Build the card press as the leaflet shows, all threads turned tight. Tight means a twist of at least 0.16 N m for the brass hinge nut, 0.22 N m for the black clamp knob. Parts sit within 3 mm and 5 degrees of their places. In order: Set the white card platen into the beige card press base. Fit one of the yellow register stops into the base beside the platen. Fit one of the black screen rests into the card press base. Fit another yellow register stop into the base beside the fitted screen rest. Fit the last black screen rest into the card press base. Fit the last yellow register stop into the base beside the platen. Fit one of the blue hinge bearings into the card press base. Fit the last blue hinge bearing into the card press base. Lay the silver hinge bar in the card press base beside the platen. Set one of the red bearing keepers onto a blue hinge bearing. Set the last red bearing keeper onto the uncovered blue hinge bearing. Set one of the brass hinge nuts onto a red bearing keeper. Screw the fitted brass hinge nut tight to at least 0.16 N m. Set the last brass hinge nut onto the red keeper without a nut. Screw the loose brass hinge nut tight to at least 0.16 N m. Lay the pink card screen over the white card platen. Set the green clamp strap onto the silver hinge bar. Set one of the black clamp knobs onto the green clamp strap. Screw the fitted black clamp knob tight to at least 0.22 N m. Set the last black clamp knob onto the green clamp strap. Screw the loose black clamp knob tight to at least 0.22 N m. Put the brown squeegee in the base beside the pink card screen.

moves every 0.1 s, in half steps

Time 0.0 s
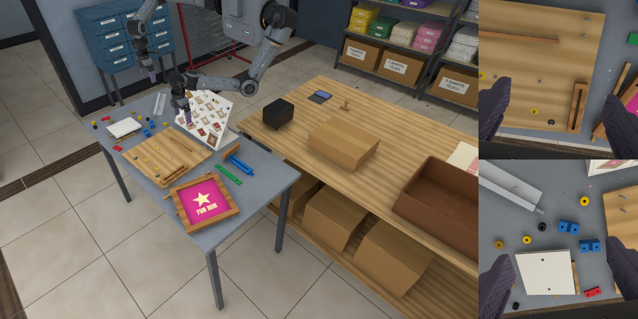C543 R357706652500600500569500427094e379607715 L418716564500600500569500427094e503681584

hold
L497498498497502501500
L484494496492512502500
L465484489484528505500
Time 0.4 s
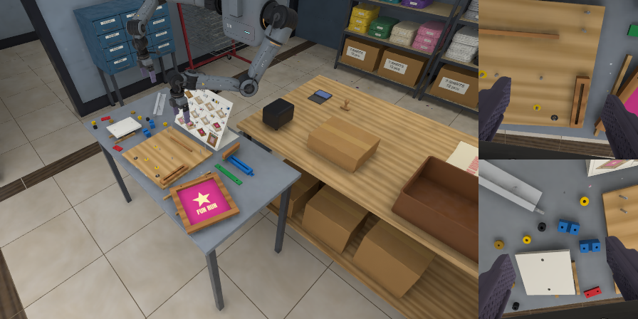C543 R357706652500600500569500427094e379607715 L416715563499600496564497423094e503681583

L440472485472548509500
L418460483462566511500
L399450487453580510500
L386442495445594508500
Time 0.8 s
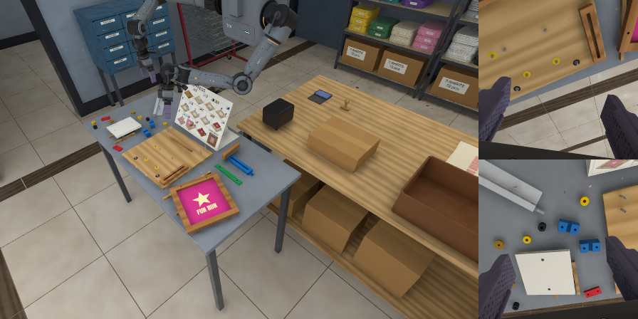C543 R356706652500600500569500427094e379607715 L396705560482594470517472405094e496674577

L380440509437606501500
L384446519434614495500
L398458526432618487500e458434451
L419476526431616475500e462428449
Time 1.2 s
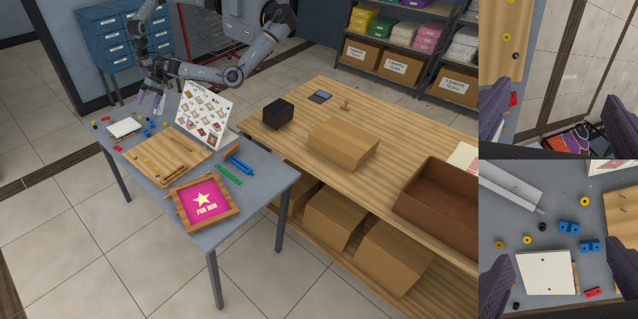C543 R357706652500600500569500427094e379607715 L373695564453575454444434450094e486661567

L443494516435610465500e464426457
L469508501438600459500e470426463
L494518478443586454500e476426466
L512522458451572452500e480432470
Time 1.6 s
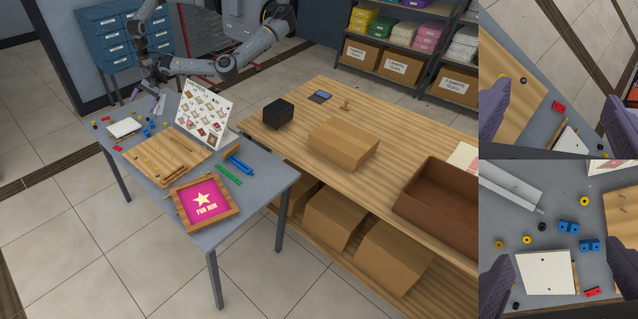C543 R357706652500600500569500427094e379607715 L367697562445572458417454531094e479645559

L524518449462556453500e483440477
L530510446468542459500e488452484
L527506451477530467500e490458490
L521502463486518476500
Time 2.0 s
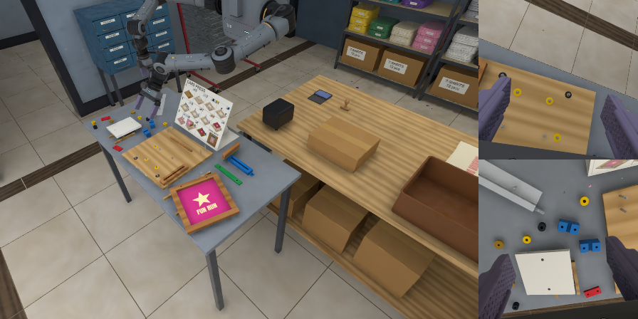C543 R357706652500600500569500427094e379607715 L373699551454577457422488562094e476633554

L511500481493508487500
L505500496
L500500500500500500500
hold
L500500500
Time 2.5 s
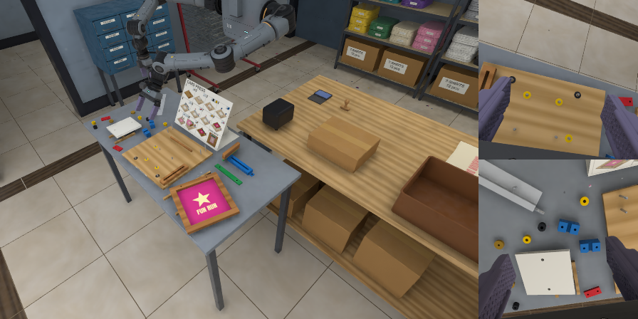C543 R357706652500600500569500427094e379607715 L374700550455578456424492564094e476632554

R500500496500496500464
R499500486498484499500
R498500476497474498500
R496500470496468500500
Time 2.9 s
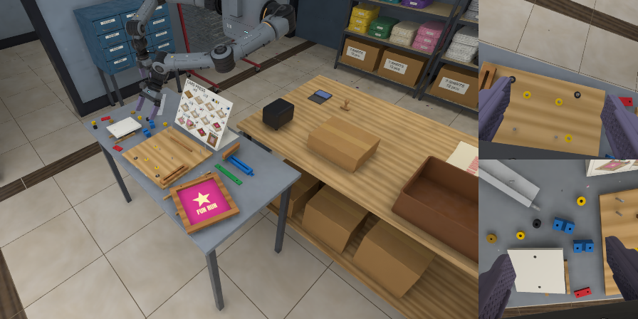C543 R356706649501600499576499435094e378607713 L374699550455578456423492564094e476632554

R497500469494464499500
R495500468494464499500
R495500468496464500500
R498500467495464502500
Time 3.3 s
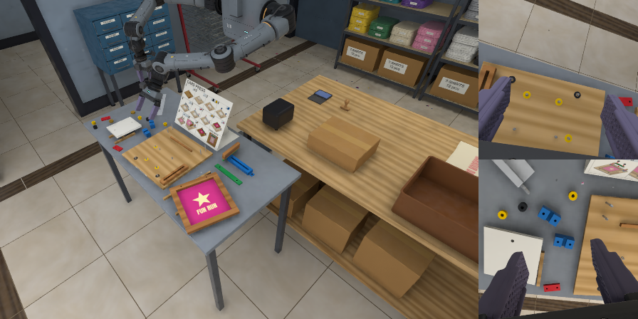C543 R355706642502600495591496459059e377607708 L374699550455578456423492564094e476632554

R496500466493466501500
R495500468493466501500e496492479
R495498468495464502500
R495498468495464502500
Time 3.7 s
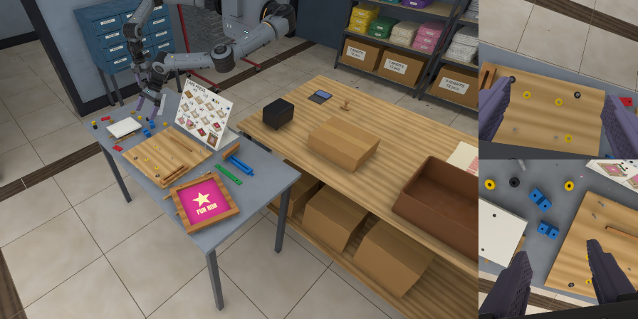C543 R354706635503600491599496485058e376606704 L374699550455578456423492564094e476632554

R498500467493464501500
R497500469495466502500
R497500469494466503500
R495500468494464503500
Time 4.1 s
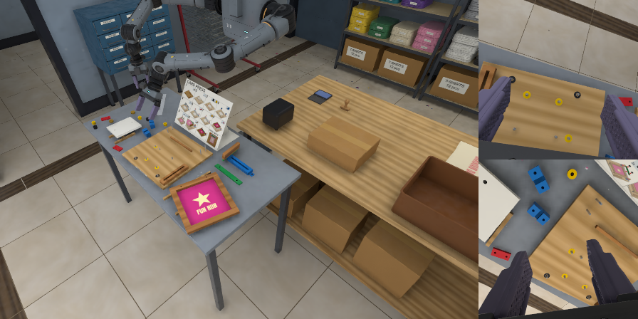C543 R354706627505599488599497513058e375606699 L374699550455578456423492564094e476632554

R497500469494464503500
R495500468492466502500
R497500469492466502500e498494478
R495500468493466505500e498490476
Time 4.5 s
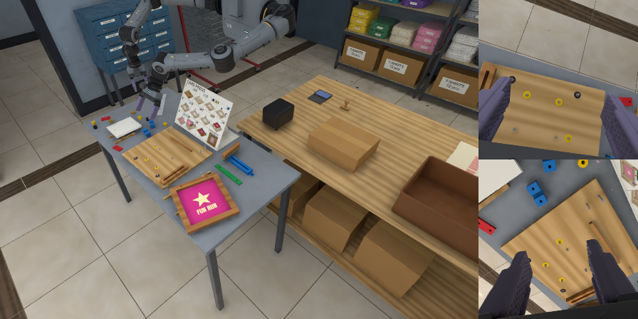C543 R353706620507598484592500539058e374605694 L374699550455578456423492564094e476632554

R496498466493464505500
R495500468493466505500
R497502469493466505500
R497500469493466505500
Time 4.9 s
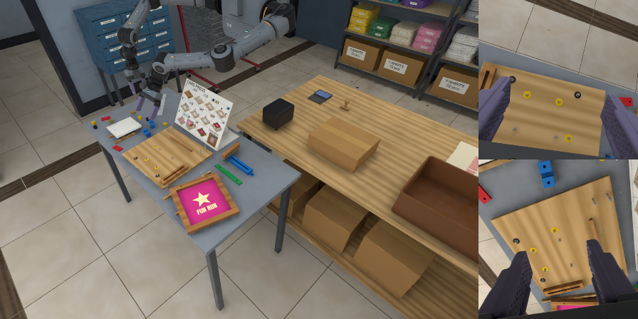C543 R352706613508598480578506562058e374605688 L374700550455578456423492564094e476631554

R497498469492466507500
R496498466492466507500
R496500466492466507500
R495500468492466507500
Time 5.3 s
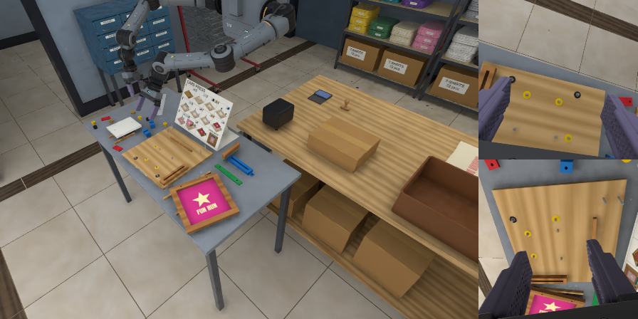C543 R351706605509597476559514580058e375605683 L374699550455578456423492564094e476631554

R496500470492466507500
R497500469492466507500
R496500466492466507500
R496500466491466509500
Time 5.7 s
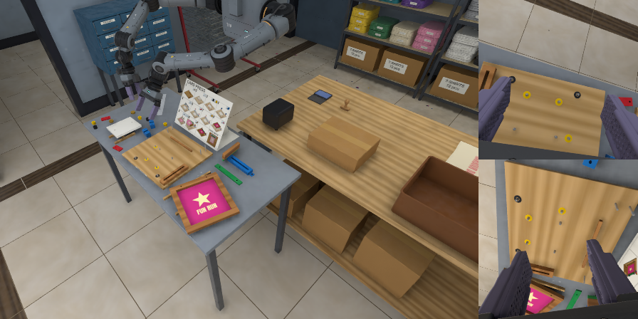C543 R351706598511596473535522591058e375605677 L374699550455578456423492564094e476631554

R497500469491466509500
R497500469491466509500
R495498468491466509500
R495498468491468509500
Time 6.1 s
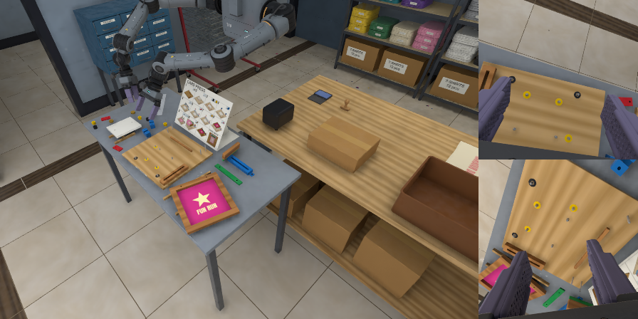C543 R350705591512594469508530595058e376605671 L374699550455578456423492564094e476631554

R495500468491468511500
R498500467491466511500
R497500469490466510500
R494500469490468510500e505516482
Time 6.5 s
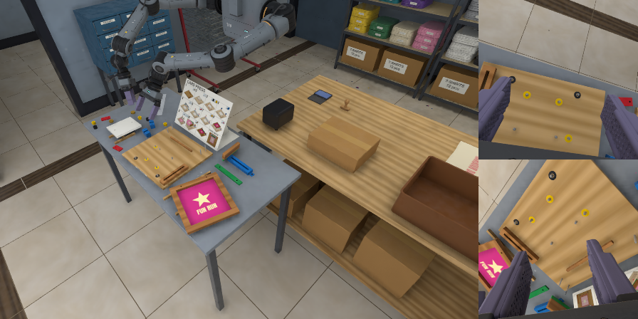C543 R349705584513593466481536591058e377605665 L374699550455578456423492564094e476631554

R495498468490468510500e506518481
R498498467490468510500
R496498466489468512500
R497502469491468511500
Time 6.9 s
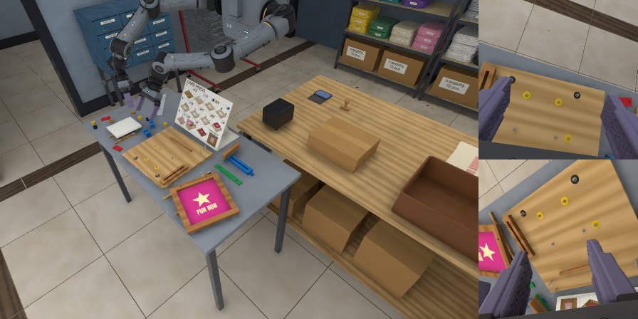C543 R348705577515591462456540580058e379608660 L374699550455578456423492564094e476632554

R497500469491468511500
R496498466489468512500e509516475
R496500470489470512500
R496502475491474511500
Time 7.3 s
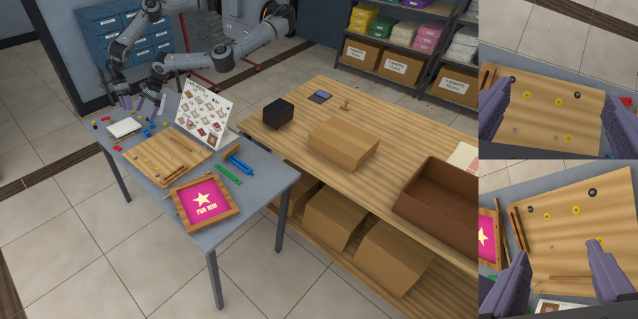C543 R347705570516590459435541564058e381611654 L374700550455578456423492564094e476632554

R497500480493482508500
R499500490498492503500
R498500499499498502500
hold
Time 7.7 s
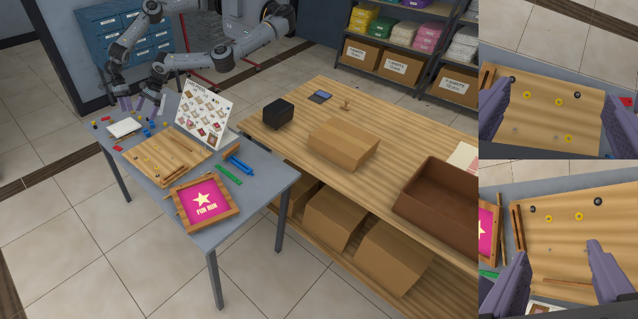C543 R347705567516589458428540557058e383612652 L374699550455578456423492564094e476632554

hold
B500498499
B502490495
R499500502 B505478488
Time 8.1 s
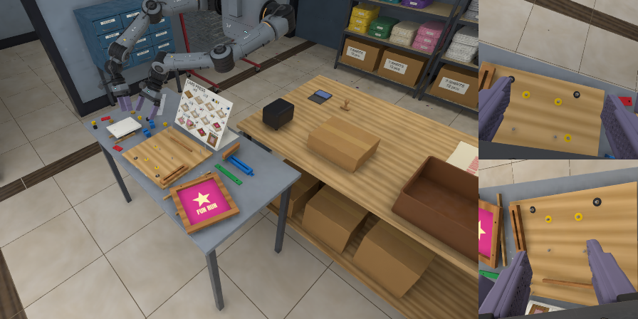C543 R346705569516589458428540557058e381611654 L373700551455578456424492564094e474632555

B509465481
B511454476
B512446472
B512442470
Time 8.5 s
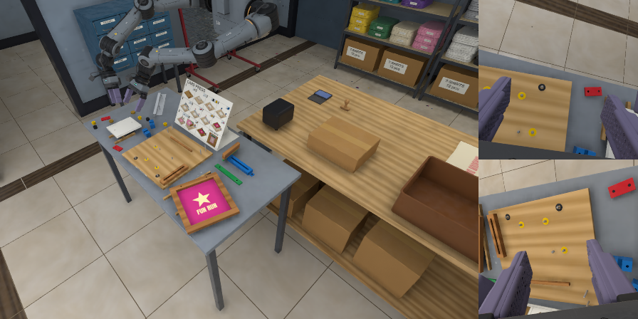C543 R324705592513589457433540562058e366611674 L349699572452578460429492570094e451632569

B513440469
B513442469
B511447472
B509455476
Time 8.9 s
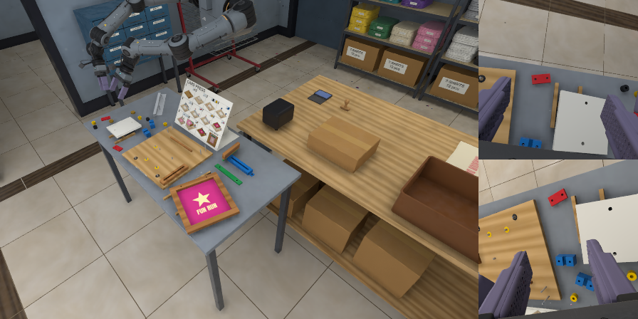C543 R297705625509589456439540568058e347611702 L321699603449578464435492576094e423632590

B508465481
B505478487
hold
hold
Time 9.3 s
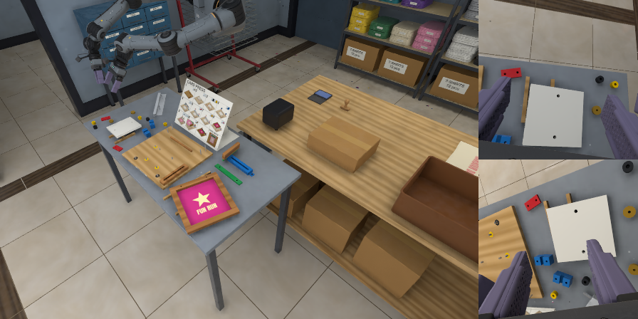C543 R287705640507589455442540571058e340612715 L310699617447578467438492578094e411632600

hold
hold
hold
hold
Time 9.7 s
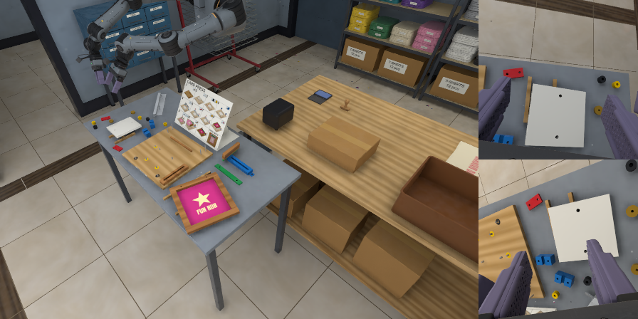C543 R288705639507589455441540570058e341612714 L311699616447578466438492578094e412632599

hold
R500504500 L500504500
R500512500e500512500 L500512500e500512500
R500522500e500522500 L500522500e500522500
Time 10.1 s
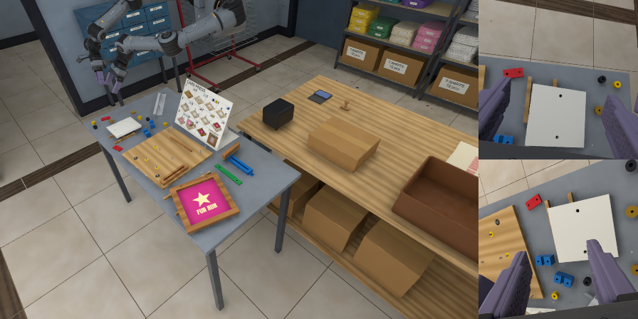C543 R288706639507589455441540570058e341613714 L311701616447578466438492578094e412633599

R502530501e499530502 L500530500e500532500
R500536500e500536500 L500536500e500538500
R500546500e501544498 L500546500e500542500
R500550500e501548496 L500550500e499544502
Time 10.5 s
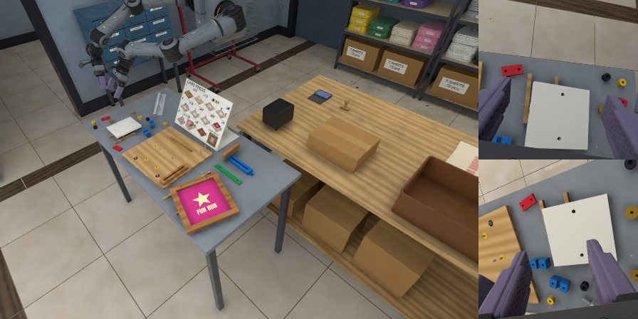C543 R288715639507589455441540571058e341621714 L311709616447578466438492578094e412641599

R500548500e501546498 L500548500e500544500
R500544500e500544500 L500544500e500544500
R500542500e500544500 L500542500e500542500
R500538500e500540500 L500538500e500540500
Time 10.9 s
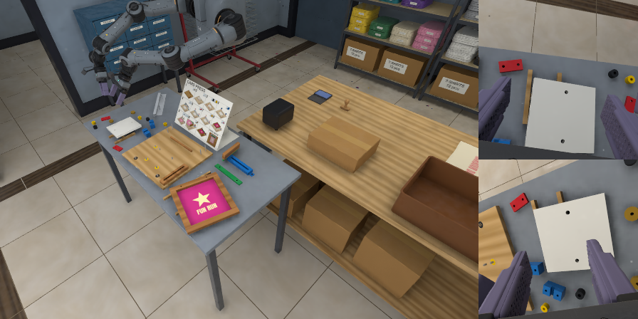C543 R288725639507589455441540570058e341631714 L311719616447578466438492578094e412651599

R500540500e500538500 L500538500e500540500
R500542500e500540500 L500542500e500542500
R502540501e500542500 L502540501e500540500
R500534500e499536502 L502534501e500536500
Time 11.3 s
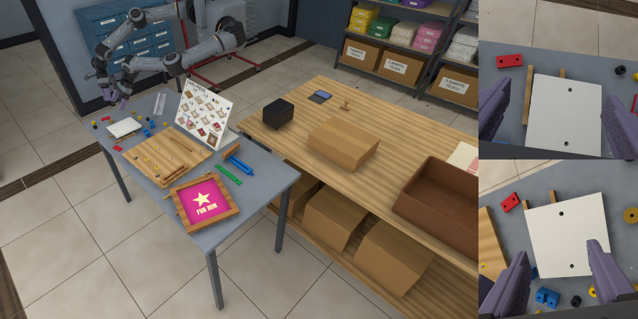C543 R288734639507589455441540570058e341640714 L311728616447578466438492578094e412660599

R498536499e500536500 L500536500e500538500
R500542500e500540500 L498542499e500540500
R502542501e500540500 L500540500e500540500
R500538500e500538500 L500536500e500538500
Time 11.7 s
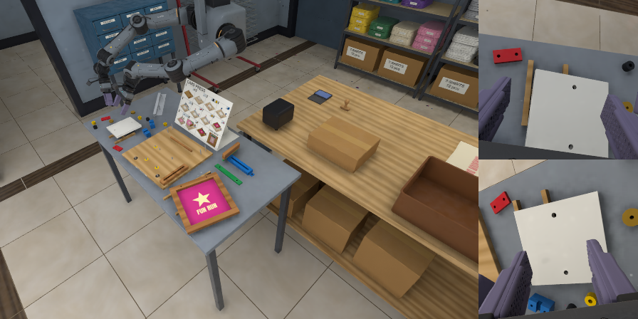C543 R288743639507589455441540570058e341649714 L311737616447578466438492578094e412668599

R498536499e500538500 L500538500e500538500
R500538500e500540500 L500540500e500540500
R502540501e500540500 L500540500e500540500
R500540500e500538500 L500538500e500538500
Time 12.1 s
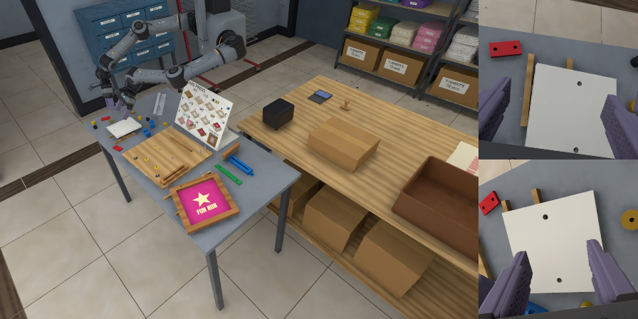C543 R288751639507589455441540571058e341657714 L311746616447578466438492578094e412677599

R498538499e500538500 L500538500e500538500
R500538500e500538500 L500538500e500538500
R500536500e499536502 L500536500e500536500
R500538500e499538502 L500538500e500540500
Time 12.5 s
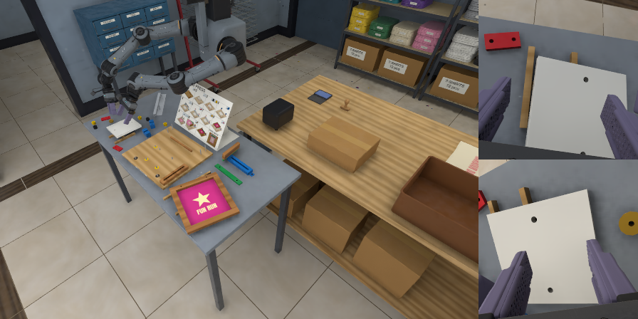C543 R288760639507589455441540570058e341666714 L311754616447578466438492578094e412685599

R500536500e499538502 L500538500e500540500
R500530500e499532504 L500530500e501536498
R500520500e499524504 L500520500e499526497
R500510500 L500510500e500514500
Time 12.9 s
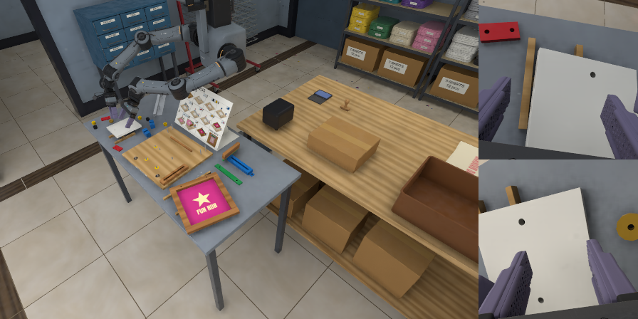C543 R288767639507589455441540571058e341673715 L311761616447578467438492578094e412693599

hold
hold
hold
L500502500
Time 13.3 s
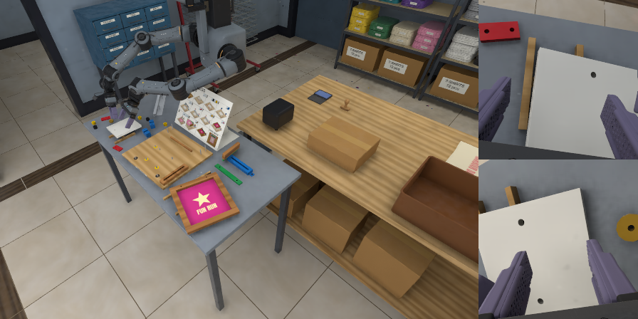C543 R288767639507589455441540570058e341673715 L311761616447578466438492578094e412694599

hold
R499508502 L499508502500500500477
R501520503 L499520504
R503532505500502500500 L498532506500502500500
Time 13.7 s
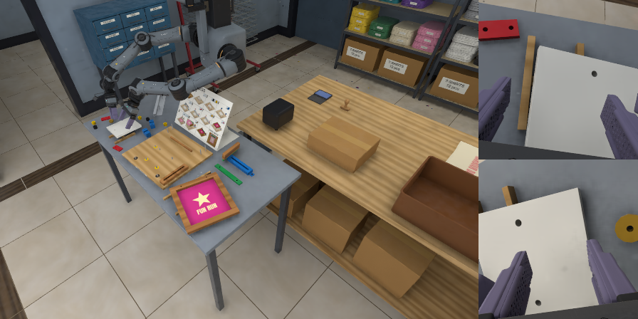C543 R288769639507589455441540570058e341674714 L311763616447578466438492578094e412694600

R505538504 L498538506
R504536501 L498536506
R503530499 L498530506
R503518497 L497522503
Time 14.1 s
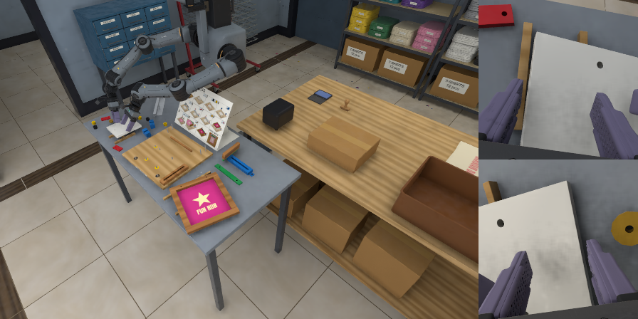C543 R289776639507589455442540571058e341679713 L310770617447578467439492579071e412697602

R504508495 L494512505
R504502493 L494504506
R504500493 L493502508
R506500495 L496500507
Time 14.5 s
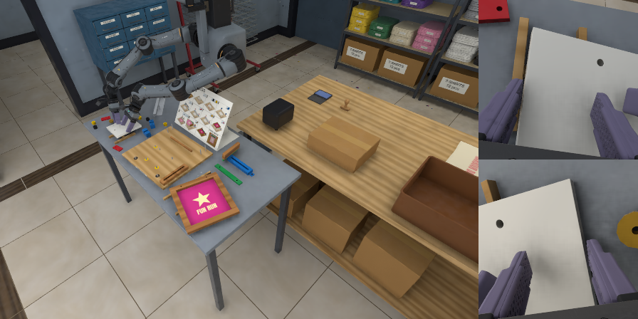C543 R290777638507589455442540571059e342680712 L309772618447578467439493579072e411698605

hold
L498500506502502501500
hold
hold
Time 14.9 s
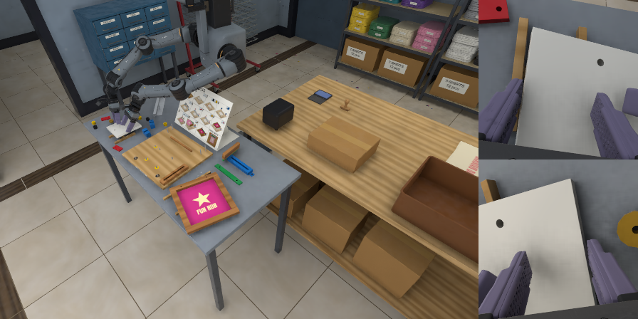C543 R290777638506589456442539571059e342680713 L309772618448578466439493579072e411698605

R507500492 L496500507
R512498489 L490500512
R515498486499500497500 L487502515
R516498482 L486502517
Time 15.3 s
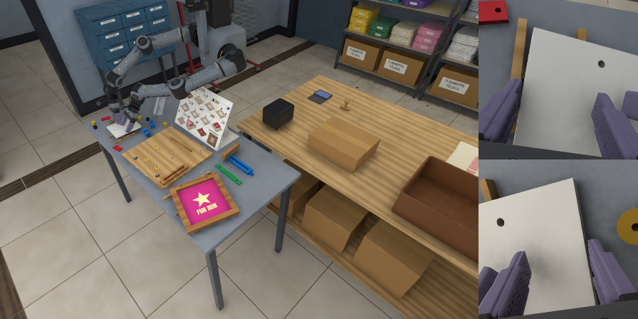C543 R290777639505590457442538572061e342679713 L308772618448578465438495579074e410697607

R519498479 L488500519
R520498477495498496507 L487500523505502504507
R520496477
hold
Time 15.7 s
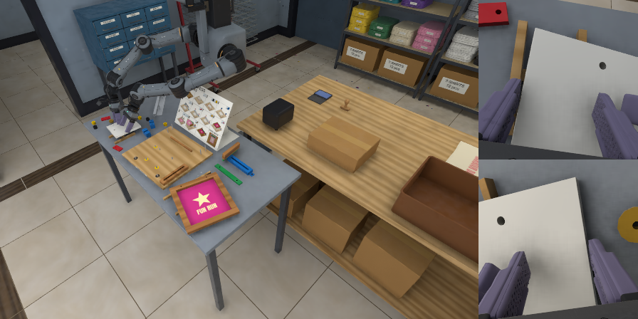C543 R291777639504591458442536573062e341678713 L308773618449578464438496578075e409697610

hold
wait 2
R522482477494504494500 L489484522509512505500
R527466479495512496500 L489468522509518505500
R532456477495518496500 L493460517508524507500
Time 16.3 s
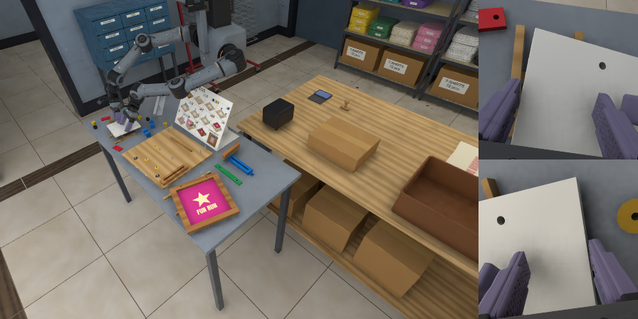C543 R292774639502591459446535576062e340675716 L308770618448578467442496581075e410696606

R537458474493520496500 L500462515510526507500
R545460470493522496500 L505468510511528505500
R548462467492522498500 L510470507510530503500
R549466465492522498500 L513472506509530505500
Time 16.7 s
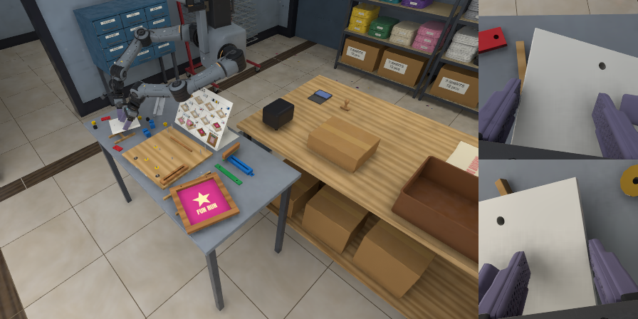C543 R298767638494591460460534585062e339670723 L310763614442578478458494590075e415692591

R549470463492522498500 L515476507511528505500
R552472462492524498500 L517480505511528504500
R552474460492524498500 L519482506510530503500
R550476459492522498500 L521484507510530503500
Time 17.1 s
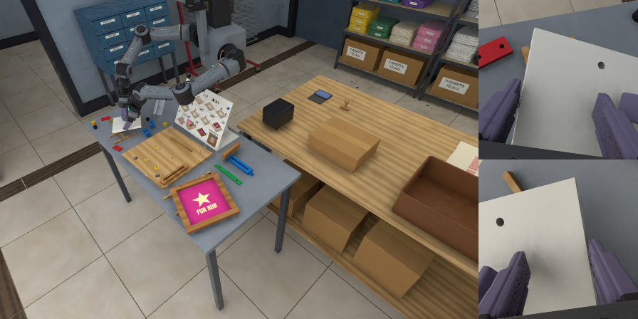C543 R307764636486592463476533591062e339667725 L315759610438578490475492596075e422689579

R551474457494522498500 L521484507510528503500
R551476457494524498500 L523486507510528503500
R549478457492524500500 L523488507510530501500
R550480455492524500500 L524492505512530502500
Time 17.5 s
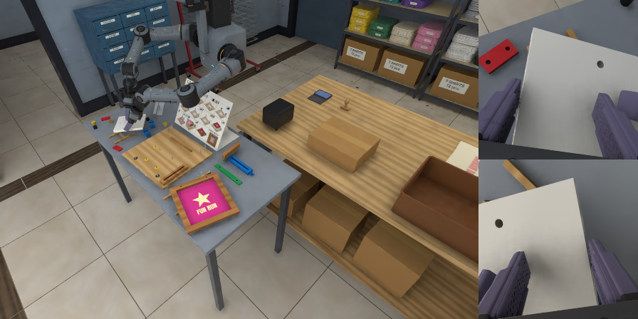C543 R317761632479592468492531595062e339666722 L321757605437578502492491599075e429687569

R550482455492524500500e506492466 L525492506512530502500
R550482455492524500500e508494463 L527492506510530501500
R548482454492526500500 L525492508511530499500
R548482454494526500500 L526494510511530499500
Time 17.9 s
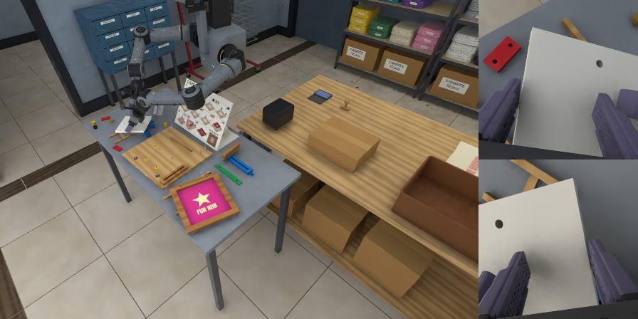C543 R327759627474593473510530595062e341666714 L326755600439578515511489599075e437685563

R546482454493524502500 L529494509511530499500
R546486454491526501500 L531498510511532499500
R546486454491526501500 L531500510511532499500
R544486453491526501500 L531500510509530497500
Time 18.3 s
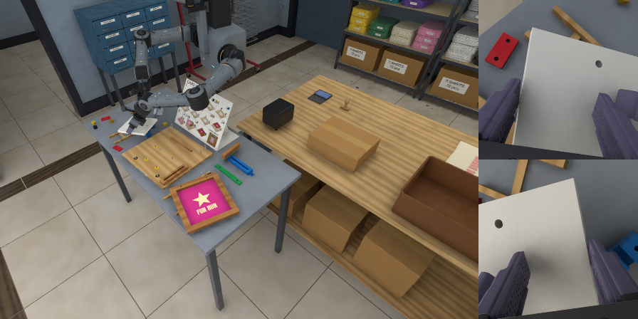C543 R337758622469593480527528592063e344666703 L332754596443577528529488595075e442683558

R542486452491526501500 L533500508509530497500
R540486452493526502500 L534500511509530497500
R540486452493526502500e534490437 L535502509510530495500
R540490452491526503500e537478440 L537502509510532495500
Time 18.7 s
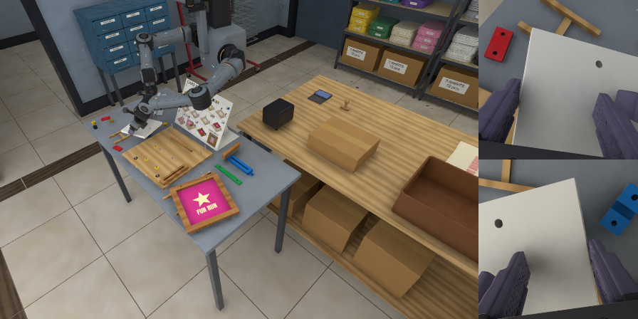C543 R348757617467594488543526586063e351666690 L337753592449577538546487588076e445681556

R534490452491526503500e542478440 L537504509510530495500
R535490454492528504500e548478440 L539506510511530493500
R533488454492528504500e552476441 L541506509511530493500
R529488453492526504500e553482443 L542506507511530493500
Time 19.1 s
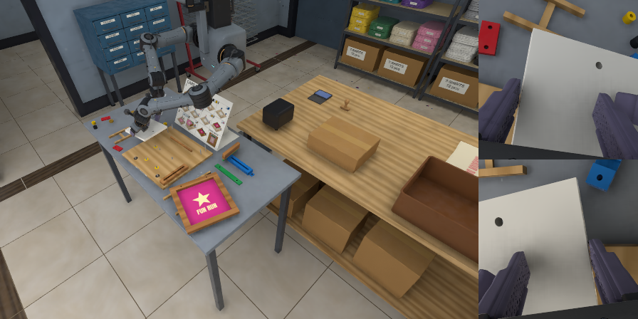C543 R358757610466594495559526577063e361662677 L343753588457577548561486578076e446679555

R524490455492526504500e549498450 L542506507509530492500
R521492458492524506500e550496455 L539508508509528490500
R514490462494522506500e544490466 L536508511507524490500
R498490472e527492479 L529506515
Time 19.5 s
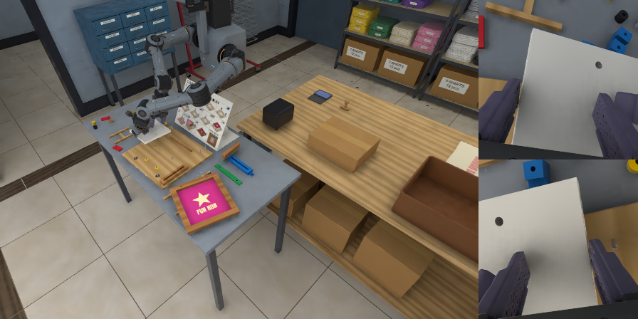C543 R367757604467594501570524567063e371661667 L348753585467577555573485566076e445676556

L521506519507508492500
R478492489
R478492489
L517508520
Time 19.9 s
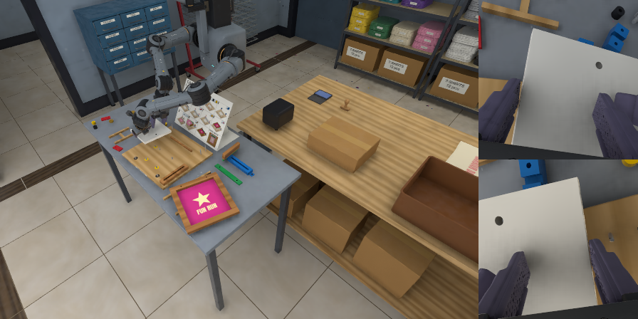C543 R368757604467594502571524566063e373661666 L349753585467577555574485565076e445675556

B500502501
B498510505
B496524513
R485492481491504508500 B494538521
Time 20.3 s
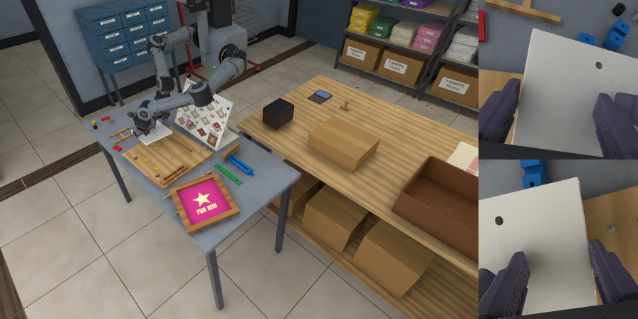C543 R371757600467594501570524567063e376661661 L353753580466576555573485566076e450675552

B492547525
B492548525
B493541521
B496527514
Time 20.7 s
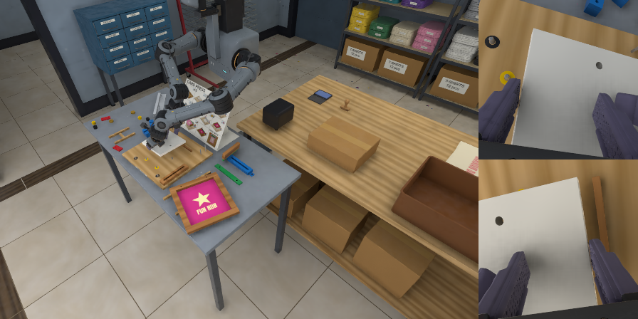C543 R393757576467594498565524572063e392661639 L376753556463577552568485572076e474676536

B498510506
hold
hold
hold
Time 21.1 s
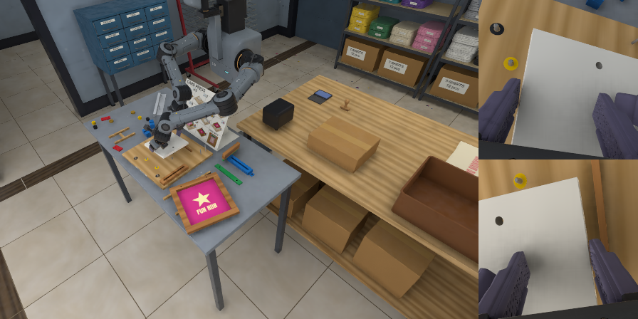C543 R395757575467594498565524573063e394661637 L378753554462576552568485572076e477675535

hold
hold
hold
hold
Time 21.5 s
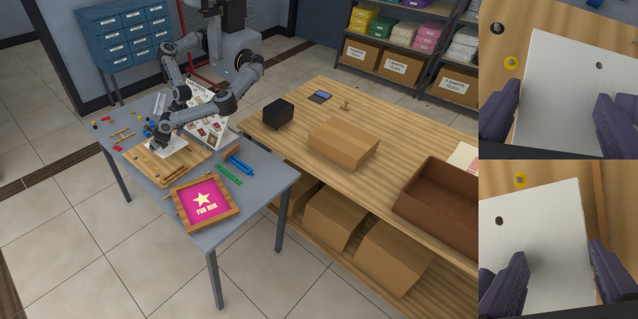C543 R396757574467594498564524573063e394661637 L378753554462577552567485572076e477675535

hold
R475504478493504506500 L511520515510504491500
R471520472496504505500 L504538511513506490500
R472536475498504504500 L506556511515508489500
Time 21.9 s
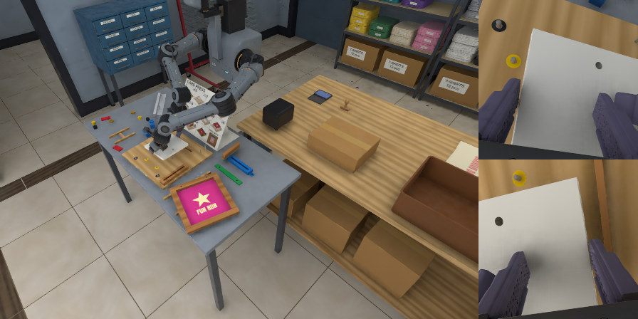C543 R395759573468595500565522573063e396664636 L377756552463576553568483572076e474677536

R475544476500506504500 L508564517514506487500
R478540480 L511558520514506488500
R481526483495504507500 L515542522
R478510484 L515526522510504491500
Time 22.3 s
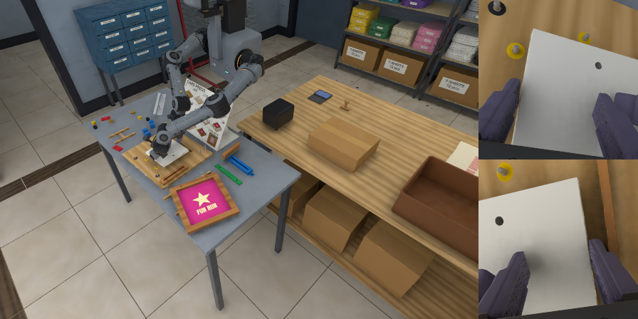C543 R394769572470595505567518572063e401671633 L377767551465574557569478569076e467683541

R478498484
hold
hold
hold
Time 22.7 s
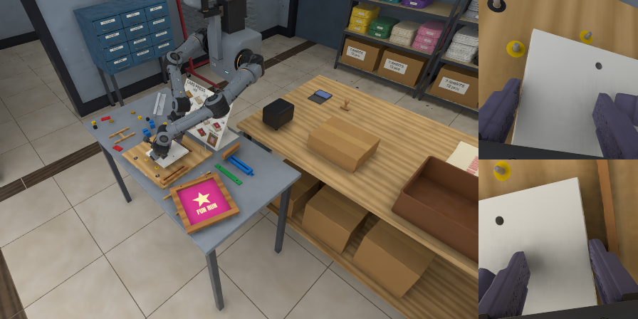C543 R394769572470595505567518572063e401672632 L377767551466574558568478570076e467683541

R485494474e505520498 L522508516
R488496471494502508500e512540498 L527510509509504493500
R485498478
L517506520
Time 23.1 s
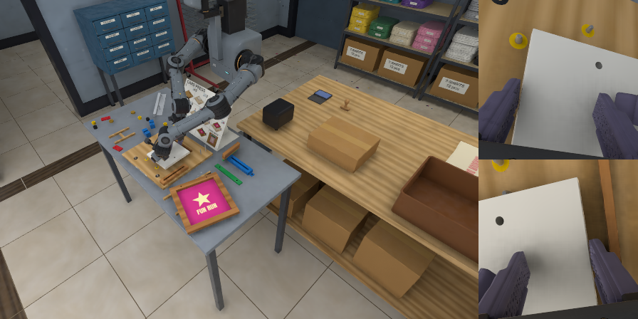C543 R396770570470595506566517573063e403677632 L379768549465574558568478570076e468684540

hold
L514506523
hold
hold
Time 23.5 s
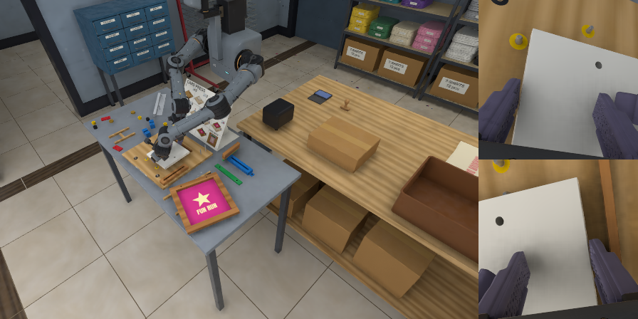C543 R396770570469595506566517573063e403677632 L378768549465574558568478569076e468684540

hold
R480496487
L516506524
R480498485e497508503 L516510524
R480500485e500510500 L514512523
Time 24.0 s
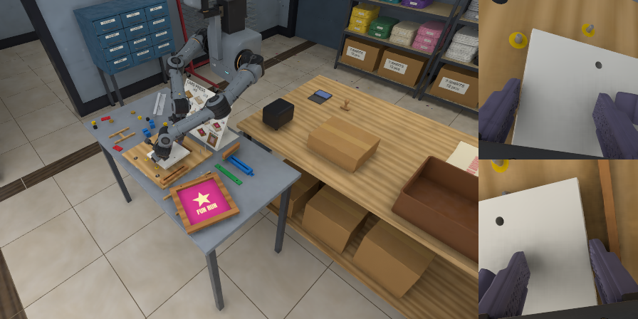C543 R396770570469595506566517573063e403678632 L379769549465574558568478569076e468684540

R478502486e497508501 L514512523
R478502486e494508504 L514512523
R478502486 L516512524
R480498485 L516510524
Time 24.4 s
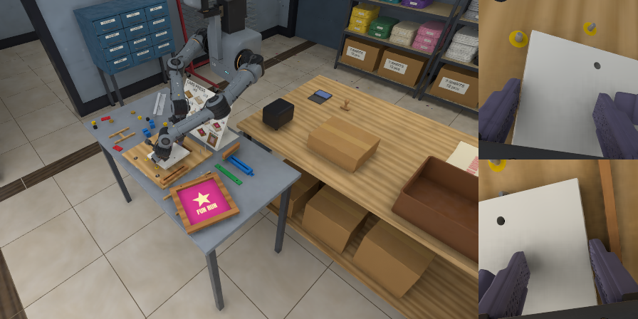C543 R396772570469595506566517573063e403680632 L378770549465574558568478570076e468685541

L516508524509504493500
hold
hold
R478492486 L514504523
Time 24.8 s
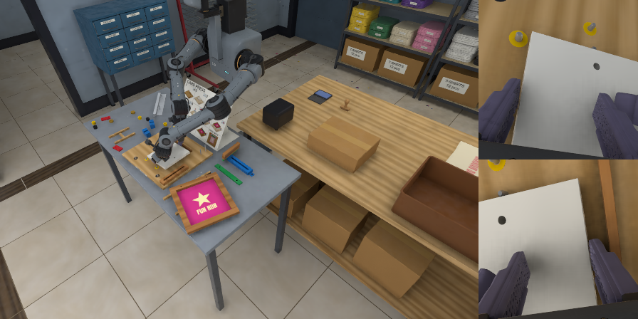C543 R396772570469595506566517573063e404681632 L379770549465573558568478569076e468685541

R478488486 L514498523
R478484484 L514494523
R478482484 L515494522
hold
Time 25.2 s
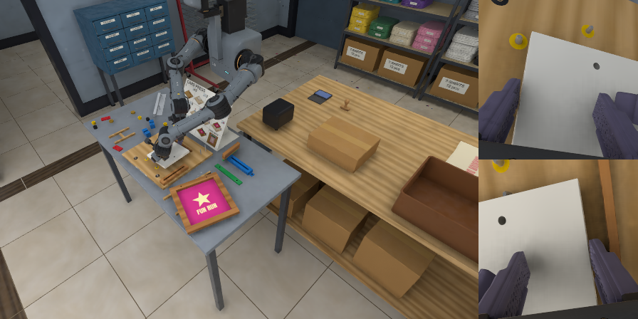C543 R396769570469595506566517573063e403679632 L379768549465573558568478570076e468684540

hold
hold
R482496486492502509500e501506498 L518504523511506496500
R483496484493502510500e504514500 L520504519513506499500
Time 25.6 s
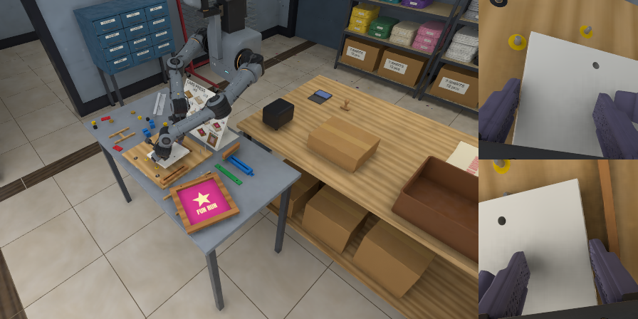C543 R396769570469595506566518573063e403680632 L379767549464572559569478569076e469684540

Re503510499 L521508518513504499500
hold
L514504523
hold
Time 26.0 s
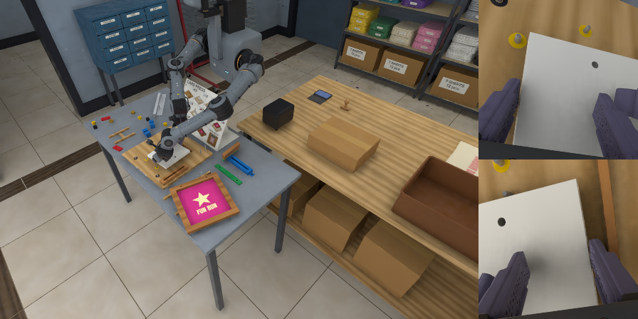C543 R396770570468595506566517573063e404681632 L380768549462570560569479569076e471685539

L514504523
hold
hold
hold
R471492492493504510500 L504504530511508494500
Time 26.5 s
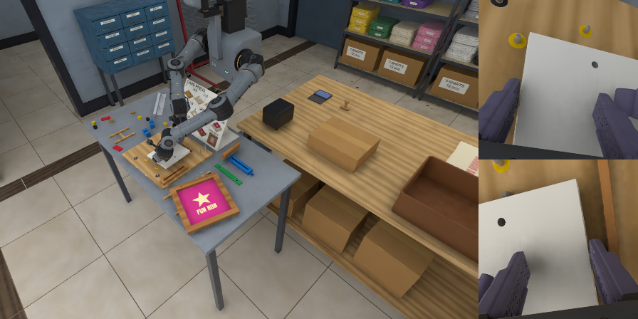C543 R396770570468595506566517573063e404682632 L380768549462570560569479569076e471685539

R465490500494506513500e492484499 L497502538514510497500
R459490504497506512500e494478498 L493502543514508497500
R462494501497506512500 L495506541512506497500
R463496499495504511500 L495508541
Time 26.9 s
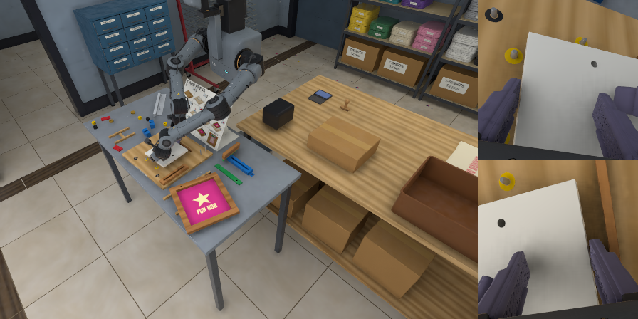C543 R393769573465593510567518572063e404679632 L376767552461567563572479566076e467686541

R463498499 L498508540509506493500
L503506534
R474494489
R481494483492504508500
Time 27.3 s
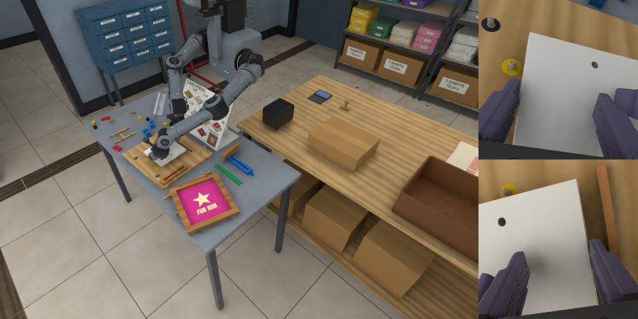C543 R390769575465593511567517572063e401679633 L373768554461567564572479566076e465687543

hold
hold
hold
R476496490493500510500 L512506527509506495500
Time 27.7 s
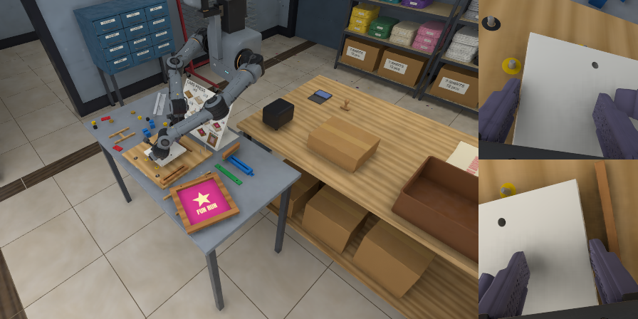C543 R391769575465593511568517571063e402679633 L374768554461567564572479566076e466687543

R474496489 L512506527509504495500
R476498490492500509500 L515508526509504495500
R477500488 L515508526
R478500486 L515510526
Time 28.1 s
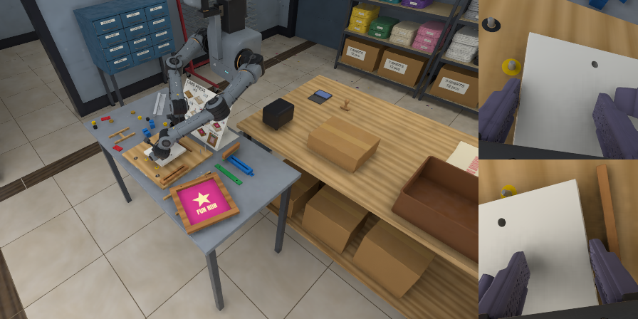C543 R390770576463592511567518572063e401680633 L373768554460566564572480566076e467688542

R478500484 L515512526
R478502484 L516514524
R478502486 L515514526
hold
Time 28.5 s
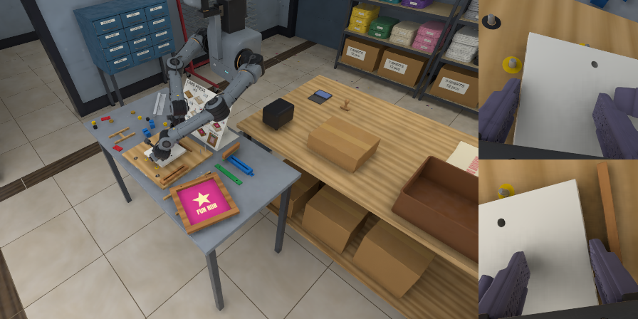C543 R390771575464592511567518572063e402680633 L373770554460566564572480566076e466689543

R478496486
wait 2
R478502486 L515514526
R478508486 L515520526
R478508486 L512520527
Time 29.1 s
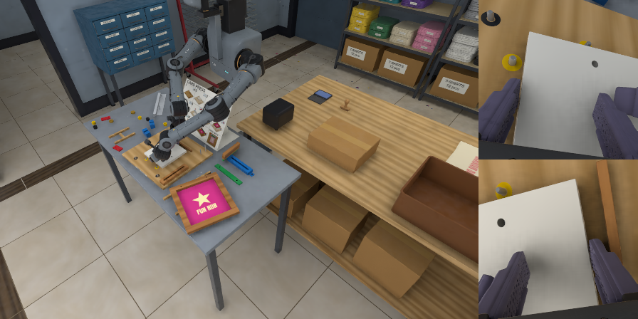C543 R390773575464593511567518572063e402681633 L374771554460566564572480566076e466689543

R480504487 L511514524
R483500493 L506510518
R490498502 L500508511
R498496510 L494508504
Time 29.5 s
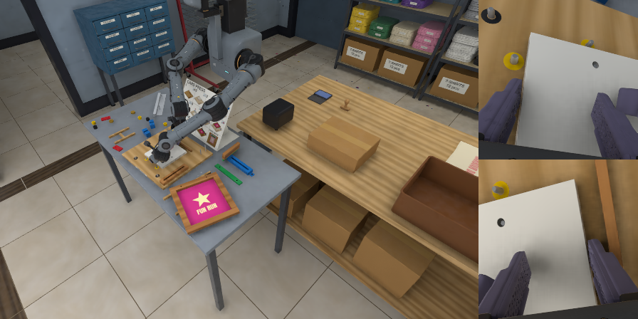C543 R391774576462592509567520572060e401682634 L373773554461565565573478565073e462690546

R504496515e486486503 L488504497
R511488515e492476499 L487492494
R509476510e491472501 L487480494
R502458505e492456499 L491458496
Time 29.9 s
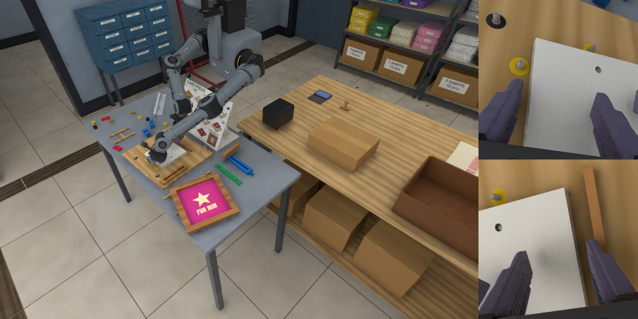C543 R392771579460591508567523571058e398677634 L370771553463565567573475564071e457690550

R503448503e492450499 L499448497
R502464501e496466498 L502464496
L502488501
hold
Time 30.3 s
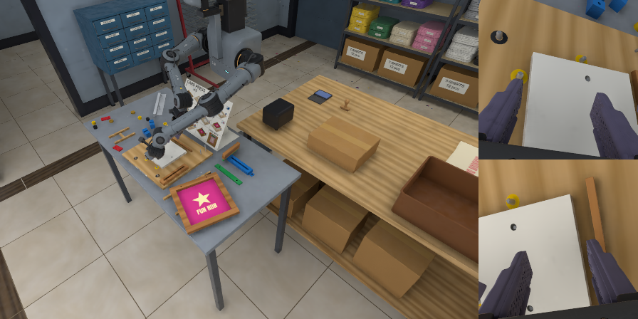C543 R392763579460591508567523571058e397670635 L370763552463565567573475564071e459685547

R502502501
hold
hold
L498500499
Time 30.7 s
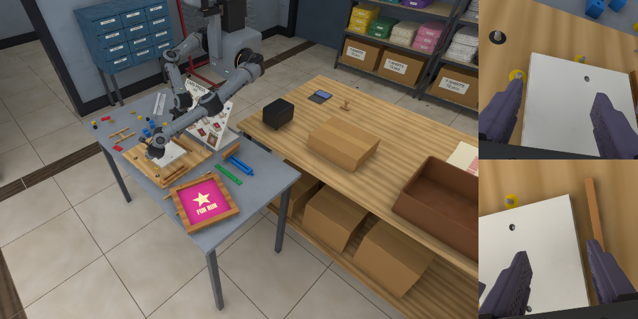C543 R393764579460591508567523571058e397670634 L370763552464565567573475564071e459685547

R500498500 L498500499
hold
R499500497
hold
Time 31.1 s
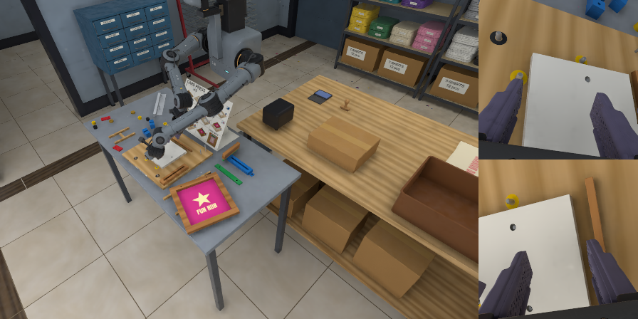C543 R392763579460591508567523571058e397670634 L370763552464565567573475564071e459685548

hold
R487500516501496498482e481486509 L502478501497496501500e500502500
R471500533504490495500e459468524 L505452504495494502500e546470459
R449500552506482492500 L510428507490492502500
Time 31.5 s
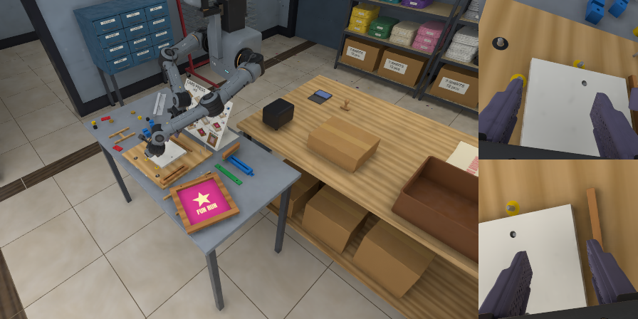C543 R389764582461592508564521574058e393667637 L370758553461566565572477566071e463683544

R443500563507478490500e426454555 L522410505488488503500
R434500572506476487500e424454565 L528400501486486507500
R430502577506474485500e421468577 L541404496486484507500
R432502577506474487500e425482583 L553410488484484506500
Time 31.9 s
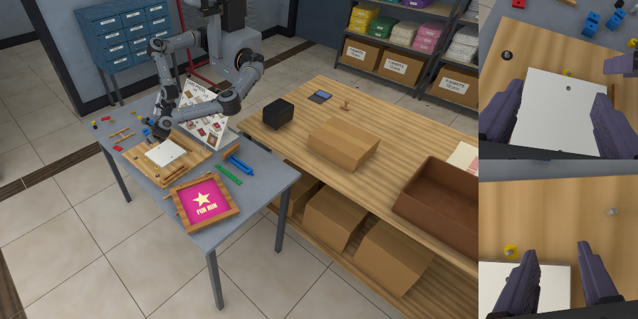C543 R375764597469595506551512585040e376658651 L377738553452570552564488576071e484673531

R433502576506474487500e433490586 L562418483484486506500
R431502575506474487500 L570426480486486507500
R431502575505474489500 L574432475486486507500
R433502576505474489500e454498593 L580438471487486505500
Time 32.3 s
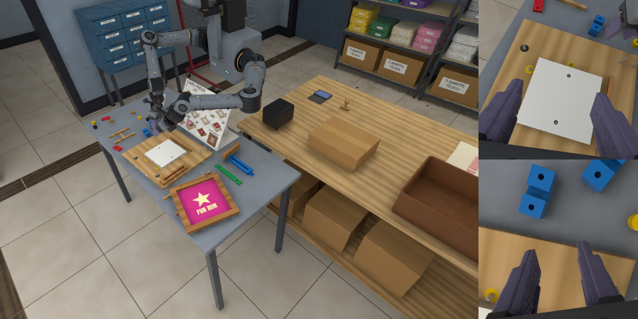C543 R360764614477597504533505594040e363656671 L392721548442573537555501583071e507666527

R433504576503474488500e458508597 L582442470487486505500
R431504575503474488500e465512596 L583446468485486504500
R431506575502474490500e474512591 L587452465485488504500
R431506575502472490500e479520589 L588454462487488505500
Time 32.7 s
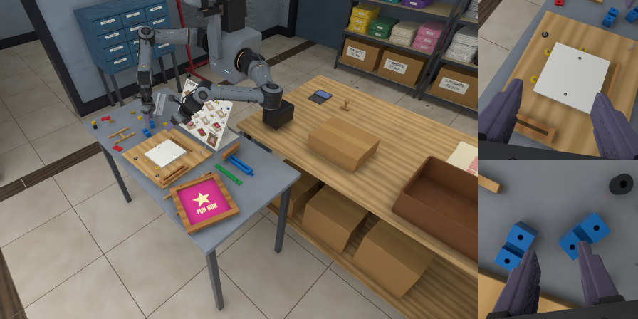C543 R345765631484599502514501599040e355658692 L410709540436574522546513588071e530663528

R433508576502472490500 L588456462487488505500
R431510575500472489500 L585458465487488505500
R432512573500472489500 L580462467489488504500
R435516570499474491500 L561470474492490503500
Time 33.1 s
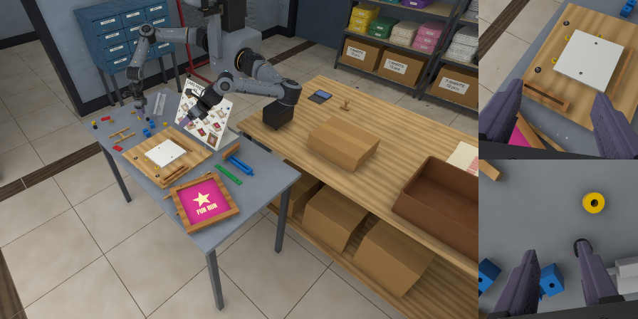C543 R330767647493600500493499600040e353660708 L429699532431572509536523590071e550664535

R441520562499476493500e499522543 L540480482495494502500
R459524545499482493500e500528526 L519490491
R476524525500488496500
R490514509
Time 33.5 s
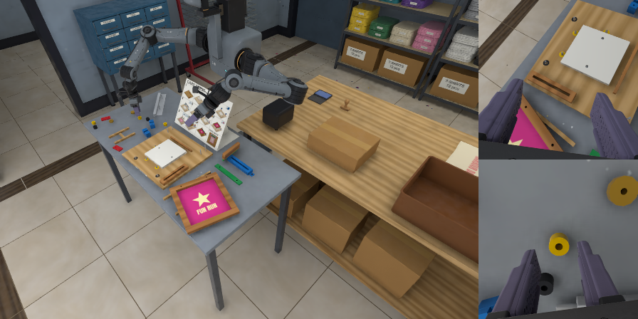C543 R320772658498600499479501598040e353665714 L435697530430572505533526591071e555665538

hold
R500500500500500500500
hold
hold
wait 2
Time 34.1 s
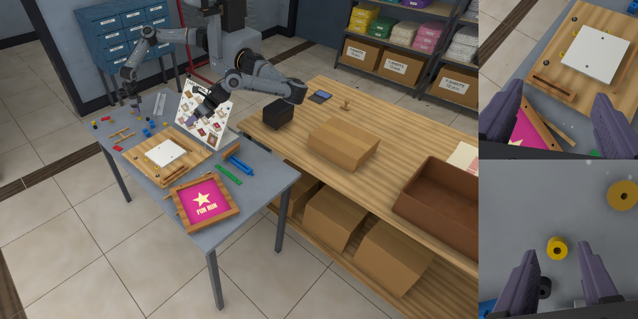C543 R320773658498600499478501598040e353665714 L435697530430572505533526591071e554665538

L499500502
hold
hold
hold
R501518498
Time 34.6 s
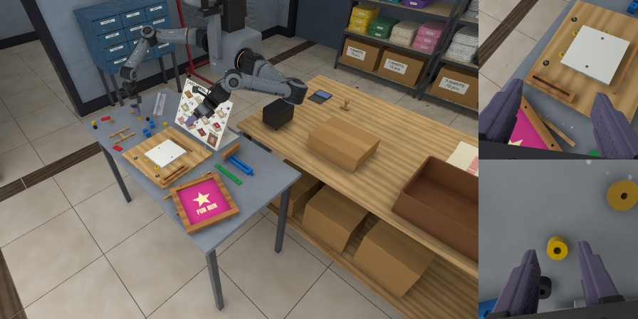C543 R320773658498600499478501598040e353665714 L435697530430572505533526591071e554665538

R500538496
R500542496
R499534497
R500520500
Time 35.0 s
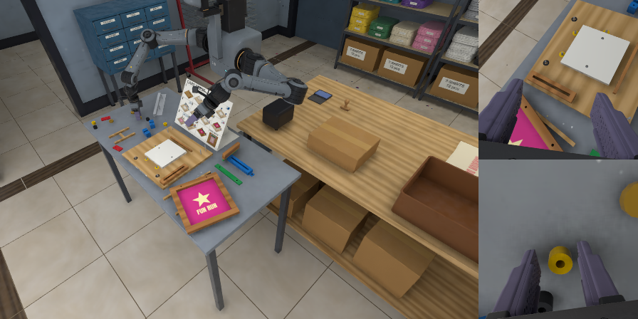C543 R320781657498600499478501598040e353670711 L435697530430572505533526591071e554665538

hold
hold
R498498499500498500460
hold
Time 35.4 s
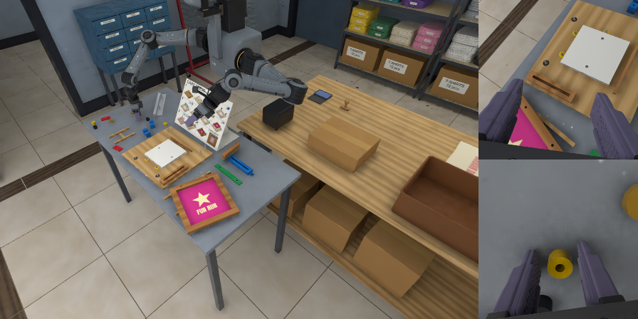C543 R320781657498600499478501597040e353670711 L435697530430572505533526591071e554665538

R500500500500500500500
hold
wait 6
R501502503
hold
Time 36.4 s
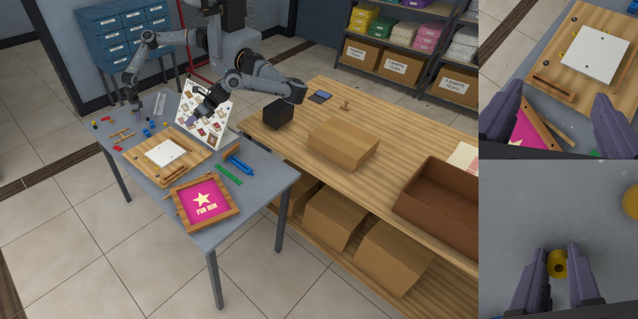C543 R320781657498600498478501597021e353670711 L435697530430572505533526591071e554665538

hold
hold
R500482500500506500500
R497458497500512500500
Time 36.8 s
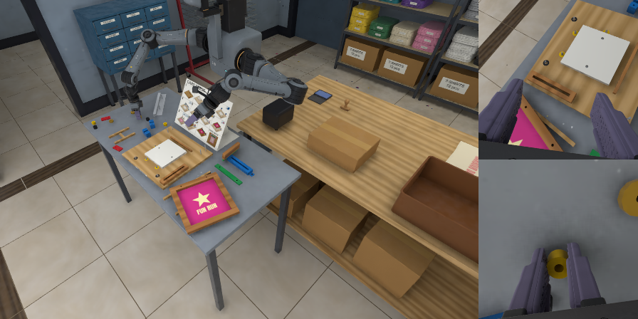C543 R320779657498600498481501598021e353669712 L435697530430572505533526591071e554665538

R485438480500518500500
R474432465500524500500 L500500500
R462444447498526499500
R457466438498526499500
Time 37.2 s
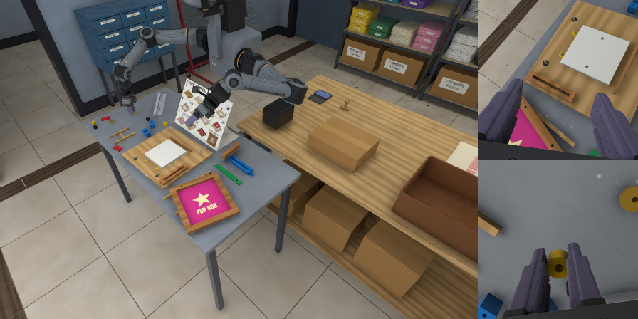C543 R313766648498600498499502600021e353665707 L435697530430572505533526591071e555665538

R464484447500520500500
R476496466502512501500
R487502484500506500500
hold
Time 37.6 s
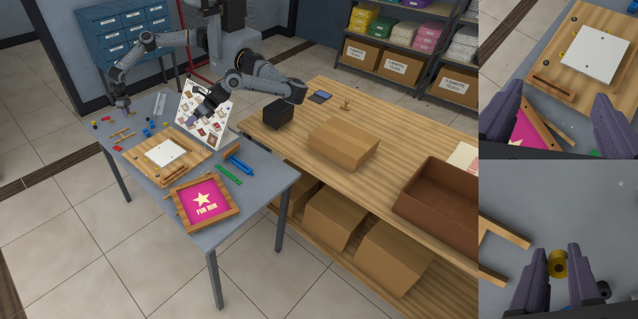C543 R309765642498600498507502600021e354667696 L435697530430572505533526591071e555665538

hold
hold
hold
B500499505
B499497515
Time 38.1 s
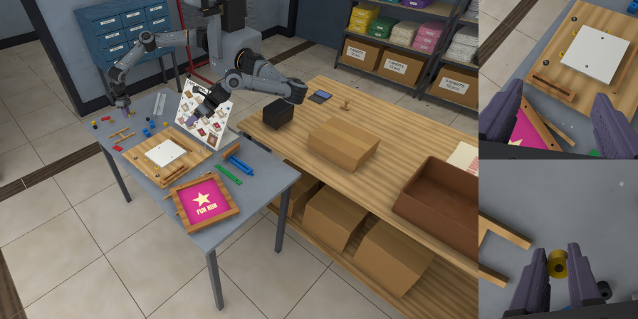C543 R309765641498600498507502600021e353667695 L435697530430572505533526591071e555665538

B498494526
B497492536
B497491545
B497489553
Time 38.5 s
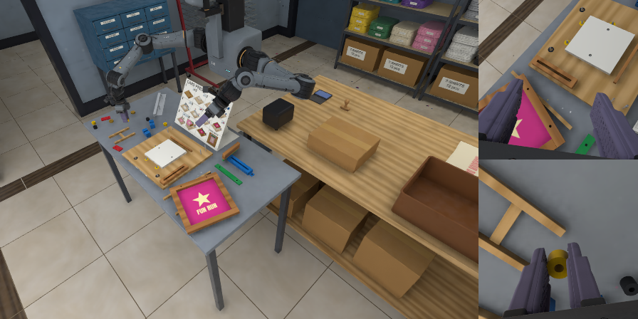C543 R311765626498600498496502600021e350667685 L449697529430572498523526594071e567665550

B496487561
B496486567
B496485572
B496484575
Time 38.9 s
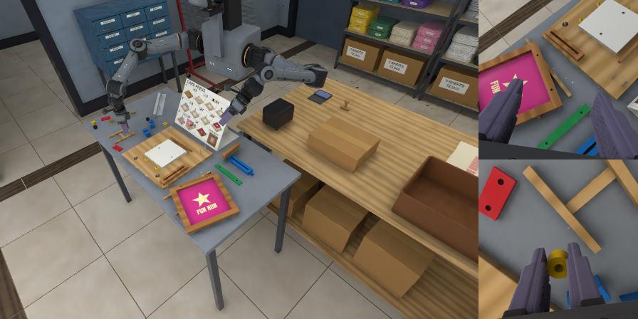C543 R320765598499600498476502597021e347667663 L475697531432572484504526597071e586665575

B495483578
B495483578
B495484577
B496485575
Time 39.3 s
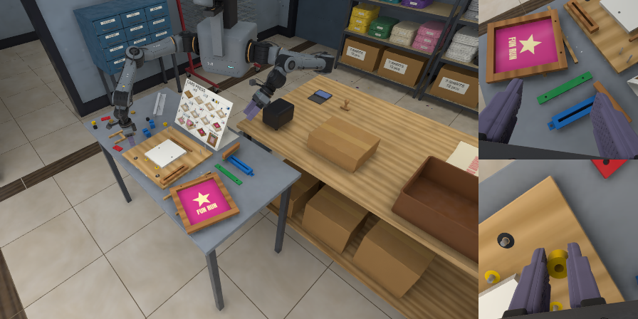C543 R338765569499600498454502589021e348667638 L504697540438572468481526595071e602665609

B496485572
B496486567
B496487560
B497489553
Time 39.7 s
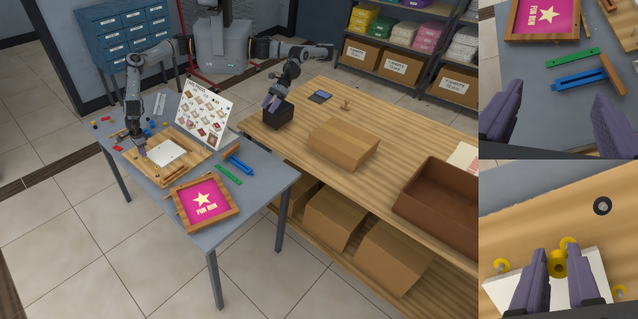C543 R359765547500600498436502577021e354667616 L527697553446572456461526589071e609665641

B497491544
B498493535
B498495525
B499497515
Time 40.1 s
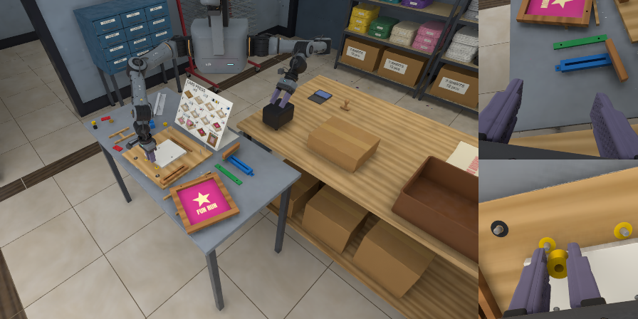C543 R372765537500600498428502569021e360667606 L539697562451572450452526584071e610665659

hold
hold
R505514496 B500500500
R509528495
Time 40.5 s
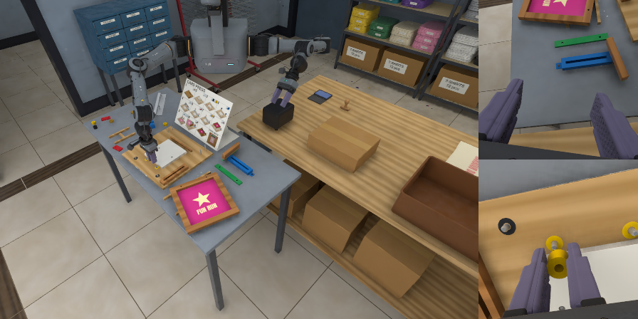C543 R373766535500600497427502569021e361667604 L539697563452572449451526583071e610665660

R507534496500498500500
R503528497
R499516498
hold
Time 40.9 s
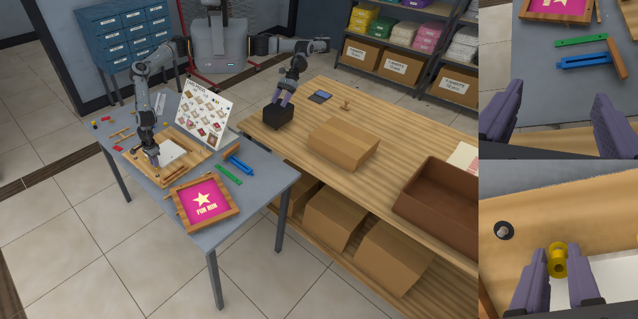C543 R375772535500600498427502568021e363671603 L540697563452572449451526583071e610665660

R500500500
hold
hold
R500504500
R500510500
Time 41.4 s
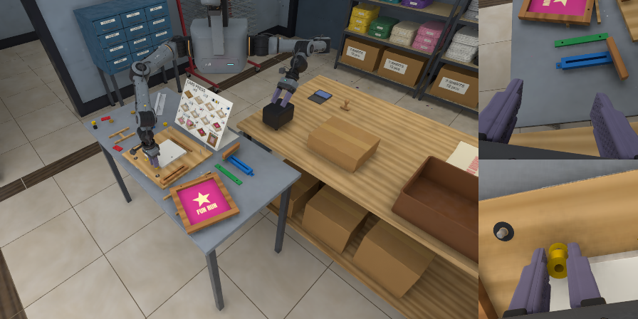C543 R375773535500600497427502568021e363671603 L540697563452572449451526583071e610665660

R502512499
R500512500
R500512500
R500512500
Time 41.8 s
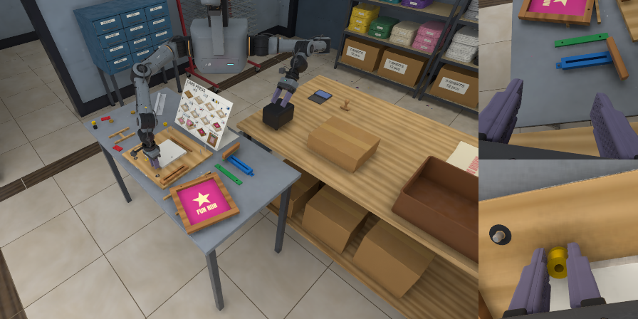C543 R375775535500600497427502568021e364673603 L540697563452572449451526583071e610665660

R500510500
R499510498
R499508498
R500504500
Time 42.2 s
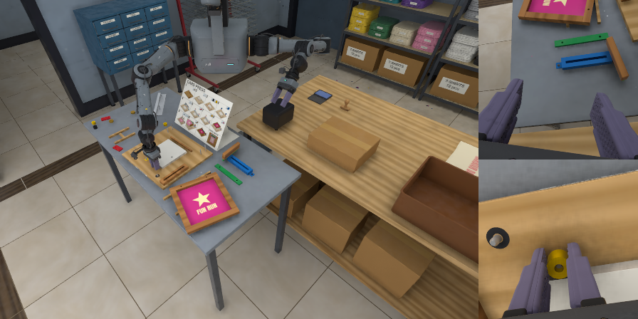C543 R375777534500600497427502568021e365674602 L540697563452572449451526583071e610665660

hold
hold
R500502500500500500514
hold
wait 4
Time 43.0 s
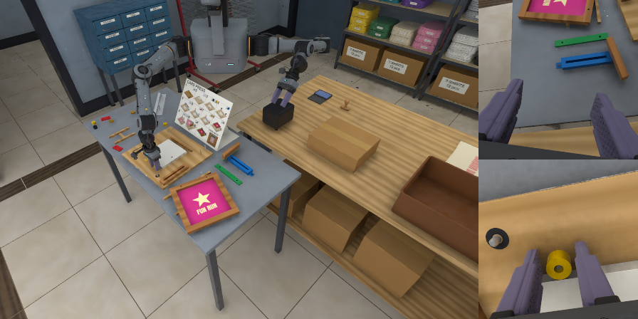C543 R375777535500600498427502568035e365674602 L540697563452572449451526583071e610665660

R501494502
R497476505
R484460511500500500505
R456462534
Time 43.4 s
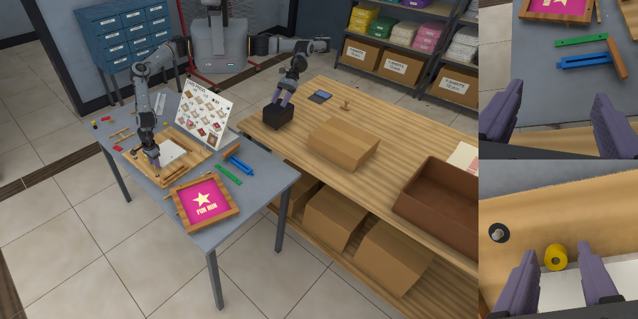C543 R373772536500600497427502568040e362671604 L540697563452572449451526583071e610665660

R431472557
R419482567
R419490567
R419494567e431486566
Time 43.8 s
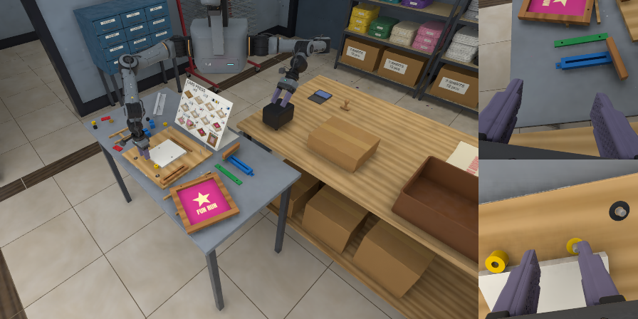C543 R357768549500600497427502568040e344667617 L540697563452572449451526583071e610665660

R417496568e440484565
R418498569
R417498567
R417500568
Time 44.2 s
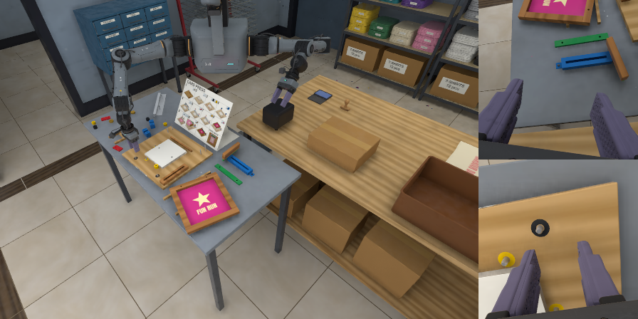C543 R339767564500600497427502568040e332664632 L540697563452572449451526583071e610665660

R417500568e458514572
R417500568
R417502568
R417502568
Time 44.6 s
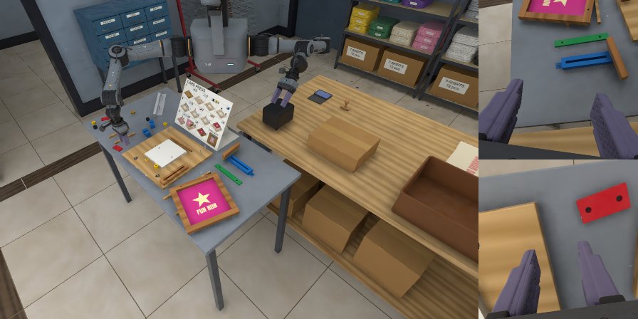C543 R320767579500600497427502568040e323667648 L540697563452572449451526583071e610665660

R417502568
R417502568
R417502568
R417502568
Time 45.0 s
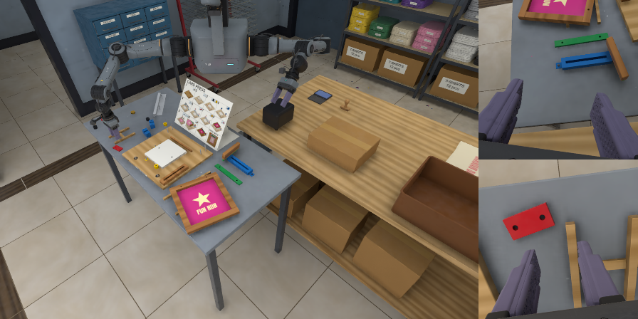C543 R302768594500600497427502568040e319669661 L540697563452572449451526583071e610665660

R417504568
R417504568
R417504568
R417506568
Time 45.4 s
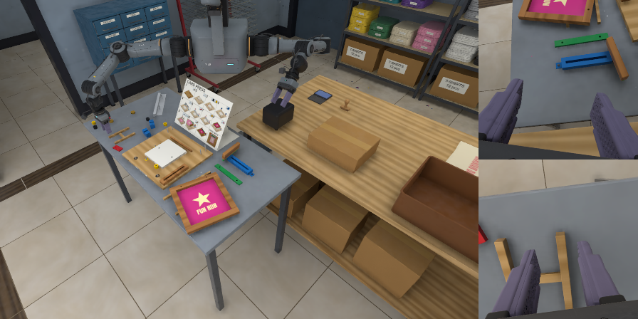C543 R284769609501600498427502568040e318671669 L540697563452572449451526583071e610665660

R419506565
R417508568
R419510565
R421514564
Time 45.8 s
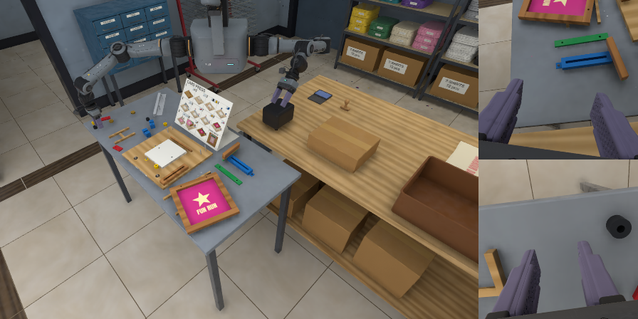C543 R266770624501600498427502568040e318672669 L540697563452572449451526583071e610665660

R427518558
R448520542
R469518523
R486512510
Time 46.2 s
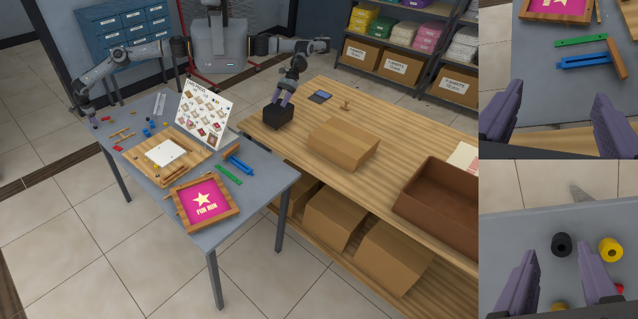C543 R254774634501600498426502568040e319676662 L540697563452572449451526583071e610665660

hold
hold
R499502498
R501516496501500502500
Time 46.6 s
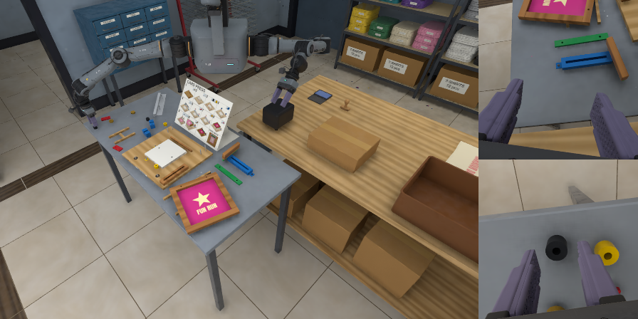C543 R253775634500600498427502568040e320676662 L540697563452572449451526583071e610665660

R501528496
R499530496501500502500
R498526499
R499514498
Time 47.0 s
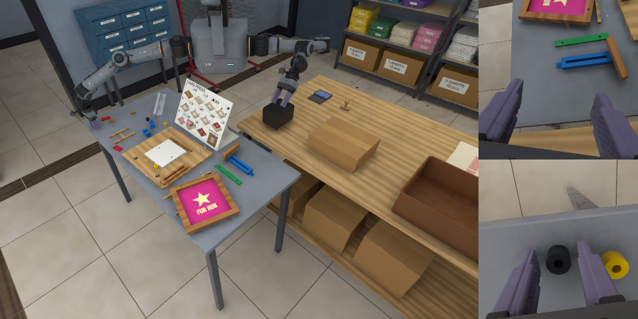C543 R253781633499600498427501568040e320679660 L540697563452572449451526583071e610665660

R500504500
hold
R500500500500500500460
hold
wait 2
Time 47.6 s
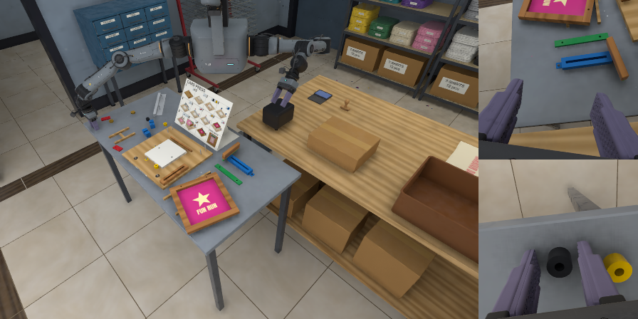C543 R253782633499600498427501568040e320679660 L540697563452572449451526583071e610665660

hold
hold
hold
hold
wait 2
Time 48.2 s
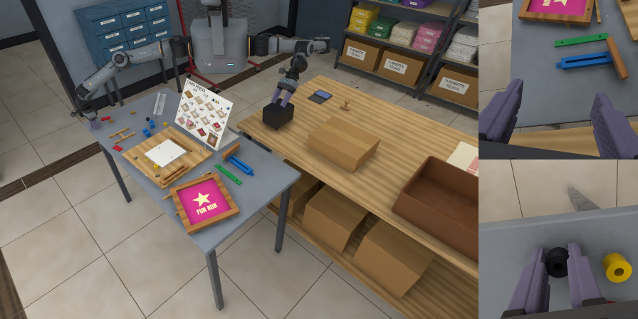C543 R253782633499600498427501568023e320679660 L540697563452572449451526583071e610665660

R507480496
R517460487
R536454467
R560456447502500499500
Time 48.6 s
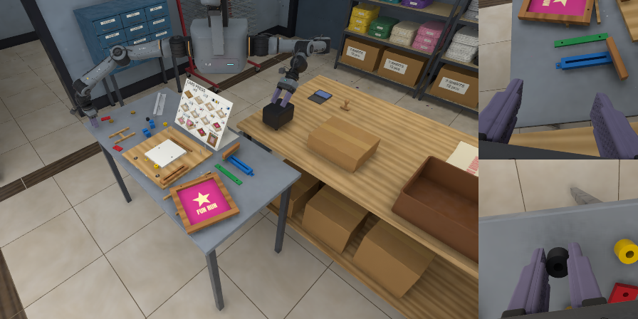C543 R259774628499600498427500568023e319674665 L540697563452572449451526583071e610665660

R573464437
R577474434
R576484432
R578488430
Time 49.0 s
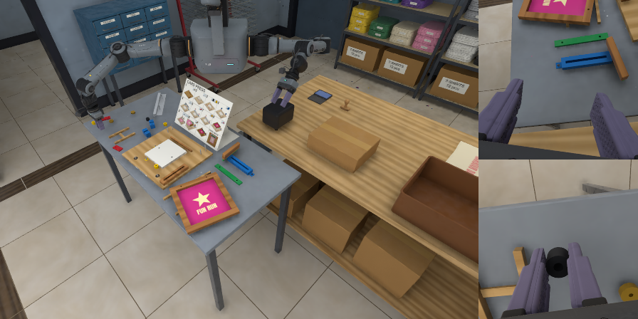C543 R276768613498600499427500568023e318671669 L540697563452572449451526583071e610665660

R578490432
R578492432
R578494430
R578496430
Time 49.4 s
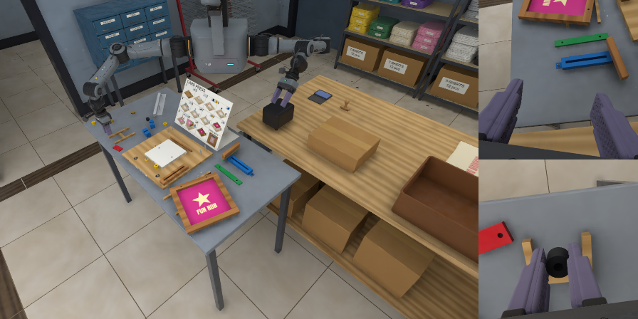C543 R293767598499600499427500568023e319670664 L540697563452572449451526583071e610665660

R578496430
R578498432
R578498432
R578498432
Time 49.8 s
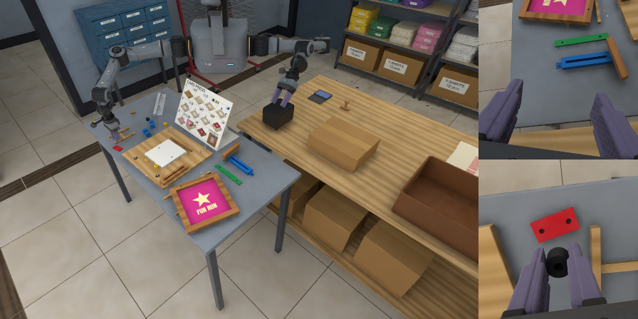C543 R310766583499600499427500568023e322670653 L540697563452572449451526583071e610665660

R578500432
R578502430
R576506430
R576508430
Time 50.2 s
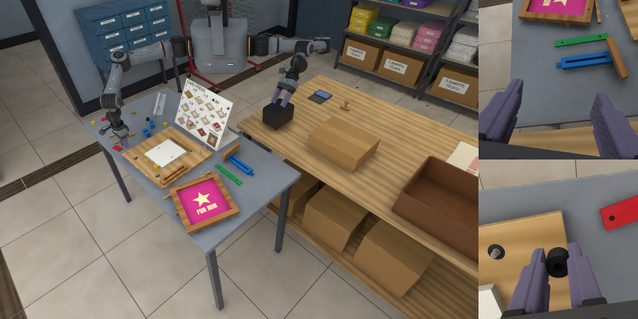C543 R327767567499600499427500568023e328671638 L540697563452572449451526583071e610665660

R575512435
R568516441
R548522457
R528524473
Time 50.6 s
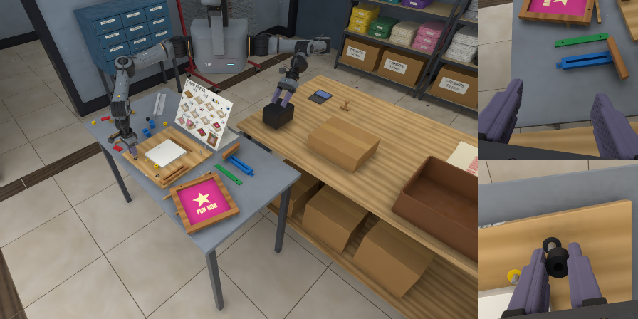C543 R340771556499600499427500568023e336674625 L540697563452572449451526583071e610665660

R511516488
hold
hold
hold
R498500501
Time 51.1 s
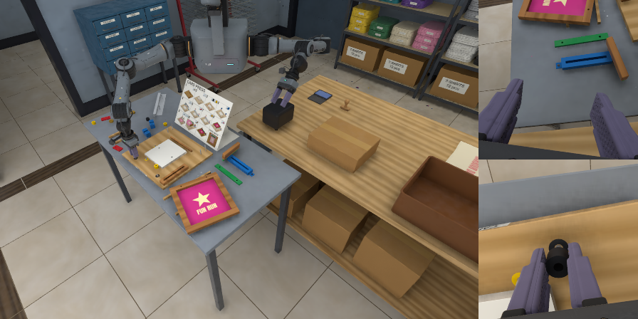C543 R341772555499600499427500568023e338675624 L540697563452572449451526583071e610665660

R496504499
R496510499
R499512498
R500510500
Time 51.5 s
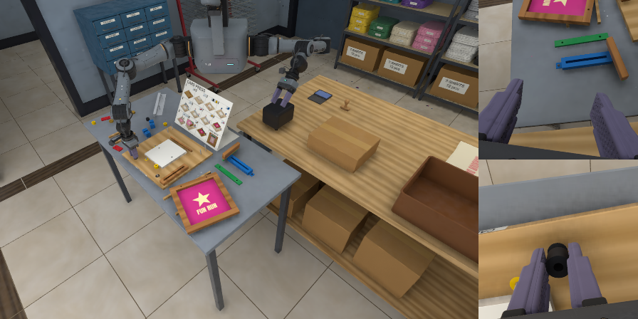C543 R341774555499600499427500568023e338676623 L540697563452572449451526583071e610665660

R500510500
R500512500
R498512501
R498510501
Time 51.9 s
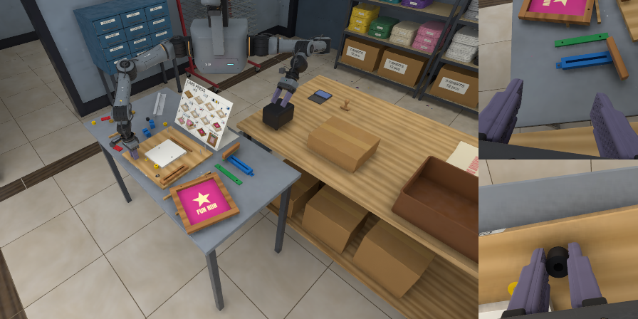C543 R341776555499600499426500568023e339677623 L540697563452572449451526583071e610665660

hold
R498502501
hold
hold
R498500501500500500512
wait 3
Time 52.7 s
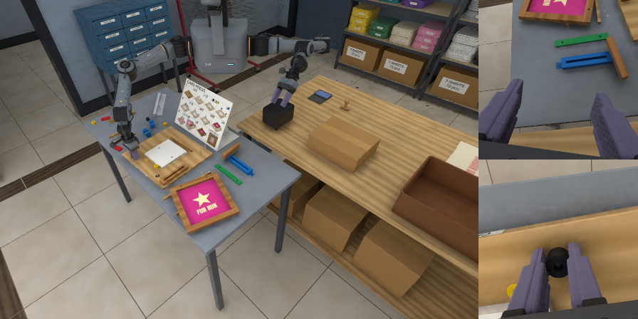C543 R341777555499600498426500568023e339677623 L540697563452572449451526583071e610665660

hold
R500500500
R502496499e501490496
R500476500500498500500
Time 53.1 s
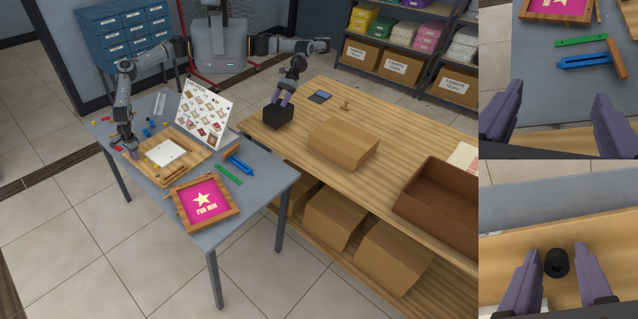C543 R340777555499600499427500568035e339676623 L540697563452572449451526583071e610665660

R492456509500496500505
R464458533500488500500
R438470559500480500500
R425482574501476502500
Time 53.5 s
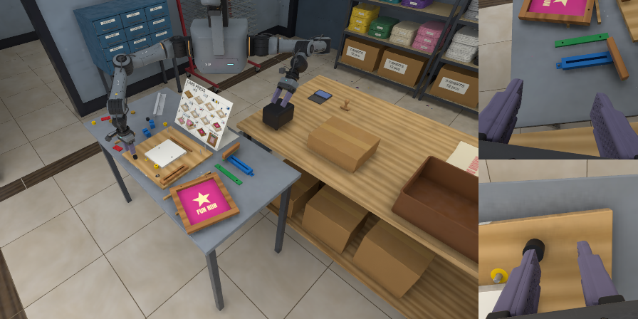C543 R333769562499600498421500561040e332671631 L540697563452572449451526583071e610665660

R425490574500476500500
R425494572500476500500
R423494572500476500500
R424496574502476499500
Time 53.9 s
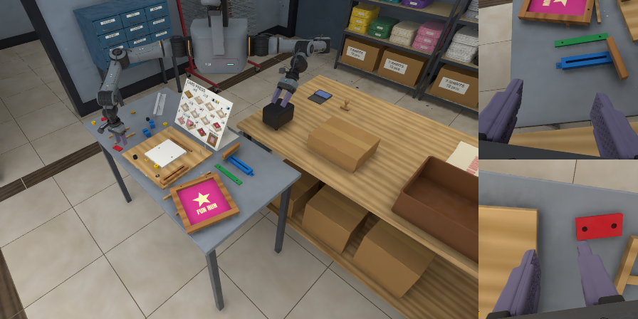C543 R316767578499600498411500545040e323670647 L540697563452572449451526583071e610665660

R424498574502476501500
R423498572501476502500
R423500572500476500500
R424500574500478500500
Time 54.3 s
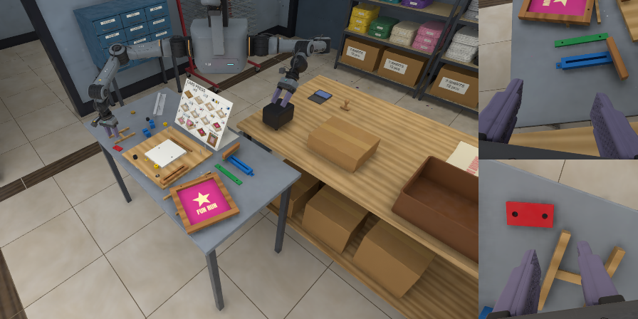C543 R299766594499600498404499528040e319670661 L540697563452572449451526583071e610665660

R424500574500476500500
R423500572500476500500
R423502572501476502500
R423502572501476502500
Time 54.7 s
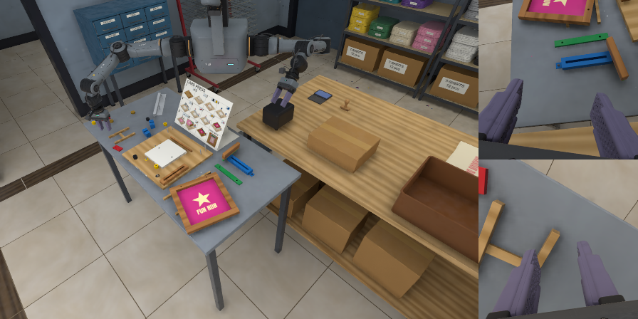C543 R282766611499600498401499510040e318671671 L540697563452572449451526583071e610665660

R424502574500476500500
R424504574500476500500
R423506572501476502500
R424508570501476502500
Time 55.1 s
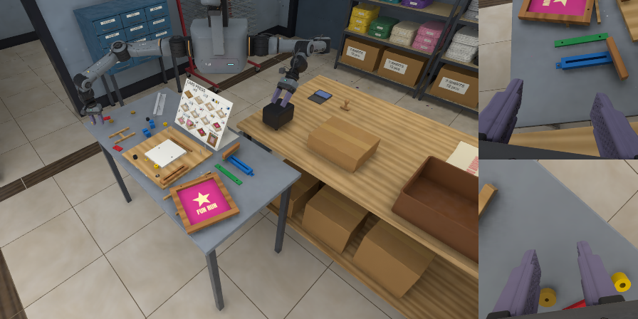C543 R265767627499600498400499492040e318672674 L540697563452572449451526583071e610665660

R424510570501476502500
R426514569501478502500
R434516561501480502500e507524452
R454520542500484500500e509530460
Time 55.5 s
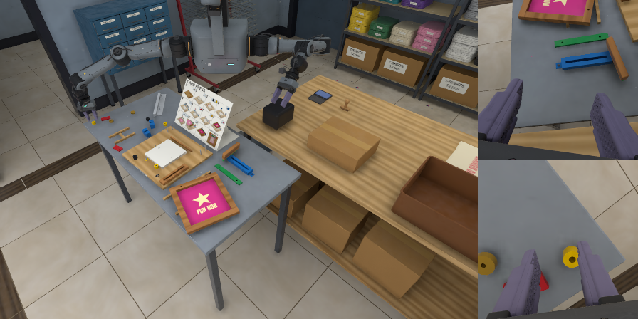C543 R249770642499600498403499475040e319676665 L540697563452572449451526583071e610665660

R472518525500488500500e508528477
R487512512
R497504503
hold
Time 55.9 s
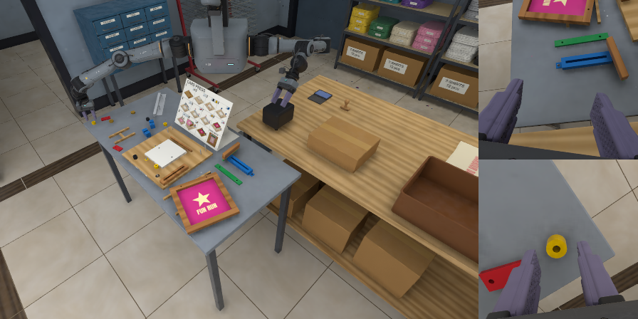C543 R246773645499600498405499470040e320679662 L540697563452572449451526583071e610665660

hold
hold
R500504500
R500520500
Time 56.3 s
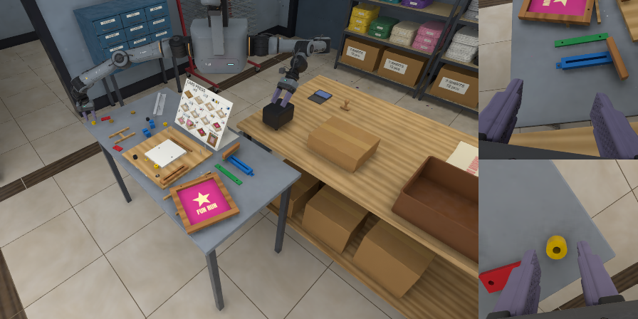C543 R246774645499600498405498470040e320679662 L540697563452572449451526583071e610665660

R501536498
R503540497
R501534498
R500518500
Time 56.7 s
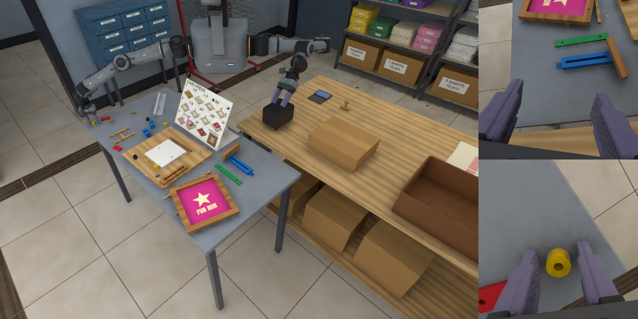C543 R246782645499600498405499470040e321684661 L540697563452572449451526583071e610665660

hold
hold
R500500500500500500460
hold
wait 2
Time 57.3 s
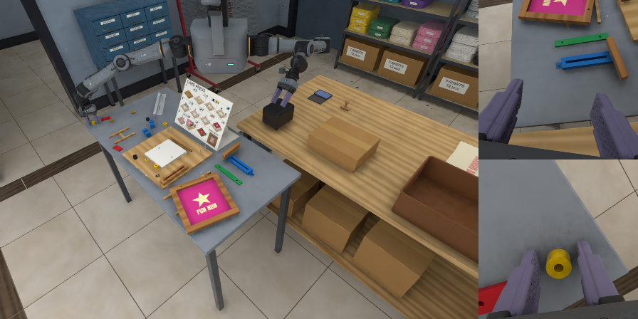C543 R246782645499600498405499470040e321684662 L540697563452572449451526583071e610665660

hold
hold
hold
hold
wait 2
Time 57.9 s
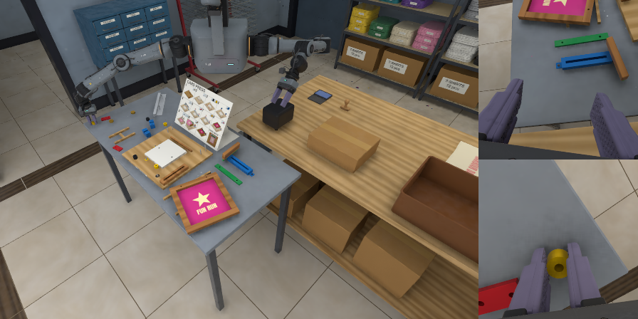C543 R246782645499600498405499470021e321684662 L540697563452572449451526583071e610665660

R507480494501504502500
R516462485501508502500
R540456466499514498500
R564460448501518498500
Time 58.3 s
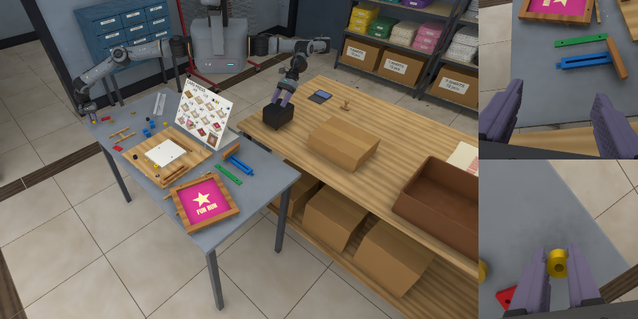C543 R252774639498600498402498478021e319676666 L540697563452572449451526583071e610665660

R578468438501520498500
R581476433499522498500
R581482433499522498500
R582486431499522498500
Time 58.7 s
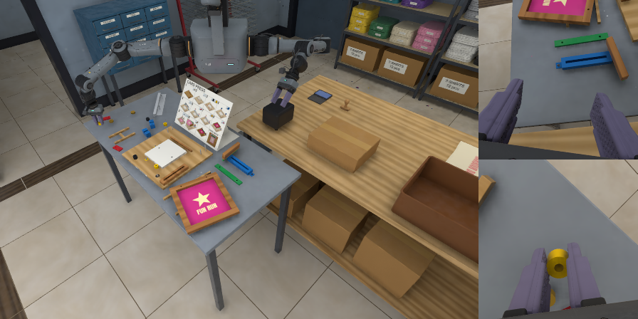C543 R270769625499600499400499494021e318672675 L540697563452572449451526583071e610665660

R582490431500522500500
R582492431500520500500
R580494431499520498500
R580494431499522498500
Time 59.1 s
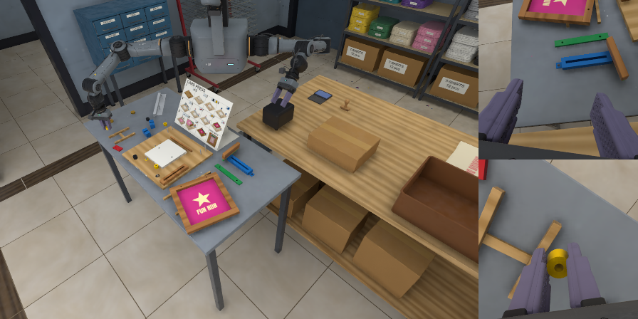C543 R288767610499600499401499510021e318671673 L540697563452572449451526583071e610665660

R582496431499522498500
R582498431500522500500
R583498432500522500500
R580498431499522498500
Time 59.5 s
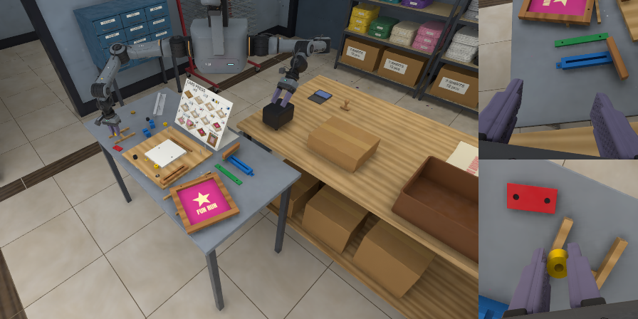C543 R306766594498600499404499527021e319671664 L540697563452572449451526583071e610665660

R580498431499520498500e512494442
R582498431500520500500e517494435
R581498429498522501500e518498432
R581502433499522498500
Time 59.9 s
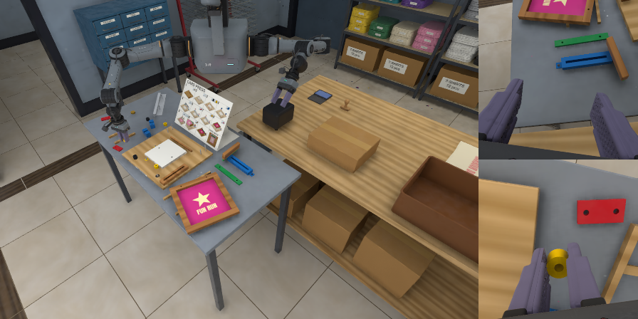C543 R324766579499600499409499542021e322671650 L540697563452572449451526583071e610665660

R581502433499522498500
R580504431500522500500
R580506431500522500500
R580508431500520500500
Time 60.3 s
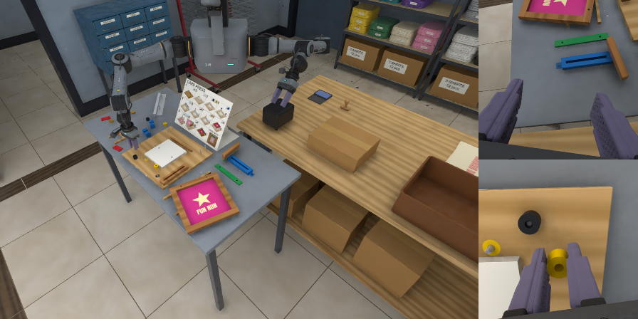C543 R342767564499600499418500557021e330672634 L540697563452572449451526583071e610665660

R577512434498520501500
R570516440498520501500
R550522458500514500500
R530522475500508500500
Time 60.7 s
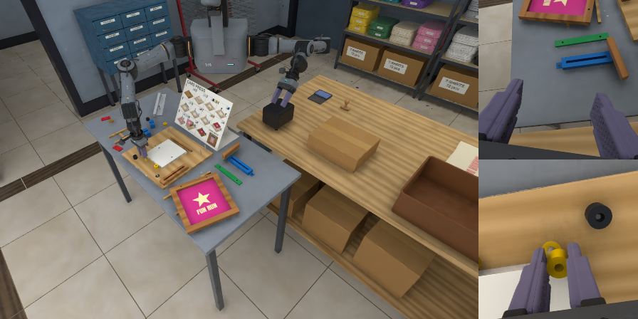C543 R356771553498600499425500566021e341676620 L540697563452572449451526583071e610665660

R511514488
R501506498499502498500
R500500500
hold
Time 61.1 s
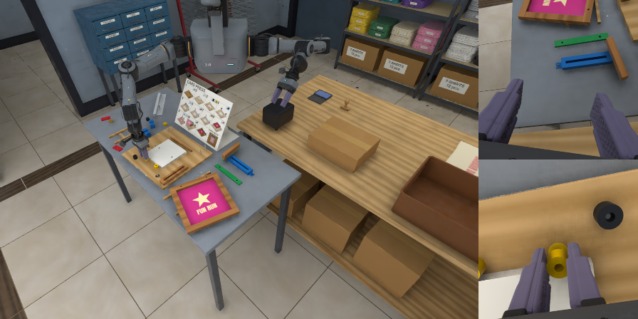C543 R356773552499600499426500568021e342677619 L540697563452572449451526583071e610665660

hold
hold
R500502500
R500506500
R500508500
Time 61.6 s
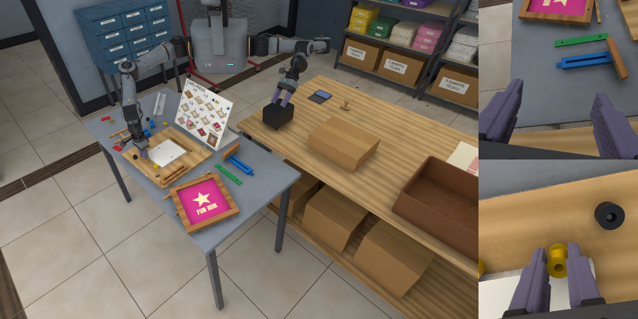C543 R356773552499600499426500568021e342677619 L540697563452572449451526583071e610665660

R500510500
R500512500
R498512501
R498512501
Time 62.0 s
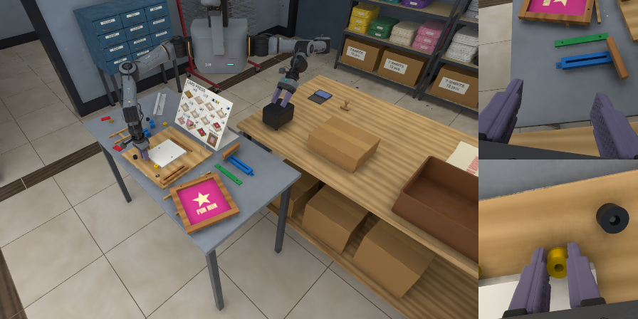C543 R356776552499600499426500568021e343678619 L540697563452572449451526583071e610665660

R500510500
R500510500
hold
R500500500
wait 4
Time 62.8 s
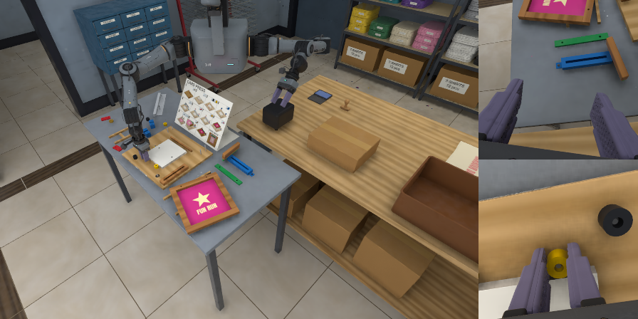C543 R356777552499600499426500568021e343679618 L540697563452572449451526583071e610665660

hold
R500500500500500500514
hold
hold
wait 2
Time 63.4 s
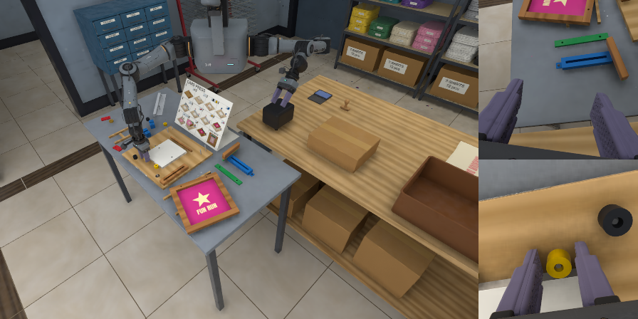C543 R356777552499600499426500568035e343679618 L540697563452572449451526583071e610665660

hold
hold
R499486502
R499466504501500502505
R494458529
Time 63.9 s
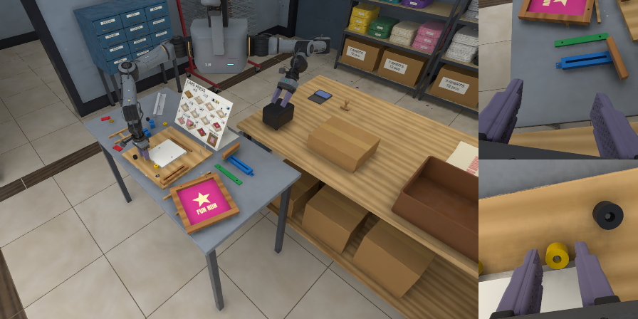C543 R356772553499600499426500568035e342677619 L540697563452572449451526583071e610665660

R487464564500500500500
R480476591
R479486600
R481492599
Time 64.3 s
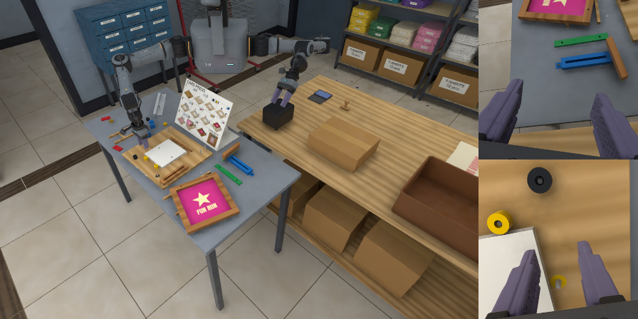C543 R352767572498600498426500568040e330674635 L540697563452572449451526583071e609665660

R481494599
R479498602
R479500602
R479500600
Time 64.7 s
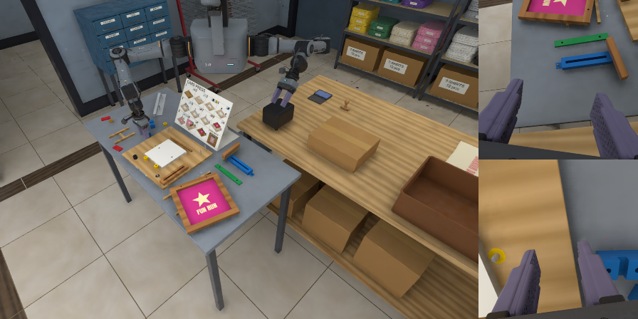C543 R348767595499600498426500568040e321673655 L540697563452572449451526583071e610665660

R481500599
R481502599
R479502600
R479504600
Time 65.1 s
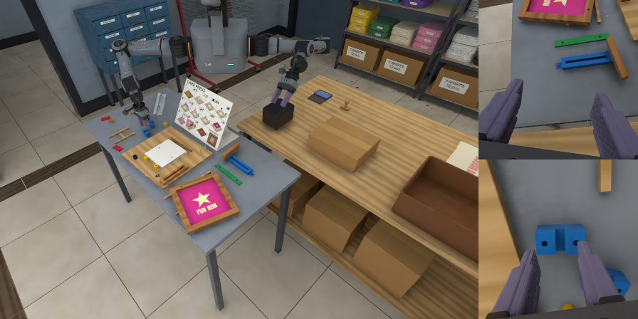C543 R343767617499600498426500568040e318671677 L540697563452572449451526583071e610665660

R479504600e507492604 Le502500499
R479506600
R481508599
R480512597
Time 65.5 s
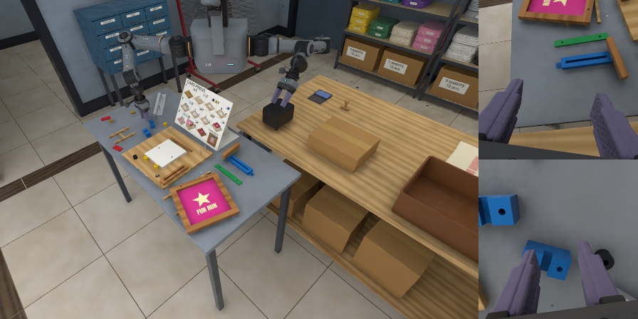C543 R339769639499600499426500568040e321668701 L540697563452572449451526583071e610665660

R480516591e532482589
R483520571e528494569
R490524546e519498543
R496518522e506498513
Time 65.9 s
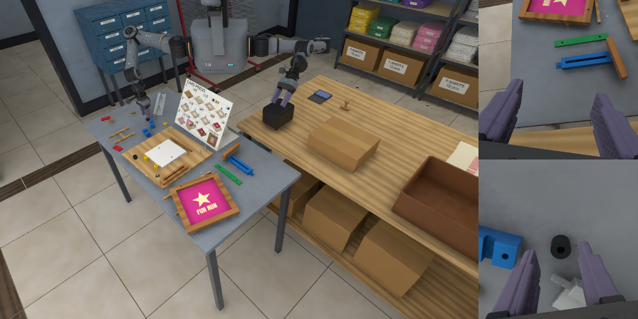C543 R336773653499600499426500568040e326665716 L540697563452572449451526583071e609665660

Re501498502
hold
hold
R500504500
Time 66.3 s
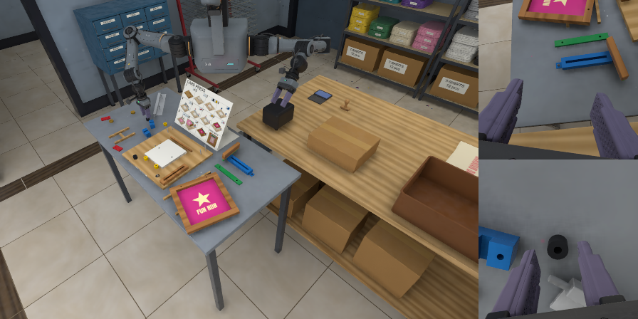C543 R336774653499600499426500568040e326665716 L540697563452572449451526583071e610665660

R500518500
R500532500
R500536500502500499500
R498530501
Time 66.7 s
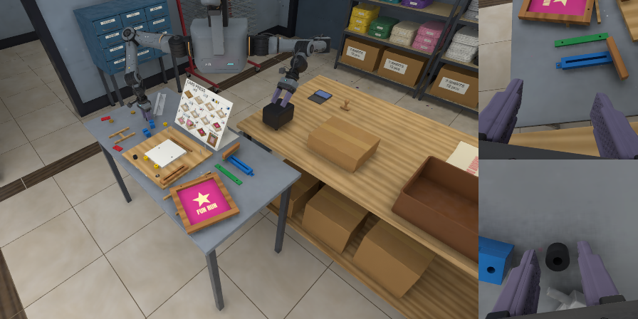C543 R335780653499600500426500568040e325666712 L540697563452572449451526583071e610665660

R500518500
hold
hold
R500500500500500500460
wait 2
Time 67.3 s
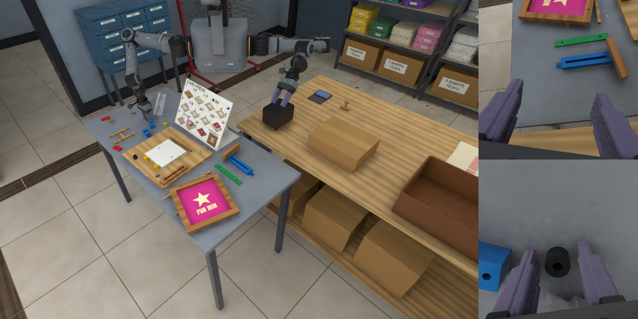C543 R335782653499600500426499568040e324666711 L540697563452572449451526583071e610665660

hold
hold
hold
hold
hold
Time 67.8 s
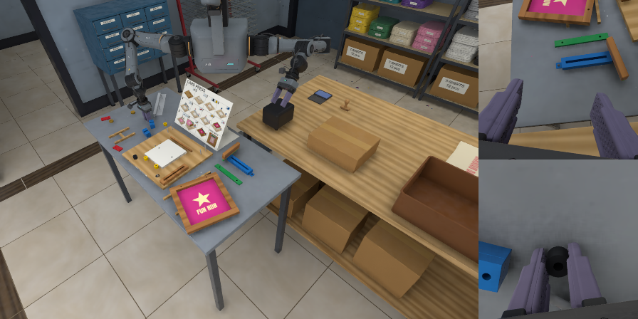C543 R335782653499600500426499568022e324666711 L540697563452572449451526583071e610665660

R499474496
R497448488e510498522
R489434468
R482428445
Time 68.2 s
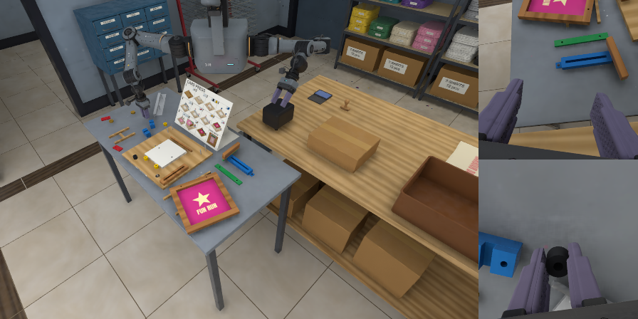C543 R334772650499600499426500568022e325666713 L540697563452572450451526583071e610665660

R475434420
R471448406e474498424
R473462400
R479472398
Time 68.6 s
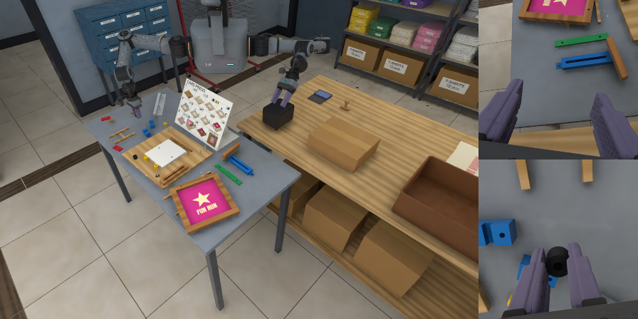C543 R329760631499600500426500568022e320666698 L540697563452572449451526583071e610665660

R482478393
R484482392
R485486392
R490490393
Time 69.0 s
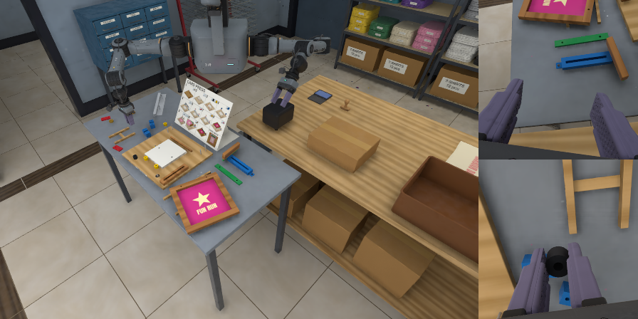C543 R325756607499600500426500568022e318669677 L540697563452572449451526583071e610665660

R494494391
R498494390e516508397
R504496391e524498397
R506498392e533492397
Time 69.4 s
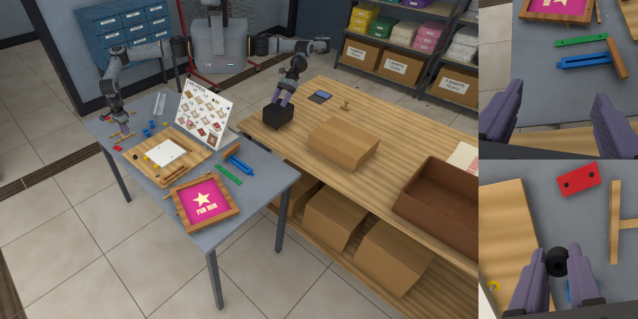C543 R325755583500600500426500568022e321671653 L540697563452572449451526583071e610665660

R511500393e540484393
R515502392e552478391
R516506391e562476391
R520512394499502502500e577486392
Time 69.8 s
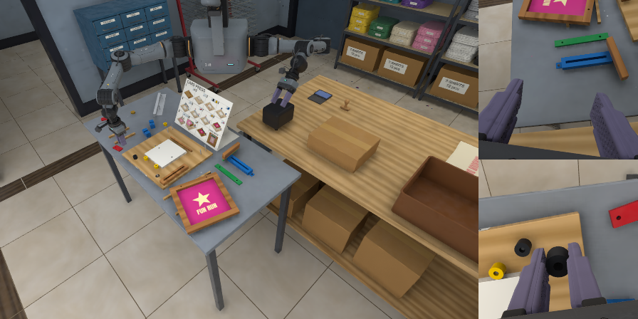C543 R328756559499600500426499568022e333667629 L540697563452572449451526583071e610665660

R521522400
R522534410
R516538441e584530430
R510536470
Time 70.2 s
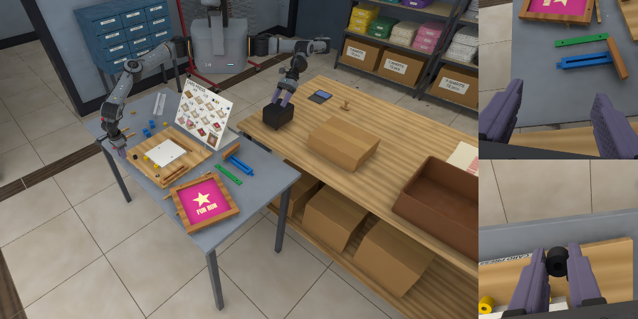C543 R332762540499600500427499568022e354671608 L540696562452572449451526583071e610665660

R499522490
R498510499
hold
hold
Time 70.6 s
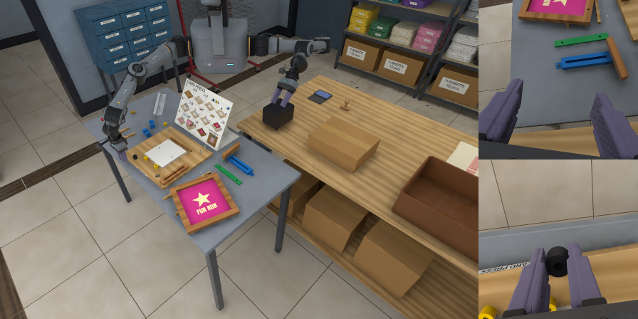C543 R332764539498600499427499568022e357674606 L540697563452572449451526583071e610665660

B500501500
B503507500
B507519500
B512532501
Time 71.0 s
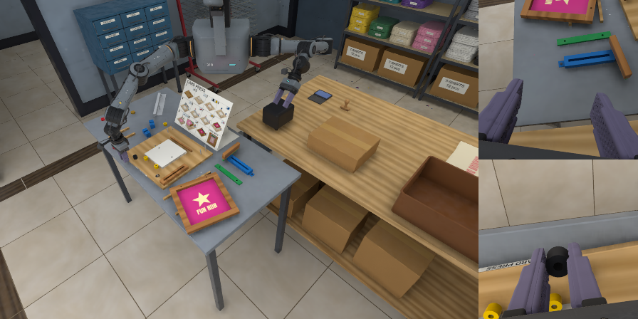C543 R337764537498600499427499568022e361674605 L544697561452572449451526583071e613665659

B516543501
B518551501
B520555500
B520555500
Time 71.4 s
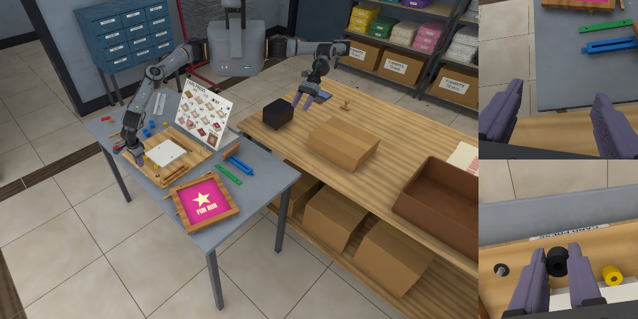C543 R361765527498600500427499568022e382674596 L568697552452572449451526583071e634665651

B519551501
B516544501
B512534501
B508521500
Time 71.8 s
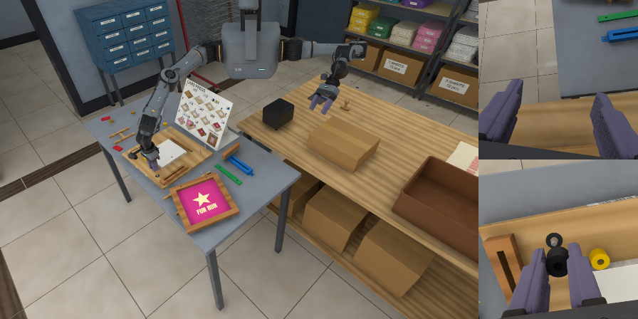C543 R380765520498600499427499568022e402674588 L587696545452572449450526583071e654665643

B503508500
hold
hold
hold
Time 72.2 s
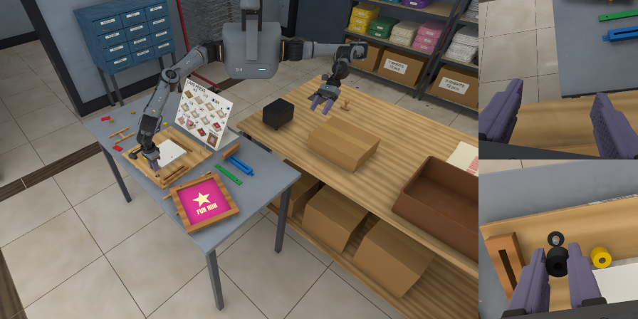C543 R379764520498600500427499568022e404674588 L586697545452572449450526583071e656665642

hold
hold
hold
R500516500
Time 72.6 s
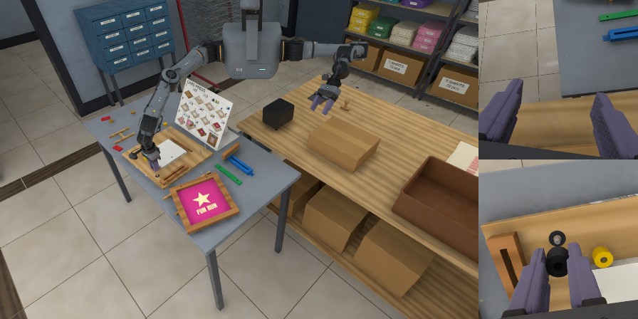C543 R379765520498600499427499568022e404674587 L587697545452572449450526583071e656665642

R500534500
R500538500
R499530498
R500516500
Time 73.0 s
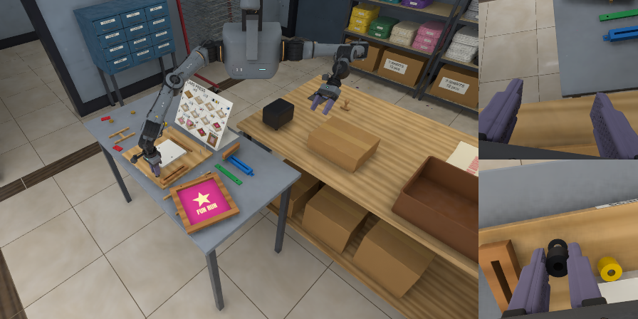C543 R379772520498600500427499568022e407679586 L587697545452572449450526583071e656665642

R500504500
hold
hold
R500502500502500499500
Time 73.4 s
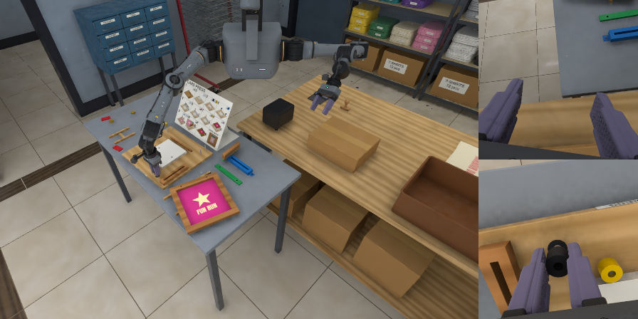C543 R379772520498600500427499568022e407679586 L587697545452572449450526583071e656665642

R500506500
R502508499
R502510499
R500510500
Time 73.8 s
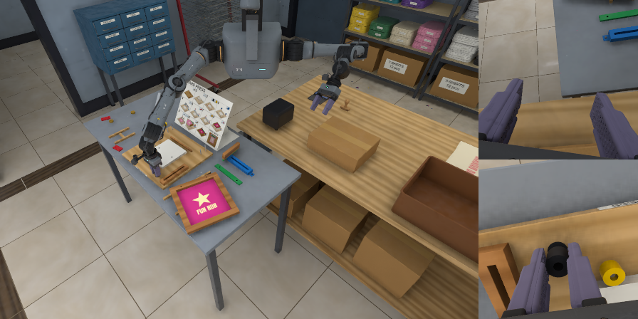C543 R380774520499600500427499568022e410681585 L587697545452572449450526583071e656665642

R500512500
R500512500
R500512500
R499510498
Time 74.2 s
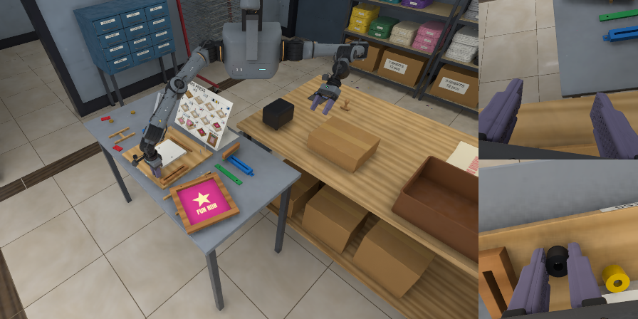C543 R380777520499600500427499568022e412684585 L587697545452572449450526583071e656665642

R499508498
hold
hold
R498502501500500500513
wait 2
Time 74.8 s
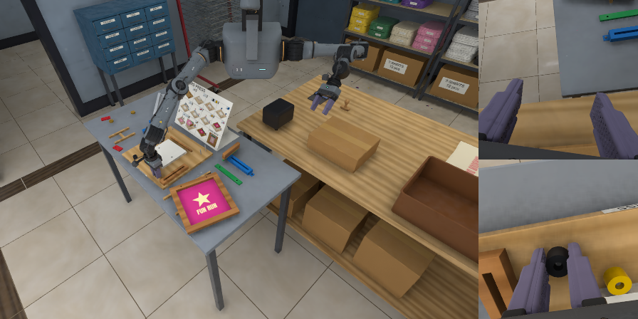C543 R380777519499600500427499568022e413685584 L587697545452572449450526583071e656665642

hold
hold
hold
R501490502
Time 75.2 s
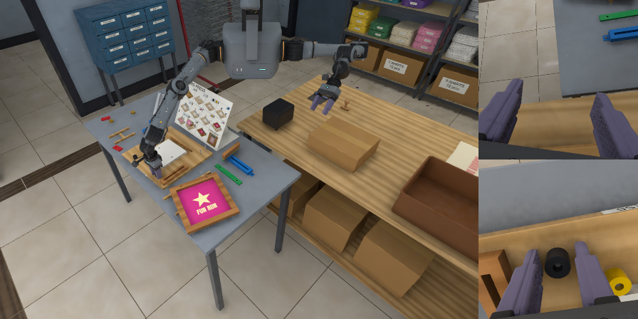C543 R379777520499600500427499568035e413685584 L587697545452572449450526583071e656665642

R501470502500502500500
R498460515500504500505
R497468540500508500500
R494474558500510500500
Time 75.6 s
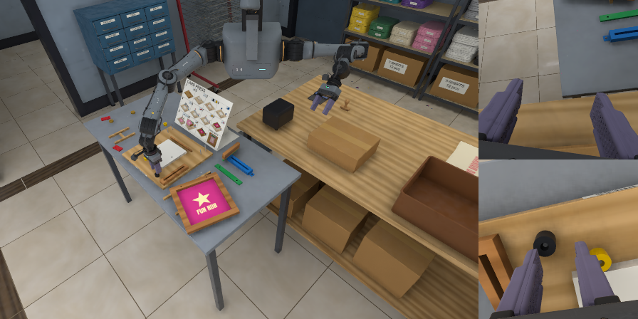C543 R379770525498600500430499571035e400677591 L587697544452572449450526583071e656665642

R493480571500512500500
R495486587500514500500
R493490600500516500500
R491492607499516498500
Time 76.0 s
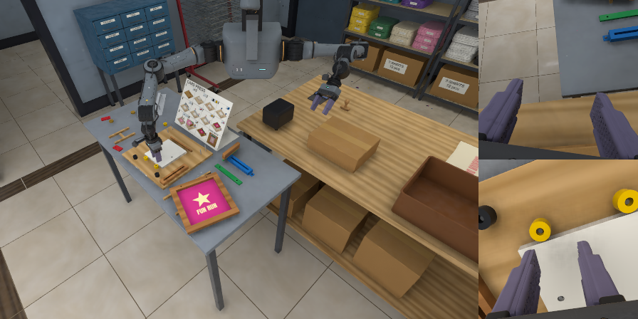C543 R377767545498600500438499579040e379672611 L587697545452572449450526583071e656665642

R491496607501516498500
R493498606501516498500
R493500606500518500500
R491500607500518500500
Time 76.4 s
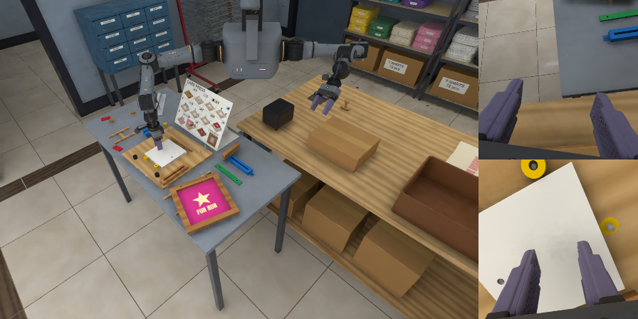C543 R375766569498600500450499586040e368672634 L587697545452572449450526583071e656665642

R490500605501516498500
R490500605501516498500
R491502607500518500500
R491502607500518500500
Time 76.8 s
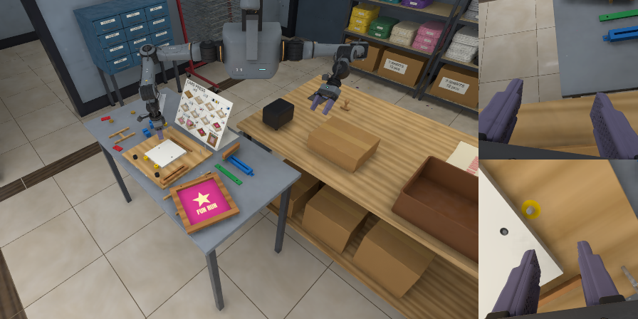C543 R372766592498600500461500592040e364671656 L587697545452572449450526583071e656665642

R490502605502518499500
R488502603500518500500
R488504605500516500500e516494601
R491508607501516498500e523494604
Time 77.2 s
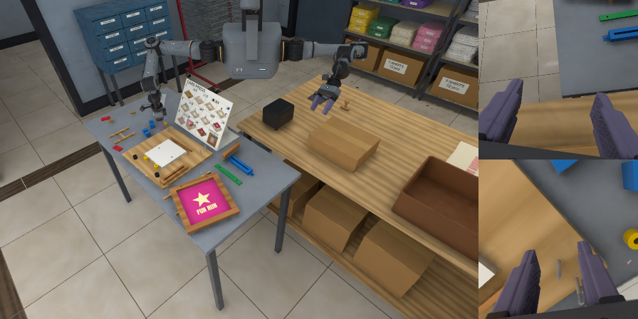C543 R370767615498600500474499597040e366668679 L587697545452572449450526583071e656665642

R492512602499518498500e531492593
R490514598500516500500e534486590
R491518586500514500500e532486570
R494522558500510500500e523494543
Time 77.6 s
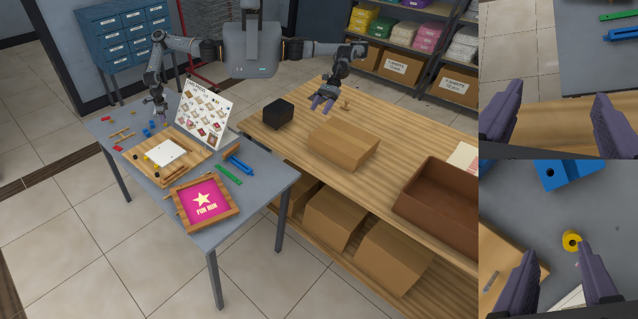C543 R368771635499600500486500599040e373666698 L587697545452572449450526583071e656664642

R495520533500506500500 Le499504498
R497508511500504500500e505502511
Re501502502
hold
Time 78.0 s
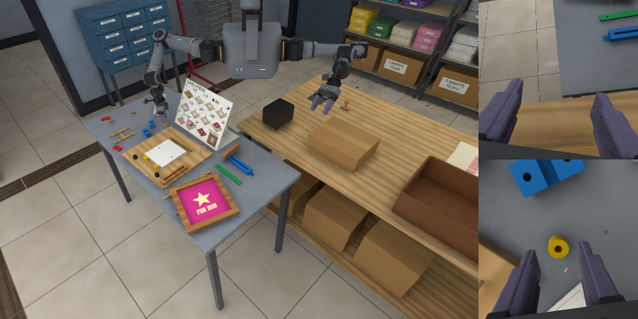C543 R368773638499600500488500599040e375666701 L587697544452572449450526583071e656665642

hold
R498520499
R496538499
R498540501
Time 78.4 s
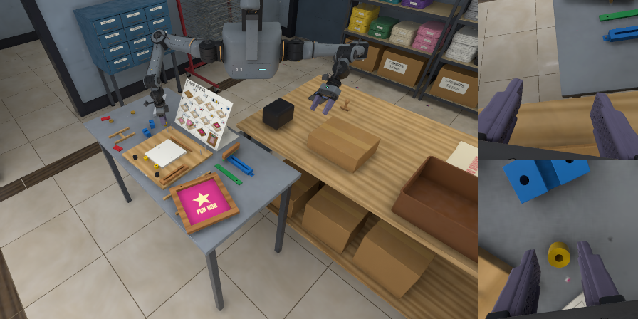C543 R367778638499600500488500599040e374666699 L587697544452572449450526583071e656665642

R500534500
R500520500
hold
hold
R500500500500498500460
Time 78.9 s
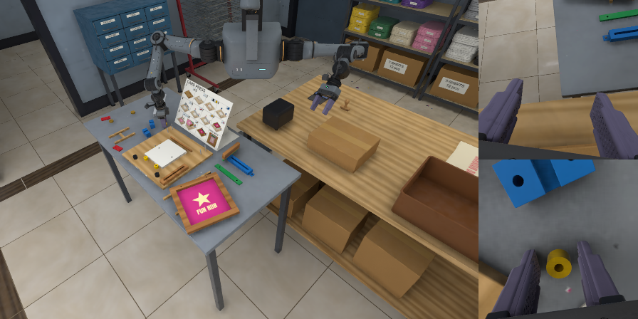C543 R367781638499600500488500599040e373667697 L587697545452572449450526583071e656665642

hold
hold
hold
hold
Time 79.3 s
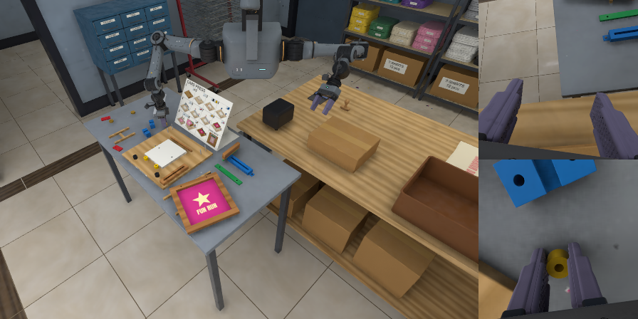C543 R367782638499600500487500599023e373667696 L587697544452572449450526583071e656665642

hold
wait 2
R499482496500506500500e505504509
R499462490500514500500e508502512
R500450469500524500500e498502494
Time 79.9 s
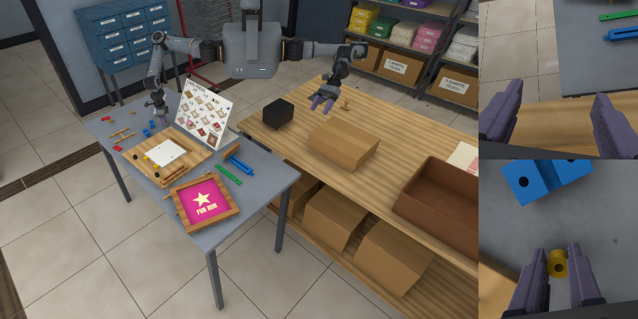C543 R367777637499600500492500600022e373667698 L587697545452572449450526583071e656665642

R499448444500530500500e486506473
R497458424500532500500e475510449
R495470416500534500500e470508432
R495480410500534500500e471508419
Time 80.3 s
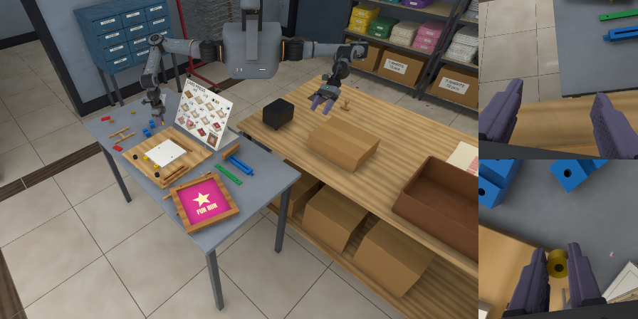C543 R366768622498600500516500599022e369669688 L587697545452572449450526583071e656665642

R495488408500534500500e476508413
R497494407500534500500e482510414
R495496408498534501500
R495500410498534501500
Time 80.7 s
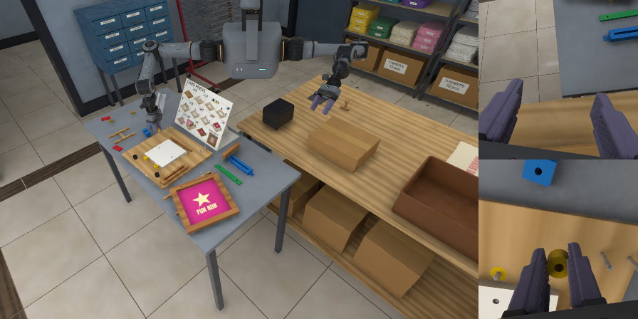C543 R365766601499600500541500591022e365671669 L587697544452572449450526583071e656665642

R495504410500534500500
R494512414500532500500
R495520424498530501500
R497526451499522502500
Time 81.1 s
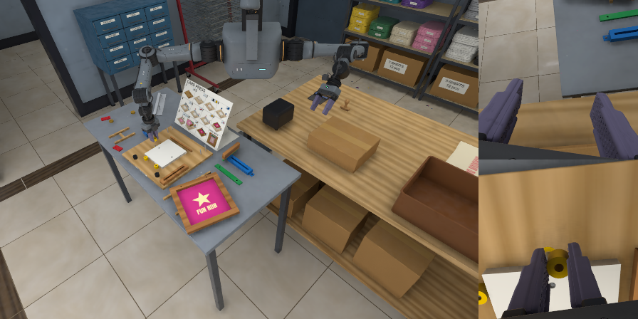C543 R364769583499600500563501578022e365671650 L587697544452572449450526583071e656665642

R499526475500514500500
R500516492500508500500
hold
hold
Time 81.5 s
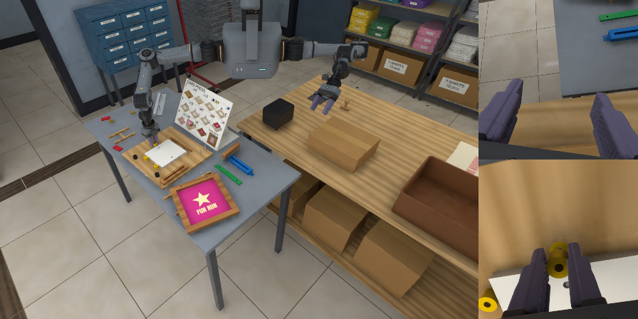C543 R364772579498600501568501573022e365672645 L587697544452572449450526583071e656665642

hold
hold
R500504500
R500508500
R500510500
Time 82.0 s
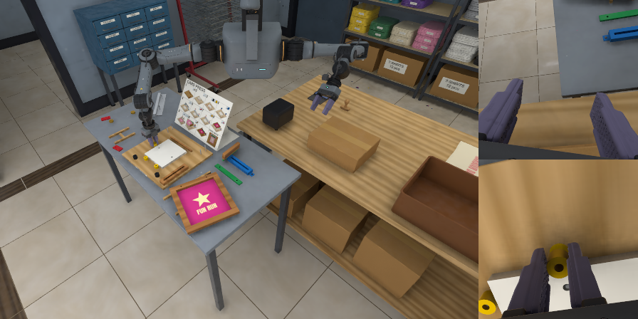C543 R364773579498600501568501573022e365672645 L587697545452572449450526583071e656665642

R500510500
R501510502
R501510502
R500512500
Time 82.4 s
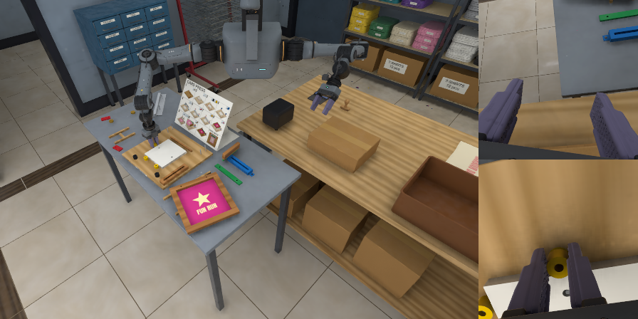C543 R364776580498600500568501573022e365672644 L587697545452572449450526583071e656665642

R500512500
R500508500
hold
hold
R500502500500500500513
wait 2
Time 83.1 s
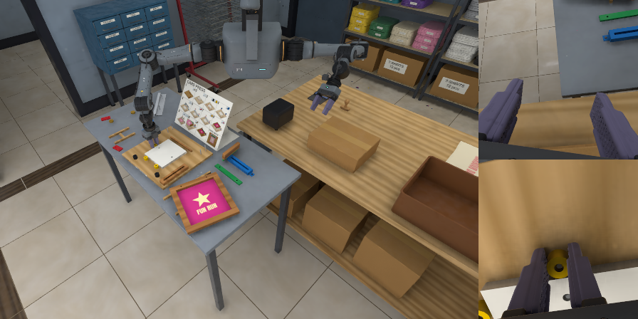C543 R364777580499600501568501573022e366673644 L587697544452572449450526583071e656665642

hold
hold
hold
R500494500
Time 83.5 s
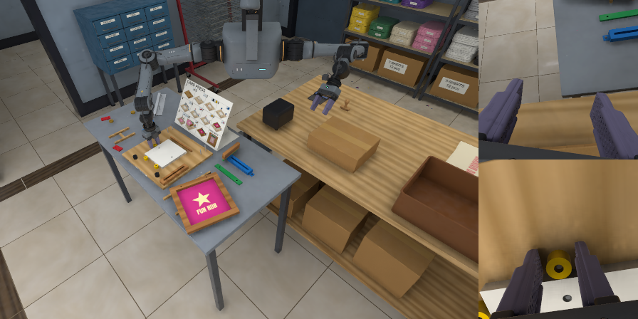C543 R364777580498600501568501574035e366673644 L587697545452572449450526583071e656665642

R500474500500496500500
R498454507500490500540
R491450527500478500540
R485456550500468500527
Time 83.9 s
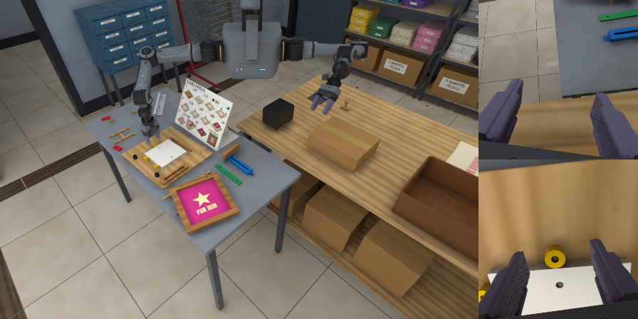C543 R363768584498600500558501581071e365671649 L587697544452572449450526583071e656665642

R481468566500464500500
R479480572500462500500
R477488573502462499500
R477492573502464499500e508504571
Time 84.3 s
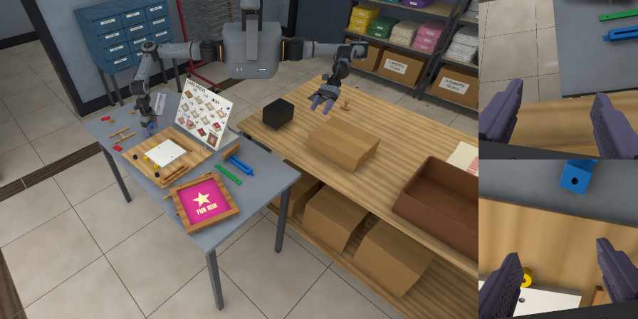C543 R358764599498600500533500594076e364670666 L587697545452572449450526583071e656665642

R479494574502464499500e510502572
R480496576500462500500e510490572
R477498573500462500500e513482567
R477502573502464499500e514476558
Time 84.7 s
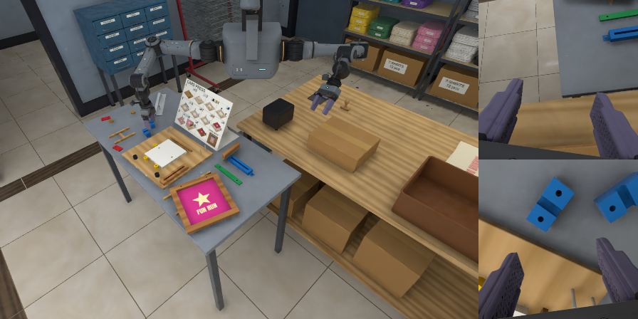C543 R353763616498600500505500600076e367668681 L587697545452572449450526583071e656665642

R477504573502462499500e517472551
R477506573500462500500
R479512572500464500500
R481518566500466500500
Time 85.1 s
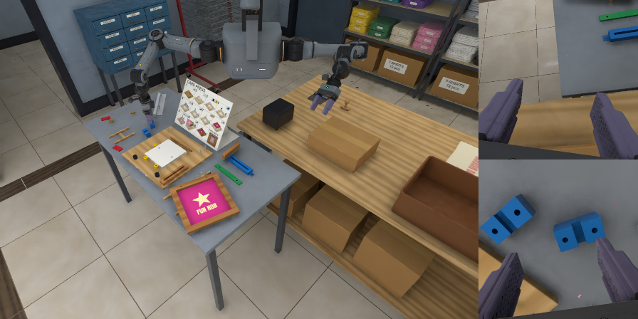C543 R348765632498600500477500597076e371663693 L587697545452572449450526583071e656665642

R486524546500472500500
R491524526500480500500
R496514509
R499504502
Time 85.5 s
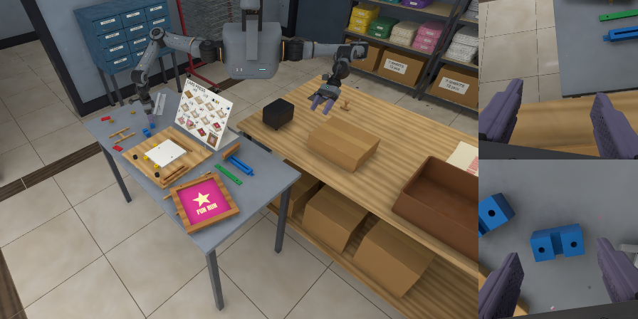C543 R347769637499600500465500594076e372661695 L587697544452572449450526583071e656665642

hold
R500500500
R500504500
R499516498
R499528498
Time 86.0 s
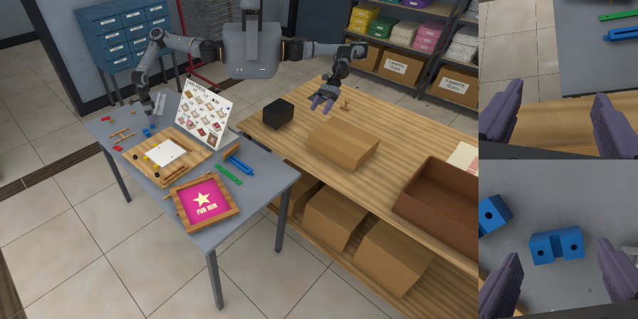C543 R347771637499600500465500594076e372662695 L587697545452572449450526583071e656665642

R499538498e492512488
R500542500e492514488
R500536500e494512485 Le500504500
R500526500
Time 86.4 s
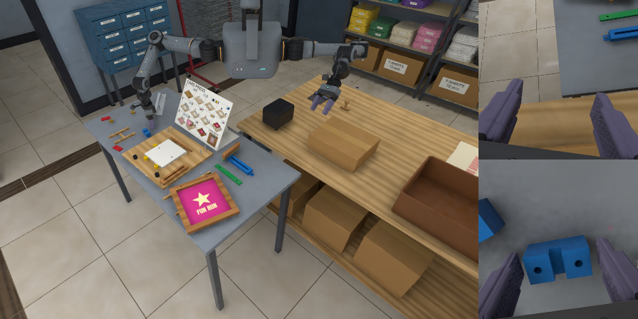C543 R347780637499600500465500594076e370664691 L587697545452572449450526583071e656664642

R500512500
R500502500
hold
R500500500500498500460
R500500500500498500460
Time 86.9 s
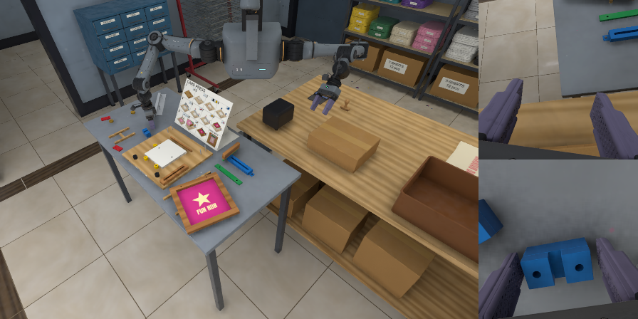C543 R347780637498600500465500594076e370665691 L587697544452572449450526583071e656665642

R500500500500500500460
R500500500500500500460
R500500500500500500460
R500500500500500500490
R500500500500500500490
R500500500500500500490
hold
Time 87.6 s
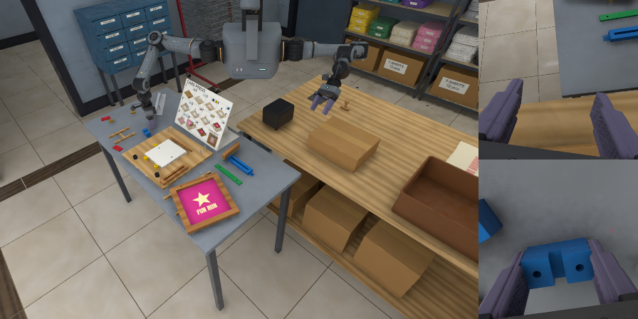C543 R347780637499600500465500594060e370665691 L587697544452572449450526583071e656665642

hold
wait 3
R501482498500508500500
R503462497500518500500
R508450498500528500500
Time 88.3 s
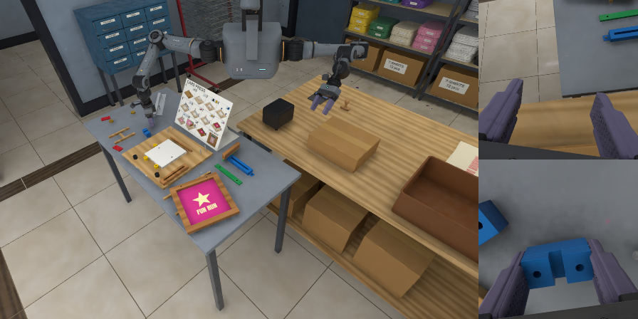C543 R347775636498600500474500596060e371664692 L587697544452572449450526583071e656665642

R513444494500534500500
R523444487500534500500e509502518
R530450481500534500500
R537458477500536500500
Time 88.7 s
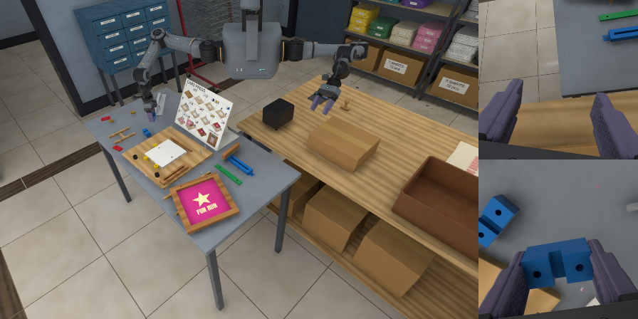C543 R353763633498600500500500600060e373663697 L587697545452572449450526583071e656665642

R543464475499536498500e499492496
R546474472499536498500e495484489
R550482469500536500500e492480477
R551488469500534500500e490482474
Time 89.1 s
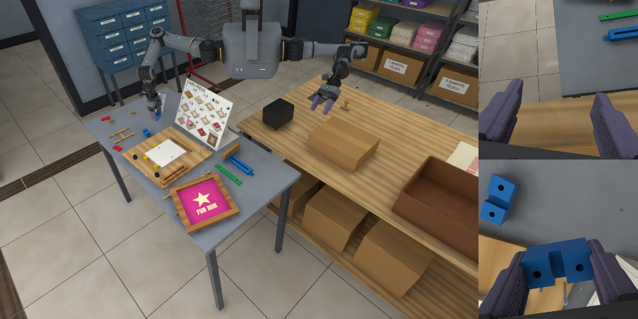C543 R363758627498600500528500596060e372660694 L587697545452572449450526583071e656665642

R554492470499534498500e490498474
R551494469499536498500e489502474
R551500469500536500500e486496466
R551508469500536500500
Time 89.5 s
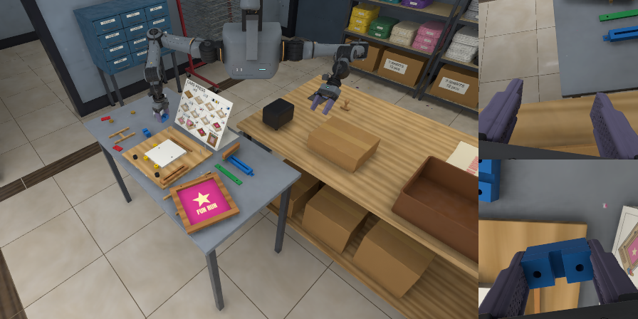C543 R375758620498600500552501585060e369660688 L587697544452572449450526583071e656665642

R548518472500534500500
R532524481500528500500
R514524492498520499500
R503514497498510499500
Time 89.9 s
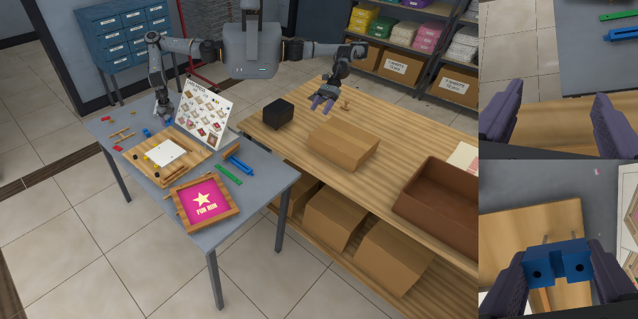C543 R381763617499600500567501574060e367662681 L587697544452572449450526583071e656665642

R500504500500504500500
hold
hold
hold
R499500502
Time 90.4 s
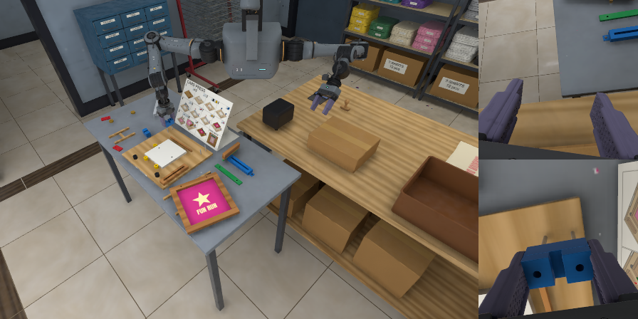C543 R381763617499600500568501573060e367662681 L587697545452572449450526583071e656665642

R497502503
R497506503
R498510501
R500510500
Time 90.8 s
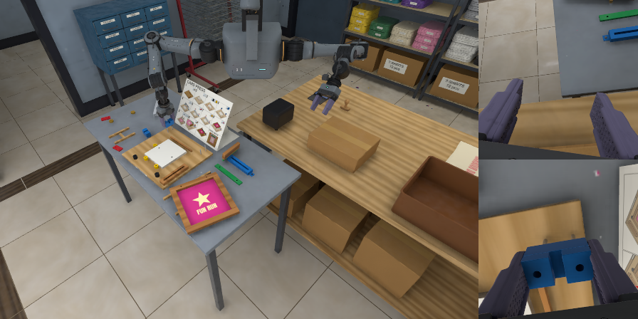C543 R380764617499600500568501573060e367662681 L587697545452572449450526583071e656665642

R500510500
R500512500
R500512500
R500510500
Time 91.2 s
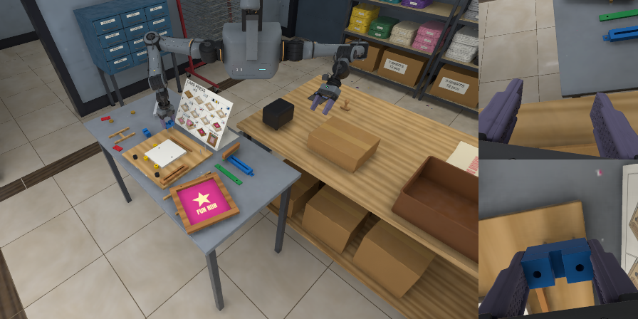C543 R380767617499600500568501573060e367662680 L587697545452572449450526583071e656665642

R500510500
R498510501
R498510501
R499510502
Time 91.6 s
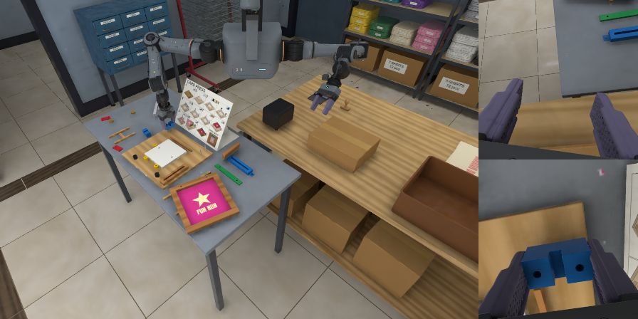C543 R380769617499600500568501574060e367662679 L587697544452572449450526583071e656665642

R498510501
R498510501
R498510501
R498510501
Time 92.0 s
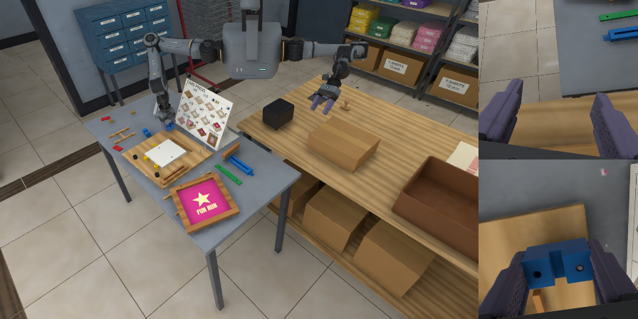C543 R380772617499600500568501574060e366663678 L587697544452572449450526583071e656665642

R498510501
R498510501
R498512501
R498512501
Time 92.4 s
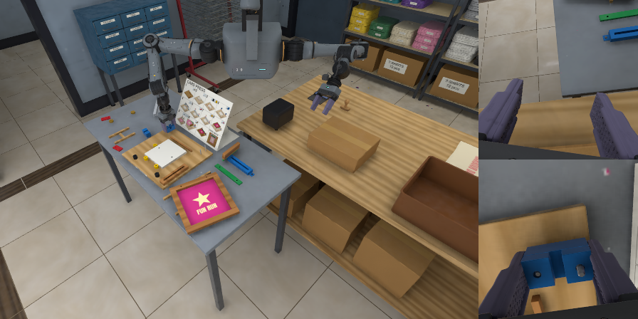C543 R381774617499600500568501574060e366663676 L587697544452572449450526583071e656665642

R498510501
R498506501
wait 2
R498502501500500500511
hold
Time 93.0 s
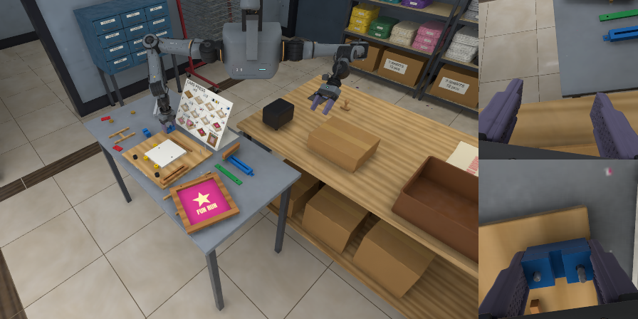C543 R381776617499600500568501574060e366664675 L587697544452572449450526583071e656665642

hold
hold
hold
hold
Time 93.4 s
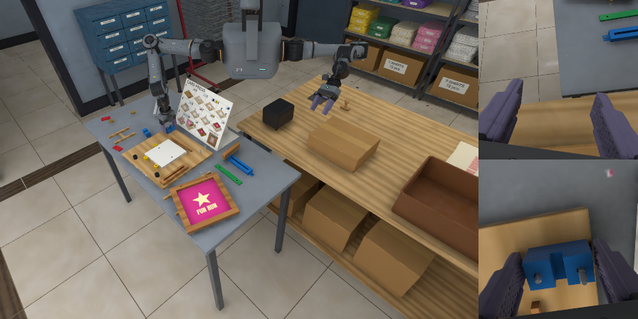C543 R380776617499600500568501573071e366664675 L587697545452572449450526583071e656665642

R502494499
R502476501
R496456501
R477440498500504500500
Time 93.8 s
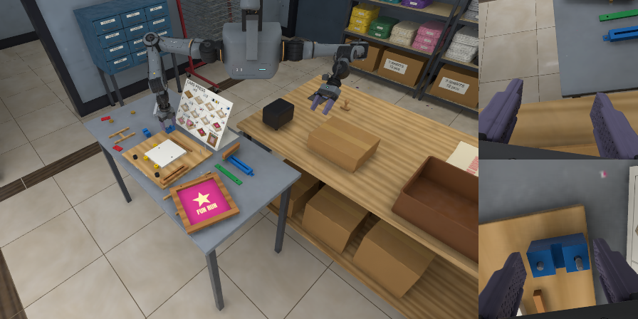C543 R379769617499600500568501573071e366662678 L587697545452572449450526583071e656665642

R453436495500508500475e509496531
R427454494500508500500
R410478492500508500500
R403494494500510500500
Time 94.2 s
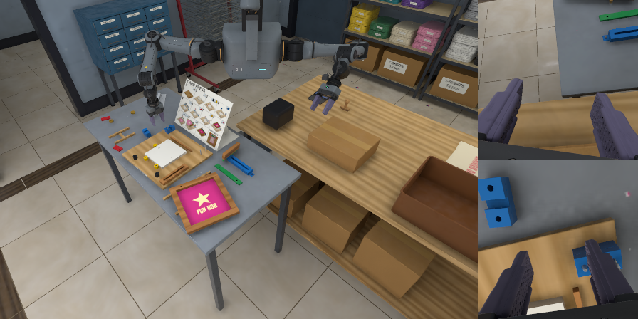C543 R363761616499600500573501569048e368661682 L587697545452572449450526583071e656665642

R402504492500510500500
R409520493500510500500
R423530493499508502500
R451534497499506502500
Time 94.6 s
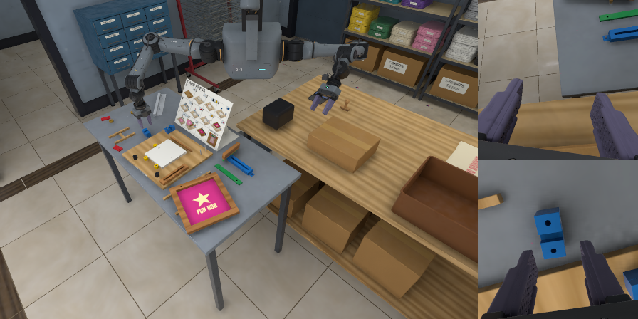C543 R344765614499600500577501563046e366662677 L587697544452572449450526583071e656665642

R477532500
R494518500500502500500
hold
hold
R500502500
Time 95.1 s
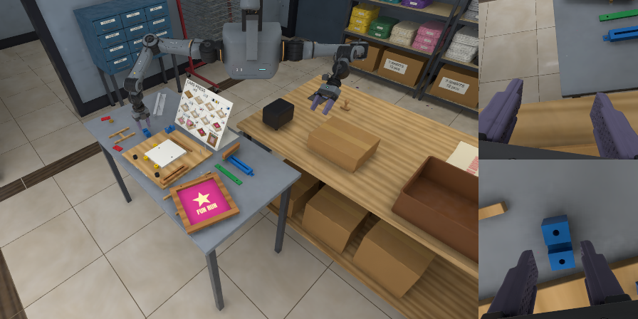C543 R343769614499600500578501562046e366663675 L587697544452572449450526583071e656665642

R501514498
R501528498
R502540499
R502544499
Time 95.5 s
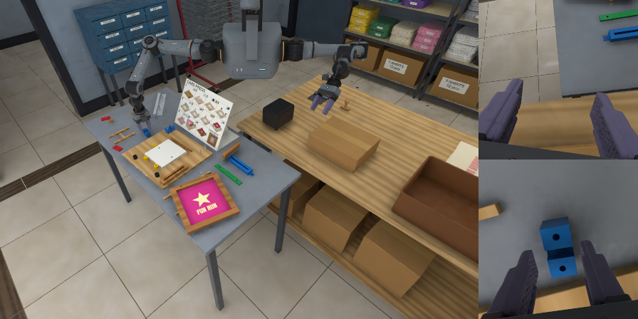C543 R343774614499600500578501562046e365664672 L587697544452572449450526583071e656665642

R502536499
R500526500
R499514502
hold
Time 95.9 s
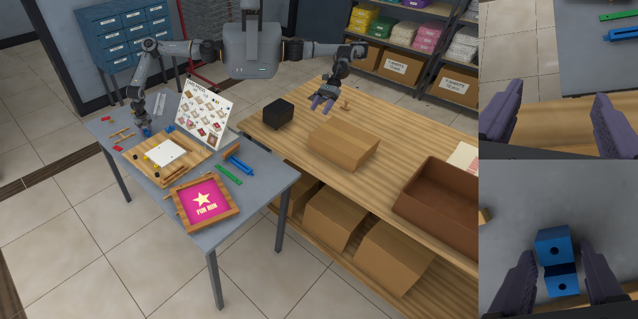C543 R343780614499600500578501562046e365666670 L587697544452572449450526583071e656665642

hold
R499498498500500500460
R499500498500500500460
R500500500500498500460
hold
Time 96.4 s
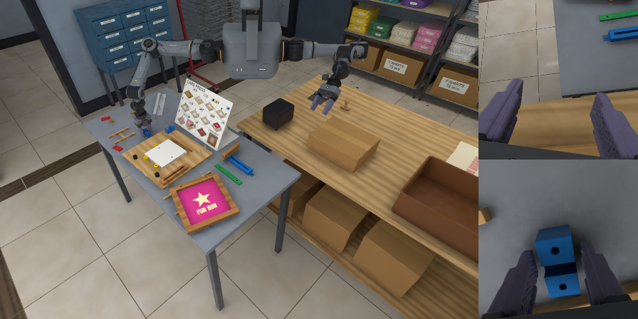C543 R343780614499600500578501563046e365666670 L587697544452572449450526583071e656665642

R500500500500500500500
R500500500500502500467
hold
hold
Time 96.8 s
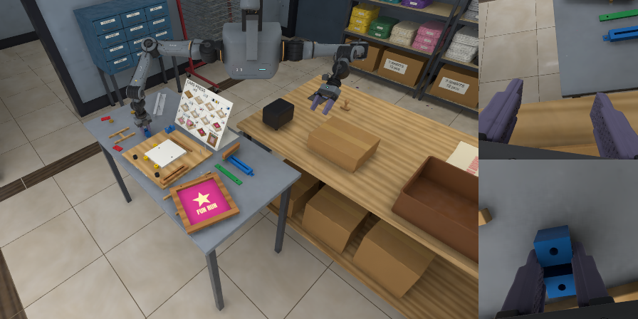C543 R343780614499600500578501562030e365666670 L587697545452572449450526583071e656665642

hold
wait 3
R504480499500492500500
R509460495500484500500
R521446488500476500500e504494520
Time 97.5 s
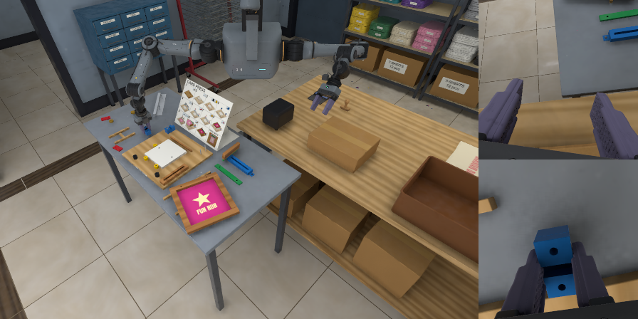C543 R344775614499600500573501569030e365665672 L587697545452572449450526583071e656665642

R538440479500470500500e504496520
R552446471500466500500e502498508
R562458468502464499500
R567468464502464499500
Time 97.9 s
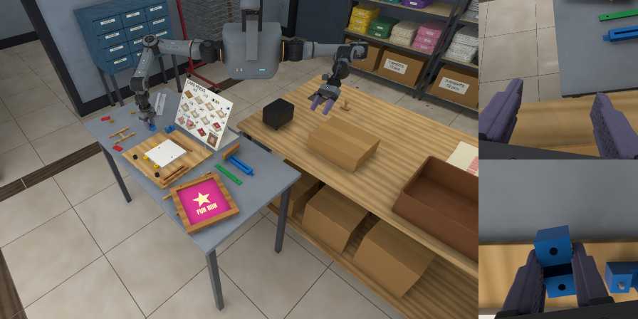C543 R356764607499600500552501585030e365664674 L587697545452572449450526583071e656665642

R571474463500466500500
R573480463500466500500
R573482463500466500500
R572484461500466500500
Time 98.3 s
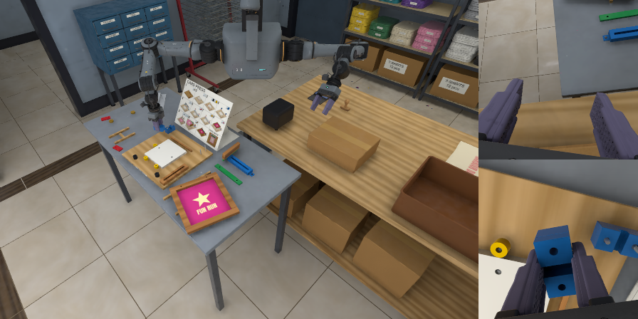C543 R372759599498600499528501596030e365665668 L587697544452572449450526583071e656665642

R574488460502464499500
R574492460501464498500
R574492460499466498500
R573494463500466500500
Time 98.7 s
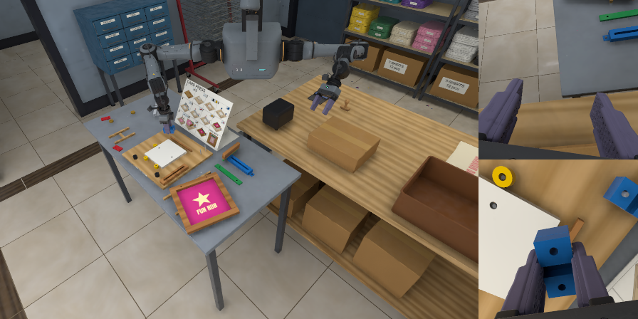C543 R389757590499600500501500600030e364669657 L587697545452572449450526583071e656665642

R575496462500466500500
R574496460502466499500
R574496460500464500500e511512428
R574498460500466500500e516504425
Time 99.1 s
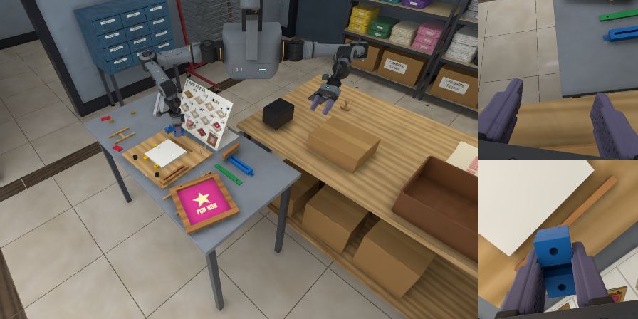C543 R405757582499600500474500597030e366673642 L587697544452572449450526583071e656665642

R572498461500466500500e520498424
R573500463500466500500e524500425
R574500460500464500500e530494421
R575504462502464499500e535486419
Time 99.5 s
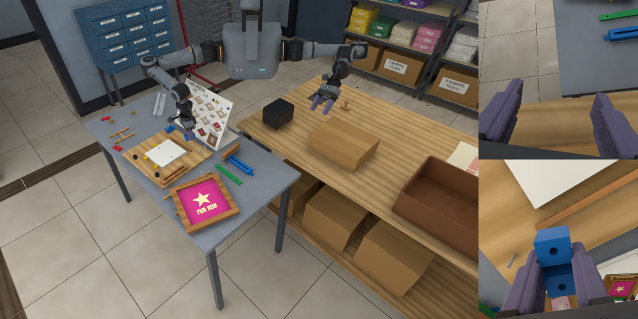C543 R422757573499600500449499586030e371673625 L587697545452572449450526583071e656665642

R572506461499466498500e540482420
R570514461499468498500e542480428
R564520467500468500500e545478431
R545522477500474500500e536480450
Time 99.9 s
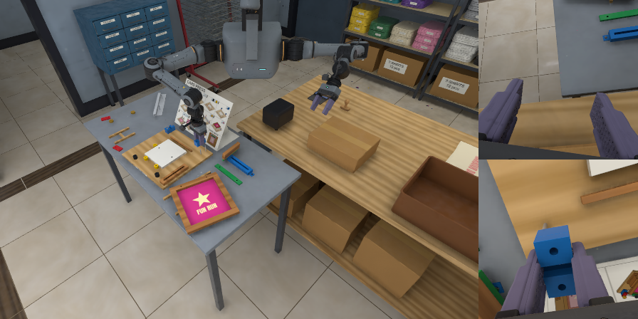C543 R436760565499600500430499571030e381669608 L587696544452572449450526583071e656665642

R523522487500484500500
R507514496500492500500
hold
hold
hold
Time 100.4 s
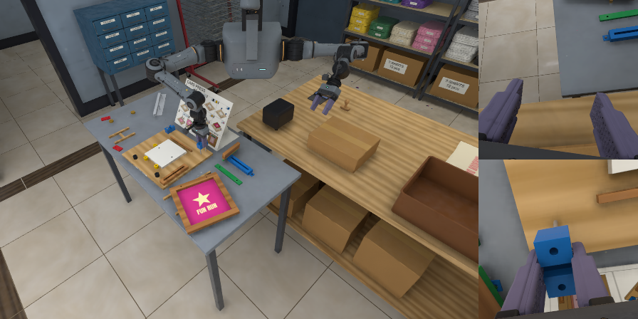C543 R438763564499600500426499567030e384668605 L587697545452572449450526583071e656665642

hold
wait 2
R498502499
R498508499
R500510500
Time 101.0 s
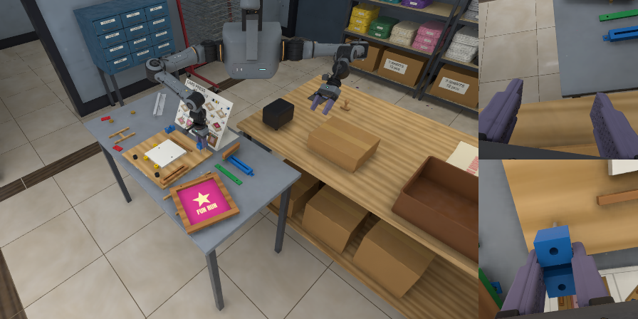C543 R438764564499600500426499567030e384668605 L587697545452572449450526583071e656665642

R500510500
R500510500
R500512500
R500512500
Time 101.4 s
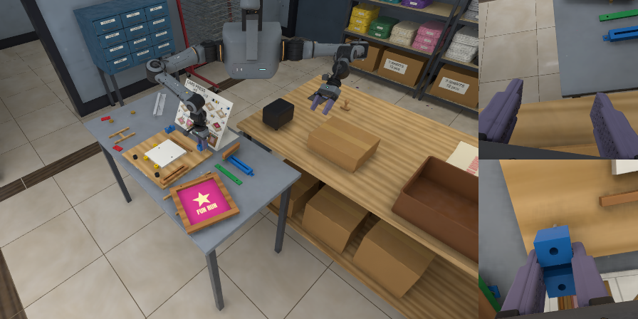C543 R438767564499600500426499567030e384670604 L587697545452572449450526583071e656665642

R500510500
R500510500
R500510500
R500510500
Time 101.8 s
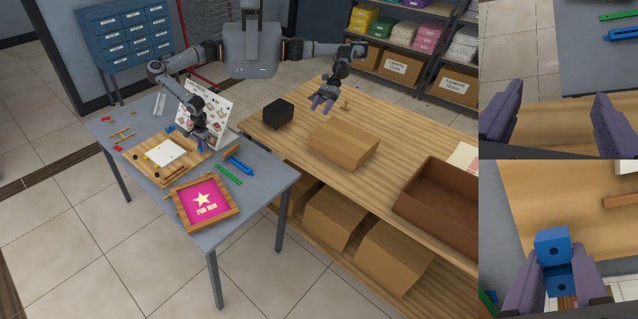C543 R438769564499600500426499567030e385671604 L587697545452572449450526583071e656665642

R500510500
R500510500
R500510500
R500510500
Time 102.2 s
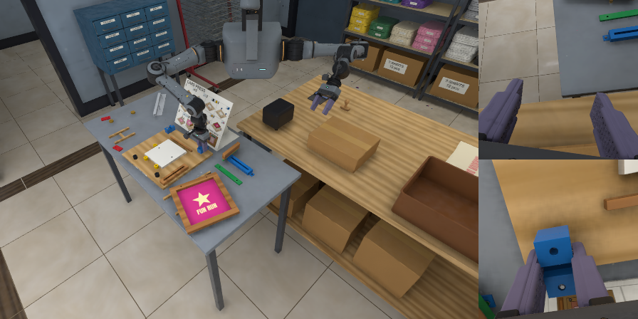C543 R438772564499600500426499567030e385672604 L587697545452572449450526583071e656665642

R500510500
R500510500
R500510500
R500510500
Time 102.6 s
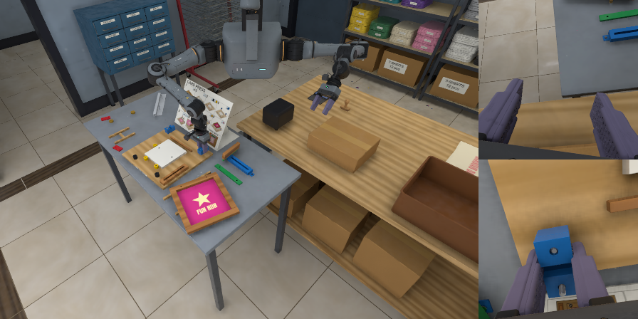C543 R438774564499600500426499567030e385673603 L587697545452572449450526583071e656665642

R499510498
R499510498
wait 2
R500502500500500500511
hold
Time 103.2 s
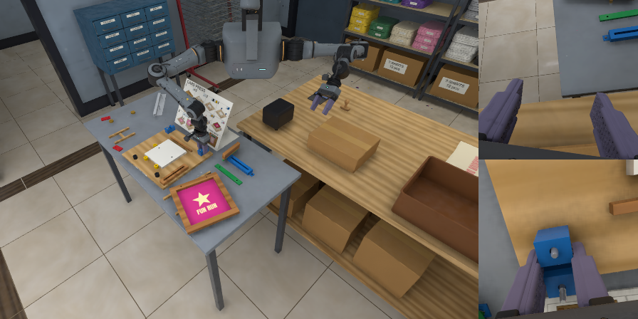C543 R438776564499600500426499567030e386674603 L587697545452572449450526583071e656665642

hold
hold
hold
hold
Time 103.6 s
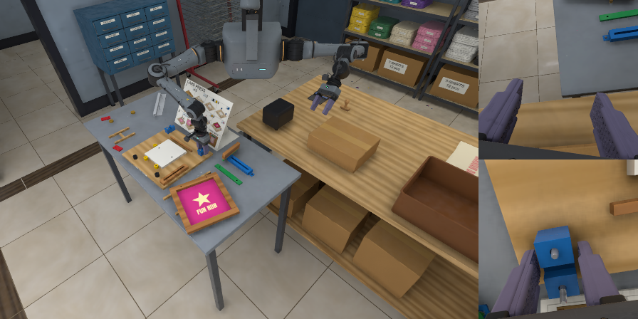C543 R438776564499600500426499567041e386674603 L587697545452572449450526583071e656665642

R500494500
R500474500
R495452505
R478438519500494500500
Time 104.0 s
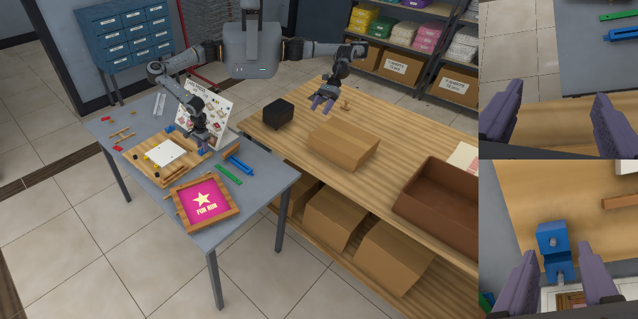C543 R437769565499600500426499567041e384672604 L587697544452572449450526583071e656665642

R458436537500486500495e457464554
R441450554500482500500
R429468566500480500500
R427480573502480499500
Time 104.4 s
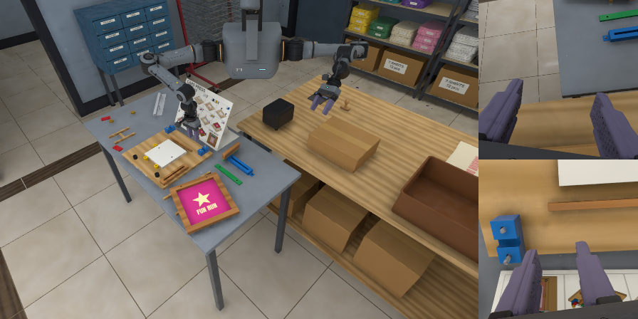C543 R423759577499600499417500556036e373667620 L587697544452572449450526583071e656665642

R428486575502482499500
R430490576500482500500
R433492579500482500500
R434496583501480502500
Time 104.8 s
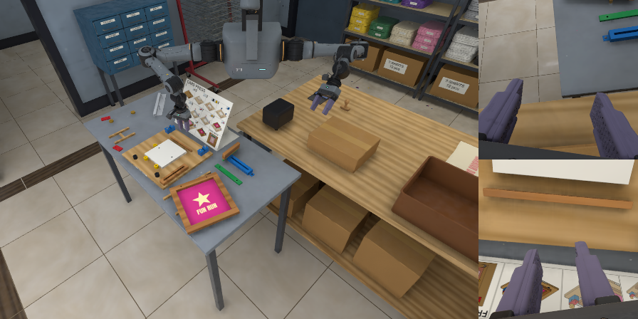C543 R408757595500600499410500544036e365669646 L587697545452572449450526583071e656665642

R439496584501480502500
R441498585500482500500
R443500587500482500500
R446502590502482499500e522486621
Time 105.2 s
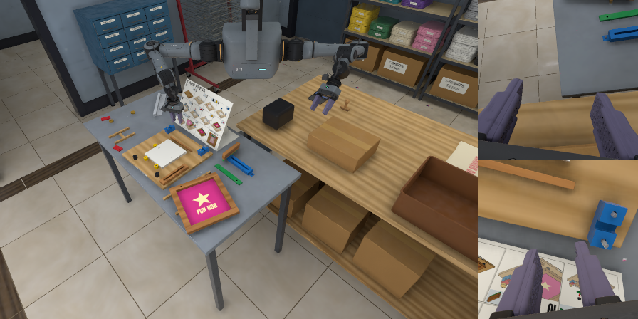C543 R395756614500600499405500530036e366672675 L587697545452572449450526583071e656665642

R448502589502480499500e532458612 Le500498500
R449502591501480502500e539438608
R451502593500482500500e548426595
R456504595500482500500e554432589
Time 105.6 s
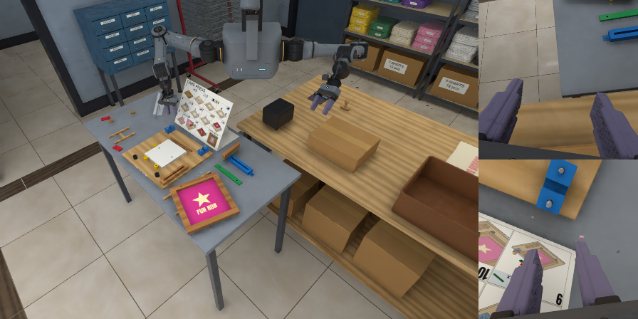C543 R384757635500600500401500516036e374660698 L587697545452572449450526583071e656665642

R458506595500480500500
R465512595500480500500
R467516597500480500500e563478569
R470522592500482500500e559488560
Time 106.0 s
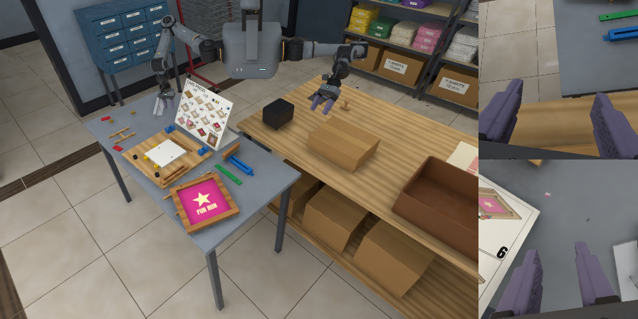C543 R376760656500600500400500501036e387651715 L587697545452572449450526583071e656665642

R477530581500484500500e541478534
R486532554500486500500e514470504
R491528527500492500500e494476487
R496518509500496500500e493488490
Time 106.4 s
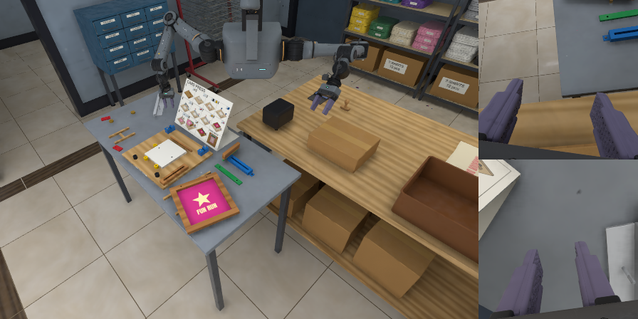C543 R373766666500600500400500493036e392647718 L587697544452572449450526583071e656665642

hold
R500500500
hold
hold
hold
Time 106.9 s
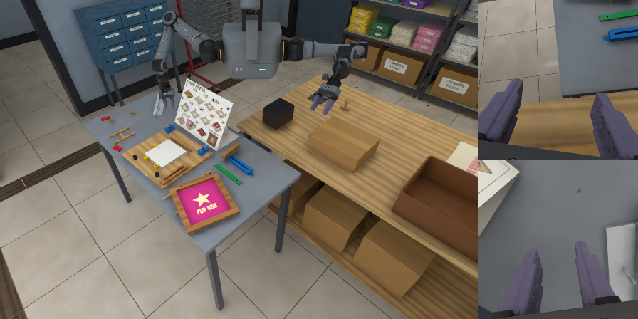C543 R373766666500600500400500493036e392646718 L587697544452572449450526583071e656665642

B497496500
B489489500
B479479500
B469469501
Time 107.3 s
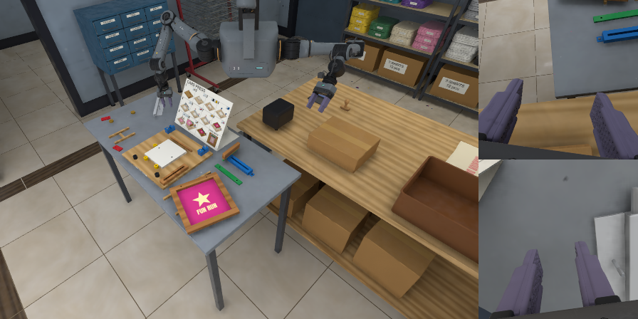C543 R368767672500600500400500493036e387646723 L581696551452572449450526583071e651665647

B463462501
B460459501
B460459500
B462462500
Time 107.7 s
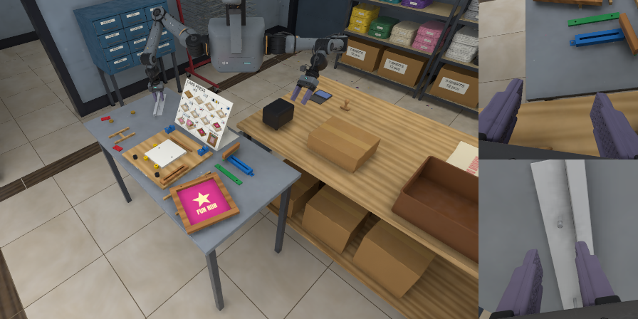C543 R350766690500600500400500492036e370646740 L563697569452572449450526583071e635665665

B468469501
B477477501
B488487500
hold
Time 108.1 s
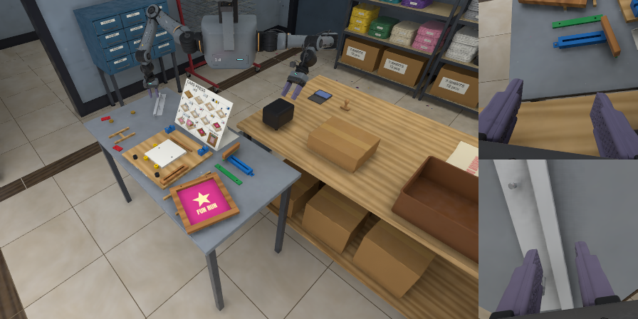C543 R341766700500600500400500492036e359646751 L554697579452572449450526583071e624665676

hold
hold
hold
hold
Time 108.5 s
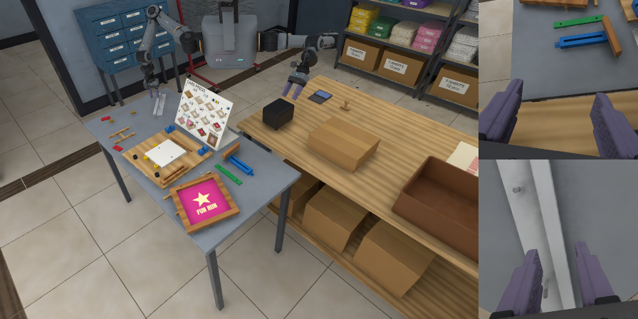C543 R341766699500600500400500492036e360646750 L555697578452572449450526583071e624665676

hold
hold
E493499
E471497
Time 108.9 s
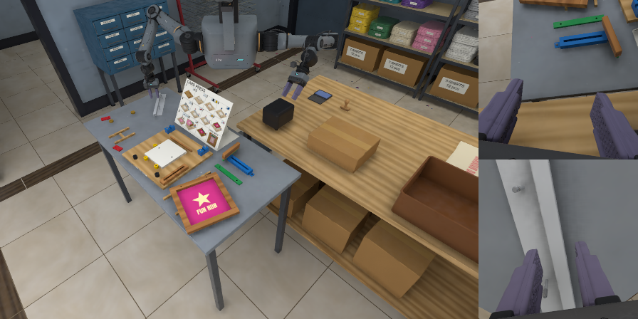C543 R341766699500600500400500492036e360646750 L555697578452572449450526583071e624665676

E439495
E406492
E385490
E380489
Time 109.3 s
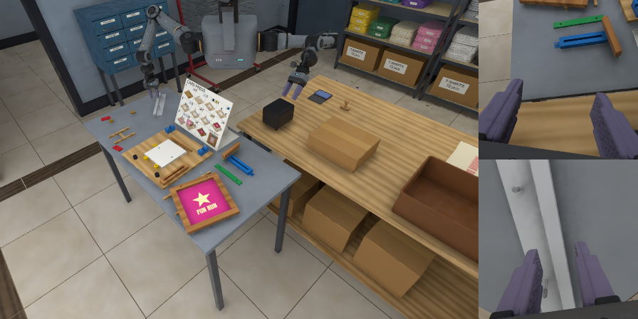C543 R341766699500600500400500492036e359646751 L555697578452572449450526583071e624665676

E393490
E422493
hold
hold
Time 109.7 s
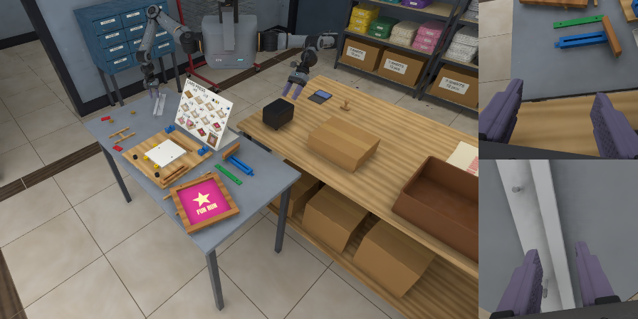C543 R341766699500600500400500492036e359646751 L555697578452572449450526583071e624665676

hold
hold
hold
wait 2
R503500502e499492497
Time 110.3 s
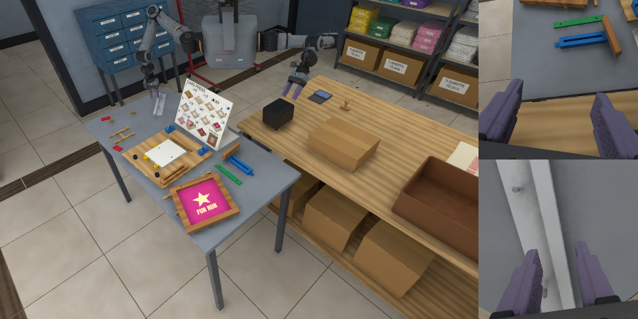C543 R342766699500600499400500492036e359646751 L555697578452572449450526583071e624665676

R505498503e498486492
R505498503
R503500499
hold
hold
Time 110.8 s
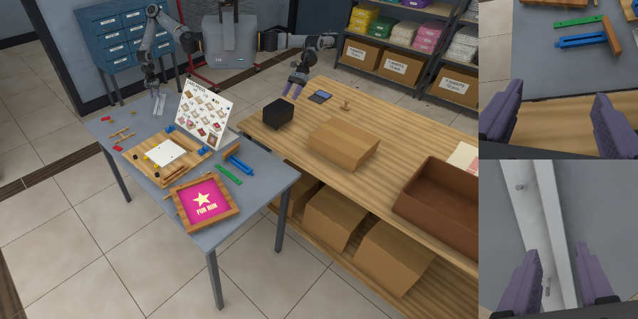C543 R342766699500600500400500492036e359644750 L555697578452572449450526583071e624665676

hold
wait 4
R501516498e485496482
R501536498e472498469
R500548500
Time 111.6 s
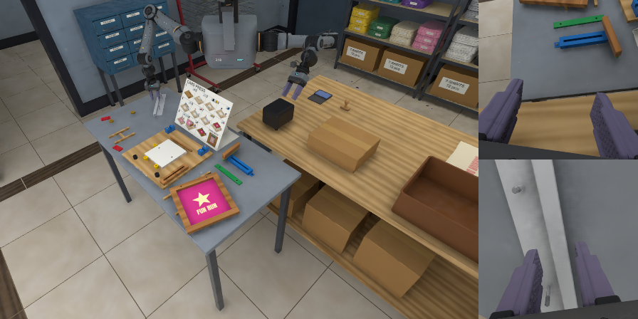C543 R342771699500600500400500492036e356644746 L555697578452572449450526583071e624665676

R499550502
R500544500
R500532500
R500516500
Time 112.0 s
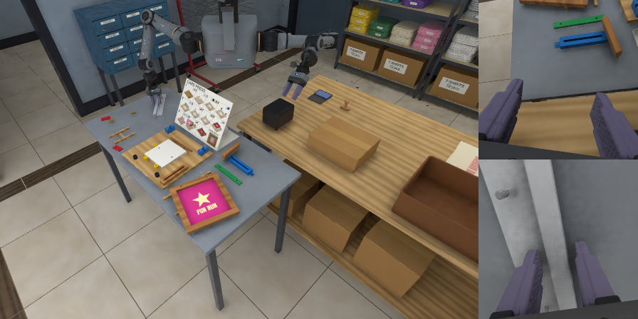C543 R342780699500600500400500492036e351649743 L555697578452572449450526583071e624665676

hold
hold
R500500500500500500464
hold
hold
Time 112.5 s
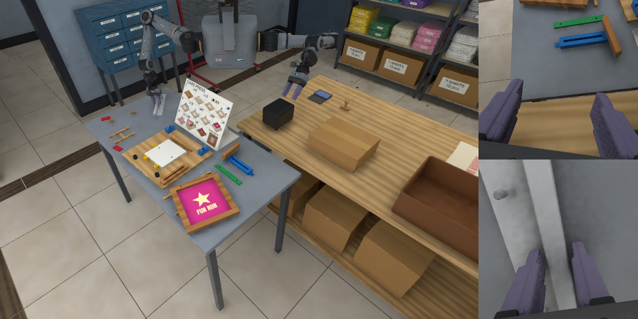C543 R342780699500600500400500492023e351650742 L555697578452572449450526583071e624665676

hold
hold
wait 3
R499480497500506500500
R499458490500514500500e516482512
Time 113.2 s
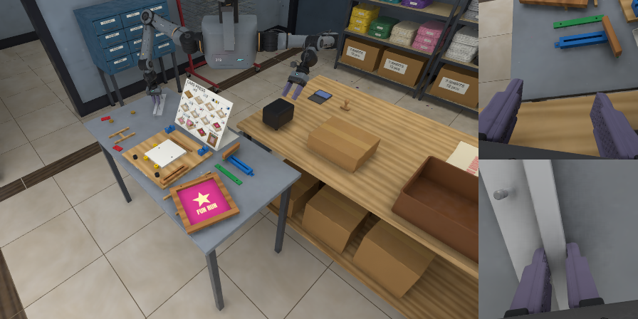C543 R343779699500600500400500494020e352649743 L555697578452572449450526583071e624665676

R494444471500524500500e514482511
R491440450500532500500e502490497
R488448434500536500500
R492462425500536500500
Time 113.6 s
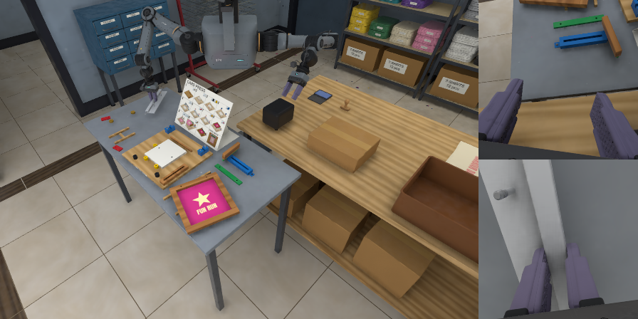C543 R341767689500600500401500517020e352646742 L555697578452572449450526583071e624665676

R494470421500536500500
R495476420500536500500e465526458
R496480418498536499500e466532456
R500482418498536499500e467530447
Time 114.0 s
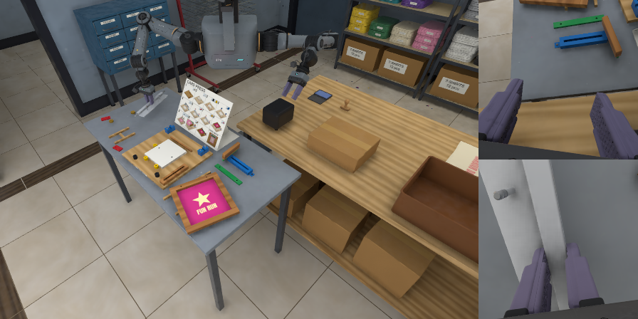C543 R340762671500600500410500544020e344651733 L555697578452572449450526583071e624665676

R505484419500536500500e467528447
R508486418500536500500
R513488417499536502500
R516488419499536502500
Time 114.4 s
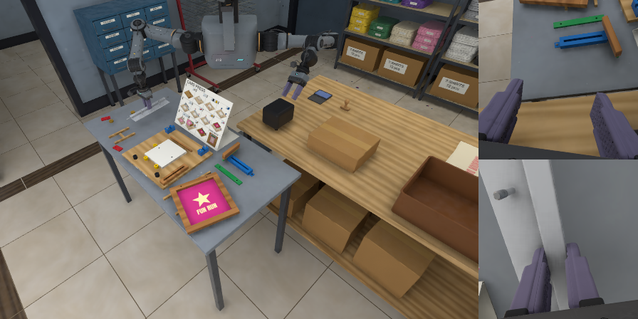C543 R342759653500600500426500567020e337658719 L555697578452572449450526583071e624665676

R522490422498536499500
R526492422498536499500
R532492424500536500500
R536494426500536500500
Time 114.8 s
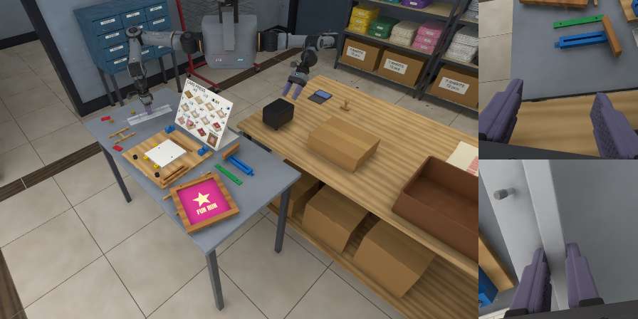C543 R348758636500600500448500585020e333664703 L555697578452572449450526583071e624665676

R539494428498536499500
R542494430498536499500
R549494434500536500500
R556496438500536500500
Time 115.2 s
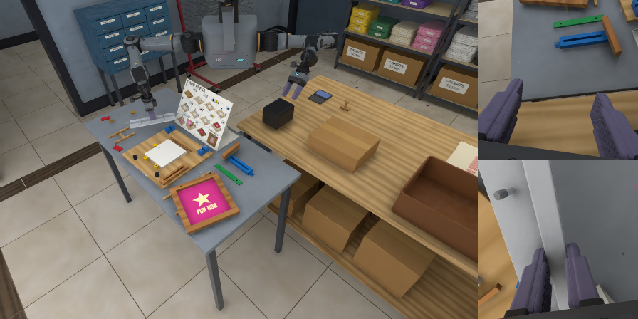C543 R357757621500600500474500597020e332670686 L555697578452572449450526583071e624665676

R559496442500534500500
R560496443498536499500
R563498447498536499500e517508426
R567500452500536500500e522500422
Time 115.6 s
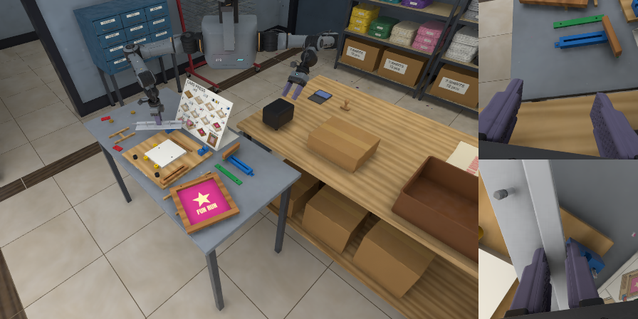C543 R371758609500600500502500600020e335675670 L555697578452572449450526583071e624665676

R567498454500536500500e525502428
R571500459500536500500e528500430
R574504463498536499500e532488428
R575506466498536499500e534486432
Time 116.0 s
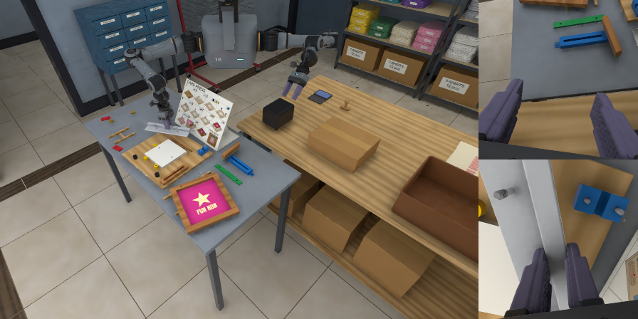C543 R387759599500600500530500595020e342674653 L555697578452572449450526583071e624665676

R575506468498536499500e538486434
R576510471500536500500e544480431
R572518474500534500500e548480433
R567522478498532499500e547484442 Le498500499
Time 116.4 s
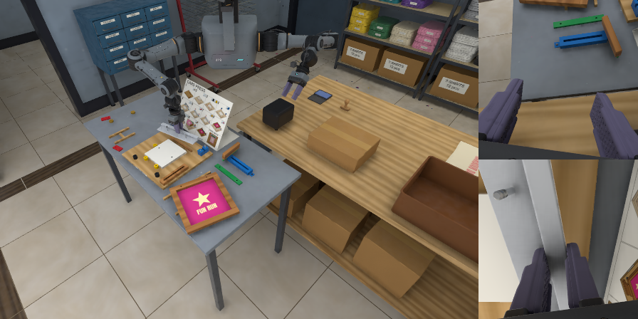C543 R404762593500600500555500584020e351670638 L555697578452572449450526583071e624665676

R546526486498526499500e534500460
R523526493500518500500e520508479
R507514497500510500500
R500502500
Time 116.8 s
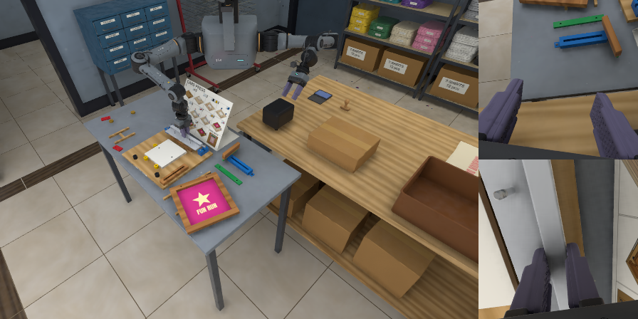C543 R410767591500600500567500574020e357671632 L555697578452572449450526583071e624665676

hold
hold
R498498499
R497502498500502500500
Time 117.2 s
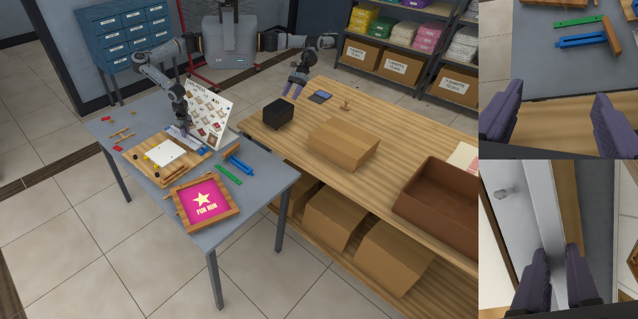C543 R410768591500600500567500574020e357671633 L555697578452572449450526583071e624665676

R495504497
R493506496500502500500
R495506497
R498508499
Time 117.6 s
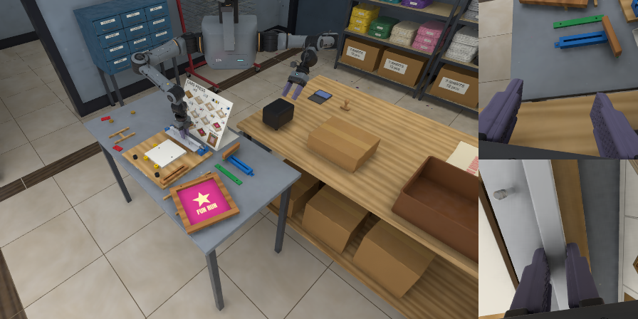C543 R409770591500600500568500573020e357672633 L555697578452572449450526583071e624665676

R500508500
R501508498
R499508497
R498508499
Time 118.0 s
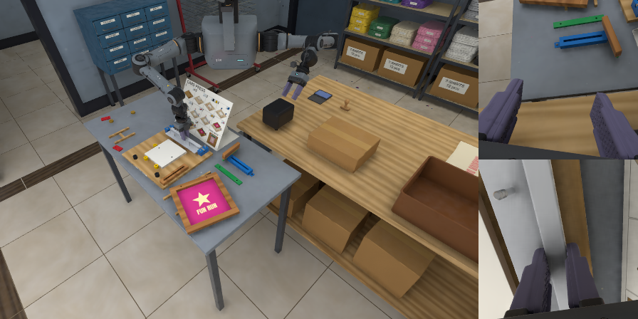C543 R409772590500600500568500573020e357673632 L555697578452572449450526583071e624665676

R500504500
R500500500
hold
hold
R500498500
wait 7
R500500500500500500511
hold
hold
hold
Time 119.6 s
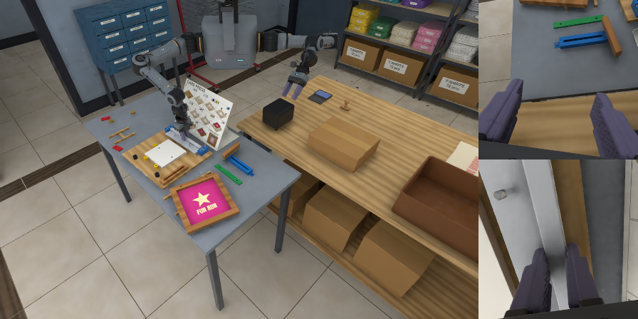C543 R409773591500600500568500573020e357674632 L555697578452572449450526583071e624665676

hold
hold
R500494500
R500474500
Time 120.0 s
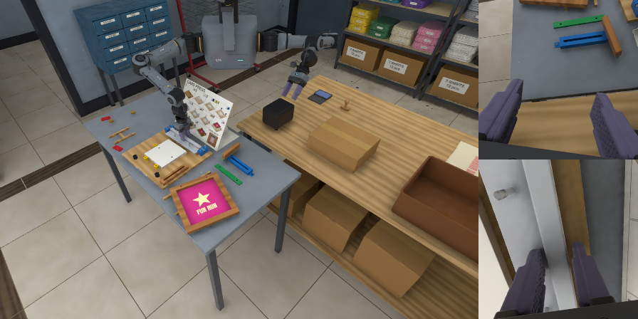C543 R409772591500600500568500573031e357674632 L555697578452572449450526583071e624665676

R492452502500502500540
R465440516500504500540e470458531 Le498500499
R437438530500506500531e452452555
R417452541500508500500e447470573
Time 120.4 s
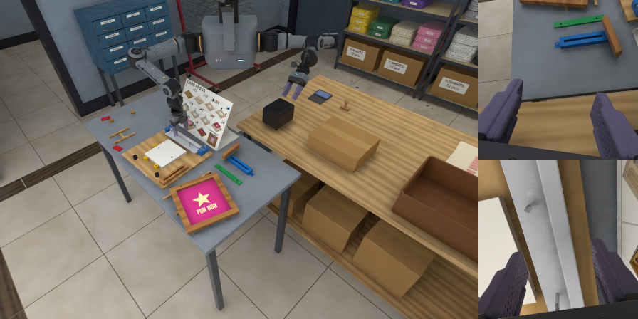C543 R402760594500600499570500572073e351666639 L555697578452572449450526583071e624665676

R408470545502508501500
R402482546502506501500
R402486546500506500500
R399492547500506500500
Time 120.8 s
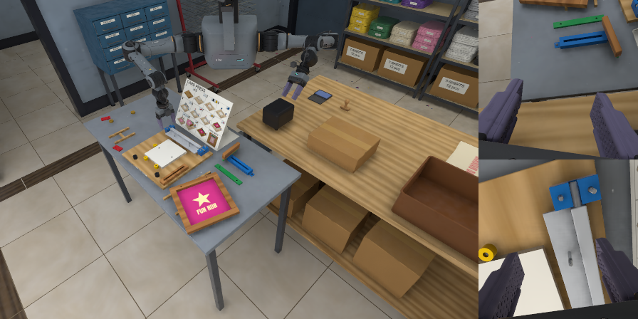C543 R381755604500600500574500568076e339665659 L555697578452572449450526583071e624665676

R400494545500506500500
R400496545500508500500
R402498546500508500500
R401500548502508501500
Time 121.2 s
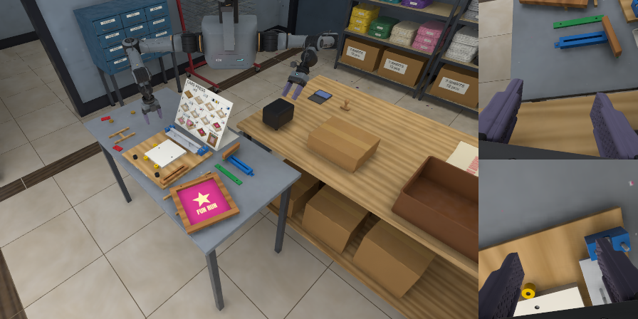C543 R359754614500600499577500564076e333669680 L555697578452572449450526583071e624665676

R400502545502508501500
R400500545499506502500
R401500548499506502500
R399500547500508500500
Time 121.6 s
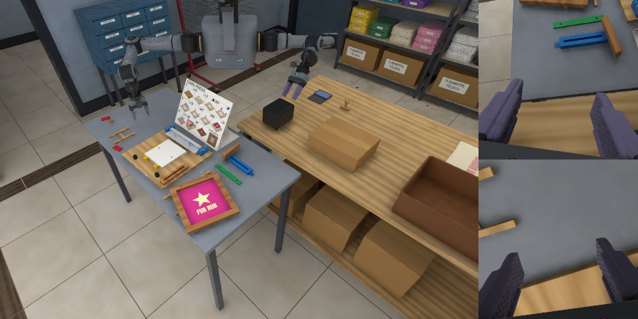C543 R337754624500600500580500559076e332671695 L555697578452572449450526583071e624665676

R400502545500508500500
R402502546502506501500
R402504546502506501500e500484523
R400504545499508502500e502474515 Le500500500
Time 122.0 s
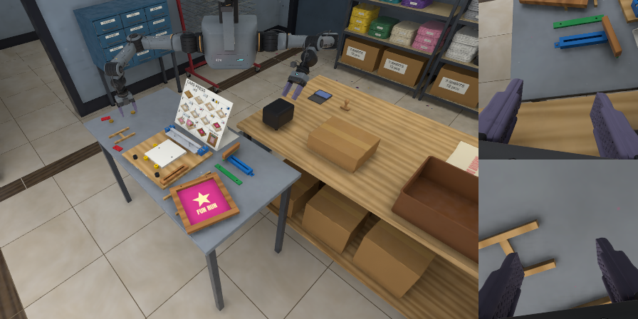C543 R315755635501600500583499555076e333670702 L555697578452572449450526583071e624665676

R400506545499508502500e502478508
R400508545499508502500
R400512545499508502500
R402516546502506501500
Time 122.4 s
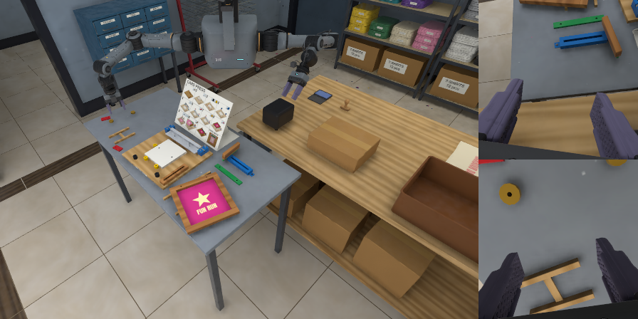C543 R292756645500600499587500550076e333667702 L555697578452572449450526583071e624665676

R406520544502506501500
R410526541499506502500
R413532539499508502500
R428540534502508501500
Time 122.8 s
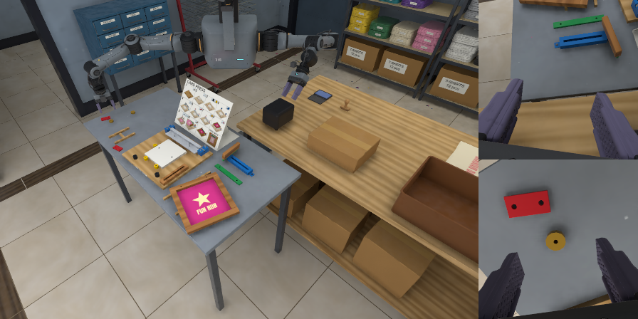C543 R272762654500600499589500545076e332670691 L555697578452572449450526583071e624665676

R444548527500506500500
R453550520499504502500e518566413
R467544513501504503500e516556442
R484534504e512536477
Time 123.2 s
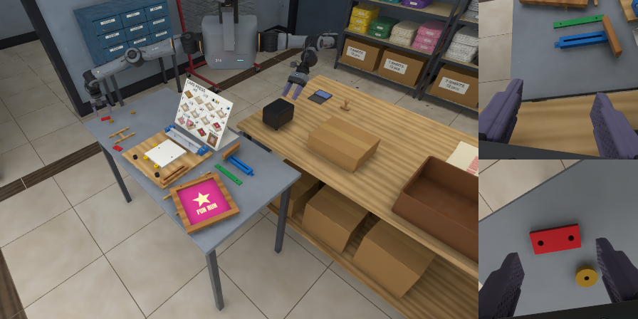C543 R262772659500600499591500542076e335682673 L555697578452572449450526583071e624665676

R495520501e504516493
Re501506498
hold
hold
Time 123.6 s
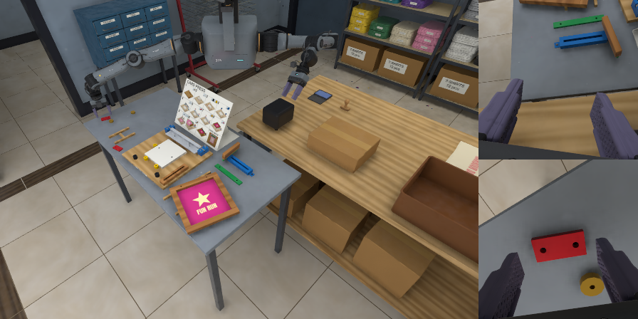C543 R261775659500600500591500542076e336685672 L555697578452572449450526583071e624666676

R500516500
R501532498
R503534499
R501528498500498500500
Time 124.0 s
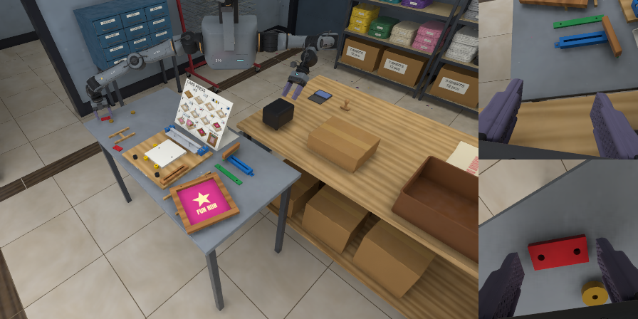C543 R262780659500600500591500542076e337688672 L555697578452572449450526583071e624666676

R498514499
hold
R497500501
R499500502500500500460
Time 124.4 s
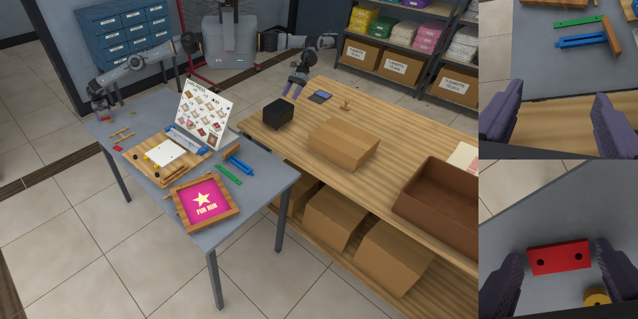C543 R261782659500600500591500543076e337689672 L555697578452572449450526583071e624665676

R500500500500500500460
R501500498500500500460
hold
R500500500500500500460
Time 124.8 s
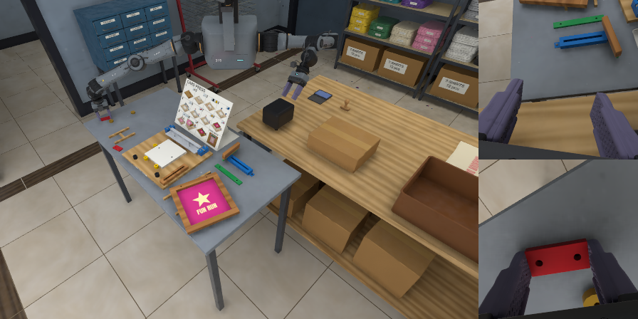C543 R262782659500600500590500543059e337689672 L555697578452572449450526583071e624666676

R499500502500500500490
R500500500500500500490
R500500500500500500490
hold
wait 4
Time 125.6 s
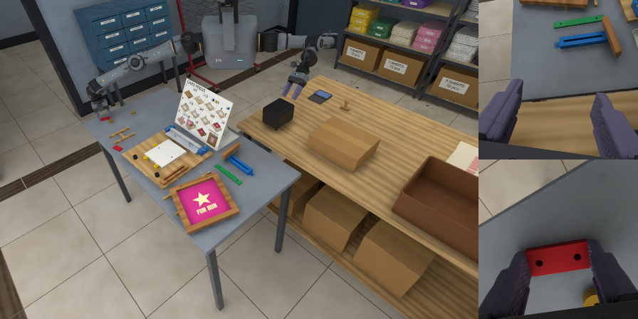C543 R262782659500600500590500543059e337689672 L555697578452572449450526583071e624666676

R504478498e492472509
R512456496500498500500
R531448491500496500500
R552446484501494498500
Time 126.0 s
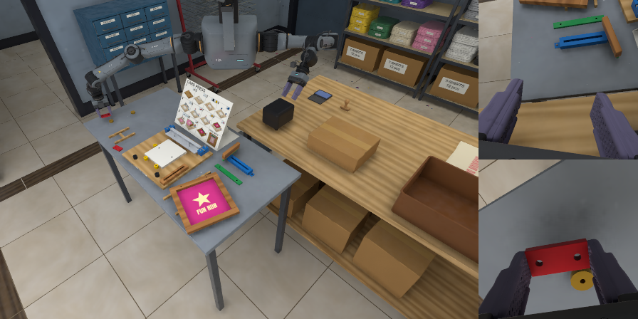C543 R266773657499600500590501544059e334679679 L555697578452572449450526583071e624665676

R570446477501490498500
R584454469499490497500
R592464467498492499500
R598474466500492500500
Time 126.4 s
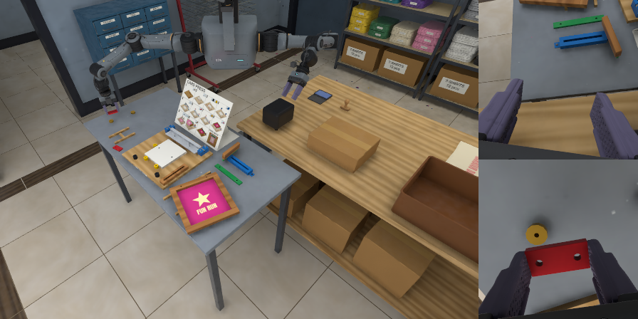C543 R285763651499600500586501550059e332668699 L555697578452572449450526583071e624665676

R601480465501492498500
R601484465499492497500
R599488464499492497500
R601490465501490498500
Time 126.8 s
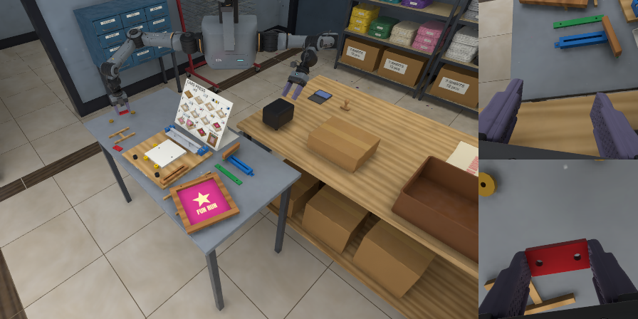C543 R306760643499600500583501556059e333666707 L555697578452572449450526583071e624665676

R601492465501490498500
R599494464501492498500
R599496464501492498500
R601496465500492500500
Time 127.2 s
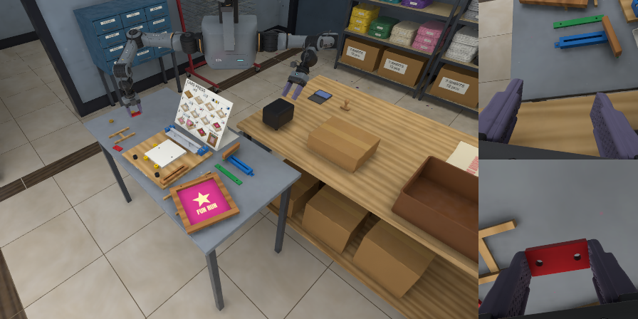C543 R328758635499600500579500562059e333666705 L555697578452572449450526583071e624665676

R601498465498492499500
R599498464499490497500
R598500466501490498500
R599500464500492500500
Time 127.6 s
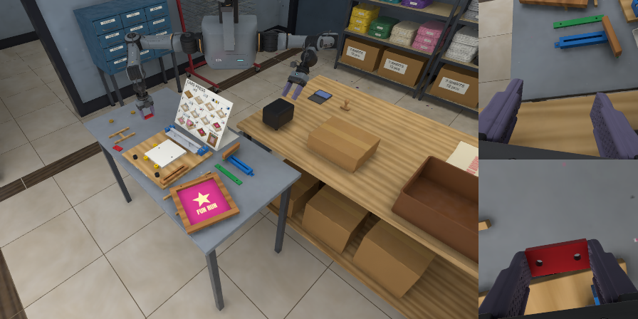C543 R350758628499600500574501567059e332668696 L555697578452572449450526583071e624665676

R599502464500492500500
R598506466501492498500
R596510465501492498500
R592516467500492500500e511516416
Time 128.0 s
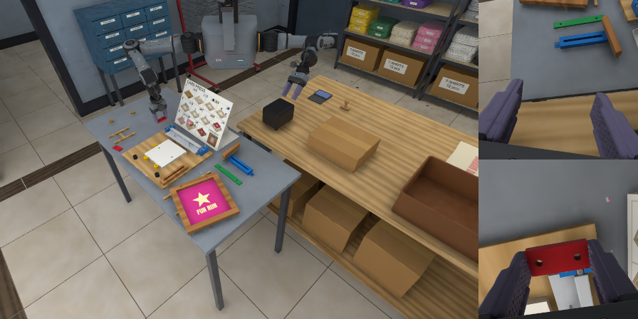C543 R372760620500600500570500571059e333672680 L555697578452572449450526583071e624665676

R574522475500492500500
R545524483
R519522495501498498500
hold
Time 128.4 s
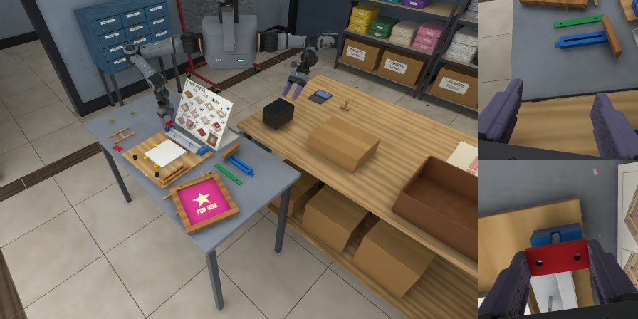C543 R381764617500600500568500573059e336675669 L555697578452572449450526583071e624665676

hold
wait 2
R500500500
R501502498
R503506499
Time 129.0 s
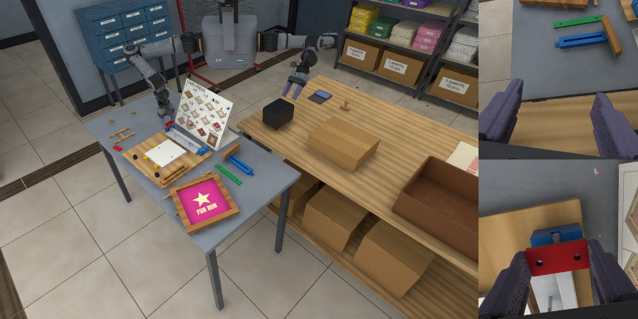C543 R381764617500600500568500573059e336675669 L555697578452572449450526583071e624665676

R502510501
R500510500
R498510499
R500512500
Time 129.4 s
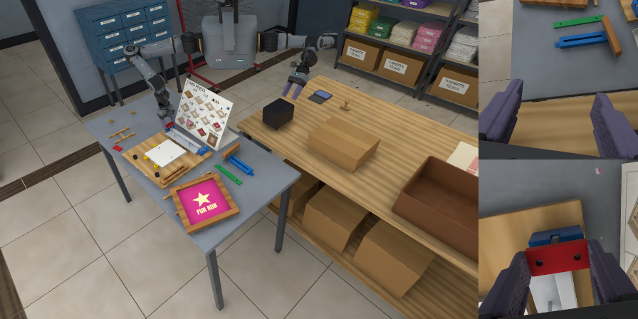C543 R381767617500600500568500573059e336676669 L555697578452572449450526583071e624665676

R500512500
R500510500
R500510500
R500510500
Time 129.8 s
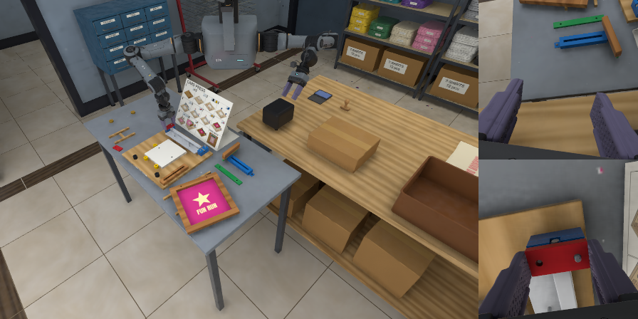C543 R381769617500600500568500573059e336676668 L555697578452572449450526583071e624665676

hold
hold
R500500500500500500512
hold
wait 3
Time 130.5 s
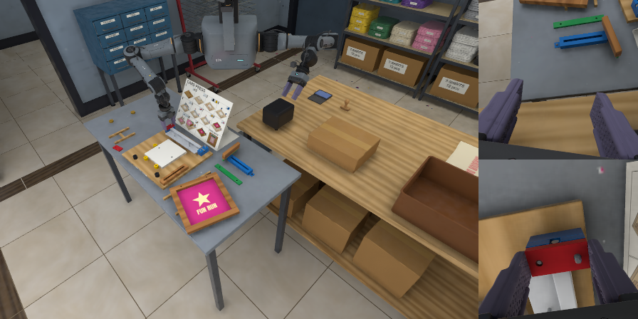C543 R381770617500600500568500573066e336676668 L555697578452572449450526583071e624665676

hold
hold
R495488501500504500500
R486470501500510500500
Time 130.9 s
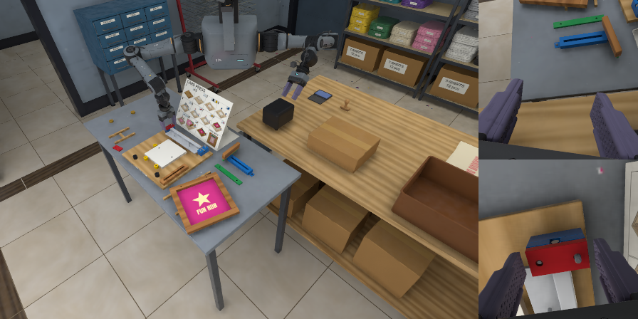C543 R381769617500600500569500573071e336676669 L555697578452572449450526583071e624665676

R464466502500520500500
R440474503500530500500
R425484504500536500500
R421488503500536500500
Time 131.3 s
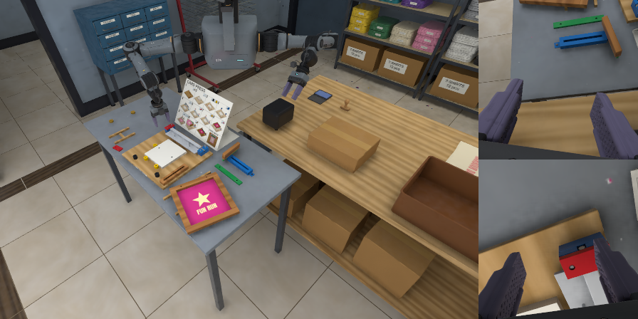C543 R369763617500600500582500557071e334673677 L555697578452572449450526583071e624665676

R419492502500536500500
R420496505500536500500
R420496505500536500500
R421496503500538500500
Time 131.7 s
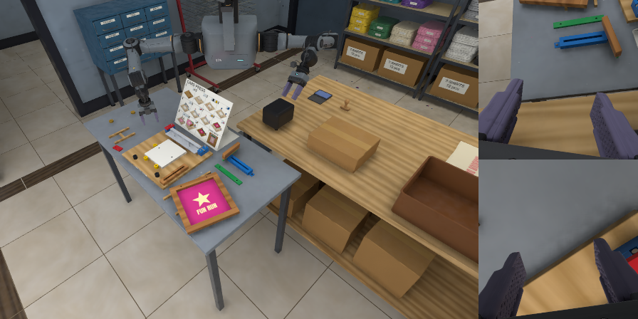C543 R351761618501600500595499532071e332671685 L555697578452572449450526583071e624665676

R420498501499538502500
R421500503499536502500
R421500503500536500500
R421500503500536500500
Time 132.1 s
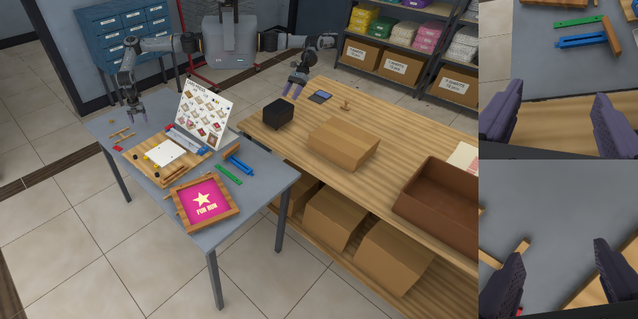C543 R333761619500600500600500504071e332670688 L555697578452572449450526583071e624665676

R421502503500536500500
R420502505502536501500
R421502503501536503500
R422504502499536502500
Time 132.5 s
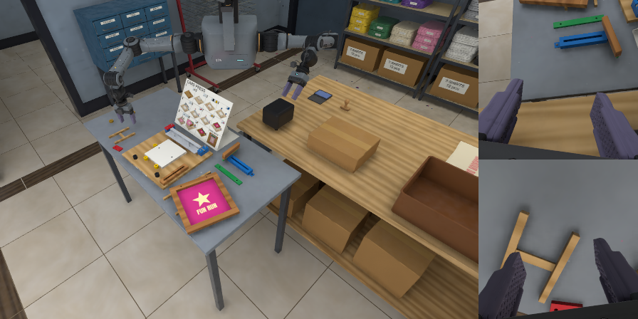C543 R316762620500600500597500476071e332671687 L555697578452572449450526583071e624665676

R424508503500536500500
R424512503500536500500
R438516502499530502500
R458518503499522502500
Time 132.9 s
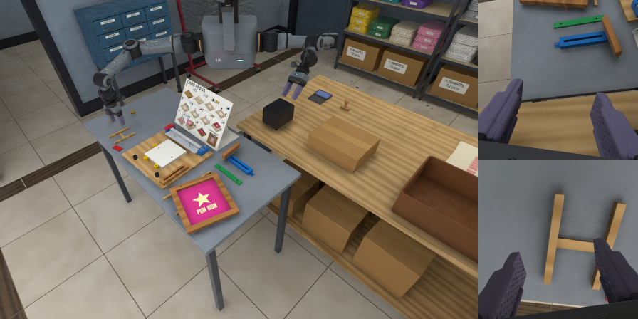C543 R300764620500600500588500452071e333673681 L555697578452572449450526583071e624665676

R480514502500512500500
hold
hold
R500500500
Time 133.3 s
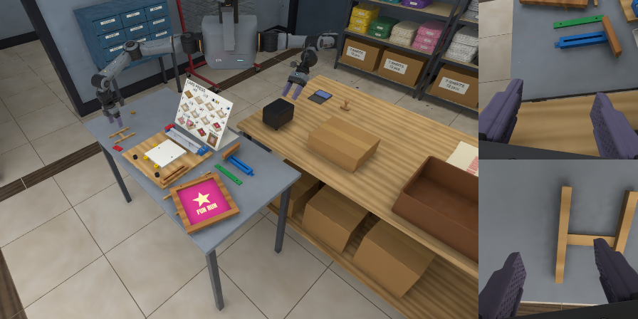C543 R297766621500600500585500447071e333674680 L555697578452572449450526583071e624665676

B505501500
B517504500
B532508500
B544511500
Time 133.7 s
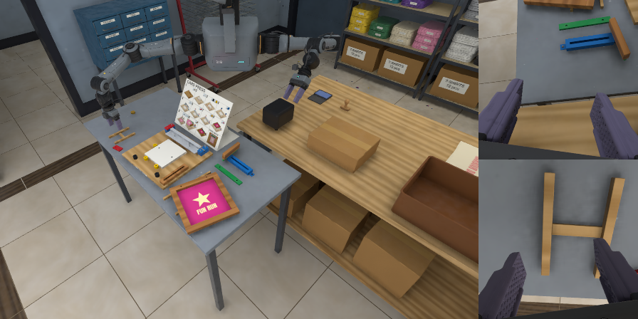C543 R299766612500600500585500447071e335674673 L557697569452572449450526583071e626665669

B552513499
B554514499
B551513499
B543511500
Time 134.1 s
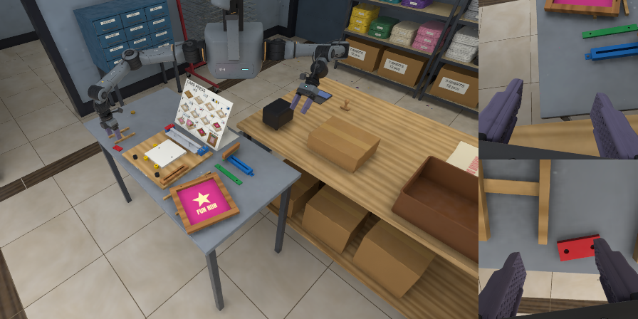C543 R304766588500600500585499447071e340674650 L562696544452572449450526583071e631665645

B532508500
B517505500
hold
hold
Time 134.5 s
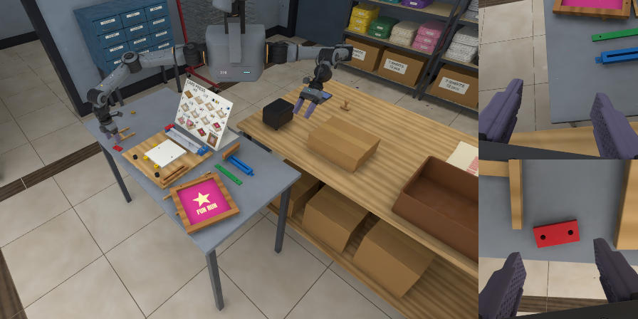C543 R306766582500600500585500447071e342674640 L564697538452572449450526583071e633665636

hold
hold
hold
hold
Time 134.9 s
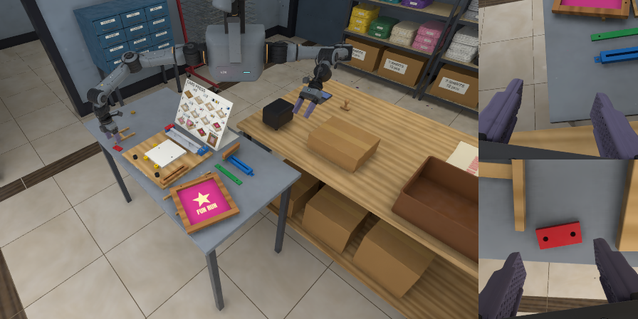C543 R306766582500600500585500447071e342674641 L564697539452572449450526583071e633665636

hold
R501518498
R500538496
R502542497
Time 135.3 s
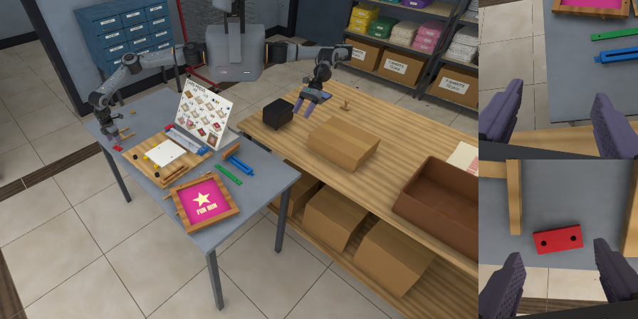C543 R306771581500600500585500447071e342675639 L564697539452572449450526583071e633665636

R500534500
R500518500
hold
R498500499
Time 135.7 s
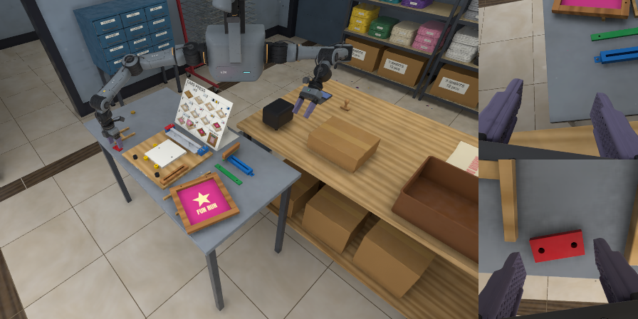C543 R306775581500600500585500447071e343676638 L564697539452572449450526583071e633665636

hold
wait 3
R499500502
hold
hold
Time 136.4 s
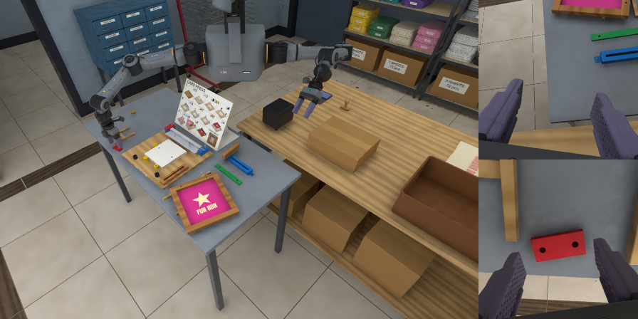C543 R306775582500600500585500447071e343676638 L564697539452572449450526583071e633665636

hold
R500514500
R502530501
R503534499
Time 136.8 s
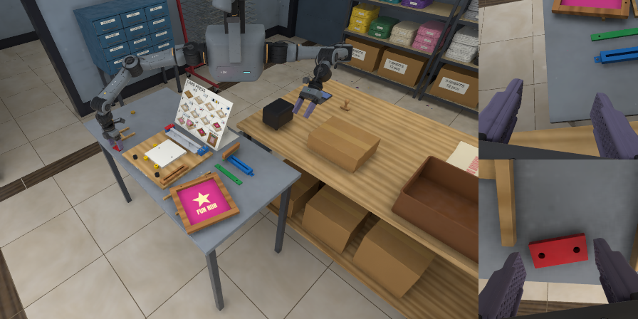C543 R306779582500600500585500447071e343678637 L564697539452572449450526583071e633665636

R502528501
R500514500
hold
R498500499
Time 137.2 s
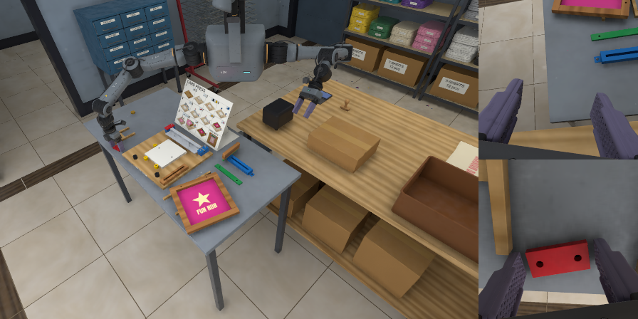C543 R306782582500600500585500447071e344679636 L564697539452572449450526583071e633665636

R498500499500500500460
R500500500500500500460
R500500500500500500460
R500500500
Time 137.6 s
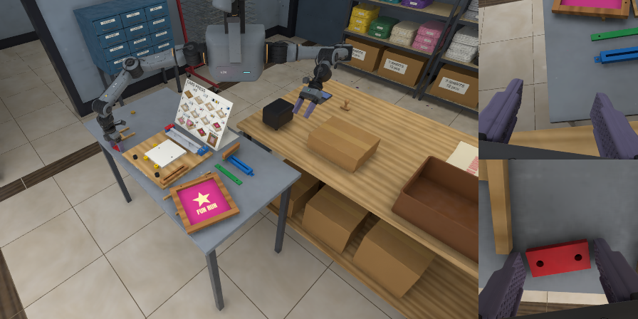C543 R306782582500600500585500447066e344679636 L564697539452572449450526583071e633665636

hold
R500500500500500500460
R500500500500500500490
R500500500500500500490
R500500500500500500490
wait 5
R503478499500498500500
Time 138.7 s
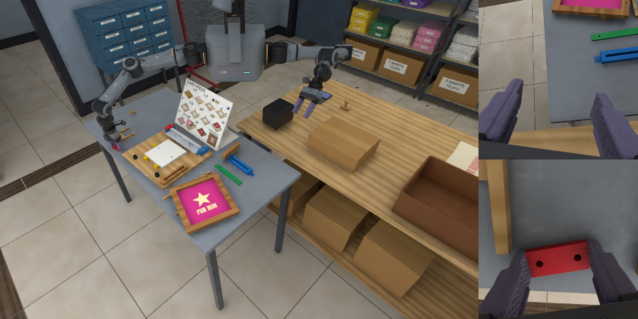C543 R306781582500600500585500447059e344679636 L564697539452572449450526583071e633665636

R508454498500494500500
R528440496500484500500
R554436493500476500500
R577444493500472500500
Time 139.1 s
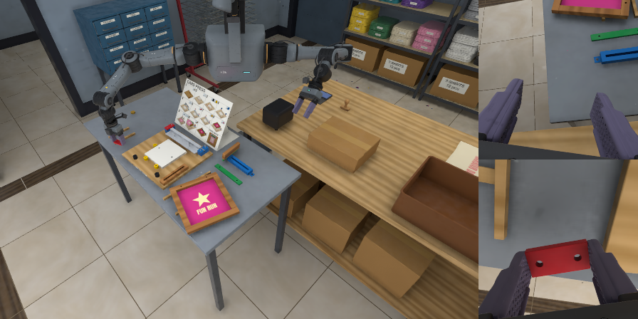C543 R314768580500600499591500459059e342674642 L564697539452572449450526583071e633665636

R591458489501472498500
R598470489501472498500
R600476485501470498500
R600480485500470500500
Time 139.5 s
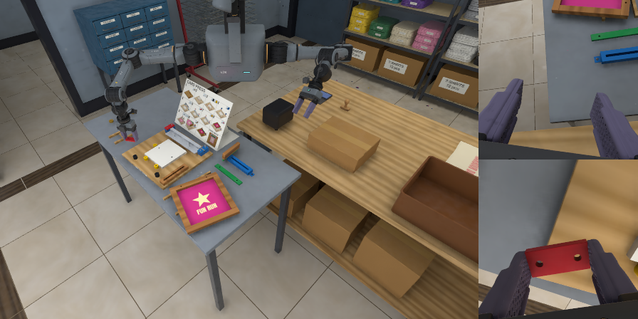C543 R336761578500600500598500481059e341671647 L564697539452572449450526583071e633665636

R602484486500472500500
R602488486501472498500
R602490486501472498500
R602492486501470498500
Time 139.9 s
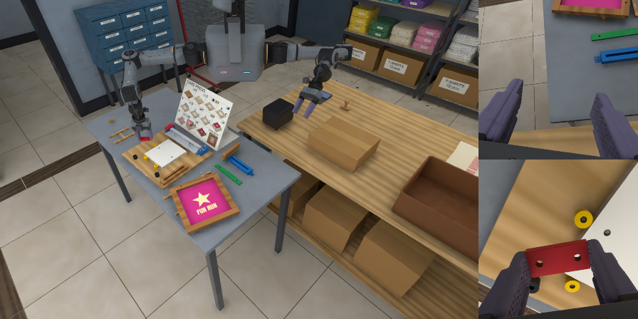C543 R358759575500600500600500503059e342672644 L564697539452572449450526583071e633665636

R603492487501470498500
R603494487498472499500e507508453
R602496486500472500500e511508446
R603496485500470500500e516506435
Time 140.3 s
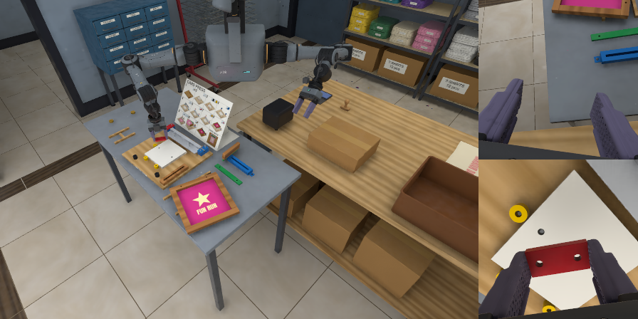C543 R381758572500600500597500525059e344674634 L564697539452572449450526583071e633665636

R604498486501470498500e520504432
R602498486501472498500e525498427
R603500487500472500500e531490421
R603500487500470500500e539482416
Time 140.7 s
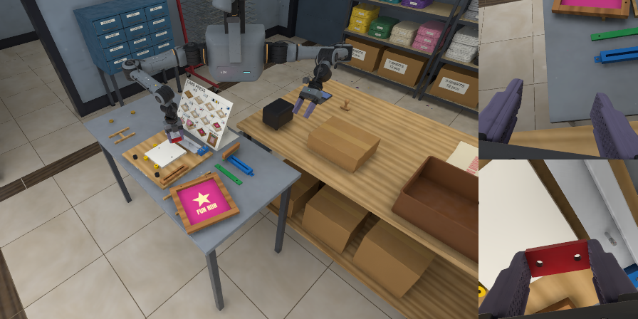C543 R404757569500600500589500546059e349674617 L564697539452572449450526583071e633665636

R603500487500470500500e548474412
R602504486501472498500e555462412
R602508486501472498500e567454412
R596512488498474499500e575454419
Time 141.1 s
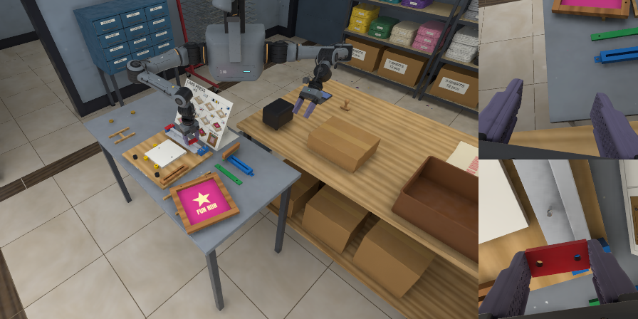C543 R427758566500600500577500564059e362666597 L564697539452572449450526583071e633665636

R584516488498476499500e571472433
R558522493500480500500e554492453
R533522496500486500500
R515514498
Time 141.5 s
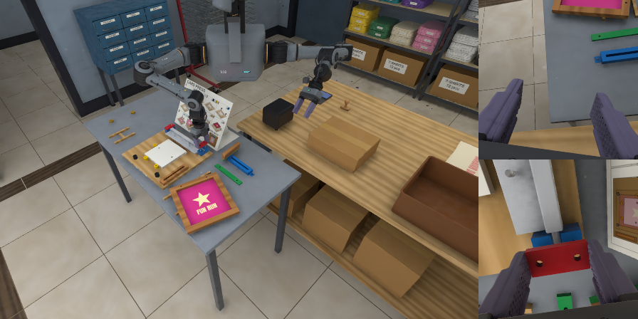C543 R438763565500600500568500574059e375663586 L564697539452572449450526583071e633665636

hold
hold
hold
R497502501
R497508501
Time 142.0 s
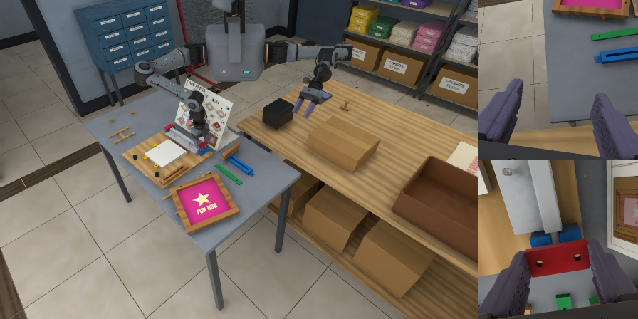C543 R438764565500600500568500574059e375663586 L564697539452572449450526583071e633665636

R498510499
R498510499
R498510499
R500512500
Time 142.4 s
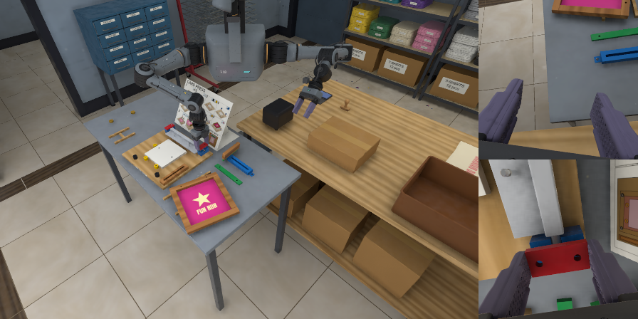C543 R438766565500600500568500574059e375665586 L564697539452572449450526583071e633665636

R500512500
R500512500
R500510500
R500510500
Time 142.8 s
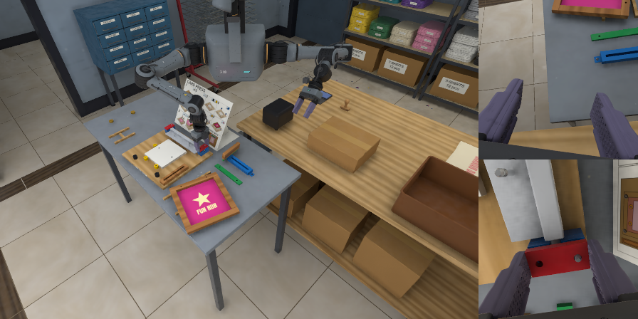C543 R438769564500600500568500574059e375666585 L564697539452572449450526583071e633665636

R500510500
hold
R500502500
hold
hold
R500502500500500500512
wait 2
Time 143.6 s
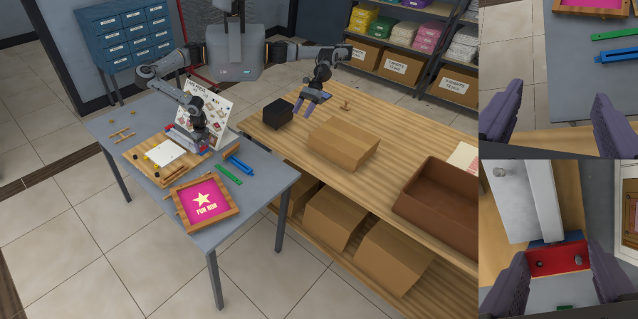C543 R438770564500600500568500574059e375667585 L564697539452572449450526583071e633665636

hold
hold
hold
R499492502500498500500
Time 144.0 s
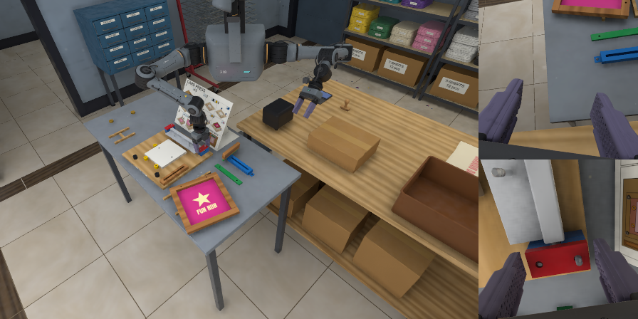C543 R438770564500600500568500574071e375667585 L564697539452572449450526583071e633665636

R495472504500496500500
R480458509500490500475
R451458524500480500500
R425466539500472500500
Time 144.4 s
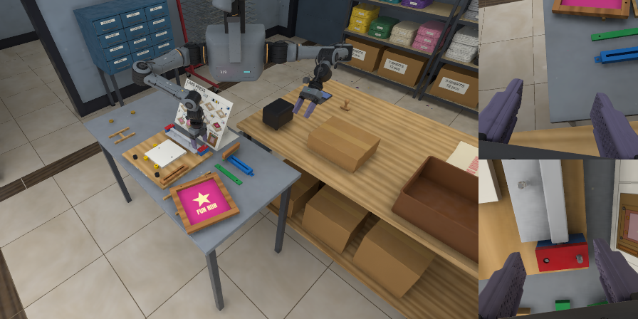C543 R432762567500600500561500579071e369663590 L564697538452572449450526583071e633665636

R410476549500468500500e424482583
R407484549500466500500
R408488548502466501500
R408492548502468501500
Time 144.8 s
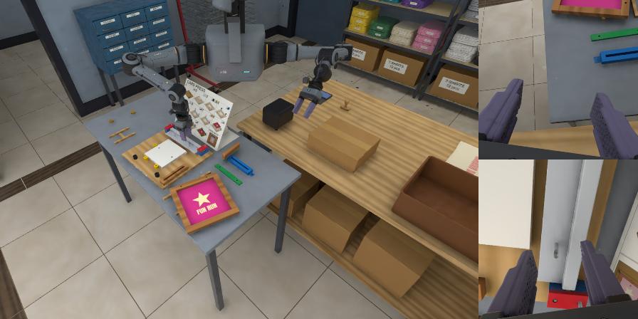C543 R412758578500600500539500592046e353662611 L564697539452572449450526583071e633665636

R408494548500468500500
R407496549500466500500
R407498549499466502500
R407498549501466503500
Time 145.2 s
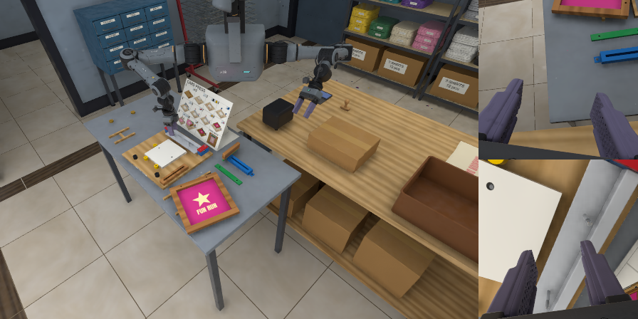C543 R392757588501600499515500599046e342668638 L564697539452572449450526583071e633665636

R408498548502466501500
R407500547500466500500
R406500548500466500500e505516608
R407500549499466502500e511498591
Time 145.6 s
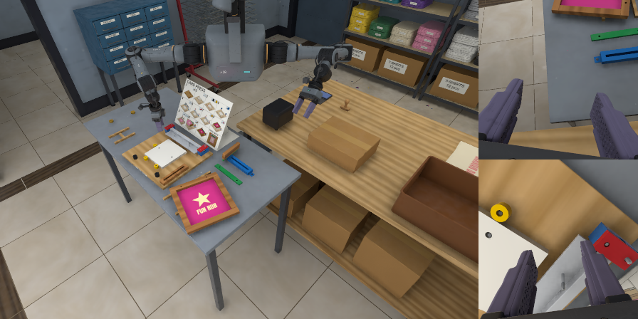C543 R371757599501600500489500599046e342674664 L564697539452572449450526583071e633665636

R407500549499466502500e513482583
R407502547500468500500e514470569
R406502548502466501500e515460553
R407502547499466502500e515450544
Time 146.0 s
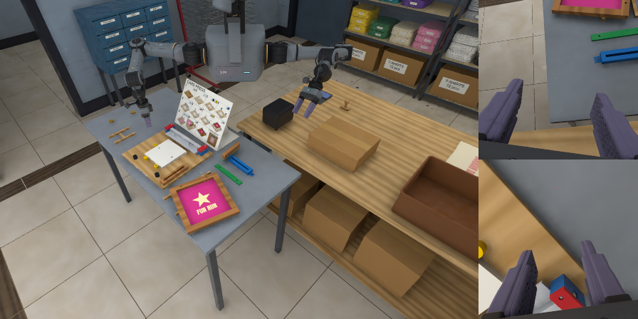C543 R350757610501600501465500594046e345668679 L564697539452572449450526583071e633665636

R407504547499466502500e514446534
R407504549499466502500e513450524
R408502548499466502500
R407504547500466500500
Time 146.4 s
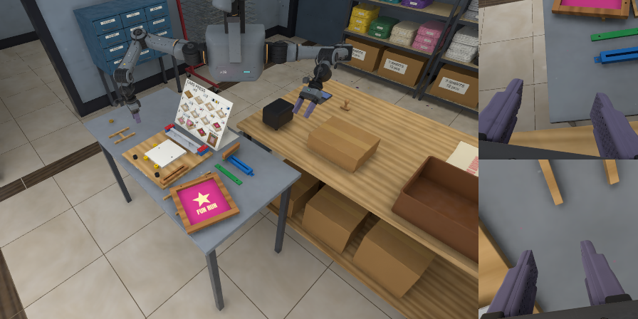C543 R330758621500600500442500582046e348658685 L564697539452572449450526583071e633665636

R408508548500466500500
R408508548499468502500
R407508549499468502500
R408510548500466500500e492504481
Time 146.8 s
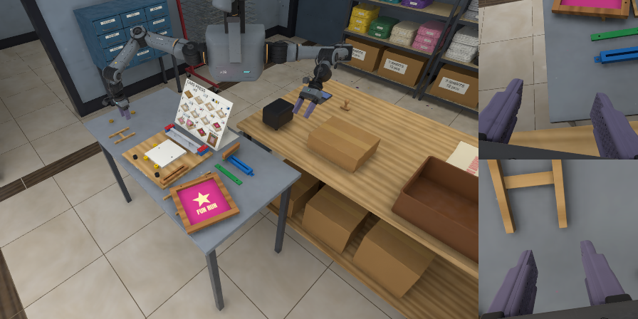C543 R309760631500600500424501565046e348655684 L564697539452572449450526583071e633665636

R408514548502466501500
R408518548501466503500
R408522548499466502500
R412526545500466500500
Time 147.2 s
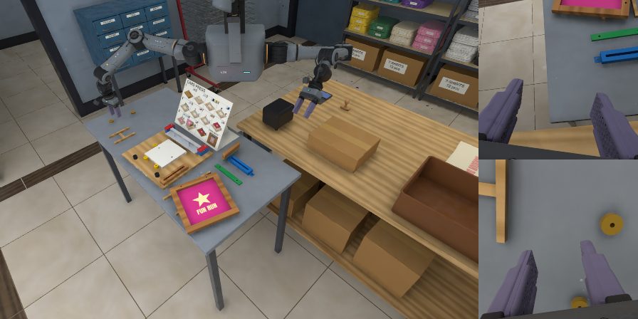C543 R289763642500600500410500543046e345657676 L564697539452572449450526583071e633665636

R422534540500468500500
R437540532499474502500
R460538520501482503500
R482530510502488501500
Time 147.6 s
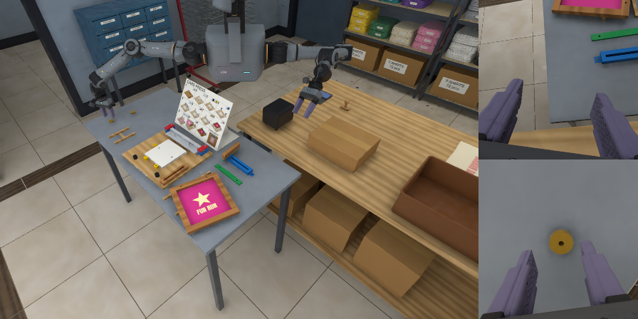C543 R275771649500600500403500524046e342665664 L564697539452572449450526583071e633665636

R495516501
hold
R500500500499500502500
hold
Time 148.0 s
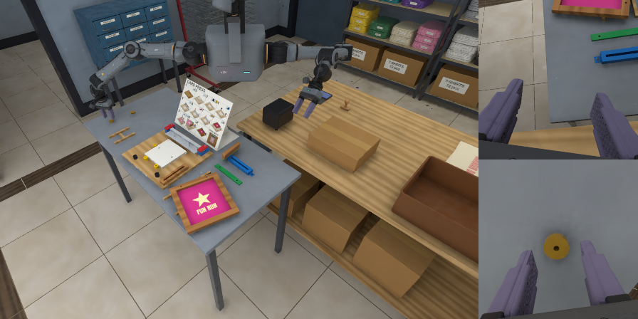C543 R274773649500600500402500522046e342666663 L564697539452572449450526583071e633665636

hold
R503518499
R504538500
R504542500
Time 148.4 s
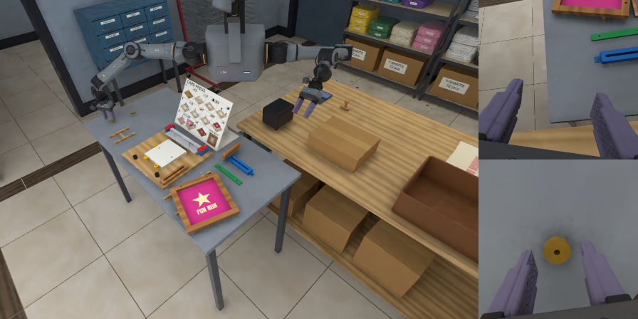C543 R275777650500600500402500522046e342668662 L564697539452572449450526583071e633665636

R501534498
R498518499
hold
hold
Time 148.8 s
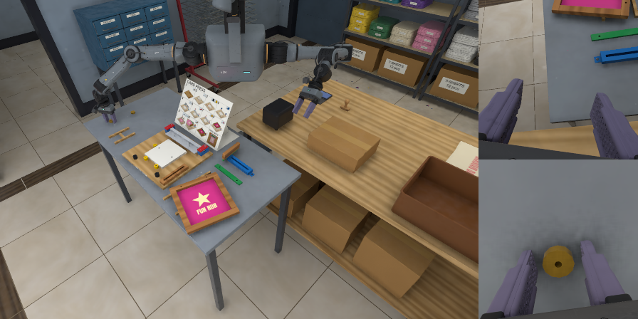C543 R275782649500600500402500522046e341670660 L564697539452572449450526583071e633665636

R500500500500500500460
R500500500500500500460
R500500500500500500460
hold
R500500500500500500462
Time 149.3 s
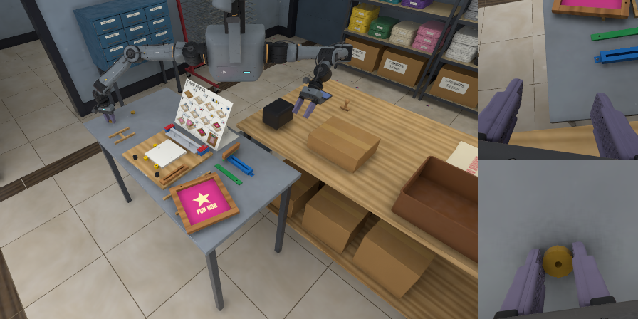C543 R275782649500600500402500522029e341670660 L564697539452572449450526583071e633665636

hold
hold
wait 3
R504480500500496500500
R511456502500490500500
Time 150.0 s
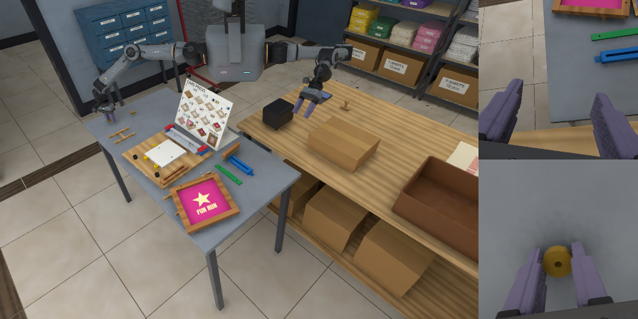C543 R276779649500600500402500520029e341669661 L564697538452572449450526583071e633665636

R529440501500482500500e509454555
R554434500501476498500
R578440498501474498500
R592452499501474498500
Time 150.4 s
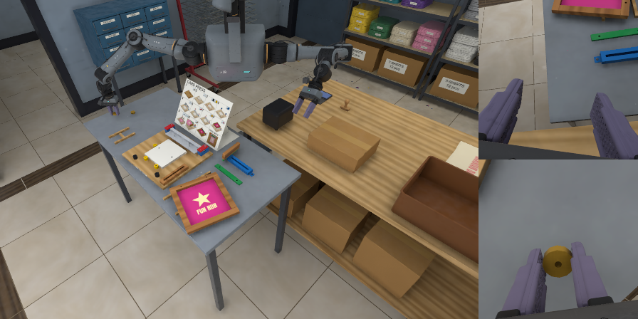C543 R289766649499600500400499502029e345656676 L564697539452572449450526583071e633665636

R599464499498474499500
R602474498498474499500e536456561
R604482497499474497500e534466553
R604486497501472498500e533466546
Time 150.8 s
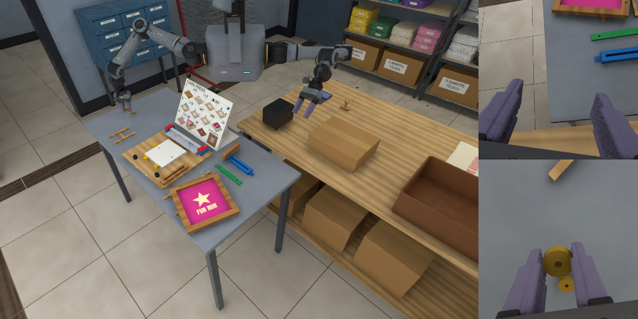C543 R311760649499600500402499481029e353645689 L564697539452572449450526583071e633665636

R603490499501472498500e529472536
R605494500499474497500
R606496498498474499500
R604496497500474500500
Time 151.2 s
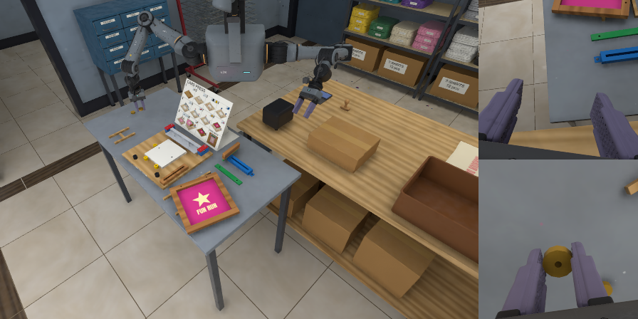C543 R334758649499600500408499461029e360639697 L564697539452572449450526583071e633665636

R599498499501476498500e519486519
R590498498501478498500e516492516
R568500499498482499500e511496509
R545500499498488499500e508494507
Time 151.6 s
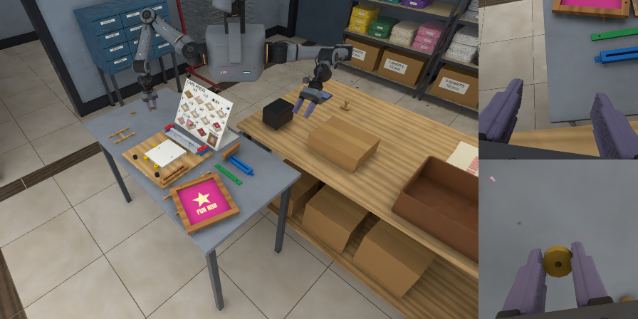C543 R352758649499600500415499448029e363636700 L564697539452572449450526583071e633665636

R522498499e503496502
R506500501501498498500e500498500
Re498502499
R498500499
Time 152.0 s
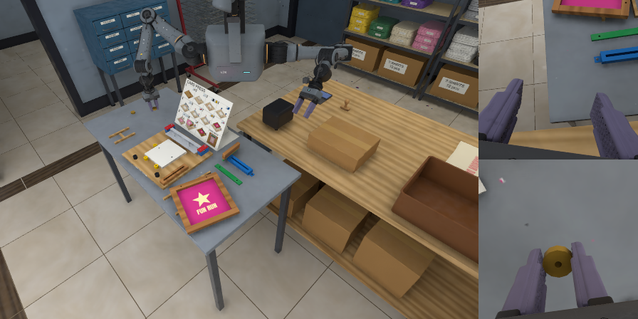C543 R353758649500600500416500446029e364636701 L564697539452572449450526583071e633665636

hold
B499501501
B498506510
B497516527
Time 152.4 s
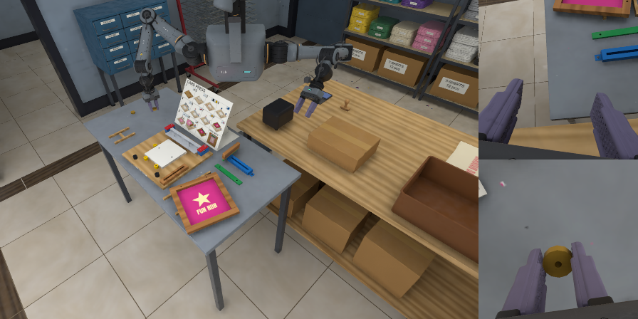C543 R354758646500600500417500445029e364636699 L568697541453572448448526582071e634665638

B495527545
B493535556
B492538559
R500500503 B492535556
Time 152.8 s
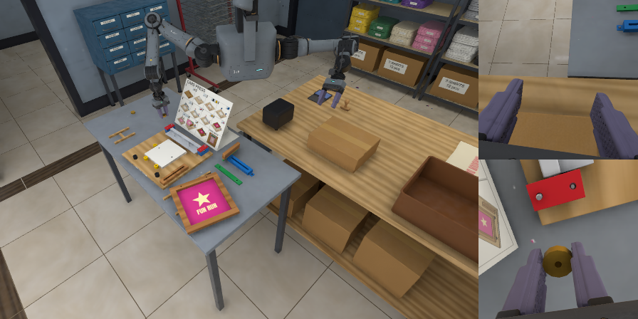C543 R375758627500600500427500431029e373636682 L603697559463572441435526572071e650665664

B493528546
B496518530
R494498500499500501500
hold
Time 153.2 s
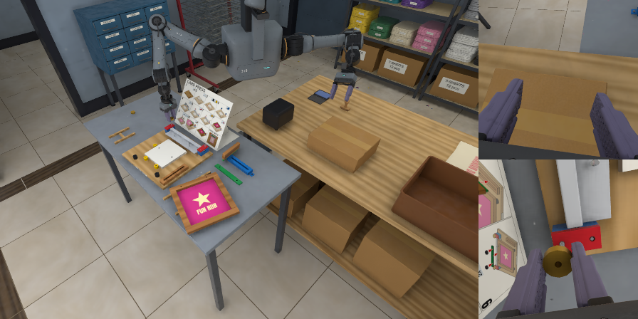C543 R385758620500600500433500426029e381636673 L617697570467572438430526567071e658665682

hold
hold
hold
hold
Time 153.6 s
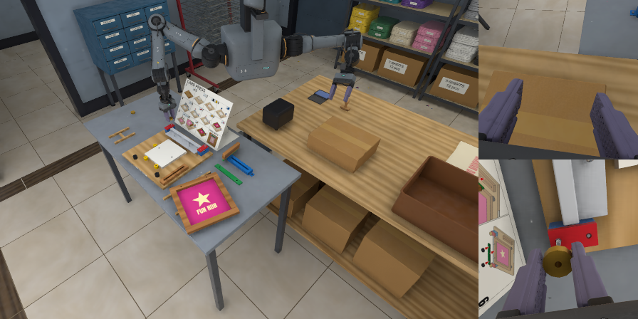C543 R384758620500600500433500426029e380636673 L616697569467572438430526567071e657665681

R499498499
hold
hold
hold
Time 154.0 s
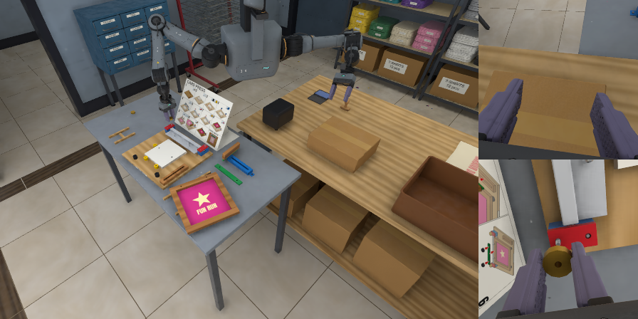C543 R384758620500600500433500426029e381636673 L616697569467572438430526567071e657665681

R500512500
R500524500
R500526500
R500522500
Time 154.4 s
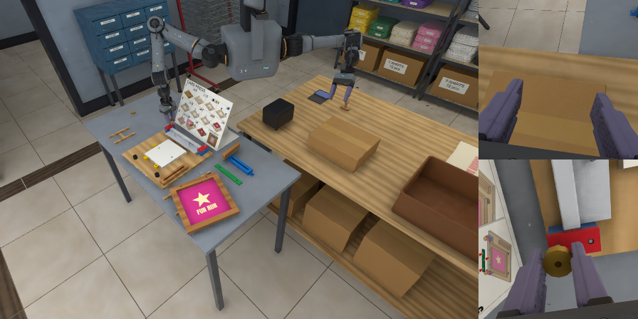C543 R384763620500600500433500426029e379638671 L616697569467572438430526567071e657665681

R500512500
R500504500
hold
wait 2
R500502500
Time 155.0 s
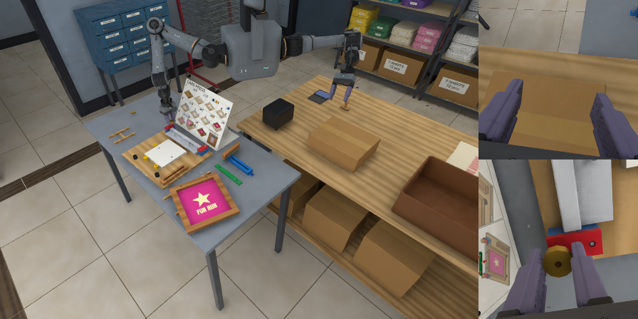C543 R384764620500600500433500426029e378639670 L616697569467572438430526567071e657665681

R499506501
R499510501
R500510500
R500510500
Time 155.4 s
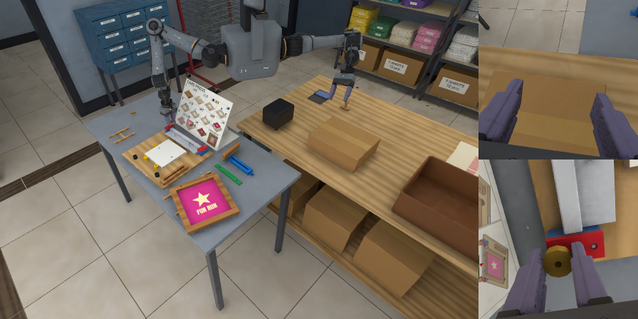C543 R384766620500600500433500426029e377640669 L616697569467572438430526567071e657665681

R500508500
R500504500
R500500500
hold
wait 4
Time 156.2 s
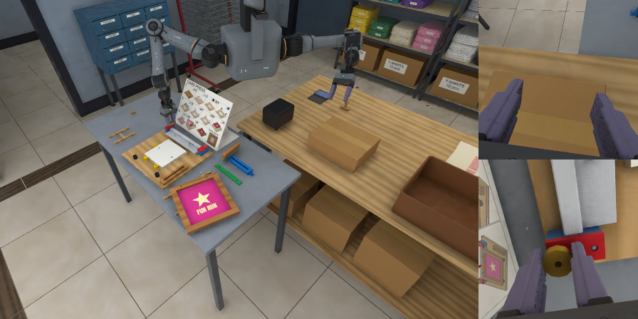C543 R384767620500600500433500426029e377640669 L616697569467572438430526567071e657665681

R500500500500544500500
R500500500500588500500e500512511
R500500500500602500500
R500500500500602500500e500514514
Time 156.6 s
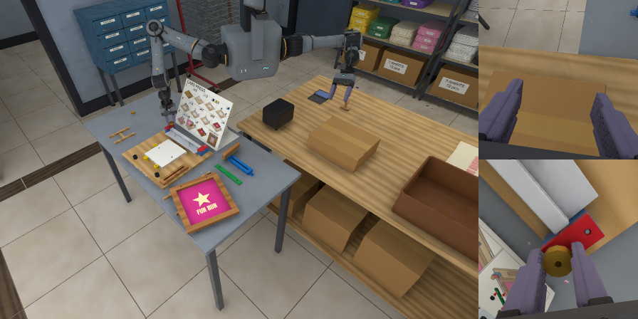C543 R384767620500600500402500479029e377642671 L616697569467572438430526567071e657665681

R500500500500602500500
R500500500500602500500e500516514
R500500500500602500500
R500500500499602499500e502516517
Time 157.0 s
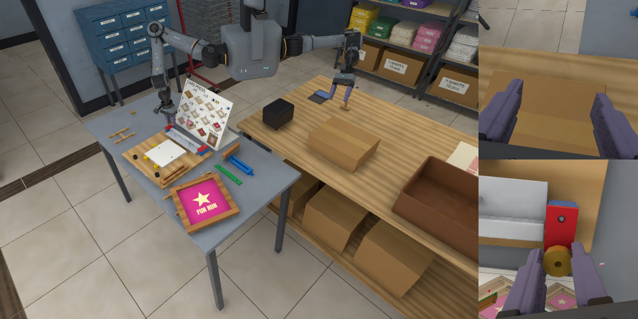C543 R384767620500600500416500554029e377645673 L616697569467572438430526567071e657665681

R500500500499602499500
R499500501500602500500e501516513
R499500501500602500500
R499500501500602500500e501518513
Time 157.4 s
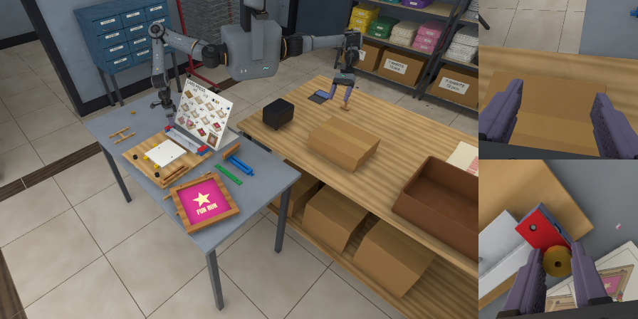C543 R384767620500600500477500597029e377649676 L616697569467572438430526567071e657665681

R499500501500602500500
R499500501500602500500e501518513
R499498501500602500500
R499498501500602500500e503516511
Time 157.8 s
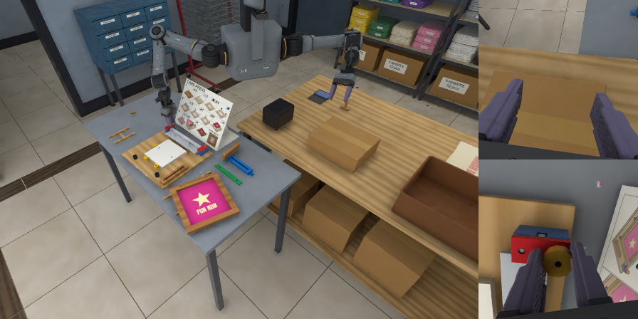C543 R384767620500600500552500585029e378652679 L616697569467572438430526567071e657665681

R499498501499602499500
R499498501499602499500e504516510
R500498500500602500500
R500498500500602500500e503518511
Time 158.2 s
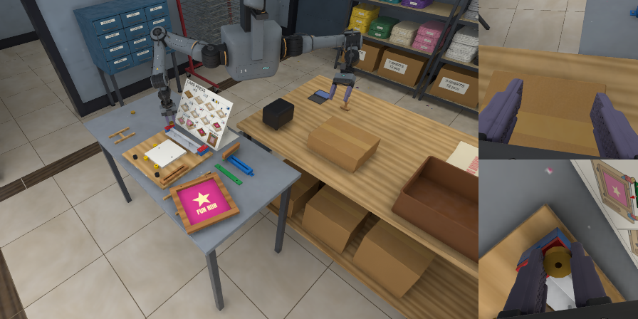C543 R384767621500600500597500524027e378655681 L616697569467572438430526567071e657665681

R500500500500602500500
R500500500500602500500e503518511
R500500500500602500500
R499500499500602500500e501516507
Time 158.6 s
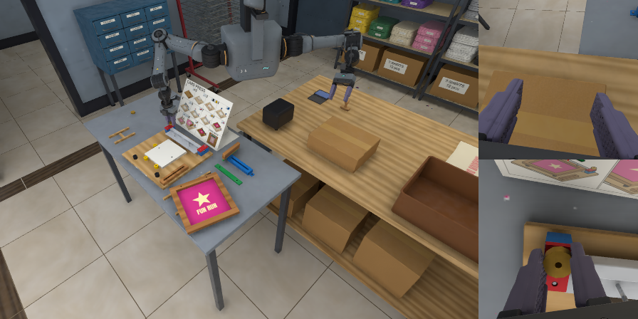C543 R384767621500600500586500449027e379659684 L616697569467572438430526567071e657665681

R499500499499602499500
R499500499500596500512e503518511
R497500500500560500500
hold
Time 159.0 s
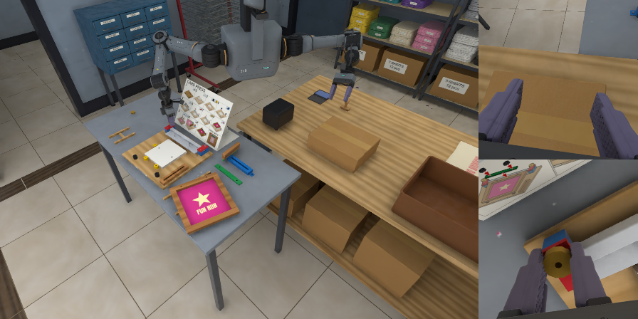C543 R384767620500600500546500411027e379663685 L616697569467572438430526567071e657665681

hold
hold
hold
R503500500500492500500
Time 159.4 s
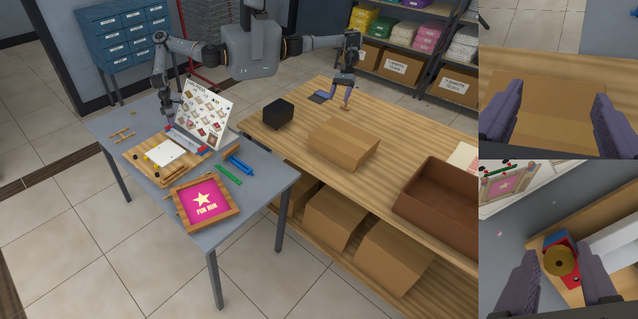C543 R384767620500600500547500412039e379663685 L616697569467572438430526567071e657665681

R503500500500456500500
R500500500500416500500e499488496
R499500499500396500500
R500498500500392500500e497482489
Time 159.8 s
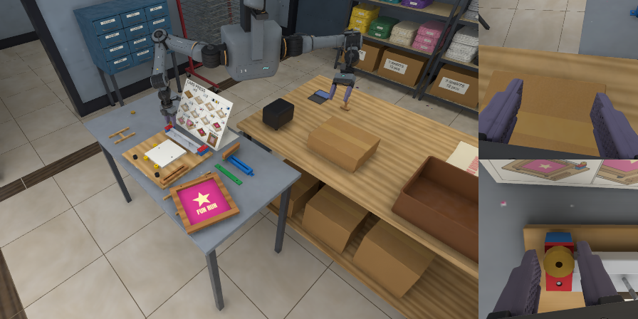C543 R384767621500600500590500456039e379660684 L616697569467572438430526567071e657665681

R500498500500392500500
R500500500500394500500e497484489
R500500500500394500500
R500500500500394500500e499486493
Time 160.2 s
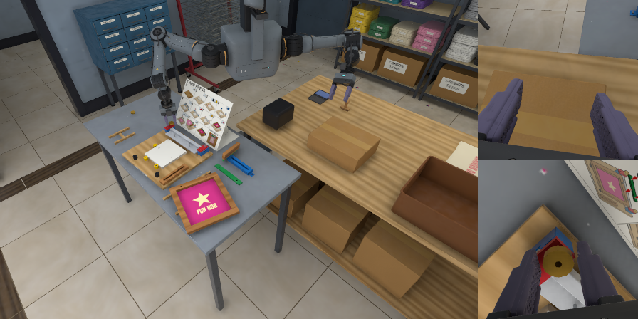C543 R384767621500600500594500535039e378656681 L616697569467572438430526567071e657665681

R500500500500392500500
R500500500500392500500e499486493
R500500500500394500500
R500500500500394500500
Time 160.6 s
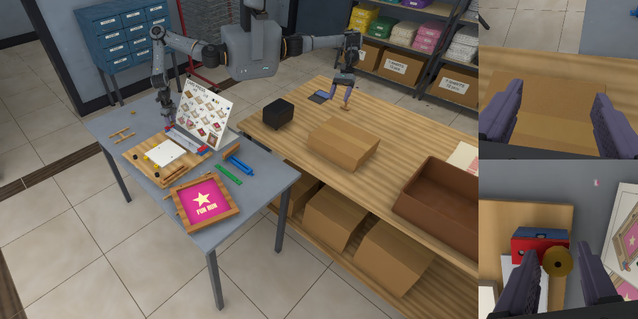C543 R384767621500600500539500592039e378652679 L616697569467572438430526567071e657665681

R500500500500394500500e499484493
R500500500499394501500
R500500500499392501500e500486492
R500500500500392500500
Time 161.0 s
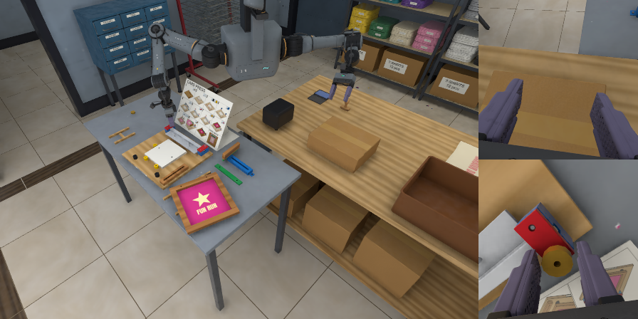C543 R384767620500600500459500591039e377649677 L616697569467572438430526567071e657665681

R500500500500394500500e499484487
R500500500500394500500
R500500500500394500500e499486487
R500500500500394500500
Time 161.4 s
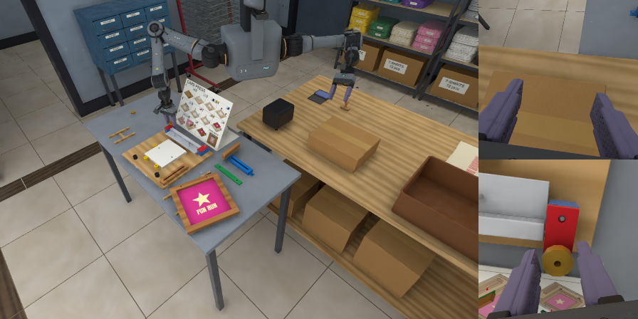C543 R384767621500600500406500533039e377645674 L616697569467572438430526567071e657665681

R500500500500392500500e500486489
R500500500500392500500
R500500500500394500500e500486489
R500500500500394500500
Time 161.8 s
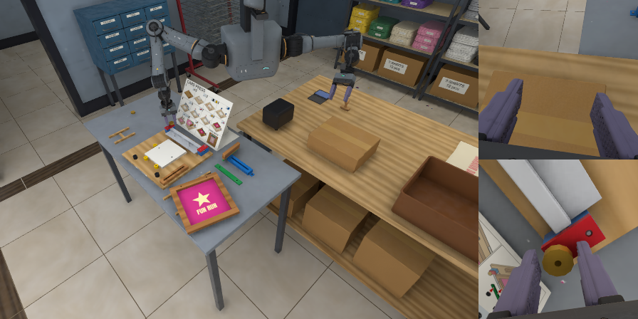C543 R384767621500600500411500454039e377642670 L616697569467572438430526567071e657666681

R500500500500394500500e499486487
R500500500500400500500
R500500500500438500500
hold
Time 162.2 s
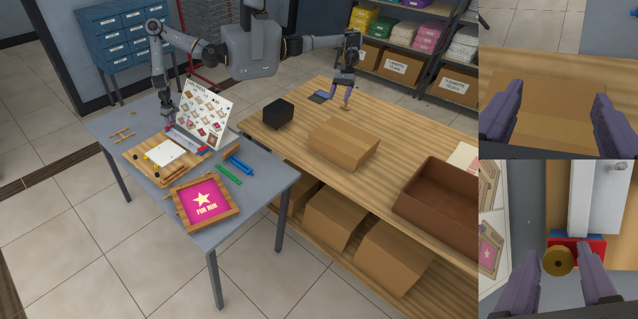C543 R384767620500600500451500413039e377639667 L616697569467572438430526567071e657665681

hold
R500500500500500500461
hold
hold
hold
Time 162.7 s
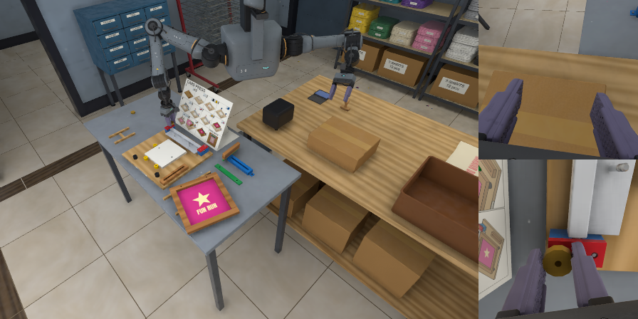C543 R384767620500600500451500413029e377639667 L616697569467572438430526567071e657665681

hold
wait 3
R500500500500546500500e500508511
R500500500500592500500
R500500500500608500500e500516517
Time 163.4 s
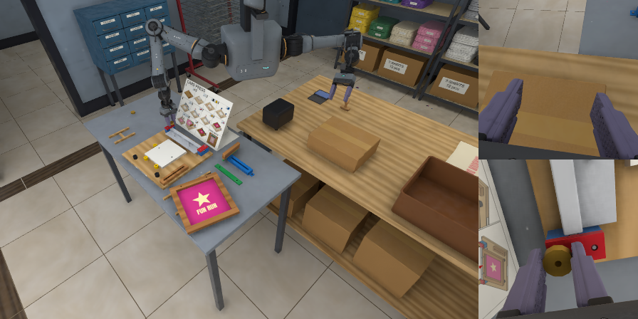C543 R384767620500600500425500434029e377641669 L616697569467572438430526567071e657665681

R500500500500610500500
R500500500500610500500e501516518
R500500500500608500500
R500500500500608500500e501516518
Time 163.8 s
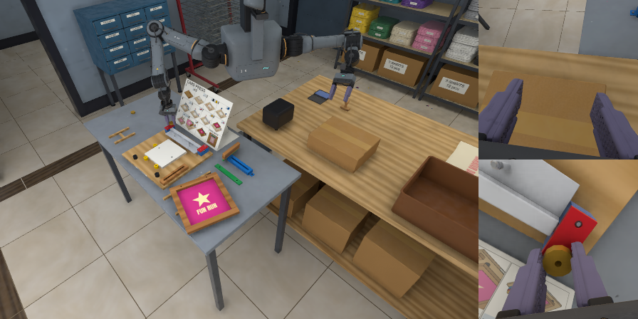C543 R384767620500600500401500511029e377644672 L616697569467572438430526567071e657666681

R500500500500610500500
R500500500500610500500
R500500500500610500500e501516516
R500500500500610500500
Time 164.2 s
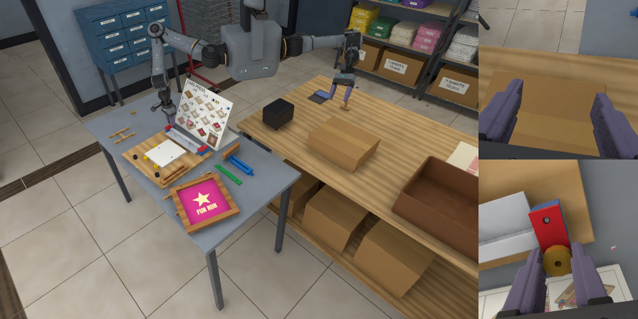C543 R384767620500600500442500581029e377648675 L616697569467572438430526567071e657666681

R499500501500608500500e501518516
R499500501500610500500
R499500501500610500500e502518517
R499500501500610500500
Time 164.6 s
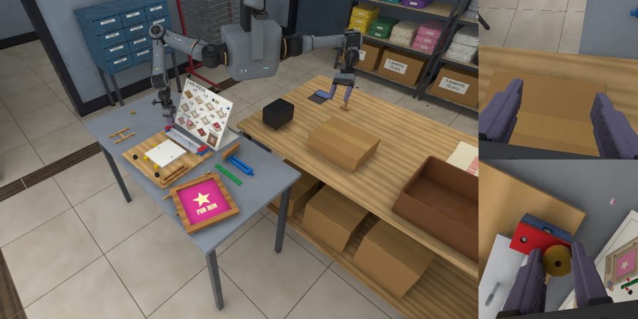C543 R384767620500600500521500598029e377651678 L616697569467572438430526567071e657665681

R499498501500610500500e503518514
R499498501500610500500
R499498501500608500500e503516511
R499498501500608500500
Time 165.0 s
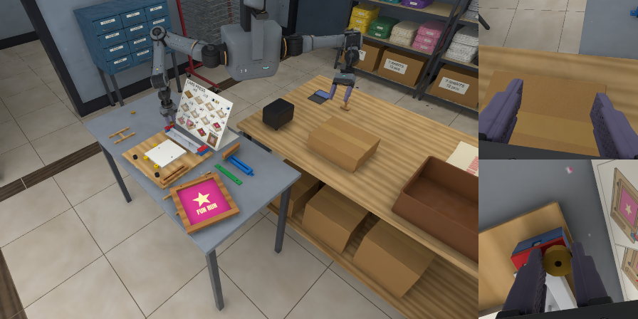C543 R384767620500600500586500551029e378655681 L616697569467572438430526567071e657665681

R499498501500610500500e504518513
R499498501500610500500
R499498501500610500500e504520513
R499498501500610500500
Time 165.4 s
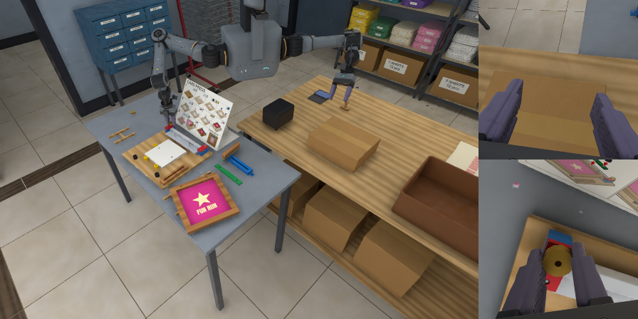C543 R384767620500600500595500470029e378659683 L616697569467572438430526567071e657665681

R499498501500608500500e503516509
R499498501500608500500
R500498500500602500510e503516509
R500498500500564500500
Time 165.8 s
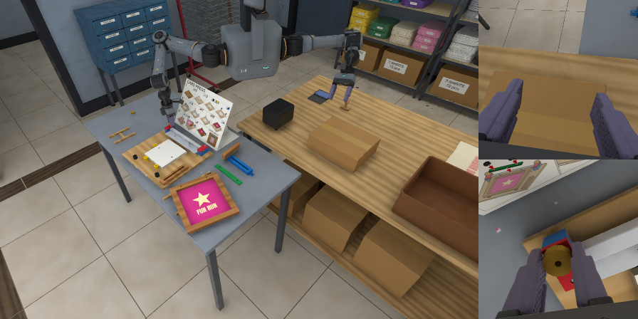C543 R384767620500600500544500410029e379663685 L616697569467572438430526567071e657665681

R500498500500522500500
R500498500
R500500500499492499500
R500500500500454500500
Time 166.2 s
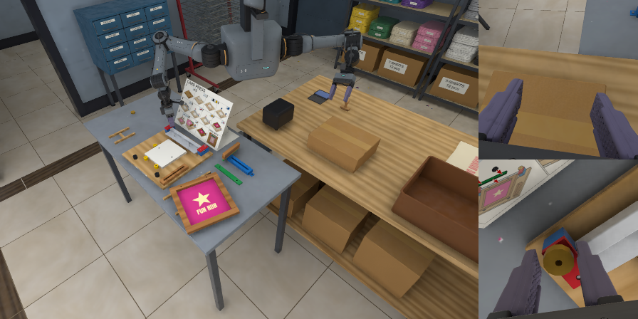C543 R384767620500600500537500407039e379663685 L616697569467572438430526567071e657665681

R501500501500414500500e499488496
R501500499500396500500
R500500500500394500500e497486491
R500500500500394500500
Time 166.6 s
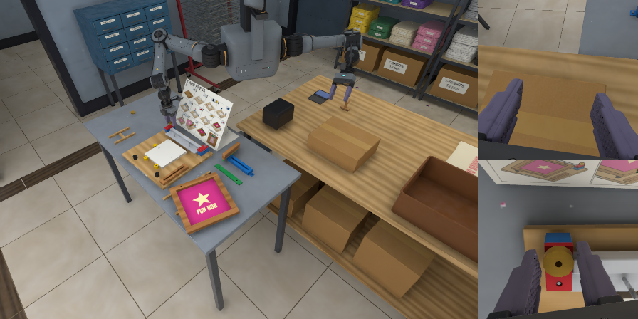C543 R384767621500600500589500455039e379660684 L616697569467572438430526567071e657665681

R500500500500394500500e497484491
R500500500500394500500
R499500499500394500500e497484491
R500500500499392501500
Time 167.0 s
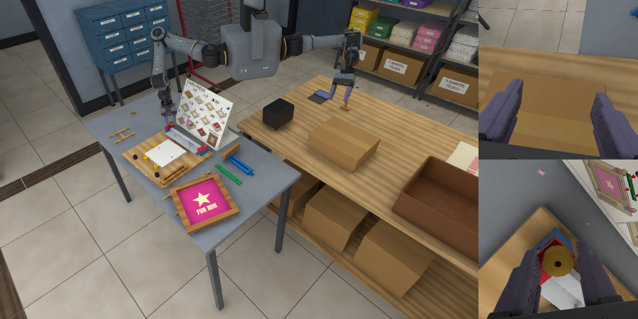C543 R384767620500600500594500534039e378656681 L616697569467572438430526567071e657665681

R500500500499392501500e500484492
R499500501500394500500
R500500500500394500500e499486490
R500500500500392500500
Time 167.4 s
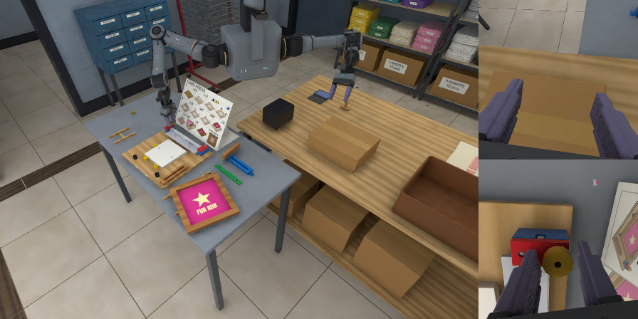C543 R384767621500600500540500592039e378652679 L616697569467572438430526567071e658665681

R501500499500392500500e497484489
R500500500501394501500
R500500500499394501500e500484492
R499500501500394500500
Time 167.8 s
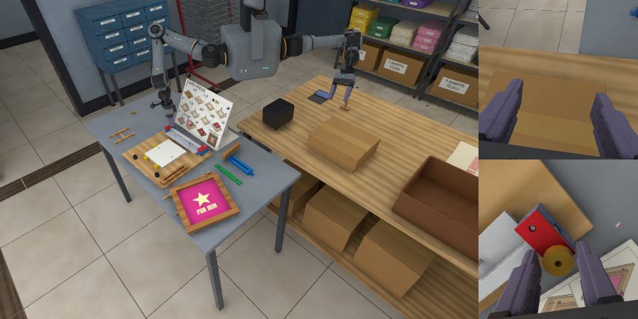C543 R384767620500600500461500592039e377648676 L616697569467572438430526567071e657665681

R500500503500394500500e500486489
R500500500500392500500
R501498499500394500500e500486489
R500498500500394500500
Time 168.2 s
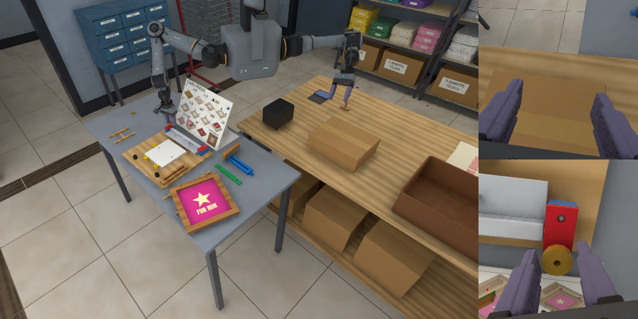C543 R384767621500600500406500534039e377645673 L616697569467572438430526567071e657666681

R500500500500394500500e499486487
R500500500500392500500
R500500500500392500500e500486489
R500500500500394500500
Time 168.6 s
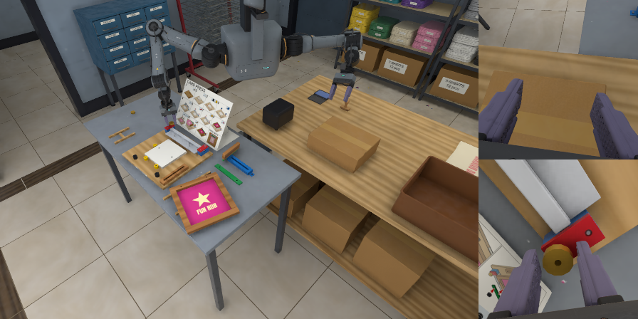C543 R384767621500600500411500455039e377642670 L616697569467572438430526567071e657665681

R500500500500402500500
R500500500500438500500e500494494
R500500500500478500500
hold
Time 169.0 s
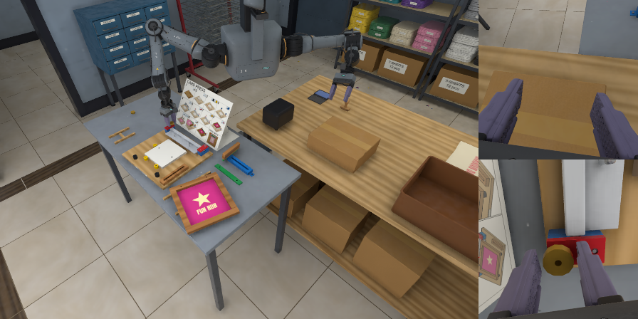C543 R384767621500600500441500419039e377640668 L616697569467572438430526567071e657665681

R500500500500500500461
hold
hold
hold
hold
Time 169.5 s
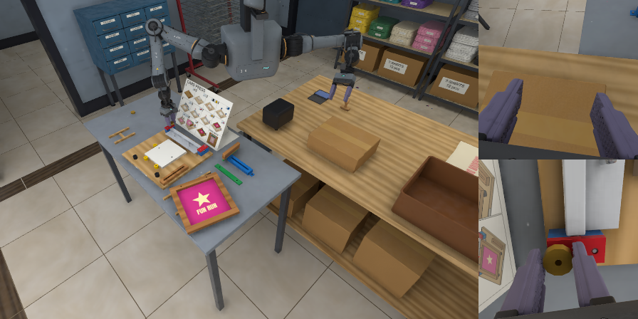C543 R384767620500600500441500419029e377640668 L616697569467572438430526567071e657665681

hold
hold
hold
R500500500500546500500
R500500500500590500500e500512514
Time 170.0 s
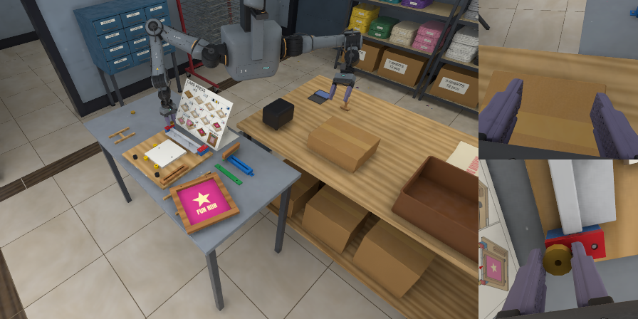C543 R384767620500600500424500435029e377640669 L616697569467572438430526567071e657665681

R500500500500604500500
R500500500500606500500
R500500500500606500500e500516517
R500500500500606500500
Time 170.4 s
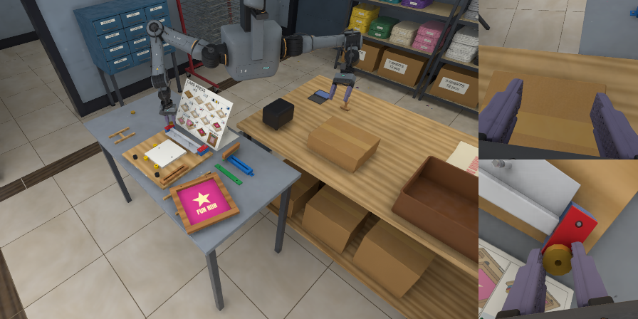C543 R384767621500600500400500510029e377644672 L616697569467572438430526567071e657665681

R500500500500606500500e501516518
R500500500500604500500
R500500500500604500500
R500500500500606500500e501516518
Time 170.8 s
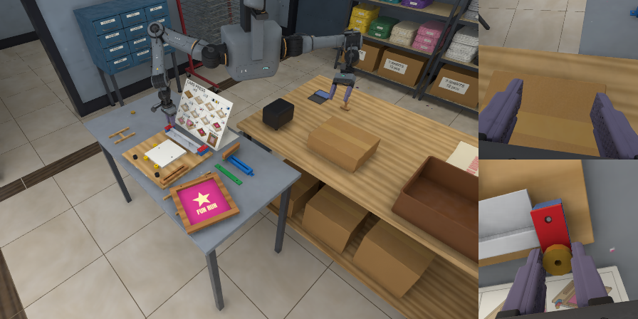C543 R384767620500600500438500578029e377646674 L616697569467572438430526567071e657666681

R499500499500606500500
R499500501500606500500
R499500501500606500500e502516517
R499500501500606500500
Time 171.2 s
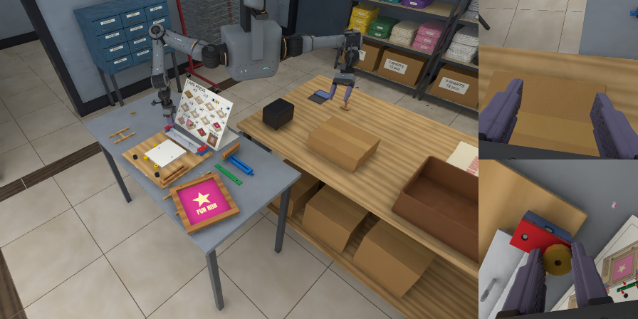C543 R384767620500600500513500599029e377650678 L616697569467572438430526567071e658666681

R499500501500606500500e502518517
R499500501500606500500
R499500501500606500500e503516514
R499500501500606500500
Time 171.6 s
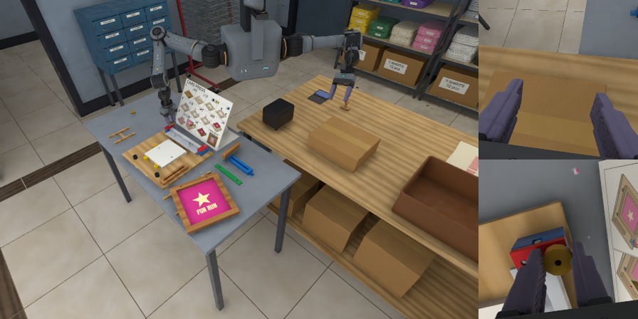C543 R384767620500600500581500559029e378654680 L616697569467572438430526567071e657665681

R499500501500606500500e503518511
R499500501500606500500
R499500501500606500500e503516511
R500500503500604500500
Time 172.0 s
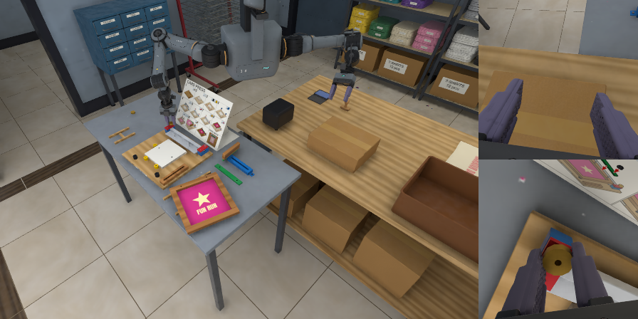C543 R384767620500600500598500483029e378658683 L616697569467572438430526567071e657665681

R500500503500606500500e504518513
R500500503500606500500
R500500503500606500500e504522510
R500498503501598499510
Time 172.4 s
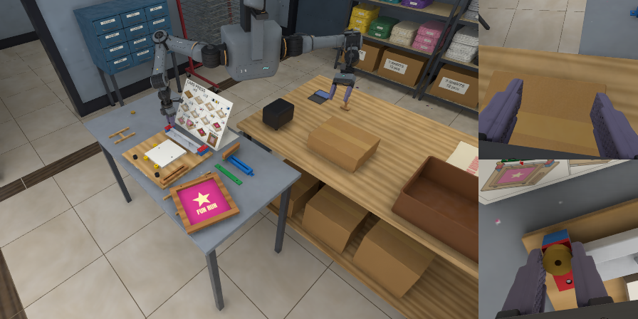C543 R384767620500600500556500417029e379662685 L616697569467572438430526567071e657665681

R501498501500560500500
R501498501500520500500
hold
R499500499500492500500
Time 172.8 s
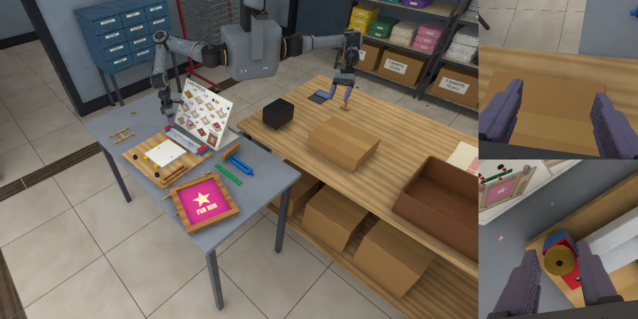C543 R384767621500600500541500409039e379663685 L616697569467572438430526567071e657665681

R499500499500454500500e499498496
R500500500500414500500
R500500500500394500500e497484491
R500500500500392500500
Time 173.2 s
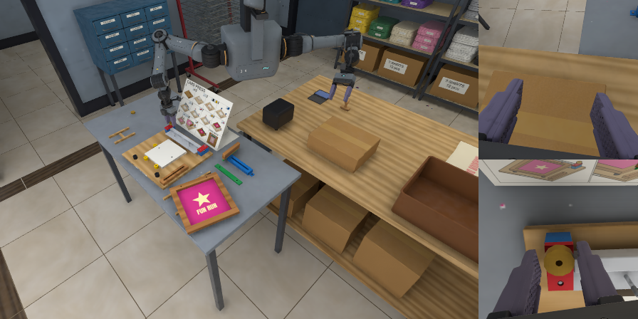C543 R384767621500600500588500452039e379661684 L616697569467572438430526567071e658665681

R500500500500392500500e497482491
R501500499500390500500
R500500500500390500500e497484489
R500500500500392500500
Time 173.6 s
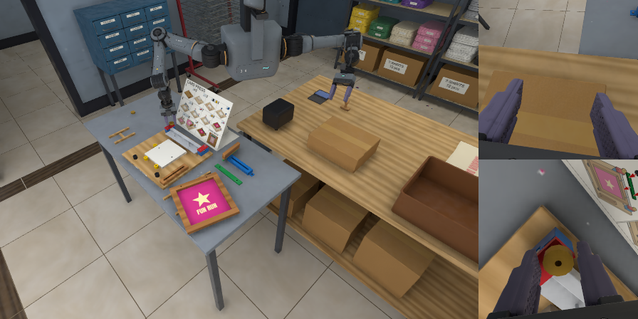C543 R384767620500600500595500533039e378656682 L616697569467572438430526567071e657665681

R500500500500392500500e497484489
R500500500500392500500
R500500500500390500500e499484493
R500500500499390501500
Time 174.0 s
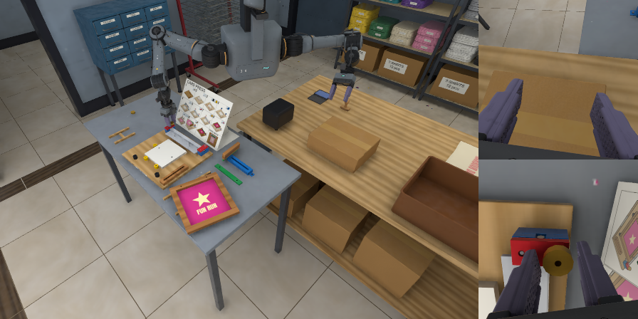C543 R384767620500600500540500592039e378653679 L616697569467572438430526567071e657665681

R500500500499392501500e500484492
R500500500500392500500
R500500500500390500500e499484487
R500500500500390500500
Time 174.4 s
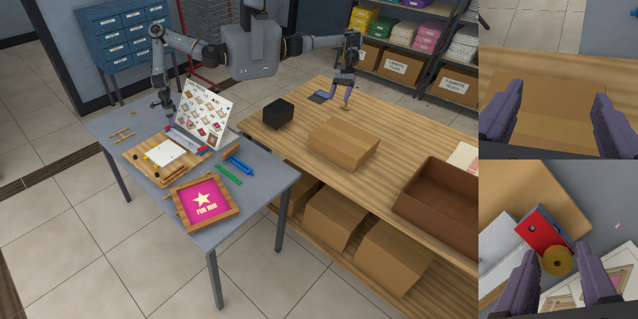C543 R384767620500600500459500591039e377649677 L616697569467572438430526567071e657665681

R500500500500392500500e499486487
R500500500500392500500
R500500500500390500500e499486487
R500500500500390500500
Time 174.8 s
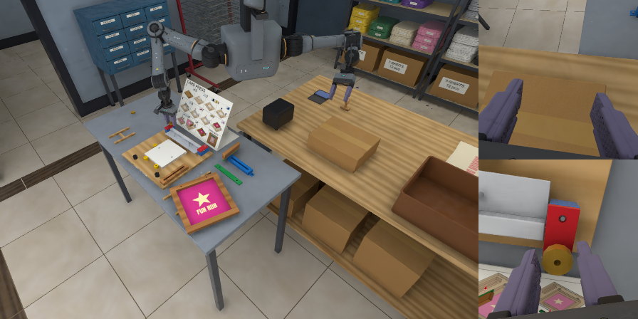C543 R384767621500600500405500531039e377645673 L616697569467572438430526567071e657665681

R500500500500392500500e500486489
R500500500500392500500
R500498500500392500500e500486489
R500498500500398500500
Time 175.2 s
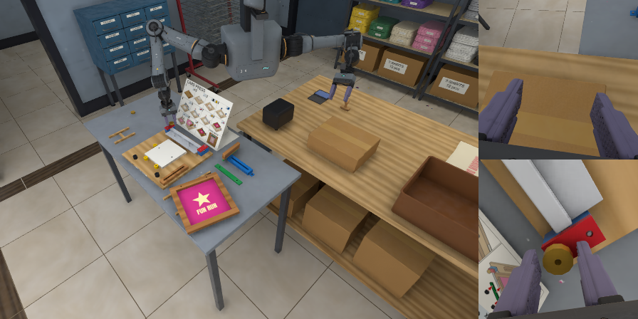C543 R384767621500600500412500452039e377642670 L616697569467572438430526567071e657665681

R500500500500436500500
hold
hold
R500500500500500500461
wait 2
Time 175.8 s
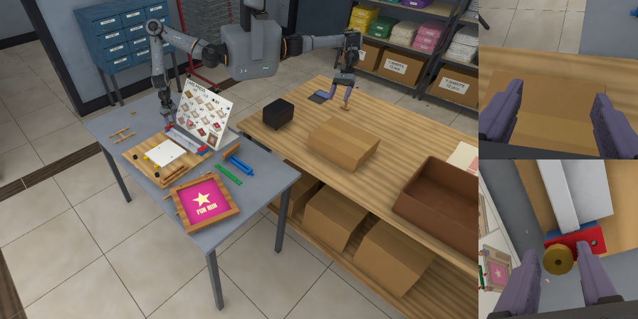C543 R384767620500600500423500436039e377641669 L616697569467572438430526567071e657665681

hold
hold
hold
hold
hold
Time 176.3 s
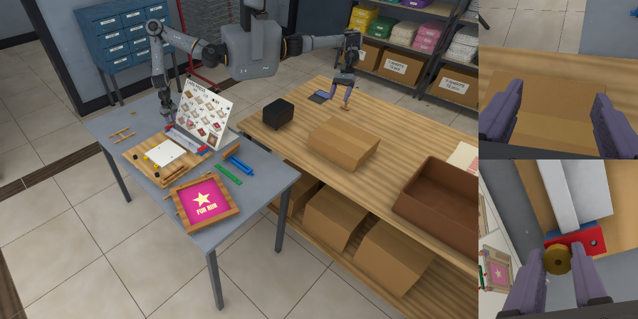C543 R384767620500600500423500436029e377641669 L616697569467572438430526567071e657665681

R500500500500544500500e500508511
R500500500500586500500
R500500500500600500500e501514518
R500500500500602500500
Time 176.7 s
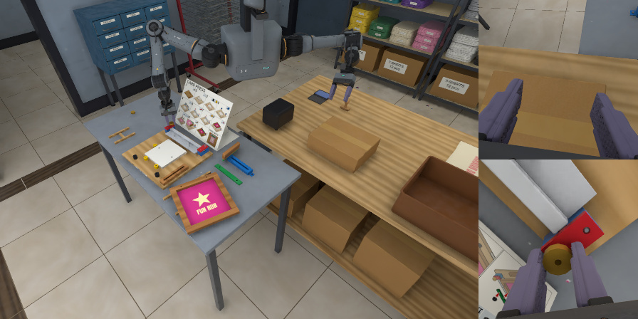C543 R384767621500600500402500482029e377643671 L616697569467572438430526567071e657665681

R500500500499602501500
R500500500500602500500e500516514
R500500500500602500500
R500500500500602500500e501516518
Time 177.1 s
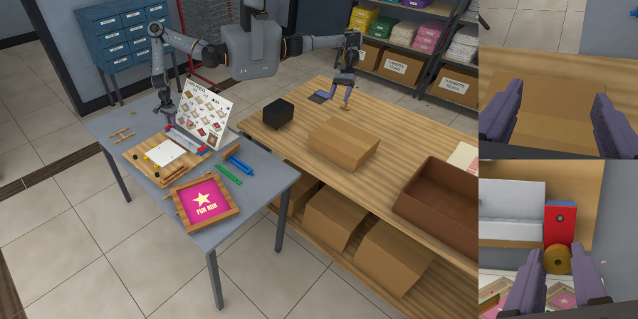C543 R384767620500600500418500557029e377646674 L616697569467572438430526567071e657665681

R500500500500602500500
R500500500500604500500e501516513
R499500501500602500500
R499500501500602500500e501516513
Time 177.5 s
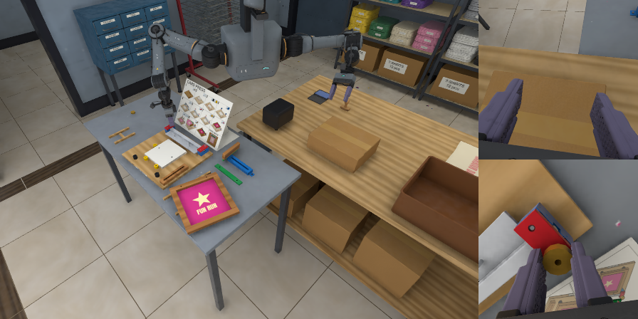C543 R384767620500600500481500598028e377649677 L616697569467572438430526567071e657666681

R499500501500602500500
R499500501500602500500e502516517
R499500501500602500500
R499500501500604500500e503516511
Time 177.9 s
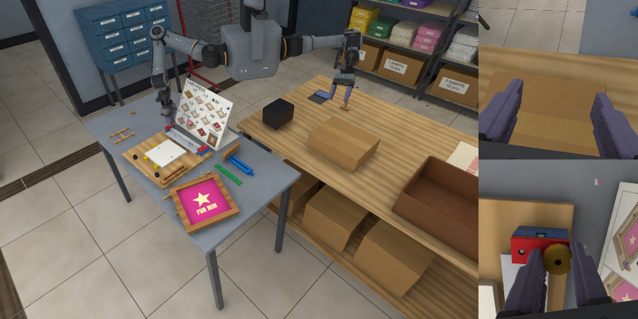C543 R384767620500600500556500583028e378653680 L616697569467572438430526567071e657665681

R499500501500602500500
R499500501500602500500e503518511
R499500501500602500500
R499500501500602500500e503518511
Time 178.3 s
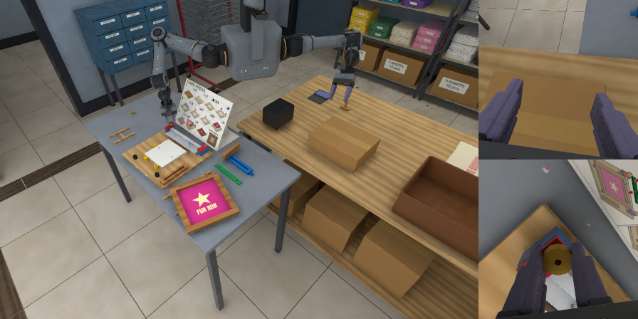C543 R384767620500600500598500520028e378657682 L616697569467572438430526567071e657666681

R500500503500602500500
R500500503500602500500e504520513
R500500503500602500500
R500500503500602500500
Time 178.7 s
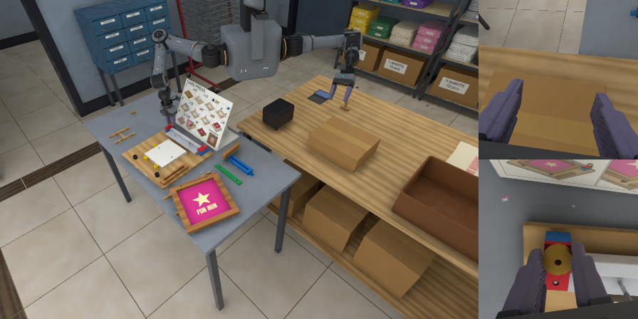C543 R384767620499600499584500445028e379661684 L616697569467572438430526567071e657665681

R500500503501602499500e503516511
R501500501500596497510
R501498501500560500500
R501498501500520500500
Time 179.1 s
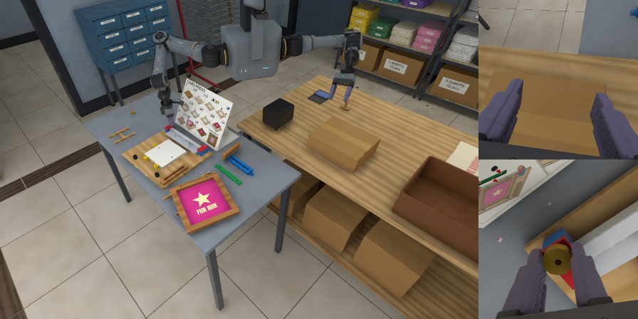C543 R384767620500600500534500406028e379663685 L616697569467572438430526567071e657665681

hold
R500500500500492500500
R499500499500454500500e499496496
R499500499500414500500
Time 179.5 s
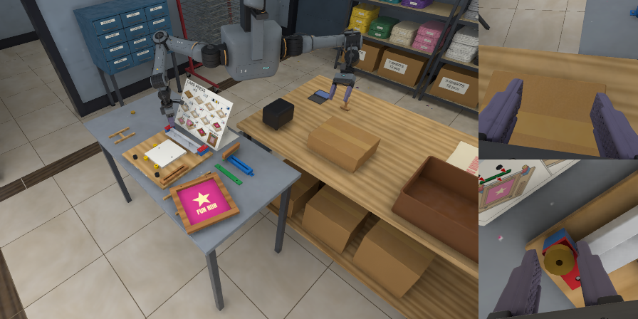C543 R384767620500600500547500412038e379663685 L616697569467572438430526567071e657665681

R500500500500396500500e497486491
R501500499500394500500
R500500500500394500500e497484491
R500500500500392500500
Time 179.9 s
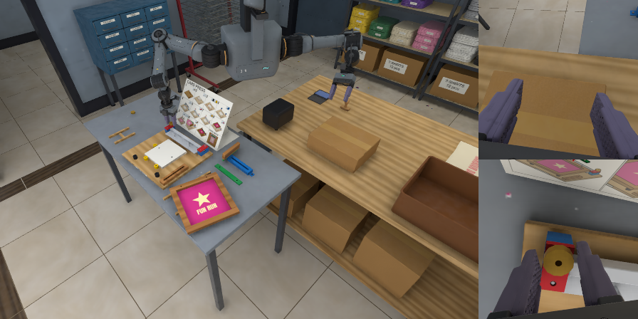C543 R384767620500600500596500472038e379659683 L616697569467572438430526567071e657665681

R500500500500392500500e497484491
R500500500500394500500
R500500500500394500500e497482489
R500500500500392500500
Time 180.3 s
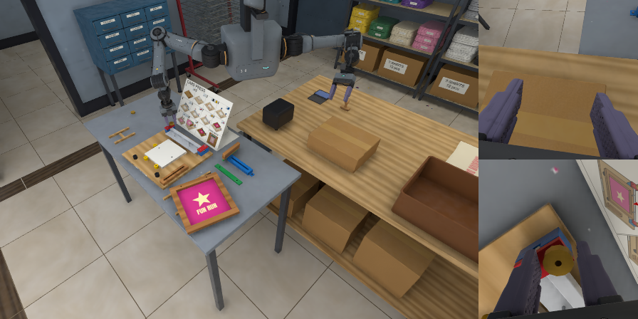C543 R384767621500600500586500551038e378655681 L616697569467572438430526567071e657665681

R500500500500394500500e499486493
R500500500500394500500
R500500500499394501500e500484492
R500500500499392501500
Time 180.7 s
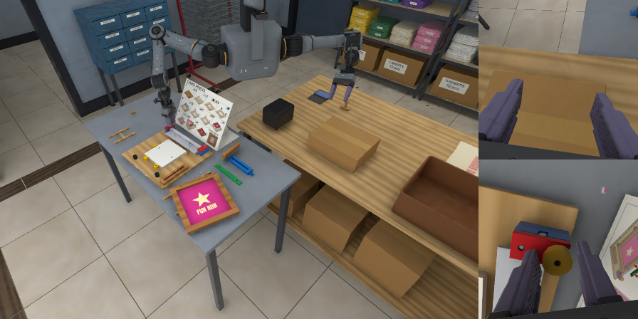C543 R384767620500600500523500597038e378651678 L616697569467572438430526567071e657665681

R500500500500392500500e499484490
R500500500500394500500
R500500500500394500500e499486490
R500500500500392500500
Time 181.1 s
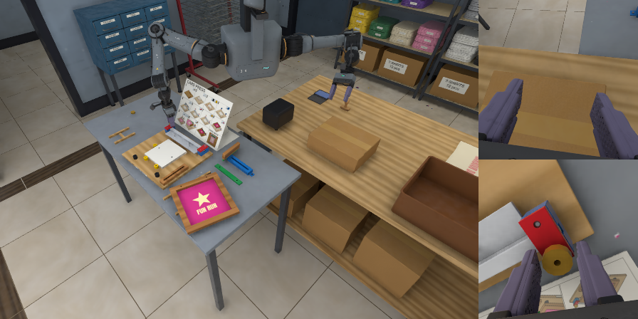C543 R384767620500600500444500583038e377648676 L616697569467572438430526567071e657665681

R500500500500394500500e499486487
R500500500500394500500
R500500500500392500500e500486489
R500500500500394500500
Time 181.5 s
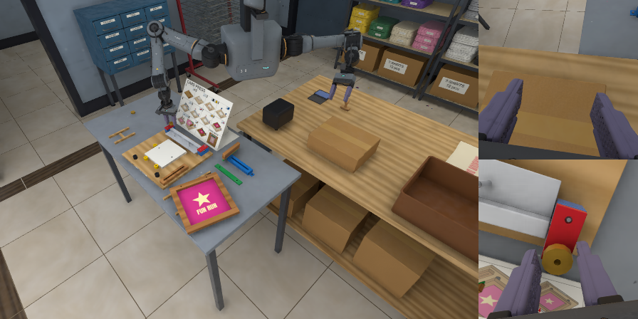C543 R384767620500600500401500516038e377644673 L616697569467572438430526567071e657665681

R500498500500394500500e500486489
R500498500500394500500
R500500500500394500500e500486486
R500500500500392500500
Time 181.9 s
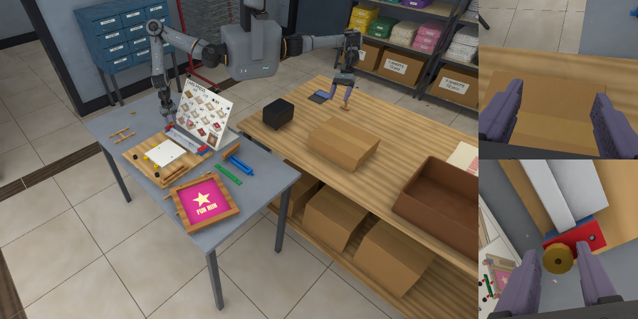C543 R384767621500600500420500440038e377641669 L616697569467572438430526567071e657665681

R500500500500392500500e500486486
R500500500500400500500
R500500500500440500500
R500500500500480500500
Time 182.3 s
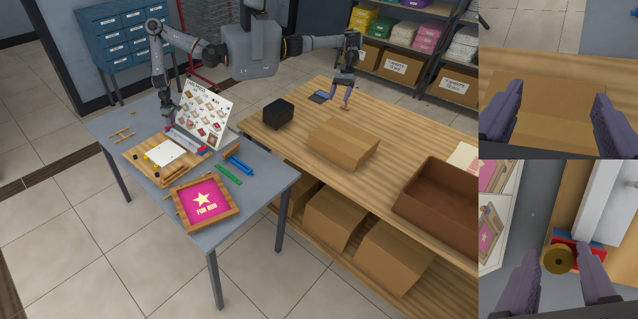C543 R384767621500600500475500403038e377638666 L616697569467572438430526567071e657665681

hold
R500500500500500500461
hold
hold
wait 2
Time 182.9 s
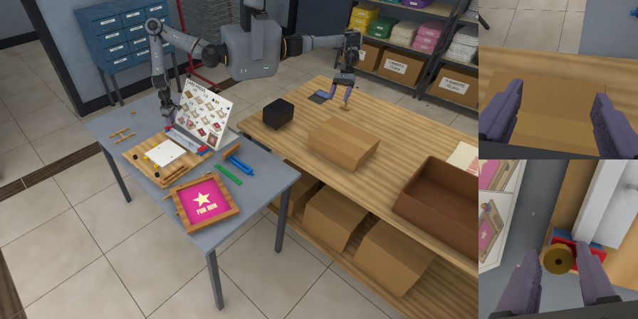C543 R384767621500600500476500403030e377638666 L616697569467572438430526567071e657665681

hold
hold
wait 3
R500500500500544500500e500510511
R500500500500588500500
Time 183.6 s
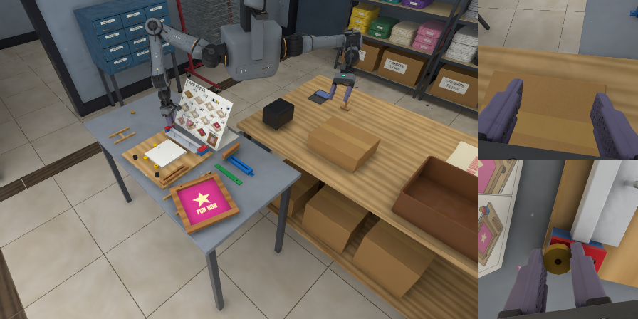C543 R384767620500600500463500407027e377639667 L616697569467572438430526567071e657665681

R500500500500602500500e500514517
R500500500500602500500
R500500500500604500500e500514517
R500500500500604500500
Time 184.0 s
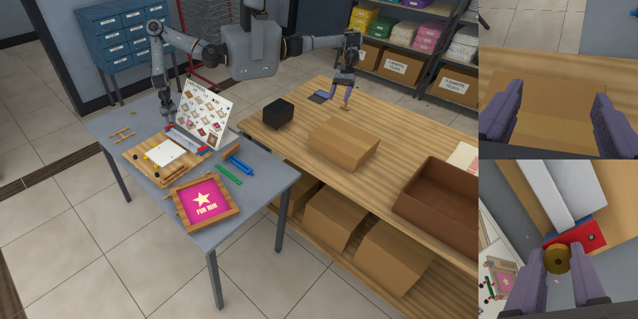C543 R384767621500600500408500460027e377642670 L616697569467572438430526567071e657665681

R500500500500604500500e500514514
R500500500500604500500
R500500500499604501500e501516516
R500500500500602500500
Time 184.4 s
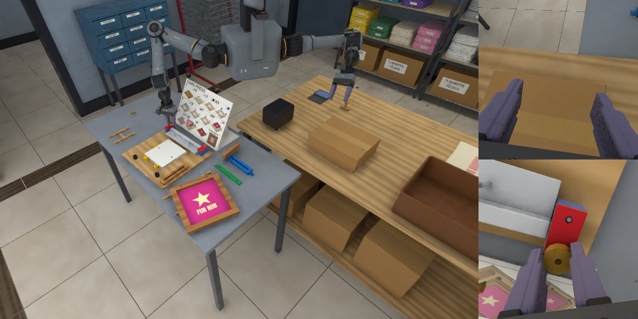C543 R384767621500600500407500537027e377645673 L616697569467572438430526567071e657665681

R500500500500602500500e501516516
R499500499500604500500
R499500499500604500500e500516514
R499500501500604500500
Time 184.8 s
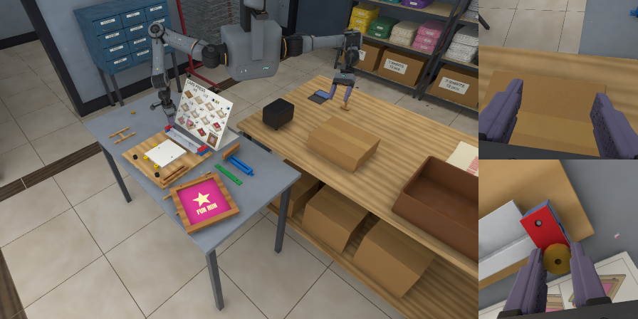C543 R384767620500600500460500592027e377649676 L616697569467572438430526567071e657665681

R499500501500604500500e502516517
R499500501500604500500
R499500501500604500500e503516514
R499500501500604500500
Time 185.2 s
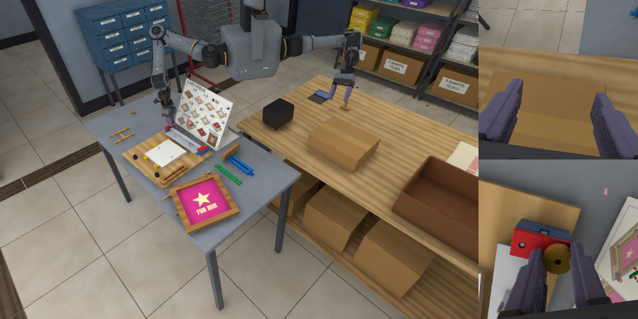C543 R384767620500600500537500593027e378652679 L616697569467572438430526567071e657666681

R499500501500604500500e503516514
R499500501500598500500
R499500501500574500500
R499500501500550500500e501510507
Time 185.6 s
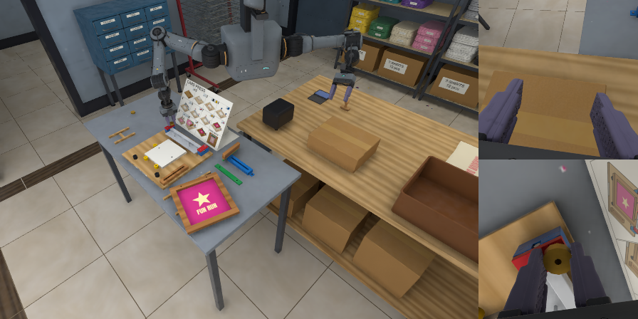C543 R384767620500600500588500547027e378655681 L616697569467572438430526567071e657666681

R499500501500540500500
R499500501500536500500
R500500503500536500500
R500500503500536500500
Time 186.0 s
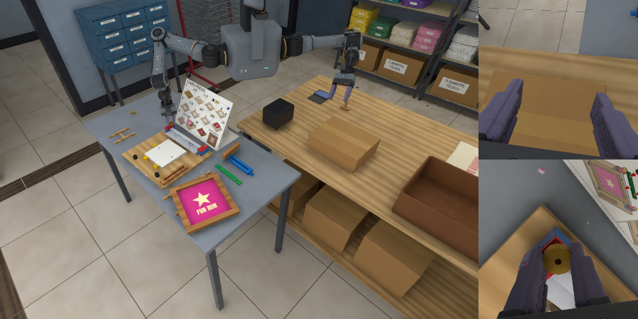C543 R384767620500600500598500520027e378656682 L616697569467572438430526567071e657665681

R500500503500536500500e503510509
R500500503500536500500
R500500503500536500500
R500500503500536500500
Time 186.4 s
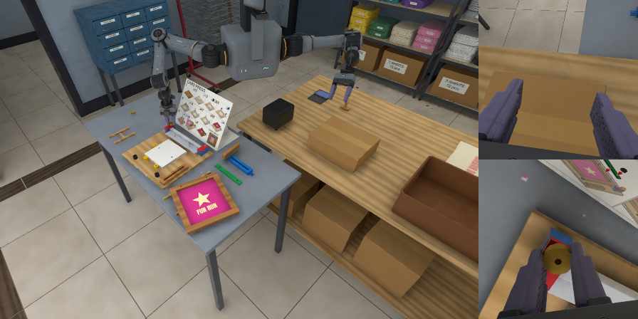C543 R384767620500600500600500493027e378658682 L616697569467572438430526567071e657665681

R500500503500522500500
R500500503500508500500
hold
hold
R500500503500502500512
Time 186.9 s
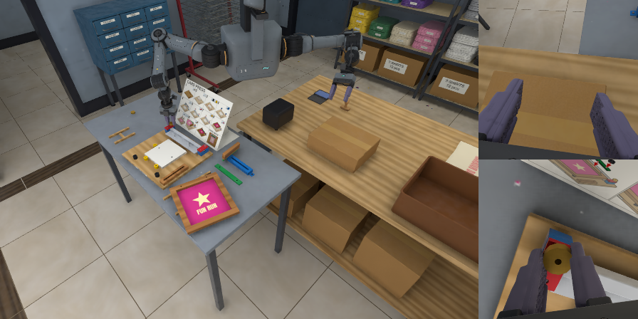C543 R384767620500600500599500483027e378658683 L616697569467572438430526567071e657665681

hold
hold
hold
hold
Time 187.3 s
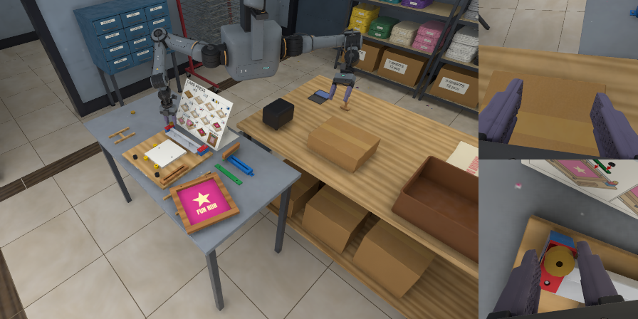C543 R384767621500600500598500482039e378658683 L616697569467572438430526567071e657665681

hold
R497488500500496500500
R494470503500492500500
R481464512500484500507e516484526
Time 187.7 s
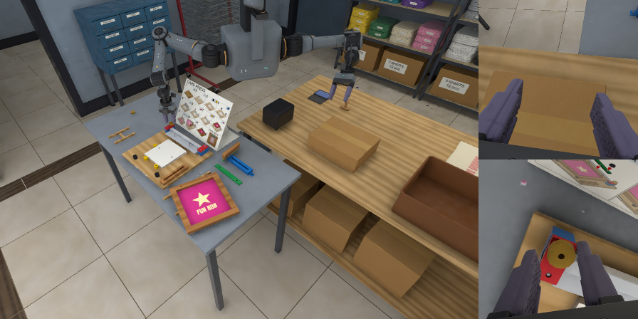C543 R383763621500600500599500487039e379656684 L616697569467572438430526567071e657665681

R463468528500474500500
R447478537500466500500
R440486541500464500500
R441492540500464500500
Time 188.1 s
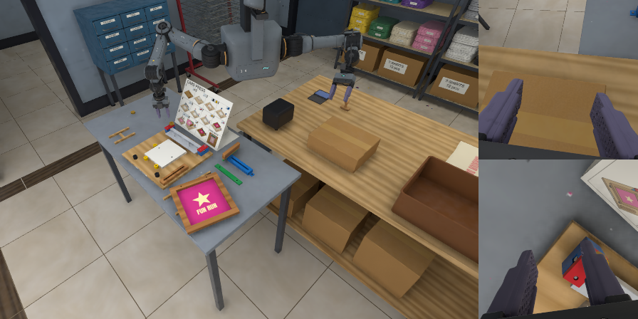C543 R371758629500600499599500512046e384651691 L616697569467572438430526567071e657665681

R441494540500464500500
R440496541501464501500e510476504
R438498543501464501500e507476499
R440500541500464500500
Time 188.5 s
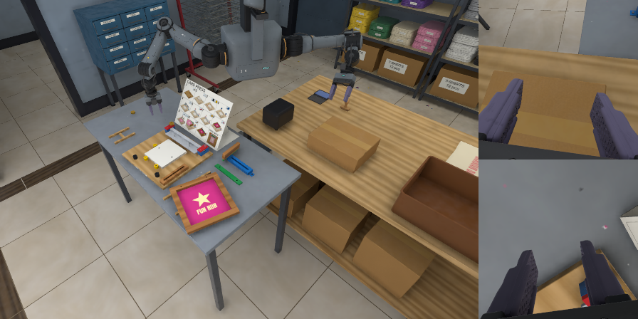C543 R358758638500600500592500539046e387646692 L616697569467572438430526567071e657665681

R440500541500464500500
R440502541499464501500
R440502541500464500500
R440502541500466500500
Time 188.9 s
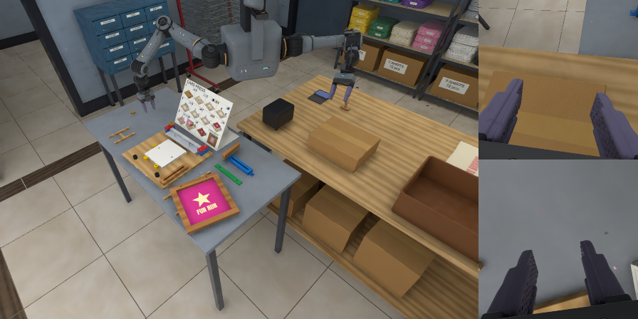C543 R344758647501600500578500562046e387644691 L616697569467572438430526567071e657666681

R440504538499466501500
R441506540501464501500
R440506541501464501500
R440506538500464500500
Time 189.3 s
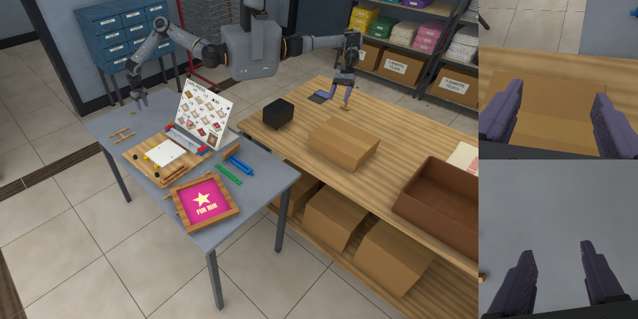C543 R331759656500600500559500581046e384643686 L616697569467572438430526567071e657666681

R440508541500464500500
R440510541500464503500
R441512540500464503500
R444518540500464500500
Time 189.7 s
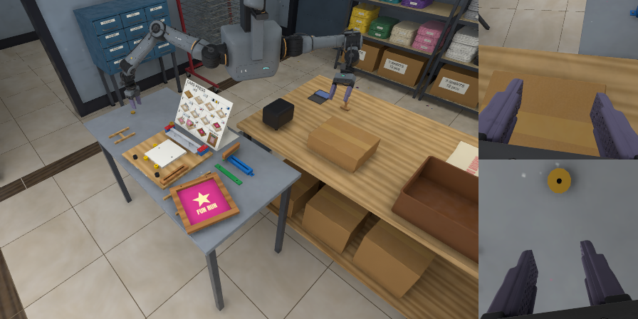C543 R318762665500600500534500594046e380646680 L616697569467572438430526567071e657666681

R444522540500466500500
R447530537501466501500
R453538532501466501500
R463540522500470500500
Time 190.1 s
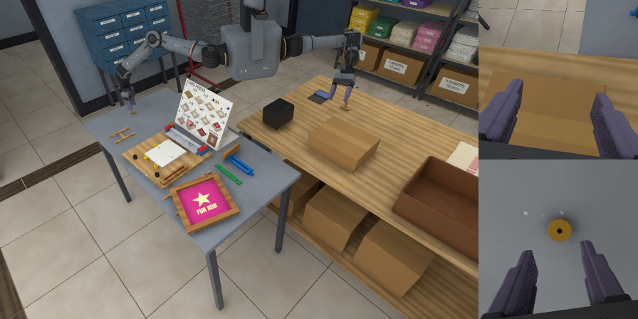C543 R307769673500600500509500600046e374655672 L616697569467572438430526567071e657666681

R479536512500478500500
R491524505500486503500
hold
hold
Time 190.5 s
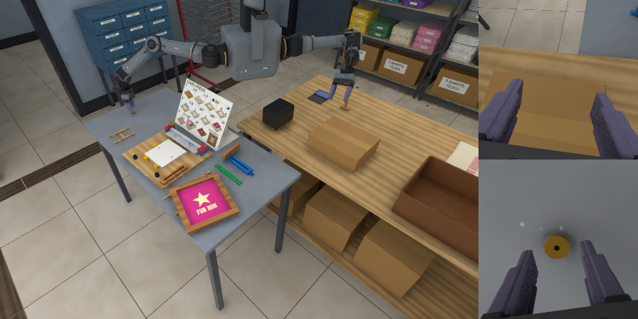C543 R305773674500600500500500600046e373661670 L616697569467572438430526567071e658666681

R500500500500500500500
hold
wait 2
R500520497
R501538496
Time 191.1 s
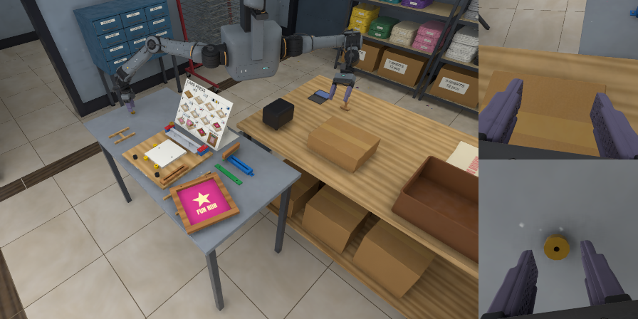C543 R305775674500600500500500600046e372662669 L616697569467572438430526567071e658666681

R501542496e499546501
R500534500e501548507
R500520503
hold
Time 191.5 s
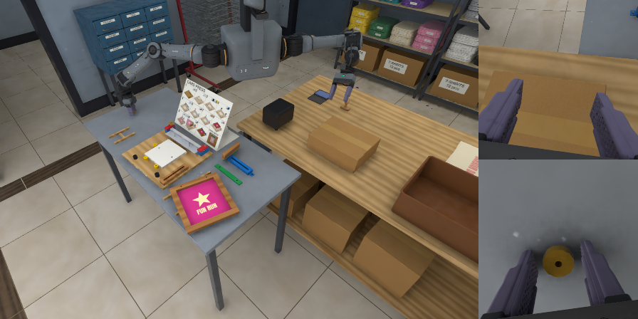C543 R305782674500600499500501600046e372671670 L616697569467572438430526567071e657665681

hold
R500500497500500500460
R501500499500500500460
R500500500500500500460
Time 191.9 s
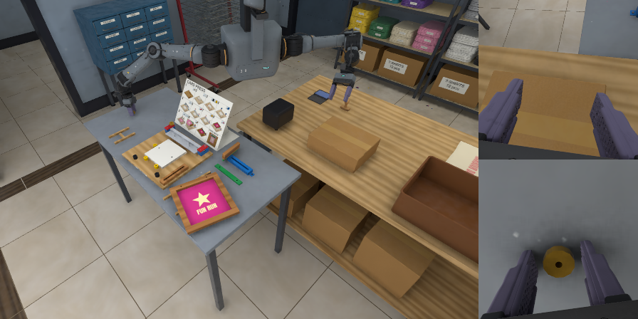C543 R305782673500600500500500600046e372671670 L616697569467572438430526567071e657665681

hold
hold
R500500500500500500469
hold
hold
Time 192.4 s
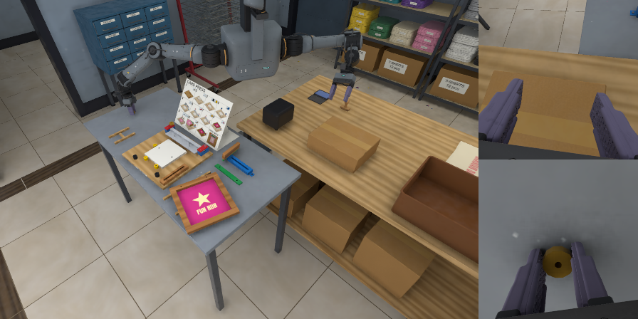C543 R305782674500600500500500600029e372671670 L616697569467572438430526567071e657665681

R504480496500494500500
R513458488500486500500
R529444472500478500500
R549440450499472499500
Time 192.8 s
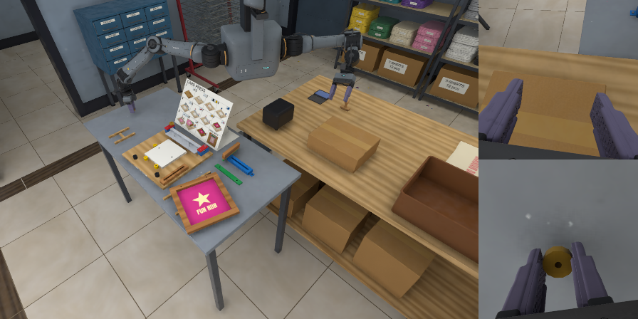C543 R308774671499600500490500599029e374660672 L616697569467572438430526567071e657665681

R564448433499468499500
R569462428500468500500e520434512
R572470425500468500500e517448506
R575476425500466497500e516456502
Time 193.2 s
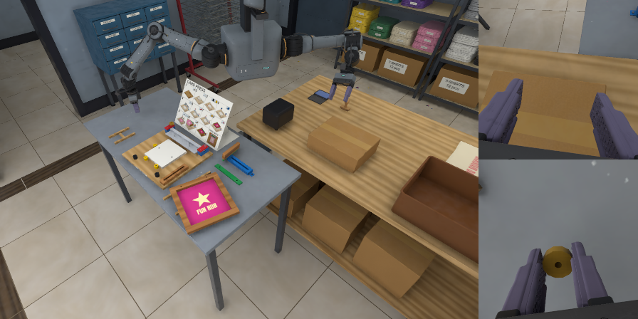C543 R323765655499600500466500594029e378644675 L616697569467572438430526567071e657665681

R577480424500466497500
R575484422499468499500
R575488422500468500500
R575490425500466500500
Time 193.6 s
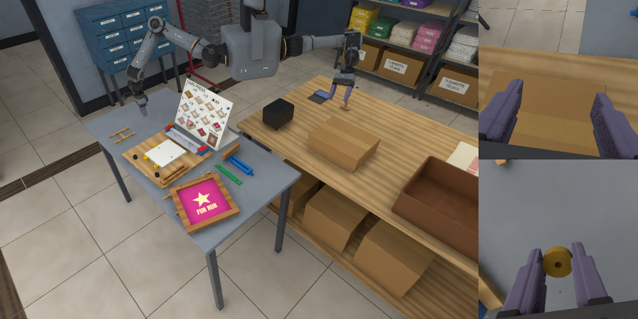C543 R340761638500600500443500582029e380637673 L616697569467572438430526567071e657665681

R577490424499466499500
R575490422499468499500e495494480
R575492422500468500500e491502476
R575494422500468500500e488504467
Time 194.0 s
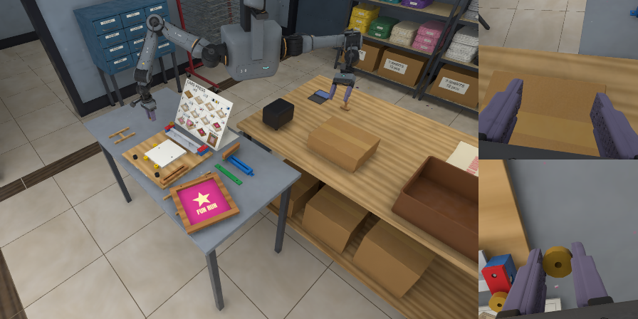C543 R357759621500600500424500565029e379635668 L616697569467572438430526567071e657665681

R575496422500468500500e487506463
R575496422500466500500e484514457
R577498424500466500500e481520452
R577498424501468499500e480526447
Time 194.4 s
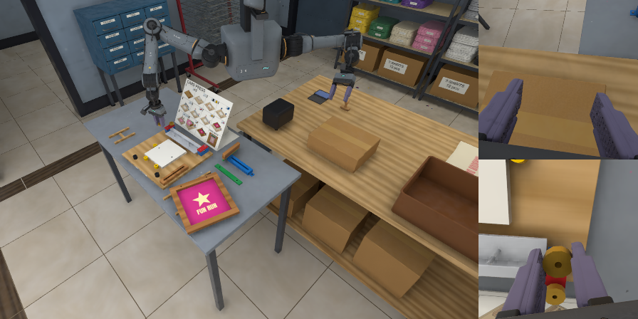C543 R374758604499600500410500543029e376637659 L616697569467572438430526567071e657665681

R575498422500468497500
R575498422499468499500
R571500426500468500500
R566500431500470500500
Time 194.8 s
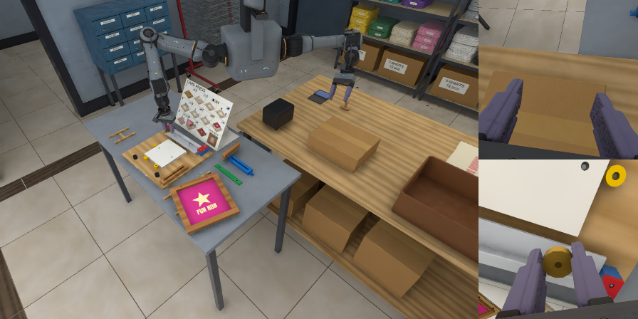C543 R390758587500600500402500520029e372645645 L616697569467572438430526567071e657666681

R549500447500478500500
R532500467500486500500
R516500485
hold
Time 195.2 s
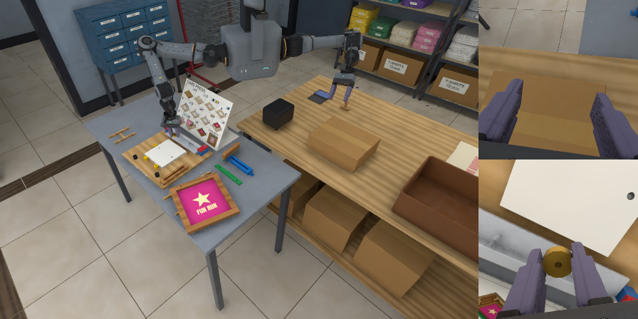C543 R398758579500600500400500508029e370652636 L616697569467572438430526567071e657666681

hold
R500498500
B500501501
B498506510
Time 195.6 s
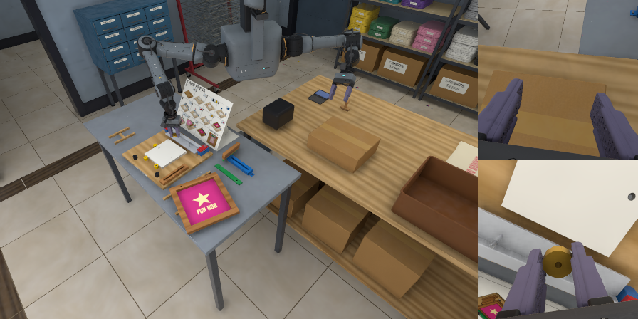C543 R398758578500600500400500508029e371651636 L617697569467572438430526567071e658666682

B493515527
B489524544
B486531555
B485533559
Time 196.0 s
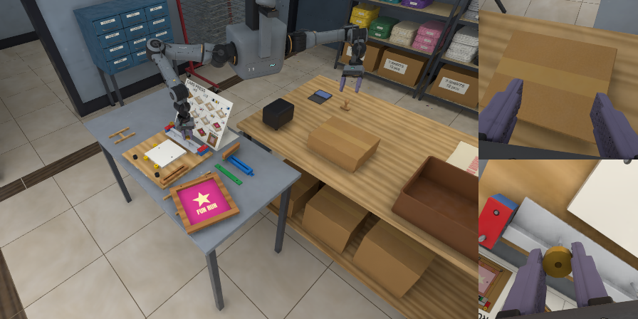C543 R422758571500600500400500494029e383651626 L639697593476572434421526556071e663666705

B485531555
B488525544
B493515528
hold
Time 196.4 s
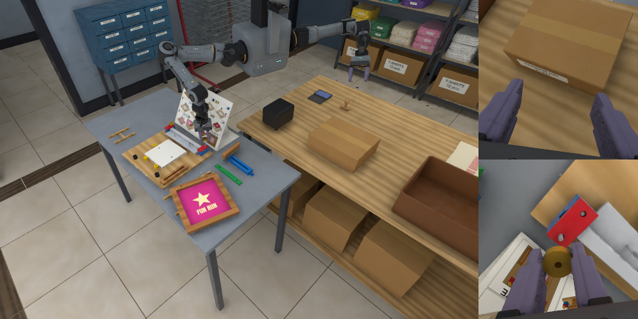C543 R442758569500600500402500482029e400652617 L655697616484572432415526547071e666666734

hold
hold
hold
R504502503
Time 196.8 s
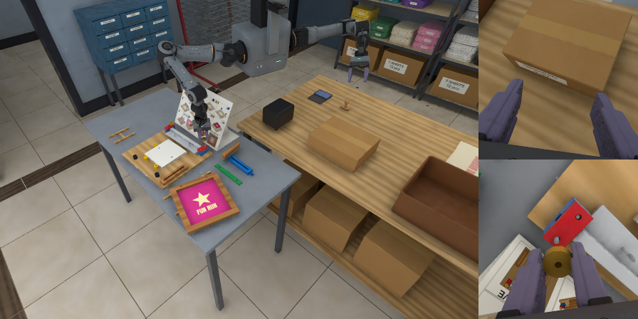C543 R441758569500600500401500483029e399651617 L654697614484572432416526547071e666666733

hold
hold
R502512499
R501526497
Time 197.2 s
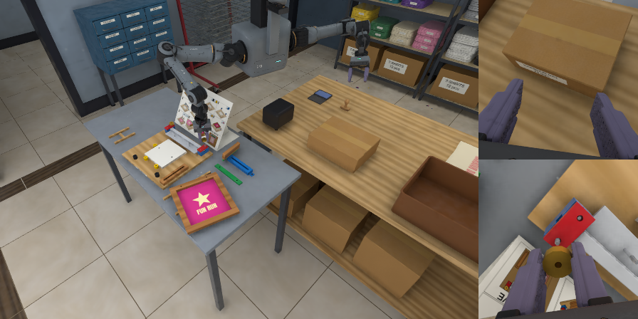C543 R441760568500600500402500483029e399652617 L654697614484572432416526547071e666666733

R501528497
R500522500
R500514500
hold
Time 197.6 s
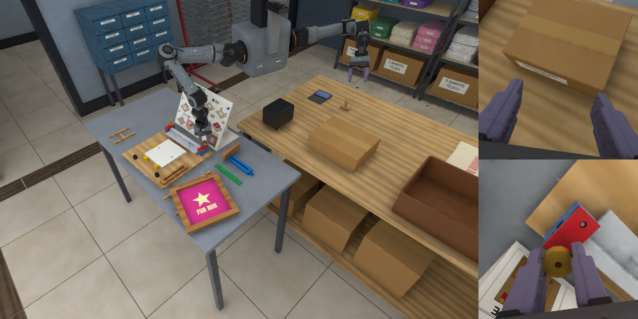C543 R441764568500600500402500483029e400654614 L654697614484572432416526547071e666666734

hold
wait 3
R500502500
R500506500
R500510500
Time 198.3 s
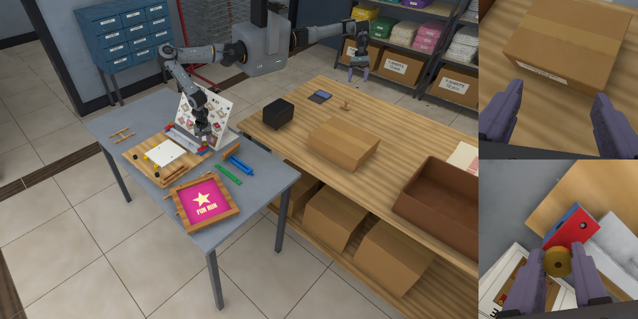C543 R441765568500600500402500483029e400654614 L654697614484572432416526547071e666666734

R502512499
R502512499
R500508500
R498504501
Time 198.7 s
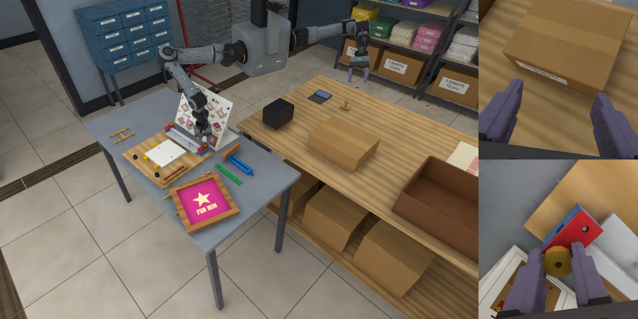C543 R441767568500600500402500483029e400655613 L654697614484572432416526547071e666666734

hold
hold
R500502500500542500500
R500502500500584500500
R500502500500600500500
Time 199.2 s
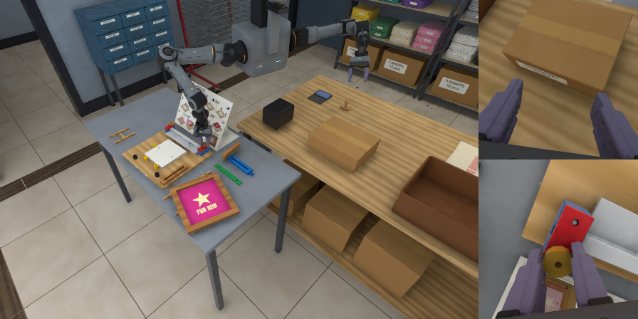C543 R441767568500600500403500523029e400655613 L654697614484572432416526547071e666666734

R500502500500602500500
R500502500500602500500
R500502500500602500500
R500502500500602500500e496510505
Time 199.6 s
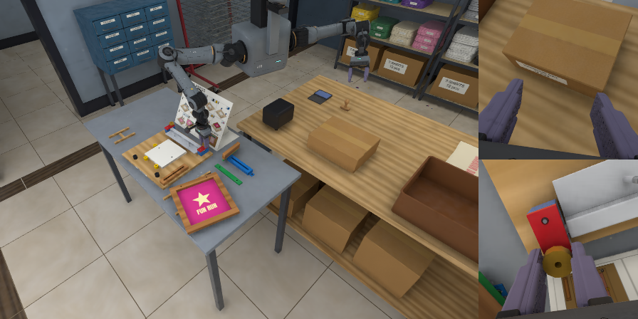C543 R441767568500600500446500584029e400656613 L654697614484572432416526547071e666666734

R500502500500602500500
R500502500500602500500
R500502500500602500500
R500502500500602500500
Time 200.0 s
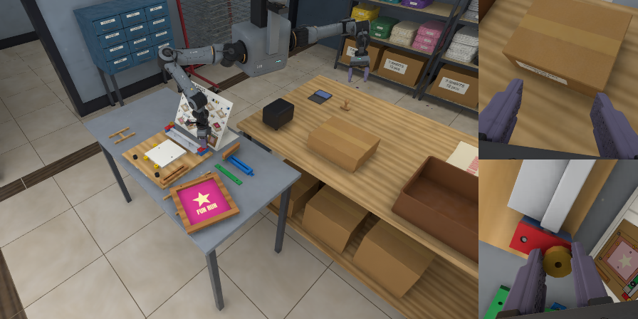C543 R441767568500600500520500598029e400657614 L654697614484572432416526547071e666665734

R500502500500600500500
R500502500500602500500
R500502500499602498500
R500502500499602498500
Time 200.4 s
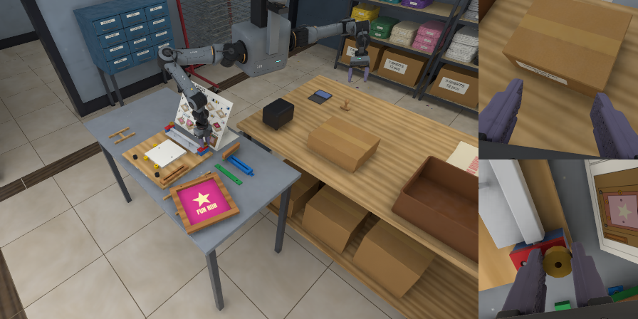C543 R441767568500600499582500557029e399657614 L654697614484572432416526547071e666666734

R500502500500602500500e496510505
R500502500502600499500
R500502500502602499500
R500502500500602500500
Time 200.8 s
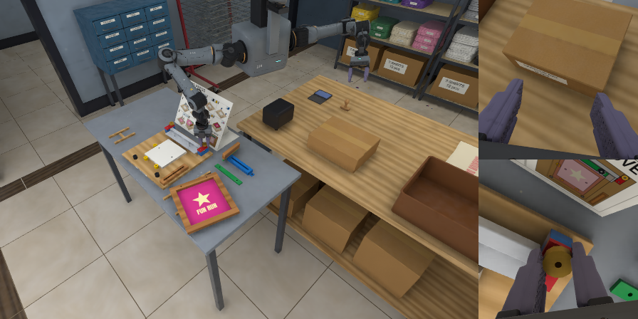C543 R441767568500600500599500484029e399659614 L654697614484572432416526547071e666665734

R500502500500594500510
R500502500500558500500
R500502500500520500500
hold
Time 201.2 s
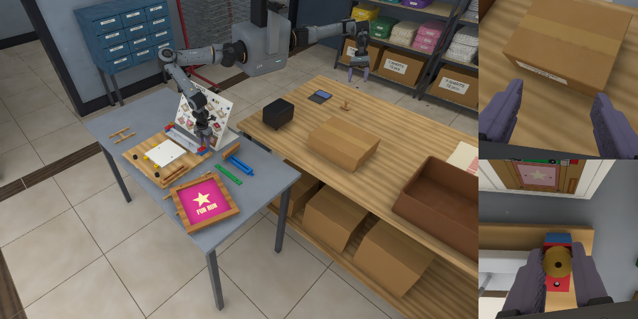C543 R441767568500600500587500450034e399659614 L654697614484572432416526547071e666665734

hold
hold
R500500500500492500500
R500500500500456500500
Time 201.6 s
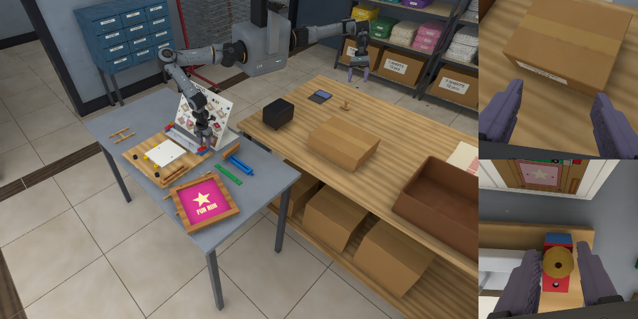C543 R441767568500600500590500456039e399659614 L654697614484572432416526547071e666665734

R500500500500416500500
R500498500500398500500
R500498500500394500500
R500500500500394500500e497502504
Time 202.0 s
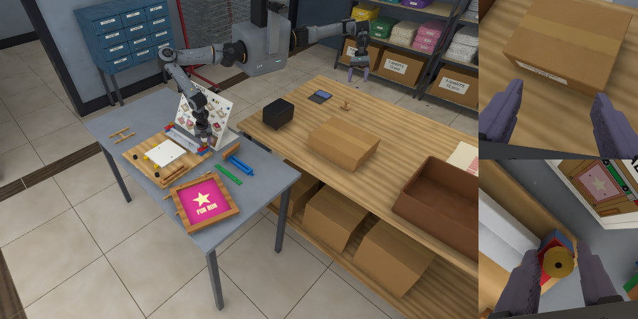C543 R441767568500600500595500531039e399658614 L654697614484572432416526547071e666665734

R500500500500394500500
R500500500500394500500
R500500500500396500500
R499500498500396500500
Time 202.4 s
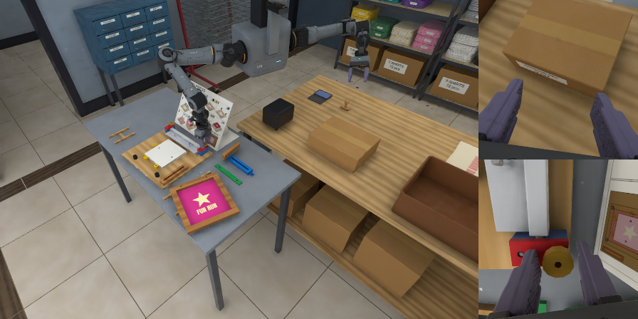C543 R441767568500600500544500590039e399658614 L654697614484572432416526547071e666666734

R500500500500394500500
R500500500500394500500
R500500500500394500500
R500500500499396498500
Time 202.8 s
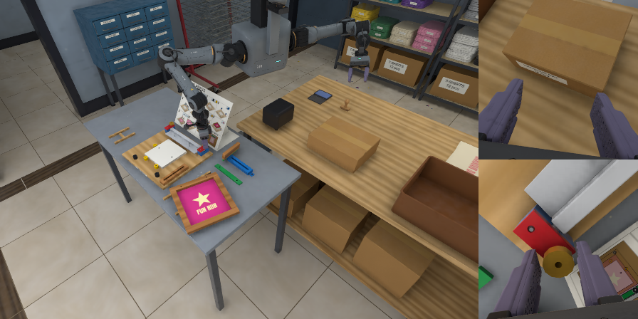C543 R441767568500600500466500594039e400657613 L654697614484572432416526547071e666666734

R500500500499396498500e499500503
R500500500498394501500
R500500500498394501500
R500500500500394500500
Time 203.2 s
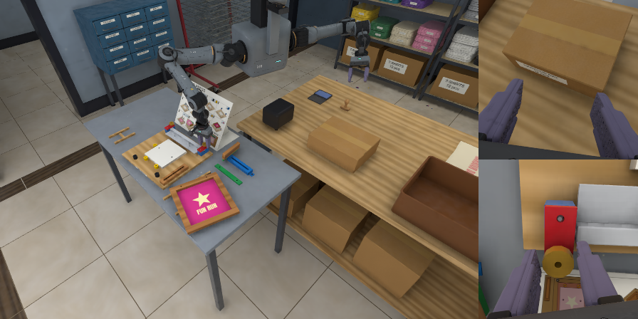C543 R441767568500600500409500540039e400656613 L654697614484572432416526547071e666666734

R500500500500394500500
R500500500500394500500
R500500500500396500500
R500500500500396500500e500502500
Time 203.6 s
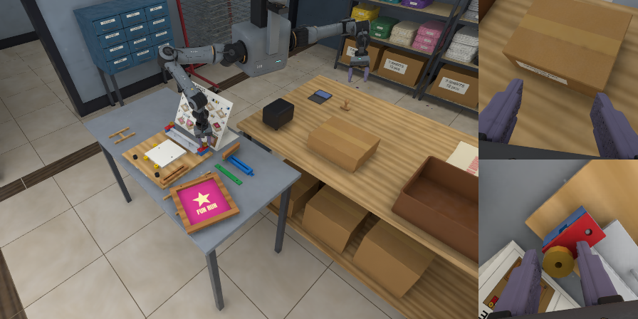C543 R441767568500600500407500462039e401655613 L654697614484572432416526547071e666666734

R500500500500394500500
R500500500500394500500
R500500500500396500500
R500500500500396500500
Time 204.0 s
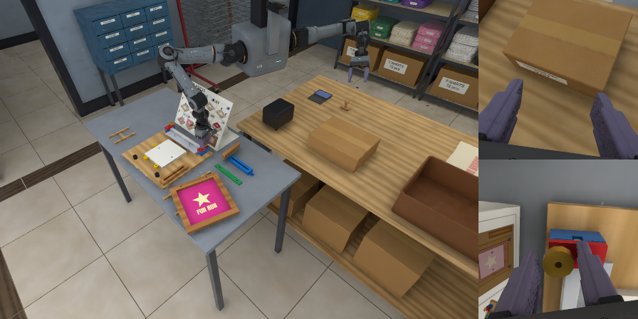C543 R441767568500600500463500407039e401654612 L654697614484572432416526547071e666666734

R500500500500402500500
R500500500500438500500
hold
hold
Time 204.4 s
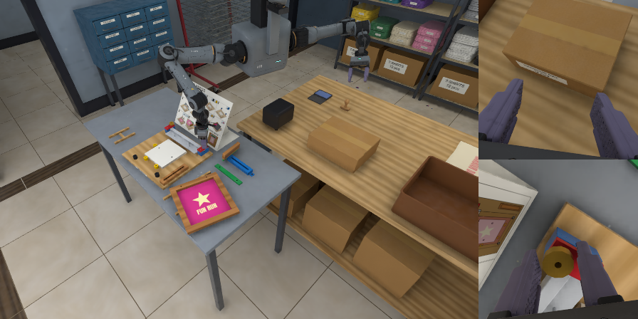C543 R441767568500600500499500400039e401654612 L654697614484572432416526547071e666666734

R500500500500500500461
hold
hold
hold
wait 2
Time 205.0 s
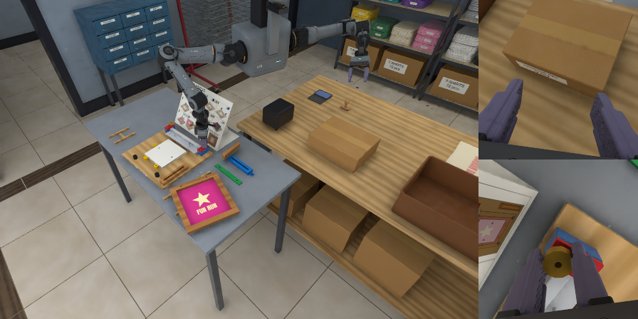C543 R441767568500600500499500400029e401654612 L654697614484572432416526547071e666666734

hold
hold
R500500500500544500500
R500500500500590500500e496508505
R500500500500604500500
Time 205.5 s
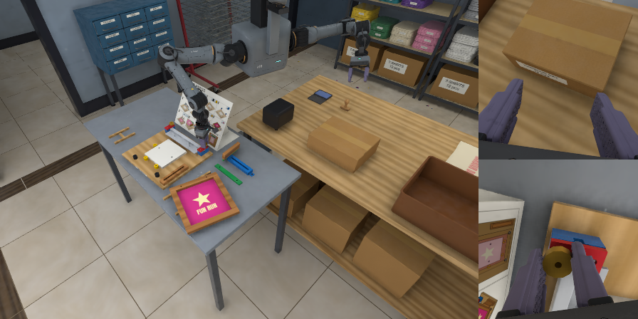C543 R441767568500600500457500410029e401654612 L654697614484572432416526547071e666666734

R500500500500604500500
R500500500500606500500
R500500500500606500500
R500500500500606500500
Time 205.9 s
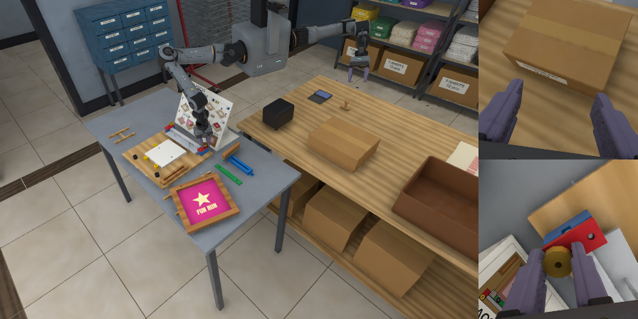C543 R441767568500600500405500468029e400655612 L654697614484572432416526547071e666665734

R500500500500606500500
R500500500500606500500e497508504
R500500500500606500500
R500500500500606500500
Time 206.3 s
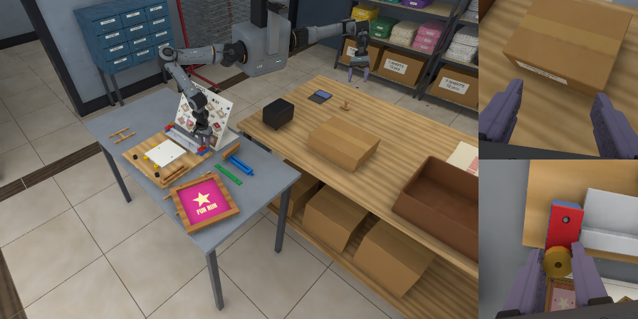C543 R441767568500600500411500546029e400656613 L654697614484572432416526547071e666666734

R500500500500606500500
R500500500500606500500
R500500500500606500500
R500500500500606500500
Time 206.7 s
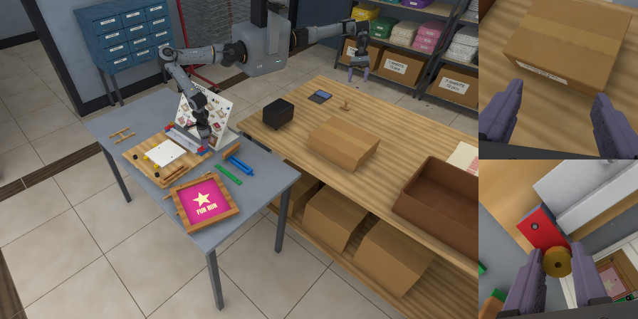C543 R441767568500600500472500596029e400656613 L654697614484572432416526547071e666666734

R500500500500606500500e497508504
R500500500500606500500
R500500500500606500500
R500500500500604500500
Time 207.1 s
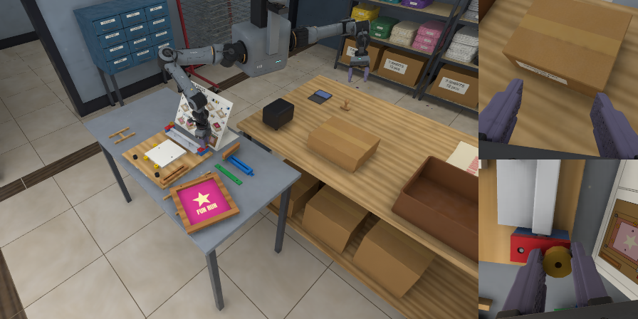C543 R441767568500600500550500587029e400657614 L654697614484572432416526547071e666666734

R500500500500604500500
R500500500500606500500
R500500500500606500500
R500500500500606500500e497510504
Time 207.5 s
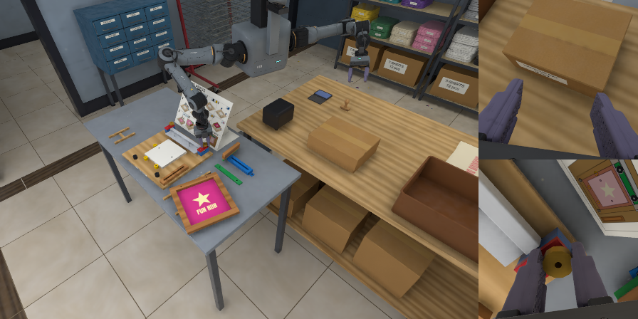C543 R441767568500600500597500525029e400658614 L654697614484572432416526547071e666666734

R500500500500606500500
R500500500500606500500
R500500500500598500510
R500498500500562500500
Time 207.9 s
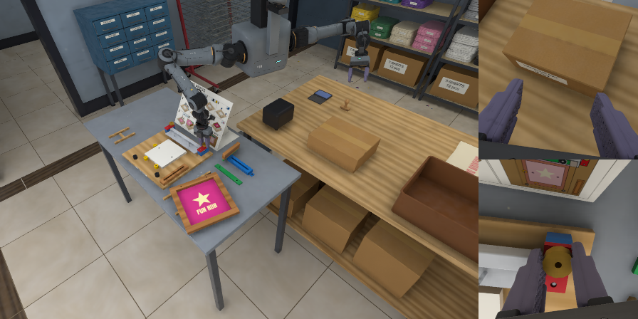C543 R441767568500600500588500453029e399659614 L654697614484572432416526547071e666666733

hold
hold
R500500500500492500500
R500502500500456500500
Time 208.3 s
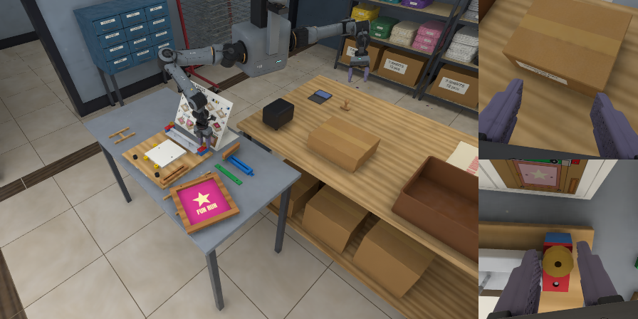C543 R441767568500600500590500456039e399659614 L654697614484572432416526547071e666666733

R500500500500416500500
R500500500500398500500
R500500500500394500500
R500500500500394500500e500502500
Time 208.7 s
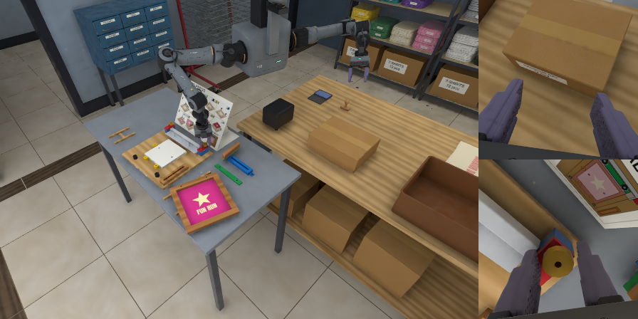C543 R441767568500600500595500530039e399658614 L654697614484572432416526547071e666666733

R500500500500394500500
R500500500500394500500
R500500500500396500500
R500500500500396500500
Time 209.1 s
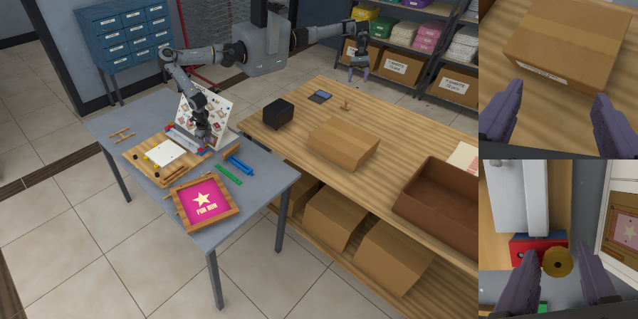C543 R441767568500600500545500589039e400658614 L654697614484572432416526547071e666666733

R500500500500394500500
R500500500500394500500
R500500500500394500500e498500501
R498500501500394500500
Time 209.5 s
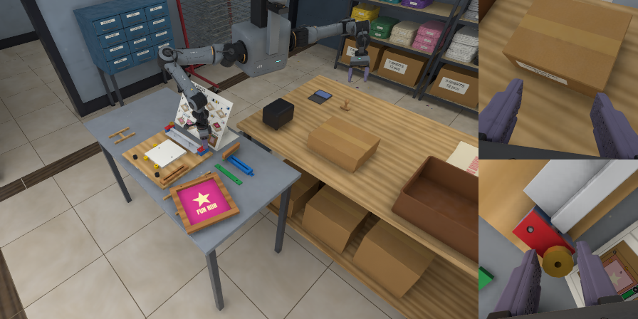C543 R441767568500600500466500594039e400657613 L654697614484572432416526547071e666666734

R500500500500396500500
R500500500500396500500
R502500499499394498500
R500500500499394498500
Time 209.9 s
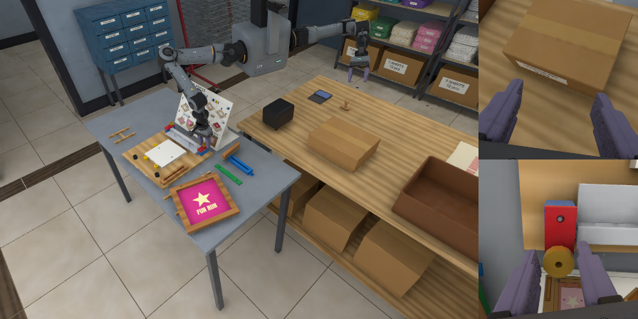C543 R441767568500600500409500541039e400656613 L654697614484572432416526547071e666665734

R500500500500394500500e500500500
R500500500498394501500
R500500500500394500500
R498500501500394500500
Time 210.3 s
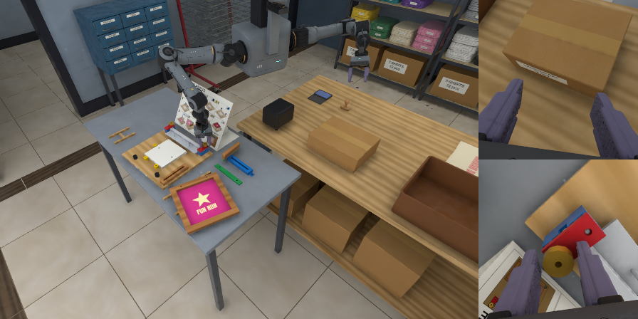C543 R441767568500600500407500463039e400655613 L654697614484572432416526547071e666666734

R500500500500394500500
R500500500500396500500
R500500500500396500500e500498500
R500500500500394500500
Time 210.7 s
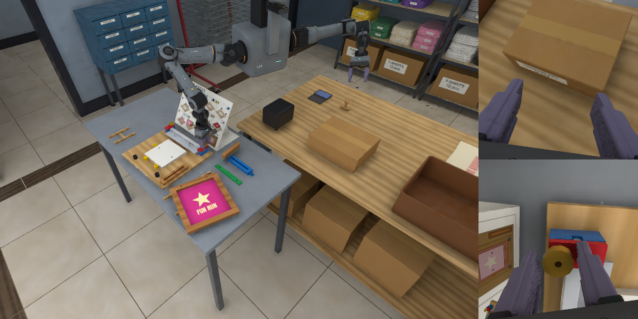C543 R441767568500600500462500407039e401654612 L654697614484572432416526547071e666666734

R500500500500402500500
R502500499500440500500
R502500499500478500500
R500500500
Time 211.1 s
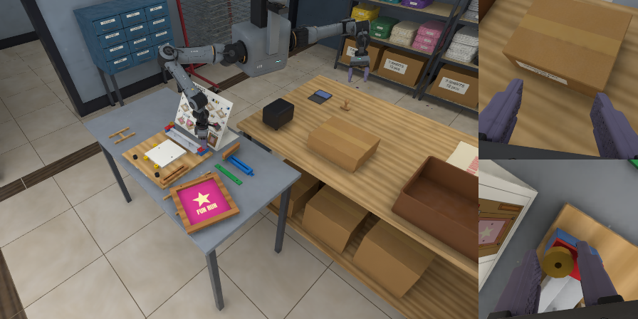C543 R441767568500600500499500400039e401654612 L654697614484572432416526547071e666666734

R498500501500502500461
hold
R500500500
hold
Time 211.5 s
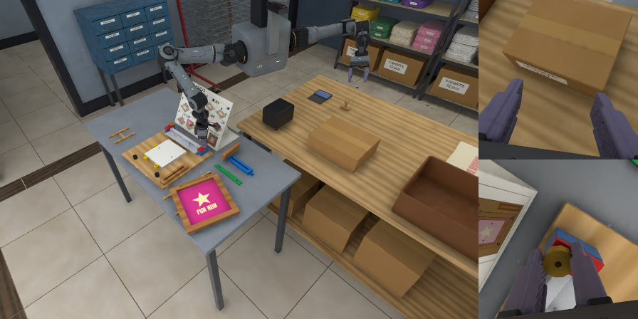C543 R441767568500600500498500400027e401654612 L654697614484572432416526547071e666666734

hold
hold
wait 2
R500500500500542500500
R500500500499586498500e497508506
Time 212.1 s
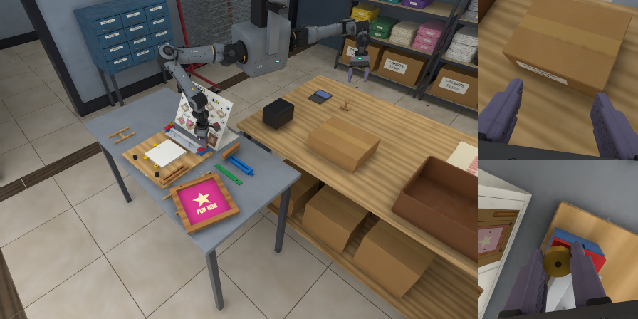C543 R441767568500600500476500403027e401654612 L654697614484572432416526547071e666666734

R500500500499600498500
R500500500500602500500
R500500500500602500500
R500500500500602500500
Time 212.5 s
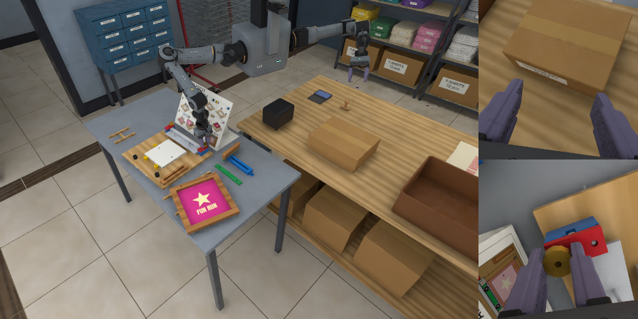C543 R441767568500600500415500447027e400655613 L654697614484572432416526547071e666666734

R500500500500602500500
R500500500500602500500
R500500500500602500500
R500500500500602500500
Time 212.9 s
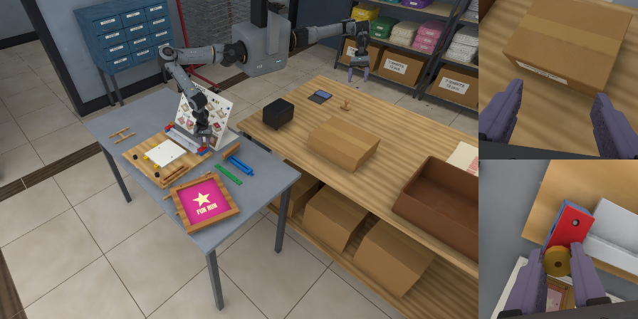C543 R441767568500600500402500522027e400655613 L654697614484572432416526547071e666666734

R500500500500602500500e496508505
R500500500500602500500
R500500500500602500500
R500498500500602500500
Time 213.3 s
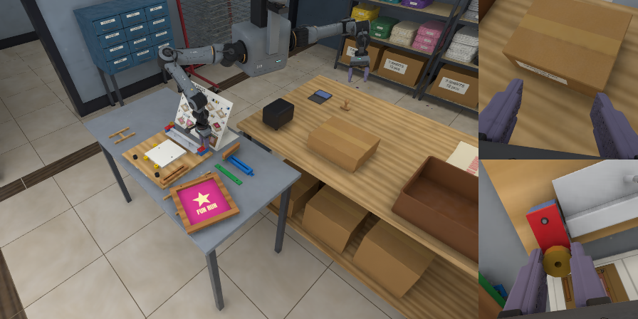C543 R441767568500600500446500584027e400657613 L654697614484572432416526547071e666665734

R500498500500602500500
R500498500500602500500
R500498500500602500500
R500498500500602500500
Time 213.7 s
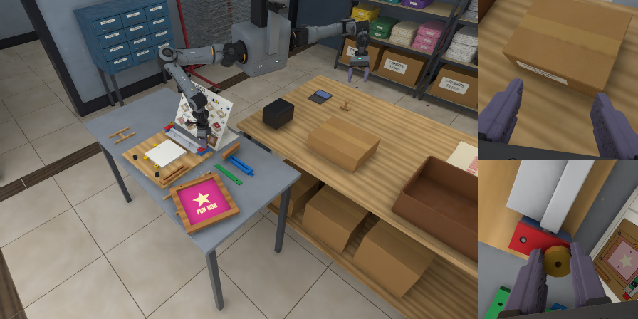C543 R441767568500600500520500598027e400657613 L654697614484572432416526547071e666665734

R500498500500604500500e495506507
R500498500500604500500
R500498500500602500500
R500498500500602500500
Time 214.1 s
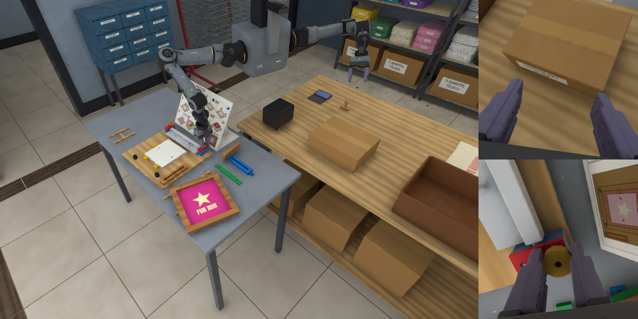C543 R441767568500600500584500555027e399658614 L654697614484572432416526547071e666666734

R500498500500602500500
R500498500500602500500
R500498500500602500500
R500498500500594500512
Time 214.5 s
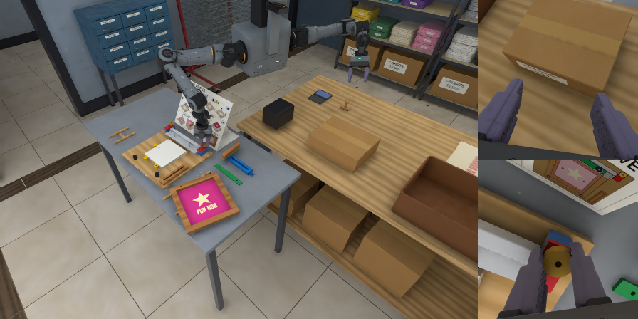C543 R441767568500600500598500481027e399658614 L654697614484572432416526547071e666666734

R500498500500560500500
hold
hold
hold
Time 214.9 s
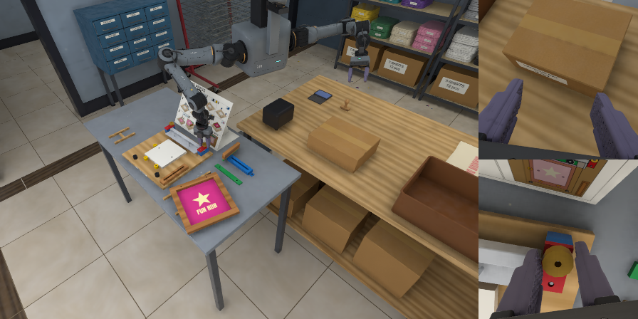C543 R441767568500600500593500464039e399658614 L654697614484572432416526547071e666666734

hold
R500500500500494500500
R500500500500456500500e497504504
R500500500500418500500
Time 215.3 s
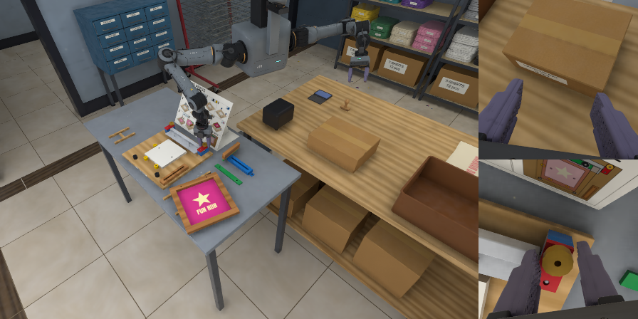C543 R441767568500600500599500487039e399659614 L654697614484572432416526547071e666666734

R500500500500400500500
R498500501500398500500
R500500500500398500500
R500500500500396500500
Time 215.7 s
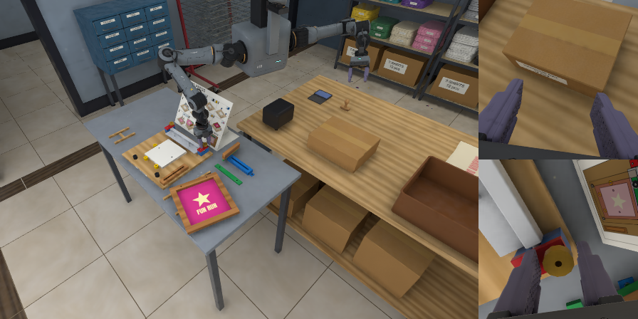C543 R441767568500600500580500560039e399658614 L654697614484572432416526547071e666666734

R500500500500396500500
R500500500500398500500e500504500
R500500500500398500500
R500500500500396500500
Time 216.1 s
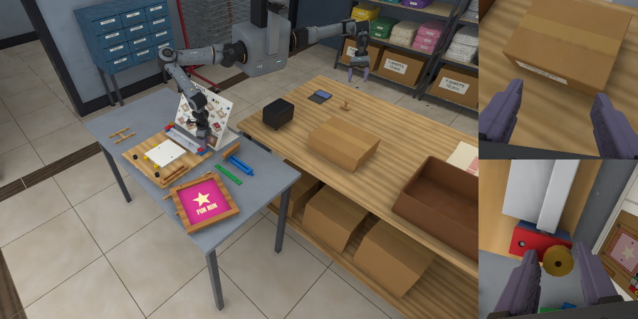C543 R441767568500600500514500599039e400658614 L654697614484572432416526547071e666666733

R500500500500396500500
R500500500499398498500
R500500500499398498500
R500500500498398501500
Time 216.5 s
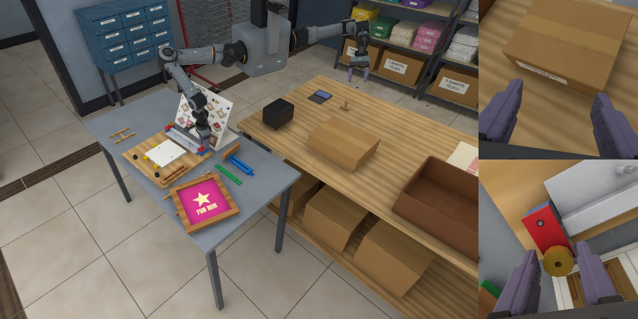C543 R441767568501600500440500580039e400656613 L654697614484572432416526547071e666666733

R500500500498398501500
R500500500500396500500e498500501
R500500500500396500500
R500500500500398500500
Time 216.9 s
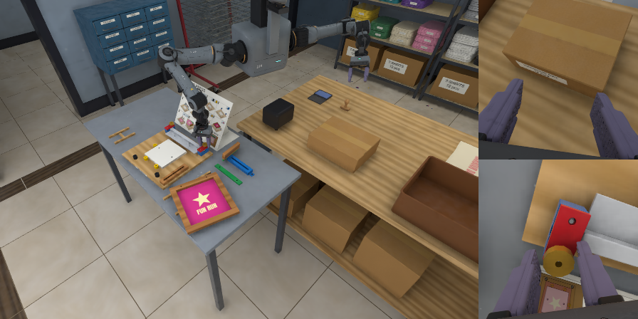C543 R441767568500600500401500514039e400656613 L654697614484572432416526547071e666665734

R500500500500398500500
R500500500500396500500
R500500500500396500500
R500500500500398500500
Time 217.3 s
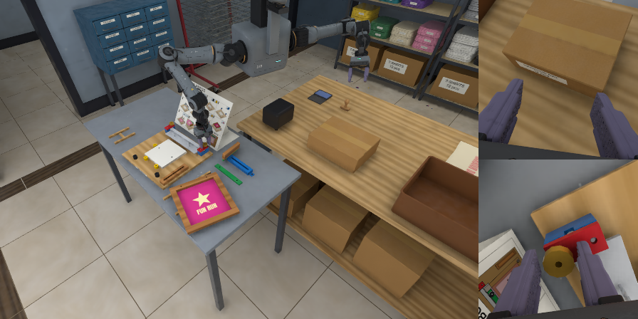C543 R441767568500600500420500439039e401655612 L654697614484572432416526547071e666665734

R500500500500398500500e497500504
R500500500500398500500
R500500500500398500500
R498500501500396500500
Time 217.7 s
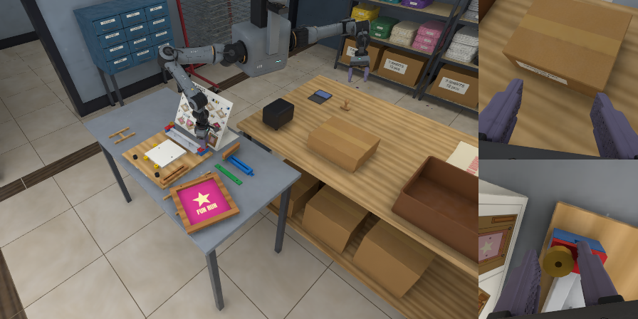C543 R441767568500600500486500401039e401655612 L654697614484572432416526547071e666666734

R500500500499396498500
R500500500500404500500
R500500500500440500500
hold
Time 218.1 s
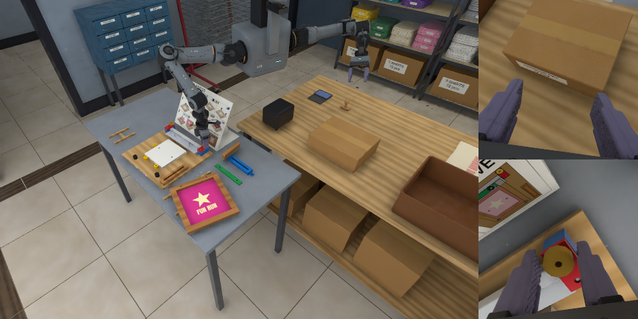C543 R441767568500600500541500409039e401653612 L654697614484572432416526547071e666666734

R500500500500498500500
R500500500500500500461
hold
hold
hold
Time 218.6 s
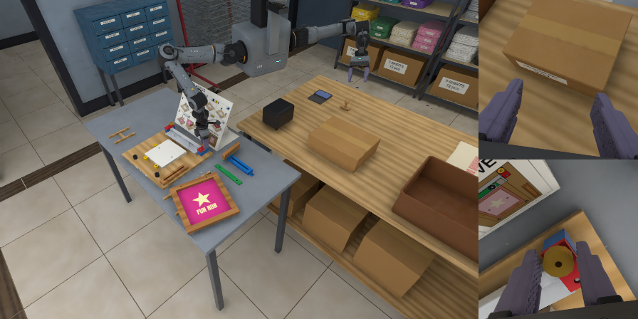C543 R441767568500600500541500409031e401653612 L654697614484572432416526547071e666666734

hold
hold
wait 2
R500500500500544500500
R500500500500590500500
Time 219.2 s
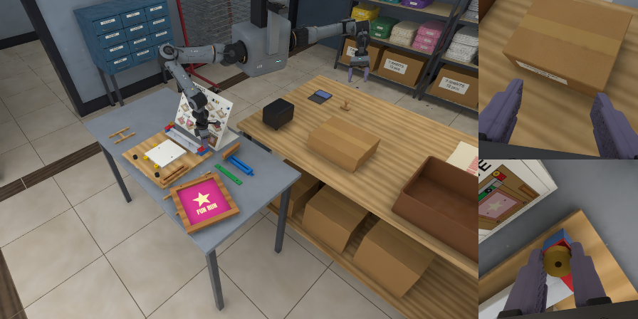C543 R441767568500600500529500404027e401653612 L654697614484572432416526547071e666666734

R500500500500604500500e496510505
R500500500500604500500
R500498500500604500500
R500498500500604500500
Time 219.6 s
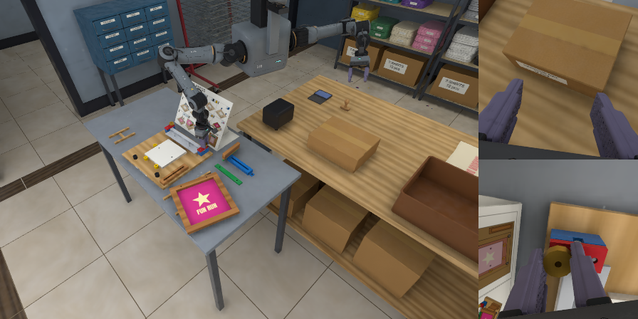C543 R441767568500600500452500412027e401655613 L654697614484572432416526547071e666666734

R500498500500604500500
R500498500500606500500
R500498500500606500500
R500498500502604499500
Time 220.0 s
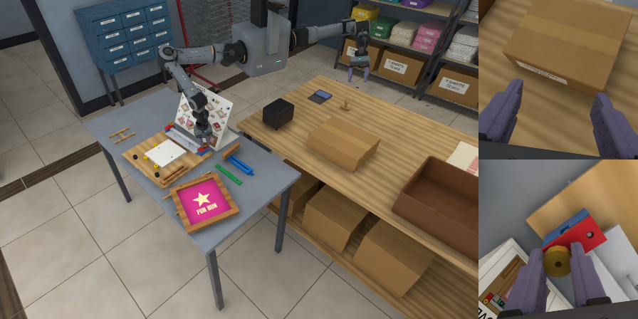C543 R441767568500600500404500474027e400655613 L654697614484572432416526547071e666666734

R500498500502604499500e497510504
R500498500500604500500
R500498500500606500500
R500498500500606500500
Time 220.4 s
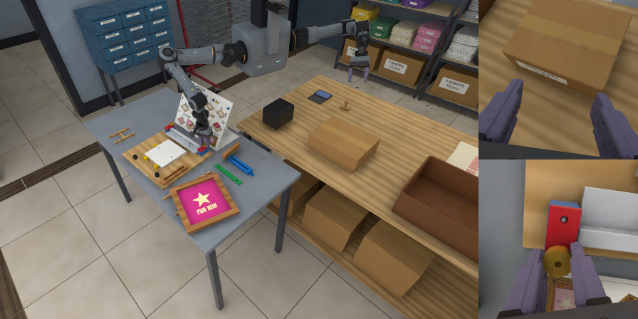C543 R441767568500600500414500551027e400656613 L654697614484572432416526547071e666666734

R500498500500604500500
R500498500500604500500
R500498500500606500500
R500498500500604500500
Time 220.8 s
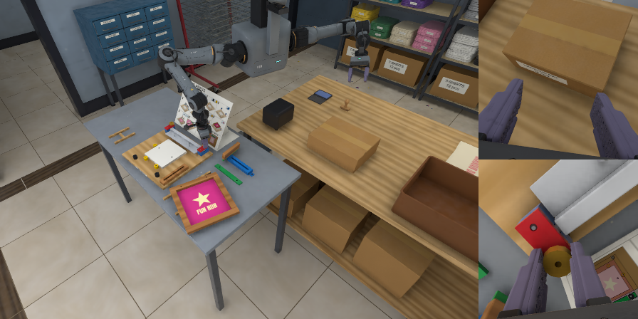C543 R441767568500600500476500597027e400657613 L654697614484572432416526547071e666666734

R500498500500604500500
R500498500500606500500e497508504
R500498500500606500500
R500498500500604500500
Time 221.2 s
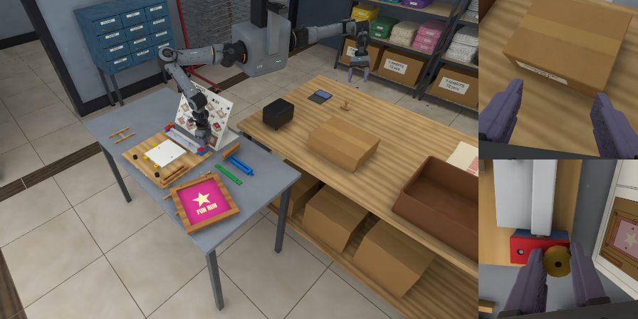C543 R441767568500600500553500585027e399658614 L654697614484572432416526547071e666666734

R500498500500604500500
R500498500500604500500
R500498500500606500500
R500498500500606500500
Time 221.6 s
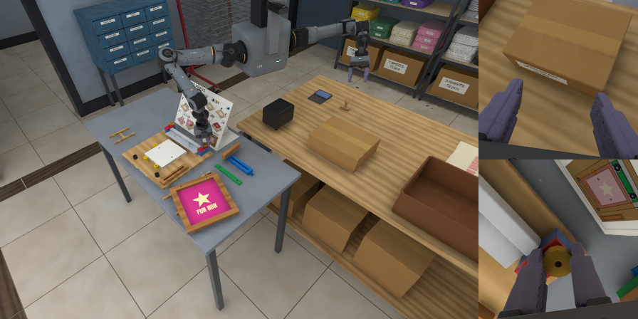C543 R441767568500600500598500521027e399658614 L654697614484572432416526547071e666666734

R500498500500604500500e495506507
R500498500500598500512
R500498500500560500500
R500498500500520500500
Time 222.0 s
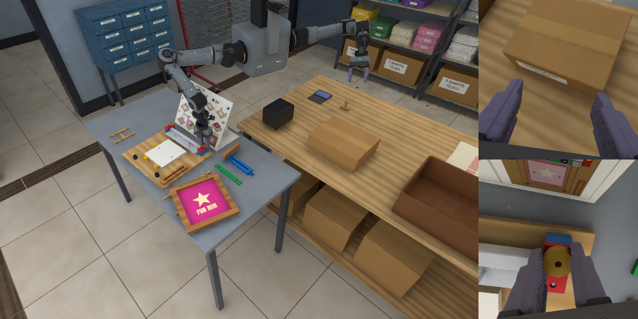C543 R441767568500600500591500458027e399659614 L654697614484572432416526547071e666666734

hold
hold
hold
R500500500500492500500
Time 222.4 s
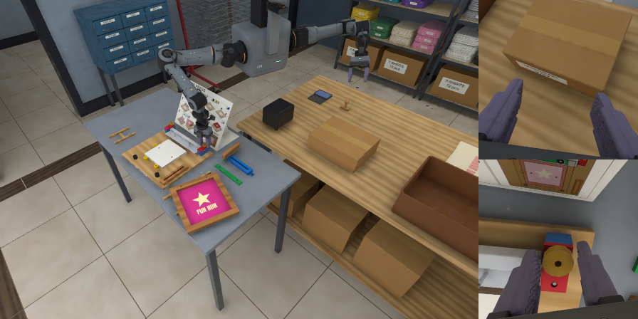C543 R441767568500600500590500456039e399659614 L654697614484572432416526547071e666666734

R500500500500456500500
R500500500500418500500
R500500500500402500500
R500500500500398500500
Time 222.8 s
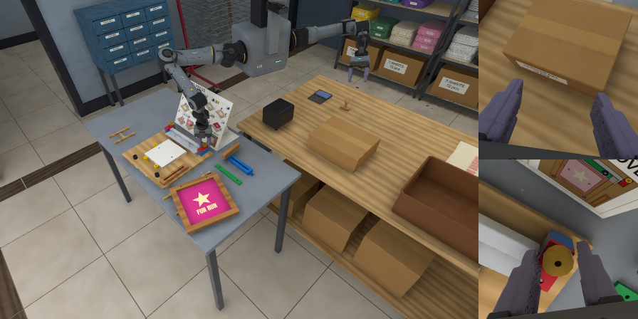C543 R441767568500600500600500507039e399658614 L654697614484572432416526547071e666666734

R500500500500396500500
R500500500500398500500
R500500500500398500500e500502500
R500498500500396500500
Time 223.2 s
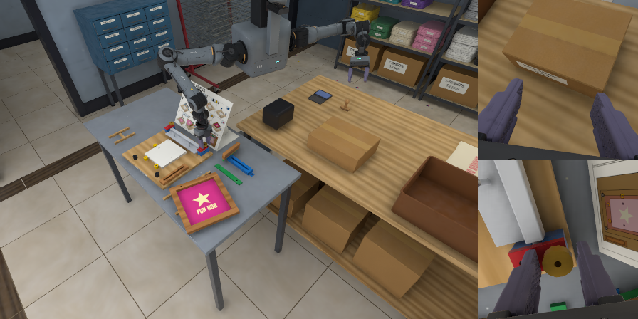C543 R441767568500600500566500575039e400658614 L654697614484572432416526547071e666666734

R500500500500396500500
R500500500500398500500
R499500498500398500500
R498500501500396500500
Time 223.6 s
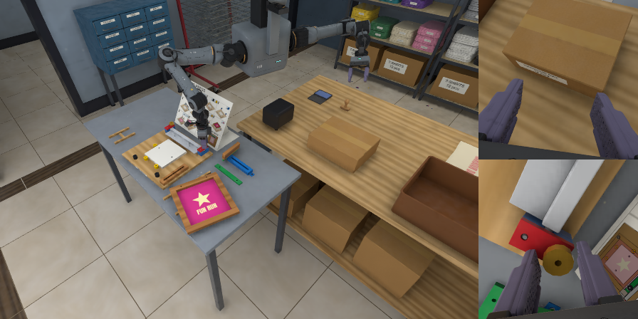C543 R441767568500600500493500600039e400657613 L654697614484572432416526547071e666666734

R500500500499396498500e499500503
R500500500500398500500
R500500500498398501500
R500500500500398500500
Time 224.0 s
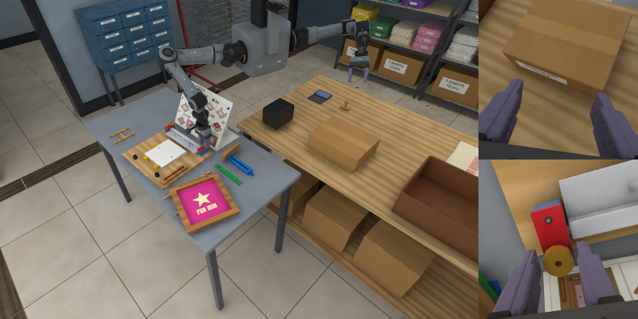C543 R441767568500600500425500566039e400657613 L654697614484572432416526547071e666666734

R500500500500396500500
R500500500500396500500
R500500500500398500500
R500500500499398498500e499500503
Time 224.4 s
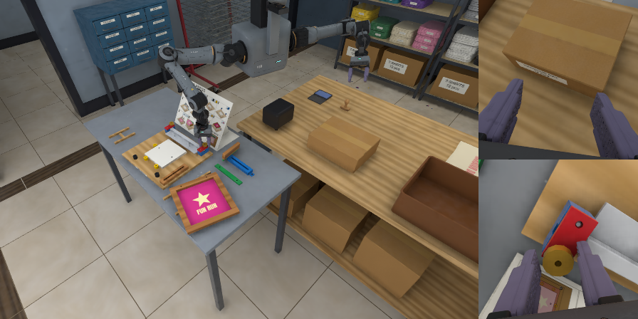C543 R441767568500600500400500493039e400655613 L654697614484572432416526547071e666666733

R500498500499398498500
R500500500500396500500
R500500500500396500500
R502500499500398500500
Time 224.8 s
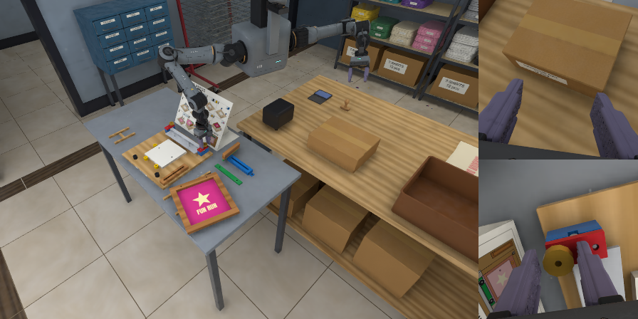C543 R441767568500600500434500425039e401655613 L654697614484572432416526547071e666666734

R500500500500398500500
R500500500500396500500
R500500500500396500500
R500500500500404500500e500498500
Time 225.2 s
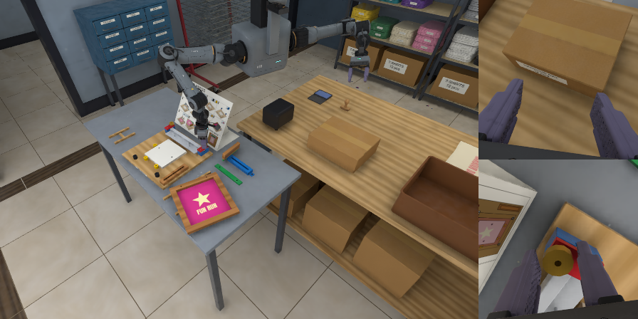C543 R441767568500600500507500400039e401654612 L654697614484572432416526547071e666666734

R500500500500442500500
R500500500500480500500
hold
R500500500500500500461
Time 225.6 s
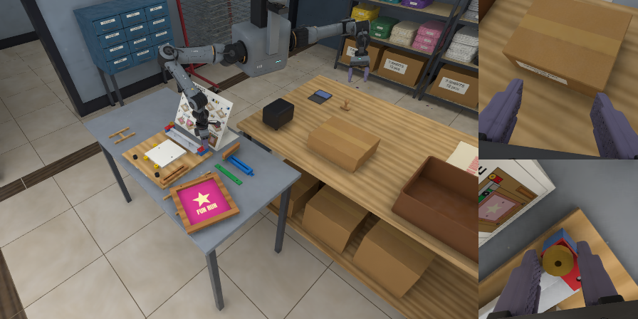C543 R441767568500600500533500406039e401654612 L654697614484572432416526547071e666666734

hold
hold
hold
hold
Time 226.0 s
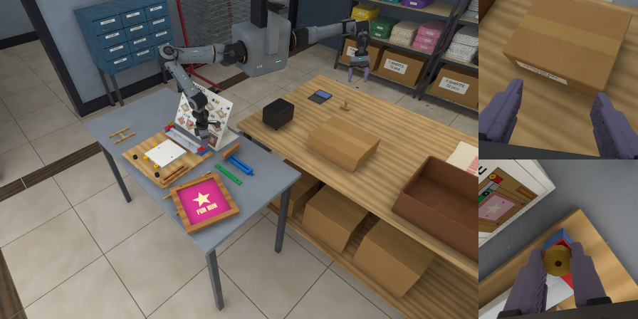C543 R441767568500600500533500406027e401654612 L654697614484572432416526547071e666666734

hold
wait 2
R500500500500546500500
R500500500500592500500
R500500500500608500500
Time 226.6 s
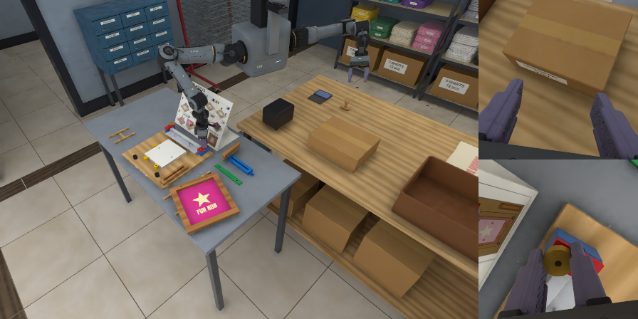C543 R441767568500600500489500401027e401654612 L654697614484572432416526547071e666666734

R500500500500610500500e496508505
R500500500500610500500
R500500500500610500500
R500500500500608500500
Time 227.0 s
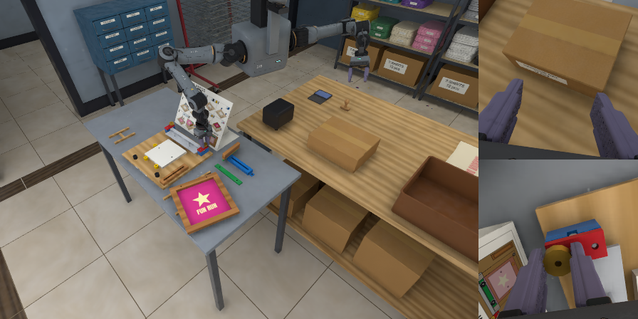C543 R441767568500600500419500441027e400655613 L654697614484572432416526547071e666665734

R500500500500608500500
R500500500500610500500
R500500500500610500500
R500500500500610500500e497508504
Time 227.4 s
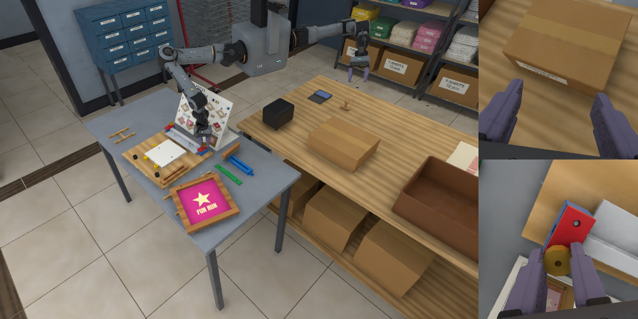C543 R441767568500600500402500520027e400655613 L654697614484572432416526547071e666665734

R500500500500610500500
R500500500500610500500
R500500500500608500500
R500500500500608500500
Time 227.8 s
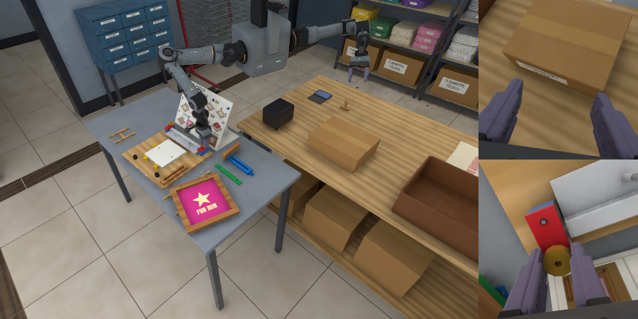C543 R441767568500600500449500586027e400656613 L654697614484572432416526547071e666666734

R500500500500610500500
R500498500500610500500
R500498500500610500500e497508504
R500498500500608500500
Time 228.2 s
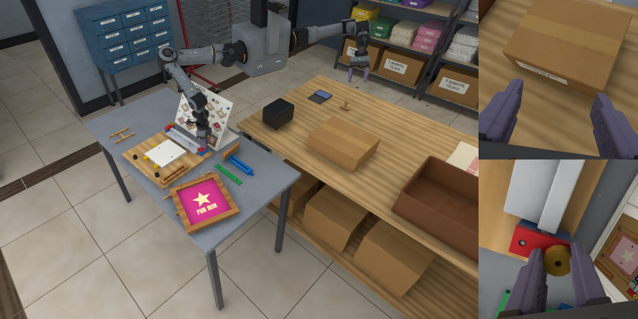C543 R441767568500600500530500596027e400657614 L654697614484572432416526547071e666666734

R500498500500610500500
R500498500500610500500
R500498500500608500500
R500498500500608500500
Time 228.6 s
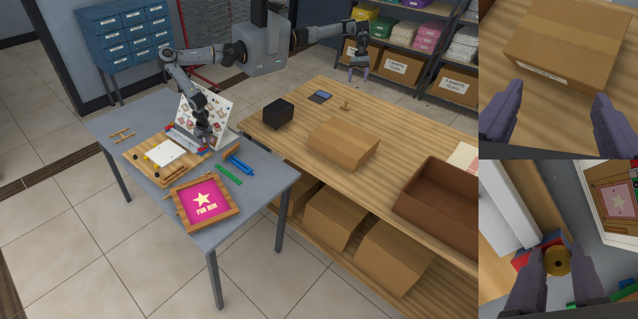C543 R441767568500600500590500543027e399658614 L654697614484572432416526547071e666666734

R500498500500602500512
R500498500500564500500e495506507
hold
hold
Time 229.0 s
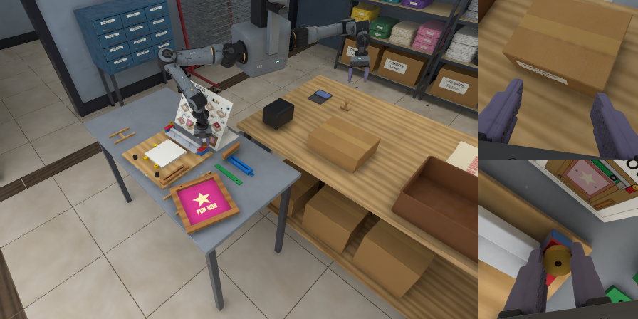C543 R441767568500600500600500506027e399659614 L654697614484572432416526547071e666666734

R500498500500500500500
hold
R500500500500492500500
R500500500500456500500
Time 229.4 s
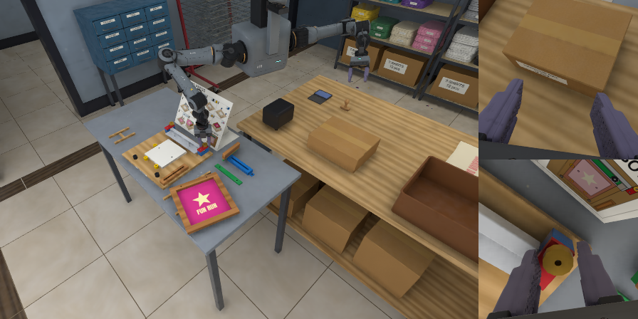C543 R441767568500600500599500512039e399659614 L654697614484572432416526547071e666666734

R500500500500418500500
R500500500500400500500
R500500500500404500500
R500500500500442500500
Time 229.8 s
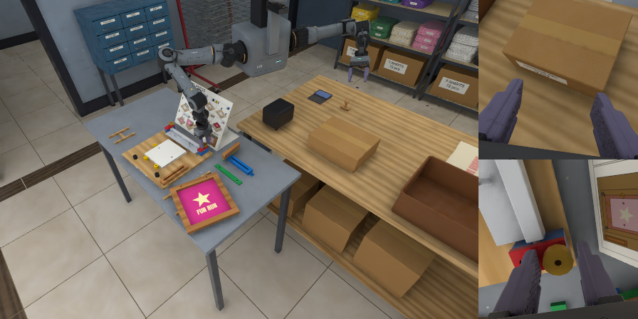C543 R441767568500600500569500572039e399658614 L654697614484572432416526547071e666666734

R500500500500480500500
hold
R500500500500500500461
hold
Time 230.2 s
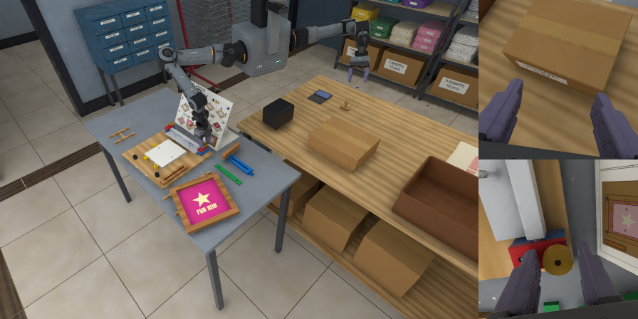C543 R441767568500600500566500575039e399658614 L654697614484572432416526547071e666666734

hold
hold
hold
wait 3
R500500500500516500500
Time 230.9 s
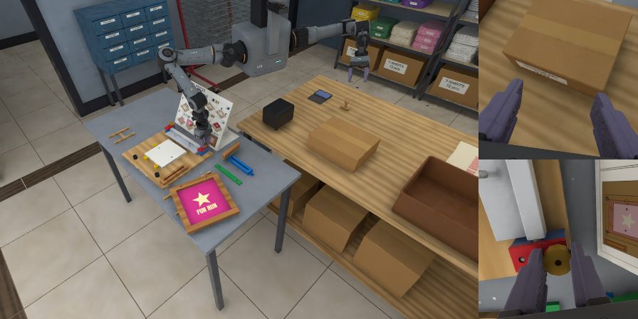C543 R441767568500600500566500575027e399658614 L654697614484572432416526547071e666666734

R500500500500532500500
R500500500500538500500
R500500500500538500500
R500500500500538500500
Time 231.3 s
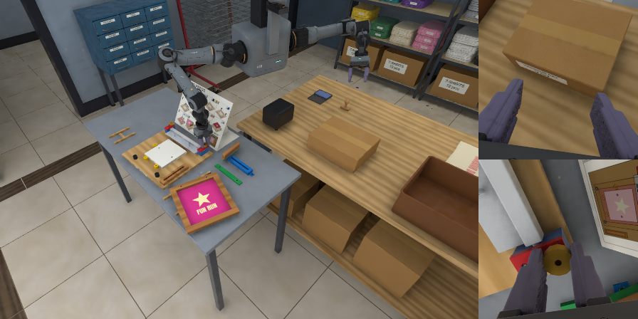C543 R441767568500600500583500556027e399658614 L654697614484572432416526547071e666666734

R500500500500538500500
R500500500500538500500
R500500500500538500500
R500500500500538500500
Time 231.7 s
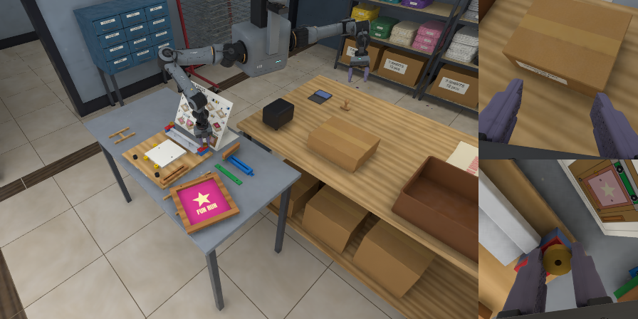C543 R441767568500600500595500531028e399658614 L654697614484572432416526547071e666666734

R500500500500536500500
R500500500500524500500
hold
hold
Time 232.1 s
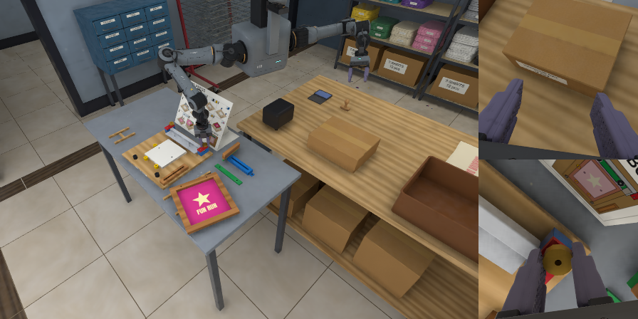C543 R441767568500600500599500515029e399658614 L654697614484572432416526547071e666666734

R500500500500502500510
hold
hold
hold
R500496500
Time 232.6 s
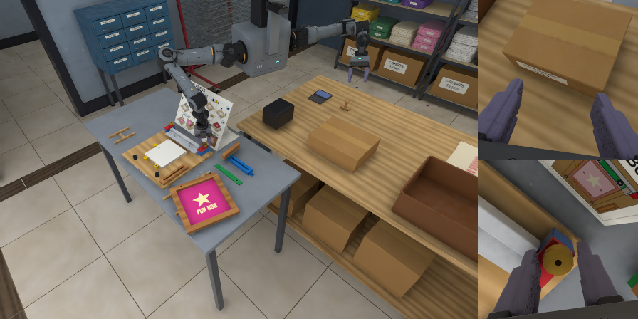C543 R441767568500600500599500514039e399658614 L654697614484572432416526547071e666666734

R504480495500498500500
R512462484500494500505
R530462456500488500500
R549472427500480500500
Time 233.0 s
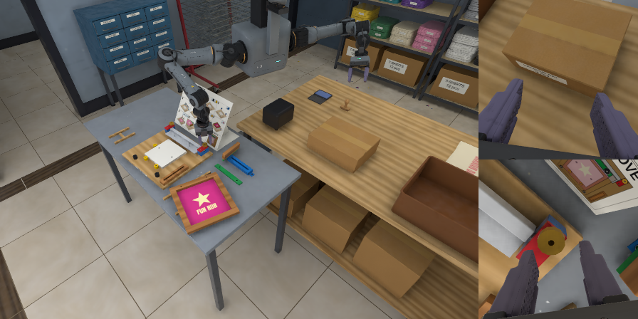C543 R444761563500600500598500519044e400659612 L654697615484572432416526547071e666666734

R561482411500478500500
R562490413500478500500
R551494428500480500500
R541498443500484500500
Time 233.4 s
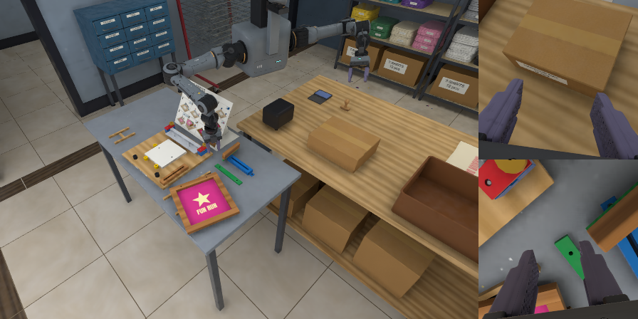C543 R457758545500600500594500535044e408672596 L654697614484572432416526547071e666666734

R537500447500488500500e537522452
R543500437500486500500e549502441
R553494418498480501500e563492433
R560494410498478501500e578498427
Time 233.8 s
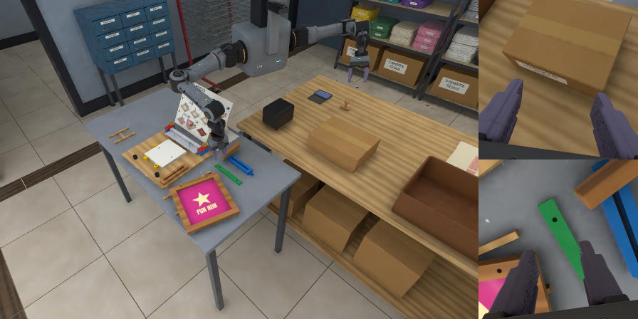C543 R466758531501600500589499546044e419675584 L654697614484572432416526547071e666666734

R564498409500478500500e587496431
R562504413500478500500e591484438
R560502414498478501500e599474443
R548500430498482501500e587476454
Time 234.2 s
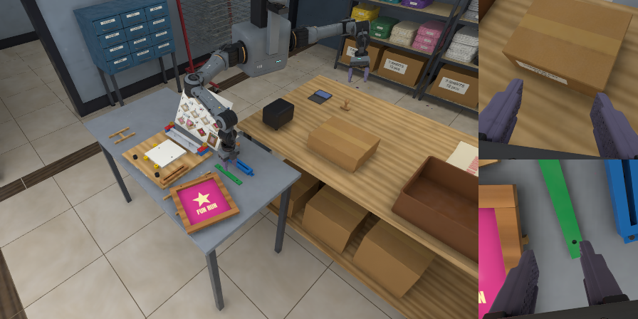C543 R480758511500600501580500560044e440672569 L654697614484572432416526547071e666665734

R535504451497488499500e561480470
R517506472498492501500e536492487 Le500504500
Re516496496
R502502499500500500500
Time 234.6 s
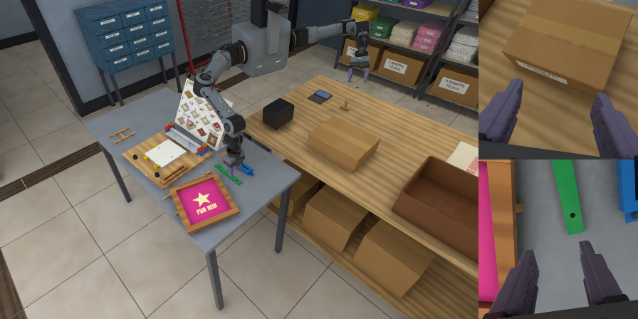C543 R485758504500600500575500566044e450669565 L654697614484572432416526547071e666666734

hold
hold
hold
B501500499
B508503492
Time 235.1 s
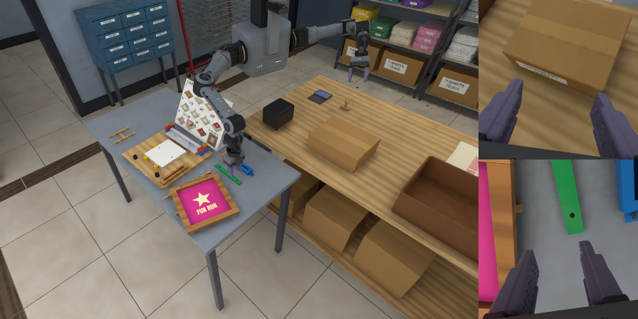C543 R485758504500600500576500565044e450669565 L654697614484572432416526547071e666666733

B521508481
B535514470
B545517461
R502498496 B552519455
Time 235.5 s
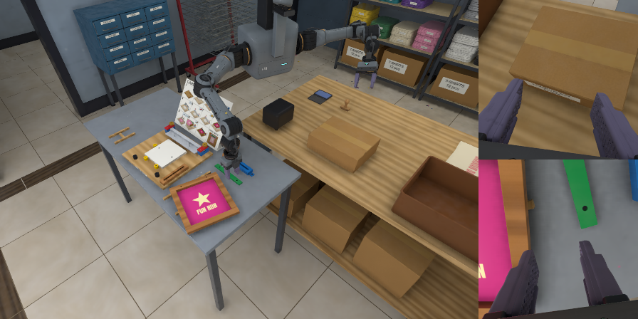C543 R481758499500600500581500559044e451669562 L659697594478572434420526554071e680666712

B554520453
B552519455
B545517460
B535514469
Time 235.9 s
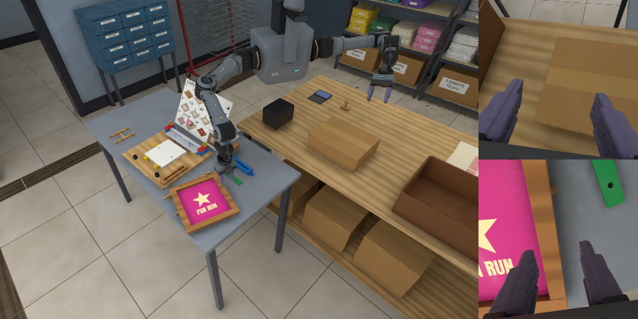C543 R474758490500600500588500547044e453669557 L663696560469572437428526565071e700666674

B522509480
B509503492
hold
hold
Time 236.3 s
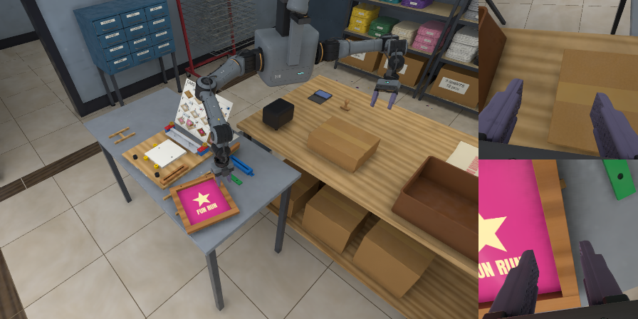C543 R471758488500600500590500544044e453669556 L663697551467572439431526567071e705666663

hold
hold
hold
hold
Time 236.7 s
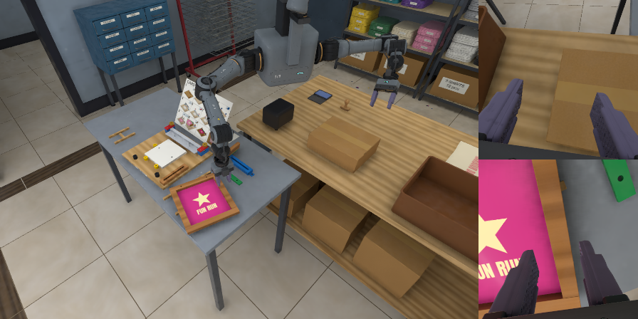C543 R471758488500600500590500544044e453669556 L663697552467572438430526567071e705666664

R500510500
R503520500
R503522500e506498494
R501518499
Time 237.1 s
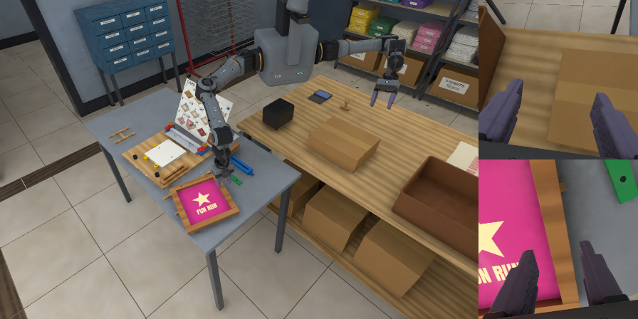C543 R472762488500600500590500544044e454670556 L663697552467572438430526567071e705665664

hold
R499504501
hold
hold
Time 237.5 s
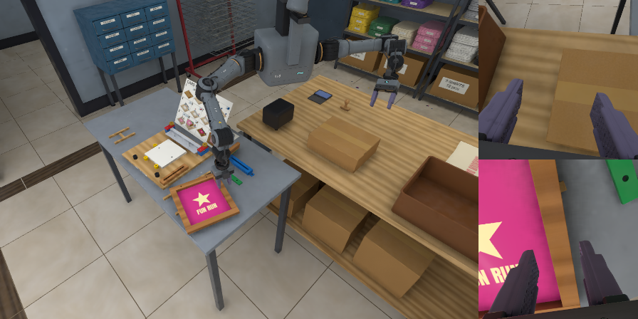C543 R472763488500600500590500544044e454670555 L663697552467572439430526567071e705665664

R500518500
R500538500
R500552500
R500556497
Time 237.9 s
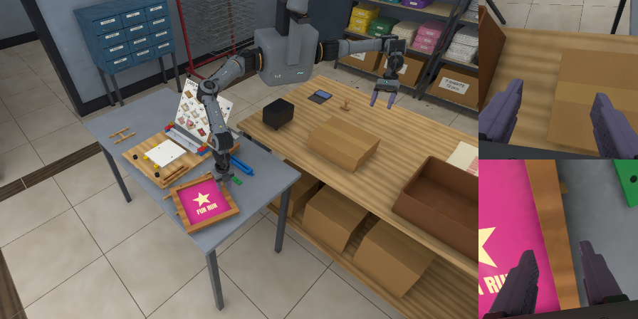C543 R471770488500600500590500544044e456673555 L663697552467572438430526567071e705665664

R500548497
R500534500
R500518500
hold
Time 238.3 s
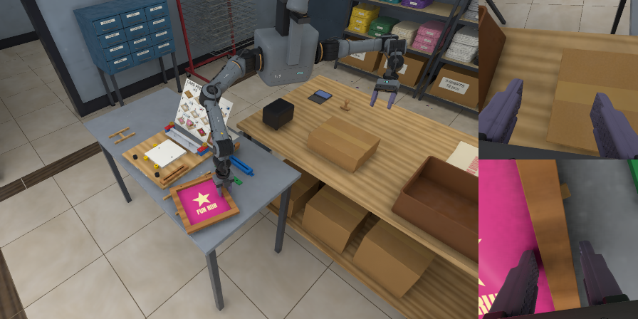C543 R472778488500600500590500544044e458678554 L663697552467572438430526567071e705665664

hold
R500498500500500500460
R500500500500500500460
R500500500500500500460
hold
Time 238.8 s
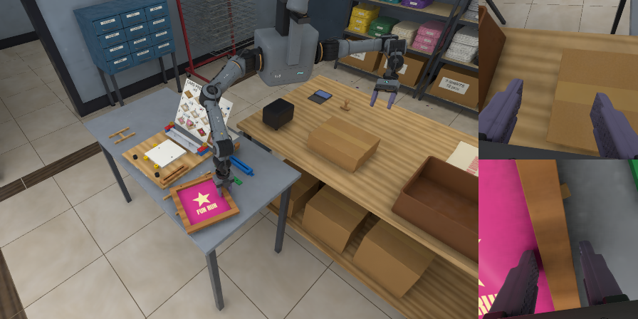C543 R472778488500600500590500544037e458678554 L663697552467572438430526567071e705665664

hold
R500500500500500500470
hold
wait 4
R496480501500506500500
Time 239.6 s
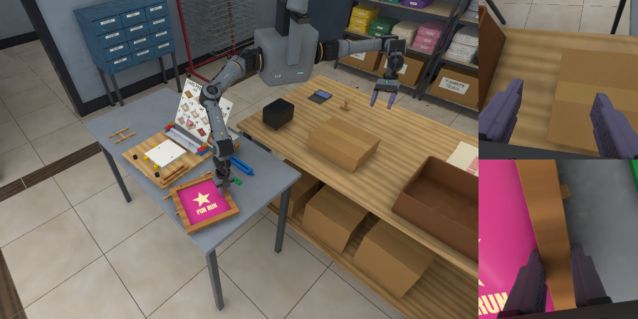C543 R472778488500600500590500544028e458678554 L663697552467572438430526567071e705665664

R490456507500514500500
R473436518499524501500
R454428530500530503500e443460539 Le499500499
R438438545500532503500e434468550
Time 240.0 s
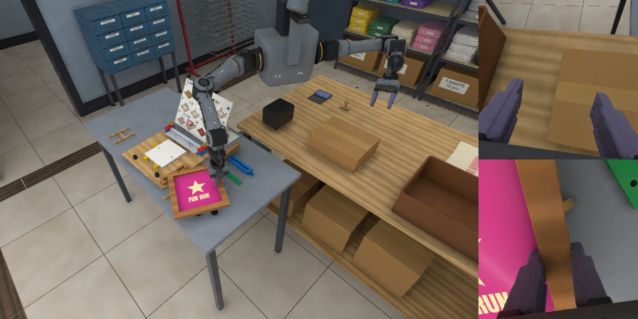C543 R465764494501600500597499525028e449672559 L663697552467572438430526567071e705665664

R430452554500534503500e432478560
R424466559500536500500
R421474562500536500500
R421480562500534503500
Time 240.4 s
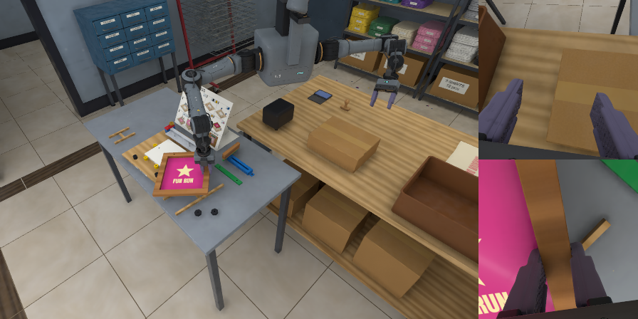C543 R448757507501600500600499497028e434669574 L663697552467572439430526567071e705665664

R420484561500534503500
R418488562501534501500
R418490562501536501500
R418494562500536503500
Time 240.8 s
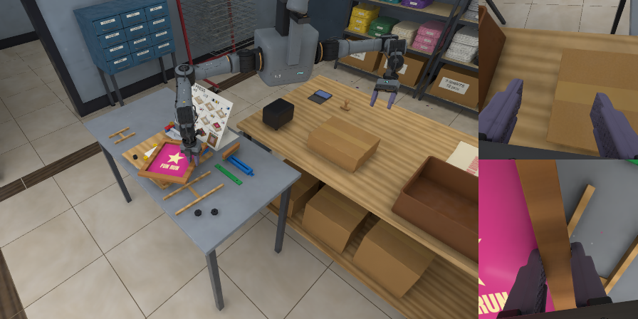C543 R430755521501600500595499470028e424669589 L663697552467572438430526567071e705665664

R420496564501534504500
R420498564503534503500
R420502561501536501500
R424512559501534504500
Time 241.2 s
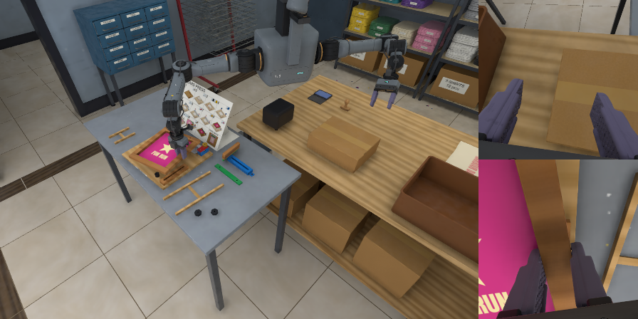C543 R412756535501600500584499445028e419670604 L663697552467572438430526567071e705665664

R432518554501530504500
R453522537501522504500e497510525
R474524519503516503500
R490514504
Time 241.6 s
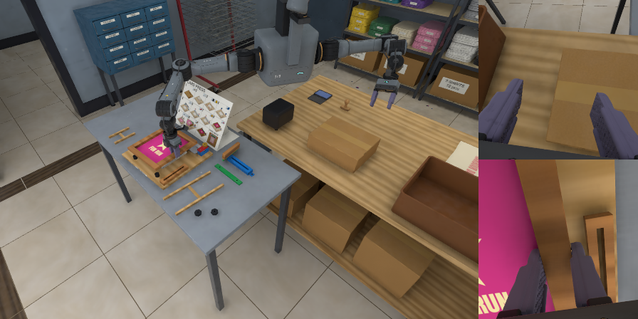C543 R404761542500600500574500432028e417672610 L663697552467572438430526567071e705665664

hold
hold
hold
R500500500
R500506500
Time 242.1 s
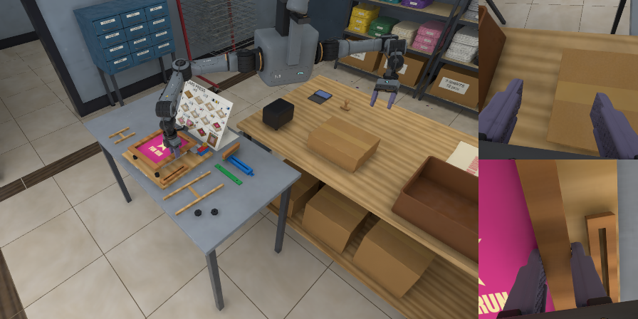C543 R404762542500600500574500433028e417672610 L663697552467572438430526567071e705665664

R497508500
R497508500
R499510501
R499510501
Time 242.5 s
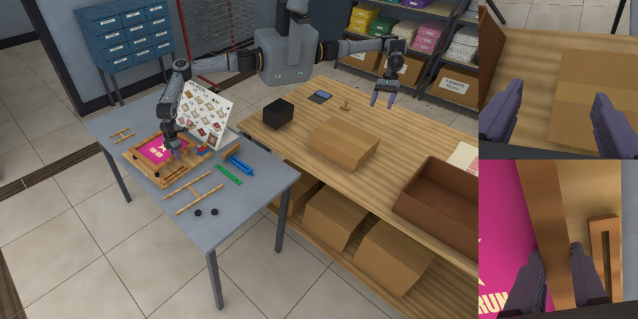C543 R404764542500600500574500433028e417672610 L663697552467572438430526567071e705665664

R499508499
R499508499
R499508501
R499510501
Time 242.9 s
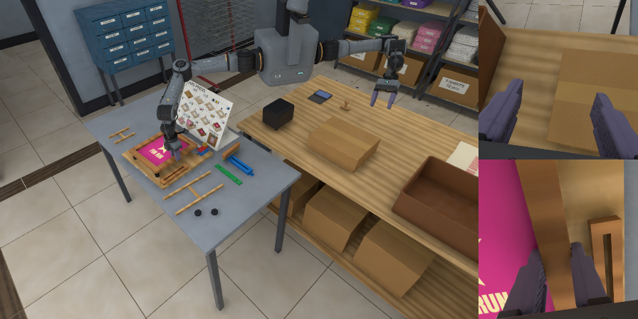C543 R404767542500600500574500433028e417672609 L663697552467572438430526567071e705665664

R499510501
R497508500
R497508500
R500508500
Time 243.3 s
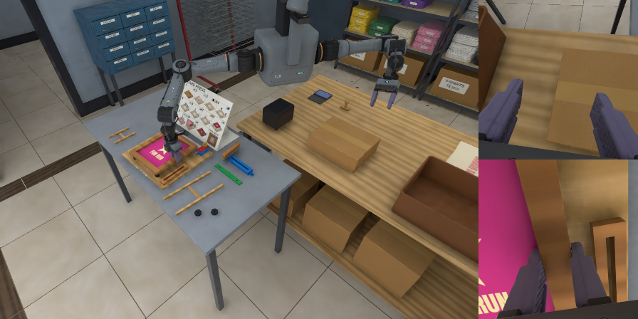C543 R403769542500600500574500433028e418672608 L663697552467572438430526567071e705665664

R500510500
R499510501
R499508499
R501508499
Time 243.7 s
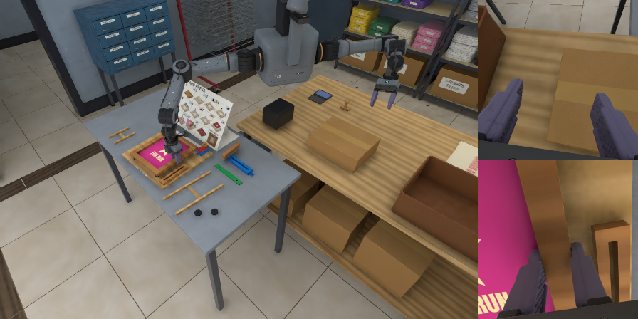C543 R404772542500600500574500433028e418672607 L663697552467572439430526567071e705665664

R501506499503500503500
hold
hold
hold
R500500500499500499511
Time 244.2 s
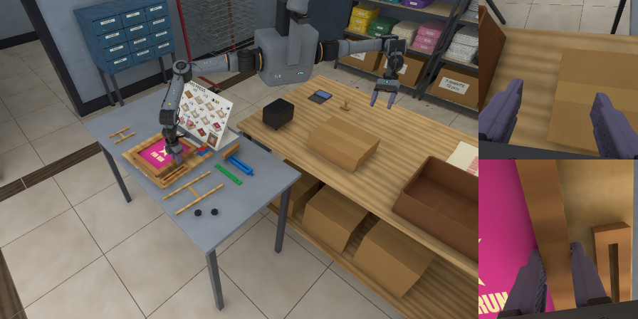C543 R404772542500600501574501433028e418672606 L663697552467572438430526567071e705665664

hold
hold
hold
hold
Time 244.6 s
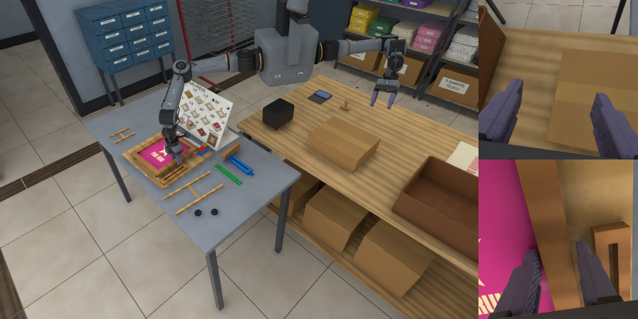C543 R404772542500600500574500433039e418672607 L663697552467572438430526567071e705665664

hold
R500488500
R503468500500496500500
R516458496500486500503
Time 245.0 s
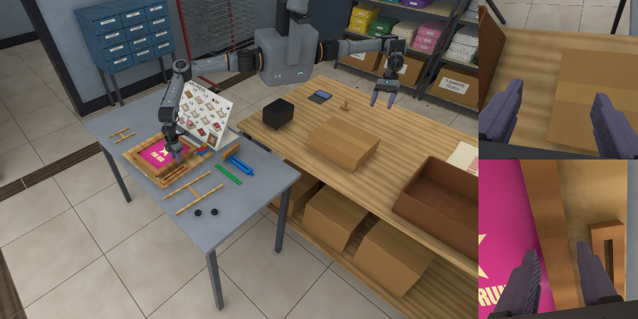C543 R405768542500600500576500435042e418672608 L663697552467572438430526567071e705665664

R536464491500474500500
R554474487500466500500
R563484484500464500500
R563490484500464500500
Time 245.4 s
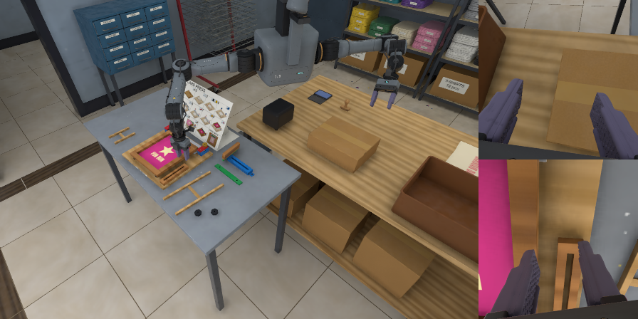C543 R416763539500600500590500456042e417672608 L663697552467572438430526567071e705665664

R563494484500464500500
R563496484501462499500
R563498484501462499500
R563498484500464500500
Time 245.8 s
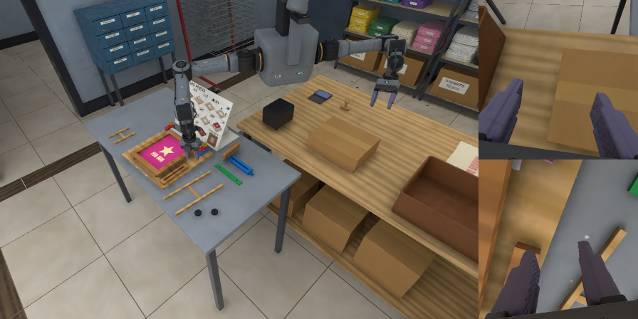C543 R430762535500600500599500483042e418671604 L663697552467572438430526567071e705665664

R564500486500464500500
R564500486500464500500
R564500483500464500500
R563500484500464500500
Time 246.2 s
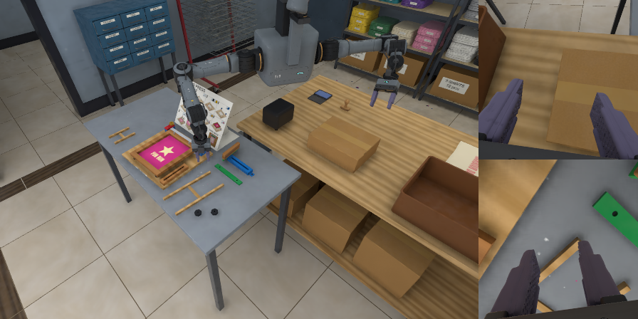C543 R444762532499600500599501511042e421671598 L663697552467572438430526567071e705665664

R563502484500464500500
R563504484500464500500
R563504484501464499500e516494459
R563506484501464499500e519492459
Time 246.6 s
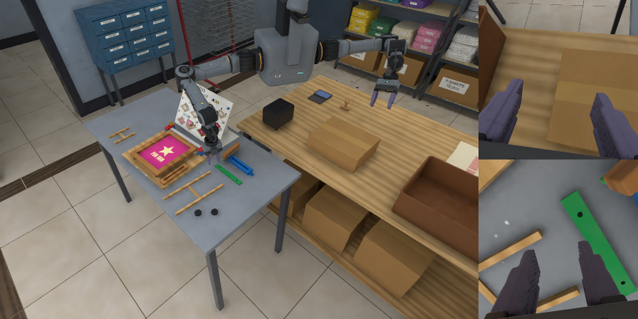C543 R458763528500600500593500538042e424671589 L663697552467572438430526567071e705665664

R563508484500464500500e523492461
R561512486500464500500
R560516484500464500500
R548522487500468500500
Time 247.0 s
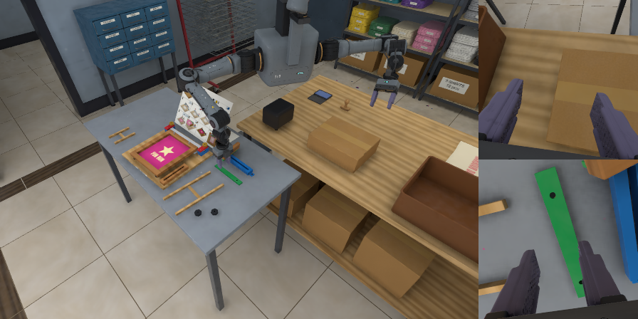C543 R472766525500600500579500562042e430670580 L663697552467572438430526567071e705665664

R531524492499476499500
R517520497499484499500
hold
R500502500
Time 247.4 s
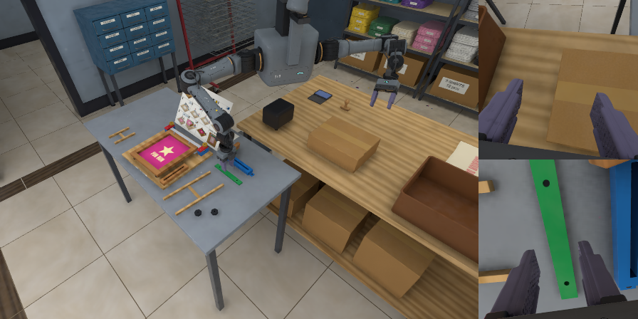C543 R475769524500600500572500569042e432671576 L663697552467572438430526567071e705665664

hold
hold
R500516500
R501532499
R501542499
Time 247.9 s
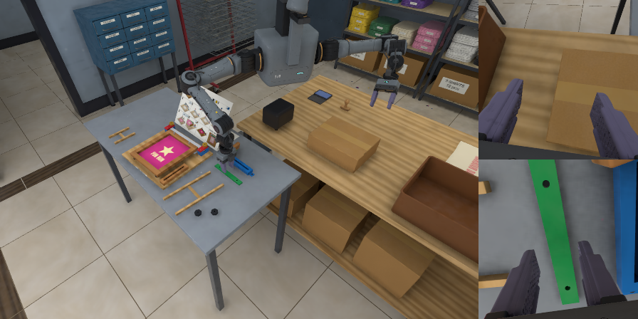C543 R475773524500600500572500569042e433672575 L663697552467572438430526567071e705665664

R499546499
R497540500
R500530500
hold
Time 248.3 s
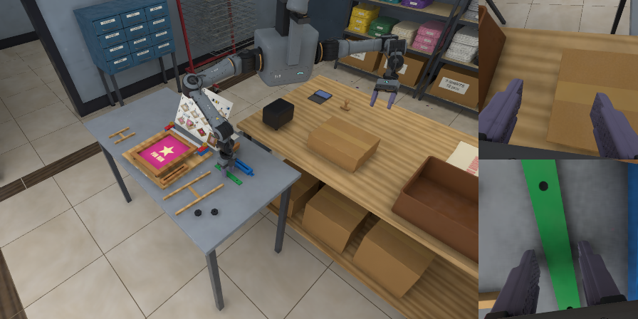C543 R475781524500600500572500569042e434675573 L663697552467572438430526567071e705665664

R500504500
R499500499500500500460
R500500500500500500460
R500500500500500500460
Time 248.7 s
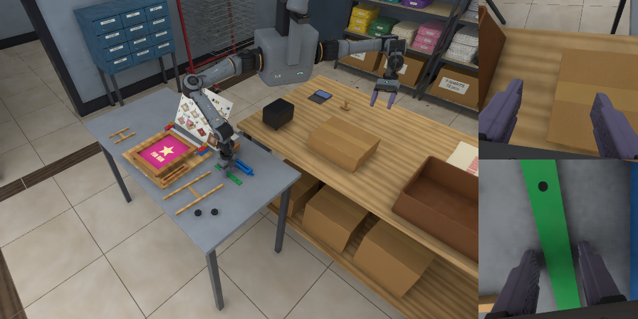C543 R475782524500600500572500569042e435675573 L663697552467572438430526567071e705665664

R500500500
R500500500500500500472
hold
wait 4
R496476501500496500500
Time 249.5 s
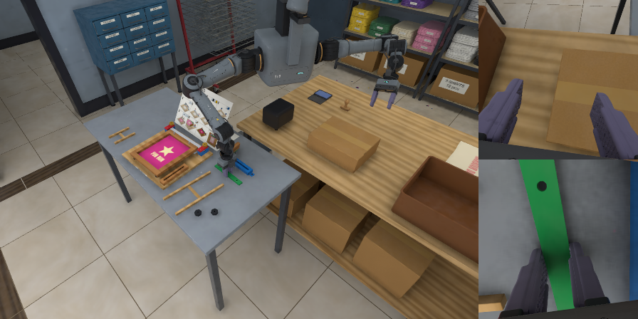C543 R475782524500600500572500569025e435675573 L663697552467572438430526567071e705665664

R487454507500492500500
R463438516500490500500
R439436526501486501500
R422444534501482501500
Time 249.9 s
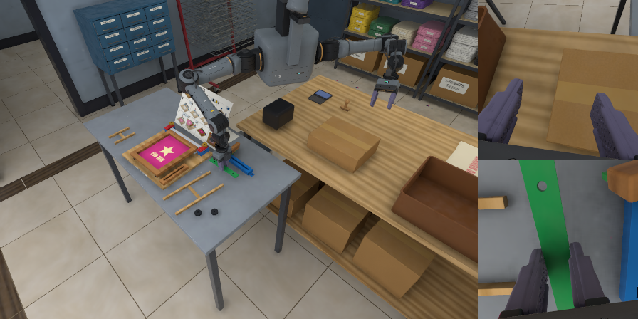C543 R467770527500600500566500575025e428672582 L663697552467572438430526567071e705665664

R413456539500482500500
R409468541500484500500
R406476541500484500500
R403480541500482500500
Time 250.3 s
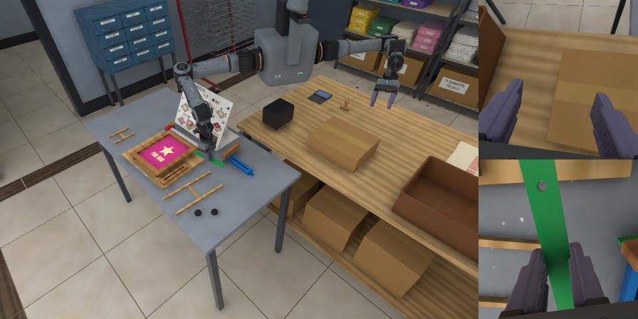C543 R447762536500600499556500583025e420671600 L663697552467572438430526567071e705665664

R402484542501482501500
R403488543501482501500e487508565
R404490542500484500500e488504559
R404494542500484500500e492490555
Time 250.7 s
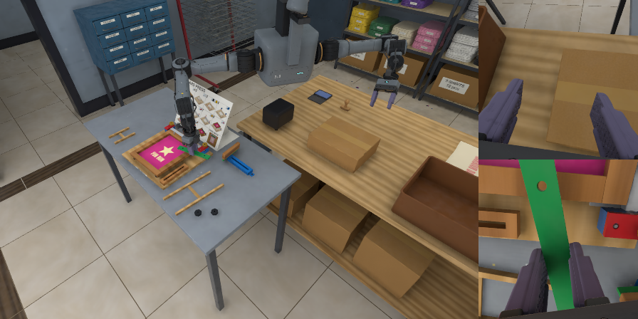C543 R426759545500600500544500590025e416672615 L663697552467572438430526567071e705666664

R400496543500482500500e495476544 Le500500500
R402494542500482500500e498468535
R403494541500482503500e500462525 Le500496500
R406498538499484501500e501462518
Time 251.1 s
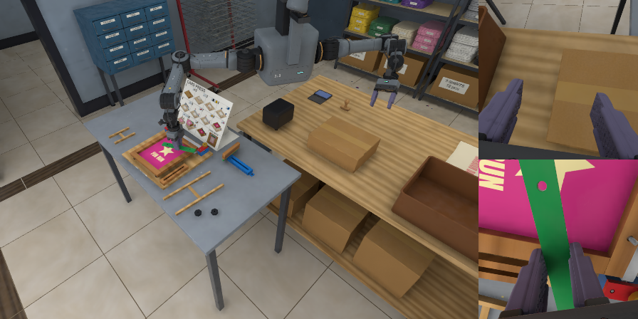C543 R404758555500600500531500595025e416665623 L663697552467572438430526567071e705665664

R412500538500484500500e501478510
R432496530500488500500e501488504
R456498518499492501500e500494506
R479500509
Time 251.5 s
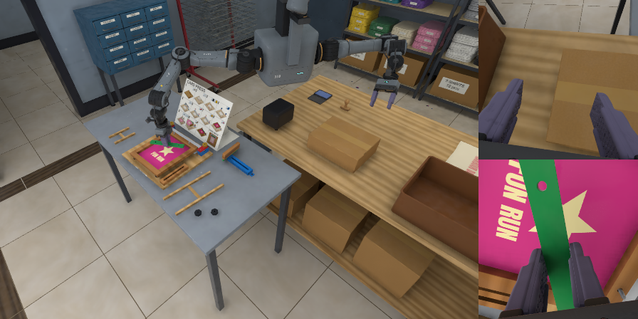C543 R389758561500600500522500597025e416662625 L663697552467572438430526567071e705666664

R494500503
hold
hold
hold
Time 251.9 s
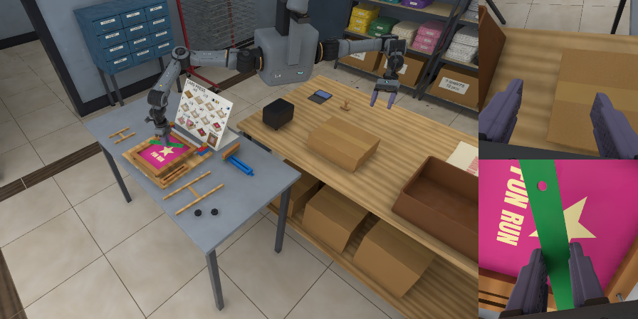C543 R388758562500600500522501598025e416662625 L663697552467572438430526567071e705665664

B505503495
B513507486
B524512476
B533517467
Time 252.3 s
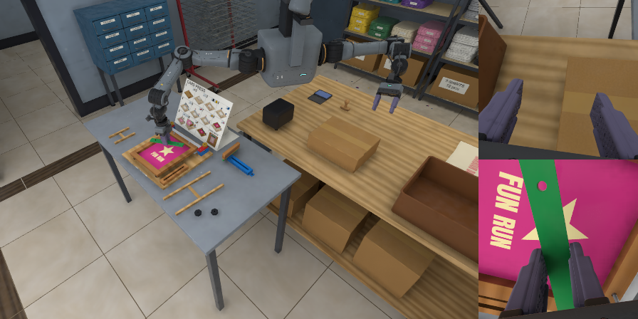C543 R389758565500600500527500596025e419662626 L663697540464572440434526571071e709665654

B541522459
B548525452
B553527447
B557528443
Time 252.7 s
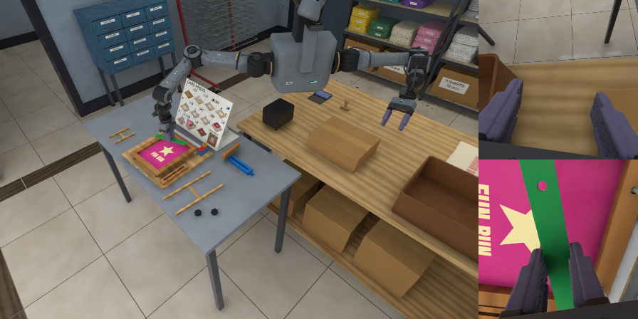C543 R393758572500600499542501591025e431662628 L661697506455572446446526580071e723665614

B559528441
B558528441
B556528444
B553527447
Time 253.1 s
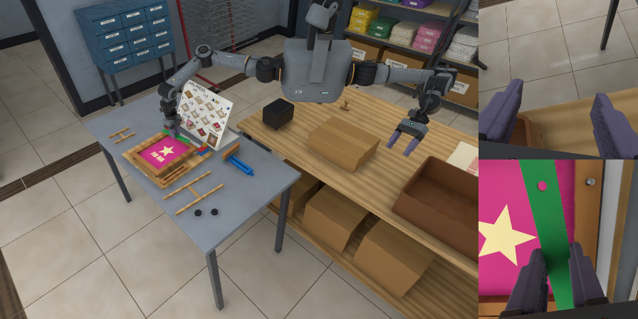C543 R399758580500600499557501582025e447662628 L651697468446572455461526588071e731665562

B548524452
B541520459
B533517467
B524513475
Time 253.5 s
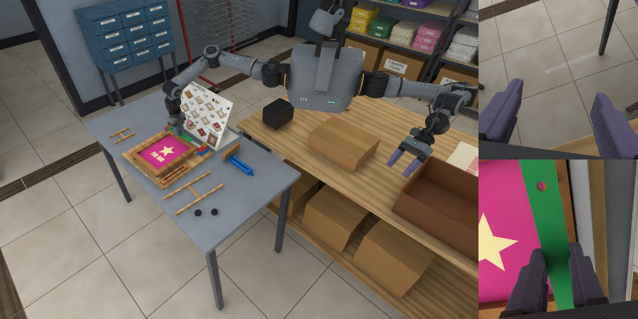C543 R404758584500600499566501575025e458662627 L640697443441572462471526592071e731665524

B514508485
hold
hold
hold
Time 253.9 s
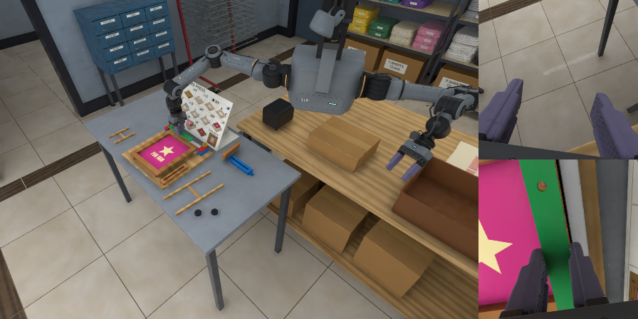C543 R405758586500600500568500574025e460662626 L639697440441572463473526593071e730665517

hold
hold
hold
hold
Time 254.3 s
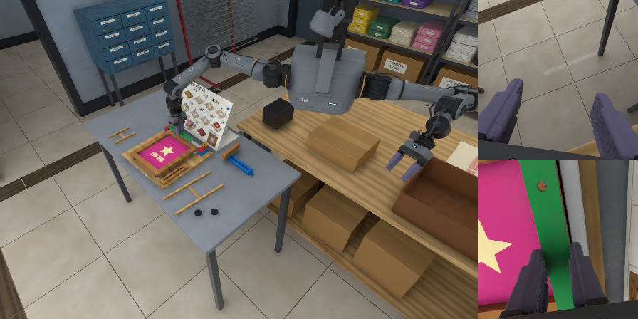C543 R405758586500600500568500574025e460662626 L639697440441572463473526593071e730665517

R498508501
R498516501
R498518499
R498514499
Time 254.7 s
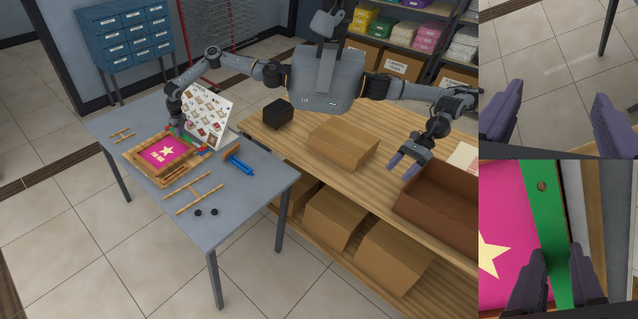C543 R404761586500600500568500574025e459662625 L639697440441572463473526593071e730665517

hold
hold
hold
R502502501
R502506501
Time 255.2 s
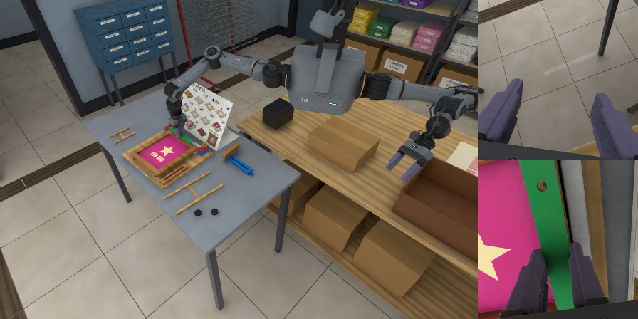C543 R404762586500600500568500574025e459663625 L639697440441572463473526593071e730665517

R501510502
R501510502
R500510500
R500510500
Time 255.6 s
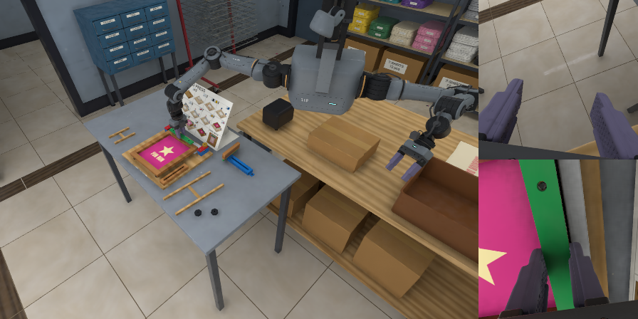C543 R405764586500600500568500574025e459663625 L639697440441572463473526593071e730665517

R500510500
R500512500
R500512500
R500510500
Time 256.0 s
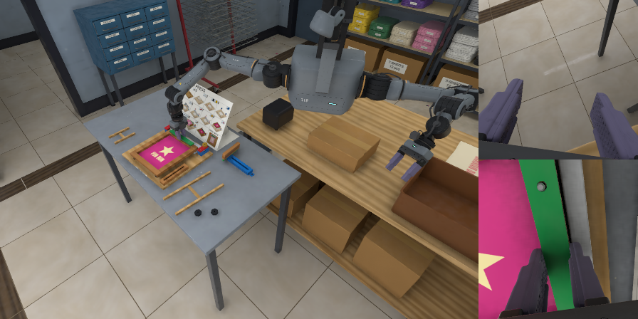C543 R404767586500600500568501574025e459663624 L639697440441572463473526593071e730665517

R500510500
R500508500
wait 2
R500502500500500500512
hold
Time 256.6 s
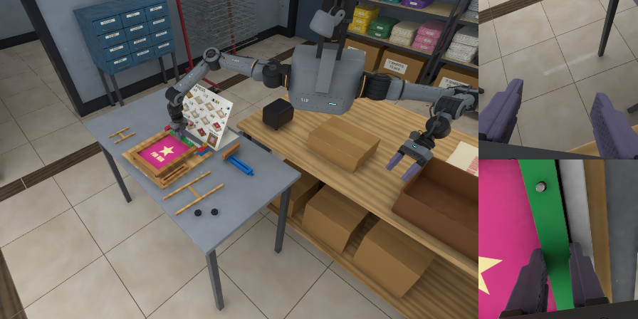C543 R404769586500600500568500574025e458664623 L639697440441572463473526593071e730665517

hold
hold
hold
hold
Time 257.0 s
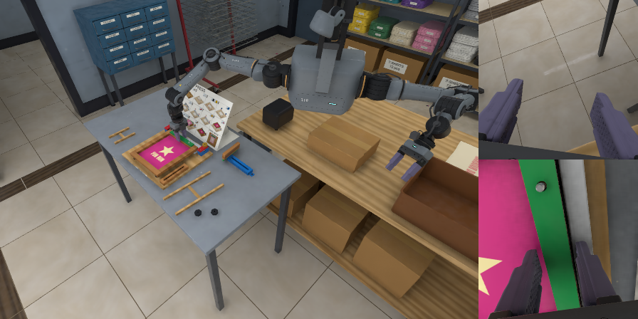C543 R404769586500600500568500574037e458664623 L639697440441572463473526593071e730665517

R503488497
R505472491500496500500
R513464469500488500514
R526470439500480500500
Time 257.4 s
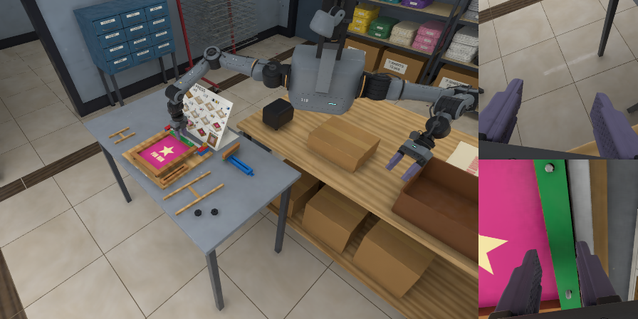C543 R407763581500600500563501578037e459663624 L639697440441572463473526593071e730665517

R535480416500474500500
R540488407500472500500
R542492406500470500500
R542494406500470500500
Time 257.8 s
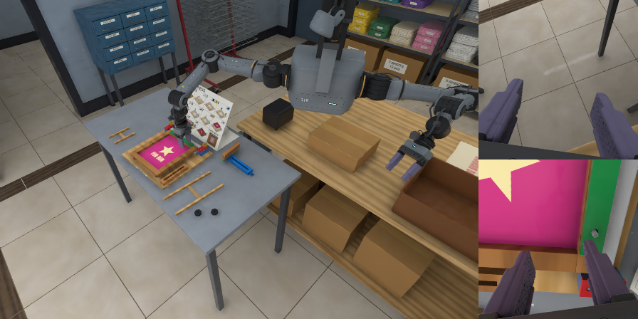C543 R416760561499600500544501590051e456664618 L639697440441572463473526593071e730665517

R542496406500472500500
R541498404500472500500
R540500406500470500500
R542500406501470498500
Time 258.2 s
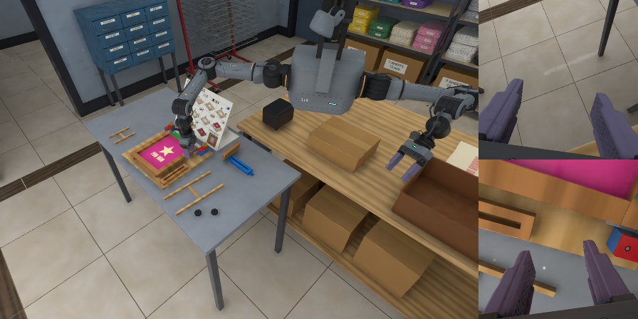C543 R425760540499600500523501597051e452669606 L639697440441572463473526593071e730665517

R542500406500472500500
R541500404500472500500
R540502406500470500500e492518421
R540502406500470500500
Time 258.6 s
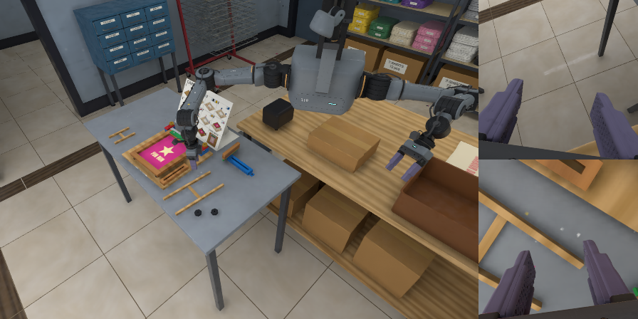C543 R434760519500600500501500600051e450674590 L639697440441572463473526593071e730665517

R540502406500472500500
R542506406500472500500e507506412
R543506404500472500500e512492408
R542506406500472500500e517480407
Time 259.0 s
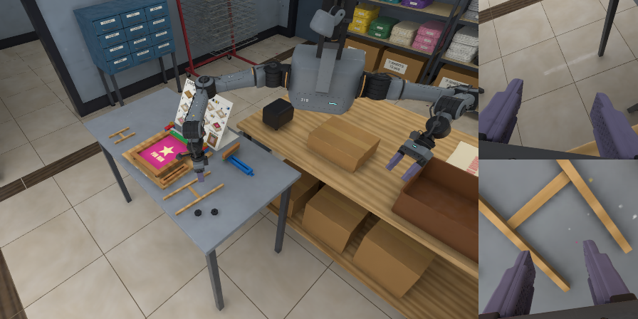C543 R443761498500600500479500598051e451675570 L639697440441572463473526593071e730665517

R542508406498470499500e523474409
R540508407498470499500e530474407
R540512407500472500500e541478402
R540518407499472502500e547492403
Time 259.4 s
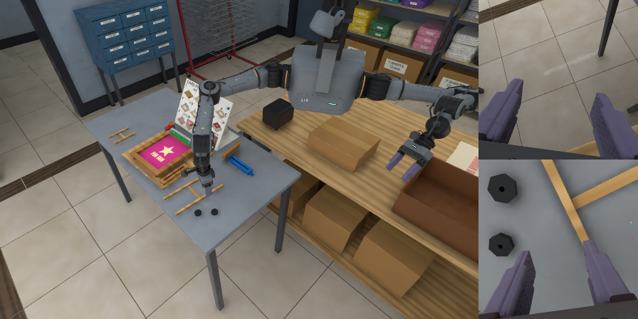C543 R452763477500600500458500591051e458670548 L639696440441572463473526593071e730665517

R539524409499472502500e555508406
R536532421500472500500e558522415
R528534439500478500500e553524434
R515534465500486500500e538520461
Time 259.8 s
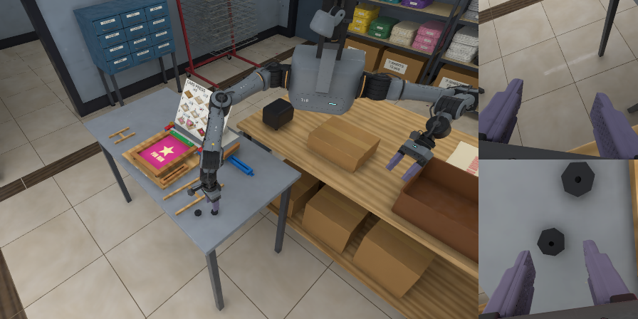C543 R459770461500600500442500581051e471673530 L639697440441572463473526593071e730665517

R507526483498490499500
hold
hold
hold
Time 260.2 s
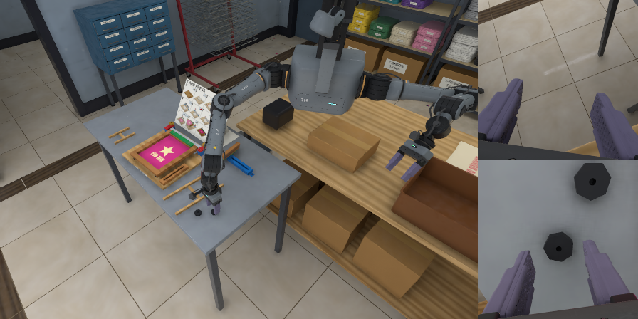C543 R460773460500600499439501579051e473675528 L639697440441572463473526593071e730665517

hold
R501520502
R501540502
R503544503
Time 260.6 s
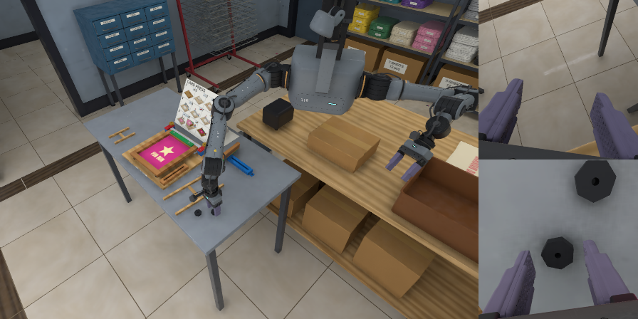C543 R460778461500600499439501580051e474677527 L639697440441572463473526593071e730665517

R502536501
R500520500
hold
hold
R500500500500500500460
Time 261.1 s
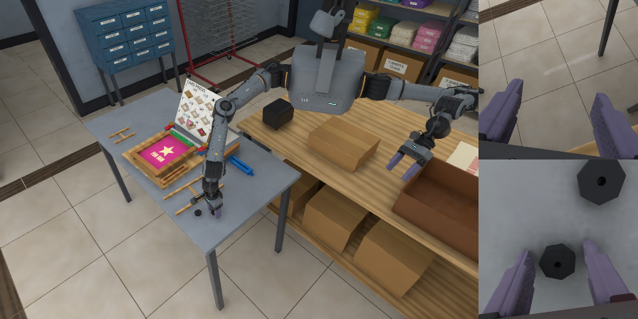C543 R460782461500600499439501580051e475680526 L639697440441572463473526593071e730665517

R500500500502500501460
R500500500502500501460
hold
R500500500500500500460
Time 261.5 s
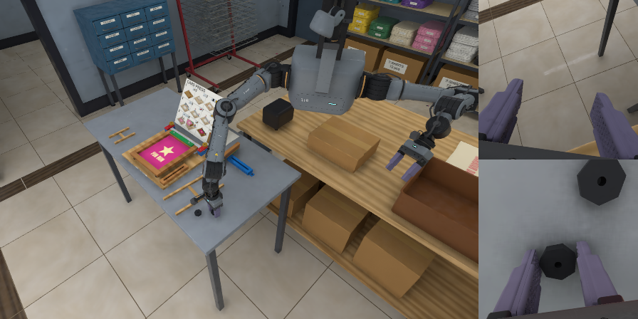C543 R460782461500600500439500580035e476680526 L639697440441572463473526593071e730665517

R500500500500500500465
hold
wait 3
R499480504498496499500
R497456510498490499500
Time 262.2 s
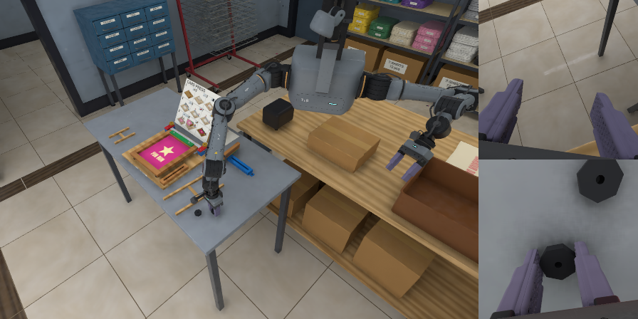C543 R460779461500600499438501578035e474679527 L639697440441572463473526593071e730665517

R485440531500484500500
R478434554502480501500
R474442574502478501500
R469454585500478500500
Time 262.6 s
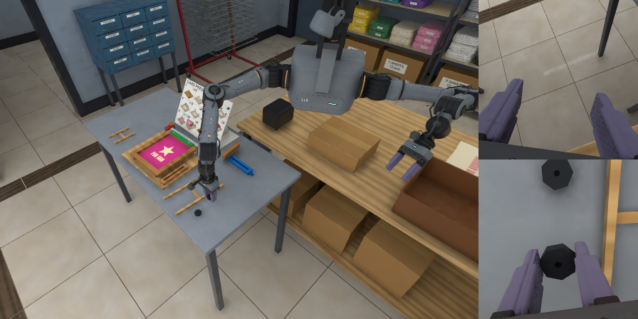C543 R455766474499600499426500568035e463670540 L639697440441572463473526593071e730665517

R467466590500478500500
R467472592501476498500
R464478594502476499500e465482592
R464482594502476501500e474486588
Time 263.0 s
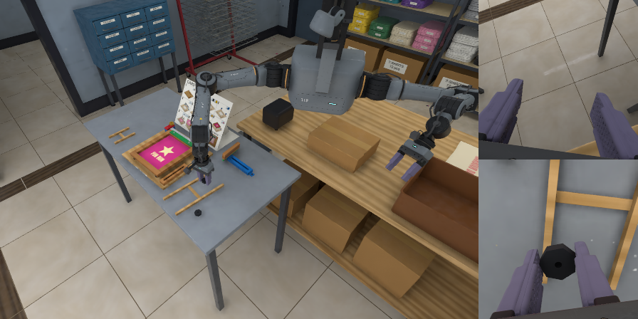C543 R447760494500600500415500553035e453665561 L639697440441572463473526593071e730665517

R464486594500478500500e479494592
R465490596500478500500
R465490598500476500500
R464492596502476501500
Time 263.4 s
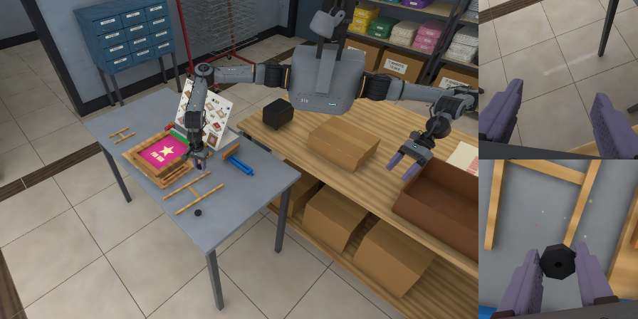C543 R439757516499600499407500537035e450666582 L639697440441572463473526593071e730666517

R464494596502478501500
R464496596500478500500
R464498596500476500500
R464500596502476499500
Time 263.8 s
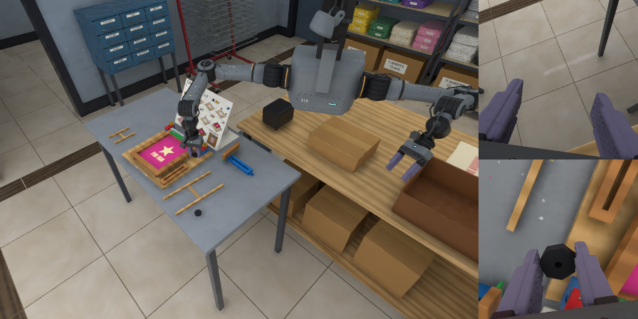C543 R431756537500600499402500520035e451671603 L639697440441572463473526593071e730666517

R464500594502478501500
R464500596500478500500e522508573
R465504598500476500500e523490569
R464508596500476500500e526480562
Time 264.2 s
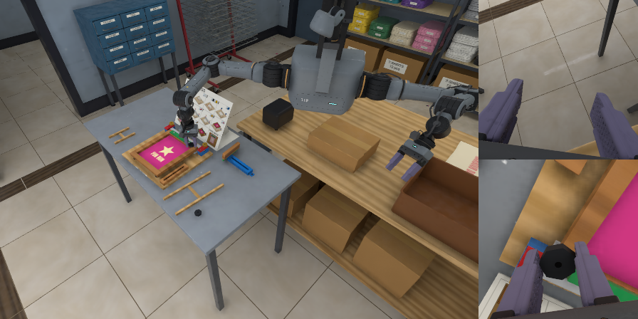C543 R424757558500600500400500502035e456672619 L639697440441572463473526593071e730665517

R465512590500478500500e521476550
R469518578500480500500e518468537
R477524556501484502500e511470518
R487524530501490502500e503480503
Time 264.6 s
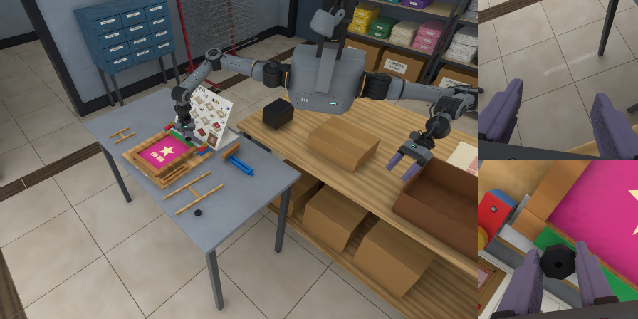C543 R418761573499600500401499489035e460666627 L639697440441572463473526593071e730665517

R495514511500494500500
R499504502
hold
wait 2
R501504498
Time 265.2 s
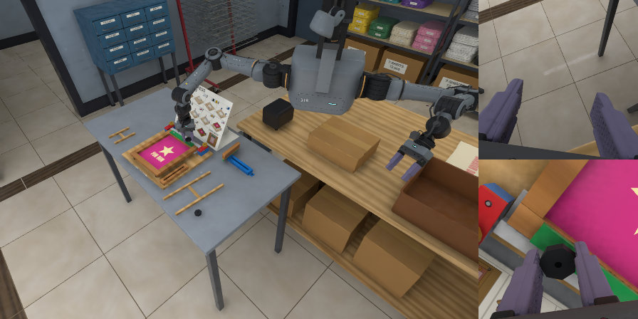C543 R417762574500600500401500487035e460665627 L639697440441572463473526593071e730665517

R499508498
R499510498
R500510500
R500510500
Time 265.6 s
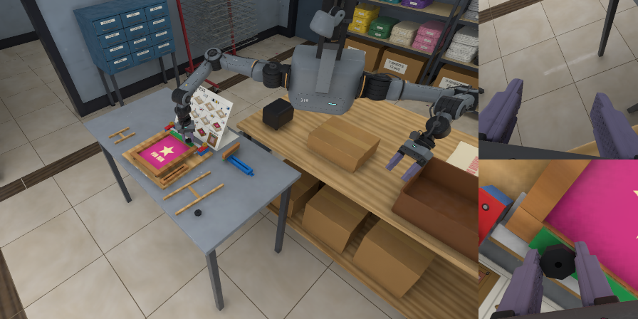C543 R417765574500600500401500487035e460665626 L639697440441572463473526593071e730665517

R499510502
hold
R500500500
hold
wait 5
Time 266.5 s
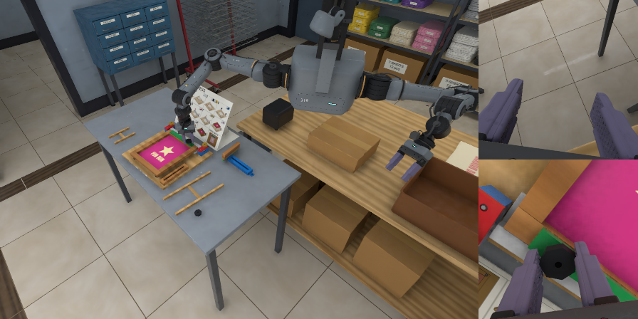C543 R417765574500600500401500487035e459665626 L639697440441572463473526593071e730665517

R502500499500508500500
R502500499500544500500
R502500499498582499500
R502500499498598499500
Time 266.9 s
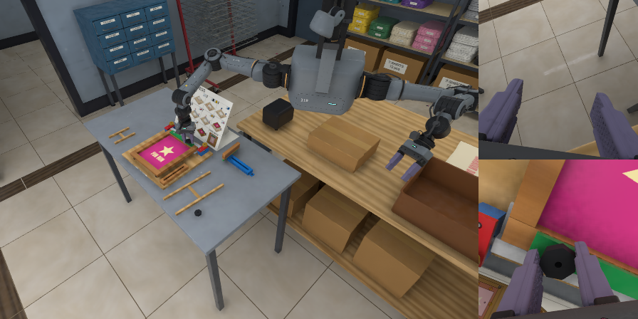C543 R417765574500600500402500519035e460666626 L639697440441572463473526593071e730665517

R502500501500602500500e501512502
R502500499500602500500
R502500499498602499500
R502500499498602499500
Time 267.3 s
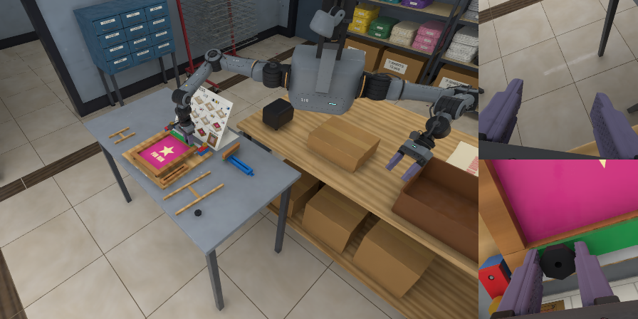C543 R417765574499600500444500583035e460667627 L639697440441572463473526593071e730665517

R502500499500602500500e502512501
R502500499499602498500
R501500498498602499500
R500500500500602500500
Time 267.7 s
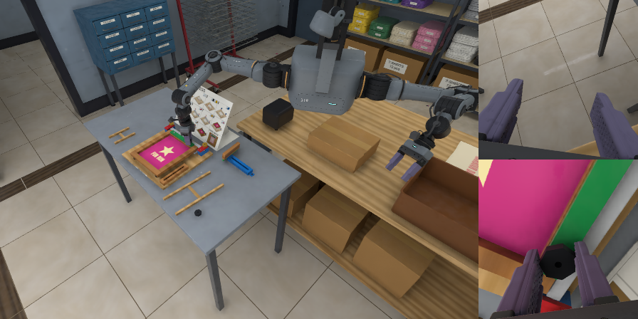C543 R418765574499600500518500598035e460669627 L639697440441572463473526593071e730665517

R500500500498602499500
R500500500498602499500
R500500500498602499500
R500500500498602499500
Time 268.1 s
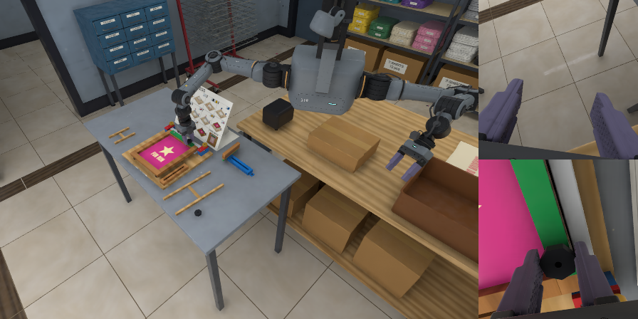C543 R418765574500600500582500558035e460669627 L639697440441572463473526593071e730665517

R500500500498602499500
R500500500500602500500
R500498500500602500500
R500498500500604500500e500490500
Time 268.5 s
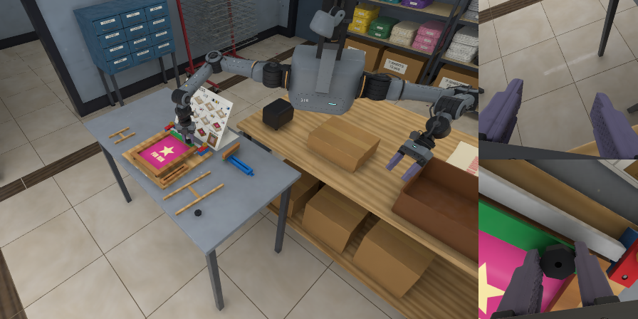C543 R418765574500600500599500484035e460670627 L639697440441572463473526593071e730665517

R500498500500602500500
R500498500500602500500
R500498500498602499500
R500498500498602499500
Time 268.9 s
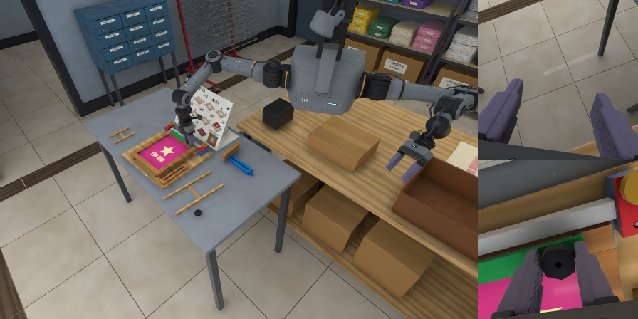C543 R418765574499600500559500419035e460669627 L639697440441572463473526593071e730665517

R500498500500602500500
R500498500498602499500
R500498500498596499510
R500498500501560498509
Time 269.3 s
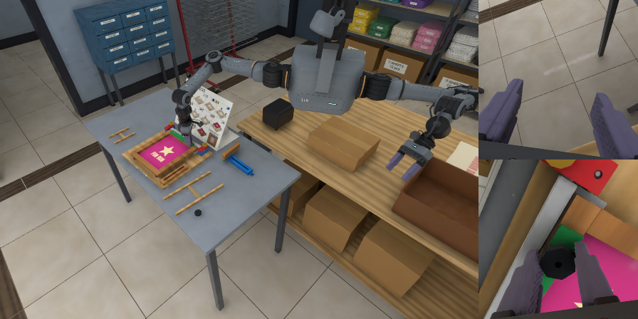C543 R418765574499600500487500401035e460670627 L639697440441572463473526593071e730665517

R500498500501522498500
hold
hold
hold
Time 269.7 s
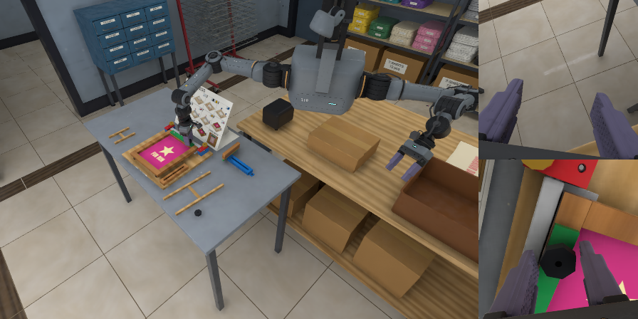C543 R418765574500600500478500403044e460670627 L639697440441572463473526593071e730665517

R500500500500492500500
R500502500500454500500
R500500500500416500500
R500500500500400500500
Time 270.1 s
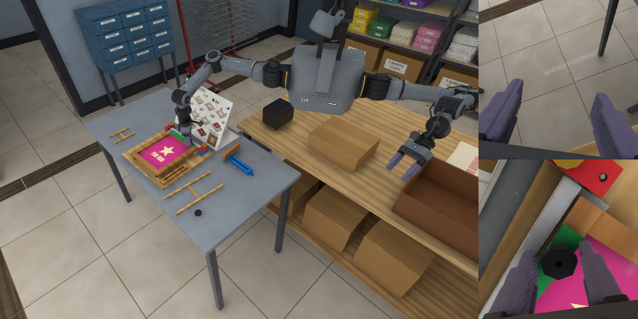C543 R418765574500600500511500401044e460669627 L639697440441572463473526593071e730665517

R500500500500396500500
R500500500500394500500e499496498
R500500500499394502500
R498500499499396502500
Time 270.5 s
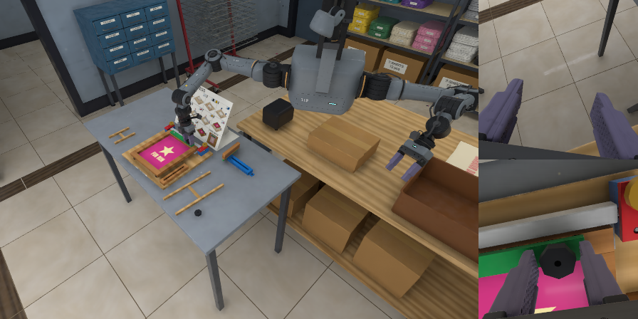C543 R418765574500600499579500439044e460667627 L639697440441572463473526593071e730665517

R499500502500396500500
R500500500500394500500e499498496
R500500500500394500500
R500500500502396501500
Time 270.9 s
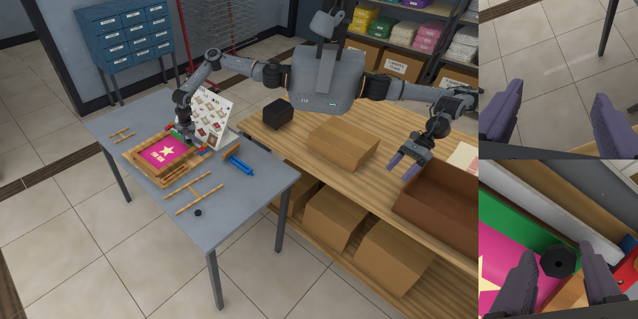C543 R418765574500600499599500514044e460665626 L639697440441572463473526593071e730666517

R500498500499396502500
R500500500500396500500
R500500500500396500500e499496498
R501500498500394500500
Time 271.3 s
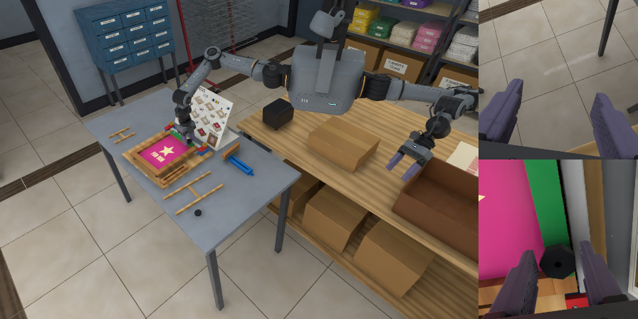C543 R418765574500600500559500581044e459663625 L639697440441572463473526593071e730666517

R500500500499394502500
R500500500499396502500
R500500500502396501500e499496498
R500500500502396501500
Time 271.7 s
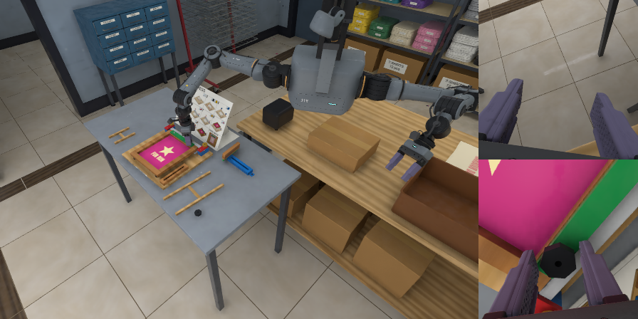C543 R418765574500600500483500599044e459662624 L639697440441572463473526593071e730665517

R500500500500396500500
R499500502500394500500
R500500500500394500500e500498500
R501500498500396500500
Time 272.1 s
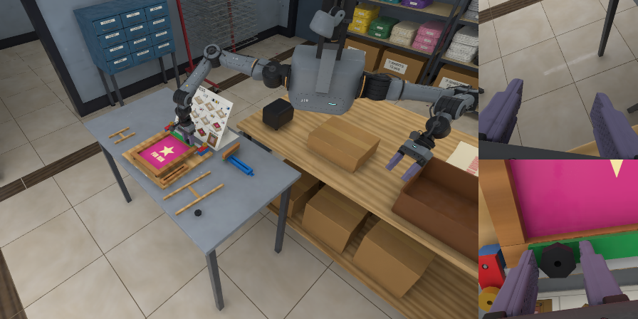C543 R418765574500600500417500556044e459660624 L639697440441572463473526593071e730665517

R500500500500396500500
R499500502500396500500
R500500500500402500500
R501500498500440500500
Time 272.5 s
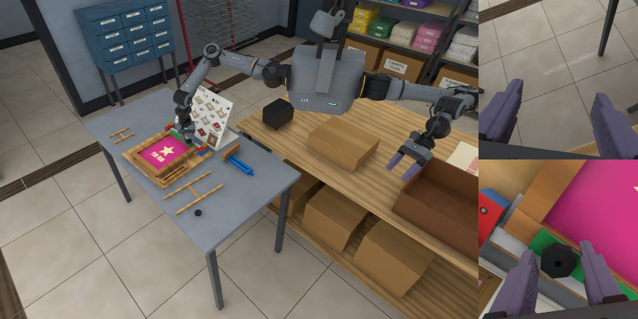C543 R418765574500600500402500482044e459658623 L639697440441572463473526593071e730665517

R500500500500480500500
hold
R499500502500500500460
R500500500500500500460
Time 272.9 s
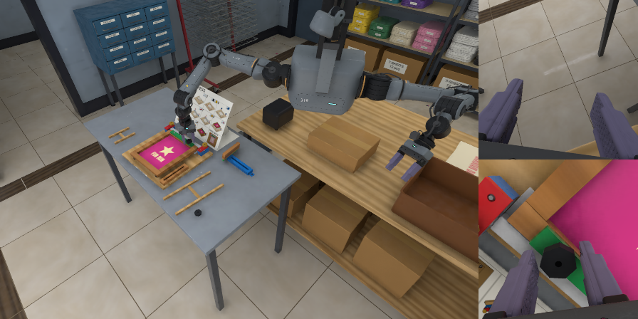C543 R418765574500600500404500473044e459658623 L639697440441572463473526593071e730665517

R500500500500500500460
R500500500500500500460
hold
hold
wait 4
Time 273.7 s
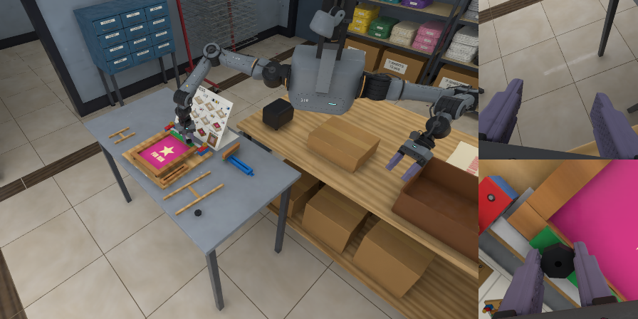C543 R418765574500600500404500473033e459658623 L639697440441572463473526593071e730665517

R500500500500546500500
R500500500500590500500e501512504
R500500500500604500500
R500500500500604500500
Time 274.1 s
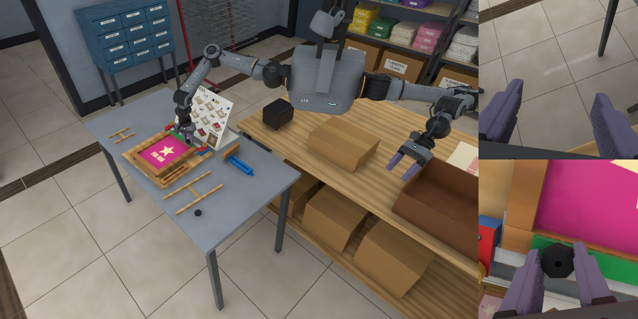C543 R418765574500600500407500536032e459659623 L639697440441572463473526593071e730666517

R500500500500606500500
R500500500500606500500e501510504
R500500500500606500500
R500500500500606500500
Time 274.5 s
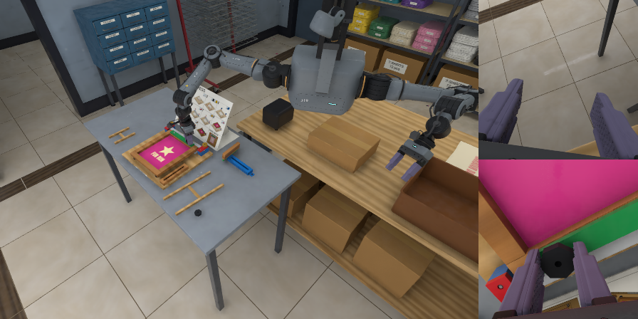C543 R418765574500600500461500592032e459661624 L639697440441572463473526593071e730665517

R500500500500606500500
R500500500498606499500e504512509
R500500500498606499500
R500500500500606500500
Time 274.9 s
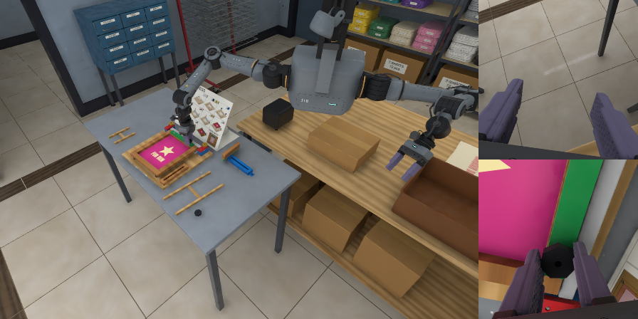C543 R418765574500600500540500592032e459663625 L639697440441572463473526593071e730666517

R500498500500604500500
R500498500498606499500
R500498500498606499500e501512502
R500498500500606500500
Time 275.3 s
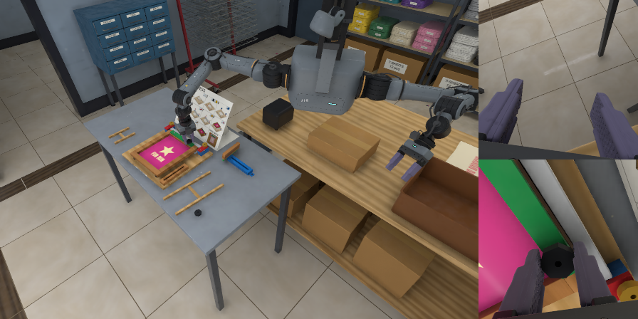C543 R418765574500600500594500535032e459664626 L639697440441572463473526593071e730665517

R500498500500606500500
R500498500498606499500
R500498500498606499500e503514503
R500498500500606500500
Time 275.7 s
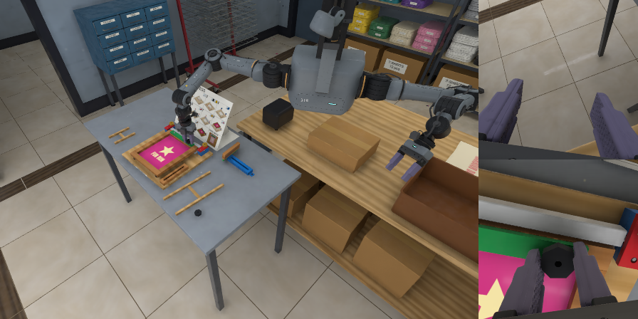C543 R418765574500600500590500457032e460666626 L639697440441572463473526593071e730665517

R500498500500606500500
R500498500500604500500
R500498500500606500500
R500498500500606500500e503512505 Le500498500
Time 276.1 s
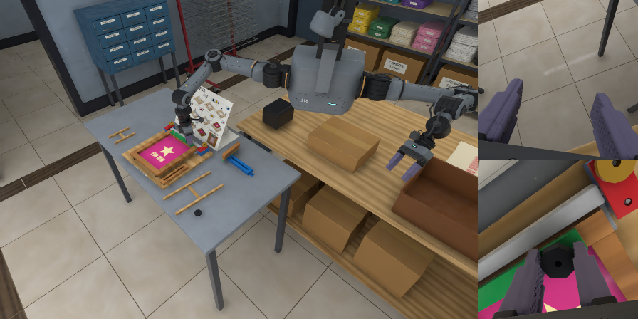C543 R418766574500600500531500405032e460667626 L639697440441572463473526593071e730666517

R500498500500606500500
R500498500500598500511
R500498500500560500500
R500498500500522500500
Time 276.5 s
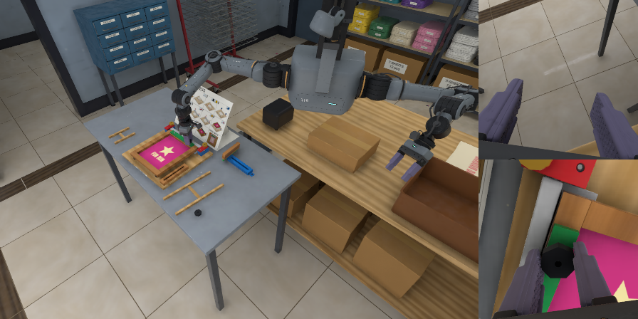C543 R418766574500600500475500403032e460669627 L639697440441572463473526593071e730665517

hold
hold
hold
R500500500500492500500
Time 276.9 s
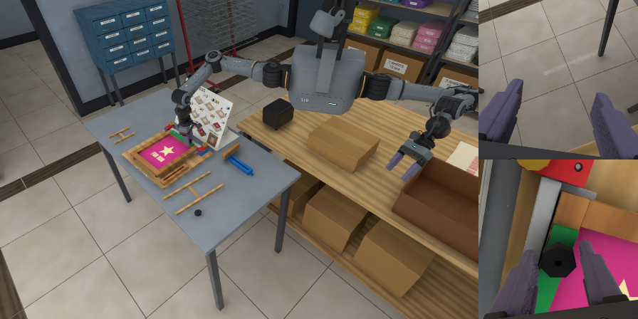C543 R418765574500600500475500403043e460669627 L639697440441572463473526593071e730665517

R500500500500456500500
R500500500500418500500e498496499
R500500500500402500500
R500500500500400500500
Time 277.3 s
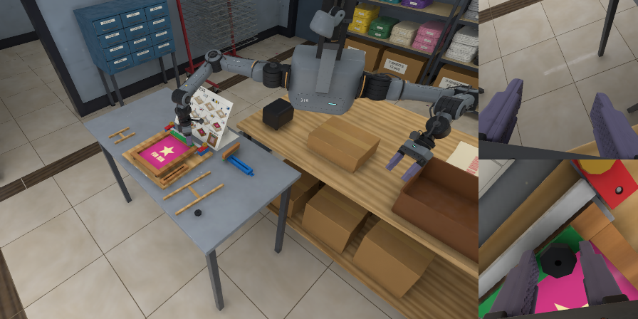C543 R418765574500600500534500406043e460668627 L639697440441572463473526593071e730665517

R500500500500398500500e499496498
R500500500500398500500
R500500500499398502500
R500500500499398502500
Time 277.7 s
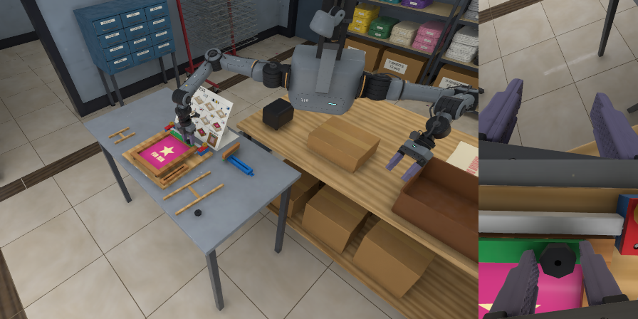C543 R418765574500600499590500457043e460666626 L639697440441572463473526593071e730665517

R500500500500400500500e499496498
R500500500500398500500
R500500500500398500500
R500500500502398501500
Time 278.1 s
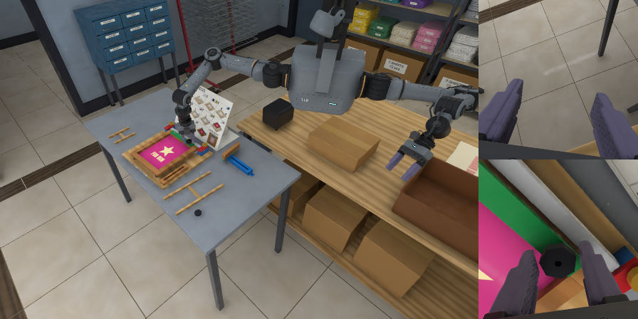C543 R418765574500600500594500533043e459665626 L639697440441572463473526593071e730665517

R500500500499398502500e499494496
R500500500500400500500
R499500502500400500500
R498500499499398502500e501496502
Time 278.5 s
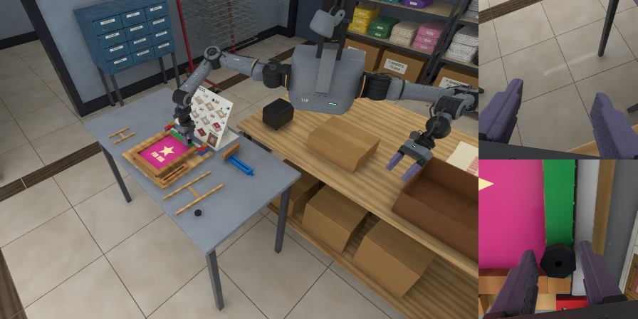C543 R418765574500600500545500589043e459663625 L639697440441572463473526593071e730665517

R500500500499398502500
R502500501500398500500
R500500500502398501500
R499500498500400500500
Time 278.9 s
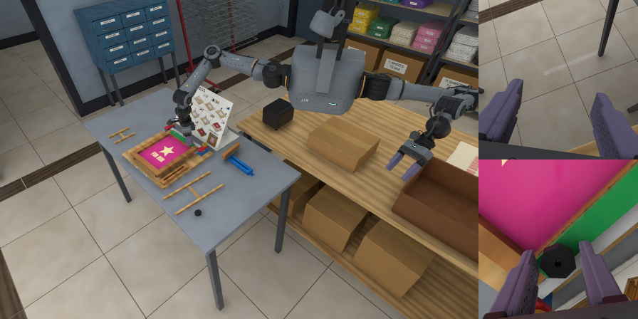C543 R418765574500600500469500595043e459661624 L639697440441572463473526593071e730665517

R500500500500400500500e500498500
R500498500500398500500
R500500500500398500500
R500500500500398500500
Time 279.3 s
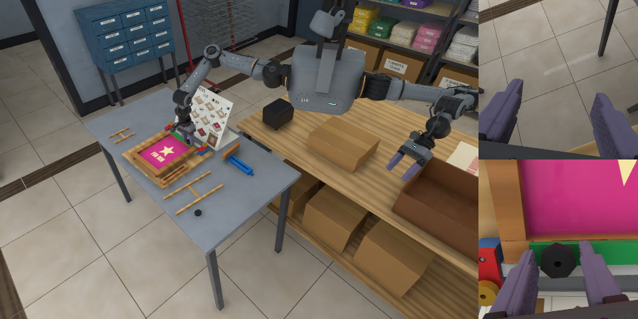C543 R418765574500600500412500547043e459660624 L639697440441572463473526593071e730665517

R500500500499398502500
R500500500499398502500e501492498
R500500500500400500500
R500500500500406500500
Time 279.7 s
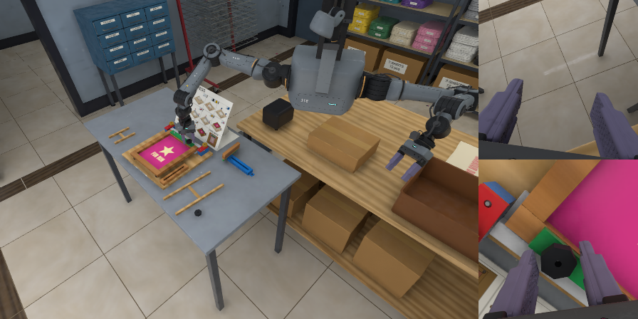C543 R418765574500600499404500472043e459658623 L639697440441572463473526593071e730666517

R500500500500442500500
R500500500500480500500
hold
R500500500500500500460
R500500500500500500460
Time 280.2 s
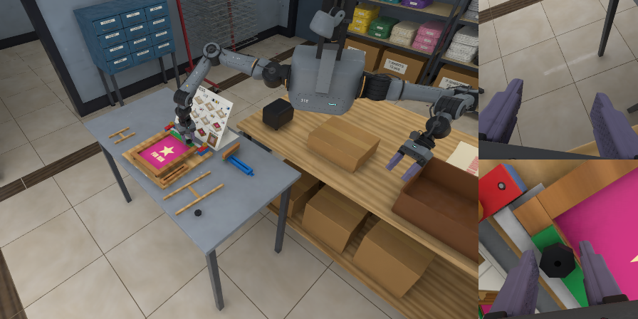C543 R418765574500600499410499456043e459657622 L639697440441572463473526593071e730666517

R500500500500500500460
hold
R500500500500500500465
hold
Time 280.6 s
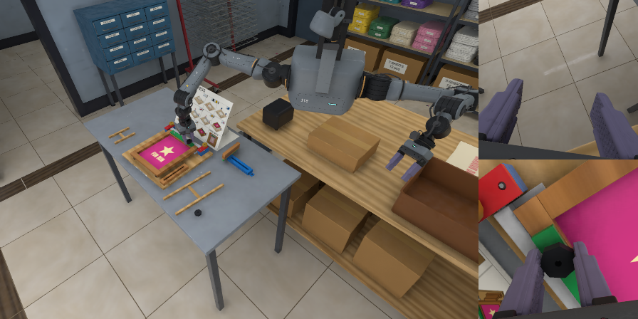C543 R418765574500600499410499456033e459657622 L639697440441572463473526593071e730666517

hold
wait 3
R500500500500546500500e499510502
R500500500500594500500
R500500500500608500500
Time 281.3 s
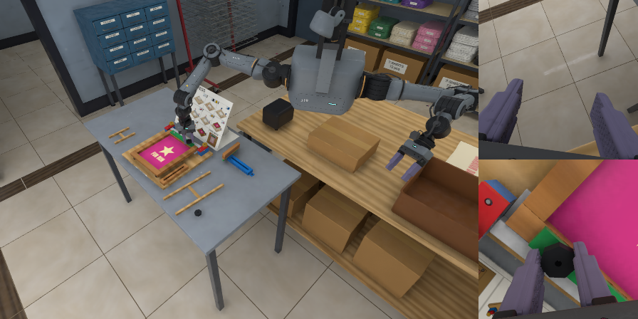C543 R418765574500600500401500489033e459658623 L639697440441572463473526593071e730665517

R500500500500608500500e501512504
R500500500500610500500
R500500500500610500500
R500500500498610499500
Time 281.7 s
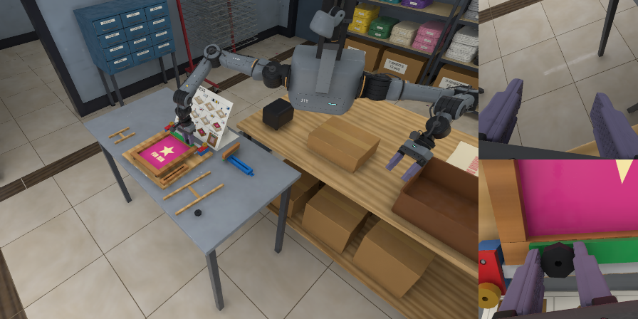C543 R418765574499600500425500566033e459660624 L639697440441572463473526593071e730665517

R500500500498610499500e502512507
R500500500498608499500
R500500500498608499500
R500500500498610499500
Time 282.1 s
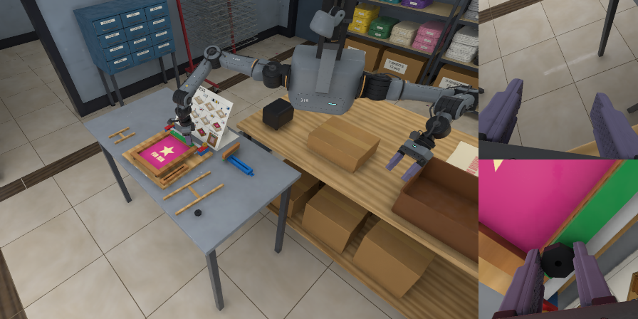C543 R418765574500600500498500600033e459662624 L639697440441572463473526593071e730665517

R500500500498610499500
R500500500498610499500e502512507
R500500500498610499500
R500500500498608499500
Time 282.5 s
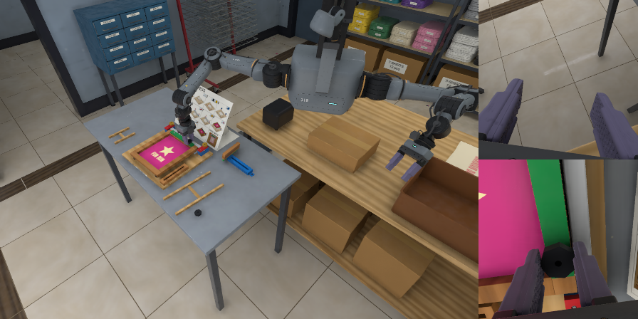C543 R418765574500600500573500569033e459664625 L639697440441572463473526593071e730665517

R500500500500608500500
R500498500500610500500e502512507
R500498500500610500500
R500498500500610500500
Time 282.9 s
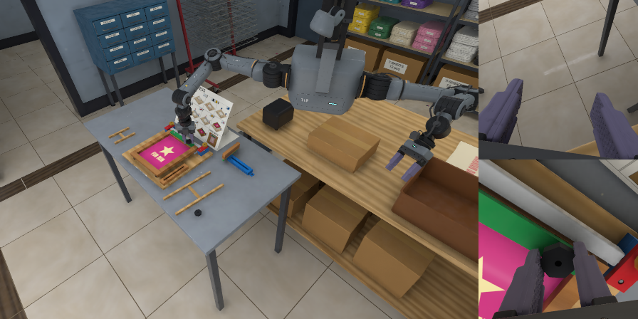C543 R418765574500600500600500493033e460666626 L639697440441572463473526593071e730665517

R500498500500610500500
R500498500500610500500e501510502
R500498500500608500500
R500498500500608500500
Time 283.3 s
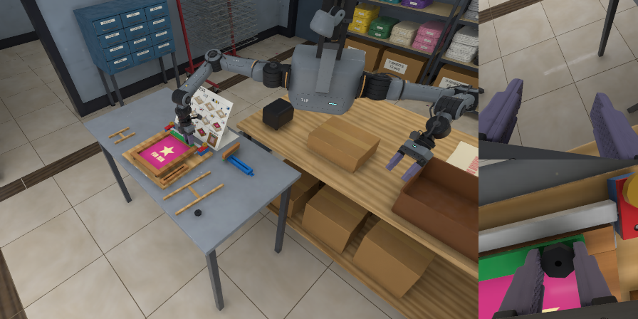C543 R418765574500600500562500421033e460667626 L639697440441572463473526593071e730665517

R500498500500610500500e501510502
R500498500498610499500
R500498500498602499511
R500498500500564500500
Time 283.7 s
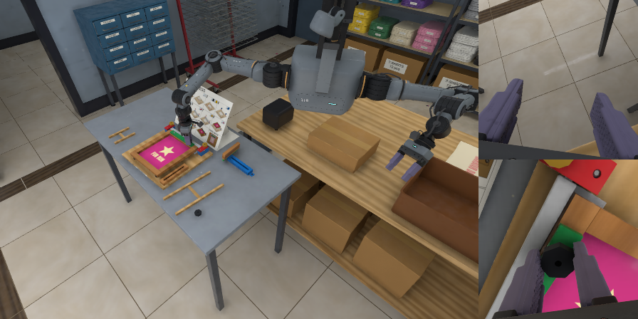C543 R418765574500600500485500401033e460669627 L639697440441572463473526593071e730665517

hold
hold
R500500500498492499500
R500500500498456499500
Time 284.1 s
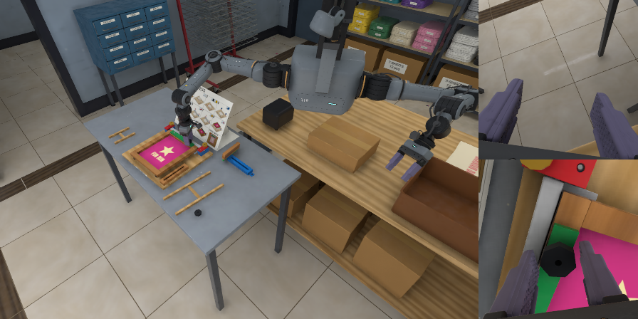C543 R418765574500600500478500402044e460669627 L639697440441572463473526593071e730665517

R500500500500418500500e498496499
R500500500502400501500
R501500498500398500500
R500500500500398500500e499496498
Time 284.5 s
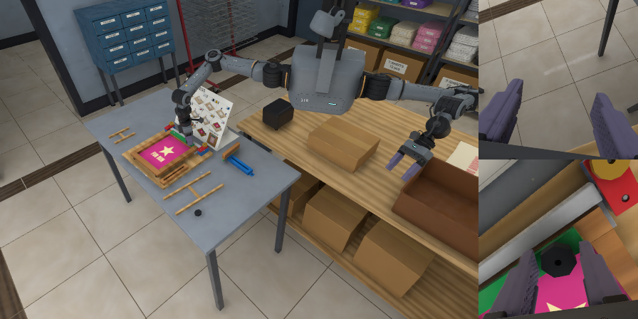C543 R418765574500600500545500411044e460667627 L639697440441572463473526593071e730665517

R500500500500396500500
R500500500499396502500
R500500500499398502500
R499500502502398501500e499496498
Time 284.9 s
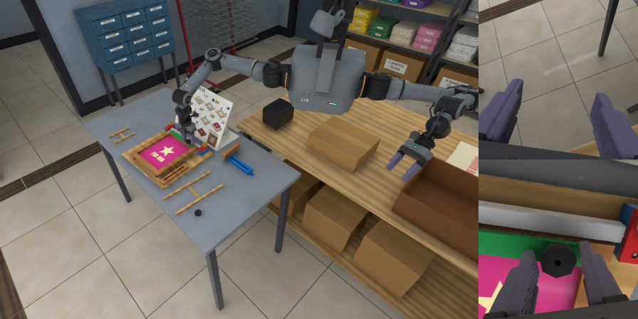C543 R418765574500600499595500469044e460666626 L639697440441572463473526593071e730665517

R500500500502396501500
R500500500500398500500
R500500500500398500500
R500500500500396500500e499496498
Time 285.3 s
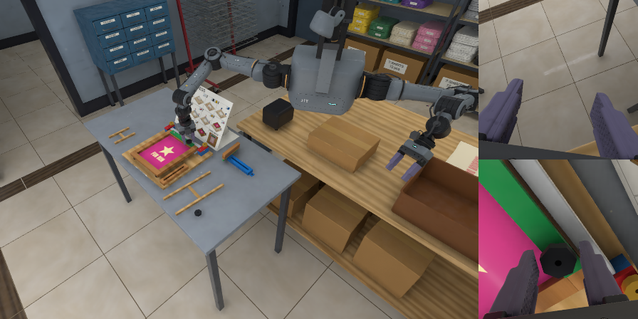C543 R418765574500600500589500545044e459664625 L639697440441572463473526593071e730665517

R500500500500396500500
R500500500500398500500
R500500500499398502500
R500500500499398502500e501496502
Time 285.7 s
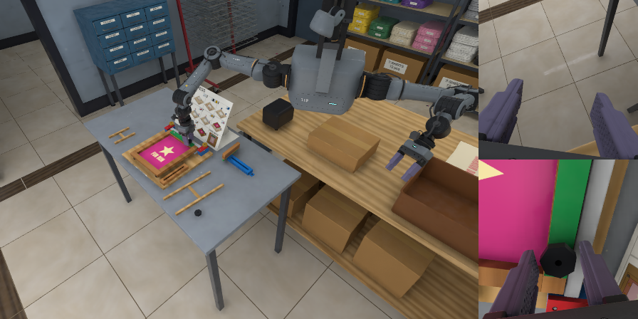C543 R418765574500600500531501595044e459662625 L639697440441572463473526593071e730665517

R500500500500396500500
R500500500500396500500
R500500500500398500500
R500500500500398500500
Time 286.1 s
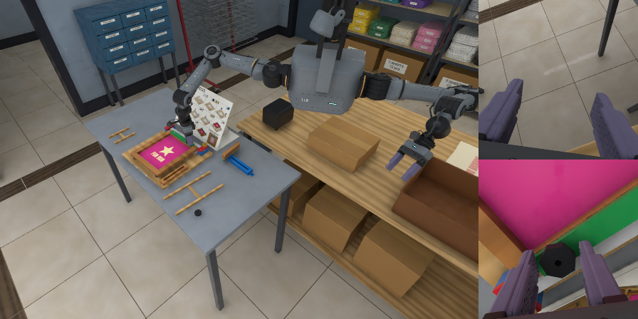C543 R418765574500600499454501589044e459661624 L639697440441572463473526593071e730665517

R500500500502398501500e500496500
R500500500499396502500
R500500500500396500500
R500498500500398500500
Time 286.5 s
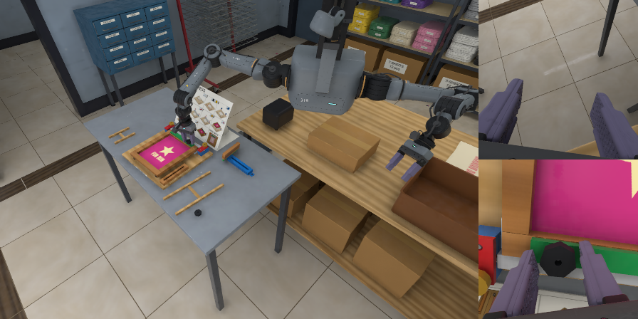C543 R418765574500600500405500530044e459659623 L639697440441572463473526593071e730665517

R499500498500398500500
R500500500500398500500e500498500
R500500500500404500500
R500500500500440500500
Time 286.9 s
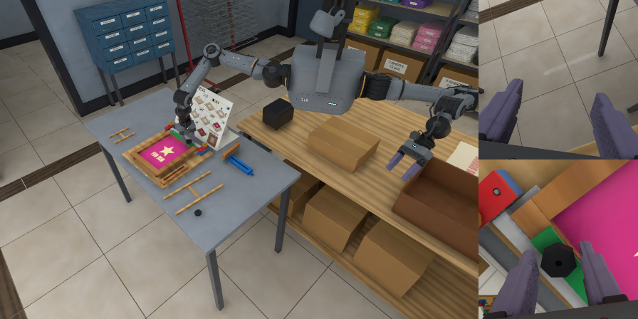C543 R418765574500600500410500456044e459658623 L639697440441572463473526593071e730665517

R499500502500480500500
hold
R500500500500500500460
R500500500500500500460
R500500500500500500460
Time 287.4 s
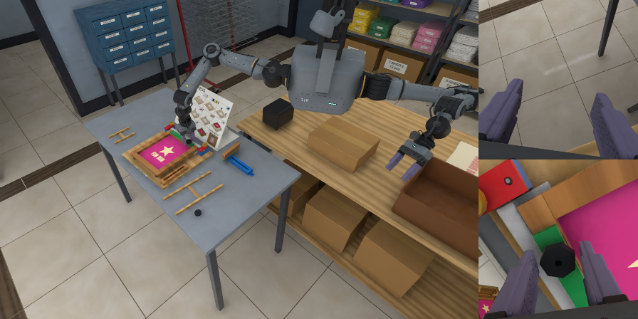C543 R418765574500600500414500448044e459658623 L639697440441572463473526593071e730665517

hold
hold
R500500500500500500465
hold
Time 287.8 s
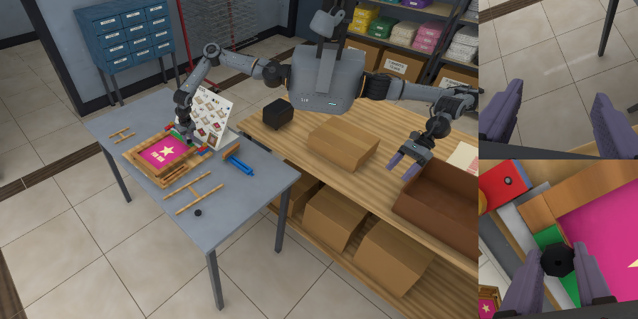C543 R418765574500600500414500448032e459658623 L639697440441572463473526593071e730665517

hold
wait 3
R500500500500546500500
R500500500500592500500
R500500500500608500500
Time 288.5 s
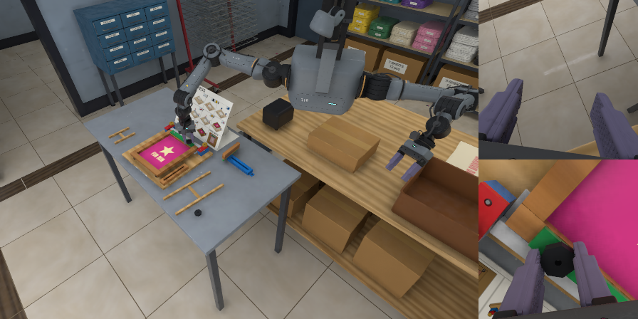C543 R418765574500600500401500490032e459658623 L639697440441572463473526593071e730665517

R500500500500610500500e501512504
R500500500500610500500
R500500500500610500500
R500500500500610500500
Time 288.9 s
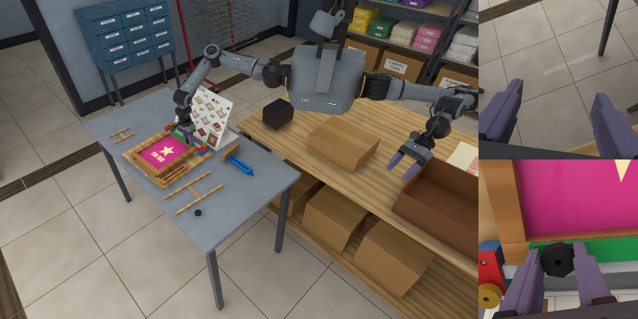C543 R418765574500600500426500567032e459660624 L639697440441572463473526593071e730665517

R500500500500608500500e501512504
R500500500498608499500
R500500500498610499500
R500500500498610499500
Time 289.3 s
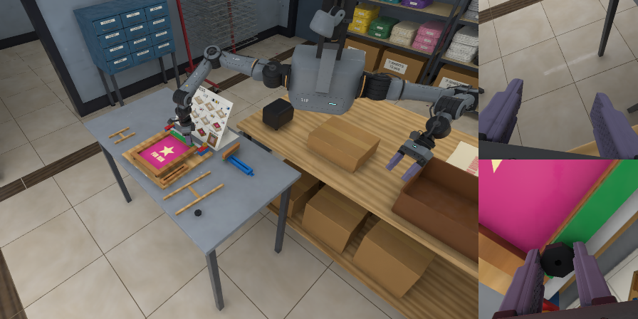C543 R418765574500600500500500600032e459662624 L639697440441572463473526593071e730665517

R500500500498610499500e501512502
R500500500498610499500
R500500500498608499500
R500500500498608499500
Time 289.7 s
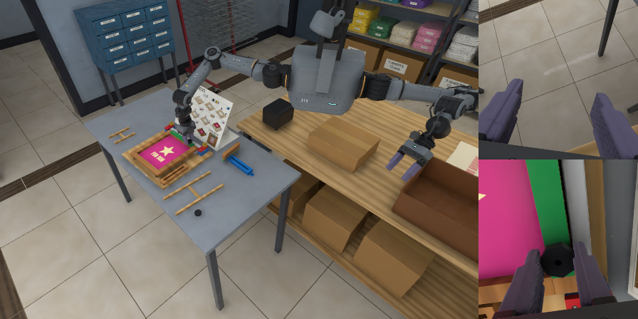C543 R418765574500600500574500568032e459663625 L639697440441572463473526593071e730665517

R500500500500610500500e501512504
R500500500500610500500
R500500500498610499500
R500500500498610499500
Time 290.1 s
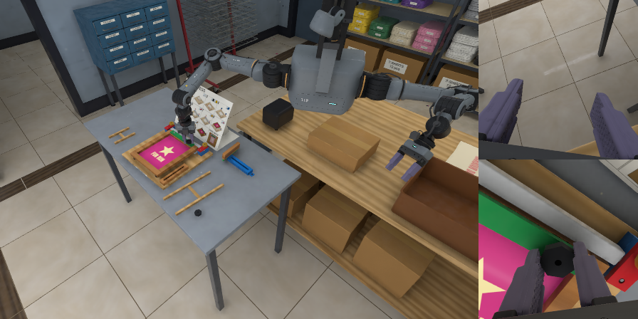C543 R418765574500600500600500491032e459665626 L639697440441572463473526593071e730665517

R500500500500608500500e501512504
R500500500500608500500
R500498500500610500500
R500498500498610499500
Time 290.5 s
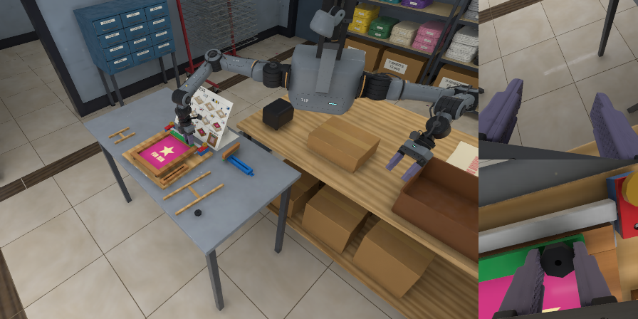C543 R418765574500600500560500420032e460667626 L639697440441572463473526593071e730665517

R500498500498610499500e502510507
R500498500498610499500
R500498500498602499511
R500498500500562500500
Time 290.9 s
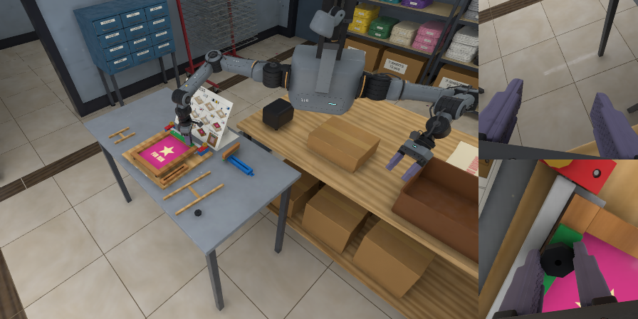C543 R418765574499600500488500401032e460669627 L639697440441572463473526593071e730665517

R500498500500522500500
hold
R500500500
hold
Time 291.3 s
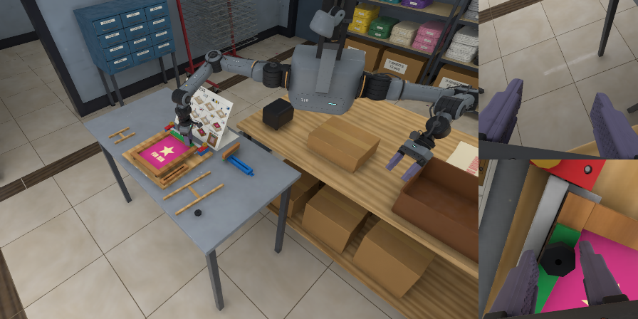C543 R418765574499600500484500401043e460669627 L639697440441572463473526593071e730665517

R500500500500492500500
R500500500500456500500e500502500
R500500500500418500500
R500500500500400500500
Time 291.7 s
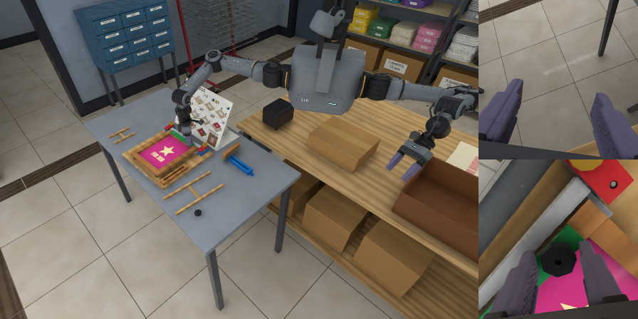C543 R418765574500600500526500403043e460669627 L639697440441572463473526593071e730665517

R500500500500396500500
R500500500500398500500e499496496
R500500500500398500500
R500500500500396500500
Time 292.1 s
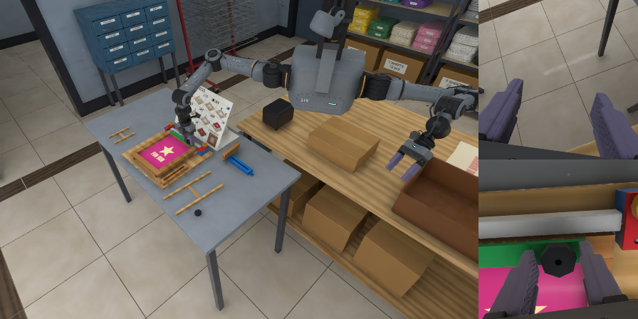C543 R418765574500600499587500450043e460667626 L639697440441572463473526593071e730665517

R500500500500396500500
R500500500499398502500e501496502
R500500500499398502500
R500500500502398501500
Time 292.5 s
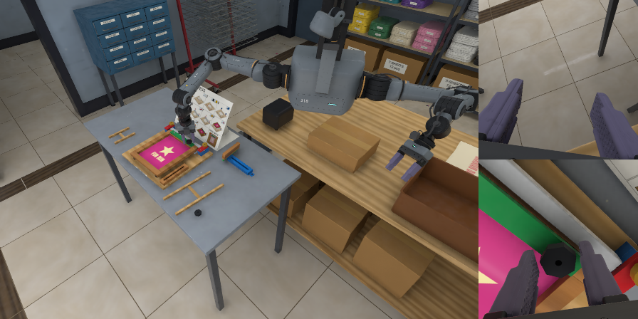C543 R418765574500600499597500526043e460665626 L639697440441572463473526593071e730666517

R500500500502396501500
R500500500500398500500e499496498
R500500500500398500500
R500500500500396500500
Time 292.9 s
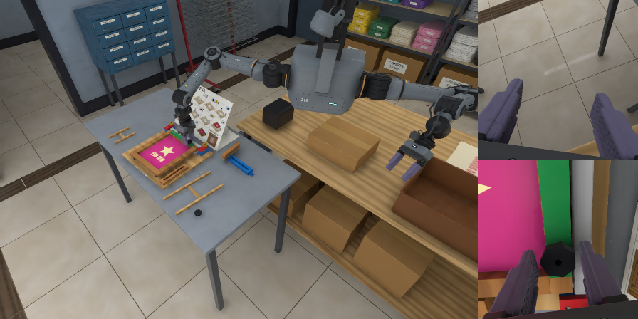C543 R418765574500600500550500587043e459663625 L639697440441572463473526593071e730665517

R500500500500396500500
R500500500499398502500e501496502
R500500500499398502500
R500500500500398500500
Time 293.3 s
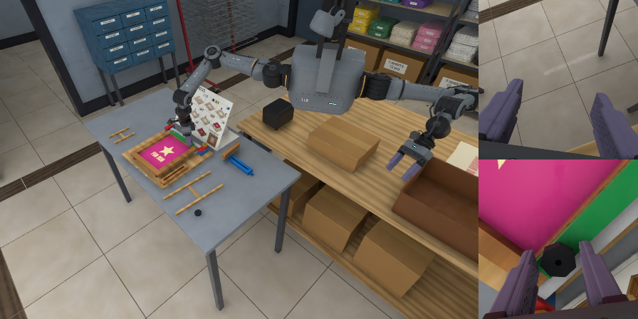C543 R418765574499600500474500597043e459662625 L639697440441572463473526593071e730665517

R500500500500396500500
R500500500500396500500
R500500500502398501500e500496500
R500500500500398500500
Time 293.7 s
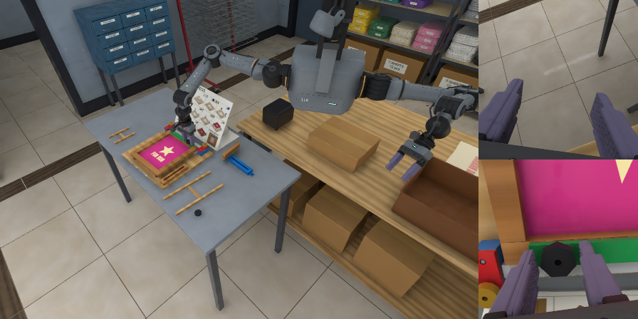C543 R418765574500600500413500550043e459660624 L639697440441572463473526593071e730665517

R500500500500398500500
R499498502500398500500
R500500500500398500500
R500500500500396500500e500498500
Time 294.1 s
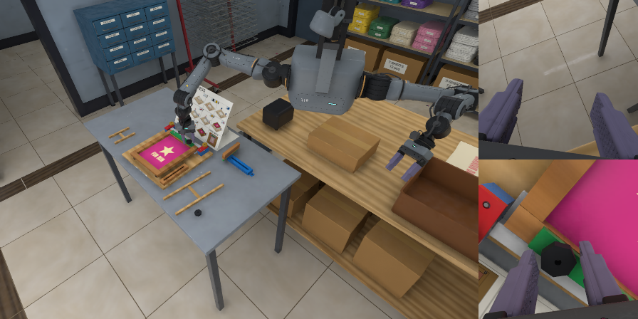C543 R418765574500600500403500474043e459658623 L639697440441572463473526593071e730665517

R500500500500404500500
R500500500500440500500
R500500500
hold
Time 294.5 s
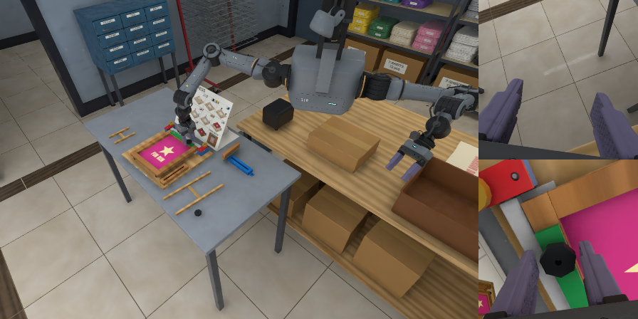C543 R418765574500600500419500441043e459657622 L639697440441572463473526593071e730665517

R500500500500500500460
R500500500500500500460
R500500500500500500460
hold
R500500500500500500467
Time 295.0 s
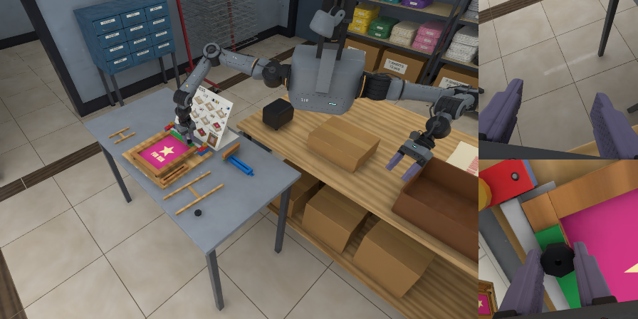C543 R418765574500600500419500441032e459657622 L639697440441572463473526593071e730665517

hold
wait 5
R500500500500546500500
R500500500500594500500
R500500500500608500500
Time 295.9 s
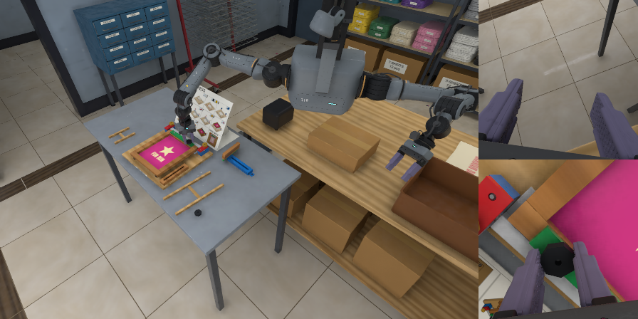C543 R418765574500600500402500482032e459658623 L639697440441572463473526593071e730665517

R500500500500608500500
R500500500500610500500e502510507
R500500500500610500500
R500500500500608500500
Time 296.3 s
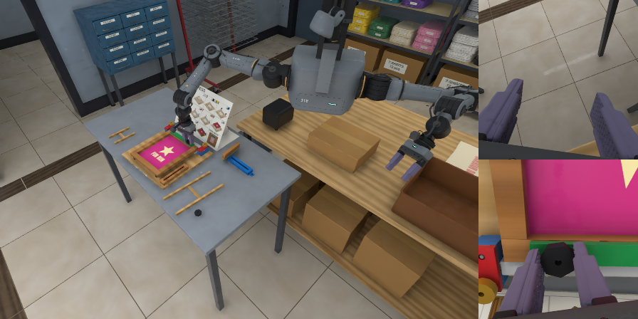C543 R418765574500600500420500560032e459660623 L639697440441572463473526593071e730666517

R500500500500604500500e501510504
R500500500500578500500
R500500500500550500500
R500500500500540500500
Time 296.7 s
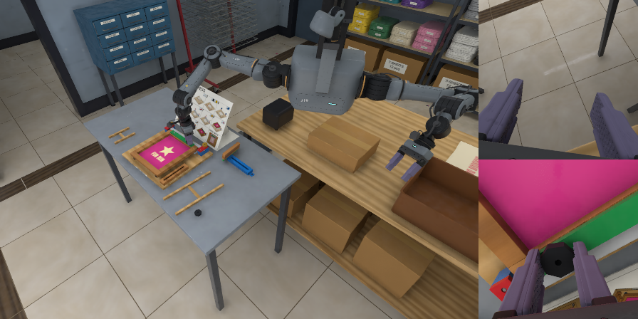C543 R418765574500600500462500592032e459661624 L639697440441572463473526593071e730665517

R500500500500536500500
R500500500500536500500
R500500500500542500500
R500500500500566500500
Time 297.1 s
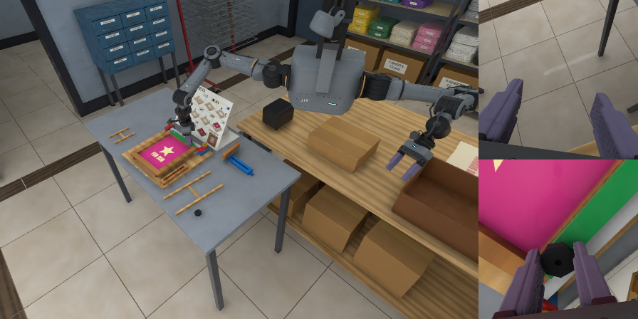C543 R418765574500600500494500600032e459661624 L639697440441572463473526593071e730665517

R500500500498592499500e504512509
R500500500498606499500
R500500500500610500500
R500500500500610500500
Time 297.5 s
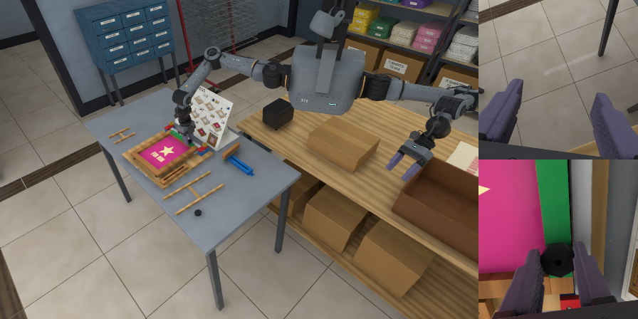C543 R418765574500600500567500574032e459663625 L639697440441572463473526593071e730666517

R500500500498608499500
R500500500500608500500e501512504
R500500500500604500500
R500500500500580500500
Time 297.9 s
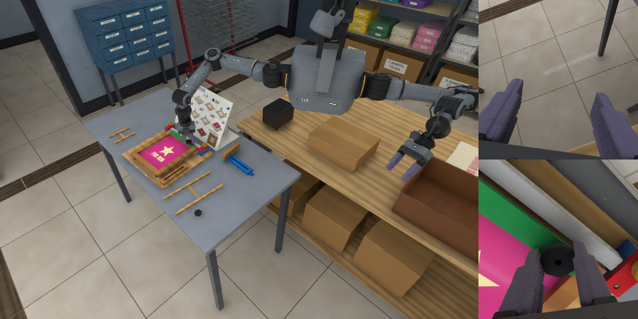C543 R418765574500600500600500505032e459665626 L639697440441572463473526593071e730665517

R500500500500552500500
R500500500500538500500
R500500500500536500500
R500500500500536500500
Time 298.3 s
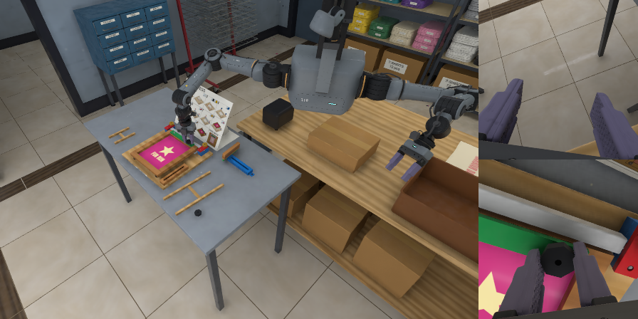C543 R418765574500600500597500475032e459666626 L639697440441572463473526593071e730665517

R500500500500536500500
R500500500500528500500
R500500500500518500500
R500500500500514500500
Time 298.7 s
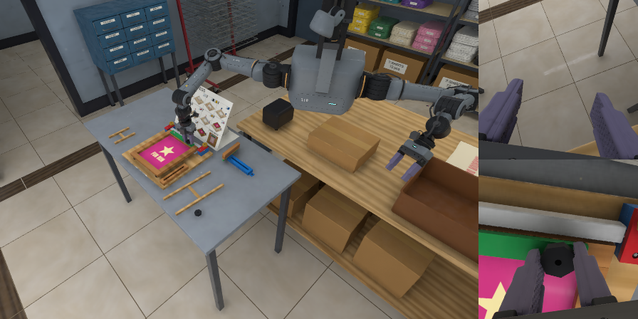C543 R418765574500600500591500459032e459666626 L639697440441572463473526593071e730665517

R500500500500514500500e501510504
R500500500500514500500
R500500500500514500500
R500500500500514500500
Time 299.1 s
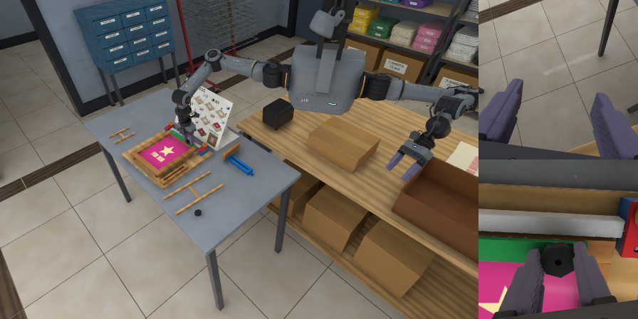C543 R418765574500600500587500450032e460667626 L639697440441572463473526593071e730665517

R500500500500514500500
R500500500500514500500
R500500500500514500500
R500500500500514500500
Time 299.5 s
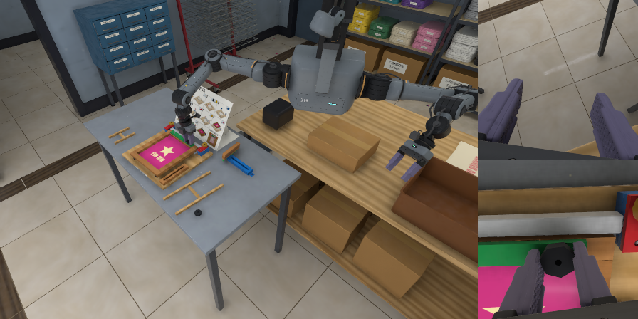C543 R418765574500600500582500443032e460667626 L639697440441572463473526593071e730665517

R500500500498518499500
R500500500500526500500
R500500500500532500500
R500500500500528500500
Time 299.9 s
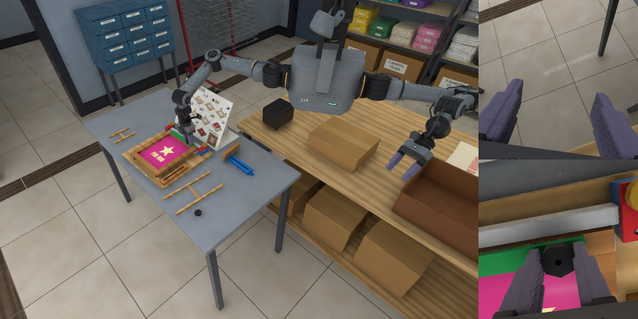C543 R418765574500600500571500430032e460667626 L639697440441572463473526593071e730665517

R500500500500522500500
R500500500500518500500
R500500500500496500500
hold
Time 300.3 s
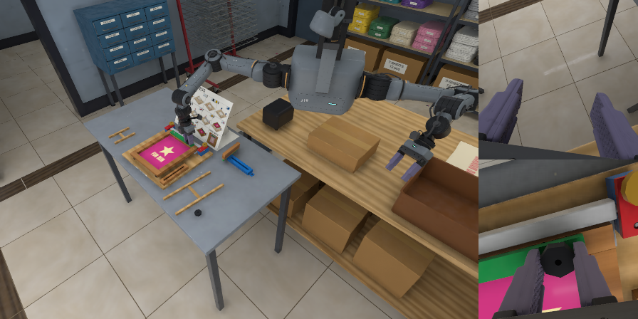C543 R418765574500600500568500427033e460667626 L639697440441572463473526593071e730665517

hold
hold
hold
R500500500500496500511
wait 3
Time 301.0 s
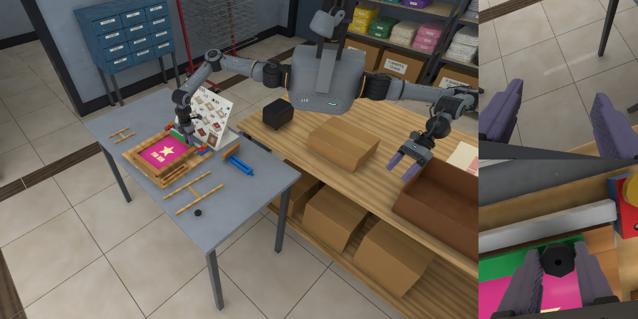C543 R418765574500600500569500428042e460667626 L639697440441572463473526593071e730665517

hold
hold
R500496500
R500482500
R500470500
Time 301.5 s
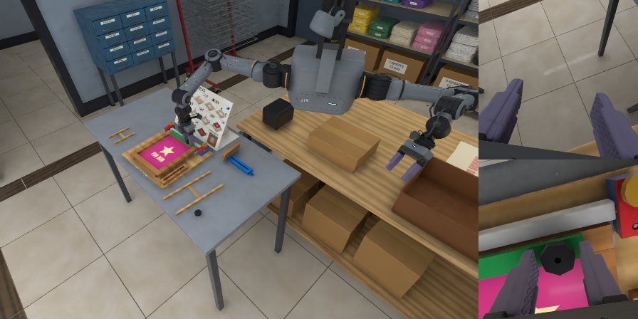C543 R418764574500600500569500428043e460667627 L639697440441572463473526593071e730665517

R500470500e503490503
R500476500e503486505
hold
R500496500
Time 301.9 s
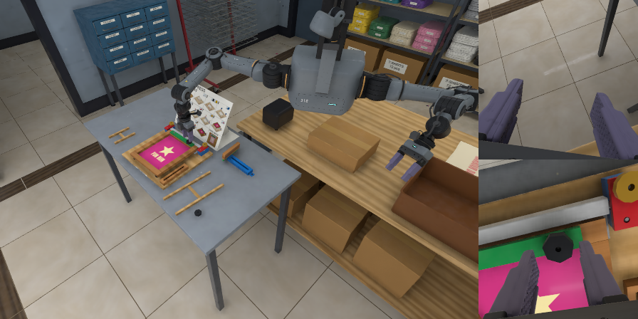C543 R418759574500600500570500428043e461665628 L639697440441572463473526593071e730666517

hold
R500500500
B502501500
B511503500
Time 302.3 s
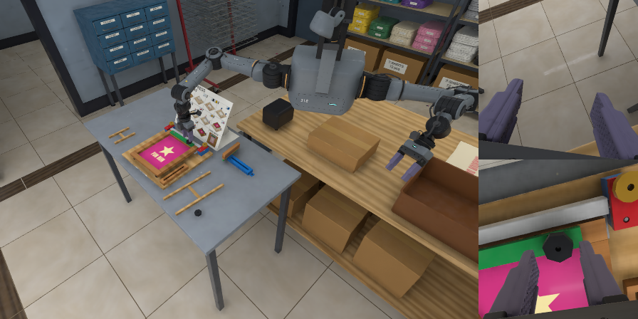C543 R418759574500600500570500428043e461665627 L639697440441572463473526593071e730666517

B526507500
B540511499
B548514499
B549514499
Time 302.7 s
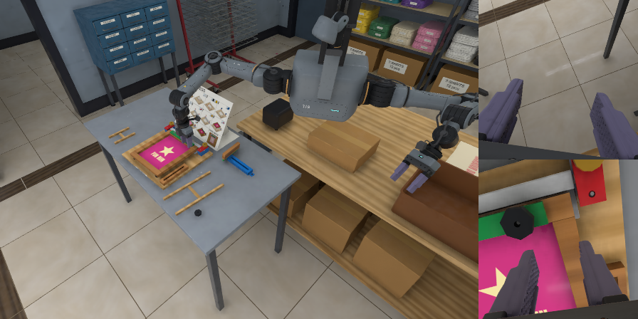C543 R417759558500600500569500428043e461665612 L638697424441572463473526593071e730666500

B543512499
B531509499
B515505500
hold
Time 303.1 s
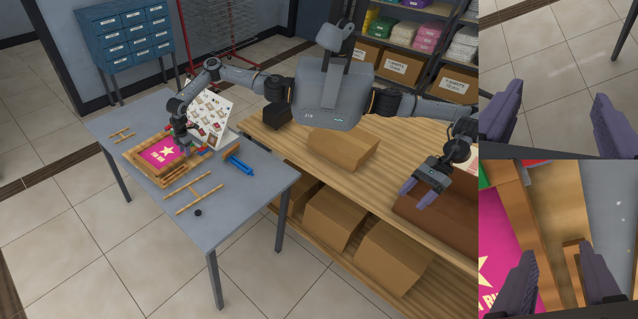C543 R417758542500600500569500428043e460665597 L638696408441572463473526593071e730666485

hold
hold
hold
hold
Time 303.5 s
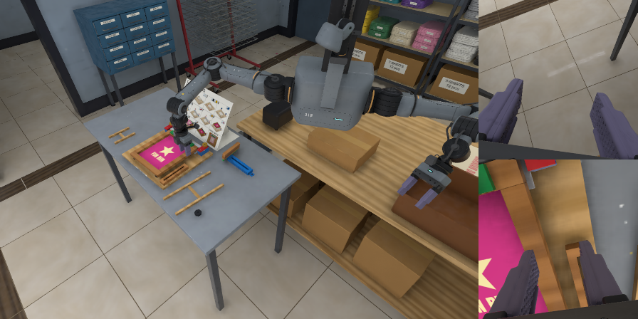C543 R417759544500600500569500428043e461665597 L638697409441572463473526593071e730666486

hold
hold
hold
R506500479500492500508
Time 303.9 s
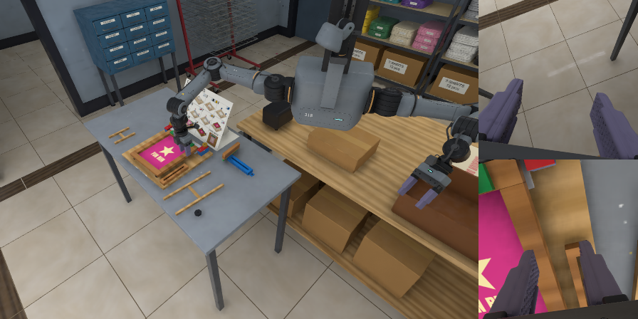C543 R418759544500600500569500428043e461665597 L638697409441572463473526593071e730666486

R513500456500484500500e487494473
R521500429500476500500
R526502410500470500500
R528500396500466500500
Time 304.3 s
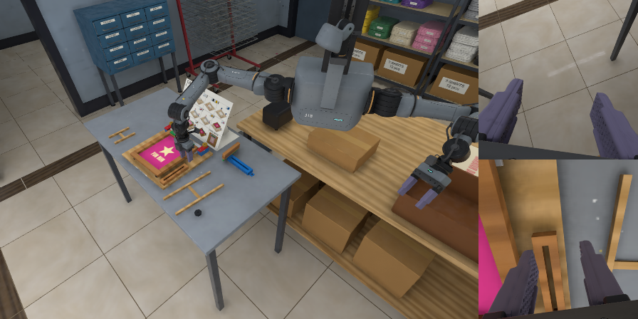C543 R422759529500600500581500441051e456666589 L638697409441572463473526593071e730666486

R530502396500464500500
R530504396500464500500
R530504396500466500500
R530506396500466500500
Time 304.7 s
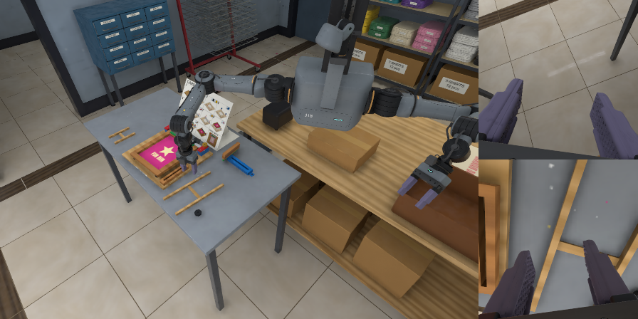C543 R428759506500600500594500465051e451671572 L638697409441572463473526593071e730666486

R530508396500464500500e487520409
R528510396500464500500e495514409
R528512396500464500500e501514404
R530518398500466500500e507518404
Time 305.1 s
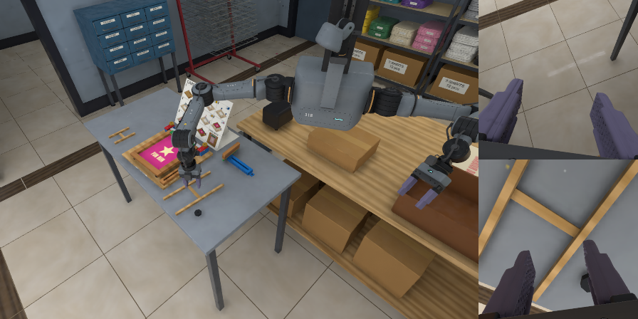C543 R435762483500600500600500492051e450675551 L638697409441572463473526593071e730666486

R529524400500466500500e513508404
R527532408500466500500e519502407
R521538421499468502500e521508419
R514540450499476502500
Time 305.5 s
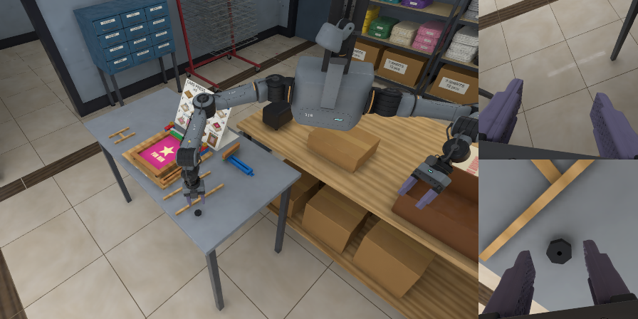C543 R440768463500600500598500517051e453677531 L638697409441572463473526593071e730666486

R509536476500486500500
R502520494498494499500
R499506498498498499500
R498500501
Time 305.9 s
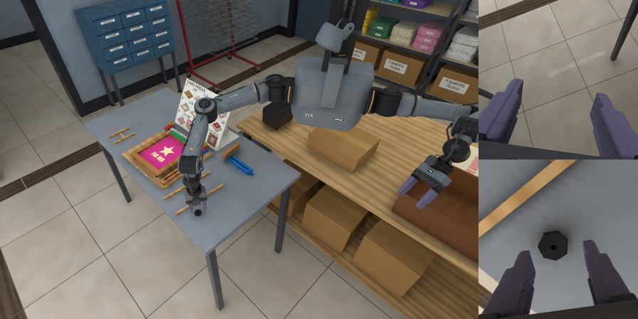C543 R441773460500600500597500524051e455679527 L638697409441572463473526593071e730666486

hold
R499502502
R496518501
R492534500500502500500
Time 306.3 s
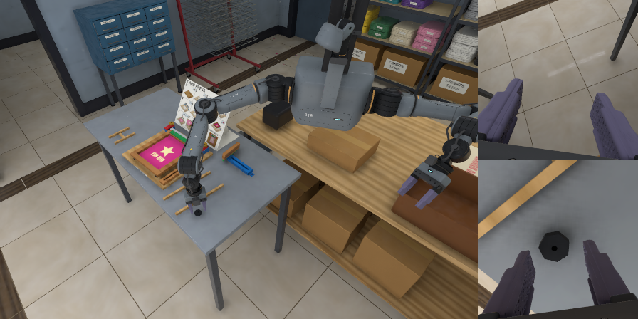C543 R441775460500600500597500524051e455680527 L638697409441572463473526593071e730666486

R494540500
R498534499
R500520500
hold
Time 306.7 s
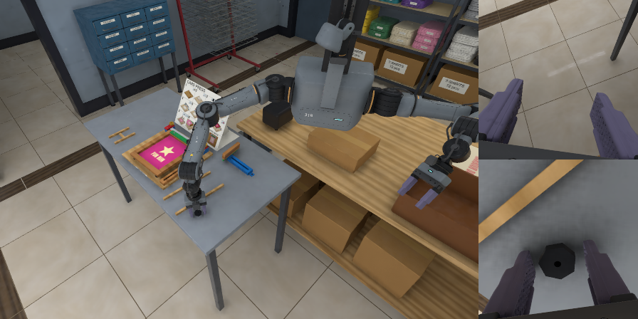C543 R440782460500600500597500523051e456683525 L638697409441572463473526593071e730666486

hold
R500500500500500500460
R500500500500500500460
R500500500500500500460
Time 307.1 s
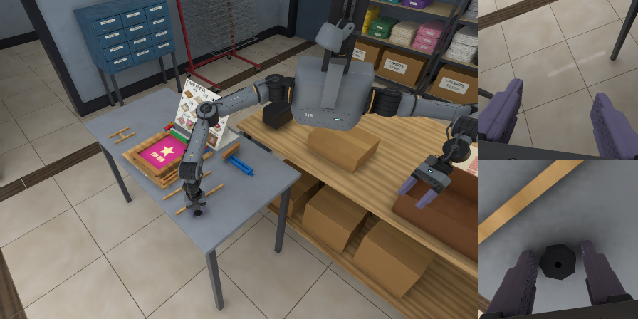C543 R440782460500600500597500523040e456683525 L638697409441572463473526593071e730666486

R500500500500500500460
R500500500500500500467
hold
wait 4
R499478504500494500500
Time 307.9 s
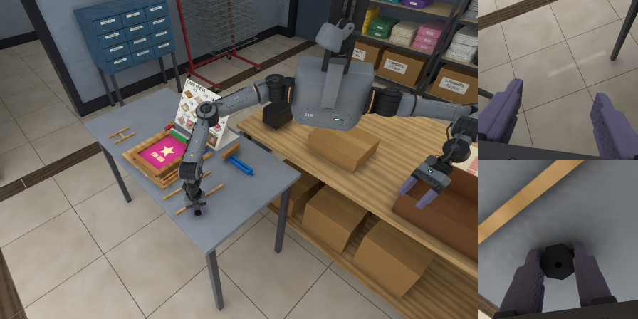C543 R440781460500600500597500524032e456683525 L638697409441572463473526593071e730666486

R497456512500488500500
R486442533500480500500
R478438556500472500500
R471446577500468500500
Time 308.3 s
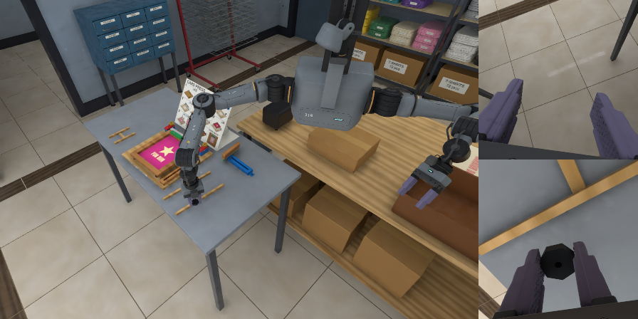C543 R437769469500600500591501541032e452678534 L638697409441572463473526593071e730666486

R471458587500466500500
R469466593500466500500
R466472594502468501500
R464478594502468501500
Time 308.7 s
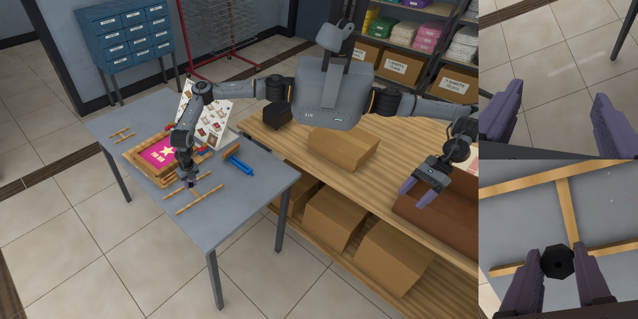C543 R430761489499600500578501562032e449673554 L638697409441572463473526593071e730666486

R466482596501466498500
R465486598501466498500
R465488598500468500500
R466490596500466500500
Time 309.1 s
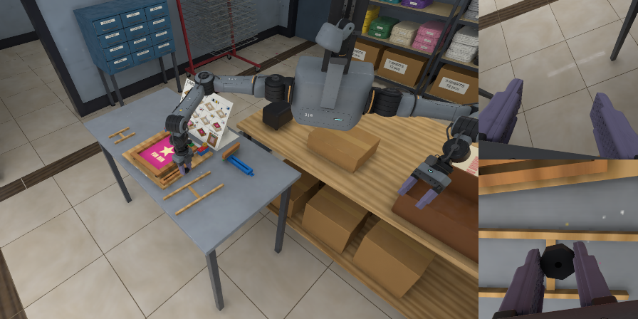C543 R422758511500600500560500580032e451671573 L638697409441572463473526593071e730666486

R466492596500466500500
R464492596502468501500
R463494598502468501500
R465496598500466500500
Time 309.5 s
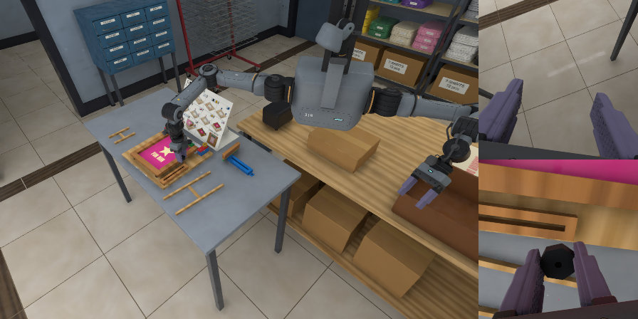C543 R414757533500600500538500593032e455668587 L638697409441572463473526593071e730666486

R465496598500466500500e522468546
R465496598500466500500e520454537
R463496598499466502500e520458531
R464498596499466502500e519472528
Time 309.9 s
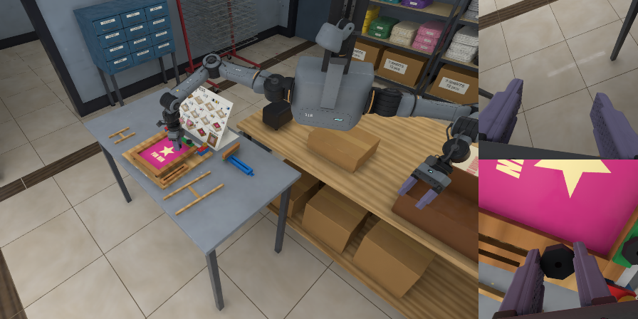C543 R406756554500600500512500599032e460661596 L638697409441572463473526593071e730666486

R463498598500468500500e514486523
R465500598500468500500
R465502598500466500500
R465504598502466501500
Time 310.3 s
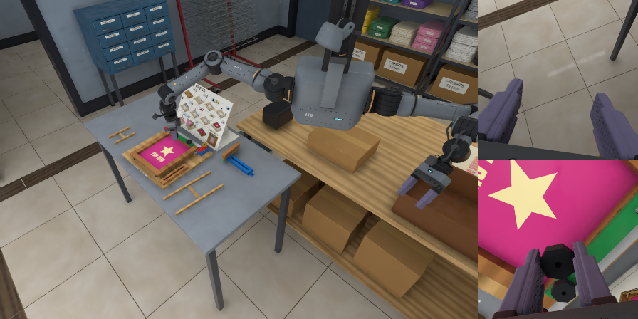C543 R398756576500600500487500599032e462657599 L638697409441572463473526593071e730665486

R464508596501466502500
R466514590499468502500
R470518581500472500500
R479522557500478500500
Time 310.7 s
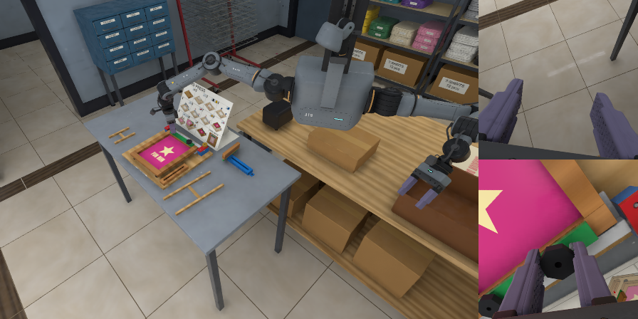C543 R391760595500600500465500594032e461657597 L638697409441572463473526593071e730665486

R489522530502486501500
R497514512502492501500
hold
R500500500
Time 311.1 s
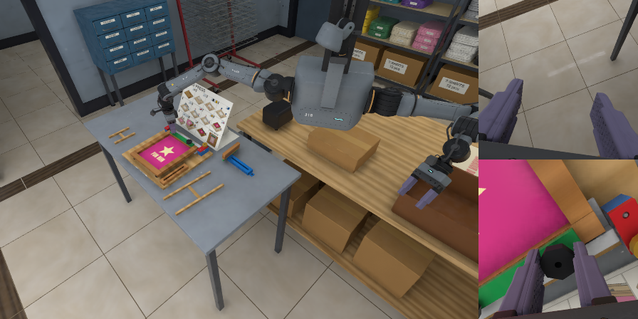C543 R391762598500600500460500592032e460659595 L638697409441572463473526593071e730665486

hold
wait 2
R502502501
R504506499
R506508500
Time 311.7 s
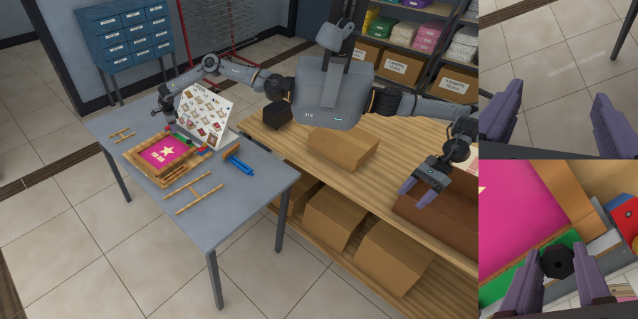C543 R391763597500600500460500592032e460659595 L638697409441572463473526593071e730665486

R504510501
R500510500
R498510499
R500512500
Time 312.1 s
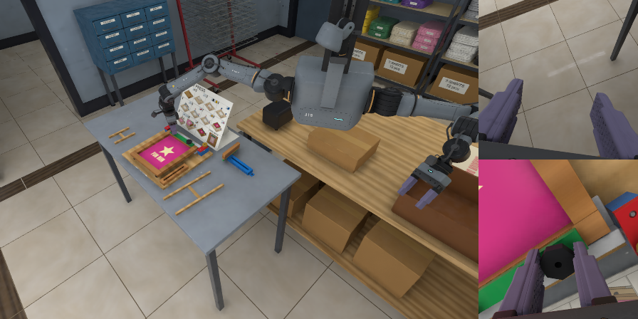C543 R392765597500600500460500592032e460660595 L638697409441572463473526593071e730665486

hold
R500500500
hold
hold
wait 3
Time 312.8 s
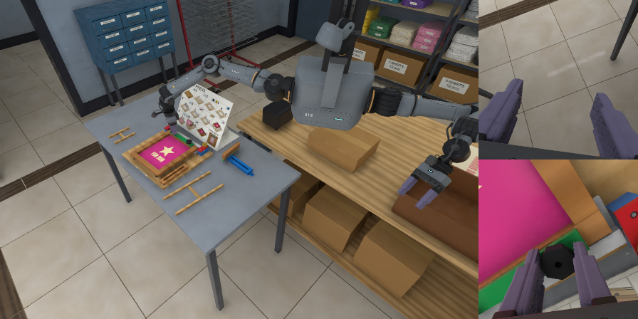C543 R392765597500600500460500592032e460660595 L638697409441572463473526593071e730665486

R499500502500544500500
R499500502500588500500
R499500502499602502500
R499500502499602502500
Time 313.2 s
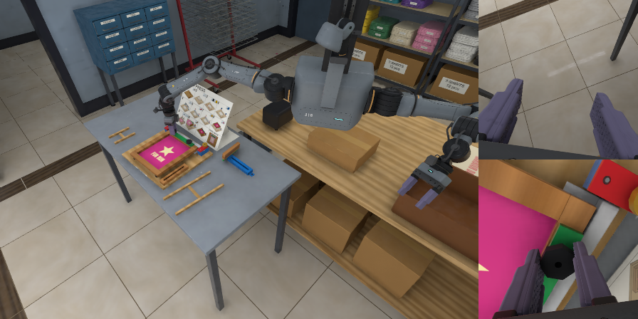C543 R392765597500600500521500598032e460662596 L638697409441572463473526593071e730665486

R499500502500602500500
R500500500500602500500e502526509
R500500500499604502500
R500500500499602502500
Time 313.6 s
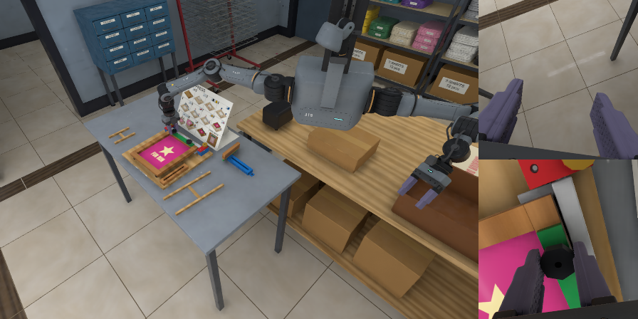C543 R392765598500600500584500554032e461667598 L638697409441572463473526593071e730665486

R499500502498602501500
R500500500499602502500
R500500500499602502500
R498500499498604501500
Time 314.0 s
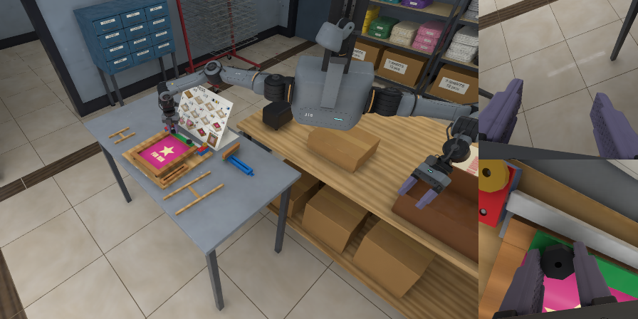C543 R392765598500600500598500479032e461671599 L638697409441572463473526593071e730665486

R498500501499604502500
R498500499499602502500e501506502
R498500499498602501500 Le500500500
R498500499499604502500e501498502
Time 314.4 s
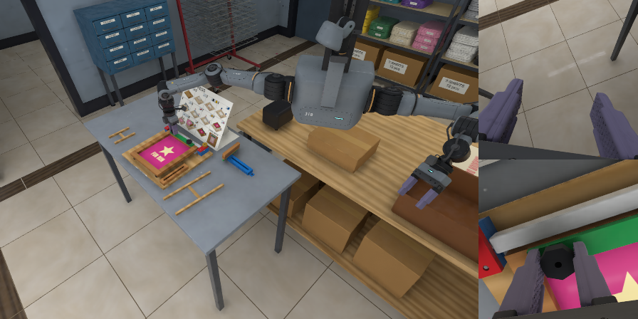C543 R392765598500600500555500416032e462673599 L638697409441572463473526593071e730665486

R498500501499604502500 Le499506498
R498500499498602501500e499492498
R498498499498602499500 Le499506498
R498498499498604499500e498490499
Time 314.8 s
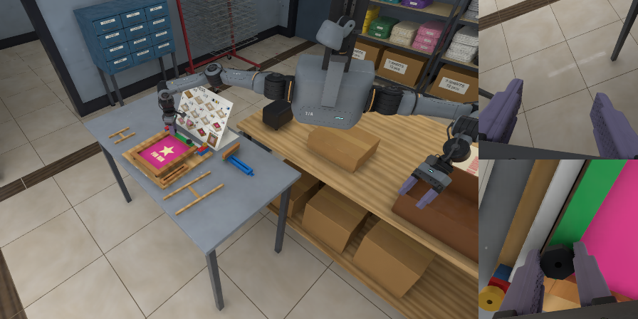C543 R392766598500600500479500402032e462673599 L638697409441572463473526593071e730664486

R498498499498604501500
R500498500498602501500
R500498500498602499500
R498498499498596499511
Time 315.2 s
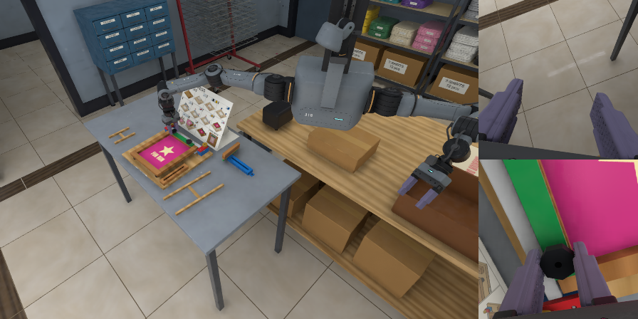C543 R392766598500600500417500445032e462675599 L638697409441572463473526593071e730666486

R499498498500560500500
R498498499500520500500
R500500500
R502500501498494499500
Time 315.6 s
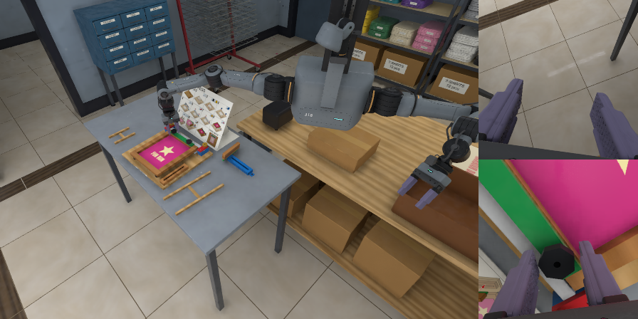C543 R392765598500600500409500460043e462676599 L638697409441572463473526593071e730666486

R500500500500456500500
R500500500500416500500
R501500498500400500500
R500500500500398500500
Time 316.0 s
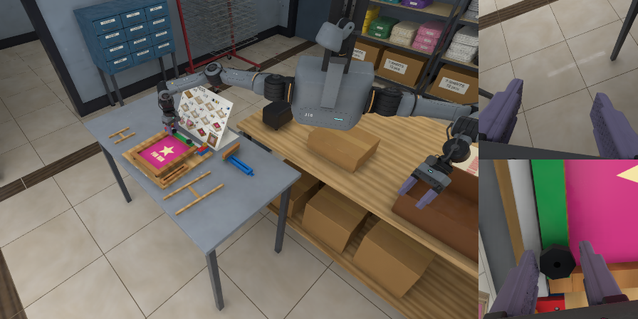C543 R392765598500600500448500414043e462673599 L638697409441572463473526593071e730666486

R500500500500398500500
R500500500500398500500
R500500500500398500500
R500500500500398500500
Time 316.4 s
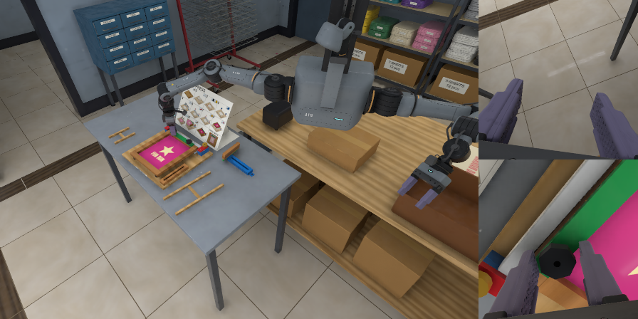C543 R392765598500600500524500403043e461668598 L638697409441572463473526593071e730666486

R500500500500396500500
R500500500500396500500
R500500500500398500500e498486499
R500500500499398502500
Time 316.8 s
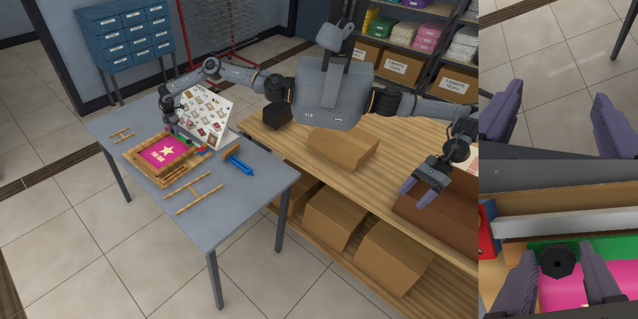C543 R392766597500600500586500448043e460664597 L638697409441572463473526593071e730666486

R498498499499398502500
R499498502502398501500
R500500500500398500500
R500500500500398500500
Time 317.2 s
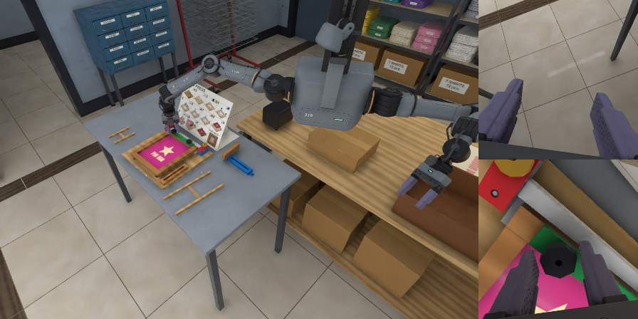C543 R392765598500600500597500524043e460660595 L638697409441572463473526593071e730666486

R500500500500398500500
R500500500500398500500
R500500500500396500500e498488493
R500500500500398500500
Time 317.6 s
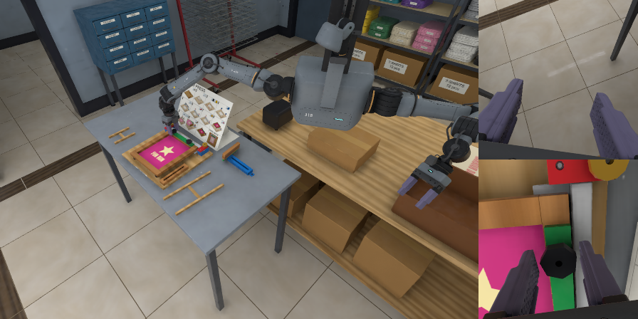C543 R392765598500600500552500586043e459656593 L638697409441572463473526593071e730666486

R500500500500398500500
R500500500499396502500
R498500499499398502500
R500500500500398500500
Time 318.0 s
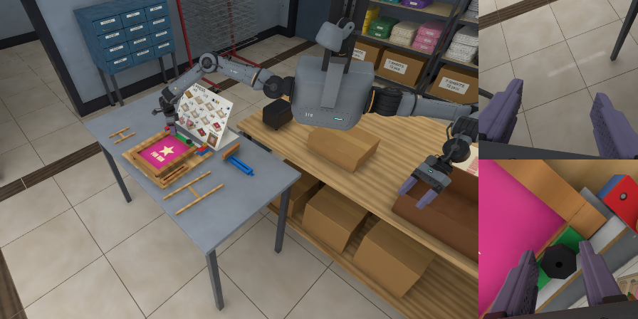C543 R392766598500600500476500597043e458653590 L638697409441572463473526593071e730665486

R500500500500398500500
R500498500500398500500
R500500500500398500500
R500500500500398500500
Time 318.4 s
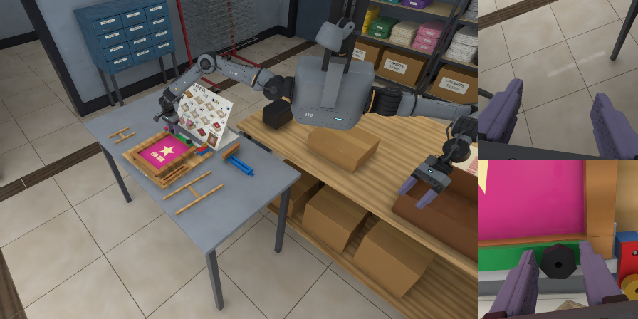C543 R392765598500600500414500551043e457650585 L638697409441572463473526593071e730665486

R500500500500398500500
R499498502500398500500
R498500499500398500500e498496485
R500500500500406500500
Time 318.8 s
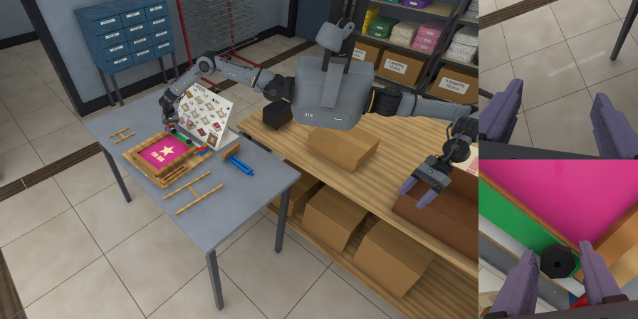C543 R391765597500600500403500477043e456649581 L638697409441572463473526593071e730666486

R500500500500442500500
R500500500500480500500
hold
R500500500500500500460
R500500500500500500460
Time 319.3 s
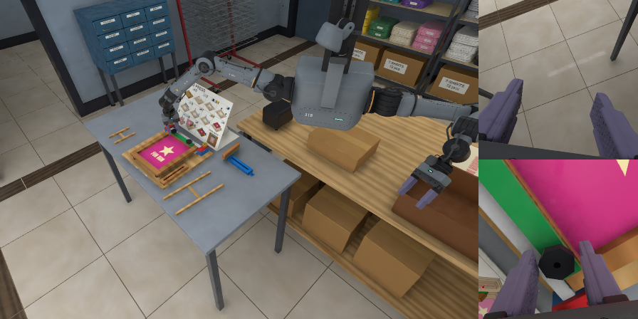C543 R392765597500600500408500460043e455649580 L638697409441572463473526593071e730666486

R500500500500502500460
hold
R500500500500500500466
hold
hold
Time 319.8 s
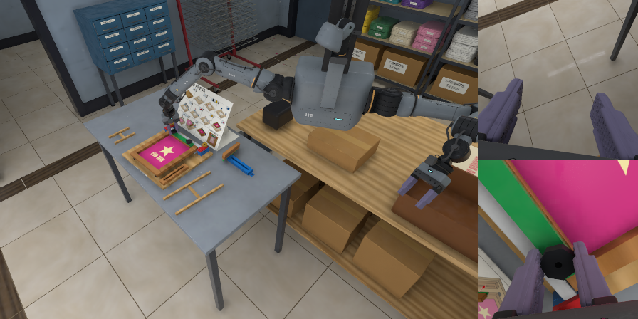C543 R392765597500600500408500460033e455649580 L638697409441572463473526593071e730666486

hold
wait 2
R500500500500546500500
R499500502500590500500
R500500500499606502500
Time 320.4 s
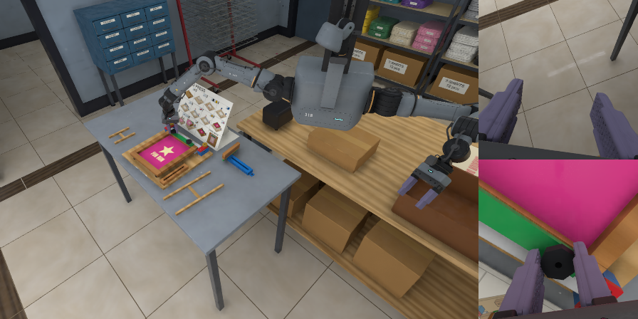C543 R392765597500600500400500503033e456649581 L638697409441572463473526593071e730666486

R500500500499606502500
R500500500500606500500
R500500500500606500500
R500500500499606502500
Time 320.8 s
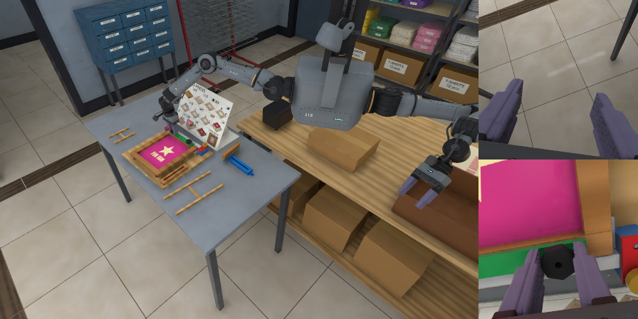C543 R391765598500600500434500575033e457650586 L638697409441572463473526593071e730666486

R500500500500606500500
R500500500500606500500e509514526
R500500500500608500500
R500500500500606500500
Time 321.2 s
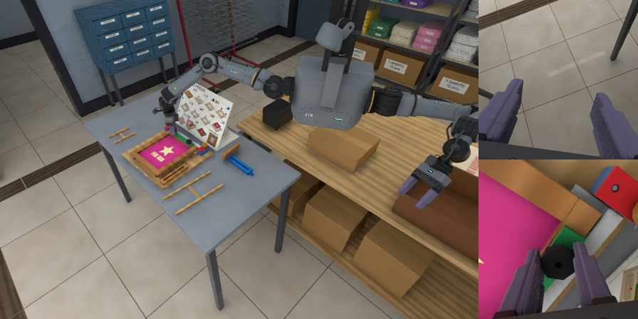C543 R392765598500600500509500600033e458654590 L638697409441572463473526593071e730666486

R501500498500606500500
R501500498500606500500
R501500498500606500500
R501500498500606500500
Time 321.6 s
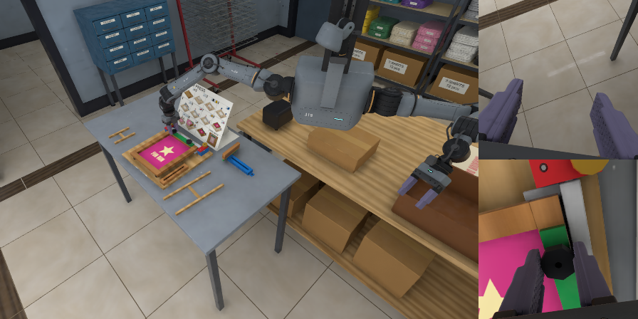C543 R392765598500600500578500562033e459657593 L638697409441572463473526593071e730666486

R499500498499606502500
R499500498499606502500
R499500498500606500500
R499500498499608502500e506524516
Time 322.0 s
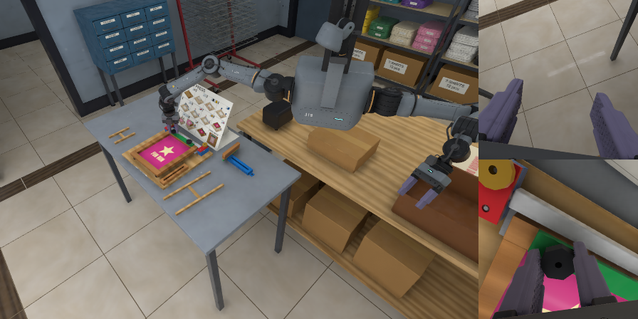C543 R392765598500600500599500486033e460661595 L638697409441572463473526593071e730666486

R499500498499606502500
R498500499500606500500
R498500499499606502500
R498500499499606502500
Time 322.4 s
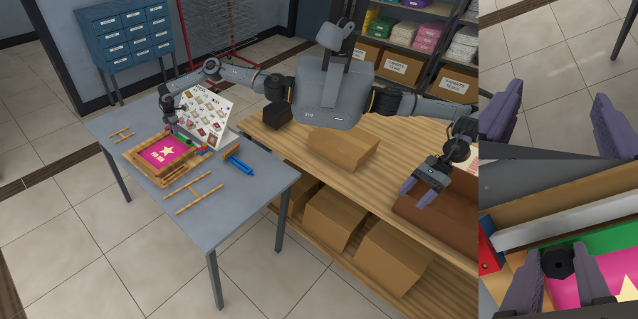C543 R392766598500600500557500418033e461666598 L638697409441572463473526593071e730665486

R498498499500606500500
R498498499500606500500
R496498499500608500500
R498498501500608500500
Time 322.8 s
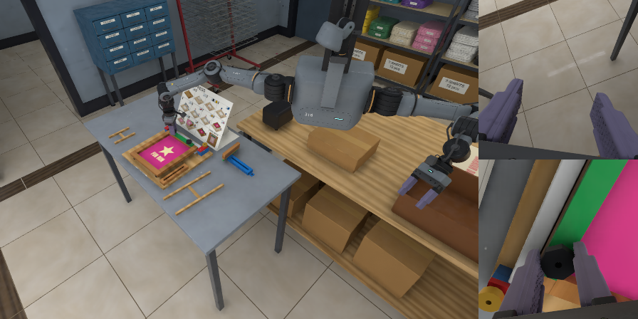C543 R392766597500600500479500402032e461670598 L638697409441572463473526593071e730665486

R498498501500606500500
R498498501500606500500e503526503
R499498502500600500511
R499498502500562500500
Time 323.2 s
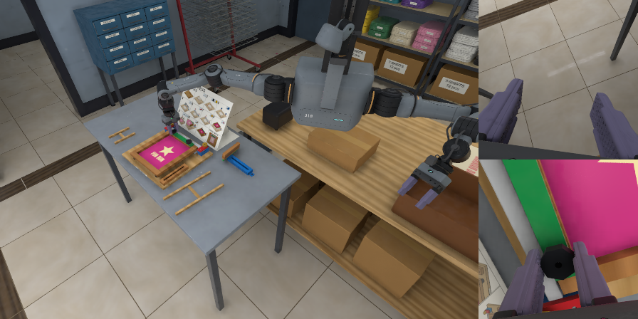C543 R392766597500600500419500442032e462675599 L638697409441572463473526593071e730666486

hold
hold
R500500500
hold
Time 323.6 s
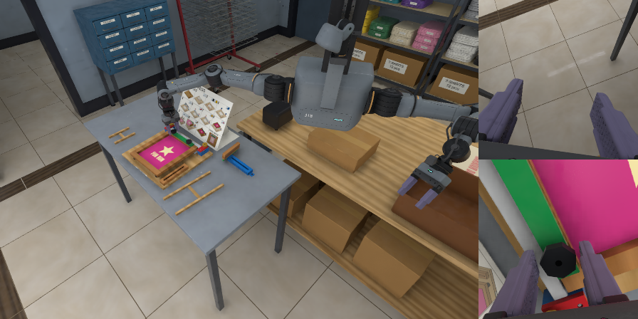C543 R392765598500600500417500445043e462675599 L638697409441572463473526593071e730666486

R501500498500492500500
R500500500500456500500
R500500500500418500500
R500500500500402500500
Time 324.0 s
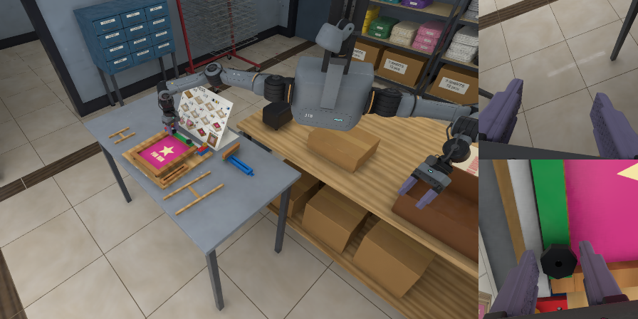C543 R392765598500600500446500416043e461673599 L638697409441572463473526593071e730666486

R498500499500398500500
R500500500500398500500
R500500500500396500500
R500500500500396500500
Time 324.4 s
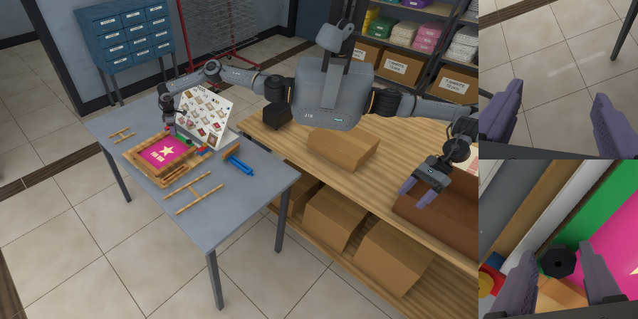C543 R392765598500600500522500403043e461669598 L638697409441572463473526593071e730666486

R500500500500398500500
R500500500500398500500
R500500500500398500500e498488499
R500500500499398502500
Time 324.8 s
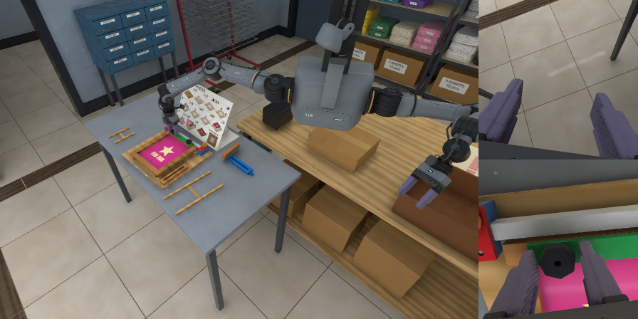C543 R392765597500600500584500446043e461665597 L638697409441572463473526593071e730666486

R500500500500398500500
R500500500500398500500
R498498499500396500500
R499498502500398500500
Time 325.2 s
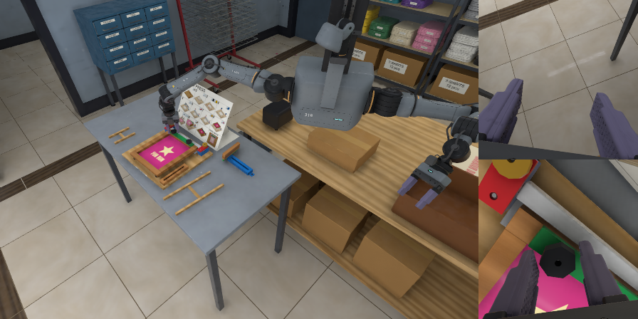C543 R392765598500600500598500522043e460661596 L638697409441572463473526593071e730666486

R500500500500398500500
R501500498500398500500
R501500498500398500500
R499500502499398502500
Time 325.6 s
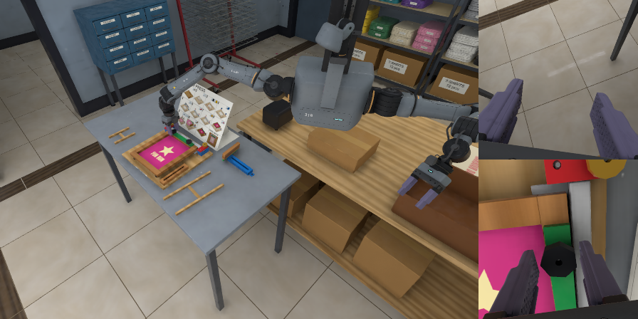C543 R392765597500600500554500584043e459656593 L638697409441572463473526593071e730666486

R500500500499396502500
R498500499500398500500e497488489
R500500500500398500500
R500500500500398500500
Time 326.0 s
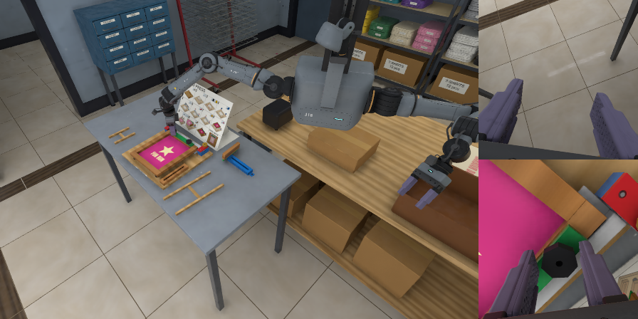C543 R392765598500600500478500598043e458653590 L638697409441572463473526593071e730665486

R500500500500398500500
R500500500500398500500
R500498500500398500500
R500500500500396500500
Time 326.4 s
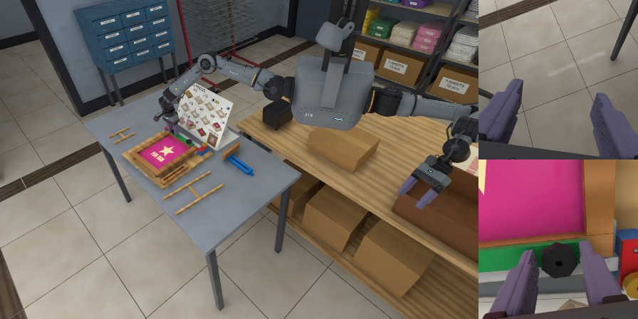C543 R392765598500600500416500553043e457650585 L638697409441572463473526593071e730666486

R498500499499396502500
R500500500500398500500e498494487
R500498500500400500500
R500500500500398500500
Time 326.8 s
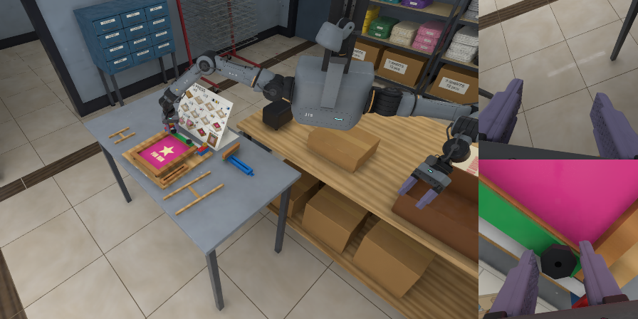C543 R392765598500600500402500478043e456649582 L638697409441572463473526593071e730665486

R500500500500404500500
R500500500500440500500
hold
R500500500
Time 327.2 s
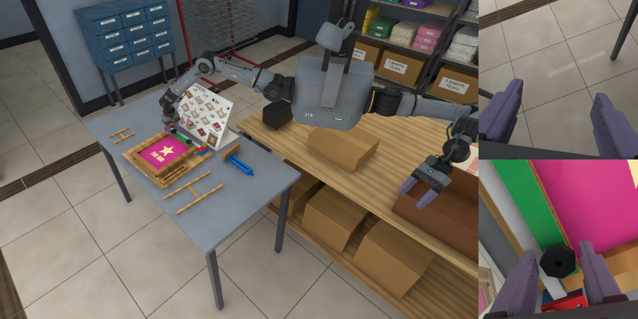C543 R392765598500600500417500445043e455648579 L638697409441572463473526593071e730665486

R500500500500502500460
R500500500500500500460
R500500500500500500460
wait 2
R500500500500500500463
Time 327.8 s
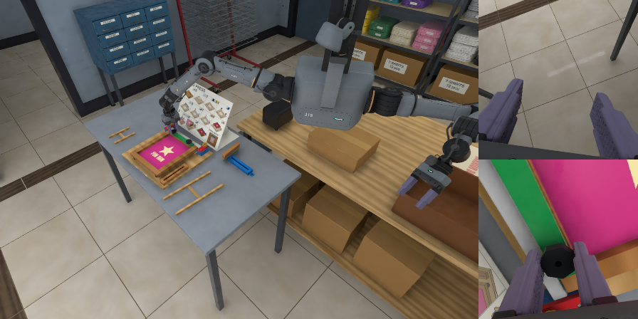C543 R392765598500600500417500445033e455648579 L638697409441572463473526593071e730665486

hold
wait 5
R500500500500544500500
R500500500500588500500
R500500500498602499500
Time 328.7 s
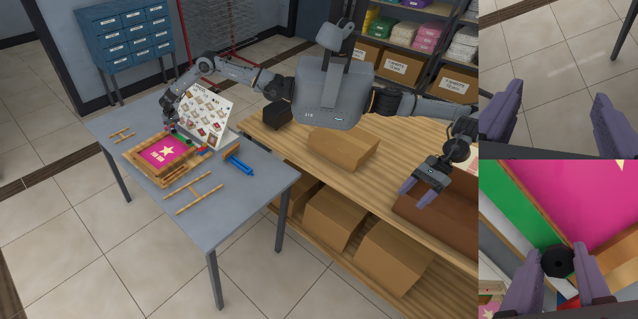C543 R392765598500600500403500475032e456648580 L638697409441572463473526593071e730665486

R500500500498602499500
R500500500500602500500
R500500500500602500500
R500500500500602500500
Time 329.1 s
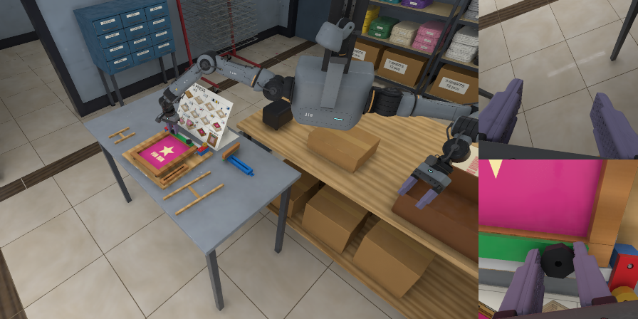C543 R392765598500600500414500550032e457650585 L638697409441572463473526593071e730665486

R500500500500602500500e507514525
R500500500500602500500
R500500500500602500500
R500500500500604500500
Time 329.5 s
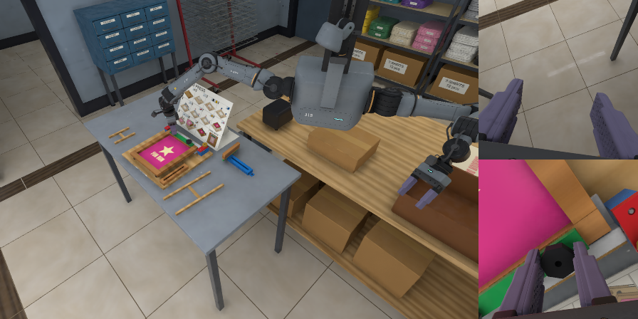C543 R391765598500600500474500597032e458653589 L638697409441572463473526593071e730666486

R500500500499604502500
R501500498499602502500
R501500498500602500500
R501500498498602499500
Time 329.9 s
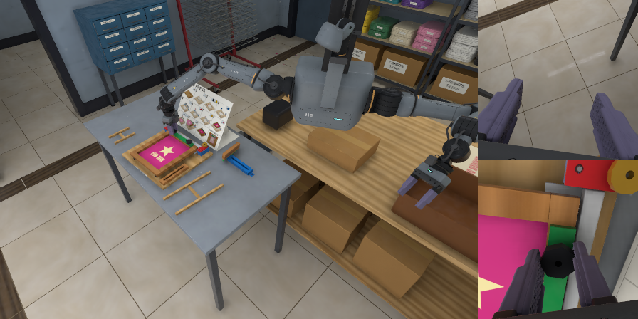C543 R392765598500600500550500586032e459656592 L638697409441572463473526593071e730666486

R501500498498602499500
R501500498500602500500
R501500498500602500500
R501500498499604502500
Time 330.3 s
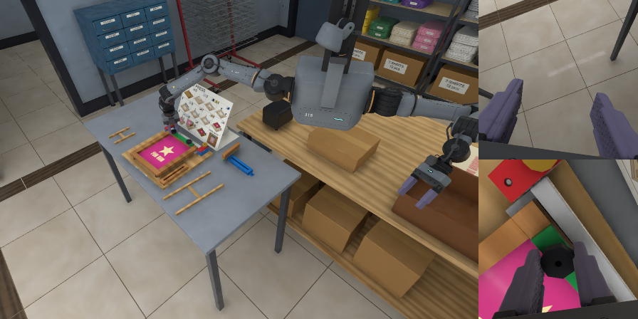C543 R392765598500600500597500526032e460659595 L638697409441572463473526593071e730666486

R501500498499604502500e506524514
R498500499499602502500
R498500499499602502500
R498500499499602502500
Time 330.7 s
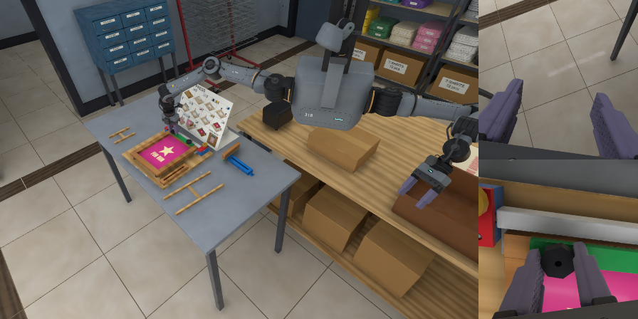C543 R392765598500600500586500450032e460664597 L638697409441572463473526593071e730666486

R498500499499602502500
R498500499499602502500
R498500499500602500500
R498500499500604500500
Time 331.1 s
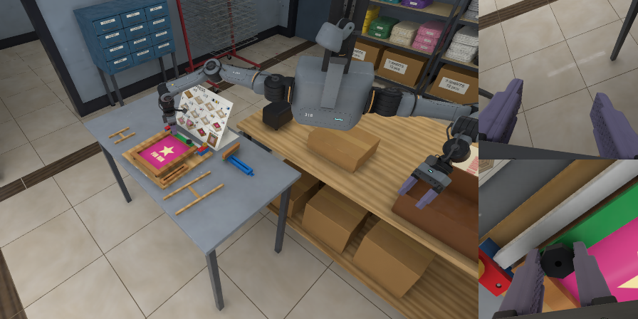C543 R392765598500600500526500403032e461668598 L638697409441572463473526593071e730666486

R498500499500604500500
R498500499500602500500
R498500499500602500500
R498500501500604500500e502526501
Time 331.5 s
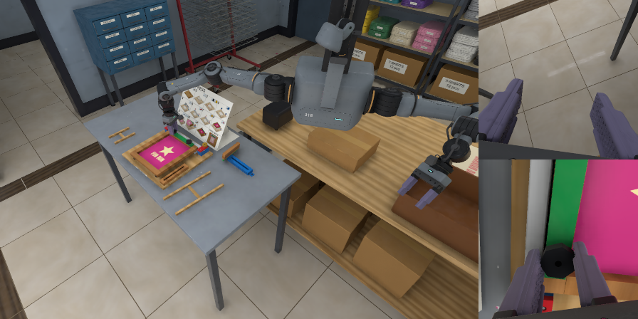C543 R392765597500600500450500413032e461672599 L638697409441572463473526593071e730666486

R498500501500596500511
R500500500500560500500
hold
hold
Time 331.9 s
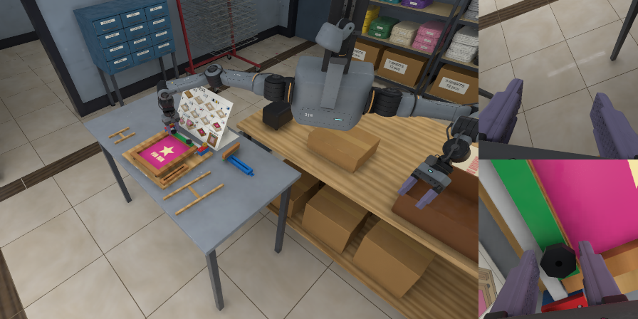C543 R392765598500600500416500445043e462675599 L638697409441572463473526593071e730666486

R500500500500492500500
R500500500500456500500
R498498499500418500500
R500498500500400500500
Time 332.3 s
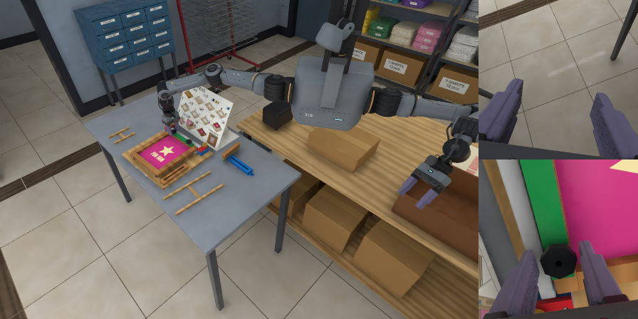C543 R392765598500600500438500421043e461673599 L638697409441572463473526593071e730666486

R500500500500396500500
R500500500499398502500
R500500500499398502500
R499500502500398500500
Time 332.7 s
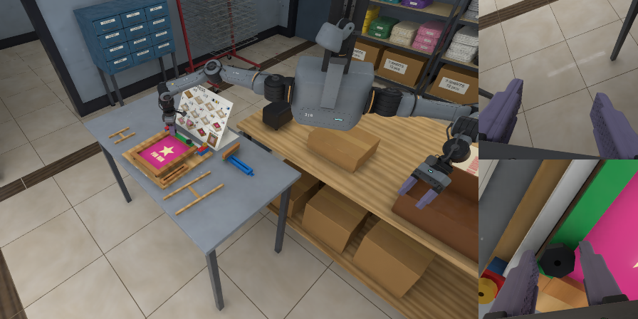C543 R392765598500600500512500401043e461669599 L638697409441572463473526593071e730666486

R500500500500396500500
R498500499502398501500
R499500502502398501500e497486495
R500500500500396500500
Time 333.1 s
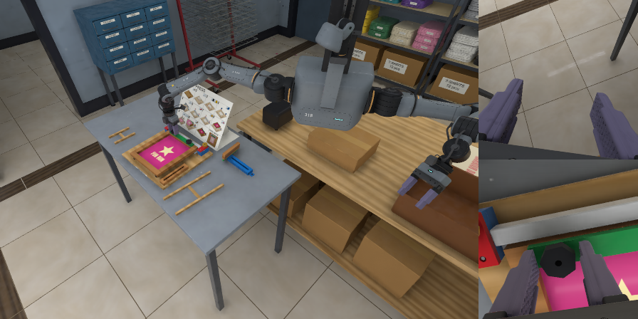C543 R392765598500600500579500438043e460665597 L638697409441572463473526593071e730666486

R500500500500398500500
R500500500500398500500
R501500498500398500500
R500500500500398500500
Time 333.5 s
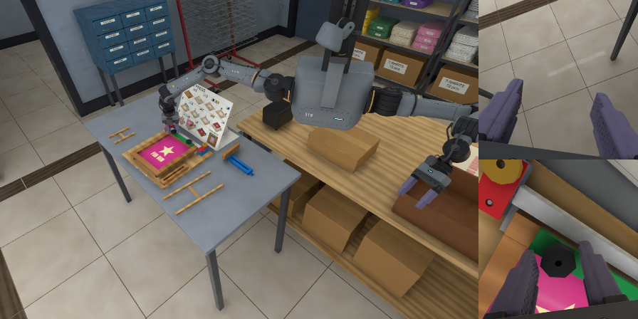C543 R392765598500600500599500512043e460660595 L638697409441572463473526593071e730665486

R500500500500398500500
R500500500500398500500
R500500500500396500500e500486494
R500498500499398502500
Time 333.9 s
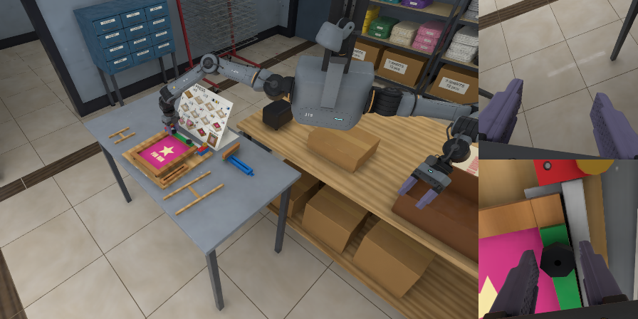C543 R392766598500600500561500579043e459657593 L638697409441572463473526593071e730666486

R498498499500398500500
R499500502500398500500
R500500500500398500500
R500500500500398500500
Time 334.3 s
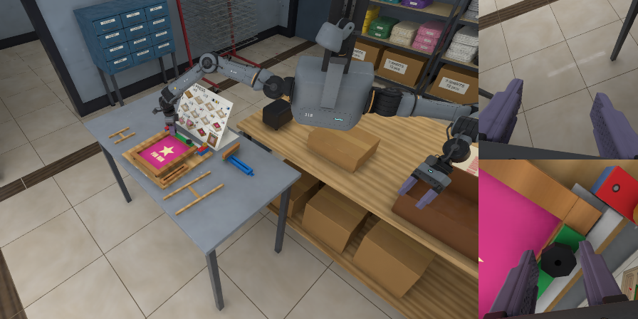C543 R392765598500600500488500599043e458653590 L638697409441572463473526593071e730666486

R498500499500398500500
R500500500500398500500
R500500500499398502500
R500500500500398500500e499492489
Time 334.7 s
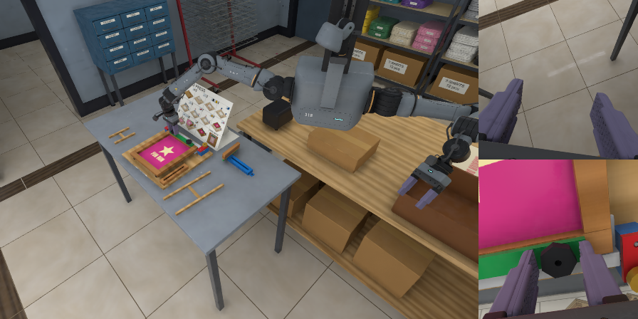C543 R392766598500600500421500562043e457650585 L638697409441572463473526593071e730666486

R500498500500398500500
R500500500500396500500
R500500500500396500500
R501500498500398500500
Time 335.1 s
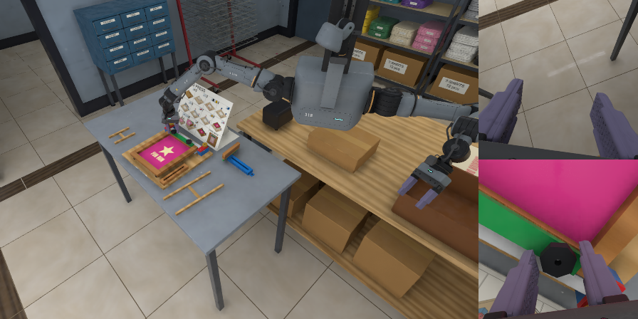C543 R392765598500600500401500487043e456649582 L638697409441572463473526593071e730666486

R500500500500406500500
R500500500500442500500
R500500500500480500500
hold
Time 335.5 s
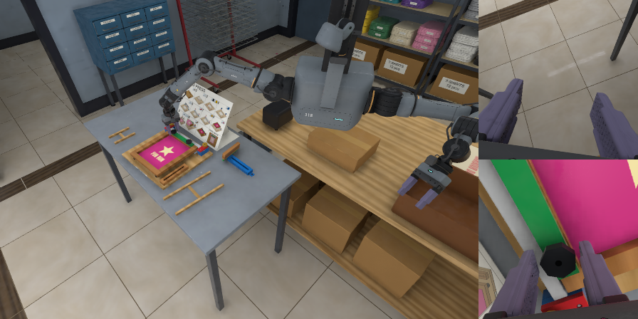C543 R392765598500600500417500445043e455648579 L638697409441572463473526593071e730666486

R500500500500500500460
R500500500500502500460
R500500500500502500460
hold
R499500502500500500460
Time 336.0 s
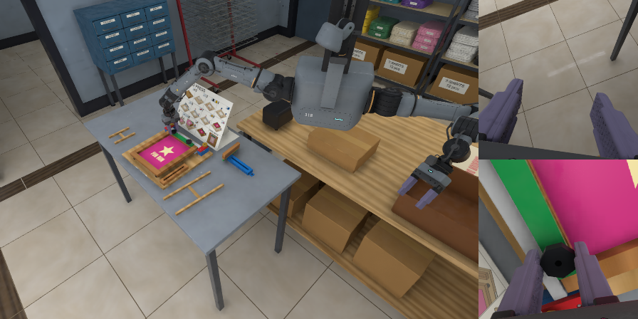C543 R392765597500600500416500445033e455648579 L638697409441572463473526593071e730666486

hold
hold
hold
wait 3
R500500500500544500500
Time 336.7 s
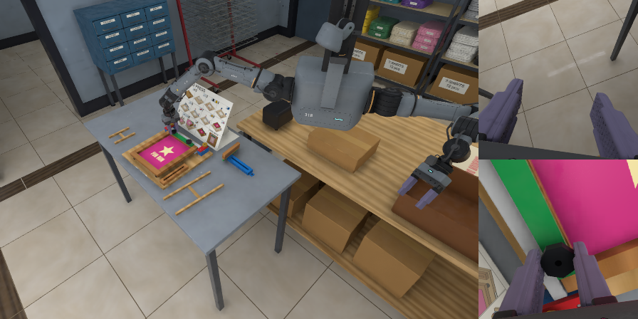C543 R392765598500600500414500449033e455648579 L638697409441572463473526593071e730666486

R500500500500588500500
R500500500500602500500
R500500500500602500500
R500500500500602500500
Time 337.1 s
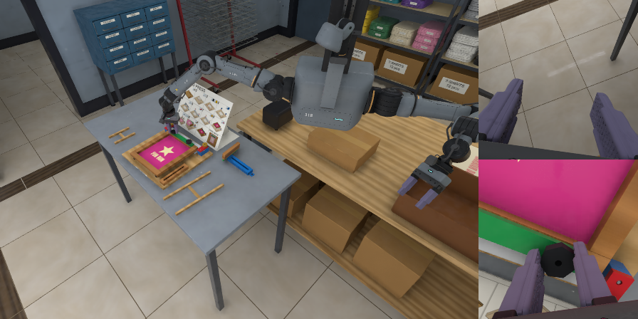C543 R392765598500600500403500523033e456649583 L638697409441572463473526593071e730666486

R500500500498602499500
R500500500498602499500
R500500500500602500500e507516527
R500500500500602500500
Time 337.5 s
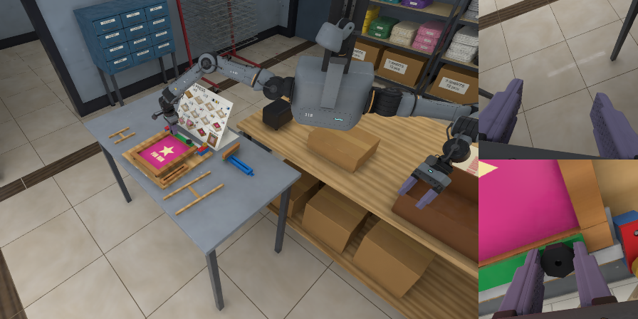C543 R391765598500600500447500585033e458651587 L638697409441572463473526593071e730666486

R500500500500602500500
R500500500500602500500
R500500500500604500500
R500500500499604502500
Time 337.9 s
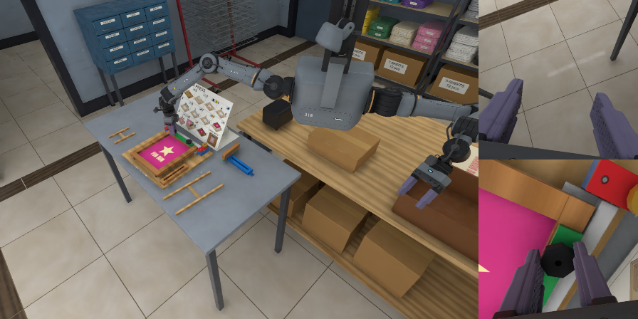C543 R391765598500600500523500597033e459655591 L638697409441572463473526593071e730666486

R500500500499602502500
R500500500498602499500
R500500500498602501500
R501500498499602502500
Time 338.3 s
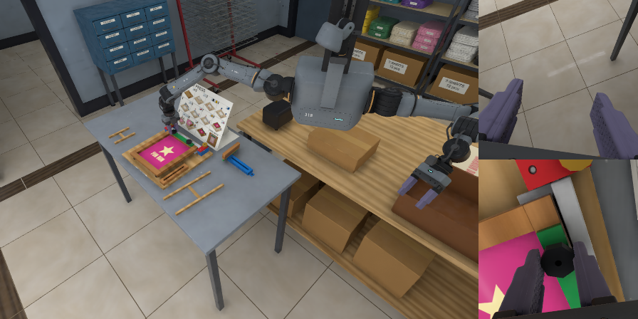C543 R392765598500600500585500553033e459658594 L638697409441572463473526593071e730666486

R500500500500602500500
R499500498499602502500
R498500499499604502500
R498500499499604502500
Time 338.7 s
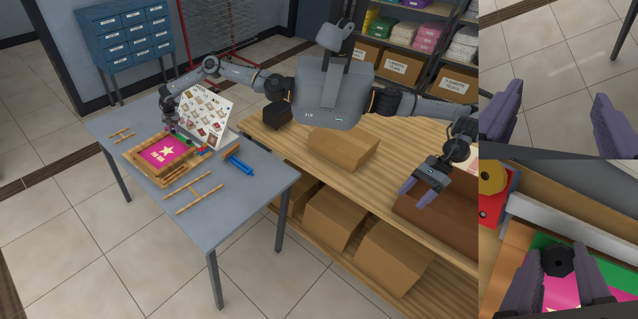C543 R392765598500600500597500477033e460662596 L638697409441572463473526593071e730666486

R498500499499602502500e505522510
R498500499500602500500
R498500499500602500500
R498500499499602502500
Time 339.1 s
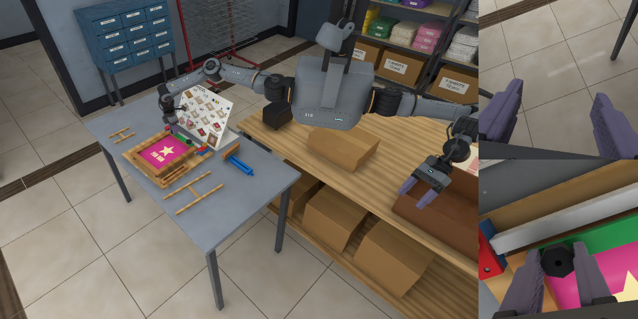C543 R392765598500600500553500415033e461666597 L638697409441572463473526593071e730666486

R498500499499602502500
R498500499500604500500
R498500499500604500500
R498500499500602500500e501526502
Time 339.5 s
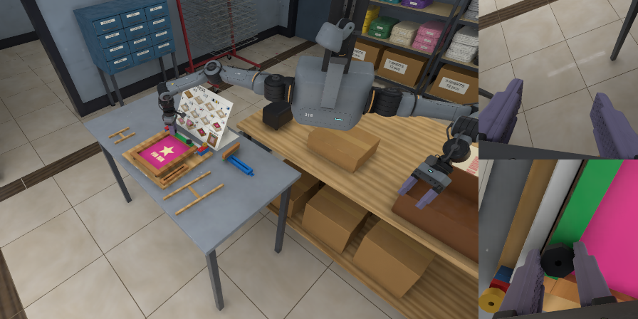C543 R392765598500600500477500403033e461670599 L638697409441572463473526593071e730666486

R498500499500602500500
R498500499500602500500
R498500499500596500511
R500500500500560500500
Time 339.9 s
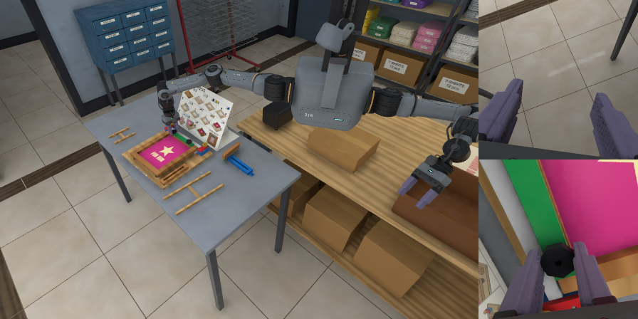C543 R392765598500600500419500442033e462675599 L638697409441572463473526593071e730666486

R500500500500520500500
hold
hold
hold
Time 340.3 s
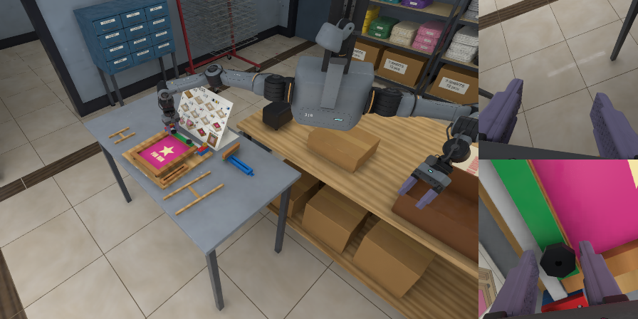C543 R392765598500600500417500445044e462675599 L638697409441572463473526593071e730666486

R500500500500492500500
R500500500500456500500
R500498500500418500500
R498498499500402500500
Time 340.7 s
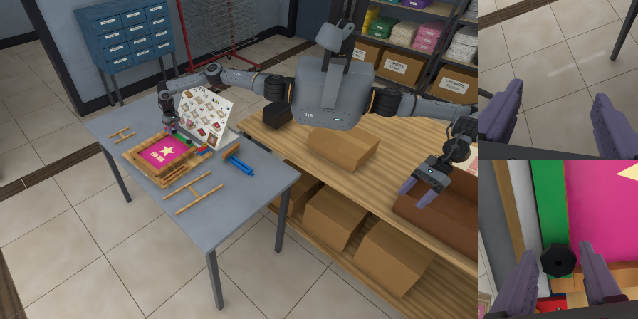C543 R392765598500600500446500416044e462673599 L638697409441572463473526593071e730666486

R498500499500398500500
R500500500500396500500
R501500502500396500500
R499500502500398500500
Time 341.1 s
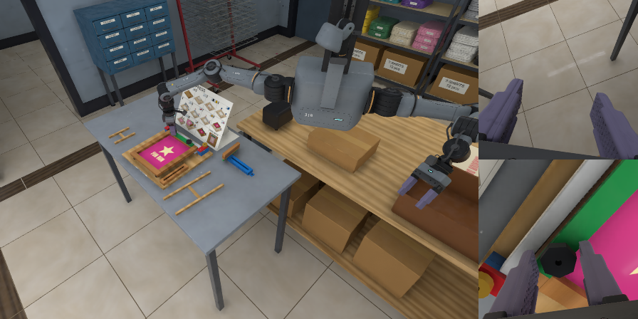C543 R392765598500600500522500402044e461669598 L638697409441572463473526593071e730666486

R498500499499398502500e499486502
R501500498499398502500
R502500501500398500500
R500500500502396501500
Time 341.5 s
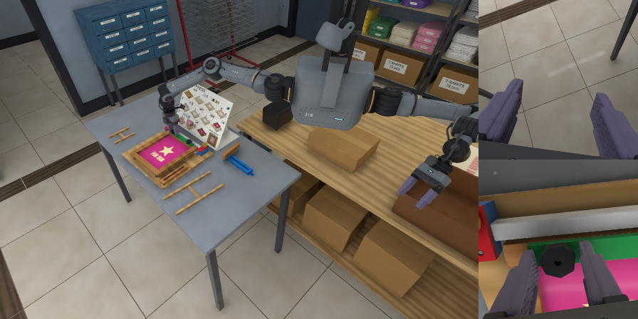C543 R392765598500600500584500446044e461665598 L638697409441572463473526593071e730665486

R498500499500398500500
R500500500500398500500
R500500500500398500500
R500500500500398500500
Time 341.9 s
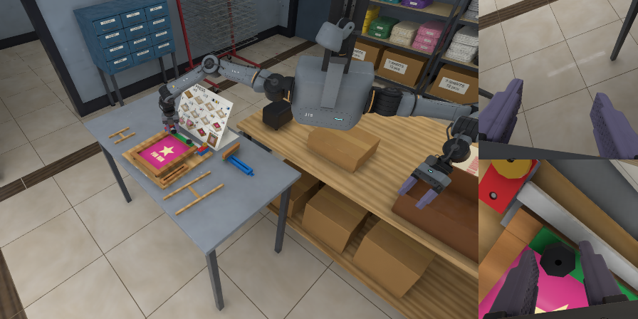C543 R392765598500600500598500522044e460660595 L638697409441572463473526593071e730665486

R500500500500404500500e499488496
R500500500500440500500
hold
hold
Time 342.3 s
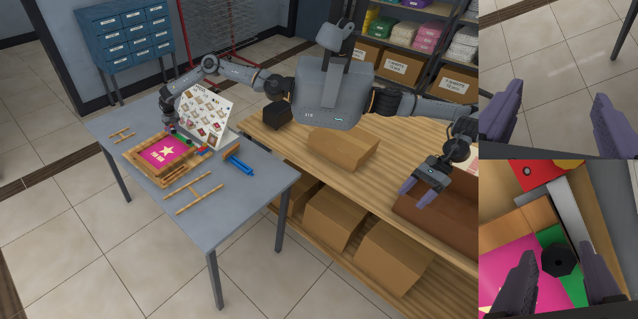C543 R392765598500600500583500555044e459659594 L638697409441572463473526593071e730666486

R500500500500500500460
R500500500500500500460
R500500500500502500460
hold
R500500500500500500467
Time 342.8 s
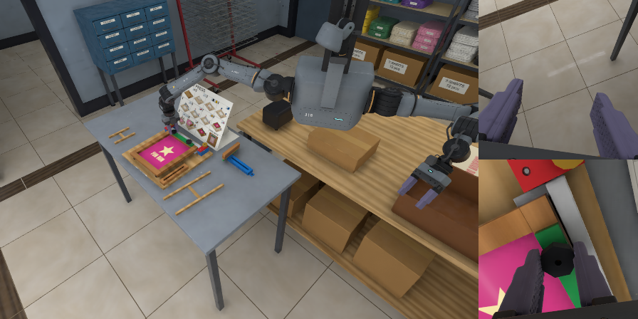C543 R392765598500600500584500555033e459659594 L638697409441572463473526593071e730666486

hold
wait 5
R500500500500542500500
R500500500500584500500
R500500500500598500500
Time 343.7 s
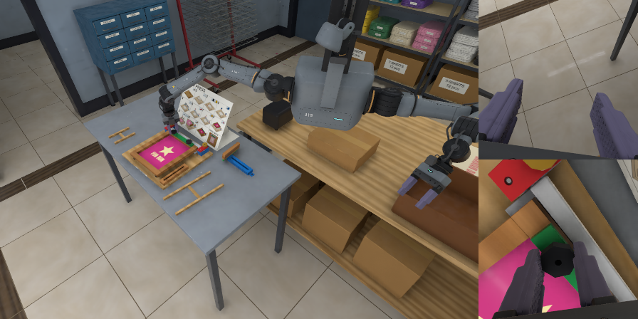C543 R392765598500600500596500526032e460660595 L638697409441572463473526593071e730666486

R500500500500598500500
R500500500500598500500
R500500500500598500500
R500500500500598500500
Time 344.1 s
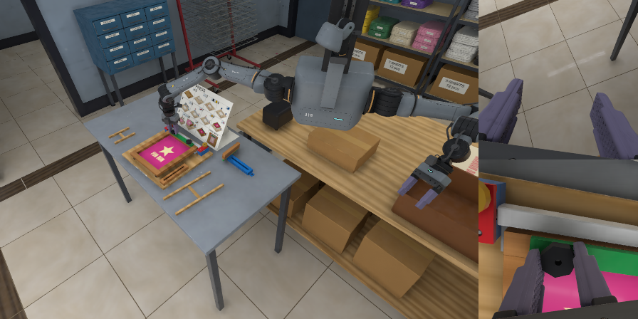C543 R392765598500600500589500454032e460664597 L638697409441572463473526593071e730666486

R500500500500598500500
R500500500500600500500
R500500500500596500500
R500500500500572500500e503520505
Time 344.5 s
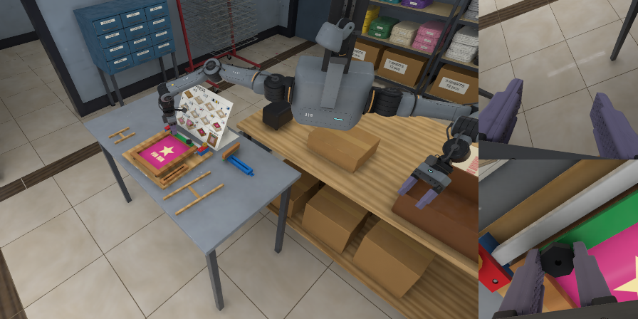C543 R392765598500600500534500406032e461667598 L638697409441572463473526593071e730666486

R500500500500548500500
R500500500500538500500
R500500500500538500500
R500500500500540500500
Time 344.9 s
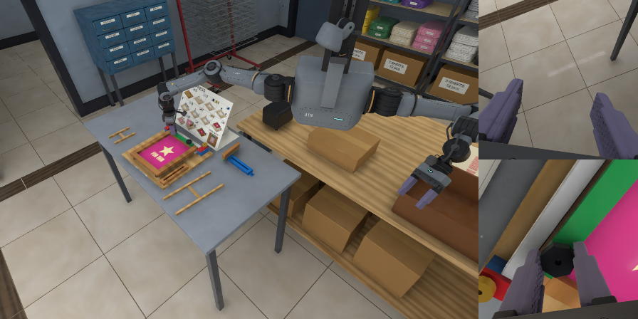C543 R392765598500600500503500400032e461670599 L638697409441572463473526593071e730666486

R500500500500540500500
R500500500500538500500
R500500500500536500500
R500500500500524500500
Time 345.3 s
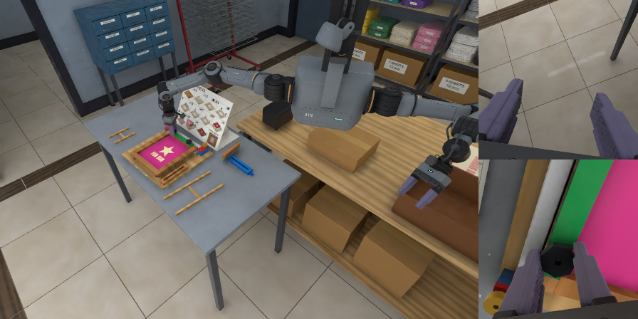C543 R392765598500600500476500403033e461671599 L638697409441572463473526593071e730666486

hold
hold
R498500499500504500511
hold
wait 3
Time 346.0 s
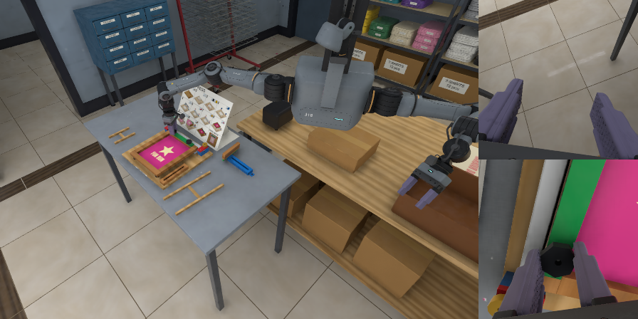C543 R392765598500600500473500404033e461671599 L638697409441572463473526593071e730666486

hold
hold
R500500500
R502496501
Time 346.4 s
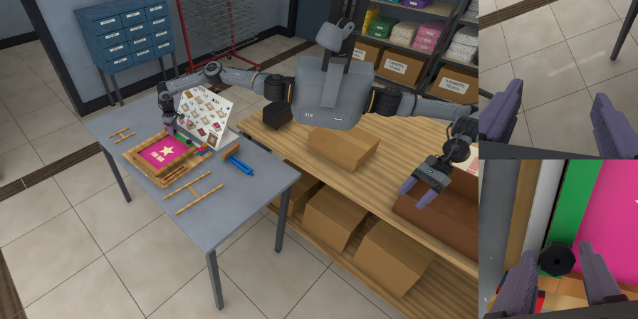C543 R391765598500600500472500404044e461671599 L638697409441572463473526593071e730666486

R502484501
R500472500
R500470500
R500474500e501484504
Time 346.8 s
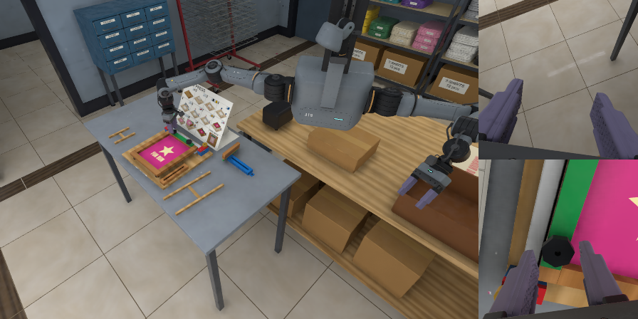C543 R392760598500600500472500404044e462670600 L638697409441572463473526593071e730666486

R500484500e499484502
hold
hold
hold
hold
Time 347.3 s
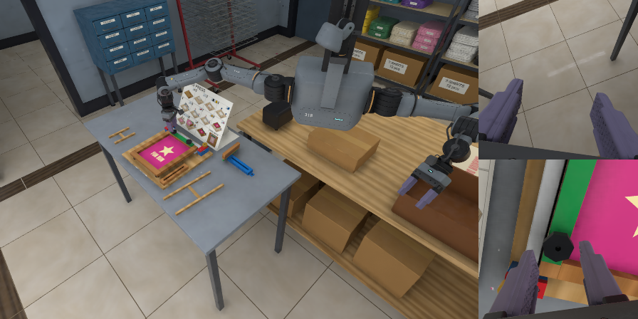C543 R392758598500600500472500404044e462668600 L638697409441572463473526593071e730666486

hold
R501502498
hold
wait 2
B502504500
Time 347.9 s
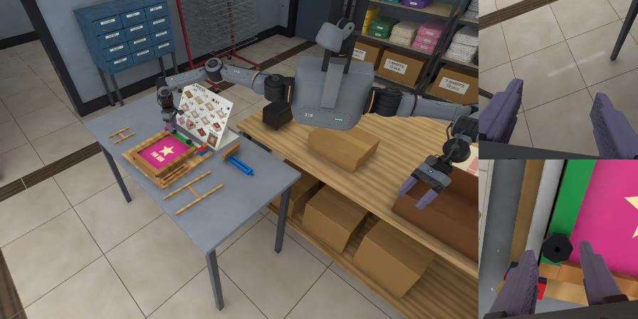C543 R392759597500600500472500404044e462668600 L638697409441572463473526593071e730666486

B508515500
B516528500
B521537500
B522539500
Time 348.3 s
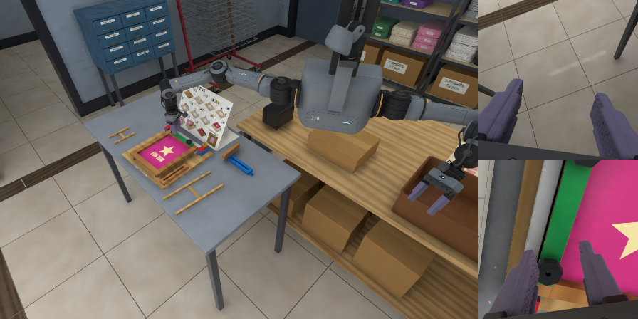C543 R400759589500600500472500404044e470668591 L647697400441572463473526593071e738666477

B518533500
B511520500
hold
hold
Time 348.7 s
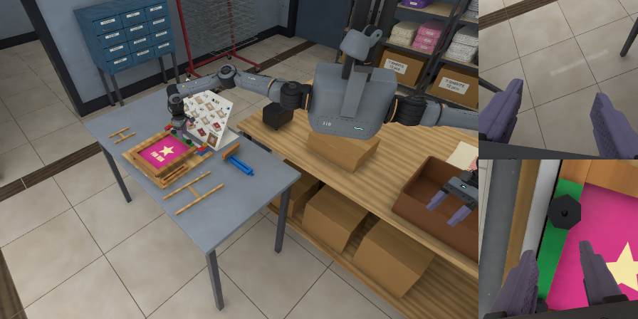C543 R409759580500600500472500404044e479668583 L655696392441572463473526593071e746666469

hold
hold
hold
hold
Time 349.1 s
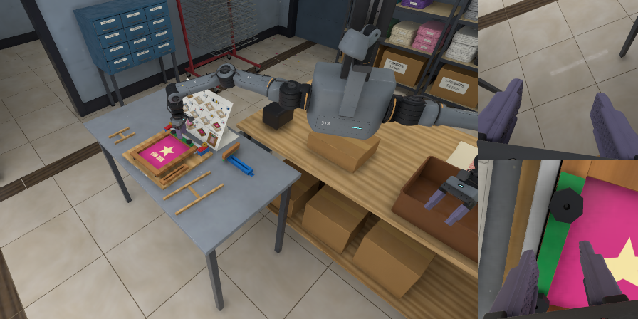C543 R408759581500600500472500404044e478668584 L654697393441572463473526593071e746666470

hold
R518498495499492502492
R538498490501482502500e534476549
R556496487501474502500e545470559
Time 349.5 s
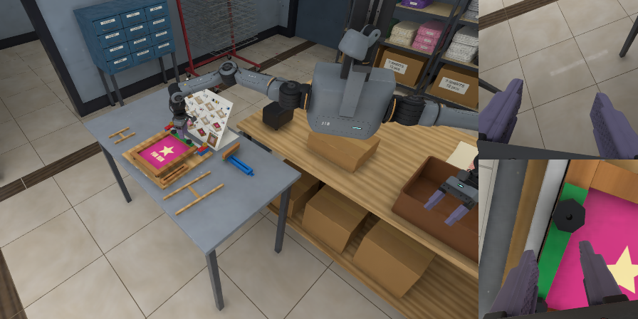C543 R412758580499600500478500402041e482665589 L654697393441572463473526593071e746666469

R564494481501468504500
R568494480503466505500
R573496479503464505500
R573496479503464505500
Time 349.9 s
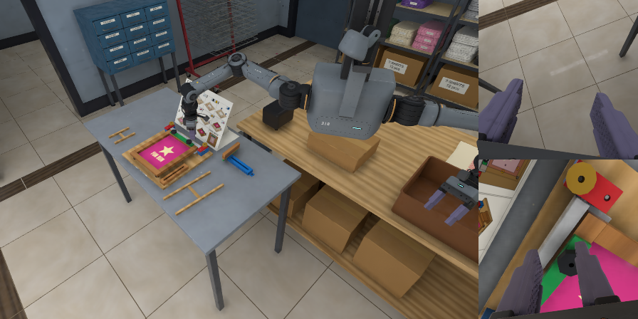C543 R427757576494600502504502400036e493661601 L654697393441572463473526593071e746666469

R573496479503466503500
R573498479503466503500
R571498479503466503500e542488529
R572498481503466503500e542490527
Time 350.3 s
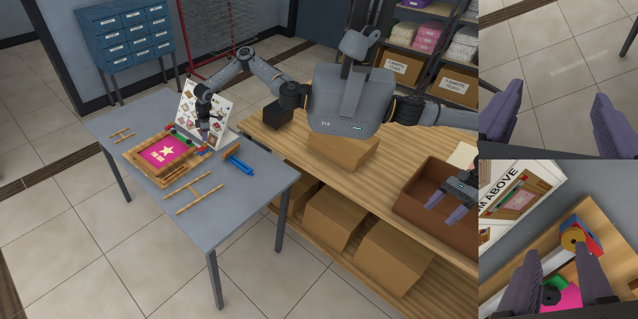C543 R442756572490599503529506405036e503657609 L654697393441572463473526593071e746666469

R572500481503466503500e539486522
R572500481505466504500e536488519
R571500479505464504500e533490516
R571500479505464504500e532488513
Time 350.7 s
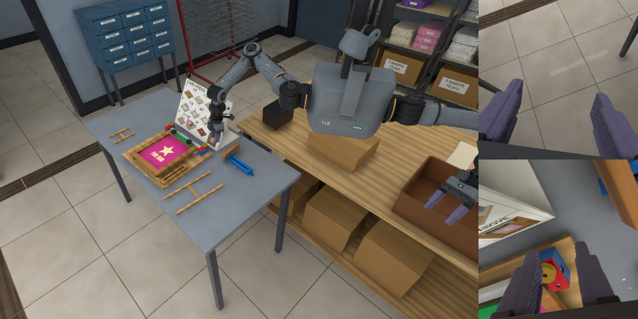C543 R458756567486599503553510416036e512654613 L654697393441572463473526593071e746666469

R570500481506466502500e526490510
R570500483506468502500
R568502482505468504500
R554500486505474504500e508474494
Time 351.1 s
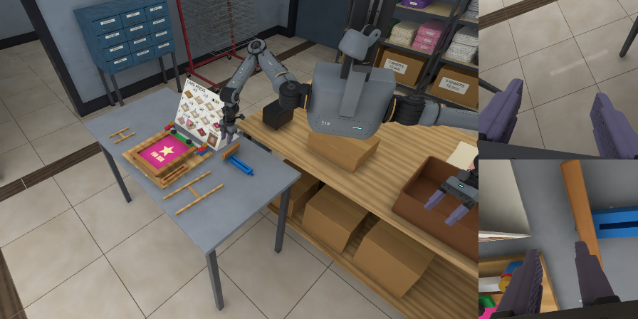C543 R474756563483598504573516433036e518651616 L654697393441572463473526593071e746666469

R536500490504484501500e498468491
R516500494502492501500e496480493
hold
hold
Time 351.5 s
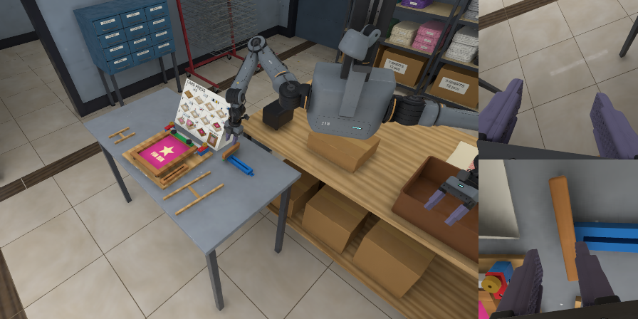C543 R479756562481598505578518439036e517647614 L654697393441572463473526593071e746666469

hold
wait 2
R498498501
hold
hold
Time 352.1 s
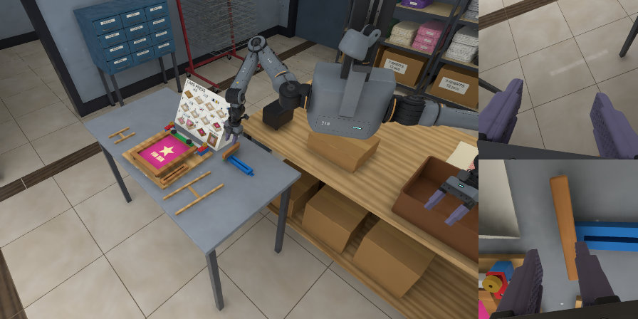C543 R478756562481598505577518439036e518647614 L654697393441572463473526593071e746666469

hold
R501520498502500501500e481496493
R501542498e459492478
R499554498501500502500e448492470
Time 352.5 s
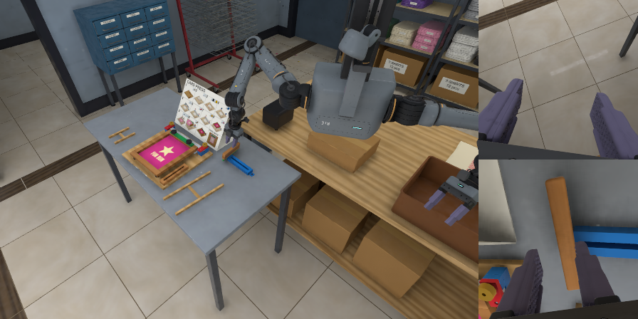C543 R478762561481598506577518439036e513646612 L654697393441572463473526593071e746666469

R501558498503500503500e449506475
R502552499501500502500e465520486
R501538498
R499520502
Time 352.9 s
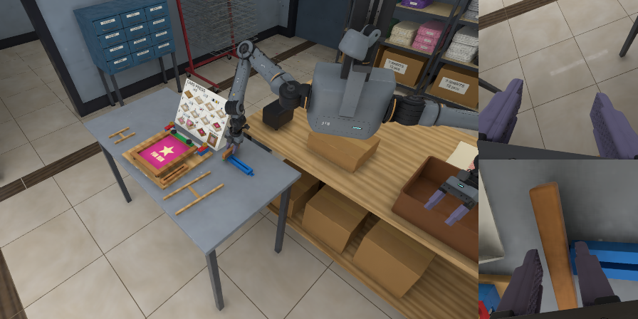C543 R478772561479598506577520439036e505649608 L654697393441572463473526593071e746666469

hold
hold
R500500500500500500464
hold
hold
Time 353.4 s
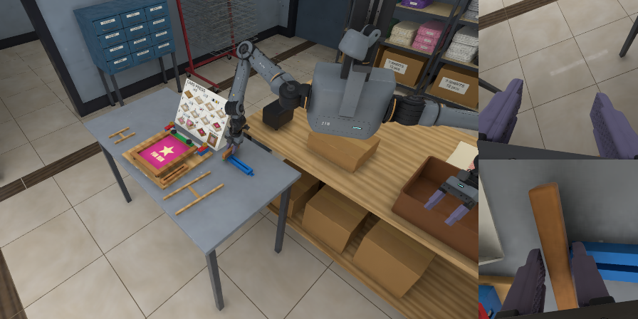C543 R478772561479598506577520439023e504650608 L654697393441572463473526593071e746666469

hold
hold
hold
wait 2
R500478500
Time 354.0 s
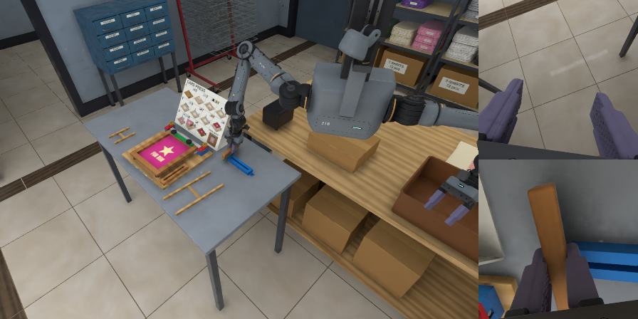C543 R478772561479598506577520439019e504650608 L654697393441572463473526593071e746666469

R497454497
R475442486499502498500
R451440473497502495500
R430454461498502493500e467496476
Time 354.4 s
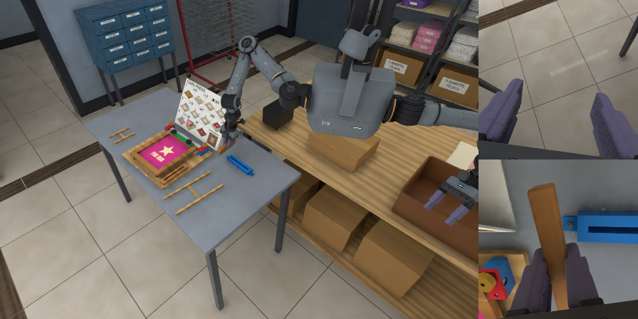C543 R471760557482598505577517438019e506643607 L654697393441572463473526593071e746666469

R417472455498502493500e451512469
R412482452497502495500e444520463
R412486452499504496500e441524458
R412490452497504495500
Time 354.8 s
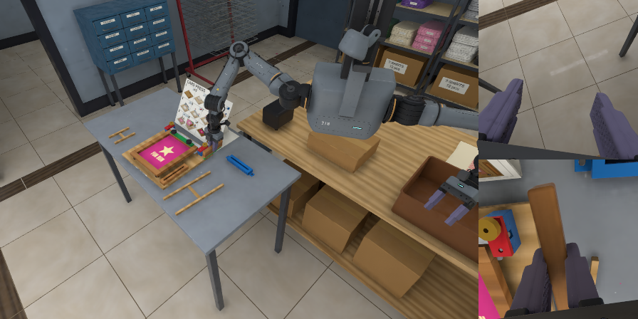C543 R452756547487599504576513436019e494647599 L654697393441572463473526593071e746666469

R412494452497502495500
R411496453498502493500
R410498451498502493500
R410500451499502496500
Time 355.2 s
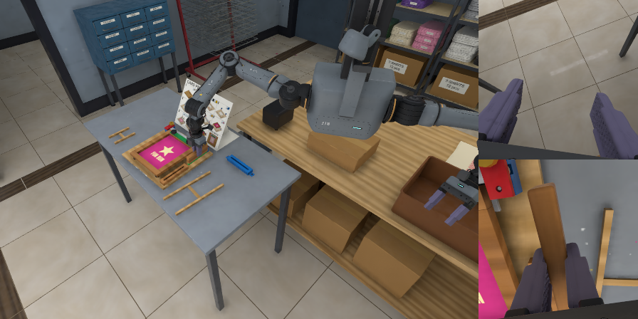C543 R432755536493600502576507435019e482653587 L654697393441572463473526593071e746666469

R412502452499502496500
R411502453497504495500
R411506453497504495500
R419510458499502496500
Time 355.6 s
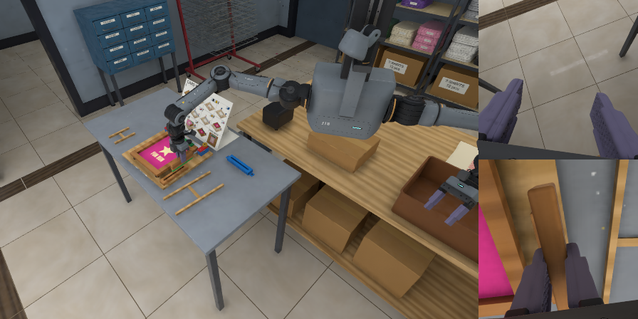C543 R413756525498600500574502433019e471662569 L654697393441572463473526593071e746666469

R428516462499502498500
R448522472499502498500
R469526485
R483520495
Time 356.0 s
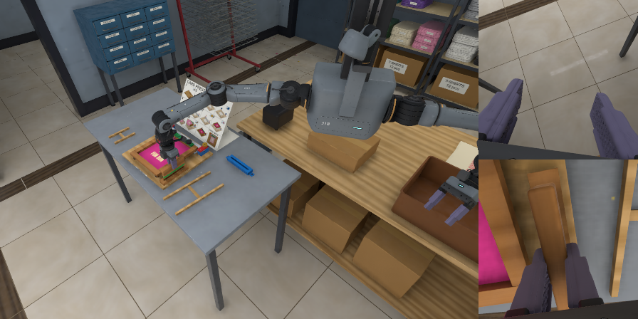C543 R404762520500600500574500433019e467673553 L654697393441572463473526593071e746666469

hold
R498500501
hold
hold
R501502498
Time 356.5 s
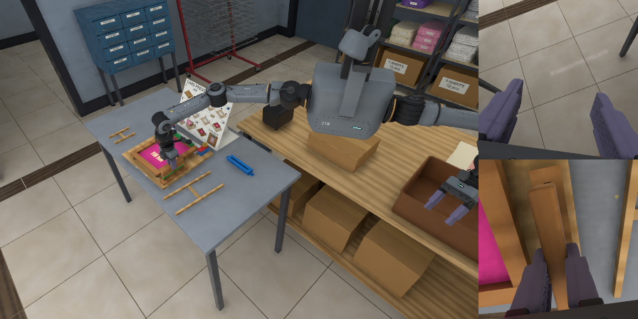C543 R403762520499600500574500433019e466674551 L654697393441572463473526593071e746666469

R501506498
R501510498
R501510498
R500510500
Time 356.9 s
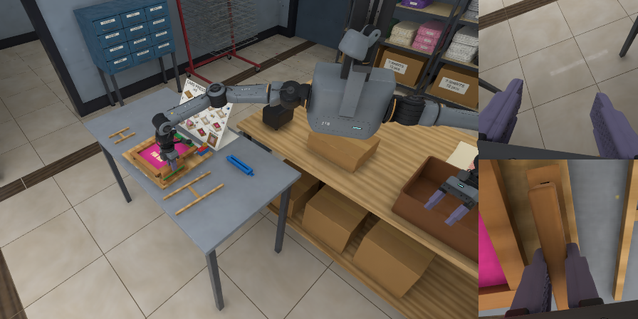C543 R403764520499600500574500433019e466675551 L654697393441572463473526593071e746666469

R500510500
R500512500
R500512500
R500510500
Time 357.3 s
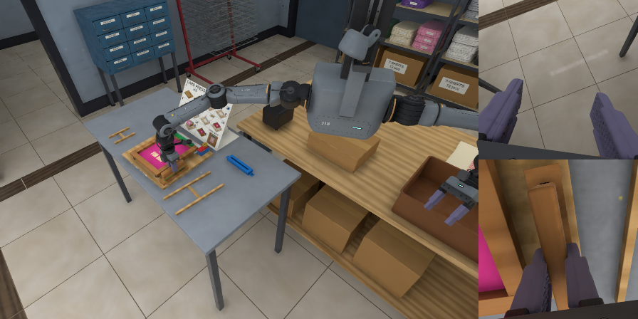C543 R403767520499600500574501432019e466676550 L654697393441572463473526593071e746666469

R500510500
R500510500
R500506500
R500502500
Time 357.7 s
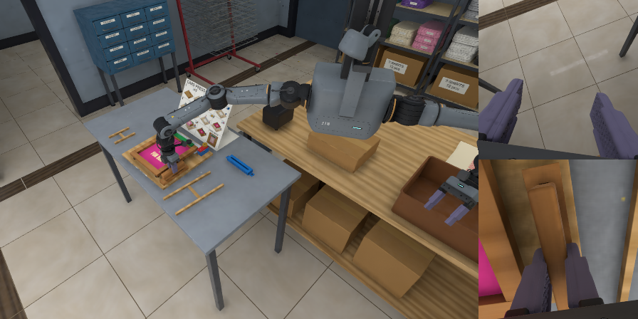C543 R403769520499600500574500432019e466677550 L654697393441572463473526593071e746666469

hold
hold
R500502500500500500512
hold
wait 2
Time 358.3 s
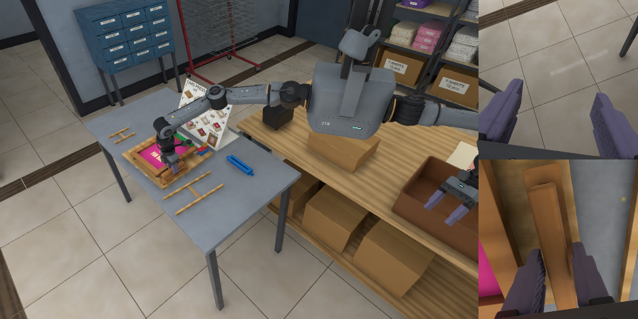C543 R403769520500600500574500432031e466677550 L654697393441572463473526593071e746666469

hold
hold
Re496490499
hold
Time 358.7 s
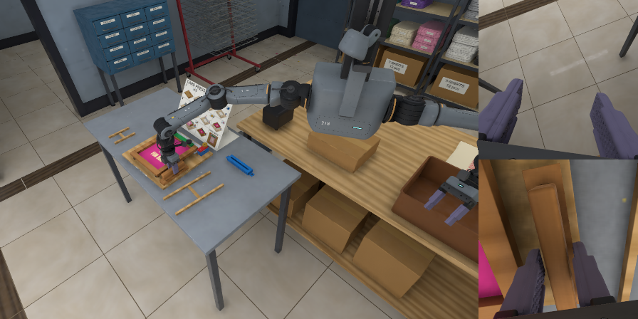C543 R403769520500600500574500433031e466676549 L654697393441572463473526593071e746666469

R501498498
Re496492499
hold
hold
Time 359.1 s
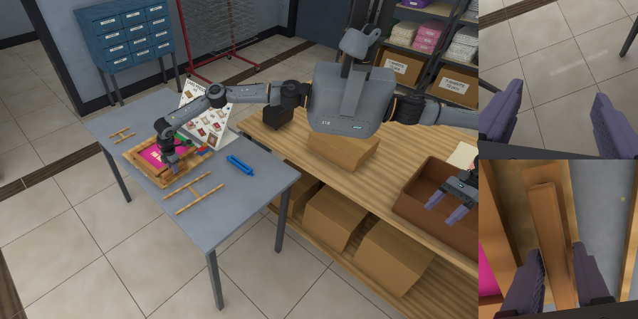C543 R403769520499600500574500433031e466674549 L654697393441572463473526593071e746665470

hold
hold
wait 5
R500494500e498496501
R500472500
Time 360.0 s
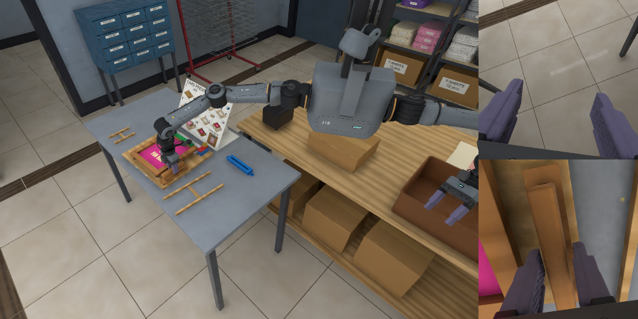C543 R403768520500600500574500433031e466674549 L654697393441572463473526593071e746665470

R500448500e502486515
R498422499e501484517
R500414500e502484513
R500434500e501488511
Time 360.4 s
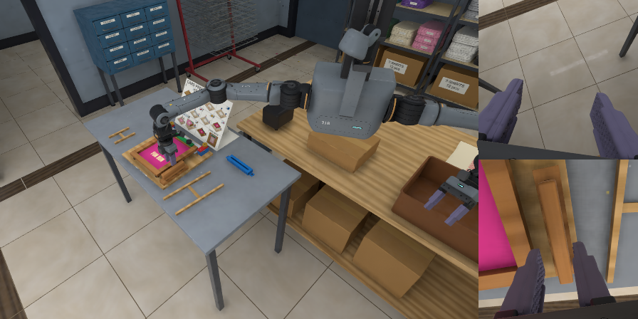C543 R403751520499600500574500432031e467671553 L654697393441572463473526593071e746665470

R500466500
R501484498501500498500e501500504 Le498504499
R499494498
hold
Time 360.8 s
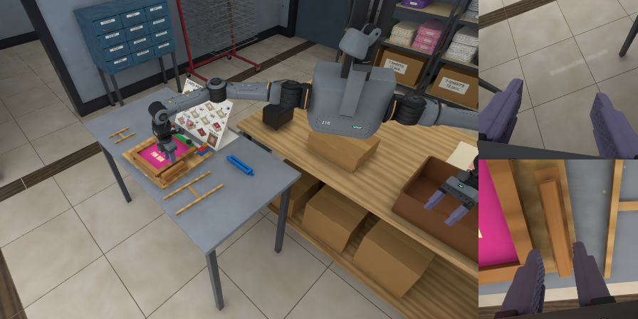C543 R403748519500600500574500433031e466669553 L654697393441572463473526593071e746666469

hold
hold
hold
hold
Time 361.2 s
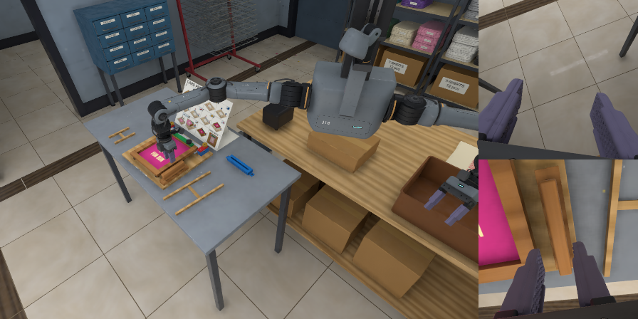C543 R403748520500600500574500432031e466668552 L654697393441572463473526593071e746666469

hold
hold
hold
hold
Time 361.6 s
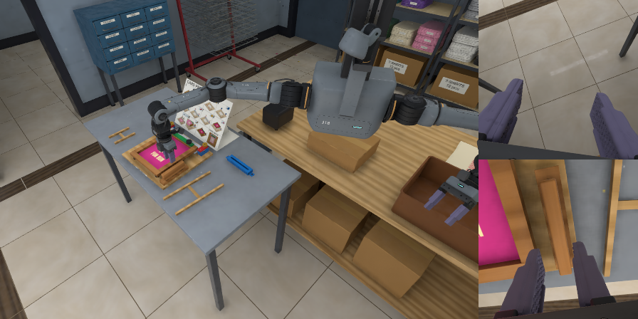C543 R403748520500600500574500432031e466668552 L654697393441572463473526593071e746666469

hold
hold
hold
hold
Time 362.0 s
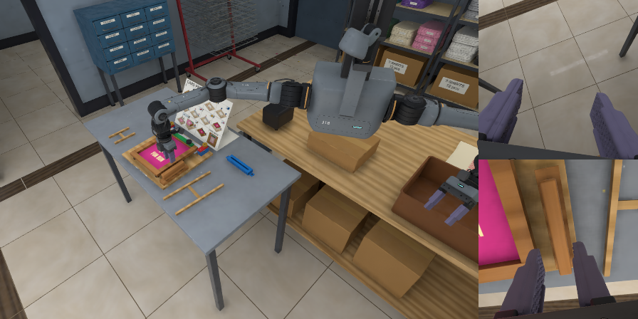C543 R403748519500600500574500432031e466668552 L654697393441572463473526593071e746666469

done
